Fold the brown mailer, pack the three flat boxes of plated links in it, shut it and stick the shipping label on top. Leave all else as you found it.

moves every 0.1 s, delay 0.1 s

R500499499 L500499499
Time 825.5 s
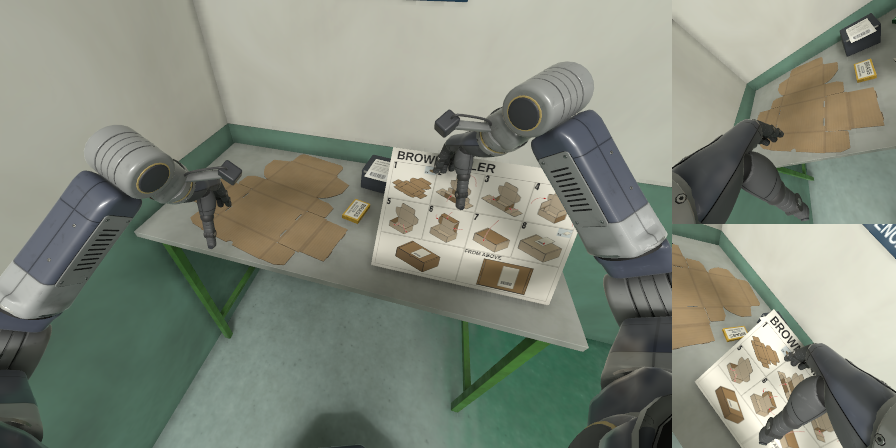C545 R558583362500600500492500600096t515488623i521606624m504606625r487607622l472604602e606579294 L442596348500600500508500400096t515512623i521394624m504394625r487393622l472396602e394587279

Lm500502500
Li498500500m500519499r500511501l500502501
Li496500500m500544485r500542494l502524507
Li495500500m501555462r502564467l506554496
Lm502542456r503552448l507561468
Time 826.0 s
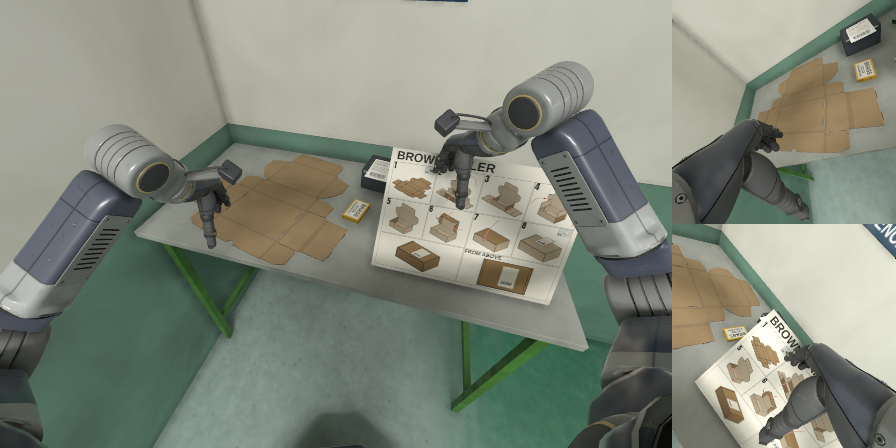C545 R558583362500600500492500600096t515488623i521606624m504606625r487607622l472604602e606579294 L442596348500600499508499400081t515512623i517394624m504438610r488437614l474422609e394587279

Li498500500m502518468r502524456l504538454
Lm501504487l502512463
Lm501501494r500500495l500500483
Lm500500496r500499495l501500494
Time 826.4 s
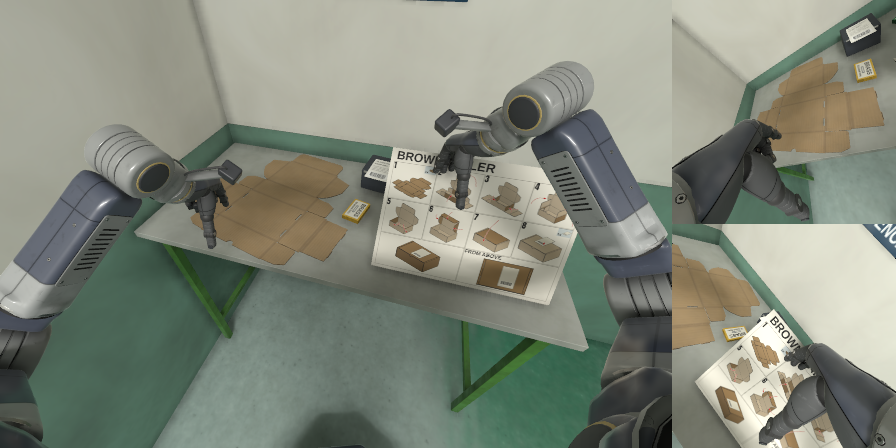C545 R558583362500600500492500600096t515488623i521606624m504606625r487607622l472604602e606579294 L442596348500600500508500400072t515512623i516395624m506456578r490461570l479461562e394587279

Rm500498500 Lr500499496
Ri498500500m500481499r500489501l500498501
Ri496500500m500456485r500458494l502476507
Ri495500500m502445462r502436467l506446496
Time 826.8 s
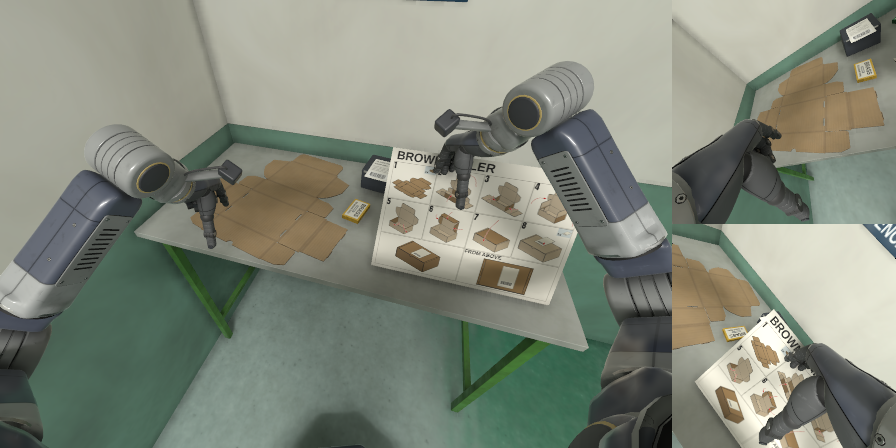C545 R558583362500600500492500600092t515488623i519606624m504585623r487591622l472598605e606579294 L442596348500600500508500400072t515512623i516394624m506456575r490460567l479461559e394587279

Rm502458456r503449447l507439468
Ri498500500m502482468r502476456l504462454
Rl502488463
Rm500499494l500500483
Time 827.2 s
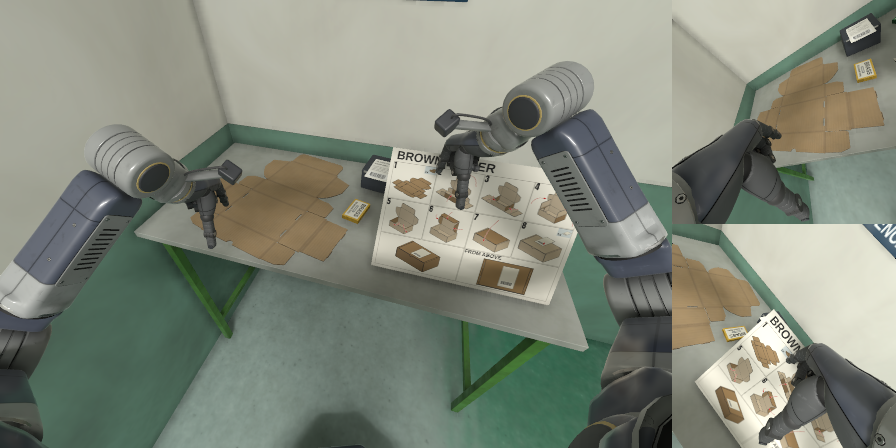C545 R558583362500600500492500600072t515488623i516605624m506544579r490539571l478539565e606579294 L442596348500600500508500400072t515512623i516394624m506456575r490460567l479461559e394587279

Rm500500496r500501495l501500494
R487500495500498500500r500500498 L491502501500501500500
R466500489499495500500r500500498 L477505504499502500500
R452500485499493499500r500500499 L468507506499503500500
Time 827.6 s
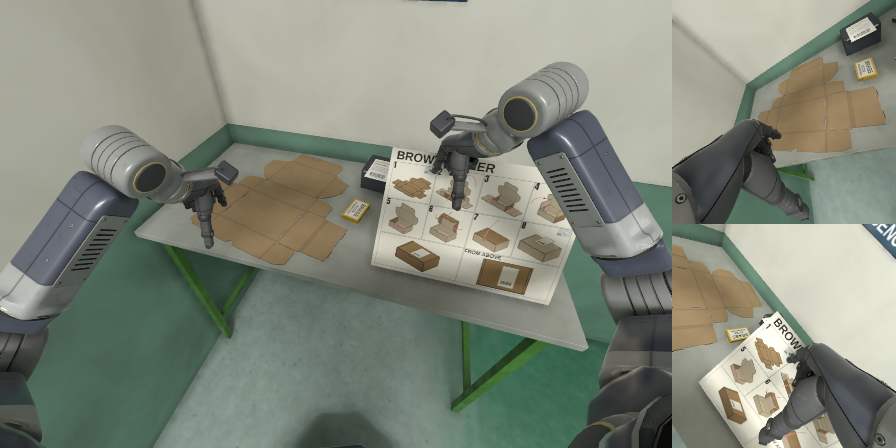C545 R551583360500600499489501599072t515488623i516605624m506544575r490540568l479539559e603579296 L437597349500600499506499400072t515512623i516394624m506456575r490460567l479461559e392588277

R448500485499493499500e481494519 L465507507499504500500
R449503489499493500500e477493520 L465507507499504500500
R450507494499492500500e474497520 L467507507499504500500
R452513499499492500500e472500518 L468507507499503500500
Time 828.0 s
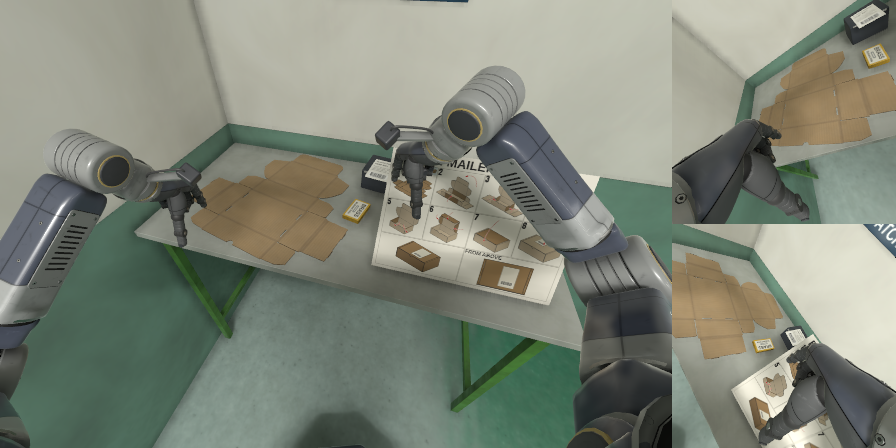C545 R529584355501600498478503597072t515488623i516605624m506544575r490540567l479539559e594577305 L422600353500600497500497400072t515512623i516394624m506456575r490460567l479461559e390590271

R453516504499493500500e472502516 L468507507499503500500
R453518507499492500500e470503515 L467507507499503500500
R452519507499492500500e469503514 L467507507499504500500
R453519507499492500500 L467507507500504501500
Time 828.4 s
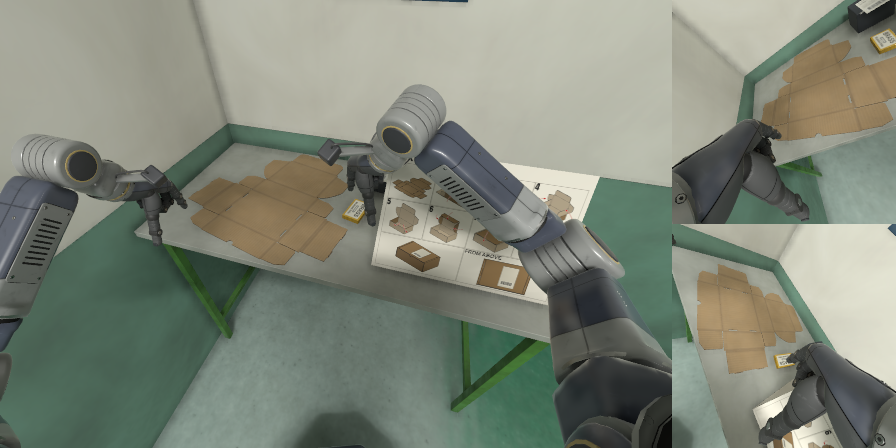C545 R508592358502600496466505594072t515488623i516605624m506544575r490540567l479539559e581577311 L408604356500600495495495400072t515512623i516394624m506456575r490460567l479461559e388590268

R454518507499493500500 L468507506500503501500
R454518506499493500500 L468507506499503500500
R454518507500492500500 L468506507499504500500e497490503
R454519507500492500500 L468506507499504501500
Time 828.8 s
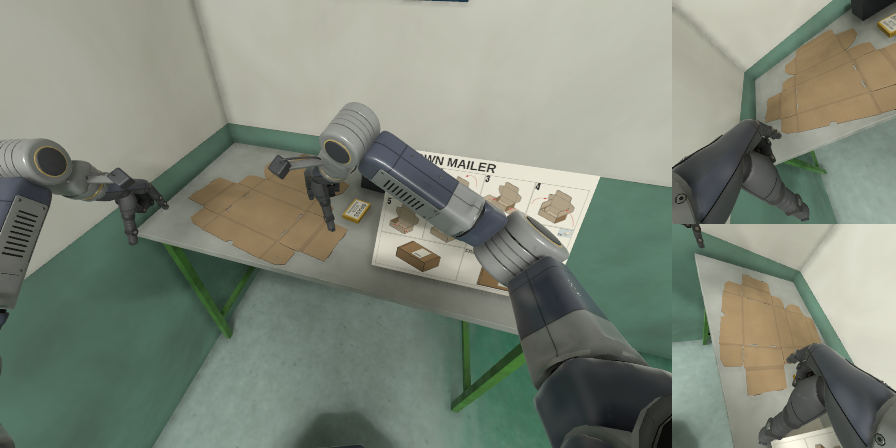C545 R487601361504600494456507589072t515488623i516605624m506544575r490540567l479539559e565578315 L393607359500600493489493401072t515512623i516394624m506456575r490460567l479461559e387587267

R454519507500493500500e464498504 L468507507499503501500
R454519507499493501500e463496503 L469507507499503500500
R454518508499492501500 L469506507499504500500
R467512505500494500500 L477504505
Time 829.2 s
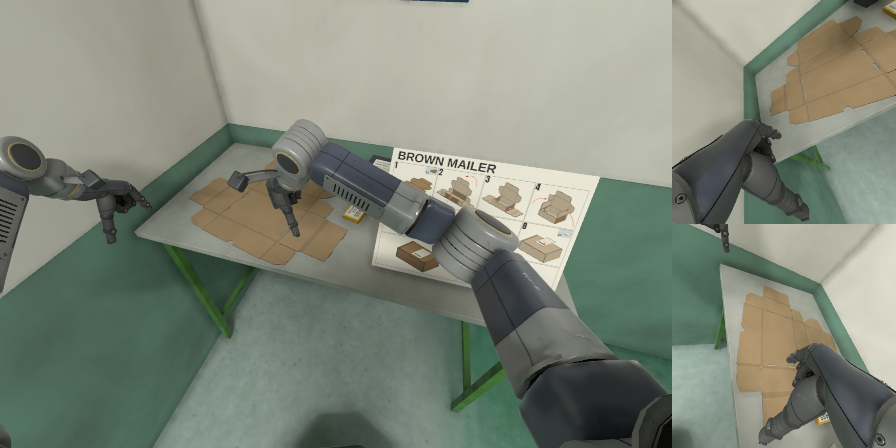C545 R467609364505600492446510584072t515488623i516605624m506544575r490540567l479539559e549577316 L379610363499600491484491402072t515512623i516394624m506456575r490460567l479461559e387583271

R486504502 L490501501
hold
hold
hold
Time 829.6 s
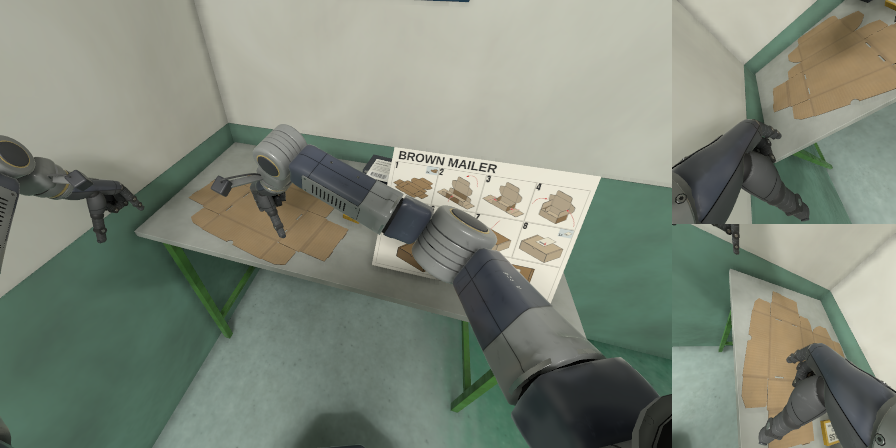C545 R463611365506600493444509582072t515488623i516605624m506544575r490540567l479539559e545576316 L376611363499600491483491402072t515512623i516394624m506456575r490460567l479461559e387582271

hold
B501501499
B505506491
B512515477
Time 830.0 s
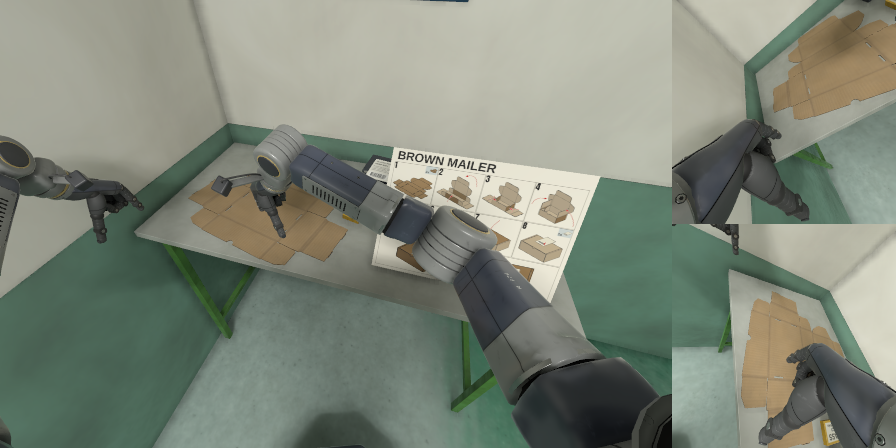C544 R463610365505600493444509582072t515488623i516605624m506544575r490540567l479539559e545577317 L376611363499600492483491402072t515512623i516394624m506456575r490460567l479461559e387582272

B521525462
B528534449
B534541439
B538545433
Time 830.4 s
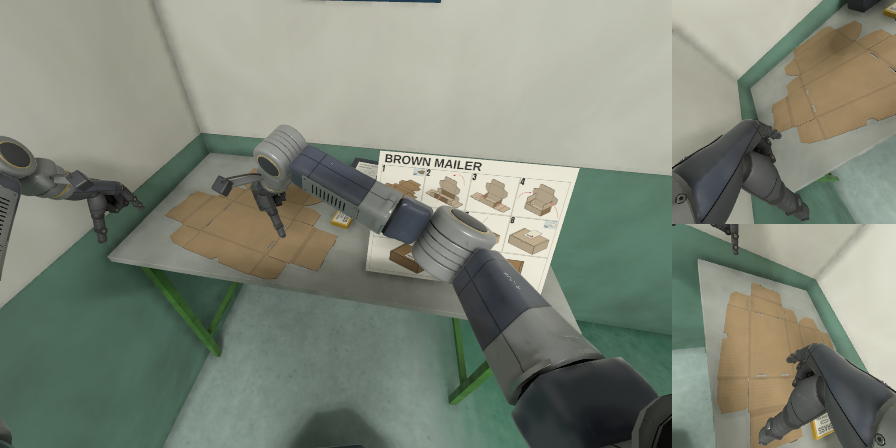C544 R463611366505600493444509582072t515488623i516605624m506544575r490540567l479539559e545577317 L376611364499600491483491402072t515512623i516394624m506456575r490460567l479461559e387582272

B541546429
B541545429
R504499499 B538543433
L503498499 B533539440
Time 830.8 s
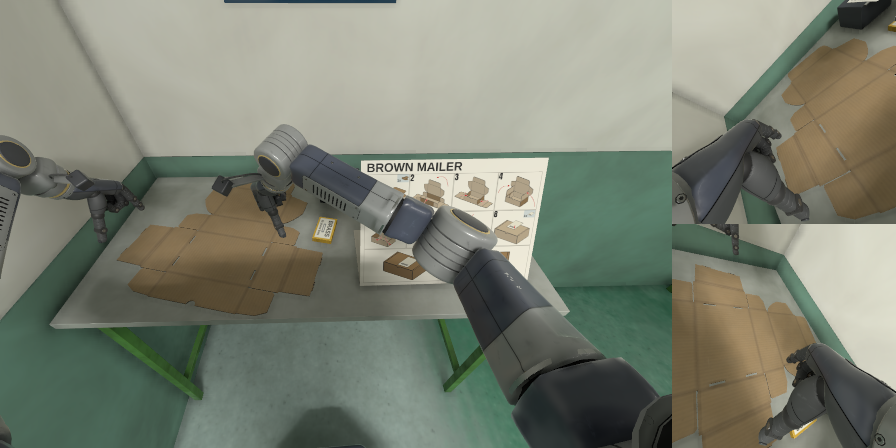C545 R463611365505600493444509582072t515488623i516605624m506544575r490540567l479539559e546577316 L377611363499600491483491402072t515512623i516394624m506456575r490460567l479461559e388582271

B528532450
B520524463
B512515478
hold
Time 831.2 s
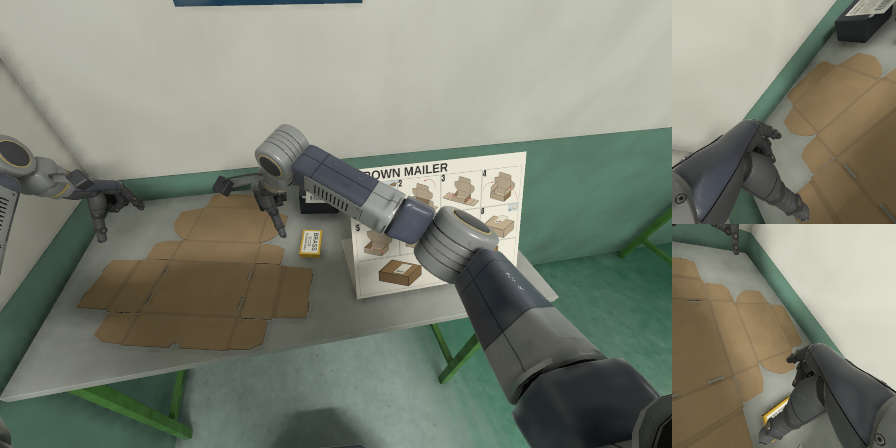C545 R464611364505600493444509582072t515488623i516605624m506544575r490540567l479539559e547577315 L377611363499600491483491402072t515512623i516394624m506456575r490460567l479461559e388582270

hold
hold
hold
hold
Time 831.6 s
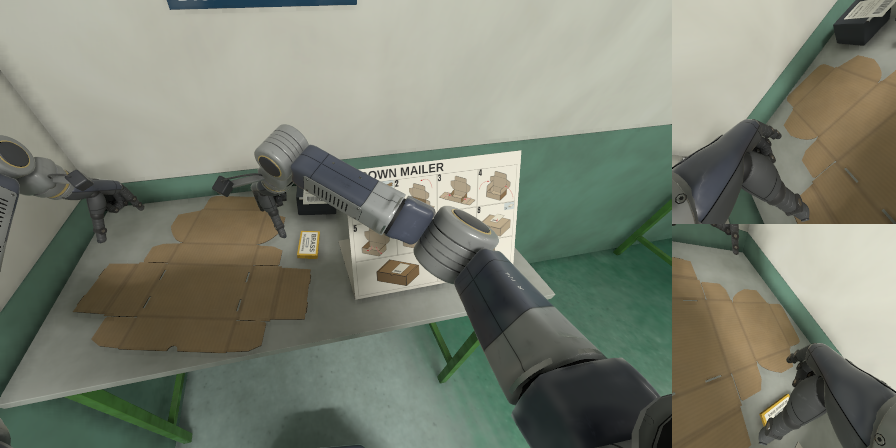C544 R463610365505600493444509582072t515488623i516605624m506544575r490540567l479539559e545577317 L376611363499600491483491402072t515512623i516394624m506456575r490460567l479461559e387582272

hold
hold
hold
hold
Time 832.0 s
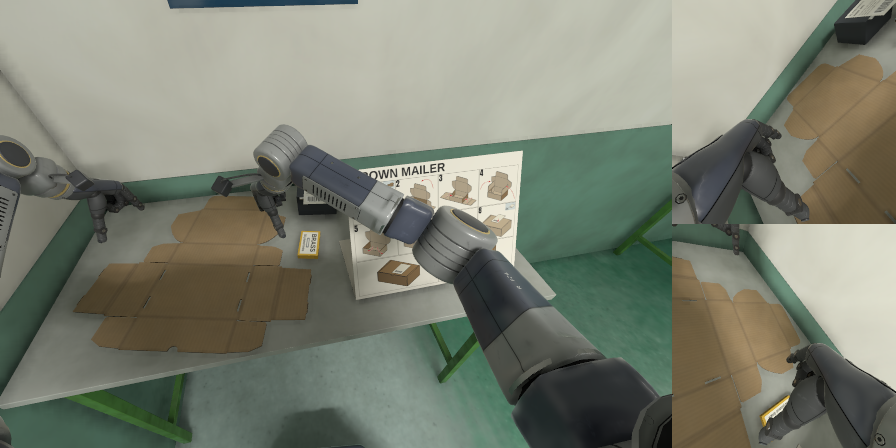C545 R463611365505600493444509582072t515488623i516605624m506544575r490540567l479539559e546577316 L376611363499600491483491402072t515512623i516394624m506456575r490460567l479461559e387582271

hold
hold
Re493512496
Re488520493
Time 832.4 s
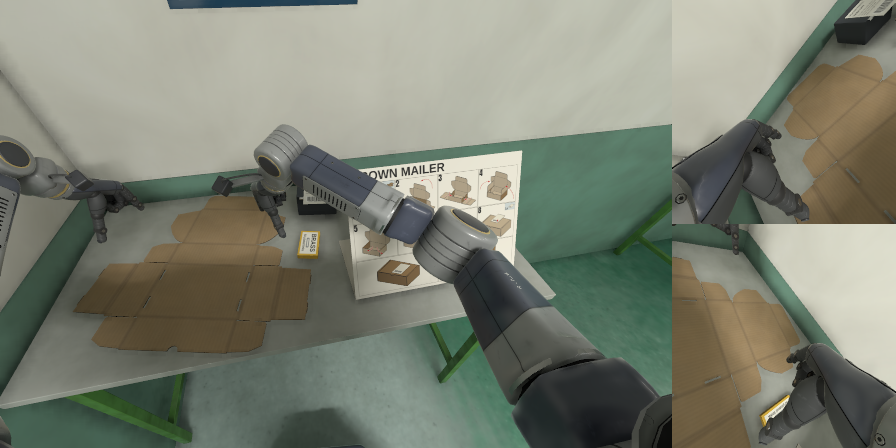C545 R463611365505600493444509582072t515488623i516605624m506544575r490540567l479539559e545579315 L376611363499600491483491402072t515512623i516394624m506456575r490460567l479461559e387582271

Re486520492
Re485519491
R501499499e484517491
Re484515490
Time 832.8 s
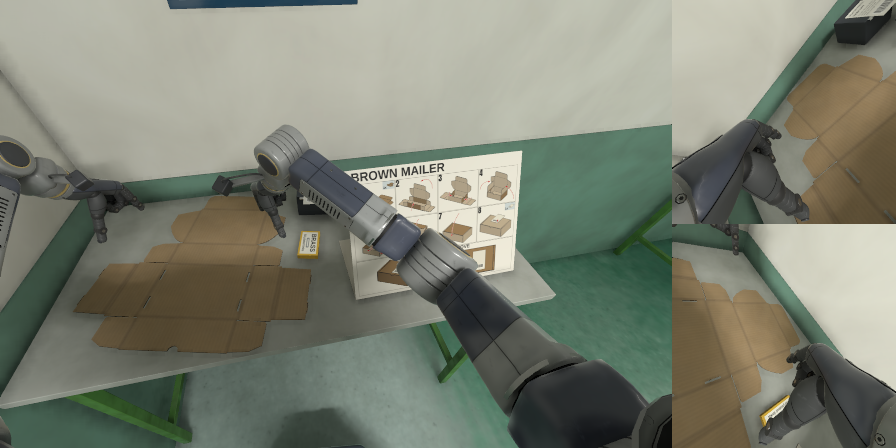C545 R463610365505600493444509582072t515488623i516605624m506544575r490540567l479539559e539587312 L376611363499600491483491402072t515512623i516394624m506456575r490460567l479461559e387582271

Re483514490
Re484512490
hold
hold
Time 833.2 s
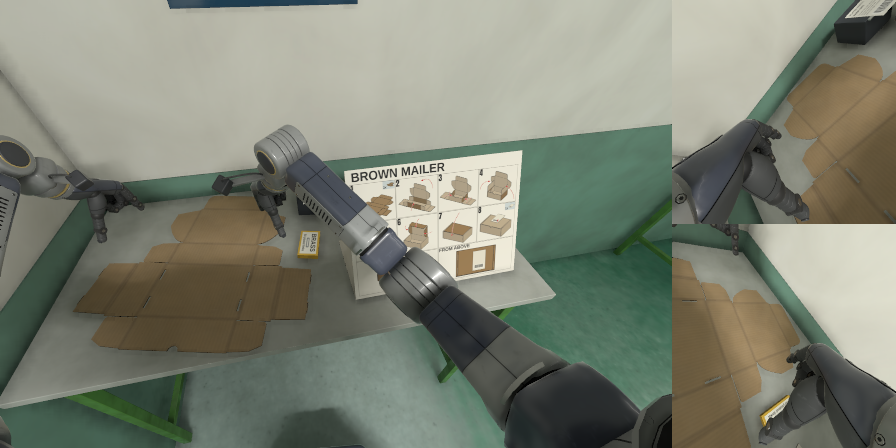C545 R463611365505600493444509582072t515488623i516605624m506544575r490540567l479539559e533592308 L376611363499600491483491402072t515512623i516394624m506456575r490460567l479461559e387582271

hold
R501501499e497503499 L501501499
R501508499e497510499 L501508499e501508502
R501517498e498517499 L501516499e501516502
R501522499e500521500 L501522499e501521501
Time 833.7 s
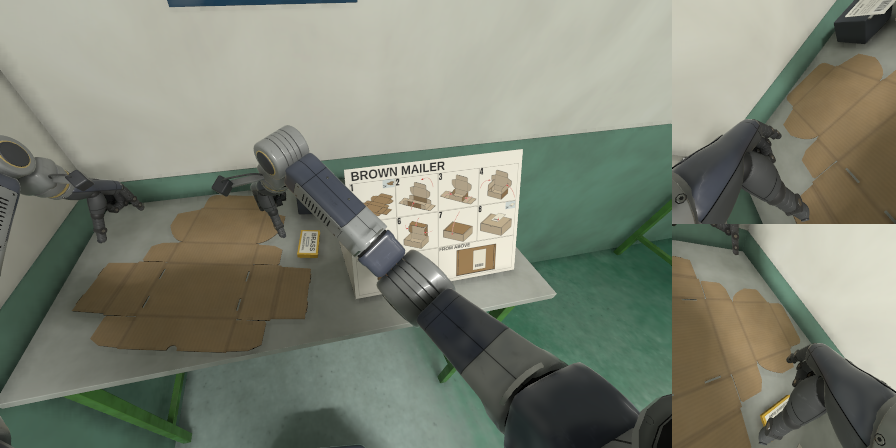C545 R463611365505600493444509582072t515488623i516605624m506544575r490540567l479539559e533594307 L376611363499600491483491402072t515512623i516394624m506456575r490460567l479461559e387583271

R501524499e500522500 L502523499e501523501
R501522499e499521500 L501521499e501522502
R501517499e498518501 L501516499e501519502
R501508499e498510501 L501508499e500511502
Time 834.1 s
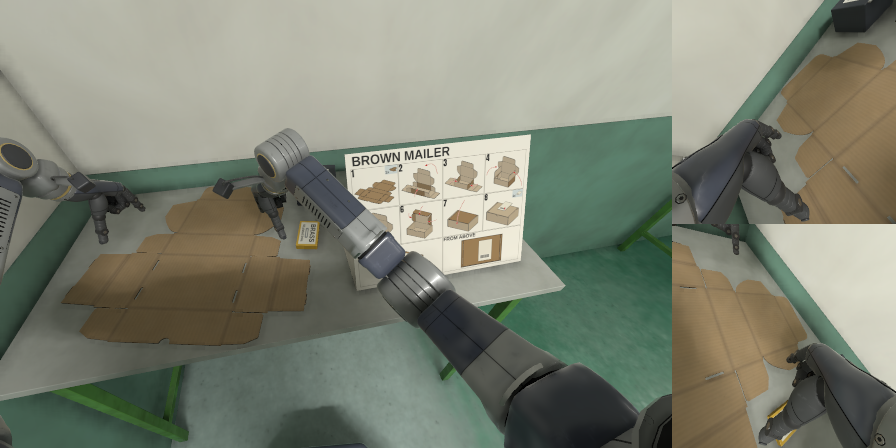C545 R463612365505600493444509582072t515488623i516605624m506544575r490540567l479539559e533594307 L376612363499600491483491402072t515512623i516394624m506456575r490460567l479461559e387584271

hold
hold
hold
hold
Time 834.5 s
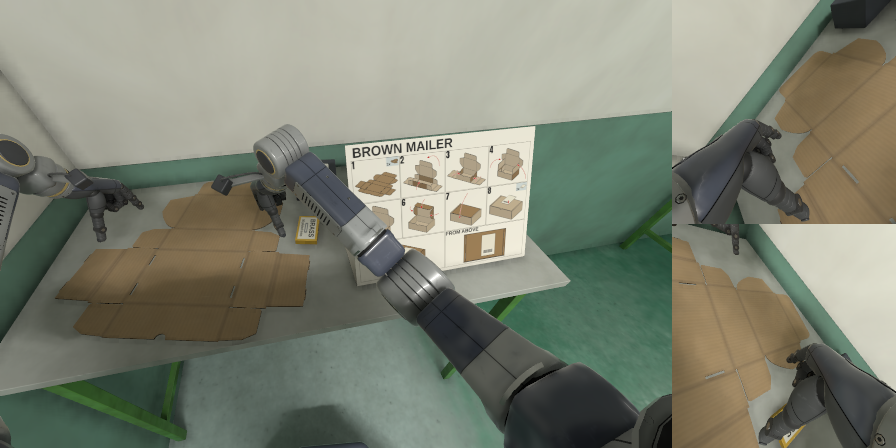C545 R463610365505600493444509582072t515488623i516605624m506544575r490540567l479539559e533592308 L376611363499600491483491402072t515512623i516394624m506456575r490460567l479461559e387582271

R505521500500501500500 L506520502500501500500
R509540500 L509539504500502500500
R508539500500501500500 L508538503
R502526499 L506525500
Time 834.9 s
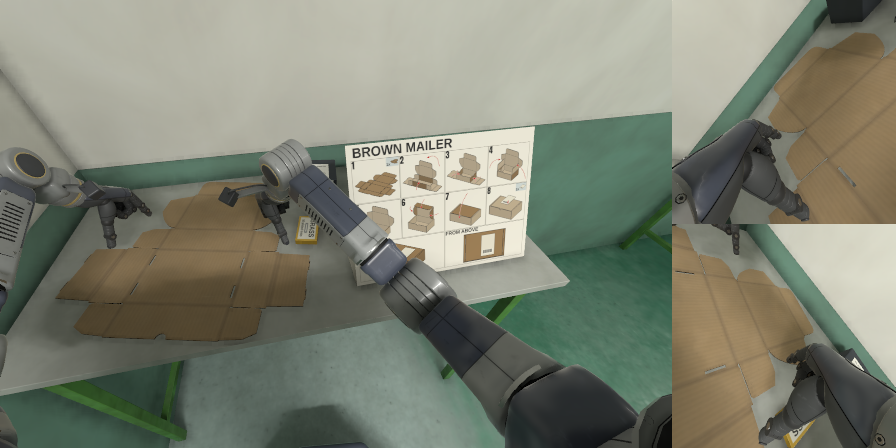C545 R465621365506600493445509583072t515488623i516605624m506544575r490540567l479539559e535599305 L378622365499600491482491402072t515512623i515394624m506456575r490460567l479461559e390588271

R496515496 L508514496
R491508495 L511506494
R488502495 L514502494
R488500494 L515500493
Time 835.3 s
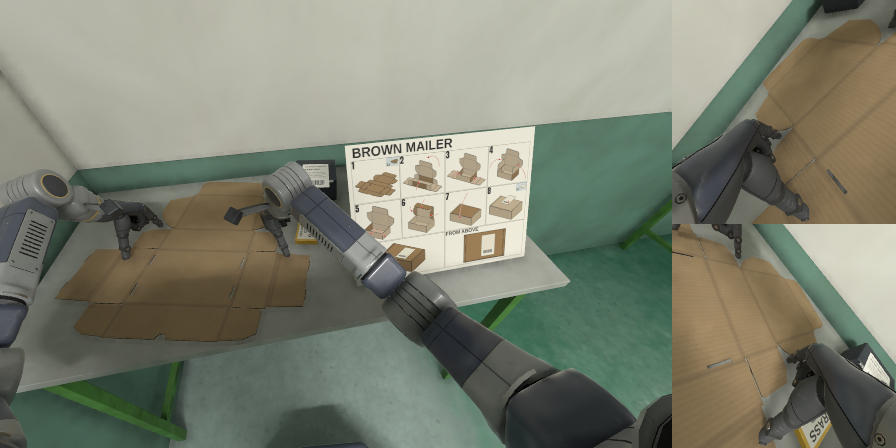C545 R462628364505600493445509583072t515488623i516606624m506544575r490540567l479539559e534601303 L382627364499600491482491402072t515512623i515394624m506456575r490460567l479461559e391593269

R496499490 L514500487e498507489
R505500485 L511499481e496508484
R509500482 L509499477
R509500483 L509500477
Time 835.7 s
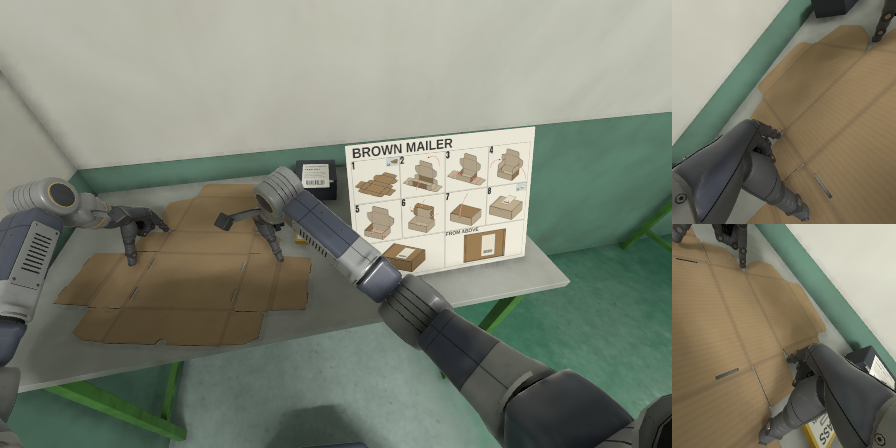C545 R461628359505600493445509583072t515488623i515606624m506544575r490540567l479539559e535604301 L387627358498600492482492402072t515512623i515393623m506456575r490460567l479461559e389597262

R508500484 L508500477
R507500485 L507500476i500502501
R507500485 L507500475
R507500485 L507501475
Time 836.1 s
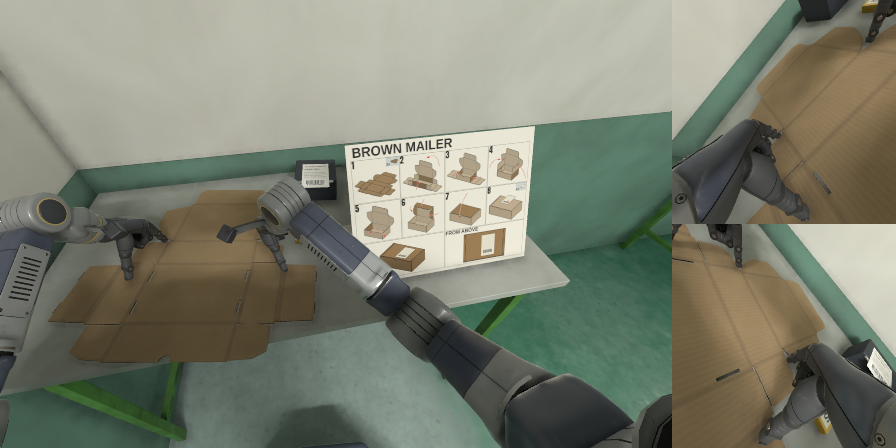C545 R464628353505600493445508583072t515488623i515606623m506544575r490540567l479539559e538608299 L390627348499600492482492402073t515512623i515393623m506456575r490460567l479461559e390602254

R506500485 L507501475i501502501
R505501485 L506500475e501507481
R505501485 L506501474i501503501e501506481
R505500486i500498501 L506501473
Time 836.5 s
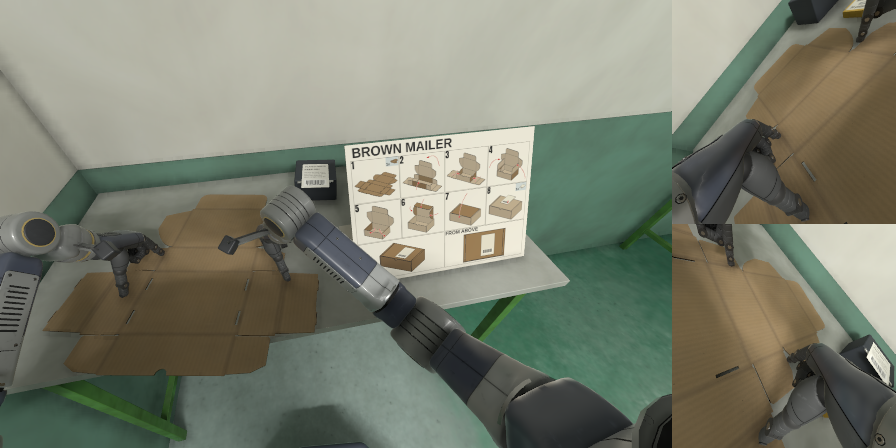C545 R466628347505600493445508583073t515488623i515607623m506544575r490540567l479539559e540612296 L392628337499600492482492402072t515512623i515393623m506456575r490460567l479461559e391606245

R505500486 L506501473
R504501487 L506501475
R503500491 L504501484
Li501504502
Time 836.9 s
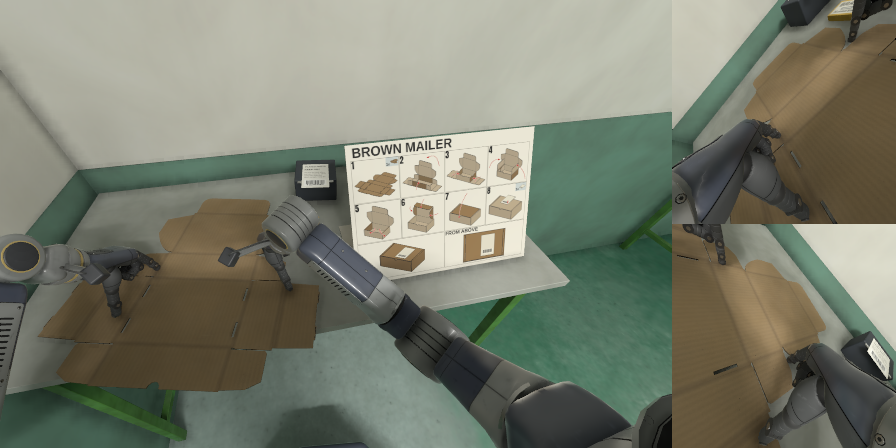C544 R468628342505600493445508583072t515488623i515605624m506544575r490540567l479539559e541614294 L395628327499600493482492402073t515512623i515393623m506456575r490460567l479461559e394611238

hold
Li501505502
hold
R500500501 L500501501 B499500500
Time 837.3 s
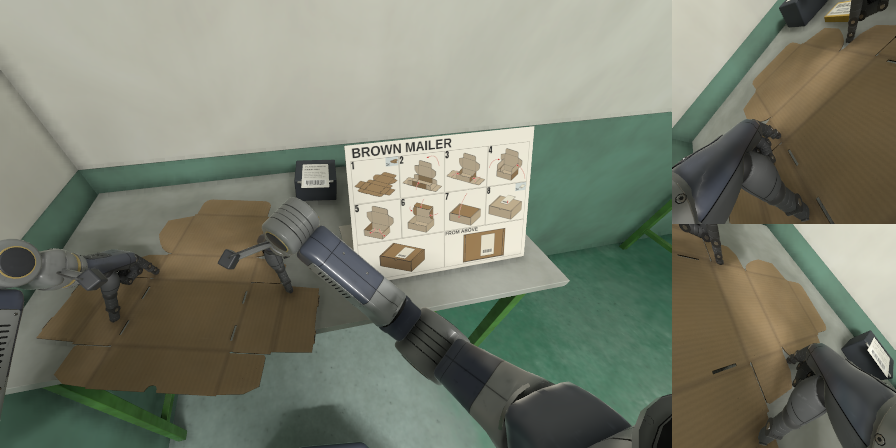C544 R468628341505600493445509583071t515488623i515604624m506544575r490540567l479539559e541614294 L395628327499600492482492402072t515512623i515394624m506456575r490460567l479461559e394611238

R499500503i500501500e501496504 L499501503 B496500499
R499500505 L499501505 B493500499
R499500507 L498501506 B491500498
R498500510 L498501508 B489500498
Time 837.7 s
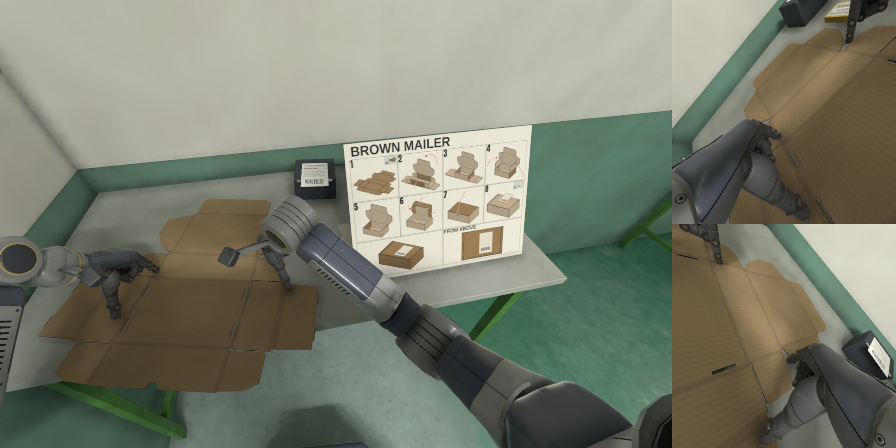C544 R467628344505600493445509583072t515488623i515605624m506544575r490540567l479539559e541612296 L394628329499600492482492402072t515512623i516395624m506456575r490460567l479461559e393610239

R498500512i500501500 L498501511 B488500498
R498500513 L497501512499499501500 B487499498
R497500514500499501500 L497501513 B485499497
R497500514i500502499 L497501513i500503501 B485500497
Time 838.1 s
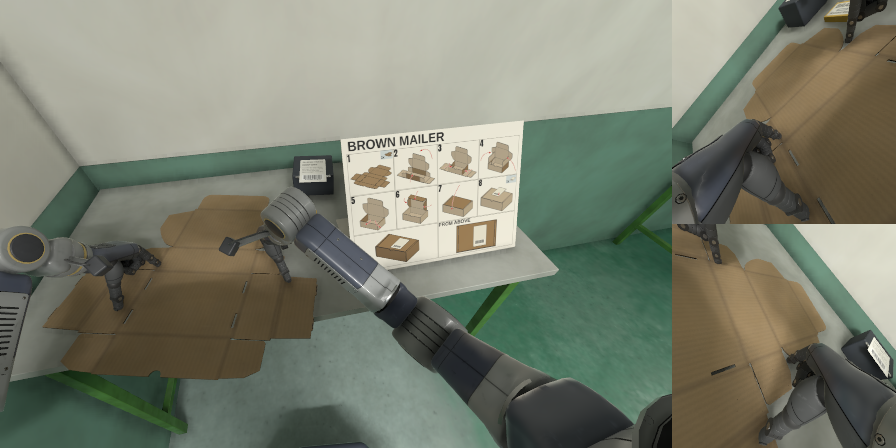C545 R466628350505600493445509583071t515488623i515605624m506544575r490540567l479539559e540610298 L393628334498600492483492402072t515512623i516395624m506456575r490460567l479461559e392608244

R497499513 L497502512 B485500497
R497500513 L497502512 B486500497
R498500512 L497502511499499500500 B487500497
R498500510500499500500 L498502510 B488500498
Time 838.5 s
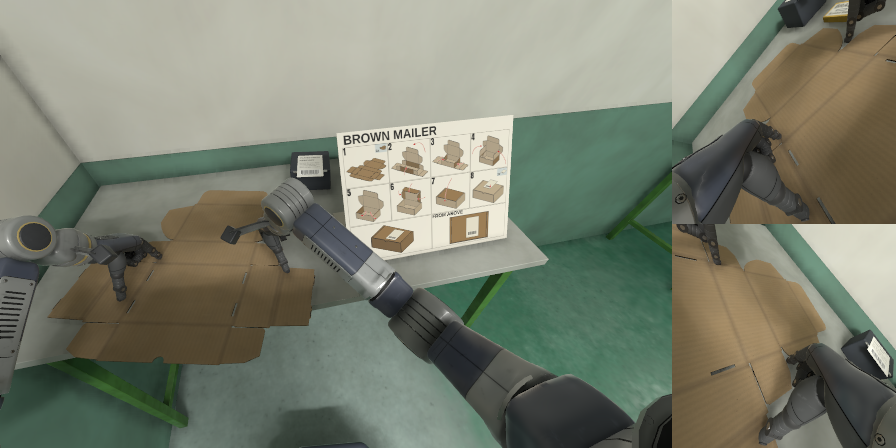C544 R464628356505600493444508583071t515488623i516604624m506544575r490540567l479539559e538607301 L391628339499600492483492402072t515512623i515395624m506456575r490460567l479461559e391606248

R498500508i499504499 L498501509i500502501 B490499498
R499500506 L498501507 B492499498
R500500504 L500501505 B495500499
hold
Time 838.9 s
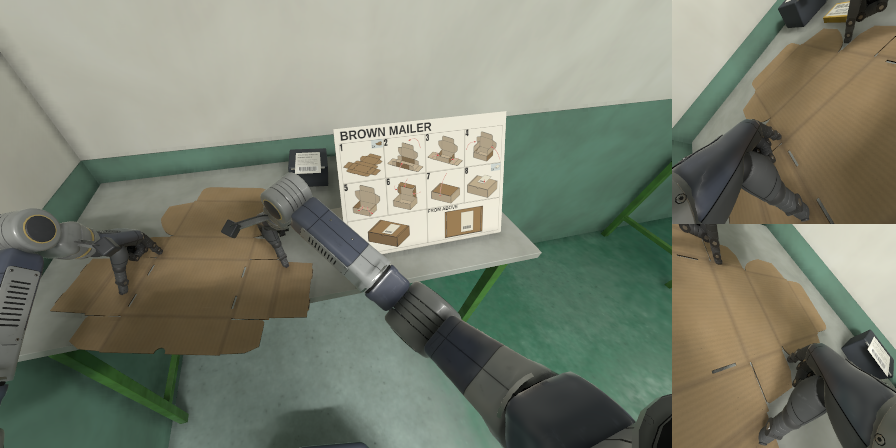C544 R463628359505600493443509582073t515488623i515607623m506544575r490540567l479539559e536605302 L390628342499600492484492402071t515512623i514396624m506456575r490460567l479461559e390604251

R500499501 L500502500i501501500
hold
Ri500499500 Li501500500
Li501499500
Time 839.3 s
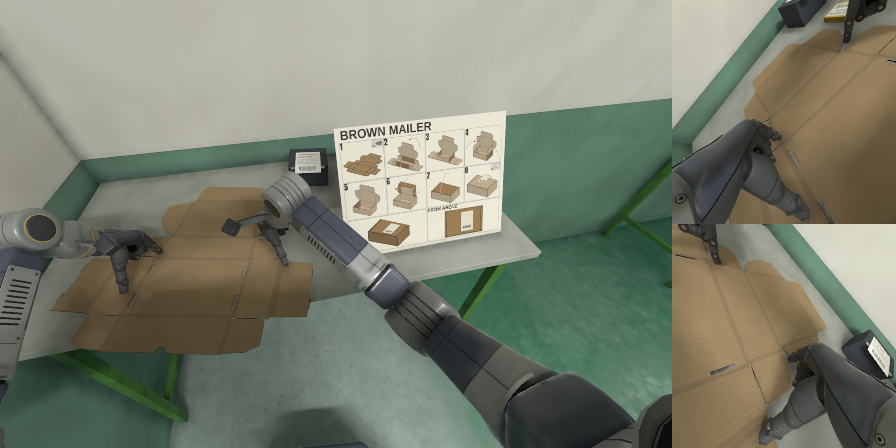C545 R463628359505600493444509582073t515488623i515607623m506544575r490540567l479539559e536605301 L390628342499600492483492402071t515512623i515397625m506456575r490460567l479461559e390604250

Ri501499501 Li501498500
Li501498499
hold
Ri500499501
Li501498499
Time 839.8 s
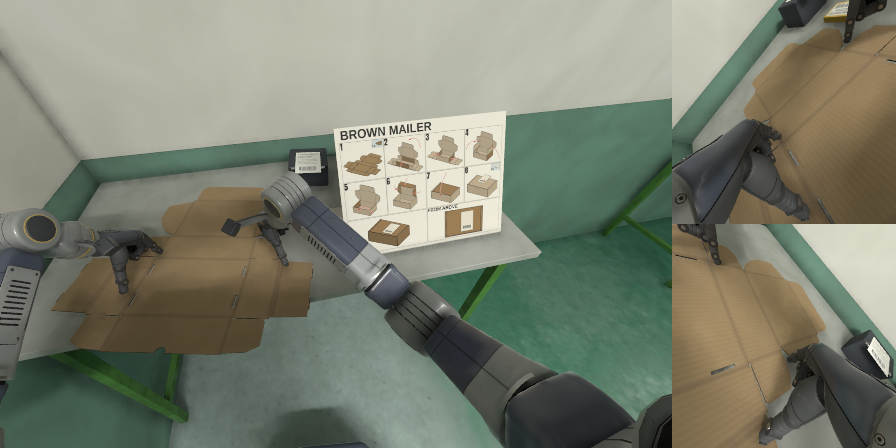C544 R463628359505600493444508582072t515488623i515607623m506544575r490540567l479539559e536605302 L390628342499600492483492402071t515512623i515396624m506456575r490460567l479461559e390605250

L501499499500500500500
L499492502i500497499
L497484507
L492484516
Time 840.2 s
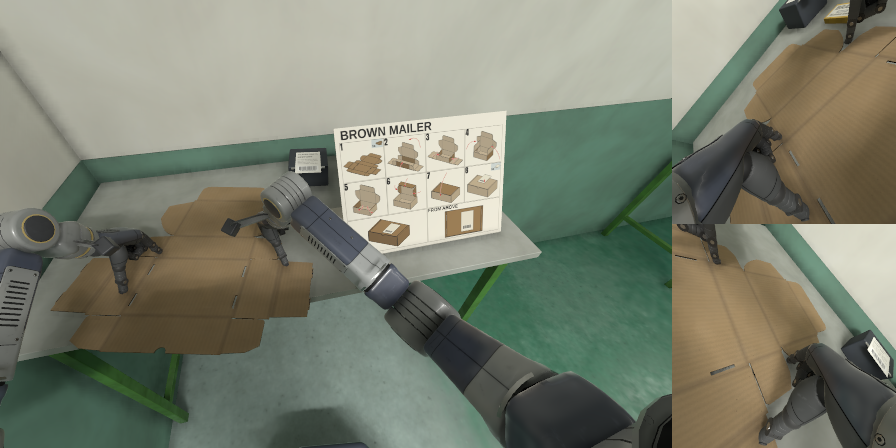C545 R463628359505600493444508582072t515488623i515605624m506544575r490540567l479539559e537605301 L390626343499600493484493402071t515512623i516396624m506456575r490460567l479461559e390603252

L486492525i500498499
L483498530499500500500i500499500
L484501530
L489505521
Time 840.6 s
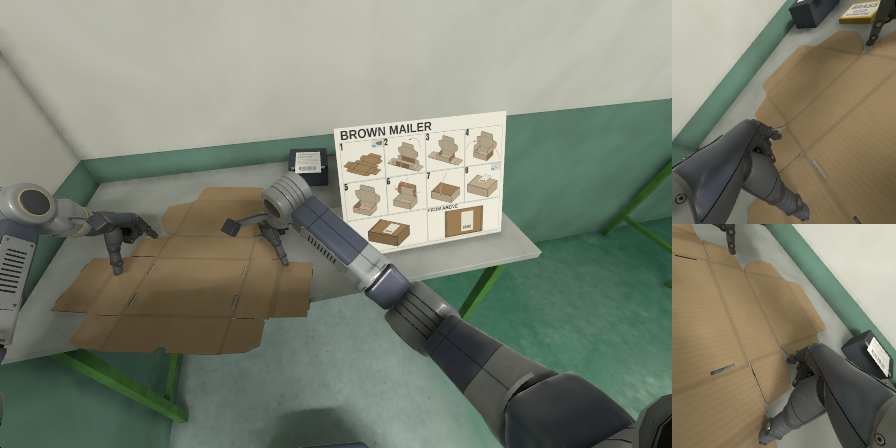C545 R463628359505600493444508582071t515488623i515605624m506544575r490540567l479539559e537605301 L384623354499600491483491402071t515512623i516395624m506456575r490460567l479461559e389595263

Ri500502499 L496511509
L500515501
L502516499
Ri500503499 L501511499
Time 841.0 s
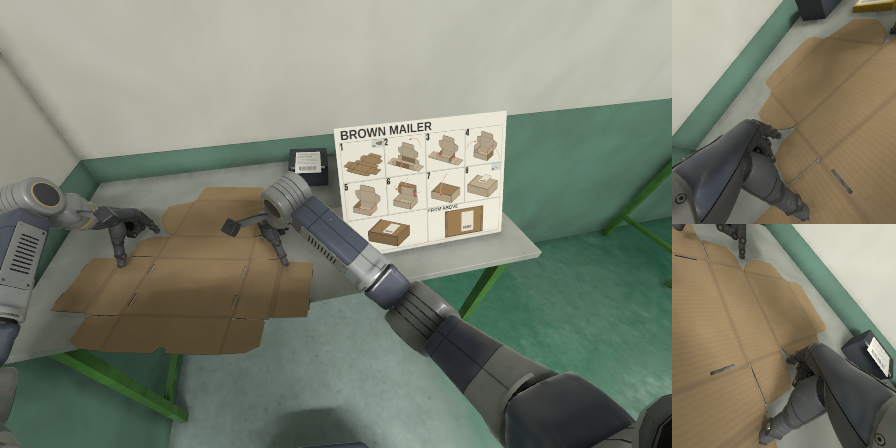C545 R463628359505600493444508582071t515488623i515604624m506544575r490540567l479539559e537605301 L381628358499600491483491402072t515512623i515394623m506456575r490460567l479461559e390596264

Le500500499
L501507499i500501500
Ri500501500
hold
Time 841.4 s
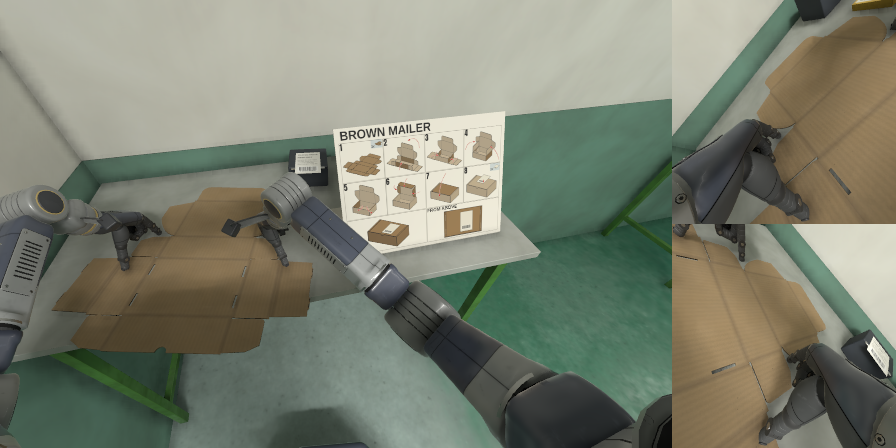C544 R463628359505600493444508582072t515488623i515606623m506544575r490540567l479539559e536605302 L381629359499600494483494402072t515512623i515394623m506456575r490460567l479461559e390597264

Ri500499500
Li500501501
hold
hold
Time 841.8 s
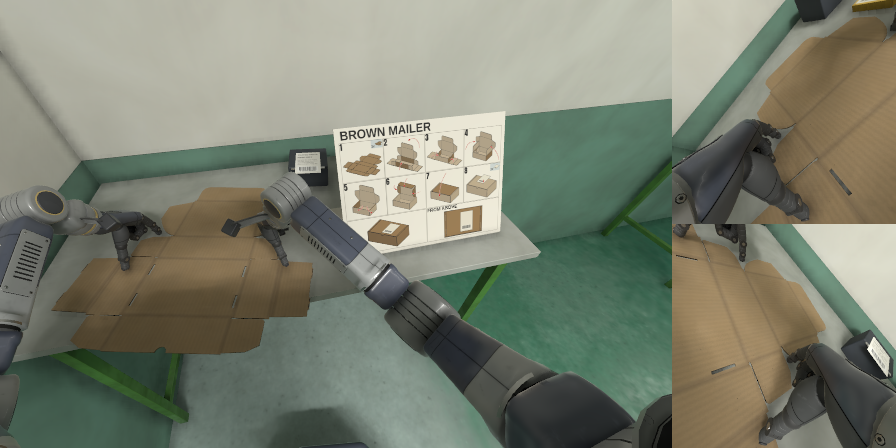C544 R463628359505600493444508582072t515488623i515606623m506544575r490540567l479539559e536605302 L381629359499600494483494402072t515512623i515394623m506456575r490460567l479461559e390597264

hold
Li500501500
hold
hold
Li500502500
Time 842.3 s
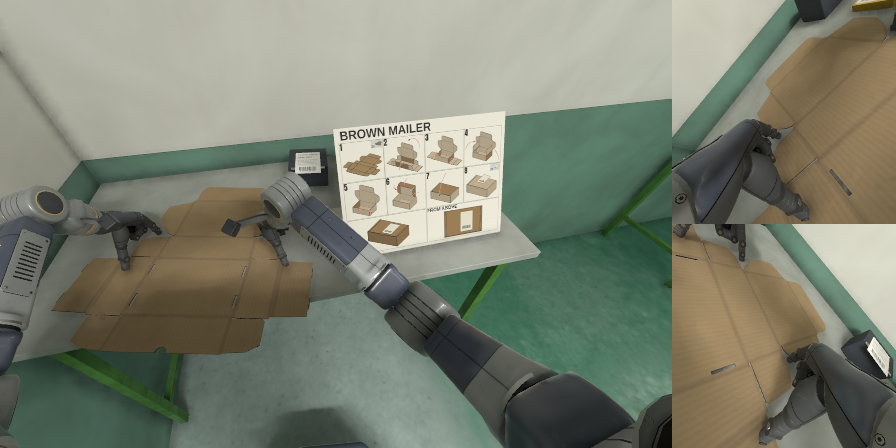C544 R463628359505600493444508582072t515488623i515606623m506544575r490540567l479539559e536605302 L381629359499600495483494402072t515512623i515394623m506456575r490460567l479461559e390597264

Li500503501
Li500504501
Li500506502
Li500507502
Li500509503
Li501510503
Li501511503
Li501512503
Li501512503
Li501512503
Li501512503
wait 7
Ri500499500
Ri500498501
Ri500497501
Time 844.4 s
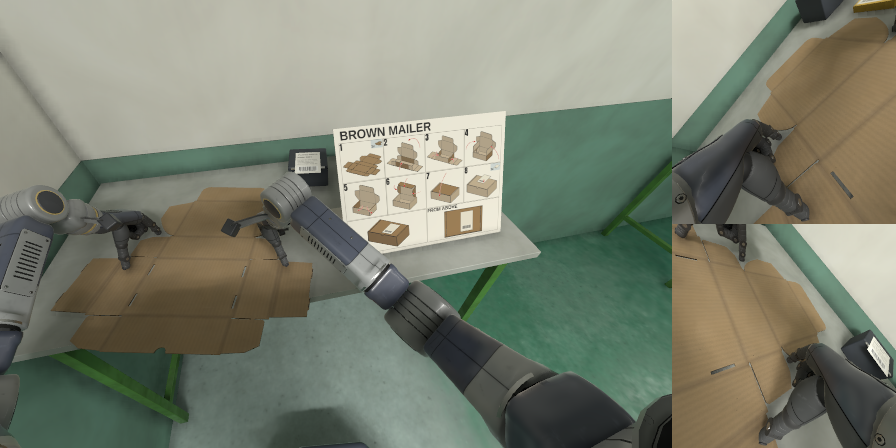C544 R463628359505600493444508582072t515488623i515605624m506544575r490540567l479539559e536605302 L381629359499600495483495402071t515512623i515397624m506456575r490460567l479461559e390597264

Ri500499501
hold
Ri500501500
hold
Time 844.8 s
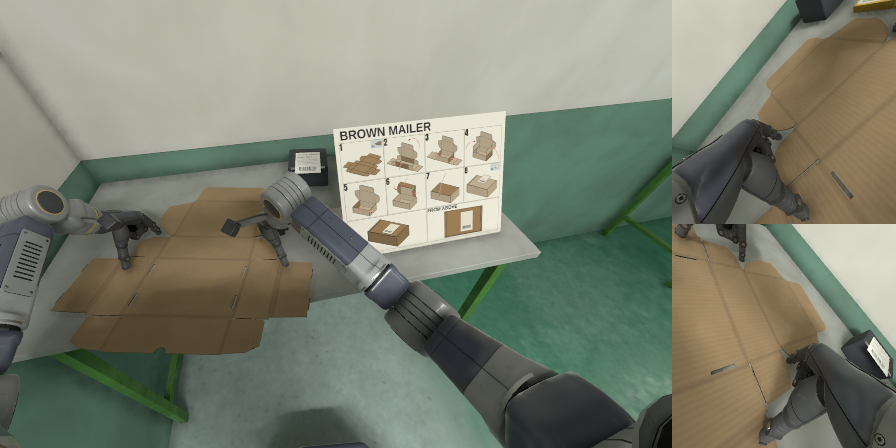C544 R463628359505600493444508582071t515488623i515604624m506544575r490540567l479539559e536605302 L381629359499600495483495402071t515512623i515397624m506456575r490460567l479461559e390597264

Ri500501499
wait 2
Ri500503499
Ri500504498
hold
Ri500504498 Li502512503
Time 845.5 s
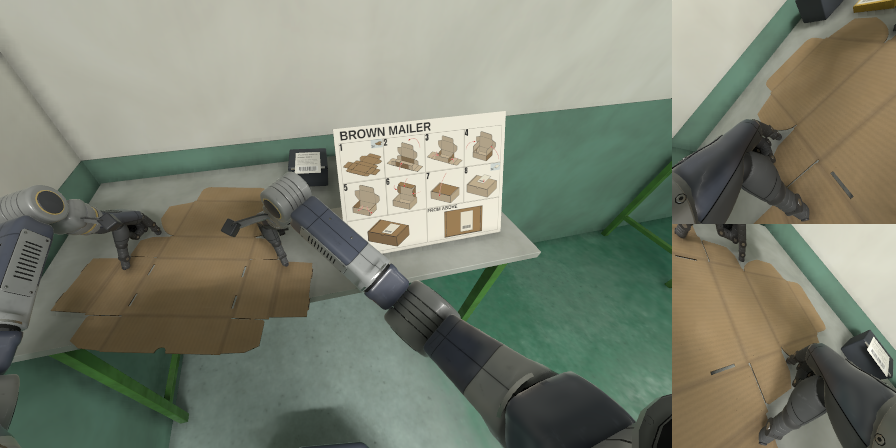C544 R463628359505600493444508582071t515488623i515604624m506544575r490540567l479539559e536605302 L381629359499600495484495401071t515512623i515397624m506456575r490460567l479461559e390597264

Ri500505498
hold
Ri500505498 L501507496496500501500i501512503
Ri500505498
Ri500505498
Ri500505498
hold
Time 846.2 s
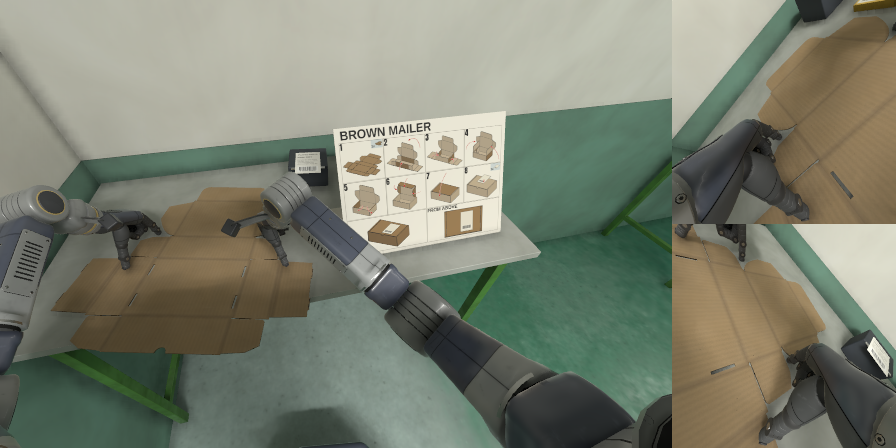C544 R463628359505600493444508582072t515488623i515606623m506544575r490540567l479539559e536605302 L381629359499600495484495401071t515512623i515397624m506456575r490460567l479461559e390597264

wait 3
R497500497i500502499 L504504495
R494501495 L509501493
R496501496i500501500 L514501492
L516501491
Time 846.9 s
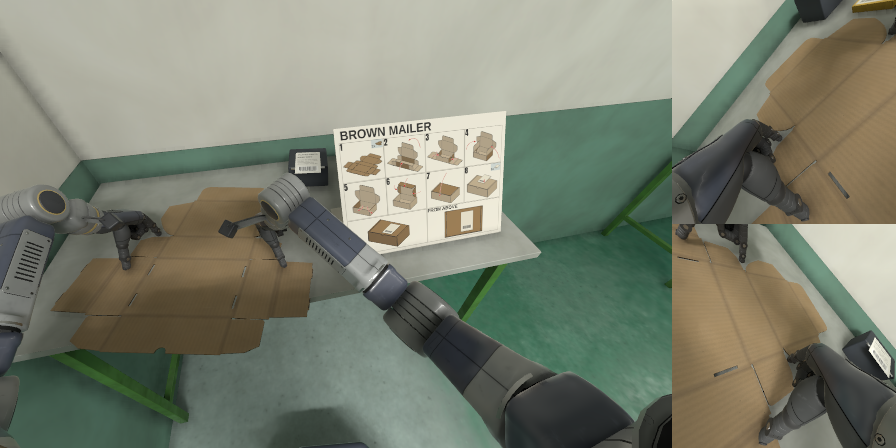C545 R461629358505600493444508582072t515488623i514606623m506544575r490540567l479539559e536605301 L384628358499600494484494402068t515512623i515401626m506456575r490460567l479461559e390598262

R503500498i501501500 L514502489
R506500498 L511502487i502504501
R506500499 L507502485
R505500500i501498501 L505502483i502502500
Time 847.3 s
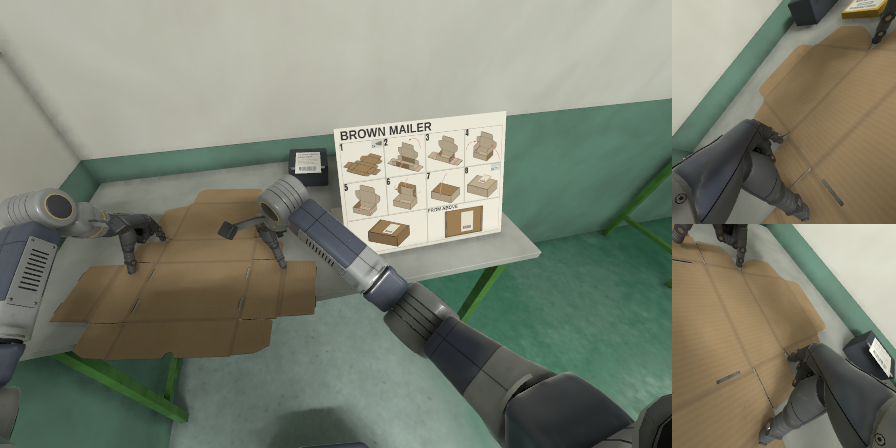C545 R462629357505600493444508582073t515488623i515608623m506544575r490540567l479539559e537605301 L388628354498600493484493402067t515512623i515404626m506456575r490460567l479461559e390601259

R503499501 L504502481
R501499502i500498501 L504501480i501502500
R500499502i499498501 L503501479e498505486
R499499501 L502501480i500503501e498504486
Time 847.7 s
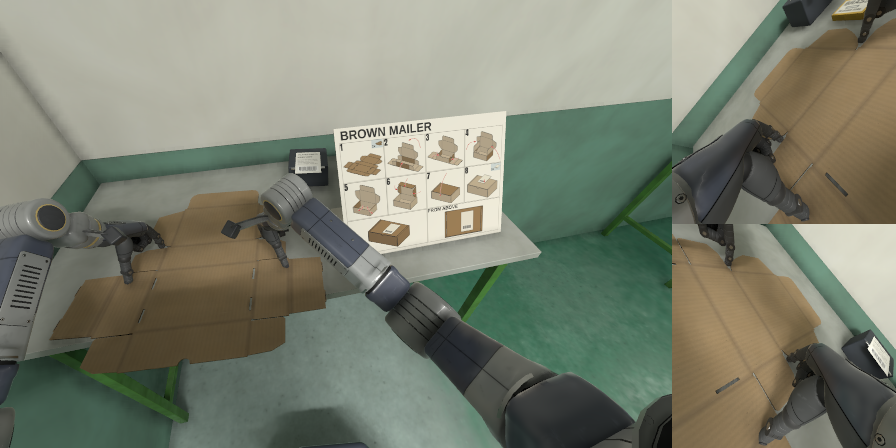C545 R463628358505600493443508582072t515488623i516606624m506544575r490540567l479539559e536605301 L390628347498600493484493402068t515512623i516402625m506456575r490460567l479461559e390604253

Ri499499500 L501501486i500504501
R500500500 Li500505501
Ri499501499
Ri499503499 Li500505501
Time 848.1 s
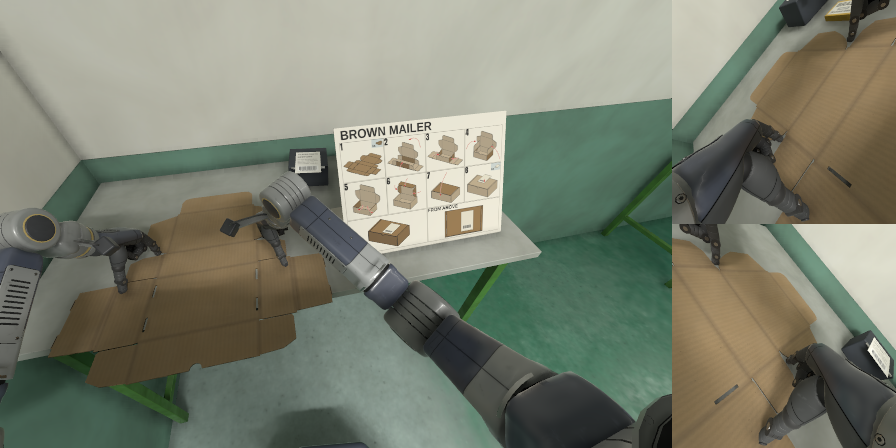C545 R463628359505600493444508582070t515488623i516603625m506544575r490540567l479539559e536605301 L390628343498600493484492402068t515512623i516402626m506456575r490460567l479461559e390604250

Li500505501
Ri499504498
Ri500503499 L501501498i500506501
Ri500503499
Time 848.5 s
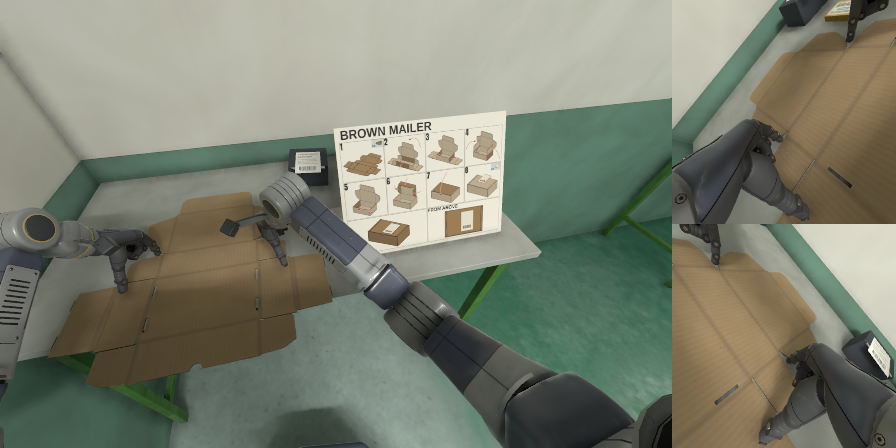C544 R462628359505600493444508582071t515488623i515604624m506544575r490540567l479539559e536605301 L390628343499600492484492402068t515512623i516402626m506456575r490460567l479461559e390604250

hold
Ri500503499 L501501498
Li501505501
hold
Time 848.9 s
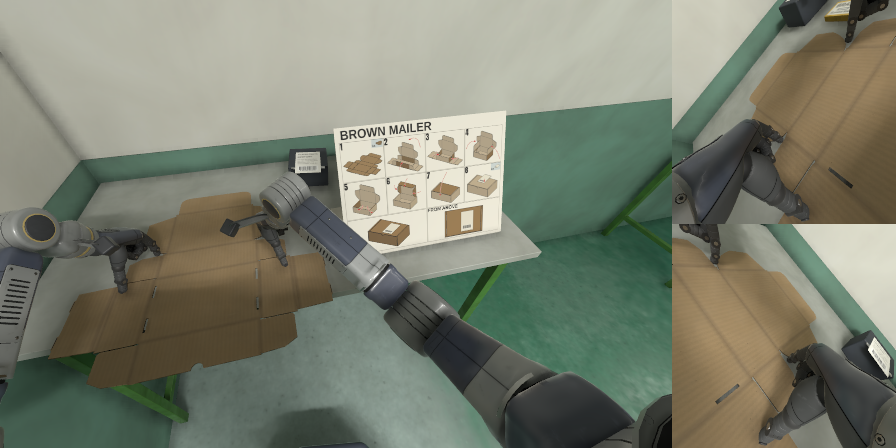C545 R463628359505600493444508582072t515488623i515607623m506544575r490540567l479539559e536605301 L390628343499600492484492402067t515512623i515403626m506456575r490460567l479461559e390604250

hold
Ri500501500
hold
hold
Ri501500500
Li500505501
Ri500499500
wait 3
R501499499
Ri500499501
hold
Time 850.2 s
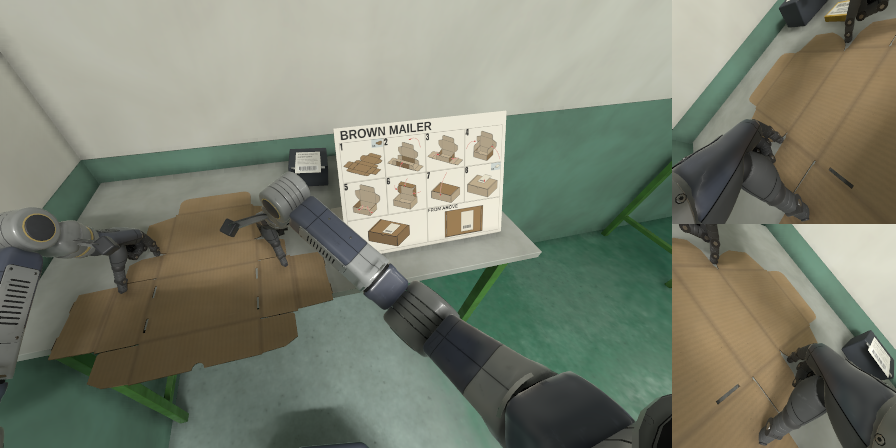C545 R463628358505600493444509582072t515488623i515606623m506544575r490540567l479539559e536605301 L390628343499600492484492402067t515512623i515404626m506456575r490460567l479461559e390604250

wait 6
Li501504501
hold
hold
Ri501499500
hold
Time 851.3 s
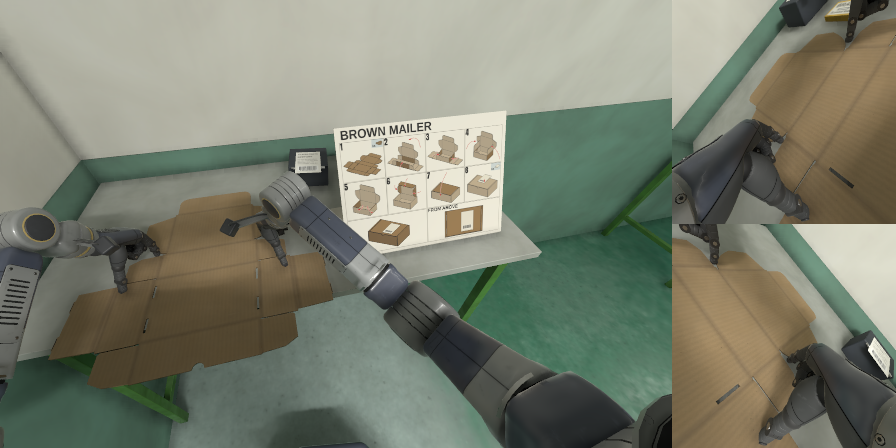C545 R463628359505600493444508582072t515488623i515606624m506544575r490540567l479539559e536605301 L390628343499600493484492402067t515512623i516404626m506456575r490460567l479461559e390604250

hold
Li500503501
hold
hold
Li501502500
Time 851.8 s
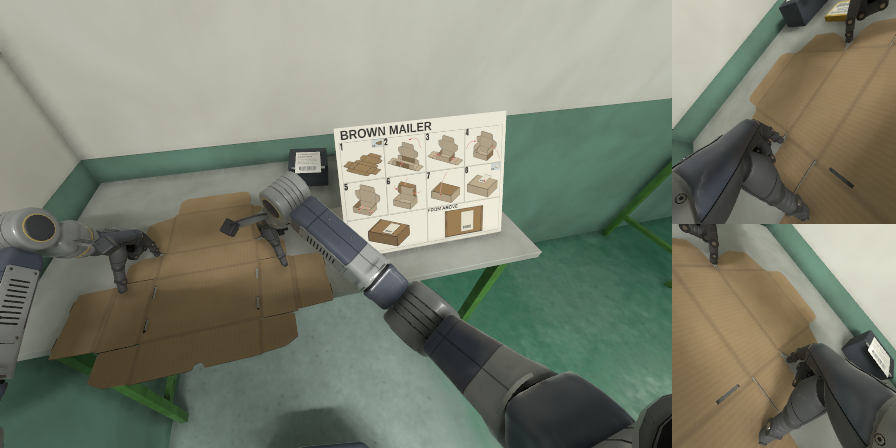C545 R463628359505600493444508582072t515488623i516605624m506544575r490540567l479539559e536605301 L390628343499600492484492402067t515512623i515404627m506456575r490460567l479461559e390604250

Ri499498500 Li501501500
Ri499497501 Li501500500
Ri499496501
Ri500495502
Ri500494502 Li500499500
hold
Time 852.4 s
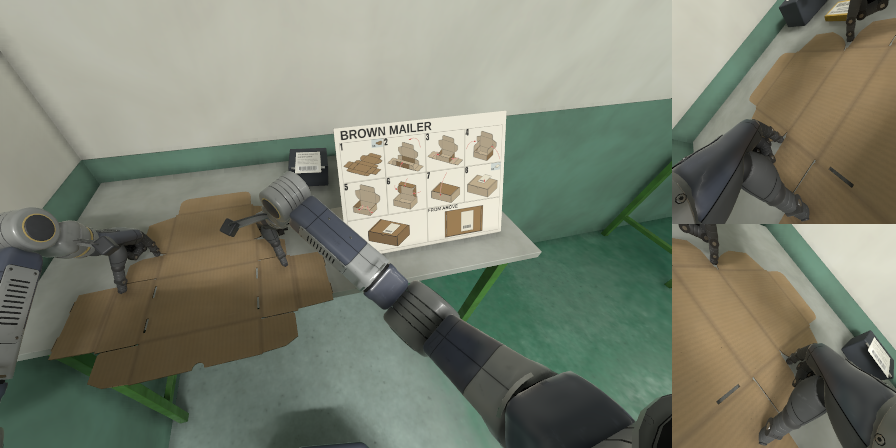C544 R463628359505600493444508582070t515488623i515602625m506544575r490540567l479539559e536605301 L390628343499600492484492402067t515512623i516403626m506456575r490460567l479461559e390604250

Ri501495501 Li500499499
Li500498499
Ri501496501
Li500498499
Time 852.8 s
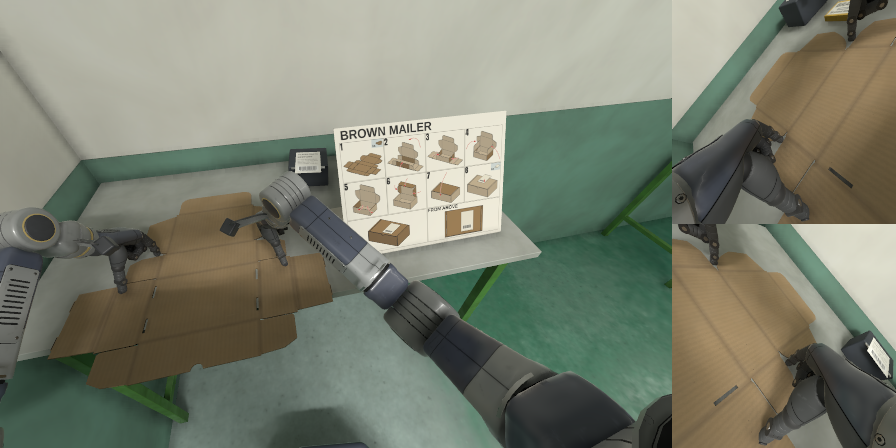C544 R462628359505600493444508582068t515488623i515599625m506544575r490540567l479539559e536605302 L390628343499600492484492402068t515512623i516403625m506456575r490460567l479461559e390604250

hold
Ri500496501 Li500499500
Li500501501
Li500502501
Li500501500
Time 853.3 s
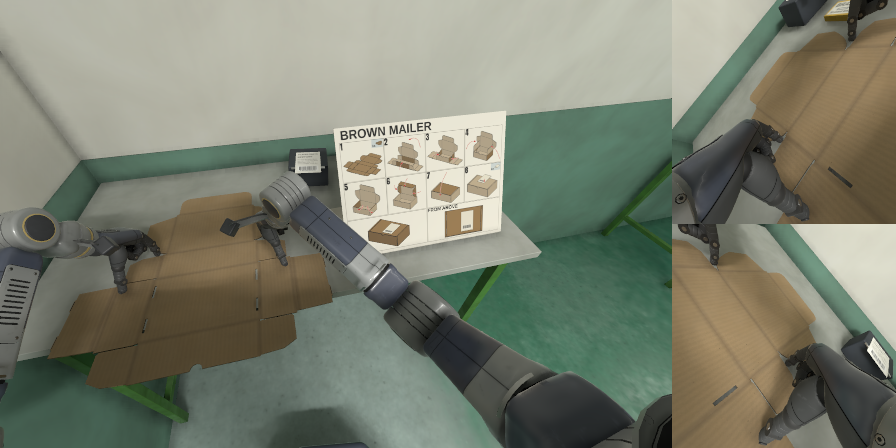C544 R462628359504600493444508582068t515488623i515598626m506544575r490540567l479539559e536605301 L390628343499600492484492402068t515512623i515403626m506456575r490460567l479461559e390604250

hold
hold
Ri501497500
Li500502501
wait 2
Ri500497501
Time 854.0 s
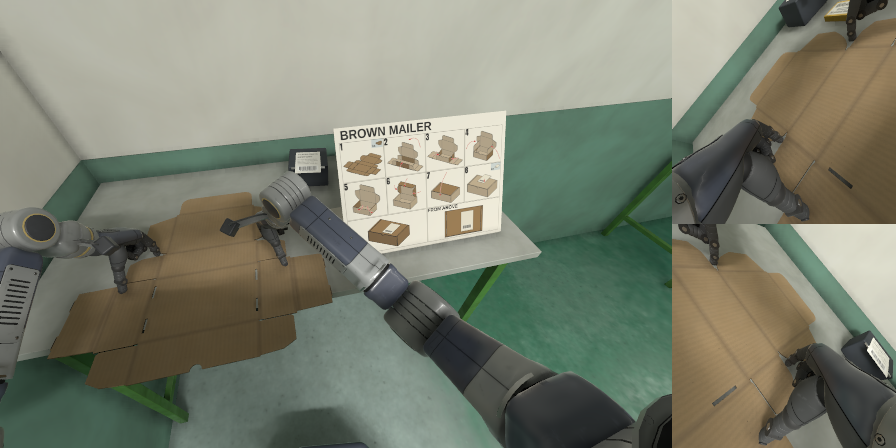C544 R462628359504600493444508582068t515488623i516598625m506544575r490540567l479539559e536605301 L390628343499600492483492402067t515512623i515403626m506456575r490460567l479461559e390604250

Ri500496501 Li500501500
Ri500495501
Ri500495501 Li501500500
Ri500495501
Ri500495501
Ri501495501
hold
Ri501495501 Li499500500
R501501499
hold
Li500499500
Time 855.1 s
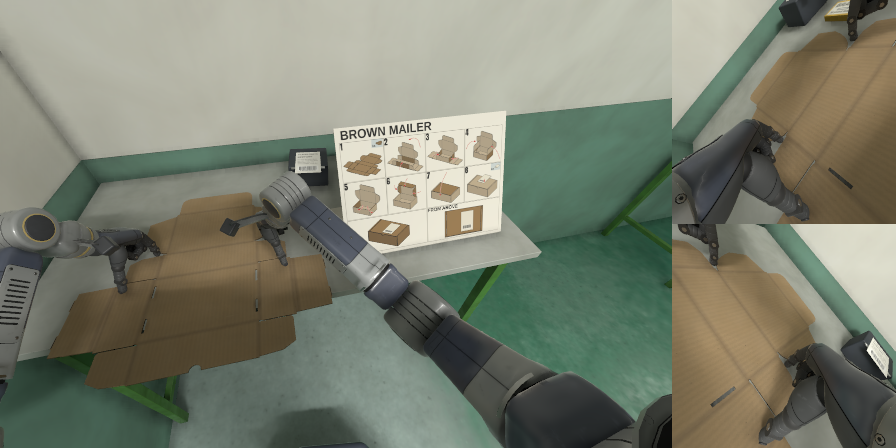C544 R462628359504600494444508582067t515488623i516595626m506544575r490540567l479539559e536605302 L390628343499600492483492402068t515512623i515403626m506456575r490460567l479461559e390604250

Ri500496501
R501495499 L503495498499502500500t500499500i501500500
R501481499 L507481495500506500500i500499499
R499473492501502501500t500512501i499493500 L512475492501511500500t500499501i500498500
R495478476504509502500t500516501i499493494 L516483489501516499500i500494499
R491487464507514502500t500514499i499495492 L519492488501518499500t500498501i500496499
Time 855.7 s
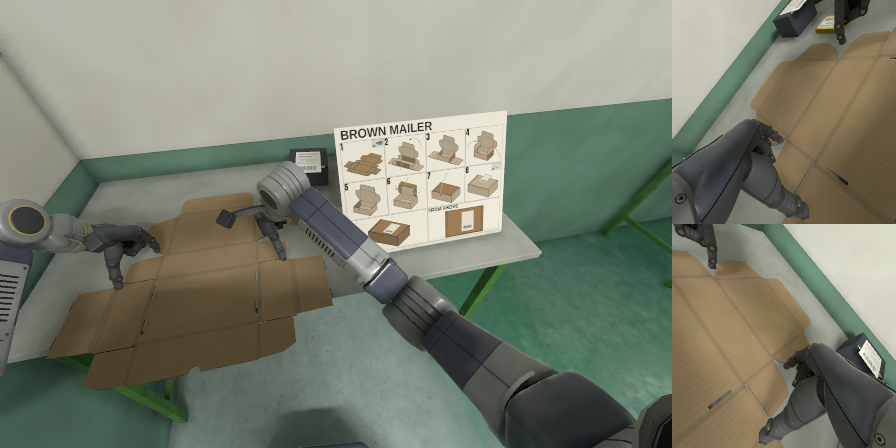C545 R462620356503600494446507584057t515494624i515588627m506544575r490540567l479539559e535604301 L393621340498600493472493404068t515512623i515401626m506456575r490460567l479461559e389602250

R489491461508516502500t500510494i500493484 L519497488501518499500
R490492461507516503500t500511486i501494485 L518500489502519498500t500497501
R490492462507516503500t501511484i501498492 L518500489502519498500
R490493459508515502500t500504491i501499496 L519499488502518499500t500497501i500499500m500500499e500500499
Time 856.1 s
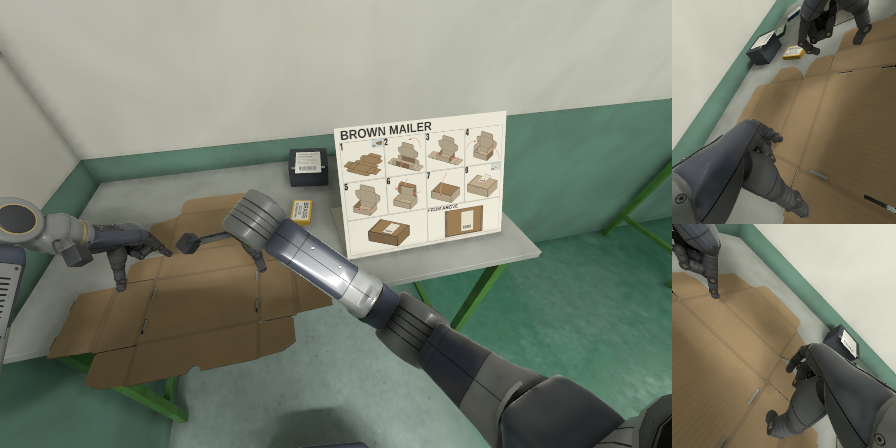C545 R457616340499600505468495594035t516511615i516578609m506544575r490540567l479539559e531609296 L401620336499600496446496416064t515508624i515402626m506456575r490460567l479461559e390604250

R490495455509514502500t499501498i500499499 L519499488501518499500t500492502i500504501m500500498r500500498l500499499e499499499
R492500451509512502500t499504501i500494498m500500498r500501498l500501499 L518500489501519499500t500497501i500499500m500501500r500500499l500499500
R495505449509508502500t500502499i500499500m500500499r500500499l500501500e489508485 L519501490501519499500t500490502i500508502m500500498r500500498l500500499
R497510448510505501500t501506498i501496499m500500498r500500498l500500499 L519503491501519499500t500502499i500498499m500500501r500500501l500500501
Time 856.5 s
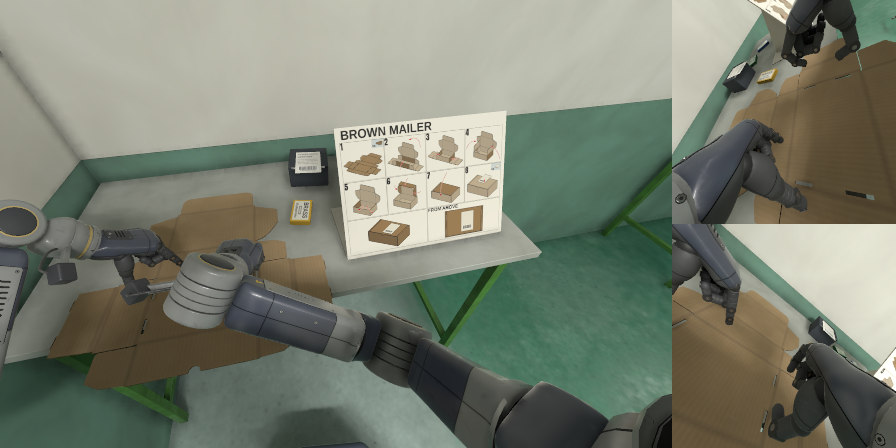C544 R453615321497598519487481597029t515516610i516576607m506544574r490540566l479539559e525612289 L409620331499600499424499435058t515503626i515403626m506457574r490460565l479460559e390604250

R497512448510505500500t501499497i500503500m500500501r500500501l500500501 L518506492501519499500t500490502i500510502m500500499r500500499l500500499
R498516452511504500500 L517509494500518499500t500505499i500495499m500500501r500500501l500500501
R500525461514502501500r500500501 L517512495500518500500t500495501i500505501m500500499r500500499l500500499
R501525474513501501500t500499500e507517477 L514514497500515500500t500485501i500515501m500500497r500500497l501500498
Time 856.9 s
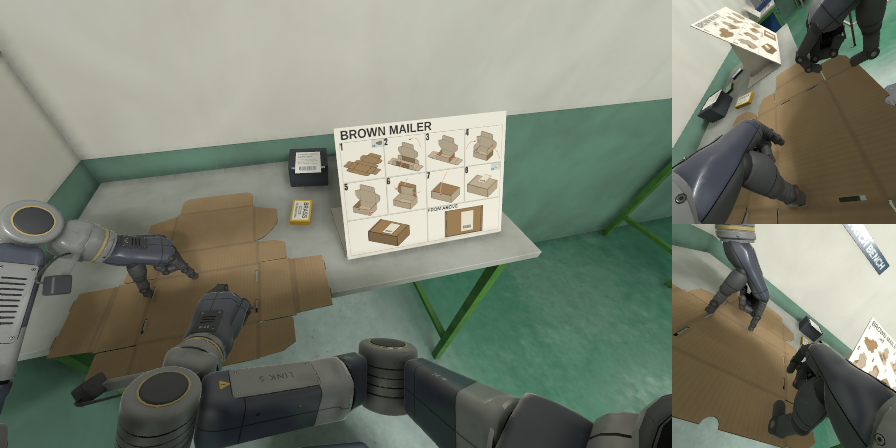C544 R452621301497593536493464593029t516516607i516578607m506544574r490540566l478539559e523617281 L417624329500600500409500458053t515500626i515407627m506456573r490460565l478461559e392605253

R501514488e504511485 L506515498500508500500t501468499i502532499
L500516498t500511497i500490497m500500502r500500502l501500502
L497520498t500510499i500490499m500500502r500500502l500500502
L497524499t500501499i500497499m500500499r500499499l500500499
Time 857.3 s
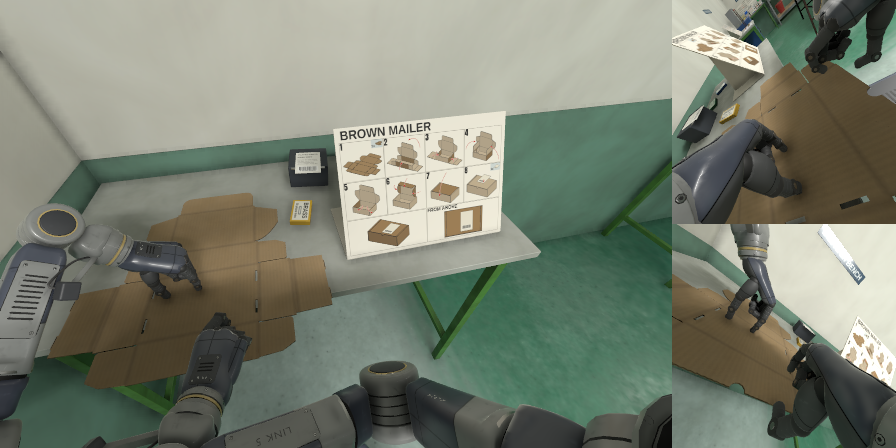C544 R452627297497590544494456590030t516516607i516578607m506544574r490540566l478539560e523620277 L418627329500600501405501469034t515487627i516419628m506457572r490460565l479461558e392606254

L495524499t500517498i499490498m500500501r500500501l500500501
Lt501520497i500490498
Lt502523496i500489498r500500502l500500502
Lt502526496i500488498
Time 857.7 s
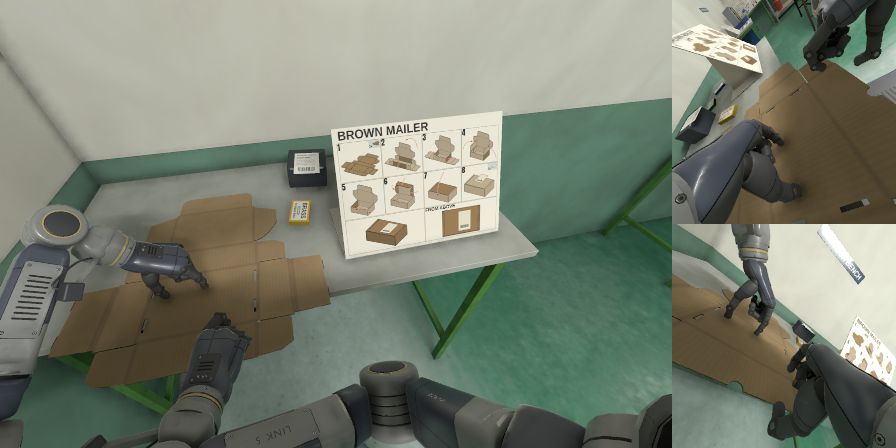C544 R452627297497590544494456590030t516516607i516578607m506544574r490540566l478539560e522620278 L418628329498600501405499469043t514489626i515407626m506457574r490460566l479461559e391606255

Lt502527495i500497499
Lt502528494
R495501501 L490522498t502528493i500502500
R495500502 Lt502509497i501510503
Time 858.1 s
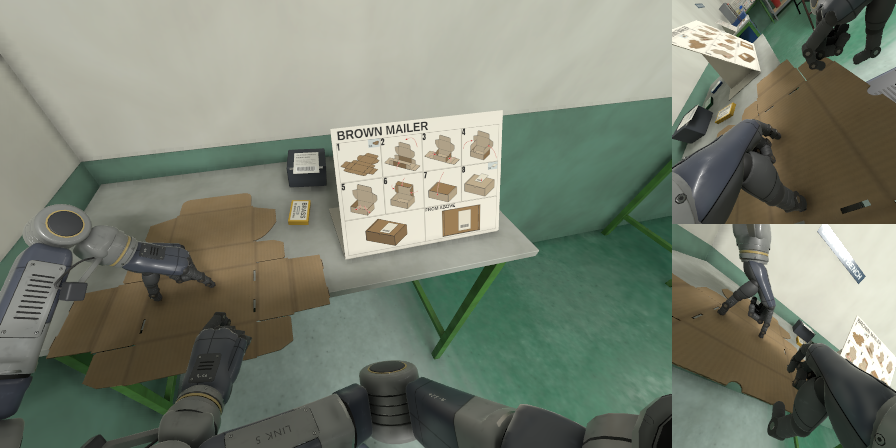C544 R452627297497590544494456590030t516516607i516578607m506544574r490540566l478539560e522620278 L418629329500600501405500469076t515515622i514392622m506456574r490460566l478461560e392607254

Lt502501499i501513504
R499500502 Lt502497501i501515505
Lt502494502i501516505
Lt504492502i501518504
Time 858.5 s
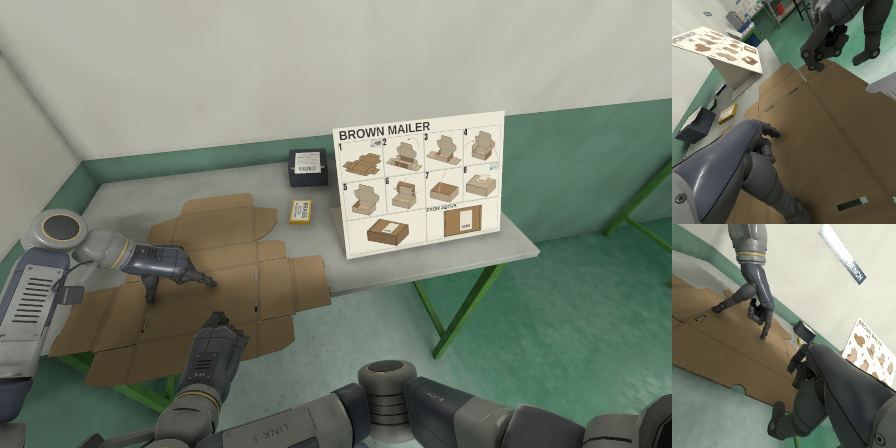C544 R451627297497590544494456590030t516516607i516578607m506544574r490540566l478539560e522620278 L418629329501600502405502469079t515519620i514393623m506456574r490460566l478461560e392607254

R499502501 Lt504489502i501519504
R499508500500501500500e502504493 Lt503489502i501521504
R498514499e503508487 Lt503493502i501523505
R498518498500501500500e503507489 Lt501494502i501525505
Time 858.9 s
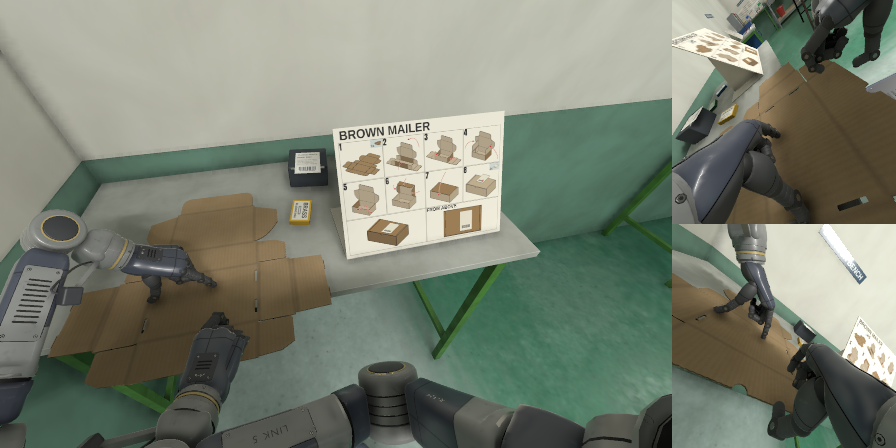C544 R451629297497590544495456590030t516516607i516578607m506544574r490540566l478539560e523622275 L418630329503600502405503469076t516516618i515393623m506456574r490460566l478461560e393607253

R498517501500501500500e503504494 Lt501496502i502527505
R497510511500501500500 Lt500494502i502528505
R495502519 Lt499496502i502530505
R496490517 Lt499494502i502532505
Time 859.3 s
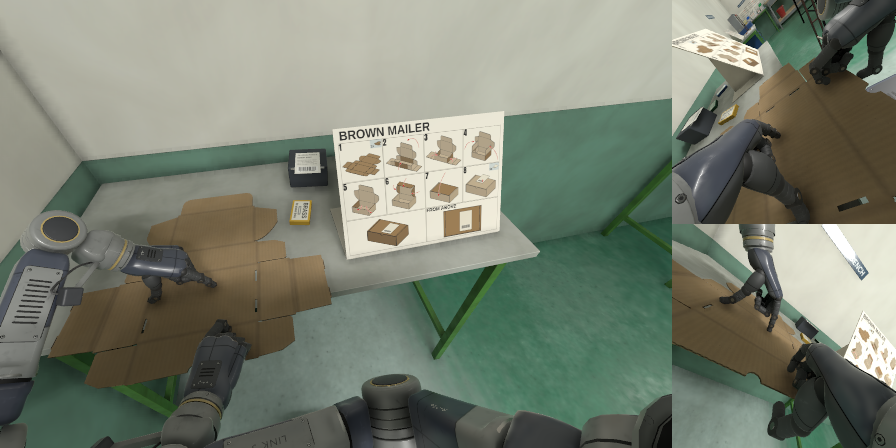C544 R450634300498590544496456590030t516516607i516578607m506544574r490540566l478539560e524622275 L418630329503600502405503469076t516516618i515393623m506456574r490460566l478461560e393608253

R498481510499500500500 Lt499496501i502533504
R498476509496500500500 Lt499493502i502534504
R497476513494500500500 Lt498495501i502535503
R496475522494500500500 Lt497494502i502537503
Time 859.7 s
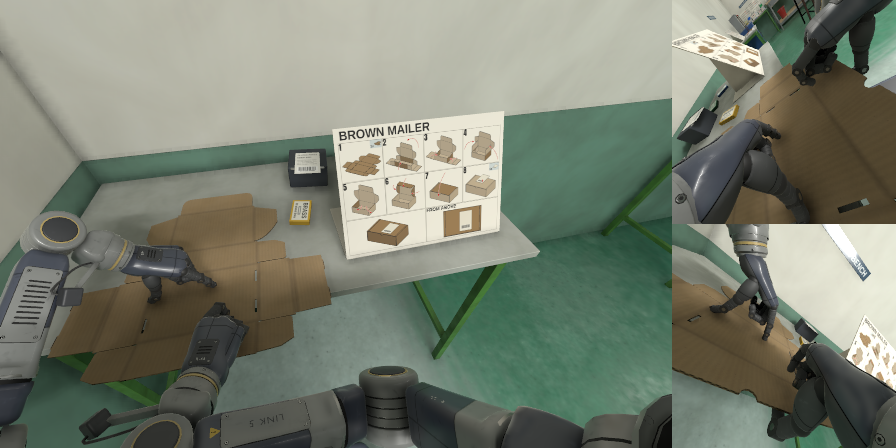C544 R449627304498591541496459591032t516514608i516578607m506544574r490540566l478539560e520619278 L419630329503600502405504469076t515517618i514395623m506456574r490460566l478461560e393608253

R495476529494500500500 Li503537503
R495482535t500503499 Lt500494503i504538503
R495491538t499503498 Lt497493503i504538503
R496501538 Lt497495502i503539502
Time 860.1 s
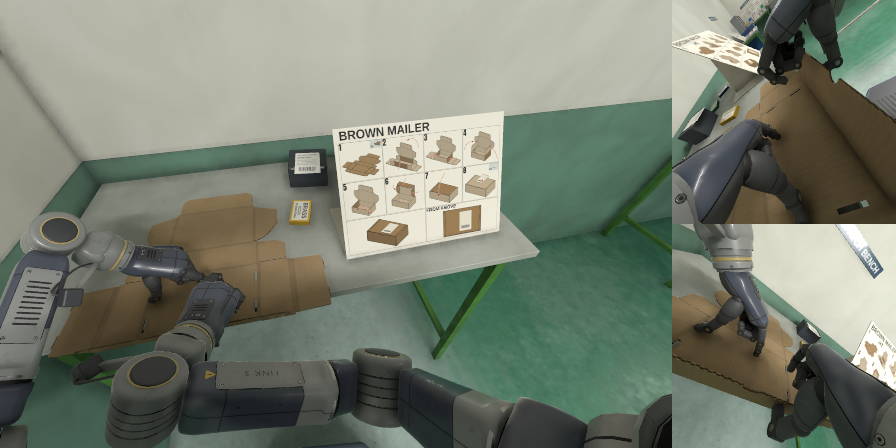C544 R446618315498594535496465594032t517514608i516578607m506544574r490540566l478539560e518614283 L419630329504600503405505469076t515517618i514396624m506456574r490460566l478461560e393608253

R497508536t498503498 Lt495494502
R498508523 Lt496492502
R500503507 Lt496494502
R506498483500500500500 L494516500t497491502i504538502
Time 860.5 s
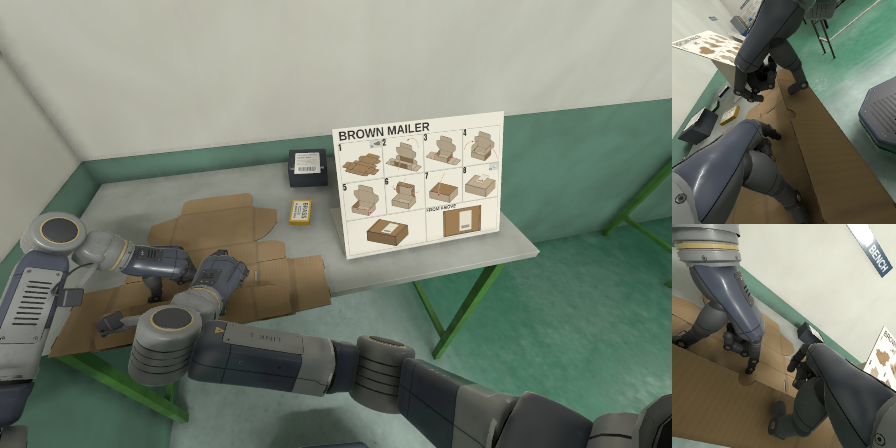C544 R445620326498594534496465594029t516517606i516578607m506544574r490540566l478539560e519614285 L419630329504600503405505469076t514517618i514397624m506456574r490460566l478461560e393608253

R512495466499499499500t499499501i499501501e505507495 Lt495494502
R512496468497493498500t499497501 Lt494493502
R510496480494487497500t499496503i499502503 Lt496494503
R507497489492485496500t500496503 Lt494493502
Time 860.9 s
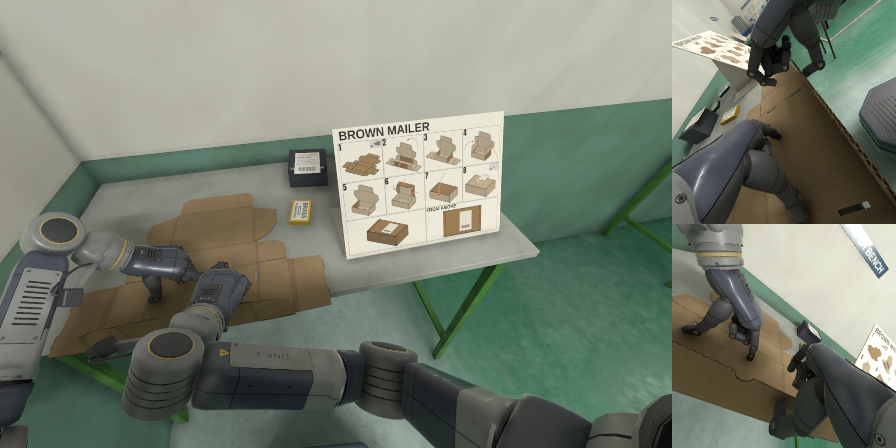C544 R450618315497595532489468594030t515516607i516579608m506544574r490540566l478539560e522617283 L419630329505600503405505468075t513517617i515397624m506456574r490460566l478461560e393608253

R505496494492484496500t500496504i500502503 Lt496494502
R504495495492484496500t501498502i500501502 Lt494492502
R504495497493484497500t500498503i500502503 Lt493493502
R503495498493484497500 Lt494493502
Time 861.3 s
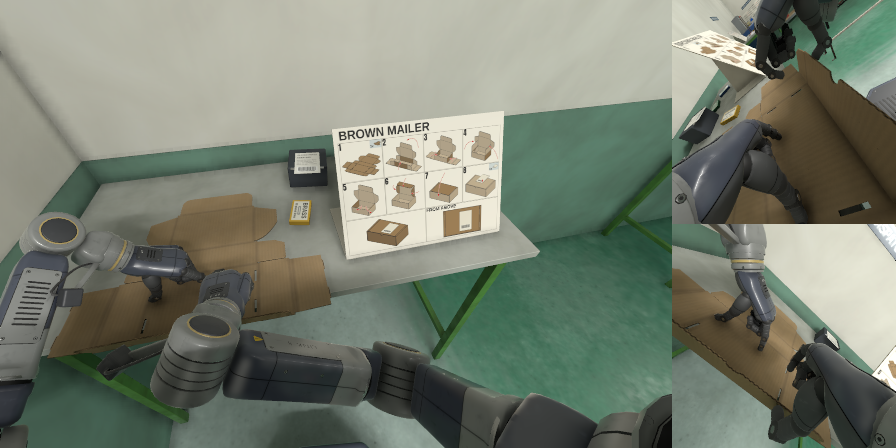C544 R453615311496598520465480591036t515512611i515581612m506544574r490540566l478539560e526618285 L419630329504600503405505468075t513517618i515397624m506456574r490460566l478461560e393608253

R503495498492484497500t500499503i500502503 Lt495493502
R503495498493484497500t500499502 Lt498495502
R504496498494483497500t500498504i500502504 Lt497494502
R504496497495483498500t500498503 Lt497495501i502538502
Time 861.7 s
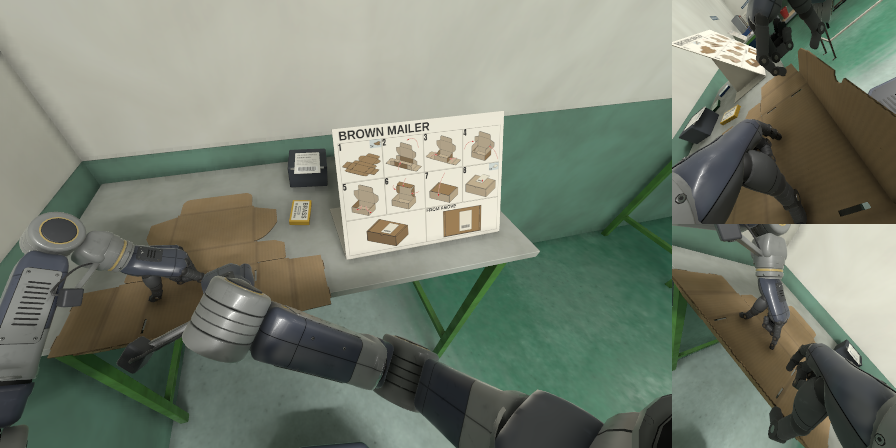C544 R455613309497600509442491581039t515510614i515584615m506544574r490540566l478539560e529617287 L419630329504600503405505468075t512516618i515397624m506456574r490460566l478461560e393608253

R504496497496483499500t500498503i500502504 Lt498494502
R505496496496483500500t500498503 Lt498495501
R506497496497483501500t500498503i500503504 Lt496494502
R506498496499482502500t500497504
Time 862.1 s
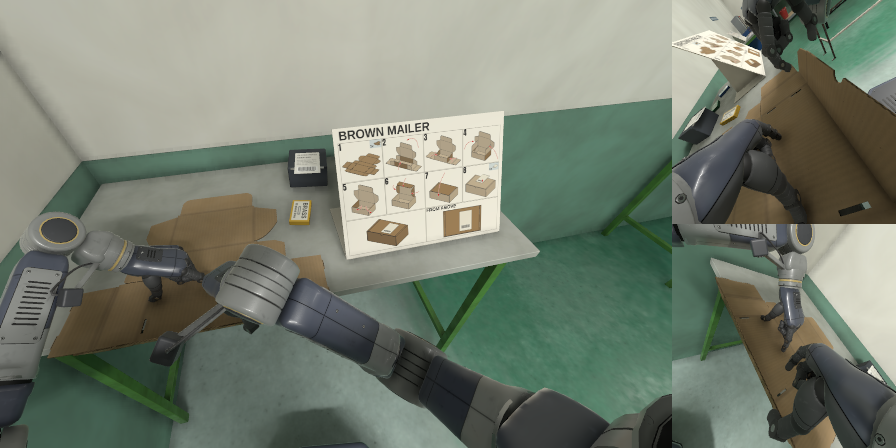C544 R457611307497600502423496564043t515507619i515587620m506544574r490540566l478539560e533618288 L419630329504600503405505469075t512516618i515397624m506456574r490460566l478461560e393608253

R506498495500482504500t500499503i500502504 Lt498494502
R507498495501483505500t501498504i500502504 Lt497494502
R507498495502484505500t499498503i500503503 Lt497493502
R507498495502484506500t500497502 Lt497494502
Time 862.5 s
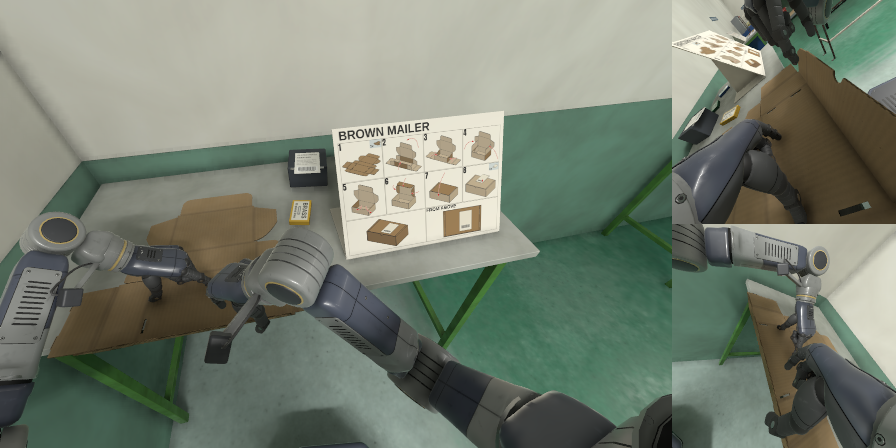C544 R461610305490599502409490541048t515504623i515591625m506544574r490540566l478539560e539621286 L419630329504600503405505469074t512516618i515397624m506456574r490460566l478461560e393608253

R507499495502484506500t500496501i500502500
R507500495502483506500
R507499495502483506500t500496500i500503500
R507499495502484506500
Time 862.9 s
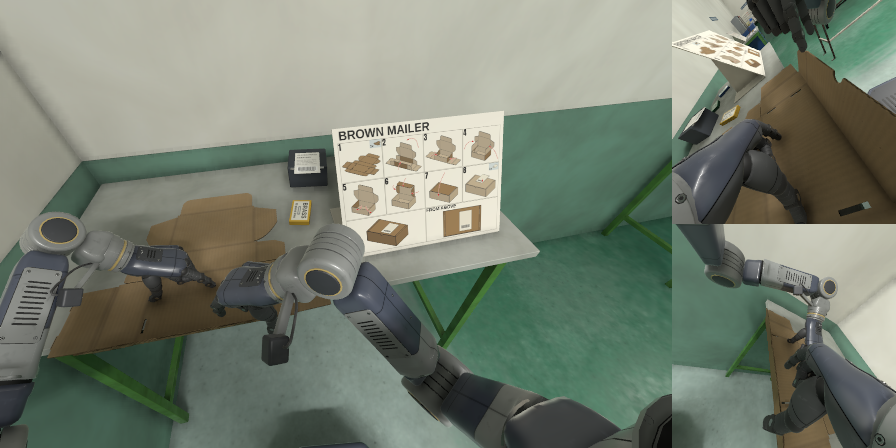C544 R464609302480598502403480517054t515500625i515593626m506544574r490540566l478539560e544624283 L419630329504600503405505469074t512516618i515397624m506456574r490460566l478461560e392608253

R506499496502485505500 Lt497495502
R504500498501490503500 Lt498492502
Lt496492502
Lt498495501
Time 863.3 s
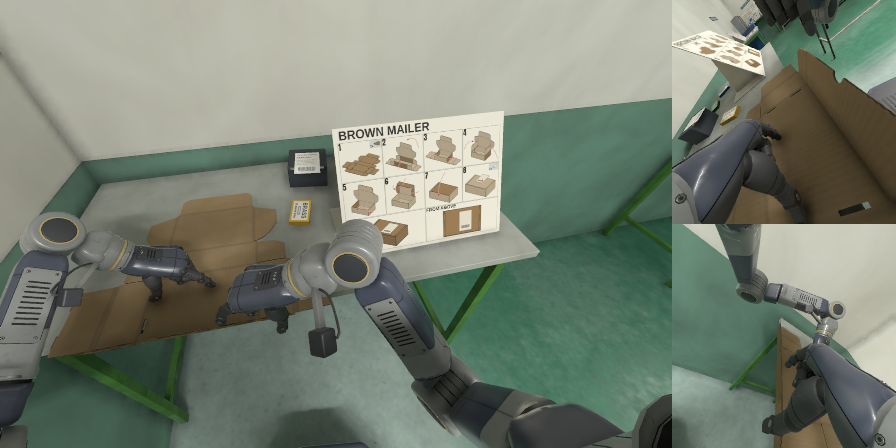C544 R467608300473596500404473499056t515498625i515595626m506544574r490540566l478539560e547625281 L419630329504600503405505469074t512516618i515397624m506456574r490460566l478461560e392608253

Lt497495502
Lt500495502
Lt500496502
R499501500 Lt498494502
R500502499 Lt499495502
hold
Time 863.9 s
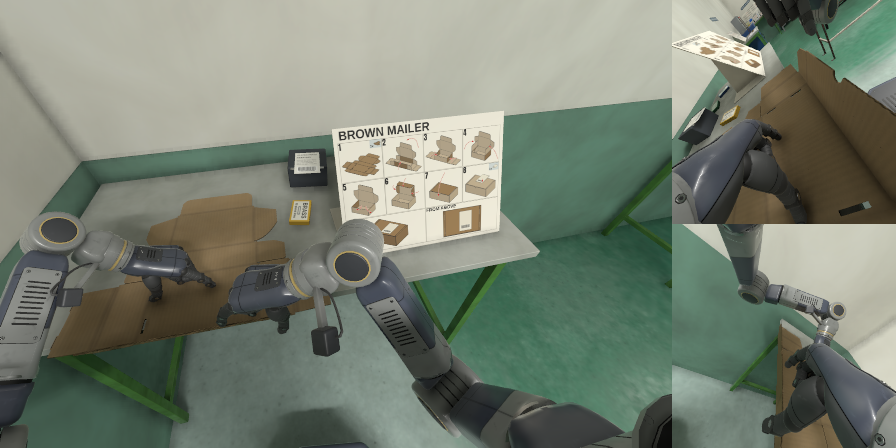C544 R467609300474596500404474499056t515498625i515595626m506544574r490540566l478539560e547626281 L419630329504600503405505469074t512516618i515397624m506456574r490460566l478461560e392608253

Lt498493502
R498500501 Lt498496502
hold
R498505503500501503500 Lt498495502
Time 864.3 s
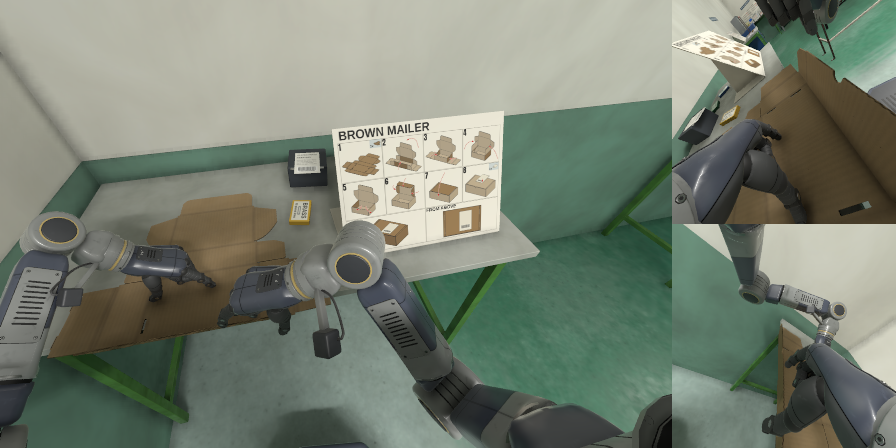C544 R467609300474596500404474499056t515498625i515595626m506544574r490540566l478539560e547626281 L419630329504600503405505469074t512516618i515397624m506456574r490460566l478461560e392608253

R498514507500501509500 Lt496493502
R498520509500502514500t500499500i500501500 Lt497494502
R498521510500503515500 Lt498495502
R498521510501503515500t500499500i500501500 Lt497494502
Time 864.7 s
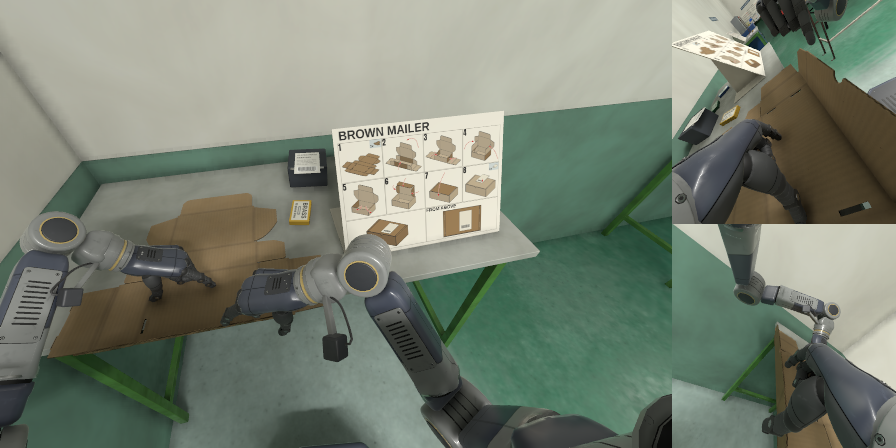C544 R466615303459591500409459501057t515498625i515596626m506544574r490540566l478539560e552632266 L419630329504600503405505469074t512516618i515397624m506456574r490460566l478461560e392608253

R497522510501502515500 Lt498496501
R499515514500500512500 Lt499494502
R502501520500494506500 Lt499496501
R499489526500492501500 Lt498494502
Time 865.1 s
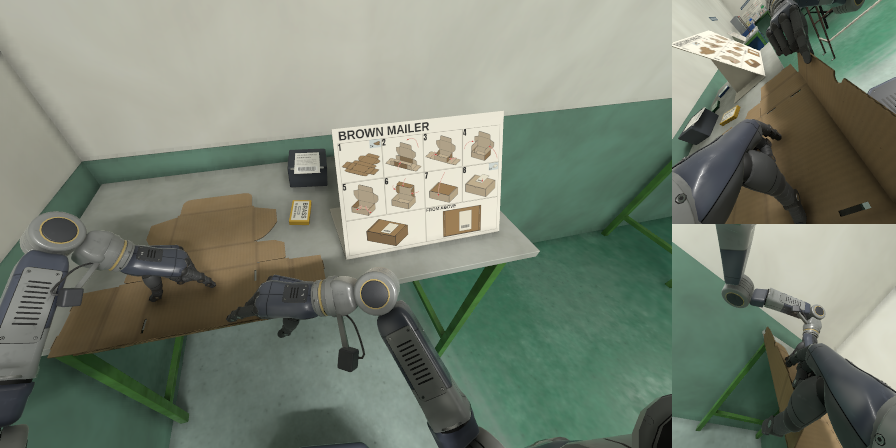C544 R465621308443582501418443502058t515497625i515597626m506544574r490540566l478539560e553634260 L419630329504600503405505469074t512516618i515397624m506456574r490460566l478461560e392608253

R491484530 Lt498496501
R482485528 Lt497495502i503537502
R473486523 Lt496495501
R467489515
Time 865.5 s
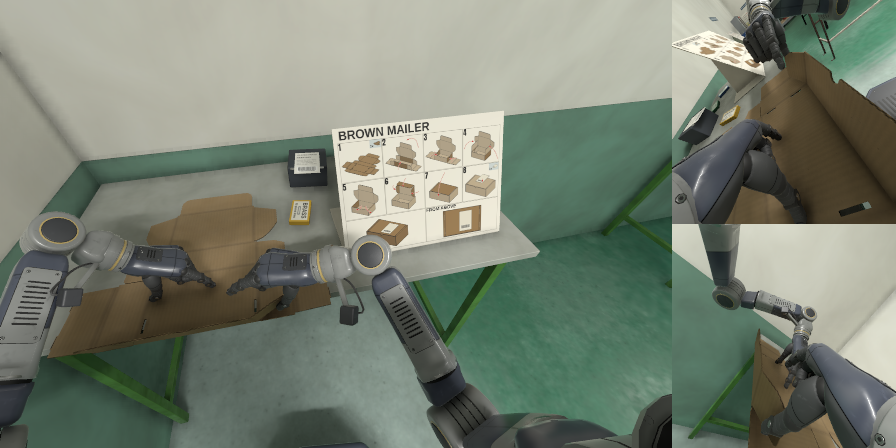C544 R461615319443582497418443497059t516496624i515597626m506544574r490540566l478539560e550628276 L419630329504600503405505469074t512516618i515397624m506456574r490460566l478461560e392608253

R462494506 Lt498495502
R462499496t499502500e489493512 Lt498492502
R464504487
R470509479t499503500
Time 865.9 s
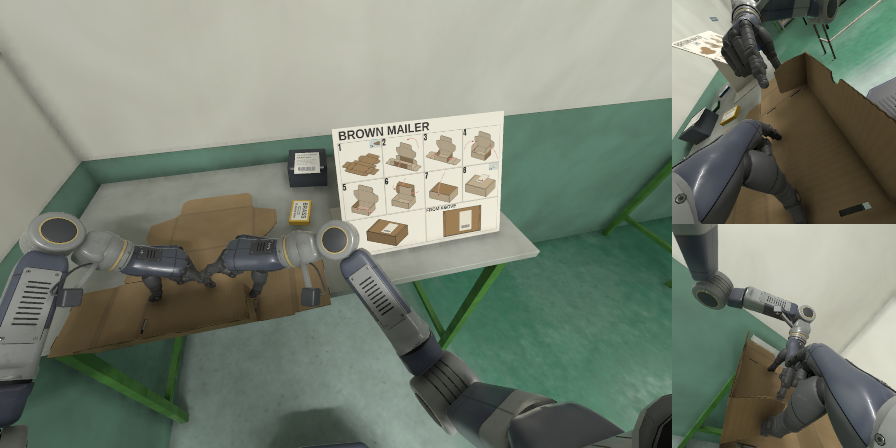C544 R446612320443582497418443497060t515495624i515597626m506544574r490540566l478539560e544624282 L419629329505600503405505469074t512516618i515397624m506456574r490460566l478461560e392608253

R478513471 Lt500495502
R487511475 Lt498497502
R494506488 Lt500496502
R501493501500500499500i500499500 Lt498496502
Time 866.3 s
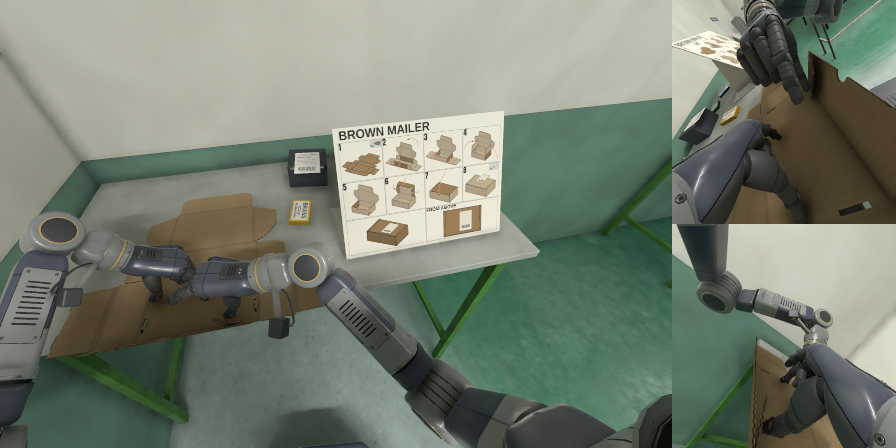C544 R438616310443582498418443497058t513497624i515597626m506544574r490540566l478539560e544627278 L419629329505600503405505469074t512516618i515397624m506456574r490460566l478461560e393608253

R507477510500500497500t502501501 Lt499493502
R512468512500500495500t501502500 Lt501493502
R515468507500500495500t501510501i500492501m500500499r500500498l500500499 Lt499495502
R517476509500501495500t501521500i501481501m500500497r500500497l500500497 Lt500495502
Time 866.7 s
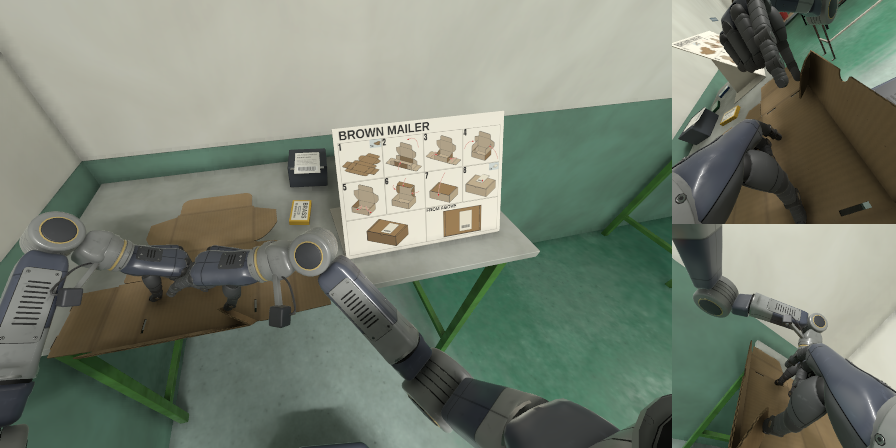C544 R442606313447585498415447497055t514499625i515595626m506544574r490540566l478539560e542622285 L419630329505600503405505469073t513515617i515397624m506456574r490460566l478461560e393608253

R518487517500501494500t502536497i502466498r500500497l501500497 Lt498497502
R517498528500502492500t502533494i502469495m500500497r500500497 Lt500495503
R517507537499502491500t500486498i499512496m500500502r500500502l501500503 Lt498496502
R518512541499502491500t499477495i498521493 Lt499494502
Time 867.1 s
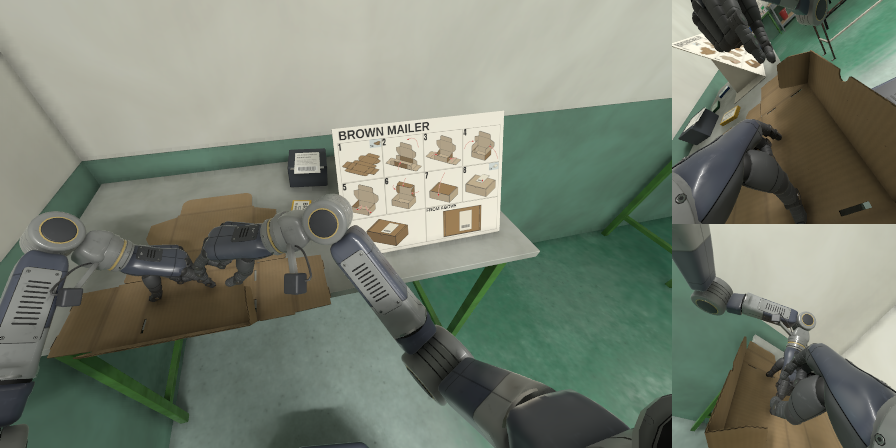C544 R451602322455589499411455499003t516534622i517561623m506544571r490540563l479539557e543617293 L419629329505600503405505469074t513516618i515397624m506456574r490460566l478461560e392608253

R518513543500503491500t500483501i499516502m500500502r500500502l500500502 Lt498493502
R517513543500503491500t501509499i501491499m500500498r500501498l500500498 Lt497493502
R518513543500503491500t500497497i500500493m500500501r500500501l500499500 Lt499494502
R515518541500504491500t499494494i500504492r500500501l500500501 Lt500495502
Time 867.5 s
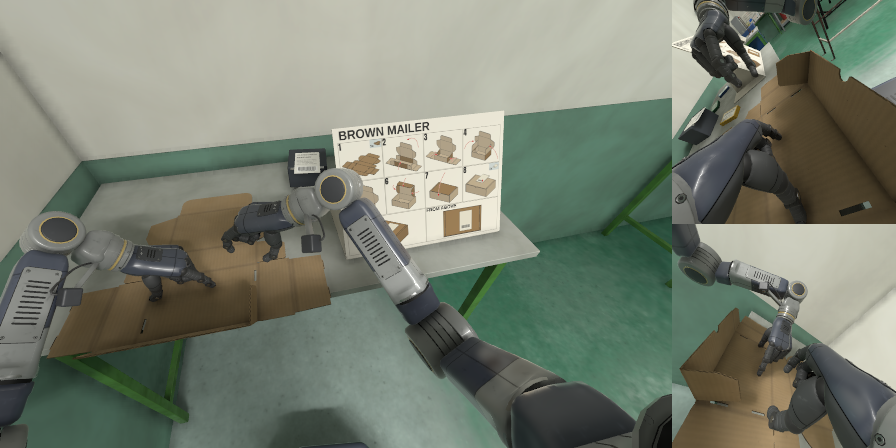C544 R459608341467595500405467502027t516518622i516576623m506544572r490540564l479539558e545610300 L419629329505600503405505469073t512515618i515397624m506456574r490460566l478461560e392608253

R509526540500505492500i499507492 Lt500497502
R502534538500505492500t499500492i500500493 Lt498495502
R498538535500505493500t501504491i501496492 Lt499496502
R497531526500504495500t501505492i501497495 Lt497493502
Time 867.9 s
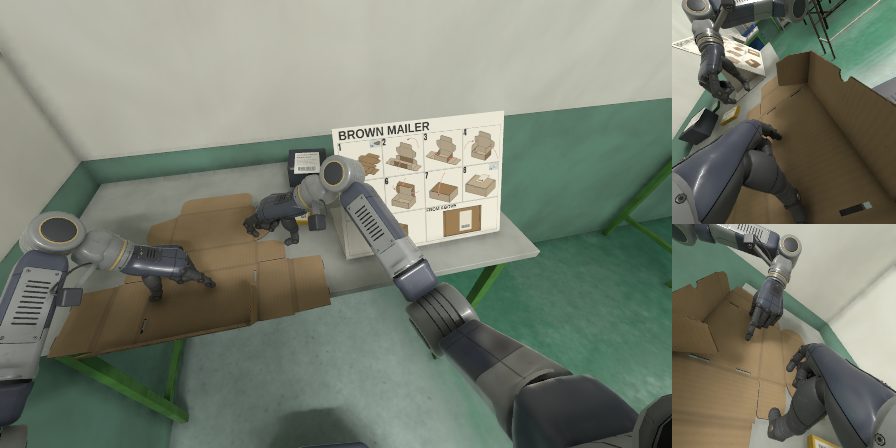C544 R464620358479598501403479509035t515511614i515580611m506544574r490540566l479539560e543605304 L419629329504600503405505469074t512516618i515397624m506456574r490460566l478461560e392608253

R497515512501502497500t500504498i500497500m500500499l500500499 Lt496495501
R498503503501501499500t500509498i501493499m500500497r500500497l500500497 Lt497493502
Rt500501498i500500499m500499500r500501500l501500500
Ri500502499r500500501 Lt498496501
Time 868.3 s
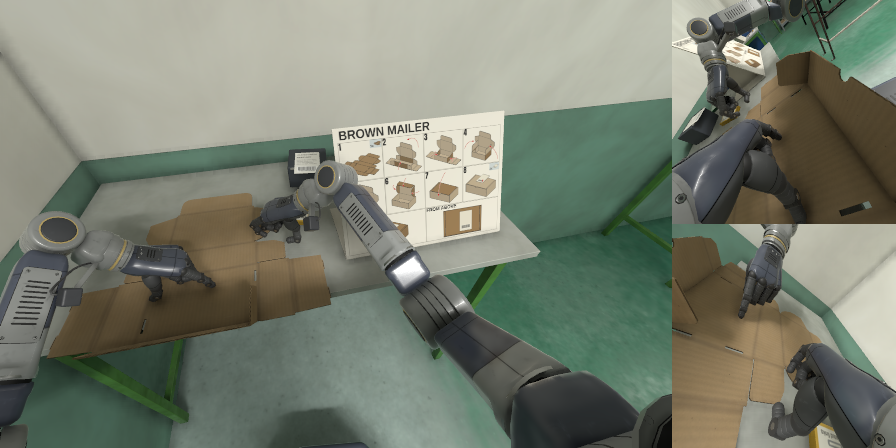C544 R463626363483598502402482512025t516519609i516574608m506544573r490540565l478539558e542604305 L419629329504600503405505469073t512515618i515397624m506456574r490460566l478461560e392608253

R498505501500502500500m500500502l500500502
R498511502500506500500 Lt496495502
R498515502500508500500 Lt497495502
R499515503500509500500 Lt501493502
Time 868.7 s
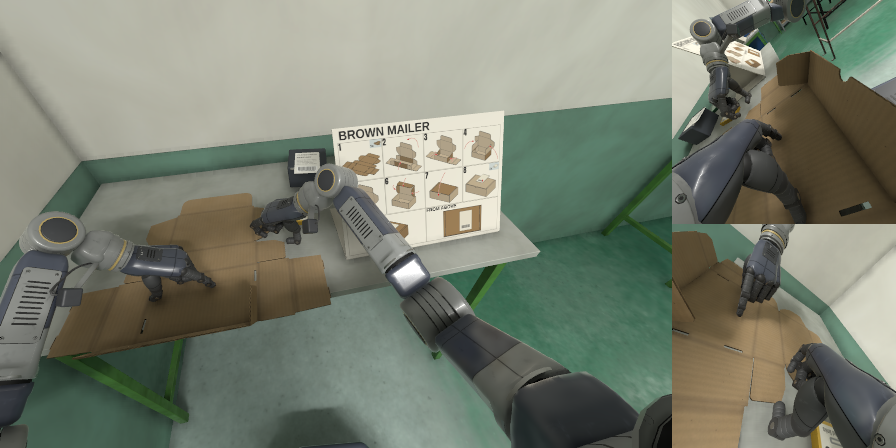C544 R463629364482598503403482517029t516516607i516578608m506544574r490540566l478539560e542606303 L419629329505600503405505469074t512516618i515397624m506456574r490460566l478461560e392608253

R499512502500507500500 Lt498493502
Lt498493502
R495503499500498499500 Lt500495503
R489503497500494499500 Lt498496502
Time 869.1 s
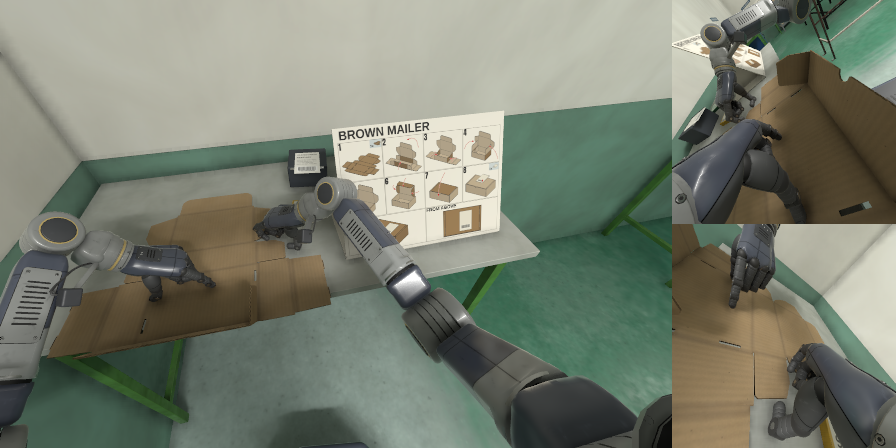C544 R463632364483598504405482525029t516516607i516578608m506544575r490540566l478539560e542608302 L419630329505600503405505469073t512515617i515397624m506456574r490460566l478461560e392608253

R487502496500494500500 Lt500495503
Lt498495502
R494501498500499503500
R495496499501502508500t502501500 Lt499493502
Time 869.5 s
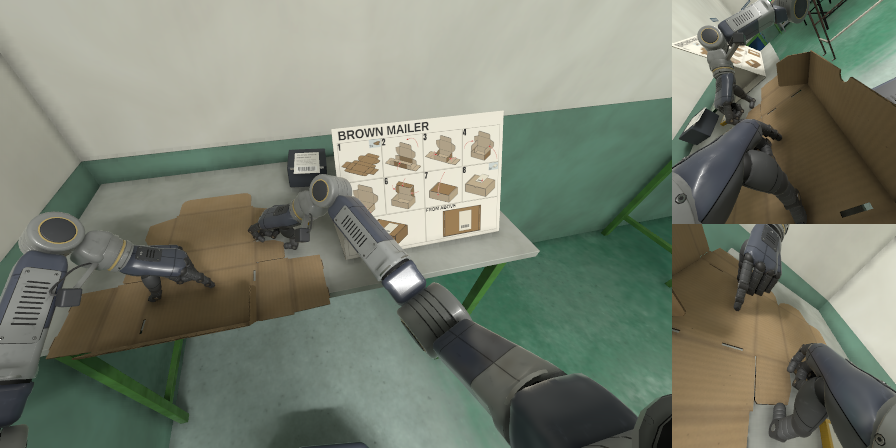C544 R461632364483598504403482519031t514515607i516578608m506544575r490540566l478539560e541607302 L418629329505600503405505469074t512516618i515398624m506456574r490460566l478461560e392608253

R496492499502503511500 Lt498493502
R495489498503502513500t503502499e509513490
R493487497503499511500 Lt500494502
R491486496502495508500 Lt500497502
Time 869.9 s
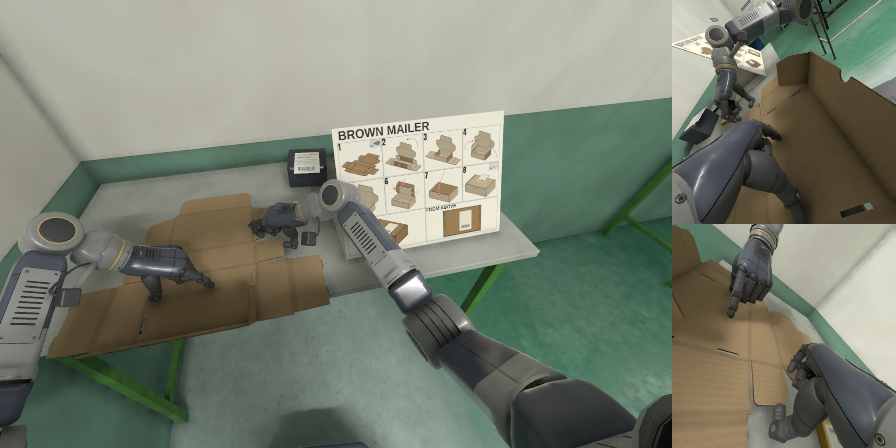C544 R460628364467594508408467521031t514514608i516578608m506544575r490540566l478539560e544611299 L418629329505600503405505469072t512515618i515399625m506456574r490460566l478461560e392608253

R486484494500491504500t504503499 Lt500496502
R480481492499489500500 Lt498497502i502535501
R473482490499490497500 Lt500495502
R467488490499493497500t504502499 Lt497494502
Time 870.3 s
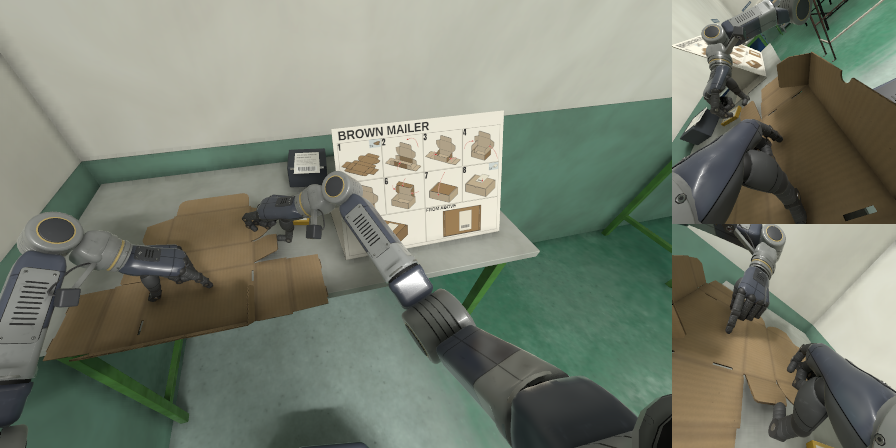C544 R456619362463593504408463509029t515516607i516578608m506544575r490540566l478539560e540605303 L418629329505600503405506469071t512515618i515402625m506456574r490460566l478461560e392608253

R462498489499496498500 Lt498493502
R460510489 Li503532501
R463521490t504497501 Lt499497501
R467528492t503492502 Lt500497501
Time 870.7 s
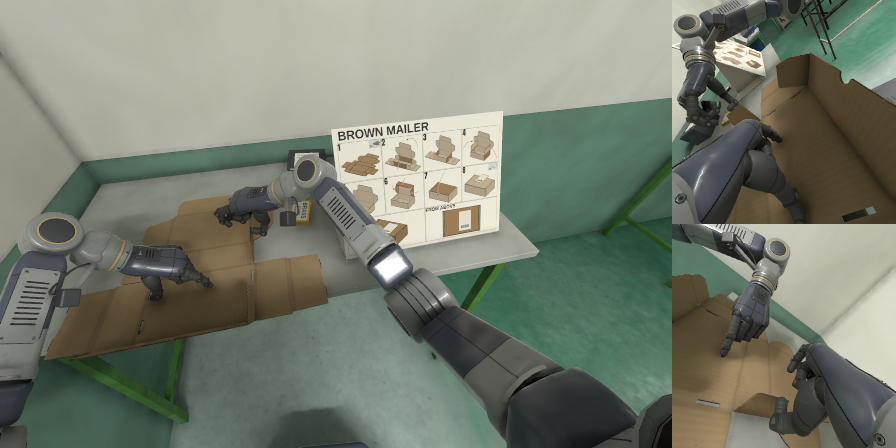C544 R442617359466594501406466504025t517520606i516578608m506544575r490540566l478539560e531600305 L418629329505600503405506469069t510513618i514402625m506456574r490460566l478461560e392608253

R472520495t501496501
R478523496t499497501
R485521497501500500500
R493511499t498499500 Lt499495501
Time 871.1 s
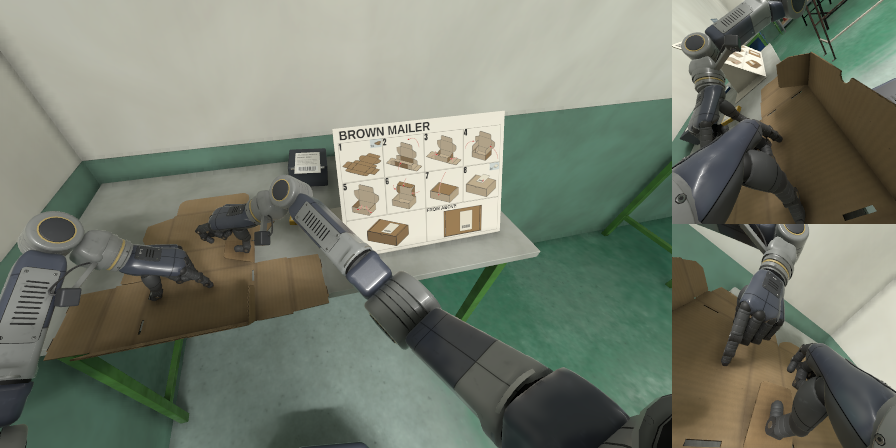C544 R432627356466594501406466504031t518515607i516578608m506544575r490540566l478539560e525599302 L419629329505600503405506469069t511514618i515401625m506456574r490460566l478461560e393608253

R498494500
R499477501t498500500 Lt500498501
R503463502 Lt501497502
R511461501 Lt499498501
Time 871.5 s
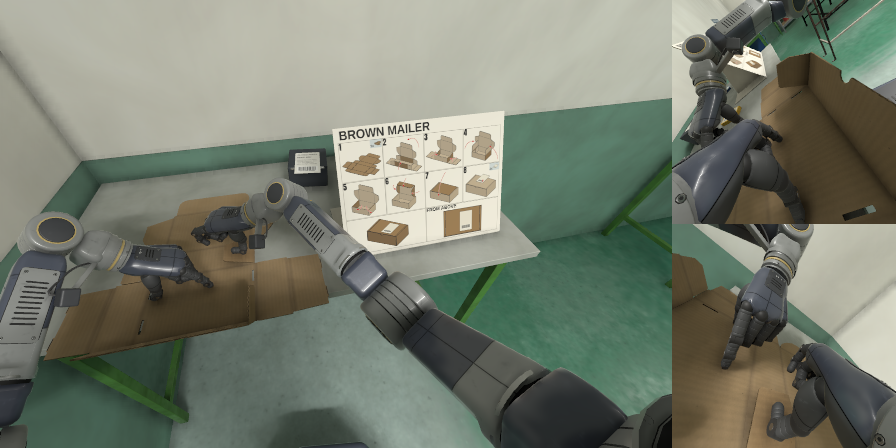C544 R431621356466594502406466504031t517515607i516578608m506544575r490540566l478539560e526597304 L419629329506600503405506469070t512514618i515401625m506456574r490460566l478461560e393608253

R523471497499502500500t500501500 Lt500497502
R535484489499504500500e532521497 Lt500498501i503532501
R543496482500505500500t500501500 Lt500497501
R546500478500506500500 Lt499496501
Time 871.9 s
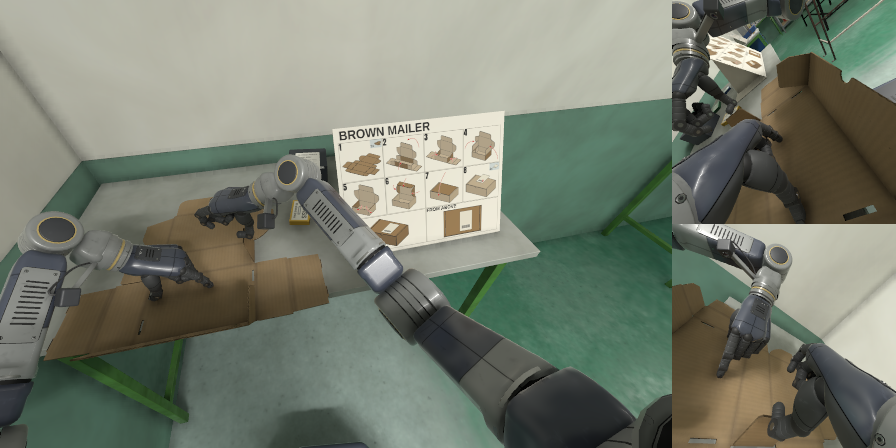C544 R443611353465594503407465508030t516516607i516578608m506544575r490540566l478539560e538605303 L419629329505600503405506469070t512514618i515402625m506456574r490460566l478461560e393608253

R546502478499506499500 Lt501495501
R545502478499506499500 Lt499497501
R540505475499506500500 Lt499495501
R532510468500506502500 Lt503498502
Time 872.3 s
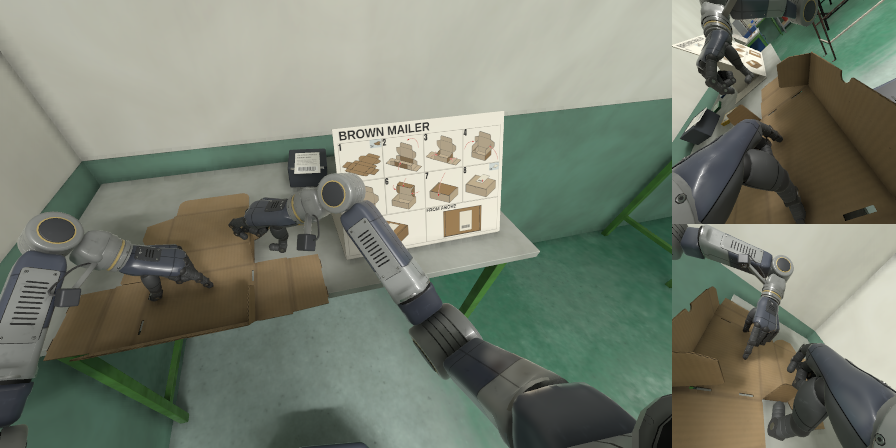C544 R463611343466594507408465517030t516516607i516578608m506544575r490540566l478539560e550618292 L419629329506600503405506469069t512513618i515401625m506456574r490460566l478461560e393608253

R520516461500505504500 Lt499495502
R509521456501504505500 Lt503497502
R502523454501504506500 Lt501496502
R499523453501504506500
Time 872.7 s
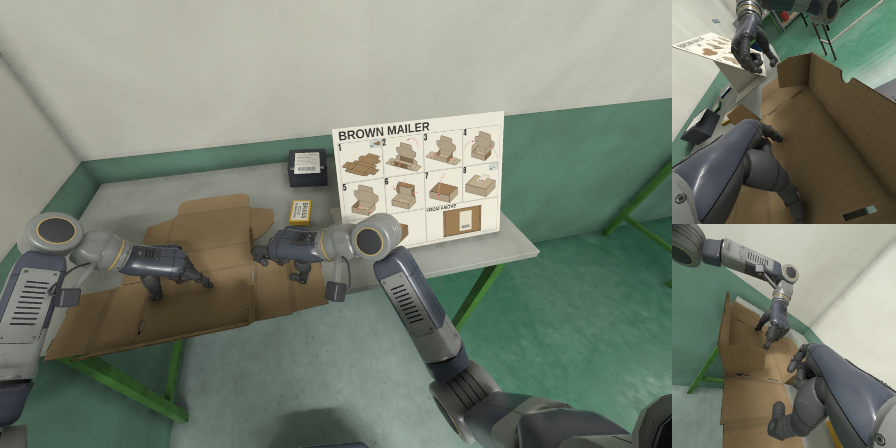C544 R471618326460591511412458524030t516516607i516578608m506544575r490540566l478539560e555631268 L418629329506600503405506469069t513513618i515402625m506456574r490460566l478461560e393608253

R499518464501503504500 Lt497497502
R499509483501502502500 Lt498497502
Lt501496502
Lt500495502
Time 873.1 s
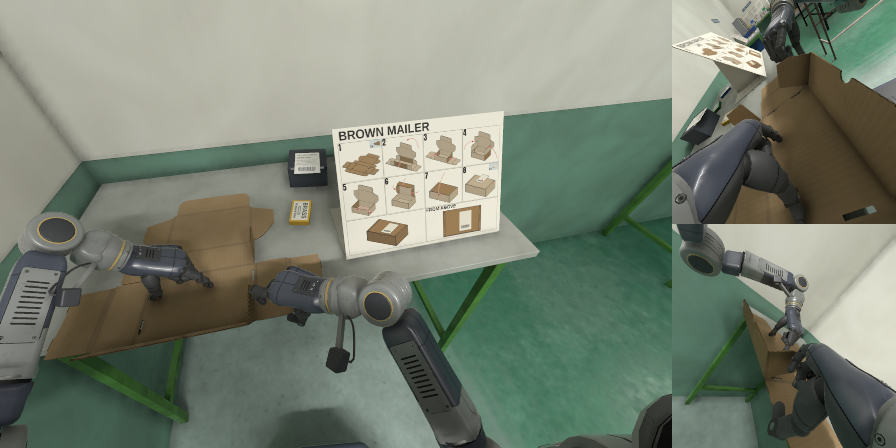C544 R471623314455588515416452527030t516516607i516578608m506544575r490540566l478539560e555635253 L418629329505600503405506469070t511514618i515402625m506456574r490460566l478461560e392608253

Lt502495502
R498507501 Lt500494502i503531502
R497519502500499500500
R496526503 Lt501495502
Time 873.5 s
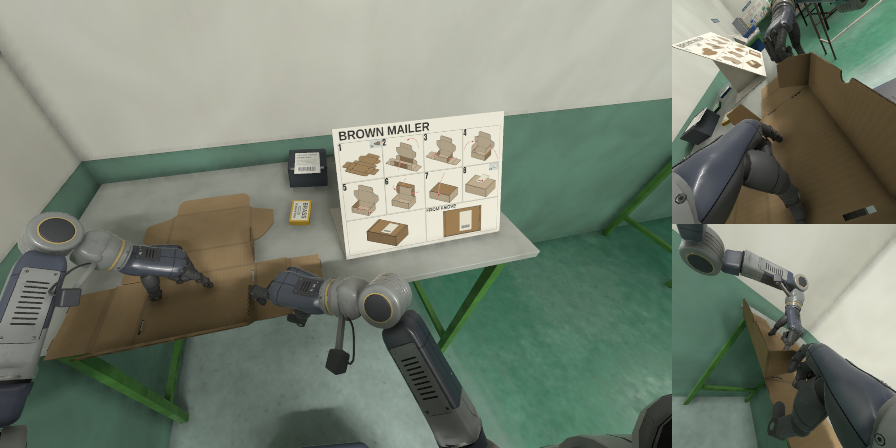C544 R471625314455588515416453527030t516516607i516578608m506544575r490540566l478539560e555635251 L418629329505600503405506469069t512513618i515401625m506456574r490460566l478461560e393608253

R495527505499499500500 Lt503495502
R495520509 Lt500495501i503532501
R495509515 Lt501495502
R496498515 Lt499496502
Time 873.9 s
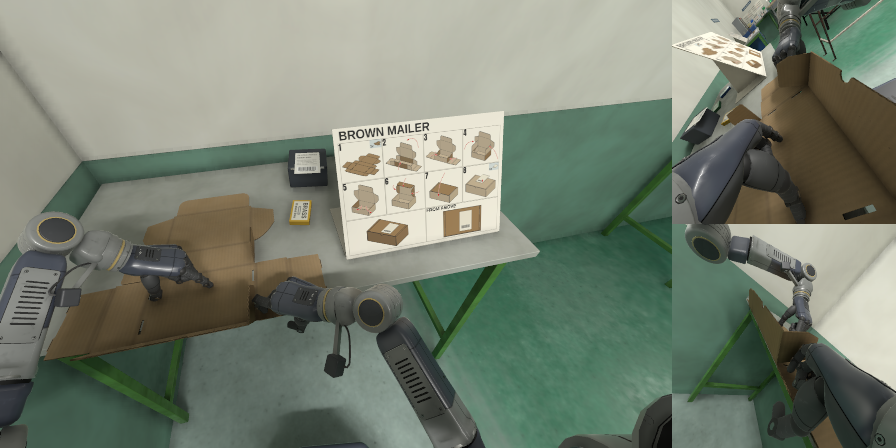C544 R470635317455588513416453526030t516516607i516578608m506544575r490540566l478539560e555635251 L418629329505600503405506469069t512513618i515401625m506456574r490460566l478461560e393608253

R497490510 Lt500498502
R499485506 Lt503498502
R503482504 Lt501498502
R504479504500499500500 Lt498497502
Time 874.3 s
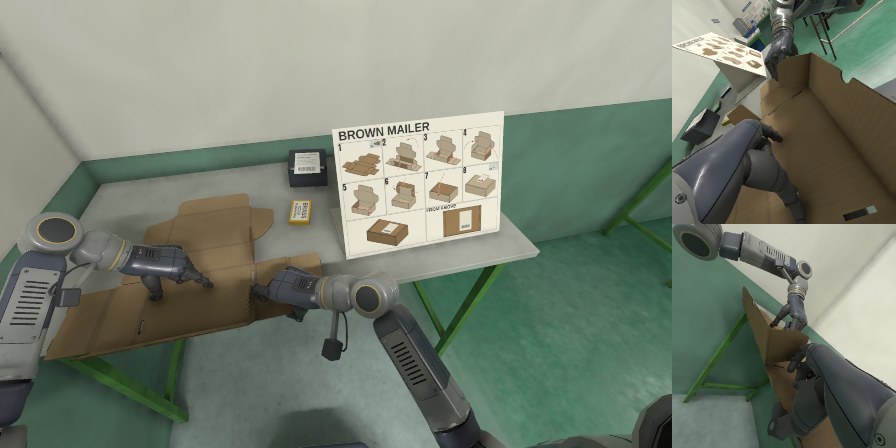C544 R469630321455588513416453526030t516516607i516578608m506544575r490540566l478539560e555634257 L418629329506600503405506469069t512514618i515402626m506456574r490460566l478461560e393608253

R502476505500498500500t499500499 Lt499498502
R498472506500495499500 Lt498495501i502530501
R493467505500491499500 Lt497497501
R489465504500488500500t497502498 Lt498496501
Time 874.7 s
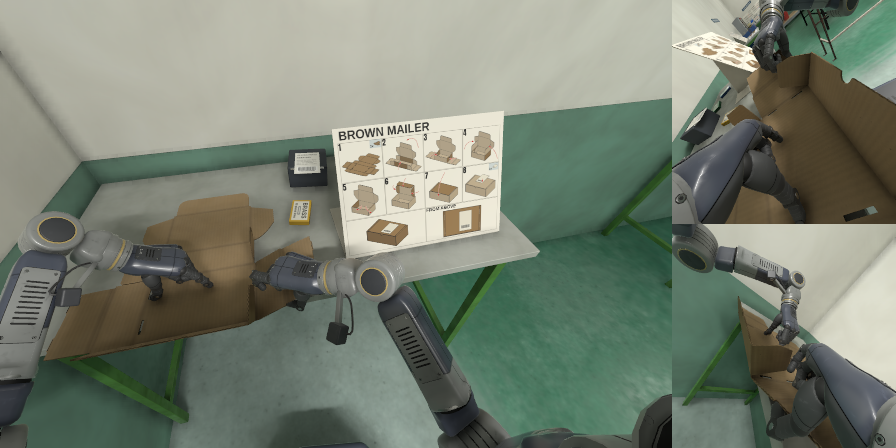C544 R469619322454588511414453521031t518514608i516578608m506544575r490540566l478539560e554631269 L419629329505600503405506468069t511514619i514402625m506456574r490460566l478461560e393608253

R484466500500487500500 Lt497497501i504530501
R479468496500487500500 Lt499495501
R473475492500487500500t499502498 Lt498497501i506529501
R469481491499489500500 Lt498498501
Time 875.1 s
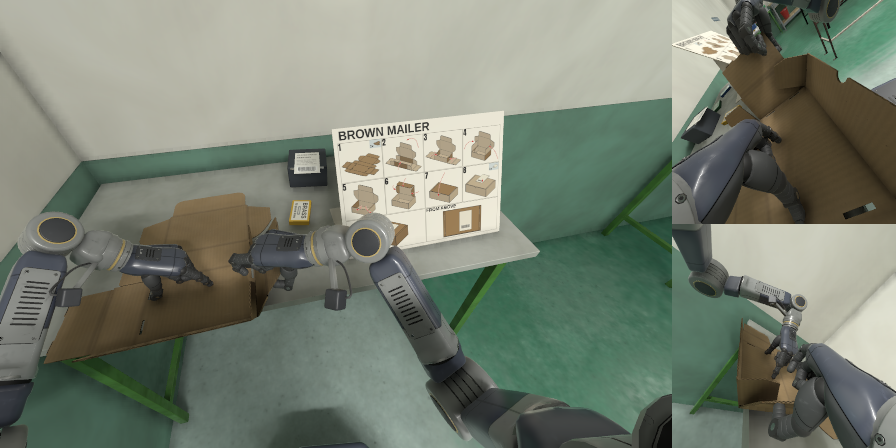C544 R462606321453588503412453504030t515515607i516578608m506544575r490540567l479540560e550623285 L418629329505600503405506468069t511513618i512402625m506456574r490460566l478461560e392608252

R466488491499492500500e486484522 Lt501496502
R472494493500495500500 Lt500497501i506530502
R485497496r500499499 Lt498496501
R503499501t501504497 Lt497498501
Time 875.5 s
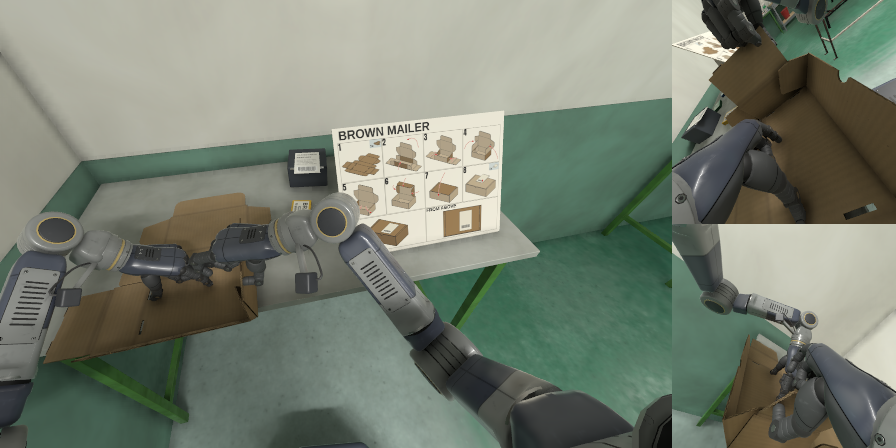C544 R451601317454589498411454494032t515514608i516578608m506544575r490541567l478539560e546618292 L418629329505600504405506468069t512514618i514402625m506456574r490460566l478461560e392608252

R522502505t501505496 Lt499498501i506530502
R534504506499501501500r500498498 Lt498496501
R538507503r500498498
R536505494 Lt498494501
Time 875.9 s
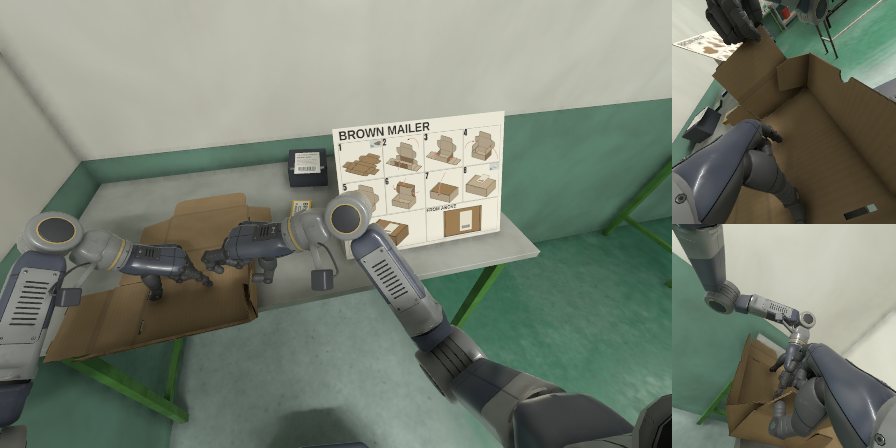C544 R461602319453588498412453494027t515519606i516578608m506544575r490540566l478539560e552621287 L418629329505600504406506467069t512513619i515402625m506456574r490460566l478461560e393608252

R533501483t501499499 Lt499497501
R524499483t501497500
R511500491t500496501r500501501 Lt500499502
Lt498497502
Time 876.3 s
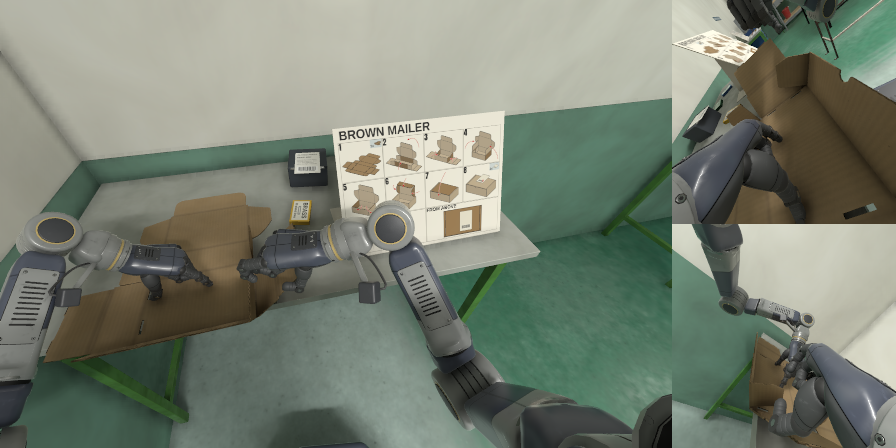C544 R473602314452588498412452495027t516519606i516578608m506544575r490539565l478539560e556625281 L418629330505600504406506467069t512513618i514401625m506456574r490460566l478461560e393608253

Lt500498501
Rt500499500 Lt497496501
R496499503500500498500t499497503i499503503 L495507496i506530502
R491496509501499495500 L492487495496500505500e490487504
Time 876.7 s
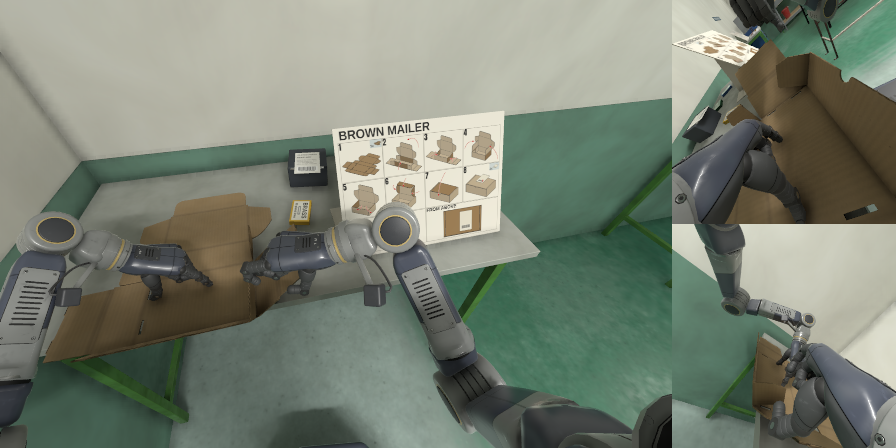C544 R473602314453588497412453495029t516516607i516578608m506544575r490540566l478539560e555625282 L418629329505600503406506467069t511513619i515402625m506456574r490460566l478461560e392608253

R487493513501498492500t499495506i499504506 L489469493498499503500t500496501e486482502
R486492513501498491500 L488457488501498499500t505495504i499496500e488483498
R488492512501498492500t500495507i500504507 L486456479503496494500t506497505i496479499e488486486
R489492512501498493500 L483462471504496489500t504496502i495475498e487490472
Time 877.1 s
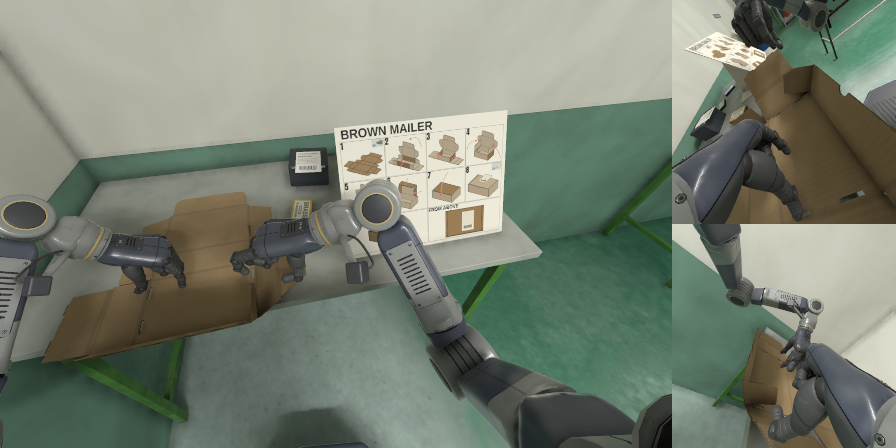C545 R469600319464593497407464492037t515511613i515583614m506544575r490540566l478539560e553615294 L414615325506600503406506465050t512506624i520425628m506456574r490460566l478461560e388601249

R489492513501498492500t500497505i500505507 L482468467505496486500t502498500e488491462
R488493514501499492500t500498505 L482473466506495485500t500496501i498498499e494495459
R488493514501499492500t500497505i500503506 L486481462506493486500t500499499i499497499e505508459
R488493513501498492500t500497505i500503504 L492492457506491487500t500496501i500504501r500500499e518523458
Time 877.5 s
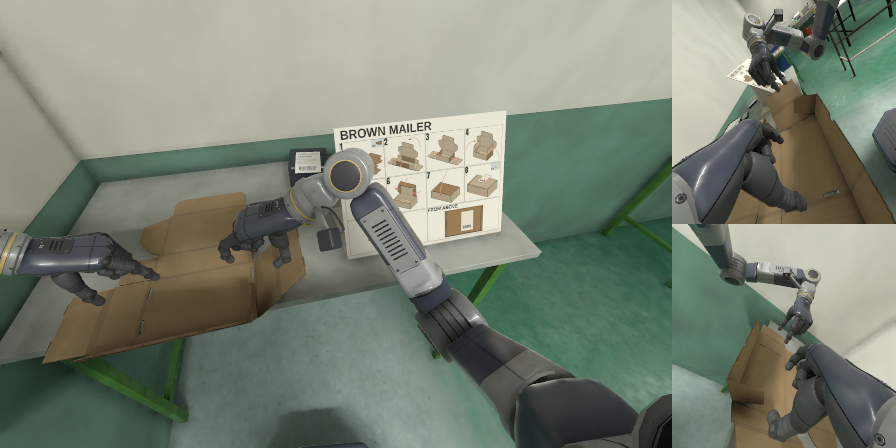C545 R464597325475597497404475489044t515507620i515589622m506544575r490540566l478539560e547605303 L407602311525596512413528460056t515503625i515407626m506456574r490460566l478461560e386601232

R488492513502498493500t500495503i500504502 L496501455506489489500t500489501i500509501m500500497r500500497l500500497
R488493513502498493500t502496502 L498507454506488490500t500501500i500498500m500500501r500501500l501500500
R488494513501498492500t502494501i500504500 L499518463505489490500t500504499i500494499m500500501r500500501
R487494514501498492500t500495500 L500531479505491491500l500500502e546535491
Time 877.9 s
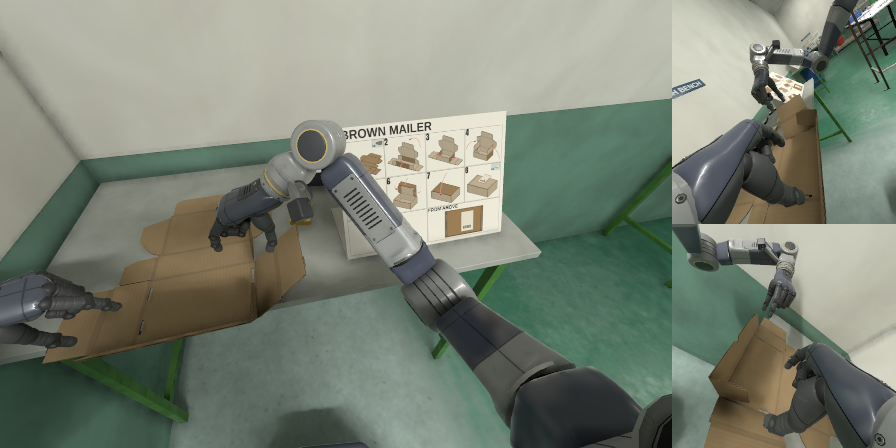C544 R458594331487599498402487486052t516501624i515593625m506544575r490540566l478539560e540593310 L405603292537589527427546450051t515498626i515409627m506457573r490460565l479461558e402615216

R482499512501498492500t499495500i501505500 L501542495504494493500i500497499e544532507
R475507509501499493500 L501546507504497494500e535524512
R470518503502499495500i500502500 L501536509502499496500e521514509
R468529496 L501517504
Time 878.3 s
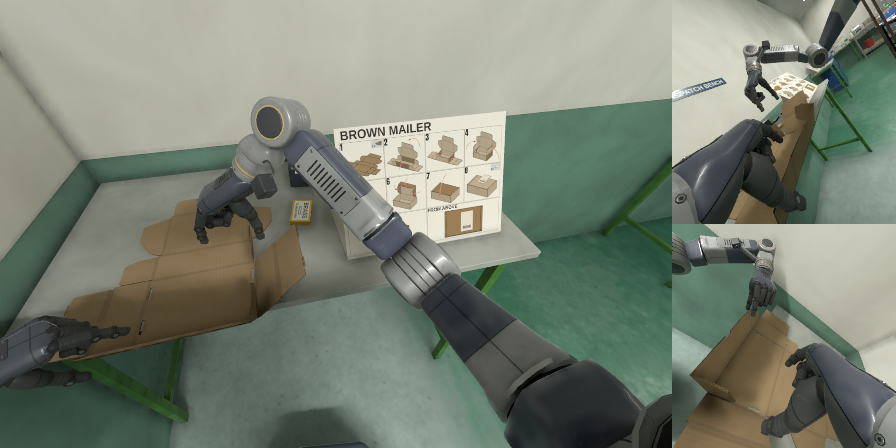C545 R449595336499600499401499483060t515496624i515598625m506544575r490540566l478539560e530584311 L406620292544582537437557448058t515503625i515403625m506456574r490460566l478461560e418626219

R474539493 L501503500
R483546494 L502499499500500501500
R491550496
R496551497
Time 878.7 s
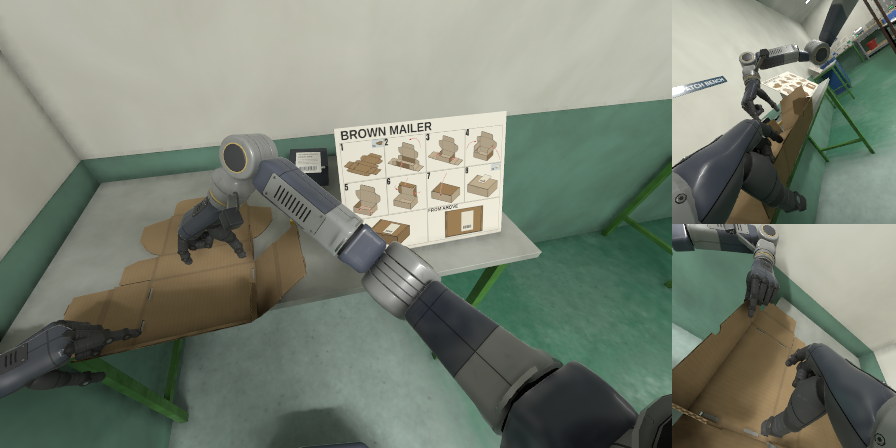C544 R439613334500600500402500482060t515496624i515598625m506544575r490540566l478539560e526591306 L406623293544582536437557448058t515503625i515403625m506456574r490460566l478461560e418626220

R500544499
R502530499
R503520499e505507498 L496497503500496500500
R504518500 L489492511500489500500e504504510
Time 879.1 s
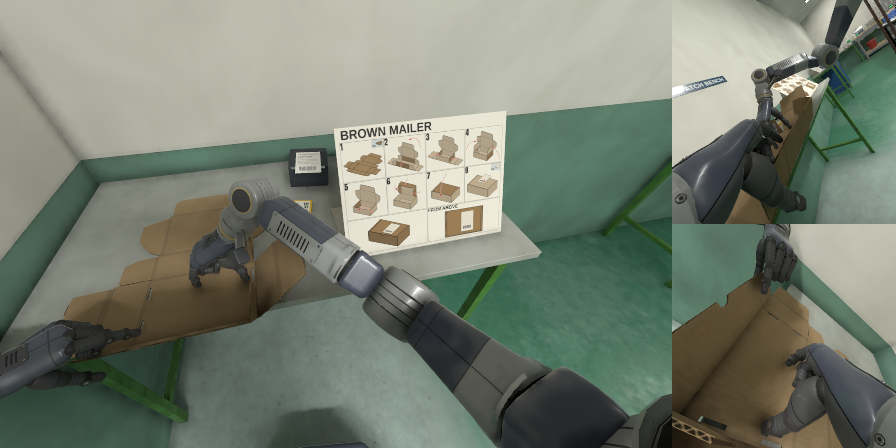C544 R438628334500600500402500483062t515494624i515598625m506544575r490540566l478539560e527597304 L406623293544582537437557447058t515503625i515403625m506456574r490460566l478461560e418626220

R506522501 L486488519500487500500e501504518
R506522501 L489485527500491500500e490499515
Ri501500501 L495484529500500500500
Rt500502501 L503485527500510500500
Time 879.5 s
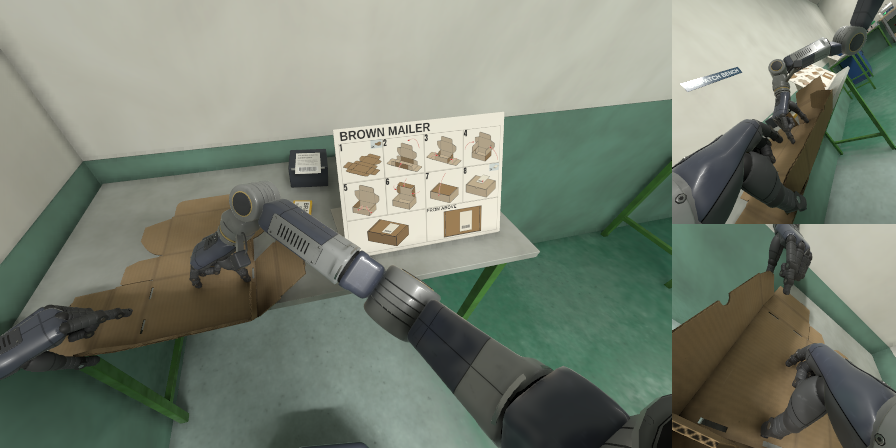C544 R437629335499600502402500483062t515494624i514598625m506544575r490540566l478539560e527597305 L400617303538582543445557439059t515504625i515403625m506456574r490460566l478461560e413626227

L509489520500516500500e469482510
Rt500503501i501501500 L510493511501517500500
L510495506501517500500t499498500
Rt500509501i501495501m500500498r500500499l501500499 L512495507500518500500t499497500e480485514
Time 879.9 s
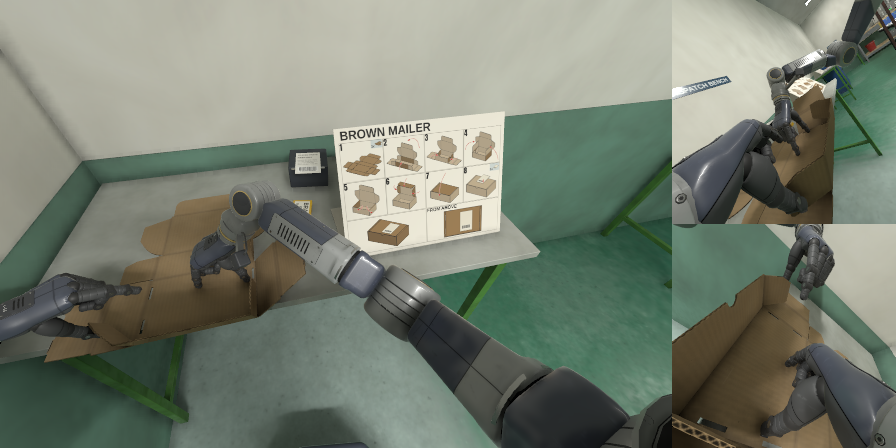C544 R438629335499600501402500483061t515494625i515597626m506544575r490540566l478539560e527597305 L403613309547582533433558453060t515505624i515403625m506456574r490460566l478461560e402619232

Rt500516502i501487502m500500497r500500497l501500497 L519496510500515500500e483486509
Rt500522502i501481502m500500497 L528497512500508500500e494495504
Rt500520502i501482502m500500497r500500497 L534499509t500497500e507507501
Rt500519502i501484502m500500497r500500497l501500497 L536504503e517515497
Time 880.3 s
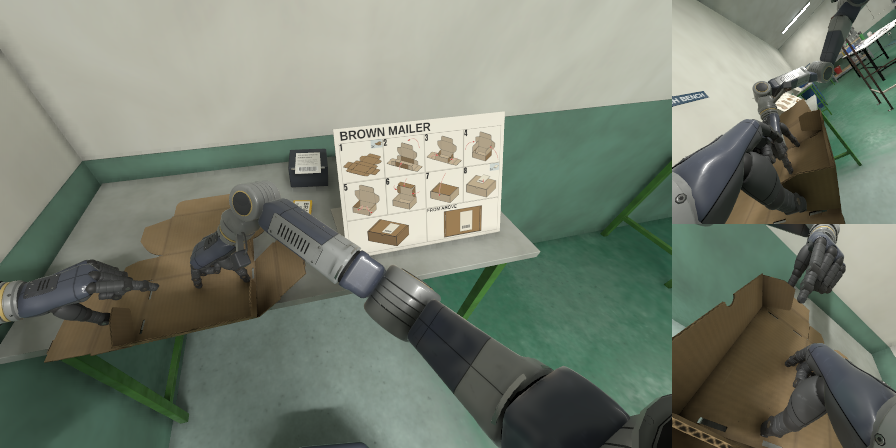C544 R438629335499600501402500483061t515494624i515597626m506544572r490540563l479539557e527597305 L413611312552582524426557466059t515504624i515403625m506456574r490460566l478461560e399617235

Rt500518502i501485502m500500497 L534510494e523518491
Rt500517502i501486502m500500497r500500497 L530514485t500497501
Ri501487502m500500497r500500497l500500498 L521512486
Rt500516502m500500497l500500498 L510506494
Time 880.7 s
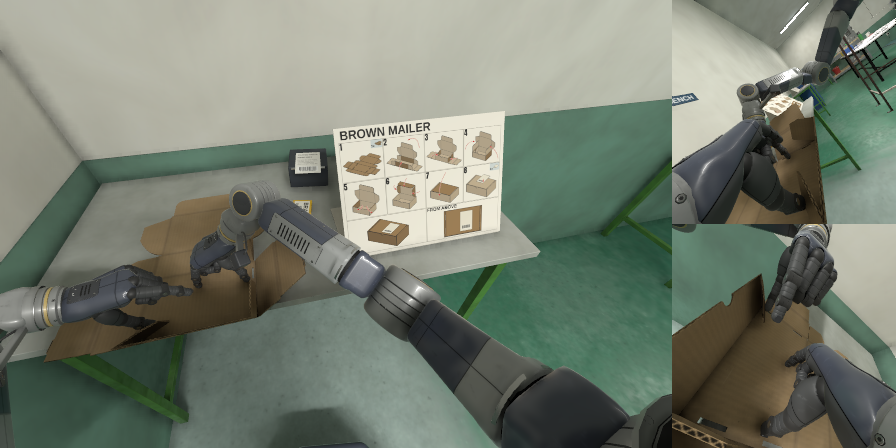C544 R437628335499600501402499483061t515494624i514597626m506544568r490540560l479539555e527597305 L427615309552582525426558466057t514502624i515403625m506456574r490460566l478461560e410624230

Rm501500497r500501498l500500498 L498493500499500501500t502498500i500501500
Rt500515502i501488502m501500497l500501498 L489476503498500503500t503499500
Rm500501498r500501499 L484467502498500504500t502498501i500504501
Rm500501498r499501499 L484468497498500504500t501489501i500513501m500500498r500500498l501500498
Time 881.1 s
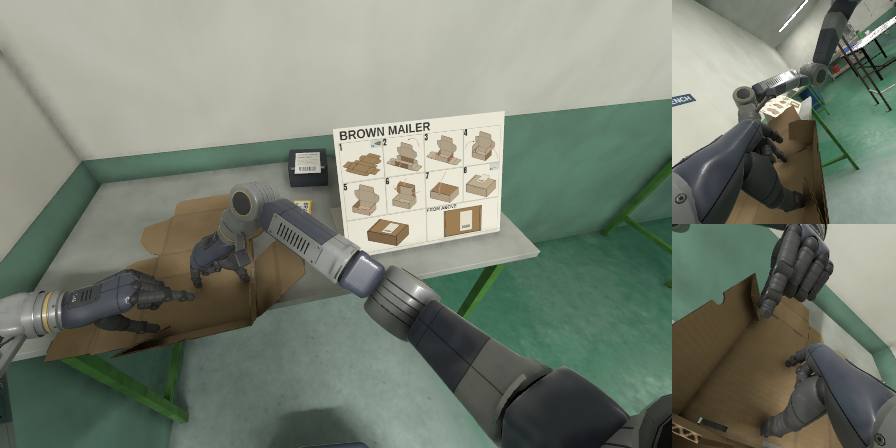C544 R437628335499600501402499483061t515495624i515597626m507544564r491540558l479540552e527597305 L425609308549584523424555465055t515500625i515404625m506456574r490460566l478461560e403619232

L482476499497499504500t501478500i501524500m500500497r500500497l501500497e475479502
Rr499501499l500501499 L477487508497497505500t502464496i503535496m500500497r500500497
L471498518497495506500t502469494i503529494m500500497r500500497l501500497
L467507527496494507500t501483496i501515496m500500497r500500497
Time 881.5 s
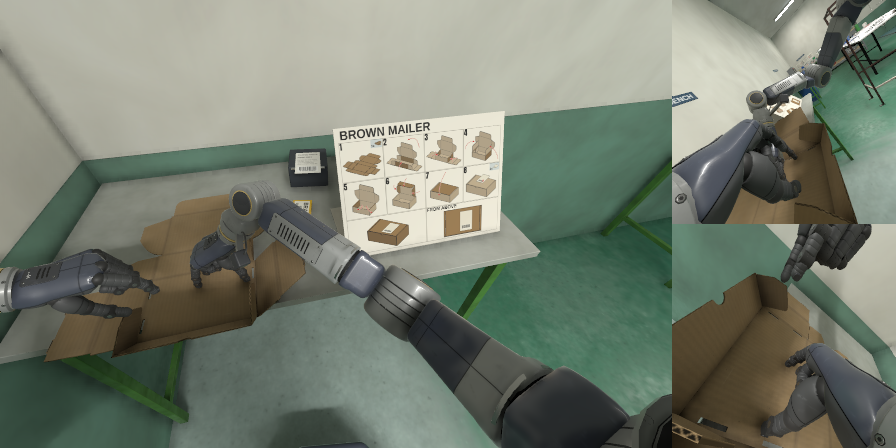C544 R438628335499600501402500483061t515495624i514597626m507545562r490541557l478541551e527597305 L415601309543588521421548461012t516472624i517435624m506456571r490460563l479461557e393611235

Rr500502499 L464511532495493507500t499527498i497475495m500500503r500500503l500500503
L463513534495492508500t498528499i497471500e484478517
L464513534496492508500t499516502i499485502m500500502r500500502l500500502e485477517
L464513534496492508500t499511499i499492497m500500502r500500501l500500501
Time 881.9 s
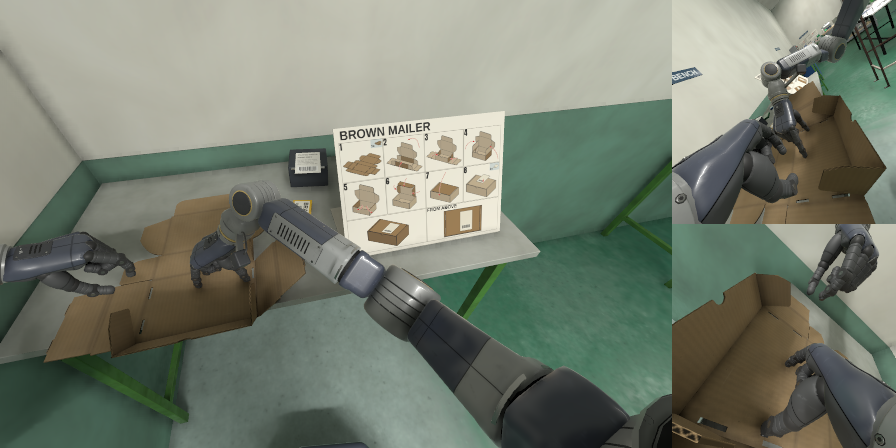C544 R438629335499600501402500483061t515495624i515597626m507545562r490543556l478542551e527597305 L399606322531593518422536449034t515486621i515419621m506457573r490460565l479461559e386601242

L467518534496495508500t500504494i500499492m500500501r500500501
L473526533496500508500t500504493
L479534532496505508500t500496489i500502492
L485540531496508507500t500495491i501504493
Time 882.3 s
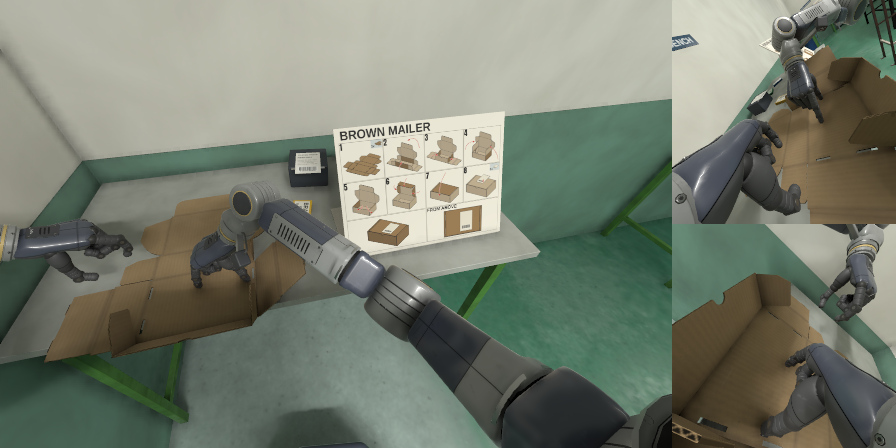C544 R438628335499600501402500483061t515495624i515597626m507545562r490543556l478542551e527597305 L385615336520597513420524444038t515490616i515418614m506457574r490460566l479461559e384593255

L491534524497508505500t501495492
L497517511t500494497i500505499m500500499r500500499l500500499
L500505502500501502500t501489497i501510498m500500497r500500497l500500497
L500501500t500500499i500500499m500500501r499500500l500500501
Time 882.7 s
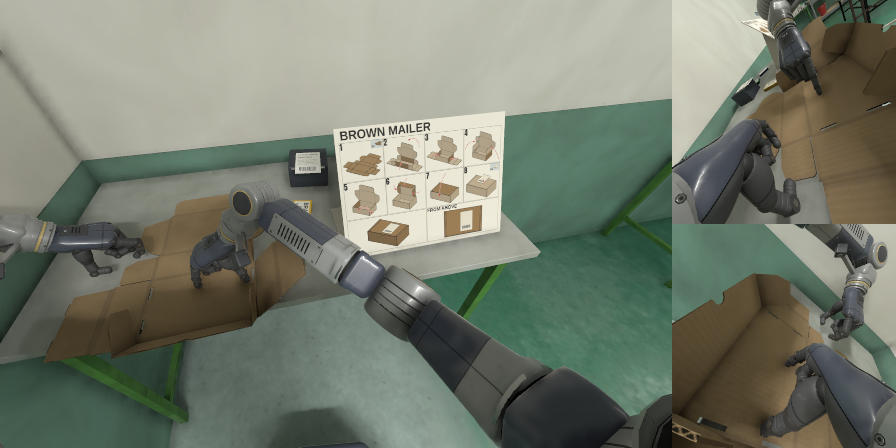C544 R438628335499600501402499483061t516495624i515597626m507545562r490543556l478542551e527597304 L382625343516598508415518451028t516483608i516423609m506456574r490460566l479461559e385590264

Lt500503499m500500501r500500501l500500501
hold
hold
L500507501
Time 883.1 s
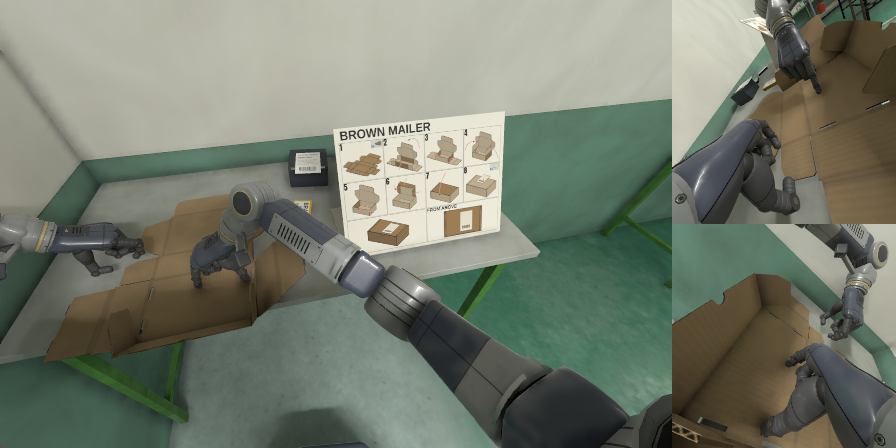C544 R438628335499600501402500483061t515495624i515597626m507545562r490543556l478542551e527597305 L382625343515599509415517451029t516484607i516423607m506457574r490460566l478461559e385590264

L500514501
L500516501
L500515501e501502499
L500509501
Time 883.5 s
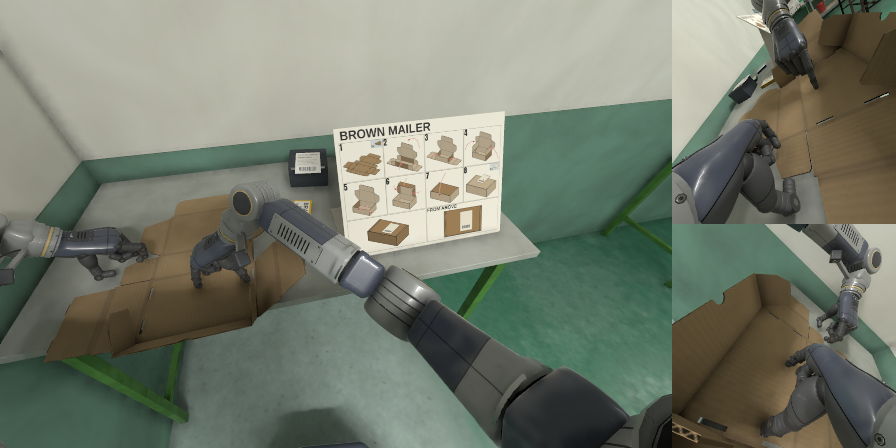C544 R438628335499600501402500483061t515495624i515597626m507545562r490543556l478542551e527597305 L381631344515598509415517451029t516484607i516422607m506457574r490460566l478461559e386591264

L500503501
L506502502
L511502503
L509502503
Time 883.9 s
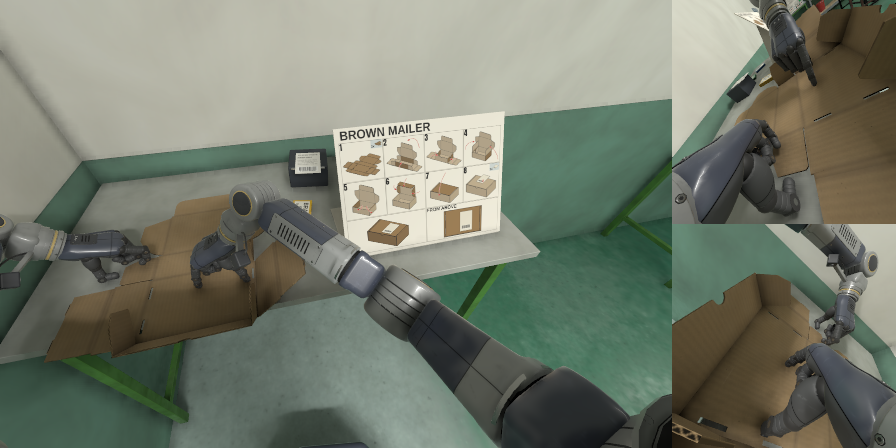C544 R438629335499600501402500483061t515495624i515597626m507545562r490543556l478542551e527597305 L383632344515599509415517451029t516484607i516422607m506457574r490460566l478461559e386592264

L504502502501500499500
L503498502503498495500
L502495502505495491500
L501493503505490491500
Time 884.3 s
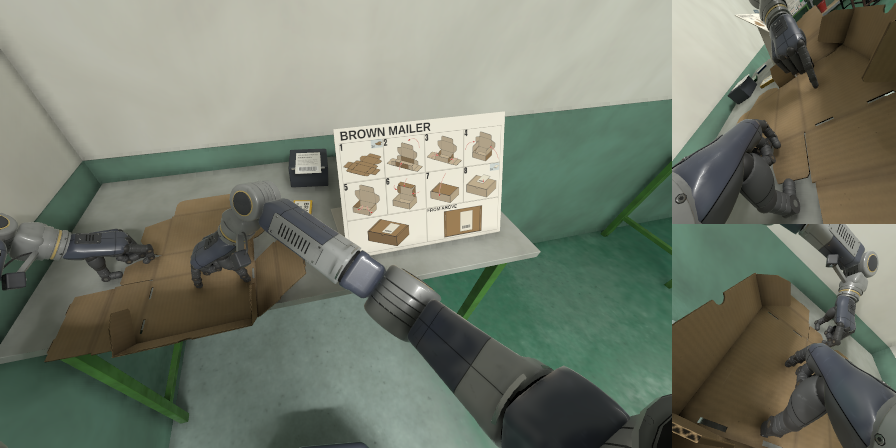C544 R438628335499600501402499483061t515494624i515597626m507545562r490543556l478542551e527597305 L384631344518598512417522449031t515486607i516422607m506457574r490460566l478461559e387594262

L501493504505485494500t501498499
L501493505504483495500t501497499
L502493505504484494500
L505490504504491495500
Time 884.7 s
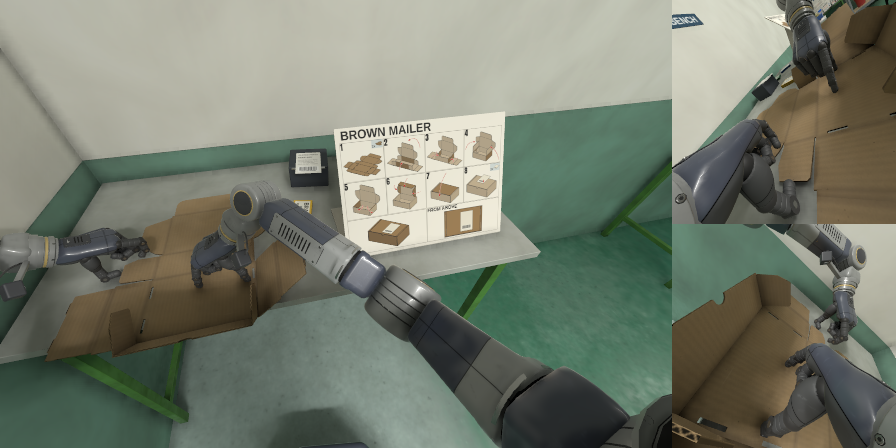C544 R438629335499600501402499483061t515494624i514597626m507545562r490543556l478542551e528597305 L383628346523595523431532435031t515486608i516422607m506457574r490460566l478461559e389601255

L508487503504499496500t502497498e500502495
L511487503502506497500t503496498
L514489502500512499500
L517490502499516500500
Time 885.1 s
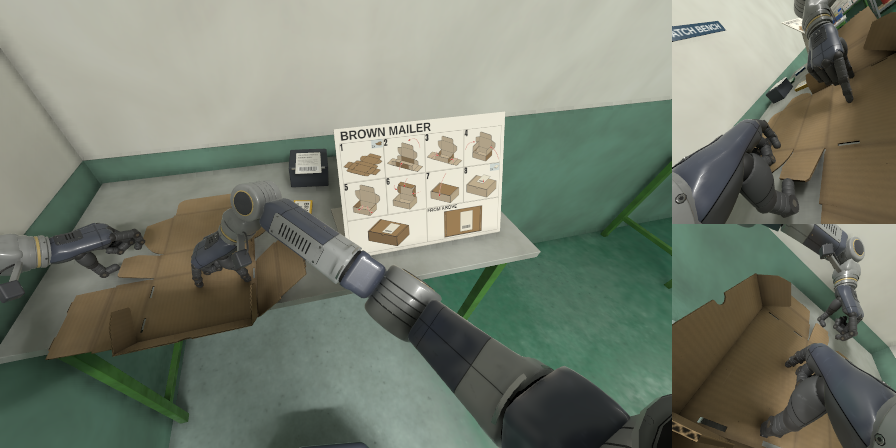C544 R438629335499600501401499483061t515494624i514597626m507545562r490543556l478542551e528597305 L385622346527592526432538437029t514483607i516422607m506457574r490460566l478461559e388599256

L520491503498517501500t504499499
L527493506498513502500t504500500
L534496508498508502500t504501500
L538505509t503503501
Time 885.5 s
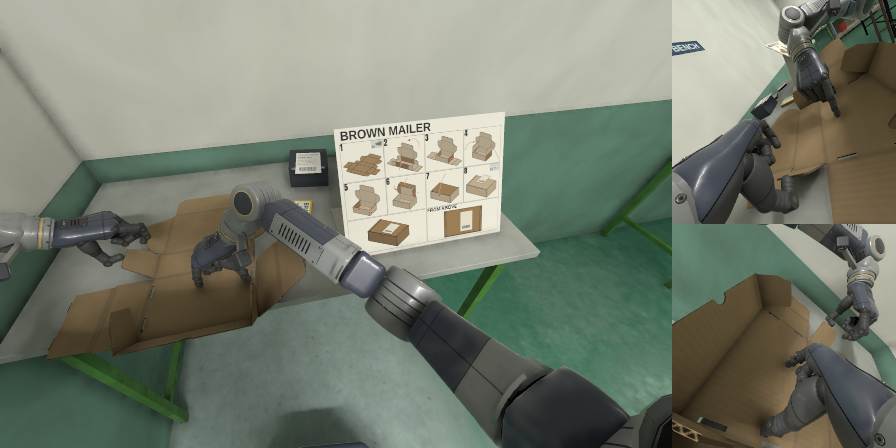C544 R438629335499600501401499483061t515494624i514597626m507545562r490543556l478542551e527597305 L393616347529594519420535452025t516480605i516422607m506457574r490460566l478461559e387594263

L537516510499502499500t504505502e508514500
L533525509t503508503
Rt501516502i502487502 L528520509t501505501
L523521506
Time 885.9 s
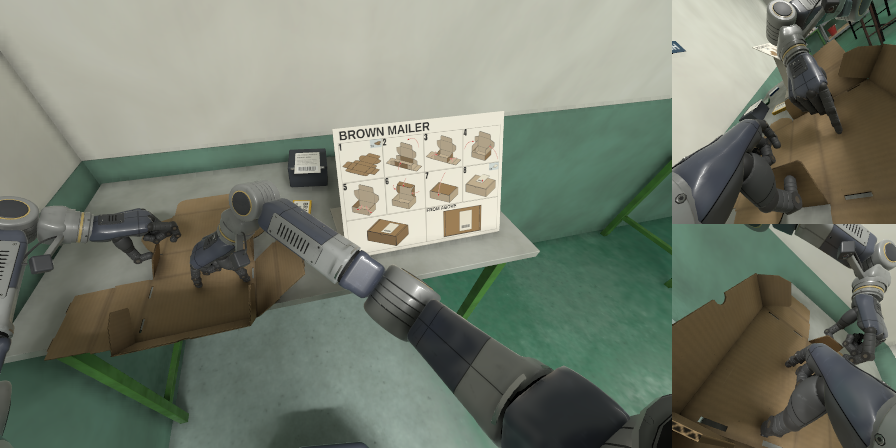C544 R438628335499600501401499483061t516495625i514597626m507545562r490543556l478542551e527597305 L407621350530594517418534453030t519484607i516422607m506457574r490460566l478461559e391600262

L518523505t499502500
L511516503t498501500
L504503501
L501485500t498500500
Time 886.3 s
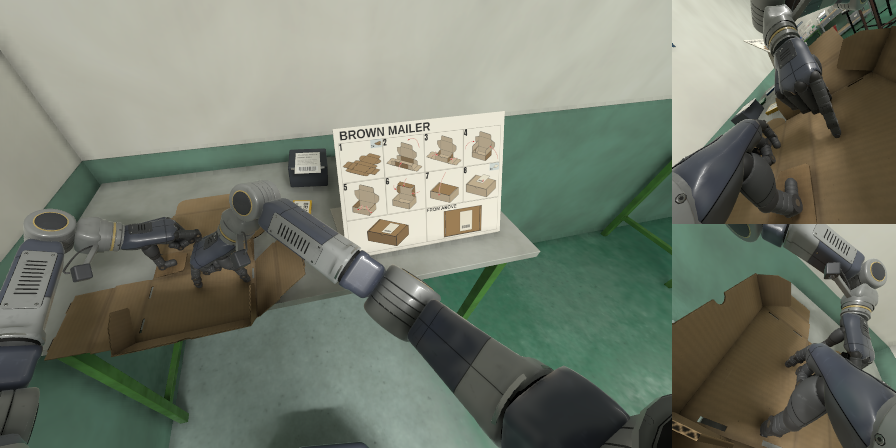C544 R438628335499600501401499483061t516494624i514597626m507545562r490543556l478542551e527597305 L413628352530594517418534453031t518486607i516422607m506457574r490460566l478461559e393603263

L498466500e491487501
L489459496500498500500t499499499e487483498
L481464490500496500500e488487492
L474478479500490500500t500498499e491500476
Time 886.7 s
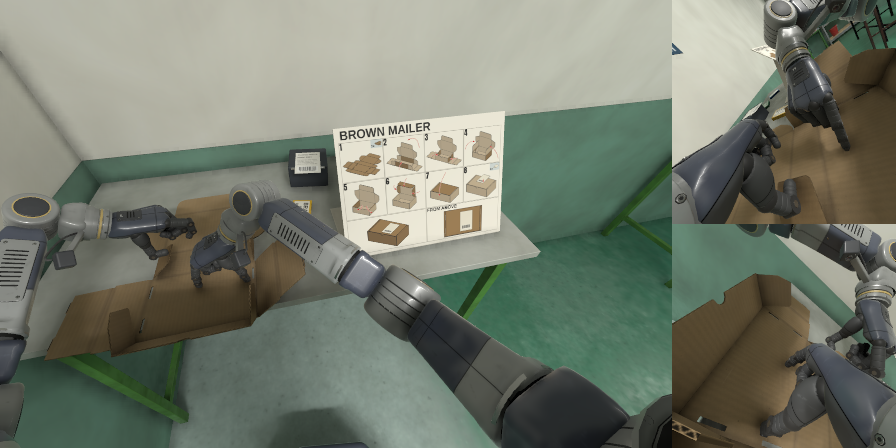C544 R438628335499600501401499483061t516494625i514597626m507545562r490543556l478542551e527597305 L410614351529594518419534452031t516485607i516422607m506457574r490460566l478461559e389598261

L469492470500484500500t500499500e495512461
L467500466500481500500e500517456
L468501466500481500500e504517458
L470501466500481500500e506516460
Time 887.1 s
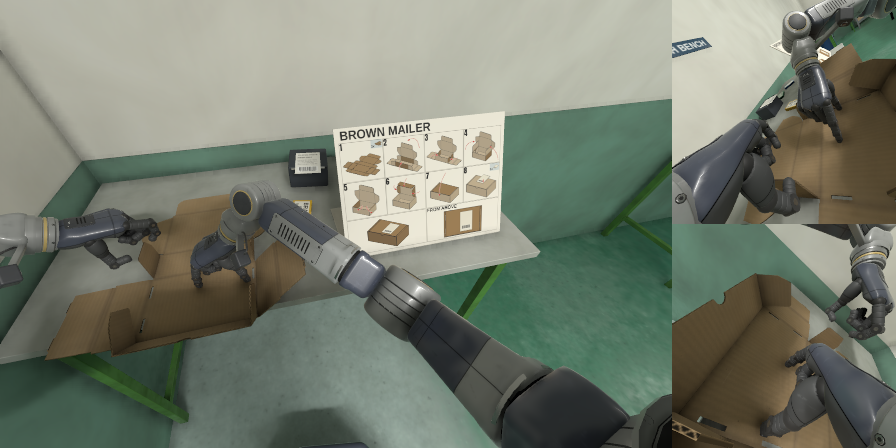C544 R438629335499600501402499483061t516494624i514597626m507545562r490543556l478542551e527597305 L397611338524594524433534434029t516484607i516422607m506457574r490460566l478461559e388604243

L471502466500482499500e509515463
L478506462501486499500e516518464
L489511458502490498500e525522466
L505517456503497497500e536530475
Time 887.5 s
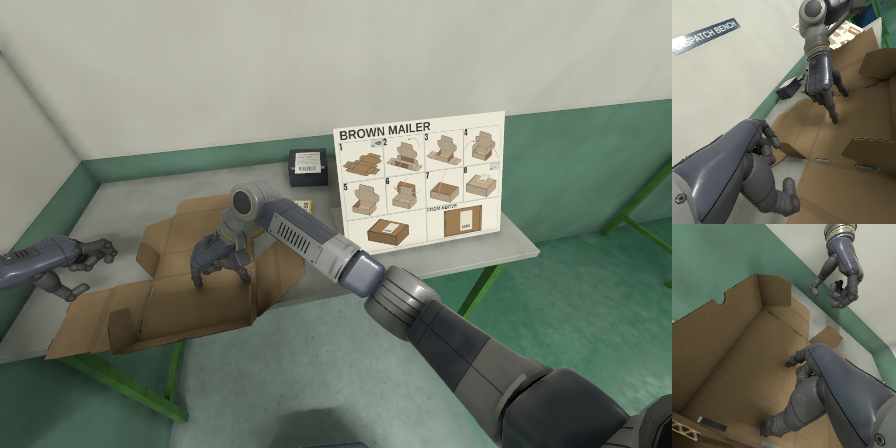C544 R438628335499600501402499483061t516494624i514597626m507545562r490543556l478542551e527597305 L386612321518593531452536420029t516484607i516422607m506457574r490460566l478461559e396613227

L517521456505504497500e546537489
L522523456506507496500e552537501
Rt500515502i501488502 L522522459505507496500e550529508
L514514475e530515507
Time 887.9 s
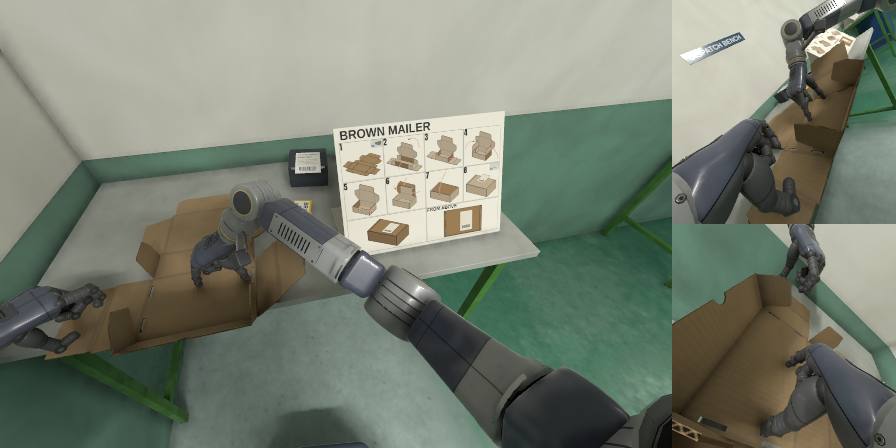C544 R438628335499600501401499483061t516495624i514597626m507545562r490543556l478542551e527597305 L393620302525589539451546426029t516484607i516422607m506457574r490460566l478461559e418628226

L505506493500503499500
L501502501
hold
hold
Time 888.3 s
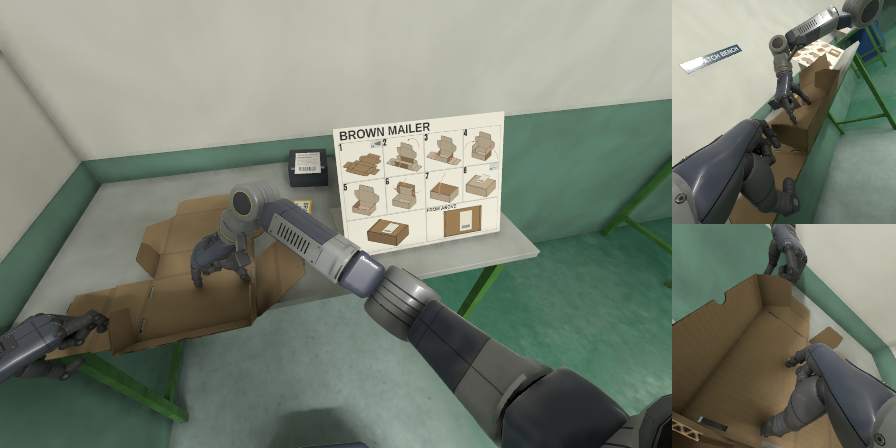C544 R438629335499600501402499483061t515494624i514597626m507545562r490543556l478542551e527597305 L395623298527588539449548428029t516484607i516422607m506457574r490460566l478461559e420629227

Rt500516502i502487502
hold
L500502502
hold
hold
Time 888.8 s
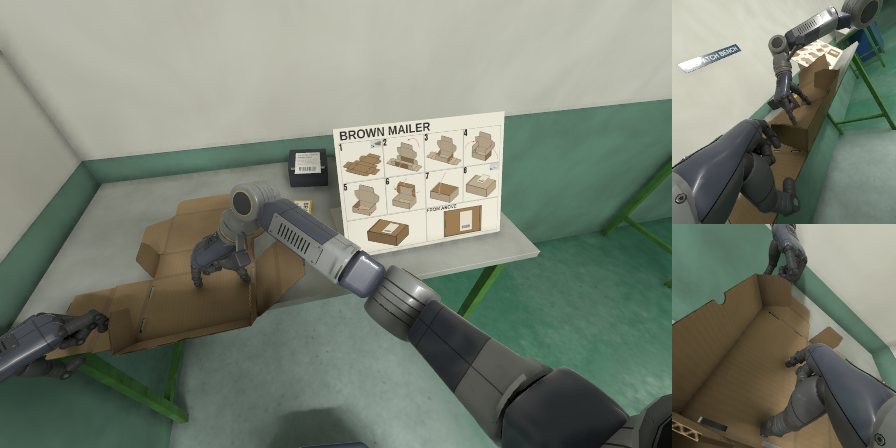C544 R438628335499600501401499483061t515494624i514597626m507545562r490543556l478542551e527597305 L395623298527588539449547428029t516484607i516422607m506457574r490460566l478461559e420629227

hold
L500512503
L499524504
L499528506500501500500e511505508
L498525508e507504509
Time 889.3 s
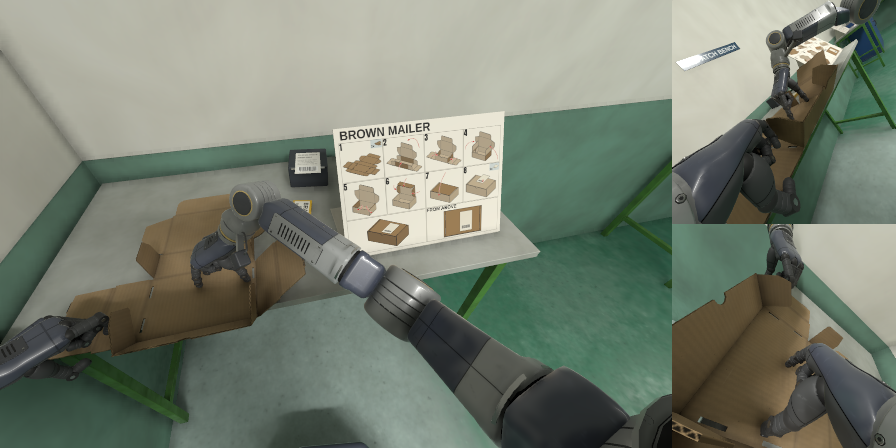C544 R438628335499600501401499483061t515495624i514597626m507545562r490543556l478542551e527597305 L395630299527588539449547428029t516484607i516422607m506457574r490460566l478461559e423630229

L497515513
L496504517
L497493514
L498486508
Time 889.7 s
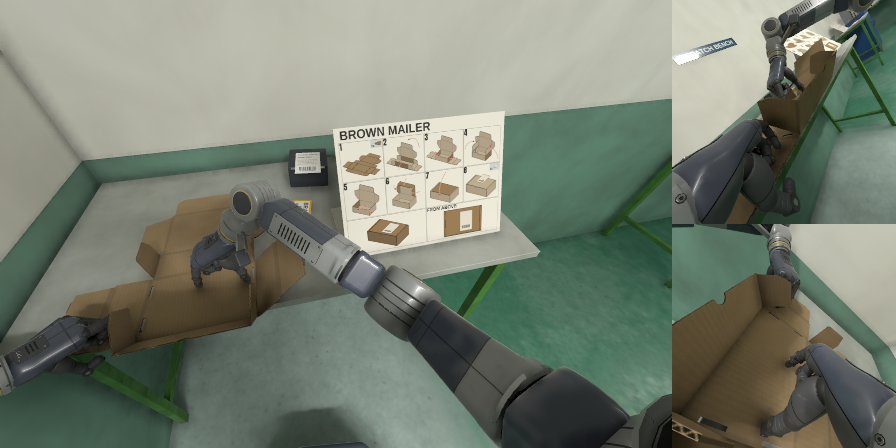C544 R438628335499600501401499483061t515494624i514597626m507545562r490543556l478542551e527597305 L393634304528588538448547429029t516484607i516422607m506457574r490460566l478461559e421630231

L495481504500495500500
L492478503500492500500
L493473504500493500500
L496468507
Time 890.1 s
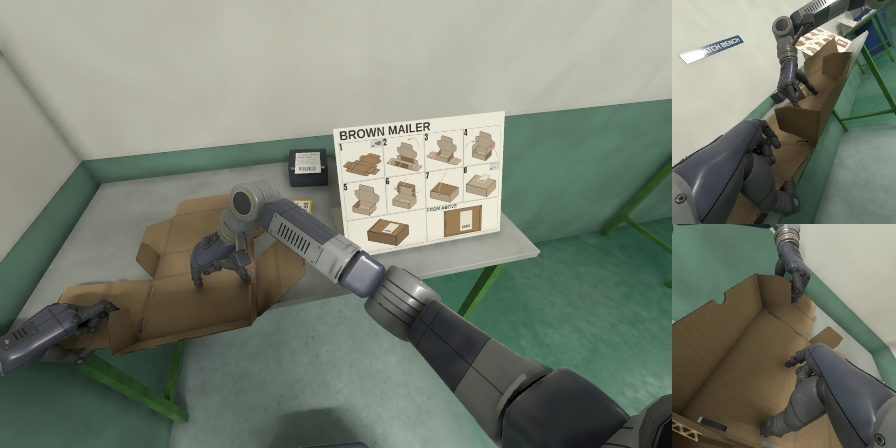C544 R438628335499600501401499483061t516494624i514597626m507545562r490543556l478542551e527597305 L391626306525588540454547425030t516484608i516422607m506457574r490460566l478461559e418628231

L503466508500504500500
L510467508500511500500t499499499e469483501
L514472506500516500500e469481502
L515478503499518500500t499499498
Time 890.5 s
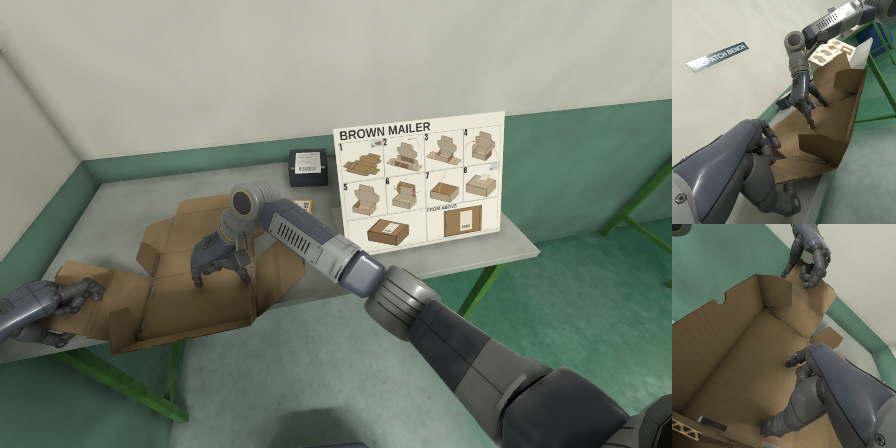C544 R438628335499600501401500483061t516495625i513597626m507545562r490543556l478542551e527597305 L393611308528588538447547430030t516485608i516422607m506457574r490460566l479461559e406622232

L515483501499520500500e477482508
L514487500500520500500t500498498e477480504
L515489500500520499500l500501500e480482506
L519490502499519499500e485487512
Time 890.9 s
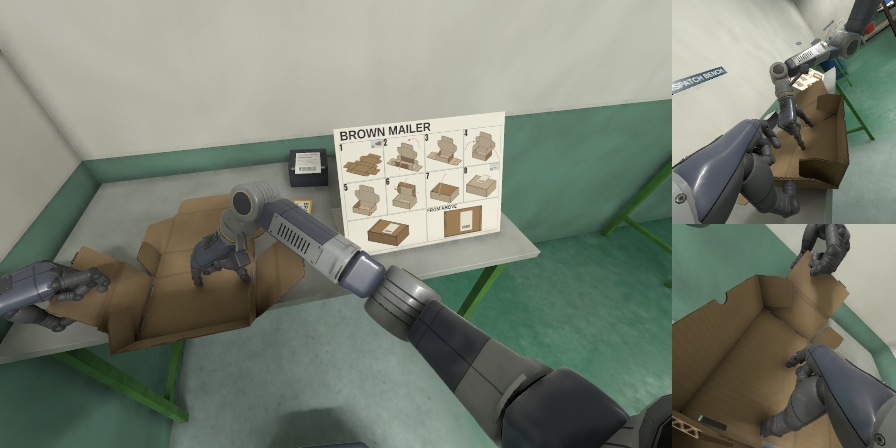C544 R438629335499600501401500483061t516495625i513597626m507545562r490543556l478542551e527597305 L400605308537588529429547448030t515485607i516422607m506457574r490460566l479461560e397615235

L528491505499515500500t501498498e493494514
L534493507499511500500e499499512
L524495505500506499500
L506498502t501496497
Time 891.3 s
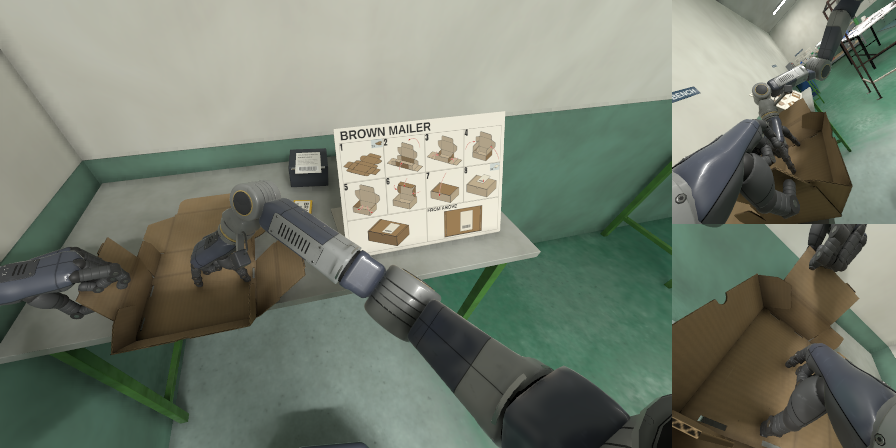C544 R438628335499600501401499483061t516494625i514597626m507545562r490543556l478542551e527597305 L412601309542589519419546464031t516486608i516422607m506457574r490459567l479461560e396613239

L485501497500497499500
L470503494499493499500r499502499
L472504495499488499500t500497497
L481504497499484500500
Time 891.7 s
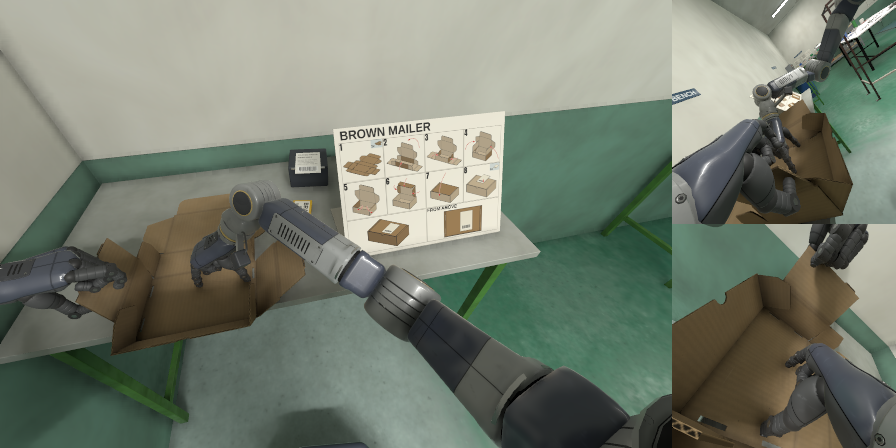C544 R438628335499600501401499483061t516494625i514597626m507545562r490543556l478542551e527597305 L404602308542588522422547459028t516483607i516422607m506457574r490459566l479461559e395612237

L486503498500483500500t500499498
L487502498500482500500
L488501498500481500500r501501499e511509485
L488501497500482500500t501500498
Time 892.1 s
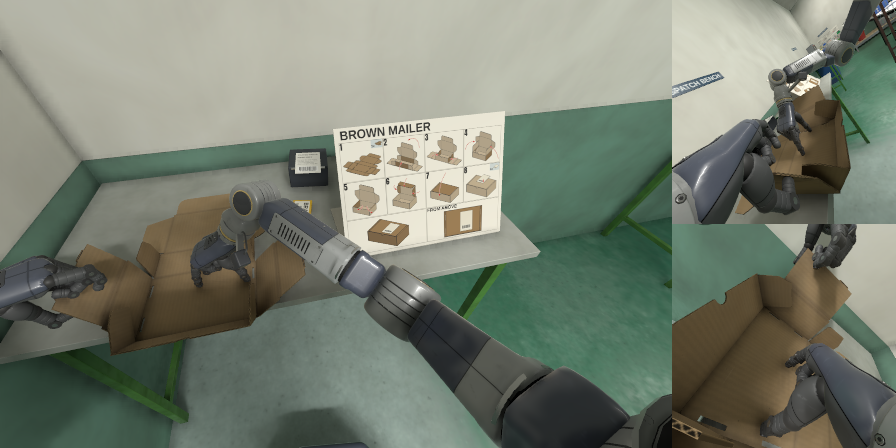C544 R438628335499600501401499483061t516494625i514597626m507545562r490543556l478542551e527597305 L398603307535588532434547441028t516482606i516422607m506457574r489460567l478462560e400616231

L488500493500482500500t501501499
L488498488499482499500r500501498
L488498484499482500500r500500499
L488498483500483500500t500502500r500499500
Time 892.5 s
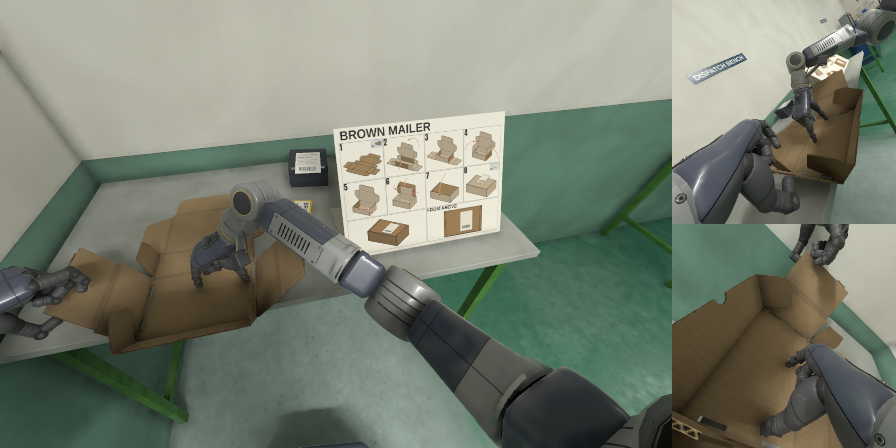C544 R438628335499600501401499483061t516495625i514597626m507545562r490543556l478542551e527597305 L392603304526588539452547426027t516482606i516422607m506457574r490461565l479462559e406621226

L493499489500489500500
Lt499502501
hold
hold
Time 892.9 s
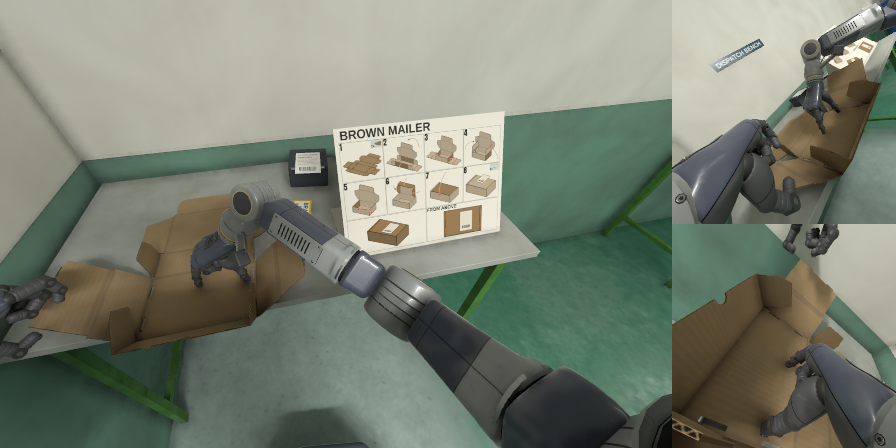C544 R438628335499600501401499483061t516495624i514597626m507545562r490543556l478542551e527597305 L389602300520588543462547421029t516484607i516422607m506457574r490460566l479461559e408622225

R503511500498501499500 L501500513497507503500t500499500i500501501
R501501499 L501500525494513506500t501498499i500502500
R494497493499501500500 L501500530494515507500t500497500i500503499l500499500
R489496484t500507500i500492501 L502498528494515507500t500498500i500502500
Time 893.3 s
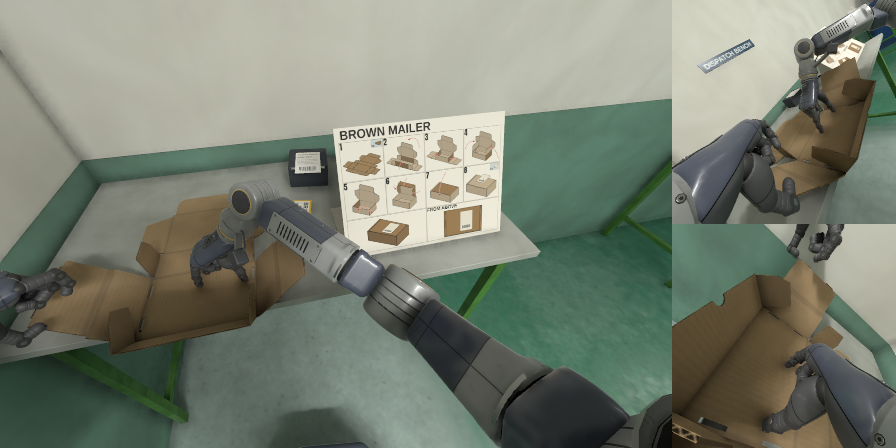C544 R437627334500600500401500484047t515505626i515590627m507545562r490543556l478542551e527596304 L390602306520591535449540424028t516483607i516424608m506457574r490460566l479461560e399616229

R486497477t500499500i501500500 L503497525495516508500t500497500i500502500
R485498477t500486498i500515497m500499508r500498507l501498506 L502498525495515508500t501499500i500500501
R492505487i500514497 L502499526494515507500t500498499i500502499
R499513496i500509498r500498506 L502499527494515507500t500499500i500501500
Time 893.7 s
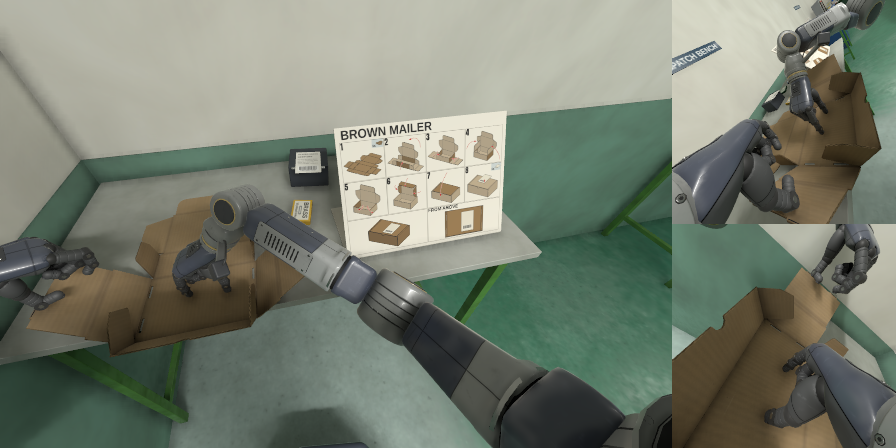C544 R431627326500600500401500485051t515502626i515593627m507544566r490542559l479540554e524597302 L390602317517596522429527435024t516480607i516425608m506457574r490460566l478461559e389604240

R504517500m499500506r500500502 L503499528495515508500t500498499i500503499
R506521500t499498500r500500502l500500502 L503499527495515508500t500499500i500501501
R507522501m500500503r500500502 L503500528494515507500t500498499i500503499e490466532
R507523501r500500502l500500502 L503501529494515507500t501499500i500501500e492462531
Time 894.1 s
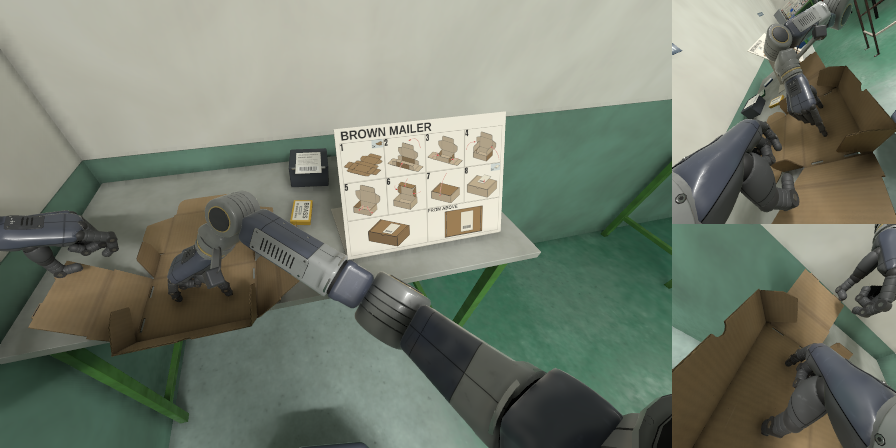C544 R430629326500600501401500485060t515496625i515598625m506544574r490541564l479539558e523597302 L390602329510599510413514452021t516478606i517428607m506457574r490460566l478461559e383591256

Rr500500502 L503503532495514508500t501498500i501503500e499465536
Rt500498499 L505509534495514507500i500502501
Rr500499501 L509521535497509505500t500496499i500504499m500500499l501500499
Rt500497499 L511530532499504502500t500498500i500502500m500500501l501500500
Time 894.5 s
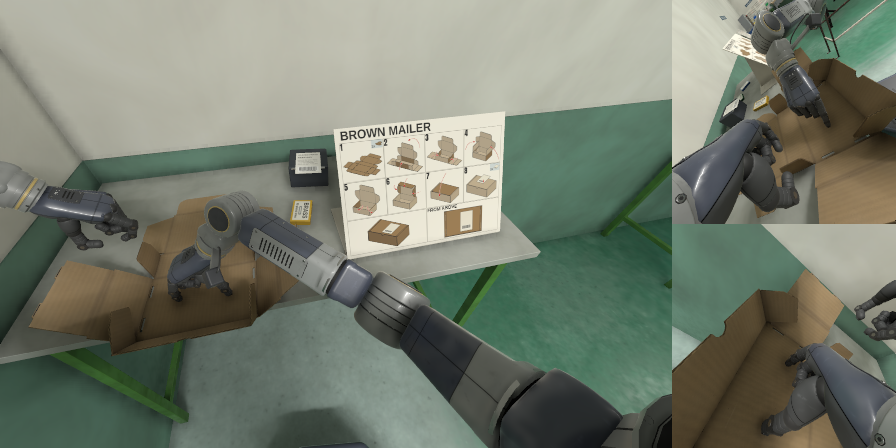C544 R430628326500600501401500485060t515496625i515598625m506544574r490541566l478539559e523597302 L392605343501600501404502471018t517476606i517431607m506457574r490460566l478461559e386579273

L507532519t500498500i500503500m500500499
L503529507500500501500t500495499i501506498m500500497r500500497l500500498
L501527501t500501500i500501500m500499500r500500501l500501500
L501525500t501495499i501505499m500500499r500500499l500500499
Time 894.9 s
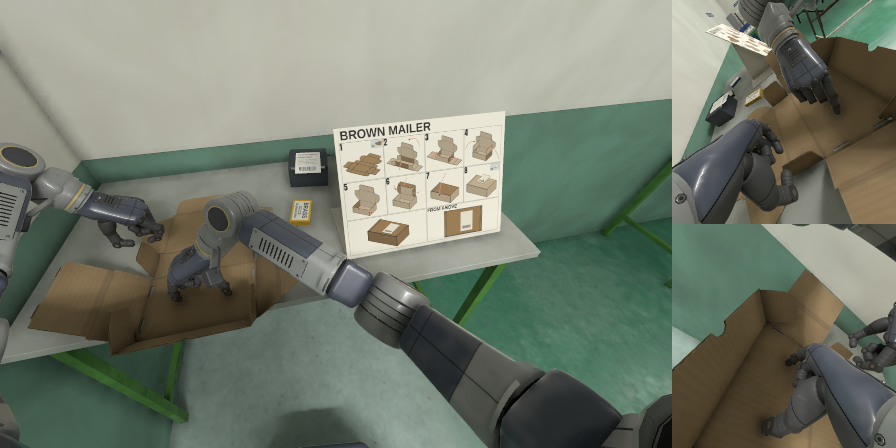C544 R430628326500600501401500485060t515496624i515598625m506544574r490540566l479539559e523597302 L394618350500600500404500473011t517472605i518436606m506457572r490460564l479461558e389583276

Rt500497500 L501515500t500501501i499498502m500500502r500500502l500500502
Ll500500501
Lt500502501m500500502
Rt500496499
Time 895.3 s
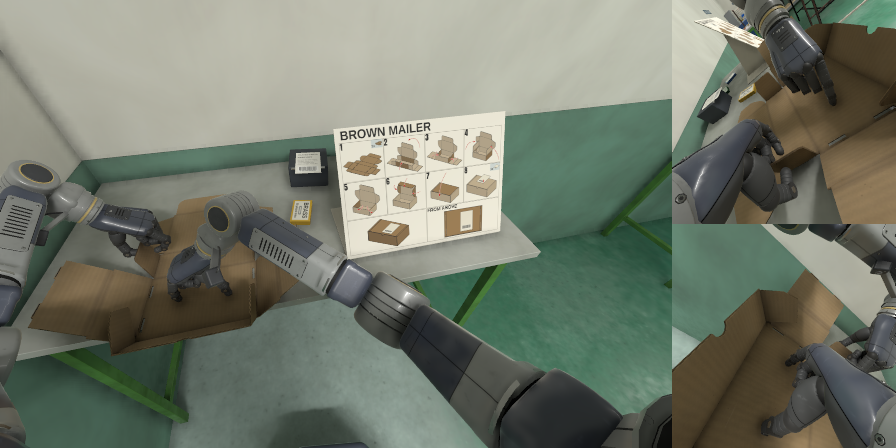C544 R430628326500600501401500485060t515496625i515598625m506544574r490540566l479539559e523597302 L394623350500600500404500473012t517472606i517434608m506457574r490460566l479461560e390585276

hold
hold
hold
Ri500500501 L501499500
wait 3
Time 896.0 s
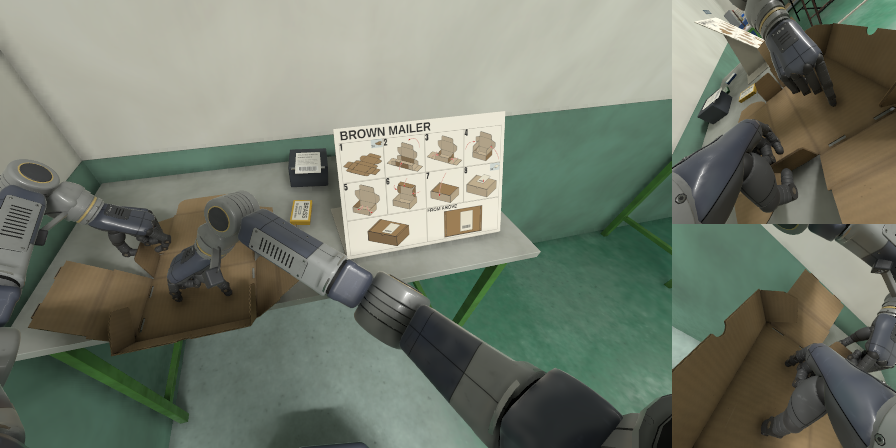C544 R430628326500600501401500485060t515496624i515598626m506544574r490540566l479539559e523597302 L394623350500600500404500473012t517473606i517434608m506456574r490460566l479461560e390585275

Ri500500499
Rt499495500 Lt500495500i501505500
hold
Li501505500
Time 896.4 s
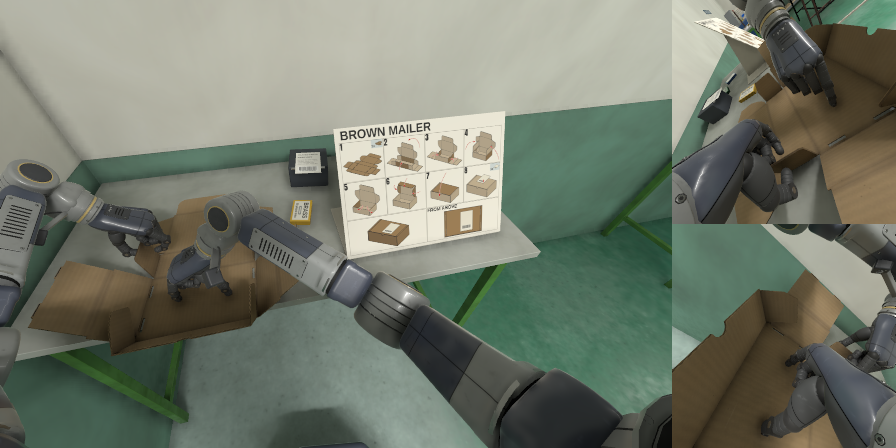C544 R430628326500600501401500485060t515496625i515598625m506544574r490540566l479539559e523597302 L394623350500600500404500473007t517469606i518437608m506456574r490460566l479461560e390585275

Lt500498500i500505500
Li500505500
Lt500498500i500505500
Ri501500500 Lt500497500i501506500
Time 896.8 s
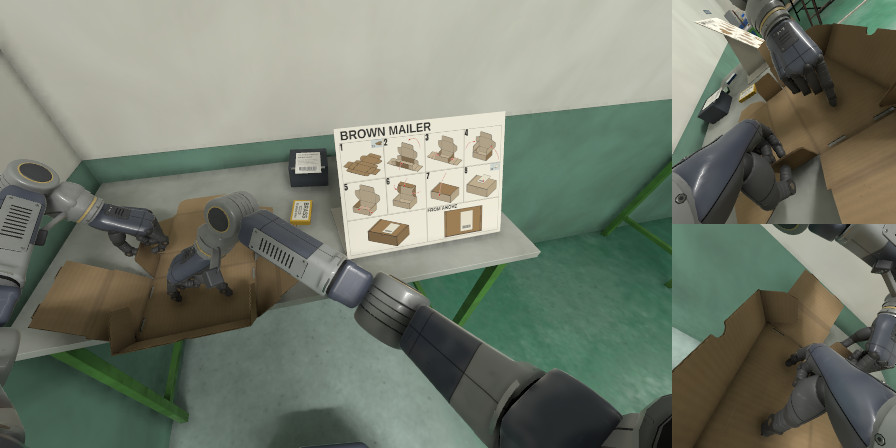C544 R430628326500600501401500485061t515495625i515598625m506544574r490540566l479539559e523597302 L394623350500600500404500473002t517467607i518443608m506456574r490460566l479461560e390585275

Rt500496498 Lt500496500i501505500
Lt500501499i500501499
Lt501497497i501503497m500500499r500500499l500500499
Lt501491494i501507494m500500497r500500497l501500497
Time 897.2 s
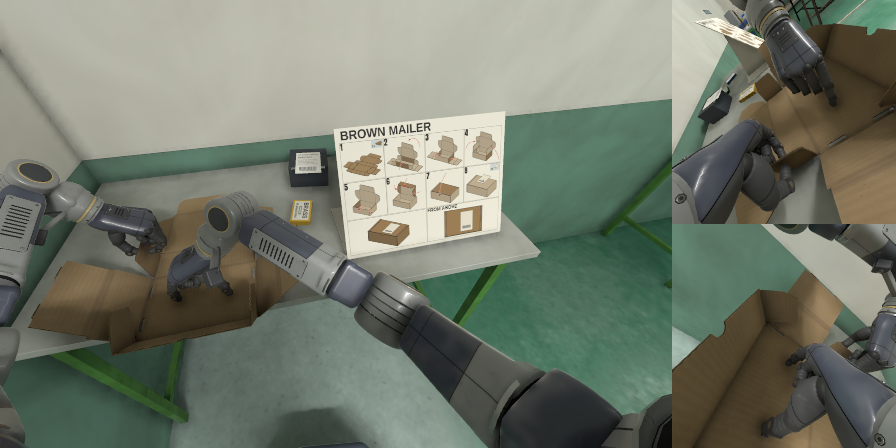C544 R430628326500600501401500485061t515495624i515599625m506544574r490540566l479539559e523597302 L394623350500600500404500473000t517466606i519447607m506456574r490460566l479461560e390585275

R507522501i500500501 Lt502485492i503512492
Lt502485492i503511493m500500497r500500497l501499497
Lt502484492i503512493m500500497r500500497l501500497
Rt500497500 Lm500500497r500500497
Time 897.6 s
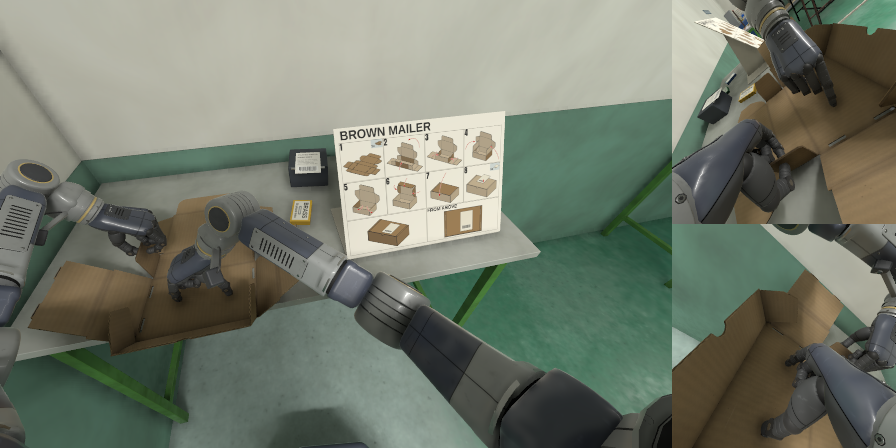C544 R430628326500600501401500485061t515495624i515598626m506544574r490540566l479539559e523597302 L394623350500600500404500473000t518464605i520449605m506455571r490460562l479460556e390585275

R500500500500500500500 Lt502484491m500500497r500500497l500500498
Li503513492m500500497r500500497l500500498
Rt500501500i500498500
Rt500503501 Li503512492m500500497r500499498l500499498
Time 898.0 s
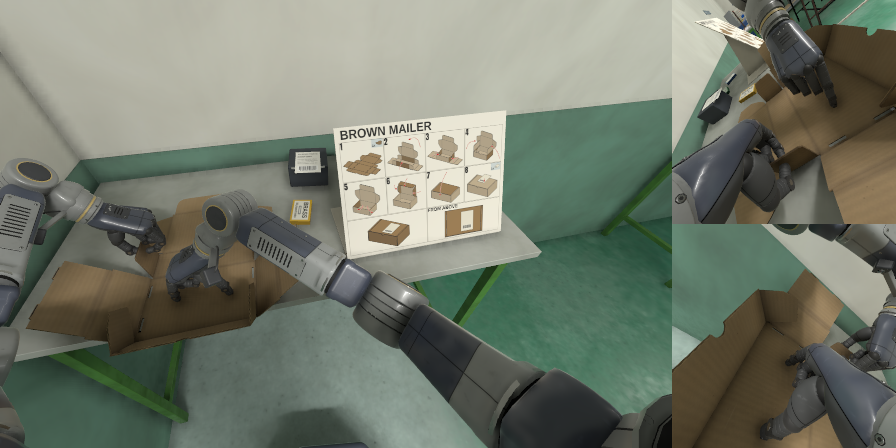C545 R430628325500600501401500485064t515492624i515599625m506544574r490540566l479539559e523597301 L394622349500600500404500473000t518464606i520450606m506454569r491460559l479461553e390585274

hold
R503504499t500503501
R507514499t500503500 Lm500500497r499499499l500499499
R510521499t500504500
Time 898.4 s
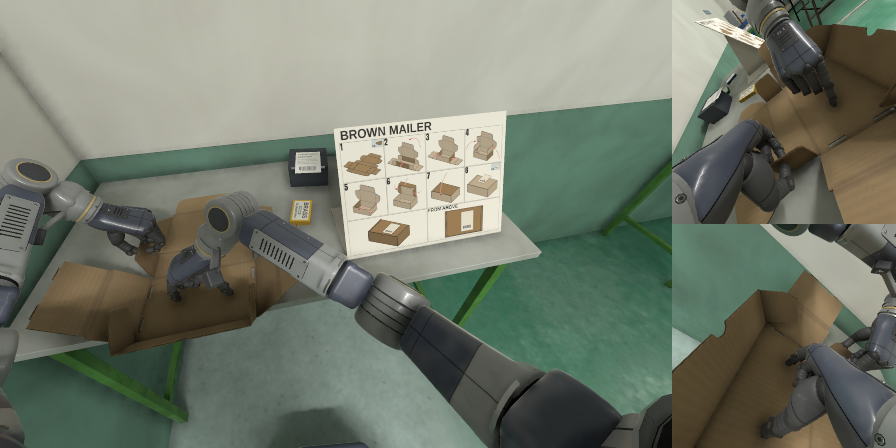C544 R430628325499600501401499485063t514493624i515599625m506544574r490540566l479539559e524598301 L394623349500600500404500473000t518464606i520450606m506453568r490459557l479459552e390585274

R509522499499500499500 L500502498
Rt503504501 Lm500500498r500499499l500499499
Ri502496501 L500503499
Rt504503501
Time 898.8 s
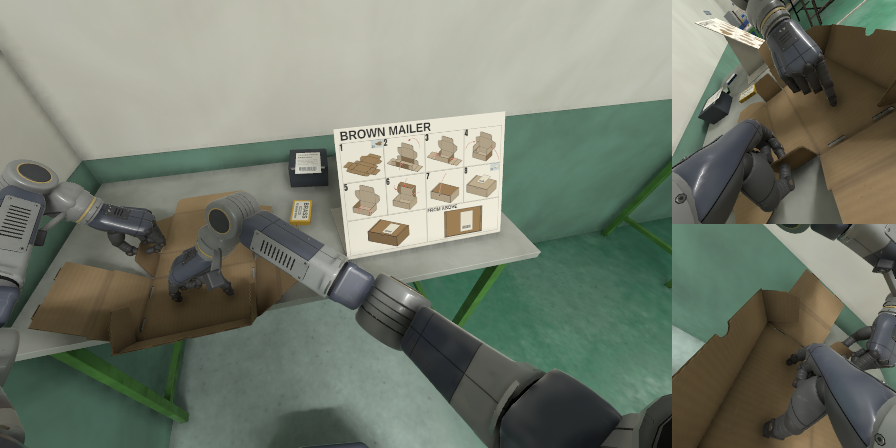C544 R431629326500600502401501485062t513495624i514601625m506544574r490540566l479539559e523598302 L394623349500600500404500473000t518464606i520450606m506452566r490458556l478458551e390585275

Rt504503501i501495501
Rt504503501i501494501
Rt505503502i502493502 L501501496501500501500
L504496490505500501500
Ri501493502 L506492483508499502500
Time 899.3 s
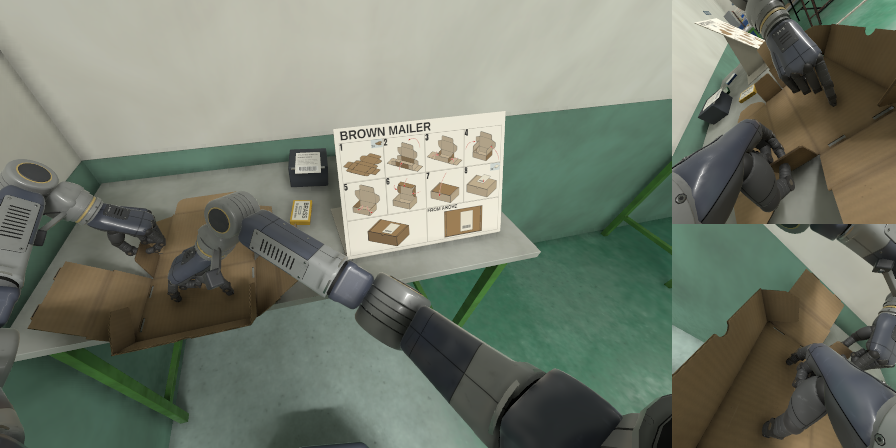C544 R431629326500600501401500485062t514495624i515601625m506544574r490540566l479539559e523598302 L394622349499600502404500473000t518464606i520450606m506452566r490458556l478458551e389587272

Rt505504501i501492502 L507491480509499502500
R507522500i500493502 L508492479509500502500
Ri499493502 L508494478509500502500
Rt505506501i498493501 L508497478509500502500
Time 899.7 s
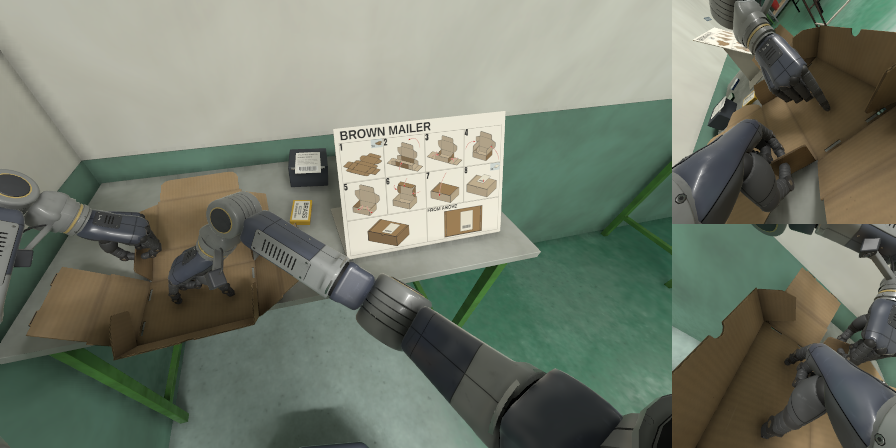C544 R431629325499600501401499484063t515493624i518599626m506544574r490540566l479539559e524598302 L397619342495599516404500473000t517464606i519450607m506452565r490458556l478458551e387596259

L507501477509500502500m500501499r500499500
Rt505507501i497493501 L507505477509500502500e506522468
Ri497492501 L506508478509501501500
Rt505508501i496492501 L506512480509501501500i503513490m500501498
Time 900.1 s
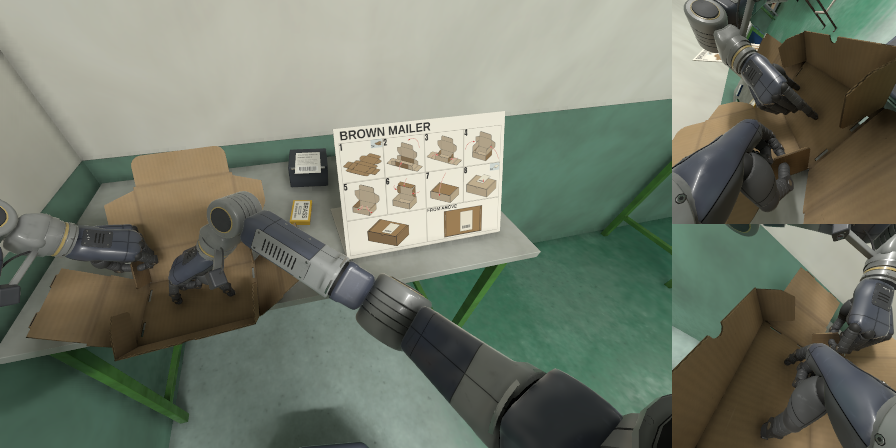C544 R431629326499600501401499483063t514493624i517599625m506544574r490540566l479539559e523598302 L399618333492595530404501472000t517464606i519449607m506453564r490457556l478458550e389605247

L505515482509500502500
Rt506509501i496491501 L504516486507500502500
L503512493
Rt507510502 L501508499
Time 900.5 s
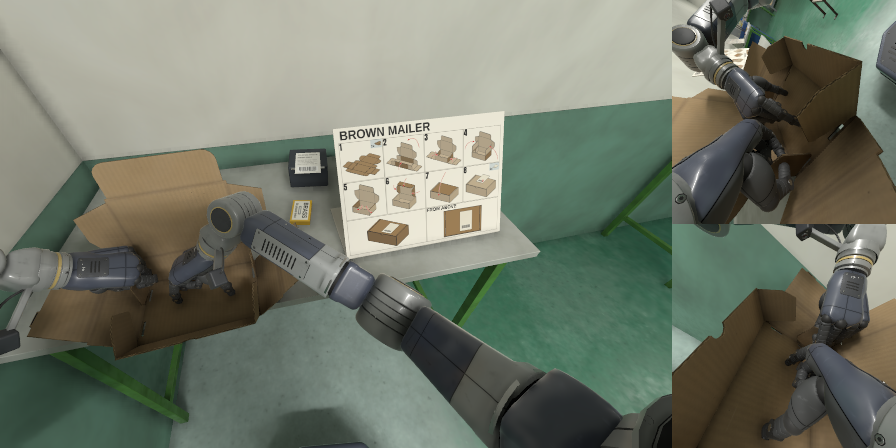C544 R431629326499600501401499483063t513493623i515600625m506544574r490540566l479539559e523598302 L401622327490590542404502473000t517464605i520449606m507454562r490457556l478458550e395613238

L500506502500500500500
Rt508510502i498490501
hold
Rt508511502i498489501
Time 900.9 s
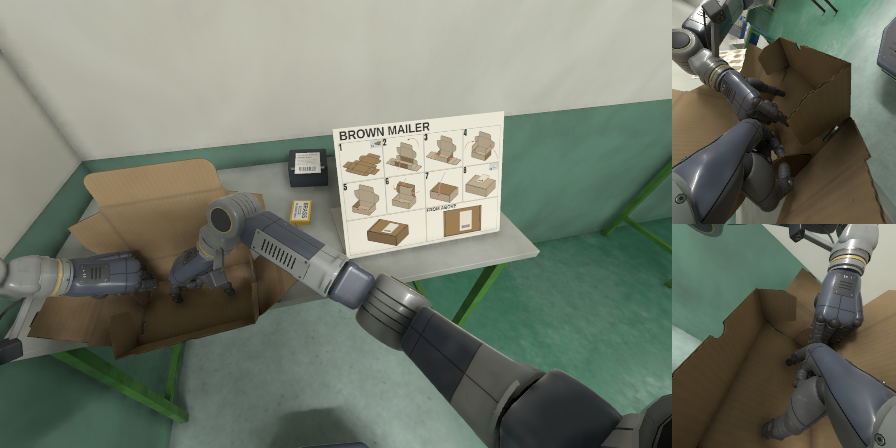C544 R431629326499600501401500483063t514493623i515600625m506544574r490540566l479539559e523598302 L401623327489590543404502473000t517464605i520449606m507454562r490457556l478458550e396614238

R506514503i498489502
R507494502499501499500t509512503
R506473501499499500500
R504455500500498503500t501501501i501497501
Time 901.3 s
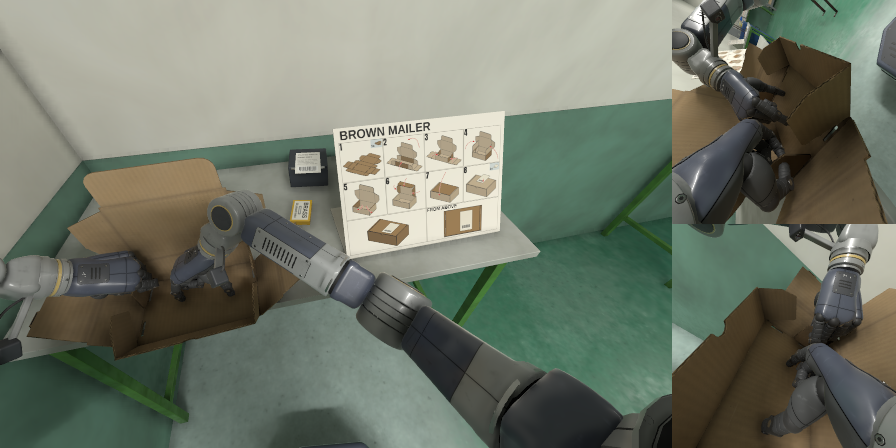C544 R433626325501600500402501483050t521503626i513591626m506544574r490540566l479539559e524596303 L401623326489590543404502473000t517464605i520450606m507454562r490457556l478458550e396613237

R509452498499498505500t495491499i502508499
R518461497498498510500t494490498i502510499e518501507
R524473499498498514500t495490498i501510498
R526485500498499516500
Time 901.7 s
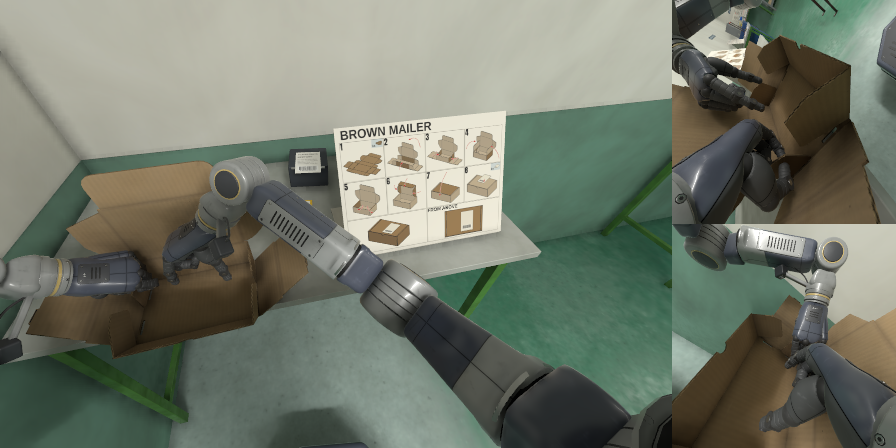C544 R438608325490599499403490480060t517496625i515598626m506544574r490540566l479539559e531597305 L401623326489590543404502473000t517464606i520450606m507454562r490457556l478458550e397613237

R526491500497499517500t499495499i501505499
R526493499497499517500
R526494499497499517500t500497499i500503499
R525495499497499517500
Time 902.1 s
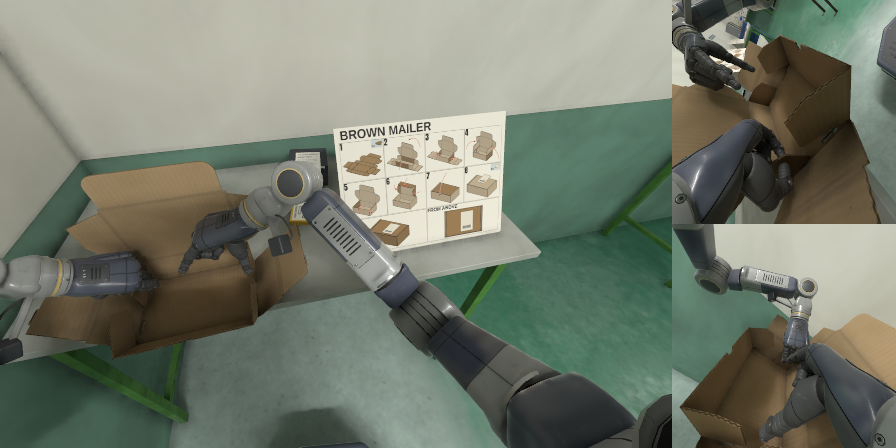C544 R448603325465593495409465479069t515490624i516604624m506544574r490540566l479539559e542610299 L401623326489590543404502473000t517464606i520450606m507454562r490457556l478458550e396614237

R521495500498499514500
R512498500499499507500i500501500
hold
R500500499
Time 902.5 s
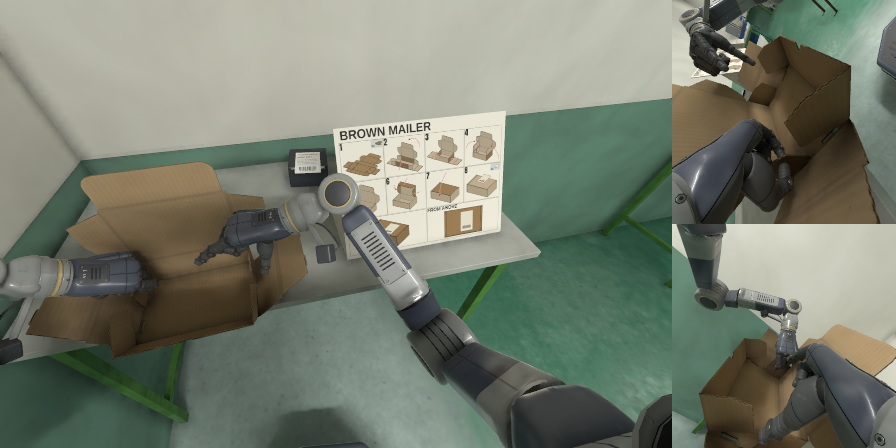C544 R454602325450586492416449479072t515488623i515606624m506544574r490540566l479539559e546615294 L401623326489590543404501473000t517464606i520450606m507454562r490457556l478458550e396614237

hold
hold
Rt502501501i500501500
Rt527518502i502510496m499500512r500499503l500500501
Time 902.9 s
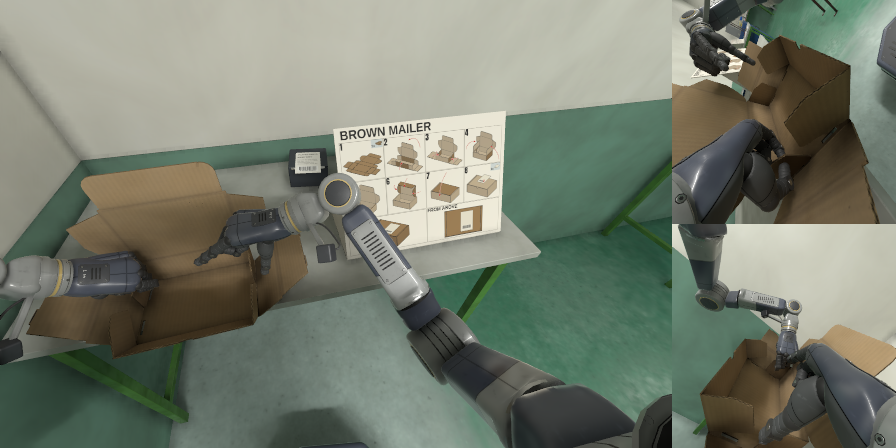C544 R454602325450586492416450479072t515488623i515606624m506544574r490540566l479539559e546615295 L401623326489590543404502473000t517464606i520450606m507454562r490457556l478458550e396614237

Rt554548493i506520490m498520541r499505528l500499512 L501503499
Rt557576473i509533478m497570548r495541553l494514536
Rt526589455i509529477m499603518r493587540l484556541
Rt492572458i507520481m500585491r494598503l479578517
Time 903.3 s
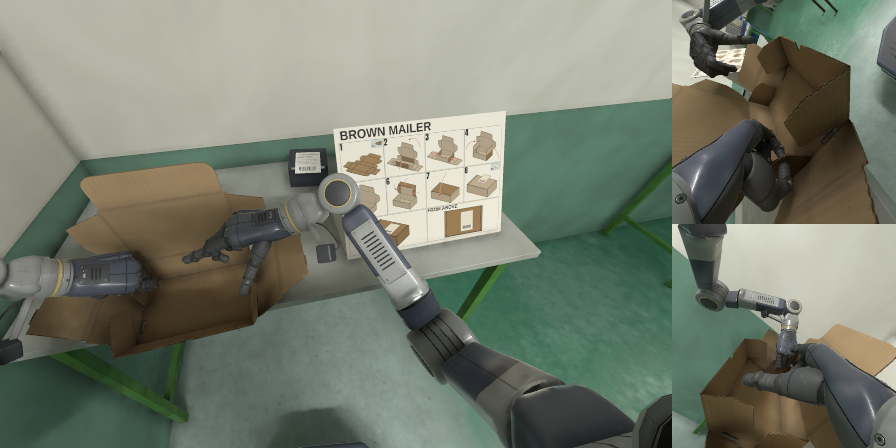C544 R454602325451587492416450479046t580560600i524636605m503607627r485577620l474554597e546615295 L401623326489590543404502473000t517464606i520450606m507454562r490457556l478458550e396614237

Rt478542475i503507492r497566479l485564494 Lt503485492i503513490m500501501
Rt481517491m500511491l496530485
Rt490506498i500500499m500506493r500507492l502509492
R502507497i500500499m500505494r500503497l501505494
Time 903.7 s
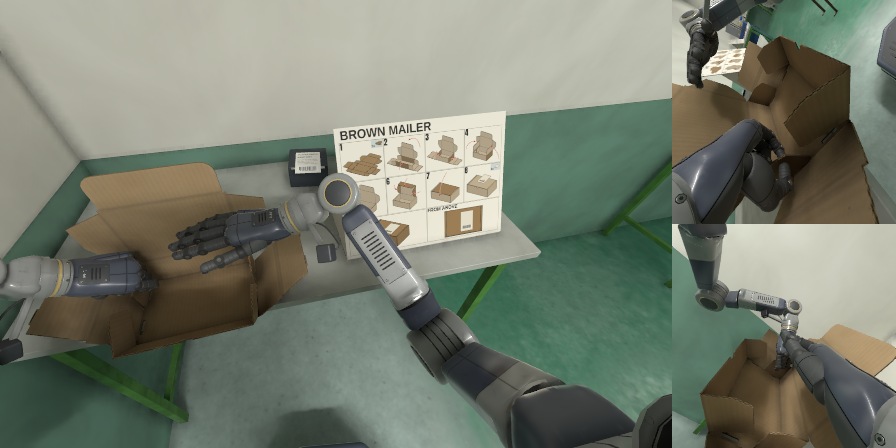C544 R454602325450586492416450479027t558603575i526640601m504650606r482643599l460618590e546615295 L401623326489590543404502473000t517464606i520450606m507454562r490457556l478458550e396614237

R504523492i500500499l500505495
R507533490i501504495
R511532494
R514528500
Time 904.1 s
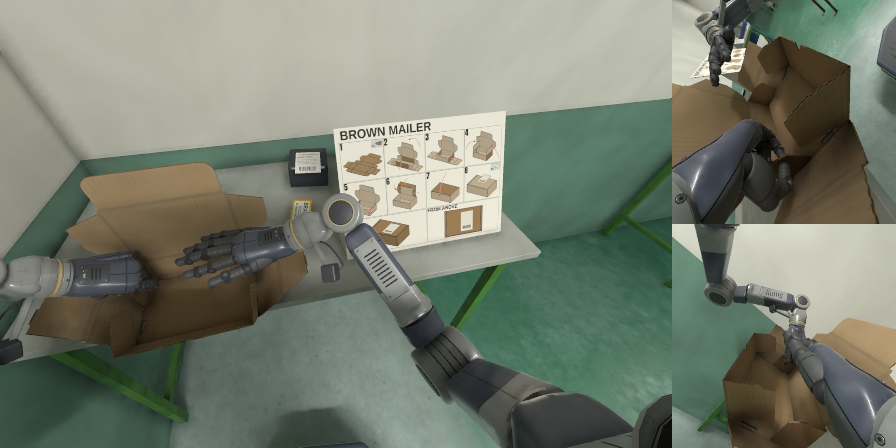C544 R457613322450586492416450479028t556604575i527640602m504653602r482645597l460623585e549621287 L401623326489590543404502473000t517464606i520450606m507454562r490457556l478458550e396614237

R515525503
R514520503i500503496
R508510501
hold
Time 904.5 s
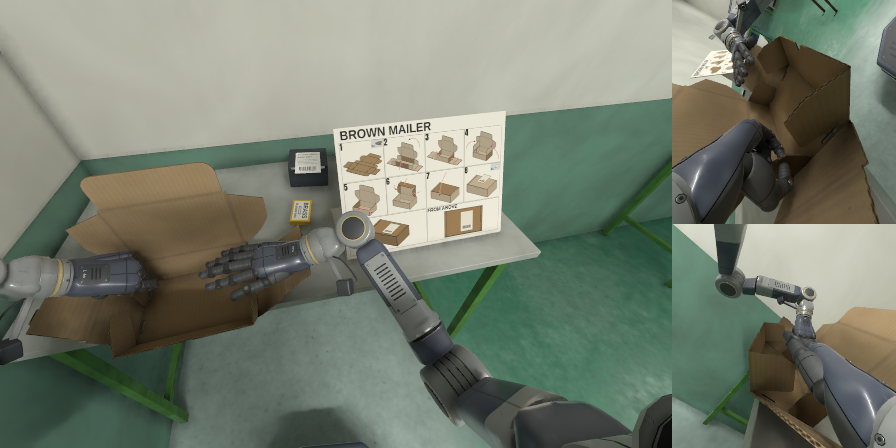C544 R462622323450586492416450479028t556604575i527640601m504653602r482645598l460623585e551624283 L401623326489590543404501473000t517464606i520450606m507454562r490457556l478458550e396614237

R500500499
hold
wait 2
R502499499
R503498498
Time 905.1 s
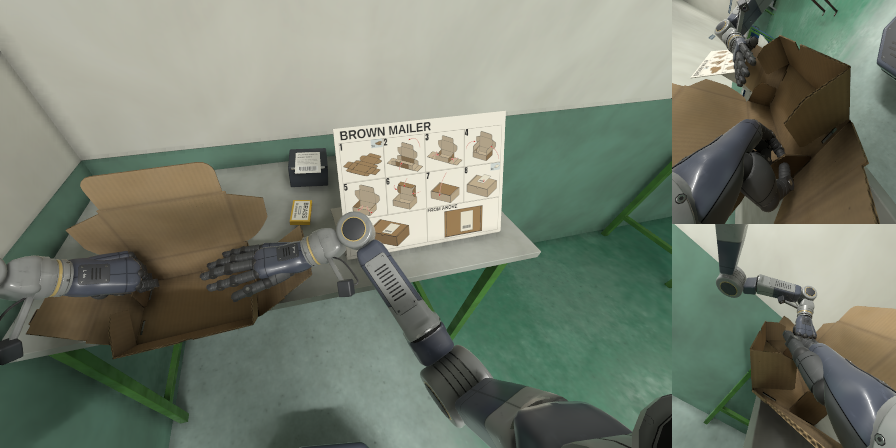C544 R462622323450586492416450479028t556604575i526640601m504653602r482645598l460623585e551624283 L401623326489590543404501473000t517464606i520450606m507454562r490457556l478458550e396614237

hold
hold
hold
R500505500500502501500
R500511500
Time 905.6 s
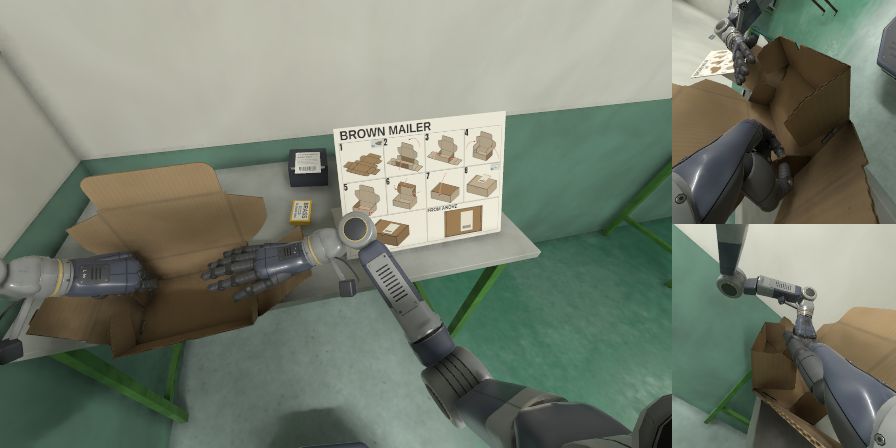C544 R462622323450586492416450479028t556604575i526640601m504653602r482645598l460623585e552625282 L401623326489590543404501473000t517464606i520450606m507454562r490457556l478458550e396614237

R499514502501502500500
R498513506
R498510510500500500500
R496508515
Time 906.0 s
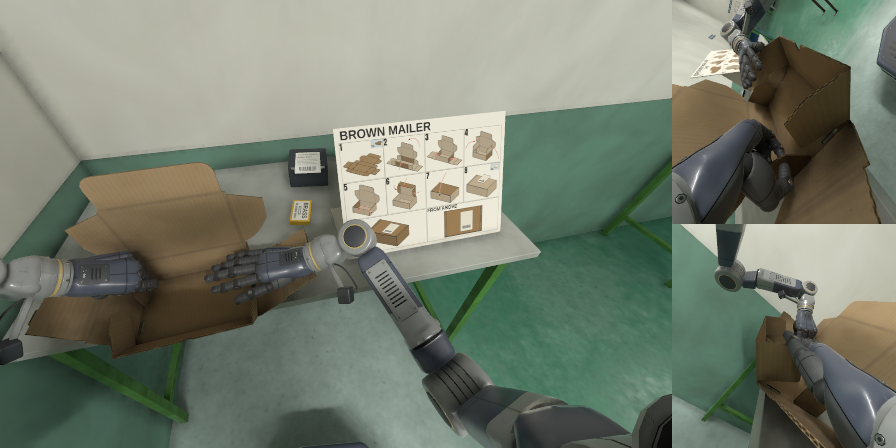C544 R462626325449586494416449482027t555604574i526640601m504653602r482645598l460623585e551625281 L401623326489590543404501473000t517464606i519450607m507454562r490457556l478458550e396614237

R495509518 Li503514489
R494510518
R493512517
R493514514500499499500t502497503
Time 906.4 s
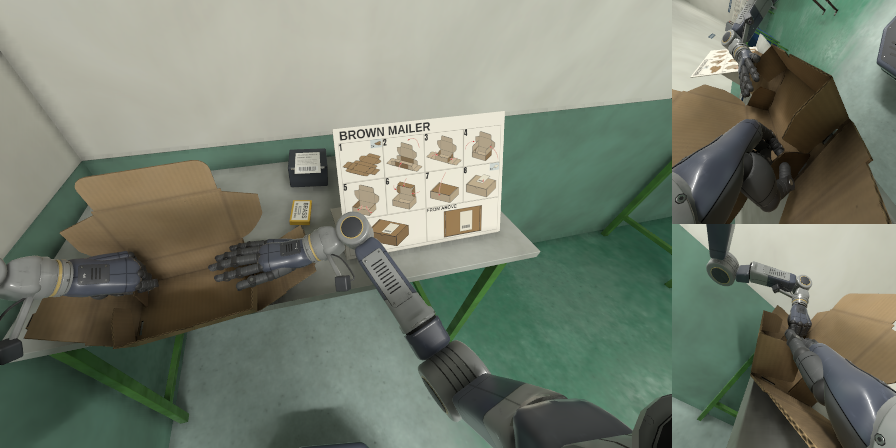C544 R460628333449586494416449483026t554606572i526640601m504653602r482645598l460623585e549622287 L400623326489590543404501472000t518464606i520450607m507454562r490457556l478458550e396614237

R495514505496498498500
R498513496493498497500t505496504
R501509493492499496500l500499501
R502510492492500496500t505496504
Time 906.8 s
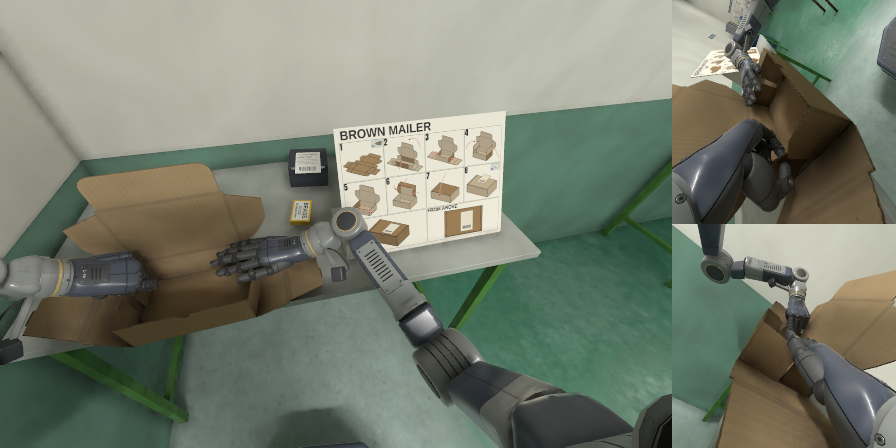C544 R459631335451586486415449486026t553605573i526640601m504653602r482645598l460624585e548620289 L401623326489590543404501473000t518464606i520450606m507454562r490457556l478458550e396614237

R501510494495500497500l499499501
Rl499497503
Rt505496503
hold
Rt506496503 Lt502488495i502510492
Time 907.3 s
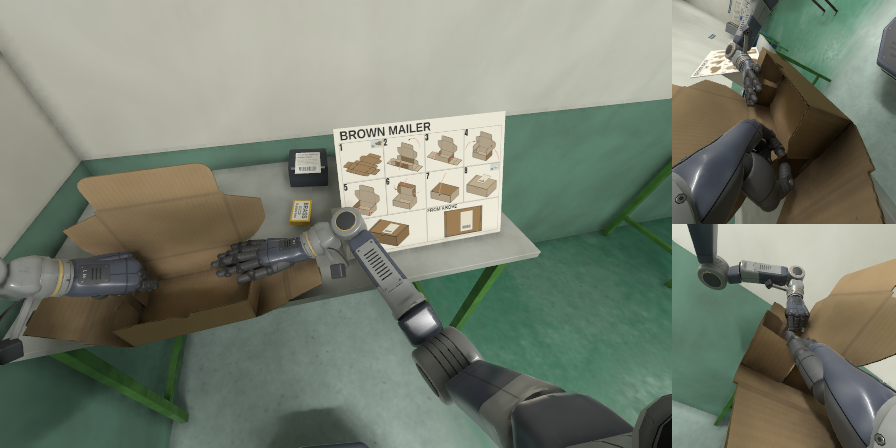C544 R460631334452586481414450489027t553605575i526640601m504653602r482645598l461625582e548620289 L401623326489590543404501473000t518464606i520450606m507454562r490457556l478458550e396614237

Lt501496498i501504497
Rt507496502l498497504 Lt500501500i500499500m500500501
Rt506496503 Lt500502500i500498500m500500501
Rl498496505 Lt500504500i499496500m500500501
Rt506496503l498494506 Lt500505501i499495500
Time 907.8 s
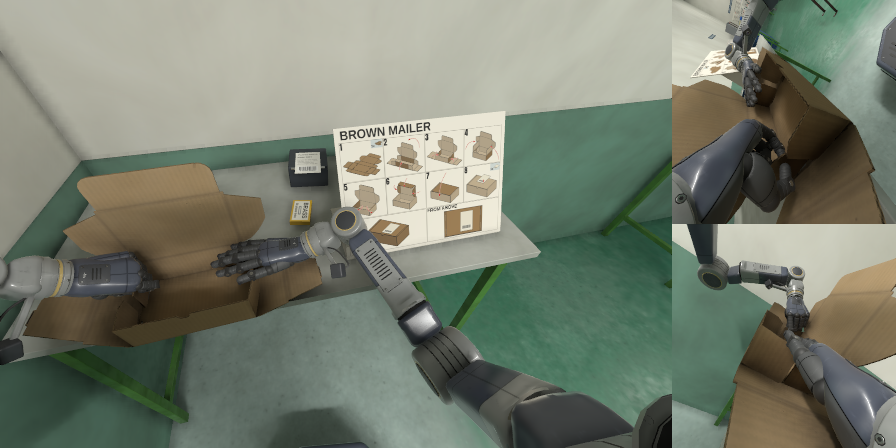C544 R459631334452586481414449489028t555604574i526640601m504653602r482645598l460625582e548620289 L401623326489590542404501473000t518466606i520448606m507454561r490457556l478458550e396614237

Rt506495503l498494506 Lt499510500i498487501m500500503r500501502l500502504
Rt507495503l499494506 Lt499507500m500501507r500502506l500501503
Lt500503500m500502509r500501504l501502506
Rt506496502l500497504 Lt500499500m500502512r500501503l500501503
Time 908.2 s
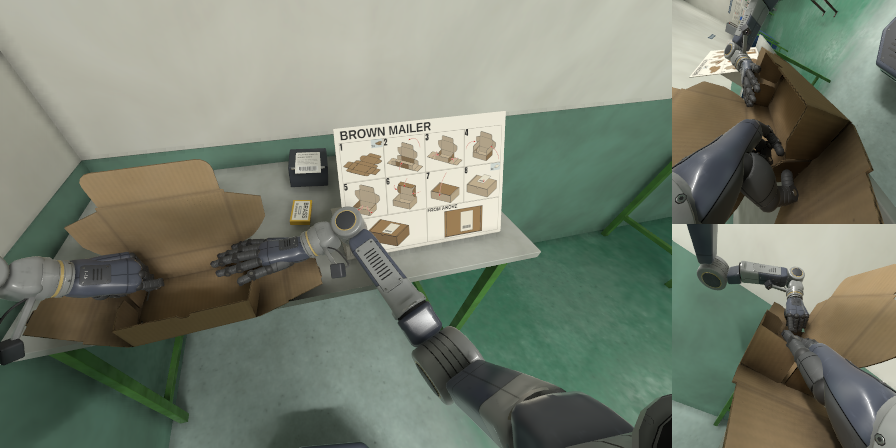C544 R460630334452586481414449489029t557603575i526640601m504653602r482645598l459623584e548620289 L401624326490590542404502473014t517475606i518436607m507456568r490459561l478460554e397614237

Rt505496502l500497504 Lt500498500m500500507r500500502
Rt504497501 L501496499t500498500m500500503l500500502
R501510495l501495506 L501492499t500498500r500500502
Rt504497502 L501491500r500500502
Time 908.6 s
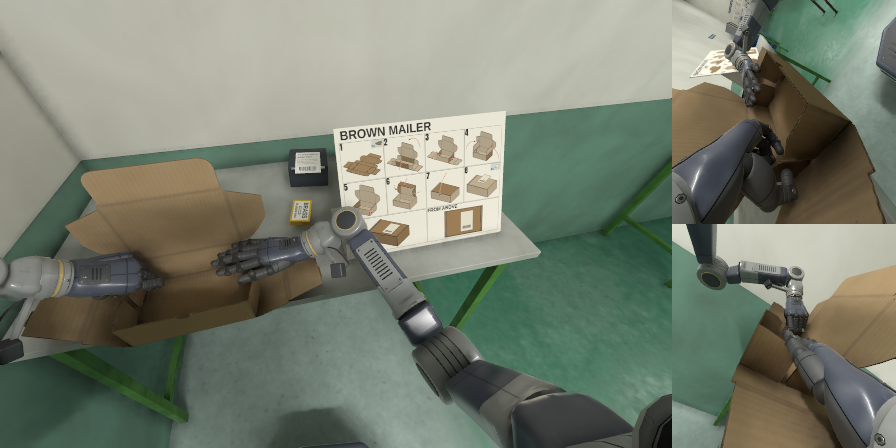C544 R460630334452586481414449489029t556603574i526641601m504653602r482645598l459624583e548620289 L401623326489590542404501473012t517473606i518435607m507456574r490459563l478460557e396613237

Rl501495507 L501490500r500500502l500500502
Rt507496502l501494507 L501484500r500500502
Rl502493508 L501477499
Rl502495507 L501474499r500501501l501500501e487485506
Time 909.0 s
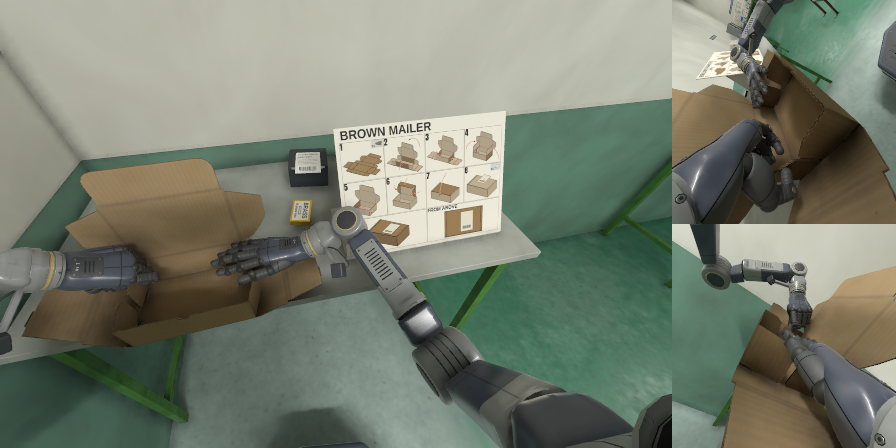C544 R460630334451585482415449489029t559602574i526641601m504653602r482645598l459623585e548620289 L401616326490590542404502473011t517472606i518435607m507456574r490459565l478461559e393610239

Rt503498502l502494506 L500475499499500500500t500503500i499497500
L497479495496500499500
Rt501498502 L493483491493499498500t499504500i499496500
Rt499499502l501495506 L492484489491498498500t499504500i499496500
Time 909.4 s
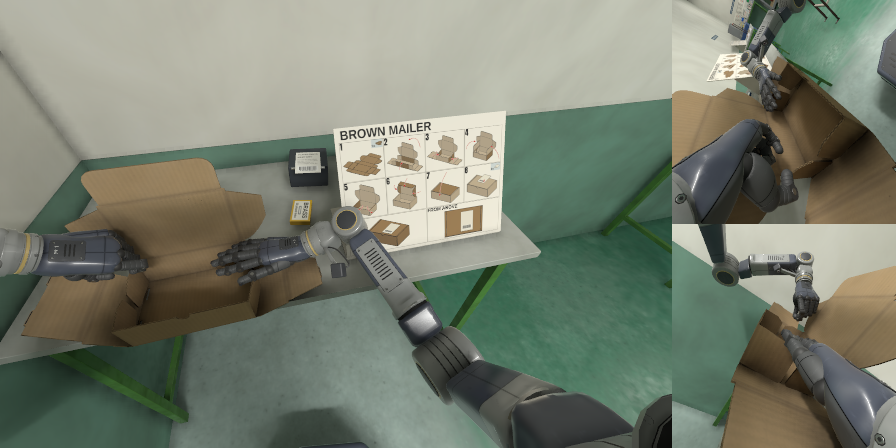C544 R460630334452586481415449489029t558603574i526641601m504653602r482645598l460622586e548620289 L399607324491592537404501472015t517474606i517432607m507456574r490460566l479461560e388603241

Rt499499502l501494507 L492485489491498497500t499504500i499496500e486479500
Rl501494507 L490487489492495495500t500504500i500496500e488481495
Rt500499502l501494507 L488488488494491494500t500504500i500496500e492487490
Rt500499502 L488490489497488492500t500504500i500496500e497496487
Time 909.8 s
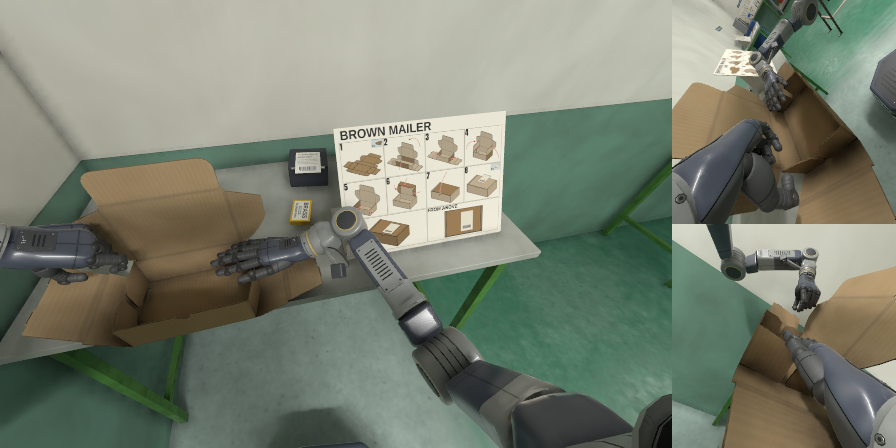C544 R460630334451586482415449489028t555604575i526641601m504653602r482645598l460623585e548620289 L395601318495597525407504464023t517479606i517427608m507456574r490460566l479461560e383596239

L487494491500485491500i499496500e502504486
Rl501494506 L488496492502484490500t499503500
Rt502499501 L489498493503484491500t499503501i499498500
Rl501494506 L490499494503484491500
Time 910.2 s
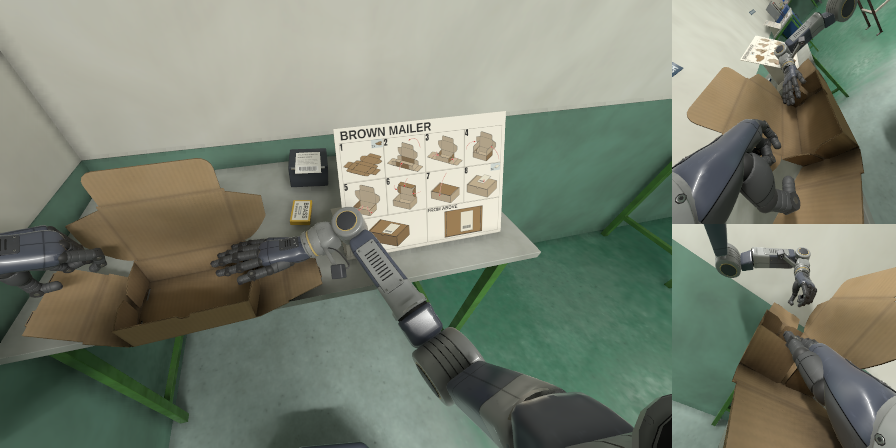C544 R460630334451586482415449489028t554604575i526641601m504653602r482645598l460623585e548620289 L390599315503596527419518444028t516483607i516423608m507456574r490460566l479461560e385600233

Rl501494506 L490499494503483491500t500502501i500498501
Rt503498501l501494507 L490499494504483491500
Rl501493507 L490499494505484492500t499502502i499498503
Rl501494507 L490499494505484492500t499502502i499498502e513514486
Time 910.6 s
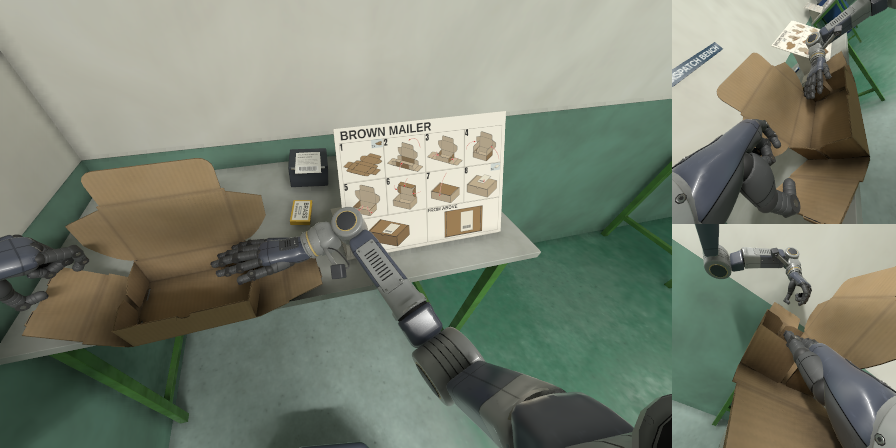C544 R460630334452586482415449489028t555604574i526641600m504653602r482645598l460623585e548620289 L385599313508594534439532428032t516485608i516421609m507456574r490460566l479461560e391607227

L489499494505483492500t499503504i499497504e515515487
Rt503498501 L489499493505483492500t500502503e519520497
L488499492506484493500t500503504i500497504e524524506
Rt503498501 L487499492506484494500e526525510
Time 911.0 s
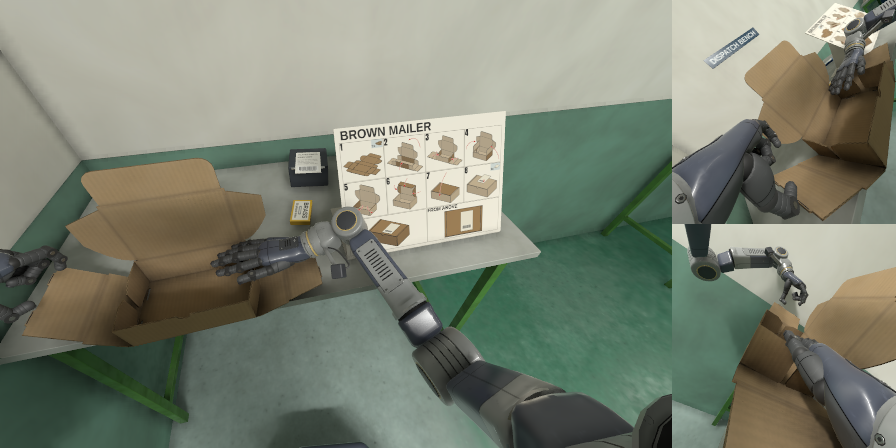C544 R460630334451586482415449489028t555604574i526641600m504653602r482645598l460623585e548620289 L380598310509589544463544418037t515489612i515417613m507456574r490460566l479461560e399615225

Rt502499501 L486499492507483494500t500503504i500497505e526523512
Rl501494506 L486499491507483495500t500501503e526521513
L485499490508483496500t500502503i500498504e525517509
Rt502498501 L485499490508483496500t500502504i500499503e523514505
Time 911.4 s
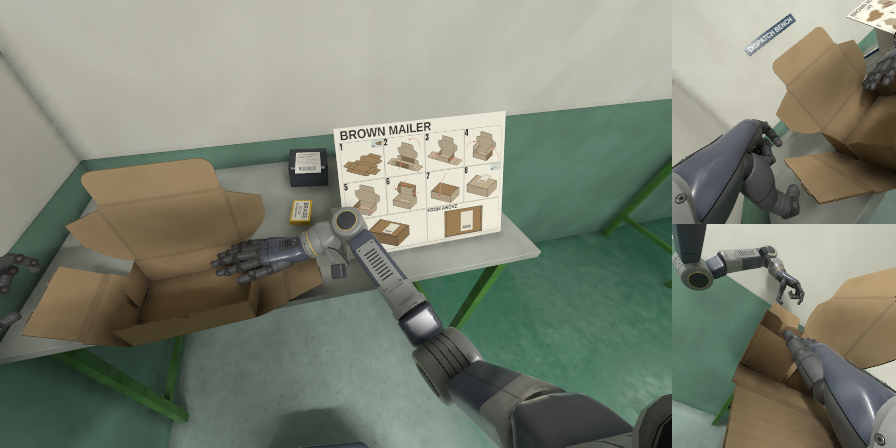C544 R460630334452586482415449489028t556604574i526641600m504653602r482645598l460622586e548620289 L373598307504583555488555418041t515491616i515414619m507456574r490460566l479461560e411624230

L485498490507484496500t500501503e521512507
Rl501494507 L491499494505491498500e513507507
Rt502498502 L498500498502497500500t500501501
Rt503498502l501495506
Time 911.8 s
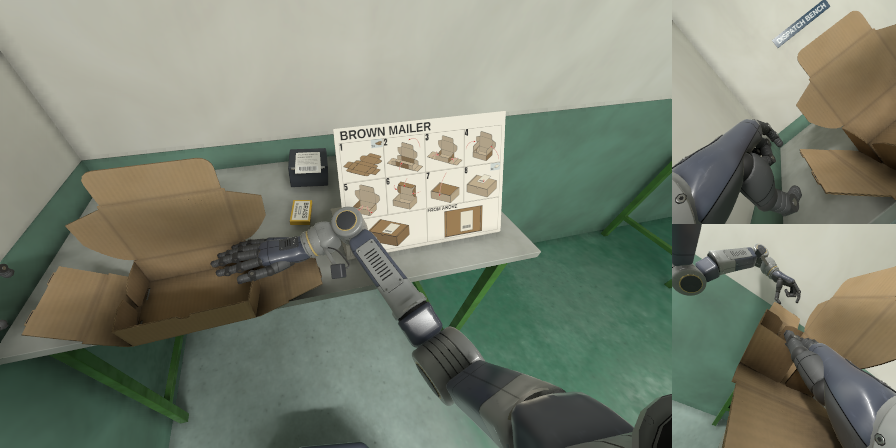C544 R460630334452586482415449489028t555604574i526641600m504653602r482645598l460623585e548620289 L368597305498579562503562421043t515493619i515413621m507456574r490460566l479461560e417628232

Rt503498502 L501499500
hold
Rt502498502
hold
L502499499
Rl500494507
Rt501499502
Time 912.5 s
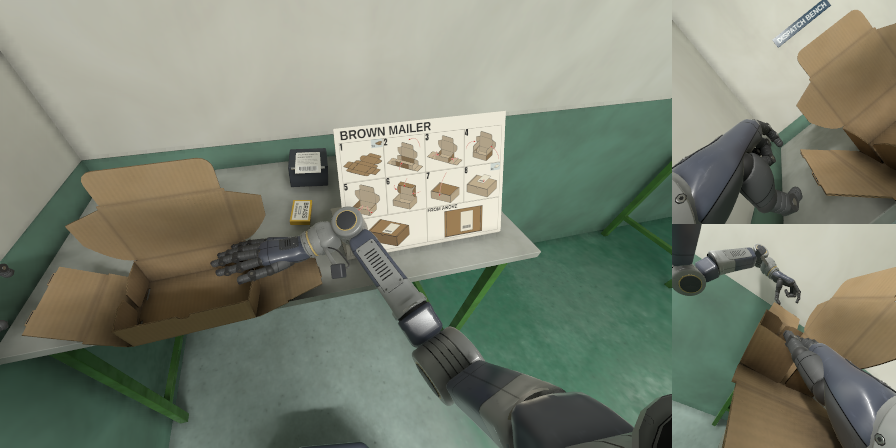C544 R460630334451586482415449489028t555604574i526641600m504653602r482645598l460623585e548620289 L369597305498579562503562421044t515494620i515413621m507456574r490460566l479461560e417628232

Rl500494506
Rt502499501l501493508
hold
Rt504498501l501493507
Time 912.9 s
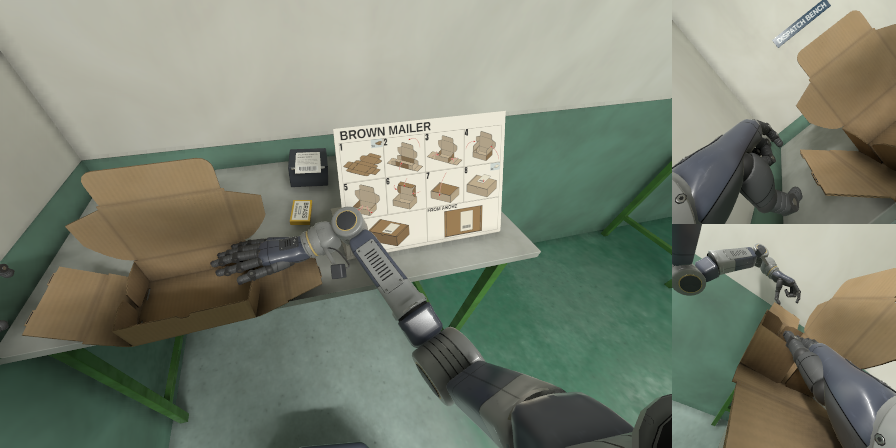C544 R460630334451586482415449488028t555604575i526641600m504653602r482645598l460624584e548620289 L369597305498579562503562421044t515494620i515413621m507456574r490460566l479461560e417628232

Rl501494506 Li501499501m500500501
Rt504498500l501494506 Lt501504502i502494503m499499511r500501505l500501501
Rl501494506 Lt503511504i503491505m498486535r499498527l501503513
Rt503498501l501493507 Lt501514503i505487503m498463546r496472551l499491537
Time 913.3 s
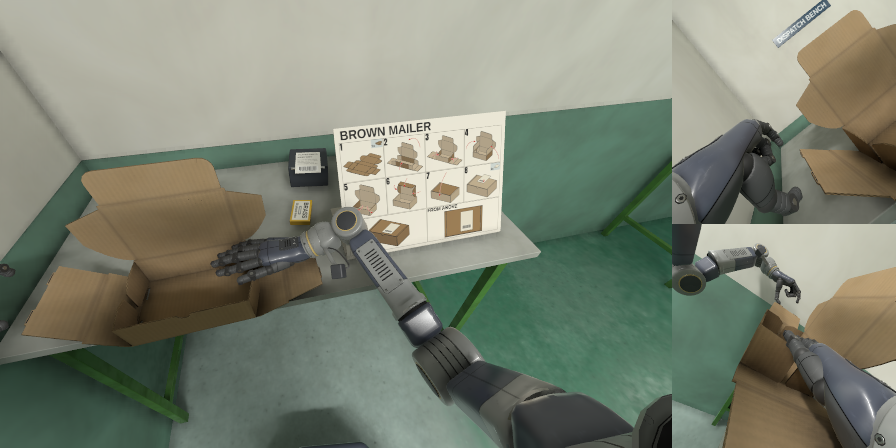C544 R460630334452586482415449489028t555604574i526641600m504653602r482645598l460622585e548620289 L369597305498579562503562421048t515496621i516409623m506457581r490461569l479461561e417628232

Rl501493507 Lt501514501i505490501m498443537r496443549l493459546
Rt502498502l501493507 Lt499508500i503493499m499457517r498443528l491438530
Rl501493507 Lt499504499i501496499m500475502r501463506l494448507
Lm500488500r501481498l499471493
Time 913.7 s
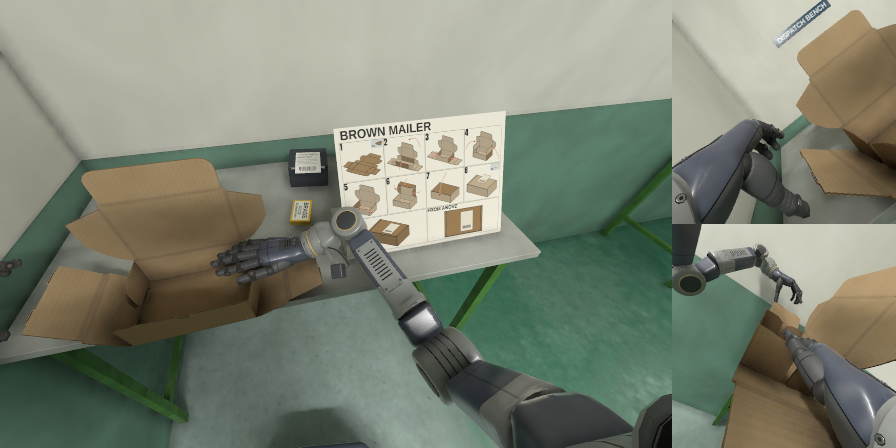C544 R460630334452586482415449489028t556604574i526641600m504653602r482645598l460621586e548620289 L369597305498579562503562421096t516512623i521396625m504403626r487407623l472414609e417628232

Rt502498502 Ll501489494
Rl501494506 Lr500494499
Rt502498502
Rt501498502
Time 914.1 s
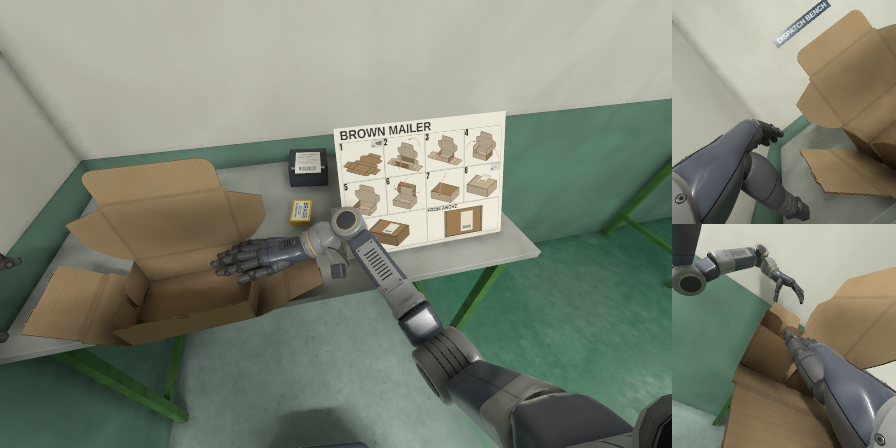C544 R460630334452586482415449489028t555604574i526641600m504653602r482645598l461621587e548620289 L369597305498579562503562421096t516512623i521394624m504394626r488393622l472396602e417628232

Rl501495506
Rt503498502
Rt504497502l500495506
Rt503498502i500500499l500496505
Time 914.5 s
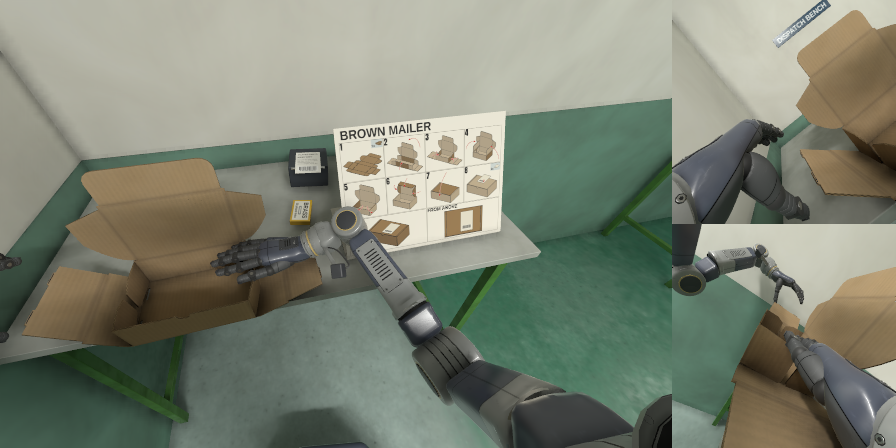C544 R460630334451586482415449489028t555604575i527641600m504653602r482645598l461622586e548620289 L369597305498579562503562421096t516512623i521394624m504394626r488393622l472396602e417628232

Rt501498501
Rt500499502l500496505
Rt501499501i500504495l501494507
hold
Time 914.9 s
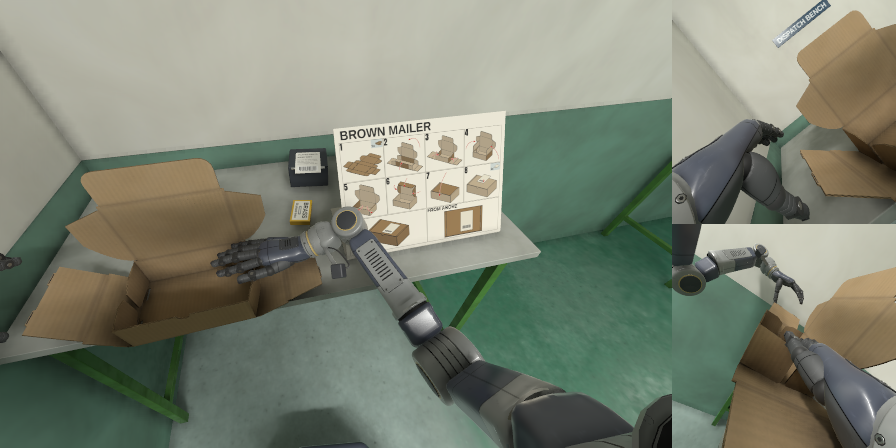C544 R460630334451586482415449489027t554604575i526639602m504653602r482645598l460625583e548620289 L369597305498579562503562421096t515512623i521394624m504394626r488393622l472396602e417628232

Rt501499501l501492508
Rt500499501
hold
Rt500499501
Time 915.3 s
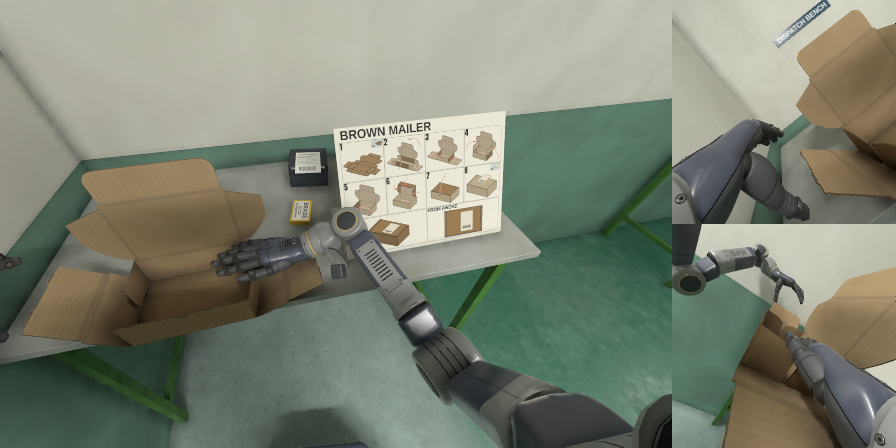C544 R460630334452586482415449489027t551605575i526640601m504653602r482645598l460622586e548620289 L369597305498579562503562421096t515512623i521394624m504394626r488393622l472396602e417628232

Rl500496505
Rt501499501
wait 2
Rl501494507
Rt501500501
Rl501493507
Rt500500501l501494507
Rl501493507
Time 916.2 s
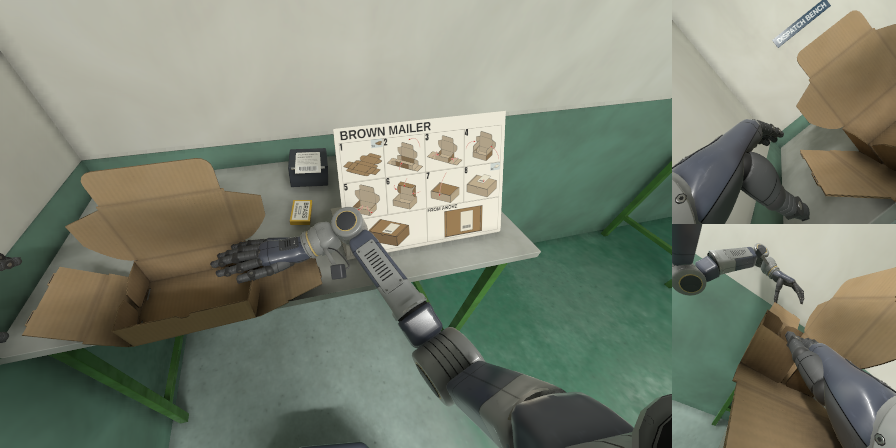C544 R460630334452586482415449488027t552605575i526641601m504653602r482645598l460623585e548620289 L369597305498579562503562421096t515512623i521394624m504394626r488393622l472396602e417628232

Rt500499500
Rt501499500
Rt501499500l501494507
Rt500500501l501494507
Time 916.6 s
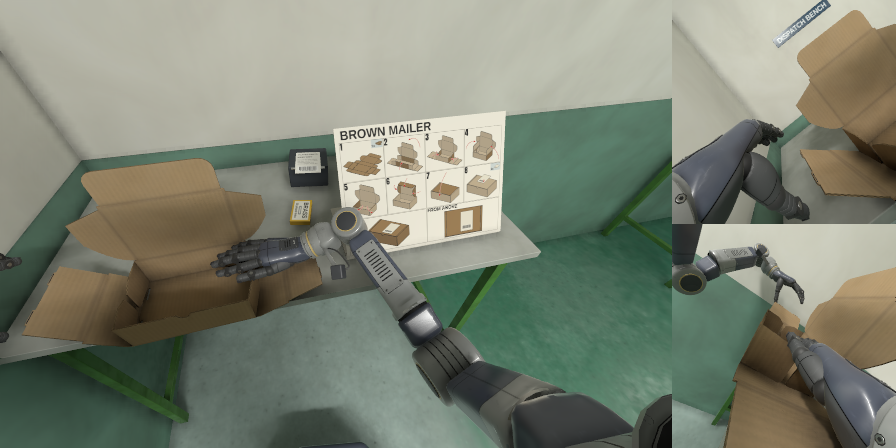C544 R460631334452586483415449488026t550605574i526641601m504653602r482645598l460622586e548620289 L369597305498579562503562421096t515512623i521394624m504394626r488393622l472396602e417628232

Rl501494507
Rt499500501
hold
Rt500499501
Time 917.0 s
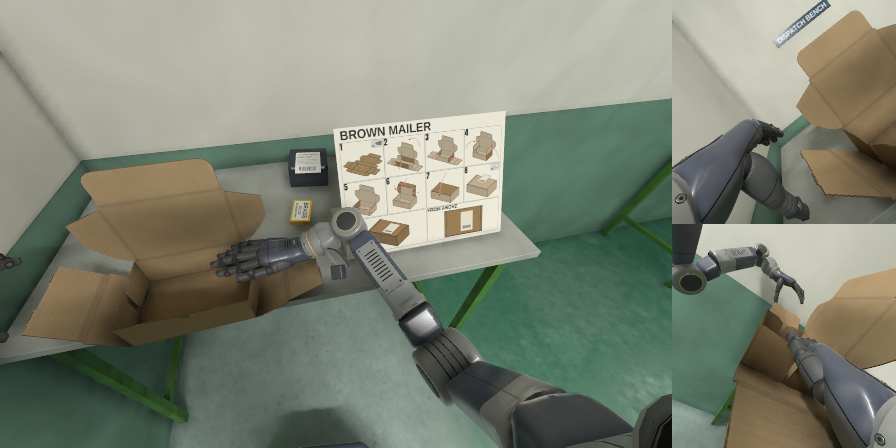C544 R460630334451586483415449488026t549606575i526641601m504653602r482645598l460623585e548620289 L369597305498579562503562421096t515512623i521394624m504394626r488393622l472396602e417628232

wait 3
Rt500500501
hold
hold
Rt501499500
Rt503499499
Rl501493507
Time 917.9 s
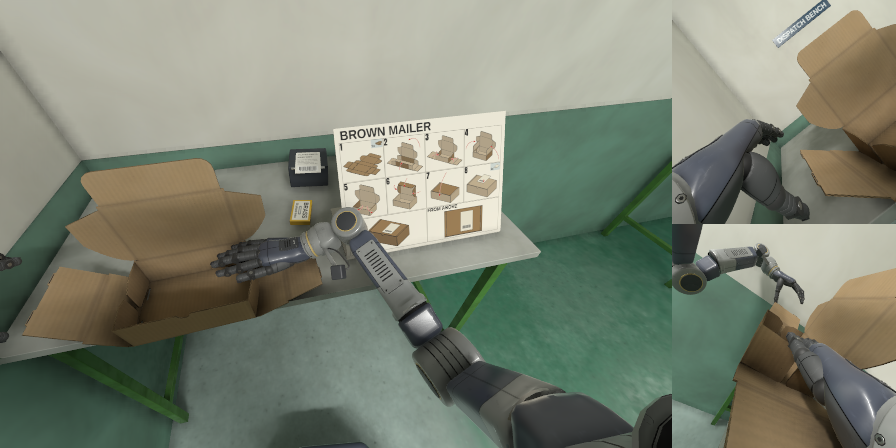C544 R460630334451586483415449488026t549606575i526641601m504653602r482645598l460623585e548620289 L369597305498579562503562421096t515512623i521394624m504394626r488393622l472396602e417628232

Rt504499500
Rl501493507
Rt501499501
Rt501499501l501493507
hold
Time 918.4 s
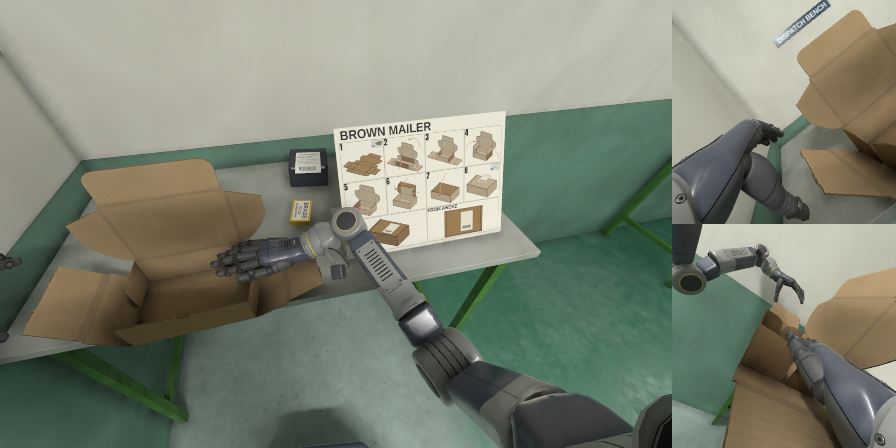C544 R460630334451586483415449488026t551606574i526641600m504653602r482645598l460621586e548620289 L369597305498579562503562421096t515512623i521394624m504394626r488393622l472396602e417628232

Rt501499501
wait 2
Rt501499502
Rl501494506
hold
Rl501495506 Lt500498501i500502501m500502500r500503500l499500501
Rt500499501 L501499499499500500500
Rl501495506 L501499498t500495501i500505501m500504499r500505500l500503502
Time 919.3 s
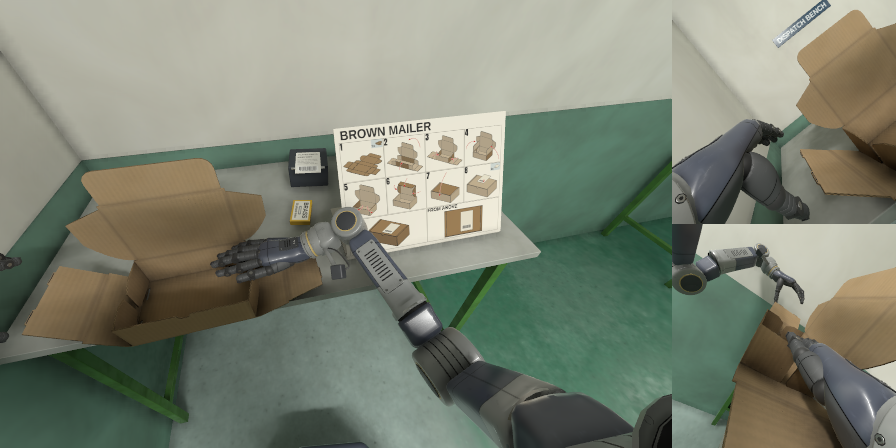C544 R460630334452586483415449488027t550605575i526641600m504653602r482645598l460622585e548620289 L369597305498579561503561421096t515512623i521395624m504395626r488395622l472395602e417628232

Rl501495506 L501499497499500500500t500495502i500502501m500499500l501504502
Rt500500501 L501499497499500500500t500485503i500506502m500502500r500505500l501505503
Rl501495506 L501498497498500500500t499497500i500503500m500504500r500503500l500499500
Rl501495506 Lt499497500i500504500m500504500r500505500l500504502
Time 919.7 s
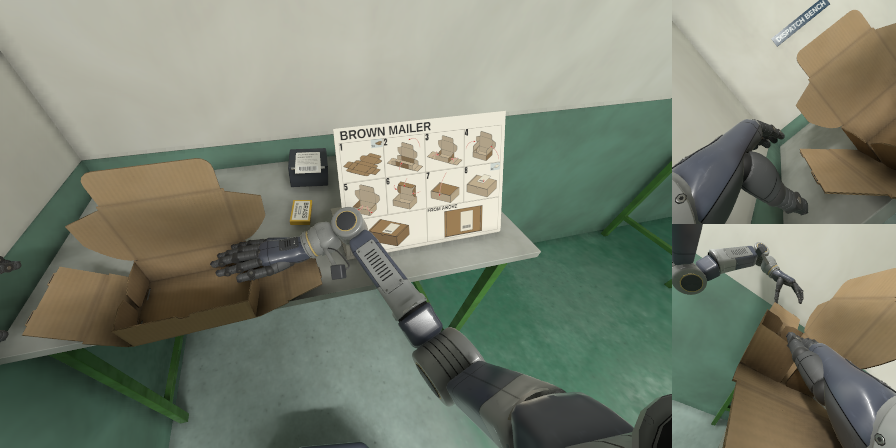C544 R460630334451586483415449488027t550605575i526641600m504653602r482645598l460624584e548620289 L369597304498580560503560420088t515502626i521400626m504397626r488400622l472400605e416627232

Rt502499500 L501499498m500505500l500503501
Rt501499500 L501500498499500500500t500498499i500502499m500505500r500505500l500505502
Rt502499500 L501499497i500504500l500502501
Rl501494507 L501499497499501500500t500497500i500504500m500505500r500505500l500502501
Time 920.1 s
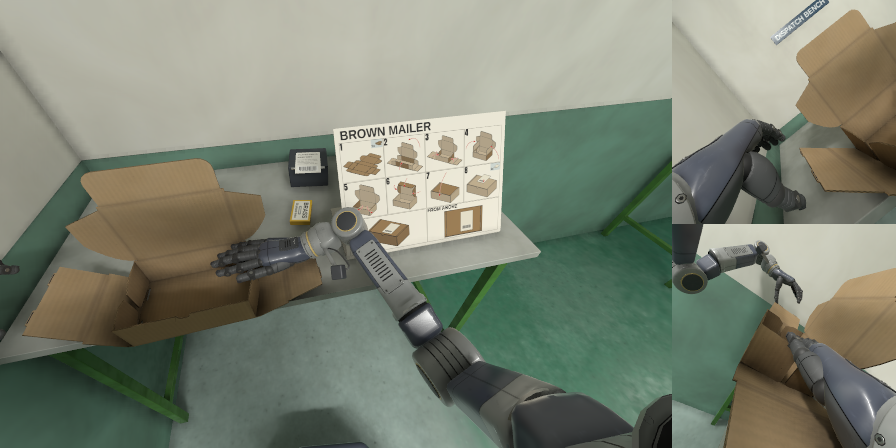C544 R460630334451586483415449488027t550606575i526641600m504653602r482645598l460625583e548620289 L369597303498581558503558419082t515501625i521404625m504404625r488405622l473407608e415627232

Rl500493507 L501499498498501500500t500496500i500505500m500505500
L501499498t500494500m500505500r500505500l500503501
Rl500492508 L502499498499500500500t500496500i500504500m500505500r500504500l500503501
Rl501493507 L501499497499500500500t500496500i500505500m500505500r500505500l500505501
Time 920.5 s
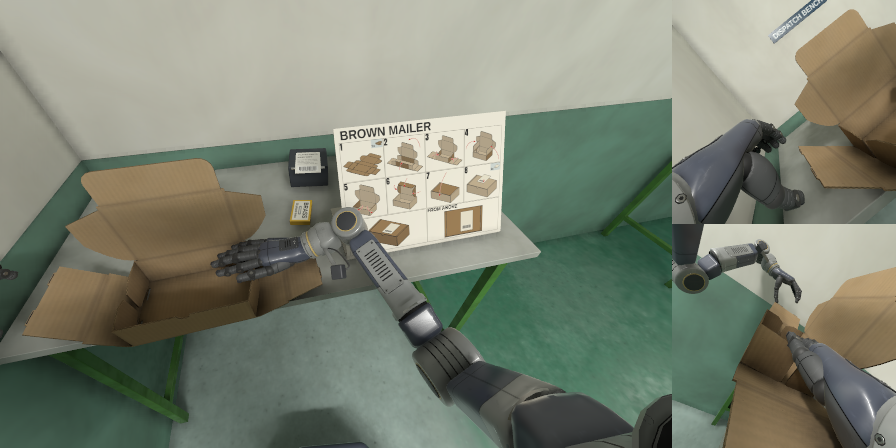C544 R460631334452586482415449488026t550606574i526641600m504653602r482645598l460623585e548620289 L369597302499582557502557418071t515495624i521410625m504409625r488411622l473409609e414626231

Rl501492508 L501499497t500496500i500505500m500505500r500504500
L501499497499500500500t500496500i500504500m500505500r500505500l500505500
Rl501492508 Lt500496500i500505500m500505500r500504500
L501500498499500500500t500496500i500505500m500505500r500505500l500504500
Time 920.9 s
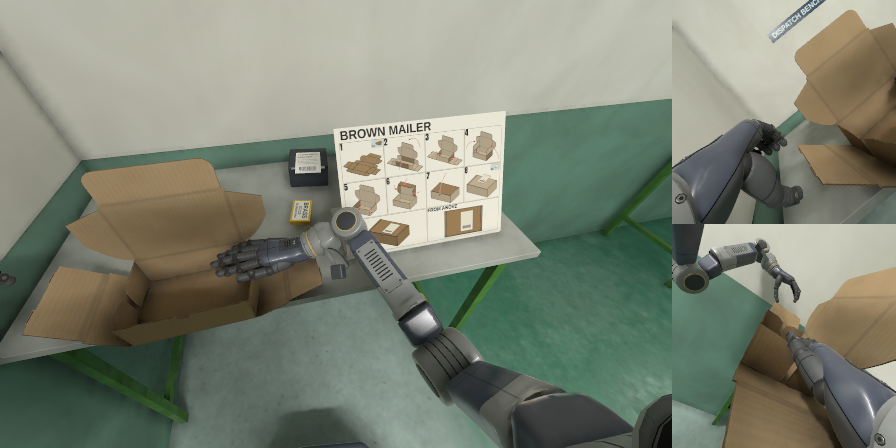C544 R460631334452586482415449488026t550606574i526641600m504653602r482645598l460621586e548620289 L369597301499583556502556417061t515491624i521415625m504415625r488416622l473415609e414626231

Rt501499501 L501500498498500500500t500496500i500505500m500505500r500504500l500503500
Rl501493507 L501500498t500496500i500505500m500505500r500505500l500505500
L501501498499500500500t500496500i500505500m500505500
Rl500494506 L501505498499500500500t500496500i500505500m500505500r500505500l500504500
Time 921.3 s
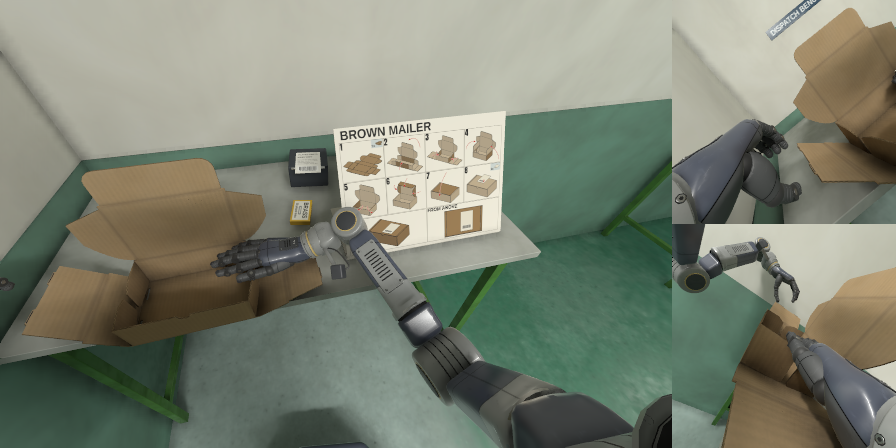C544 R460630334452586483415449488027t550606574i526641600m504653602r482645598l461621587e548620289 L369597300499584554502554416050t515487624i521422625m504422625r488422622l473420609e413626231

L502509498499501500500t500496500i500504500m500504500l500503500
L502518500t500496500i500505500m500505500r500505500l500504500
Rt501499501l501495506 L501530501500502500500t500496500i500504500m500504500r500504500l500504500
L505532503500504500500t500496500i500504500m500504500r500504500l500504500e521510508
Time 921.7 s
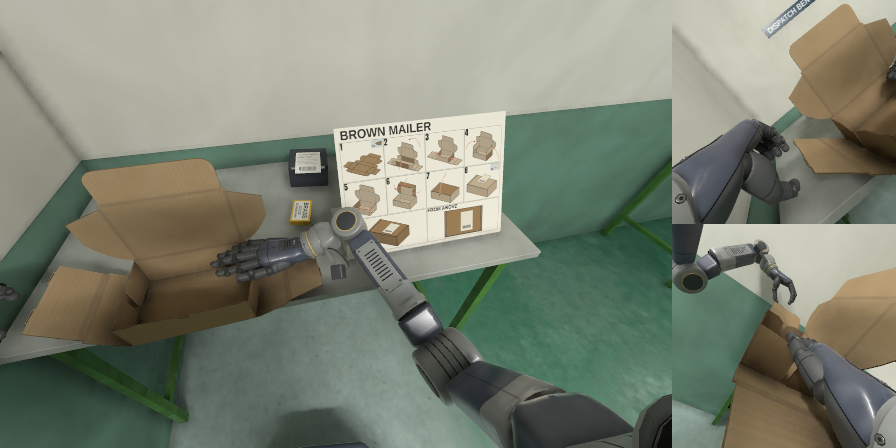C544 R460630334452586483415449488027t550606574i526641600m504653602r482645598l460621587e548620289 L370603300499585553502553415039t515482624i521427625m504427625r488427622l473425609e419628231

Rl501495506 L511524505500507500500t500495500
Rt501499501l500495505 L513514504501508500500t500498500i500499500m500499500r500499500l500499500
L508506501503505500500
Rt500500501 L504501499505502500500t500503500i501495500m500496500r500496500l500496500
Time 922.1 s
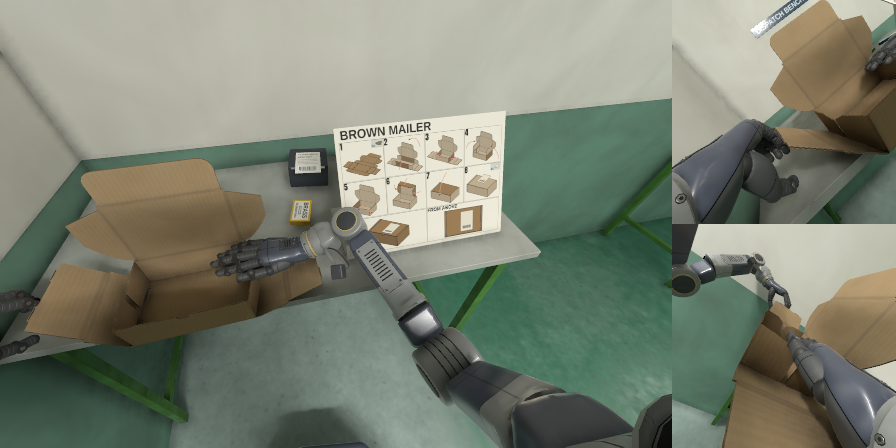C544 R460630334451586483415449488027t549606574i526641600m504653602r482645598l460623585e548620289 L374613302505584554494554416033t515478624i521429625m504429625r488429622l473427609e424631233

L503500498505501500500i501495500
Ri500500499l501495506 L504500498505500500500t500505500i501493500m500495500r500495500l500495500
Rt501499501 L504500498505500500500
Rt503498501i500500499 L503500498505501499500t500505500i500494500m500495500r500495500l500495500
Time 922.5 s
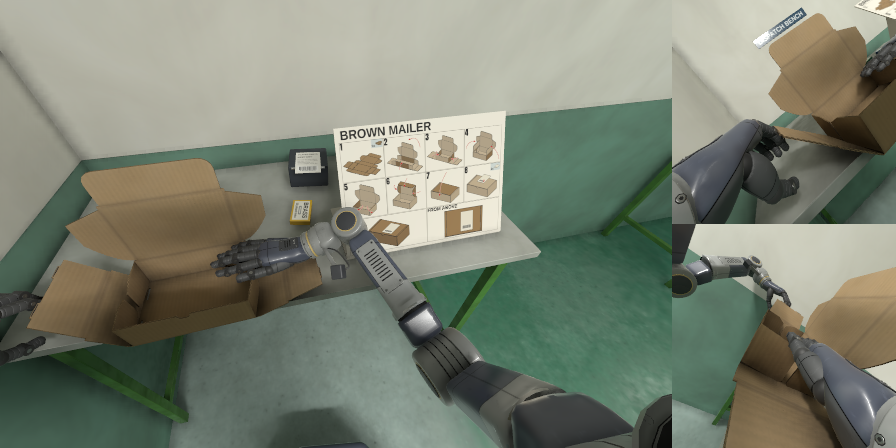C544 R460631334452586482415449488026t549606574i526640601m504653602r482645598l460623584e548620289 L375613301505580560493561421043t515482624i521422625m504425625r488424622l472422609e427632233

Ri501504495 L503500498506501499500
Rt503499501 L503501498506501499500t500505500i500496500m500495500r500495500l500495500
Rt502499501l500494507 L503501498505501500500i500499500
L506498500505503500500t500505500i500498500m500495500r500495500l500496500
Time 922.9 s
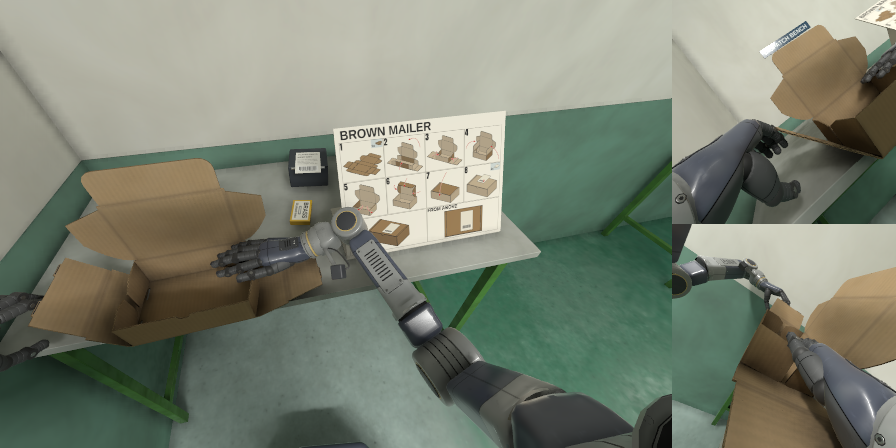C544 R460630334451586482415449488026t551606575i526640601m504653602r482645598l460623584e548620289 L376613301507574567493567426053t515487624i521417626m504419625r488419622l472416609e430633234

Rt503498500 L511495502506506499500l500497500
Rt504498500l500494507 L514494503507508498500t500505500i500496500m500495500r500495500l501498500
Rt503499500 L516494504508509499500
Rt501499501 L518494506507510499500t500505500i500495500m500495500r500495500l500495499
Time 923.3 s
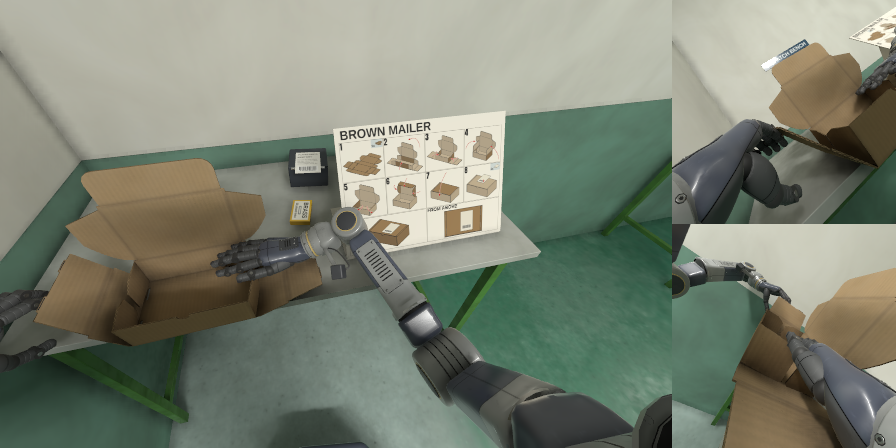C544 R460630334451586483415449488027t551605574i526640601m504653602r482645598l460624584e548620289 L381611302515567573487574434062t515492624i521415626m504414625r488414622l473413609e431633234

L519495507506511498500
Rt499500502 L515496505505510498500i500497500
Li500498500
Rt499500502 L502499500
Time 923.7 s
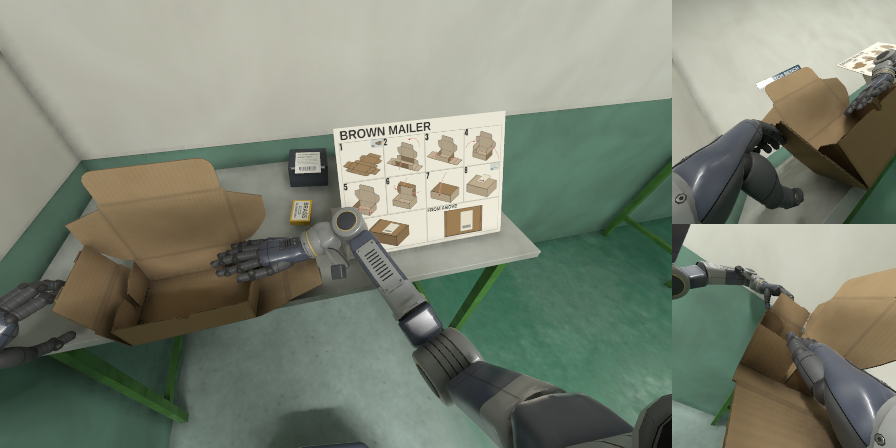C544 R460630334451586483415449488026t551605574i526641601m504653602r482645598l459624584e548620289 L388609305527560575480580443070t515496625i521411626m504410625r488410622l472408608e431633235

Rt500499501l501493507
R501510497497499497500t503498500
hold
Rt504498500l501493507
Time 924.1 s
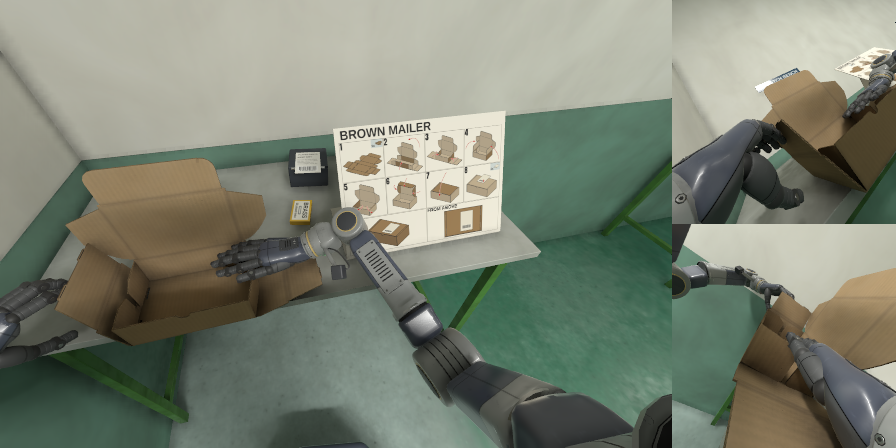C544 R460630334451586482415449488026t550606574i526641601m504653602r482645598l460622585e548620289 L388609305527560575480580443071t515496624i521410626m504410625r488410622l472408608e431633235

Rt503499501l501493507
R500510496t502499501l501493507 Li500500499
Rt501499501l501493507
L505499502500503501500t500503500i500497500m500497500r500497500l500498499
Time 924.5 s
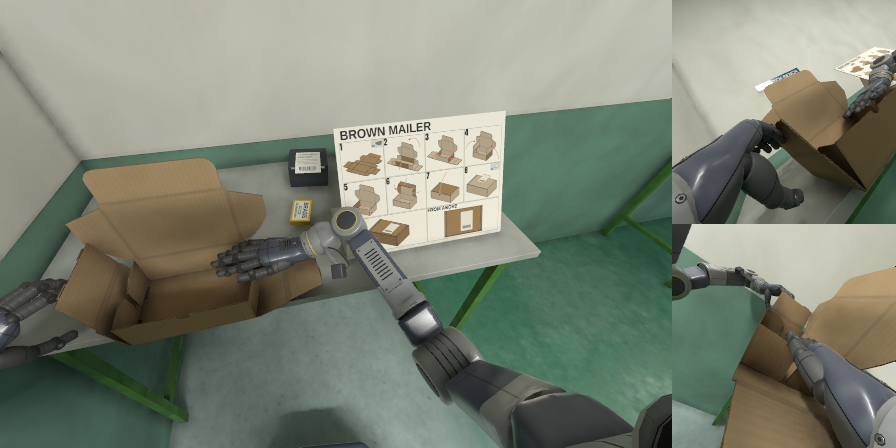C544 R460630334452586482415449488026t551605574i526641601m504653602r482645598l461621586e548620289 L388609305527560575480580443070t515496624i521410625m504410625r488410622l472408608e431633235

R501510496t500499501l500493507 L515497505499510501500
Rt500499502l500494507 L521496507497515501500t500505500i500494500m500495500r500495500l500496498
L521498508495516503500i500495500
Rt500500502l500495506 L519500507494515504500m500498500r500498500
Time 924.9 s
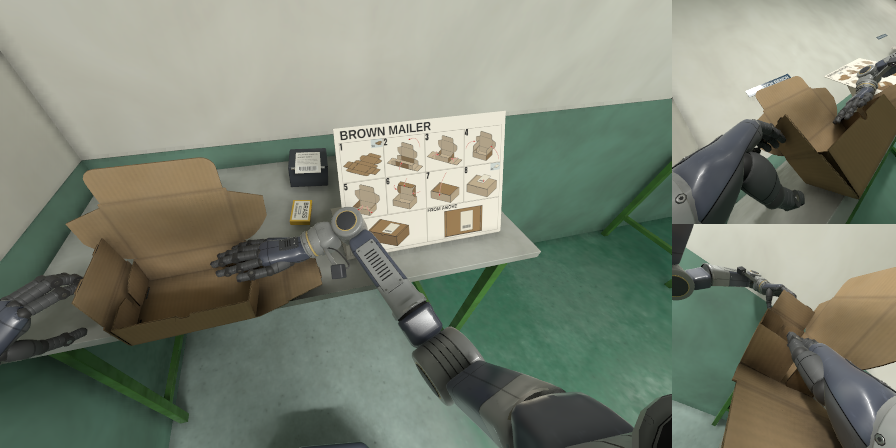C544 R460630334451586482415449488027t549605574i526641601m504653602r482645598l461622586e548620289 L394608307537563568470578444079t515500625i521406625m504406625r488406622l473408608e426631236

Rl500495505 L516501506495514503500
Rl500495505 L513502507496513502500t501497500i501501500r500503500l499499500
Rt499500500 L511503508497512502500t501485501i501509501m500504500
Rt500499500 L510504508498512503500t501473500i501515502m500507500r500505500l499501500
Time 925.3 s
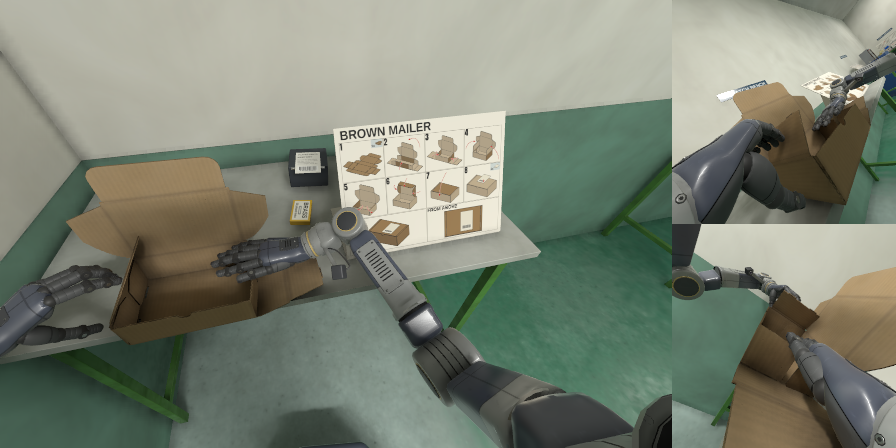C544 R460630334451586483415449488026t550606575i527641601m504653602r482645598l460622586e548620289 L400609309547569555456572447080t515500625i520404625m504405625r488406622l473407608e419629238

Rl500496505 L509505507498513503500t502461494i501522500m500512499
Rt505498500 L507504507498514504500i501518499m500512499r500505500l500503501e479489503
L505504507497515506500t499517500i501498499m500502500r500504500l500503501e471484500
L504504508496517507500t499526502i501493499m500499501r500505500l501505501e467479500
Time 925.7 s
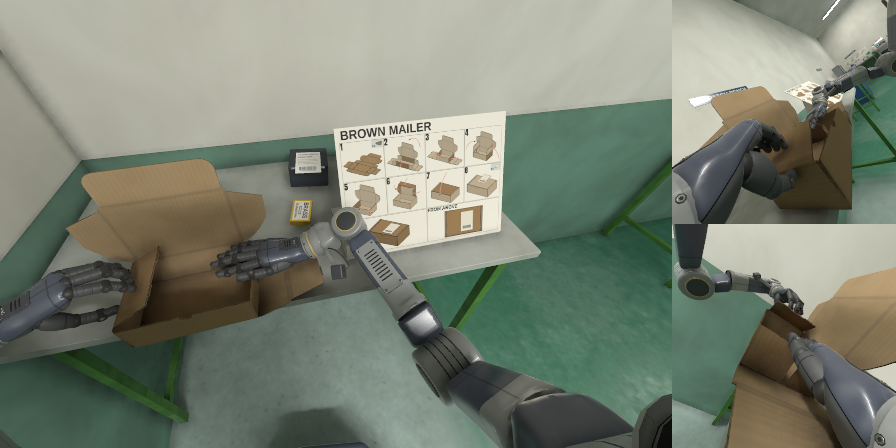C544 R460630334451586483415449488026t548606574i527641601m504653602r482645598l461624584e548620289 L403611312553573543442568455032t516468622i520423626m504418625r488411622l472409608e410624240

Rt504499501l500493507 L504504509496517507500t499529501i501490499l500503500e466476503
Rt503499501l499493507 L503504508496517507500t500507500i501498499m500502500r500504500l500502500e467474505
L503504507496517507500t500497500i500501500l500502500e469471508
Rt503498501l498496504 L503504506496514509500t500495500i500506500m500505500r500505500l500505500e474472506
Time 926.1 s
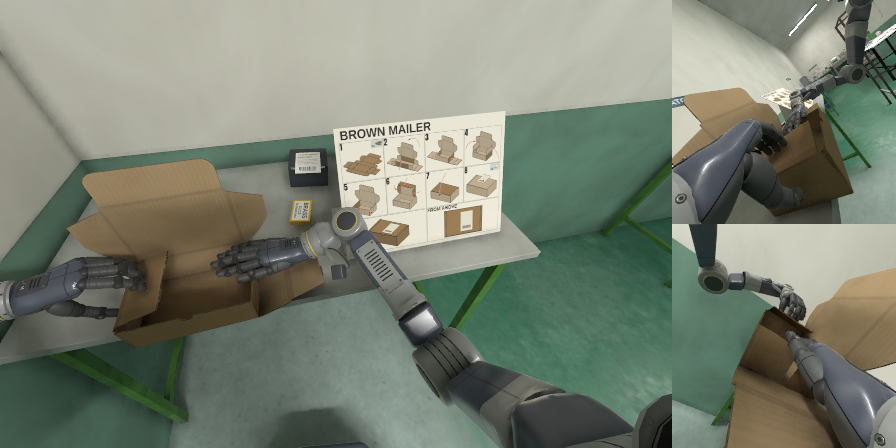C544 R460630334451586482415449488026t551606574i527641600m504653602r482645598l461622586e548620289 L405613315554581524426559469063t515494624i521415625m504417625r488416622l472414609e396613242

Rt505497501 L503504503495507512500t500495500e480478499
L503505501495502514500t500495500i500506500m500505500r500505500l500505500e485483494
Rt506497501l499496504 L503505500496500516500t500495500i500504500m500499500r500504500e487484492
Rt505497502 L503505500496499516500t500496500i500505500r500505500l500505500e488484493
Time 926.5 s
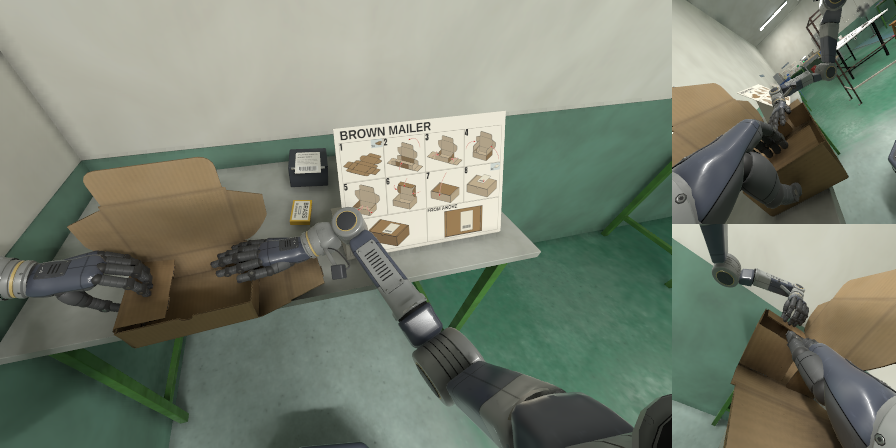C544 R460630334451586482415449488027t551605573i527641600m504653602r482645598l460622586e548620289 L405615316540591512413542473051t515487624i521422625m504421625r488421622l472420609e388604240

Rt504497502l499496504 L503505500495499515500t500496500i500500501
Rt503498502 L502505501495500515500t500496500r500505500l500505500
L502505501496500514500t500496500
L501505500496500514500t500496500r499500500l500505500
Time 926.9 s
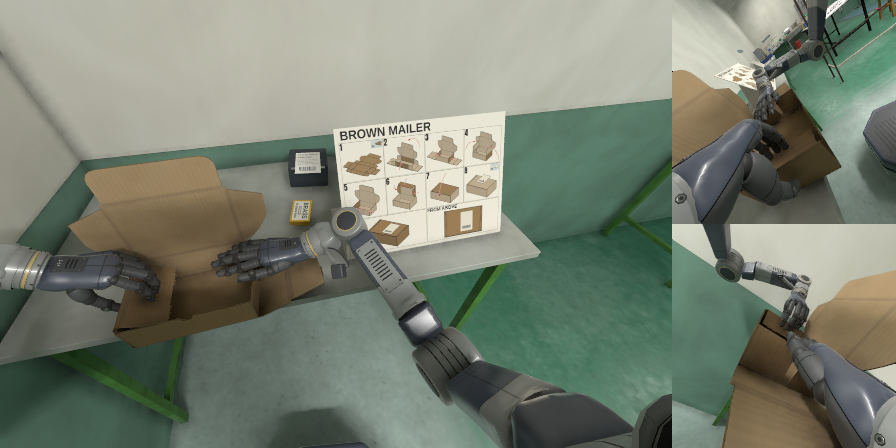C544 R460631334452586482415449489027t551605574i527641600m504653602r482645598l460622585e548620289 L405617316519598506406520471047t515482624i521422626m504418625r488426622l472425609e385599240

Rt502498502 L500504500496500513500t500496500r500499500l500504500
Rt501498502l500496505 L500504500496499512500t500494500i500502499r499500500l500501500
L499504500497499509500t500495499i500505499m500502500r500501500l500496500
Rt501499502 L499504500498500507500
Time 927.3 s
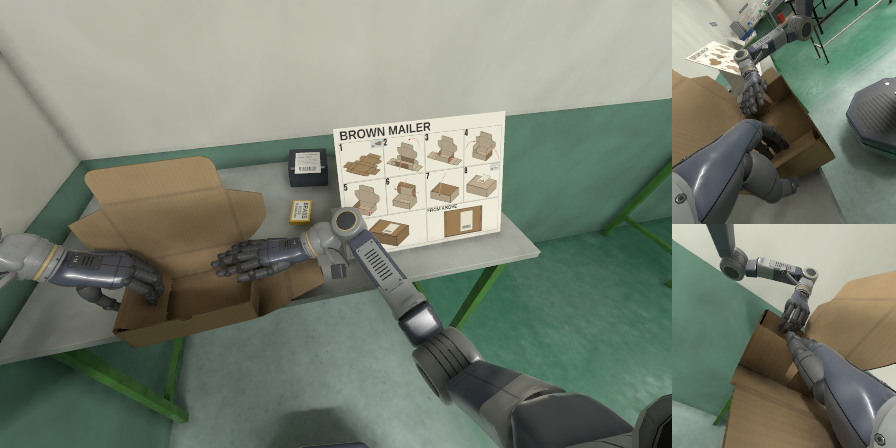C544 R460631334452586482415449489027t549605574i527641600m504653602r482645598l459623585e548620289 L404619315501600500405501470041t515477624i521423625m504418625r487425622l472428609e383596241

L499504500498500506500t500496499i500506500m500504500l500499500
Rt503498502 L498503499498500505500e497494500
Rt502498502 Lr500501500
Rl501495506 L499501498500499501500t500498500i500504500m500502500l500502500
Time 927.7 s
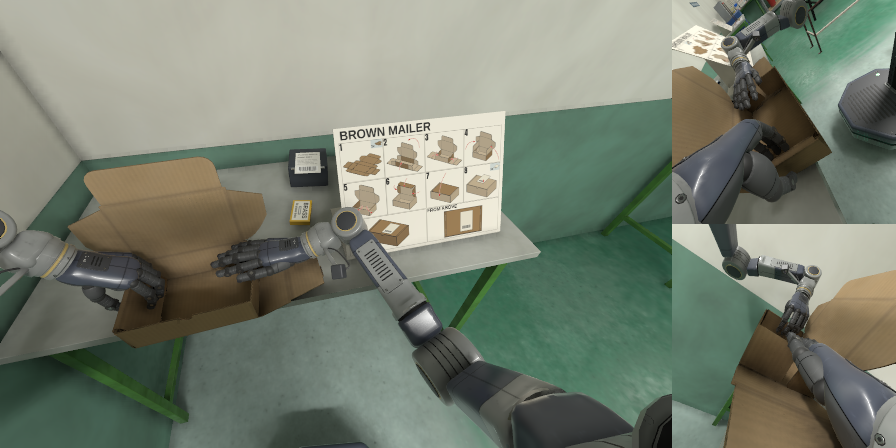C544 R460631334451586482415449488027t549605575i527641600m504653602r482645598l460623585e548620289 L403621315493600497405492470033t516473623i521427625m504422625r487426622l472426609e382594241

Rt502499501 L499501498500499501500t500498500i500505499m500502500
L499501498500500501500t500498500r500501500l500502500
Rl500494506 Lt500498500m500502500l500502500
Li500504500
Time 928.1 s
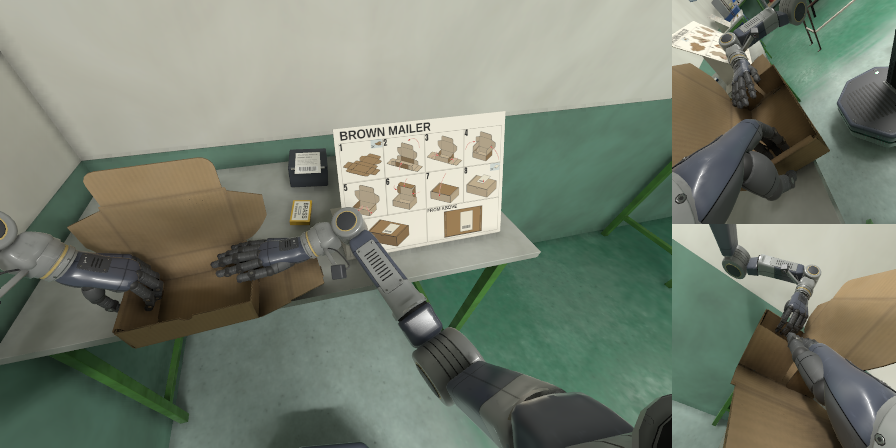C544 R460631334451586482415449488027t549605575i527641600m504653602r482645598l461624584e548620289 L403621315492600497405492470029t516470623i521428625m504424625r487427622l472428609e382595241

Lt500498500i500505500r500501500
Lm500501500l501501500
Lt500498500i500505499m500502500l501502500
Li500505499r500501500
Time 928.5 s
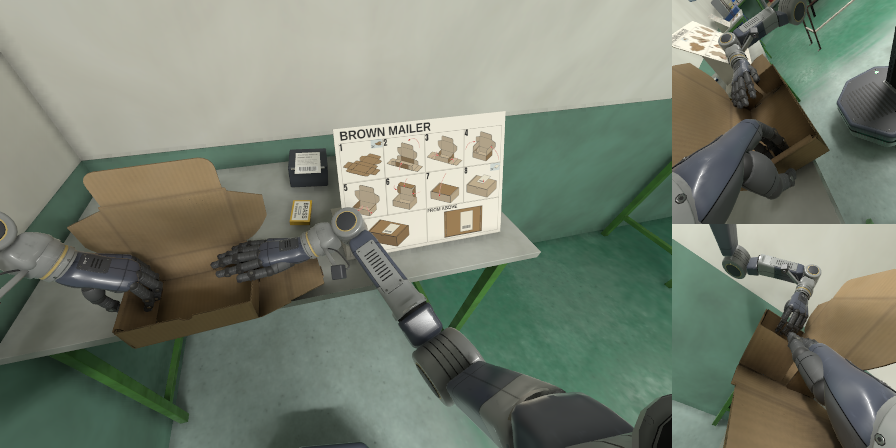C544 R460631334452586482415449488026t548606575i527641600m504653602r482645598l461622586e548620289 L403621315492600497405492470026t516468623i521429626m504426625r487428622l472430609e382595241

Rl499496505 Lt500498500i500505499m500502500l500502500
Rt502499501 Li500505500
Rl499496505 Lm500501500r500501500
Rt502499500l499495505 Lt500499500i500506499m500501500l500501500
Rt502499500l499494506 Lt500498500m500502500l500502500
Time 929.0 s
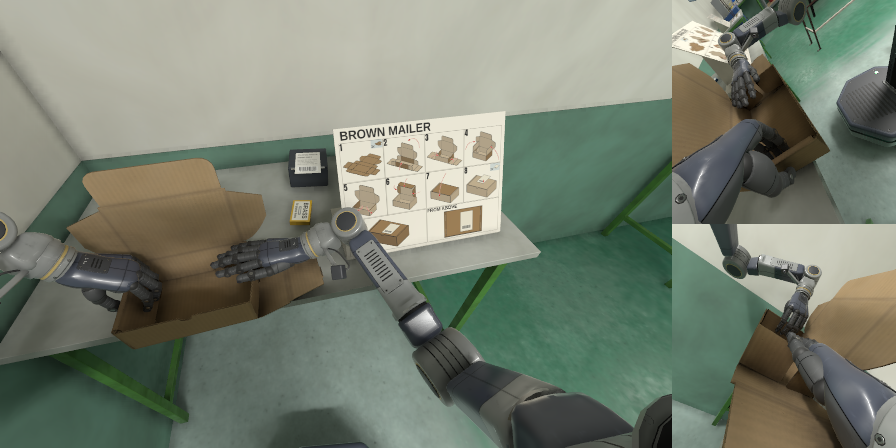C544 R460631334451586482415449488027t549606575i527641600m504653602r482645598l460624584e548620289 L403621315492600497405492470022t516467623i521431626m504428625r487429621l473432609e382595241

Lt500497499i500506498r500501500
Rt502499501 Lt500496499i500507499m500502500
Rl498495505 Lt500494498r500501500l500501500
L500499499501500498500t500493498i499508498m500502499r500501500
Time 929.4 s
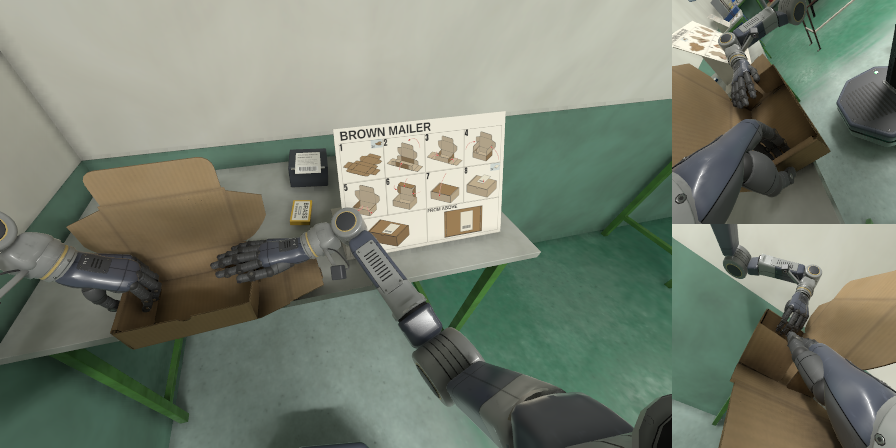C544 R460631333452586482415449488026t549606574i527641600m504653602r482645598l460623585e548620289 L403621315492600497405492470020t516466623i521432625m504430625r487430621l472434609e382595241

L498497498502500493500t500492498i499509498m500503499r500501500l500501500
Ri500500499 L497497498503500491500t501491497r500501500
Lt501491497i500510497r500502500
Ri500500499l500495505 Lt501491497i500512497m500504499l500501500
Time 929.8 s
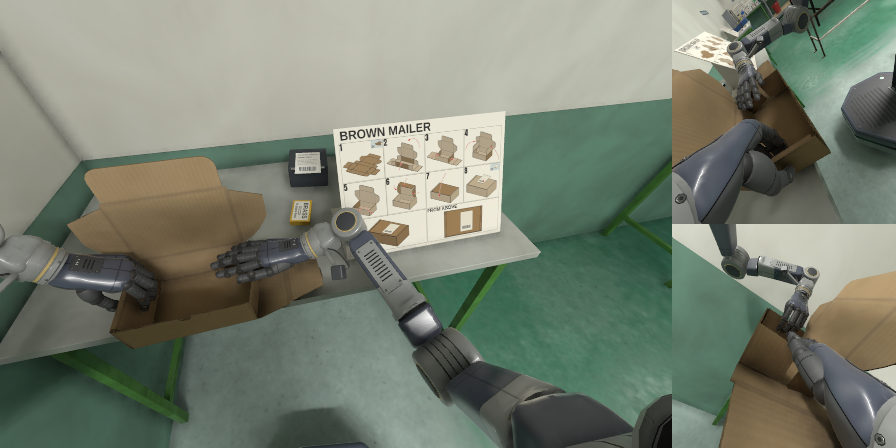C544 R460631333452586482415449488026t549606574i526640601m504653602r482645598l459622585e548620289 L402620314501600501405501470017t516464623i521432626m504431625r487431622l472434609e383597239

Ri500504495 Lt501490497i500513497
Rl500496505 Lt501489497r500503499
Rt502499502 Lt501487496i499514496m500504499
Lt502486495i499515496m500505499l500501500
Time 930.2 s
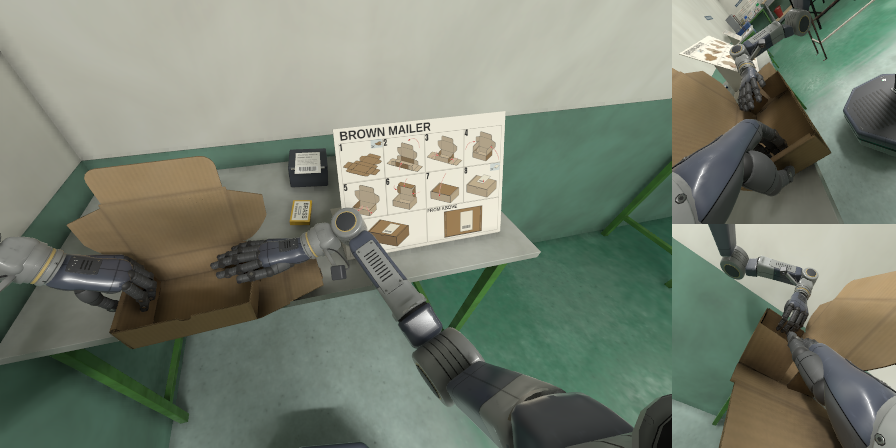C544 R460631333452586482415449488026t550606574i526640601m504653602r482645598l460623585e548620289 L403620314501600501405501470017t516464623i521433626m504431625r487432621l472435609e383597239

Lt502484494i499516495
Rt500499501
Lt502482493i500517495m501506498l500501500
Rt501499501 Lt502481492
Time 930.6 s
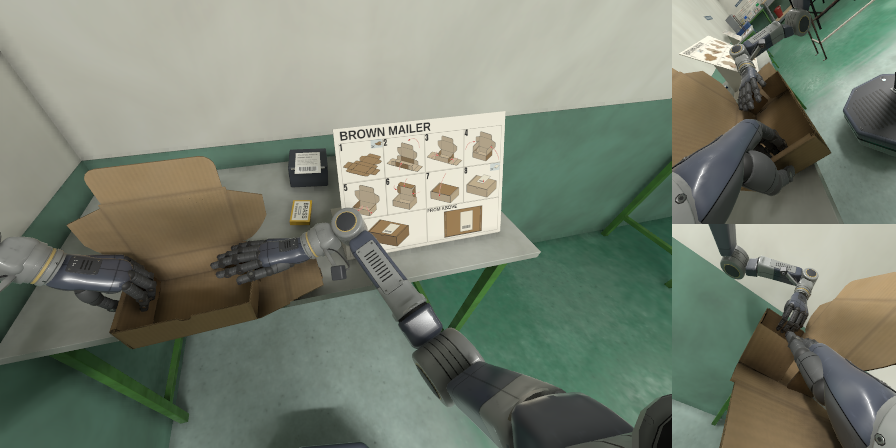C544 R460631334451586483415449488026t550605575i526640601m504653602r482645598l460623584e548620289 L403620314501600501405501470016t516463623i521433626m504432625r487432621l472435609e383597239

Lt503480492i499518495m500507498l500502500
Rt503498500l500494506 Lt503479491i499518494r501503499
L500499499501500497500
Rt502499500 L499499499502500493500t503476490i499520494m501507498l501503499
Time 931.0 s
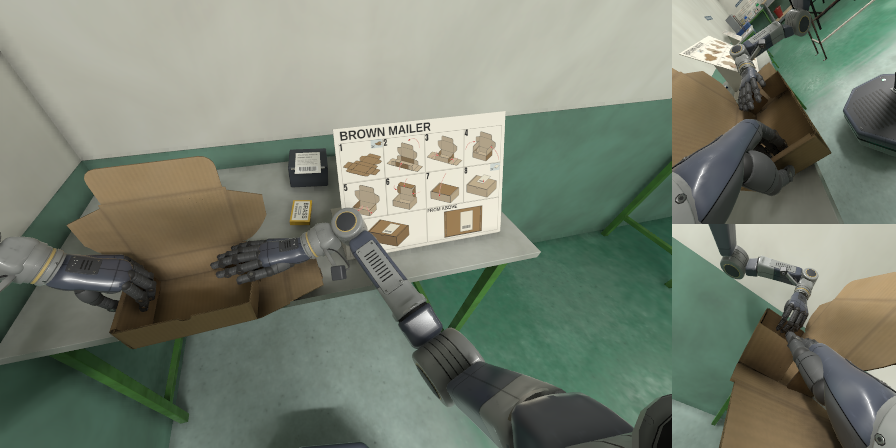C544 R460631334451586483415449488027t550605574i526640601m504653602r482645598l460622586e548620289 L403620314503600501405503470015t516463623i521434626m504433625r488433621l472436609e384597239

Rt504499501l500495506 L498499499502500492500
Rl500496505 L499498499t503475489i499520493m500508497
Rt502499501l500495506 L501497500500500501500
Rt500499501 L502497500498499506500t503474487i499521492m500508497r500502500
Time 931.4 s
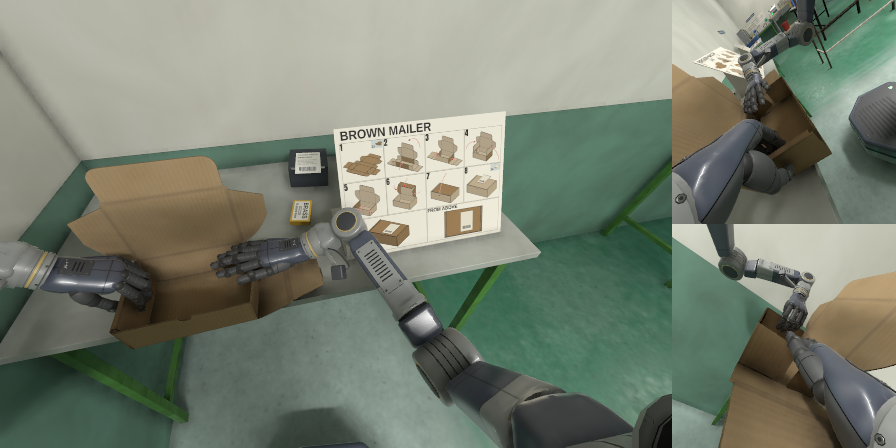C544 R460631334451586483415449488027t552605575i526640601m504653602r482645598l460623585e548620289 L402620314509600503405509470010t516461622i521436626m504435624r488434621l472436609e384598239

Rl500494506 L503497500498499508500
Rt500500501l500495506 Lt503473487r500502500
Rt499500501l500495506 Lt504474487r500503500
L502500501499500500500t504473486i499518493m500504499l500502500
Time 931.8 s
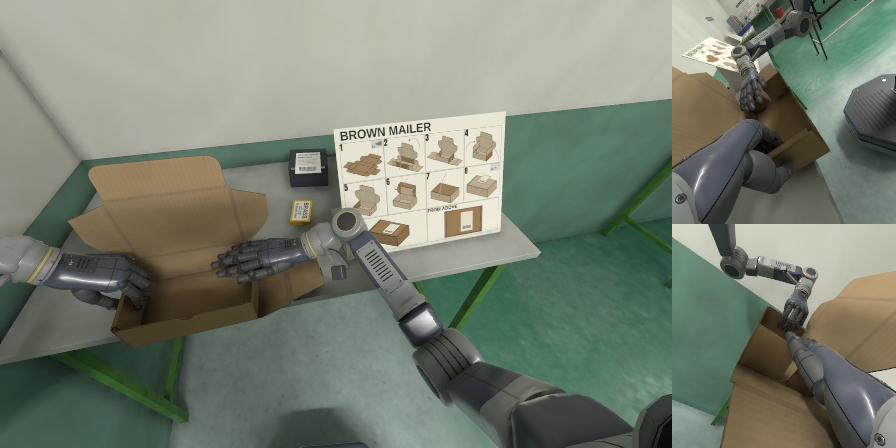C544 R460631334451586483415449488027t551605575i526641601m504653602r482645598l460624584e548620289 L402619314502600501405502470004t516458622i521440625m504438623r488437621l473437609e384597240

Rt501499500l500492508 Lt504472485i499519492m500505499r500503500
Rt503499499l500491508 Lt504471484i499520492r500503499l500503500
Rt503499499 Lt504469483i500521491m500506498r500503499
Rt504499500l499496503
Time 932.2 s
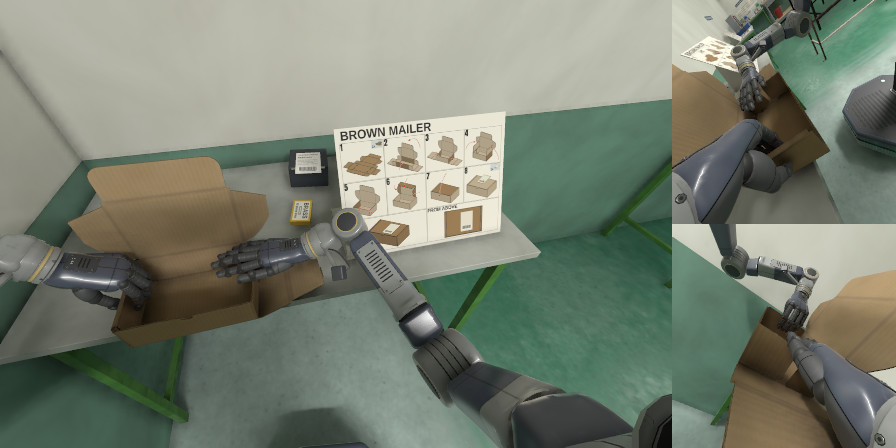C544 R460631334451586483415449488026t550606574i526641601m504653602r482645598l461620588e548620289 L402619314501600500405501470004t516458622i520441625m504439624r488438621l472438609e383596240

Rt503499501l498498502 Ll500504499
Rt502499501
Rl499498503
Rt500499501l499497504 L502501499500500500500t503467481r500503499
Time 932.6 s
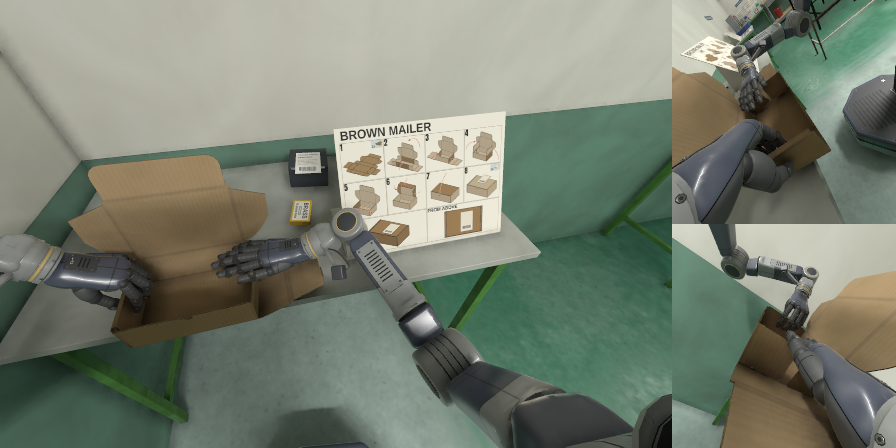C544 R460631334452586482415449488026t551606573i526641601m504653602r482645598l460622585e548620289 L402619314501600500405501470003t517459622i525441625m504439624r488438621l473439609e383596240

Rt502498501 L502505500499500502500
Rt502498502 L502507500499500504500
Rt502499502l500495506 L503508500499500504500
Rt501499502 L503508500499500504500e498498500
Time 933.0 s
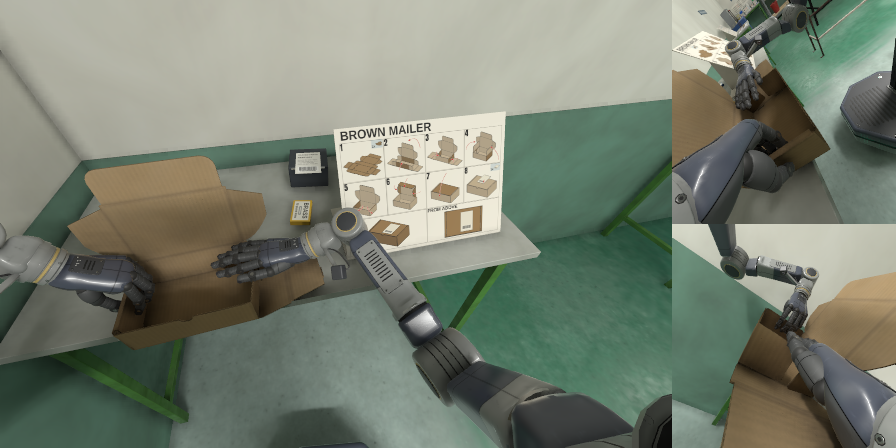C544 R460631334452586482415449488027t551605574i526641601m504653602r482645598l459623584e548620289 L402621314497600499405497470003t517459622i525441625m504440624r488439620l473440609e384597240

L503510501498500505500
L503512501498500504500
Lt503466480m501506497
Rt502499501l501494506
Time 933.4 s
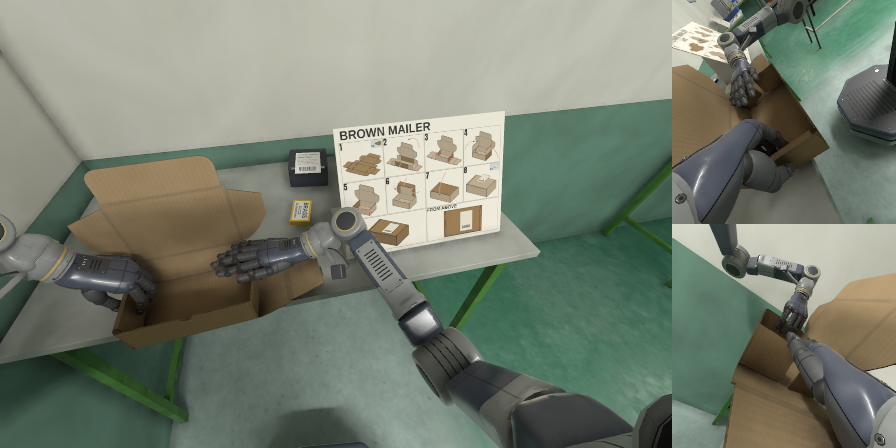C544 R459630334452586482415449488027t550605575i526641601m504653602r482645598l459624584e548620290 L402621315492600498405492470003t517459622i525442625m504440623r488440620l473441608e382595241

hold
Rl501494506
Rl501495506
Rt500499501l501496505
R500506498
R500498498
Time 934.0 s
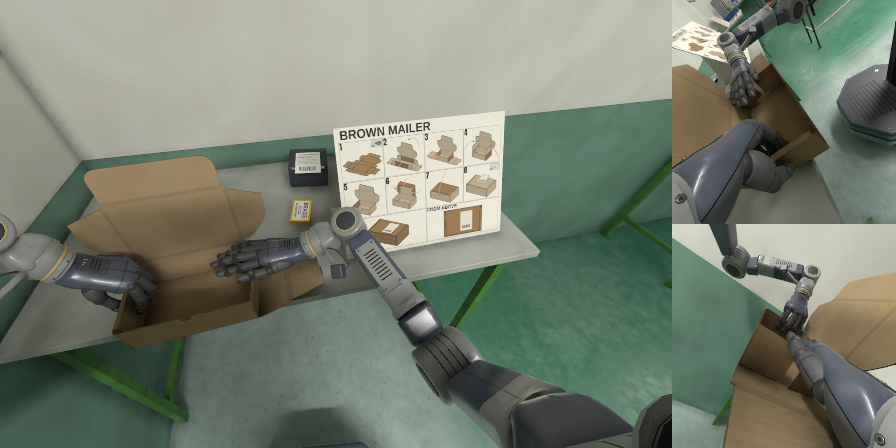C544 R459630334452586482414450488027t550605575i526641600m504653602r482645598l460623585e548620290 L402621315492600498405492470003t518459622i525442624m505440623r488440620l473441608e382595241

R500490498
R500484499t504500499e502494507
R498478498499502497500t504500499l500501499 L501511502499501500500
R492472494501508492500t504499499l500504496 L500511507499503500500
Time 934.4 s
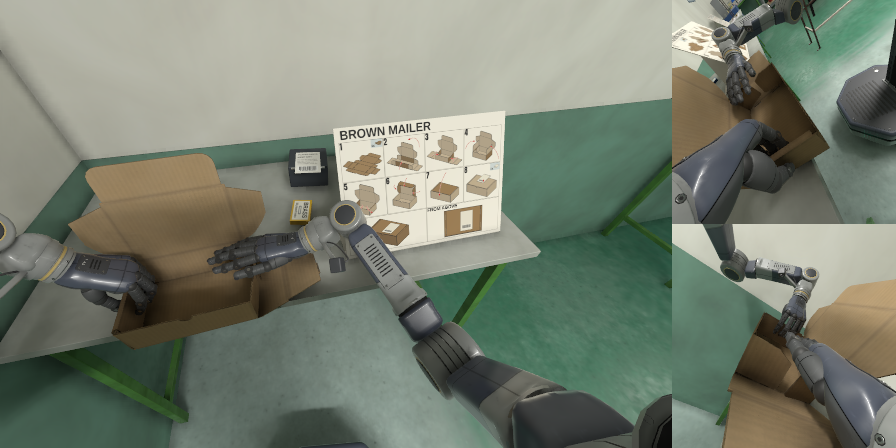C544 R459624333455587481413452490027t554605575i526641600m504653602r482645598l461618590e548618292 L402621315492600498405492470003t518459622i525442624m505441623r488440620l473441608e382595241

R487468490502512489500l500504495 L499511513499505500500
R485468489502513488500l500503496 L498511515499505501500
R485469490502513487500t501500500 L497511515500505501500
R485469491502513487500 L496511514500505501500
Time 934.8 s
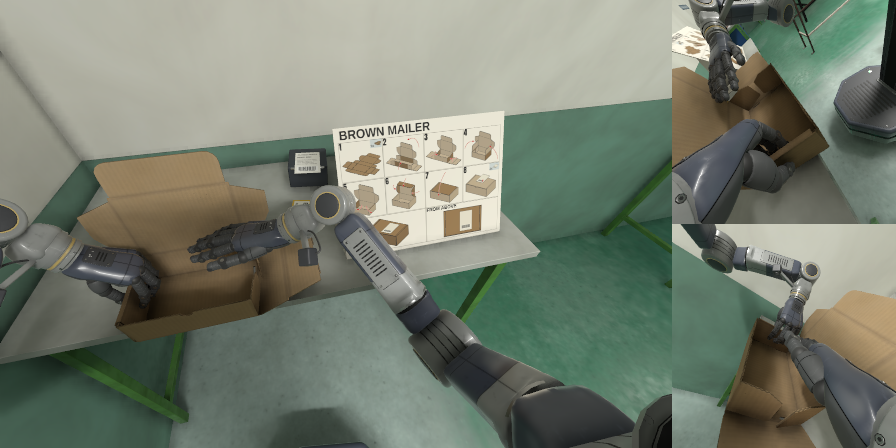C544 R454611329469595492405469506028t555604574i526641600m504653602r482645598l460622585e545613297 L401622320492600498403492478003t519459622i525441625m505440623r488440620l473441608e381592248

R484469490502513487500 L495511514500505501500
R484469490502513487500 L495511515500505501500
R485469490502513487500t501500500 L496511512500504500500
R485470490502513487500 L498511507
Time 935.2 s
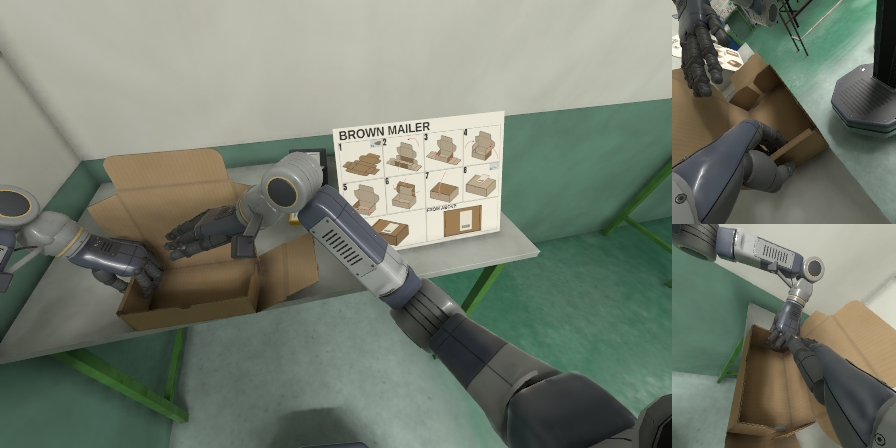C544 R448597325487599499404488524028t556604574i526641600m504653602r482645598l460623585e535600305 L400621325492600499402492485003t519459622i525441625m505440623r488440620l473441608e382590254

R487476492501511490500
R493487496
R499497500500501499500t498501500
hold
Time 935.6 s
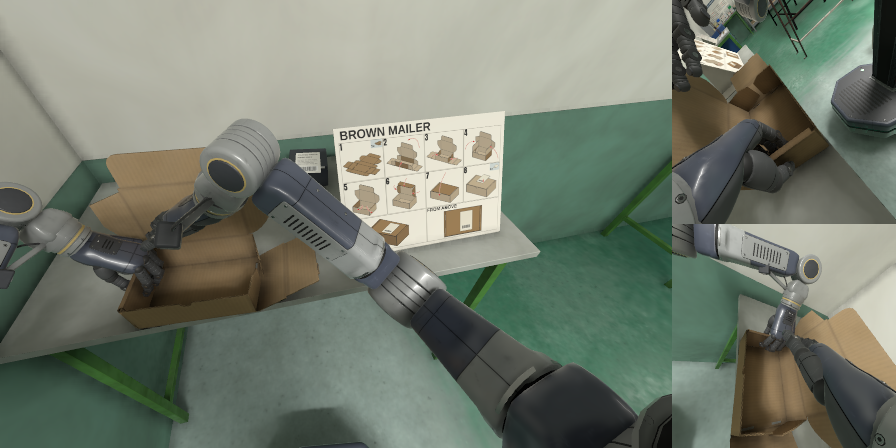C544 R445590323497600501406496533029t557603574i526641600m504653602r482645598l460623585e528592308 L400621326492600499401492485003t519459622i525441625m505440623r488440620l473441608e382590254

hold
Rt501500500
hold
R499501501
Rt499500500
R500501501
Rt498501500
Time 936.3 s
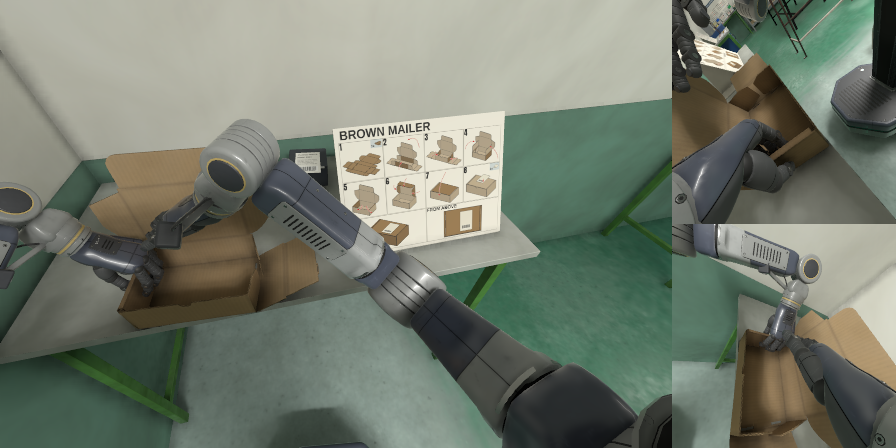C544 R445591323497600502406496533029t558603574i526641600m504653602r482645598l460623585e528592308 L400621326492600499401492485003t519459622i525441625m505440623r488440620l473441608e382590254

hold
Ri501500500
Rt502497503i498493506m500494506r500499501
Rt501487509i492468522m499461523r501480515l500494506
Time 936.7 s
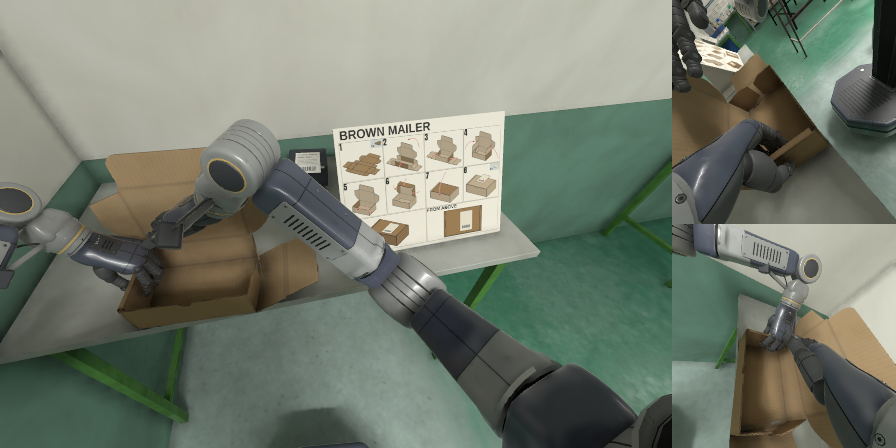C544 R445591323497600502406496533027t556604575i526639603m504652603r482645598l460623585e528592308 L400621326492600499401492485003t519459622i525441625m505440623r488440620l473441608e382590254

Rt494474513i490436526m500412512r504430520l504462520
Rt482461510i493427515m502403475r507402487l513426504
Rt470455498i498446502m503433454r506421452l516426472
Rt474465493m502476463l509455458
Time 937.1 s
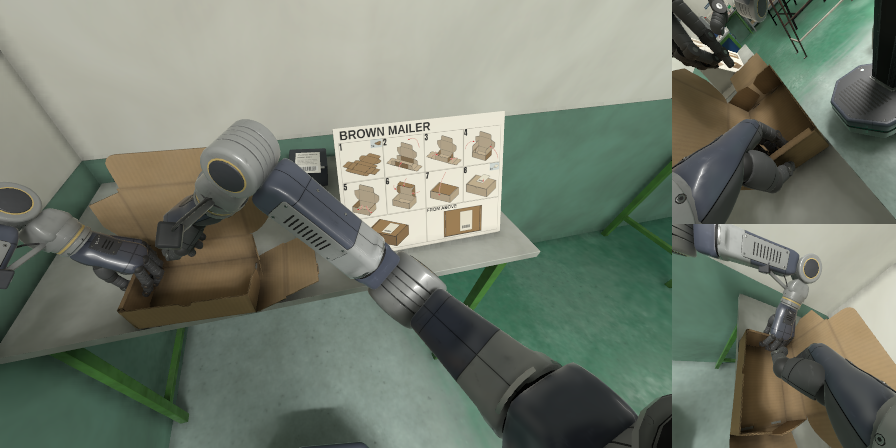C544 R445591323497600502406496533000t539566587i516558627m505548592r489546593l472550591e528592308 L400621326492600499401492485003t519459622i525441625m505440623r488440620l473441608e382590254

Rt484481493i500495499l504488471
Ri500498499m500498493r500500493l503500490
R498501500500501500500t496498499i501496499m500500495l502500496
R488503498501507502500t498497500i500498499
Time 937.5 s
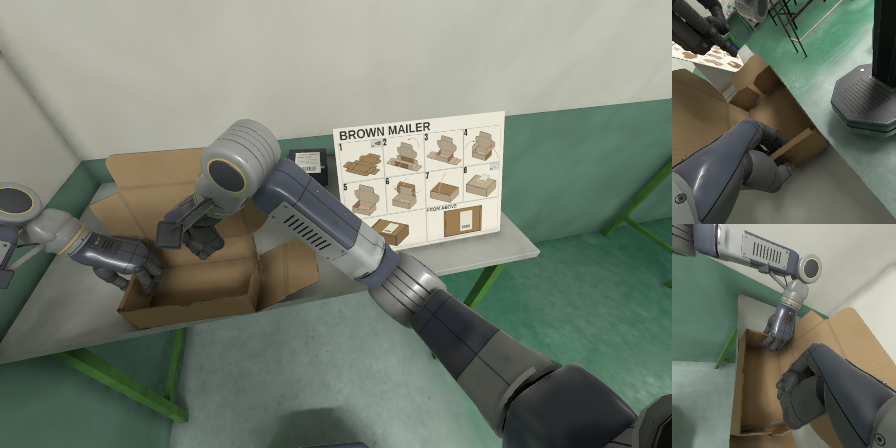C544 R445591323496600502406496534000t523547580i517549625m506543576r490540566l477539561e528592308 L400621326492600499401492485003t519459622i525441625m505440623r488440620l473441608e382590254

R476505495503513504500i500499500l501500498
R471506493503516504500
R470506493503517504500
R470506494504517505500
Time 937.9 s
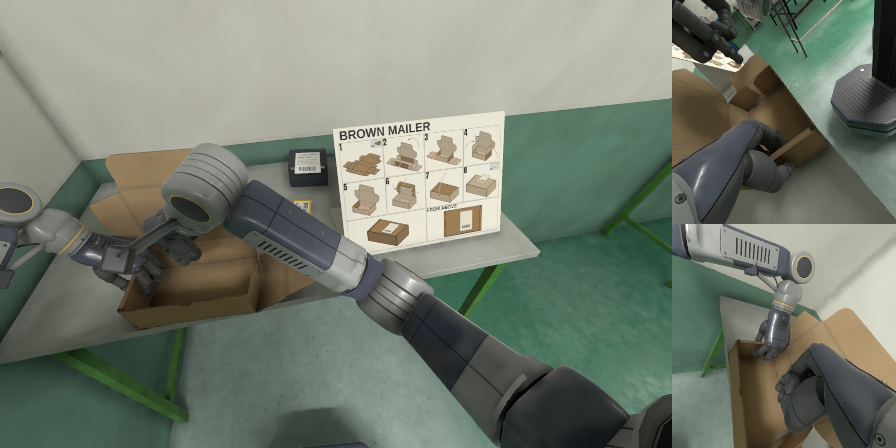C544 R433593320492599507416489553000t521544581i517548625m506544574r490540566l478539560e521593304 L400622326492600499401492485003t519459622i525441625m505440623r488440620l473441608e382590254

R470506494504517505500e480496490
R469508493504516506500e480496489
R468510493505515507500
R468515493508512508500
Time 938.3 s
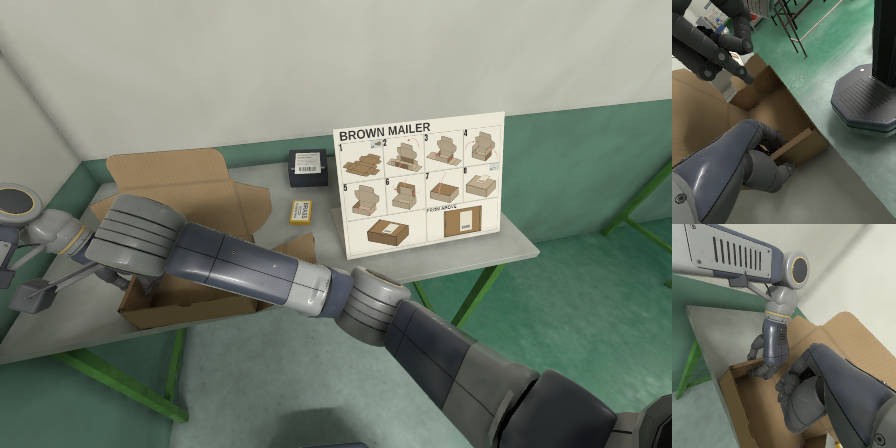C544 R419596318486598516433479571000t521544581i517548625m506544574r490540566l478539559e512592299 L400622326492600499401492485003t519459622i525441625m505440623r488440620l473441608e382590254

R468518493511508510500
R469521493513505511500
R471521494513504511500
R482514496509502507500
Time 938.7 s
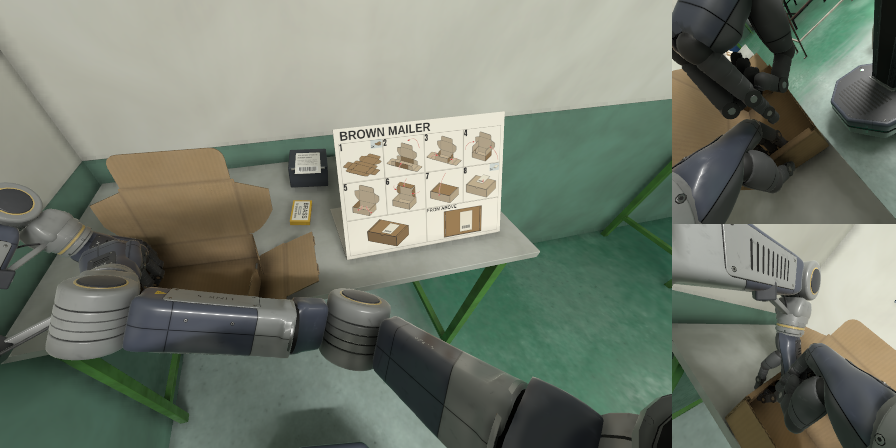C544 R405604315474590534445457571000t521544581i517548625m506544574r490540566l478539559e507596292 L400622326492600499401492485003t519458622i525441625m505440623r488440620l473441608e382590254

R494506499
hold
hold
hold
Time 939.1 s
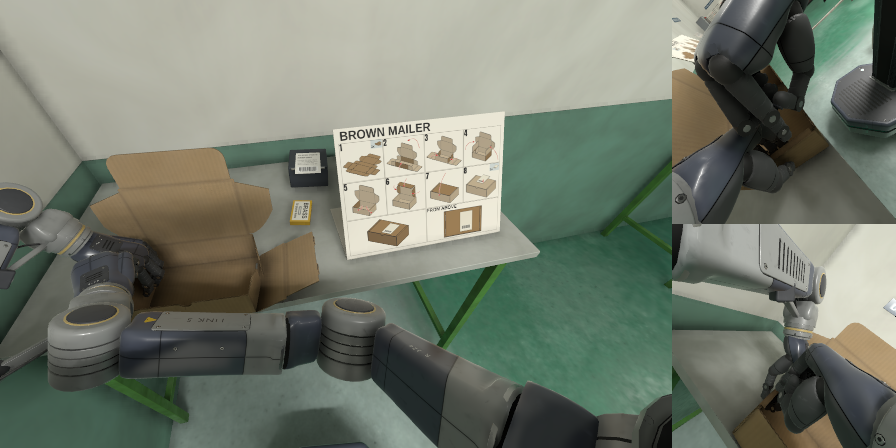C544 R404606315472588537446453570000t521544581i517548625m506544574r490540566l478539559e507596291 L400622326492600499401492485003t519459622i525441625m505440623r488440620l473441608e382590254

hold
R503506499500502500500
R506511497500504501500
R505513498
R502511500500501500500
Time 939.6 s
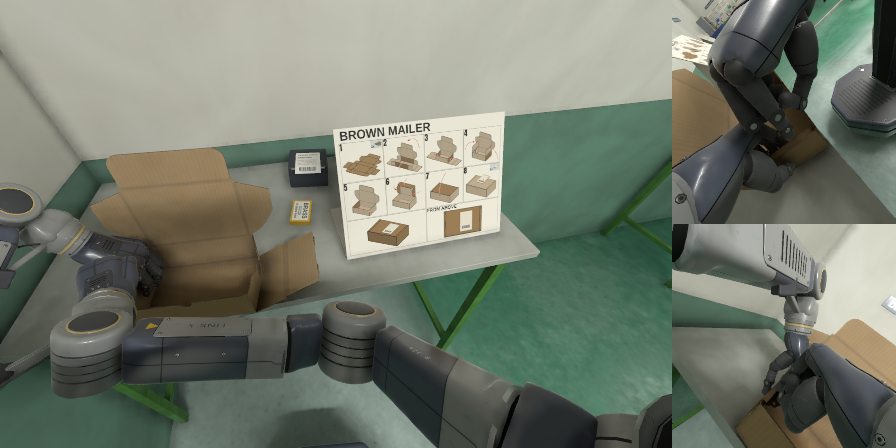C544 R405609314472588538449453572000t521544581i517548625m506544574r490540566l478539559e508599290 L400622326492600499401492485003t519459622i525441625m505440623r488440620l473441608e382590254

R500511501
R499511501
R500513501
R500516501i500499500
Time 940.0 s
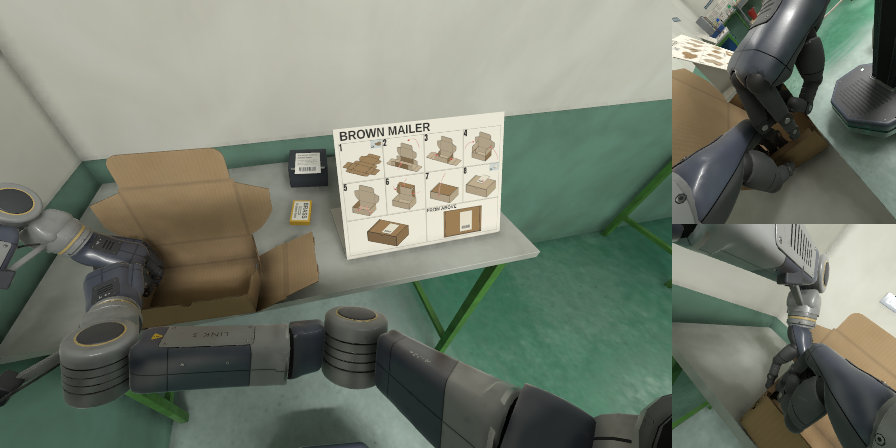C544 R405611314472588539449452571000t521544581i517549625m506544574r490540566l478539559e508600290 L400622326492600499401492485003t519459622i525441625m505440623r488440620l473441608e382590254

R500516502
Ri500497499 L499510502
Ri501496499
hold
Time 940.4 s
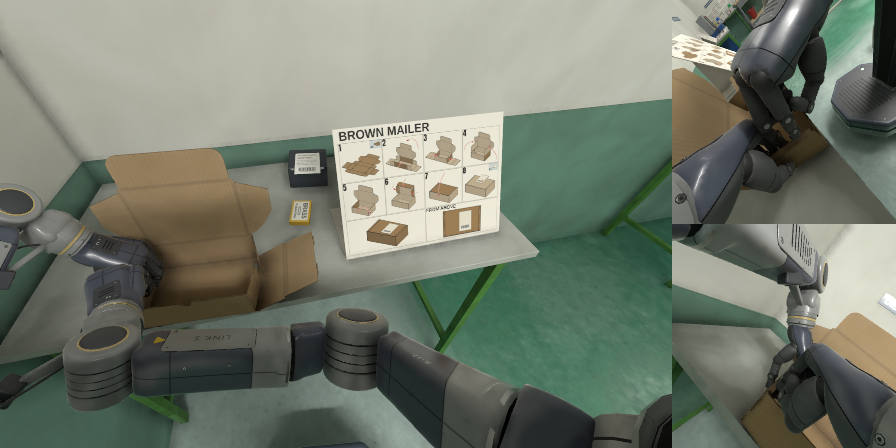C544 R405611314471587540450451571000t521544581i517550625m506544574r490540566l478539559e508601290 L400622326492600499402492485003t519459622i525441625m505440623r488440620l473441608e381590254

Ri501495498
R500516503 Lt502469483i495519492m500506498r500502500
R500517503 Lt500476488i495515494m499503499r500501500
R500518502i501496499 Lt499483493i496512496m499501500l500500501
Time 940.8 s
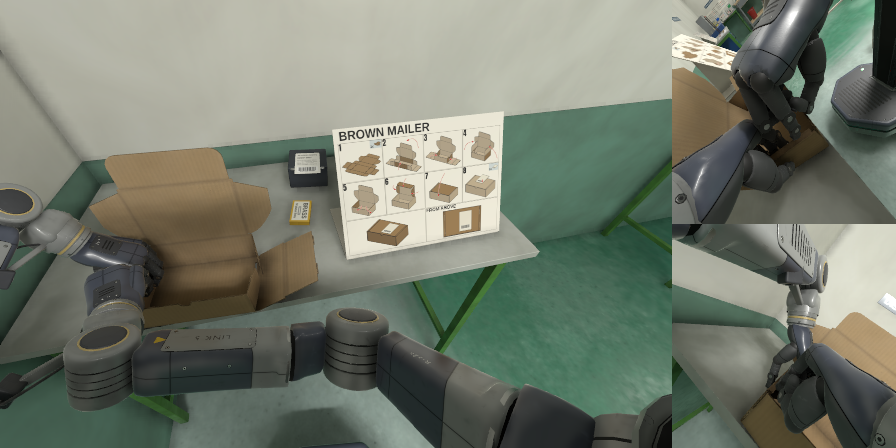C544 R405611314471587540450450571000t521544581i517549625m506544574r490540566l478539559e508601290 L400622326492600499401492485003t519459622i524440625m505440623r488440621l473441608e382590254

R500520502 Lt499487495i498510497m500501500r500501500
R500521502e500502500 Lt499490497i499509498m500500501r500500501
Lt499491497i499507498
Lt499492497i499506498m500499500
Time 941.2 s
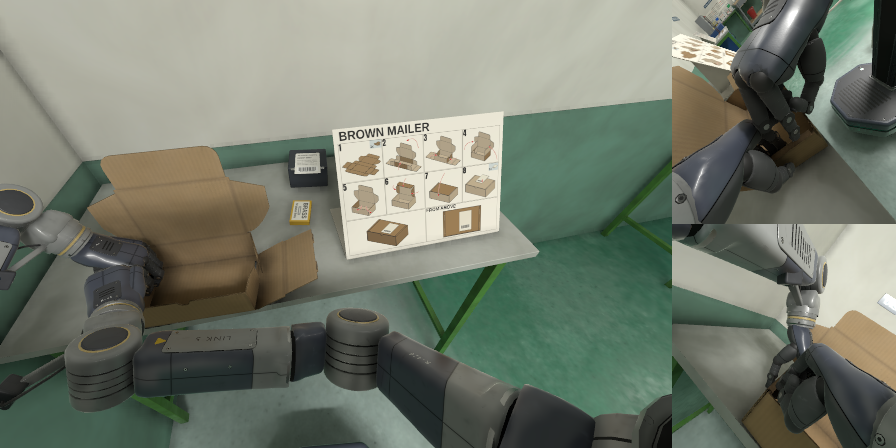C544 R405611314470586540450450571000t521544581i517551625m506544574r490540566l478539559e508600290 L400622326492600499402492485005t517460623i522440625m504439624r488439621l473441609e382590254

R501520504 Lt499493497i499505498m500499500r500501500
Ri501493498 Lt499494498i499505499
Li499504499
Ri501492497
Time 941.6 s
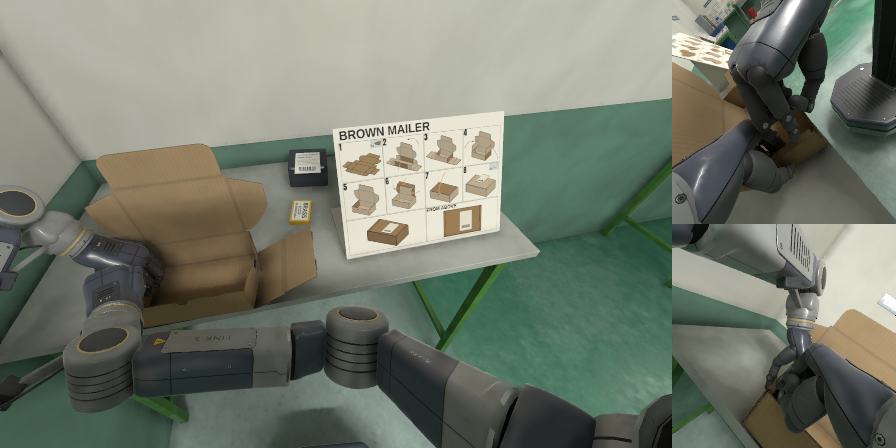C544 R404611313470586540450450571000t521544581i517551625m506544574r490540566l478539559e508600290 L400623326492600499402492485007t517461623i521440625m504438624r488440622l473441609e382590254

Ri501491497
Ri501490496 Lt499494498
hold
Ri502489496
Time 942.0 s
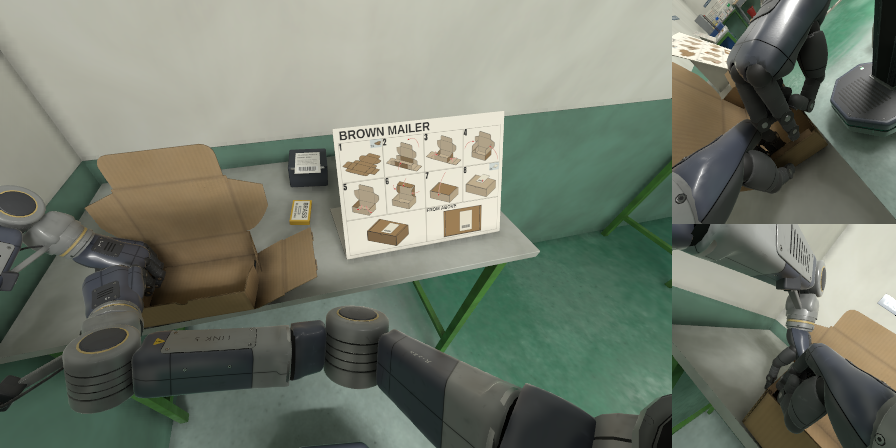C544 R404611313470586540450450571000t521544581i517551625m506544574r490540566l478539559e508600290 L400623326492600499402492485007t517461623i521440625m504438624r488440622l473441609e382590254

Ri502490496 Lt500496499i500503500
Lt500499500i500501500
Ri502489496 Lt500501500i500499500m500499500r500499500l500499500
Lt500502500i500498500m500497500r500497500l500497500
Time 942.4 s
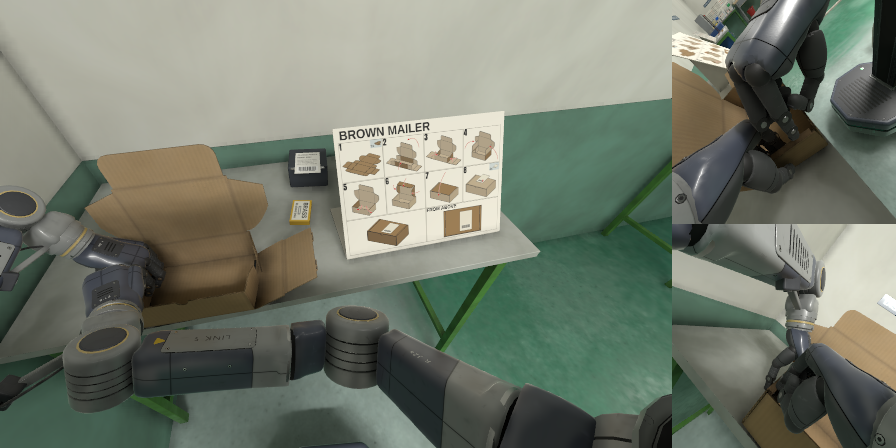C544 R404611313470586540450450571000t521544581i517550625m506544574r490540566l478539559e508600290 L400623326492600499402492485008t517462623i521439625m504438624r488440622l473441609e382591254

Lt500503500i500497500m500496500r500496500l500496500
Ri502489496 Lt500504500i500496500m500495500r500495500l500495500
Lt499512501i500492500m500492501r500491500l500491500
Ri501490496 Lt499512501m500495501l500491500
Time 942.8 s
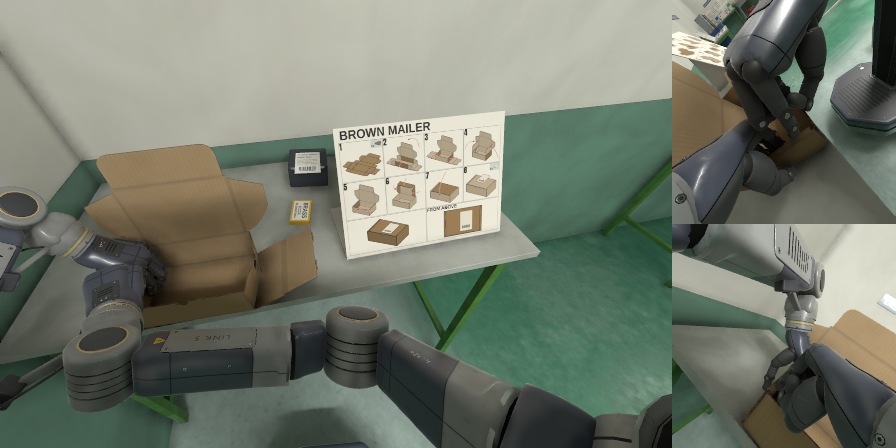C544 R405611314470586540450450571000t521544581i518549625m506544574r490540566l478539559e509600290 L400624326492600499402492485019t517467623i521434625m504432624r488433622l473435609e382591254

Lt499510501i500495500l500491500
Ll500495500
Lt499502500i500499500
hold
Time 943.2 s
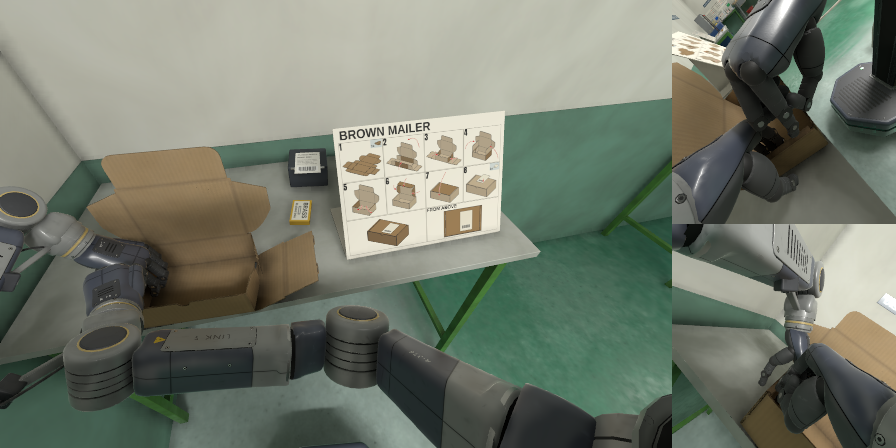C544 R405611314470586540450450571000t521544581i517547624m506544574r490540566l478539559e509600290 L400624326492600499402492485033t515477624i521429625m504429625r488428622l473426609e382591254

L500497499t500503500i500497500m500498500r500498500l500498500
L502478496500498497500t500503500
R502518500 L504459494501495493500t500504500i500496500m500496500r500496500l500497500e492484494
R504500501497500496500 L502454494502496490500t500504500i500497500m500496500r500496500l500497500e489477492
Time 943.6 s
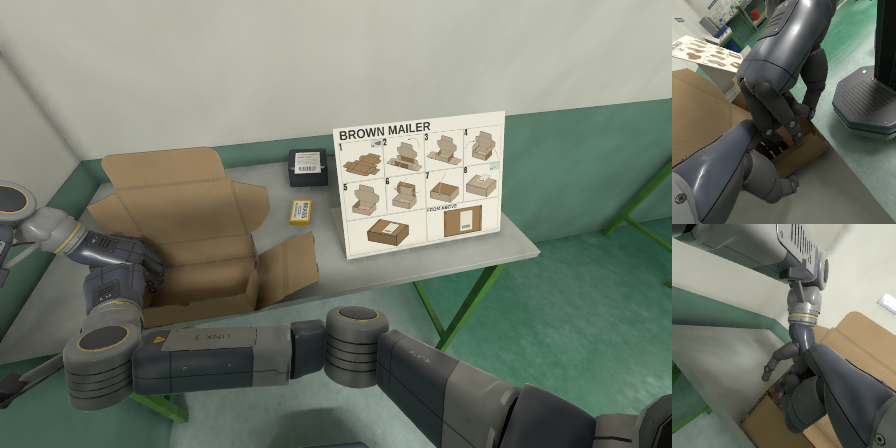C544 R405611314470587540450450571000t521544581i517547624m506544574r490540566l478539559e509600290 L401615324497600499402497481038t515480624i521426626m504427625r488426622l473424609e381588252

R509482503497498496500 L497459494502497488500t500504500i500497500m500496500l500496500e490478492
R521473509497492496500i501493497 L491467495502494487500t500504500i500496500m500497500r500497500l500496500e493485491
R536476515495488495500i499500500 L488473494501490489500i500497500m500497500r500497500
R541487519493487494500i500502501 L485483493498486494500
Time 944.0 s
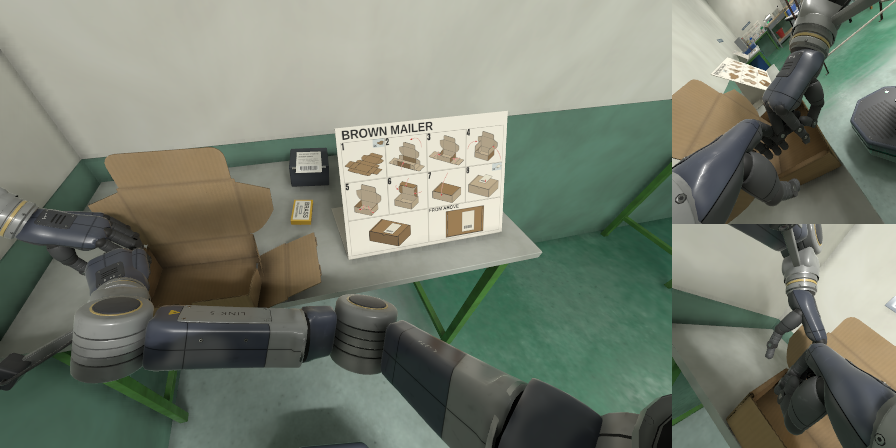C544 R414603316473591532440458568000t521543581i518542622m506544574r490540566l478539559e516599295 L399600322514599503405514472048t515484624i520420626m504422625r488422622l473419610e379580248

R537496520491489492500 L483492493497483498500t500501500i501500500
R527504518490493490500i500502501 L481497494496482500500t500501500
R518510515489497488500i499502501 L481498494496482501500
R514515514488499487500i499502501 L482498494496482501500i500501500
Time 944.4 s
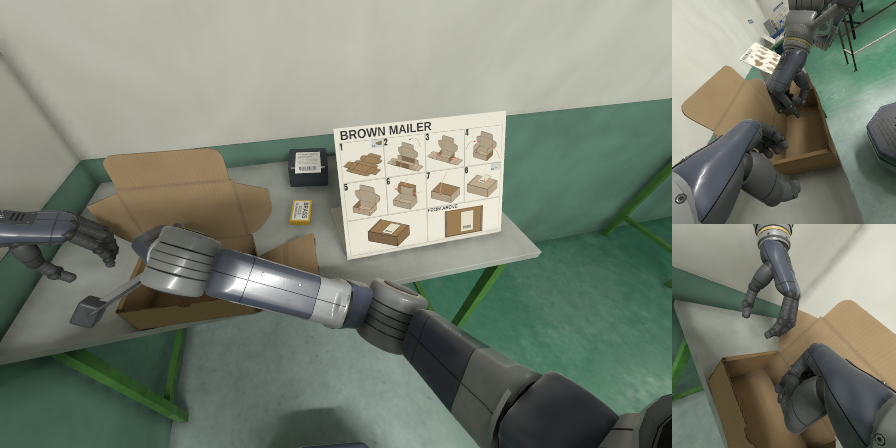C545 R426605324483597516428477565000t521544581i518545624m506544574r490540566l478539559e523598301 L390597320515599501416513447049t515485624i521420626m504421625r488421622l473419610e377580241

R513516513488500487500i499502501e497486507 L484497496496482500500l500499500e498496487
R513518513488500488500 L487498500495482499500e498495490
R512522514489500489500 L490499503495482498500e499497495
R507533511492500492500 L492500507495483497500e500499498
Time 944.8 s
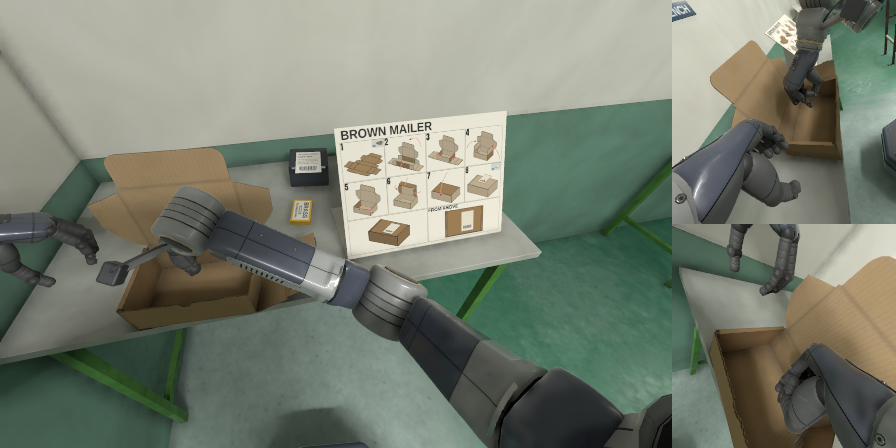C544 R432614330502600498426503567000t521544581i517546624m506544574r490540566l478539559e522593303 L384596320517599498434509426049t515485624i521421626m504421625r488421622l473418610e377579236

R502541507496500495500 L493501509495483495500e500499501
R501536502 L494501511495483495500i500499500
R501523500 L496501512495483495500
R501517499 L497501512495483494500
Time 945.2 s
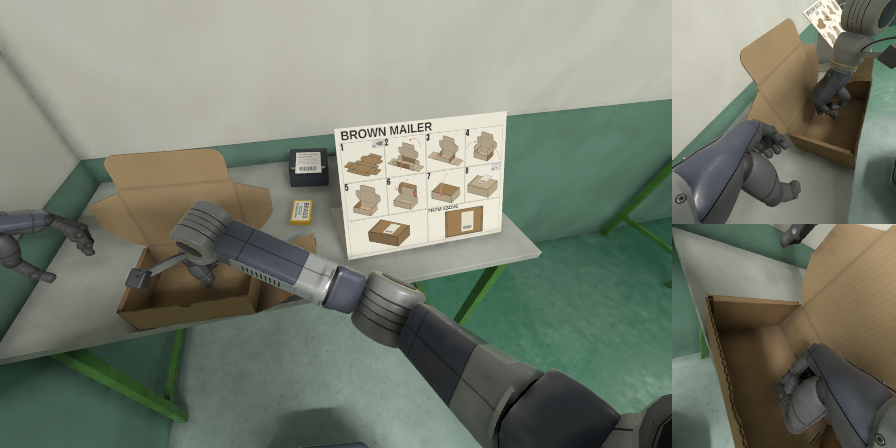C545 R432628331507600494426509566000t521544581i517546624m506544574r490540566l478539559e522597301 L381597324525597495456507411049t515485624i521421626m504421625r488421622l473418610e377579237

R501515499 L496502512495483494500
R502515498i500502501 L496503513495483494500
R503515497i499506502 L495503515495483494500e499497504
L495502519496484494500
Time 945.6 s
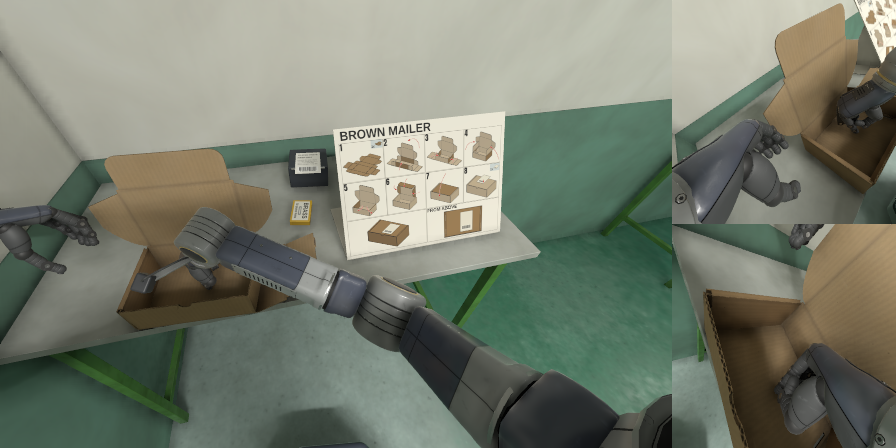C544 R431629333505600496426506567000t521543581i518542622m506544574r490540566l478539559e522598301 L379598331536593495481502402049t515485624i521420626m504421625r488421622l473418610e376578239

L495501523497484493500
L495501530498484491500
Ri499508503 L496502537500485489500
Ri498508503 L496503541501486489500e505500528
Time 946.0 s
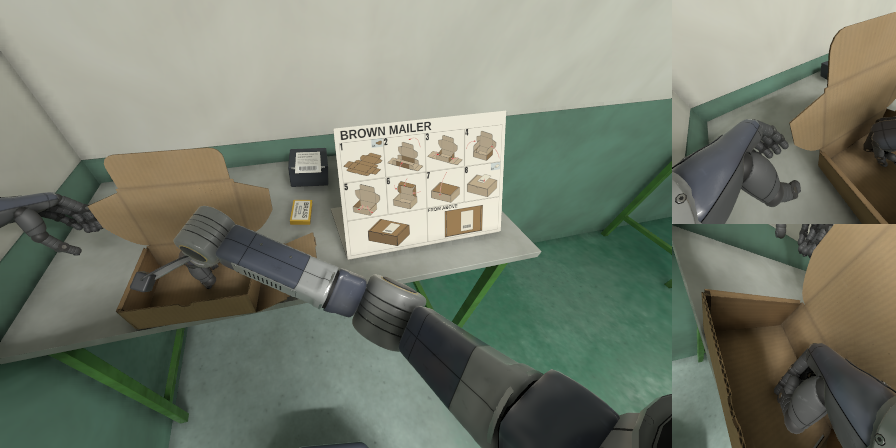C544 R431628333505600495426506567000t521544581i518542622m506544574r490540566l478539559e522598301 L377598344549587502505500400049t515485624i521420626m504421625r488421622l473418610e377578248

Ri498509503 L496502539501486490500e505498526
Ri498510504 L498501524501491494500e503498516
Ri498512504 L500500508e501500506
Ri498515504
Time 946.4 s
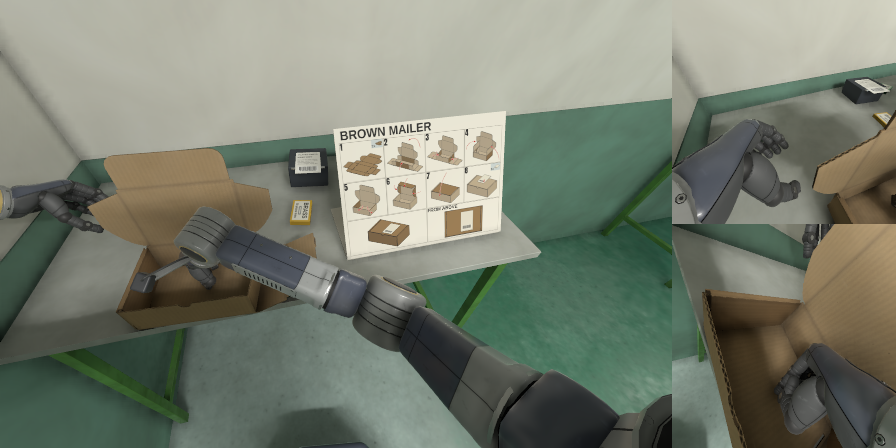C544 R431629333505600495426507566000t521544581i518542623m506544574r490540566l478539559e522598301 L376599355557582510518500402049t515485624i521420626m504421625r488421622l473418610e378577254

L501499499500500500500
hold
Ri497516504 Lt500498500i500503500m500502500r500502500l500503500
Ri497517504 L502500499500500499500t501493500i500504500m500501500
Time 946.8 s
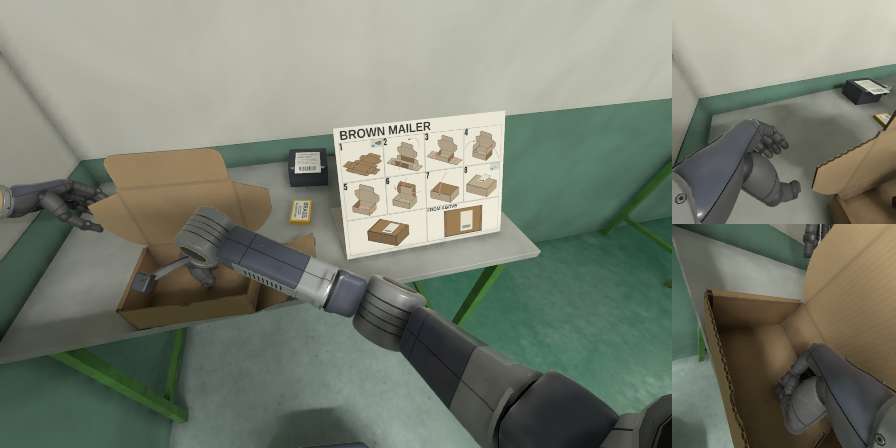C544 R431628333505600495426507566000t521543581i518543623m506544574r490540566l478539559e522598301 L376599355557582510518500402049t515485624i521421626m504421625r488421622l473419610e378577255

L503500498501500498500t500497500m500503500r500503500l499501500
Ri497518505 L504500497501500497500t500493499i500504499r500504500l499503500
L504501497500500497500t501483496i499510498m500506499r500506500l500505500
Ri497516504 L505501497500500497500t500497500i500504500m500505500l500504500
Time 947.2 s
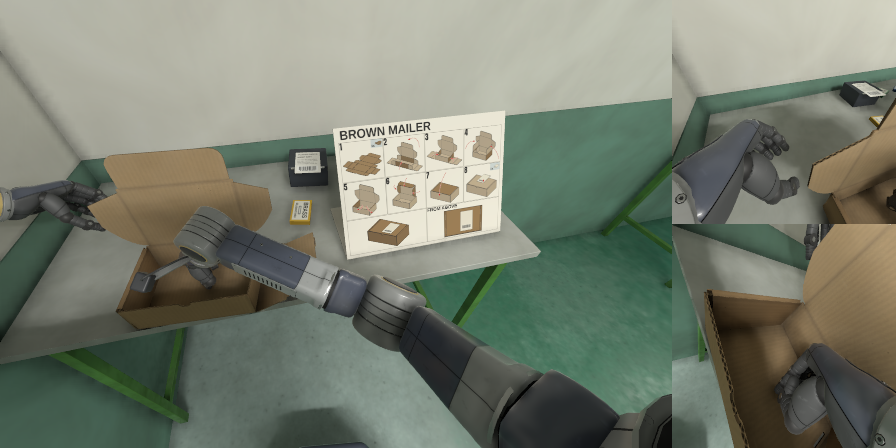C544 R431628333505600495426507566000t521544581i518544623m506544574r490540566l478539559e522598301 L378599354560580511518500402034t515476623i521428625m504425625r488426622l472423610e378579253

Ri497518505 L505500497501500497500t500500501i500503501r500505500l500504500
Ri497519505 L505500497501500497500t499504502i500501501m500504501l500504500
Ri497520505 L505500497500500497500t500497500i500502500m500501500r500504500l500506500
Ri497521505 L505500497500500497500t501482495i500509497m500505498r500504500
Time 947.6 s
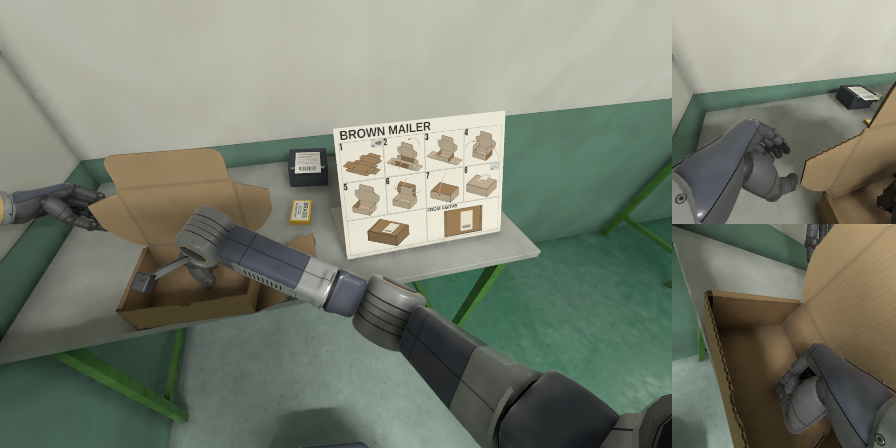C544 R431628333505600495426507566000t521544581i518544623m506544574r490540566l478539559e522598301 L380599353563577511518500402029t515474624i521431625m504430625r488431622l473429610e378581252

Ri496522505 L505500498500500497500t500496500i500505500m500505500r500505500l500505500
L504501498501501497500t500500501m500504501r500504500l500504500
Ri496522505 L504501497501501497500t499504502m500503501r500505500l500506500
Ri496523505 L504501497500500497500t500500501i500504500m500505500
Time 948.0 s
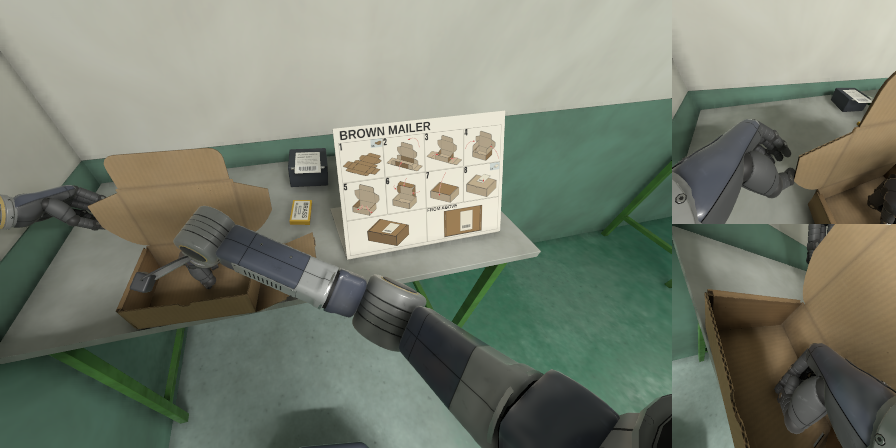C544 R431628333505600495425507566000t521544581i518545623m506544574r490540566l478539559e522598301 L382599352567574512517500401018t515469624i521436625m504435625r488436622l473434610e379583251

L505501497500500497500t500498501i500505500m500505500r500505500l500505500
Ri496523505 L506500497501500497500t501497501i500505500m500505500
L506500498501500497500t501496500i500505500m500505500r500505500l500506500
Ri496524505 L507501498500500497500t502495500i500505500m500505500r500505500l500506500
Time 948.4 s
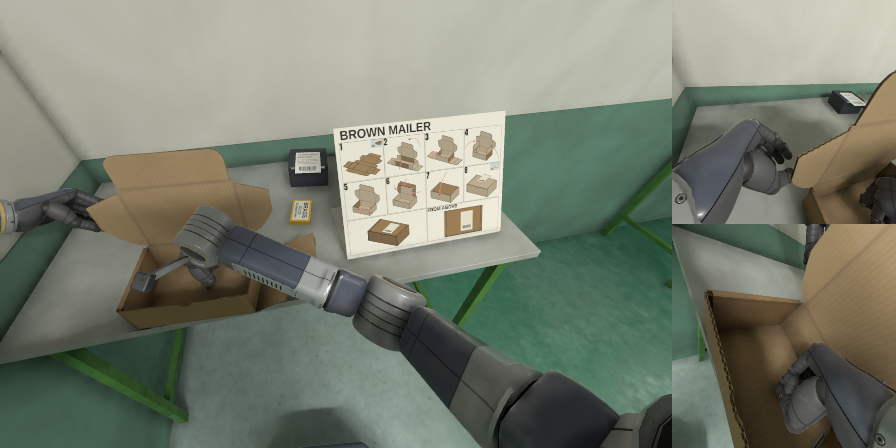C544 R431628333505600495426507566000t521544581i518544623m506544574r490540566l478539559e522598301 L384599351570571513517500402008t512465624i521442625m504441625r488442622l472440610e379585249

Ri496525505 L507501497500500497500t503495500i500505500m500505500r500505500l500506500
Ri496526505 L504500490500500500500i500505500m500505500r500505500l500505500
Ri496527505 L502499484500500502500t501503500i500498500m500499500r500497500l500496500
Ri496528505 L502500485t501505501
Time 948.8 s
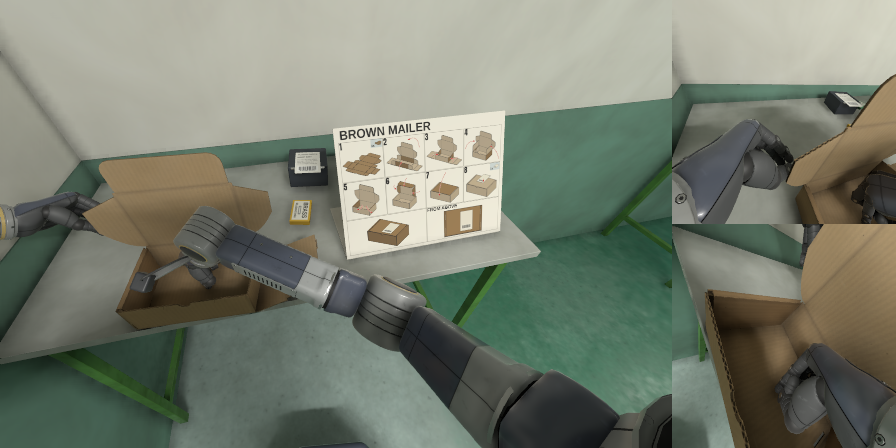C544 R431628332505600495425507566000t521544581i518545624m506544574r490540566l478539559e522598301 L386599347570570512517500401000t515459624i521446626m504446625r488447622l472446610e379588245

L502501490t501507501i500496500m500496500r500495500e499501490
Ri496529505 L502501494500500499500t500509501i500496500m500496500r500496500l500495500
L501500496500500498500t500509500i500496500r500497500
Ri495530505 L502500497500500497500t500511500i500495500m500495500r500495500l500495500
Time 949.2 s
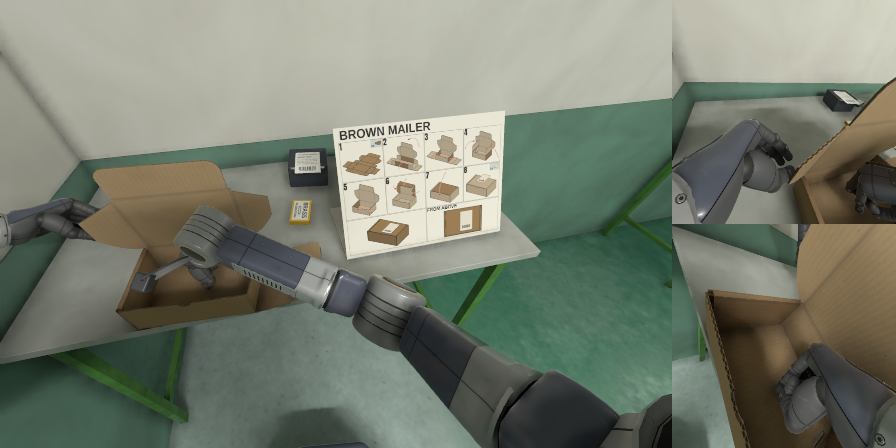C544 R431628333505600495425507566000t521544581i518545624m506544574r490540566l478539559e522598301 L387599344571569512517500401009t515465624i521441625m504441625r488440622l473438610e379588242

L502500497
L503500497500500498500t500511500i500495500m500495500r500495500l500495500
Ri496529505 L503501497501500498500t500510500i500496500m500496500r500496500l500496500
Ri496528505 L504501497501500498500t501512500i500495500m500495500r500495500l500495499
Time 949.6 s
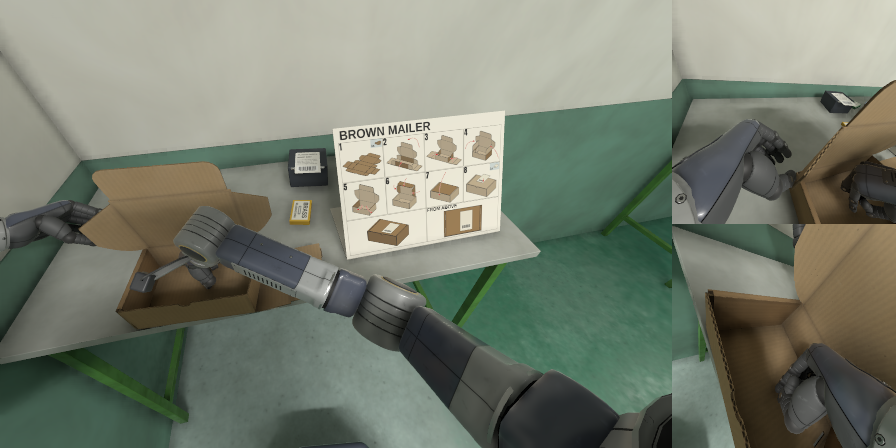C544 R431628333505600495425507566000t521544581i518545624m506544574r490540566l478539559e522598301 L388599343573567513517500402022t515473623i521436625m504435625r488435622l473433610e380590241

L504501497500500497500t501512501i500495500m500495500r500495500l500495499
L505500497500500496500t501512501i500495500m500495500r500495500l500495500
L506500498501500495500t501512501i500494500m500494500r500494500l500494500
Ri496528505 L507501498501501494500t501511501
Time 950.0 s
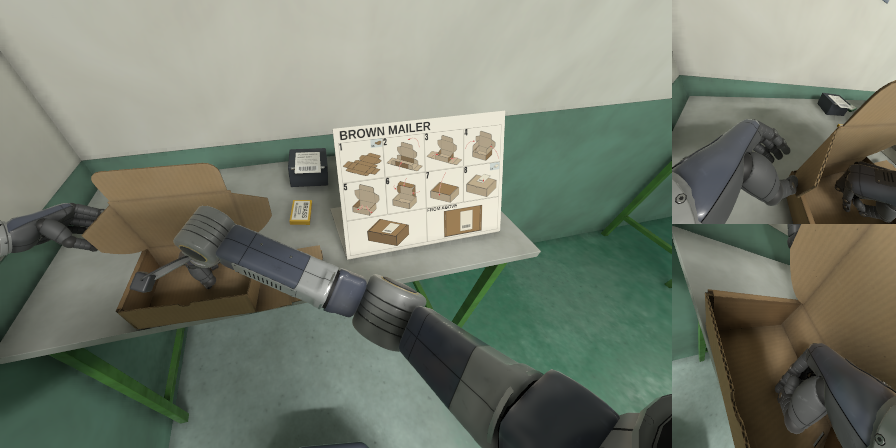C544 R431628333505600495425507566000t521544581i518545624m506544574r490540566l478539559e522598301 L390599342577563514518500402036t514481624i521429625m504429625r488429622l473427609e381592240

L507501498501500493500t502512500i500495500m500495500r500495500l500495500
Ri496527505 L508502498501500492500
L510502498502500490500t502510500i500495500m500495500r500496500l500495500
L516502500502500488500t502507500m500497500r500497500l500497500
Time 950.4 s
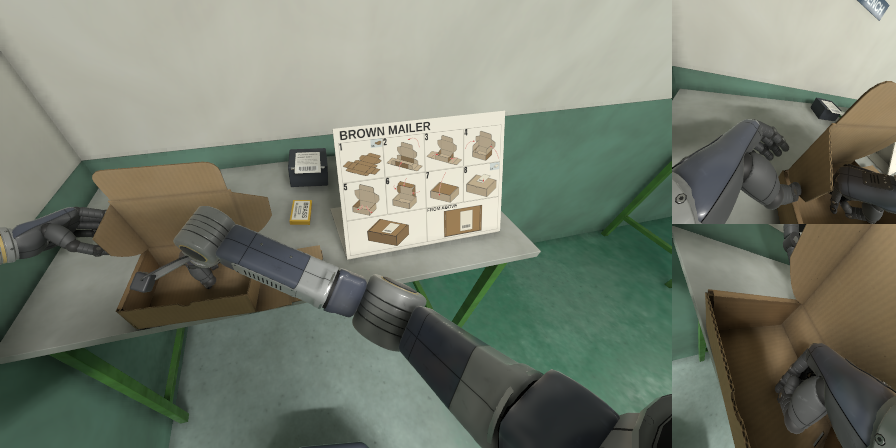C544 R431628333505600495425507566000t521544581i518545624m506544574r490540566l478539559e522598301 L393599341584552515517500401051t515490624i521424625m504424625r488423622l473421609e383597240

L522502501502500488500t501498501i500501500m500501500r500500499l500501500e509515496
L525501504501500493500t501489500i500505499m500503499r500501500l500502500
L523501506t501476498i500511499m500506499r500504500l500504500
Ri496526505 L518501506500500499500t502466493i500516497m500508498
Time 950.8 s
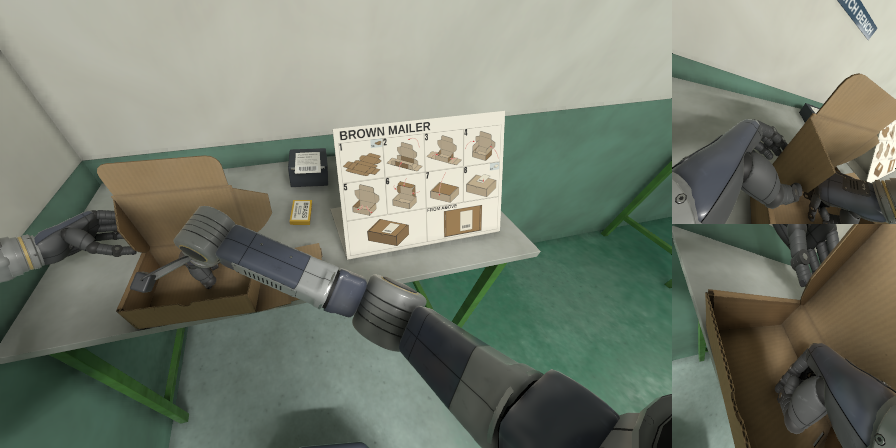C544 R431628333505600495425507566000t521544581i518546624m506544574r490540566l478539559e522598301 L403599342589543515517500401042t516483624i521427625m504425625r488424622l473422609e386602239

L513501506t503459486i499521494m500511497r500506500l500506500
L510501505t503468488i499520494
Ri496525505 L508500504t502485495i499517496m500510499r500509500l500509500
L505500502t500501502i500510499r500510500l500510500
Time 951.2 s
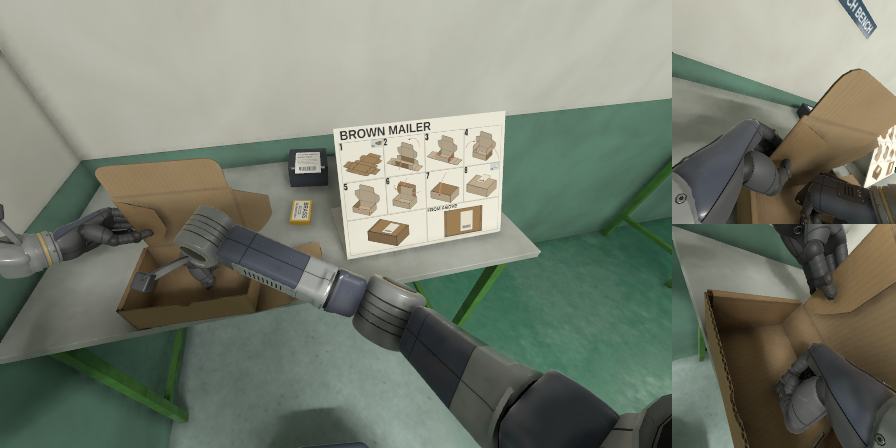C544 R431628333505600495425507566000t521544581i518545623m506544574r490540566l478539559e522598301 L407600344589542516518500402002t517455617i520438623m504436622r488430622l473429609e388603240

Lt499507504i501506500m500504501r500509500l500509500
Lt499511504i501502500m500500501
Lt499507503i500502500m500501501r500503500l500503500
Lt500505502i500501501r500500499l500504500
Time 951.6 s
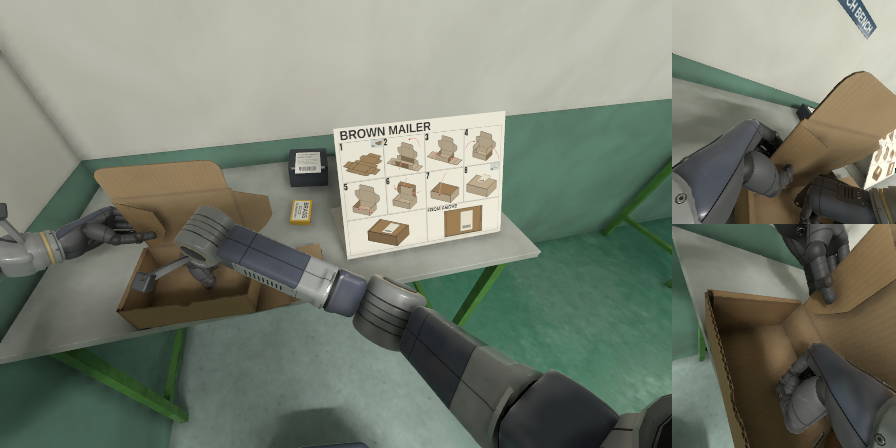C544 R431628333505600495425507566000t521544581i518545624m506544574r490540566l478539559e522598301 L407600345589542516517500402011t515466622i521441624m504438624r487438622l473437609e387603240

Lt501502501i500501501r500499500
Ll500501500
Lt501501500m500501500r500499500
L503500501t500499500i500500499
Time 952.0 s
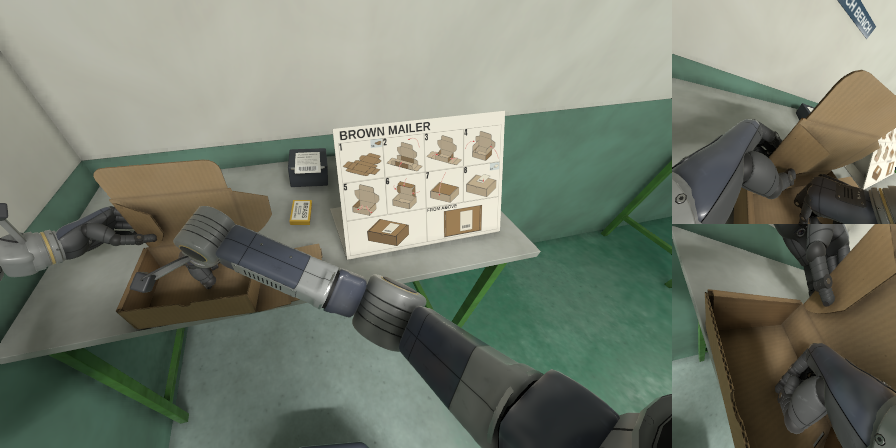C544 R431628333505600495425507566000t521544581i518545624m506544574r490540566l478539559e522598301 L407600345589542516517500401014t515469623i521440625m504439624r487437622l473438610e387603240

L505500503t500499500m500499500r500501500l500500499
L506501504t500501500i500499500m500498500r500499500l500499500
L505501504t501500501i500498501m500499501r500502500l500501500
L504501503t501495499i500501500m500501500r500505500l500499500
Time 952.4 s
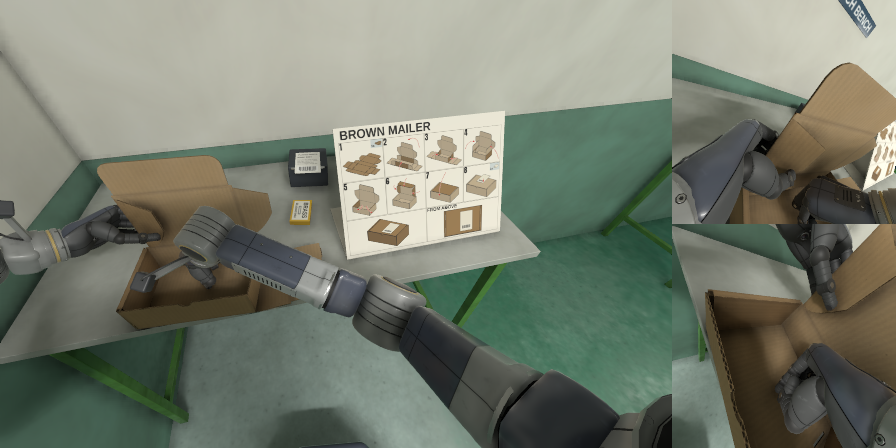C544 R431628333505600495425507566000t521544581i518545624m506544574r490540566l478539559e522598301 L409600346590542515517500401017t515470624i521438625m504437625r487437622l473438609e387603241

L502500504t502489498i500505499m500503500l500501500
L502500504t502483495i500509497m500505498r500504499l500501500
L502500504t502481493i499510496m501505498r501504499l500501500
Lt502479491i499512495m501505498r501505498l500502500
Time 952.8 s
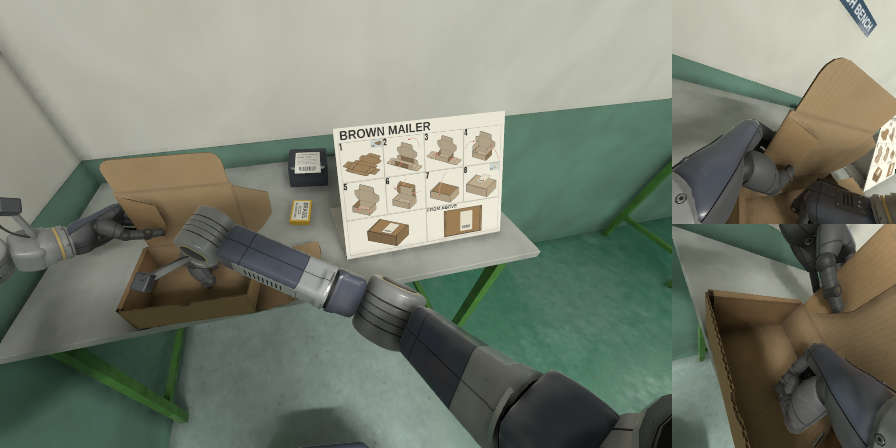C544 R431628333505600495425507566000t521544581i518545624m506544574r490540566l478539559e522598301 L410600348589542515517500401005t515462622i521442624m504441624r487442621l473439609e387603242

L501500502t502478490i499513495m500505498
L502500501m500505498
L502500499i500514495l500502500
Lt503476488i500516493m501506497r500505498
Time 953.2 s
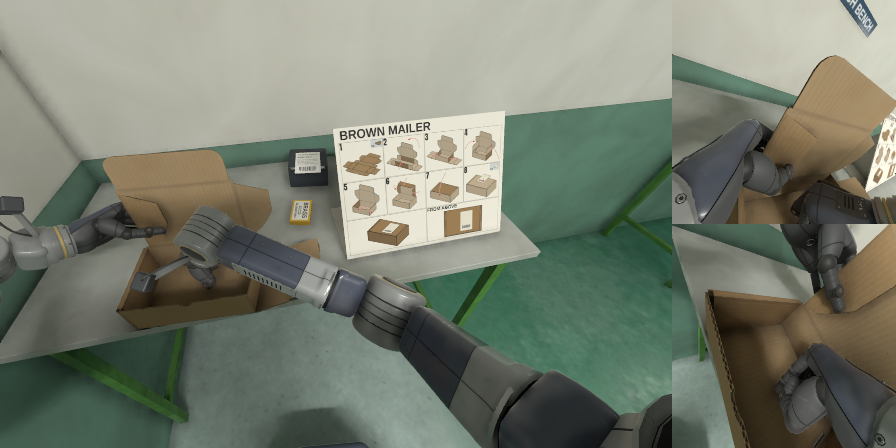C544 R431628333505600495425507566000t521544581i518545623m506544574r490540566l478539559e522598301 L410600348589542516517500401004t515461622i520442624m504442624r488443621l473441609e388603242

Lt504473486i500518492m500507497
Lt504471484i499519491m500508496
Lt504468483i498522490m500510496r501506498l500502499
hold
Lt504470484i498521491m501510496
Lt503472486i498519492m501509497
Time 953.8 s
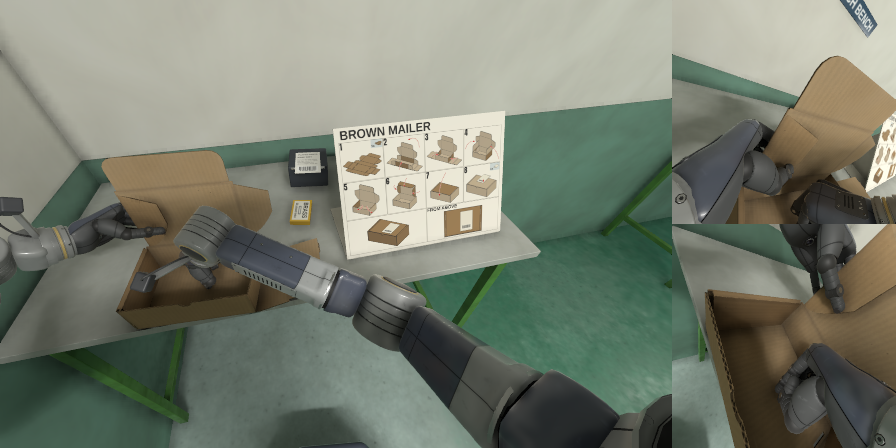C544 R431628333505600495425507566000t521544581i518545623m506544574r490540566l478539559e522598301 L410600348589542516517500402003t515461622i522443624m504443624r488443621l473443609e388603242

L502499499t502478491i497513495m500506498r500504498l500500501
L501499499t500491497i496505498m500502499r500501499l500500501
Lt500499500i498500500m499500500r500499500l500501500
L500500498t500500499i500498500m500498500r500499500l500498500
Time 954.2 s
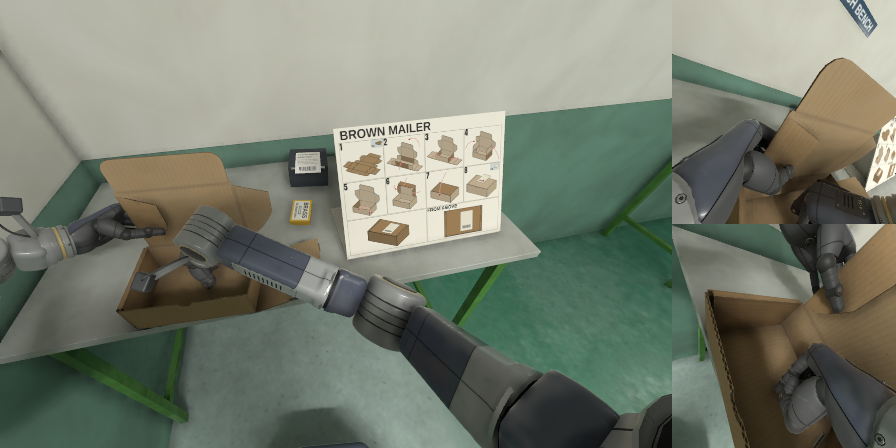C544 R431628333505600495425507566000t521544581i518545624m506544574r490540566l478539559e522598301 L410600348589542516517500401005t515463623i523443625m504442625r488443621l473443609e388603242

Lt500499499i499500499m500500499r500501500l500499500
L499500497t500500499i500499499m500499499r500499500l500498500
L497500496t501502500i500497500m500497500r500497500l500497499
L496500496t500510501i500490501m500491500r501494499l500490500
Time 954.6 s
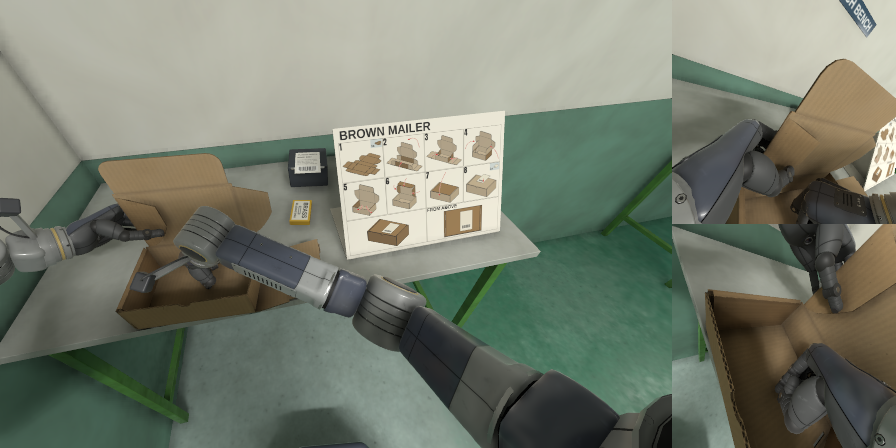C544 R431628332505600495425507566000t521544581i518545624m506544574r490540566l478539559e522598301 L410600347590542515517500401010t515465623i523440624m504440624r487440622l473441609e388604241

L495500496r500492499l500490499e498497495
L494501496t500514501i498489500m500489500r500488499l500488500
L494501496i498496500m500496501l500494500
L494500496t500512500i498496500m500495501r500493500l500494500
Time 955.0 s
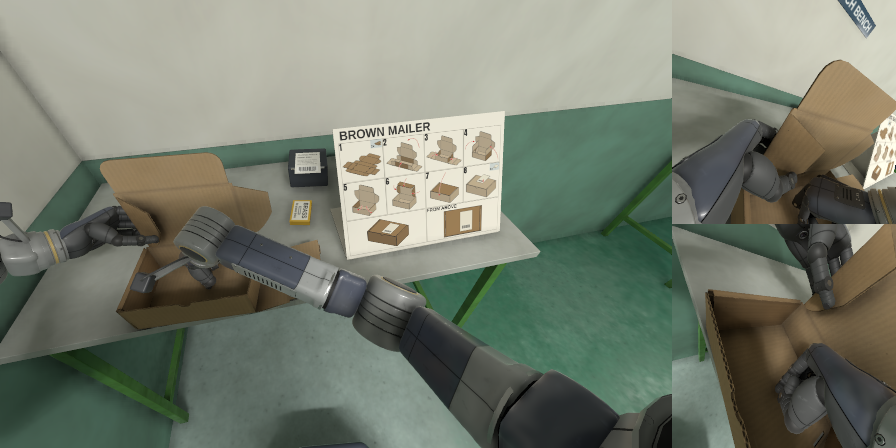C544 R431628333505600495425507566000t521544581i518545624m506544574r490540566l478539559e522598301 L408600345589542515517500401034t515477624i522428625m504429625r488429621l473428609e387603240

L493500496t501509500i499498500m500497500r500497501l500496500
L491500496t501509500i500496500m500495500r500497501l500495500
L488500495t501507500i500496500m500496500r500497500l500495500
L481500495500500501500t500498500r500498500
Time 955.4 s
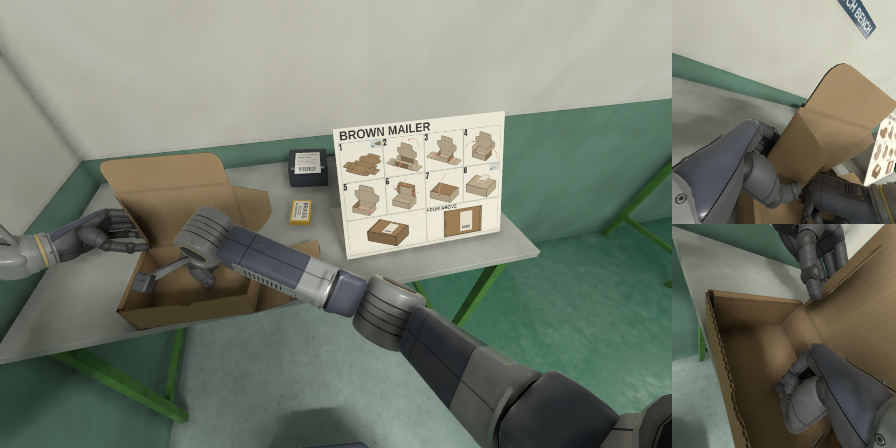C544 R431628333505600495425507566000t521544581i518545624m506544574r490540566l478539559e522598301 L404600343589542515517500401049t515489624i521425625m504424625r488424622l473422609e387603239

L474500495499500502500t500493500i500499500m501500500r500501500l499500500
Ri496525505 L475498496498500508500t500488500i500504500m500502500r500501500l500501500
L479496497498500515500t500497500i500500501m500499500r500499500l500500501e486478499
L481493496497500519500i500499500m500499500r500499500l500499500
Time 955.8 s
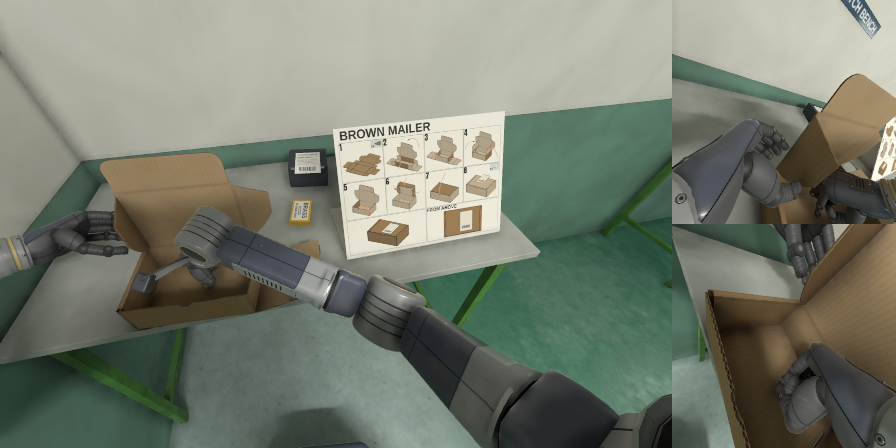C544 R431628333505600495425507566000t521544581i518545623m506544574r490540566l478539559e522598301 L394599341586550515517500401043t516482624i521425625m504424625r488423622l472421609e383597239

Ri496524505 L482490495497500519500i500497500m500498500r500498500l500499500
L482489495497500519500
Ri497523505 L482490494497500519500t500502500i500498500m500498500r500498500l500498500
L482490494496500519500
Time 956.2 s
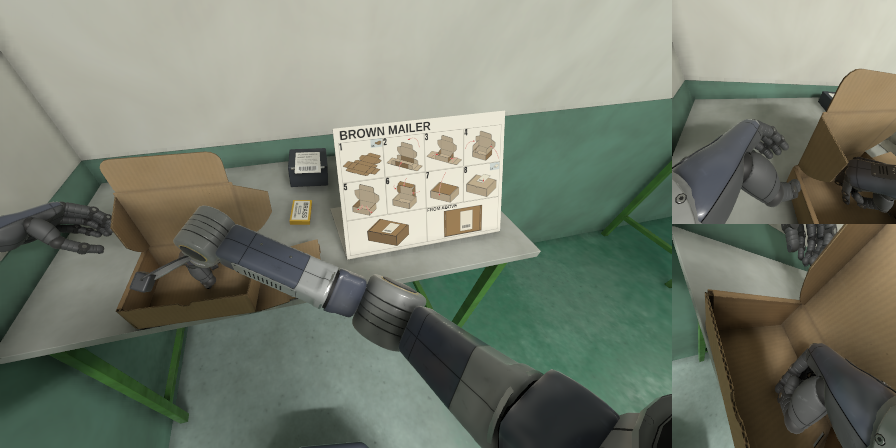C544 R431628333505600495425507566000t521544581i518545624m506544574r490540566l478539559e522598301 L385596338568573512517500401047t515484624i521422625m504422625r488421621l473420609e378586238

Ri496524505 L483491494497500518500e492475496
Ri496525505 L489494497498500512500
hold
L500500500
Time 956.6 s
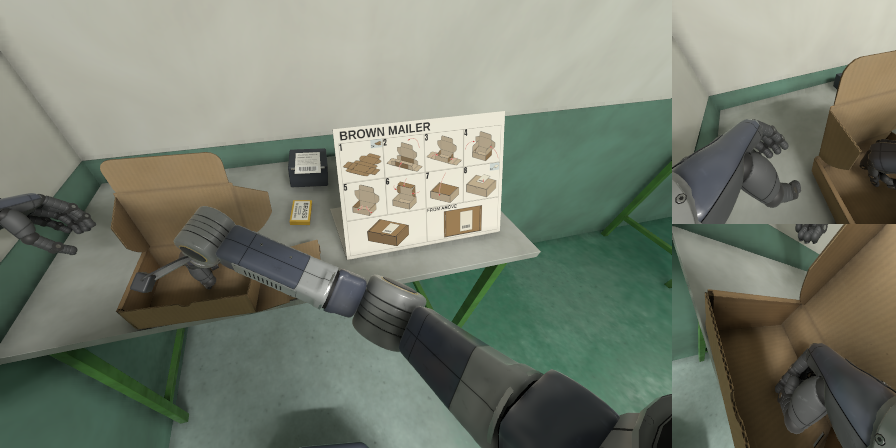C544 R431628333505600495425507566000t521544581i518545624m506544574r490540566l478539559e522598301 L379593336551586509517500401049t515485624i521421625m504421625r488420621l473418609e376579237

hold
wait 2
L500501500
hold
L499501501
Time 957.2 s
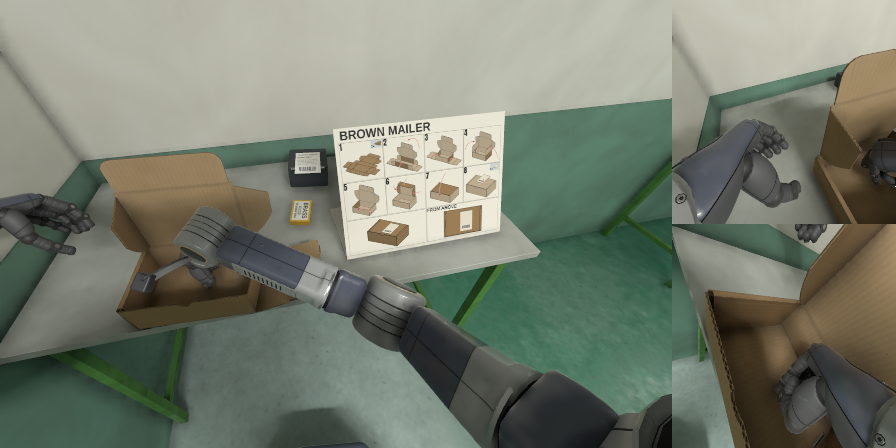C544 R431628333505600495425507566000t521544581i518545623m506544574r490540566l478539559e522598301 L379594336551586509517500401049t515485624i521421625m504421625r488420621l473418609e376579237

hold
hold
Ri496524505 L501500500
R503506497 L502500497500502502500t500503500i500497500m500497500r500497500l500497500
R504485496 L505500492500505504500
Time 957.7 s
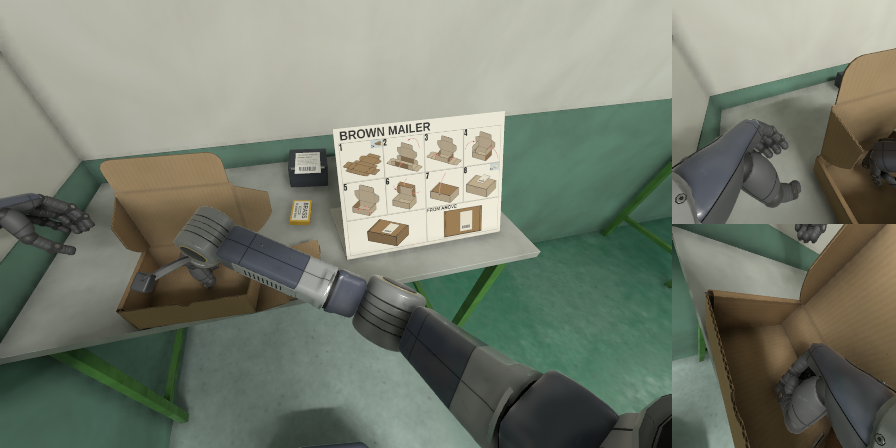C544 R431628332505600495425507566000t521544581i518546624m506544574r490540566l478539559e522598301 L379594336551586509517500401050t515486624i521421625m504421625r488420621l473418609e376579236

R504463496i497521504 L508499488500508506500t500505500i500495500m500495500r500495500l500495500
R504448495i500502500 L509498485500509508500i500496500l500497500
R509446494500498501500i501490498 L510497484500509508500t500505500i500495500m500495500r500495500
R516450494501494501500i501490498e505481512 L510498484501509507500i500496500
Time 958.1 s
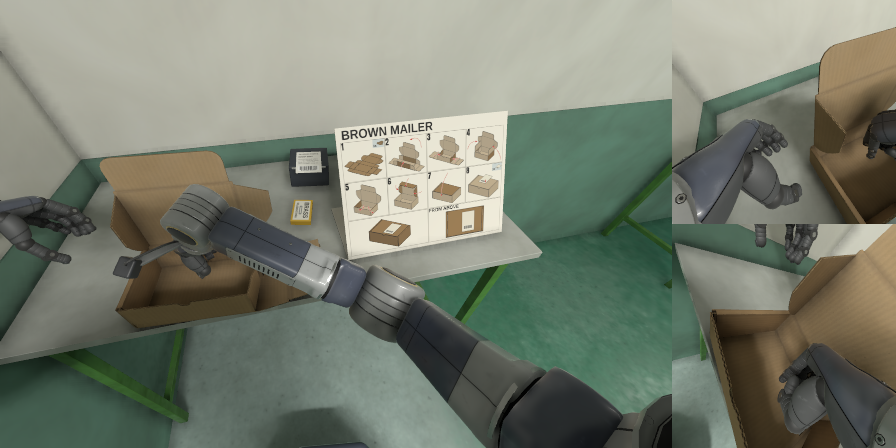C545 R434612330506600494426508566000t521544581i515562628m506544574r490540566l478539559e521591303 L382594330543590503505501400059t515490624i521416625m504416625r487415621l473413609e377579232

R523460496501489502500i502490498 L510499485500509507500t500506500i500495500m500495500r500495500l500498500
R528474497501485503500i501494498 L510499486500509507500
R531484497501483504500 L509499486500509507500t500506500i500495500m500495500r500495500l500495499e500497493
R532489497501482504500 L509499486500509507500l500495498e499494492
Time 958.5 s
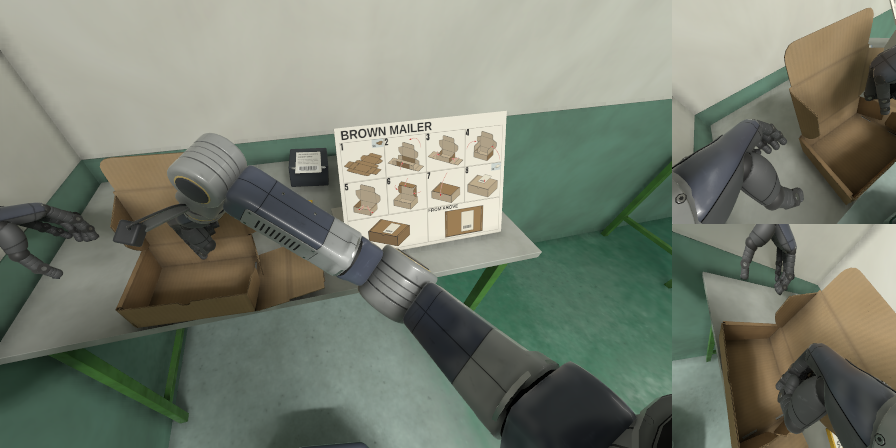C545 R443597329503600497415504552000t521544581i517548625m506544574r490540566l478539559e530590308 L385593324533595498491501400071t515496624i521411625m504410625r487410622l472410609e377578229

R532491497501482504500i500499500 L509499485500509508500t500505500i500495500m500495500r500495500l500494497e500497492
R532492497501482504500i500499500 L509500485500508508500e500498495
R531492497502482504500i500499500 L509499486500508507500t500505500i500495500m500495500r500495500l499493497
R532493498502483504500i500501500 L509499485500509507500m500496500r500496500
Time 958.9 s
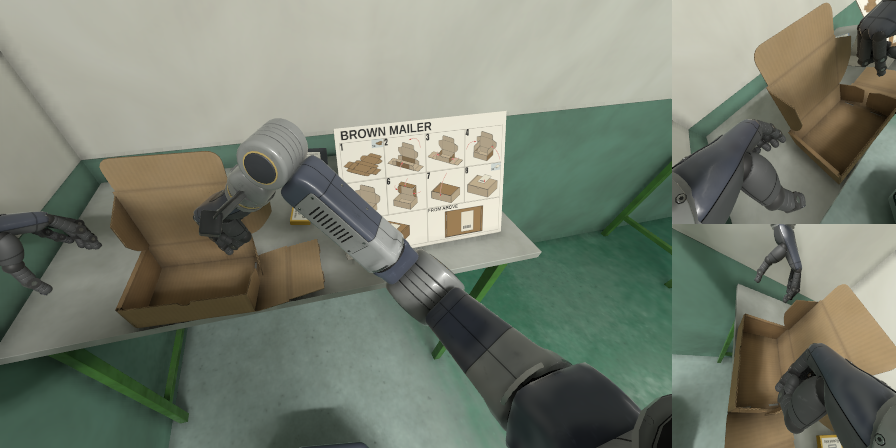C544 R457593328497600500404497527000t521544581i517547624m506544574r490540566l478539559e540595309 L388593318521598495479499402081t515502624i521405625m504405625r487405622l473407608e377577226

R533493500501484506500 L509499485500509507500t500505500i500495500m500495500r500495500l499493497
R534496502501485509500 L509500485500509507500m500496500r500496500
R535499505501487512500i500502501 L509499485500509507500t500505500i500495500m500495500r500495500l500495498
R534502508500489514500i500502501 L510499485500509507500
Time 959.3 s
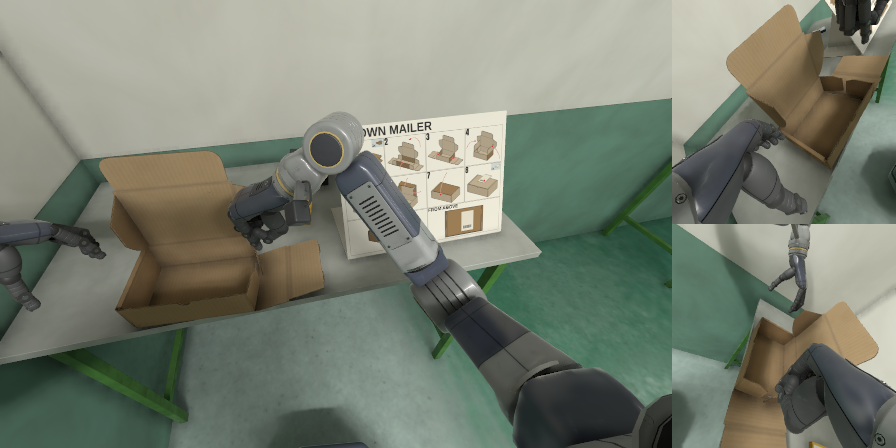C544 R470591329485599500401485503000t521544581i518546624m506544574r490540566l478539559e551602306 L391593312509599493466496406093t515507624i521399625m504400625r487399622l472400605e377576222

R532504510499492516500 L510499485500509507500t500504499i500496499m500495500r500495500l500496498
R531506511499494517500 L509499485500509507500i500497499e501496492
R530507511499495517500 L507500488500507506500e501496493
R530507511499495517500 L504500493
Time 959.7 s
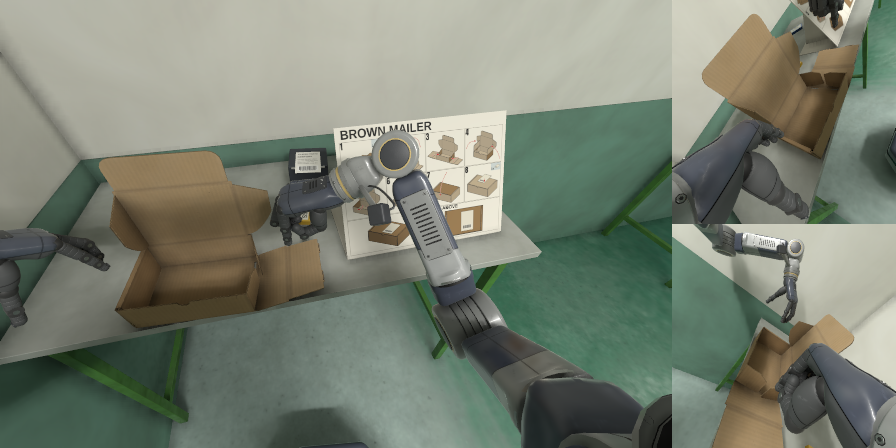C545 R483593334461592497408461492000t521544581i518548625m506544574r490540566l478539559e559612297 L394594305497600492454492412096t515511623i521395624m504394625r487393622l472396603e377576219

R524506509499496514500
R512503505499498507500
hold
hold
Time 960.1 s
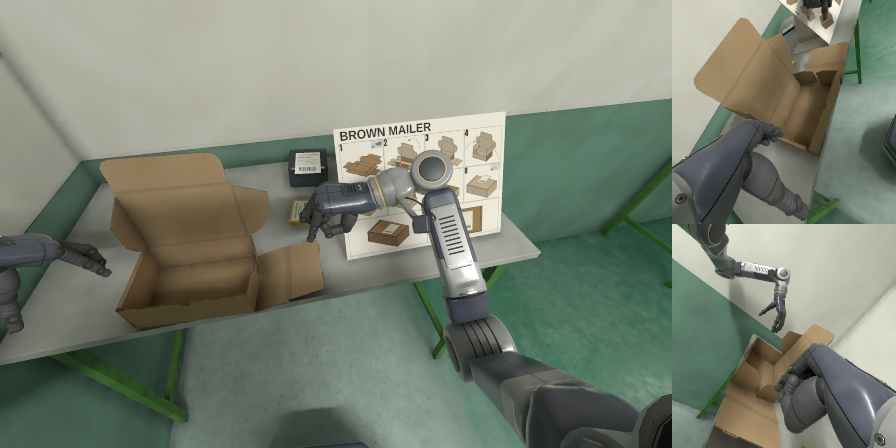C545 R490595337447585493416447489000t521544581i518548625m506544574r490540566l478539559e561615294 L395594305496600492453491412096t515512623i521394624m504394625r487393622l472396602e377576219

hold
hold
hold
R502499498 L502498499
hold
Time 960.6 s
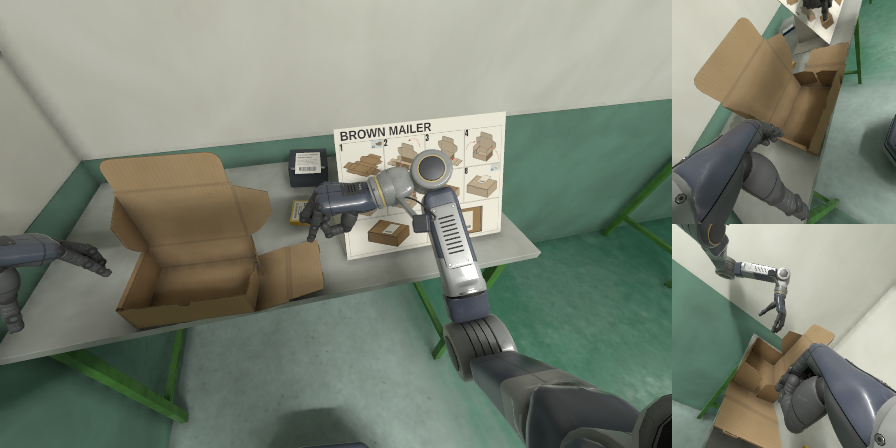C544 R490595337447585493416447489000t521544581i518548625m506544574r490540566l478539559e561615294 L395594305496600492453491412096t515512623i521394624m504394625r487393622l472396602e378576219

R502499498
hold
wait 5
Lt507496501i500497499m500499500
Lt535476501i501491496m500491498r500496499l499499500
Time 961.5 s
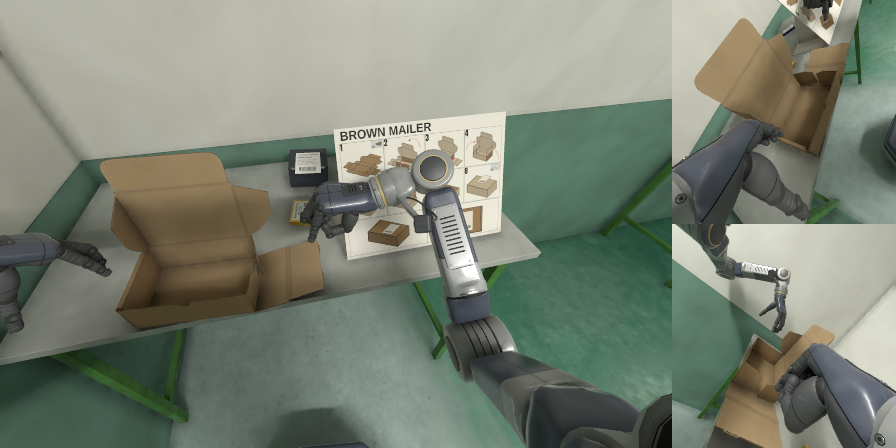C544 R490595337448585493416447489000t521544581i518548625m506544574r490540566l478539559e561615294 L395594305496600492453491412096t515512623i521394624m504394625r487393622l472396602e378576219

Lt557445488i503476486m500478495r499488495l497496497
Lt552420468i505469477m501466488r497472485l493491493
Lt514412453i504471477m501464480r496469480l490484486
Lt486435462i503483484m501480486r497480486l491484485
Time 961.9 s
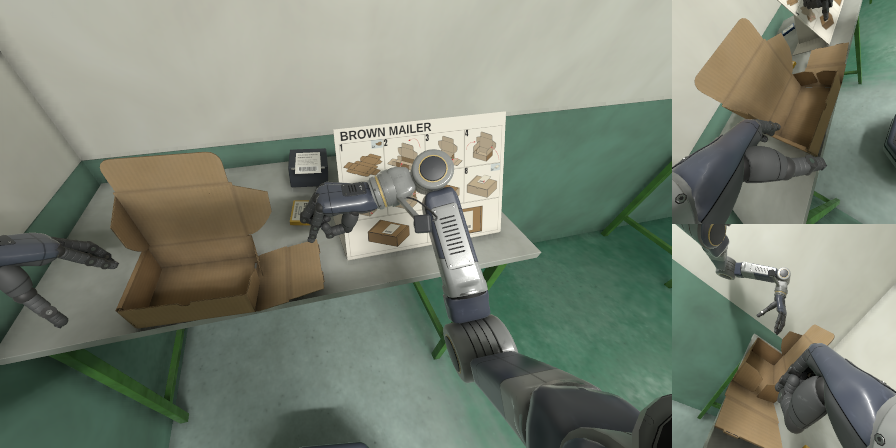C544 R490595337448585493416447489000t521544581i518548625m506544574r490540566l478539559e561615294 L395594305496600492453491412066t578448605i525369610m504365617r485373613l468392600e378576219

Li501496496m500490491r498490491l494492492
Lt491490494i499505505m500498497r499495495l497497496
Lt495506505i493527521m499523515r500508506l499502501
Lt492521512i491559528m499571518r502550521l502522512
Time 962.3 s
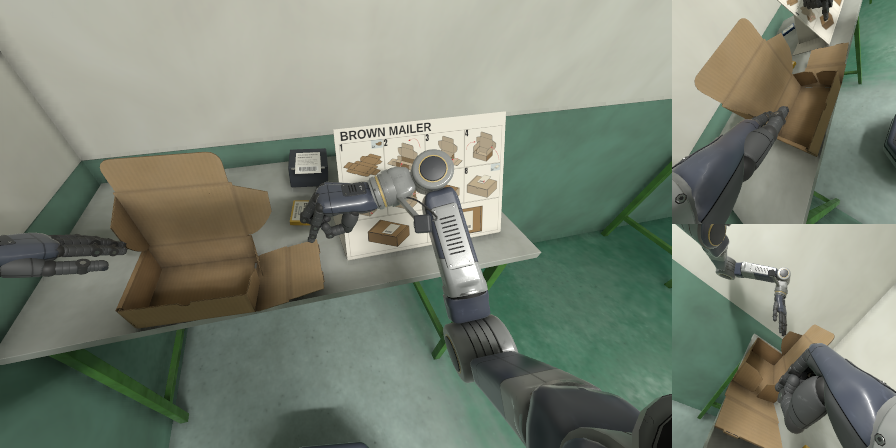C544 R490595337448585493416447489000t521544581i518548625m506544574r490540566l478539559e561615294 L395594305496600492453491412028t560399576i526362604m505350606r483356599l461383592e378576219

Lt481535511i493578519m501599485r505592501l510561505
Lt471544501i497562506m502578455r507588461l515574476
Lt473535494m503536456r506551446l512551456
Lt482522494i500510498l508518465
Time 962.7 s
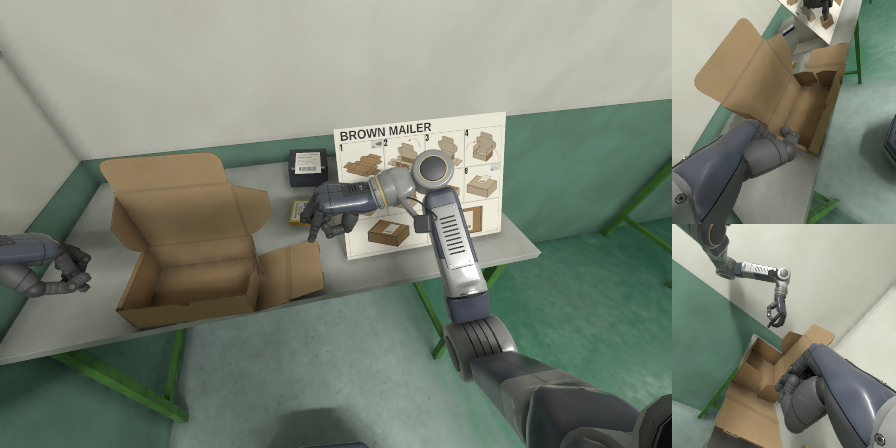C544 R490595337448585493416447489000t521544581i518548625m506544574r490540566l478539559e561615294 L395594305496600492453491412000t536438587i517445627m505454588r489456589l472456587e378576219

Lt491510497i500503499m500502493
Li500503499m500501496l501500495
Rt499501502i499504501m500500501 Lt497502497i500502499m500500497
Rt498498519i498519504m500501513r500499506l500500502 Lt498502498
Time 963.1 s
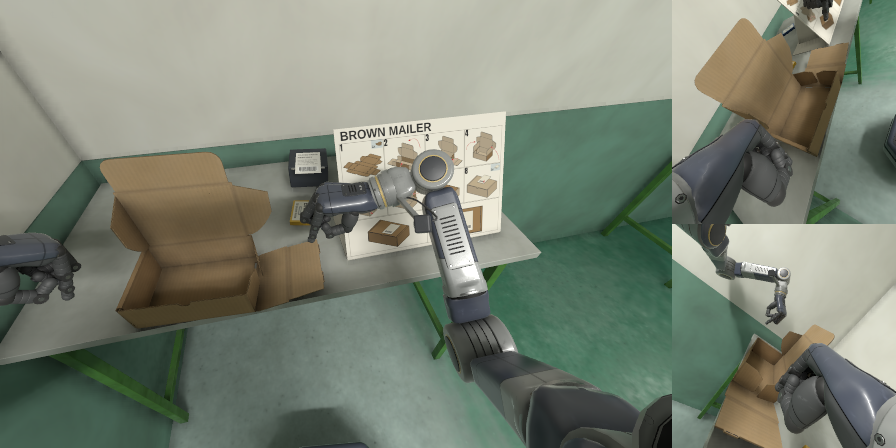C544 R490595337448585493416447489000t521544581i518548625m506544574r490540566l478539559e561615294 L395594305496600492453491412000t523454582i517451625m506457575r490460566l478462562e378576219

Rt496479539i500534504m499512534r499503528l500498517 Li500501500l500500499
Rt495455540i502548501m498542547r498531552l498513541 Lt499501499
Rt496451524i504543496m498554536r498559548l494547545 Li500501500
Rt498465506i502527495m499545516r499557526l492565525
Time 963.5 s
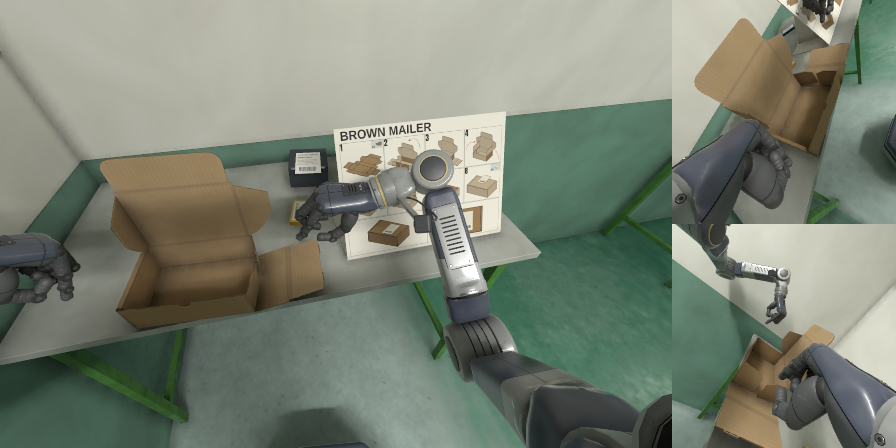C544 R490595337448585493416447489046t516515623i518586629m504567618r489553609l477541591e561615294 L395594305496600492453491412000t521456580i517452625m506456575r490460566l478461560e378576219

Rt499482498i503513497m500524502r499538504l496548504
Rt500492498m500512500r500517498l500524493
Rl501509496
Rm500504500
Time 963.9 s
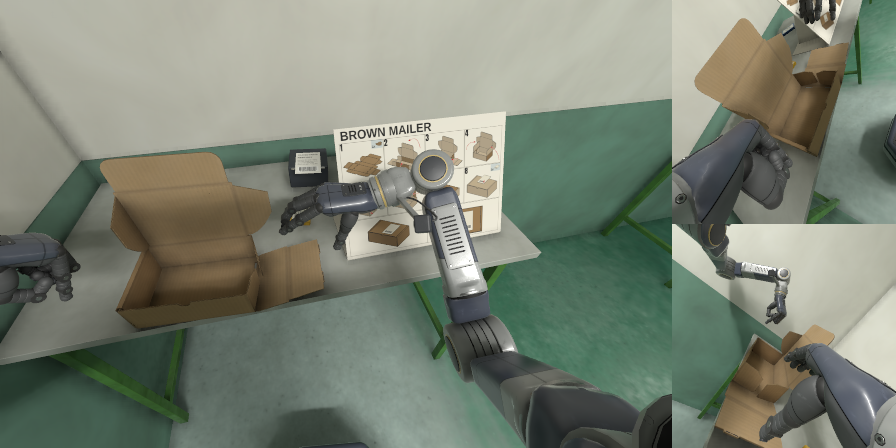C544 R490595337448585493416447489096t515489623i521606624m504604626r488605622l472601604e561615294 L395594305496600492453491412000t521456580i517452625m506456575r490460566l478461560e378576219

hold
hold
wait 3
Rt500510501i500491501m500495500r500495500l500496502 L520503505
Rt500516501i500484501m500488500r500488500l500490505 L538507512
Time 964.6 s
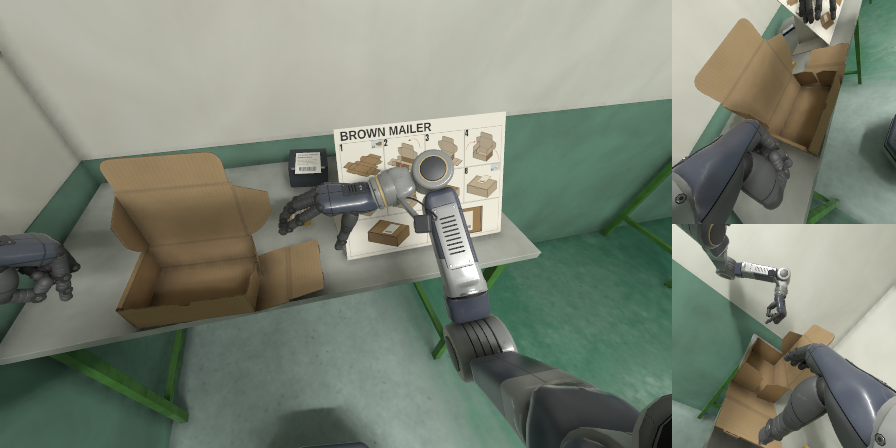C544 R490595337448585493416447489096t515488623i521605624m504606625r488606622l472603603e561615294 L396594305496600492453491412000t521456580i517452625m506456575r490460566l478461560e377576220

Rt500515501i500485501m500488500l500490505 L545508515500501501500e496499522
Rt500513500i500488500m500488500r500489500l500488503 L545508515e495494522
Rt499514500i500488500m500488500r500488500l500489502 L544509515
Rt499512500i500488500m500488500r500488500l500494500 L541511516
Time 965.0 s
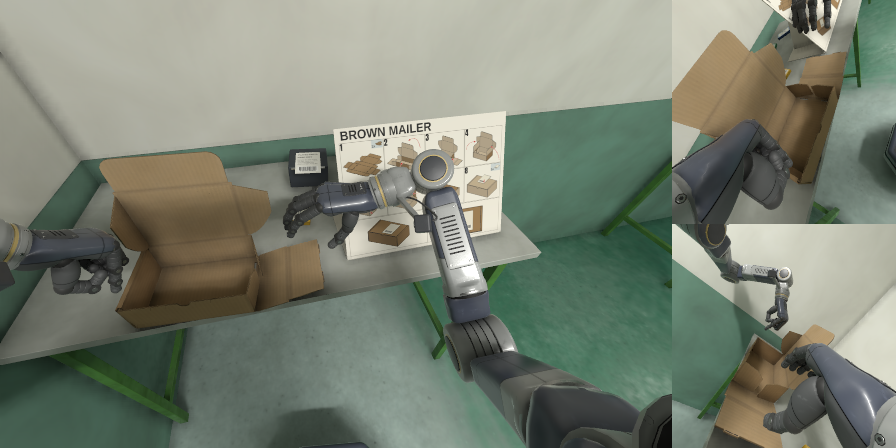C545 R490594337448585493416447489067t515507624i521587625m504592625r488592622l472588609e561615294 L415598312495600492453491412000t521456580i517452625m506456575r490460566l478461560e375574230

Rt500506500i500495500m500488500r500488500l500495500 L530518522
Rt500503500i500497500m500495500r500495500l500496500 L518526528
Rm500495500r500495500 L509532529e504511523
Rt500506499i499494499m500499499 L504536525
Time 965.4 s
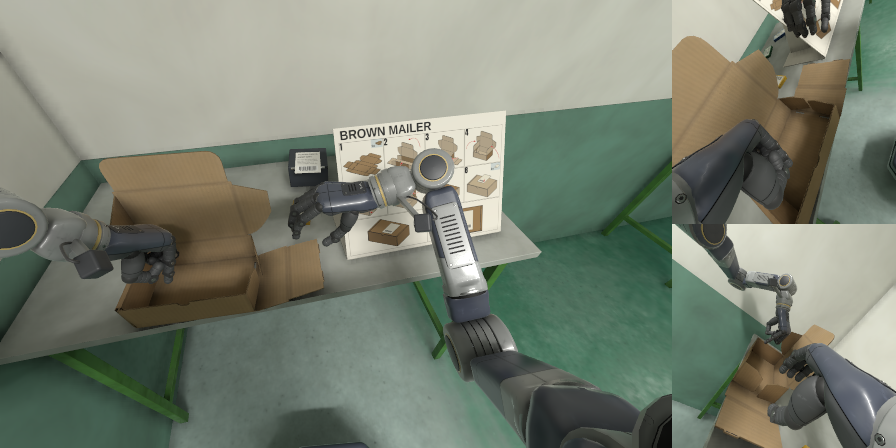C545 R490594336448585493416447489048t515516624i521578625m504579626r488580622l472581609e561615294 L426607323495600492453490412000t521456580i517452625m506456575r490460566l478461560e376578243

Rt500501500i500499500m500498500 L500540517
Rt501507499i500496499m500497499 L499541509
Rt500498500i500502500m500499500 L499533503
L499522500
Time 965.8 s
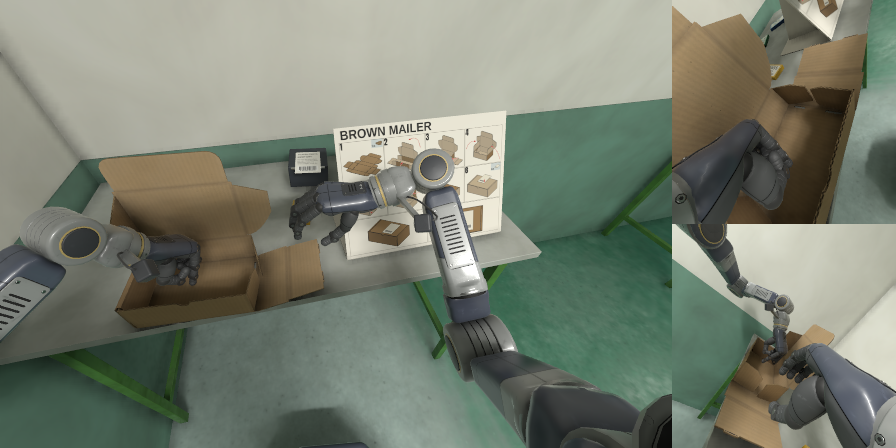C545 R490594336448585493416447489040t515520624i521574625m504576625r488578622l472580609e561615294 L426624329496600492453490412000t521456580i517452625m506456575r490460566l478461560e379587244

L500517499e502507496
L501515499
L500515497
hold
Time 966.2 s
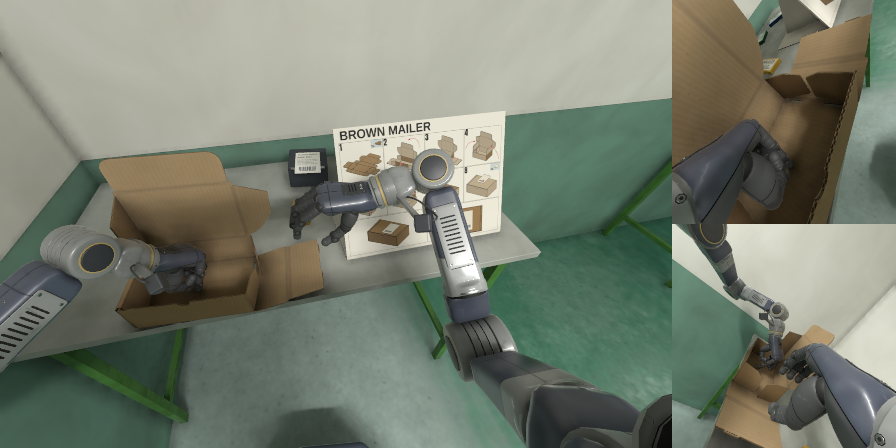C544 R490594337447585493416447489044t515517624i521576625m504577625r488578622l472580609e560615294 L425629331496600494453493412000t521456580i518457623m506456575r490460566l478461560e379588244

hold
hold
Li499493503
Li499492503
R498499500
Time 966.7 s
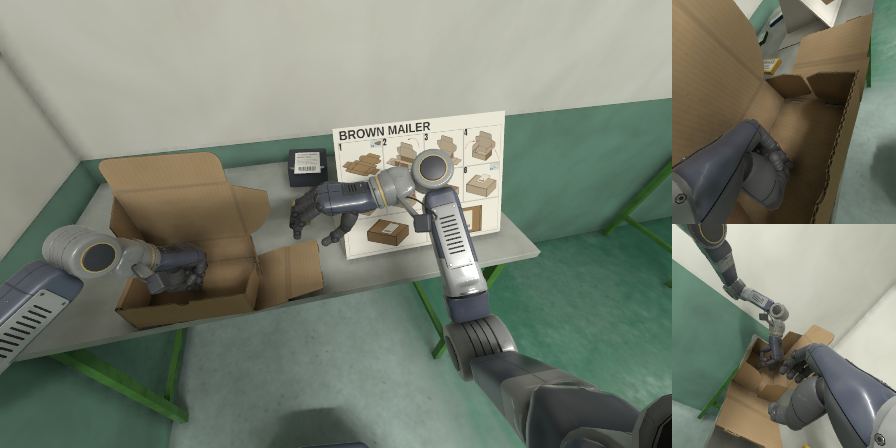C544 R490594337447585493416447489044t515517624i521576625m504577625r488578622l472580609e560615294 L425629331496600494453493412000t521457580i518458622m506456575r490460566l478461560e379588244

Li498488504
Li498490503
R499499500 Li498488504
hold
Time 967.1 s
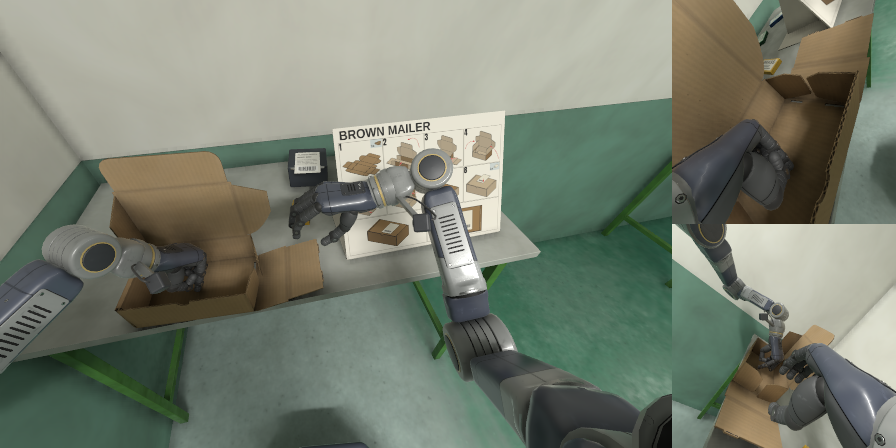C544 R490594337447585493416447489044t515517624i521576625m504577625r488578622l472580609e560615295 L425628331496600494453493412000t521456580i518457622m506456575r490460566l478461560e379588244

hold
R508515502500499503500t500503500i500499500r500497500l500497500 Li498487504
R517530505499499506500t501512499i500495500m500497500r500495500l500494500 Li498486504
R520536507499500507500t500504500i500496500m500496500l500495500 Li497484504
R520535507499500506500t500503500i500496500m500496500r500495500l500495500 Li497483505
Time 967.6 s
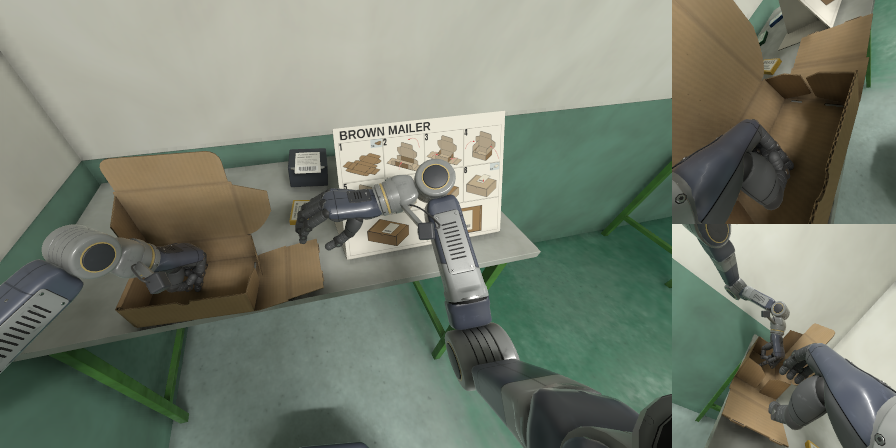C544 R494602339443581492419442489036t515523624i521574625m504575625r488574622l472576609e561620288 L425628331496600494453493412000t521457580i518457623m506456575r490460566l478461560e379588244

R520535506499500506500t500500501i500496501m500496501r500496500 Li497482505
R519534506499500506500t500502501m500496501r500495500l500495500
R512528504500500505500t500503500i500496500m500495500r500496500
R506520502500500503500t500504500i500494500m500494500r500495500l501495500 Li497483505
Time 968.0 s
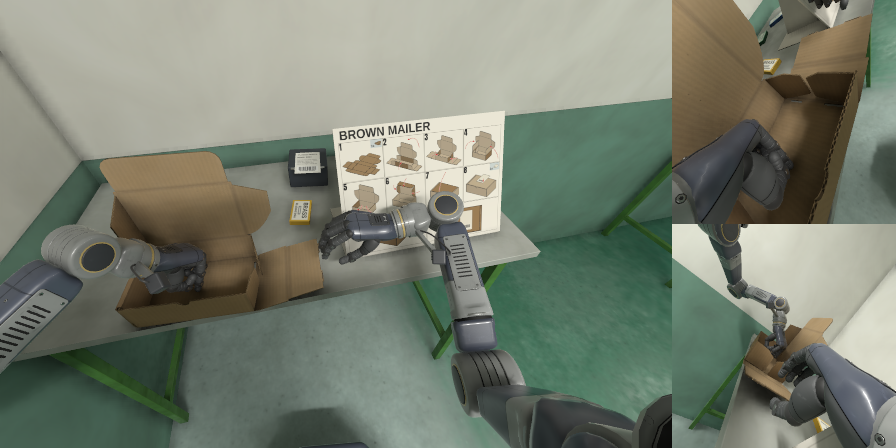C544 R502617341435575491425434490030t515525624i521569626m504570626r488569622l472571609e562624282 L425628331496600494453493412000t521456580i518456623m506456575r490460566l478461560e379588244

R500513501t500505500m500494500
R496509500i500494500m500495500r500495500l500495500
R494508500500500500500t500504500m500495500l500496500 Li497481505
R494508500t500504500i500494500m500494500r500495500l500495500 Li497479505
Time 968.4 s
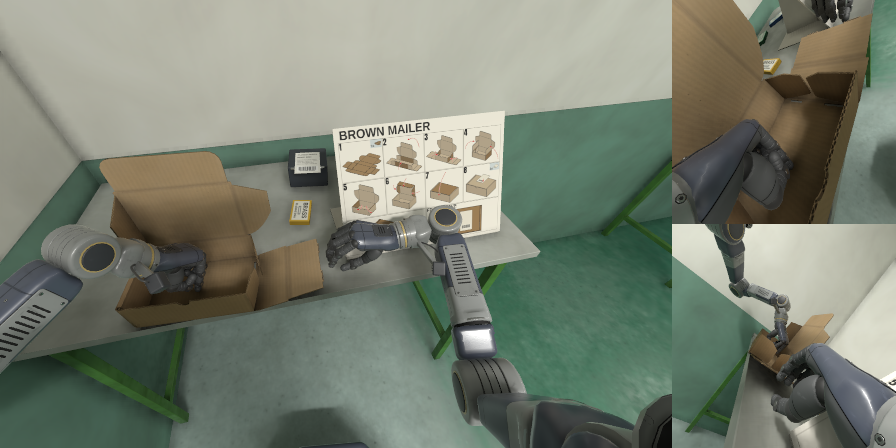C544 R502622342433574491427433490018t515530624i521563626m504563626r488563622l472565609e562625281 L425628331496600494453493412000t521456580i518456623m506456575r490460566l478461560e379588244

R495507499500500501500t500505500i500496500
R494506499t500505500i500495500m500495500r500495500l500495500
R493506499t499505500 Li496478505
R491507499500500501500t500506498i500495499m500497499r500492500l500492500 Li496477505
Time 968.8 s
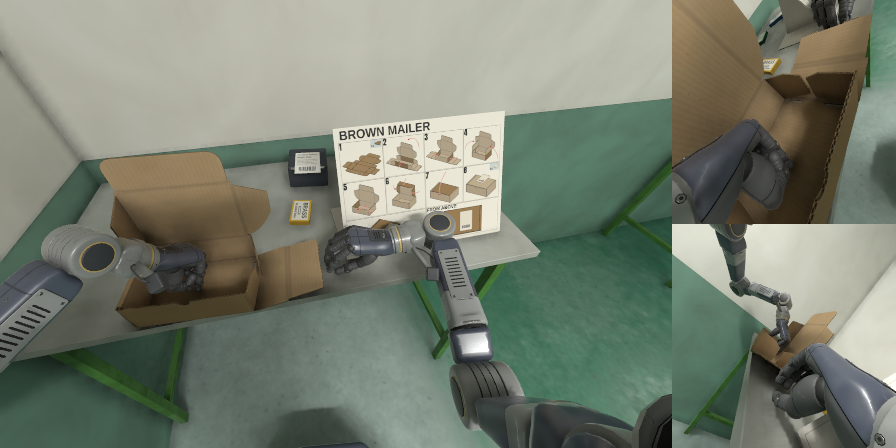C544 R500625341432573491428432490007t516535624i521557626m504557626r488558622l472560609e561626280 L425628331496600494453493412000t521456580i518455623m506456575r490460566l478461560e379588244

R483505498499500502500t502519493i499488496m500494497
R477502497499500503500t500499500i500501500m500501500r500502500l500502500 Li496477505
R484500497 Li496476505
R494498499500500501500t500491502i501506500m500509502r500508500l500506500
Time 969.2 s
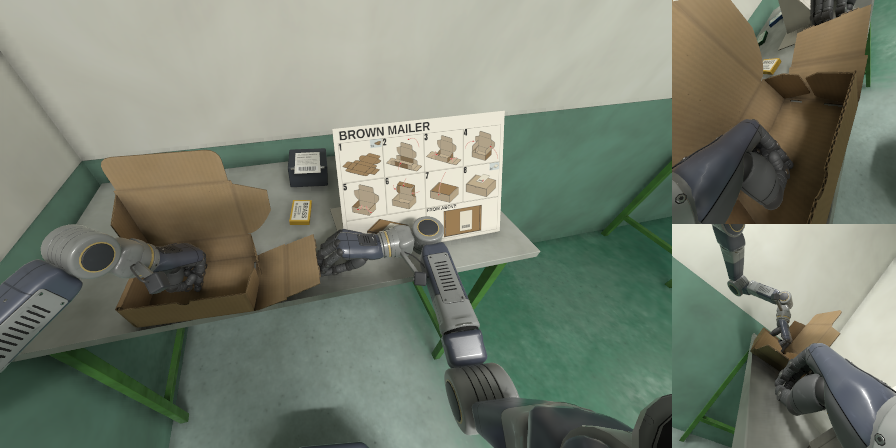C544 R492627340430571490430430490000t515541623i520554625m504554624r488554622l472556609e559627279 L425628331496600494453493412000t521456580i518455623m506456575r490460566l478461560e379588244

R499497500500500501500l500505500
R500497500t500496500i500504500r500504500l500504500 Li496476505
R500497500t500496500i500504500m500503499r500503500l500504500 Li496475505
R500497501500500501500t500496500i500505500m500503499r500504500l500504500
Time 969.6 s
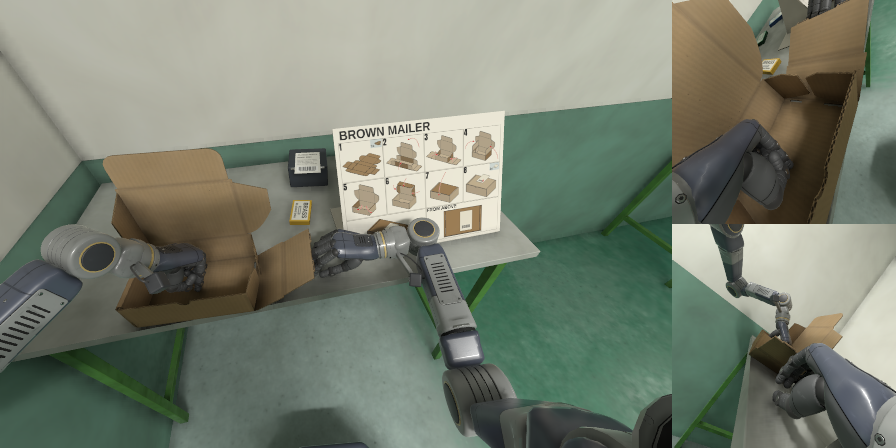C544 R492626340429570490430429490011t515534624i521560625m504561626r488561622l472562609e558627279 L425628331496600494453493412000t521456580i518455623m506456575r490460566l478461560e379588244

R500497501t500496500i500505500m500504500r500504500l500504500
R500498500t500496500i500504500m500504500r500504500l500504500e504499501
R500497500t500495500i500504500m500504500r500504500l500504500
R500497501t500495500i500504500m500504500r500504500l500504500
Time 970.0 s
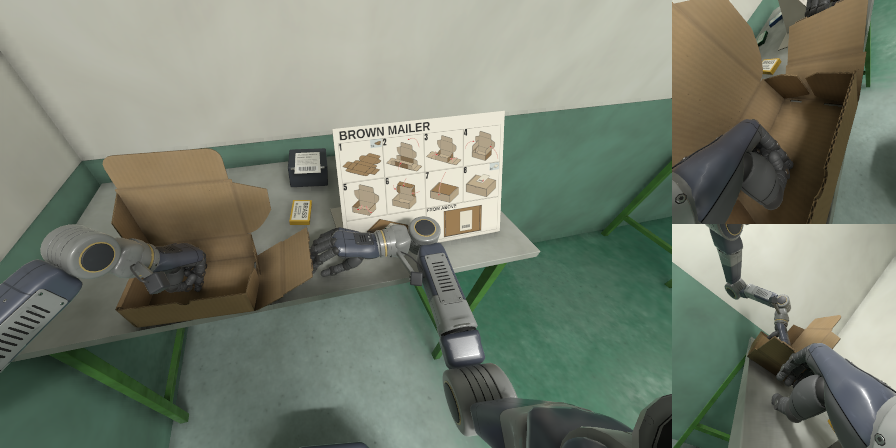C544 R492625340429570490431428490021t515529624i521565625m504565625r488566622l472567609e560626279 L425628331496600494453493412000t521456580i518455624m506456575r490460566l478461560e379588244

R500497501500500501500t500495500i500504500m500504500r500504500l500505500
R500498500t500496500i500504500m500504500r500504500l501505500
R500498500t500496500i500504500m500504500r500504500l501505500 Li496474505
R500497500t500496500i500504500m500504500r500504500l500504500
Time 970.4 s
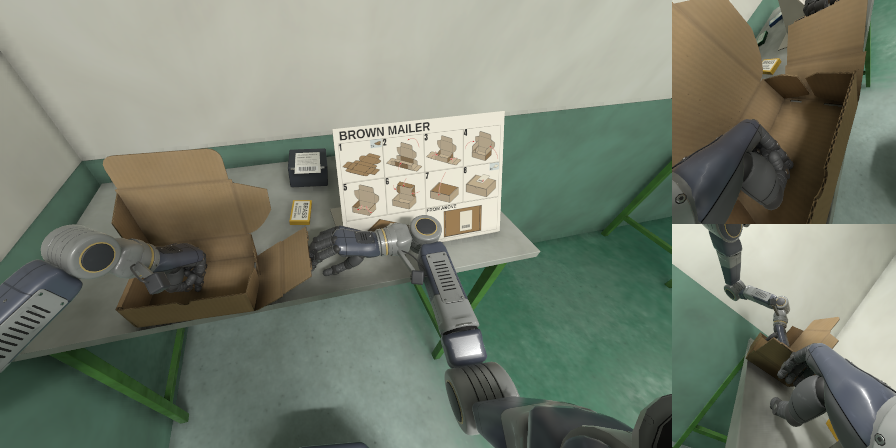C544 R492623340428569490432428490032t515523624i521570625m504570625r488571622l472573610e560626279 L425628331496600494453493412000t521456580i518455624m506456575r490460566l478461560e379588244

R500497501t500495500i500504500m500505500r500504500l500504500
R500498501i500504500r500504500l500503500
R499498500500500501500t500495500i500505500m500505500r500505500l500504500
R499497500l500504500
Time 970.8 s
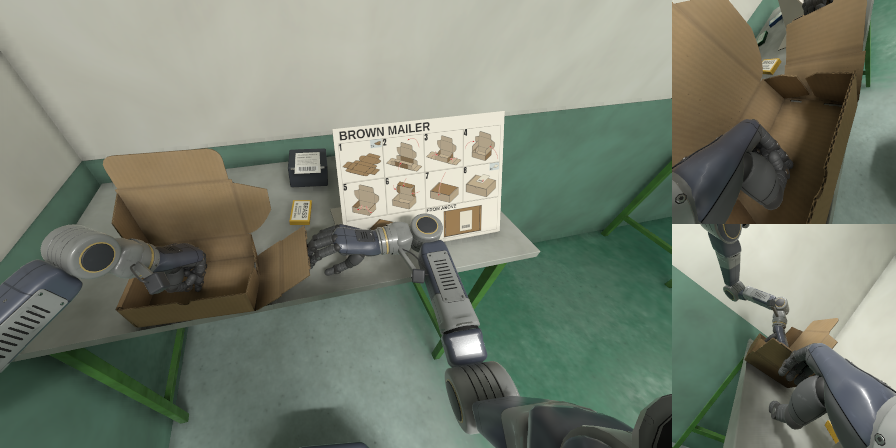C544 R492622340428569490432427490042t515519624i521575625m504575625r488576622l473578610e560626280 L425628331496600494453493412000t521456580i518455624m506456575r490460566l478461560e379588244

R499497500499500501500t500495500i500505500m500505500r500505500l500505500
R498495500
R495494500500500502500t500495500i500505500m500505500r500505500l500504500
R493492500500500503500
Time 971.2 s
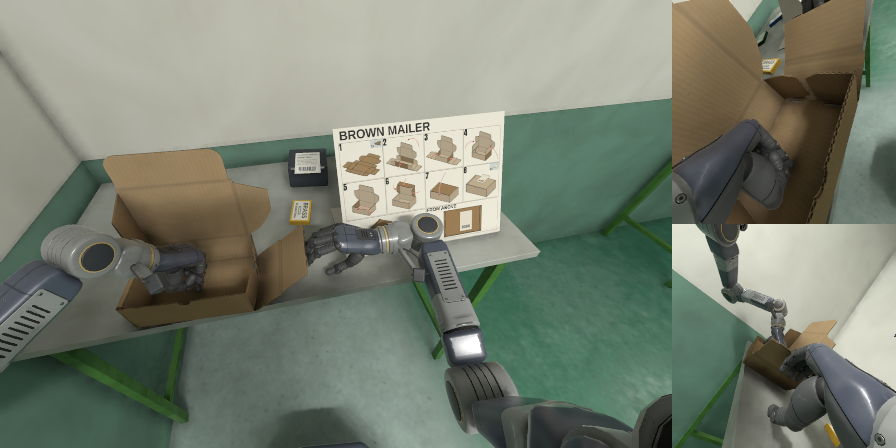C544 R492620340427568490433426491052t515514624i521580625m504580625r488581622l472583610e559626280 L425628331496600494453493412000t521456580i518455624m506456575r490460566l478461560e379588244

R491491499499500504500t500495500i500504500m500505500r500504500l500504500
R489490498499500505500
R482487497499500507500
R478485497499500508500
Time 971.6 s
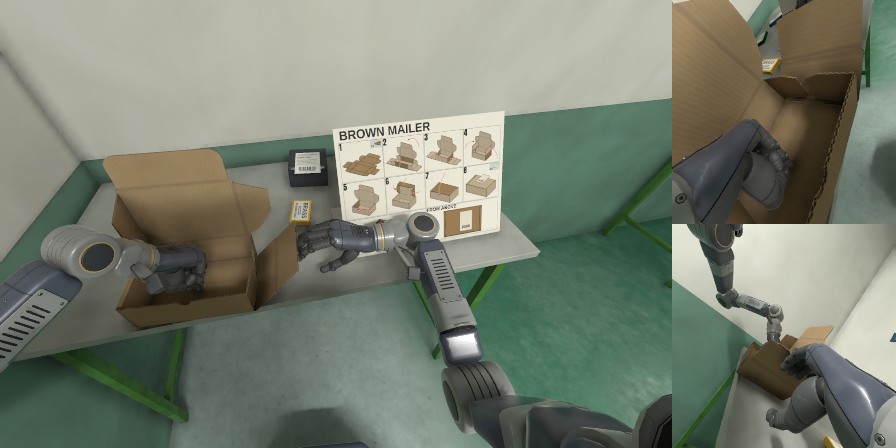C544 R487615339422562489438422491061t514509624i521585625m504585625r488585622l472588610e557626280 L425628331496600494453493412000t521456580i518455624m506456575r490460566l478461560e379588244

R485490498
R494497500500500502500
hold
hold
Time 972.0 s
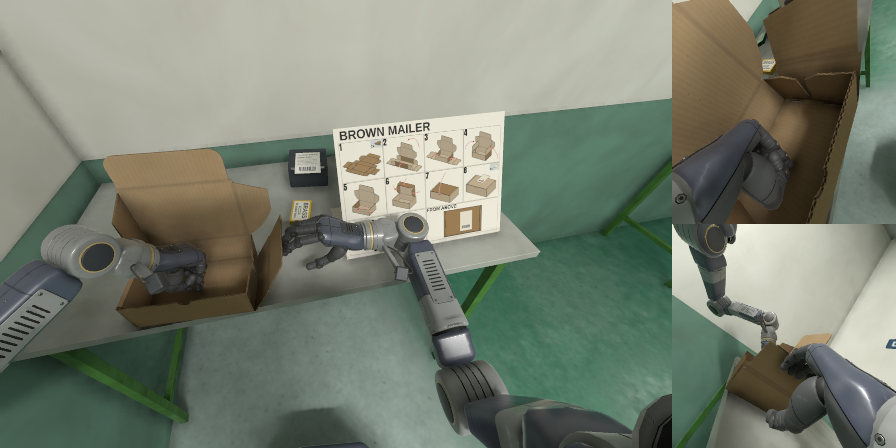C544 R482611338419557489443418492062t514508624i521585625m504585625r488585622l472588610e556626280 L425628331496600494453493412000t521456580i518455624m506456575r490460566l478461560e379588244

hold
hold
R500501501
R500502502
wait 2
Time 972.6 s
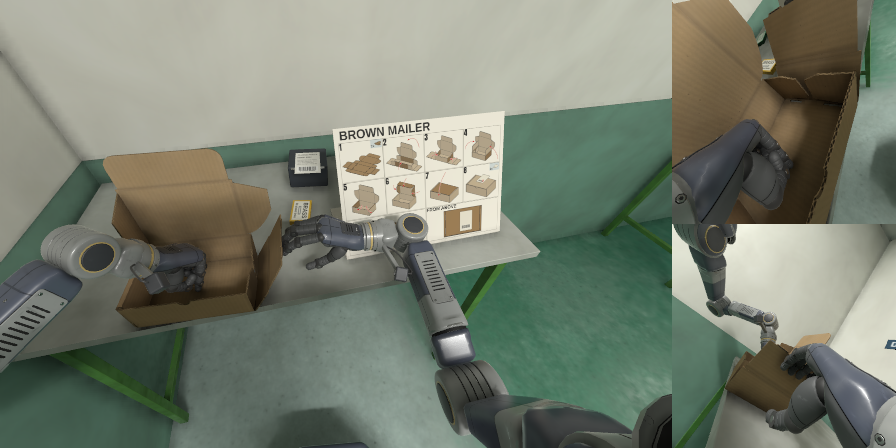C544 R482612338419557489444418492062t514508624i521585625m504585625r488585622l472588610e556626280 L425628331496600494453493412000t521456580i518455624m506456575r490460566l478461560e379588244

hold
R487496498500500502500t501497500i500503500m500503500r500503500l500503499
R474492496499500504500m500504500
R468493495499500504500t500496500i500505500m500506500r500505500l500504499
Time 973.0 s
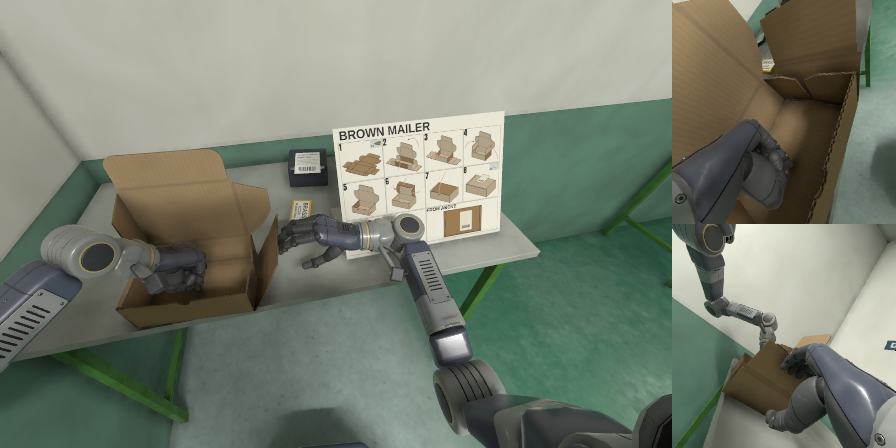C544 R476610337417554489446416492066t515506624i521587625m504587625r488588622l472590609e554626280 L425628331496600494453493412000t521456580i518455624m506456575r490460566l478461560e379588244

R467495495i500503500
R469497495501500497500t500497500i500504500m500504500r500503500l500502499
R472499496501500493500t500500501i500501500m500499500r500500499l500499500
R476502497501500492500t500501500
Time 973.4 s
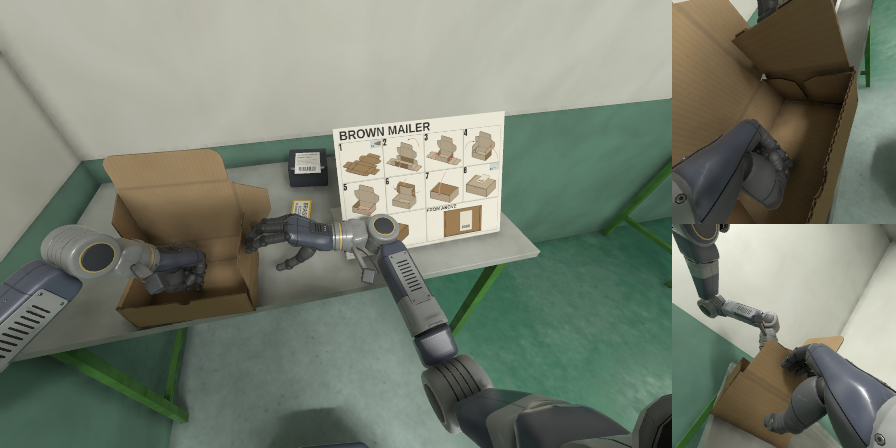C544 R463609335419557489443418492073t515503624i521590625m504592625r488591622l473590609e550625282 L425628331496600494453493412000t521456580i518455624m506456575r490460566l478461560e379588244

R479504497501500491500t500504500i500497500m500496500r500497500l500499500
R482506498501501490500t500505500i499497500m500499500r500497500
R485506498502501489500t501516499i499491500m500496500r500495500l499499499
R488507498502500487500t502529496i499484499m500492499r500496500l499501499
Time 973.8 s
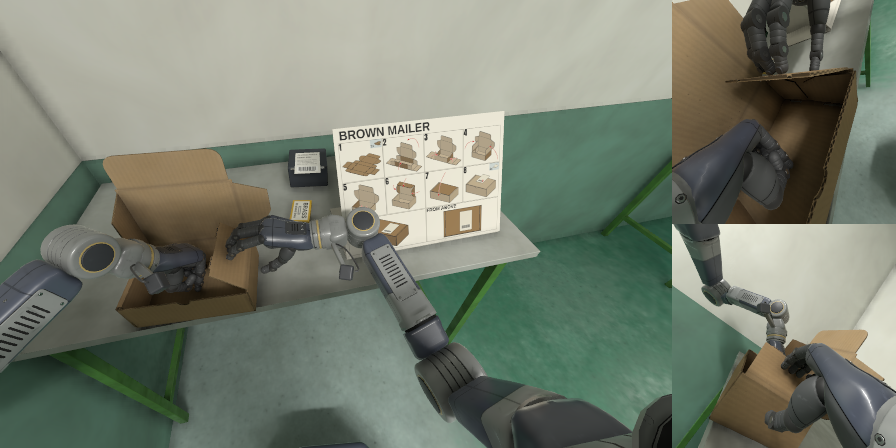C544 R456611334428569490432427490062t515510624i521586625m504588625r488587621l473585610e548623286 L425628331496600494453493412000t521456580i518455624m506456575r490460566l478461560e379588244

R491507499502500485500t502531494i500481498m500489499r500495500l499499499
R493507500502500484500t501524494i500482498m500488499r500496500l499500498
R493506499502500485500t499487502i501502501m500497501r500495500l499498498e500488516
R492506498502500485500t498482502i500507501r500496500
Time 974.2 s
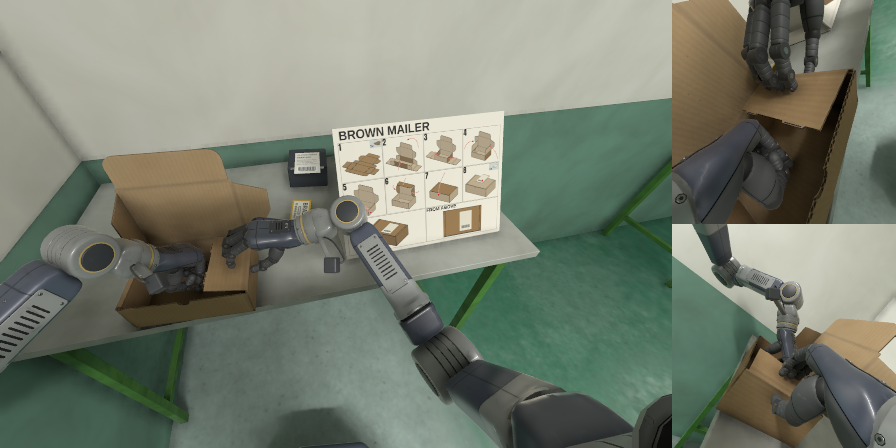C544 R454613334445583493418444488031t516528622i521571624m504576624r488582621l473581610e547618292 L425628331495600494453492412000t521456580i518455624m506456575r490460566l478461560e379588244

R492507499502500484500t498483502i501506501m500500501r500495500l500498499
R495507500502500484500t499495501i500502501l500498500
R498506501502500484500t500505500i500496500m500501500r500497500l500495500
R499505501501500485500i500495500r500496500
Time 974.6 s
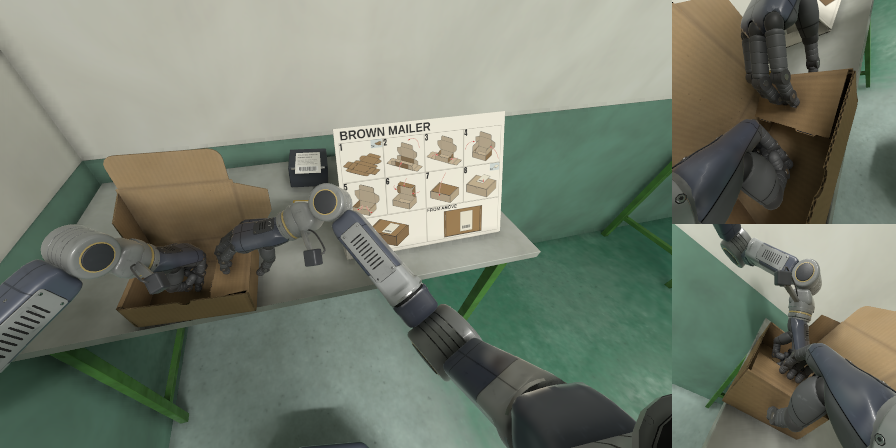C544 R453616334466594496407466487048t515514625i521578626m504577625r488577621l472578609e545612298 L425628331496600494453493412000t521456580i518454624m506456575r490460566l478461560e379588244

R499505501501500485500t500506500i500493500r500495500l500495500
R499506501502500486500t500505500i500499500r500495500
R500506501502500486500t500504500r500495500l500495500
R500505501502500486500t500505500r500496500
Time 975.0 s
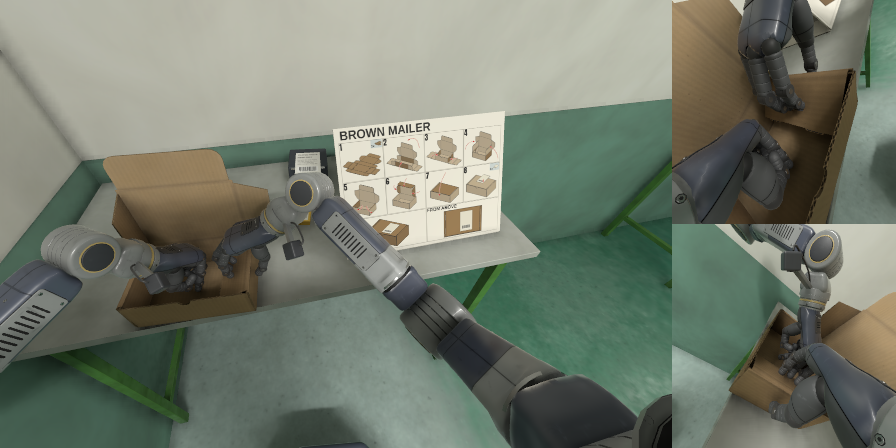C544 R453618334487599498402487486041t515521624i521575626m504579625r488572621l472573609e542605304 L425628331496600494453493412000t521456580i518454624m506456575r490460566l478461560e379588244

R500505501501500487500t500504500r500501500l500495500
R501506501501500490500t500504500r500501500
R502505501501500493500t500504500l500495500
R502505501500500494500t500504500
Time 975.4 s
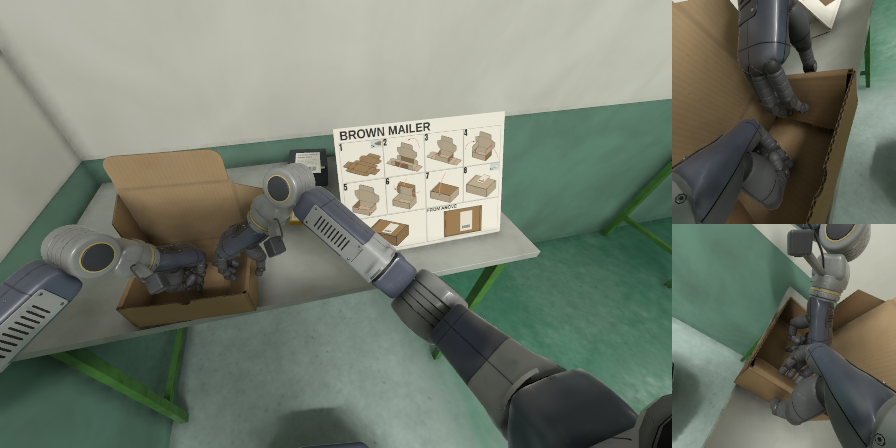C544 R454619334502600501401502486037t515525625i521576626m504579625r488573621l472568609e538601306 L426628331496600494453493412000t521456580i518454624m506456575r490460566l478461560e379588244

R502504501500500494500t500504500l500495500
R502504500t500504500r500500501
Rt500504500r500500501l500495500
R502502500500500499500t500504500r499500500l501500500
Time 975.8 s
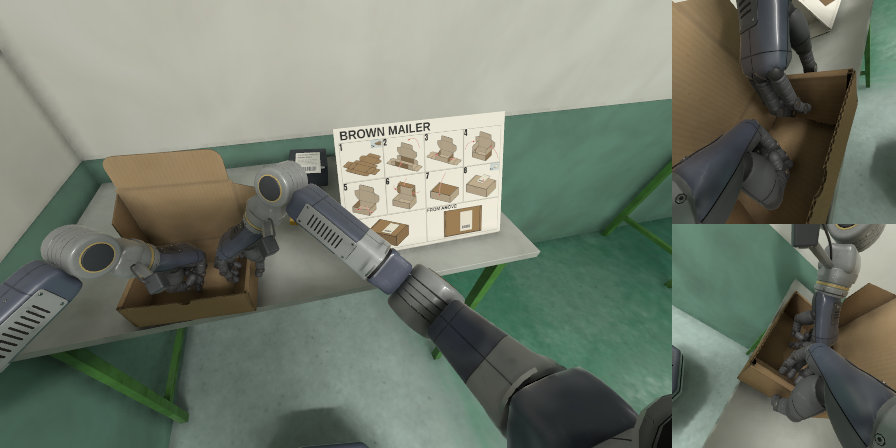C544 R455620334507600501401507486032t515530625i521576626m504579625r488573622l472564609e537599307 L426628331496600494453493412000t521456580i518454624m506456575r490460566l478461560e379588244

R502502500t500504500r500500499
R502502499t500504500
R502502499t500500499i500498500l501509500 Li497475504
Rt501506498i500494499m500499500
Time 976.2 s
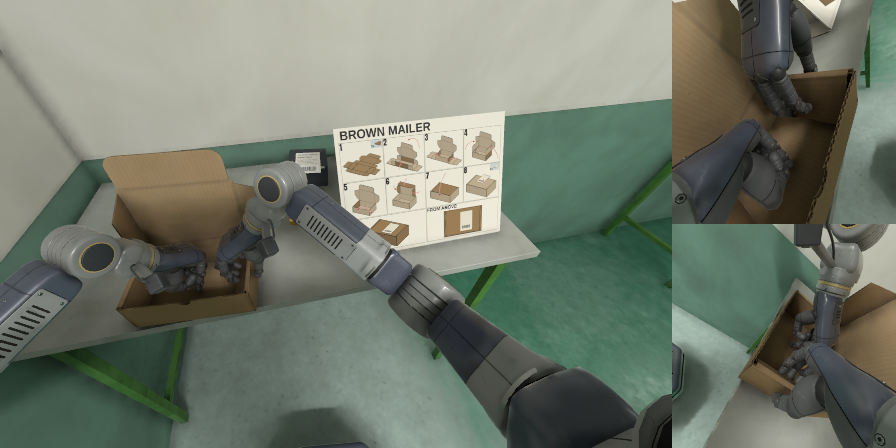C544 R455620334508600502401508486029t515533625i521576626m504579625r487574621l472567609e537599307 L425628331496600494453493412000t521456580i518454624m506456575r490460566l478461560e379588244

Rm500498500l500506500 Li497476504
Rl500502500 Li496475504
Rt500506498
Rt501507498i500494499m500499500 Li496474504
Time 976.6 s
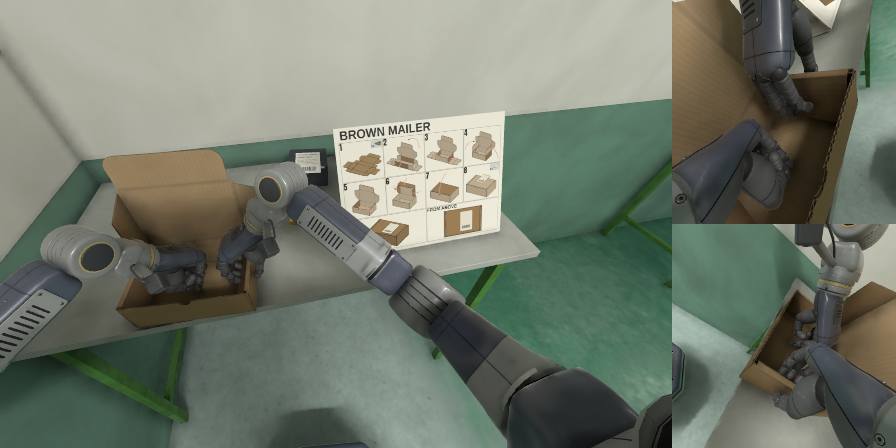C544 R455621334508600501401508486026t515535624i521575625m504577625r487574621l472573609e537599307 L425628331496600494453493412000t521456580i518455624m506456575r490460566l478461560e379588244

Rt501507498r500499500
Rt501508498i500493499m500499500 Li496473504
Rt501509497m500499500r500498500
Rt501510497i500493499m500499500r500499500
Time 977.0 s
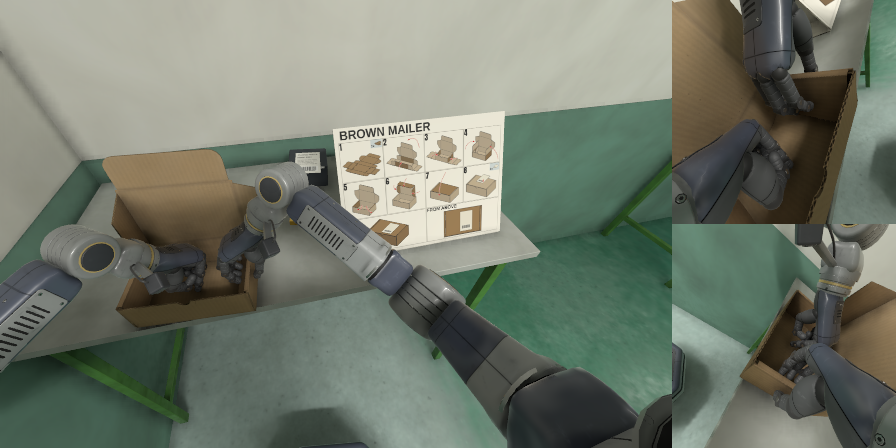C544 R456621334508600501401508486024t515536623i521573625m504576625r487573621l473573609e537599307 L425628331496600494453493412000t521456580i518454624m506456575r490460566l478461560e379588244

Rt502512496i500493499m500498500r500499500 Li496472504
Rt502513496i500492499r500498500
Rt502514495 Li496471504
Rt502515495i499491499m500498500
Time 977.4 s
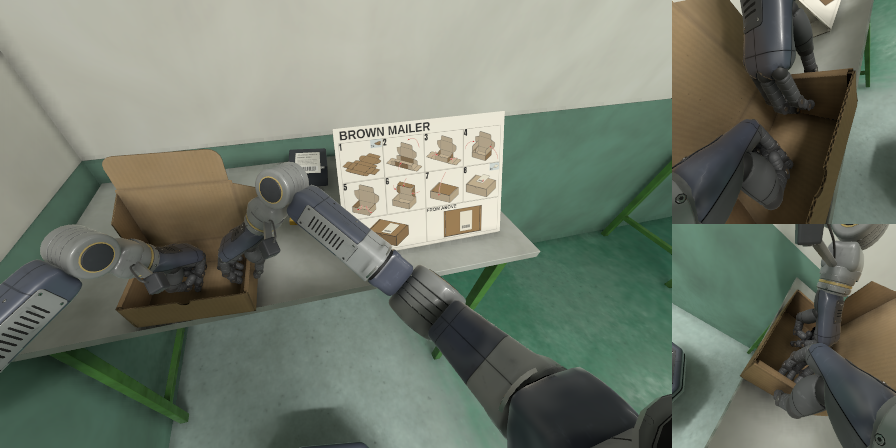C544 R456621334508600501401508486020t515537623i521571625m504574625r487572621l473573609e537599307 L425628331496600494453493412000t521456580i518454624m506456575r490460566l478461560e379588244

Rt502516494i499491498r500498500
R499500500t503517494i499490498m500497500l500499500 Li496470504
R500499500499500506500t503518493m500497499r500498500
R502497501499500510500t503519492i500489497r500497500
R501497501499500508500t503520492i500488497m500497499l500499500 Li496469504
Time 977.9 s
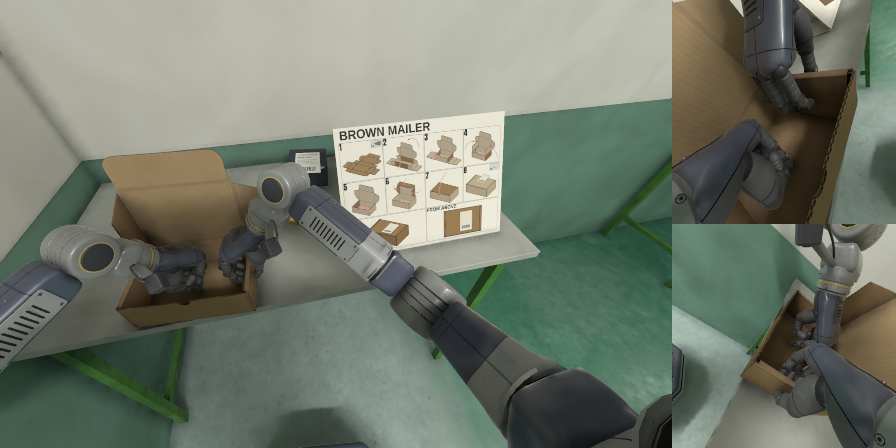C544 R456621334503600500401503486018t515538623i521570625m504572625r487571622l472572609e540602305 L425628331496600494453493412000t521456580i518454624m506456575r490460566l478461560e379588244

Rt503521492i500487497r500496499
Rt503521491l500499500
Rt504523490i500486496m500497499r500496499l500499500 Li496468504
Rt504524489m500496499
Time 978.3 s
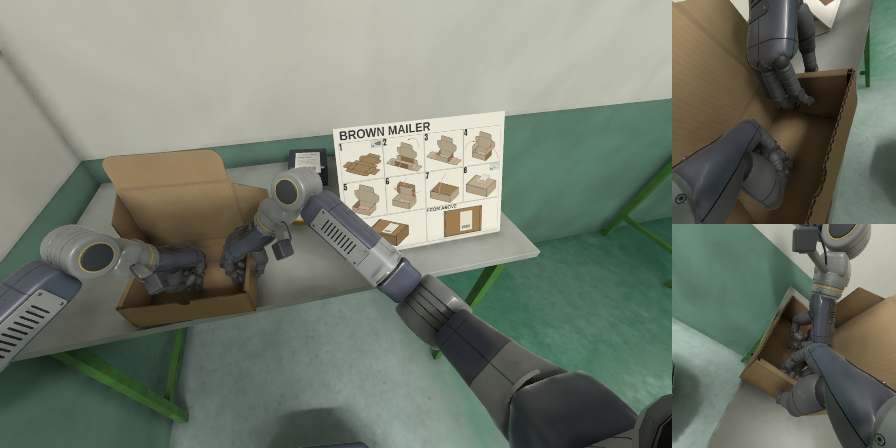C544 R456621334499600500401499486016t515539623i521570625m504571624r487570622l472571609e541603305 L425628331496600494453493412000t521456580i518454624m506456575r490460566l478461560e379588244

Rt504525489i499485496l500498500
Rt504526488r501496499
Rt504527487i499484496l500498500 Li495468504
Rt504528486i500484495m500496499r501495499l500498500 Li495467504
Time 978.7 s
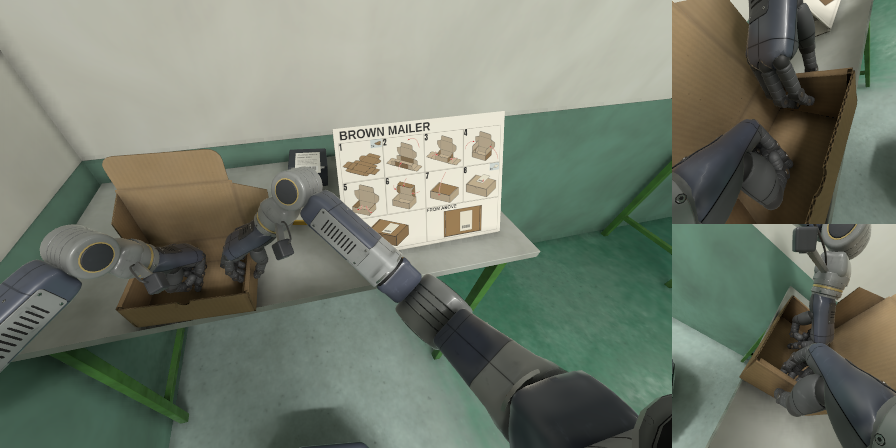C544 R456621334499600500401499486016t515539623i521569625m504571624r488570622l472569609e541603305 L425628331496600494453492412000t521456580i517454624m506456575r490460566l478461560e379588244

Rt505529486i500483495
Rt505530485m500495499r500495499l501500500
Rt505531484i499483495l500501500
R498498500500500501500i499482494
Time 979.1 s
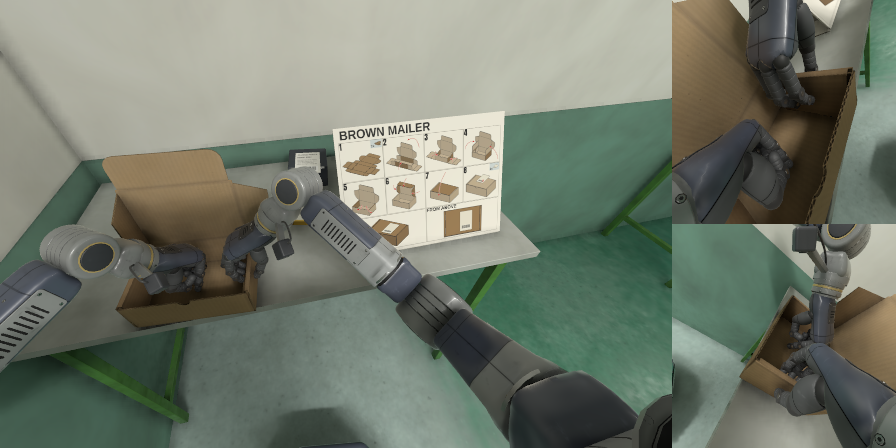C544 R456621334499600500401499486015t515539623i522569625m504570624r488569622l473568609e541603305 L425628331496600494453492412000t521456580i517454624m506456575r490460566l478461560e379588244

R499498500499500506500t505532483r500495498
R500498500499500510500t505533482i499481494m501495498 Li495466504
R499497500499500507500t506534481m501495498r500495498
R498496500500500502500t506534481i499481494m500494498
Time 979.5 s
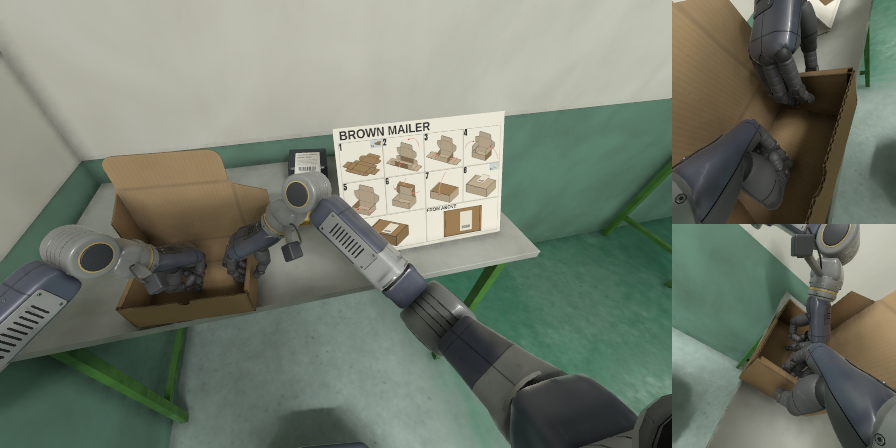C544 R457621334490599498401490486012t515541623i521567625m504569624r487568621l472569610e543607303 L425628331496600494453492412000t521456580i517454624m506456575r490460566l478461560e379588244

R496495499501500496500
R495494499501500492500
R495494499501500494500t506534481i499482494m500495499l501497499
Rt506534480i499482494r500497500
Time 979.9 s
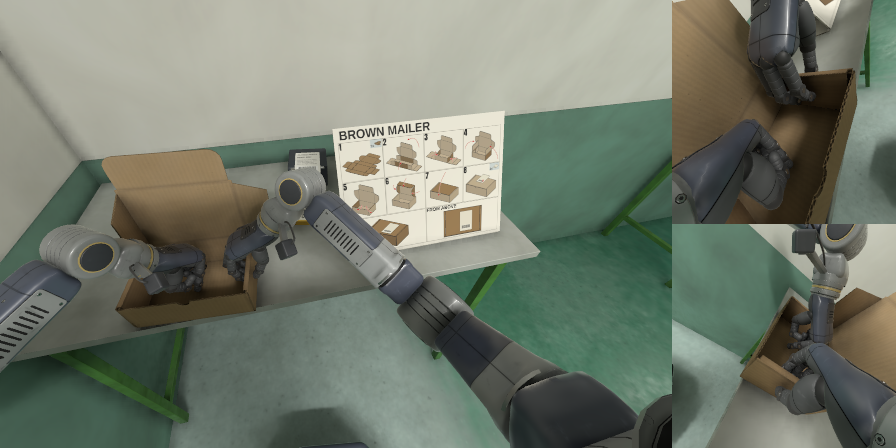C544 R457620334499600499401499486007t515542623i521564624m504566623r487566620l472568609e541603305 L425628331496600494453492412000t521456580i517454624m506456575r490460566l478461560e379588244

Rt506535480 Li495465504
Ri499485494r500497500l500499500
Rt506534480i499484494m500497499
Rl500499500
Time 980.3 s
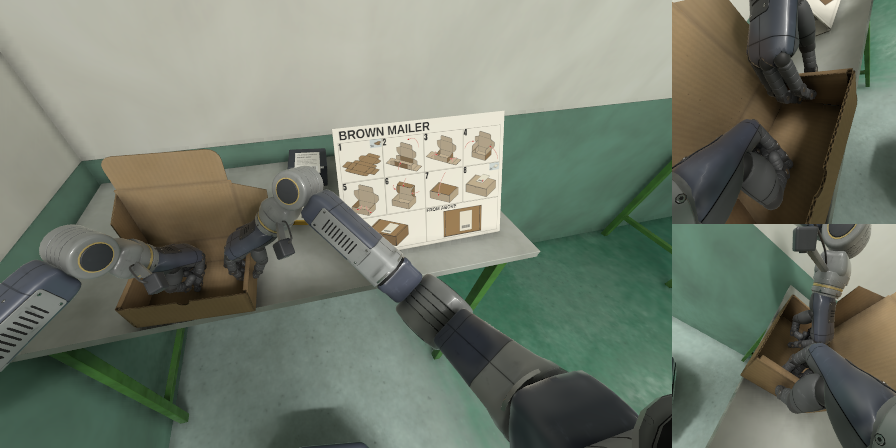C544 R457620334499600500401499486004t515544623i520562624m504564623r488564621l473565609e541603305 L425628331496600494453492412000t521456580i517454624m506456575r490460566l478461560e379588244

Rt506535479r501497500
Rl500499500
hold
Rr500496499
R495495499l500499500
R495498499500500499500t506536478
R494502499501500497500r500496499
R494505499501500496500l500499500
R494508499500500496500
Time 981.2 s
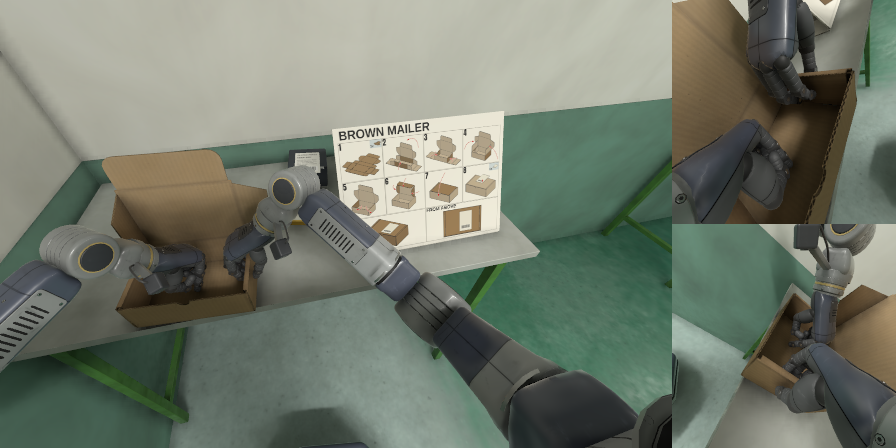C544 R457621334503600501401503486004t515543623i520561624m504563623r487563621l473564609e539602306 L425628331495600494453492412000t521456580i517453624m506456575r490460566l478461560e379588244

R494511499500500496500r500496499
R494514499500500495500i500483493m501496499
hold
Rr501496499 Li496467503
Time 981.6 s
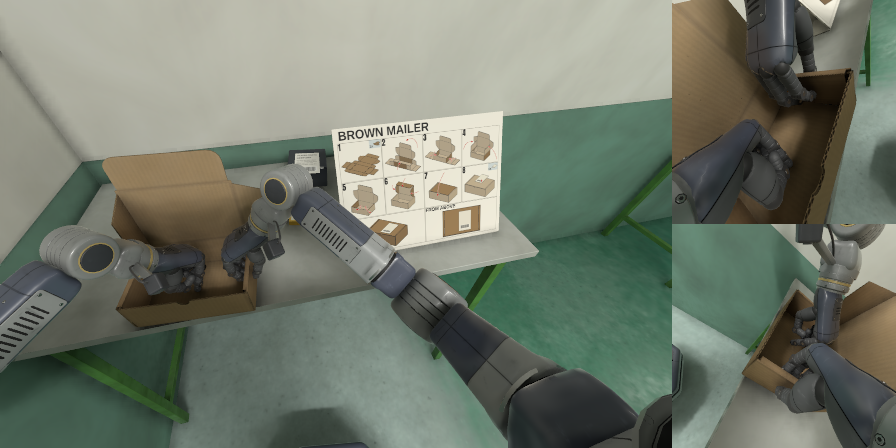C544 R456621335507600502401507487004t515543623i521561624m504563623r487563621l473564609e537601307 L424628331495600494453492412000t521456580i517452625m506456575r490460566l478461560e379588245

Li496468503
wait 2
L501507499
L501499499i496469504
L500492501i496472502
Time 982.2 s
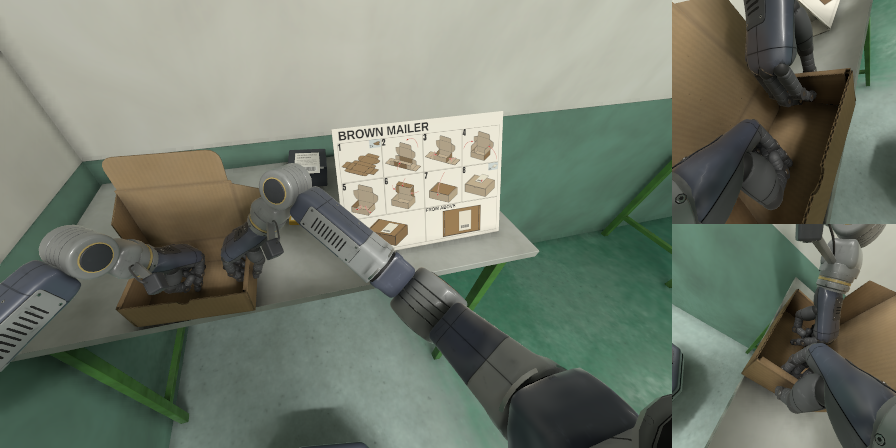C544 R456621334507600502401507487003t515543623i522561624m505562623r488562621l473564609e538600307 L425627330495600493453492412000t521456580i516442627m506456575r490460566l478461560e378588245

R496513500499499498500 L499484502i498483500
R499513503499497498500 L500468505502497499500i501509499e495484506
R500513506500495498500 L502457508506495497500i503519498e495483505
R499513510500494498500 L506461504511497494500i503519497e498496493
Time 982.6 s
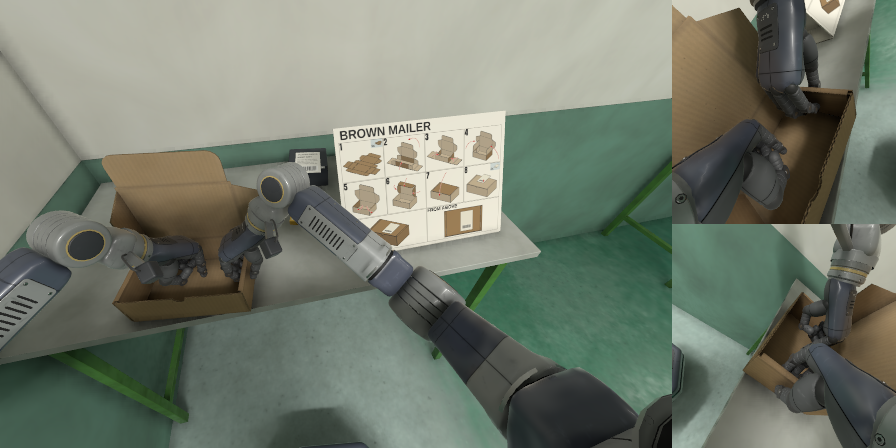C544 R455621334507600501402507483003t517544623i522563624m505563623r488562621l473564609e537599307 L426617332497600495455494411000t521456580i514433628m506456575r490460566l478461560e377582246

R499513512500494498500 L510471498514499493500i502511498
R500513512500494498500 L511478494516499492500i501507498
R501513511500495498500 L513481492517499492500i500503499
R502513508500497498500 L517483492517498492500
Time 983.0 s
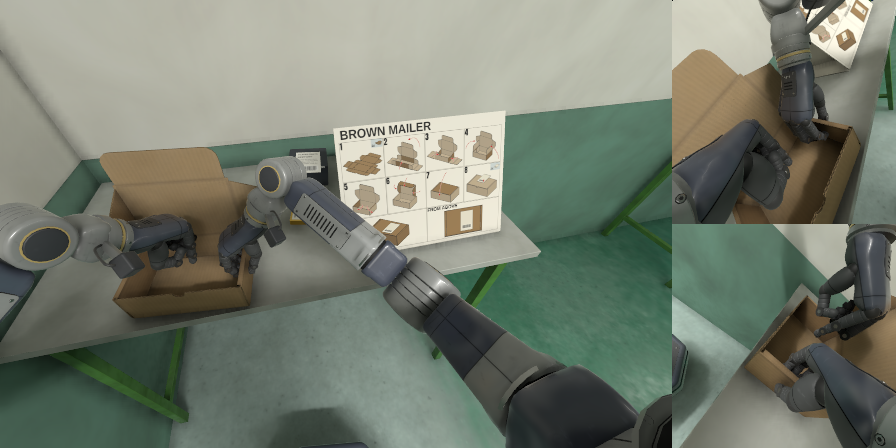C544 R454621338506600502404507474003t518546622i522564624m505563623r488562621l473564609e534595308 L430604332507598517458518411000t521456580i517451625m506456575r490460566l478461560e380589237

L522486492516496493500
L533494493513492495500
L542501495509488496500
L545511498507487497500
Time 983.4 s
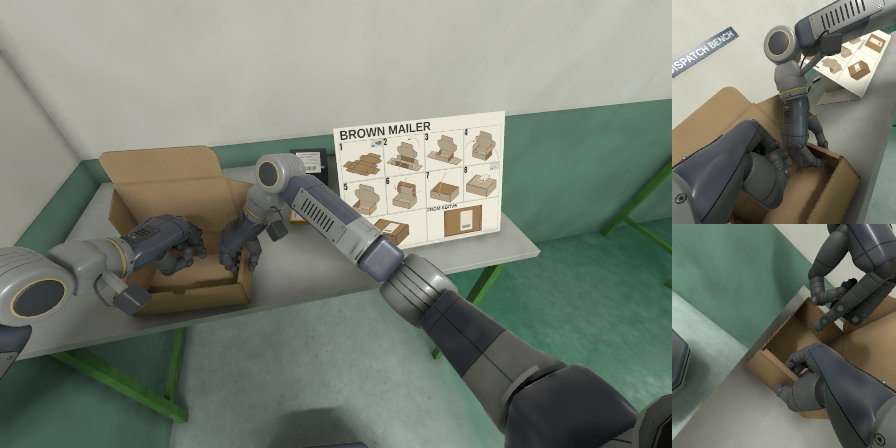C544 R454621339506600502404507472003t518546622i522565624m505564623r488561620l473564609e534594309 L442600329513591539469541414000t521456580i517452625m506456575r490460566l478461560e387602234

L540518501505489498500
L524513501503494499500
L508505501
hold
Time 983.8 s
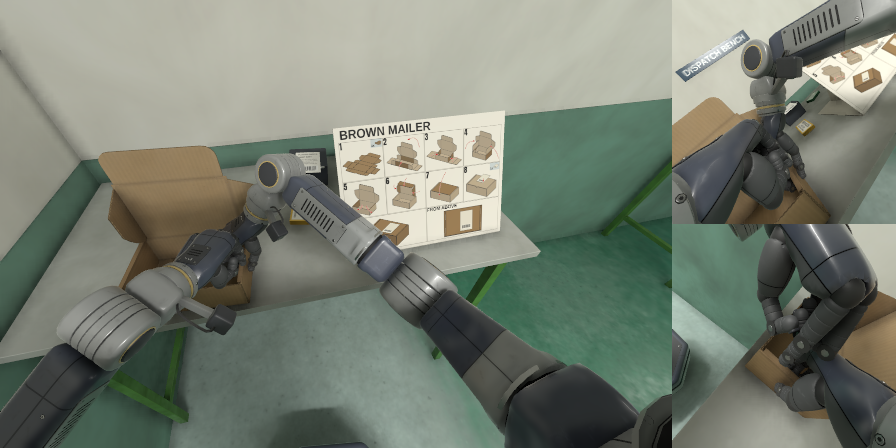C544 R454621339506600502404506472003t518546622i522565624m505564623r488562621l473564609e533594308 L456605329510588546481547414000t521456580i517452625m506456575r490460566l478461560e396613239

hold
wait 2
L499501501
L498502502m500500499
hold
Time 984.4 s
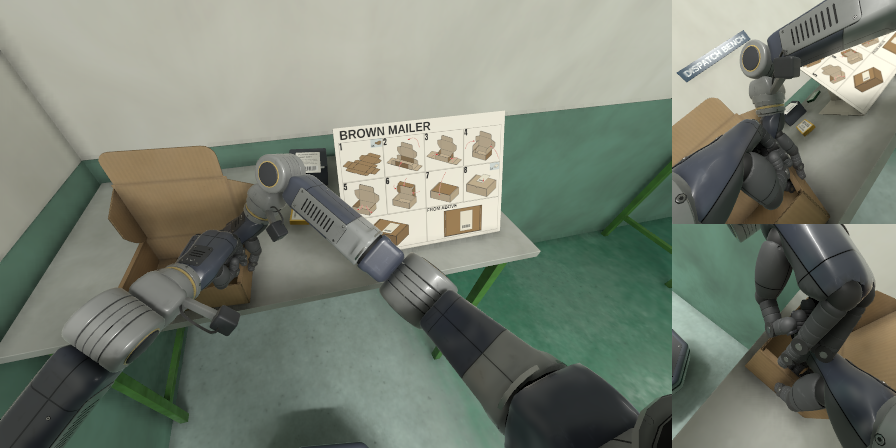C544 R454621339506600502404506472003t518546622i522565624m505564623r488562621l473564609e533594309 L456605329510588546481547414000t521456580i517452625m506456575r490460566l478461560e396613239

hold
L500502502
hold
L499502501m500500501
L493506499499503500500
L488510498499505500500
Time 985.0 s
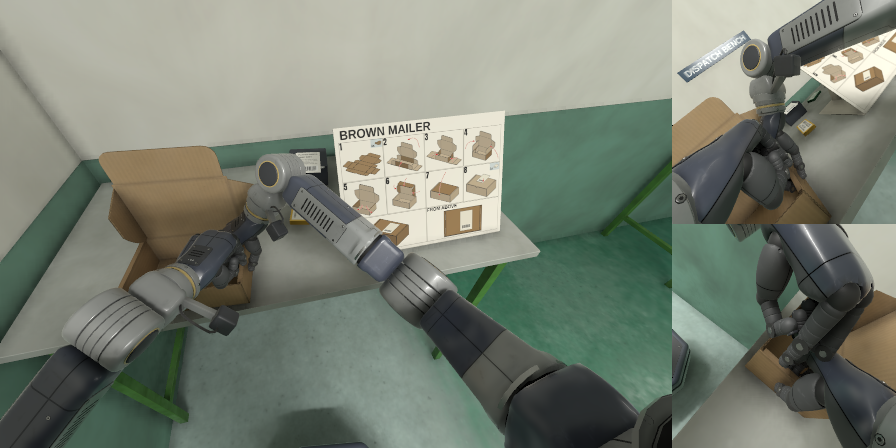C544 R454621339506600501404506472003t518547622i522565624m505564623r488562621l473564609e533594309 L455605329510588546480547414000t521456580i517452625m506457574r490460566l478461560e395612236

L489512498500504500500e493489474
L493513499500503500500e496493480
L496514501e500499487
L498515503e503502493
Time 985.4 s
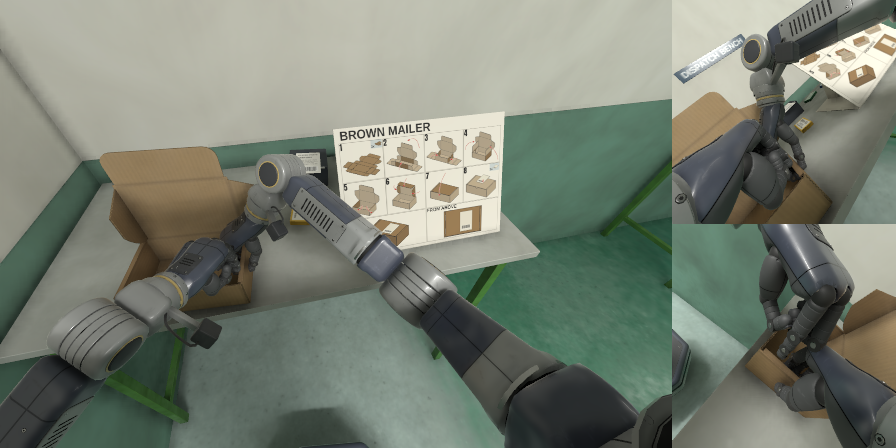C544 R454621340506600501404506472003t518547622i522565624m505564623r488562621l473564609e533594309 L451609328513588546475548416000t521456580i517452625m506457574r490460566l478461560e394610227

L499516503e504502495
L499516503i500502500m500499501e504502495
R503512502 Le502502499
L499515505496500500500i500502499
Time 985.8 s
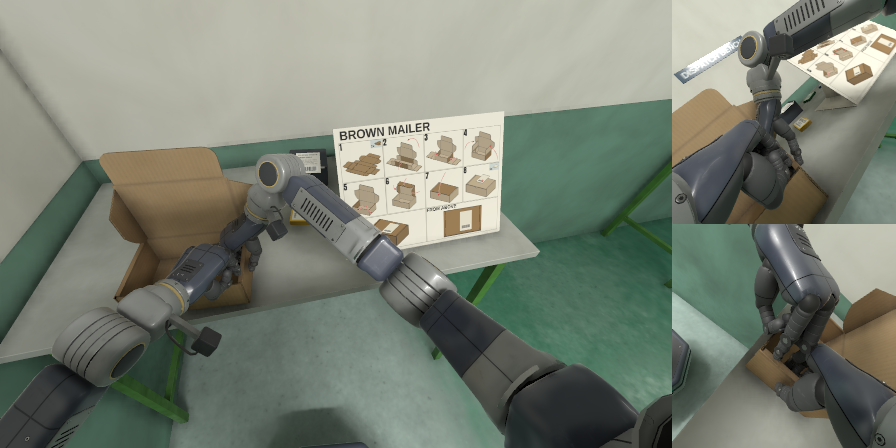C544 R454622340507600501404507472003t518547622i522566625m505564623r488562621l473564609e533594309 L451612328513587548475550417000t521456580i517450625m506456575r490460566l478461560e395611225

hold
Li500501500
hold
Rt502530482i498480493m500496498 Li500501500
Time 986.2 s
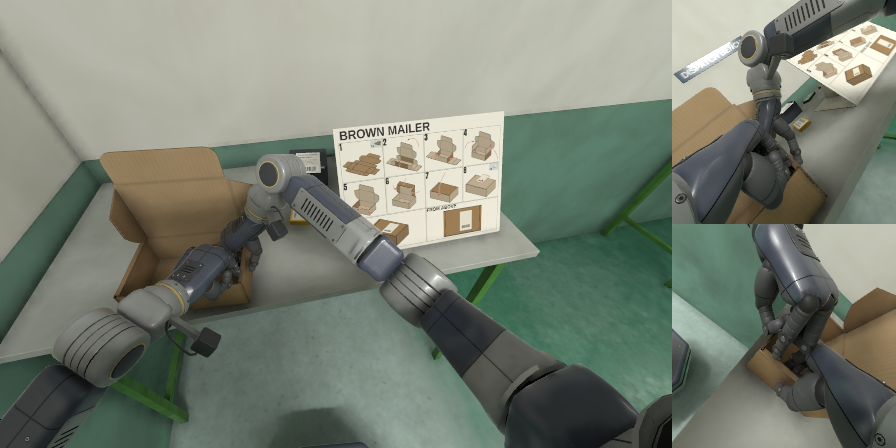C544 R454621340507600501404507472003t518547622i522566625m505564623r488562621l473564609e533594309 L452611328514587548475550417000t521456580i517450625m506456575r490460566l478461560e395611225

Rt501523487i498484495m500498499r500498500l500501500 L498515505i501503499
Rt500516492i499488497m499500500r500499500 L498517505i501504499
Rt499512495i500490498m500501501 L498518506i501505498
Rt499510496i500492498 L498519506i501506498
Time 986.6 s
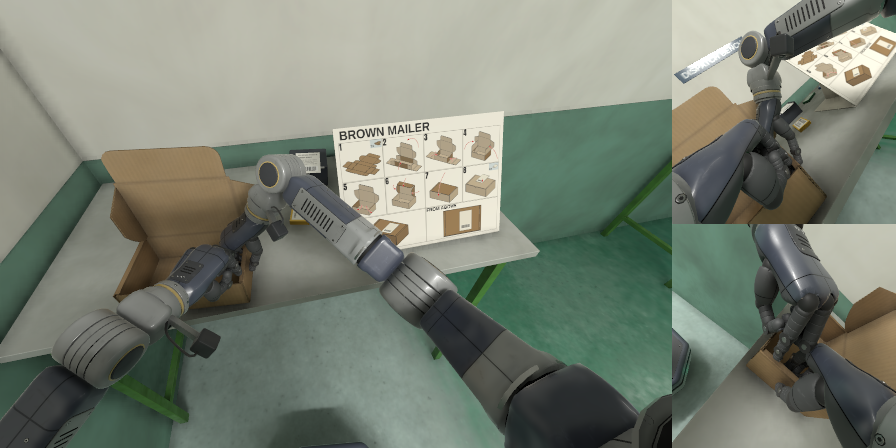C544 R454622340507600502404507472004t518546622i521566625m504566624r488563621l473564609e533594309 L451611328514586548475550417000t521456580i517449626m506456575r490460566l478461560e395611224

Rt499508497i499493498m500501500r500499500 Li501507498m500500499
Rt499507498i499494499m500501500 Li501506498
Rt499506498m500502500 Li501508497
Rt500505498i500495499 L498519506
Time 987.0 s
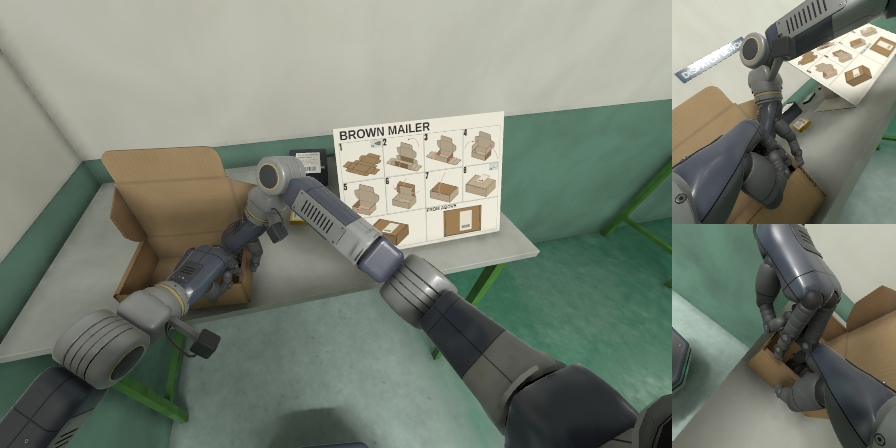C544 R454623340507600502404507472006t517546623i520567625m504567624r488563621l473564609e533595309 L452611328514586548475551417000t521456580i517450625m506457573r490460566l478461560e395611224

Rr500499500 L498519505i501507498
Rt500504498 Li501507498m501499501
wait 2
Rt500503499i500496499r500499500 Li501508497m500499501
Rt500501500i500499500r500500499
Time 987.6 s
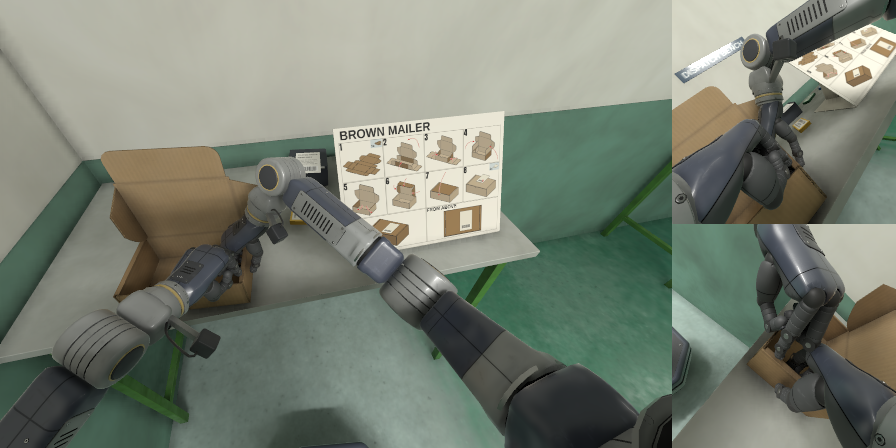C544 R454623340508600502404508472007t517545622i521567625m504568624r488563622l473564609e533595309 L452612328515586548475551417000t521456580i517450625m507456574r490460566l478461560e395611224

Rt500499500i500501500m500501500r500501500l500501500 Lm499499502
Rt500498500i500502500m500502500r500502500l500502500 Li501508497
Rt500496500i500503500m500504500r500503500l500504500
Rt500495500i500504500m500505500r500504500l500505500 Lm500500501
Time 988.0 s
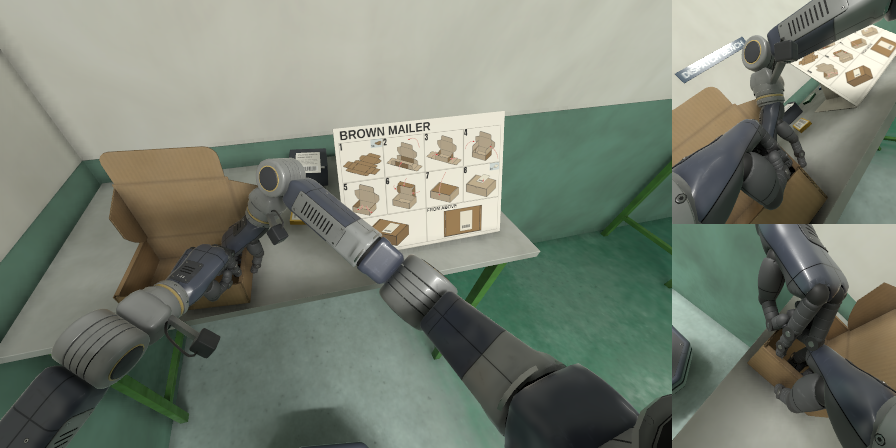C544 R454624340508600502404508472012t517543622i521570625m504570624r488565621l473567609e534595308 L452611328515586549475551417000t521456580i517452625m506456575r490460566l478461560e395611223

Rt499483501i500507500m500507500r500507500l500507500 Li501507497
Rt498483502i500506500m500503501 Lm500501500
Rt498485501i500502500m500499501
Rt499492501i500497500m500496501r500501500 Lm500500499
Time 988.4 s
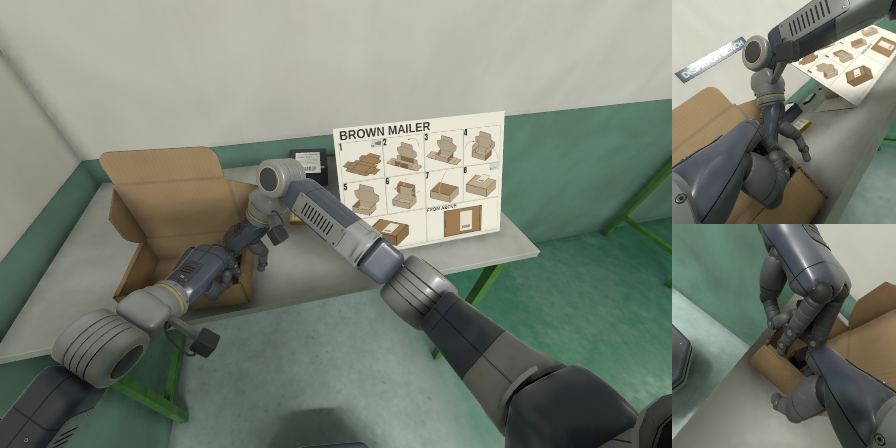C544 R455624340508600502404509472034t516526624i521576625m504575625r488572622l473573609e534595308 L452611328515586548475551417000t521456580i517452624m506456576r490460566l478461560e395611224

R499497501500501501500t500494500i500497500m500499500r500502500l500503500 Lm500500499
R496478500500507504500t500496500e504495504 Li501506497m500500499
R493457498499512507500t500495500i500503500m500504500r500504500l500505500 L498516503
R495451498498511511500t500496500 L495499503495500502500i501505497
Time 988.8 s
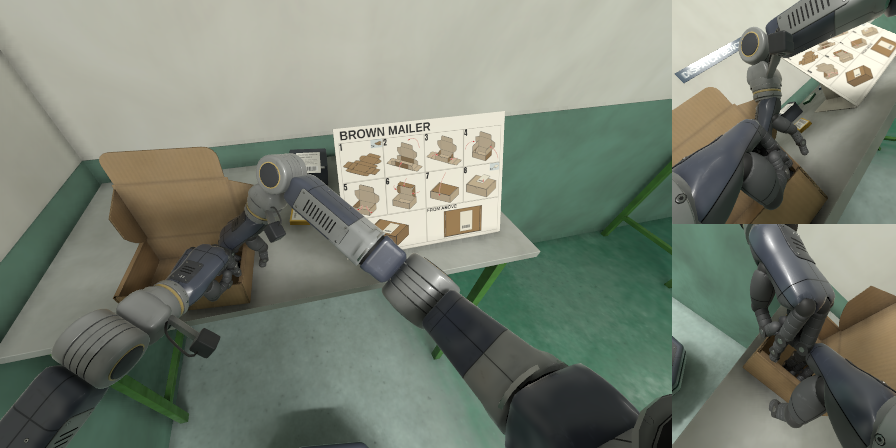C544 R453615339503600501402503481039t515520624i521574625m504574625r488574622l472576609e535593309 L451612328514587548475550417000t521456580i517452624m506457574r490460566l478461560e395611223

R501459500497508513500t500495500i500504500m500504500r500504500l500504500 L491482503495502502500
R508469501496507512500r500503500 L480475504495507502500i501504498
R514476500494509510500i500502500l500502500 L469479502494512503500i500500501e469452500
R518484499492512506500m500501500 L463486503493513504500i500499501e478459497
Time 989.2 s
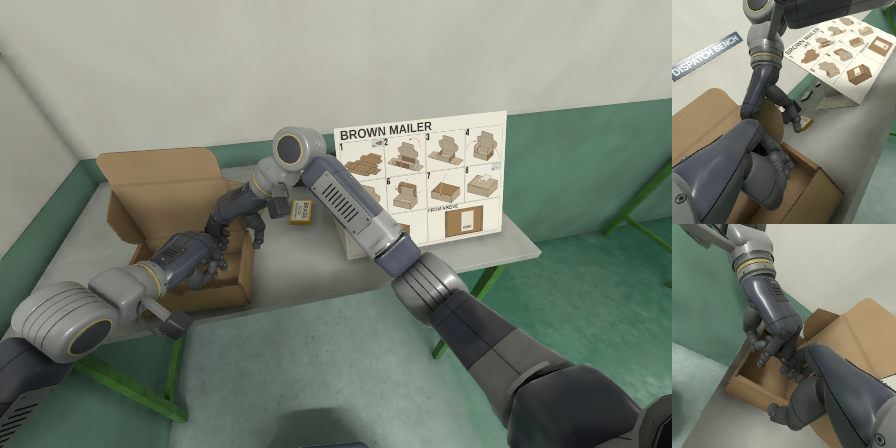C545 R455600339485599495401485495048t515516624i520579625m504578625r488578622l472580609e540595308 L443604328515591539465541416000t521457581i518457623m506457574r490460566l478461560e384596226

R520492500490514502500r500501500 L463493506491512504500
R520497502489515500500 L470502508488508506500i499495502
R520499502489516500500t500499500r500501500l500501500 L479510509486504507500
R520499501489515500500 L484514509485501508500
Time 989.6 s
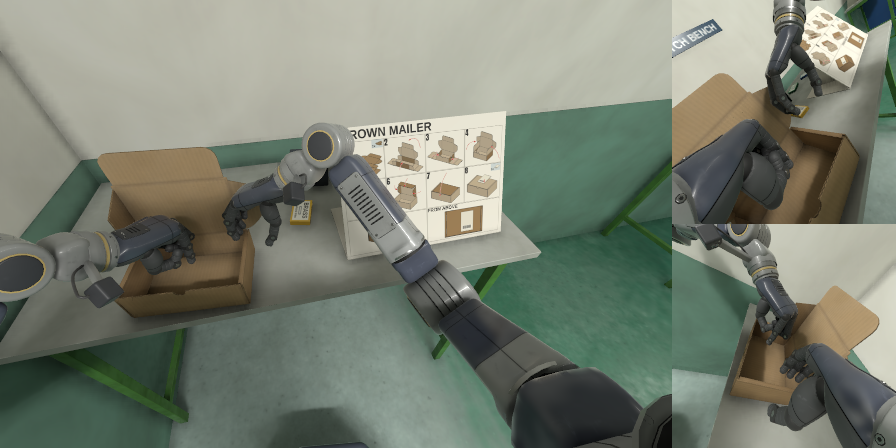C545 R463598339481597484403485520048t515515624i521579625m504579625r487579622l472581609e546600307 L429605331512597521452524415000t521456580i517453624m506457574r490460566l478461560e378583232

R519498501489515500500 L485516509485500509500
R516498503489515501500 L486518509485500509500e496477531
R513500505489515502500 L486522509486500509500e499480531
R511501507489515504500 L491531508490500507500e502495523
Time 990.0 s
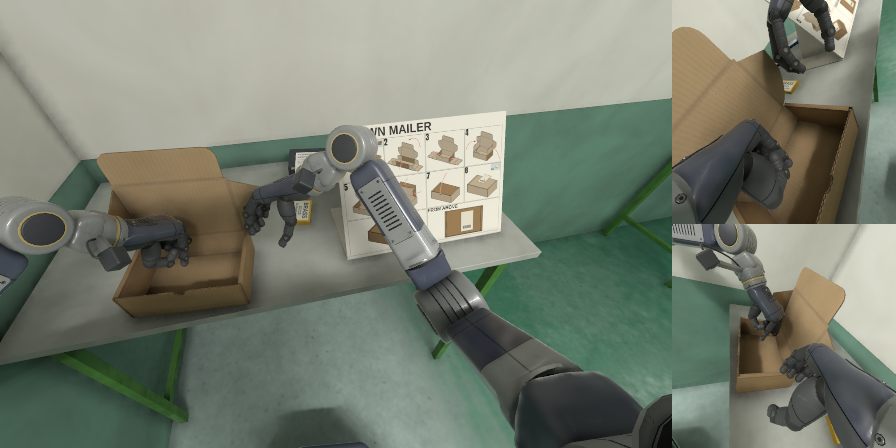C545 R469597340475593472411489544049t515515624i521579625m504579625r487579622l472582609e549603305 L422613335499600498450498413000t521456580i517452625m506457574r490460566l478461560e376573244

R509501508490514506500 L497541506494500504500e504510514
R506502509490514507500 L500537503e504513507
R504502511490514508500 L501525501e503512502
R503502511489514508500 L501517499
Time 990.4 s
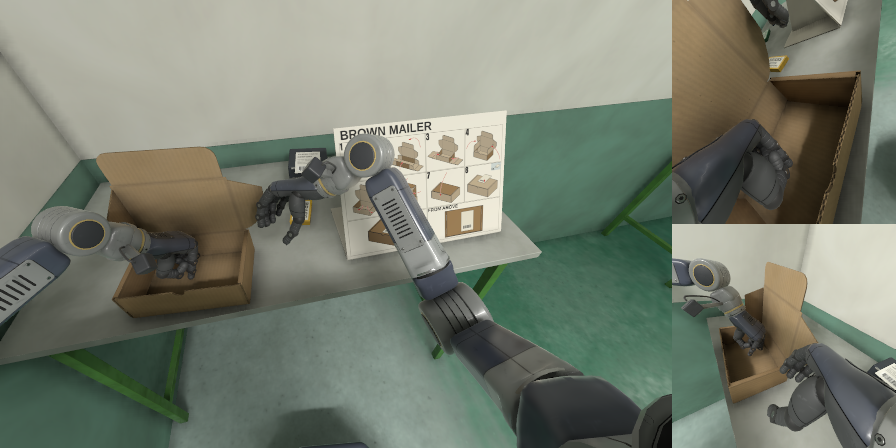C545 R471597345459584465424489564049t515515624i521579625m504579625r487579622l472582609e551608301 L420628336496600492451491414000t521456580i517452625m506457574r490460566l478461560e377577247

R503503511490514508500 L501515499
R503504511490513508500 L500516497
R502504512490513509500 L500516496498500501500
R501503513490514508500
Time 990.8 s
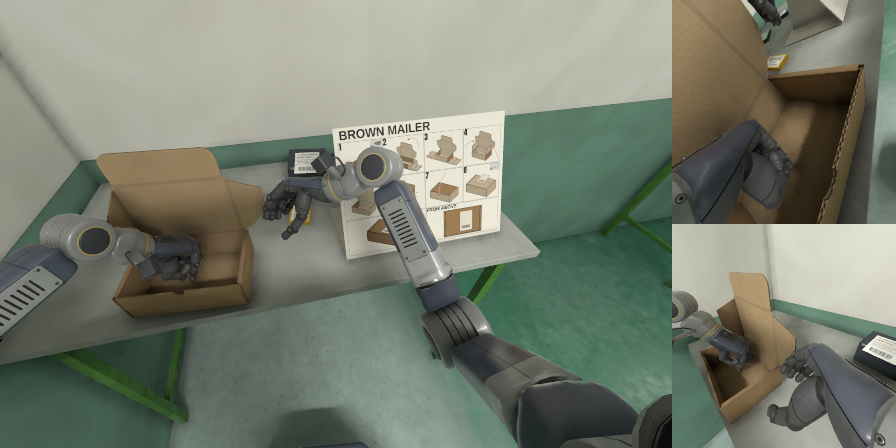C544 R471598350441572463440492579049t515515624i521579625m504579625r487579622l472582609e551612298 L420628338496600495451493413000t521456580i518458622m506457574r490460566l478461560e377579248

R500503513490515507500 L499515494
R499503516491515506500 Li499493503
R497502522493516504500 Li499492503
R494501529497516498500 Li498491503
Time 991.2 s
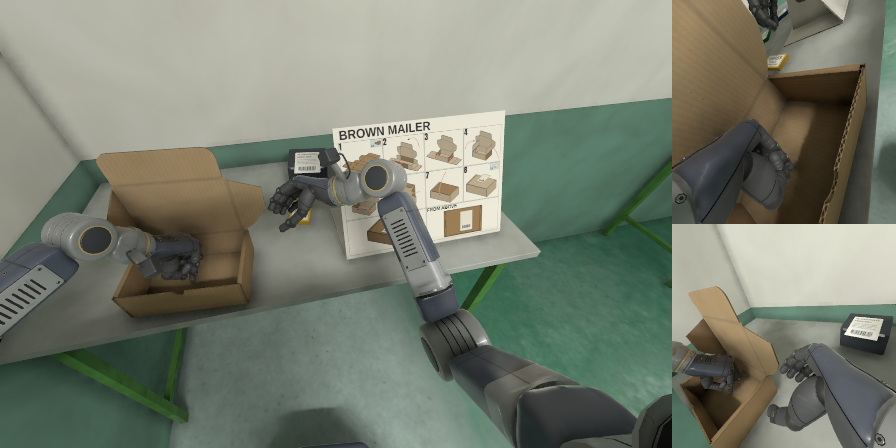C544 R470599358427562469460499592049t515515624i521579625m504579625r487579622l472582609e550615295 L420628338496600494451493413000t521457580i518458622m506457574r490460566l478461560e377579248

R490500535502515491500e494482517 Li498488504
R488499538504515487500 Li498487504
R489499538504514487500 Li498487504
R492499525503509491500 Li498488504
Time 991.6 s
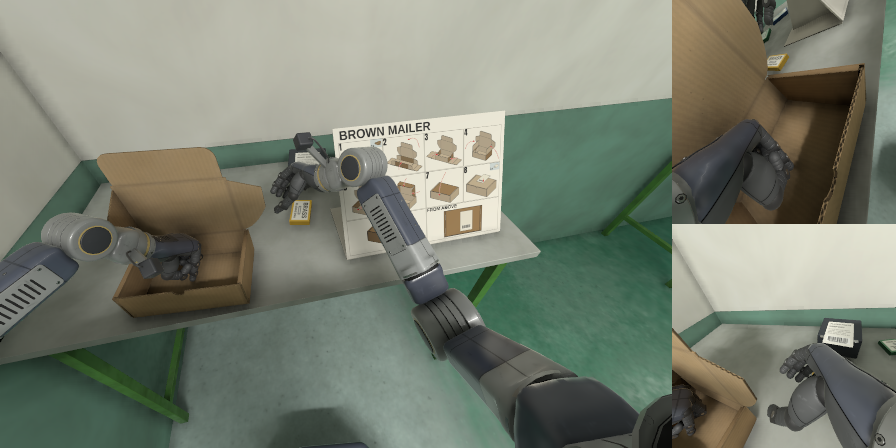C544 R466599375433573487481500598049t515515624i521579625m504579625r487579622l472582609e545606303 L420628338496600494451493413000t521457580i518457623m506457574r490460566l478461560e377579249

R496499510
R499500502 Li498487504
R500501500500501500500 Li497485504
hold
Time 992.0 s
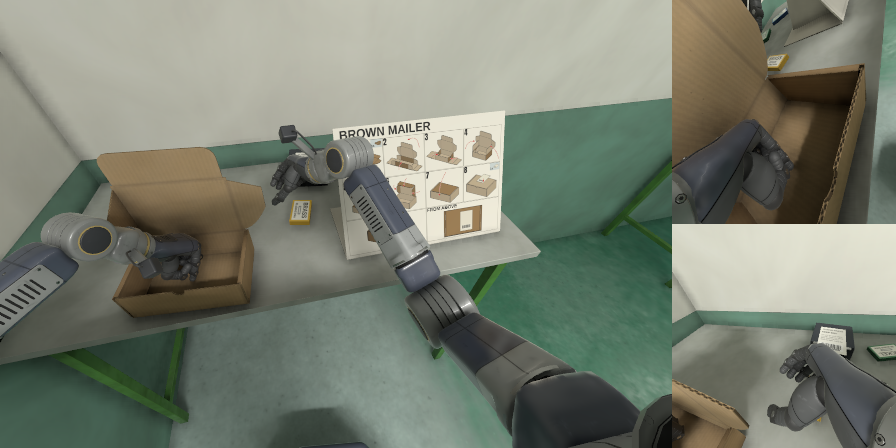C544 R465599377435575490485500599049t515515624i521579625m504579625r487579622l472582609e544604304 L420628338496600494451493413000t521456580i518457623m506457574r490460566l478461560e377579248

Li497484505
Rt500502500i500498500m500498500r500498500l500498500 Li497482505
R499500499500500502500t500505500m500499500 Li497484504
R498501497499500504500t500502500m500499500l500497500 Li497482505
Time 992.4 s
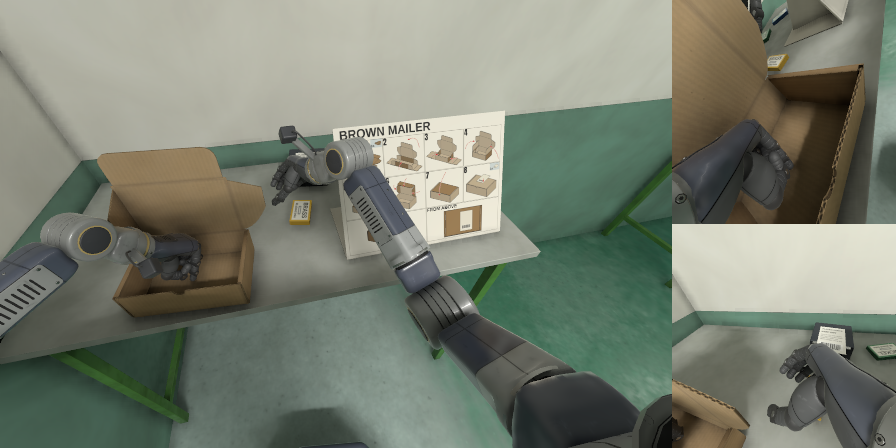C544 R465599377434575490485499599046t515516624i521577625m504577625r488578622l472580609e544604304 L420628338496600494451493413000t521456580i518456623m506457574r490460566l478461560e377579248

R497501496499500505500t500505500i500498500m500499500r500496500l500496500 Li497481505
R497500496500500506500t501517497i500491499m500495499r500494500l500494500 Li497480505
R496501496499500506500t500504500i500496500m500495500
R497501496499500506500t500502500i500496500m500496500r500495500l500495500 Li496478505
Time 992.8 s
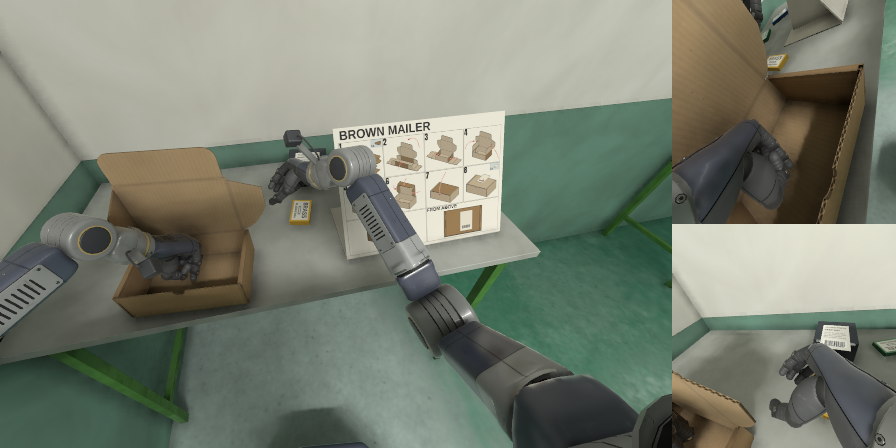C544 R464600375428569490485500599029t516528623i521571625m504574625r488573622l472574609e544608302 L420628338496600494451493413000t521456580i518455622m506457574r490460566l478461560e377579249

R497501496499500506500t499497502i500498501m500496501r500496500 Li496477506
R497501496499500506500t500501501i500496501m500496501r500495500l500495500
R496501496499500506500t500503500i500496500m500495500r500496500
R496502496499500506500t500505499m500498499r500495500l500495500 Li497479506
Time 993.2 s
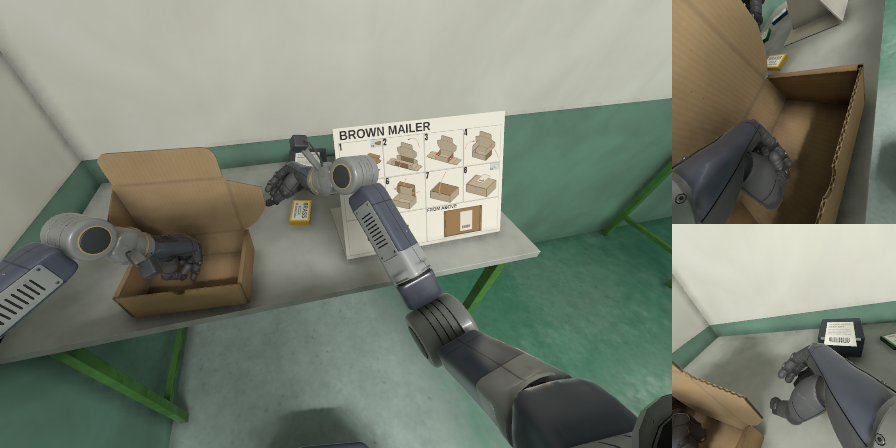C544 R462600374422562489485500599028t515526625i521568626m504569626r488567622l472569609e545611299 L420628338496600494451493413000t521456580i518454623m506457574r490460566l478461560e377579249

R497501496499500506500t501517495i500491497m500495498 Li498487505
R497502496499500506500t500504500i500495500m500495500r500495500l500495500 Li498488504
R496501496499500506500m500497501 Li498489504
R496501495499499506500t499496502i500500501m500497501r500495500l500496500 Li498489503
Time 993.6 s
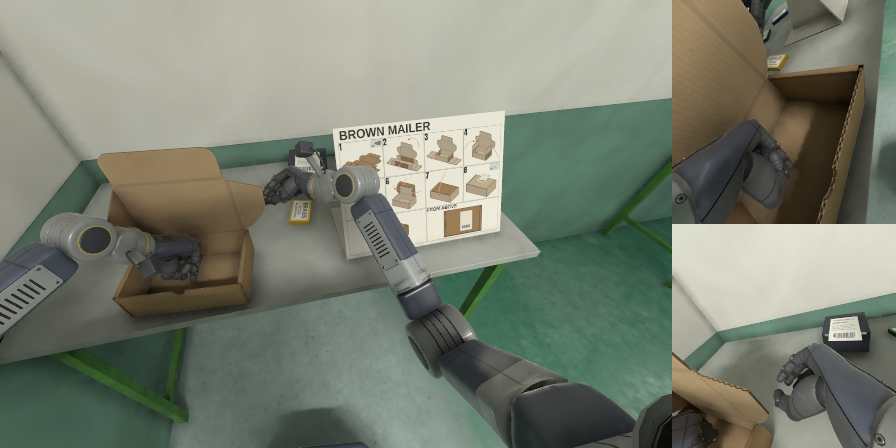C544 R461600372417554488485500599014t515534623i521562625m504564625r488562622l472564609e545614296 L420628338496600494451493413000t521456580i518457623m506457574r490460566l478461560e377579249

R497501495500500506500t500501501i500496500m500496500l500496500 Li498486504
R497501496499500506500m500495500r500495500l500496500 Li497484504
R496501496499500506500t500504500i500496500m500495500r500495500l500496500
R496501495499500505500t500504500i500496500m500495500r500495500l500496500 Li497484505
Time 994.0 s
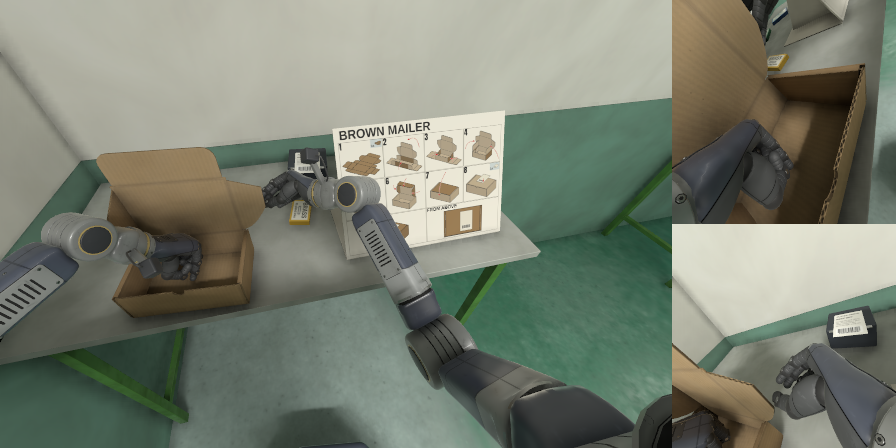C544 R459600370412546487485499599009t515535624i521558625m504559625r488557622l472559609e545617293 L420628338496600494451493413000t521456580i518456622m506457574r490460566l478461560e377579248

R499502490499500504500t500504500i500496500m500495500r500495500l500496500 Li497483505
R503501484500500503500t500499500i501500500m499500500r500503500l500501500 Li498488504
R503501485t500499500 Li497485505
R501500489t500496500i500503500m500503500r500506500l500505500 Li498491504
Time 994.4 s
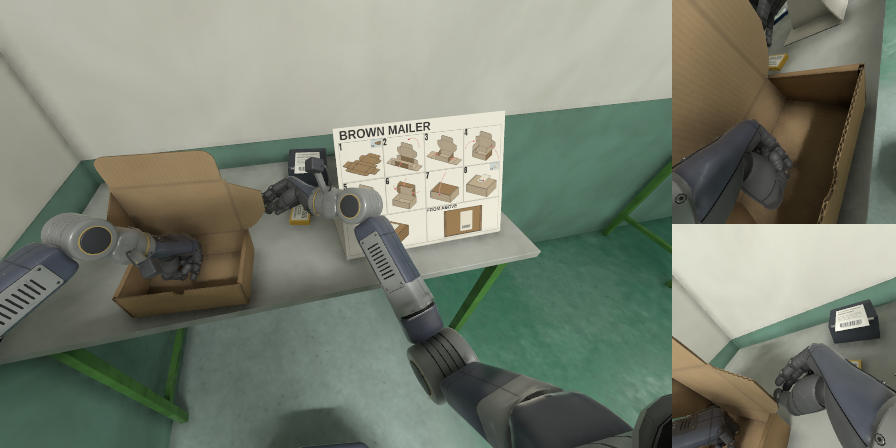C544 R460600364410542487485499599004t515538624i521556625m504556625r488556622l472558609e545620288 L420628338496600494451493413000t521456580i518455622m506457574r490460566l478461560e377579248

R499500493t500495501i500503500m500503500r500504500l500504500 Li498492504
R498500495t500494501i500503500m500503500r500503500 Li498490504
R498500496t501491501i500504500m500505500r500504500l500504500 Li498492503
R497500496t501493500i500502500m500502500r500502500l500502500 Li499493503
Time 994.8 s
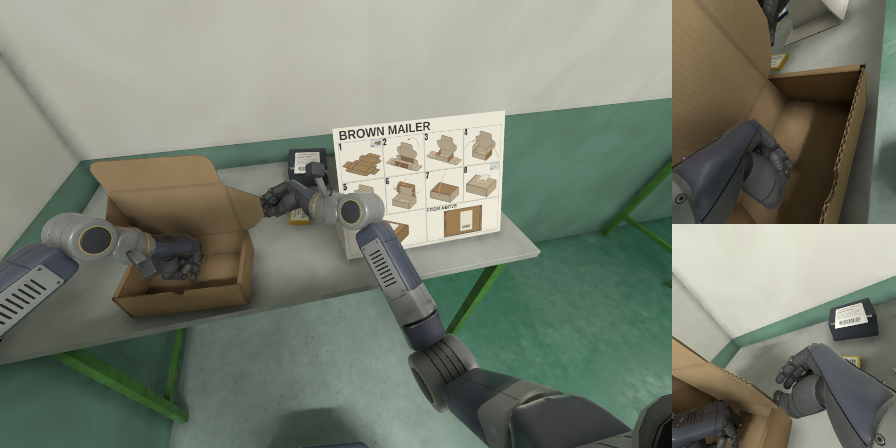C544 R460600362410542487485499599011t514534624i521560625m504560625r487561622l472563609e546621286 L420628338496600494451493413000t521456580i518457622m506457574r490460566l478461560e377579248

R496499495t501489500i500505500m500505500r500505500l500505500
R496499495t502493500i500503500m500502500r500502500l500503500 Li499493503
R496500496t502490500i500506500m500506500r500506500l500506500 Li499493504
R496500496m500503500r500504500l500503500
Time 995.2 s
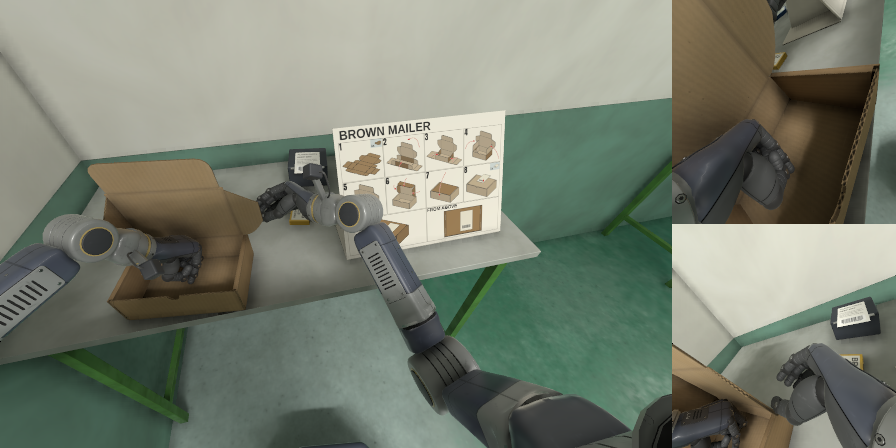C544 R459600360410542487485499599025t515525624i521565625m504565625r487565622l472567609e546622286 L420630337496600493451492413000t521456580i520464618m506457574r490460566l478461560e377579248

R496500496t501491500i500506500m500506500r500506500l500506500 Li498489505
R495500496t501493500 Li498491504
R494500495t502491500i500505500m500506500r500505500l500506500 Li498490505
R492501494i500504500r500504500 Li497486506
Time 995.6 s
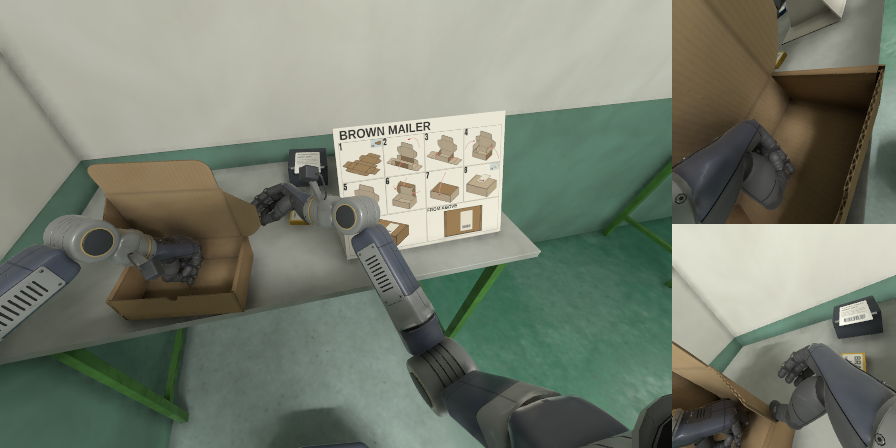C544 R457600359410542487485499599036t515520624i521571625m504571625r487571622l472574609e545622285 L420630337495600493451492413000t521456580i520465618m506457574r490460566l478461560e377579248

R491501494t502490500i500505500m500505500r500505500l500505500 Li497486506
R489500494t502491500i500504500m500504500r500504500 Li498488505
R483500494t502489500i500504500m500505500r500505500l500504500 Li497488505
R476501493t503493501i500501500m500501500r500501500l500501500 Li497487505
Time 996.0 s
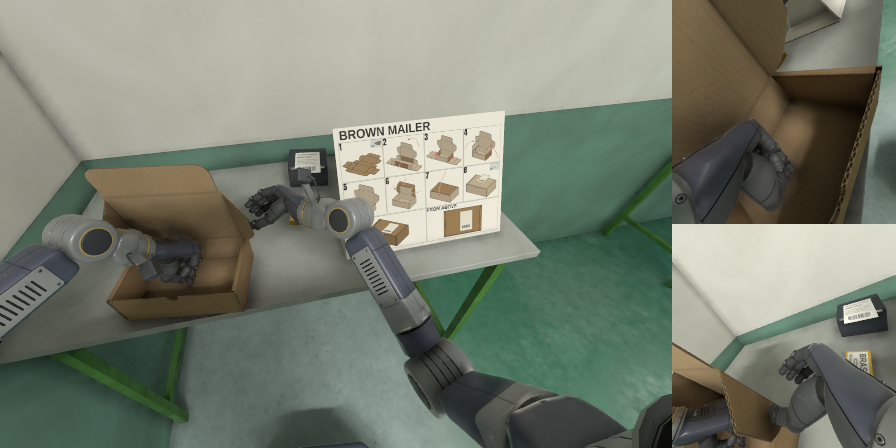C544 R453600357410542487485499599049t514513623i521576625m504577625r487577622l472579609e543622286 L420629337495600493451491413000t521458581i519464620m506457574r490460566l478461560e377579249

R473501494t504497501 Li497485505
R473501497t503498501i500498500m500497500r500497500l500497500 Li497484506
R478500500t501505501i500496500m500496500r500497500l500497500 Li497483506
R485501502t500502500i500496500m500495500r500495500l500495500 Lt500499500i496481506
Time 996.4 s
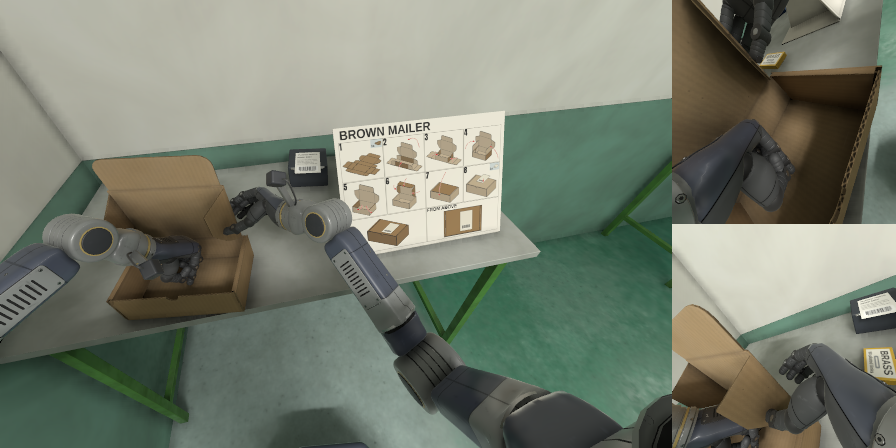C544 R443600356410542486484499599051t515509624i521575625m504575625r487575622l472577609e539620288 L420629337495600493451491413000t521458581i519464620m506457574r490460566l478461560e377579249

R489501502t500502500i500496500m500496500r500496500 Li496480507
R491501503t501509500m500499500r500495500l500495500 Li496479507
Li496478507
R498500501t501510500i500498500m500499500r500496500l500496500 Li495476508
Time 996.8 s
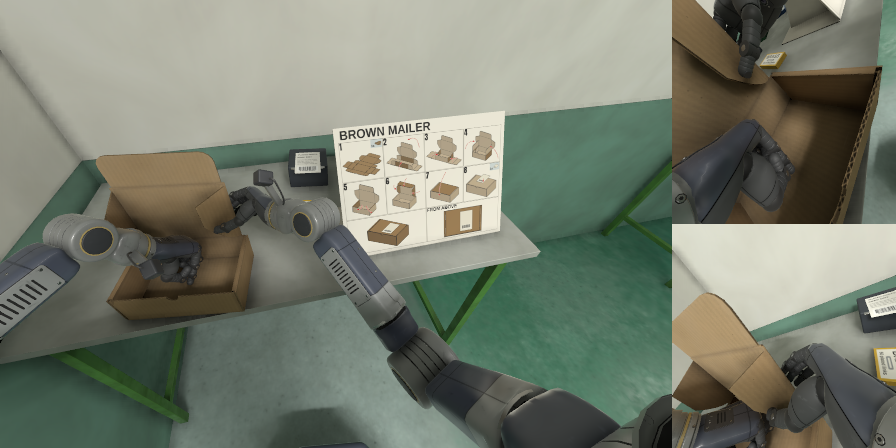C544 R439600356410542486485499599041t515515624i521571625m504572625r487570622l472572609e537619289 L420629337495600493451491413000t521458581i519464619m506457574r490460566l478461560e377579249

Rt500508499i500497499m500497499r500496500l500496500 Li495475508
Rt500507499i500496499m500496499r500496500l500496500 Li495474508
Rt500506499i500496499m500496499r500496500l501496500 Lt500498499i495473508
Ri500497500m500497500 Li495472508
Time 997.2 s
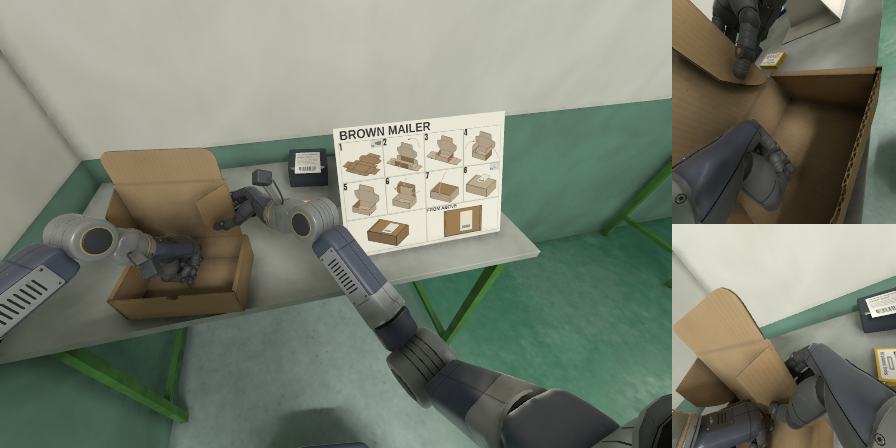C544 R439600356410542487485499599032t515521624i521567624m504568624r487565622l472567609e537619289 L420629337495600493451491413000t521458581i519464620m506457574r490460566l478461560e377579249

Rt501505499r500498500l500498500 Li494471508
R498501502t501505500i500498501m500498501r500498500l500498500 Li494470508
R496501503t501505500i500498500m500498500r500498500 Li494469508
R495501504t501505500i500498500m500497500r500498500l500498500 Li494468508
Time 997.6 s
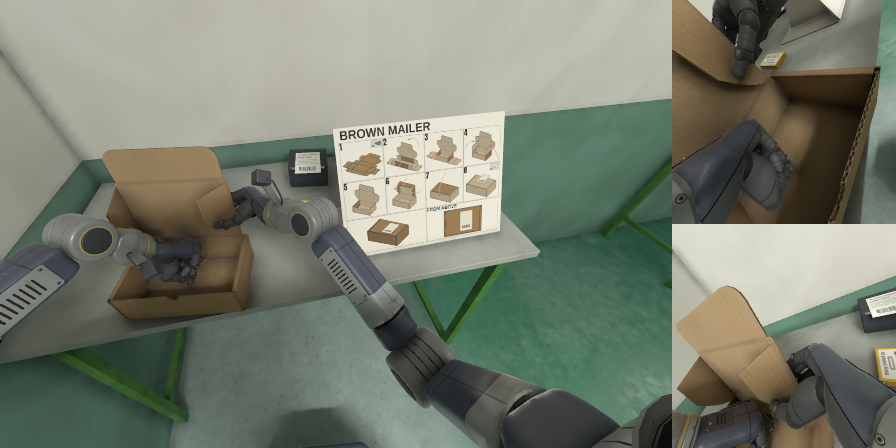C544 R438600357410542487485499599026t515524624i521565625m504565625r487562622l473564609e536618289 L420629337495600493451491413000t521458581i519463620m506457574r490460566l478461560e377579249

R495501504t501507499i500496499m500497499r500497500l500497500 Li494467508
R495501504t501507499i500496500m500497500r500497500l500497500 Li494466508
R496501504t501508499i500496500m500497500 Li494465508
R497501504t501508499i500496500m500497500r500498500l500498500 Li493464508
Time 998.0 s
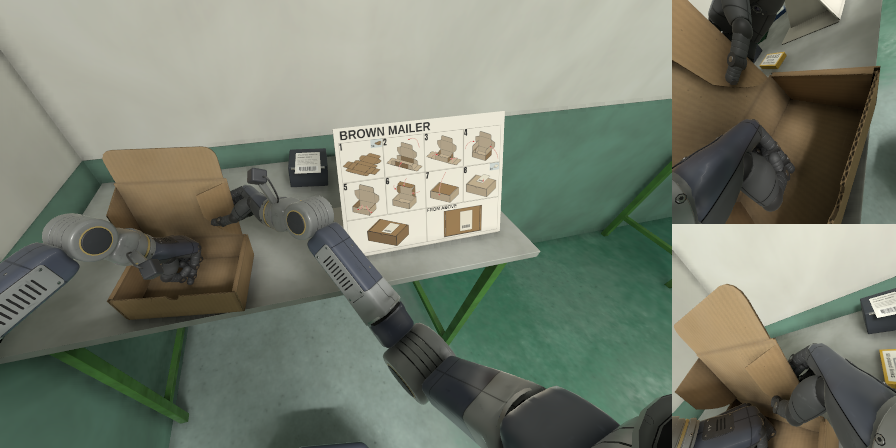C544 R436600358410542487485499599018t515528623i521560624m504562625r487559622l473561609e535617290 L420629337495600493451491413000t521457581i519462620m506457574r490460566l478461560e377579249

R497500504t501509498i500495499m500496499r500497500l500497500 Li493463508
R497500503t501510498i500495499m500496499r500497500l500497500 Li493462507
R497501503t501511497i499495499m500496499r500497500l500497500 Li493461507
Rt502511497i499496499m500496499r500497500l500497500 Li493461507
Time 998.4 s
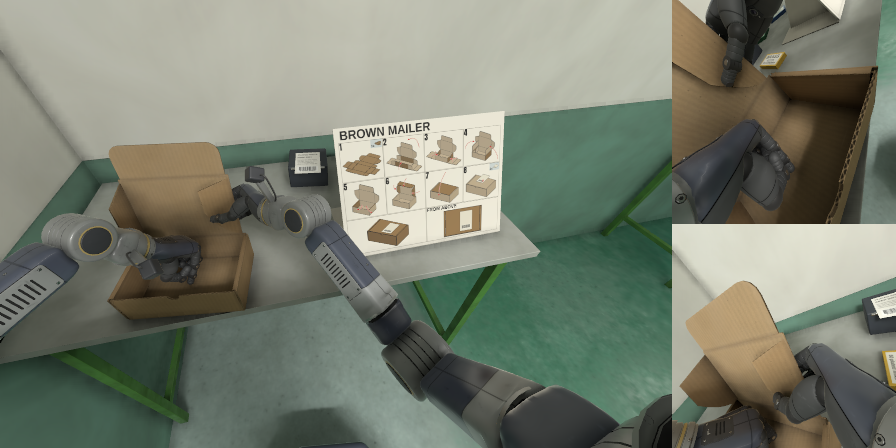C544 R436600359410542487485499599008t514533623i521556624m504557624r487556622l472558609e534616291 L420629337495600493451491413000t521457581i519461621m506457574r490460566l478461560e377579249

R499501501t502512497i499494499m500496500r500497500l500497500 Li493461507
Rt502513497i500493498 Li493461507
R499502500t502514496i500491497m500497500r500498500l500498500
Rt503516495i500489496m501496499r500497500l500497500
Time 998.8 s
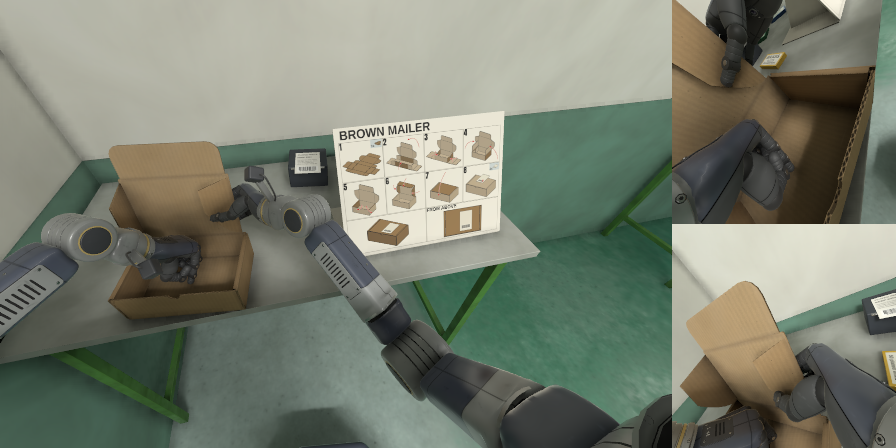C544 R436600359410542487485499599005t514535623i521556625m504554624r487553622l472555609e534617291 L420629337495600493451491413000t521457580i519460621m506457574r490460566l478461560e377579249

Rt503517494i499487495m501495498 Li493461507
Rt503519493r500498500l500498500
Rt503521492i499487495m500495498r500498500 Li493460506
R499502501t503522492i500486495l500499500
Rt503519493i500488495
R500502501t501508498i500495498m500498499r500500499
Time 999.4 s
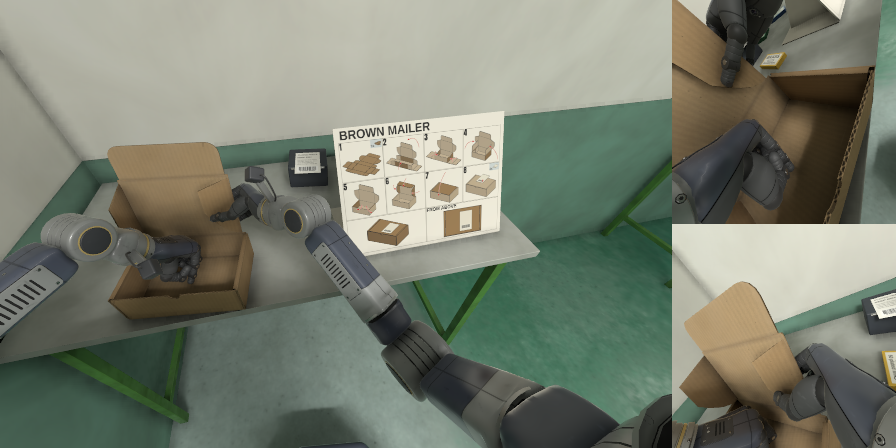C544 R436600359410542487485499599004t515535623i521555625m504553624r487550622l472552609e535617291 L420629337495600493451491413000t521456580i519460621m506457574r490460566l478461560e377579249

Rt500499500i499501500m500501500r500501500l500501500
Rl500502500
R500502501t500501500i499499500m500499500l500501500
Rt500501500i500501500m500501500r500501500l500501500
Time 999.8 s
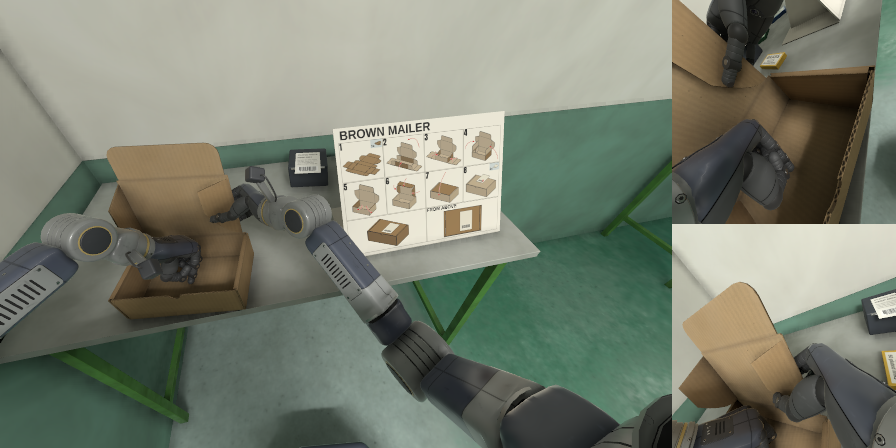C544 R436600358410542487485499599008t515532624i520556625m504554624r487551622l472553609e535617291 L420629337495600493451492413000t521456580i519460621m506457574r490460566l478461560e377579249

R500502501t500500499i500502500m500502500r500502500l500502500
R502502500t500495500i500507500m500509500r501508499l500509500
R503501499t500497500i501504500m500506501r500511500
R504501499t500492500i501508500m500510501r500514500l500511500
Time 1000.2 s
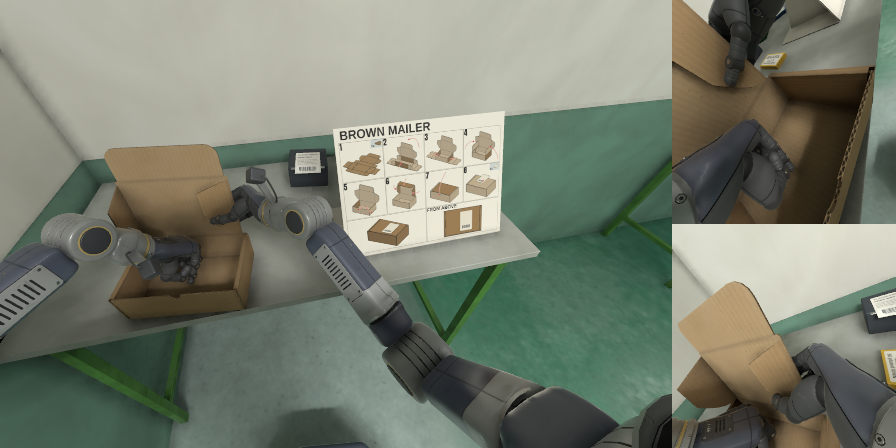C544 R437600358410542487485499599017t515528624i520561625m504560625r488558622l472560609e535617290 L420629337495600493451492413000t521456580i519460621m506457574r490460566l478461560e377579249

R504501500t500496500i501504500m500505500r500508500l500508500
R504501500t500492500i500508500m500508500r500508500l500510500
R505501499i500504500m500504500r500503500l500506500
R506501499t500493499i500507500m500507500r500506500l500507500
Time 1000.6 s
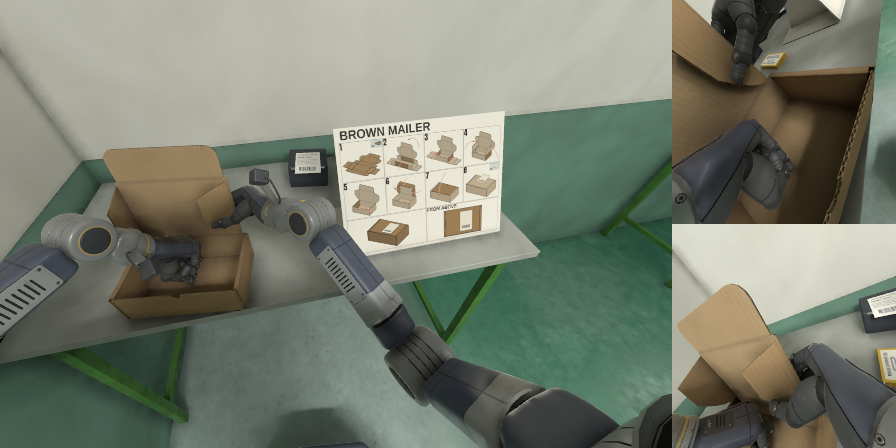C544 R438600357410542487485499599034t515519624i521568625m504568625r487569622l472571609e536618289 L420629337495600493451492413000t521456580i519460621m506457574r490460566l478461560e377579249

R507501500t499495500i500504500m500504500
R507501500t499494500i500506500m500506500r500506500l500505500
R508501499t500495500i500505500m500505500r500505500l500505500
R511501500t500496500i500505500m500505500r500505500l500505500e509502499
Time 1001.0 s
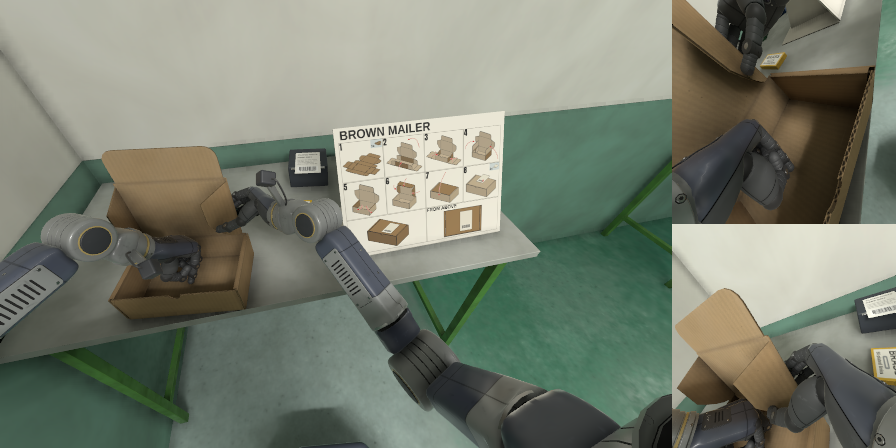C544 R442600356410542487485499599048t515511624i521575625m504575625r487575622l472577609e538620288 L420629337495600493451492413000t521456580i519460621m506457574r490460566l478461560e377579249

R514501501t500499500i500502500m500502500r500502500l500503500
R521501503t500501500m500501500 Li493460506
R527500504t500504500
R531497505500500497500t500506500
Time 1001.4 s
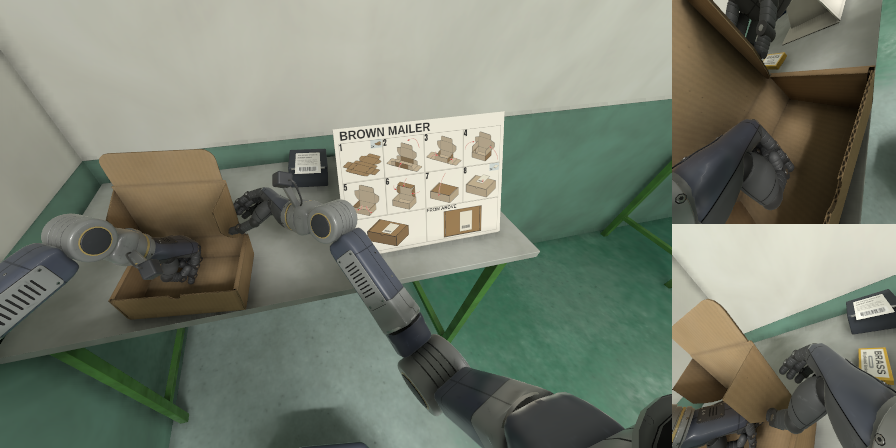C544 R451600356410542487485499599051t515511624i521577625m504577625r487577622l472580609e543622286 L420629337495600493451492413000t521456580i519460621m506457574r490460566l478461560e377579249

R533492505501499493500t500503500i500502500m500502500r500503500l500502500
R537487504501499490500
R540484502501500488500i500502500m500502500
R528489501501500490500
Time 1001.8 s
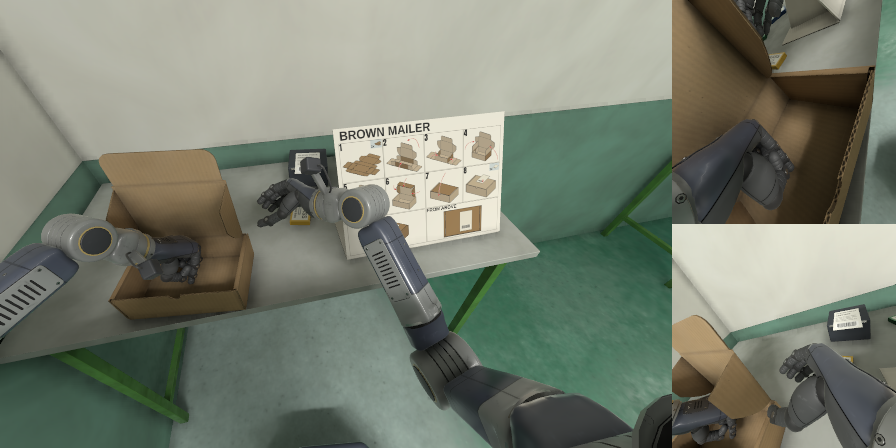C544 R467595358417554488485499599049t515514624i521579625m504579625r487580622l472582609e548620290 L420629337495600493451492413000t521456580i519460621m506457574r490460566l478461560e377579249

R511496501
hold
hold
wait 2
R499501502
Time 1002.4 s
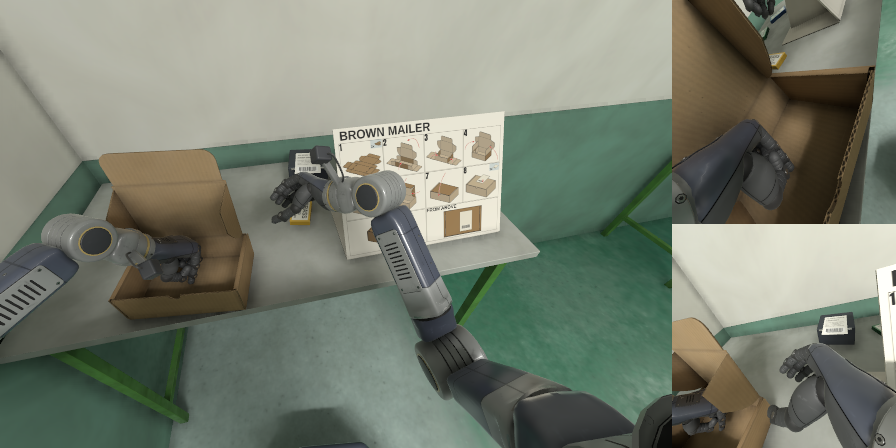C544 R470594358419557488485499599050t515514624i521579625m504579625r487580622l472582609e549619291 L420629337495600493451491413000t521456580i519460621m506457574r490460566l478461560e377579249

hold
hold
R500501502 L500494493499501500500
L500473486499502500500
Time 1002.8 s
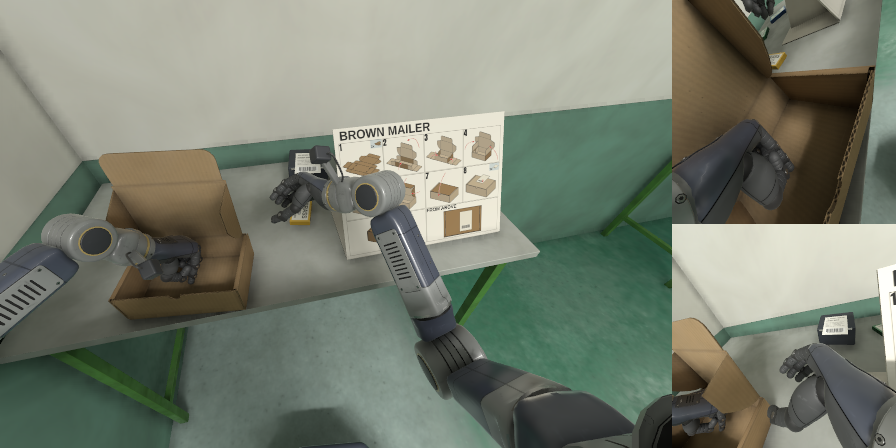C544 R470594358419558488485500599050t515514624i521579625m504579625r487580622l472582609e549619291 L420627336495600492450490414000t521456580i516443627m506457574r490460566l478461560e377578248

L501459483501503500500i497480501e494481487
L500452479502503500500i502515498e494477485
L499455471502505499500i503523497e495484476
L497461465503507498500i503520497e498494470
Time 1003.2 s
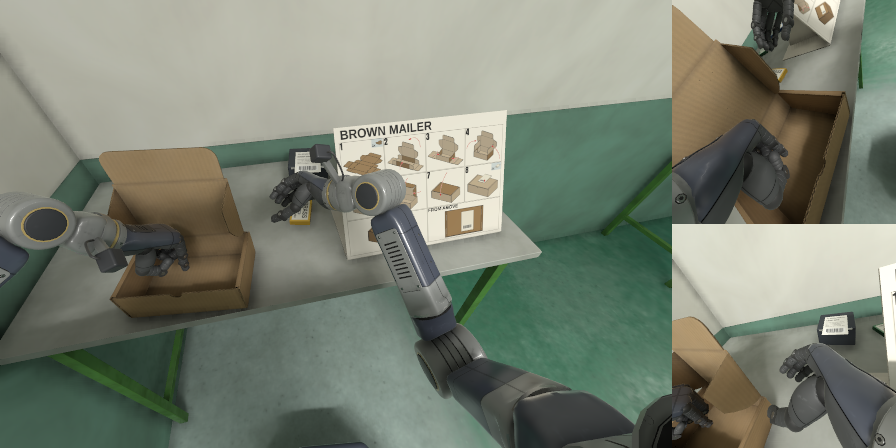C545 R470594357419557488485500599050t515514624i521579625m504579625r487580622l472582609e549619290 L420609326495600494446493416000t521456580i516443627m506456574r490460566l478461560e375570239

L495467461504508497500i502509498e500499462
L494472462504508496500i501504499
L497483475503506497500
L500494491
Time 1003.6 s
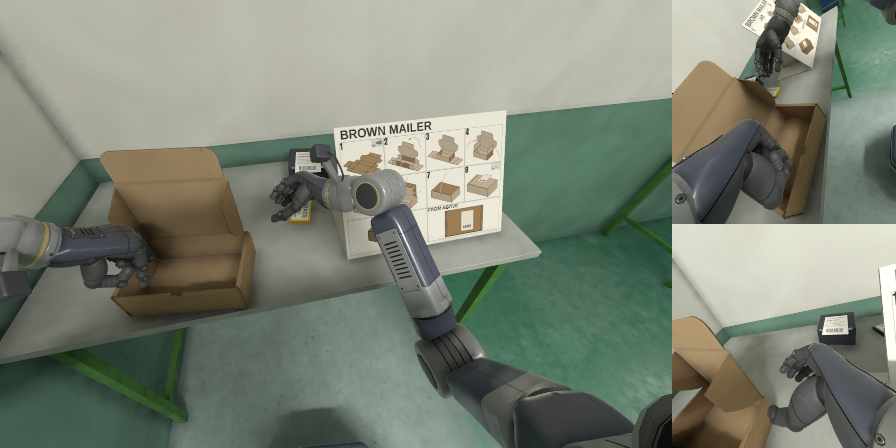C544 R470594357419558488485500599050t515514624i521579625m504579625r487580622l472582609e549619291 L418597312499600501437500422000t521456580i518452625m506456574r490460566l478461560e376571225

hold
L501500501499500500500
R501499499
R501496498e501496500 L501497498e500496501
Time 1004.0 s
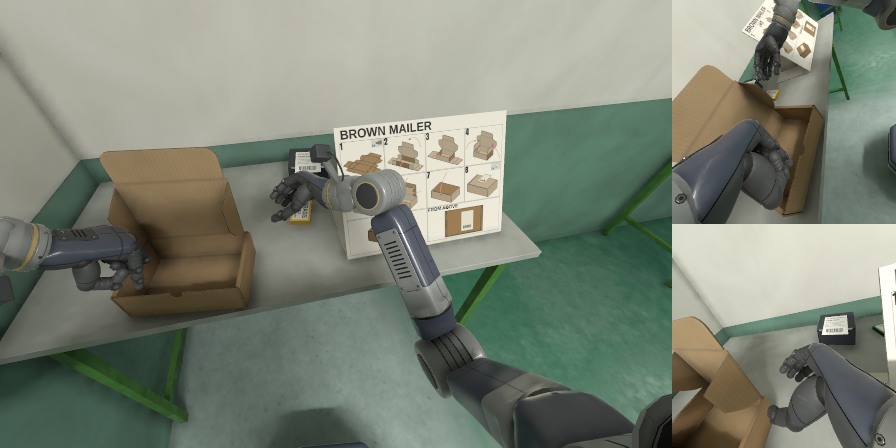C545 R470594357419558488485500599050t515514624i521579625m504579625r487580622l472582609e549619290 L418597312500600500437500423000t521456580i518452625m506456574r490460566l478461560e375571225

R501491498e501491499 L501491498e500491500
R501486499e501486499 L501486499e500486501
R501482499e500482500 L502482499e500482501
R501478499e500479501 L501477499e500479502
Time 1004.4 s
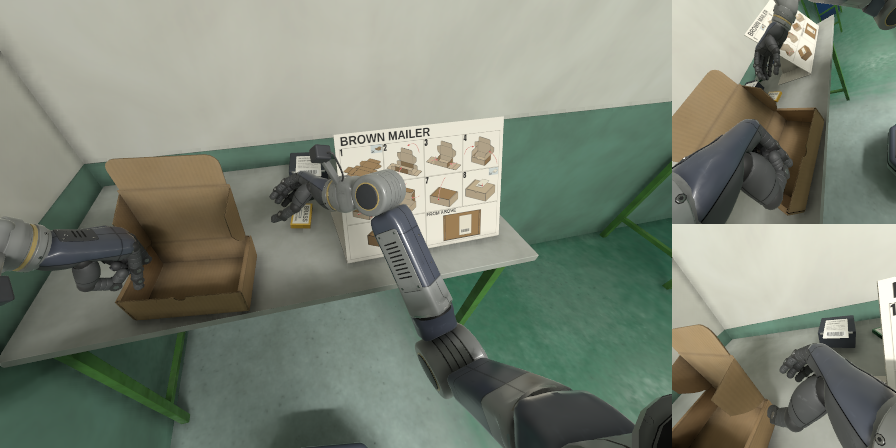C544 R470594357419557488485500599050t515514624i521579625m504579625r487580622l472582609e549619290 L418597312500600500437500423000t521456580i518452625m506456574r490460566l478461560e376571225

R501473499e499476503 L501473499e499476502
R501473499e499477503 L501474499e499477502
R501479499e500480501 L501479499e500480502
R501481499e500481500 L501480499e500481501
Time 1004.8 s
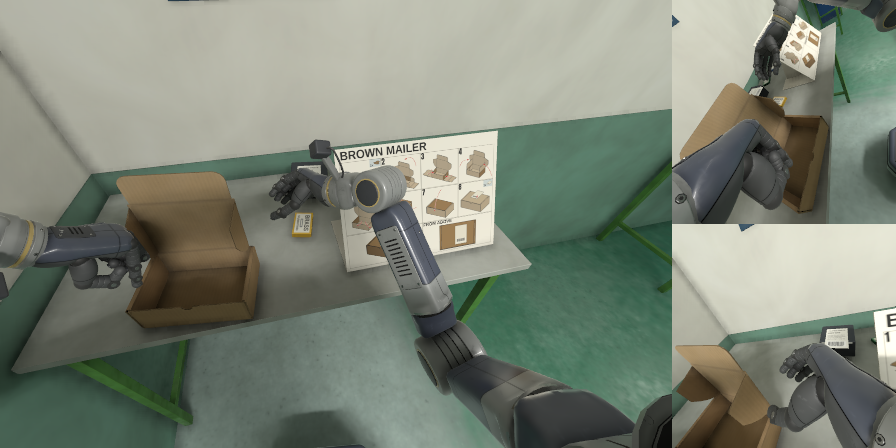C544 R470592357419557488485500599050t515514624i521579625m504579625r487580622l472582609e549618291 L418596312500600500437500423000t521456580i518452625m506456574r490460566l478461560e375570225

R501482499e500481499 L501481499e500481501
R501480499e500480499 L501480499e500480501
R502479499e500479500 L501479499e500480501
R502478499e500479501 L501478499e500479501
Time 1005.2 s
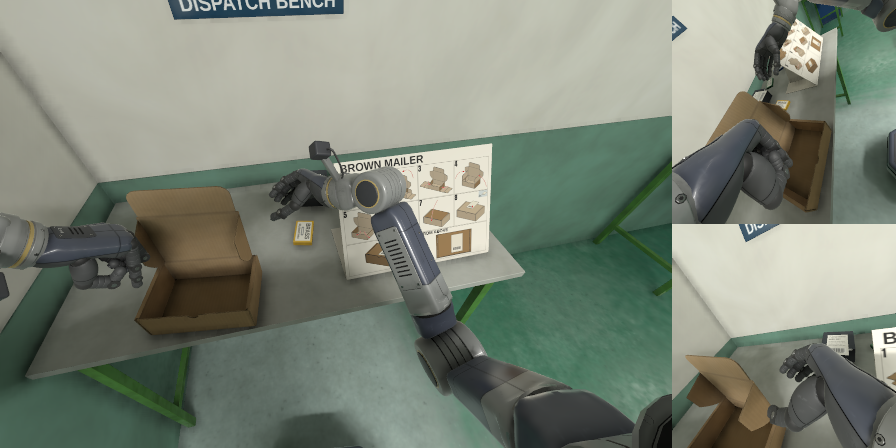C544 R470592357419558488485500599050t515514624i521579625m504579625r487580622l472582609e549618291 L418596312500600500437500423000t521456580i518452625m506456574r490460566l478461560e375570225

R501480499e500480500 L501480499e500480501
R501480499e500480500 L501480499e500480501
R501480499e500480500 L501480499e500480501
R501480499e500480500 L501480499e500480501
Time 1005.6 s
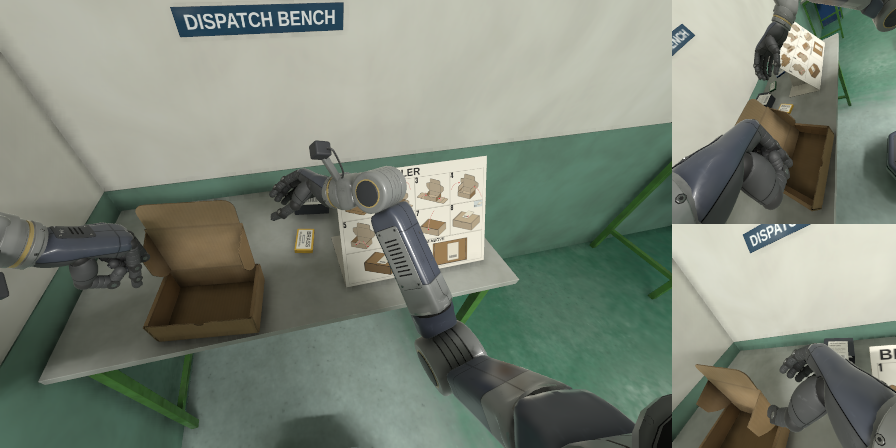C544 R470592357419558488485500599050t515514624i521579625m504579625r487580622l472582609e549618291 L418596312500600500437500423000t521456580i518452625m506456574r490460566l478461560e375570225

R501479499e500480500 L501479499e500480501
R501479499e500480500 L502479499e500480501
R501479499e500480500 L502479499e500480501
R501479499e500480500 L501479499e500480501
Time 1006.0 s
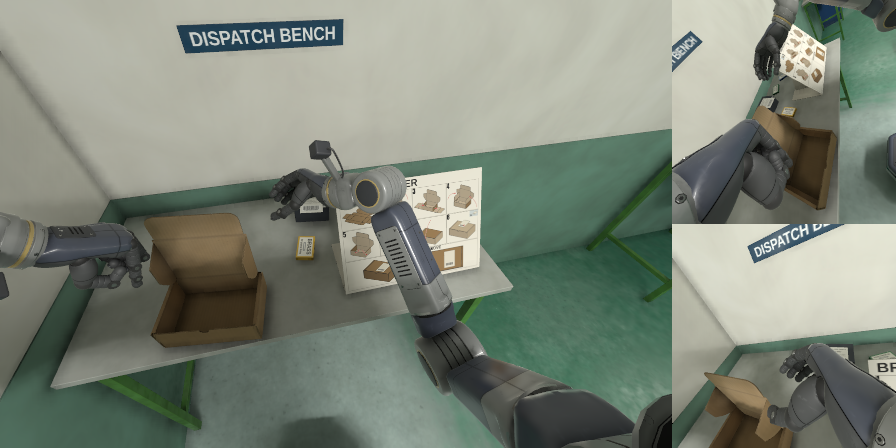C544 R470592357419558488485500599050t515514624i521579625m504579625r487580622l472582609e549618291 L418596312500600500437500423000t521456580i518452625m506456574r490460566l478461560e375570225

R502481499e500481499 L501481499e500481501
R502486499e501483497 L501486499e501484500
R501491498e501489497 L501491499e501489500
hold
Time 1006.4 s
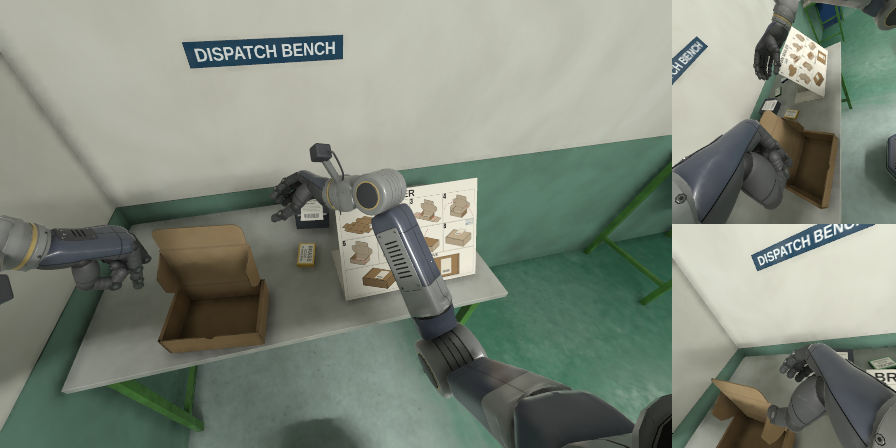C544 R470594357419558488485500599050t515514624i521579625m504579625r487580622l472582609e549619290 L418597312500600500437500423000t521456580i518452625m506456574r490460566l478461560e376571225

R501499499
L502499499
hold
hold
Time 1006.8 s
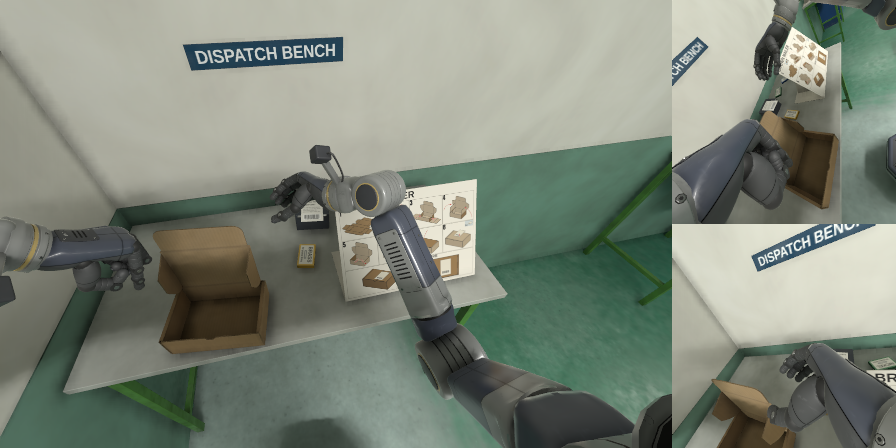C545 R470594357419558488485500599050t515514624i521579625m504579625r487580622l472582609e549619290 L418597312500600500437500423000t521456580i518452625m506456574r490460566l478461560e376571224

hold
R500497497
R497494494501499500500
R492490490501497500500e502495506
R489487485502496499500e505492510
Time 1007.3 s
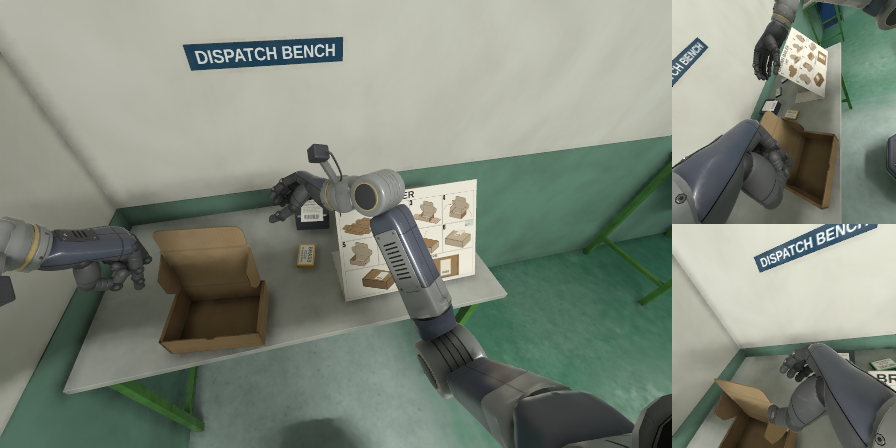C544 R468592355419558486483499598050t515514624i521579625m504579625r487580622l472582609e550618291 L418597312500600500437500423000t521456580i518452625m506456574r490460566l478461560e376571224

R486485479502495498500e505490511
R484483473502494497500e505488513
R482484468502494496500e506486515
R482487464503493495500e507484517
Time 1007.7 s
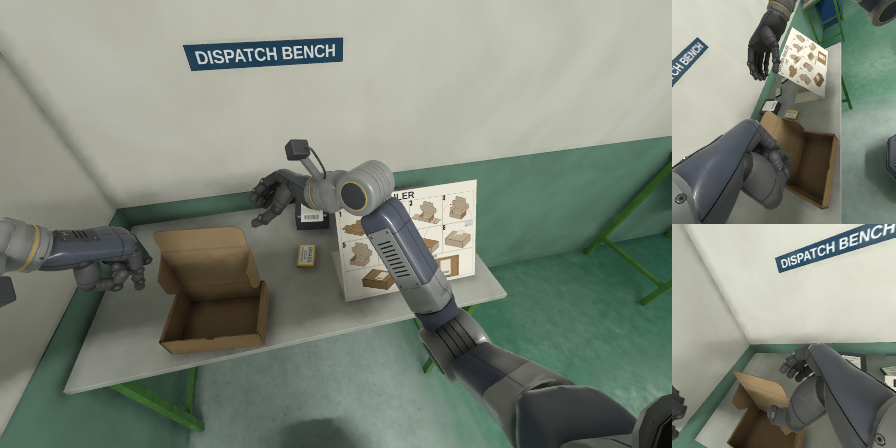C544 R461586344423562482475497597050t515514624i521579625m504579625r487580622l472582609e552613297 L418598312500600500437500423000t521456580i518452625m506456574r490460566l478461560e376571224

R483492460503492494500e508481518
R485498456502492492500e510478518 L501499499
R489505453501492490500e510475518
R494514452501493488500e511474518
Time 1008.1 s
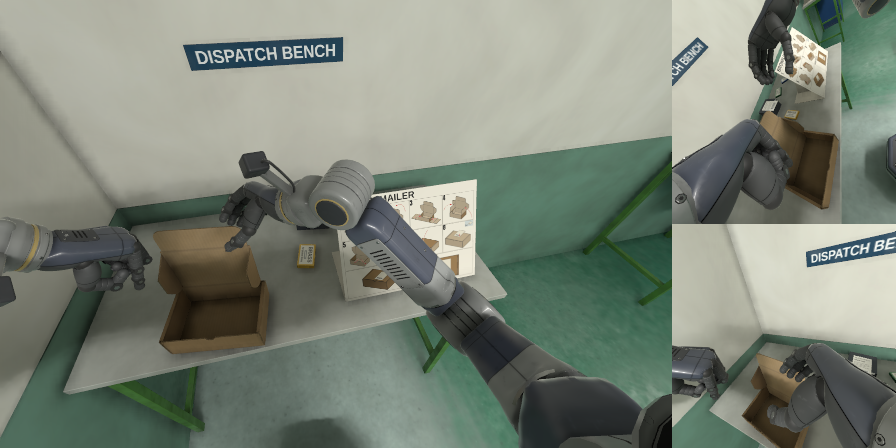C544 R454586325434571476463497593050t515514624i521579625m504579625r487580622l472582609e556604304 L418598312500600500437500423000t521456580i518452625m506456574r490460566l478461560e376571224

R500522453501494486500e512472518
R508530455500495484500e513469517
R517537459500497483500e514467515
R526542464500499481500e514466514
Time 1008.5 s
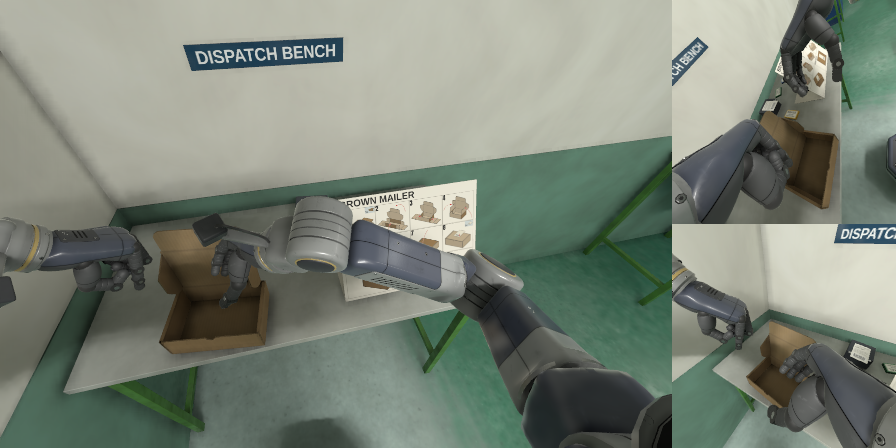C544 R458599306454585473458505590050t515514624i521579625m504579625r487580622l472582609e562591312 L418598312500600500437500423000t521456580i518452625m506456574r490460566l478461560e376571224

R535545469500500479500e513465512
R543546475500502478500e511465509
R550544481500504478500e512465507
R556541485501506479500e512467505
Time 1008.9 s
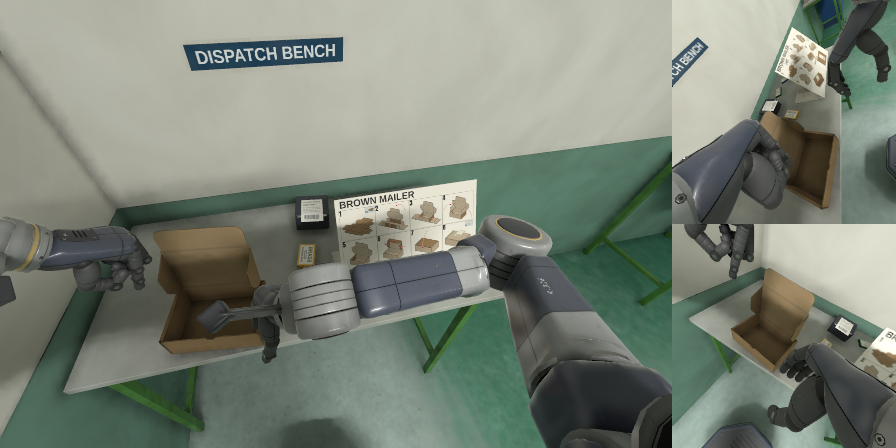C544 R477620295482595475464518592050t515514624i521579625m504579625r487580622l472582609e567576316 L418598312500600500437500423000t521456580i518452625m506456574r490460566l478461560e376571225

R560536489501507479500e510468503
R562530492501508480500e508468501
R562524495502508481500e508470500
R560518496502508482500e507473499
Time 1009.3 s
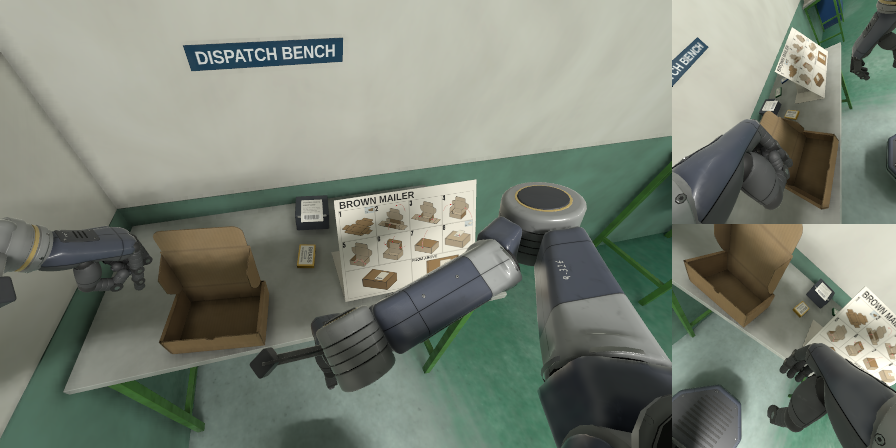C544 R504634292507597478482523596050t515514624i521579625m504579625r487580622l472582609e572562317 L418598312500600500437500423000t521456580i518452625m506456574r490460566l478461560e375571225

R555512496502508484500e504476498
R549508496502508486500e503481498
R542505496502507488500e504484499
R534502497502505490500e502487499
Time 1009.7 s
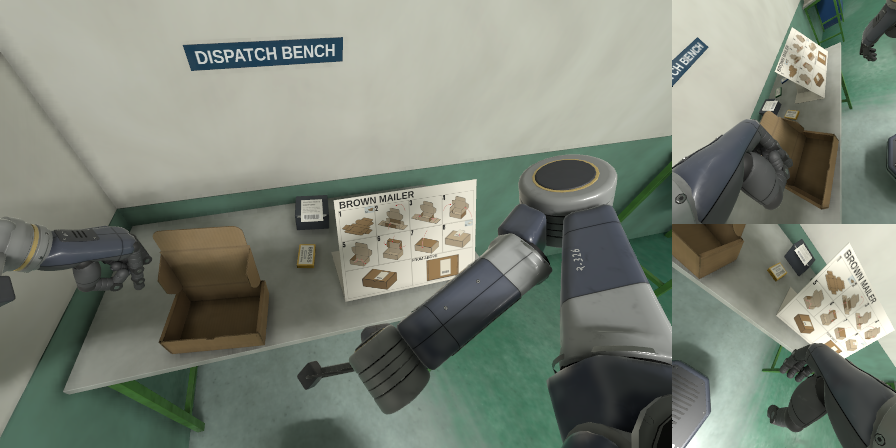C544 R527638291525594479499522598050t515514624i521579625m504579625r487580622l472582609e574554316 L418597312500600500437500423000t521456580i518452625m506456574r490460566l478461560e375571225

R526501498501504493500e502489498
R517500498501503495500e502493500
R508499498e500497500
Re498499500
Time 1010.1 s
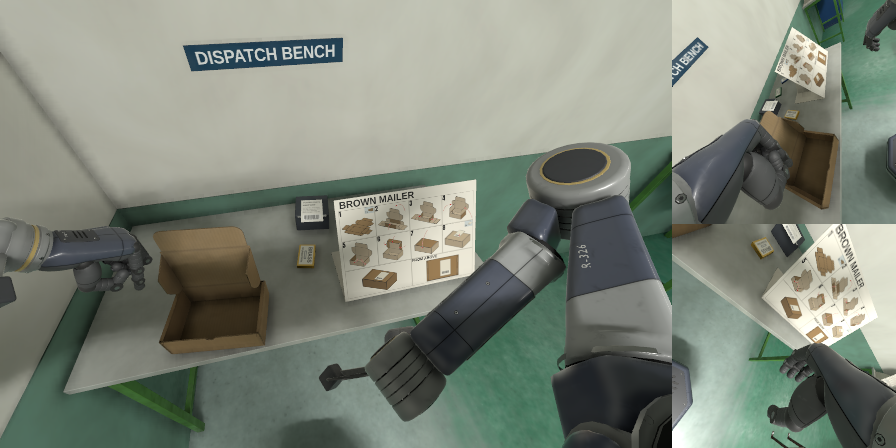C544 R535638291531593479505520598050t515514624i521579625m504579625r487580622l472582609e575551315 L418598312500600500437500423000t521456580i518452625m506456574r490460566l478461560e375571225

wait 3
R501500499
hold
R502500498
R502499497
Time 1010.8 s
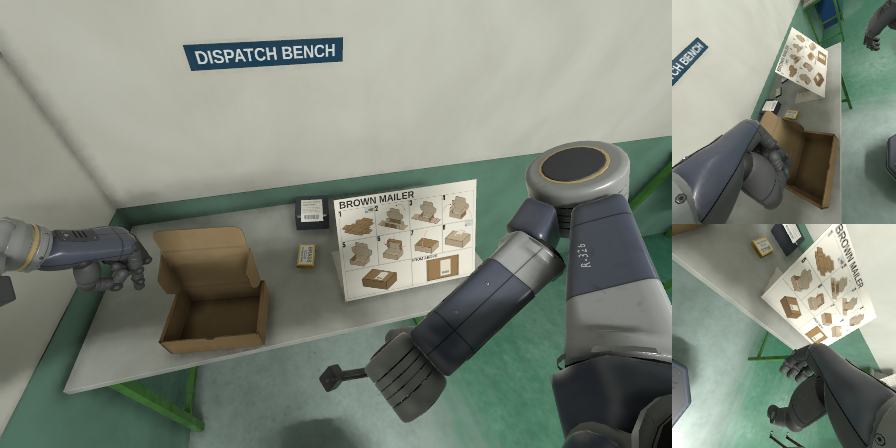C544 R535638291532593479504520598050t515514624i521579625m504579625r487580622l472582609e574551315 L418597312500600500437500423000t521456580i518452625m506456574r490460566l478461560e375571225

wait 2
R501500499
hold
B500499502
B501497508
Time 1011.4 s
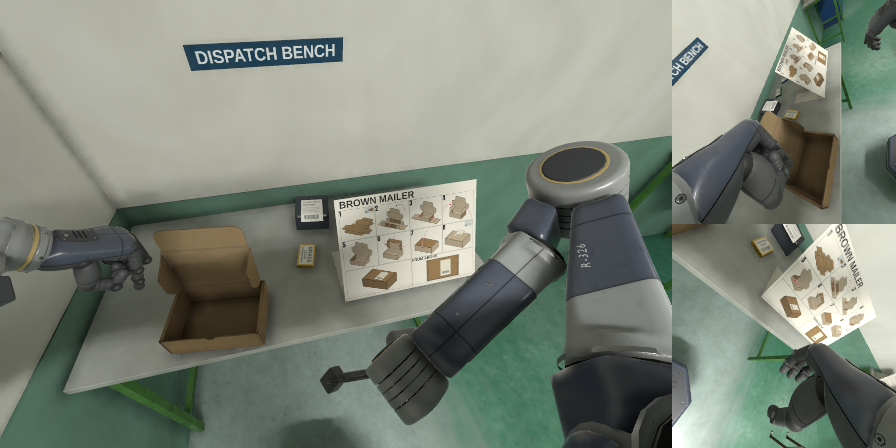C544 R535638290532593479504520598050t515514624i521579625m504579625r487580622l472582609e574551315 L418597312500600500437500423000t521456580i518452625m506456574r490460566l478461560e376571224

B503494517
B504490526
B505486534
B507483543
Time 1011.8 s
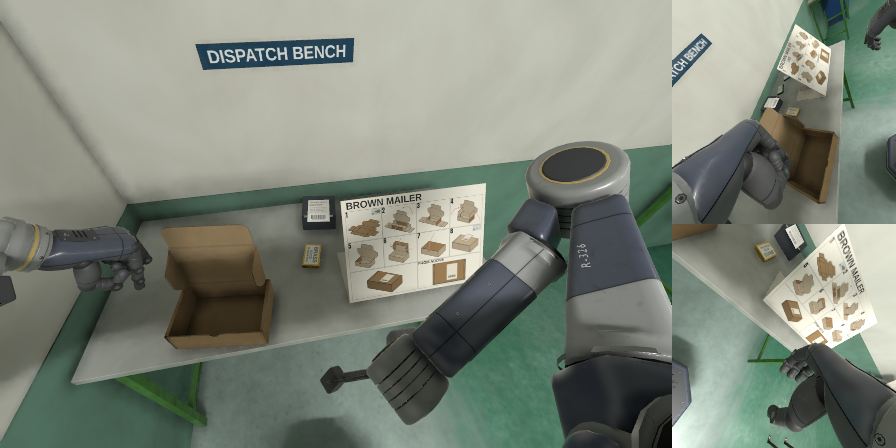C544 R535638290532593479504520598050t515514624i521579625m504579625r487580622l472582609e575551317 L418598312500600500437500423000t521456580i518452625m506456574r490460566l478461560e377571223

B508481550
B509479557
B510476563
B511474569
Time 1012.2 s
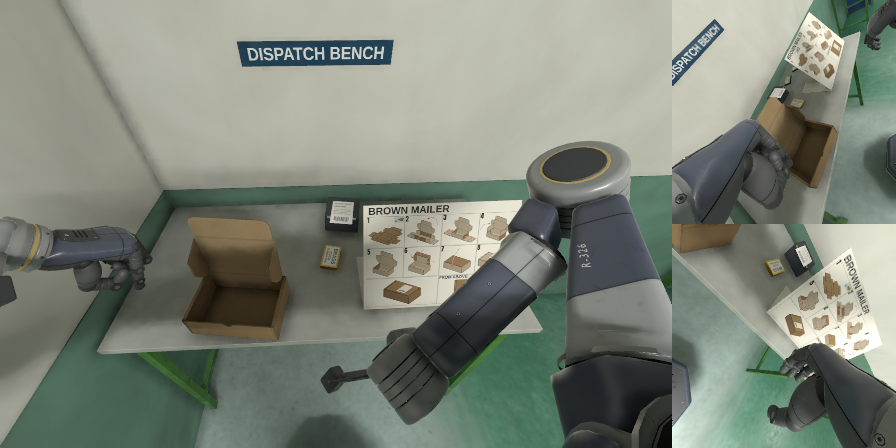C544 R535638290532593479504520598050t515514624i521579625m504579625r487580622l472582609e573551318 L418597312500600500437500423000t521456580i518452625m506456574r490460566l478461560e377571222

B512473573
B513472577
B513470579
B514469581
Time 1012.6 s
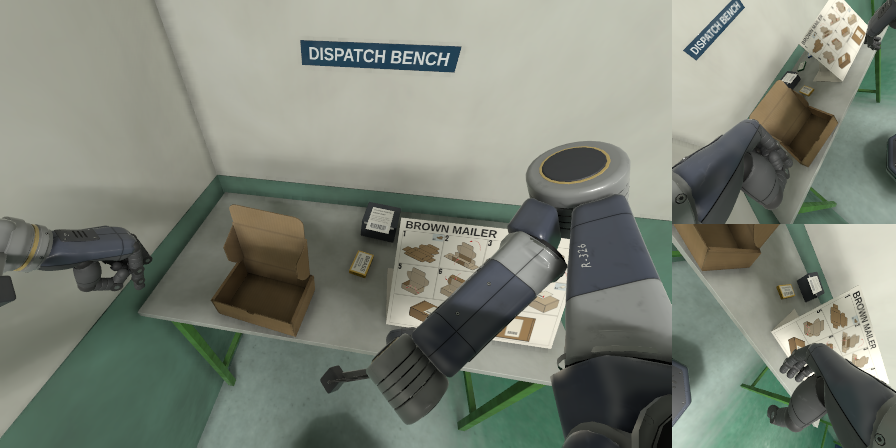C544 R535638290532593479504520598050t515514624i521579625m504579625r487580622l472582609e573551318 L418597312500600500437500423000t521456580i518452625m506456574r490460566l478461560e377571222

B514469581
B514470581
B513471580
B513471577
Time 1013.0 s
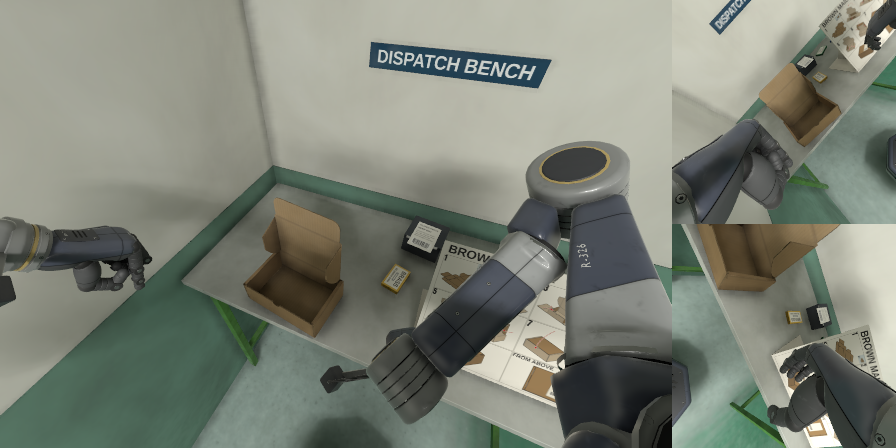C544 R535638290531593479504520598050t515514624i521579625m504579625r487580622l472582609e573551318 L418597312500600500437500423000t521456580i518452625m506456574r490460566l478461560e377571222

B512472573
B511474569
B510476564
B509478558
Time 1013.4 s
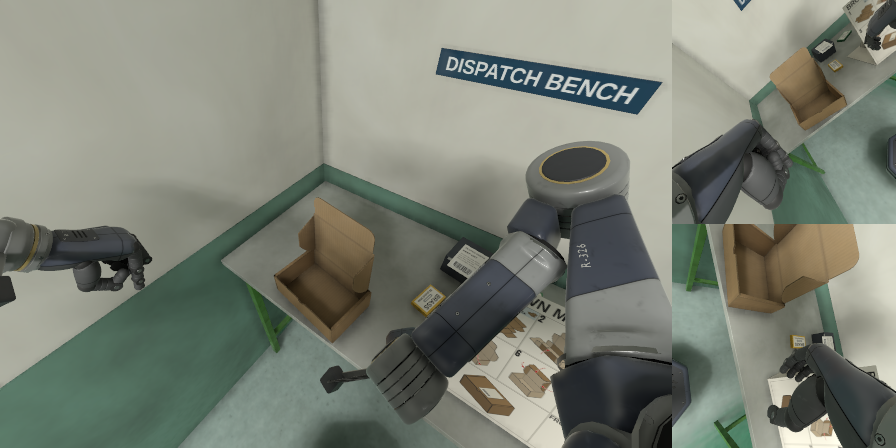C544 R535638290531593479504520598050t515514624i521579625m504579625r487580622l472582609e573551318 L418597312500600500437500423000t521456580i518452625m506456574r490460566l478461560e376571222

B508481551
B507484543
B506487535
B504490527
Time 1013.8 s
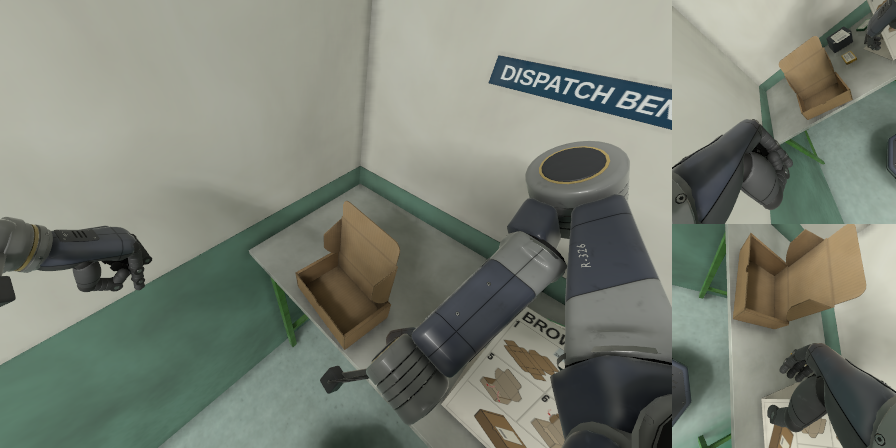C544 R535638290531593479504520598050t515514624i521579625m504579625r487580622l472582609e574551316 L418597312500600500437500423000t521456580i518452625m506456574r490460566l478461560e376571223

B503493518
B501496509
hold
hold
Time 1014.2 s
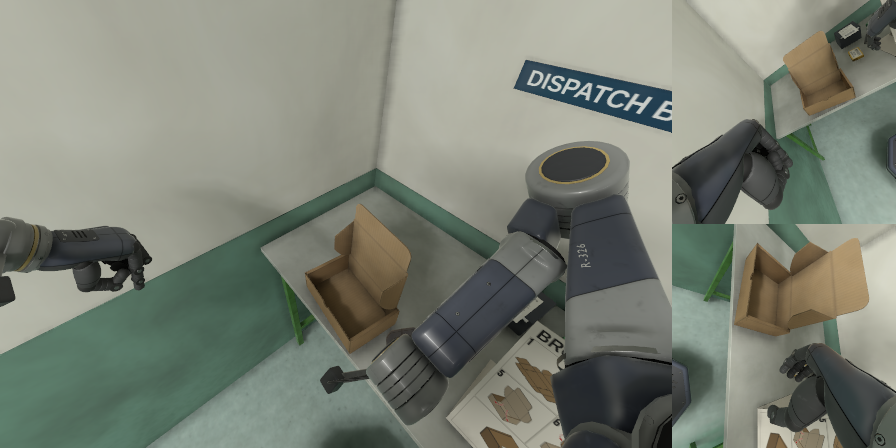C545 R535638290531593479504520598050t515514624i521579625m504579625r487580622l472582609e574551315 L418597312500600500437500423000t521456580i518452625m506456574r490460566l478461560e375571224

hold
hold
hold
hold
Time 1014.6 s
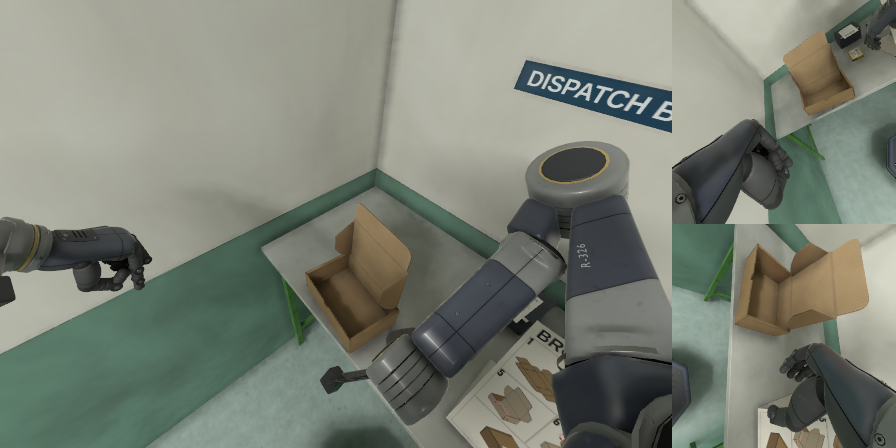C544 R535638290532593479504520598050t515514624i521579625m504579625r487580622l472582609e575551315 L418597312500600500437500423000t521456580i518452625m506456574r490460566l478461560e376571225

hold
hold
R510502507502507503500t500495500i500505500m500505500r500505500l500505500
R519503515503515505500t500487500i500514500m500513500r500513500l501510499
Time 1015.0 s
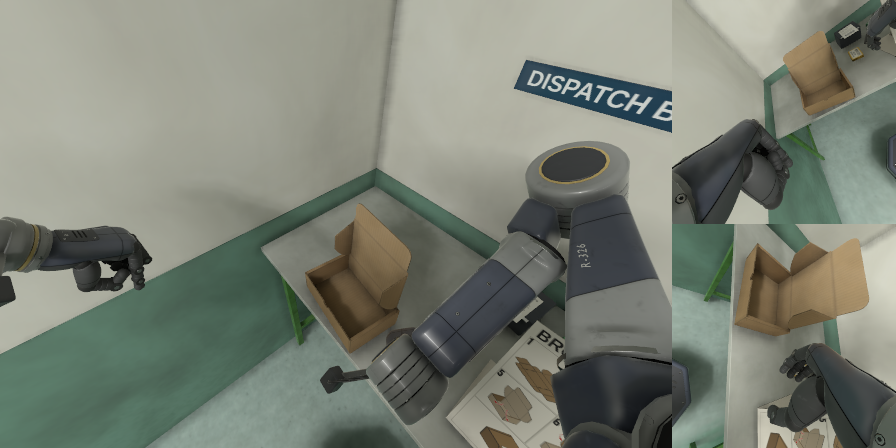C544 R536638292529593479508519598052t515513624i521580625m504580625r487581622l472583609e578550314 L418598312500600500437500423000t521456580i518452625m506456574r490460566l478461560e376571225

R524504517504517506500t500479500i500521500m500521500r500520500l500515496
R524504517504517507500t500478499i500519500m500522500r500521499l500515494
R523504517504517507500r500514499l499512495e535492478
R522504517504517507500i500506499l500508496e531493477
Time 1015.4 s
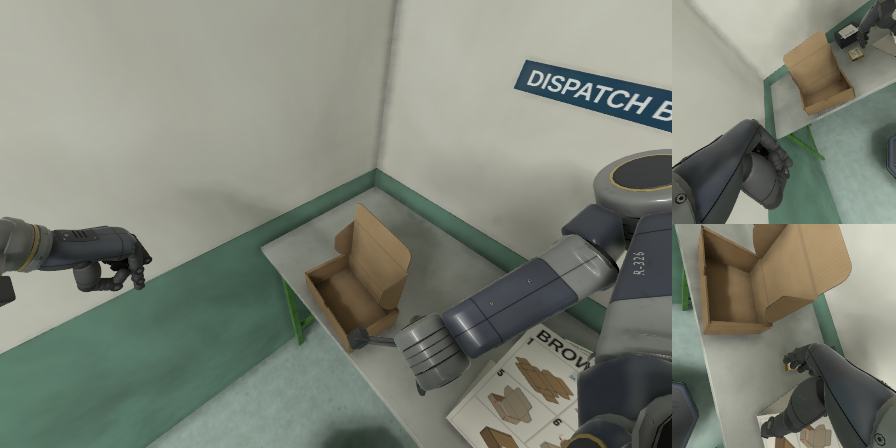C544 R545640300514597478532516593096t515489623i521603625m504605625r487605622l472601604e594548306 L418597312500600500437500423000t521456580i518452625m506456574r490460566l478461560e375571224

R521504517504517506500l500503498e529496478
R522504518504517506500e526498477
R522504517504517506500e524499477
R522504517504517507500e522501476
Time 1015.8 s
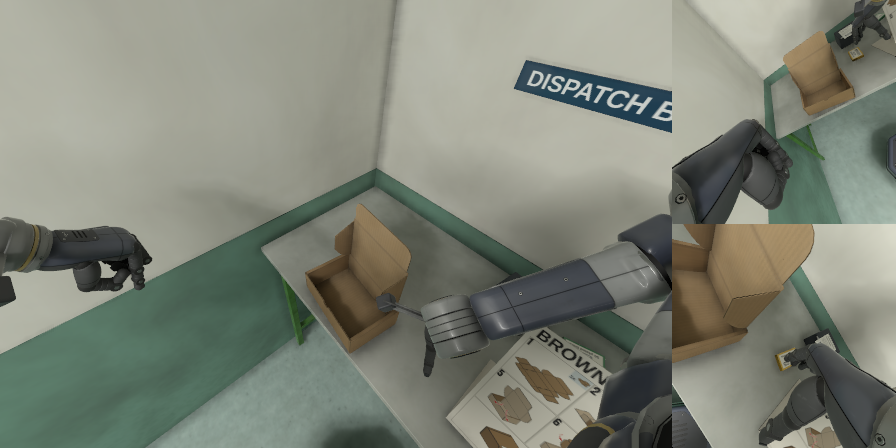C544 R554642308500598482553516583096t515487623i521605624m504606625r487606621l473601604e606547296 L418597312500600500437500423000t521456580i518452625m506456574r490460566l478461560e375571225

R522504517504517507500e520501477
R522504516504517506500e516502480
R521504516504517506500e516504480
R521505517504518506500e514506482
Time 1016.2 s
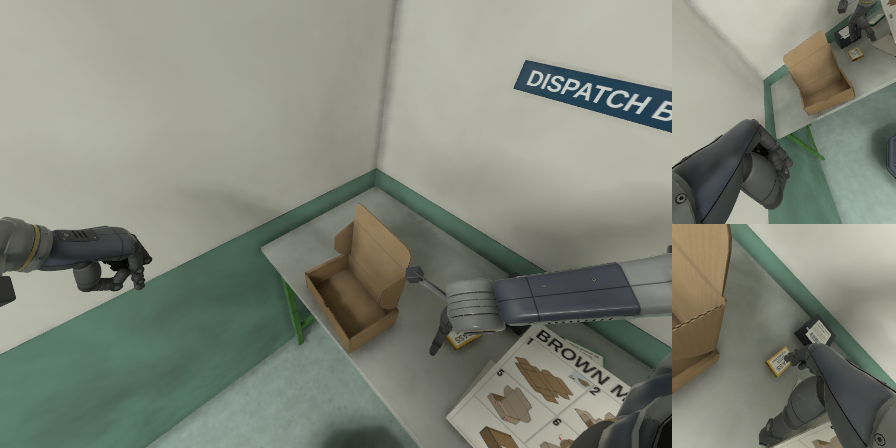C544 R563644316486598489571518568096t515487623i521605624m504606625r487606621l473601604e614547286 L418597312500600500437500423000t521456580i518452625m506456574r490460566l478461560e375571225

R524506517503518505500e512505484
R526507518502517503500e507504490
R527508518499513496500
R526510516495508489500
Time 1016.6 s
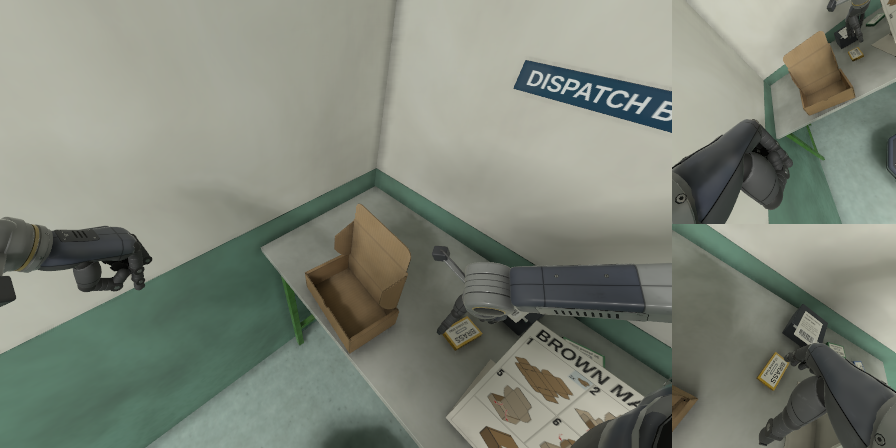C544 R573647325482598495585518549096t515487623i521605624m504606625r487606621l473601604e617550283 L418597312500600500437500423000t521456580i518452625m506456574r490460566l478461560e375571225

R521511512492503485500
R516510508490499484500
R514508506490497484500
R513508504491496486500e486516518
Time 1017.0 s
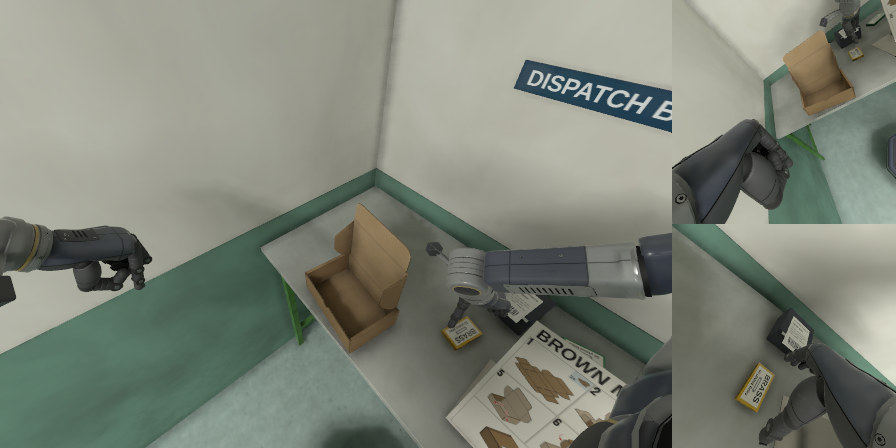C545 R582652328504598482588505547096t515487623i521605624m504606625r487606621l473601604e609552293 L418597312500600500437500423000t521456580i518452625m506456574r490460566l478461560e375571224

R508505501495498491500e493516509
hold
hold
R500499499500499500500
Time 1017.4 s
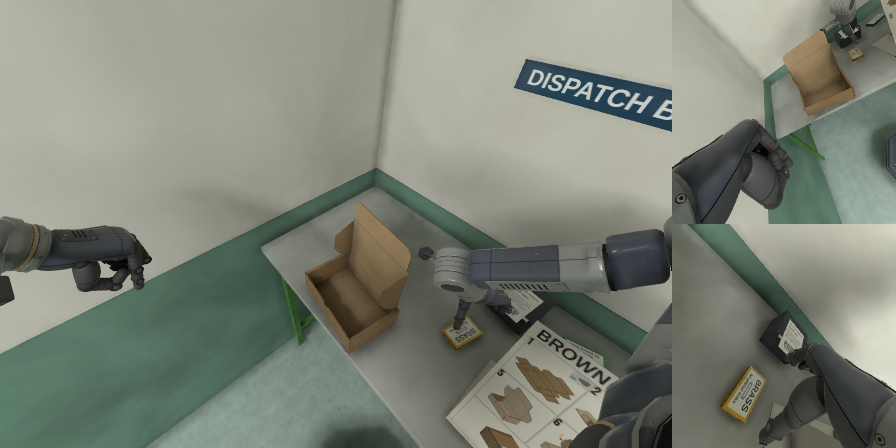C544 R585653329513597478588500548096t515487623i521605624m504606625r487606621l473601604e608556295 L418597312500600500437500423000t521456580i518452625m506456574r490460566l478461560e375571224

hold
R500500499500500500500
hold
hold
R500520500500502500500
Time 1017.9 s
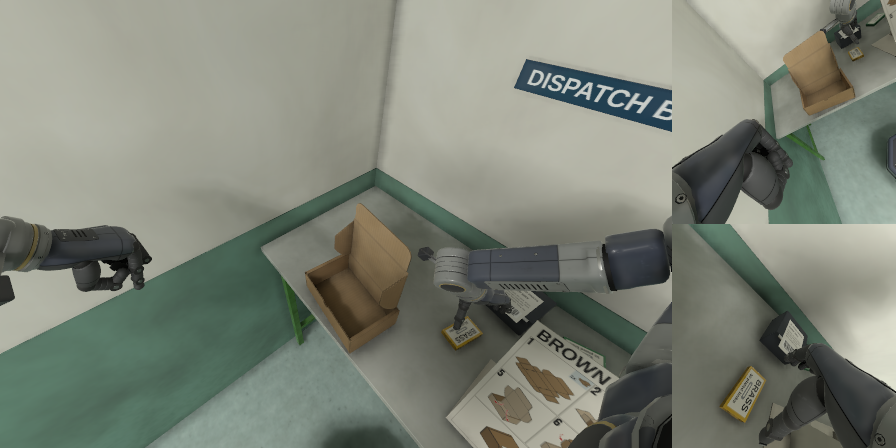C544 R585653329513597478587500549096t515487623i521605624m504606625r487606621l473601604e608556295 L418597312500600500437500423000t521456580i518452625m506456574r490460566l478461560e375571224

R499540500500504500500e497542502
R499545500500503500500e496545500
R500539500500502500500e495538498
R500532499e496534495
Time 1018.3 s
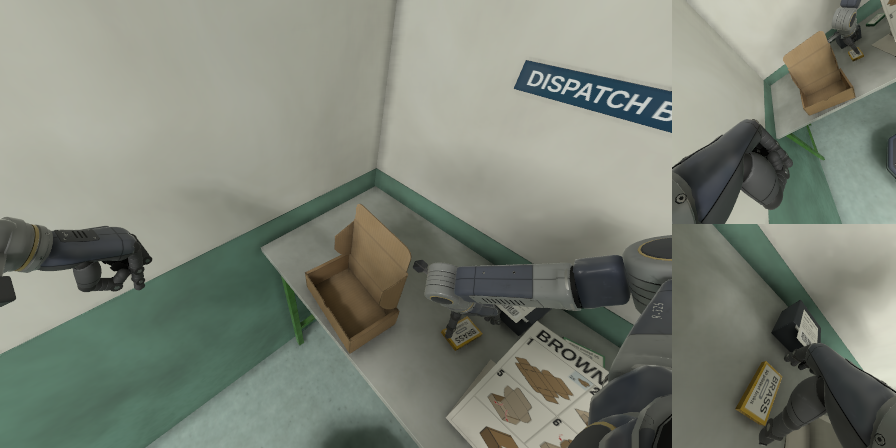C545 R584671329512596476590500545096t515487623i521605624m504606625r487606621l473601604e606573296 L418598312500600500437500423000t521456580i518452625m506456574r490460566l478461560e375571224

R500524498501501500500
R500513498
hold
hold
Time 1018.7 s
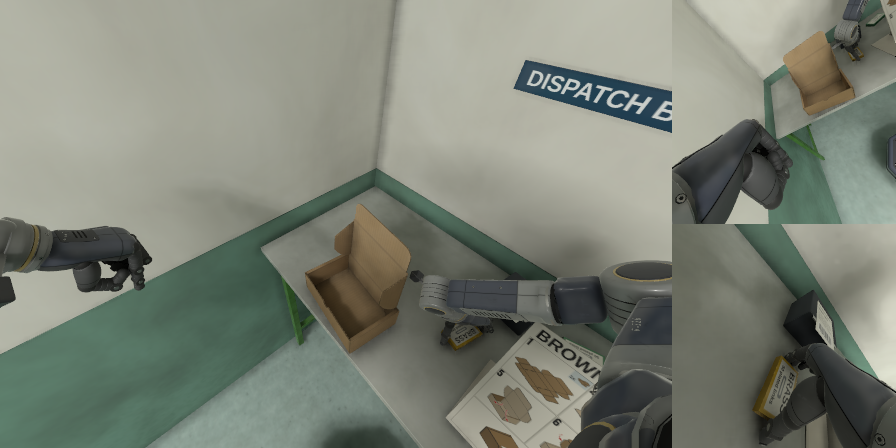C544 R584678329512597477590500544096t515487623i521605624m504606625r487606621l473601604e605580295 L418598312500600500437500423000t521456580i518452625m506456574r490460566l478461560e375571224

Rt500504501i500496501m500496500r500495500l499495502
Rt500505501i500495501m500495500r500494500
Rt500507501m500495500r500494500l500495503
Rt500507501i500504499m500495500r500494500l500494502
R500500499t500502501m500495500r500494500l500495502
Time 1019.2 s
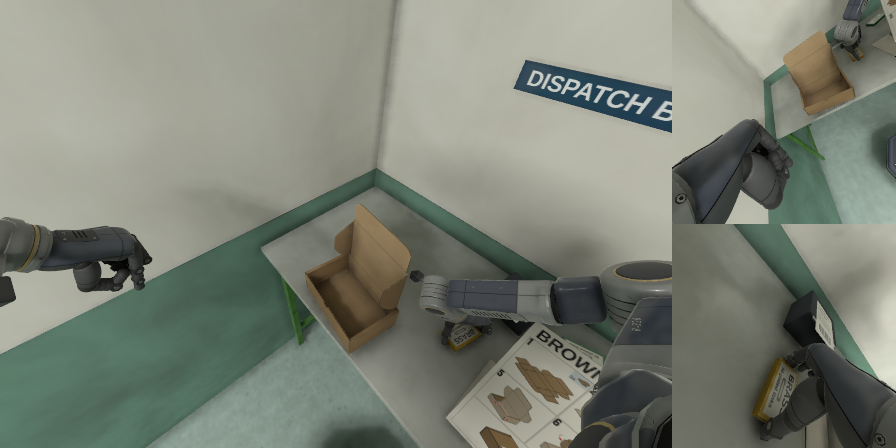C544 R584678329512597477590499544093t515492624i521599626m504601625r487600621l473594608e605580295 L418598312500600500437500423000t521456580i518452625m506456574r490460566l478461560e375571224

Rm500495500r500494500
Rm500495500r500494500l500494500
Rt500505501i500499500m500499500r500500501l500507497
Rt501515502i500494502m500498500r500502500
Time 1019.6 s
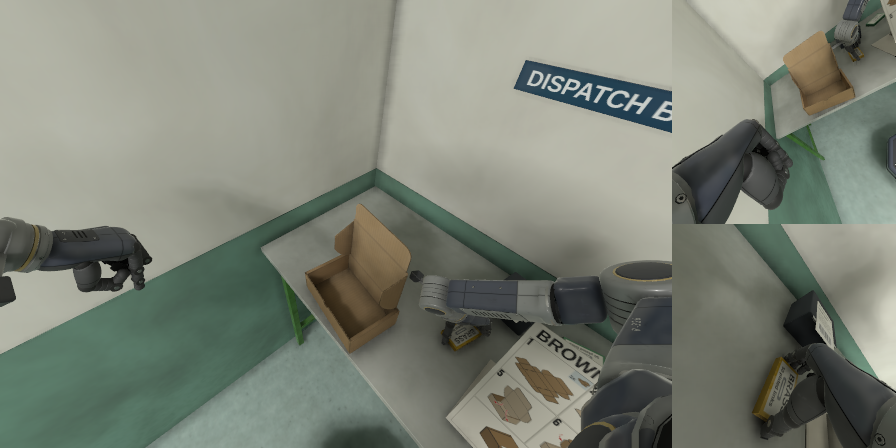C544 R584678329512597477590500544093t515492624i521604625m504597625r487594621l473586610e605580295 L418598312500600500437500423000t521456580i518452625m506456574r490460566l478461560e375571224

Rt501524502i500490502m500496500
R501496499t500523502i500490503m500493501r500497500
R501478500t499520501i500489502m500490500r501494501
R501457500m500489500
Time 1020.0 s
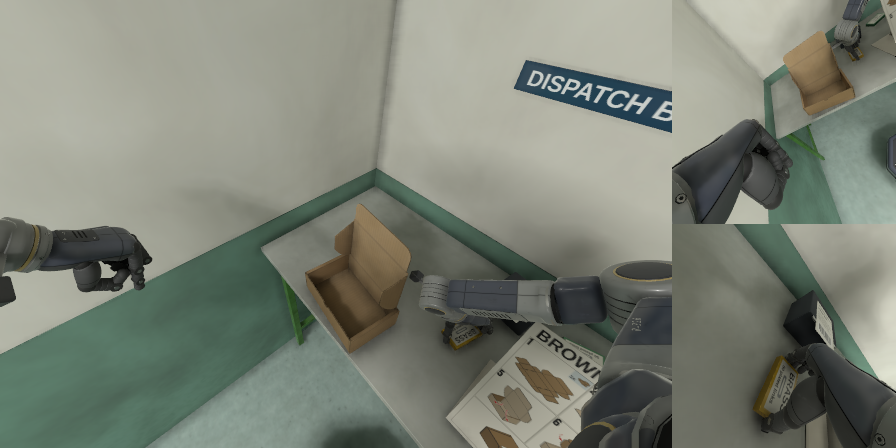C545 R584676329512597477590500544086t516499625i521601626m504599625r487596621l473596606e606578294 L418598312500600500437500423000t521456580i518452625m506456574r490460566l478461560e375571224

R501447498500498501500e514465494
R503448495500495501500r500499500e514463491
R506461491501490502500e516468484
R508477487501485502500e518475479
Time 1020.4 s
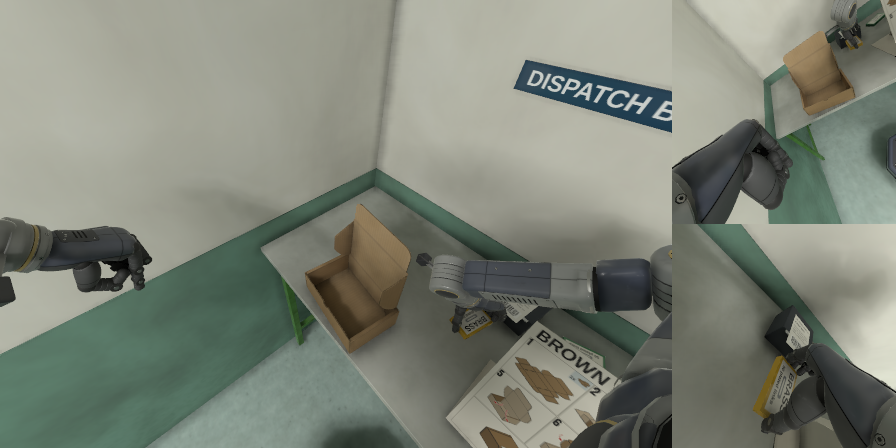C544 R585655328512597478587500549086t516498625i521599626m504598625r488593622l473596606e613563289 L418598312500600500437500423000t521456580i518452625m506456574r490460566l478461560e375571224

R501488485501483502500e513482482
R489493485502482502500e507486490
R473497484502482501500e498497503
R461498484501483500500e490506515
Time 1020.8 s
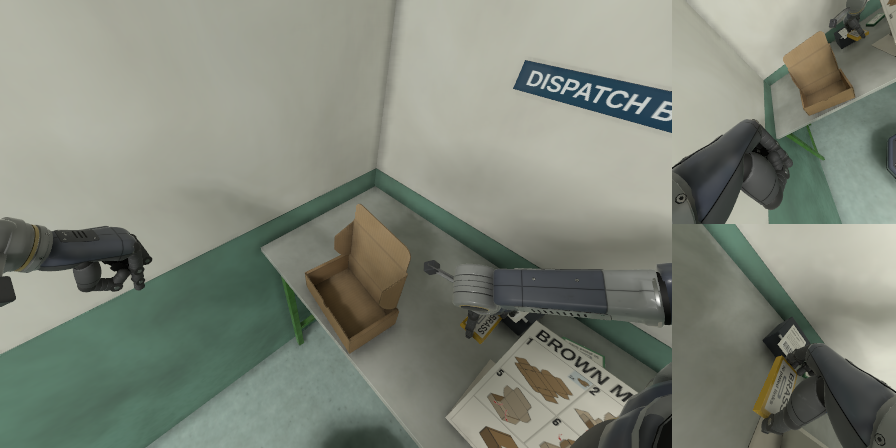C544 R583650322514598484572501570086t515498625i521599626m504598625r487593622l473596606e616558285 L418597312500600500437500423000t521456580i518452625m506456574r490460566l478461560e375571225

R455499484501482499500e484510524
R454500484502482499500t498520501e479512527
R454501483502482500500e475516527
R454500483502482500500e472518527
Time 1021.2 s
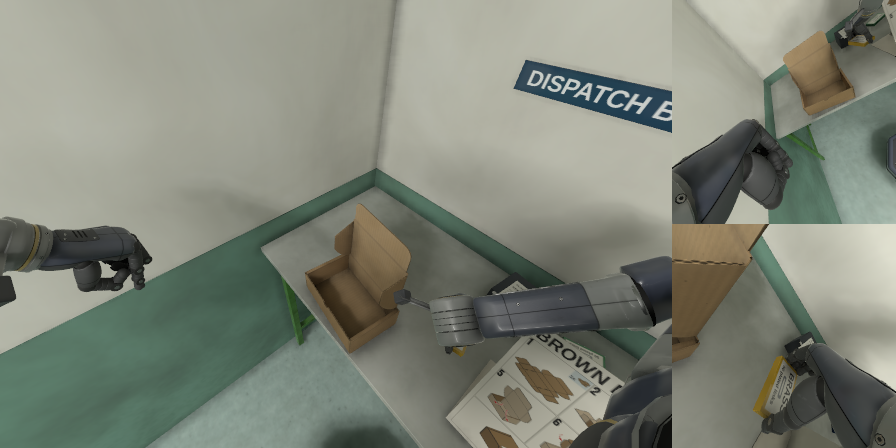C545 R564650316519598491550499587086t515498625i521599626m504598625r487593622l473596606e607563296 L418598312500600500437500423000t521456580i518452625m506456574r490460566l478461560e375571224

R454500483502482500500e469519527
R455501483501482499500e463519527
R455500484501483499500e460518525
R455500484502483500500e458517522
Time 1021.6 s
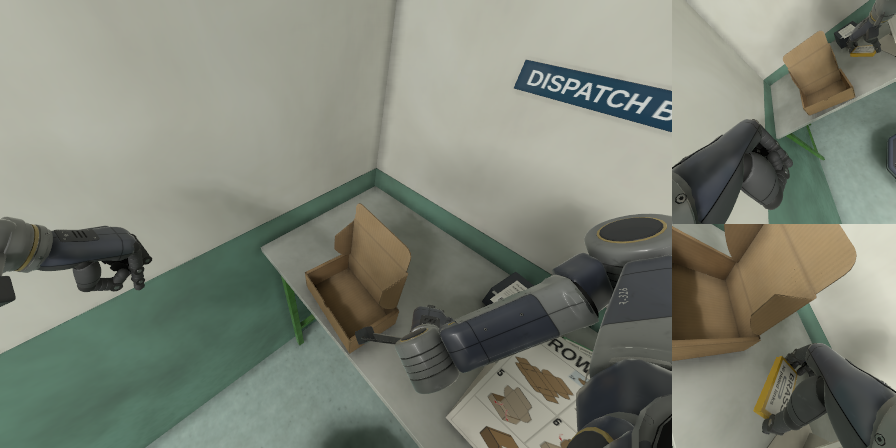C544 R544650309521598499525496597086t514498625i521599626m504598625r487594622l473596606e591571308 L418597312500600500437500423000t521456580i518452625m506456574r490460566l478461560e375571225

R456501484502482500500e457516518
R458501486501482499500e458512515
R464500493500482499500
R470499500500482499500
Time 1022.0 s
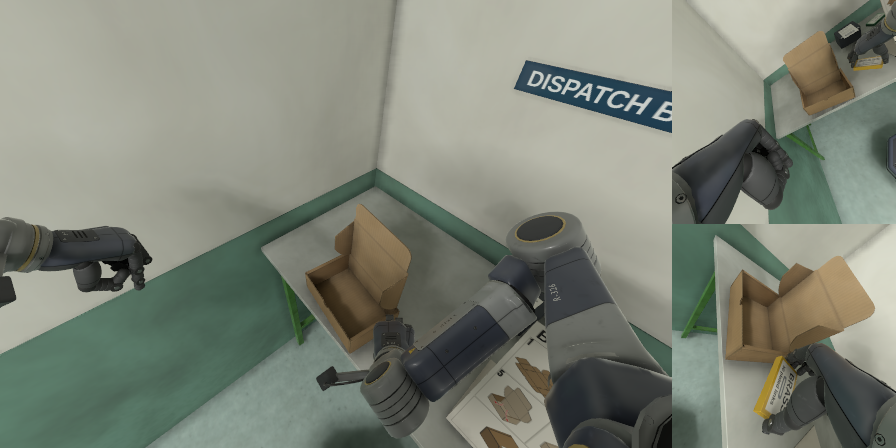C544 R525651303522597506498494600086t514498625i521599626m504598625r487594622l473596606e574577314 L418598312500600500437500423000t521456580i518452625m506456574r490460566l478461560e376571224

R476498507499482499500
R480499511498482499500
R483499513498482498500t501520501i500492502e498478504
R483498514498482498500e499475504
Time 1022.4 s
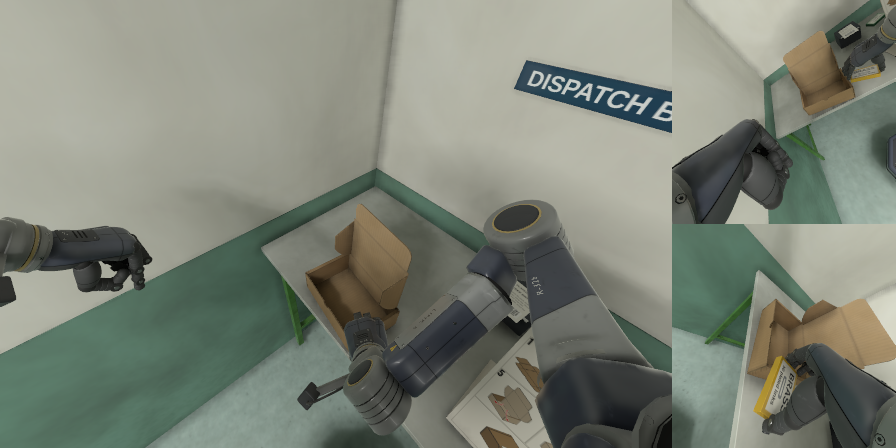C544 R514651307522597510471496596086t514498625i521599626m504598625r487594622l473596606e570570316 L418598312500600500437500423000t521456580i518452625m506456574r490460566l478461560e376571224

R483498515498482498500e499477502
R485498514499483499500e501482500
R491499508499490500500e501488500
R498499502500497500500e500496500
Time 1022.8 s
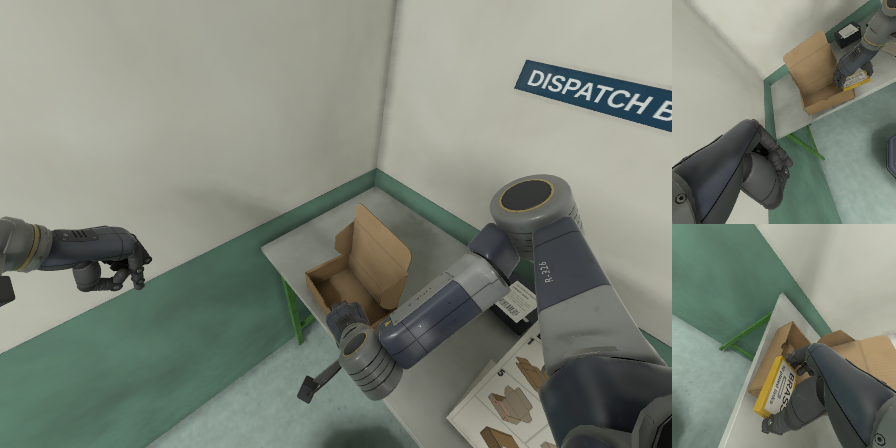C545 R507650313522597514447500585086t515498625i521600626m504598625r487593622l473596606e570561317 L418597312500600500437500423000t521456580i518452625m506456574r490460566l478461560e376570224

hold
R502499498
R500499502
R491500520
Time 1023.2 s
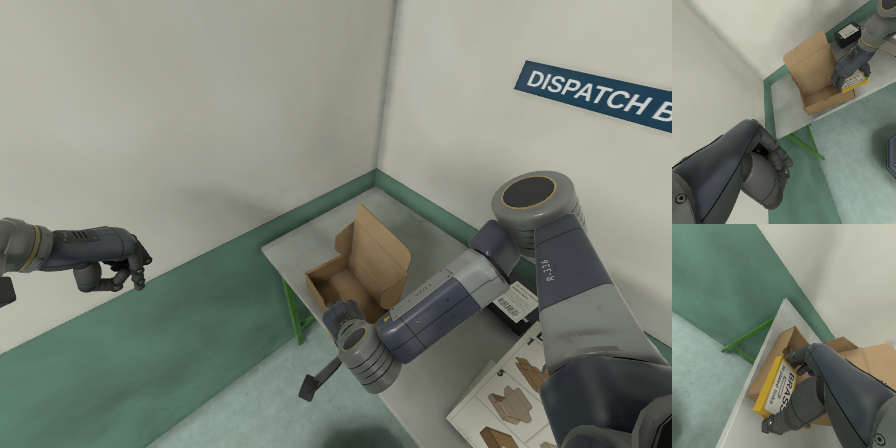C544 R507650314522597514447500585086t515498625i521600626m504598625r487593622l473596606e570562317 L418598312500600500437500423000t521456580i518452625m506456574r490460566l478461560e375571224

R483501539e495492502
R482501550e494489502
R485500552500499501500t499520501i500490502e496491501
R494502552e499494500
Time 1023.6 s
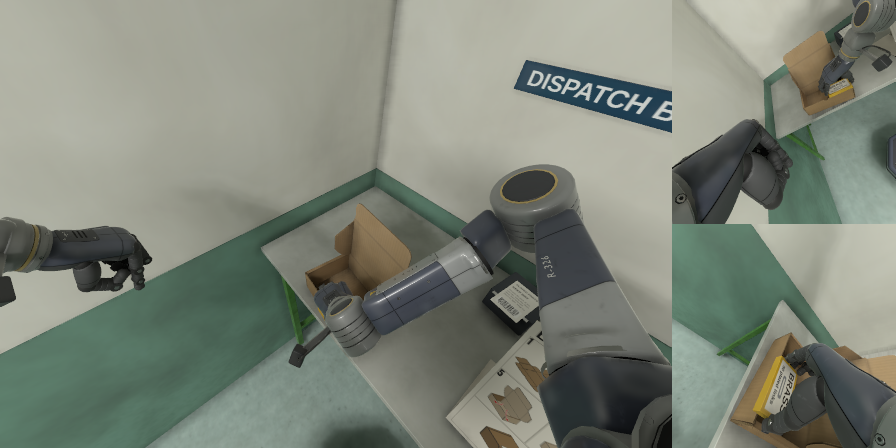C545 R500652331522597514447500585086t515498625i521600626m504598625r487593622l473596606e568559317 L418598312500600500437500423000t521456580i518452625m506456574r490460566l478461560e376571224

R505506549
R519516538
R527528524e519524495
R520542511e513541494
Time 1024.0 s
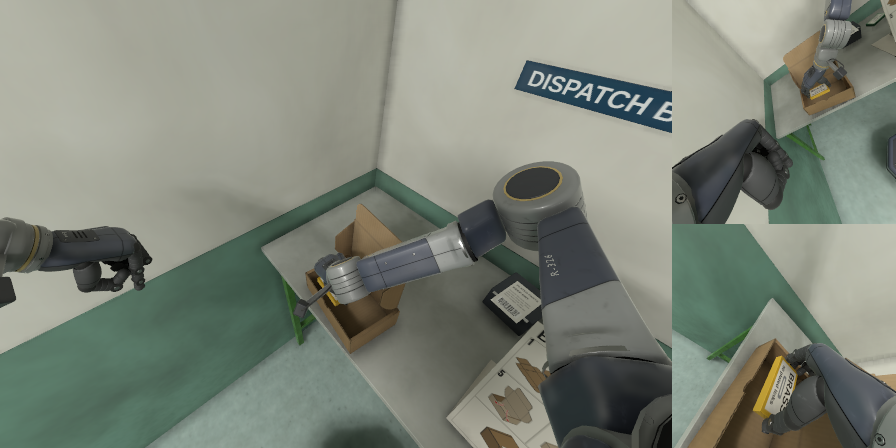C545 R503657350522597514446500584086t515498625i521600626m504598625r487593622l473596606e572563316 L418598312500600500437500423000t521456580i518452625m506456574r490460566l478461560e376571224

R509548503
R502540498
R500527497
R500513498e500516496
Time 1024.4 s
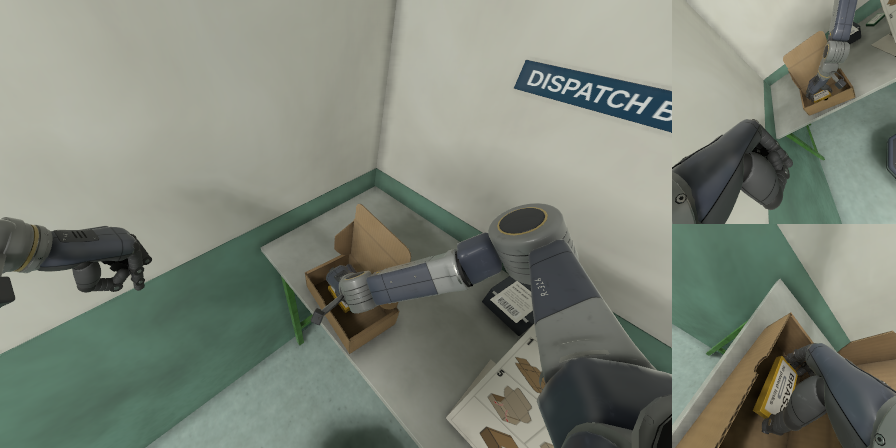C545 R506675352521597514446500584086t515498625i521600626m504598625r487593622l473596606e572578314 L418598312500600500437500423000t521456580i518452625m506456574r490460566l478461560e375571224

hold
Rt499520501r501501500
hold
R501501499t499515501i499493501m500493500
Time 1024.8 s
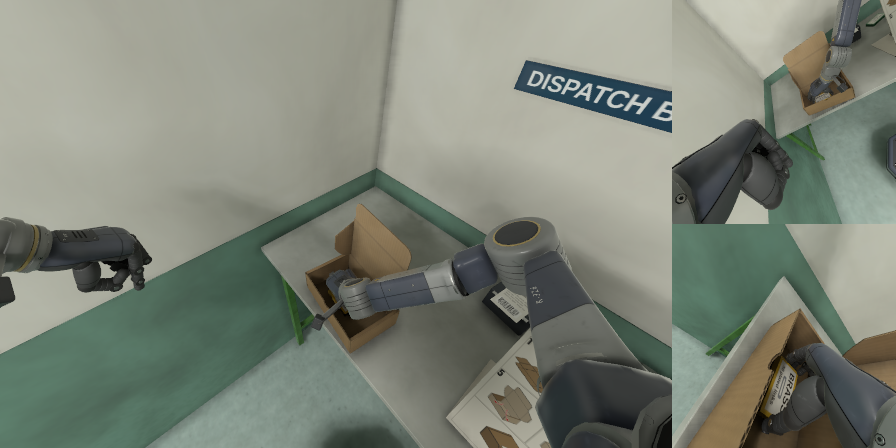C544 R506677352521597515446499584086t514498625i521599626m504598625r487594621l473596606e573580314 L418597312500600500437500423000t521456580i518452625m506456574r490460566l478461560e375571225

Rt500505501i500498501m500497500
Rt500499500i500501500m500501500r500501500l500501500
Rt500498500i500502500m500502500r500502500
Rt500497500i500502499m500503500r500504500l500502499
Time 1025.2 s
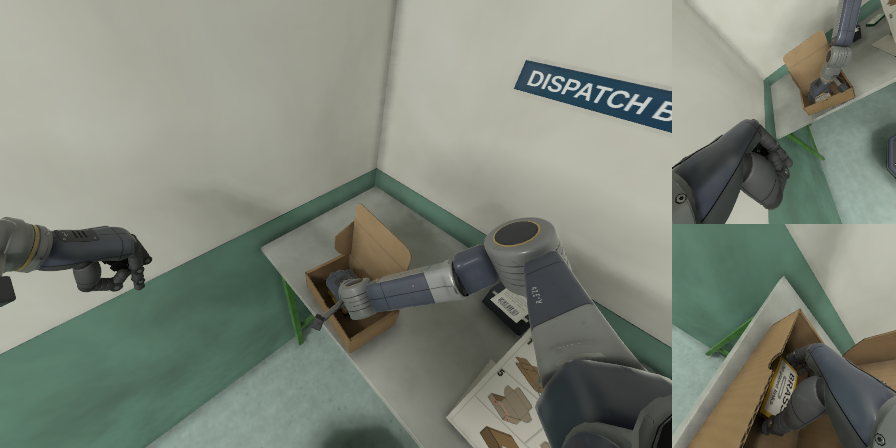C544 R506677352521597515446499584089t514496625i521601626m504599625r487594621l472597606e573580314 L418598312500600500437500423000t521456580i518452625m506456574r490460566l478461560e376571225

Rt500497500i500502499m500504500r500505500l500504498
Rt501494499i500503499m500505500r500510500l500507496
Ri500505498m500504500
Ri500506498r500506500l499505497
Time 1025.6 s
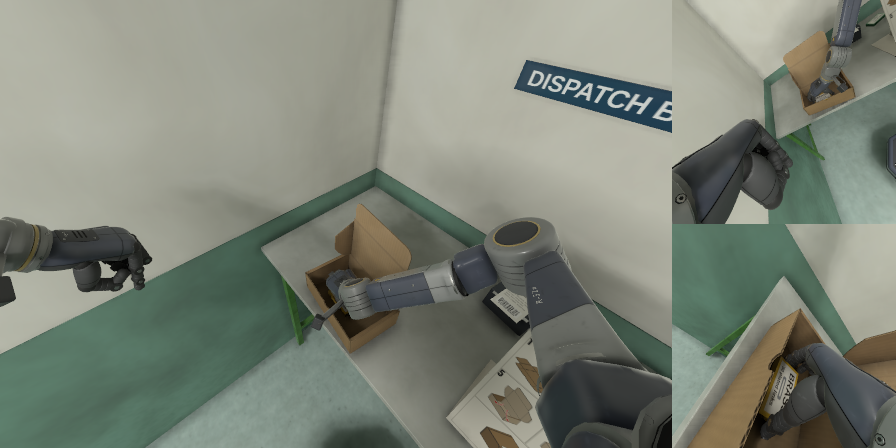C545 R506677352521597514446500584096t515491624i521602625m504604625r487602621l473601604e573580313 L418598312500600500437500423000t521456580i518452625m506456574r490460566l478461560e376571224

Rr500503500
Ri500505498
Ri500501500l499502499
Ri500499501
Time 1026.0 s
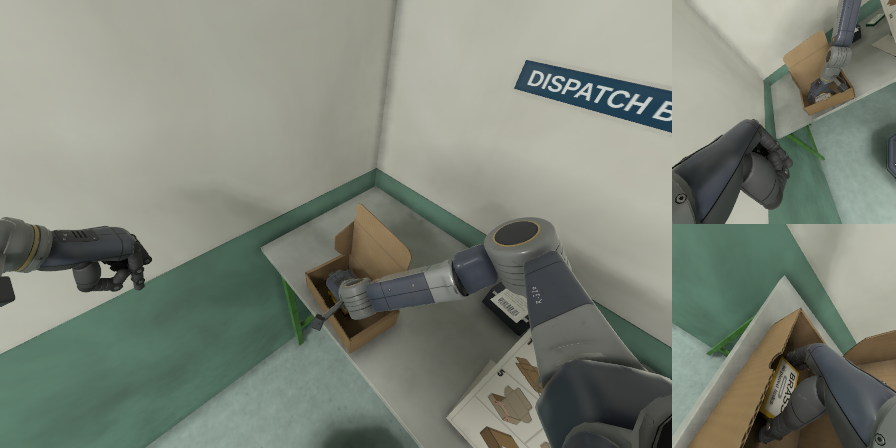C544 R506677352521597514446500584096t515489623i521607624m504606625r487606621l472602603e573580313 L418597312500600500437500423000t521456580i518452625m506456574r490460566l478461560e375571224

hold
hold
hold
hold
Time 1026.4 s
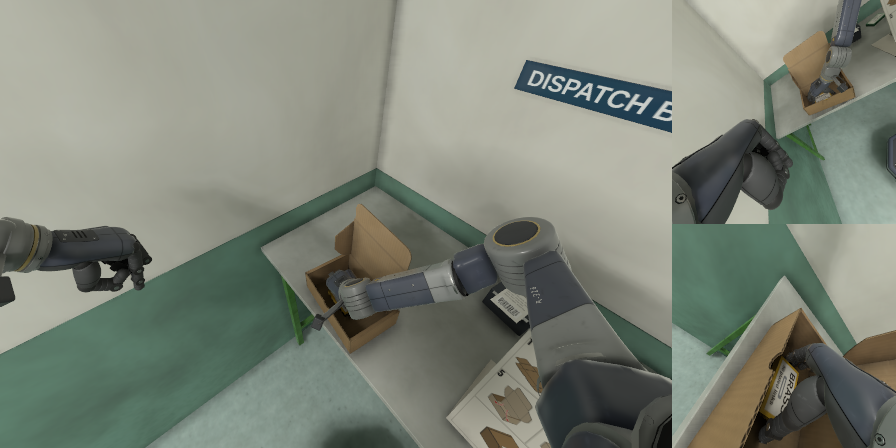C545 R506677352521597514446500584096t515489623i521604625m504606625r487606621l472604603e573580313 L418597312500600500437500423000t521456580i518452625m506456574r490460566l478461560e376571224

hold
R501496499
R501476499
R499455498e507468505
R493447495e502462506
R486452490e496469505
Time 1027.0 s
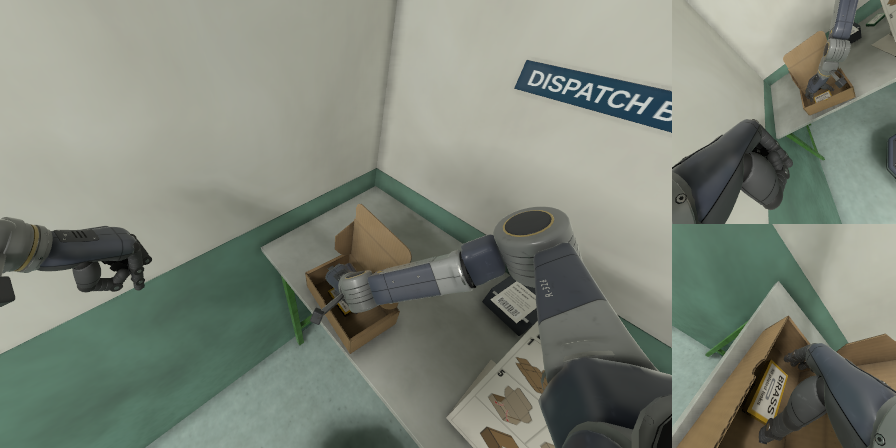C545 R506664352521597514446499584096t515489623i521604625m504606625r487606621l472604603e575569315 L418598312500600500437500423000t521456580i518452625m506456574r490460566l478461560e375571224

R481466475e490483504
R482481460e487493504
R492491450e491502502
R505496446i500501500e500505500
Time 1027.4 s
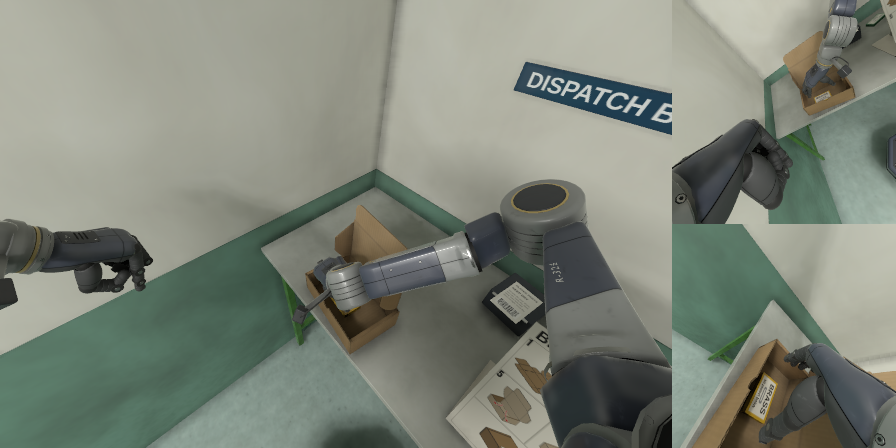C544 R498651339521597514446500584096t515489623i521604625m504606625r487606621l472604603e572564316 L418598312500600500437500423000t521456580i518452625m506456574r490460566l478461560e376571224

R516497447e505508497
R522498450500502500500t500502501i500498501m500497500r500497500l500498501e509509497
R524496458500506501500i500498501e509508497
R522494468500509502500t500505501i500496501m500496500r500495500l500498501
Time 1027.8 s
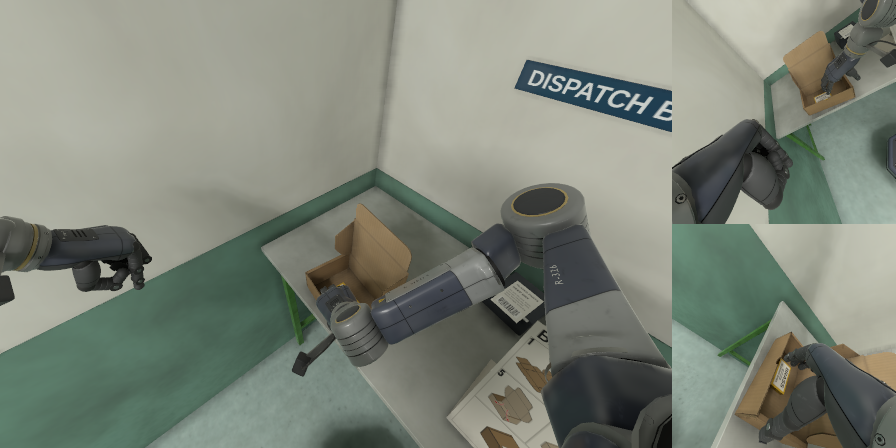C544 R505650317521597514448499585096t515489623i521604625m504604625r487605621l472603603e575568315 L418597312500600500437500423000t521456580i518452625m506456574r490460566l478461560e375571225

R519492478501511502500t500505501i500499500m500501500l500498501
R516492484501512502500t500511502i500496501m500498500r500495500l500496502
R515492487501512502500t500501500i500498500m500499500l500499501
R515492488501512502500t500506501i500496501m500497500r500496500l500497502
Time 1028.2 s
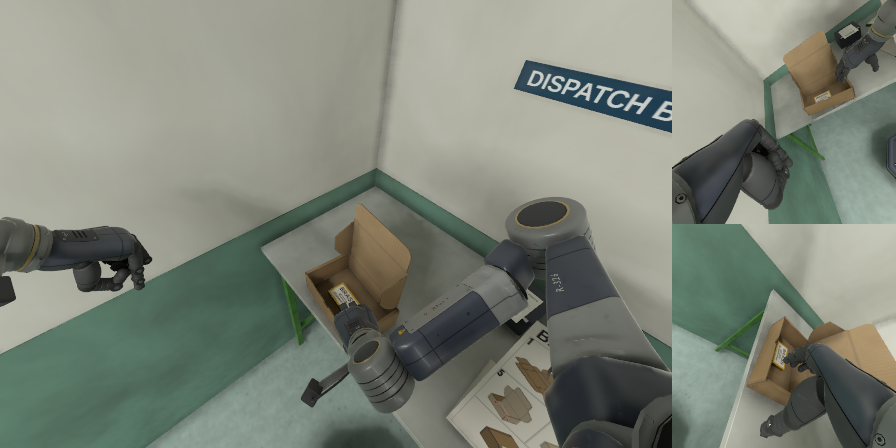C544 R513646308519597512463496593088t515498625i521600626m504602625r487599621l472599605e578572314 L418598312500600500437500423000t521456580i518452625m506456574r490460566l478461560e376571225

R516492489501512502500t500499499i500499499m500497500r500496500l500502499e505506498
R519492490501512503500t500502499i500497499m500495500r500495500l501498501e507505495
R526492493500515503500m500495500l501498501e518503492
R534494499499517503500t499502500i500496500m500495500l500498501e529497487
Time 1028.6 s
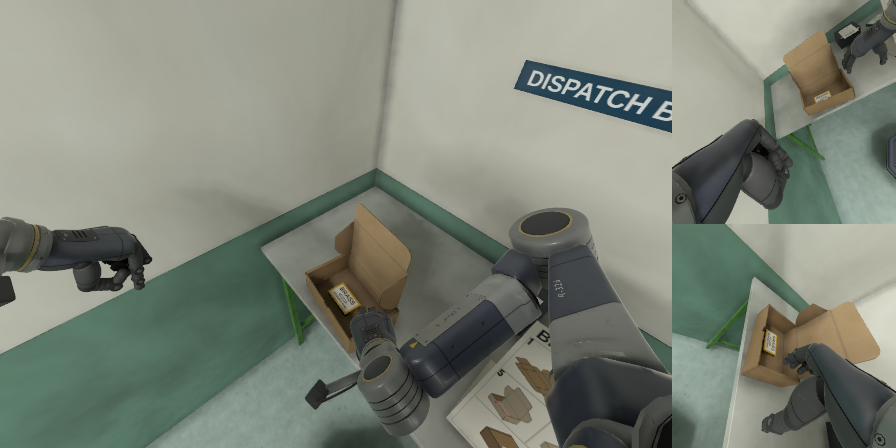C544 R520643304517598510481493598083t516499625i521596625m504598625r487594621l472599605e583575311 L418598312500600500437500423000t521456580i518452625m506456574r490460566l478461560e376571225

R543496508498518503500t499502500i500498500m500499500l500496502
R550498515496518502500t500509501i500495501m500498500
R553500517495518502500t500501500i500499500m500498500e554474462
R552499518496518503500t500505500i500496500m500497500e546472459
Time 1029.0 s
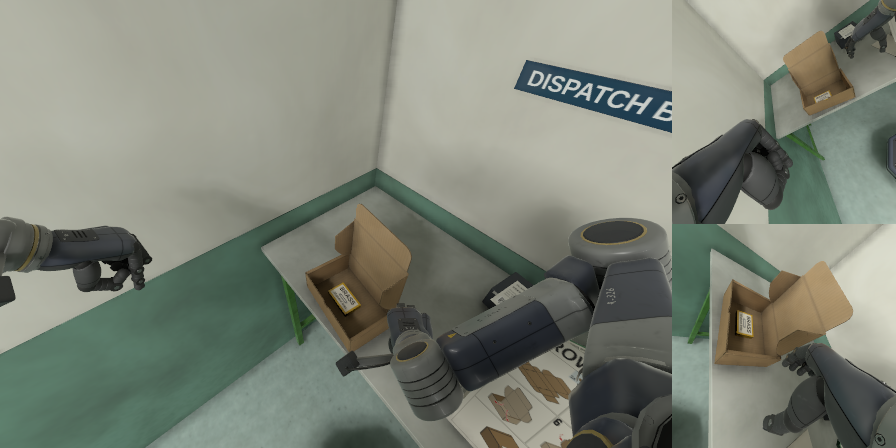C544 R539642308515599501509498600074t515504625i521592626m504594625r487593621l472595607e604567299 L418597312500600500437500423000t521456580i518452625m506456574r490460566l478461560e375571224

R552499519496519503500t500496499i500501499e539473458
R552499519495519503500i500501500
R551499518495518503500
R551499518496518502500e517483467
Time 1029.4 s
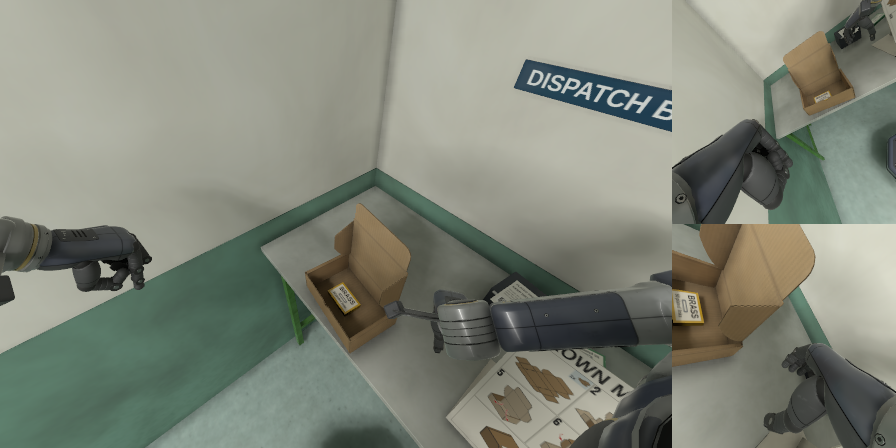C544 R562641317509599490537506593075t515502624i521592625m504592625r487593621l472594607e619557280 L418597312500600500437500423000t521456580i518452625m506456574r490460566l478461560e375571225

R552499518496518502500e512485472
R552499519496518503500e509487476
R552499518496519503500e507492480
R552499518496519502500e505496486
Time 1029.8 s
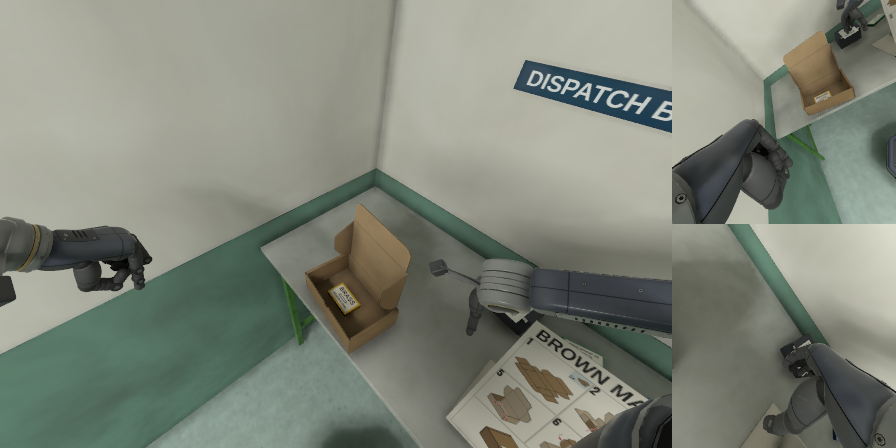C544 R584642325501598482560514579076t515501624i521592626m504592625r487593621l472594607e624552269 L418598312500600500437500423000t521456580i518452625m506456574r490460566l478461560e375571225

R552499518496518502500e502498493
R552499515496518502500e502500495
R550502503497519501500e502502494
R547504489498519499500
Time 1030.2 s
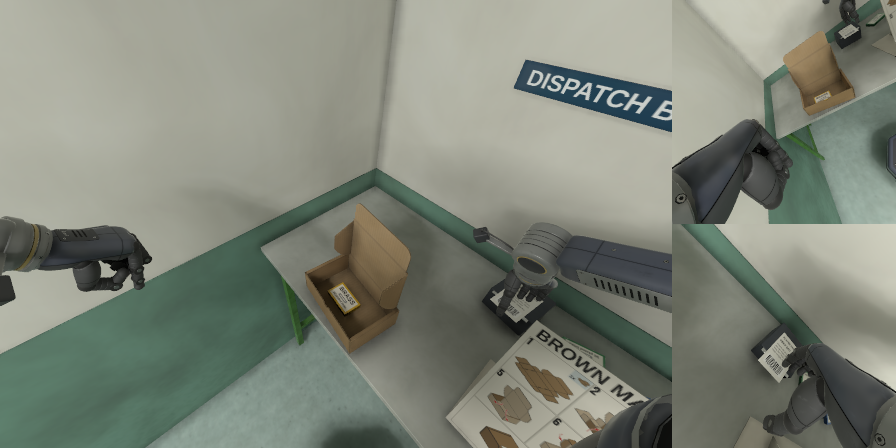C544 R606641332491597477579521557076t515501624i521592626m504592625r487593621l472594607e625551265 L418598312500600500437500423000t521456580i518452625m506456574r490460566l478461560e375571225

R544506475499518496500
R542507465500518495500
R541507461500519495500e504499477
R540507462500519495500e503497478
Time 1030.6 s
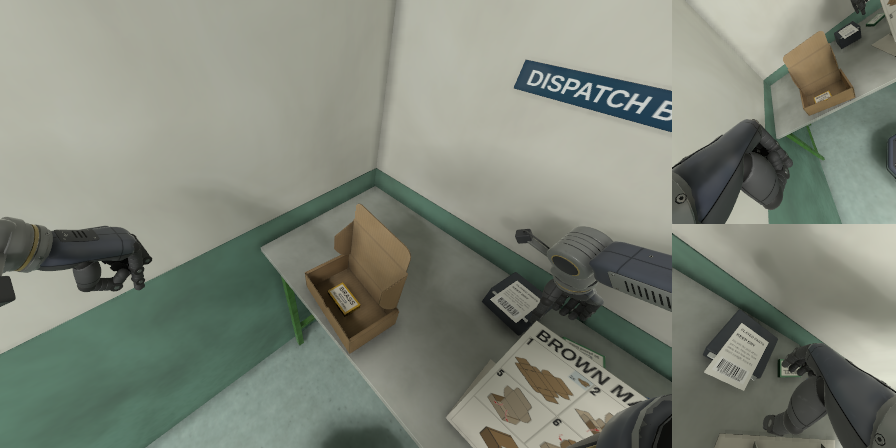C544 R625644321489597478593518533076t515501624i521592626m504592625r487593621l472594607e627552255 L418597312500600500437500423000t521456580i518452625m506456574r490460566l478461560e375571225

R540508463500519495500
R540508463500518495500
R541508463500518495500
R541508462500519495500e501505482
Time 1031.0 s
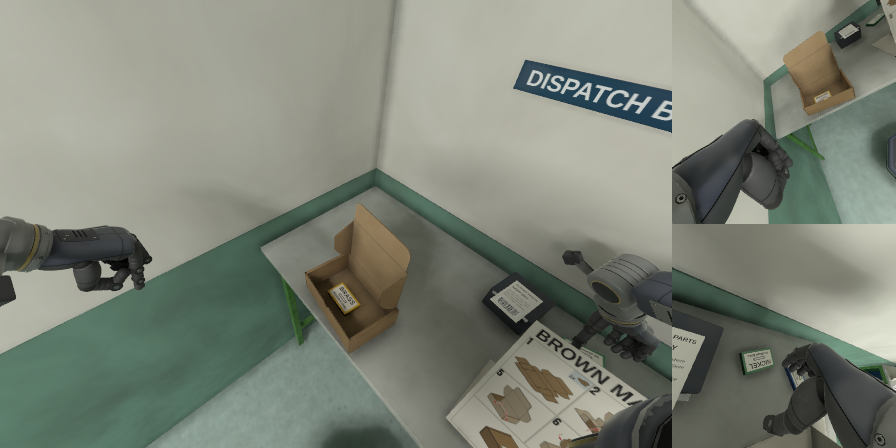C544 R643648305491598481599511505076t515501624i521592626m504592625r487593621l472594607e628553245 L418597312500600500437500423000t521456580i518452625m506456574r490460566l478461560e375571225

R540508462499519495500e500503485
R540508463499518495500e500507488
R540508463500518495500e500509489
R538506465500517495500e500509491
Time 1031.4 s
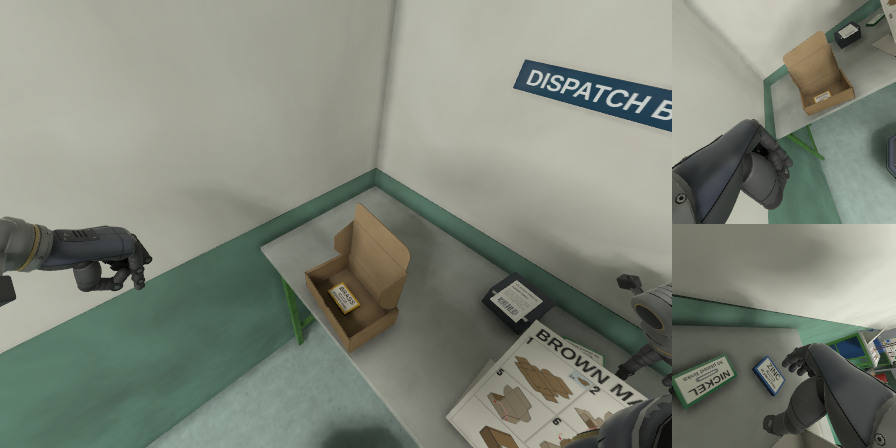C544 R661652289492598483597504477076t515501624i521592626m504592625r487593621l472594607e628556239 L418597312500600500437500423000t521456580i518452625m506456574r490460566l478461560e375571225

R523504477500511497500e500507495
Re500502499
hold
hold
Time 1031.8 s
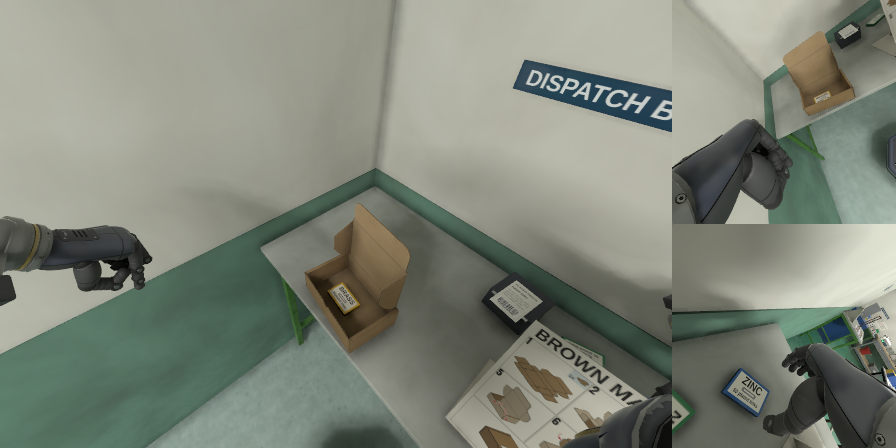C544 R669654282493598484593501464076t515501624i521592626m504592625r487593621l472594607e628558238 L418597313500600500437500423000t521456580i518452625m506456574r490460566l478461560e375571225

hold
hold
R499499499
hold
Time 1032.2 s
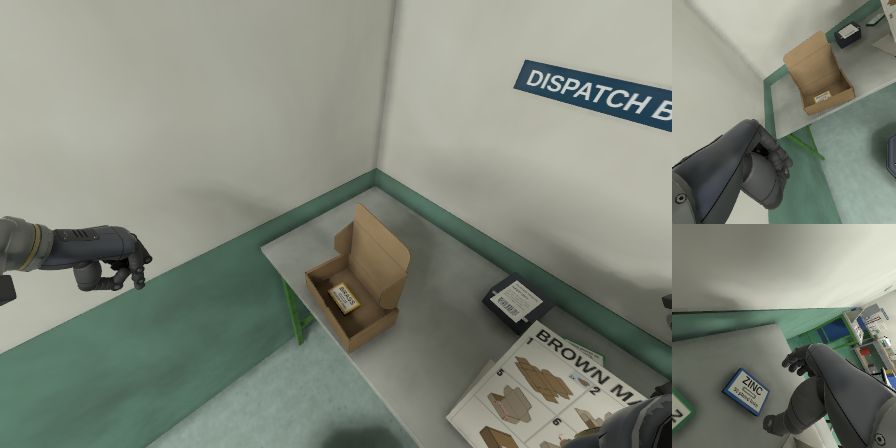C544 R669653282494598484593500464076t515501624i521592626m504592625r487593621l472594607e628557238 L418597312500600500437500423000t521456580i518452625m506456574r490460566l478461560e375571225

hold
R500519502500502499500
R501539504501504499500
R501545504e499533517
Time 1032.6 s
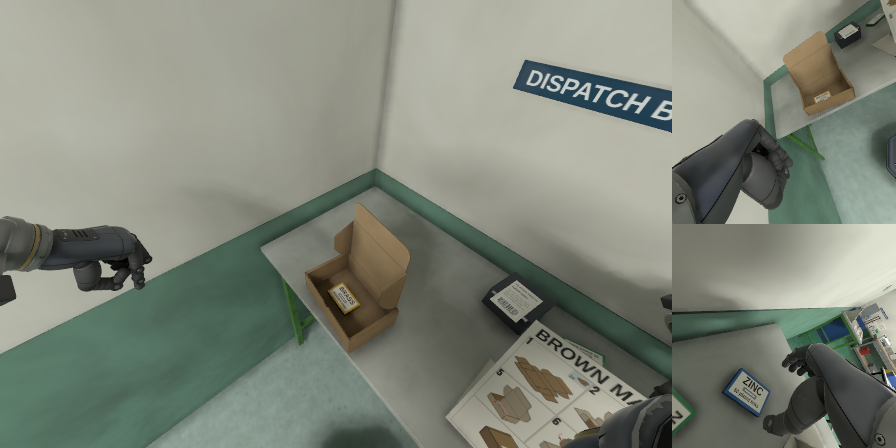C544 R669659283494599484593500462076t515501624i521592626m504592625r487593621l472594607e628564241 L418597313500600500437500423000t521456580i518452625m506456574r490460566l478461560e375571225

R501540502501502500500e498527517
R500532501501502499500
R499523499
R499512499
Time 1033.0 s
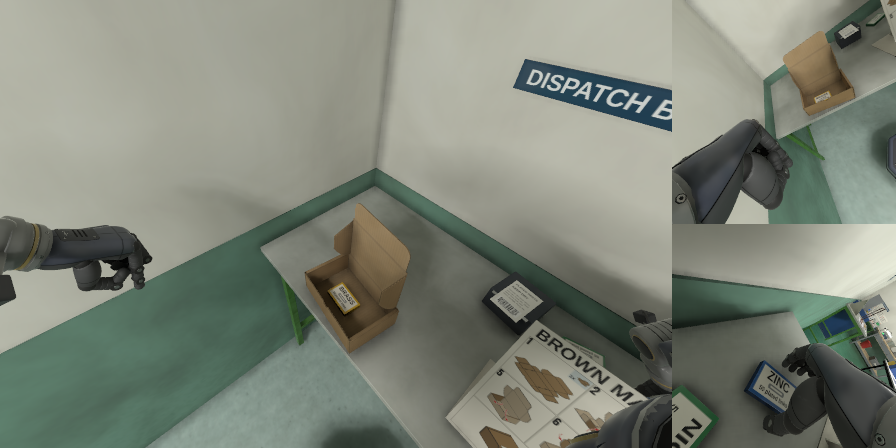C544 R670675284494599486591500459076t515501624i521592626m504592625r487593621l472594607e627574246 L418597312500600500437500423000t521456580i518452625m506456574r490460566l478461560e375571225

hold
R500500499
Rt500506500i500497500m500496500r500495500l500496501
Rt500507500i500496500m500495500r500494500l500496502
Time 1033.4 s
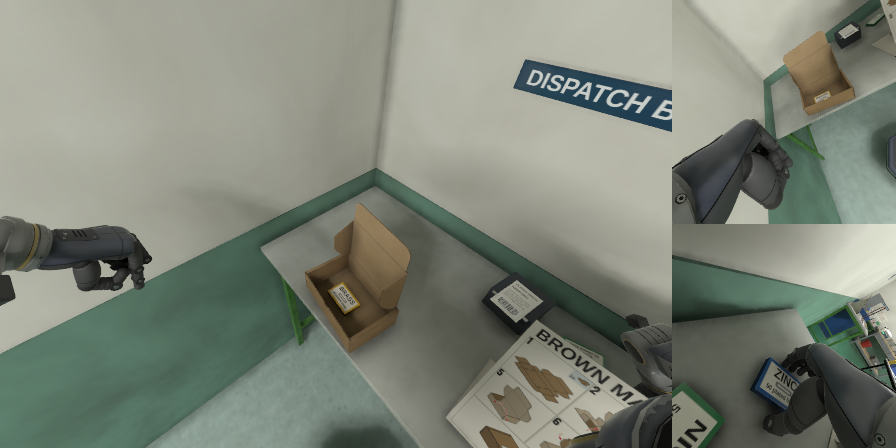C544 R670677284494599486591499459074t515502624i521592626m504591625r487592621l472593608e627575247 L418597312500600500437500423000t521456580i518452625m506456574r490460566l478461560e375571225

Ri500496500m500495500r500494500l500496501
Rt500506500i500495500m500495500r500494500l500493501
Rt500505500i500495500m500495500r500494500
Rt500505500i500495500m500495500r500495500l500495500
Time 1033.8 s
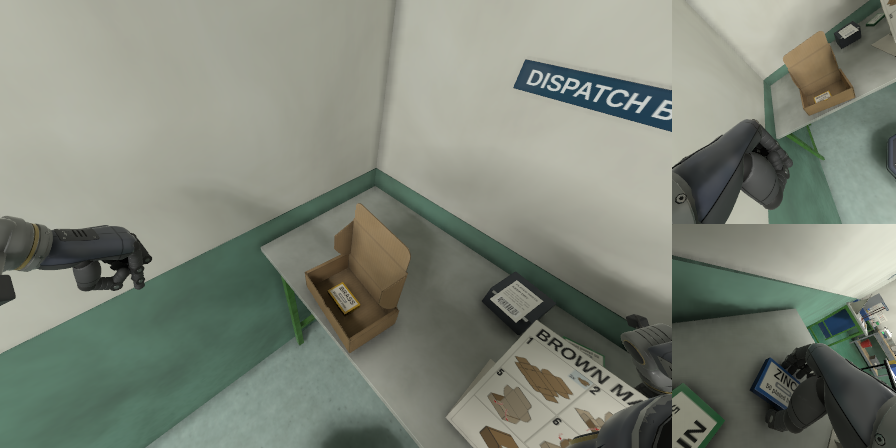C544 R670677284494599486591499459061t515510624i521587625m504584625r488584621l473585609e627575247 L418597312500600500437500423000t521456580i518452625m506456574r490460566l478461560e375571225

Rt500504500i500495500m500495500r500495500l500496500
Rt500504500i500495500m500495500r500495500l500496500
Rt500504500i500495500m500495500r500495500l500495500
Rt500499500i500495500m500501500r500501500l500496500
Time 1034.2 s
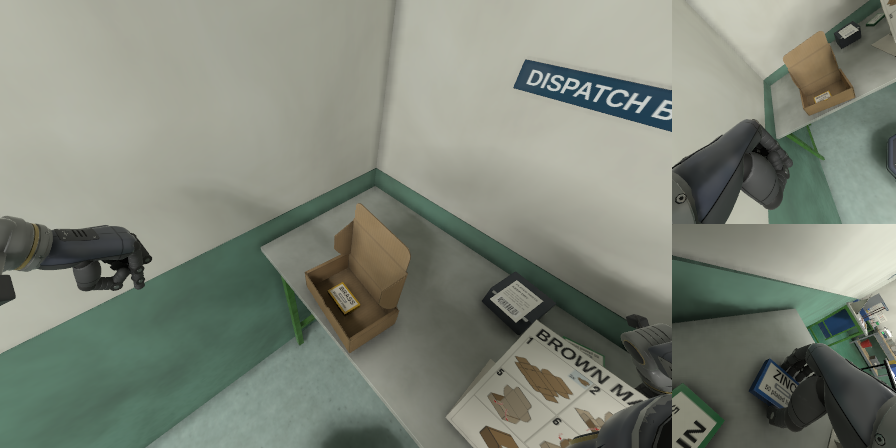C544 R670677284494599486591499459054t515513624i521583625m504580626r487579621l473580609e627575247 L418597312500600500437500423000t521456580i518452625m506456574r490460566l478461560e375571225

Ri500495500m500501500l500496500
Ri501495500l500495500
Ri501495500
Rt500504500i500498500m500499499l500502500
Rt500513499i500495499m500496499r500499500
Rt501521497i500491499m500495499r500498500
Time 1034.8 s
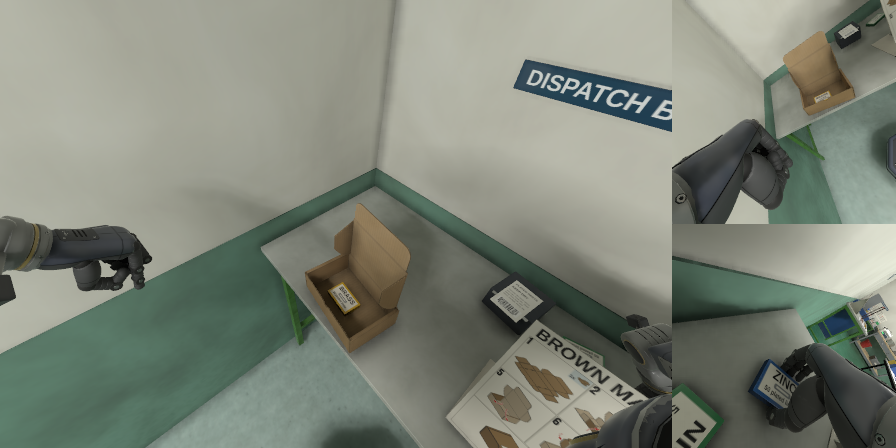C544 R670677284494599486591499459052t515513624i521580625m504580625r487581621l473576609e627575247 L418597312500600500437500423000t521456580i518452625m506456574r490460566l478461560e375571225

R500496499t501522497i500488499m500494499r500497500
R500476499t501521497i500486499m500492499l500499500
R500454499r500497500e505466489
R496444502500499501500t501521496
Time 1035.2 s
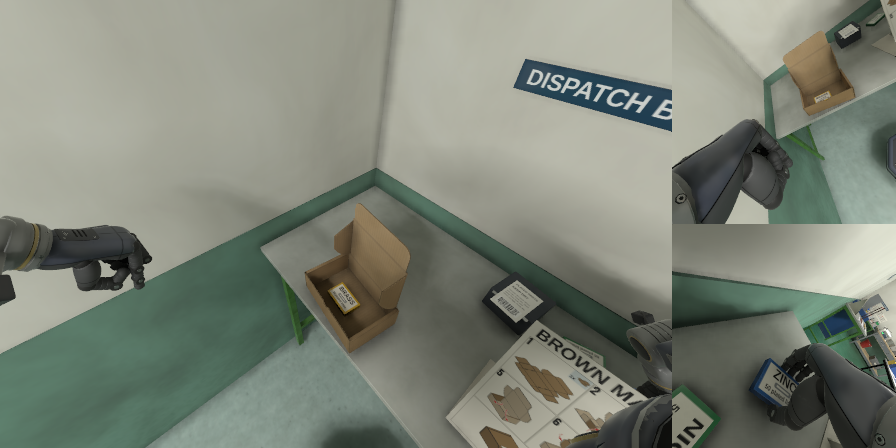C544 R669668284494599486591500459050t515515624i521579626m504580625r487579621l473577609e627568243 L418597312499600500437500423000t521456580i518452625m506456574r490460566l478461560e375571225

R489446505500497502500l500499500
R474460514500493503500
R462475522500490504500e500481506
R455483527499489505500e500486512
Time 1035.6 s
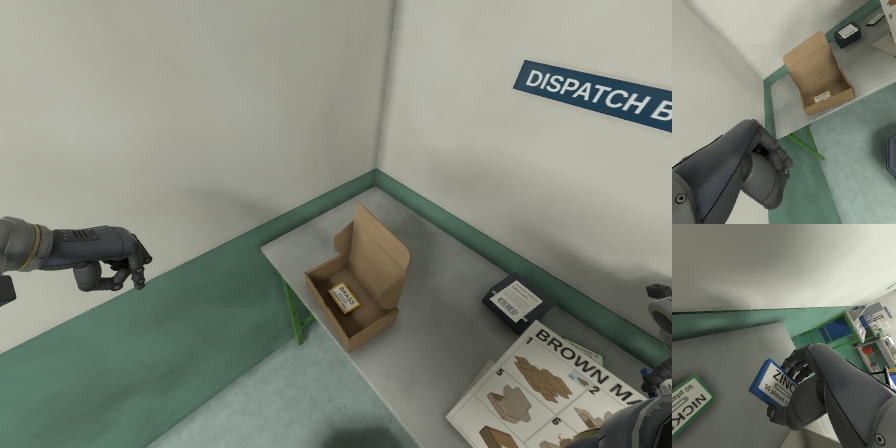C544 R659651290492599485595503468050t516515624i521579626m504580625r487579621l472576609e628556241 L418598313500600500437500423000t521456580i518452625m506456574r490460566l478461560e375571225

R454486528499488506500e499488515
R454487527500488506500
R454486527500488505500
R454485527500488505500
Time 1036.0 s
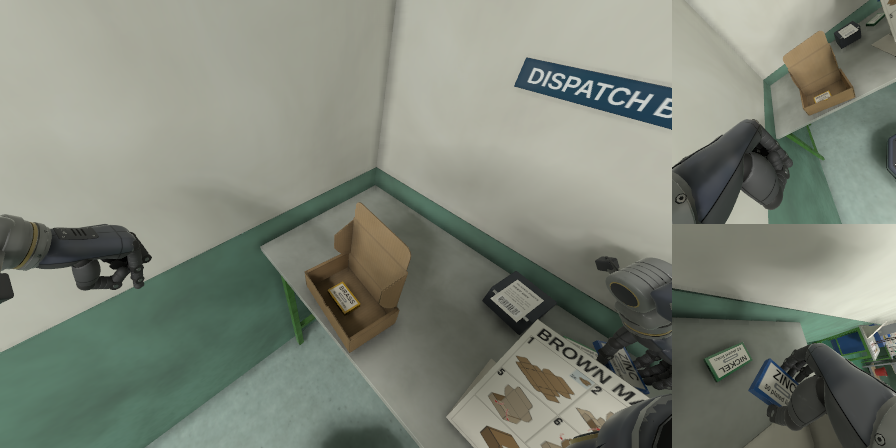C544 R639644302487598482598510486050t516515624i521579626m504580625r487579621l472576609e628551247 L418596312500600500437500423000t521456580i518452625m506456574r490460566l478461560e375570225

R453486527499488506500e498495523
R453487527499488506500e497495526
R454487528500488506500e496498526
R454487527500489506500e494499528
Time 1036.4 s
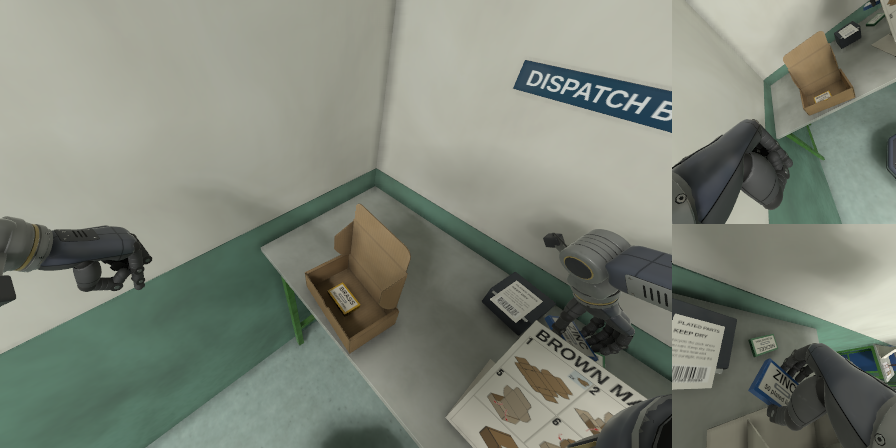C544 R618639314483596478598518504050t516515624i521579626m504580625r487579621l472576609e626550258 L418598312500600500437500423000t521456580i518452625m506456574r490460566l478461560e375571225

R453487525500489505500e493499529
R450490519501488503500e492500528
R447495511502488502500e492502526
R446500500503489500500e490504527
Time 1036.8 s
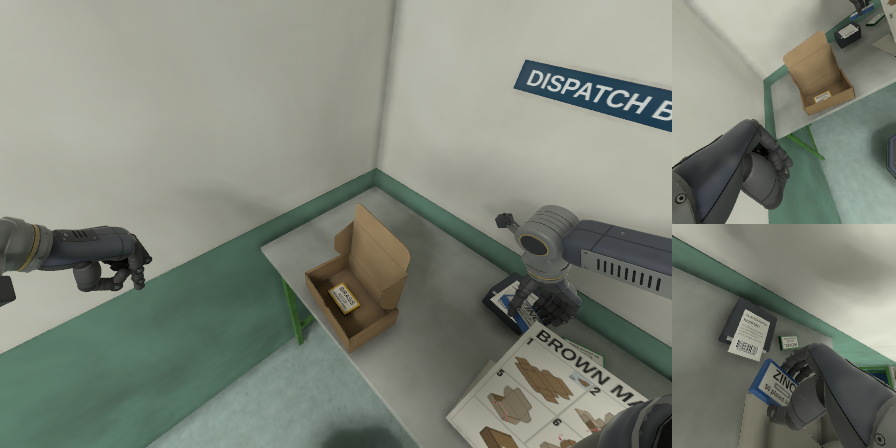C545 R597635322482595476595523521050t516515624i521579626m504580625r487579621l472576609e623550270 L418597312500600500437500423000t521456580i518452625m506456574r490460566l478461560e375571225

R445503493504490498500e489505528
R444505490504490498500e485508533
R444505490504490498500e482511536
R445505491505491498500e475513540
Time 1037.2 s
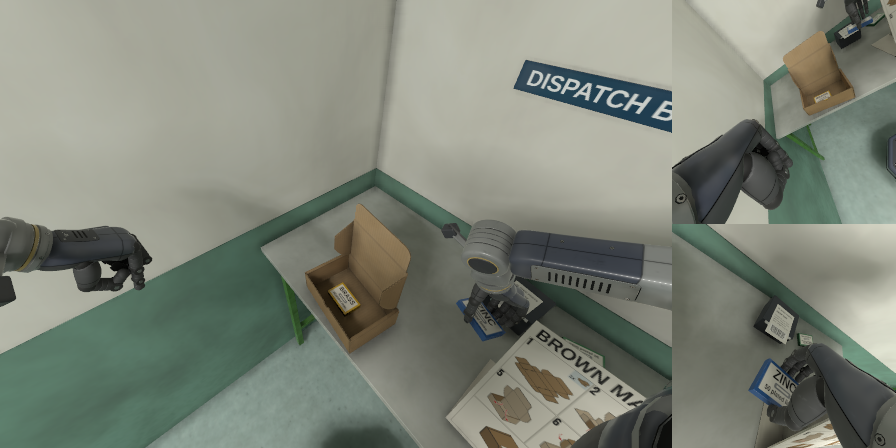C544 R573638319489597480591518537050t516515624i521579626m504580625r487579621l472576609e616554284 L418598312500600500437500423000t521456580i518452625m506456574r490460566l478461560e375571225

R445505491505491498500e467515543
R445504491504490497500e462517544
R445505490504490497500e454517543
R444505490504490498500e450518539
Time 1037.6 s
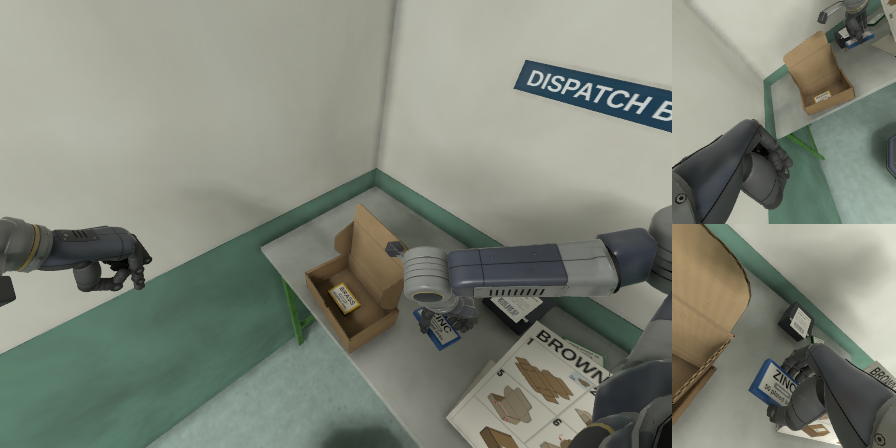C545 R549640316496599486586511551050t516515624i521579626m504580625r487579621l473576609e600561303 L418598312500600500437500423000t521456580i518452625m506456574r490460566l478461560e375571224

R445505490504490498500e444518534
R445505490505490498500e440516529
R446506491504491498500e438516522
R448509500502495497500e438506517
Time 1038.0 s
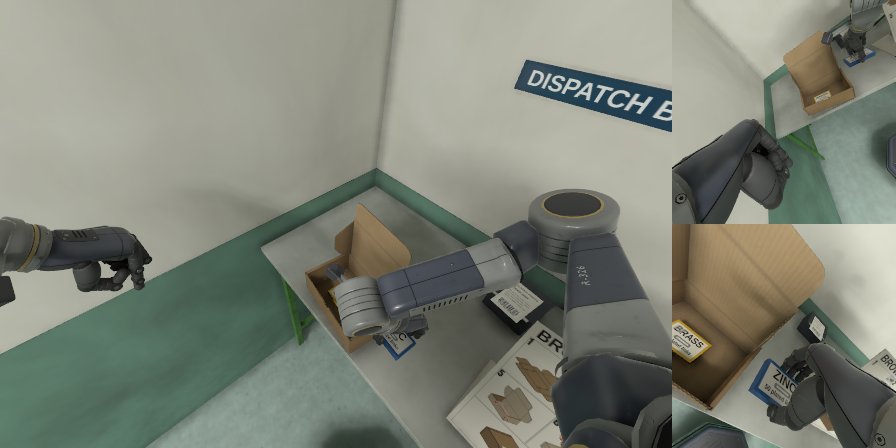C544 R525642312501600492577504563050t516515624i521579626m504580625r487579621l473576609e574568316 L418597312500600500437500423000t521456580i518452625m506456574r490460566l478461560e375571224

R452513512500500496500e439499511
R461516528497507495500e450505504
R472518536495512495500e465510500
R486511525497509498500
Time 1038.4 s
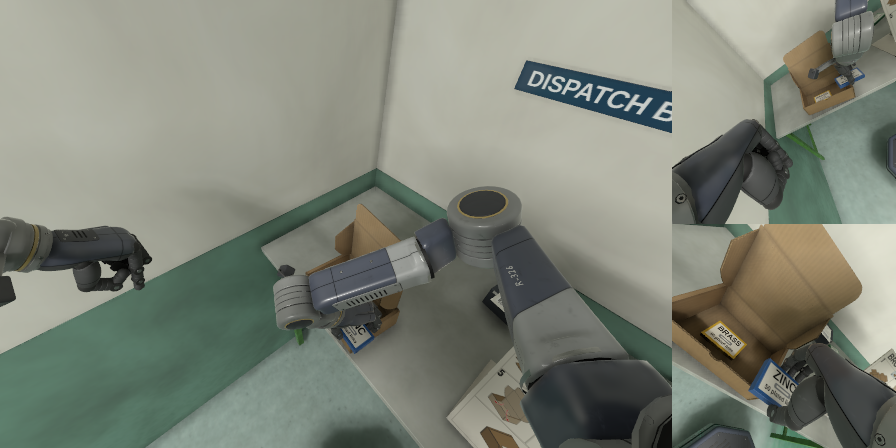C544 R508649322509599488583500556050t516515624i521579626m504580625r487579621l473576609e552570318 L418597312500600500437500423000t521456580i518452625m506456574r490460566l478461560e376571225

R497503508
hold
hold
Rt500522496
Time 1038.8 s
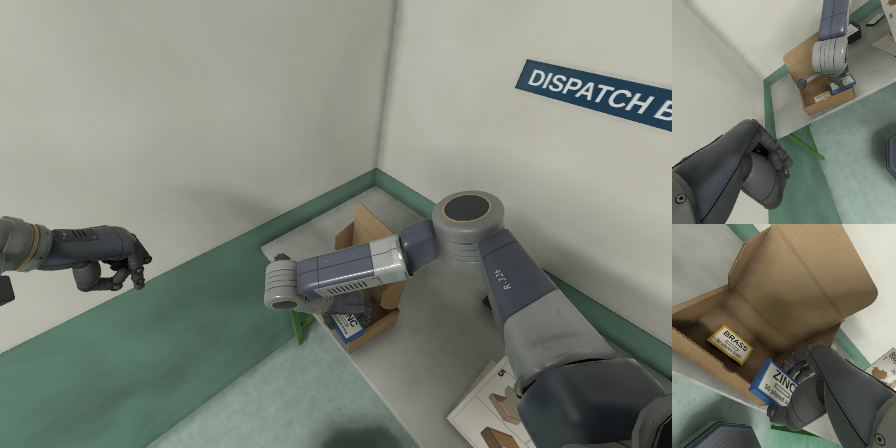C544 R506650324508599487584500554050t516515624i521579626m504580625r487579621l473576609e550571318 L418597312500600500437500423000t521456580i518452625m506456574r490460566l478461560e375571224

hold
R501499500
R502499500
hold
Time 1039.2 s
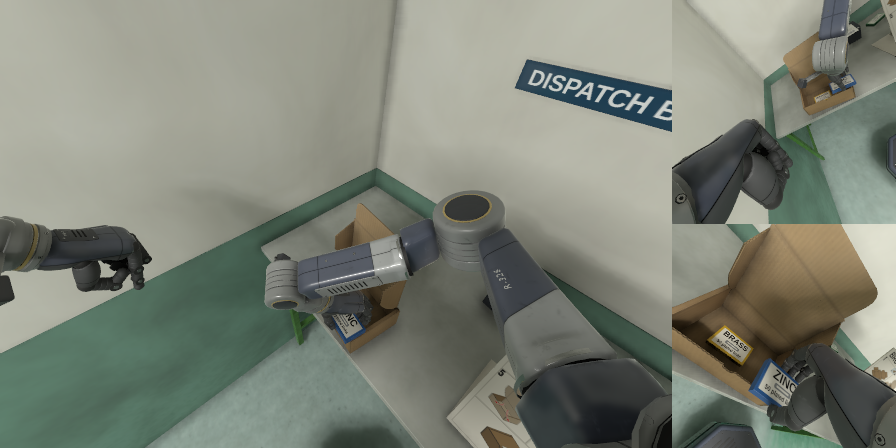C545 R506650324508599487584500554050t515515624i521579626m504580625r487579621l473576609e551571318 L418597312500600500437500423000t521456580i518452625m506456574r490460566l478461560e376571224

hold
hold
hold
R495501520
R491502540
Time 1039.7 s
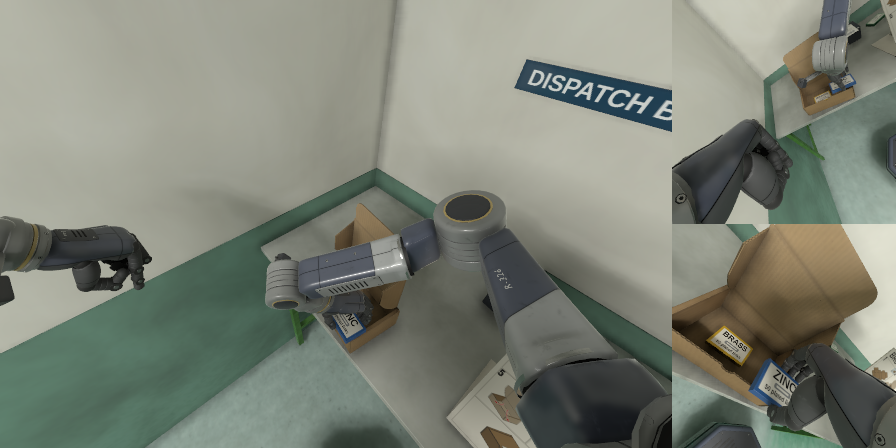C544 R506650325508599487584500554050t515515624i521579626m504580625r487579621l472576609e550571318 L418597312500600500437500423000t521456580i518452625m506456574r490460566l478461560e376571224

R492503548500501500500e483499499
R496505548e484500498
R507511543e490505499
R516520535
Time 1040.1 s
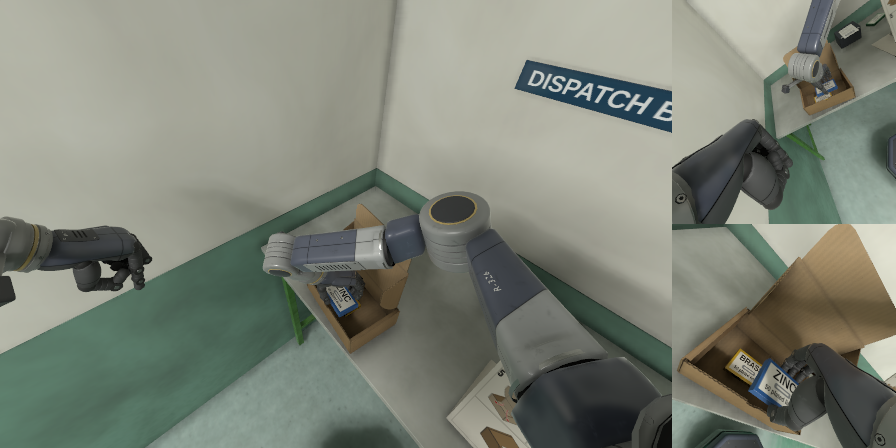C545 R503653346508599486585500553050t515515624i521579626m504580625r487579621l472576609e544572317 L418598312500600500437500423000t521456580i518452625m506456574r490460566l478461560e376571224

R515533522
R509541509
R504537501
R501526499e487515494
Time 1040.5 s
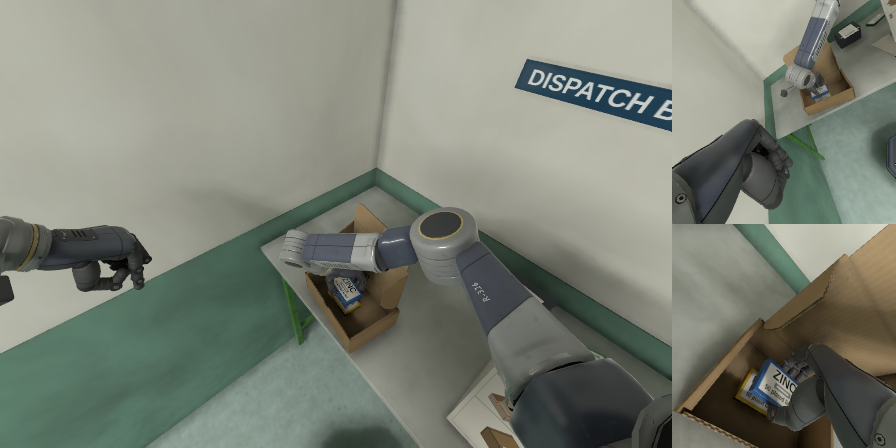C545 R507668354508599486585501553050t515515624i521579626m504580625r487579621l472576609e541581314 L418597312500600500437500423000t521456580i518452625m506456574r490460566l478461560e375570224

R500513499
hold
hold
R502501499500500500500
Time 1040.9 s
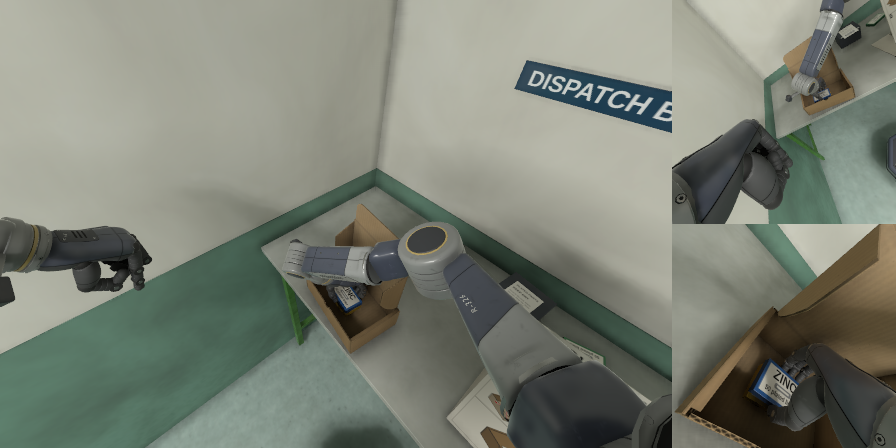C544 R508673354508599487585500553050t515515624i521579626m504580625r487579621l472576609e540583314 L418597312500600500437500423000t521456580i518452625m506456574r490460566l478461560e376571225

hold
Rt500517498i500490499m500494499
Rt500506500i500497500m500498500r500499500
Rt500499500i500501500m500501500r500501500l500501500
Rt500498500i500502500m500502500r500503500l500503500
Rt500497500i500504500m500504500r500504500l500504500
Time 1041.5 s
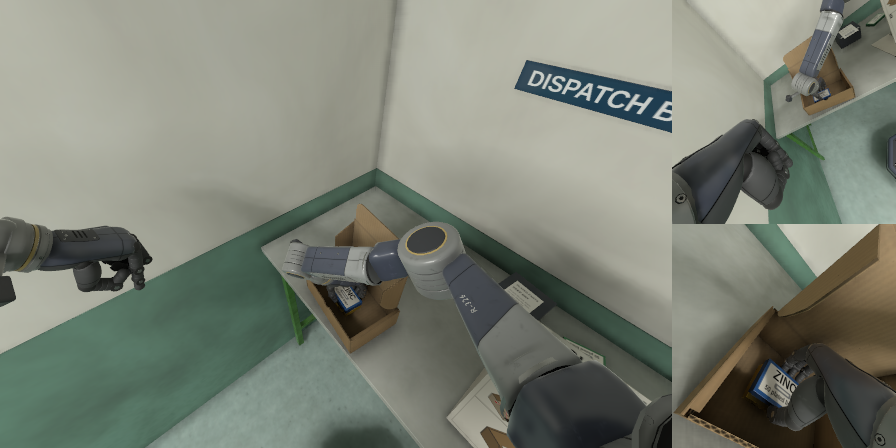C544 R508673354509599487585500553053t515513625i521580626m504580625r487580621l472576609e540583314 L418597312500600500437500423000t521456580i518452625m506456574r490460566l478461560e376571225

Rt500497500i500504500m500505500r500505500l500505500
Rt500491500i500508500m500508500r500508500l500513499
Rt500493500
hold
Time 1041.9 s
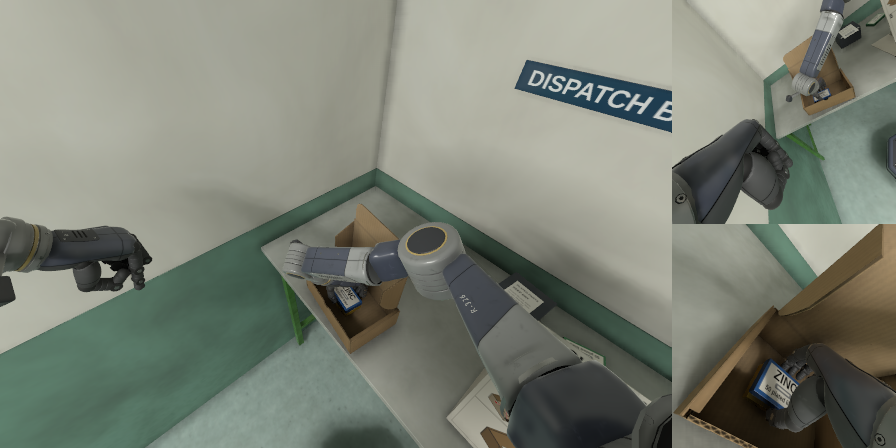C545 R508673354509599487585500553065t515507625i521587626m504587625r487587622l472587609e540583314 L418597312500600500437500423000t521456580i518452625m506456574r490460566l478461560e376571224

hold
R501495499
R500477499
R498457497
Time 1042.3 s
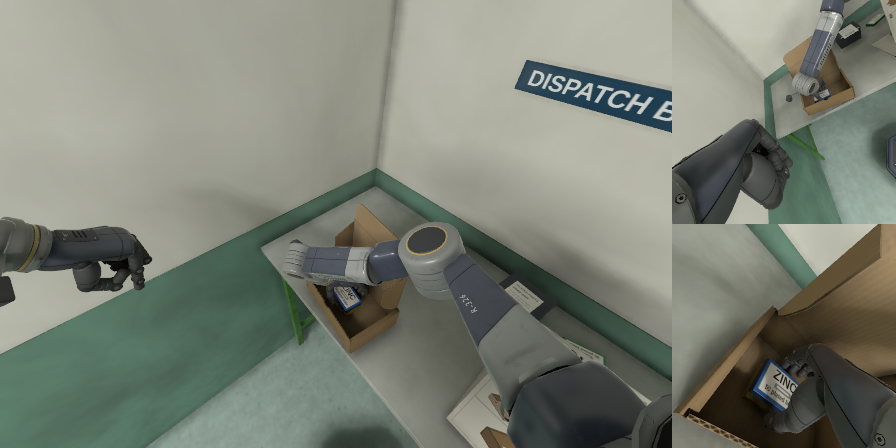C545 R508671354509599487585500553071t515504625i521589626m504589625r487589621l472591608e541581314 L418597312500600500437500423000t521456580i518452625m506456574r490460566l478461560e376571224

R492453488e507473508
R487461476r500501500l500501500e502477505
R490474462e504486503
R497485452t500499500i500502500m500502500r500502500l500502499e509494502
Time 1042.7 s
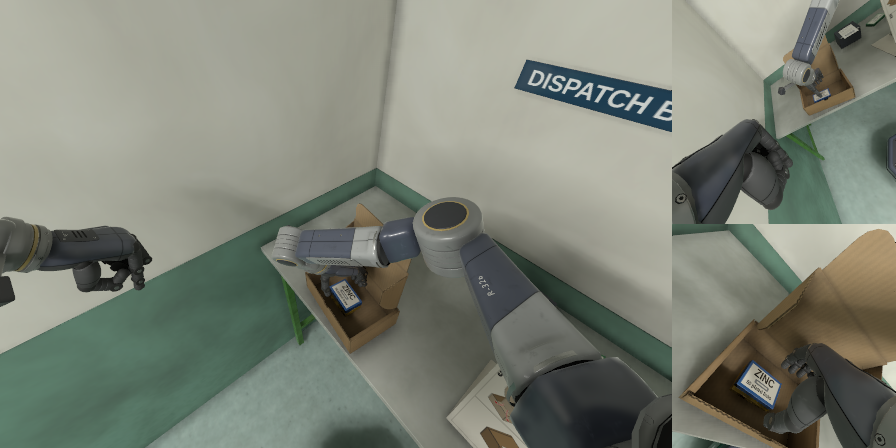C545 R503653347508599488585500553071t515504625i521589626m504590625r487590621l472592608e545571317 L418597312500600500437500423000t521456580i518452625m506456574r490460566l478461560e376571224

R506492448500500501500e513497502
R512492449500500502500t500496500i500504500m500504500r500504500l500504499
R513485453501500505500
R511476458503500509500t500495500i500504500m500505500r500505500l499506498
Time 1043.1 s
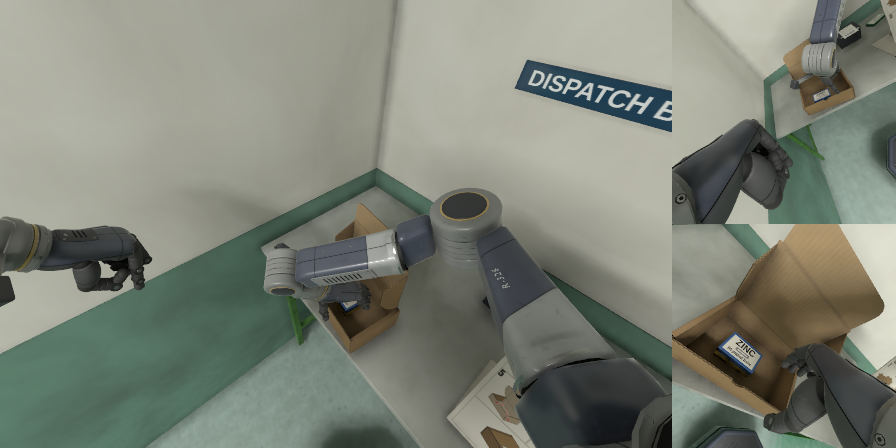C544 R506649326506599488584501554076t515501625i521593626m504592625r487593622l473593608e553569318 L418597312500600500437500423000t521456580i518452625m506456574r490460566l478461560e376571224

R511471464503501512500i500503500e529490499
R514471471503502512500t500496500i500504500m500504500r500504500l500503499e532488498
R527481483501506510500l500502499e542492494
R542492496499510507500t500497500i500503500m500503500r500503500l500503499e553496488
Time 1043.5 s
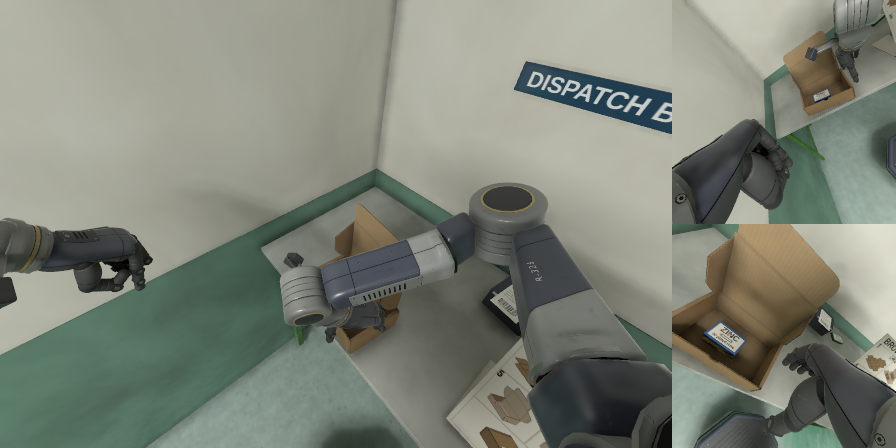C544 R511637312489599494584512552086t515496625i521597626m504597625r487598622l472597606e568566317 L418598312500600500437500423000t521456580i518452625m506456574r490460566l478461560e376571225

R551499505497512505500e560497481
R554503509496513504500t500498500i500502500m500502500r500502500l500502499e559496475
R554505510496513503500e554495471
R553505510497513502500t500498500i500502500m500502500r500502500l500503499e550494468
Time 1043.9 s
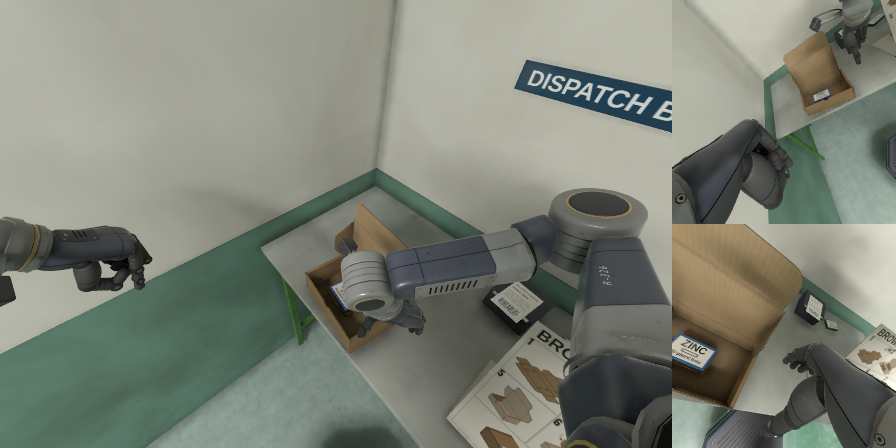C545 R532637315480598493591521535092t515493625i521600626m504600626r487600622l472599605e594564307 L418597312500600500437500423000t521456580i518452625m506456574r490460566l478461560e375571224

R553505510497513503500e545494464
R553505510497513503500t500498500i500502500m500503500r500503500l500502499e541494462
R554505511497513502500e534496463
R553505511496513502500t500498500i500502500m500502500r501502500e527498466
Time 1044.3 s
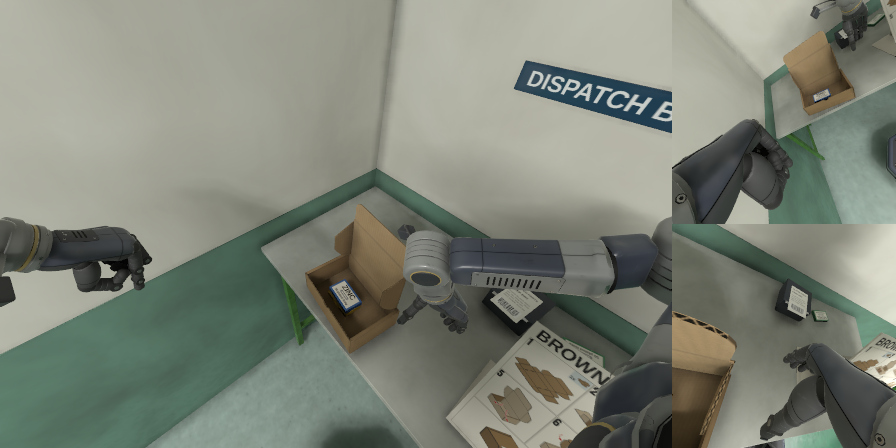C544 R555640320475596492595526515096t515491624i521602626m504602626r487603622l472602604e612562291 L418598312500600500437500423000t521456580i518452625m506456574r490460566l478461560e375571225

R553505511496513503500e522497468
R553505510497513503500t500498500i500503499m500502500r500502500l500501499e518499470
R553505510497513503500e514501474
R552505510497513503500t500498500i500502500m500502500r500502500l500502499e510500480
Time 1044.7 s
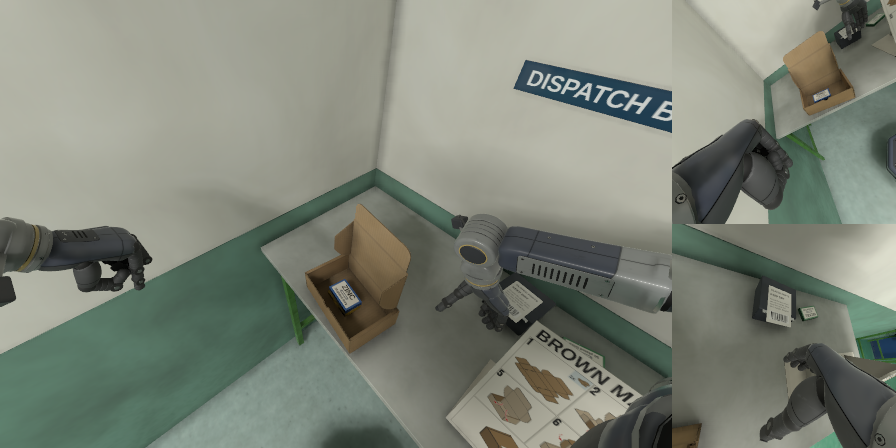C544 R578642325469595492595531495096t515489623i521605625m504604626r488605622l472602604e621561277 L418598312500600500437500423000t521456580i518452625m506456574r490460566l478461560e375571224

R552505510497513502500e507500485
R553505508497512501500m500501500r500501500e505502488
R552505502498512498500e504502490
R551506494498511495500e503501491
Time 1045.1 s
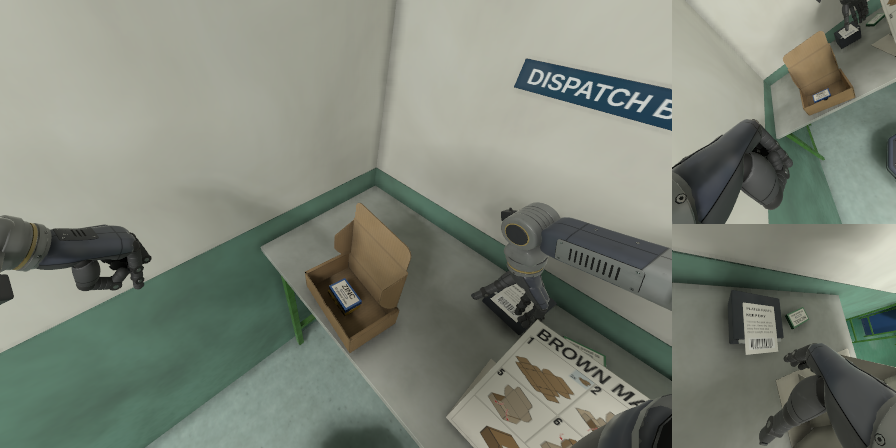C544 R601644330464593494591533475096t515488623i521604625m504606626r488607622l472604602e623561271 L418597312500600500437500423000t521456580i518452625m506456574r490460566l478461560e375570225

R550507488498509492500e503499492
R549508484498509490500
R548508483499509489500
R549507484498508489500
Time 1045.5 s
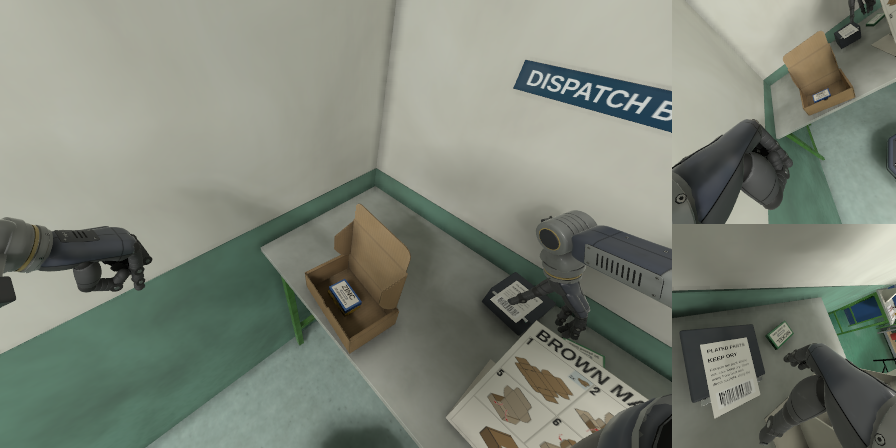C544 R623648325475597495590521461096t515488623i521604625m504606626r487607622l472604602e625562267 L418597312500600500437500423000t521456580i518452625m506456574r490460566l478461560e375571225

R549507484498508490500e501502497
R548508484498509490500e500501499
R548508484498509489500e499505502
R545507485498508490500e499508501
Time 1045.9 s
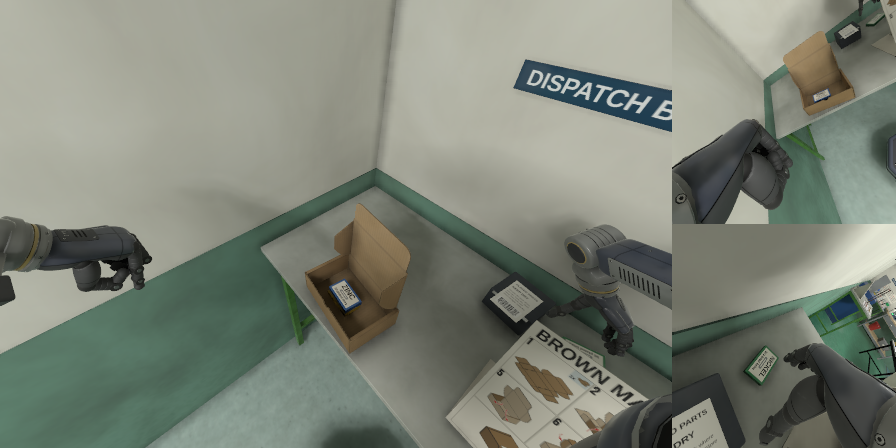C544 R645652319489599495586507449096t515488623i521604625m504606626r487607622l472604602e625563265 L418597312500600500437500423000t521456580i518452625m506456574r490460566l478461560e375571225

R528504490499505494500e499504502
Re500503501
hold
hold
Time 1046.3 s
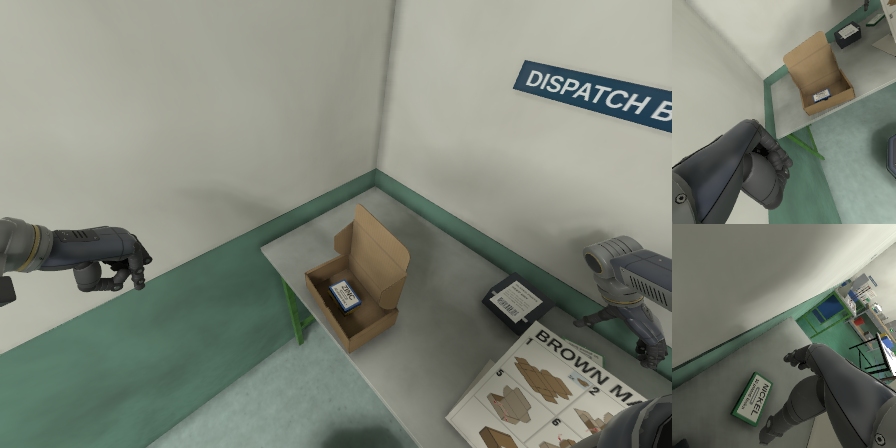C544 R655653316496600494583500444096t515488623i521604625m504606626r487607622l472604602e625564266 L418597312500600500437500423000t521456580i518452625m506456574r490460566l478461560e375570225

hold
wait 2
R499500499
hold
hold
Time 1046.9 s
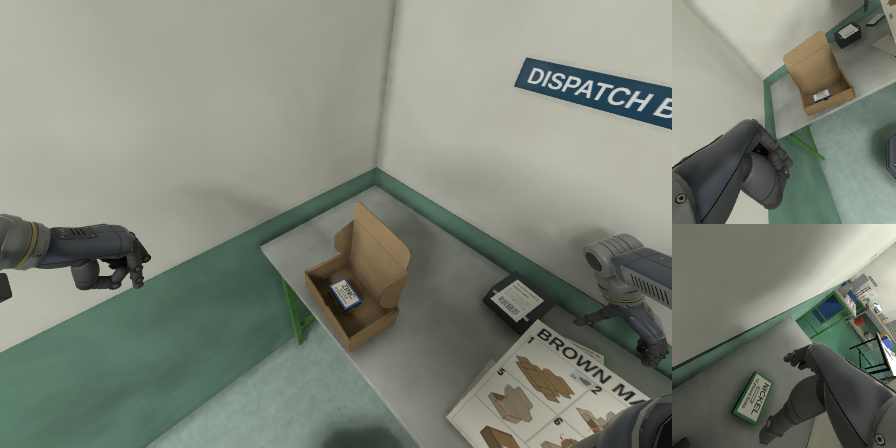C544 R655652316496600494583500444096t515488623i521604625m504606626r487607622l472604602e625564266 L418596312500600500437500423000t521456580i518452625m506456574r490460566l478461560e375570225

hold
R499520499
R499539499
R499545499
R501539500e491524512
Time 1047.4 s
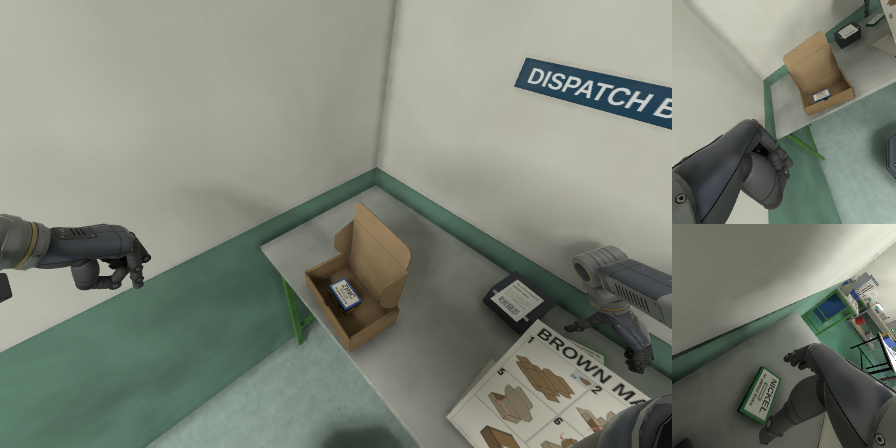C544 R655665316496600494583500444096t515488623i521604625m504606626r487607622l472604602e623573268 L418596312500600500437500423000t521456580i518452625m506456574r490460566l478461560e375570225

R500532499
R499523499
R499513498
hold
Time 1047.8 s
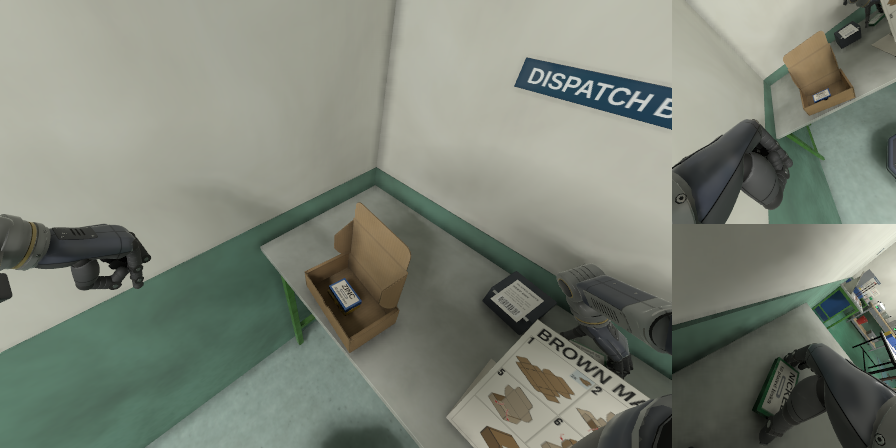C544 R655676315496600494583500444096t515488623i521604625m504606626r487607622l472604602e620580271 L418596312500600500437500423000t521456580i518452625m506456574r490460566l478461560e375570225

hold
Rt500507502i500496501m500496500r500496500l500497502
Rt500508501i499500500r500495500
Rm500496500r500495500l500497502
Rt501500500i500503499m500496500r500495500l500496502
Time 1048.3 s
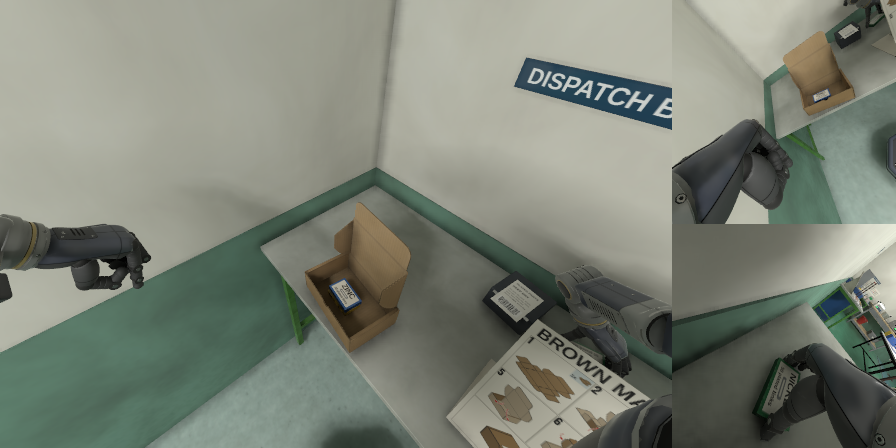C544 R655677316496600494583500444095t514492624i521602626m504602626r487602622l472602604e620580271 L418596312500600500437500423000t521456580i518452625m506456574r490460566l478461560e375570225

Rm500496500r500495500
Rm500496500r500495500l500497502
Rm500496500r500501500
Rm500496500l500498501
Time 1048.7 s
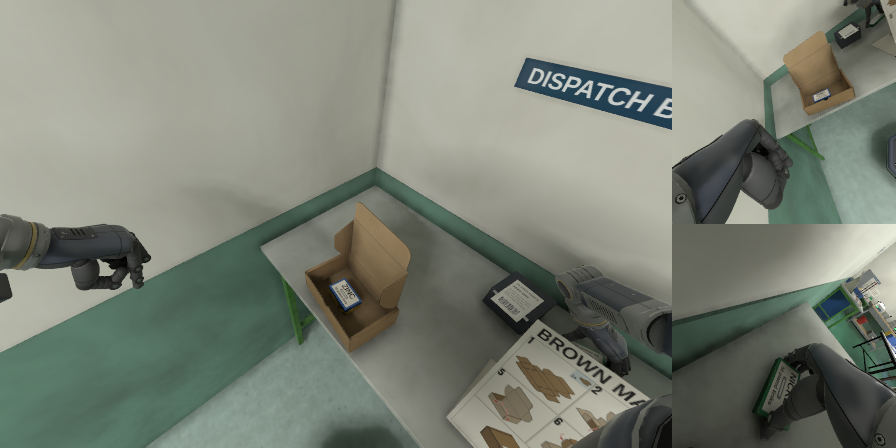C544 R655676316496600494583500444094t515491624i521604625m504598626r487598621l472598606e620580271 L418596312500600500437500423000t521456580i518452625m506456574r490460566l478461560e375570225

Rt500504502i500496501m501500500r500499500
Rt500513503i500492502m500498500r500498500
Rt500521504i500488503m500495500r500497500
Rt500521503i500489502m500493500r500496501
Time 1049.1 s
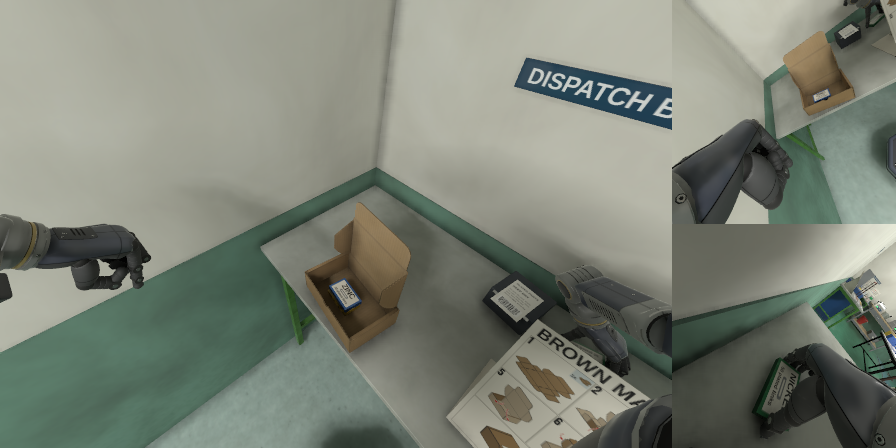C544 R655677316496600494583500444088t516495625i521599626m504598625r487598621l472596607e620580271 L418596312500600500437500423000t521456580i518452625m506456574r490460566l478461560e375570225

R500495499m500492500l500499500
R501477499
R500456500e510470490
R496446500500498500500t499519502e511462489
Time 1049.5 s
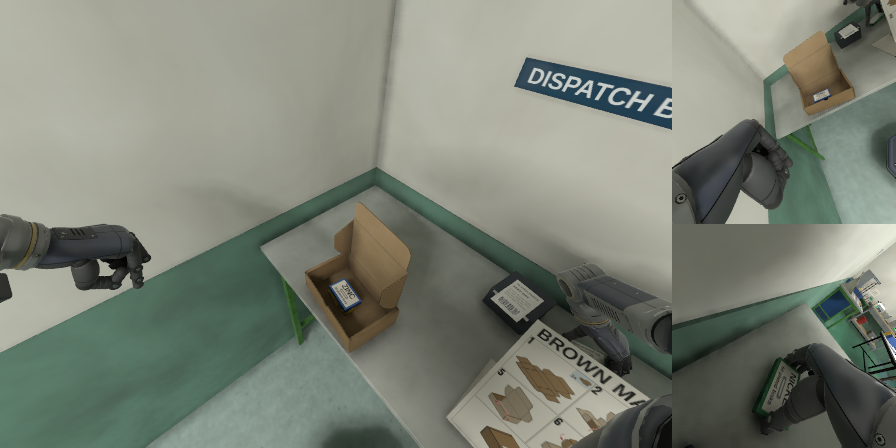C545 R655670316496600494583500444087t516496625i521598626m504598625r487598622l472595607e622573269 L418596312500600500437500423000t521456580i518452625m506456574r490460566l478461560e375570225

R489449501500495500500e508463490
R477464504499489500500
R467480507498484501500
R462491507497482501500
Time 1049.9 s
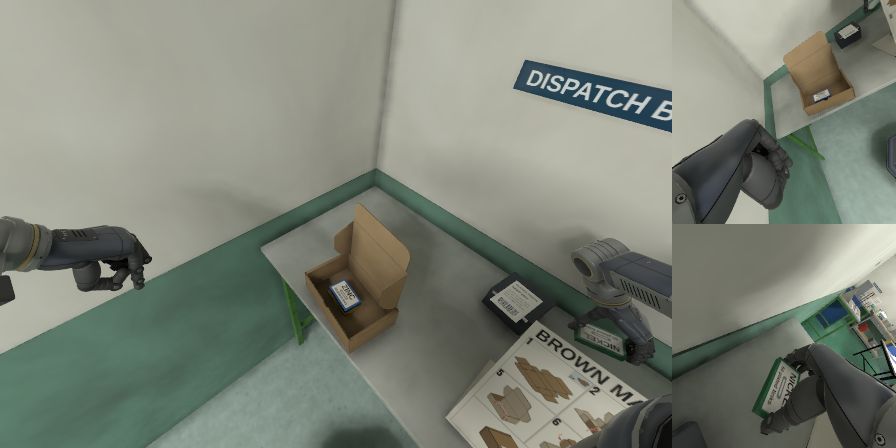C544 R648653317497600493589499454086t516496625i521598626m504598625r487598622l472595607e625562266 L418598312500600500437500423000t521456580i518452625m506456574r490460566l478461560e375571225

R462493508498482501500
R461495508498482501500e498491508 Le499500501
R462495507498481501500e497491509
R462495507498481501500e496493511
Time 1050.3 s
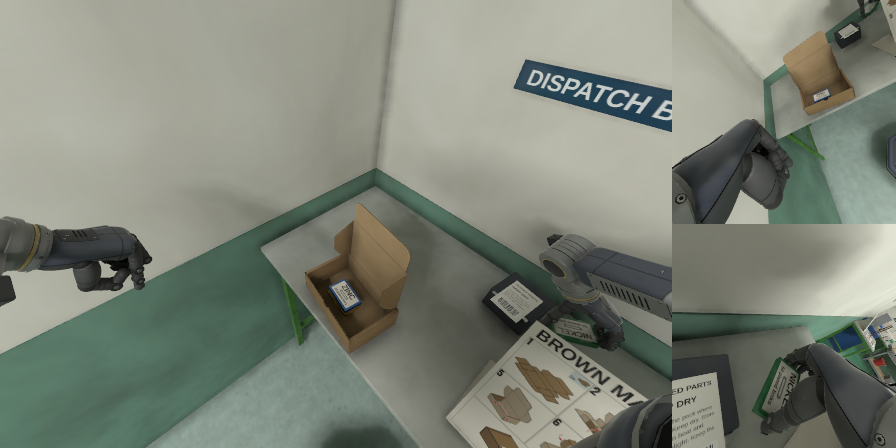C544 R631649321499599488598499481086t516496625i521598626m504598625r487598622l472595607e624557268 L418596312500600500437500423000t521456580i518452625m506456574r490460566l478461560e375570225

R462494508498482501500e495494513
R461495507497482502500t498518502e495496513
R462495507498482501500e494496514
R462495508498482501500e493496516
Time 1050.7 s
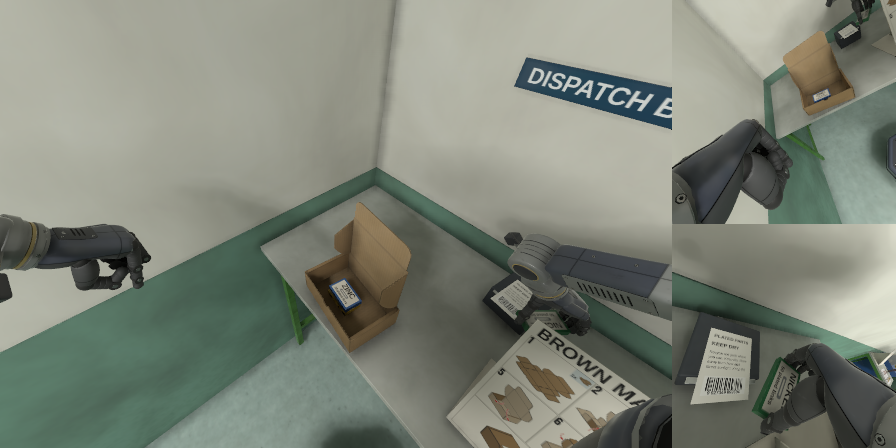C544 R615647324501599485600500509086t516496625i521598626m504598625r487598622l472595607e622555273 L418596312500600500437500423000t521456580i518452625m506456574r490460566l478461560e375570225

R462496506498481501500e493497515
R463496503499481501500e492497515
R464497499499482501500e494497512
R465499494500482502500e494500509
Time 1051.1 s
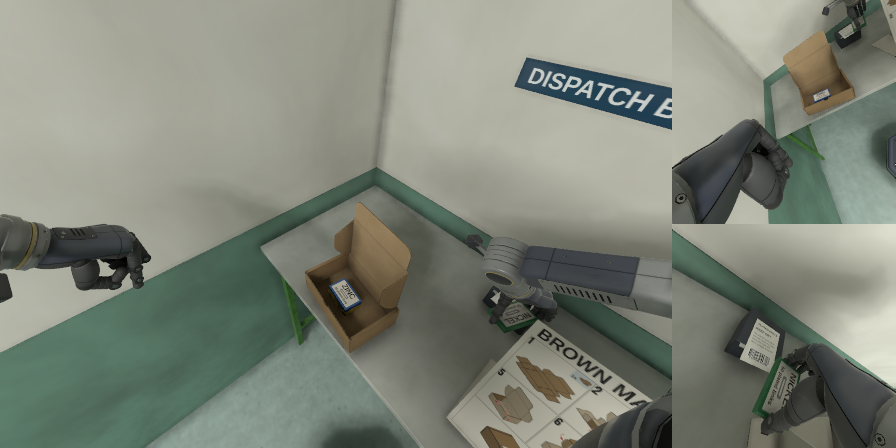C545 R598646326505598483593502536086t515496625i521598626m504598625r487598622l472595607e619554280 L418597312500600500437500423000t521456580i518452625m506456574r490460566l478461560e375570224

R465501490500482502500e496501507
R466501487501482502500e496500507
R467501487501481501500
R467502486501481501500
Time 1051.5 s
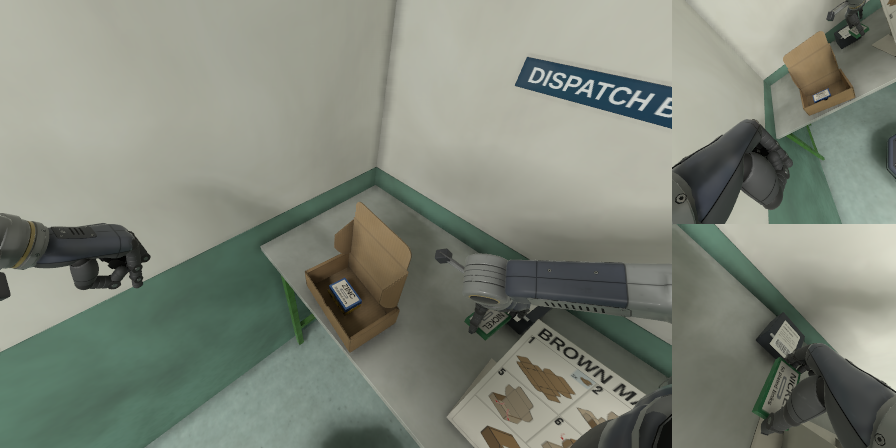C544 R583646322507599485579503561086t515496625i521598626m504598625r487598622l472595607e617554283 L418596312500600500437500423000t521456580i518452625m506456574r490460566l478461560e375570225

R466501487501482502500
R467502487500482502500e491504513
R467502487500482502500e489504515
R467501486501482502500e488506515
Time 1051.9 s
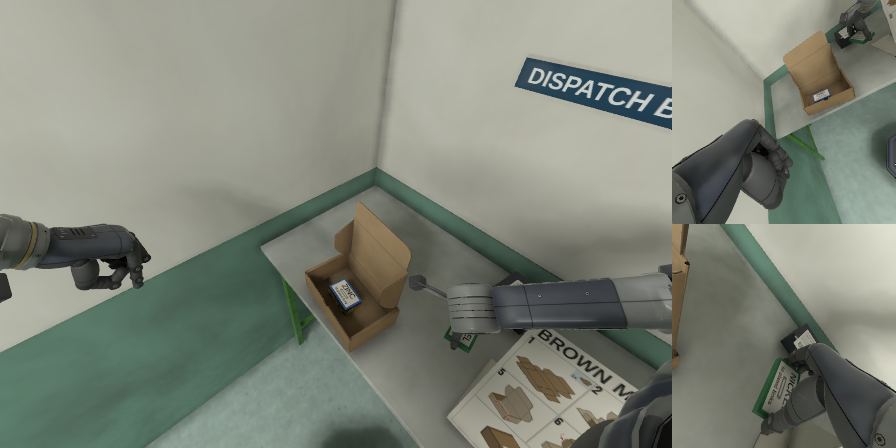C544 R569647317509599488559504581086t515496625i521598626m504598625r487598622l472595607e614556288 L418596312500600500437500423000t521456580i518452625m506456574r490460566l478461560e375570225

R467501486501482502500e488508515
R467502486501481501500e487509517
R467502487501481501500e484509519
R467502487501482502500t498517502m501492501r501497500e483509517
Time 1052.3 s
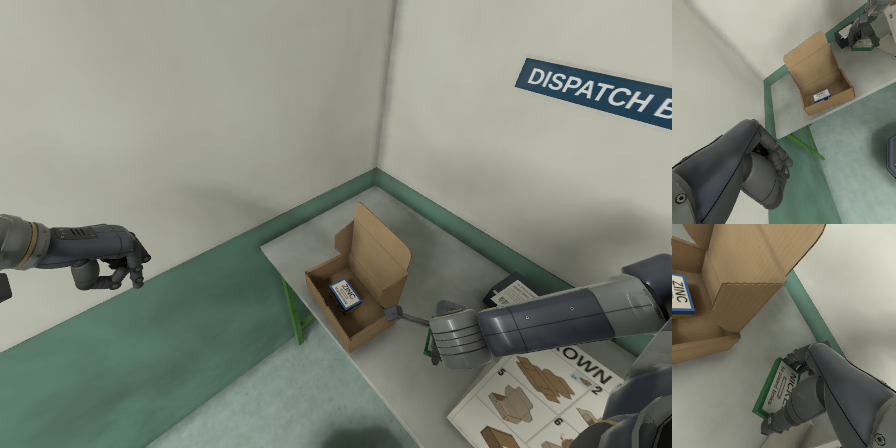C544 R554648311510599493534504594086t515496625i521598626m504598625r487598622l472595607e607560296 L418596312500600500437500423000t521456580i518452625m506456574r490460566l478461560e375570225

R467501487501482502500e482509517
R467501486501481502500e480510516
R467502486501481501500e479511517
R468502487501482501500e477509517
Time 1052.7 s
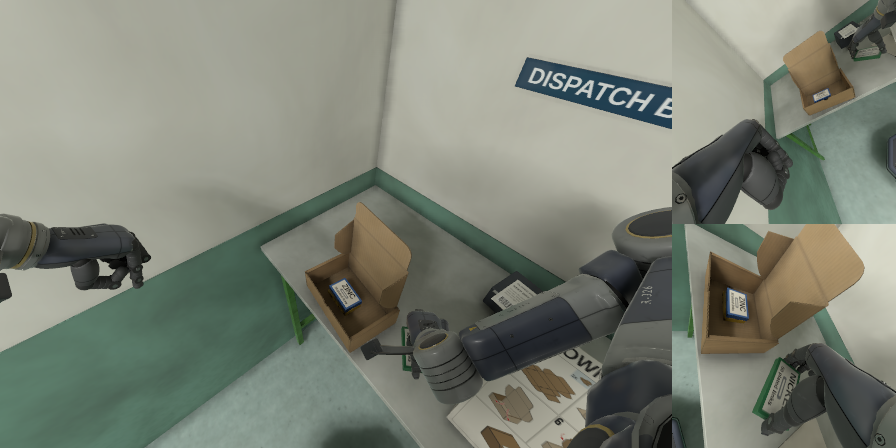C544 R539649306509600497506503600086t515496625i521598626m504597626r488598622l472595607e599565303 L418597312500600500437500423000t521456580i518452625m506456574r490460566l478461560e375570225

R468501488500482502500e477506515
R467500494500482502500t500517502i499491502m500492500r500496501e477502513
R466500501501482501500e480498513
R465498510501481501500e481490511
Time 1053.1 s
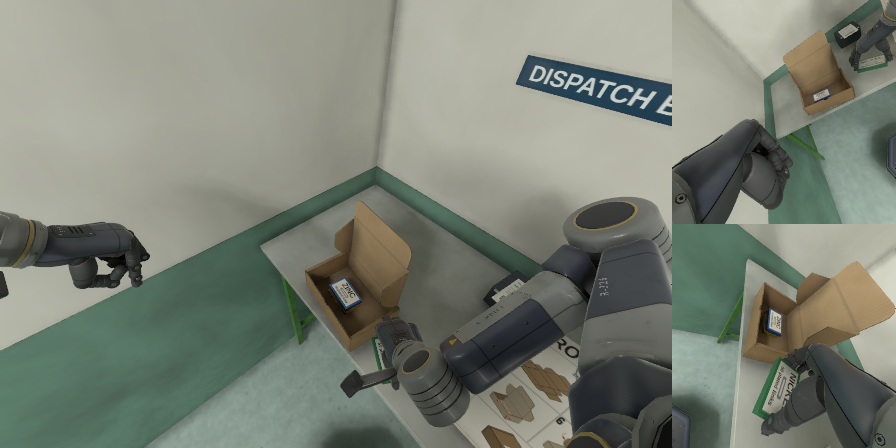C545 R525649302508600500479502598087t515496625i521598626m504597626r488598622l472595607e589566310 L418596312500600500437500423000t521456580i518452625m506456574r490460566l478461560e375569225

R465498518501481501500e484486509
R465496523501482501500e484480509
R467496523501483502500e486480507
R480497514500489502500e492490502
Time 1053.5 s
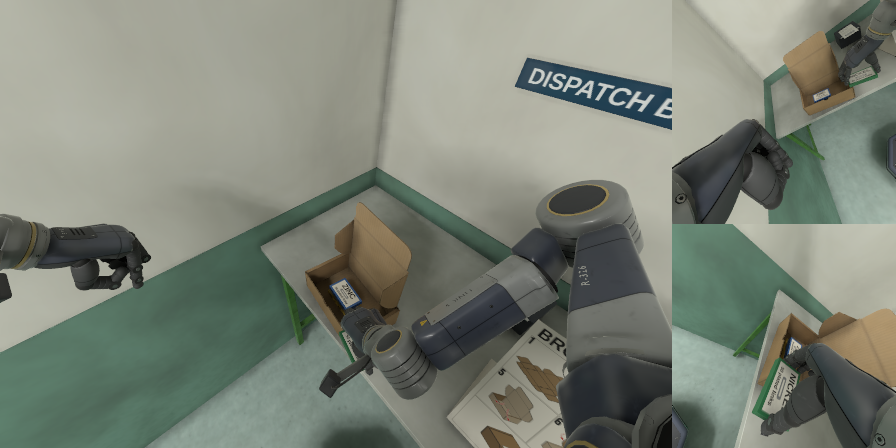C544 R509650311507600503452500588087t515496625i521598627m504597626r488597622l472595607e581559314 L418596312500600500437500423000t521456580i518452625m506456574r490460566l478461560e375570225

R494498504
hold
hold
hold
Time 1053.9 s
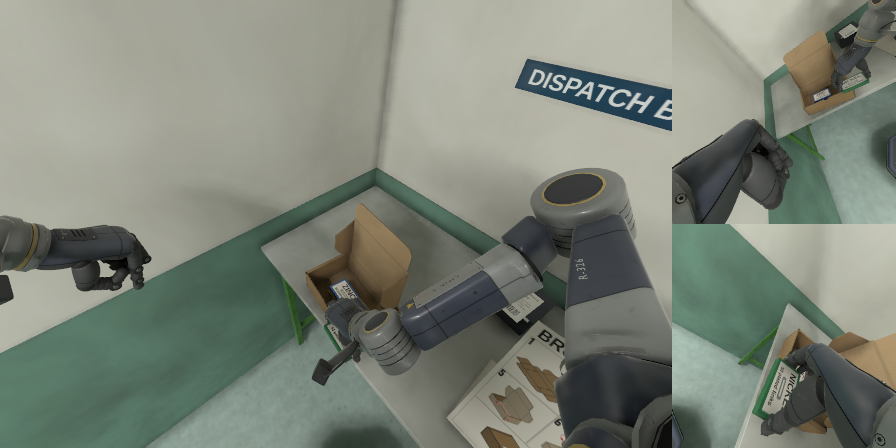C544 R505650313505600503447500585087t515496625i521598627m504597626r488597622l472595607e581559314 L418597312500600500437500423000t521456580i518452625m506456574r490460566l478461560e375570224

R501499500501500500500
R497500510
R489500527t501517502m500493500r500498500e490492503
R484500540e485490504
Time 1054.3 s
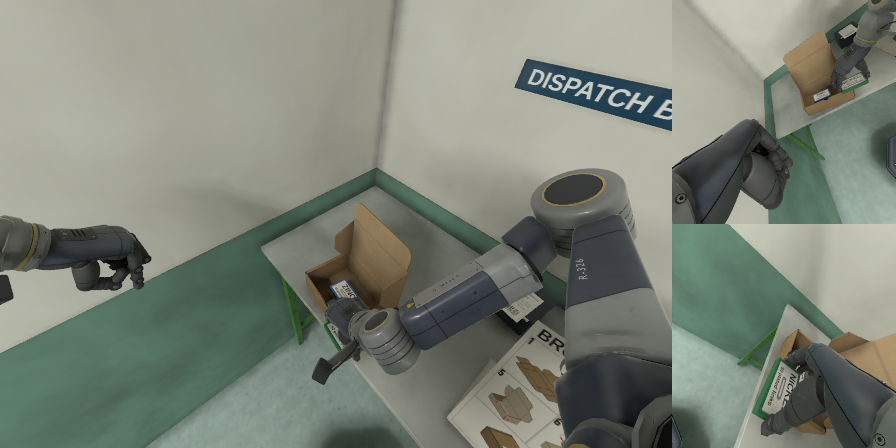C544 R504650317506600504447500585087t515496625i521598627m504597626r488597622l472595607e579558314 L418597312500600500437500423000t521456580i518452625m506456574r490460566l478461560e375570225

R484500545e484491504
R488500545500500500500e489493503
R495500546e492494502
R506504543e498496500
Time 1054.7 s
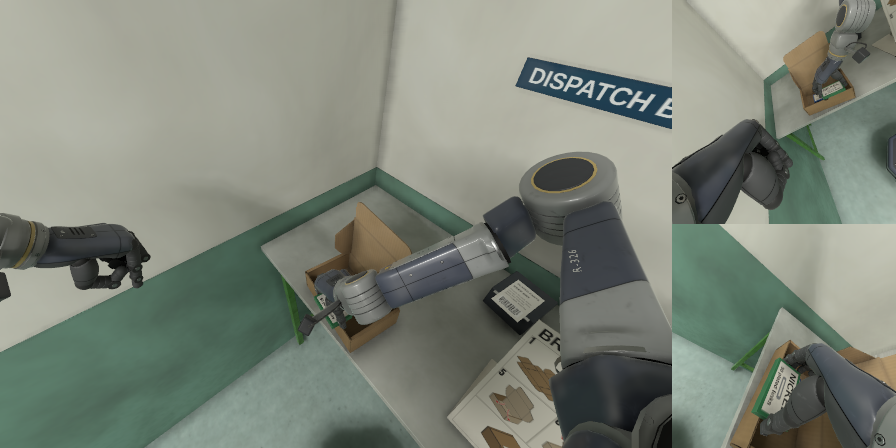C545 R498650336506600503447500585086t516496625i521598627m504597626r488597622l472595607e574554316 L418596312500600500437500423000t521456580i518452625m506456574r490460566l478461560e376570224

R519509538e511507497
R523519527e517522496
R519532514t499516502r500497500e512531497 Le500500501
R512536504e504533498
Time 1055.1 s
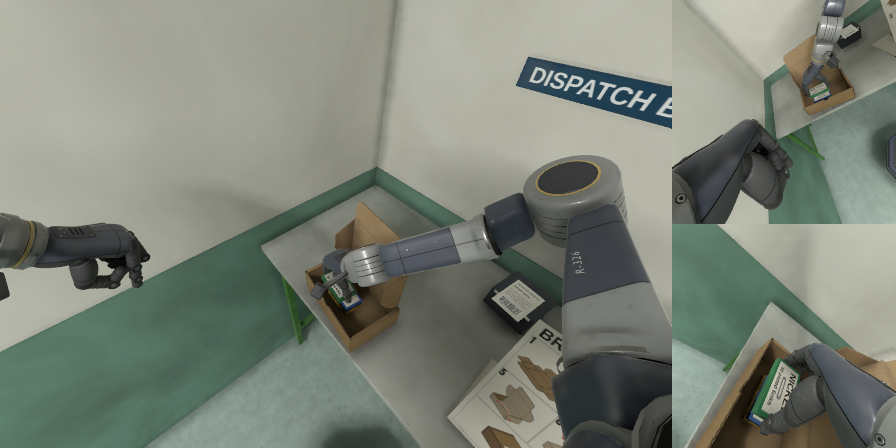C545 R504657351506600503447500585086t516496625i521598626m504597626r488597622l472595607e578561314 L418596312500600500437500423000t521456580i518452625m506456574r490460566l478461560e375570224

R505530500e501527498
R502518499e498518499
R501507498
hold
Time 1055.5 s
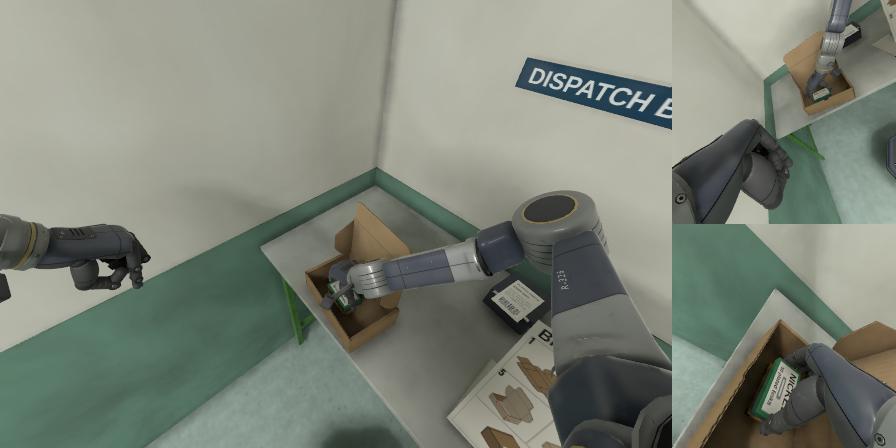C545 R506668352506600504447500585087t516496625i521598626m504597626r487597622l472595607e578569314 L418596312500600500437500423000t521456580i518452625m506456574r490460566l478461560e375570224

Rt498517502r500497500
hold
hold
hold
hold
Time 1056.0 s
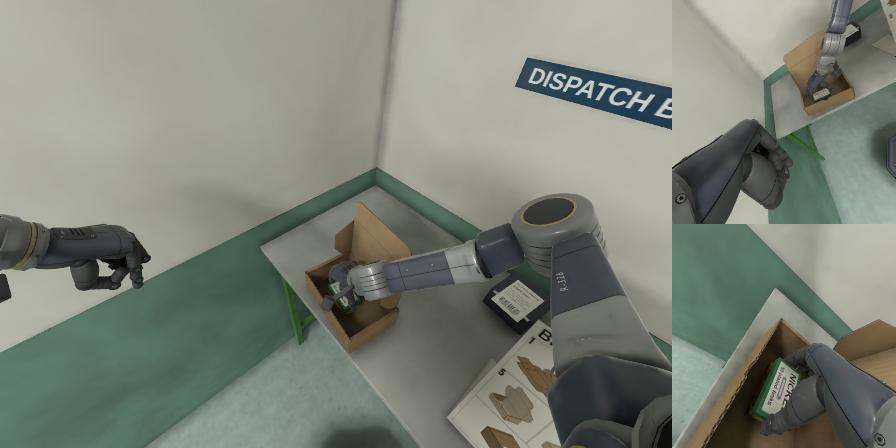C545 R506668352506600504447500585086t516496625i521598626m504597626r487597622l472595607e579569314 L418596312500600500437500423000t521456580i518452625m506456574r490460566l478461560e375570224

R502499499i501491501r501496501
hold
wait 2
R500500499t499508501i500496501m500496500r500498500
Rt500501500i499500500m499500500r499500500
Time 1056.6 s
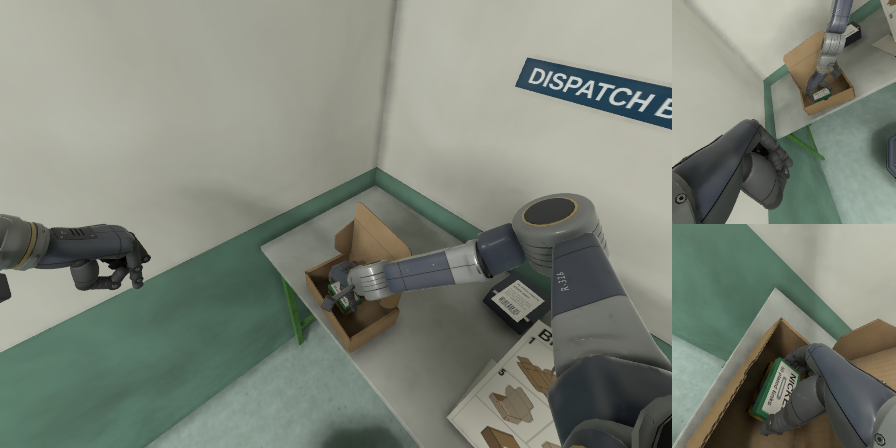C545 R506668352506600504447500585086t516496625i522597626m504597626r488597622l472595607e579569314 L418596312500600500437500423000t521456580i518452625m506456574r490460566l478461560e375570224

Rt500499500i500502500m500502500r500502500l500502500
Rt500498500i500503500m500503500r500503500
Rt500497499i501503499m500504500r500504500l501502499
Ri500502499m500504500r500504500l500503498
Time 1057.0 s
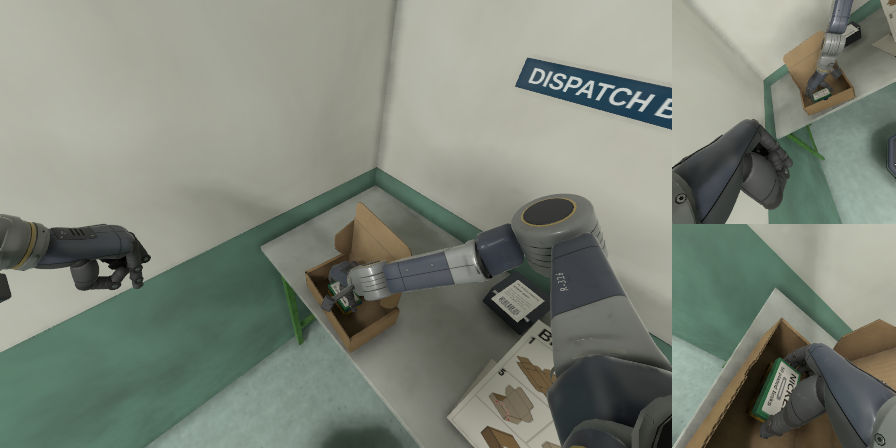C545 R506668352506600504447500585093t515492624i521601626m504599626r488599622l472597606e579569314 L418596312500600500437500423000t521456580i518452625m506456574r490460566l478461560e375570224

hold
Rt500499500i500503499l500501500
Ri500504499
Ri500505498
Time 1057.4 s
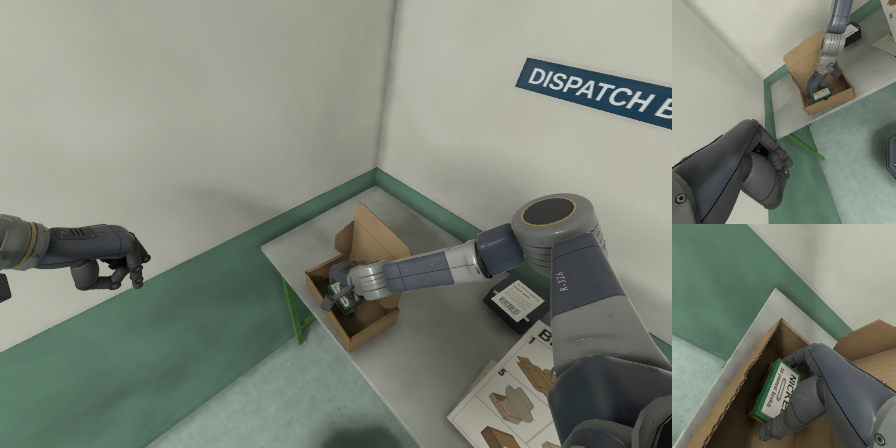C545 R506668352506600504447500585096t516490624i521600626m504602626r488602622l472600605e579569314 L418596312500600500437500423000t521456580i518452625m506456574r490460566l478461560e375570224

Rl500501500
Rt500499500i500502499m500503500r500503500l500504498
Ri500503499l500506497
Ri500504499
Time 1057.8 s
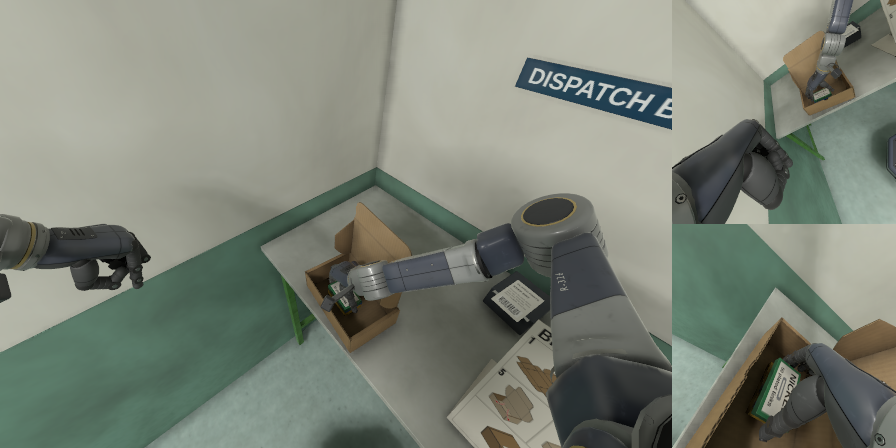C545 R506668352506600504447500585096t516490624i521600626m504604626r487604622l472601604e579569314 L418596312500600500437500423000t521456580i518452625m506456574r490460566l478461560e375570224

R500487498i500505499
R498465497l499503498
R490456492t500499500r500501500l499502499e497464503 Le500500503
R478463481l499501499e486472505
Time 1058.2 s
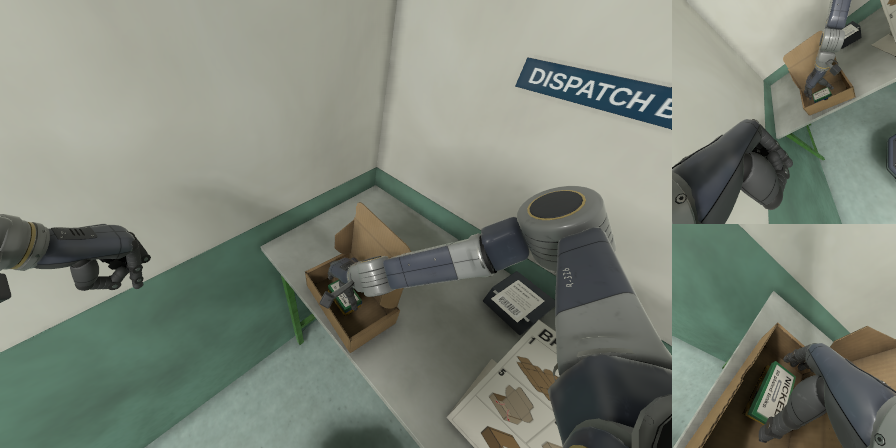C545 R505659351506600504447500585096t516489624i521604625m504605626r487606622l472604602e579560314 L418596312500600500437500423000t521456580i518452625m506456574r490460566l478461560e375570224

R476476467l500501500e488487504
R487487454e496501501
R498493447l500499501e503506499
R505493445m500501499l500499500e504505499
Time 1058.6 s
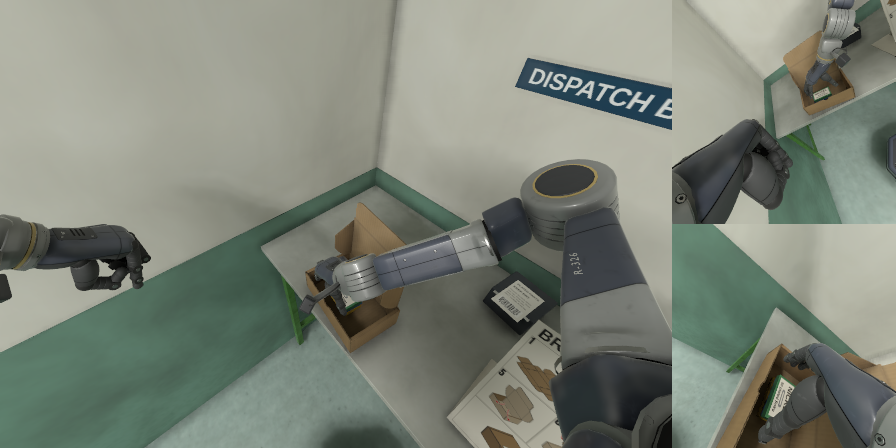C545 R498649335506600504447500585096t516489623i521604625m504605626r487607622l472605602e577558315 L418596312500600500437500423000t521456580i518452625m506456574r490460566l478461560e376570225

R507491446e503506499
R507490446e499507500
R506493458e496505501
R503496480e499502501
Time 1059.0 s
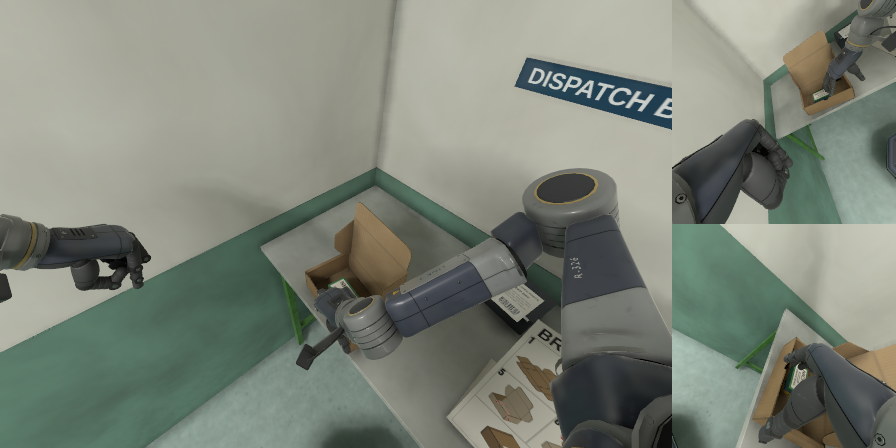C544 R500645312505600504447499585096t516489623i521604625m504606625r487606622l473601604e577560315 L418596312500600500437500423000t521456580i518452625m506456574r490460566l478461560e375570225

Re500501500
hold
hold
hold
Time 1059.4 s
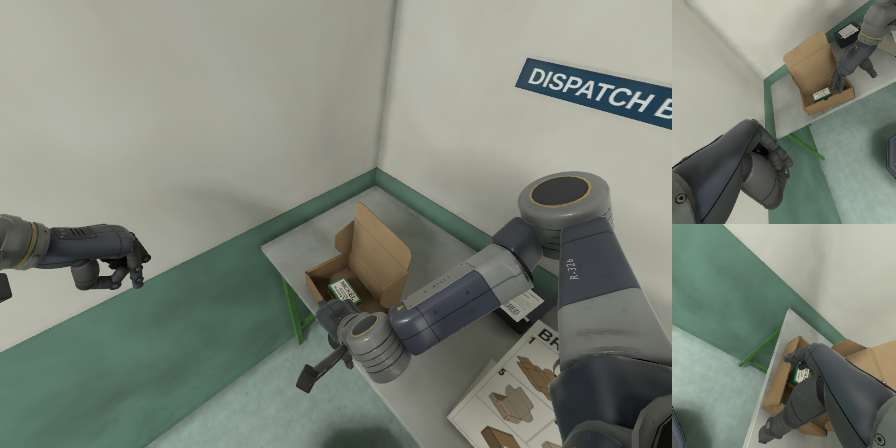C544 R501645310506600504447500585096t516489623i521604625m504606625r487606622l473601604e577561315 L418596312500600500437500423000t521456580i518452625m506456574r490460566l478461560e375570225

hold
Lt500500508i499491502m500500504r500500501
Lt498508529i499473504m499499520r500502513l501502505
Lt496532543i501456503m498478542r498489539l500499526
Lt495551534i502455500m498445545r497453553l497475546
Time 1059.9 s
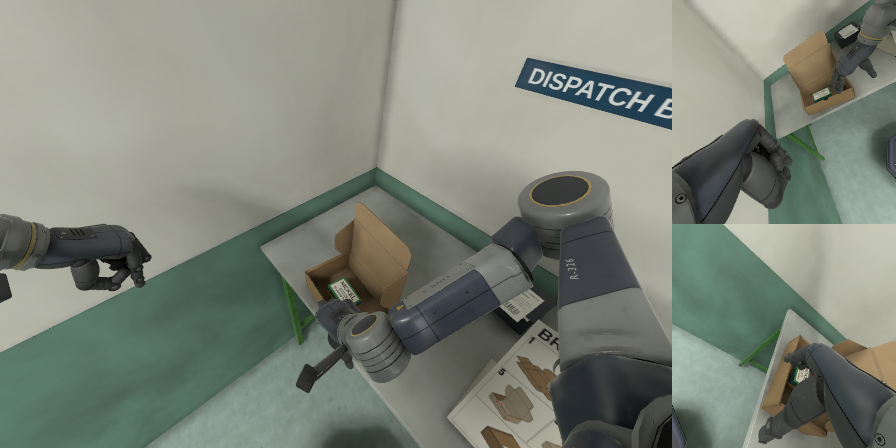C544 R500645310506600504447500585096t516489623i521604625m504606625r487606622l473601604e577561315 L418596312500600500437500423000t520458599i517439628m505457587r490462574l479463563e375570225

Lt497546515i502465495m499446529r497435540l491442539
Lt498529500i503481495m500463508r499451517l494441518
Lm500482500r501474500l497459497
Lr501489498l501483493
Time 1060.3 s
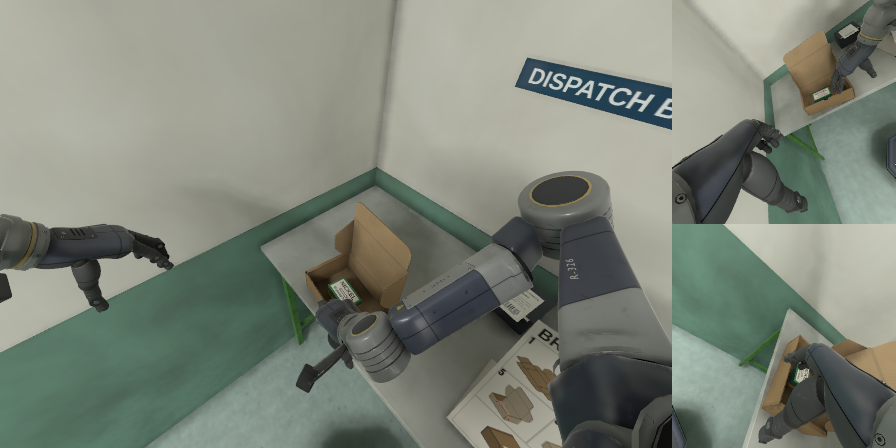C544 R500645310506600504447500585096t516489623i521604625m504606625r487606622l473601604e577561315 L418596312500600500437500423096t515510624i520396624m504401626r487401623l471407608e375570225

Ll501492496
Lr500497499
hold
L502499500
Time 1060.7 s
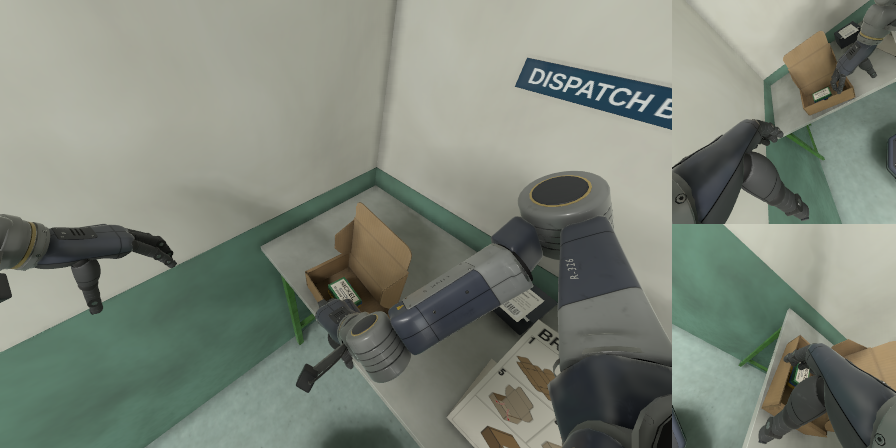C544 R500645310506600504447500585096t516489623i521604625m504606625r487606622l473601604e577561315 L418596312500600500437500423096t515512623i521395624m504394626r488393621l472396602e375570225

L503499503499499501500
L505498508498498502500e498496517
L508496513497497502500e497495523
L512495518497495503500e498492531
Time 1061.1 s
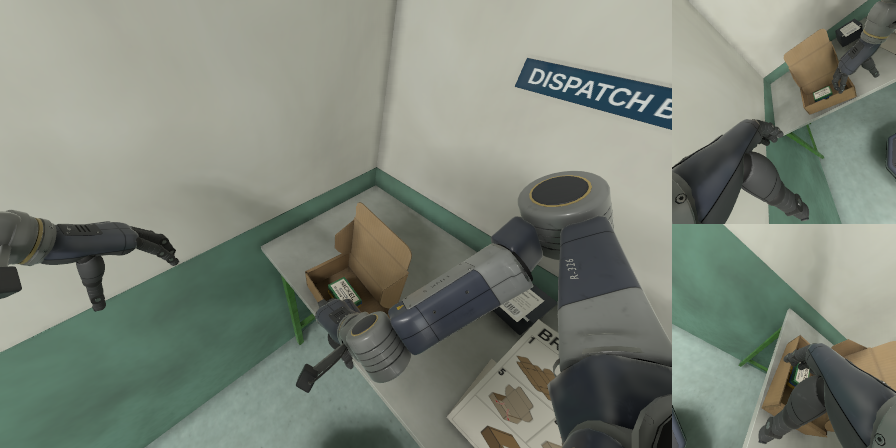C544 R500645310506600504447500585096t516489623i521604625m504606625r487606622l473601604e577561315 L419596315498600498438497422096t515512623i521395624m504394626r488393621l472395602e375569231

L515494522497494503500e499489535
L519491525498493504500e501489540
L524489528498492504500e505486547
L530486531500491504500e510485552
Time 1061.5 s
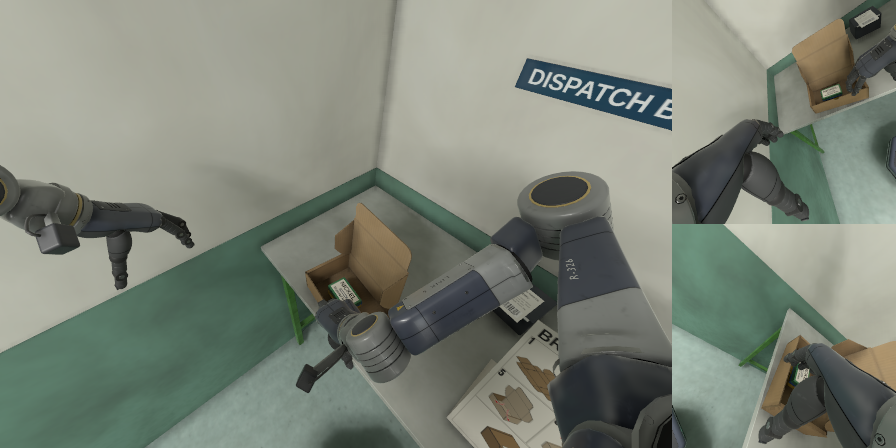C544 R501645310506600504447500585096t516489623i521604625m504606625r487606622l473601604e577561315 L426593325494600493446491416096t515512623i521395624m504394626r488393621l472395602e375563248

L535483532502491503500e514486552
L540480532503490502500e519485552
L545478530504490501500e524482551
L549476527506490500500e528483548
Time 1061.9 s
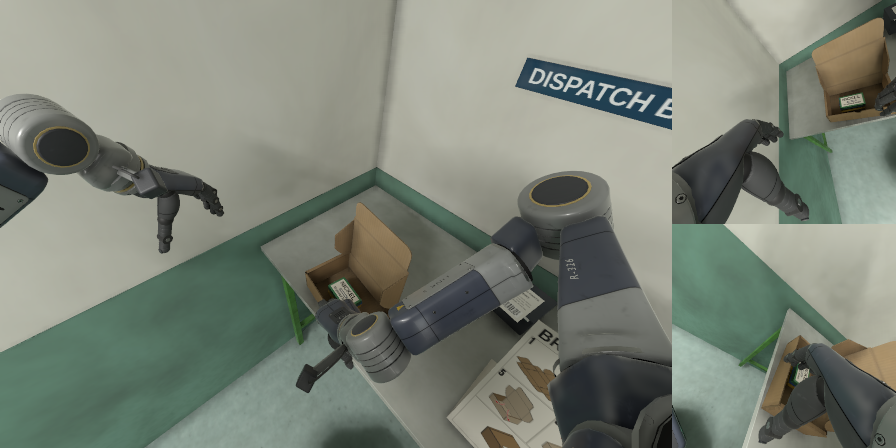C545 R500645310506600504447500585096t516489623i521604625m504606625r487606622l473601604e577561315 L441586340491599493460490409096t515512623i521395624m504394626r488393621l472395602e383556271

L551474524508490499500e530487544
L551474520508491497500
L550474516508492495500
L546476511508493495500
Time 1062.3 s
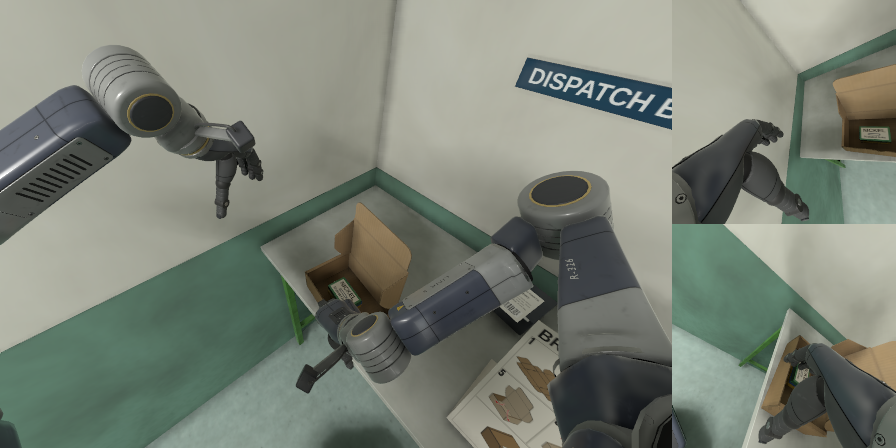C545 R500645310506600504447500585096t516489623i521604625m504606625r487606622l473601604e577561315 L463575351494600502473501404096t515512623i521395624m504394626r488393621l472395602e396549288

L541478507507494495500e528492523
L535481504506496495500
L527485502504497496500
L518489500503498497500
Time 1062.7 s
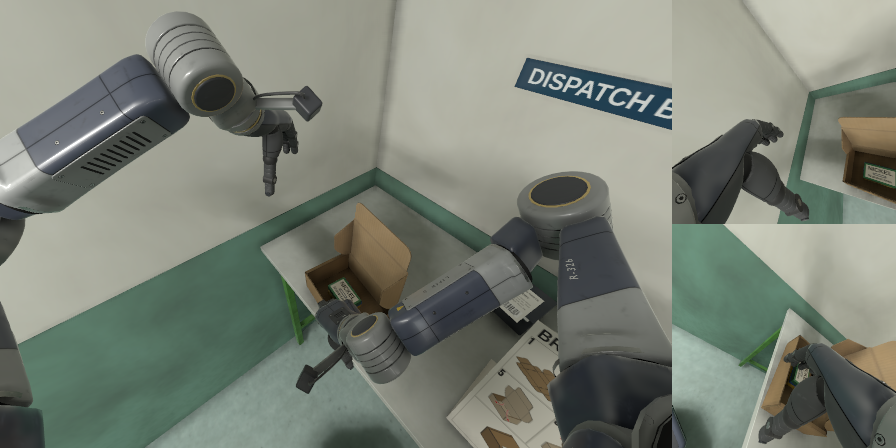C545 R500645310506600504447500585096t516489623i521604625m504606625r487606622l473601604e576561315 L480566355500599512481511403096t515512623i521395624m504394626r488393621l472395602e406546296

L509494499502499498500
hold
hold
hold
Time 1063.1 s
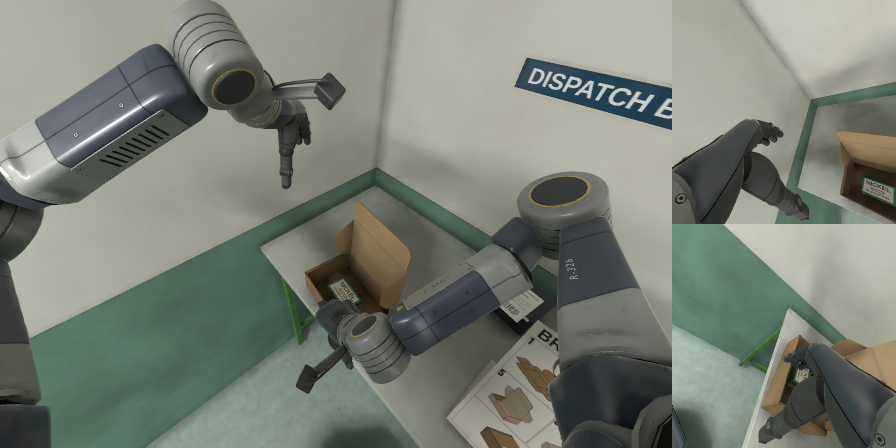C545 R500645310506600504447500585096t516489623i521604625m504606625r487606622l473601604e577561315 L483564355502599514483514402096t515512623i521395624m504394626r488393621l472395602e408545297

hold
L501500498
L501499496
hold
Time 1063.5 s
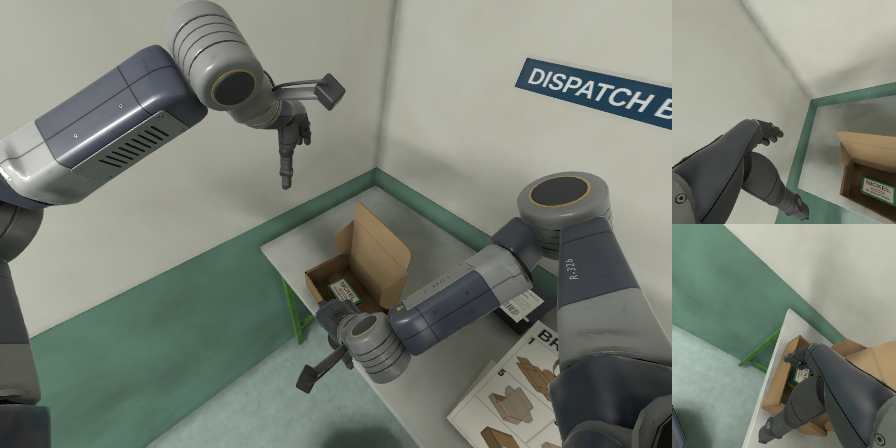C545 R500645310506600504447500585096t516489623i521604625m504606625r487606622l473601604e577561315 L483564355502599514483514403096t515512623i521395624m504394626r488393621l472395602e408545297

hold
hold
Le504512505
Le510527511
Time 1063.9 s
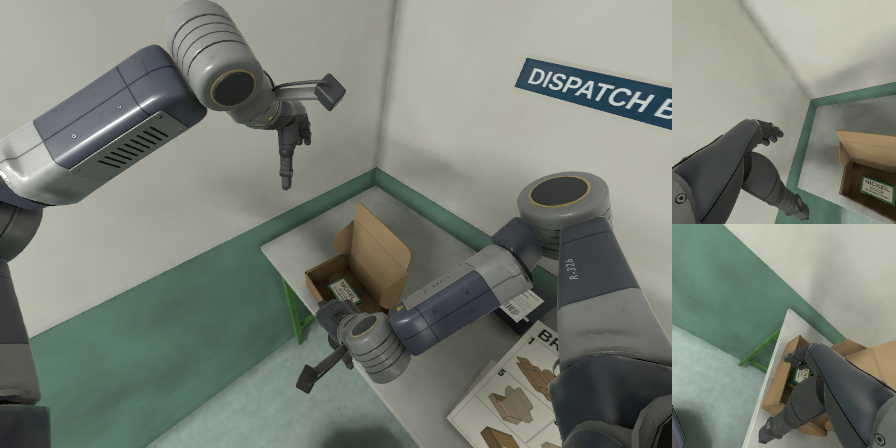C545 R500645310506600504447500585096t516489623i521604625m504606625r487606622l473601604e577561315 L483564354502599514483514403096t515512623i521395624m504394626r488393621l472395602e408547297

Le518537515
L500499499e521539515
Le526538513
Le526536510
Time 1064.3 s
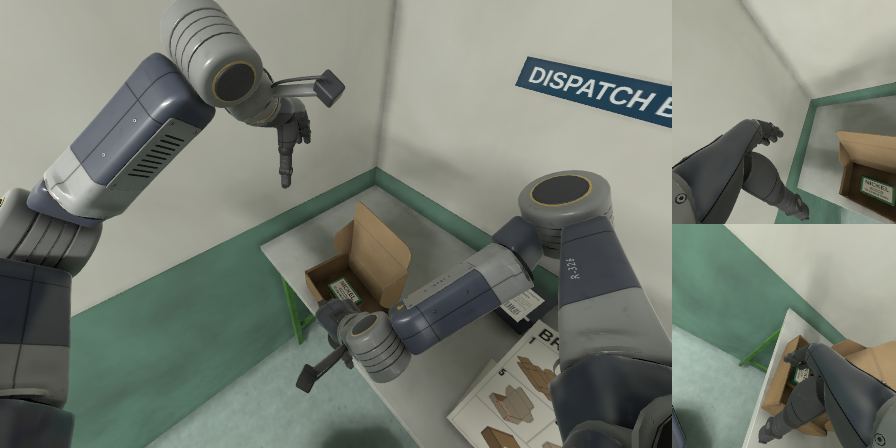C545 R500645310506600504447500585096t516489623i521604625m504606625r487606622l473601604e577561315 L483563354503599514483514403096t515512623i521395624m504394626r488393621l472395602e417563303

Le528531508
Le530530506
Le533526505
hold
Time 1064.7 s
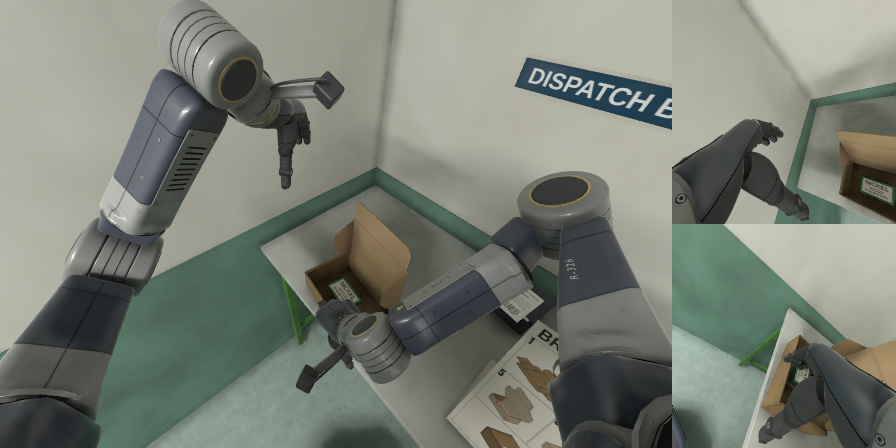C545 R500645310506600504447500585096t516489623i521604625m504606625r487606622l473601604e577561315 L483563354503599514483514403096t515512623i521395624m504394626r488393621l472395602e430576306

L500500499
hold
hold
hold
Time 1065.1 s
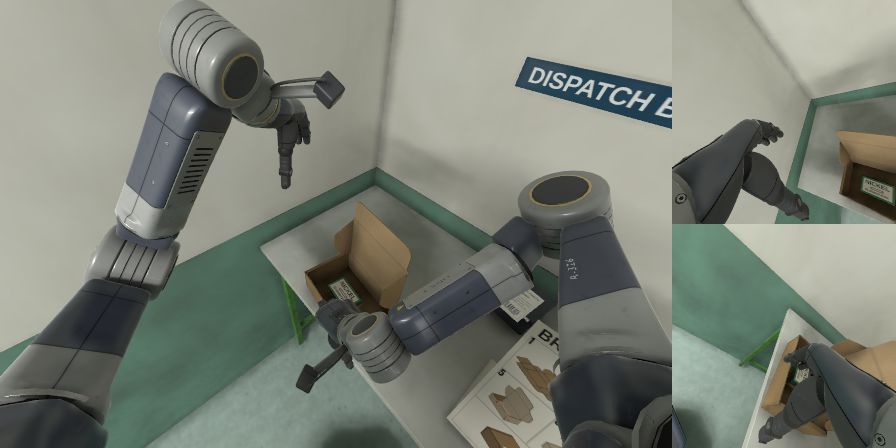C545 R500645310506600504447500585096t516489623i521604625m504606625r487606622l473601604e577561315 L483563354502599514483514403096t515512623i521395624m504394626r488393621l472395602e431577306

B500501499
B500506493
B500514483
B499522471
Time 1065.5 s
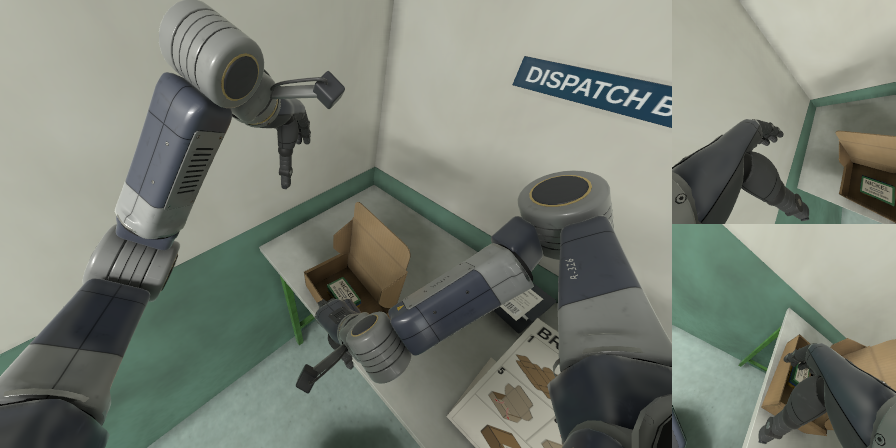C545 R500645310505600504447500585096t516489623i521604625m504606625r487606622l473601604e575561315 L483563354502599514482514403096t515512623i521395624m504394626r488393621l472395602e429577306

B499530461
B500538452
B500545444
B500551436
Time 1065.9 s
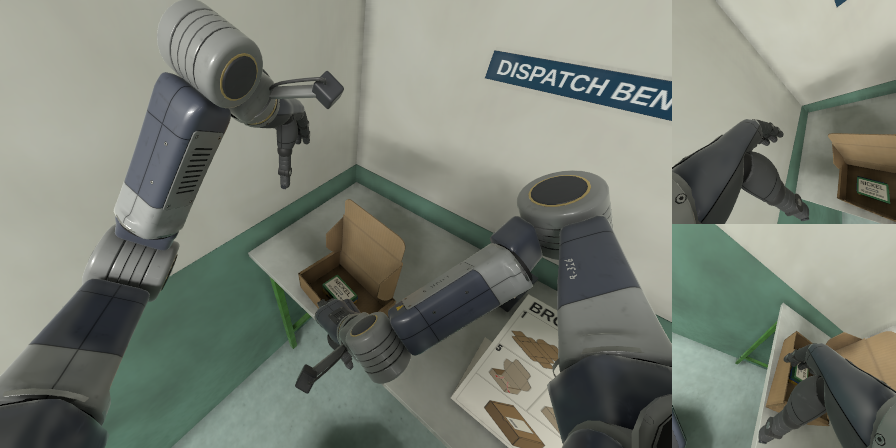C545 R500645310506600504447500585096t516489623i521604625m504606625r487606622l473601604e576561315 L483563354502599514483514403096t515512623i521395624m504394626r488393621l472395602e430577307

B501555430
B501558426
B501561423
B501562421
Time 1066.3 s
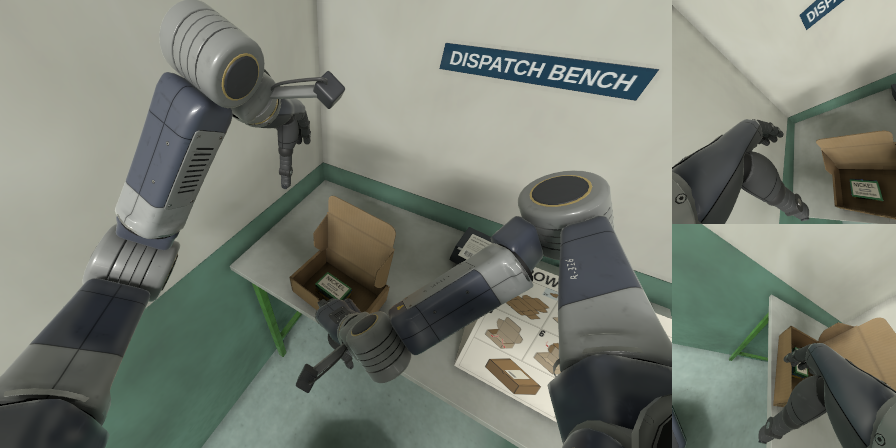C545 R500645310506600504447500585096t516489623i521604625m504606625r487606622l473601604e576561315 L483563355502599514483514403096t515512623i521395624m504394626r488393621l472395602e431577307

B502561422
B502559424
B501557428
B500553433
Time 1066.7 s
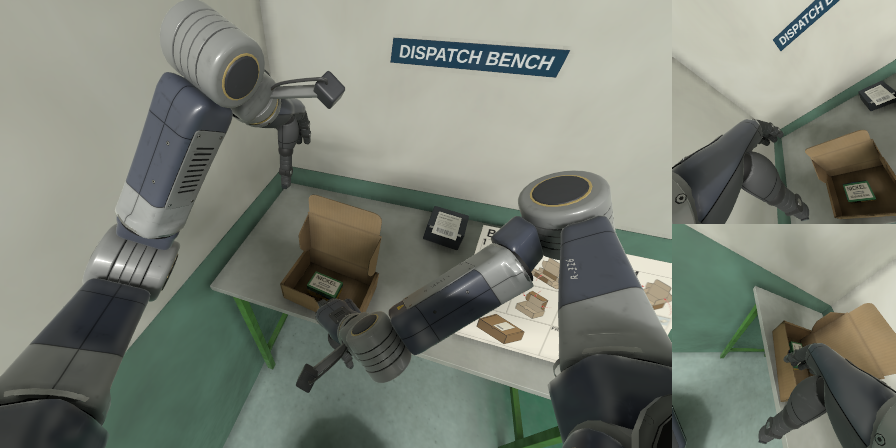C544 R500645310506600504447500585096t516489623i521604625m504606625r487606622l473601604e577561315 L483563355502599514483514403096t515512623i521395624m504394626r488393621l472395602e431577307

B500548439
B500542446
B500535455
R502500499 B500527465
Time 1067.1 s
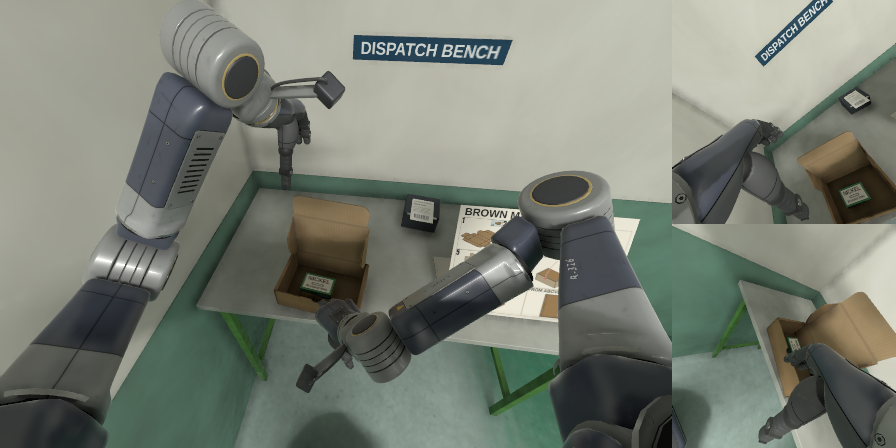C544 R501645310506600504447500585096t516489623i521604625m504606625r487606622l473601604e577561315 L483563355503599514483514403096t515512623i521395624m504394626r488393621l472395602e432577307

B500519476
B500511487
hold
hold
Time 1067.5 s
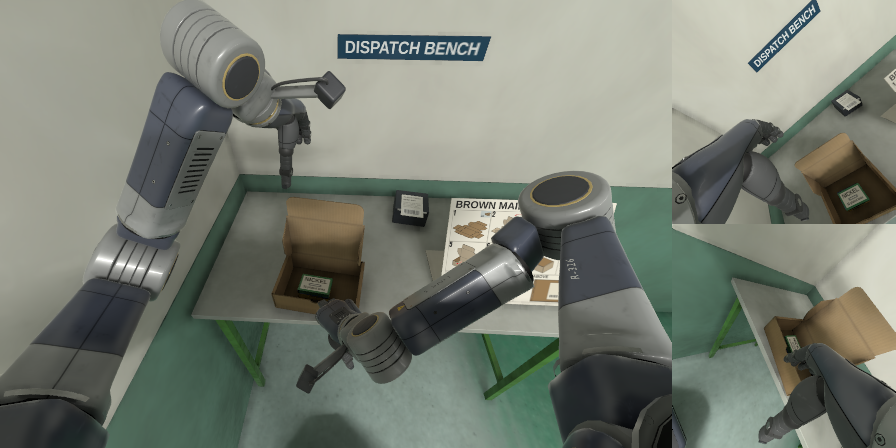C545 R501645310506600504447500585096t516489623i521604625m504606625r487606622l473601604e577561315 L484563354503599514483514403096t515512623i521395624m504394626r488393621l472395602e432577306

hold
hold
hold
hold
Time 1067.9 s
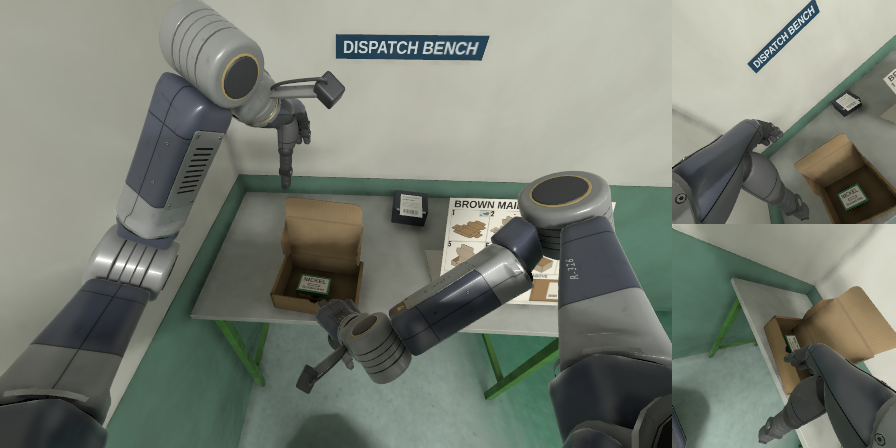C545 R500645310506600504447500585096t516489623i521604625m504606625r487606622l473601604e576561315 L483563354502599514482514403096t515512623i521395624m504394626r488393621l472395602e431577306

hold
R500497501
R499494505501501500500e505504498
R498490510501502499500e510508497
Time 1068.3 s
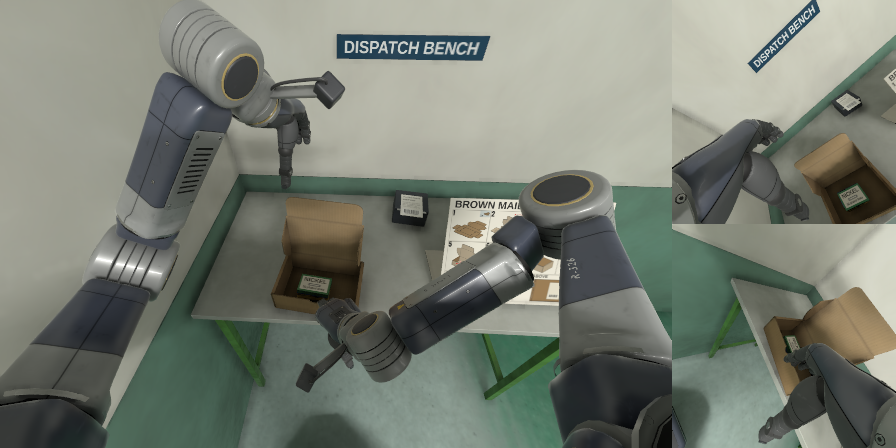C545 R500644311506600504447499585096t516489623i521604625m504606625r487606622l473601604e577561314 L483563354502599514483514403096t515512623i521395624m504394626r488393621l472395602e431577306

R499486513501502498500e513512495
R500482517502502498500e514515493
R503478521501502498500e518515491
R506474523500503498500e519516490
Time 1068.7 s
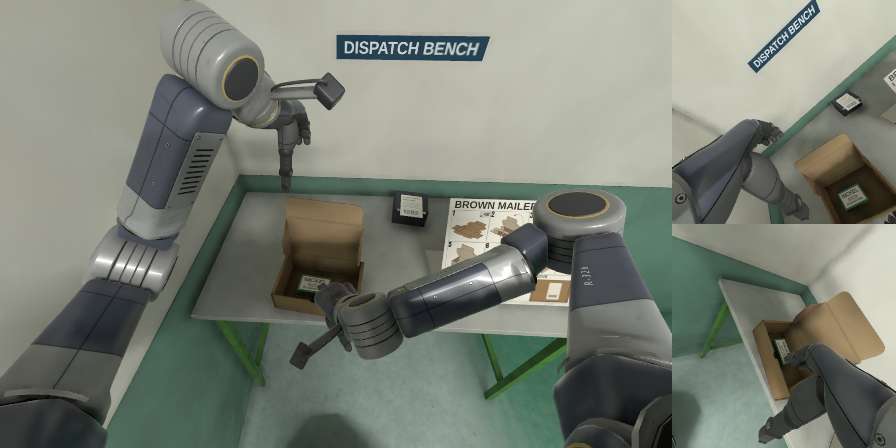C545 R500637319509599506450500587096t516489623i521604625m504606625r487606622l473601604e584567312 L483564354502599514483514403096t515512623i521395624m504394626r488393621l472395602e431577306

R511471524499503498500e520520487
R516469524498502498500e519521485
R521468523497501498500e518521484
R525468521496500499500e518524482
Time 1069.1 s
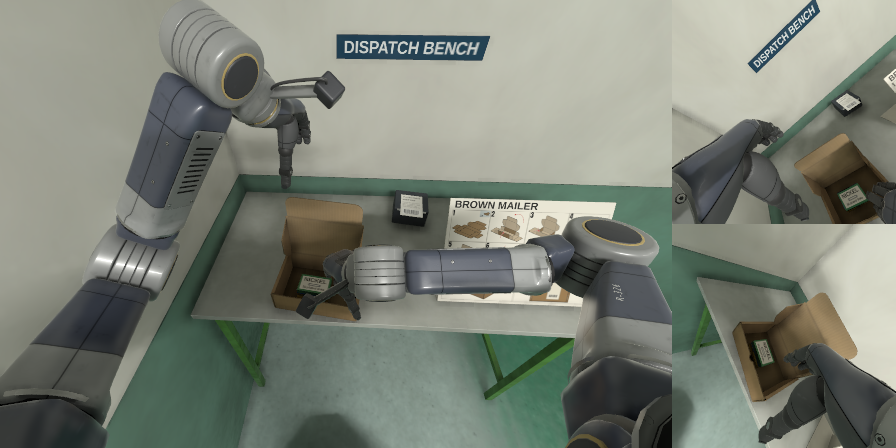C545 R507623329512599502453504588096t516489623i521604625m504606625r487606622l473601604e592576305 L483563354502599514482514403096t515512623i521395624m504394626r488393621l472395602e431577306

R529468519495499500500e516523482
R532469515495497501500e513521482
R533471511496496502500e512519482
R532474508497496502500e509517484
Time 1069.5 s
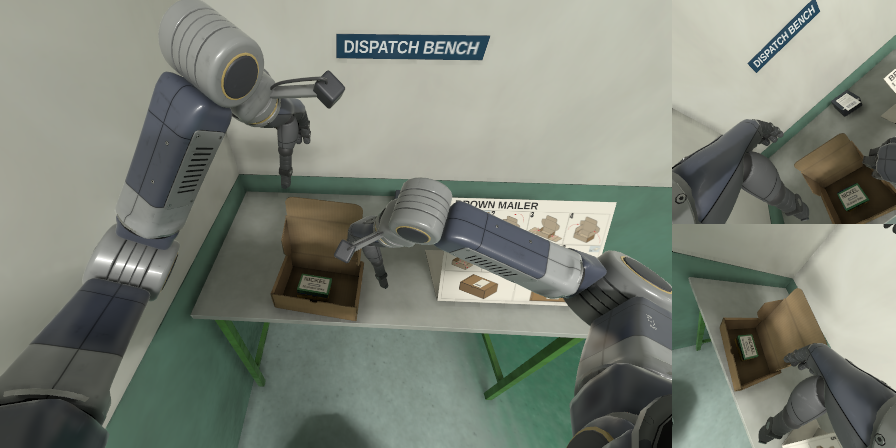C545 R520610336510599495450509586096t516489623i521604625m504606625r487606622l473601604e599585297 L483563354502599514483514403096t515512623i521395624m504394626r488393621l472395602e431576306

R529478505498496503500e507515486
R526481503499496503500e505512488
R522485502499496502500e504509491
R515489500499497502500e502506494
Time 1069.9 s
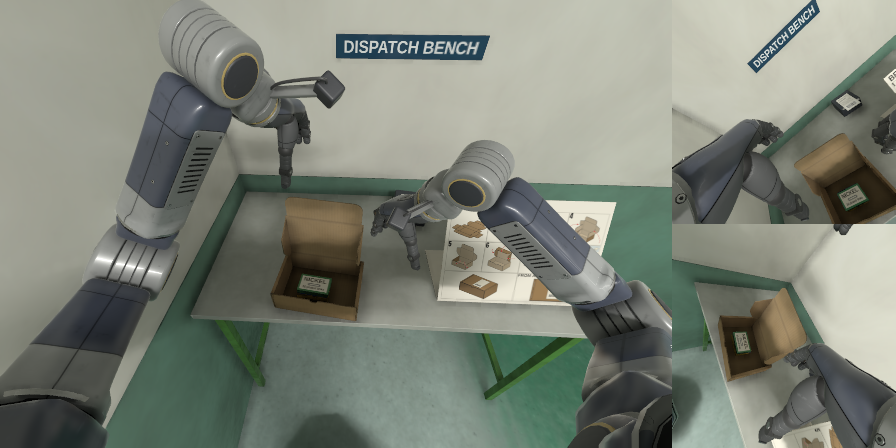C545 R532601339506600493444509582096t516489623i521604625m504606625r487606622l473601604e602591291 L483563354502599514482514403096t515512623i521395624m504394626r488393621l472395602e431576306

R509494499e501504496
R503497499
hold
R499499499
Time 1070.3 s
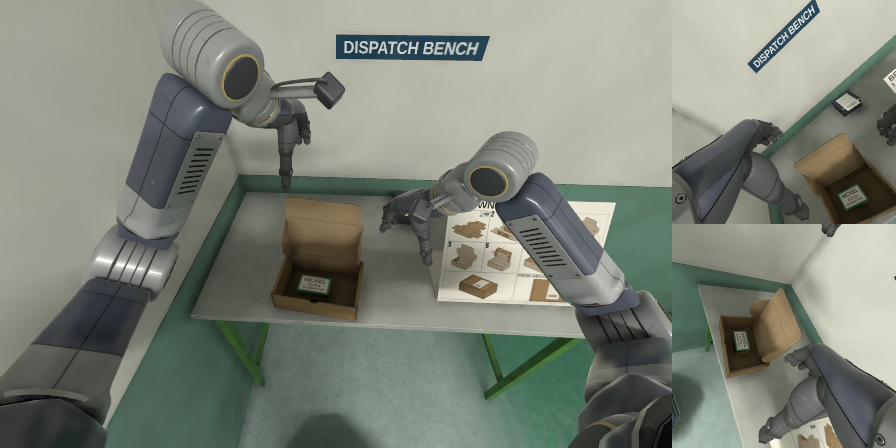C545 R534600339505600493443509582096t516489623i521604625m504606625r487606622l473601604e602592290 L483563354502599514482514403096t515512623i521395624m504394626r488393621l472395602e431577306

hold
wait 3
R498499498
hold
hold
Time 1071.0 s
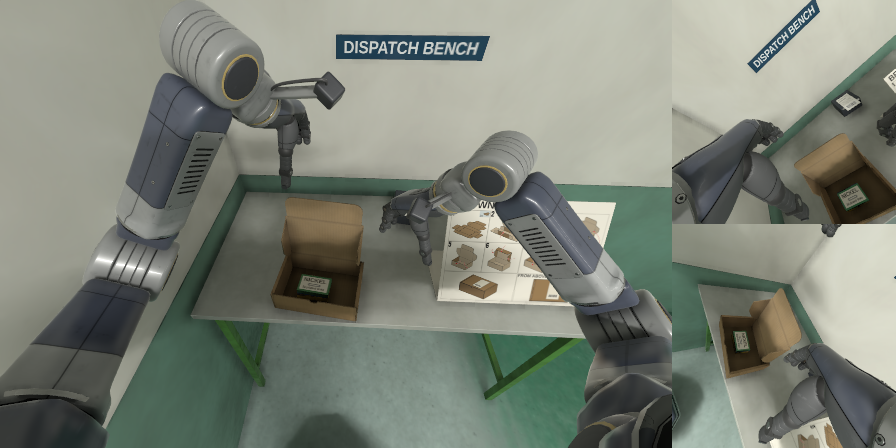C545 R534600339505600492443509582096t516489623i521604625m504606625r487606622l473601604e602591291 L483563354502599514482514403096t515512623i521395624m504394626r488393621l472395602e431577306

hold
R499500499
R499504499e500505500 L499504498e500505500
R500509499e500511500 L499509498e500511500
R500515499e500516501 L499515499e500516500
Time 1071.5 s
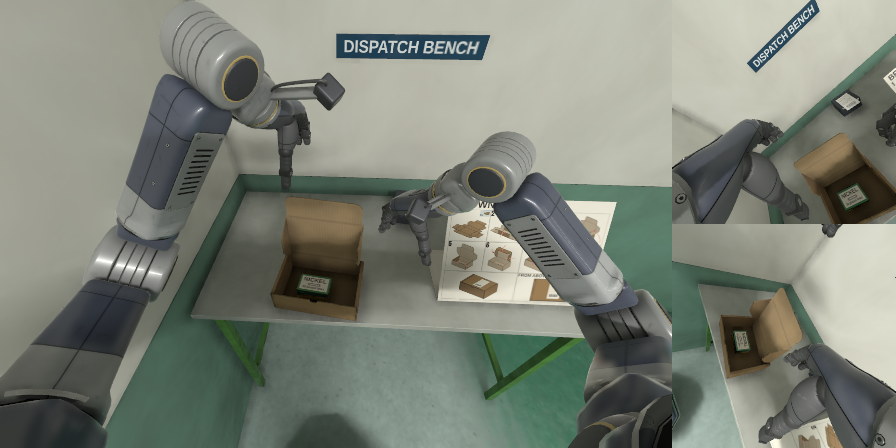C545 R534600339505600493443509582096t516489623i521604625m504606625r487606622l473601604e602592291 L483564354502599514482514403096t515512623i521395624m504394626r488393621l472395602e431577306

R499519499e500520500 L500519499e500520500
R499524499e499524498 L500524499e499524499
R499524499e499523498 L500524499e499524499
R500521498e500521499 L499521499e499522499
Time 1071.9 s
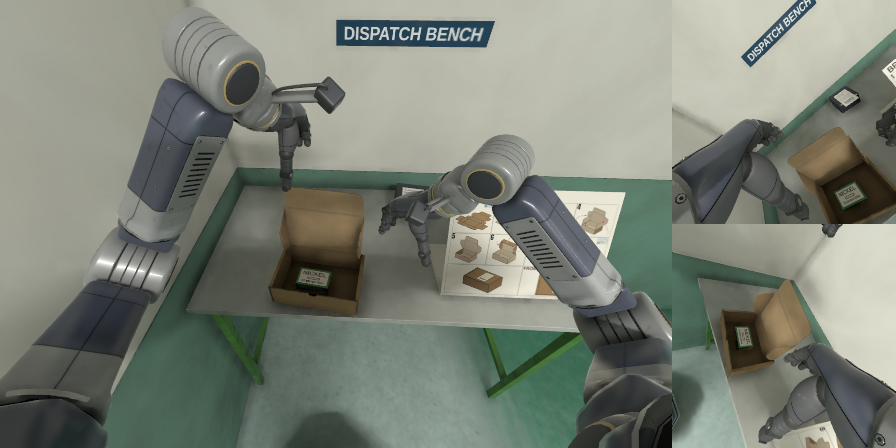C545 R534602339505600492443509582096t516489623i521604625m504606625r487606622l473601604e602593290 L483565354502599514482514403096t515512623i521395624m504394626r488393621l472395602e430578306

R500518498e500520500 L499519498e500520500
R499517499e500519501 L499517498e500519500
R499517499e500518501 L499517499e500518500
R499518499e500519500 L499518499e500519500
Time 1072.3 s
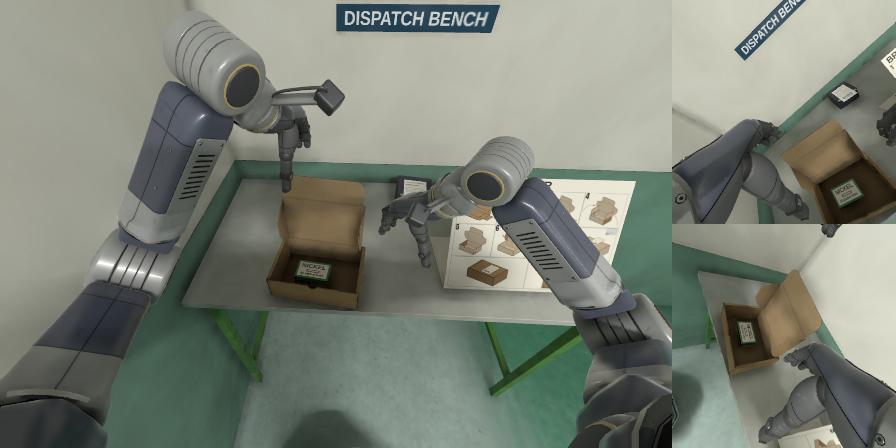C545 R534602339505600493443509582096t516489623i521604625m504606625r487606622l473601604e602593290 L483565354502599514483514403096t515512623i521395624m504394626r488393621l472395602e430578306

R499518499e500519500 L500519499e500519500
R499518499e500519500 L500517498e500518500
R500517499e500518500 L499516498e500518500
R500516499e500518500 L499516499e500518500
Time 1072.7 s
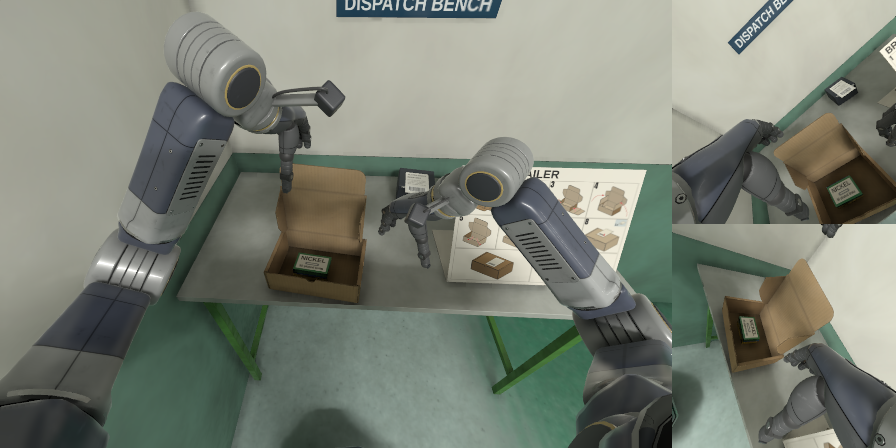C545 R534602339505600493443509582096t516489623i521604625m504606625r487606622l473601604e602593290 L483565354502599514483514403096t515512623i521395624m504394626r488393621l472395602e430578306

R499516499e500517501 L500517499e500518500
R499516499e500517501 L500516499e500517501
R499516499e500518501 L499516499e500518501
R500518499e500519500 L499518498e500519500
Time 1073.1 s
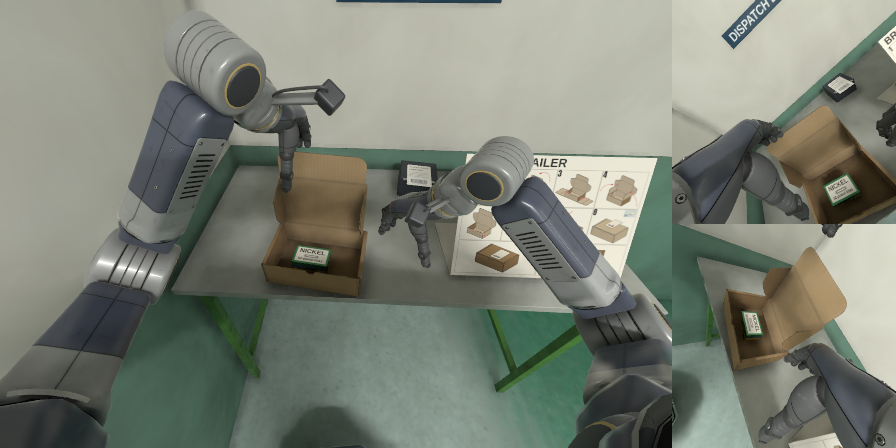C545 R534602339505600493443509582096t516489623i521604625m504606625r487606622l473601604e602593290 L483565355502599514482514403096t515512623i521395624m504394626r488393621l472395602e430578306

R500518498e500519500 L499519498e500519500
R500518498e500519500 L499519499e500519500
R499517499e500519501 L500517499e500519500
R499515499e500516502 L500514499e501516501
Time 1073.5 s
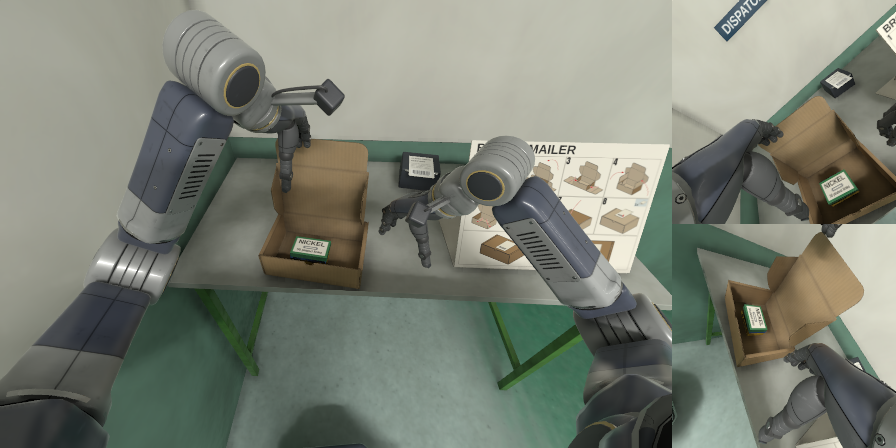C545 R534602339505600493443509582096t516489623i521604625m504606625r487606622l473601604e602593290 L483565355502599514483514403096t515512623i521395624m504394626r488393621l472395602e430578306

R499509499e500512503 L499509499e501511502
R500503499e500506502 L499504498
Re500501501
hold
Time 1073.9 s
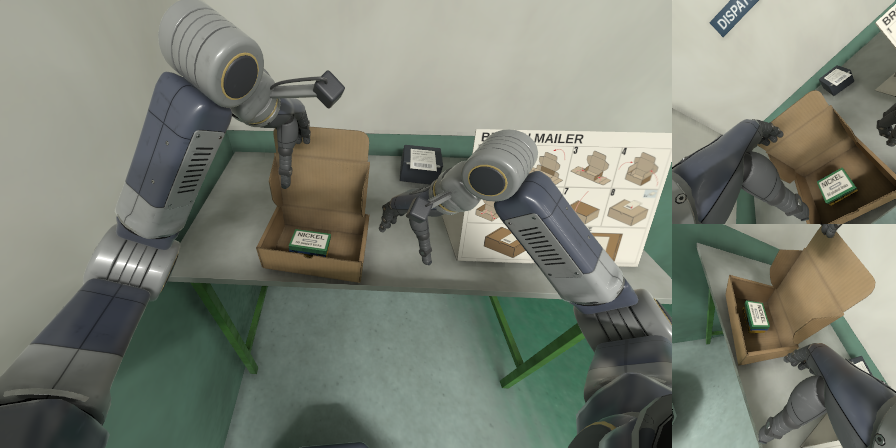C545 R534600339505600493443509582096t516489623i521604625m504606625r487606622l473601604e602591291 L483563354502599514483514403096t515512623i521395624m504394626r488393621l472395602e431577306

hold
hold
R498502503499505506500t499503501i500497500m500495500r500496500l499497502 L510489512501500500500t500497501i500508502m500504500r500505500l500503502
R497503506498511511500t499504501i500496500m500494500r500495500 L521478524502500500500t500489502i500518502m500512500r500513500l500509505
R498504507497514513500i500497500m500494500 L527475529502500500500t500489501r500513500
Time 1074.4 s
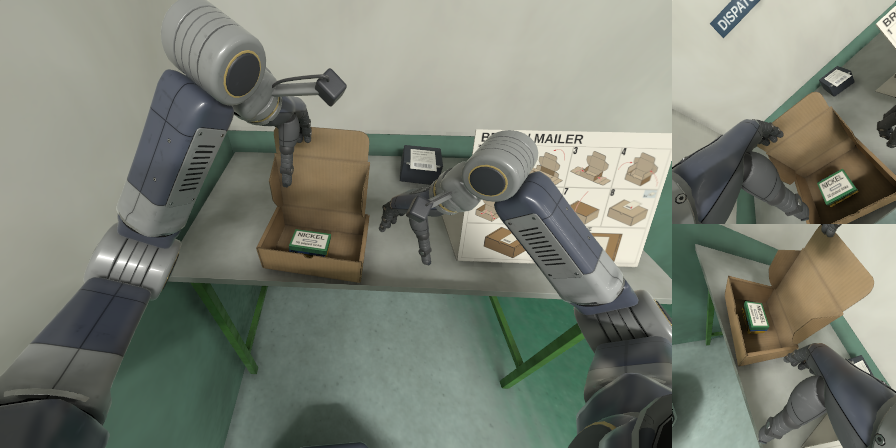C545 R534600340499600491447507585096t515490624i521600626m504604625r487604622l472599605e602595289 L486560358503599514483515403096t515511624i521399625m504396626r488396621l472397603e435571308

R498504506497515513500t500506500i500501499m500494500r500496499 L526479530502499500500t500488500i500512500m500511499r500512500l501509504
R497504506497514513500t500505500r500496500 L523491533502499499500t500491500i500510500m500511500r500513500l501510503
R497503506497514512500i500504498r500496500 L519502533502500499500t500489500i500511500m500512500r500513500l500510502
R497504506497514512500t500502500i500506498m500498500 L511505522t500488500i500511500m500512500r500512500l500512501
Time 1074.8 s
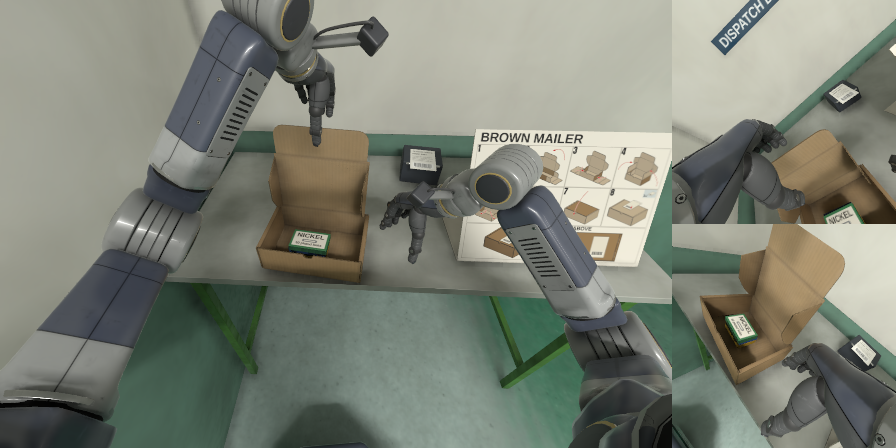C545 R532602343477597489466503594084t515497624i521595627m504597625r488599622l472598606e599602285 L497554372503599516483516403066t515496625i521417626m504412625r488414621l473410609e445563310

R497504506498514513500t500509501i500502499m500497500 Lt500490500i500505500m500512500r500505500l500511500
R496504505498514513500t500499500i500504498m500500501 Lt500491500i500503500m500505500r500505500l500505500
R496504505497514513500t500498500m500501500e494514489 Lt500498500m500504500l500504500
R496504505497514513500 Lt500497500m500502500
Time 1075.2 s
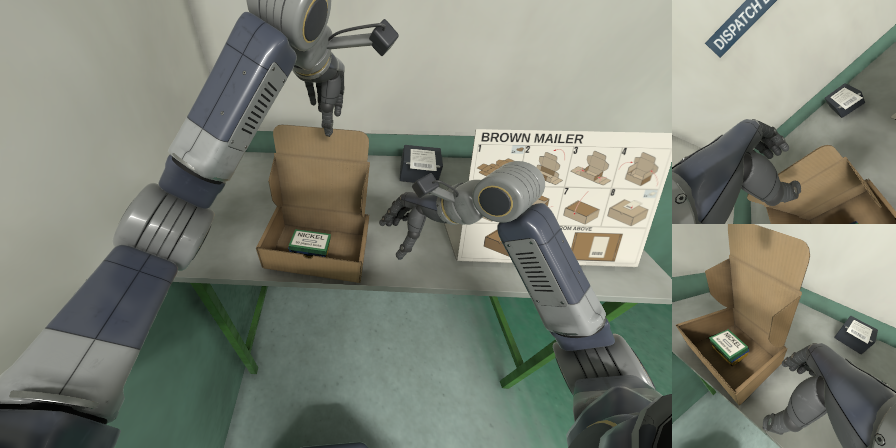C545 R530604346457590492486502599079t515500625i520594627m504595625r488597622l472598606e596609280 L499555376503599517483517403044t515483625i521425626m504424625r488423621l473421609e446563310

R497504506497514512500 Li500502500
R497504505497514512500 Lt500491498i500505499m500503499
R496504505497514513500i501506498 Lt500498500i501500500m500501500
R496505505497514513500t500507501i501505499m500498500 Li500498500
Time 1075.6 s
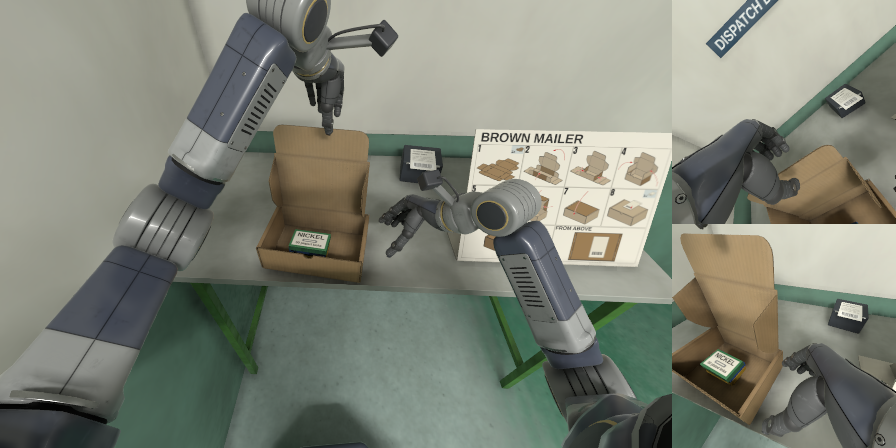C545 R528605349439579498506507600083t515498625i520595627m504596625r488597622l472598606e592616275 L499555376503599517483517403036t515479624i521429625m504427625r488425621l473423609e446563310

R496505505497513512500t501516501i501500500m500495500 Lm500499500
R496504505497513512500t501523500i500495501m500494500 Li500499500m500499500
R496504504498513512500i499493501
R497503502499509507500t499486499i500502498m500504500
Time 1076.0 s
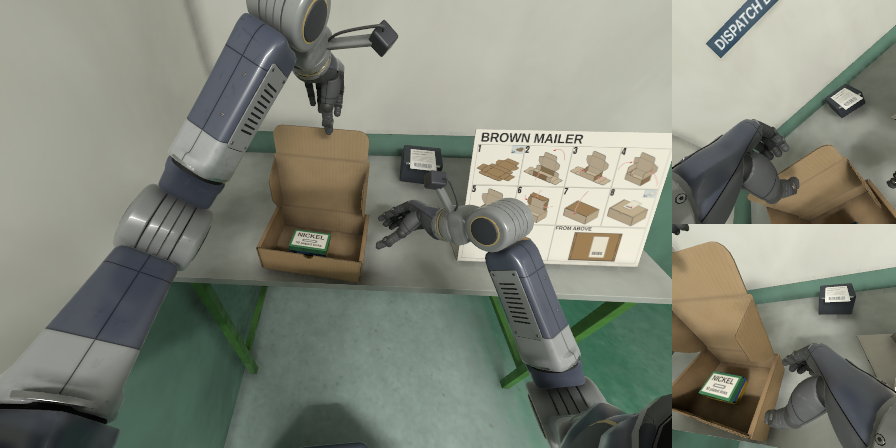C545 R526607352426567509524515596062t516515625i521594628m504591625r488597622l472598606e585622269 L499555376503599517483517403040t515480625i521426625m504426625r488425621l473423609e446563310

Rt499479499
R499499499500500500500i500505498m500505500
hold
hold
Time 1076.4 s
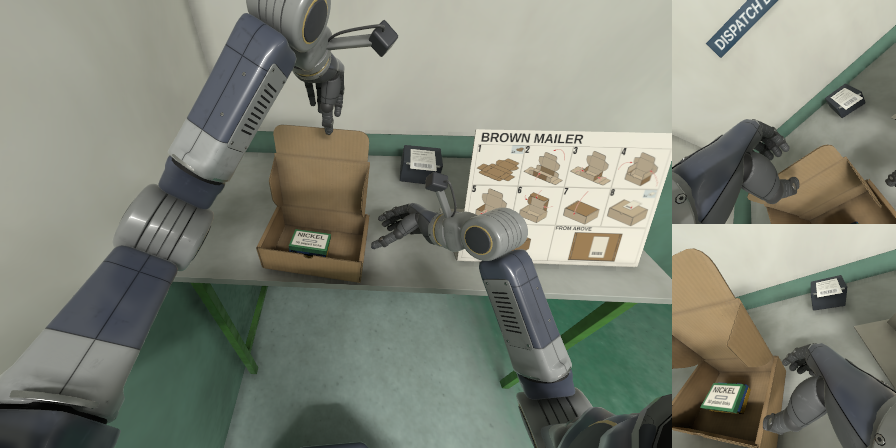C545 R525607353424563512529517594083t515499624i521597625m504596625r488597622l472598606e584623269 L499555376503599517483517403040t515481625i521426625m504426625r488425621l473423609e446563310

R490507500 L499505499t500499500r500503500l500502500
R481515501 L499511500t501492499i500504500m500502500r500505500l500504500
R484517501 L498513501t500496500m500503500r500503500
R492516500e495505492 L498512500t500492498i500504499r500505500l500505500
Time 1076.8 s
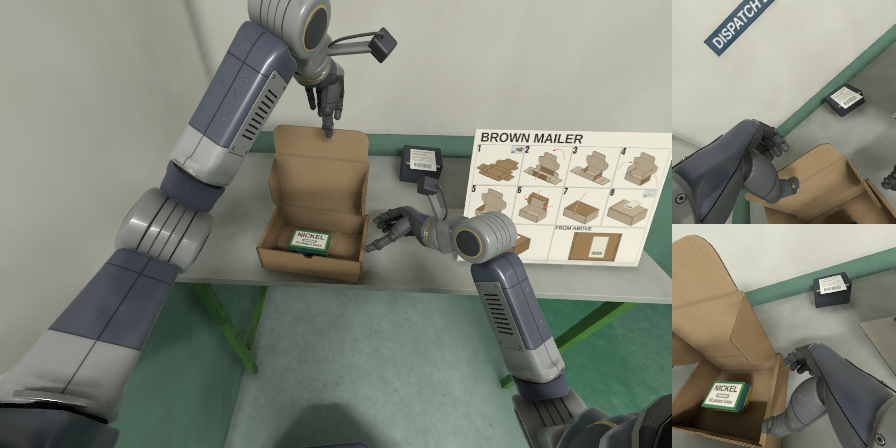C545 R520612353424564512528517594084t515497624i521597625m504596625r488597622l472598606e581625268 L499558377503599517483517403035t515477624i521428625m504426625r488428621l472426609e445566310

R498516499 L499512500t501480495i500510498m500506499l500503500
R499516498i501499500 L499512500t500497500i500504500m500505500r500505500l500504500
R497513498t492503500 L499513501i500502501m500505500l500503500e495507499
Rt491504501 L498513501t499505502i500498501m500500501
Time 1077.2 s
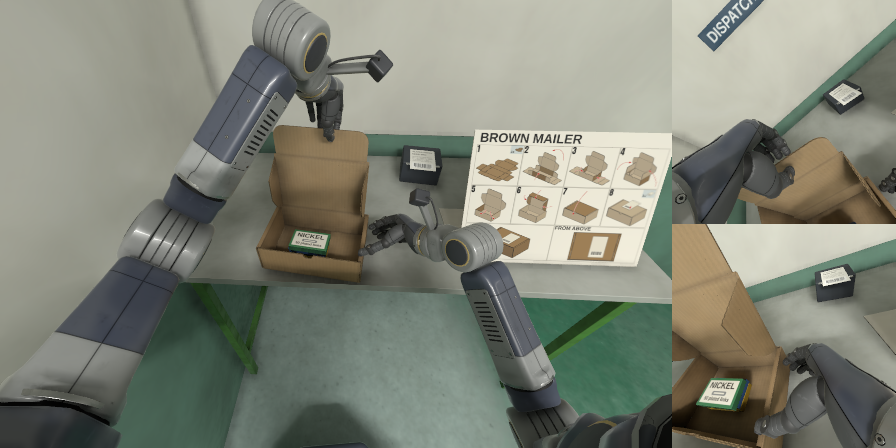C544 R520617354423562512528518594087t527494623i521596625m504596625r488597622l472598606e580627265 L498564377503598517483517403017t516466623i521435625m504432625r488433621l472431609e443570310

Lt501492498i500504499m500502499
Rt487506501 L499502500t500499500i500502500m500501500
Rt485507501 Lt500504501i500500501
Rt484507501 Li500498501
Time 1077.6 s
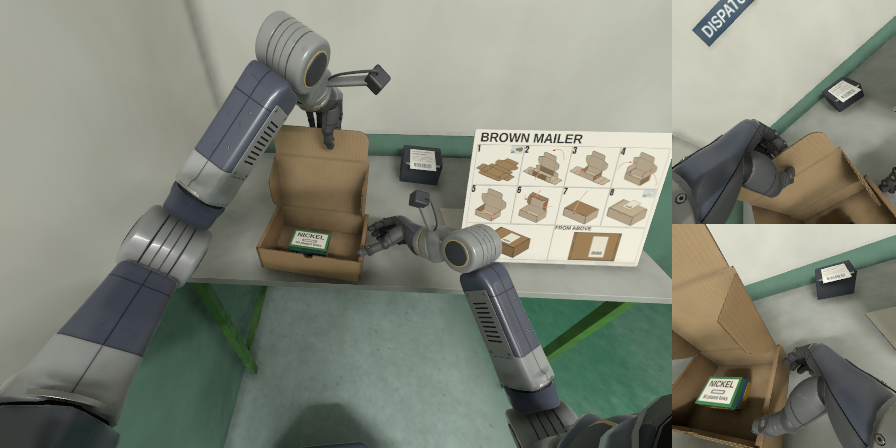C544 R520617354423562511528518594088t527493623i521596625m504596625r488597622l472598606e580627265 L498566378503598517483517403016t516466623i521436625m504434625r488434621l472432609e443571310

Rt482508501
Rt481509501
Rt479509501
Rt478510501 L498499500
Rt476511501
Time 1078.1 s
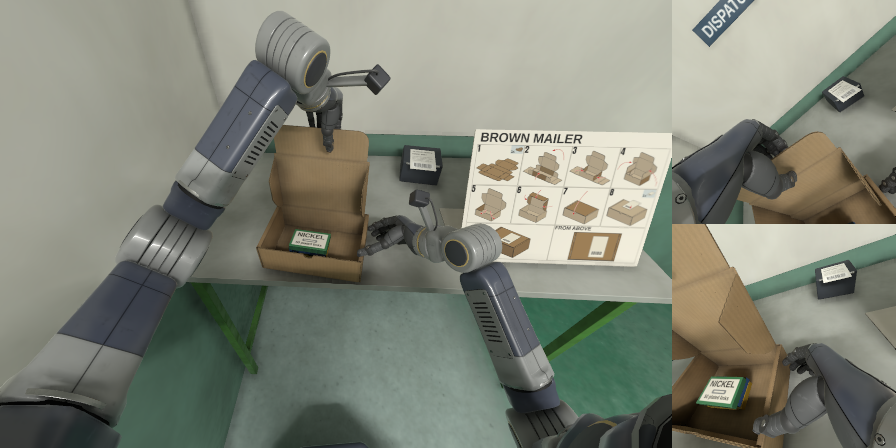C544 R520616354422562511528519594087t526494624i521596625m504596625r488597622l472598606e580627265 L498566378503599517483517403022t515472624i521435626m504434625r488434621l472432609e443571310

Rt475511500
Rt474511500
Rt474512499
Rt474512499 Lt500495500i500506500m500505500r500504500l500505500
Rt473512498
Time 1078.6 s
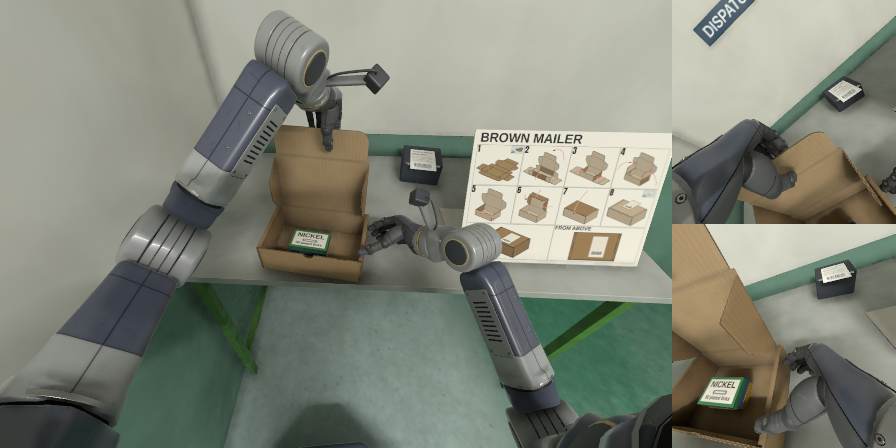C544 R520616354422562511529519594086t524495624i521597625m504596625r488597622l472598606e580627266 L498566378503598517483517403022t515472624i521435626m504434625r488434621l472432609e443571310

Rt473513498 Lt500495500i500506500m500505500r500505500l500505500
Rt472513498 Lt500495500i500507500m500505500r500505500l500505500
Lt500496500i500506500m500505500l500505500
Rt472514498 L500500500t500496500i500507499m500505500r500505500l500505500
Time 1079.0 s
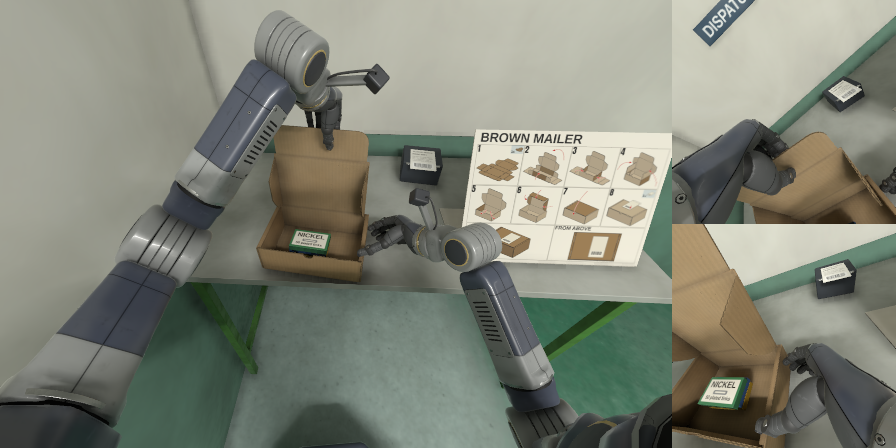C544 R520616354422562511529519594086t523495624i521597625m504596625r488597622l472598606e580626266 L498566378503598517483517403008t515465624i521443626m504441625r488440621l472439609e443571310

Rt471514498 Lt500495500i500506499m500505500r500505500l500505500
Lt500495500m500505500r500505500l500505500
Rt471515498i500499500 L499500498504500500500t500499500i500501500m500500499r500507500l501507500
L498501494511500498500t502484493i499509496m500503498r500506500
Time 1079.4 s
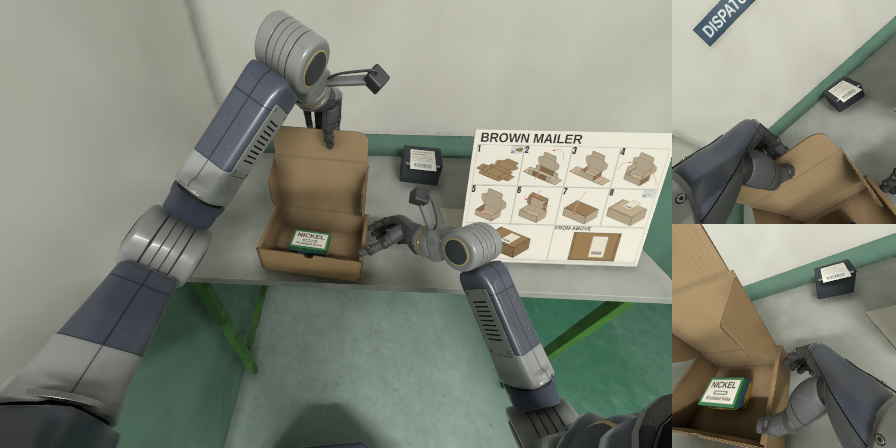C544 R520616354422562511529519594086t522495624i521597625m504596625r488597622l472598606e581626266 L498566378503598518483518403001t515463625i521447626m504447626r488446622l472445609e442572310

Ri501498501 L498502491516500497500t504468484i498517492m501507496l501502499
L498503490518500497500t506458475i498521489m501510495r501506497l502503499
Rt472515498 L498504491518499496500m500508496r501507497
L498505491518499496500i497521489m500509495r501507496
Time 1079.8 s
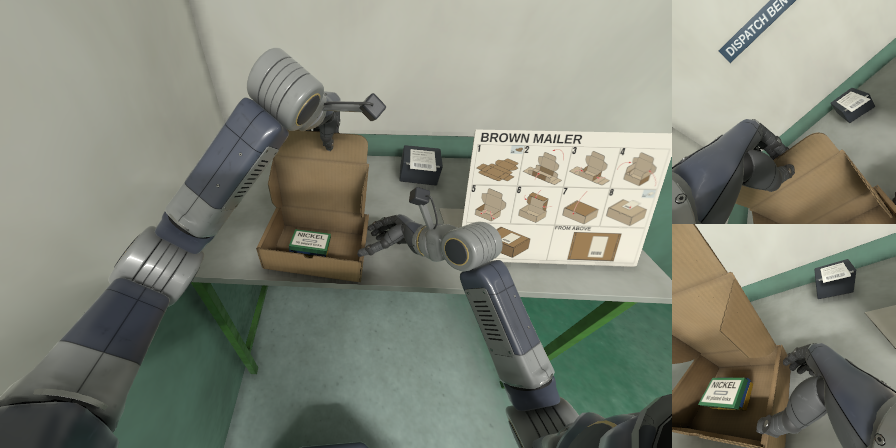C544 R520616354422562511529520594085t521496624i521597626m504596625r488597622l472598606e581626266 L498567375506591541484541410000t516461624i521449625m505448624r488448622l472446610e435584306

L498506491518499496500i498522489l502505498
Rt472515498i501498500 L498507492518499496500l502506498
L498508493518499496500t506461477e487531480
L498509494518499496500
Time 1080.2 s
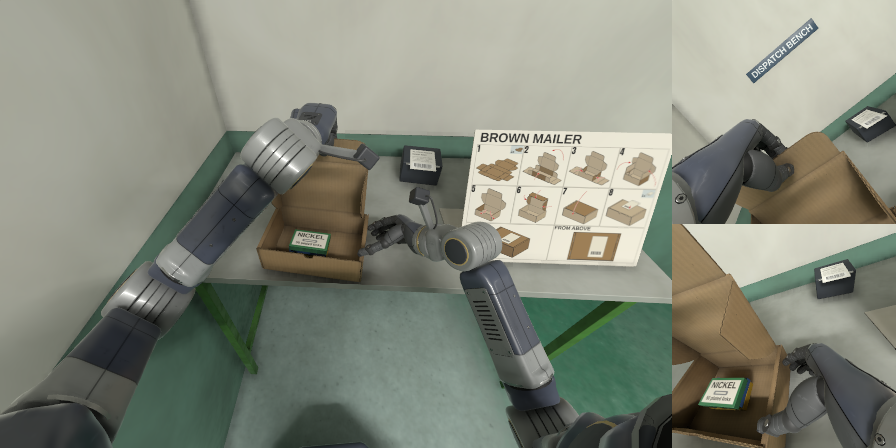C544 R520616354422562511529520594085t521496624i521597626m504596625r488597622l472598606e581626267 L497567372510576564486565425000t515461624i521449625m504448624r487448622l472445610e429597299

L498510494518499495500
L498511495518499495500
L498511495518499496500
Rt472515498 L498512496518499496500
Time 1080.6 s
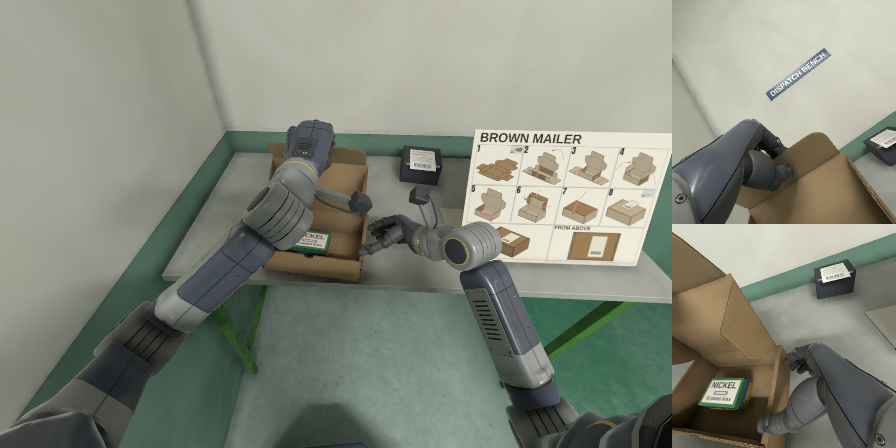C544 R520616354422562511529520594085t521496624i521596625m504596625r488597622l472598606e581626267 L497569370514556582489583445000t515461624i521449625m504448624r487448622l472446610e427611287

L498512497518499495500e505532465
L498512498518499495500e509529464
L498513498518499495500e512526465
L498514499518499495500e510520471
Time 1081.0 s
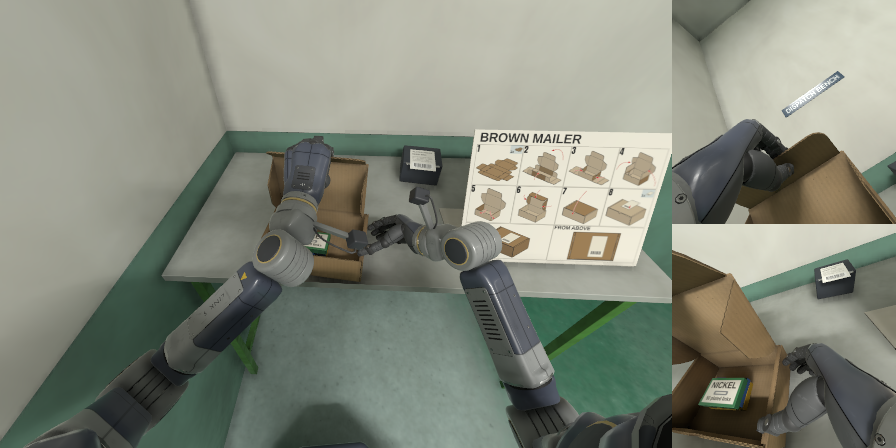C544 R520616354422562511529520594085t521497625i521596625m504596625r488597622l472598606e581626267 L496572368516531594494595470000t515461624i521449625m504448624r487448622l472446610e430623273

L499514500518499495500e503511481
L499514501518500495500
L500517501515501496500
L500521501511501497500
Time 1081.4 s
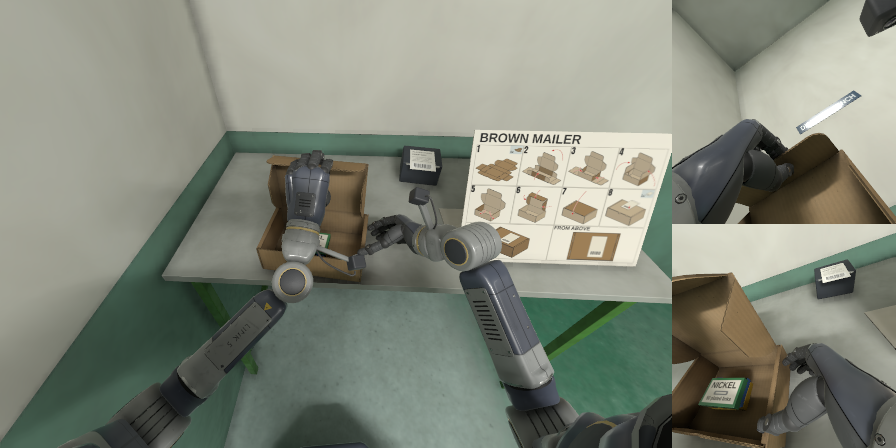C544 R520616354422562511529519594084t521497625i521596625m504596625r488597622l472598606e580626267 L496576367516504599498600497000t515460624i521449625m504448624r487448622l472447610e429625268

L500521502t502479491i499511495m500504498r501504498l501502499
Rt473514497 L501516502499500499500t500501500i500501500m500500501r500499500l500498501
L501512502496500500500t500501500i500499500m500498500r500498500l500496501
L500510501495500500500t500502500i500498500m500497500r500497500l499494501
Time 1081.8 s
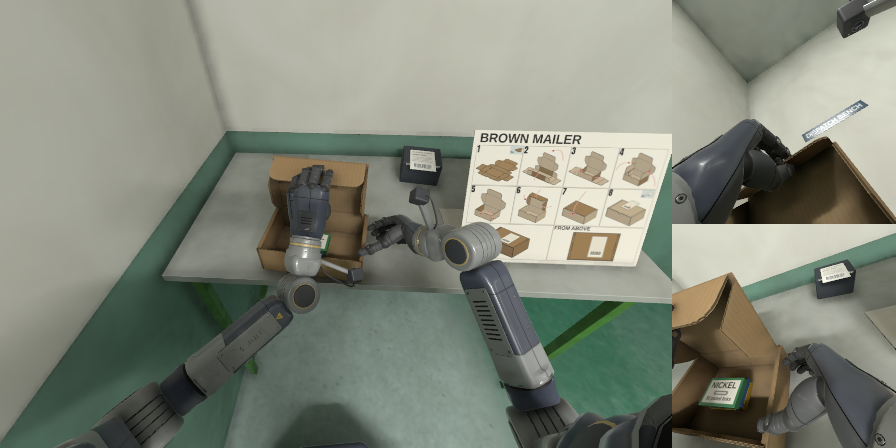C544 R520616354422562511529519594084t521497624i521596625m504596625r488597622l472598606e581626267 L496581366517497599500600503000t515462624i521447626m504447625r487447622l473448610e429625268

L500510502495500500500t500500499i500501499m500501499r500500499l499497500
L500509503496500501500t500501500i500501499m500500499r500499500l500497500
L501509503496500501500t500508500i500492498m500493499r500492500l498488500
L501511502495500501500t500511500i500486499m500489499r500491499l500489499
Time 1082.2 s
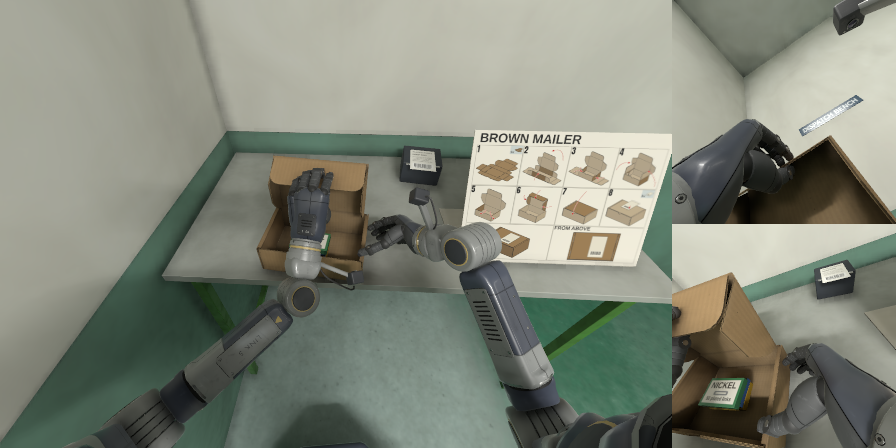C544 R520616354422562512529519594085t521497624i521596625m504596625r488597622l472598606e580626267 L496584366517502599499600498006t515463624i522442627m504442625r487444622l472443610e429626266

Rt473515498 L501511502494500501500t500508500i499491497r500489499l501494499
L500509503494500501500t500506501i499492498m501492500r501490498l501493499
L500508503i499496498m501495500r501492499l501495500
Lr501495499
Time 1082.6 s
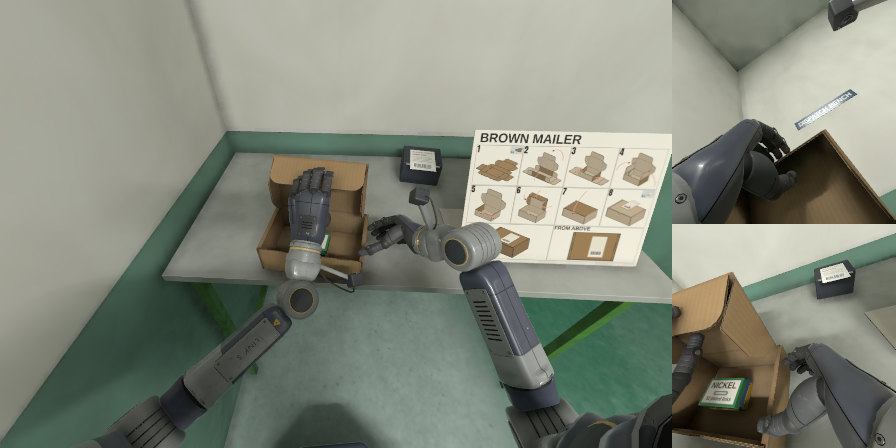C544 R520616354422562512529519594084t521497624i521596625m504596625r488597622l472598606e581626267 L496587367517509598498600491031t515474624i521428624m504428625r488429621l472432609e430628264

L500501500496500500500t500503500i499499500m500498500r500496500l500496500
L499494496491500501500m500500499r500501501
Ri500499500 L498487493488500502500t500505500i500498501m500498500r500500501l500496500
Rt472515499 L497483492487500503500i500500501m500499500l500497500
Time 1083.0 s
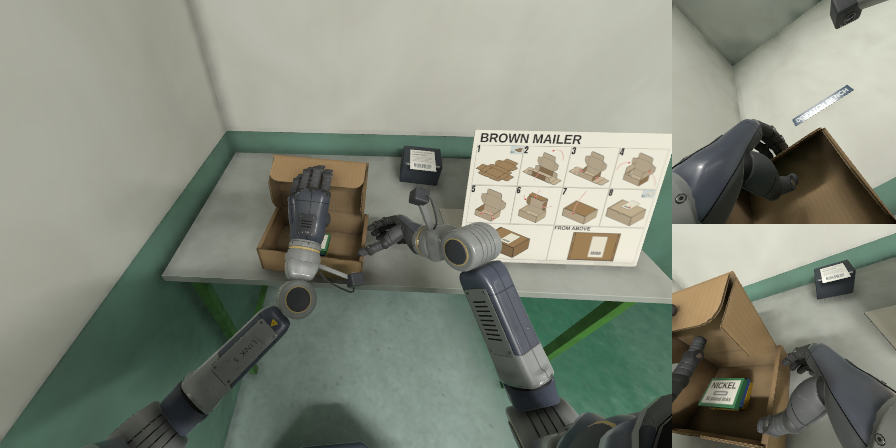C544 R520616354422562512529519594085t521496624i521596625m504596625r488597622l472598606e581626266 L496586365516518597498598483037t515477625i520424624m505424625r488425621l472427609e433630260

L497480493487500502500t500505500i500498501m500498500r500498500l500496500
L498478494486500502500i500500501m500500501r499498500
Rt471515497 L499478495484500503500t500504499i501499500m499499500r499496500l500496500
Rt474512498 L501479497483500504500t500503500r500498500l500497500
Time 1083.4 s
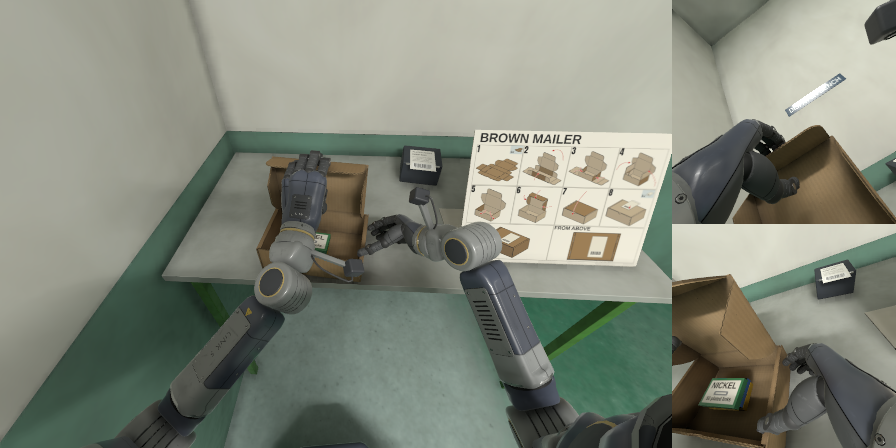C544 R520616354422562511529519594084t521497625i521596625m504596625r488597622l472598606e581626267 L495577362516537591495593463044t515482625i520423625m505422625r487423622l472422609e432626269

Rt488506500i500498500m500499500 L502480500482501504500t500504500i501497500m500498500r500497500l500496500
Rt493509501i500496501m500498500 L502482503482501503500
Rt494509501i500496501 L502483506483500503500t500504500i500496500m500497500r500497500l500496500
Rt491502500i500502500m500501500 L502484507483500503500
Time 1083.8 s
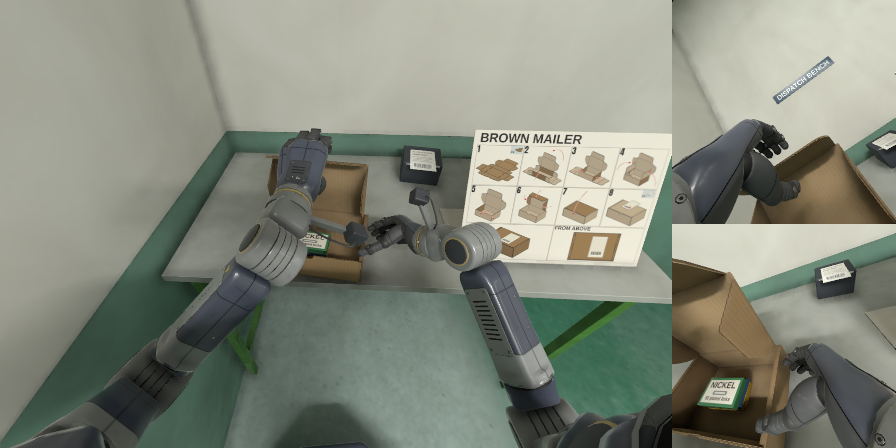C544 R520617354422562511528519594084t525495624i521593626m504595625r488597622l472598606e580627266 L495570362514561578490580440050t515486624i521420625m504421625r487420622l472418609e431611288

L501484508483500503500t500504500i500497500m500496500r500496500l500497500
Rt487503500 L501484508483500503500l500498500
Rt486505500 L501486507485500503500r500498500
Rt484506501 L500492503491500502500
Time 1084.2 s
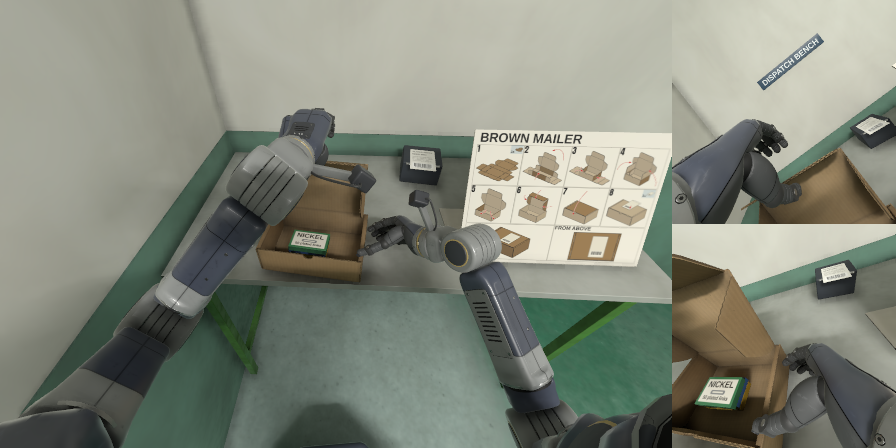C544 R520617354423562511528518594088t527493623i521596626m504596625r488597622l472598606e580627265 L496563365510579560487561422057t515489625i521417625m504417625r487416622l472414609e436595301

Rt483507501 L499497500
R498506499t481507501
Rt479508501
Rt478508500 L500499502498500500500t500502500i500498500m500499500r500498500l500498500
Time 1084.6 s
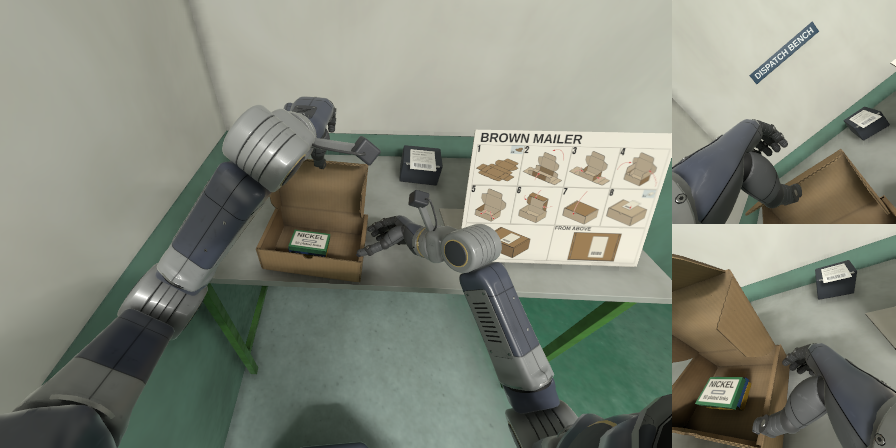C544 R520617354423562511528518594087t526494624i521596626m504596625r488597622l472598606e580627265 L496562365509582556486557419058t515490625i521417625m504416625r487416622l472414609e436594302

Rt476509500 L500493507492500501500
Rt474510499 L501490513486499502500m500498500
Rt473511499 L504498522484499503500m500499500
Rt471511498 L505509527486500503500
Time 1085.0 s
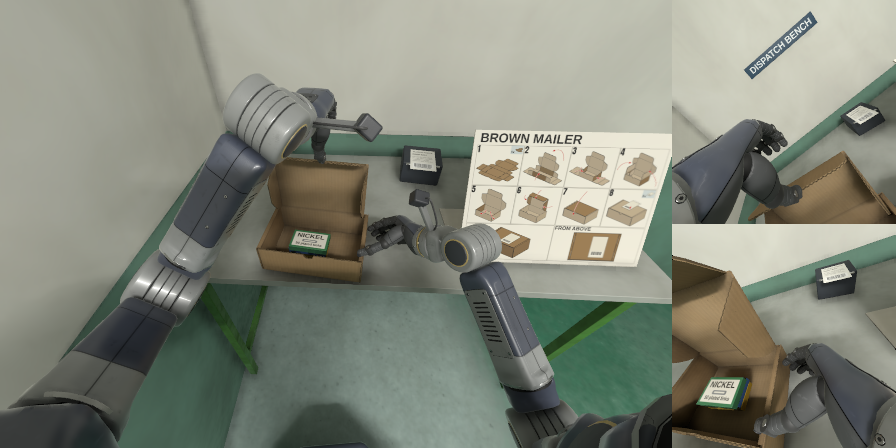C544 R520616354422562511528519594086t524495624i521596626m504596625r488597622l472598606e580627266 L496560369507590544486544411061t515491625i521415625m504415625r487414622l472412609e441584307

Rt471511498 L503518521490500502500
Rt471512498 L501523509494500501500
L499524497e494514495
Rt471513498 L497523487
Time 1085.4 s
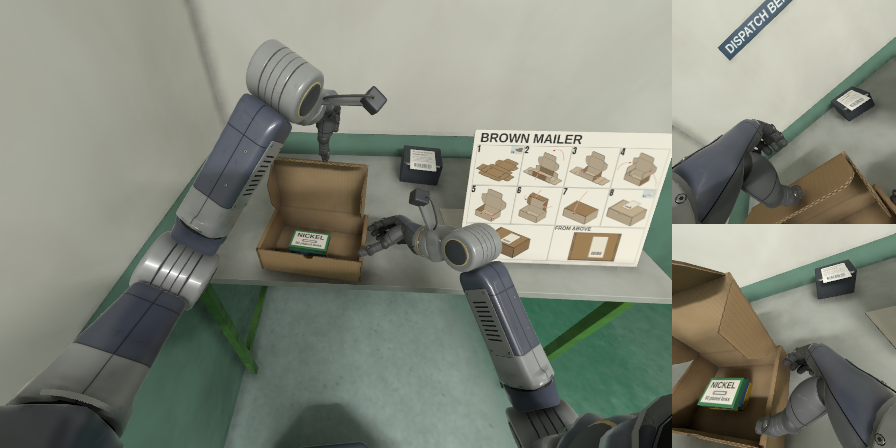C544 R520616354422562511529519594086t523495624i521596626m504596625r488597622l472598606e580626266 L497568375505595531484531406061t515491624i521415625m504415625r487414622l472412609e442584307

Rt471513498i501501500 L495521478502500499500
Rt470513498 L495521472503500499500t500501500
L494522470503500499500
Rt471513498i501500500 L495523471504500500500t500502500
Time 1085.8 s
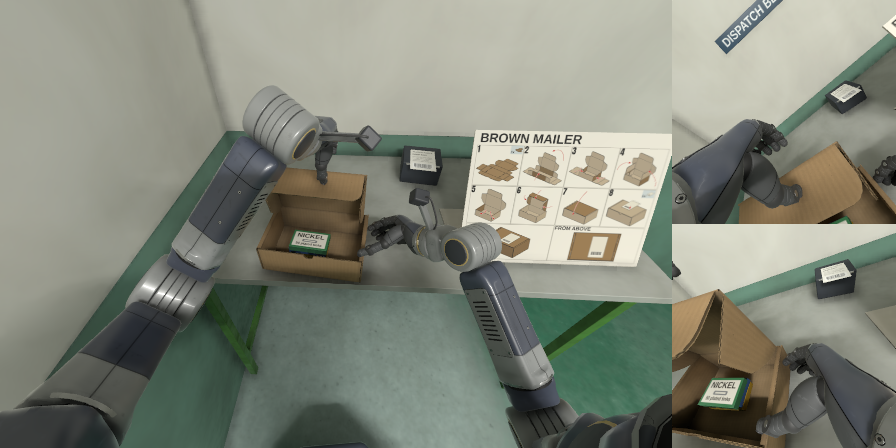C544 R520616354422562511529519594086t522496624i521597625m504596625r488597622l472598606e581626266 L496577365506594534485534407060t515490624i521415625m504415625r487414622l472412609e438596302

Rt471513497 L495526473506500500500
L495528475509500499500t500502500
Rt471514497 L496527479512500498500t500502500e485539464
Ri501499500 L497523484515500497500e486538459
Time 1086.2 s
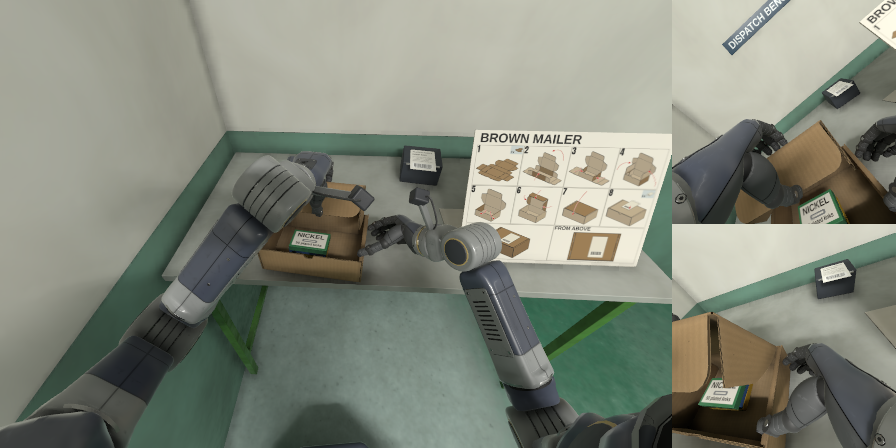C544 R520616354422562511529520594086t521496624i521597625m504596625r488597622l472598606e581626266 L494587355507589544485545412063t515492624i521414625m504414625r487414622l472412609e433611289

L498518489517500497500e490536455
L500512493515500497500t500498500m500501500l500504500
L501506497509500498500t500493500i499504500m500502500r500501500l500505500
Ri500498500 L501502499t500499500i500501500m500501500l500503500
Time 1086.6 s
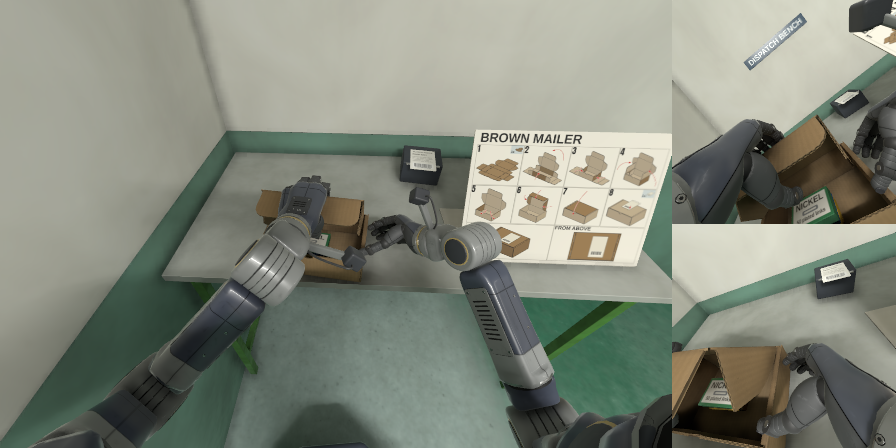C544 R520616354422562511529520594086t521496624i521597625m504596625r488597622l472598606e581626267 L493593351510577563488563424064t515493624i521414625m504414625r487414622l472414609e430622274

Rt472515498 Ll501499500
Lt500502500
Lt500504500i500497500m500497500r500497500l500491498
L500501499499500500500l500495499
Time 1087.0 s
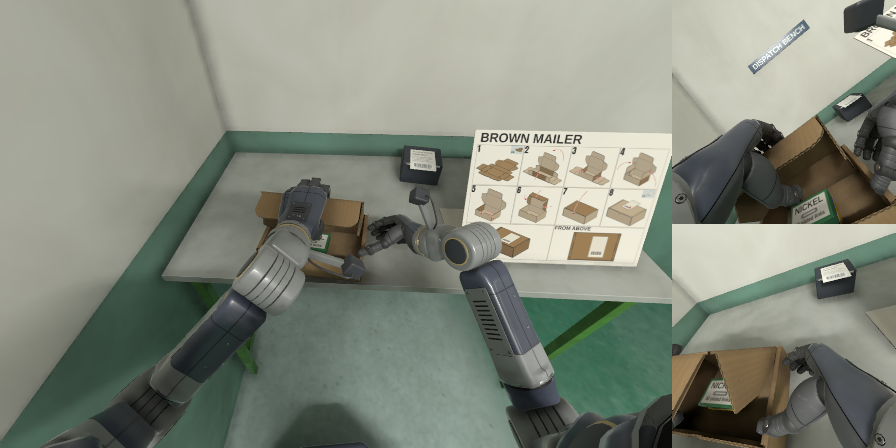C544 R520616354422562511529520594086t521495624i521596625m504596625r488597622l472598606e581626266 L493593351511576564488564425062t515491624i521414625m504414625r487414622l473414609e430622274

Rt472516498 L500503498498500500500t500505500i500495500m500495500r500494500l500497500
L500503497497500501500i500496501m500496500r500495500
L500503497497500501500t500505500i500494500m500494500r500493500l500497499
L500503498r500497500l500496499
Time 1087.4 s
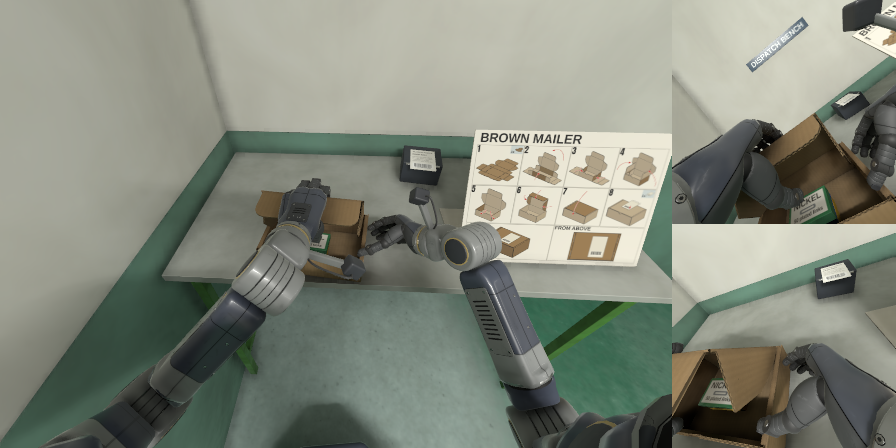C544 R520616354422562511529519594085t521496624i521596625m504596625r488597622l472598606e581626267 L493594350510578561487562423074t515496624i521407626m504407625r487407622l472408608e430622274

Ri501499501 L501504498497499500500t500506500i500497500m500494500r500497500l500495498
Rt472516498 L501503497496499500500m500498500l500496498
L500503497495500501500t500505500i500497500m500497500r500496500l500495497
L500503496494500501500m500499500
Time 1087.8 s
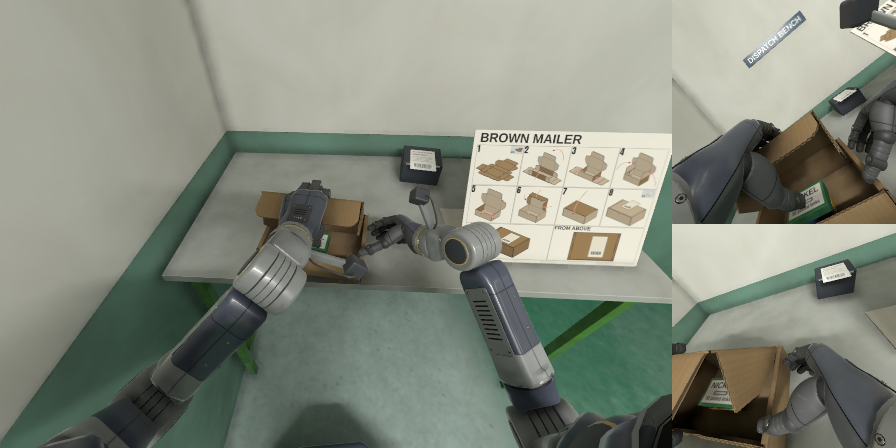C544 R520616354422562511529519594085t521496624i521596626m504596625r488597622l472598606e581626267 L493595349509581558488558420085t515503624i521402625m504402625r487403622l472402606e431621276

Rt472516498 L500502496492500501500t500505500i500496500m500496500r501494500l500495498
L499501495490500502500i500496500r500497500
L499501495488500502500t500504499i499497499m500496500r500496500l499494497
Ri500499500 L499500496485500503500i499499500m500497500l499498499
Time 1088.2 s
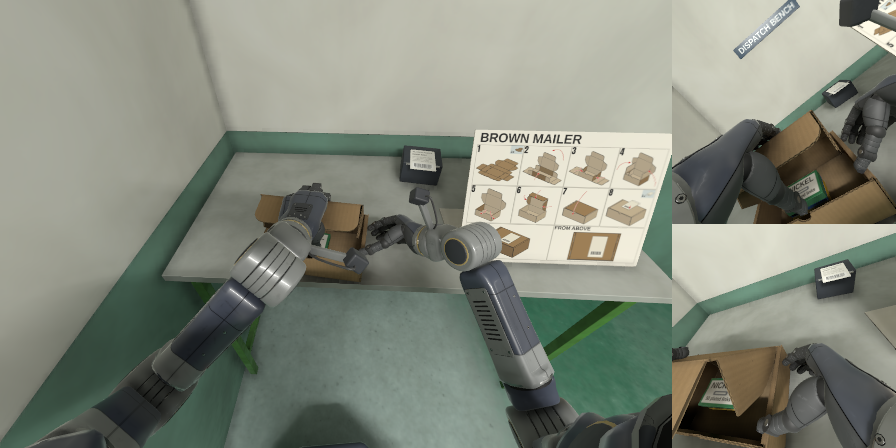C544 R520616354422562511529519594085t521496624i521596626m504596625r488597622l472598606e581626267 L493596346507588547486548413096t515508624i521395624m504397625r488397622l473398604e432618282

L499498497482500503500
L500496498481500503500m500499500
Rt472517498 L500496499481500503500m500502500e509474526
L500495500481500503500i500501500l500501500
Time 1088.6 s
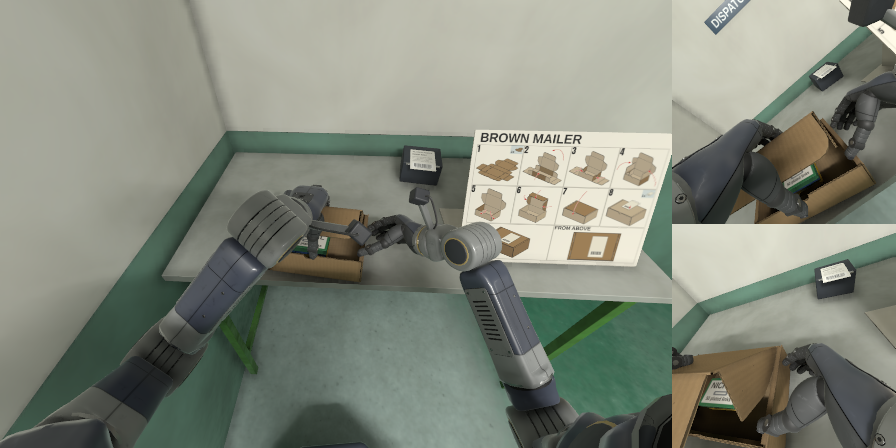C544 R520616354422562511529519594085t521496624i521596626m504596625r488597622l472598606e581626266 L493595344504597522485523404096t515510624i520395624m504394625r487395622l472397603e436607293

L500495502482500503500t500495501m500501500r500505500l500504502
L501495504483500503500t500498501i501501501m500504501r500503500l500502501
Ri501500500 L501496504485500503500t500496501m500501500r500504500
L501497504490500502500t500491502i500503501m500503501r500503500l500502501
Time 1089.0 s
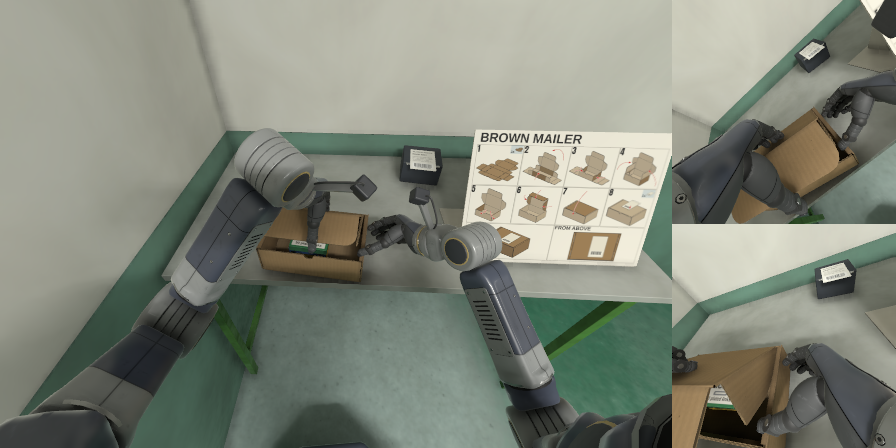C544 R520616354422562511529519594085t521496624i521596626m504596625r488597622l472598606e581626266 L493593344499600496484496401096t515507624i521397625m504396625r487399622l472399604e441598301

L500499503m500502500
L500501503499500500500i500504501m500502500
L500502504
L501502504
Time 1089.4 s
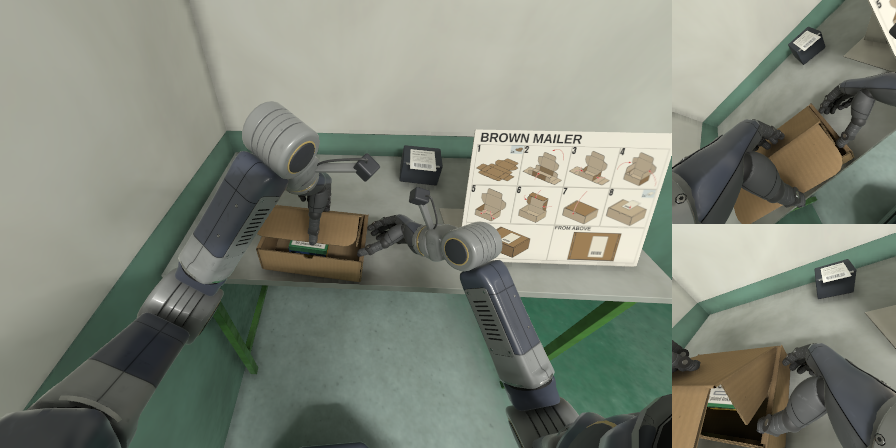C544 R520616354422562511529520594085t521497624i521596625m504596625r488597622l472598606e581626266 L493592345498599490484490402084t515499626i521400626m504399625r487402622l472401605e442596302

L501502503501500500500t500499499m500501500r500501500l500501501
L500502503
L500502503501500500500t501498500i500501501
L500501503502500500500t501497500i500503501m500502500r500502500l501502501
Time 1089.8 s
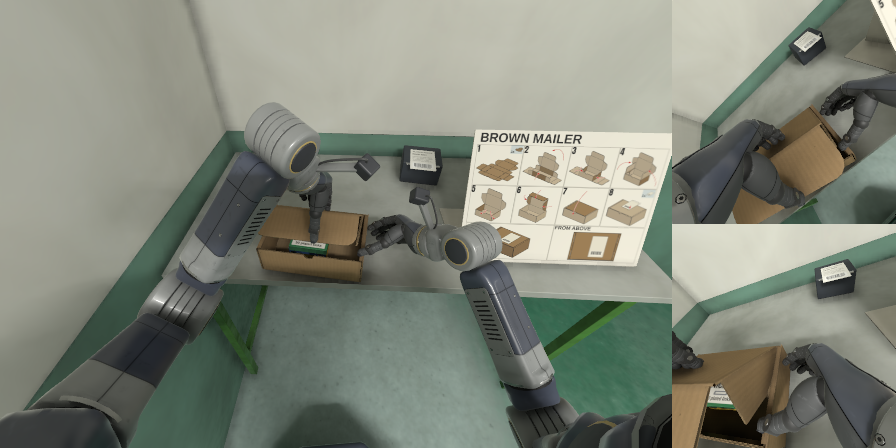C544 R520616354422562511529520594085t521497625i521597625m504596625r488597622l472598606e581626267 L493593347498600491484491402084t515498625i521400626m504399625r487402622l472402606e442596302

L501501503
L501502503502500499500m500502500r500502500
Ri500499499 L500502503504500499500t500498500
L500503502507500499500
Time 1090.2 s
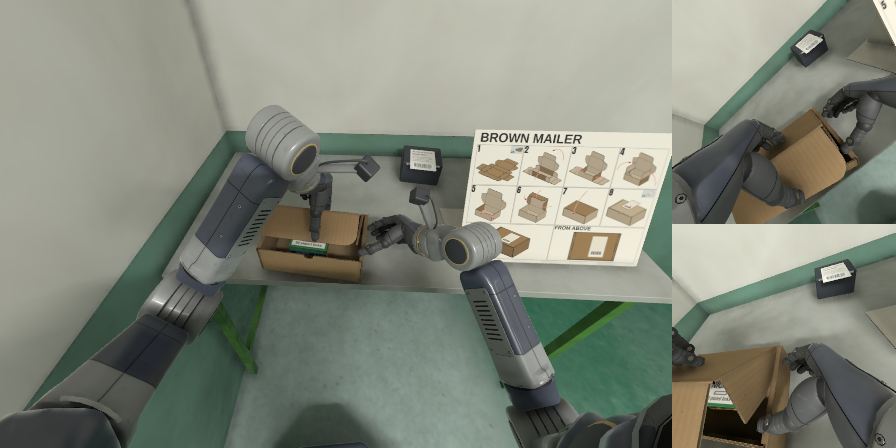C544 R520616354422562511529520594085t521497625i521597625m504596625r488597622l472598606e581626267 L493593348499600494484494401079t515497625i521404627m504401625r488404622l473404606e441597301

L500505501511500498500i500499499
Ri500499500 L500506500515500497500t500498500i500499499m500501500
L500506500517500497500t500498500r500501500
Ri500500501 L499506499518500497500t500498500i500497499l500501500
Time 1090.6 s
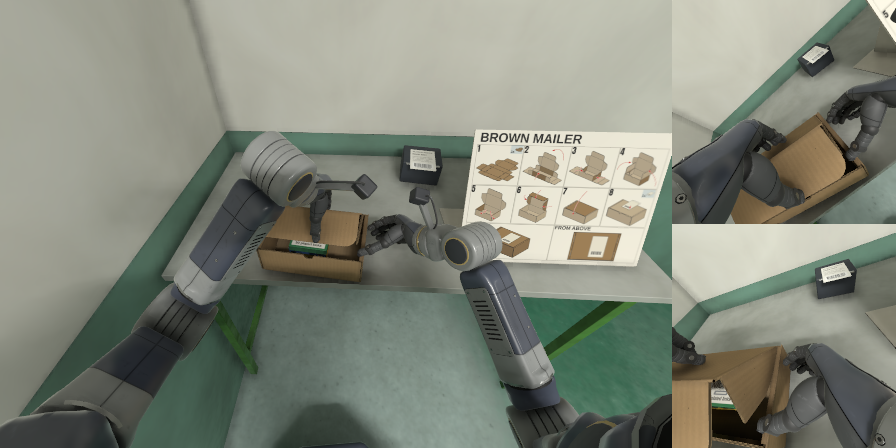C544 R520616354422562511529520594084t521497625i521596624m504596625r488597622l472598606e581626267 L493595349502599513484513402076t515496625i521407628m504402625r488405622l473404606e438605295

L500506499517500497500t500498500
L500506500516500497500t500498500i500497498m500501500r500501500l500501500e488522476
L500506500516500497500i500497498e488521474
L500507499516500498500t500498500i500497498r500501500
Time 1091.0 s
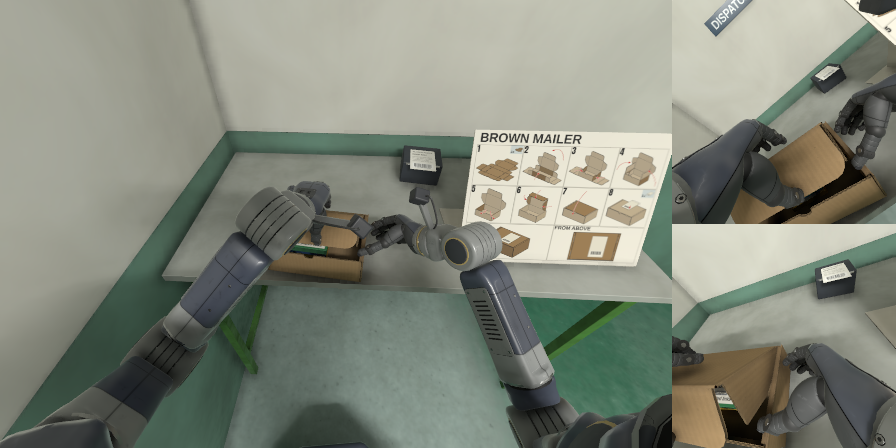C544 R520616354422562511529519594084t521497625i521596625m504596625r488597622l472598606e581626267 L493597350506593537485537408074t515495625i520409628m504403625r488406622l473405607e433615285

Ri501500500 L500506499515500498500i501496498m500501500r500501500l500500501
Rt473516497 Lt500498500i501496498
L500502501503500499500i500496498m500501500r500501500l500501501
Li500497498
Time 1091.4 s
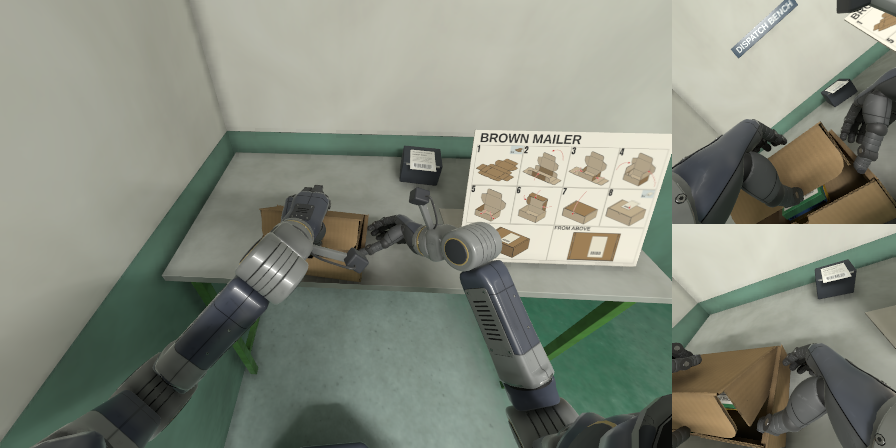C544 R520616354422562511529519594084t521497624i521596625m504596625r488597622l472598606e581626267 L494598350508585551486552416073t515494625i521410628m504404625r488407622l473405607e432621278

Lt500498500i500497498m500501500r500501500
Li500497498
Li500496498
Lt500498500i500496498m500501500r500501500l500501500
Rt472516498 Li501496498
Li501496498
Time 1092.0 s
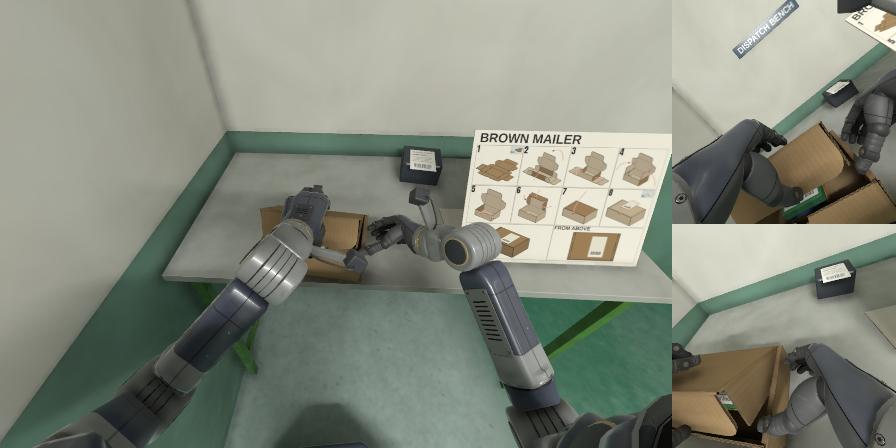C544 R520616354422562511529519594084t521497624i521596625m504596625r488597622l472598606e581626267 L493598350508585552486552416070t515493625i520411628m504405625r488408622l473407608e432621277

Lt500498500i500497498m500501500r500501500
Ri501500501 Li500497498
Li500496497
Lt500498500l500501501
Li500498498m500501500r500501500
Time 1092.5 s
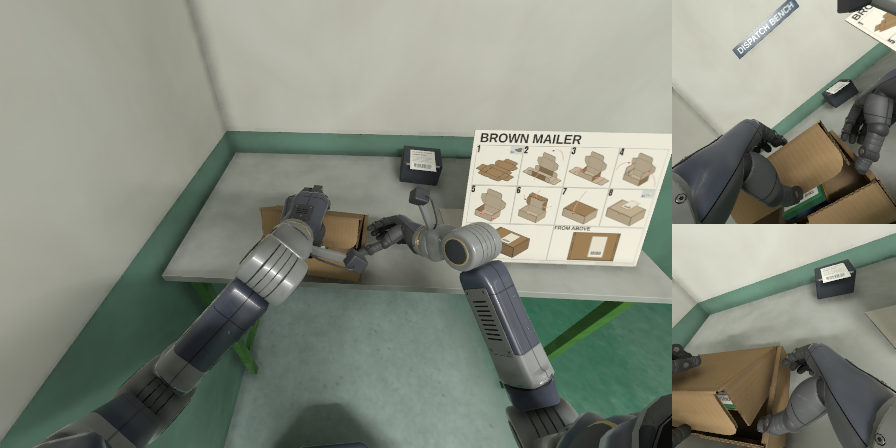C544 R520616354422562511529519594084t521497624i521596626m504596625r488597622l472598606e581626267 L493598350508585552486552416069t515493625i521410628m504406625r488409622l473407607e432621277

Rt472515498 Lt500496500i500500499m500502500r500502500l500502501
Ri501500499 Lt500496500i500502500m500503500r500503500l500503501
Lt500496500i500503500m500503500r500503500
Lt500495500i500503500m500503500r500503500l500503501
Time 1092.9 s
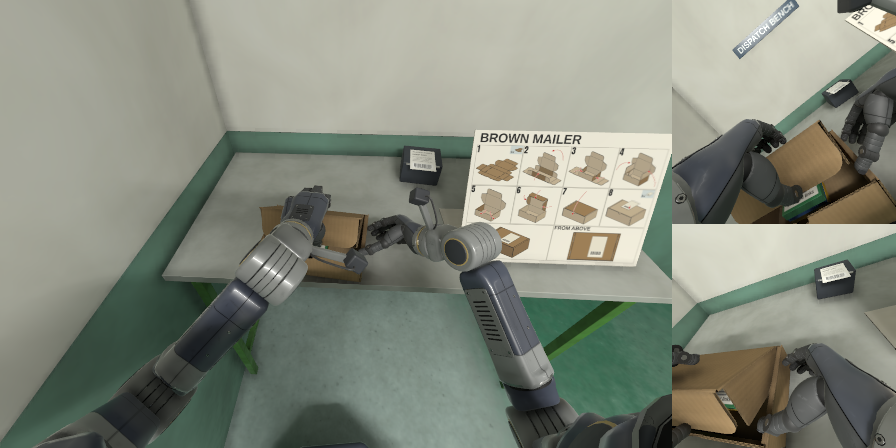C544 R520616354422562511529519594084t521497625i521596626m504596625r488597622l472598606e581626267 L493598350508585552486552416066t515491625i521410626m504408625r488411622l473410609e432621277

Lm500503500r500503500
Lt500495500i500502500m500503500r500503500l500503500
Lt500495500i500503500m500503500r500503500l500503500
hold
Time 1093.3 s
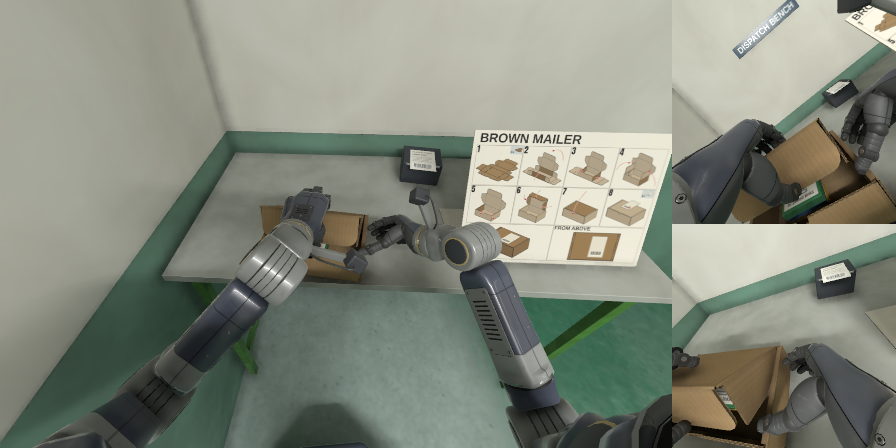C544 R520616354422562511529520594085t521497625i521596625m504596625r488597622l472598606e581626267 L493598350508585552486552416060t515487625i521413626m504412625r488415622l473414610e432621277

Lt501496499i500503499m500503500r500503500l499502500
Lt501496499i500503499m500503500r500503500l500502500
Lt500495500i500503500m500503500r500503500l500503500
Lt500494500i500504500m500503500r500501500l500503500
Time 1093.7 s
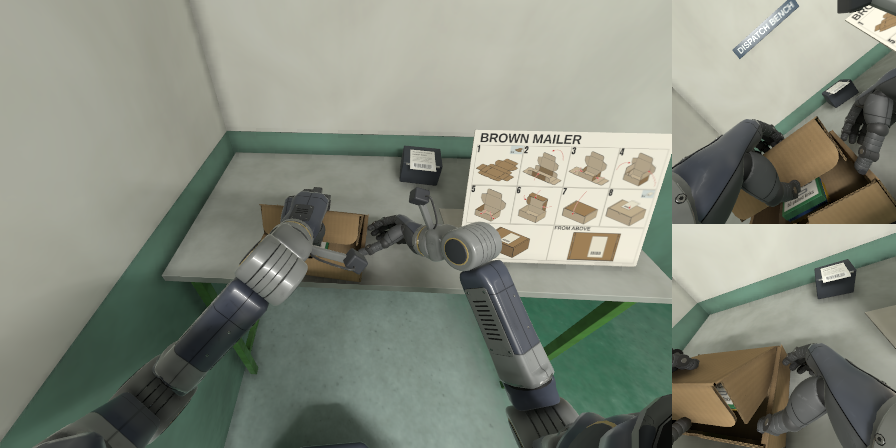C544 R520616354422562511529520594085t521497625i521596625m504596625r488597622l472598606e581626267 L493598350508585552486552416054t515485624i521416625m504415625r488417622l473416609e432621277

Rt472515497 L500503501497499501500m500503500l500503500
L500505502494499501500i500504500m500503500
L501506504491499501500t500494499m500503500r500501500l500502500
L501507505489500502500t501493499i500504500
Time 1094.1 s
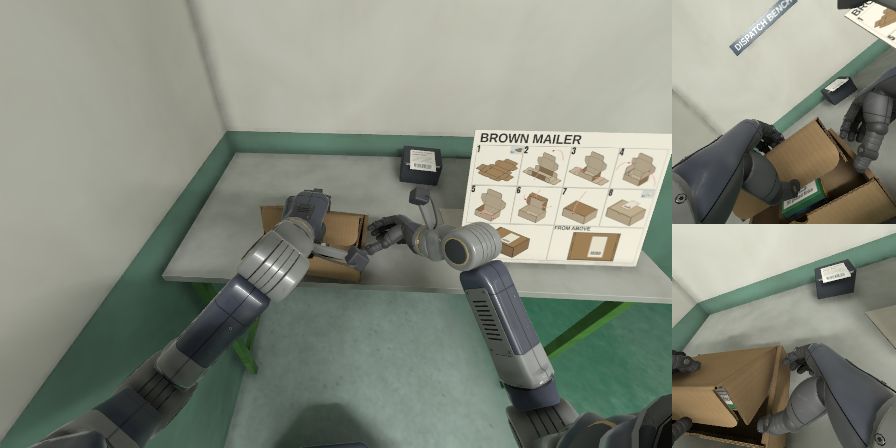C544 R520616354422562511529519594085t521497624i521597625m504596625r488597622l472598606e581626267 L493599350507588547487548413052t515484625i521417625m504417625r488418622l473420609e433619281

L501507505488500502500
Ri500499501 L501508505488500502500
L500508504490500502500r500501500
L500508502491500501500
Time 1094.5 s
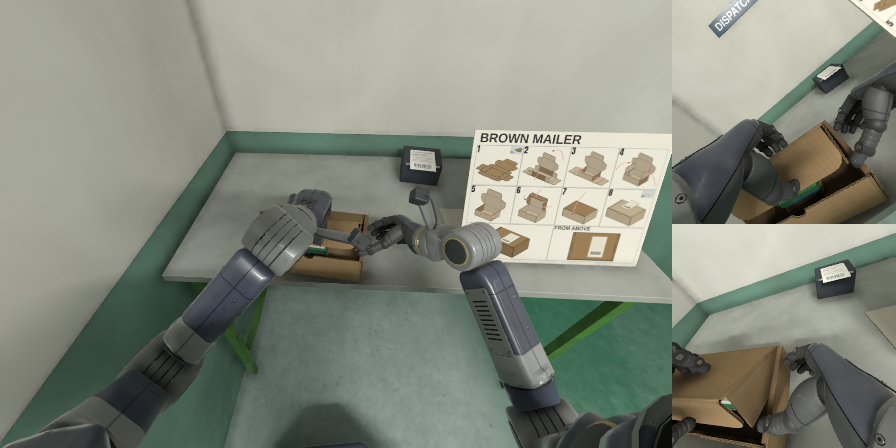C544 R520616354422562511529519594084t521497624i521597626m504596625r488597622l472598606e581626267 L494602351505594532486533407050t515484624i521418625m504418625r488418622l473421609e434614287

L500508500493500501500i500502500
R500509501 L499509499495500501500
R507494501502497497500 L499508498r500501500
R515474500503496496500t479511499m500499500r500499500l501499500 L499508497t500493499
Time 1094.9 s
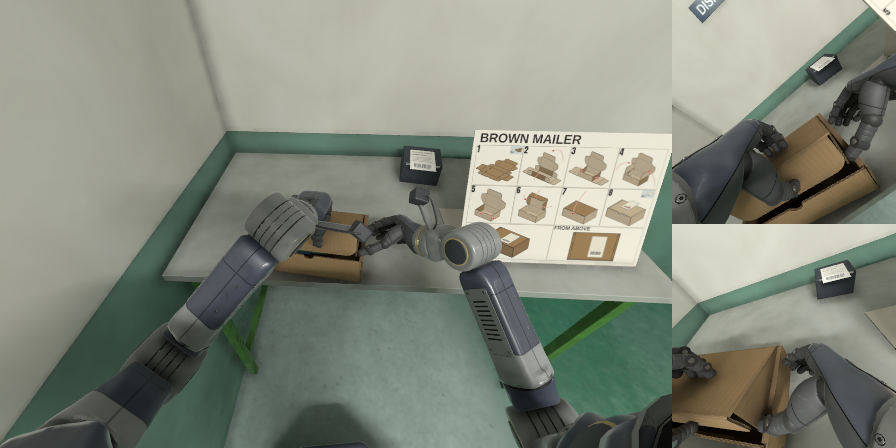C544 R520615354422562511529520594083t520498624i521597626m504596625r488597622l472598606e582626268 L494604350504597525485526404050t515484624i521420625m504418625r488419622l473421609e435614287

R518470498504492493500t487503499i501498499 L498507493497499501500i500501500
R513477494505487490500t502496500i500498499r500499500l500499501 L497506486496499501500t497494499
R507486492505486487500t512493501r500499500e520481514 L497508482494500501500m500505499r500501500
R503491492504486487500t511495500i500499500m500499500r500498500l500499501 L496509482493500501500t500498500i500504500m500505500l500498500
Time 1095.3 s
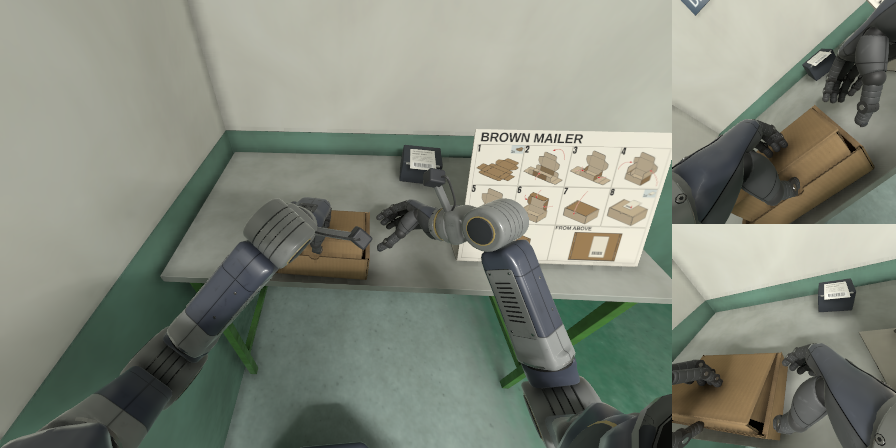C545 R526605352429570504518513598076t505504624i521594625m504595625r488596622l472597606e590618274 L493607345503598521485521403046t515478624i521419625m504416625r488420622l473421609e435615284

R502493493504485487500t508496500 L497512487491500501500t500507501i500502500m500505500
R501494493504485487500t504499500m500498500l500499501 L498514491490500501500m500504500e499498502
R501495493503486487500r500499500 L499510495492500501500m500504500e499497503
R501495494503488489500 L499504498
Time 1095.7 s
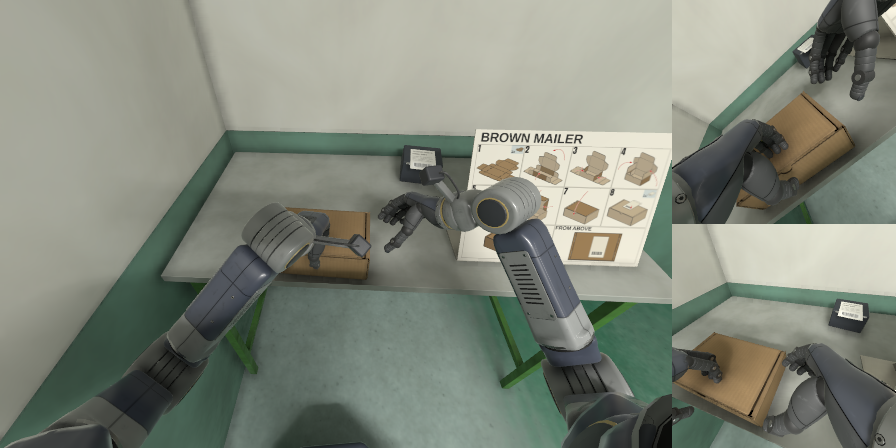C545 R528603349445583495498505600079t515500624i521594625m504594625r488594622l472595607e595610280 L492612340501600509485509401047t514484624i521421625m504421625r488421622l473419609e435615284

R501497496502493494500
hold
hold
L499500499500500500500
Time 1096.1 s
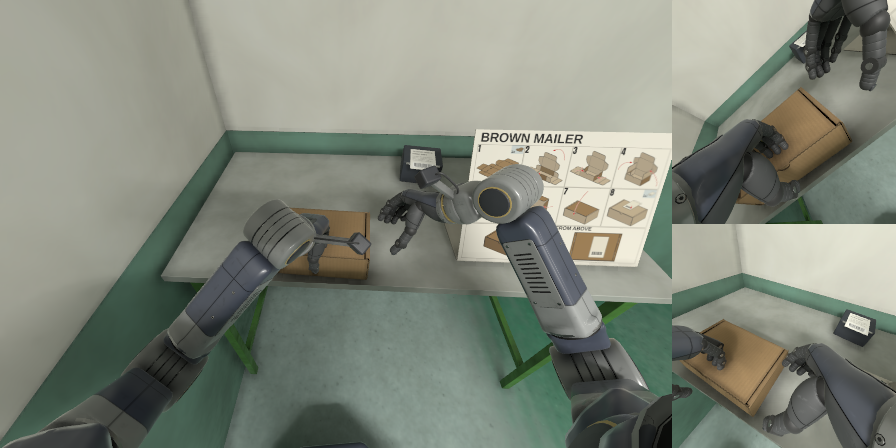C545 R529602348452587492489503599078t515500624i521594625m504593625r488594622l472595607e596608281 L492612340501600507485507401048t514485624i521421625m504422625r488421622l473419609e435615285

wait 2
L500500499
hold
Rt500501500i500499500m500499500r500499500l500499500
hold
R499499499500499499500
R500498497501497497500 L500501498m500499500
R500496496502494494500
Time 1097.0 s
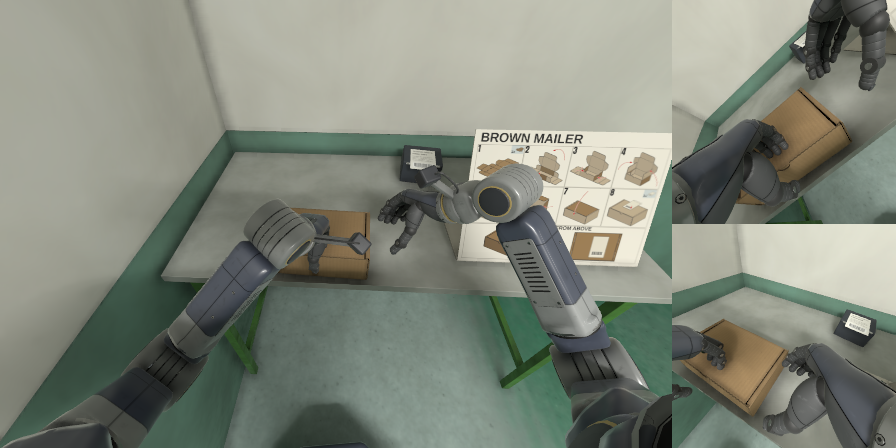C545 R529602347454588491487503599076t515501624i521593625m504593625r488593622l472594607e597608282 L492612340501600507485508401048t514485624i521421625m504422625r488421622l473419609e435615285

R500496495502492493500 L500502498
R500496495502491492500t500501500i500499500m500499500r500499500l500500501 L499500498t501499500r500502500l500501500
R501496494502490490500 L487487497505500499500t501495500i500502500m500501500
R501495493503488488500i500499500r500499500l500499501 L473472497512501498500t501489499i500506500m500503500r500504500l500504500
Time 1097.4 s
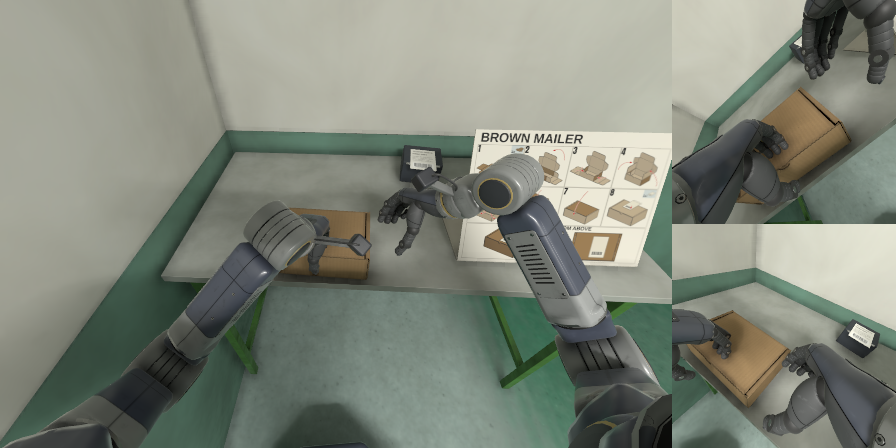C545 R530601345466593489475502597075t515502624i521592625m504592625r488592622l472594607e598603285 L490610339502599510485511402047t515484624i521422625m504422625r488422622l473419609e434616284

R501494492504486487500t500501500i500499500m500499500r500499500 L465467501512503498500t502479496i500511499m500506499
R500494492504486487500i500499500r500498500l500498501 L465470508508507499500t500499500i500502500m500502500l500501500
R501495492503486488500t500501500i500498500m500498500 L469477516502511500500t499500500i500501500m500501500r499503500l500503500
R501496493503486488500t500501500m500499500 L473483519498512500500t499509502m500502501
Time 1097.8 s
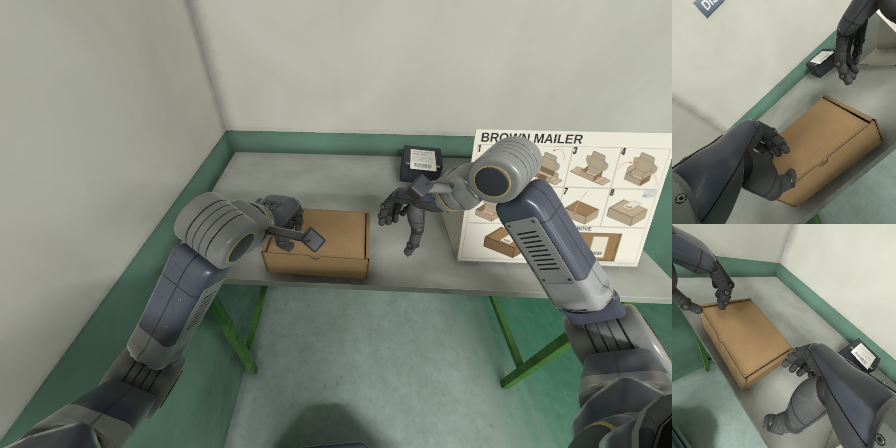C544 R531599342487599490455504589073t515503624i521591625m504591625r488591622l472592608e600596290 L476597343505597522476522406033t516474624i521428625m504425625r488425622l473422609e425614282

R502496492503486487500t500506500i500496500m500499500 L483490513498508500500r500502500
R502495492503487488500t500502500i500499500m500499500e503481509 L494496504m500502500
R501496494502492492500
R500498497501497497500t500498500
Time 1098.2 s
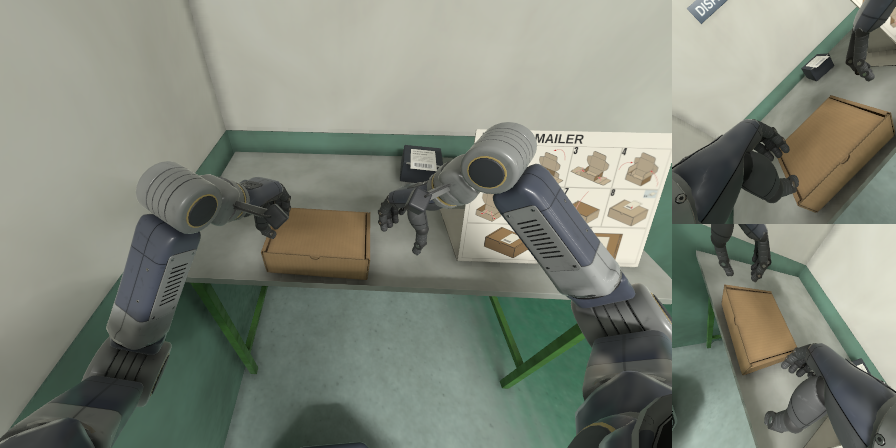C545 R533597340505600493441509581069t515506624i521589625m504590625r488590622l472592608e602589293 L472595346507598520469521407035t515478624i521428625m504428625r488427622l473425609e423612283

hold
hold
R500500499
hold
hold
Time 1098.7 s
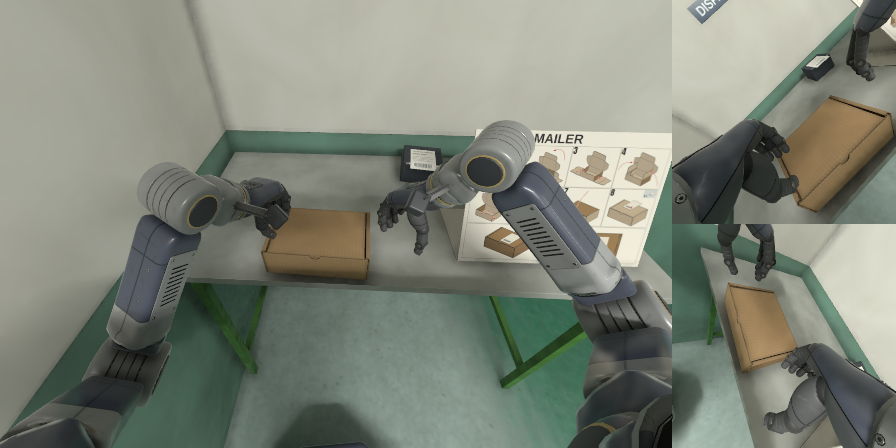C545 R533597340505600493441509580070t515504624i521589625m504590625r488590622l472592608e601589293 L472595346507598520469521407035t515478624i521428625m504428625r488427622l473425609e423612283

L500499498
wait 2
R506496512506505500500t500504500i500496500m500497500r500497500l500497501
R512492525512509500500t500512500i500487500m500488500r500489500l500488501 L500500499
R514491529515511500500t500512500i500487500m500488500r500488500l500488501
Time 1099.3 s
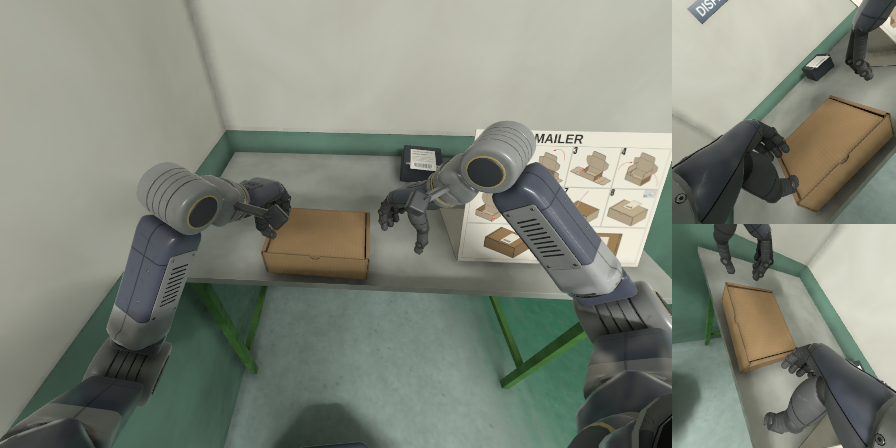C545 R535596344505600499445504583066t515506624i521587625m504588625r488589622l472590609e602589292 L472595346507598520469521407035t515478624i521428625m504428625r488427622l473425609e423612283

R514491530515511500500t500511500i500488500m500488500r500488500l500489500
R514492530515511500500t500510500i500495500r500490500l500492499
R513492529515511500500t500503500i500496500m500495500r500495500l500497500e502502496
R513492529515511500500t500502500i500497500m500496500r500496500l500497500
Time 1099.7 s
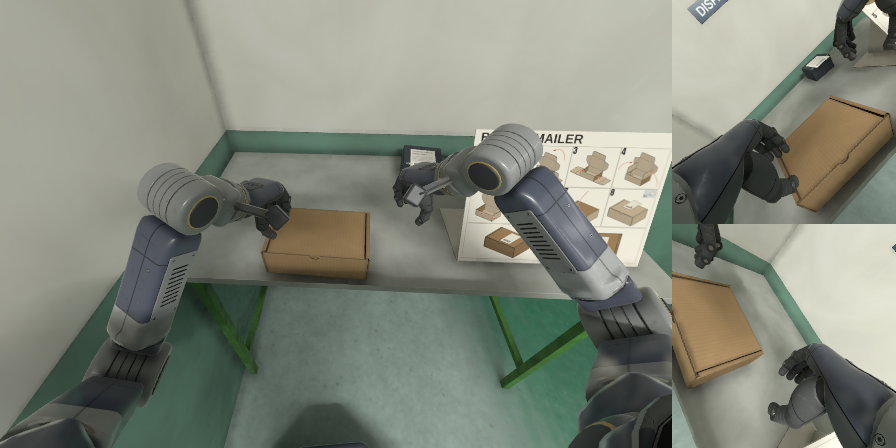C545 R541593358506598519460485590038t515520624i521573625m504574625r488574622l472575609e603591290 L472595346507598520469521407035t515478624i521428625m504428625r488427622l473425609e423612283

R514491530515512500500t500499500i500499500m501500500
R513492530515512500500t500510498i500496499m500498499
R512492529515511499500t500503500i500499500m500499500
R512492529515511499500t500508499i500496500m500497500
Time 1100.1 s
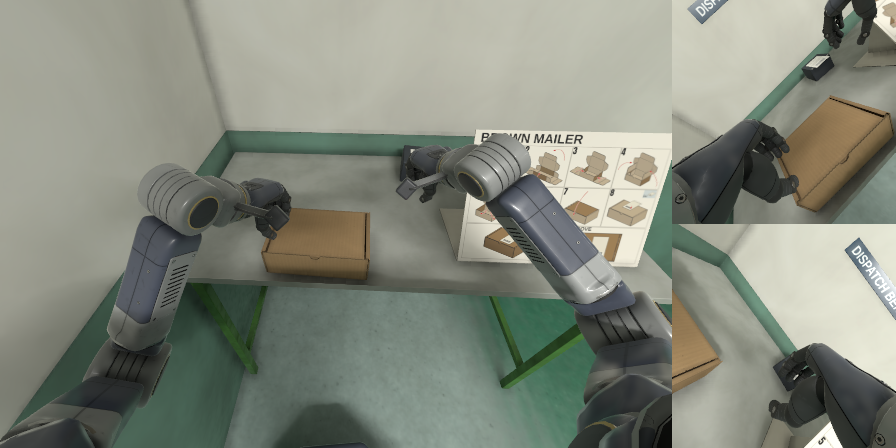C545 R547589373512591539476465590031t515525624i521570625m504572625r488571622l472573609e601593290 L472595346507598520469521407035t515478624i521428625m504428625r488427622l473425609e423612283

R513492529515511500500t500497501i500501501m500499501e494506502
R513493530515511500500e493506503
R513493530515511499500 L500499499
R513492530515511499500
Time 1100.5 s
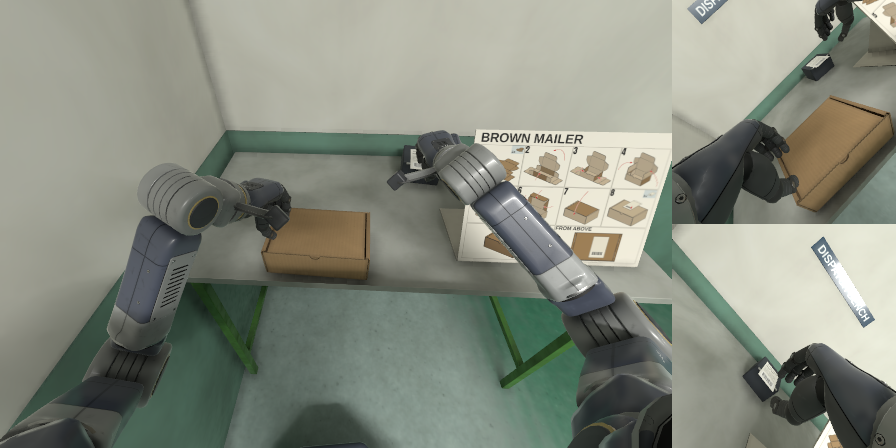C545 R553586387520581555490446583031t515524624i521570626m504570626r488571622l472573609e598596292 L472595346507598520469521407035t515478624i521428625m504428625r488427622l473425609e423612283

R512492530515511500500
R513493530516511500500
R513493530516512500500e484503510
R513493531515512500500
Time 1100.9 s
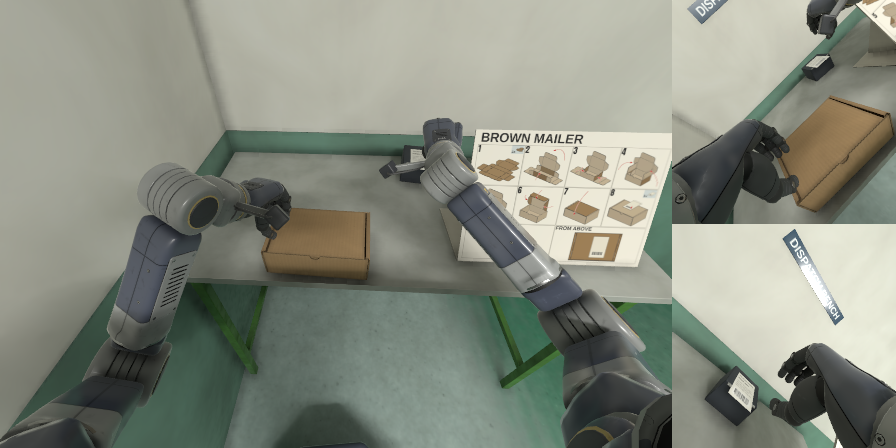C545 R559582401530567568503428570032t515523624i521570626m504570626r488571622l472573609e591598295 L472595346507598520469521407035t515478624i521428625m504428625r488427622l473425609e423612283

R511492529514510499500
R507495517509506499500
hold
hold
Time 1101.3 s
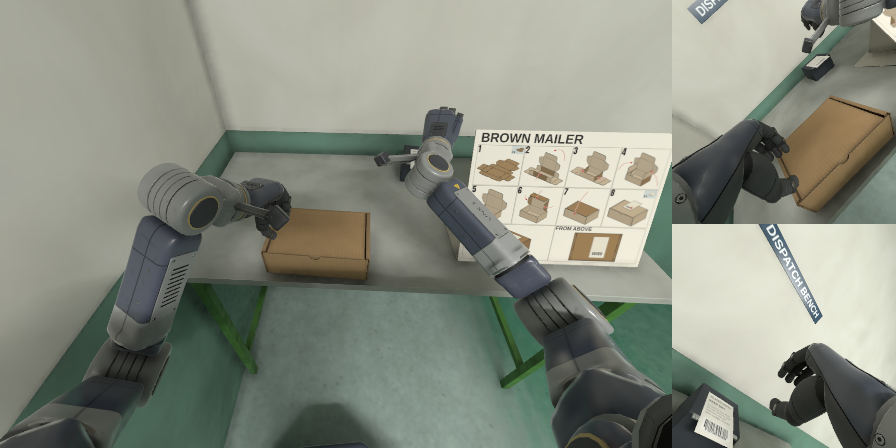C545 R563580411539556573510418557032t515523624i521570626m504570626r488571622l472573609e587598299 L472595346507598520469521407035t515478624i521428625m504428625r488427622l473425609e423612283

hold
hold
hold
R499521500
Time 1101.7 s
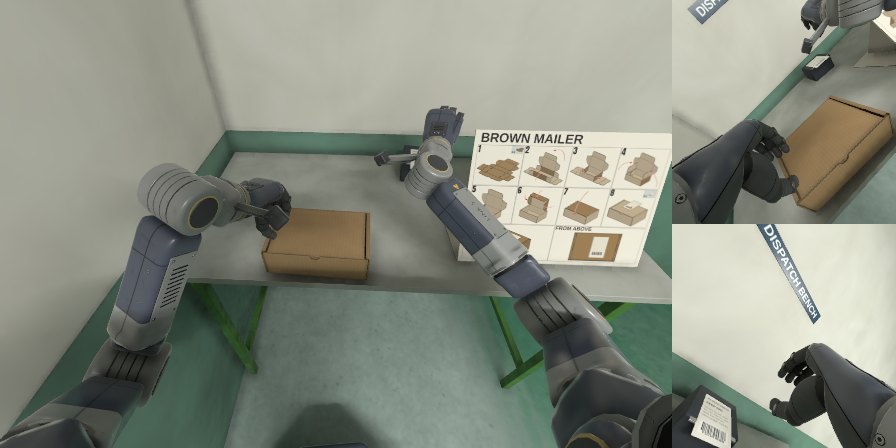C545 R563580411539556573510418557032t515523624i521570626m504570626r488571622l472573609e587598299 L472595346507598520469521407035t515478624i521428625m504428625r488427622l473425609e423612283

R499542501
R499550502e494517491
R500548502e494513493
R500546503500501500500e492512495
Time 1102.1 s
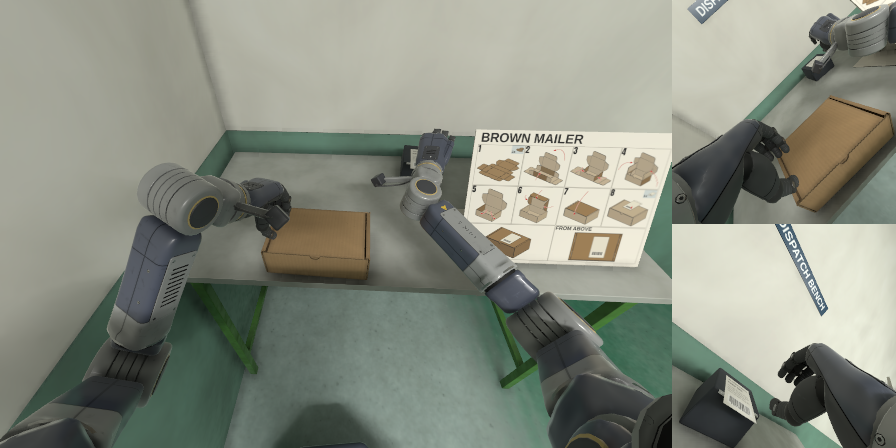C545 R563599413539556573510418556032t515523624i521570626m504570626r488571622l472573609e584605295 L472595346507598520469521407035t515478624i521428625m504428625r488427622l473425609e423612283

R500542505t500501500i500499500r500499500l500499500e491508498
R502529511
R504515517t500502500i500498500m500499500l500499500
R504506520t500501500i500499500
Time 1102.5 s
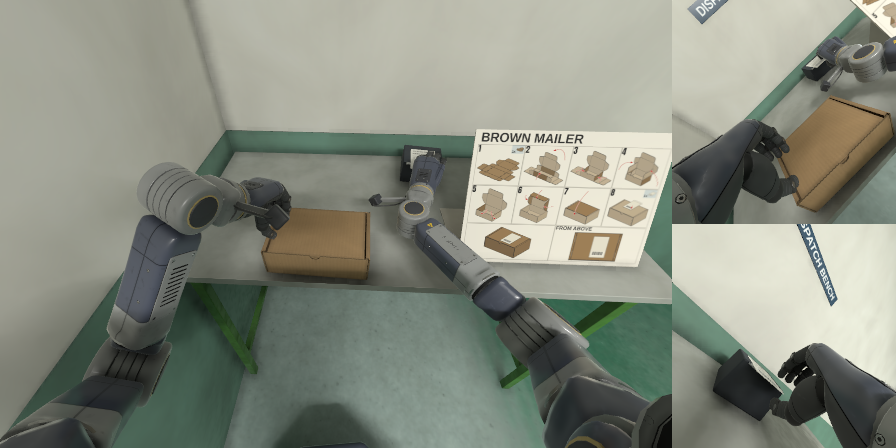C545 R564613418540556573511418556030t515524624i521569626m504570626r488570622l472573609e580606296 L472595346507598520469521407035t515478624i521428625m504428625r488427622l473425609e423612283

R504501519
R502498511
R501498503
hold
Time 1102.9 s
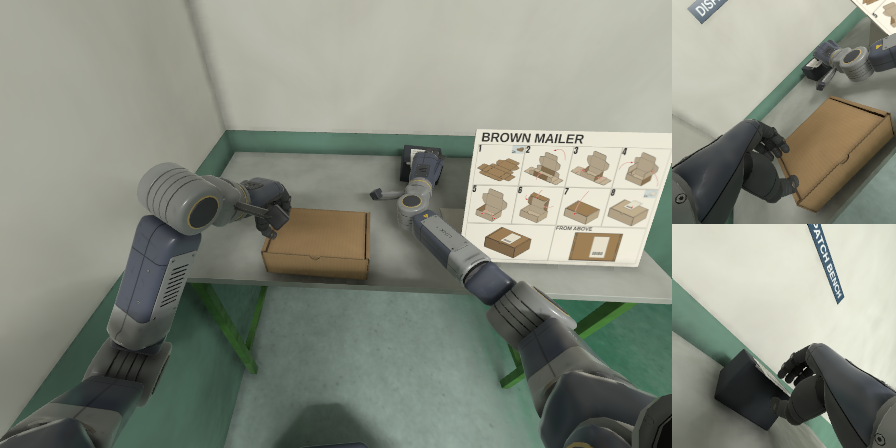C545 R565614423540556573511418557029t515525624i521569626m504569626r488570622l472572609e578603300 L472595346507598520469521407035t515478624i521428625m504428625r488427622l473425609e423612283

Rt500504500i500495500m500495500r500495500l500496500
Rt500505500i500494500l500495500
Ri500494500m500494500r500494500l500495500
Rt500505500i500494500m500494500r500494500l500494500
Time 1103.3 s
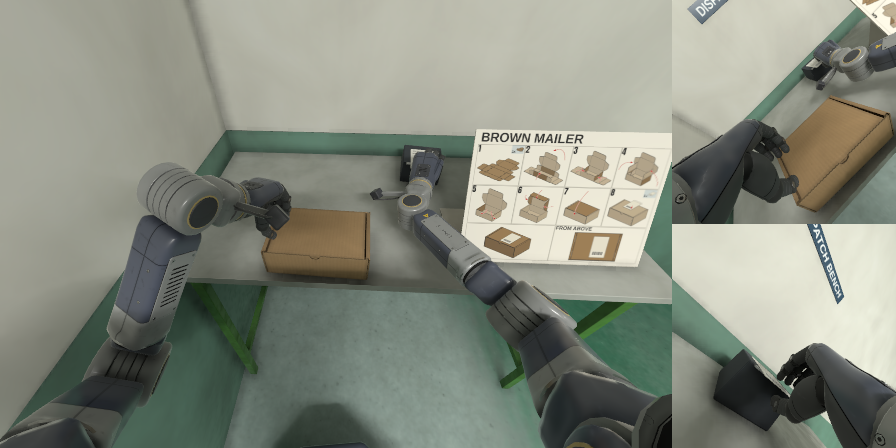C545 R565613423540556573511418557020t515529624i521563626m504564626r488565622l472568609e578603300 L472595346507598520469521407035t515478624i521428625m504428625r488427622l473425609e423612283

Ri500494500m500494500r500494500l500494500
Rt500504500i500494500m500494500r500494500l500494500
Rt499504500i500493500m500494500r500494500l501494500
Rt499505500i500493500m500494500r500494500l501494500
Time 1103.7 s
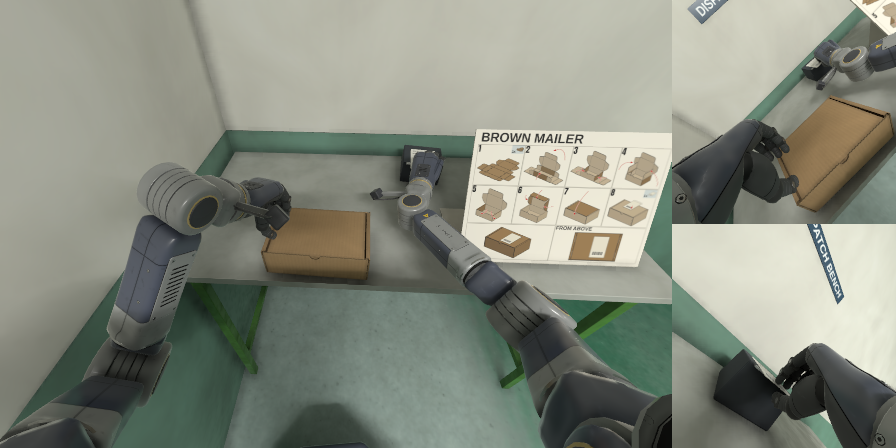C545 R565613423540556573511418557008t515533625i521557626m504557626r488558622l472561610e578603300 L472595346507598520469521407035t515478624i521428625m504428625r488427622l473425609e423612283

Rt500505500i500499499m500494499r500494500l500494500
Rt500505500r500495500l500494500
R500500499t500506500m500497500
R500494499502500500500m500499500
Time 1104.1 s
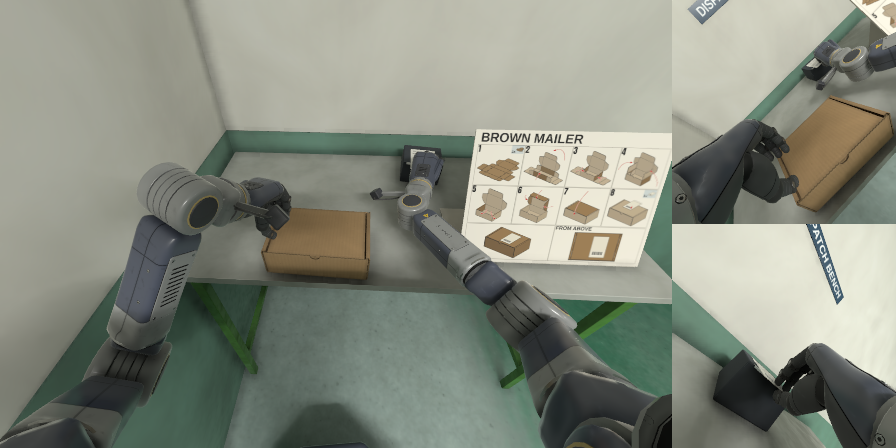C545 R565613423540556573511418556003t515536625i521556625m504553626r488551622l472553610e578603300 L472595346507598520469521407035t515478624i521428625m504428625r488427622l473425609e423612283

R500487499504500500500t501509497i500494499m500497499r500496500l500497500
R501480501506500499500t502509497m500497498
R501475503507500498500t501509496i499492498m500494497r500496499l500497500
R500471504508500498500t501510497
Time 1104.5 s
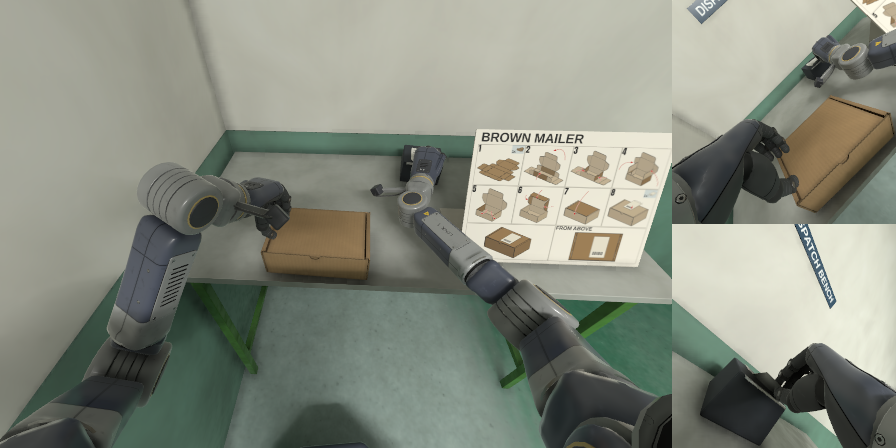C545 R565606424541549577510414550000t515541624i521553625m504552626r488548622l472550610e578601301 L472595346507598519469521407035t515478624i521428625m504428625r488427622l473425609e423612283

R500468504509500498500i499493498m501494498r500498499
R500462500509500498500t501512496
R500461497508500498500t501513495i500492497e506489504
R500473497506500499500t501515494i500491496m500494497
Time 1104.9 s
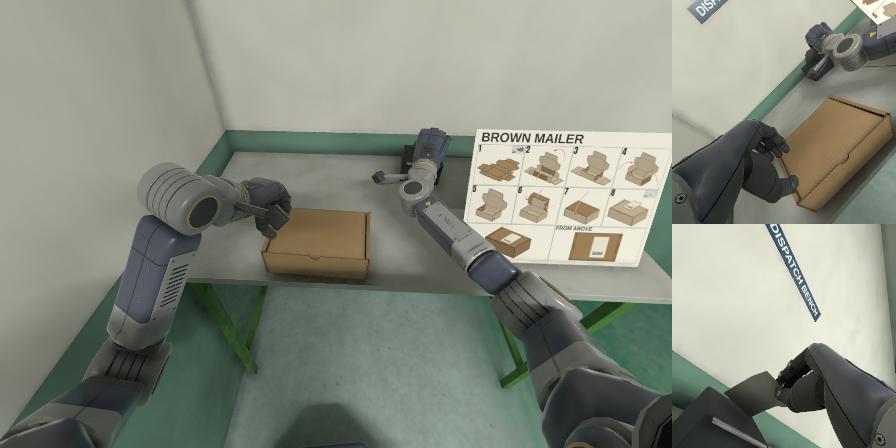C545 R565590425542538583507408539000t515541624i521552626m505551626r488546621l472549610e580598303 L472595346507598520469521407035t515478624i521428625m504428625r488427622l473425609e423612283

Rr500499500
Ri499492497
hold
R497499496 L499499500500502500500
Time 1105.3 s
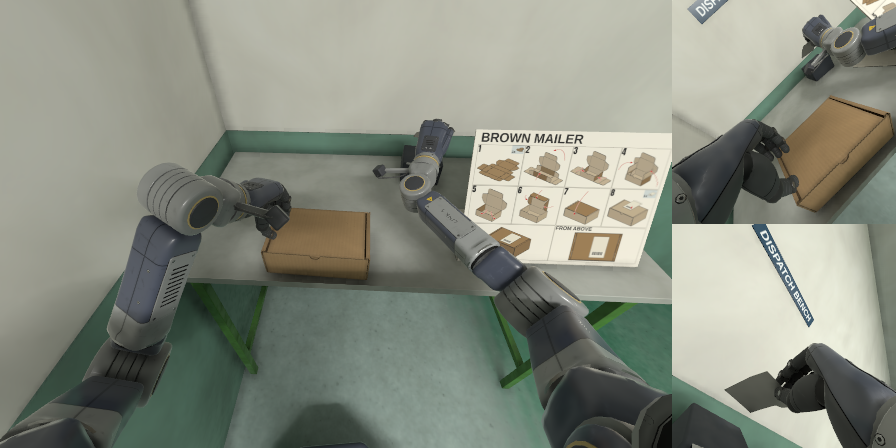C545 R565588425542536583507407537000t515541624i521552625m504551626r488545621l472549610e580597303 L472595346507598520469521407035t515478624i521428625m504428625r488427622l473425609e423612283

R484499483500499500500 L497499504499508501500
R469500471 L495499509498515502500
R462501465499498500500i499490496 L494499511498519503500e489489505
R461501464499498500500t501517494i499489496m501493497 L493499511498519503500e489488506
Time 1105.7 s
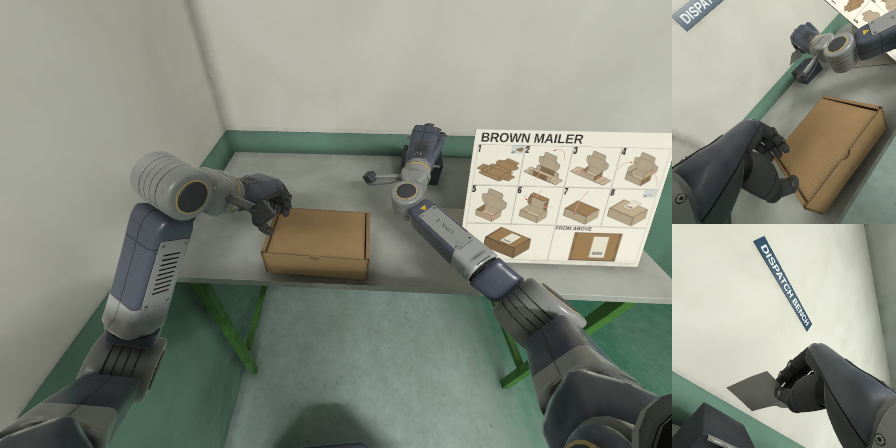C545 R554588415540537584507407537000t515541624i521552625m504551626r488545621l472549610e580603299 L470595349507599516451517415035t515478624i521428625m504428625r488427622l473425609e420609284

R461501465t502519492i499488495m501493496 L493500511498519503500
R461502465499499500500t502520492i498488495m501492496r500499499 L494499512498519502500
R461502465499498500500e490510495 L495499512498519502500
R462501464e489509497 L495500511498519503500
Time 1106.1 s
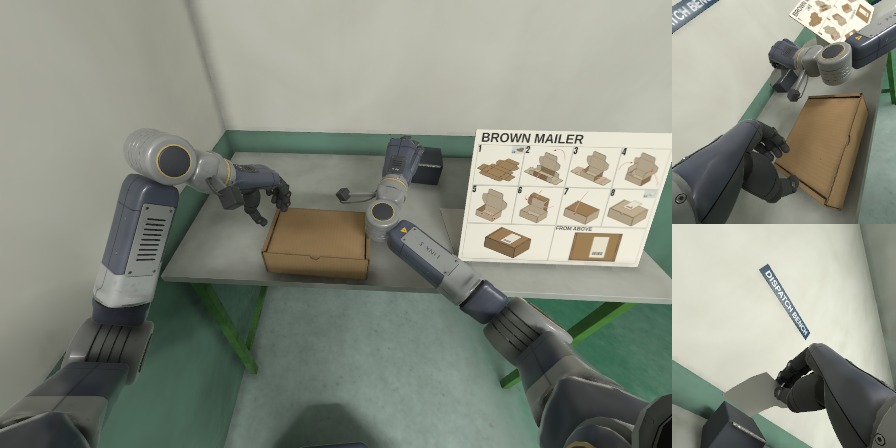C545 R538589400538538584506408539000t515541624i521552625m505551626r488544620l472549610e576609295 L468595355507599510428512432035t515478624i521428625m504428625r488427622l473425609e417603288

R461501464500498500500e486509498 L495499511499518503500
R461501465e484508498 L494499511498518503500
R462501465499499500500e482506500 L494499511498519503500
R462501465499499500500 L495499512498519503500
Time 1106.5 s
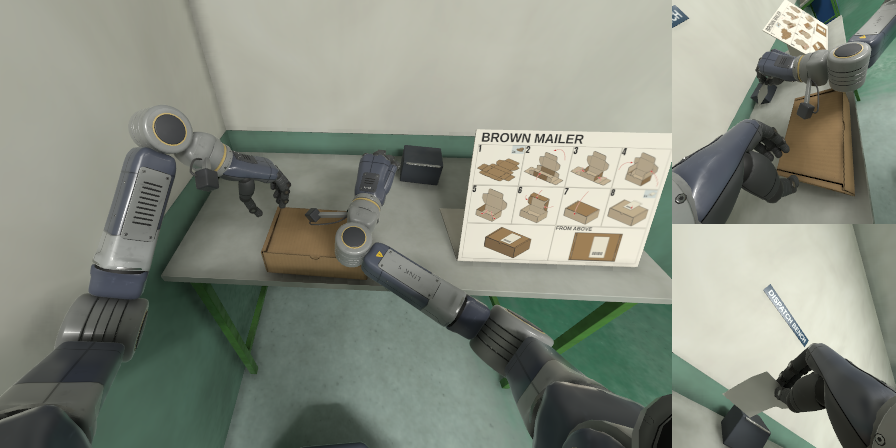C545 R521589385536538585505408539000t515541624i520552625m505551626r488544620l472549610e570613294 L465595360505600505411507455035t515478624i521428625m504428625r488427622l473425609e417595294

R462501465500498500500 L495500511498519503500
R462501465500498500500t502517494i500490496m500493497r500501500 L495500511498519503500
R462501465t501515495i500491496m500494497r500501501 L495499511498519503500
R462501465499499500500t501513495 L496499510498517502500
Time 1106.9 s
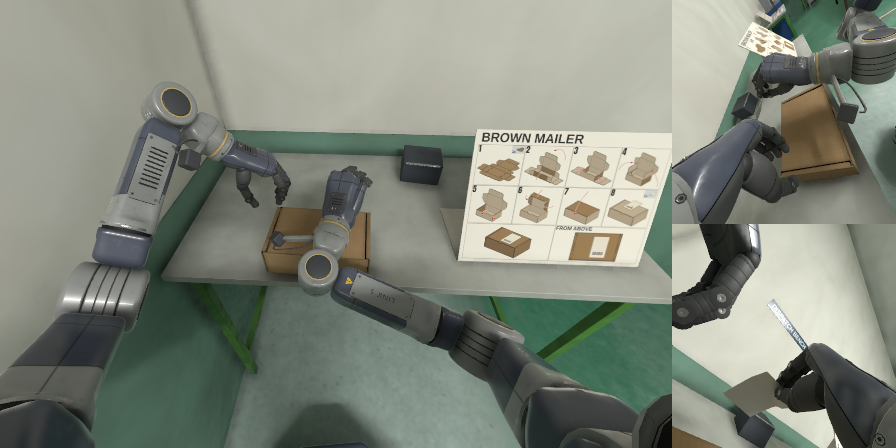C545 R504590369534539586504408540000t515541625i521552625m505551626r488545620l472549610e560615294 L463595365501600501402501482035t515478624i521428625m504428625r488427622l473425609e420584301

R463501465499498500500t501516494i499490496e473498504 L497499506499510501500
R465500467t501514495i500491497e474496504
R479499479t501515494i500490496
Rt501514495i500491496
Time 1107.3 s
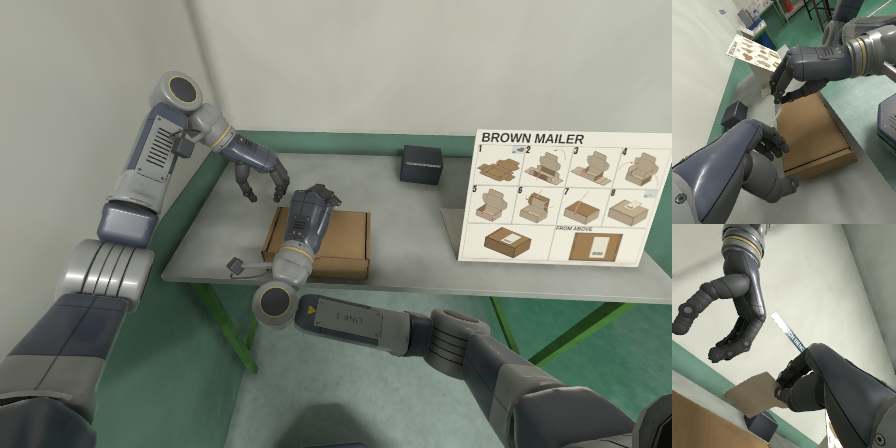C545 R491591357532539586503409540000t515541625i522552626m505551626r488545621l472549610e550614295 L462595367501600499400501491035t515478624i521428625m504428625r488427622l473425609e422580303

R501500500
Rt501514495
hold
hold
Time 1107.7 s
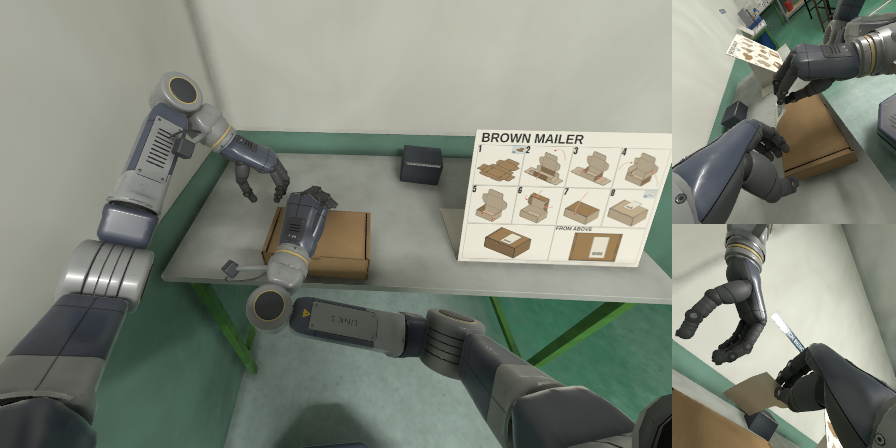C545 R491591357533539586503409541000t515541625i522551625m505551626r488545621l472549610e549614295 L462595367501600499400501491035t515478624i521428625m504428625r488427622l473425609e422580303

hold
hold
hold
R501512497500499500500 L519505498500503501500
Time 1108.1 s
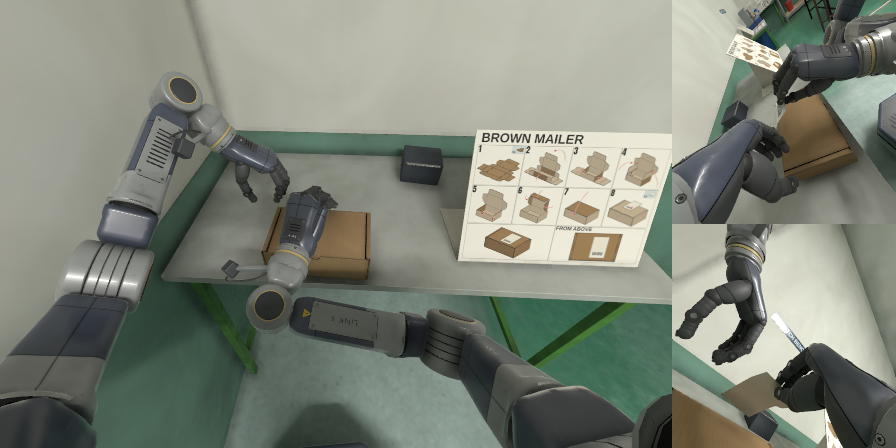C545 R491591357532539586503409541000t515541625i522551625m505551626r488545621l472549610e549614295 L462595367501600499400501491035t515478624i521428625m504428625r488427622l473425609e422580303

R501523495 L537511498500505501500
R502526492498499501500 L545514498500506500500
R501525490495500501500 L544513498501505500500
R500525489492500501500 L542513497501505500500
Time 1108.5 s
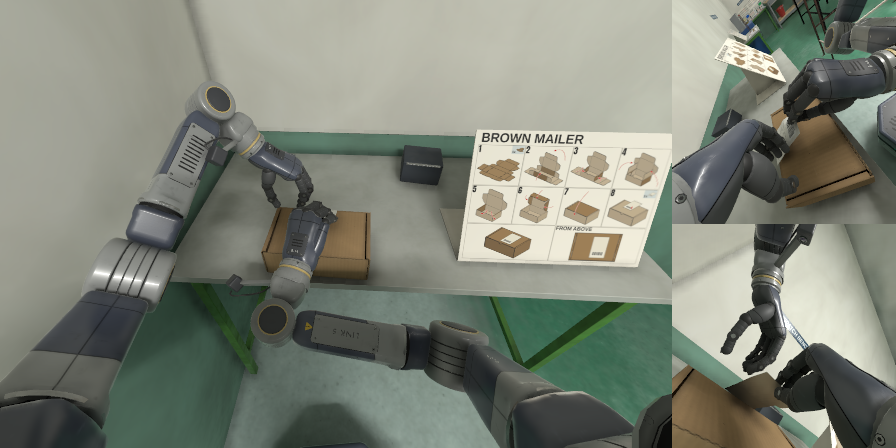C545 R491602354531543585504410544000t515541625i522551625m505551626r488545621l472549610e551618290 L479601367500600499400500499035t515478624i521428625m504428625r488427622l473425609e431582305

R499522490489500501500 L539514497500505500500
R500513493 L529517498500504500500
R500504497497500500500 L517519498
L506519499e500507498
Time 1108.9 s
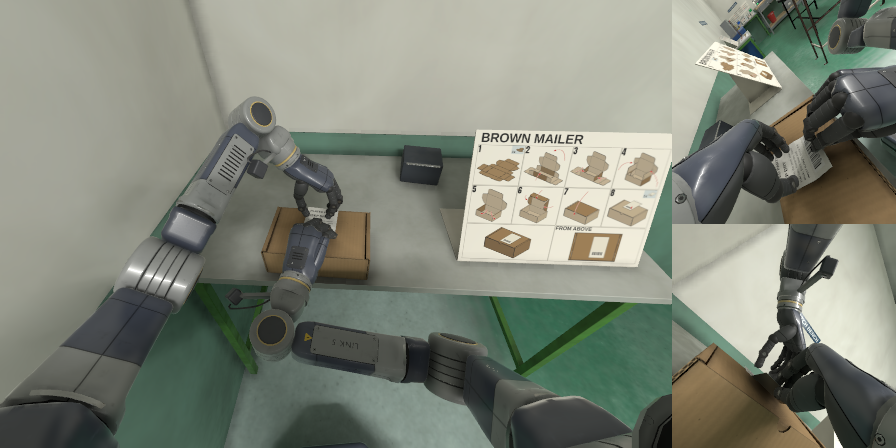C545 R490608351531551580504415553000t515541625i522551625m505551626r488546621l472549610e550620288 L491608366500600499400500504035t515478624i521428625m504428625r488427622l473425609e438584306

L501516499
L499510499
Rt500517494i498492497r501498499
Rt501520492i498491496r501497498 Lt499501500
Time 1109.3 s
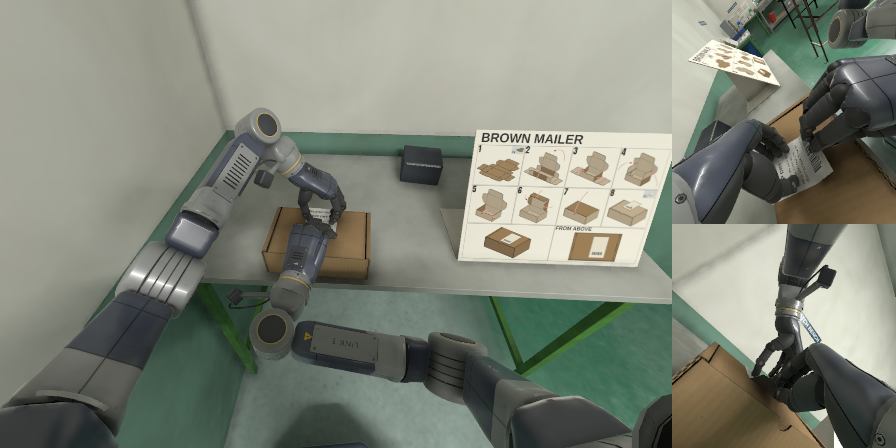C544 R490609352531552580504415553000t516539625i521550625m505550626r487547622l472549610e550620288 L492610367500600500400500504035t516478624i521428625m504428625r488427622l473425609e438585306

Rt501522491i499490496m500494496
Li500499501
Rm500493497 Lt498500500m500499501
Rt500522491 Lt499497500i501500500
Lt500493499i500502499m500501500
Rt500517494i498493497m500495497r501497499 Lt500492499i500503499
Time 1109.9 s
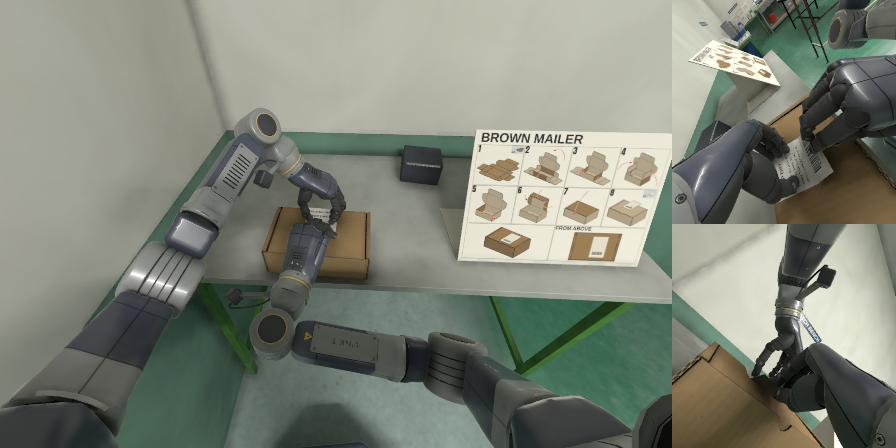C544 R490608352531552580504415553000t515539625i522550625m504550626r488547621l472549610e550620288 L492610367500600500400500504035t516478624i521429625m504428625r488427622l473425609e438585306

R501498499t500506498i499498499m500498499r500499500
R501497500t500499500i500501500m500501500r500501500l500501500
R501496500t500498500i501502500m500502500r500503500l500502500 Lt500494499
R501496498t500501500i501500500m500501500r500501500l500501500
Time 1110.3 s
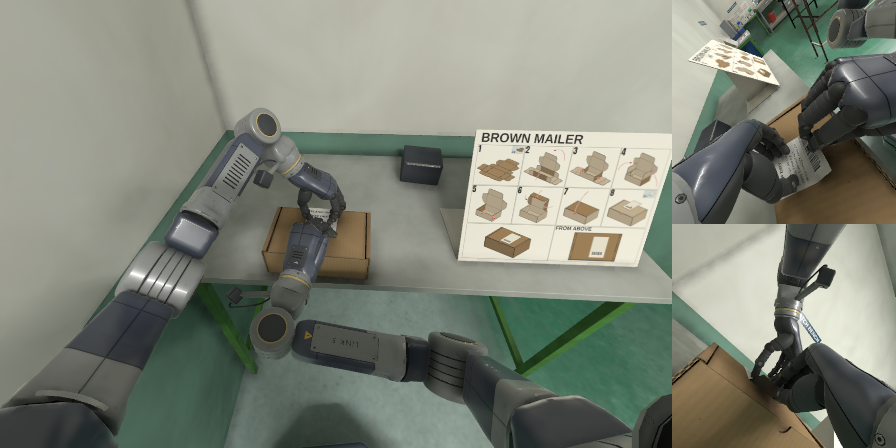C544 R491608352531552580504415553000t516537625i521551625m504551626r488547621l472550610e550620289 L492611367500600500400500504033t516478624i521432624m504428624r488427622l473425609e438585306

R501496496t500500499i501502500m500502500r500502500l500502500 Lt500495500i500499501
R500495493t499498499i500504500m500504500r500504500l500504500 Lt499496500
R499494487t498490498i500513500m501513499r500518501l500516500e499498502
R499493482499499500500t496500498i499504501m500505500r500508500l500507500e499500499 Lt499497500m500500501
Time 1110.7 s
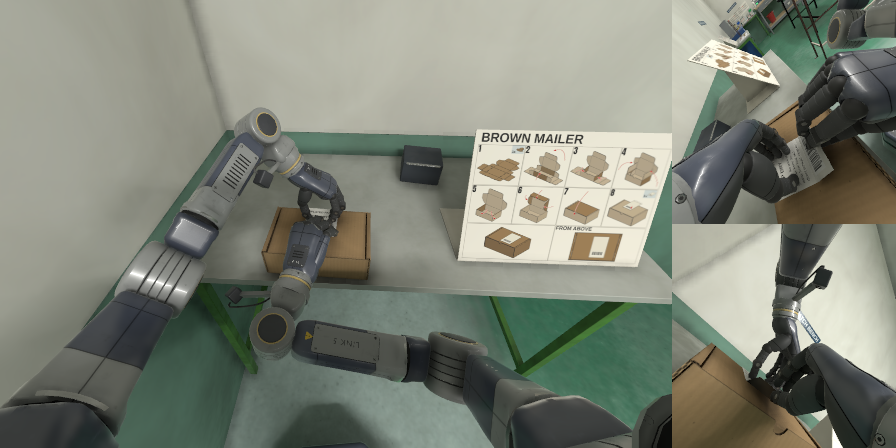C545 R491607350531552580504416553011t518530626i522556625m504556626r488554622l472556610e550620289 L492610366500600500400500505030t518476624i521432625m504429624r488427622l473425609e438585305

R504491479498499500500t496495497i499510501m500510500r500511500l500510500e502507490 Lt498500500i500498500
R511490476497498501500t495500497i499504500m500504500l500505499e506513481 Li500497500
R518488475497497501500t494493497i500511500m500510500r500510500l500511500e513514479 Lt497503501m500498501
R524487476497496500500t493500498i500504500m500503500r500504500l500505500e518512479 Lt496504501
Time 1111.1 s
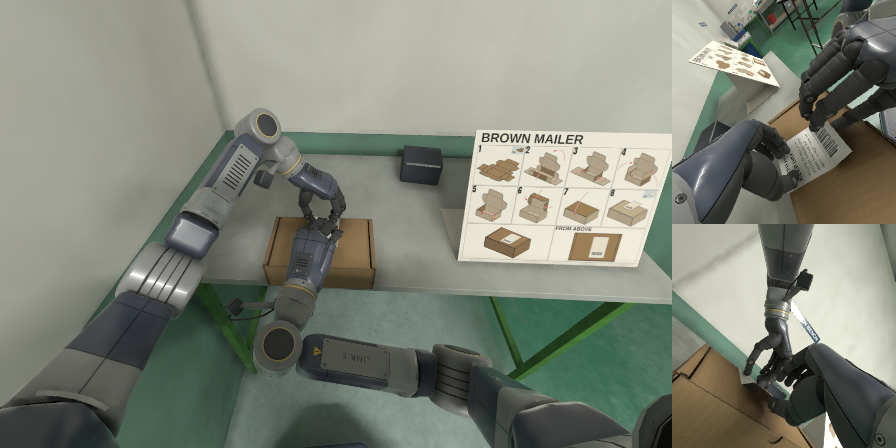C544 R495604342529555579503417556027t517523624i521565625m504565625r488565622l472567609e554624282 L492610366501600500400501504027t519472623i521430624m504430625r488427622l473425609e438585305

R526487477496496500500t496495500i500508500m500508500r500509500l500509500
R527490482495496500500t501498502r500506500 L499508500t496505501
R528490487495497500500t503495502i500508500m500508500r500508500l500508500 L498501498
R529490492496497500500t502498501i500504500m500504500r500504500l500504500 L498494494i500498501
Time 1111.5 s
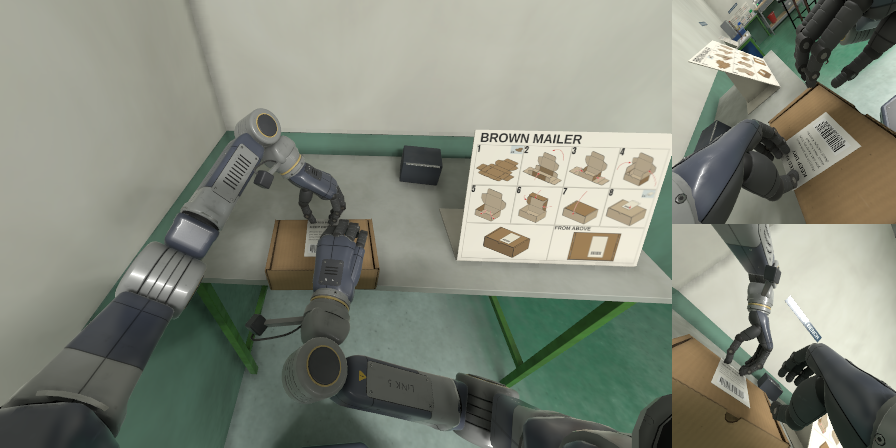C544 R507599334524560576500422562039t514519624i521573626m504574626r488574622l472576609e562629272 L492610366500600500400500504029t517474624i521430625m504430625r488427622l473425609e438585306

R530489496496497500500t501496500i500506500m500505500r500505500l500505500e518505478 L497492485
R531488497496497499500t500498500i500503500m500502500r500502500l500502500e517503481 L498495478t499503500m500499500
R532487498496497499500t500494500i500505500m500505500r500505500l500505500e516502482 L498506482
R532488499496497500500t500497500i500503500m500503500r500503500l500503500e515500485 L499514490
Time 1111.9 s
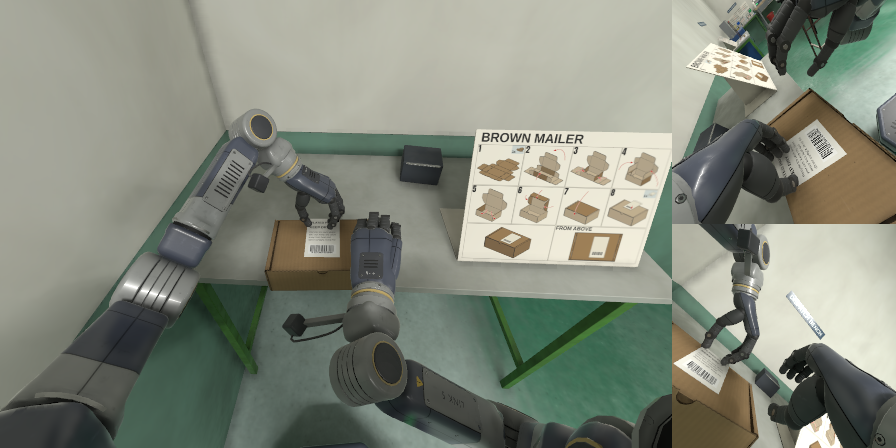C544 R520594333520565573496426567048t515515624i521579626m504578626r488579622l472581610e569631262 L491610359500600500400500504035t515478624i521428626m504428625r488427622l473425609e434591303

R532489501496497500500t500494500i500506500m500506500r500506500l500506500 L500511496
R530490501496498500500 Li500499500
R518494500
L499507498m500499501
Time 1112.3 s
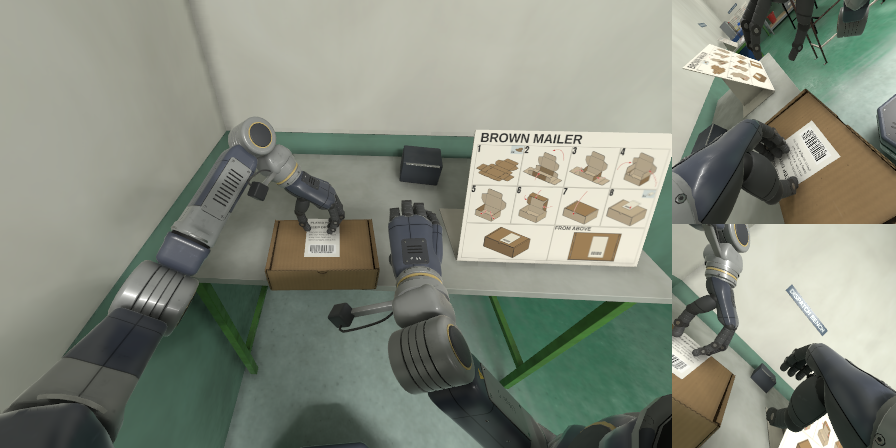C544 R531590333518569571494429570059t515510624i521584626m504584626r487584622l472587610e574630259 L491611359500600501400500504036t514480624i521429625m504429625r488427622l473425609e433592302

R500500500 L498500495t501499501
R500500500500500500500 L498493490t502499501i501498501
L499492483t501499500m500499501
L498496478
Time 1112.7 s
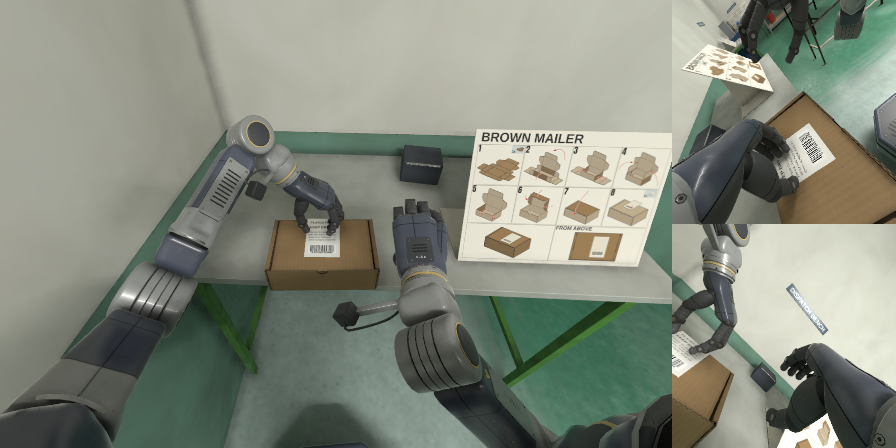C545 R532590333518569570493429570059t515510624i521584626m504584626r487584622l472587610e575630258 L491609355500600500400500504036t515479625i521427626m504427626r488427622l473425609e432593301

L498507481i500501500
L499514489
L500511495m500500499
hold
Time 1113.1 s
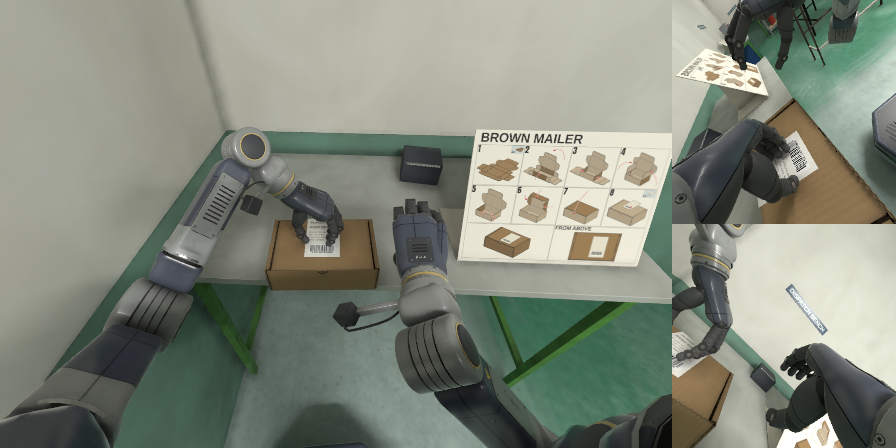C544 R532590333518569571493429570059t515510624i521584626m504584626r487584622l472587610e575630259 L491611350501600501400501504035t515478624i521428626m504428625r488427622l473425609e431598298

L499508498
Lt501500500
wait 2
L496488498500499500500t501502501i500498500m500499501r500499500l500499500
L492470496500496500500t501505501i500495500m500496501r500496500l500496500
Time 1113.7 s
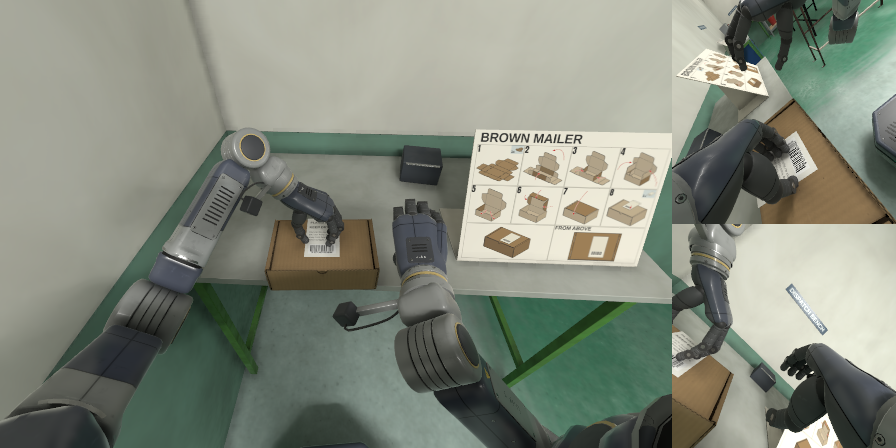C544 R532590333518569571494429570059t515510624i521584626m504584626r487584622l472587610e575630259 L490609349501600500400501503037t515479624i521427626m504427625r488427622l473425609e430598298

L488465495501492498500t500504500
L486475494501490497500m500497500r500497500e487498497
L484483494500488496500t500503500i500497500m500497500r500497500l500497500e485503493
L483487494500488497500t500503500m500497500r500497500l500497500
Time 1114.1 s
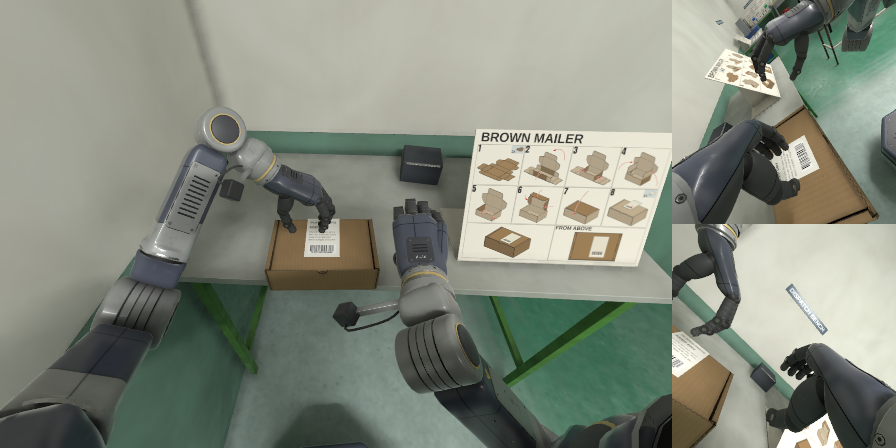C544 R532590333518569571494429570059t515510624i521584626m504584626r487584622l472587610e575630259 L484598348505600501401505489045t515483624i521423626m504423626r488423622l473421610e425596297

L484488494501488497500t500505500i500496500m500496500r500495500l500495500
L484487494501489497500t500503500r500497500l500497500
L484487493501489496500t500505500i500495500m500495500r500495500l500495500
L484487493501488496500t500503500i500497500m500497500r500497500l500498500
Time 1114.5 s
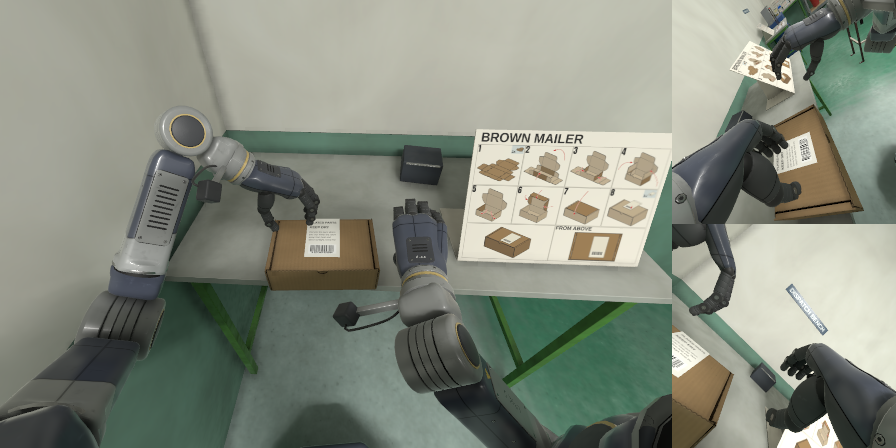C545 R532590333518569571494429570059t515510624i521584626m504584626r487584622l472587610e575630259 L477592345510599504405510472054t515488625i521418626m504419626r488418622l473415610e421599293

L484487494501488497500t500505500i500495500m500495500r500495500l500496500
L484488494501489497500i500497500
L484488493500489496500t500506500i500495500m500494500r500495500l500497500
L486488493500489497500r500496500l500497499
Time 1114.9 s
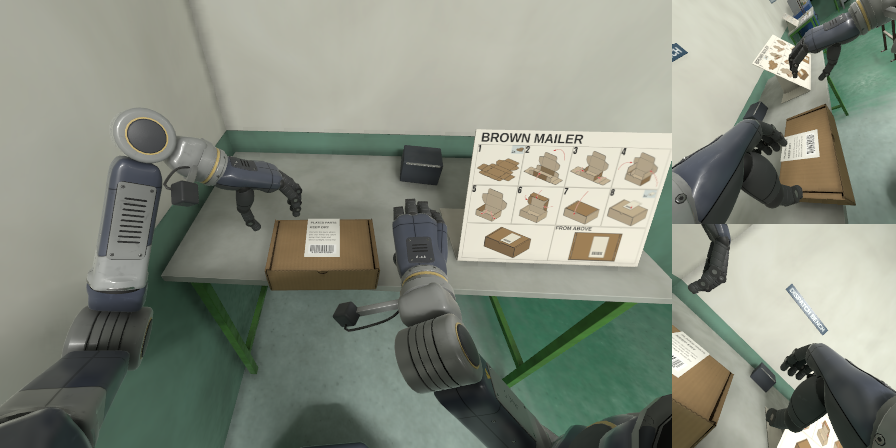C545 R532590333518569571494429570059t515510624i521584626m504584626r487584622l472587610e575630259 L471587343514599507412516455064t515493625i521414626m504413626r488413622l473411609e417601290

L491492496500493498500i500497500
hold
hold
L501500499
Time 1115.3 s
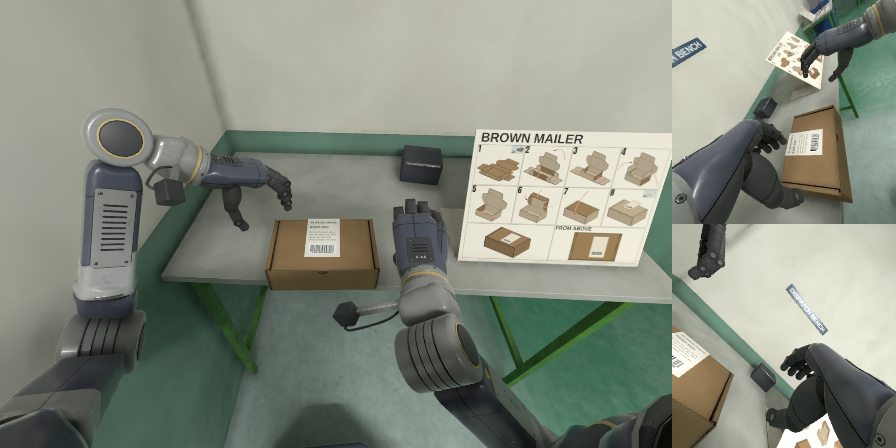C545 R532590333518569571494429570059t515510624i521584626m504584626r487584622l472587610e575630259 L468585342516598508415518450070t515496625i521411626m504410626r488410622l473409608e416602289

hold
hold
L508505505500504502500t500498500i500501500m500501500r500503500l500502501
L515510512500508503500t501487500i500506500m500504499r500505500l500505501
L519512514499509504500t500496500i500504500m500505500
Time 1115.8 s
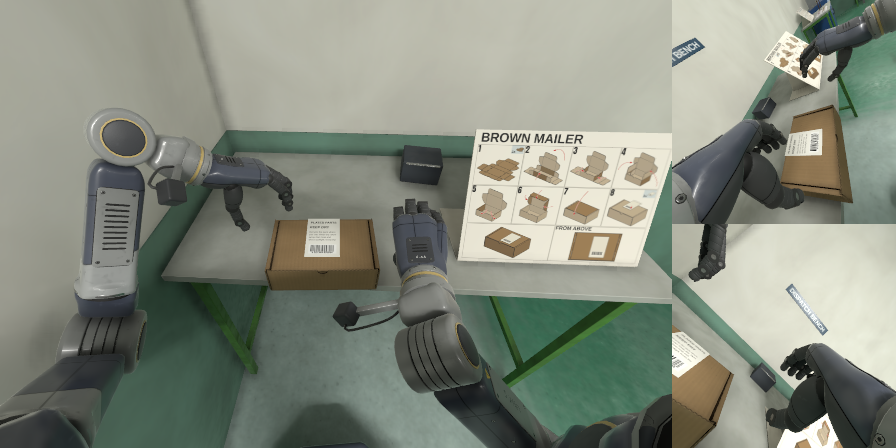C544 R532590333518569571493429570059t515510624i521584626m504584626r487584622l472587610e575630259 L471587344514599507413516454069t515495625i521411626m504411626r488412622l473410609e418601291

L519512514499509504500t500497500i500504500m500505500r500505500l500504500
L519512514500510503500t500500499i500501500m500501500l500503500
L518512513500510503500t500489499i500506500m500502500r500504500l500503500
L518511513500509503500t500499500i500503500m500504500r500503500
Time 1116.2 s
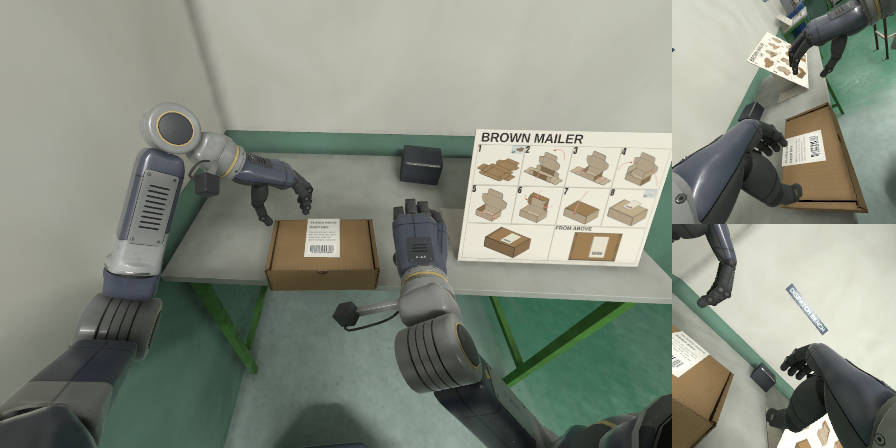C545 R532590333518569571494429570059t515510624i521584626m504584626r487584622l472587610e575630259 L478592350510599504406511467058t515489624i521416626m504416625r488417622l473416609e423597295

L518511514499509503500t500496500i500505500m500505500r500505500l500504500
L518512514499509503500i500504500m500505500
L518512513500509503500t500496500i500505500m500505500r500505500l500503500
L518512513500509503500t500496500i500505500m500505500r500504500l500504500
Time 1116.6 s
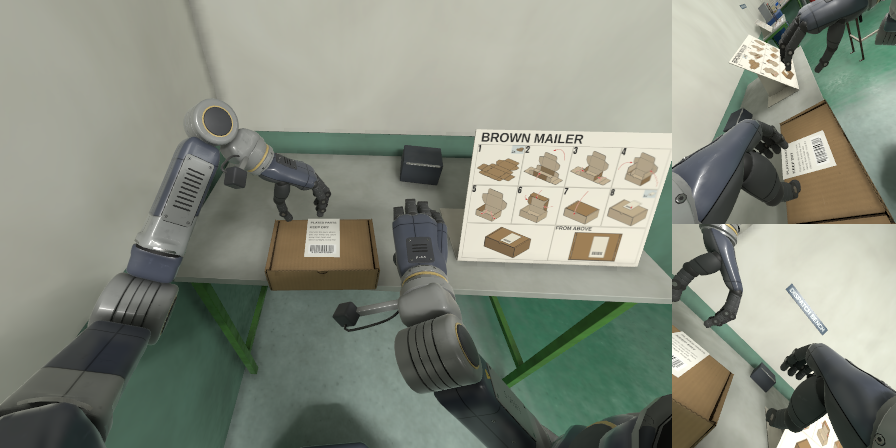C545 R532590333518569571494429570059t515510624i521584626m504584626r487584622l472587610e575630259 L486598357505600501402505480047t515484624i521422626m504421625r488422622l473420609e429592300

L517513513500509504500t500496500m500501500r500504500l500505500
L514518511500508503500t501482497i500510498m500505499r500503500
L511523508500506502500t500497500i500503500m500502500
L506524503t501485497i500509498m500507499
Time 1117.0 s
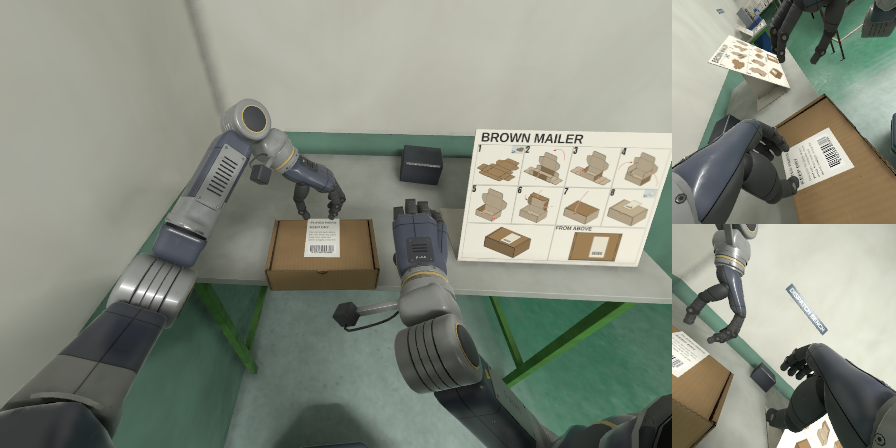C545 R532590333518569571494429570059t515510624i521584626m504584626r487584622l472587610e575630258 L493605362501600500400501493030t516473623i521430625m504426625r488427622l473425609e436589304

L501521500t499508501i500497500m500501500
L499513499i500497500
Lt499511502i500494502
L498508499499500501500t499512502i500494502m500497502
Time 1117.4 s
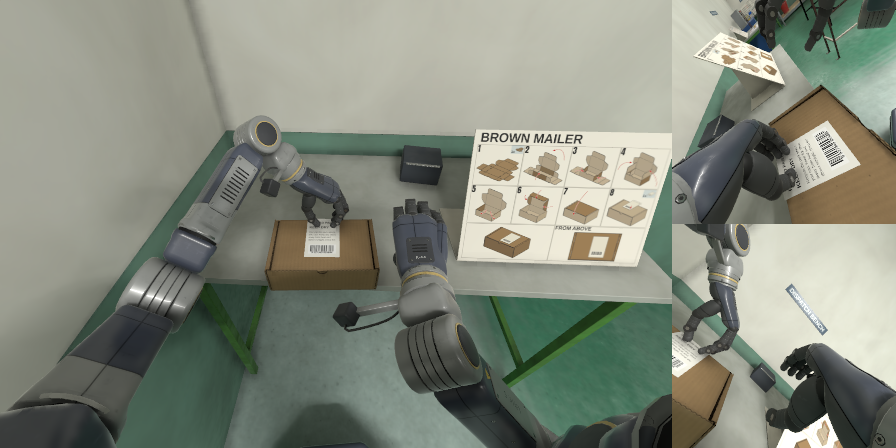C544 R532590333518568571494429570059t515510624i521584626m504584626r487584622l472587610e575630259 L494611364501600501400501494024t516470623i521432624m504430624r488427622l473425609e436591303

L498506500t499512502
L498500500t499512502i500493501m500497502
L499493499t499511502i500493501m500497502e497493502
L499486499t499505500i500495500m500497501
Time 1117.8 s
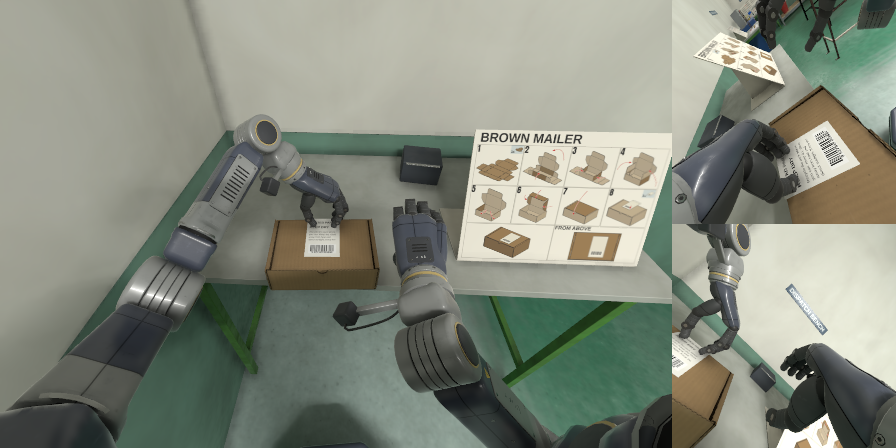C544 R532590333518569571494429570059t515510624i521584626m504584626r487584622l472587610e575630259 L494610363500600500400500494039t515482625i521427626m504428626r488427622l473425609e436590304

L499481496t500497500i500501500m500499500
L500486483t500494499m500501499
L501494471i500503500
L500499466
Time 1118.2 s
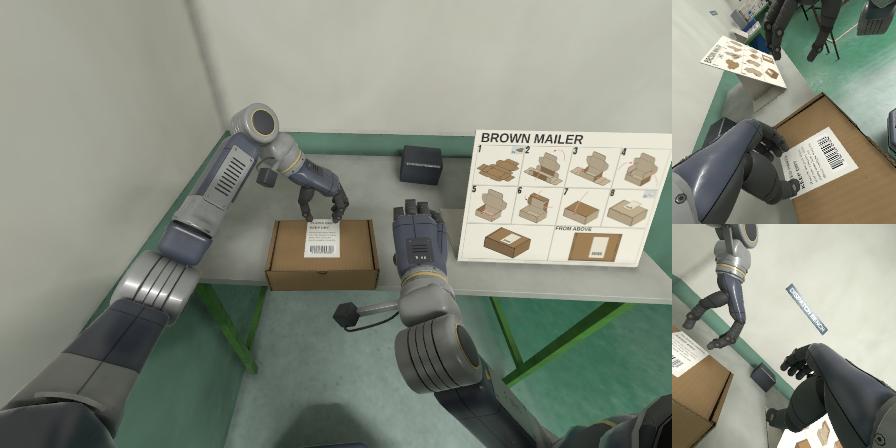C545 R532590333518569571494429570059t515510624i521584626m504584626r487584622l472587610e575630258 L494605359500600500400500494039t515480625i521426626m504427626r488427622l473425609e433591302

L500500466
L500506471
L500514478
L500519488
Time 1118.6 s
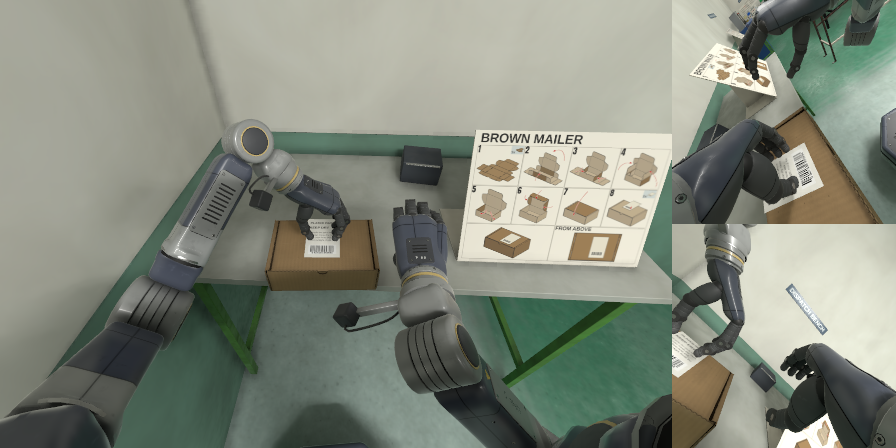C544 R532590333518569571494429570059t515510624i521584626m504584626r487584622l472587610e575630258 L494607346500600500400500494037t515479624i521427626m504427625r488427622l473425609e431600296

L500518495
L500511498
hold
hold
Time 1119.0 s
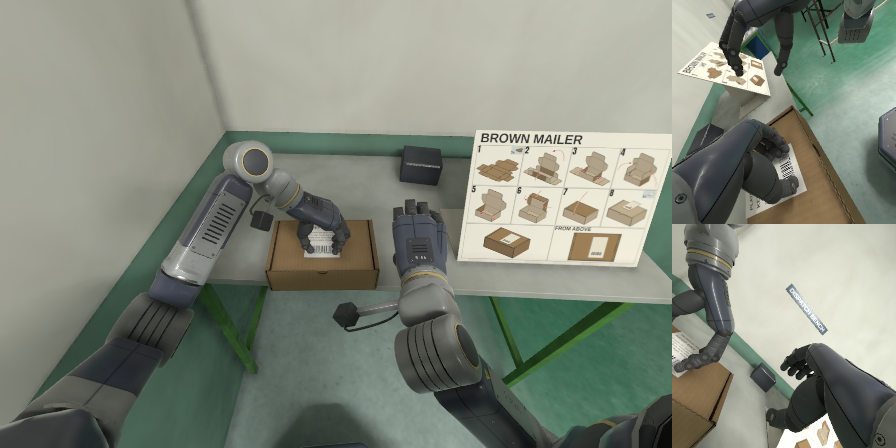C544 R532590333518569571494429570059t515510624i521584626m504584626r487584622l472587610e575630258 L494611344500600501400500494036t514479624i521428626m504428625r488427622l473425609e430603295

L500506501
L499506505t501499501
L499506510
L499506514
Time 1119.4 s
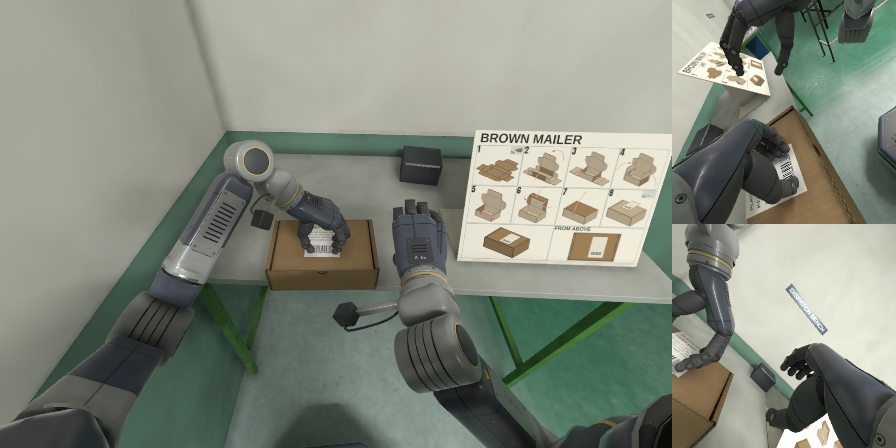C544 R532590333518568571494429570059t515510624i521584626m504584626r487584622l472587610e575630259 L494611345500600500400500494036t517479625i521428626m504428625r488427622l473425609e431602296

L500507516
L499507515t495500500
L499507514t493501500
L499507510t492501500
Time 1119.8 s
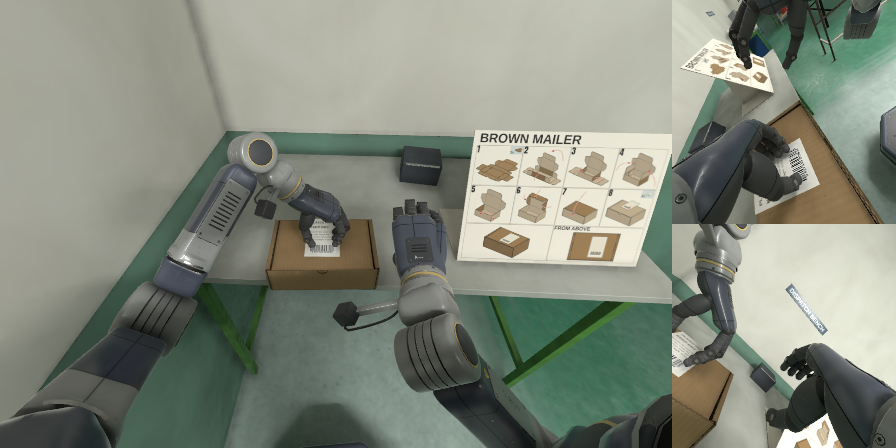C544 R531590334518569571494429570059t515510624i521584626m504584626r487584622l472587610e575630259 L494611351500600500400500494034t520477625i521428626m504428625r488427622l473425609e432599299

L499506505t492501499i500500499m500499501
L499500502t492502499
L499492502t493502499
L499484501t499501500
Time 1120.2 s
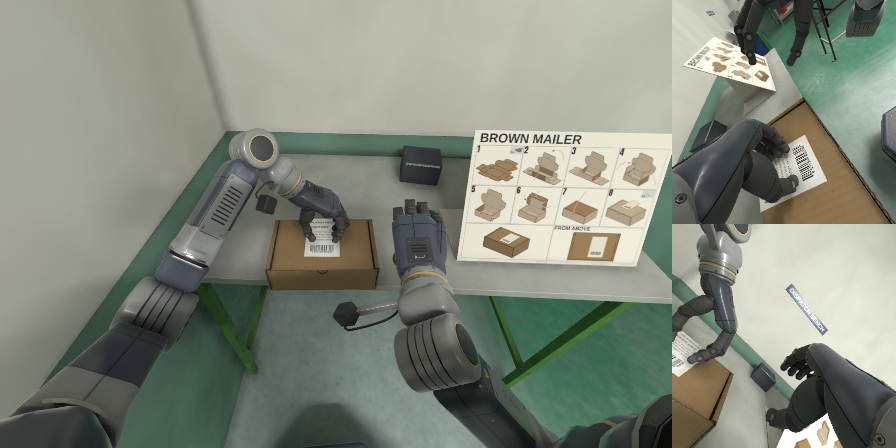C544 R532591333518569571494429570059t515510624i521584626m504584626r487584622l472587610e575630258 L494610352500600500400500494035t512478624i521428625m504428625r488427622l473425609e433597299

L500481498t503500501i500500501
L500487497
Lt503500500
hold
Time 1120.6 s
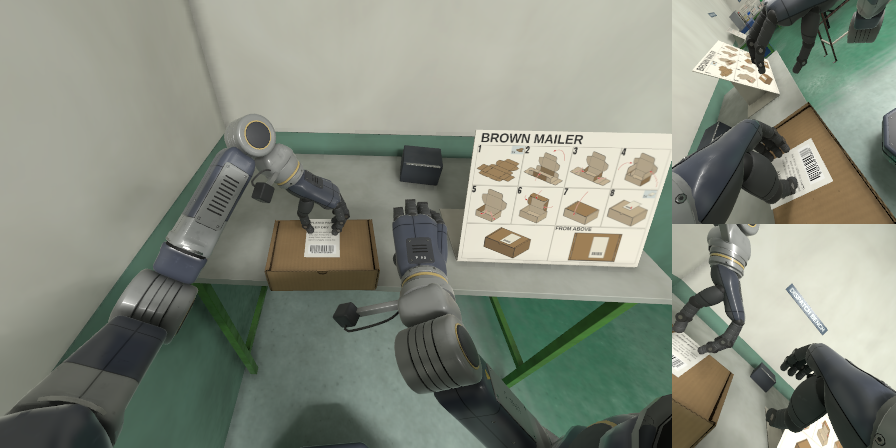C544 R532590333518569571494429570059t515510624i521584626m504584626r487584622l472587610e575630258 L494605352500600500400500494036t514479625i521428625m504427626r488427622l473425609e433595300

Lt501500500
L499497499t500502500i500498500m500499499r500498500l500499500e496497501
L495486495500497499500
L490475491501493498500t500503500i500496500m500497500r500496500l500496500
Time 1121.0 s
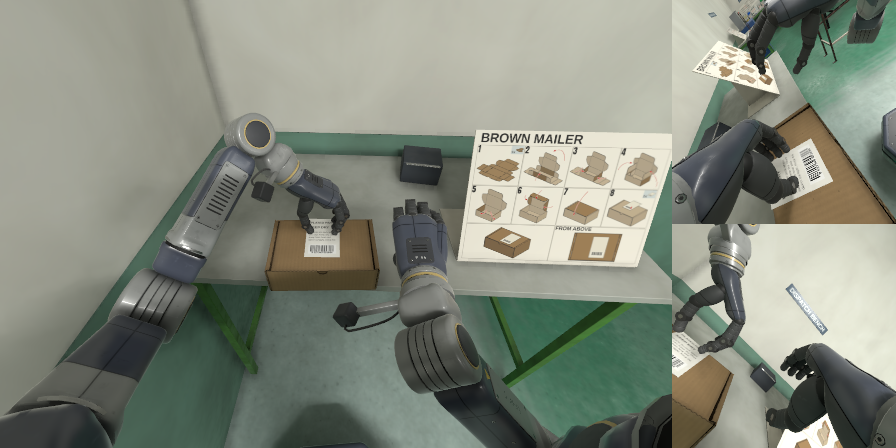C545 R532590333518569571494429570059t515510624i521584626m504584626r487584622l472587610e575630258 L493604352500600500400500493038t515480624i521427626m504427625r488426622l473425609e431594300

L486476489501491497500t500503500m500497500
L484484490501489497500t501503500i500496500m500496500r500497500l500496500
L484489492501489497500t500504500i500497500m500496500r500497500l500497500
L484490492501489496500i500497500r500497500l500497500
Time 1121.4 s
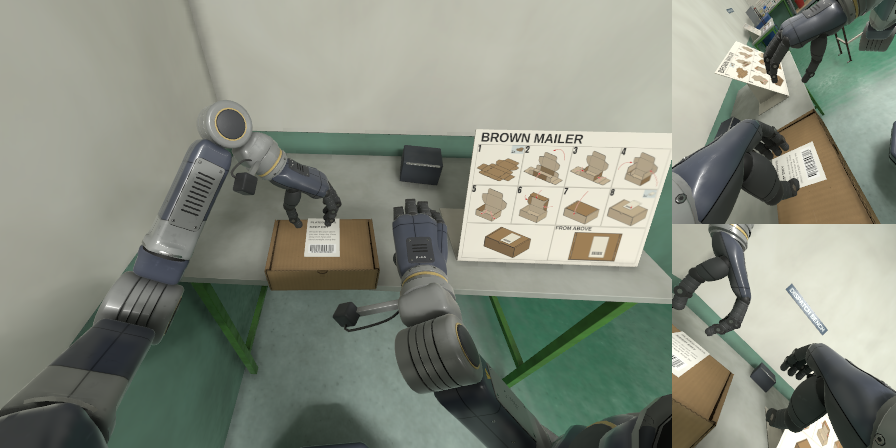C545 R532590333518569571493429570059t515510624i521584626m504584626r487584622l472587610e575630259 L488595348504600502402504479045t515483624i521423626m504423625r488423622l473420610e426596298

L483490492501489496500t500504500i500496500m500496500r500496500l500496500
L483489492501489497500t500503500
L484489491501489497500t500505500i500495500m500495500r500495500l500496500
L484489491501489497500i500497500m500497500r500497500
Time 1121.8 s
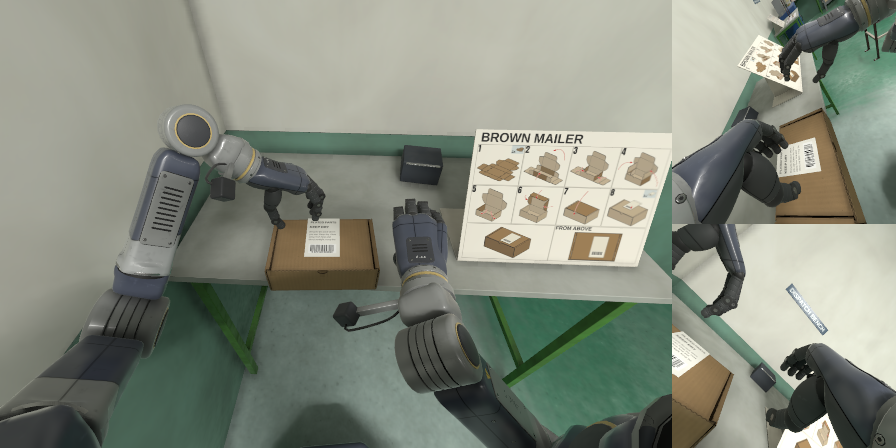C545 R532590333518569571494429570059t515510624i521584626m504584626r487584622l472587610e575630259 L481590345509599505408510463053t515487624i521419626m504419625r488419622l473416610e422599294

L483490492501488497500t500505500i500495500m500495500r500495500
L483490492501489497500m500497500l500497500
L484489491501489497500t500505500i500495500m500495500r500495500l500495499
L485490492501490497500
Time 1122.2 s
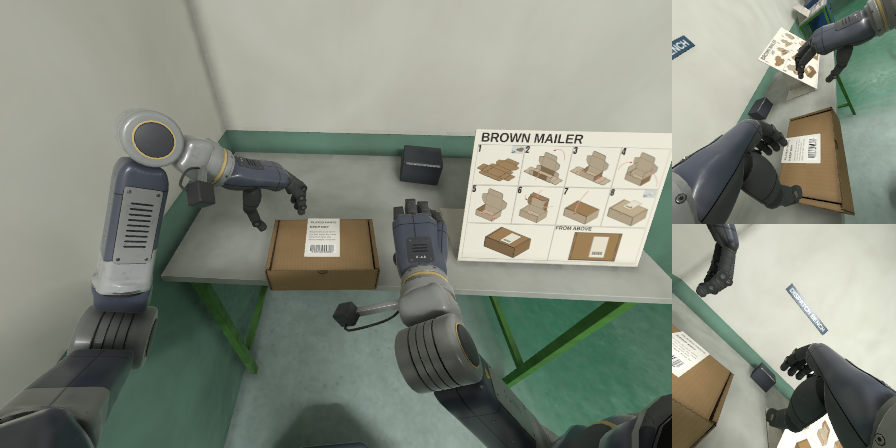C545 R532590333518569571494429570059t515510624i521584626m504584626r487584622l472587610e575630259 L473586342513599509416515448063t515492624i521414626m504414625r488413622l473412609e418602290

L491494495500494498500
hold
hold
hold
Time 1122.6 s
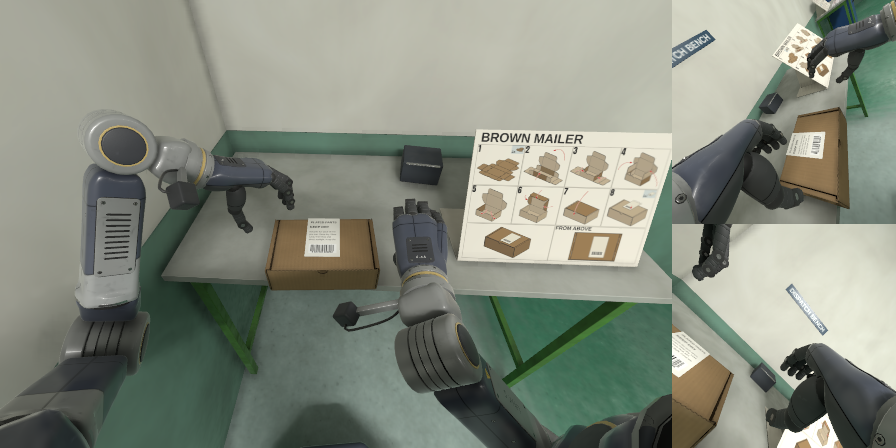C544 R532590333518569571493429570059t515510624i521584626m504584626r487584622l472587610e575630259 L470584341515598510421518441069t514495624i521411626m504411625r488411622l473409608e417602289

hold
hold
R493505497500493501500e517495494
R485511495500485503500e533490487
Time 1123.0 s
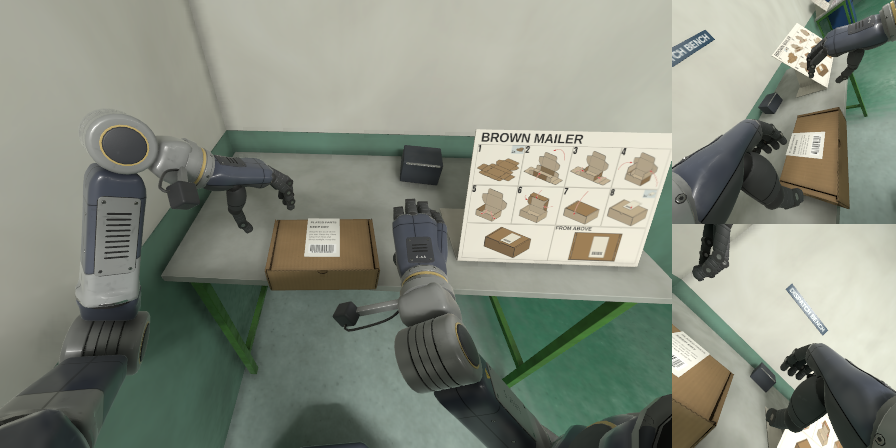C545 R530591333514569571491429570059t515510624i521584626m504584626r488584622l472587610e578630258 L470584341515598510421517442069t514495624i521411626m504411625r488411622l473409608e417602289

R483514493500483505500e542485486
R483514493499483505500e543480489
R483515494499482505500e541475489
R482515494499482505500e537475489
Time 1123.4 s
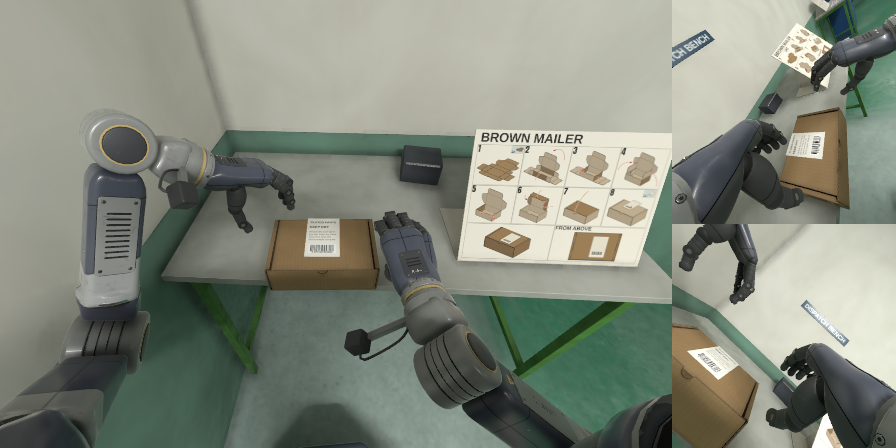C544 R521597331491569572478428566059t515510624i521584626m504584626r488584622l472587610e596621252 L470584341514598510421517442069t514495624i521411626m504411625r488411622l473409608e417602289

R482515494499483505500
R482515494499483505500
R481516494499483504500
R478517495499484504500
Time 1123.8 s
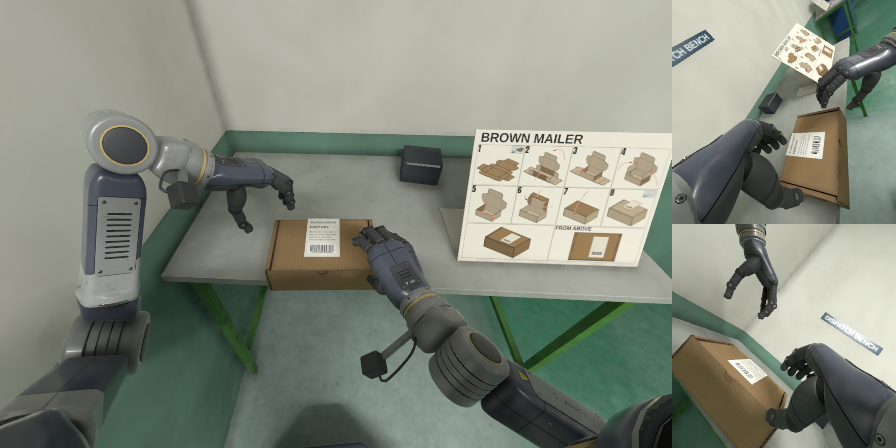C544 R513604328469569565466428560059t515510624i521584626m504584626r488584622l472587610e607613249 L470584341514598510421517442069t514495624i521411626m504411625r488411622l473409608e417602289

R470518499500489503500
R463519502500495502500
R462518506
R468515510
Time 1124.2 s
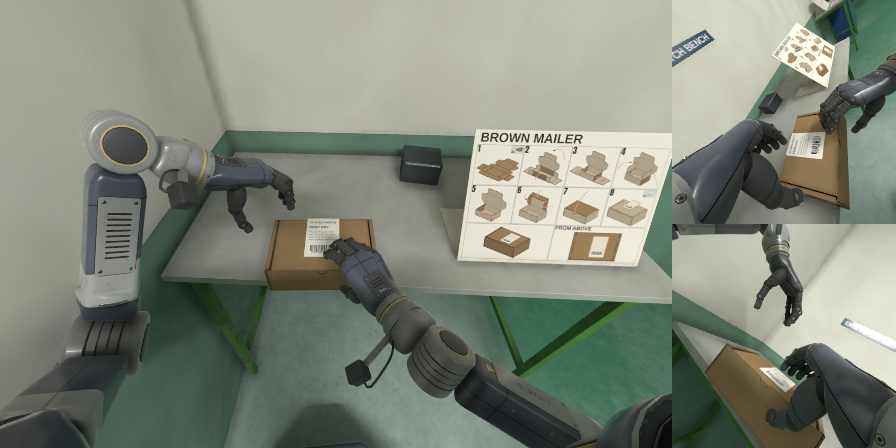C545 R498613329460568561463427557059t515510624i521584626m504584626r488584622l472587610e597620253 L470584341514598510421517442069t514495624i521411626m504411625r488411622l473409608e417602289

R481509515
R493503518
R499500518
R500499517
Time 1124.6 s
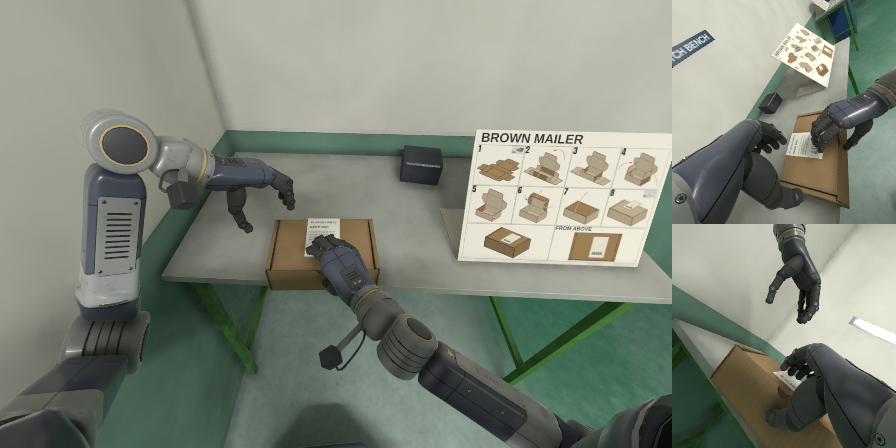C544 R492615336460569561463427557060t515509624i521584626m504584626r488584622l472587610e590624257 L470584341514598510421517442069t514495624i521411626m504411625r488411622l473409608e417602289

R500500517
R500500515
R501499509
R501499503501500500500
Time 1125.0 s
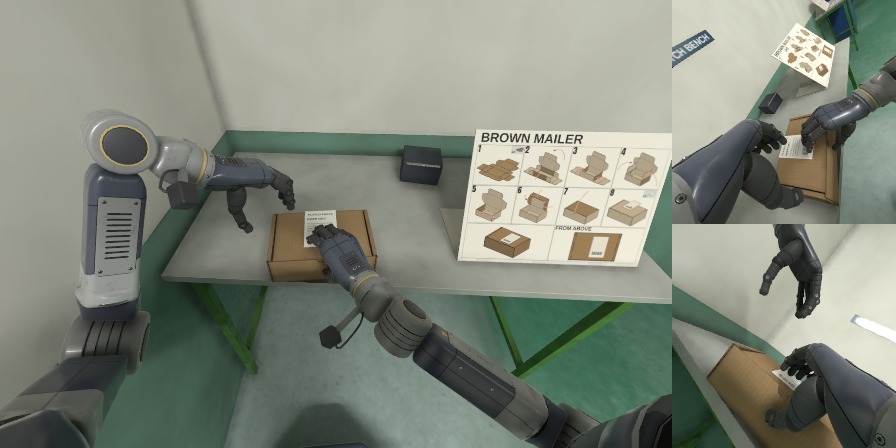C545 R492615342460569561463427558060t515509624i521584626m504584626r488584622l472587610e589623262 L470584341514598510421517442069t514495624i521411626m504411625r488411622l473409608e417602289

hold
hold
R507493481500500500500t499500500i500501500m500501500r500502500l500501500
R515486464499500499500t499497500i500504500m500504500r500504500l500503499
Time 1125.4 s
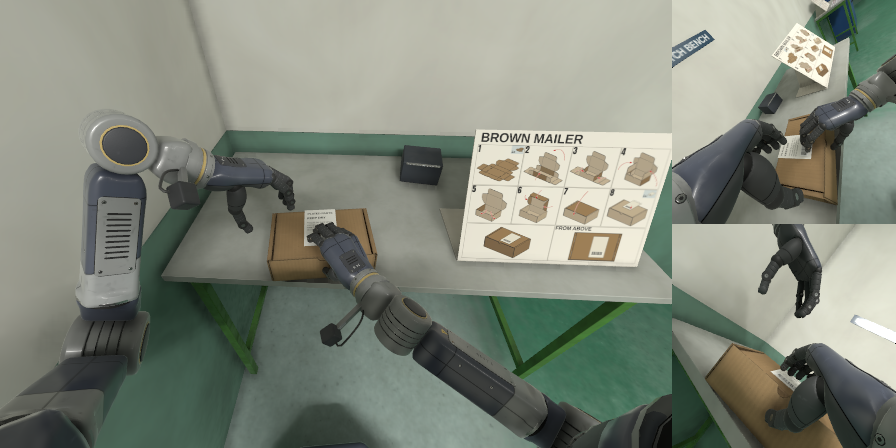C545 R493614339460568561463427557060t515509624i521585626m504584626r488585622l472587610e591623259 L470584340514598510421517442069t514495624i521411626m504411625r488411622l473409608e417602289

R521481469498500499500r500504500l500503499
R523481482498500498500t500496500i500503500m500504500r500503500l500503499
R524482489497500498500t500496500i500504500m500504500r500504500l500504499e531474507
R525481492497500498500t500496500i500504500m500504500r500504500l500504499e531471506
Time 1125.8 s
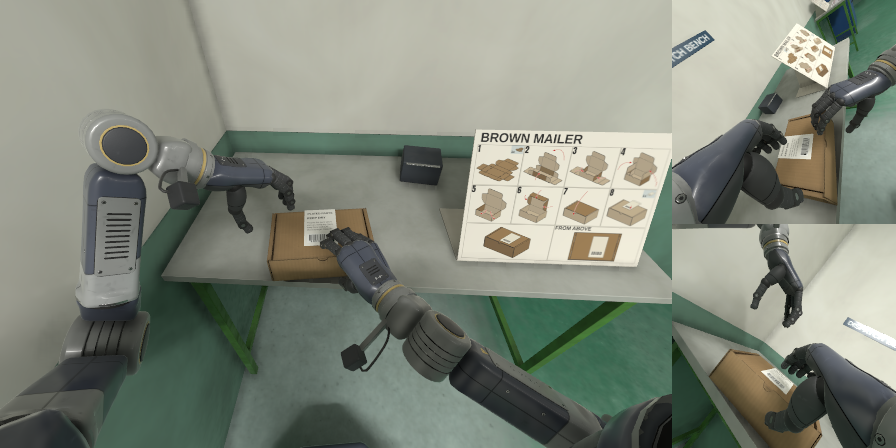C544 R503606330462571559461430559069t515505625i521589626m504589626r487589622l472592608e602615257 L470584341514598510421517442069t514495624i521411626m504411625r488411622l473409608e417602289

R524480492498499498500t500495500i500505500m500505500r500505500l500504499
R524481491498500498500t500496500i500504500m500504500r500504500l500503499
R524481491497500499500t500495500i500504500m500505500r500505500l500503498
R523481491497500499500t500496500i500504500m500504500r500504500l500504498
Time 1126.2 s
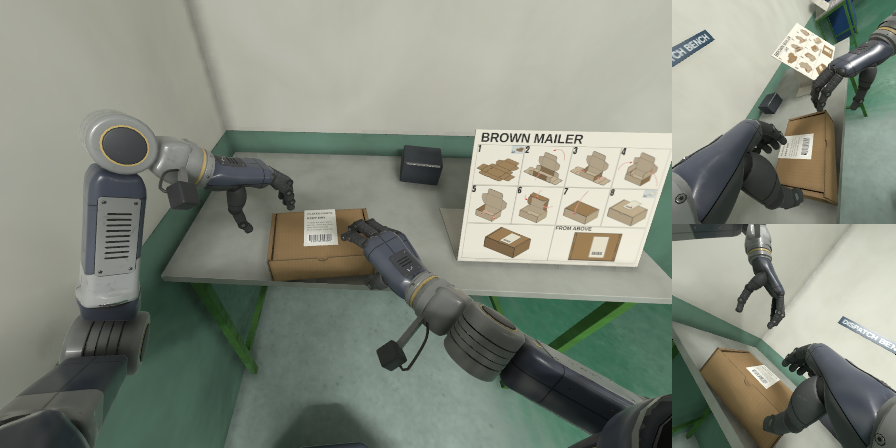C544 R514598327463574556459433562081t515499625i521595626m504595626r487595622l472595607e615601256 L470584341514598510421517442069t514495624i521411626m504411625r488411622l473409608e417602289

R523481491498500498500t500495500i500505500m500505500r500505500l500504498
R522482492498500498500r500503500l500501500
R513489494l500501500
R504496497l500501500
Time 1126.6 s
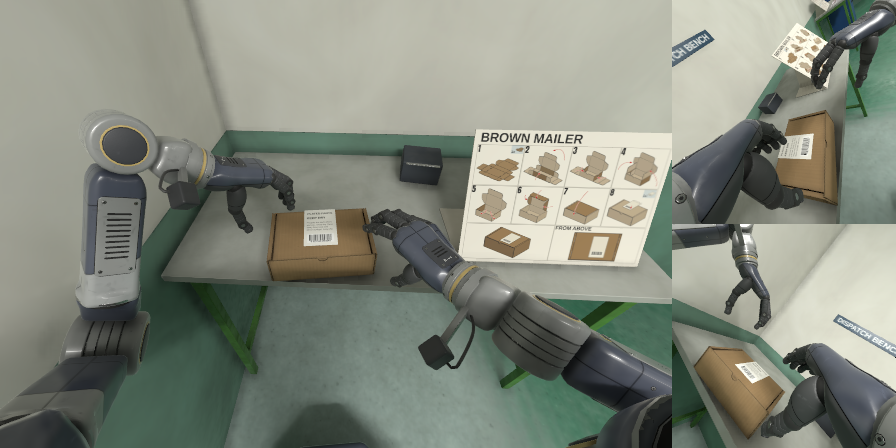C544 R523591324465576554458436564090t514494624i521600626m504599626r487600622l472599605e623586251 L470584341514598510421517442069t514495624i521411626m504411625r488411622l473409608e417602289

hold
hold
hold
hold
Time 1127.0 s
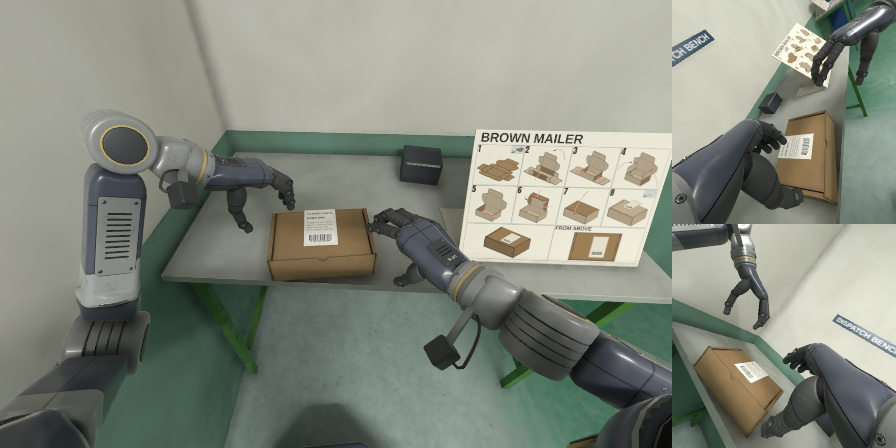C545 R523591324465576554458436564091t514494624i521600626m504599626r487600622l472600605e623586250 L470584341514598510421517442069t514495624i521411626m504411625r488411622l473409608e417602289

hold
hold
hold
hold
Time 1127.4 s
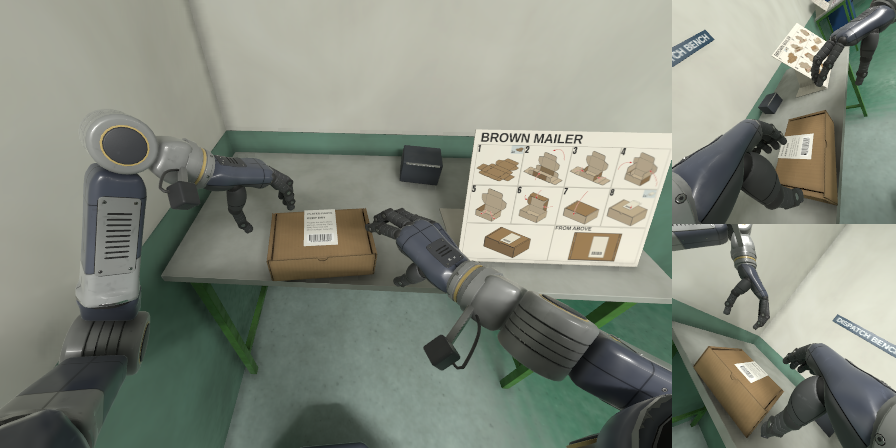C544 R523591324465576554458435564091t514494624i521600626m504599626r487600622l472600605e623586250 L470584341514598510421517442069t514495624i521411626m504411625r488411622l473409608e417602289

hold
hold
hold
hold
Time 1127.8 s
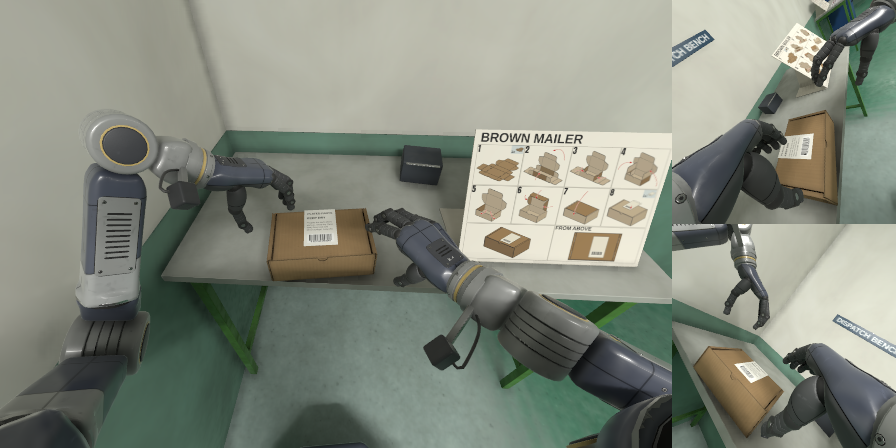C544 R523591324465576554458435564091t514494624i521600626m504599626r487600622l472600605e623586250 L470584341514598510421517442069t514495624i521411626m504411625r488411622l473409608e417602289

done
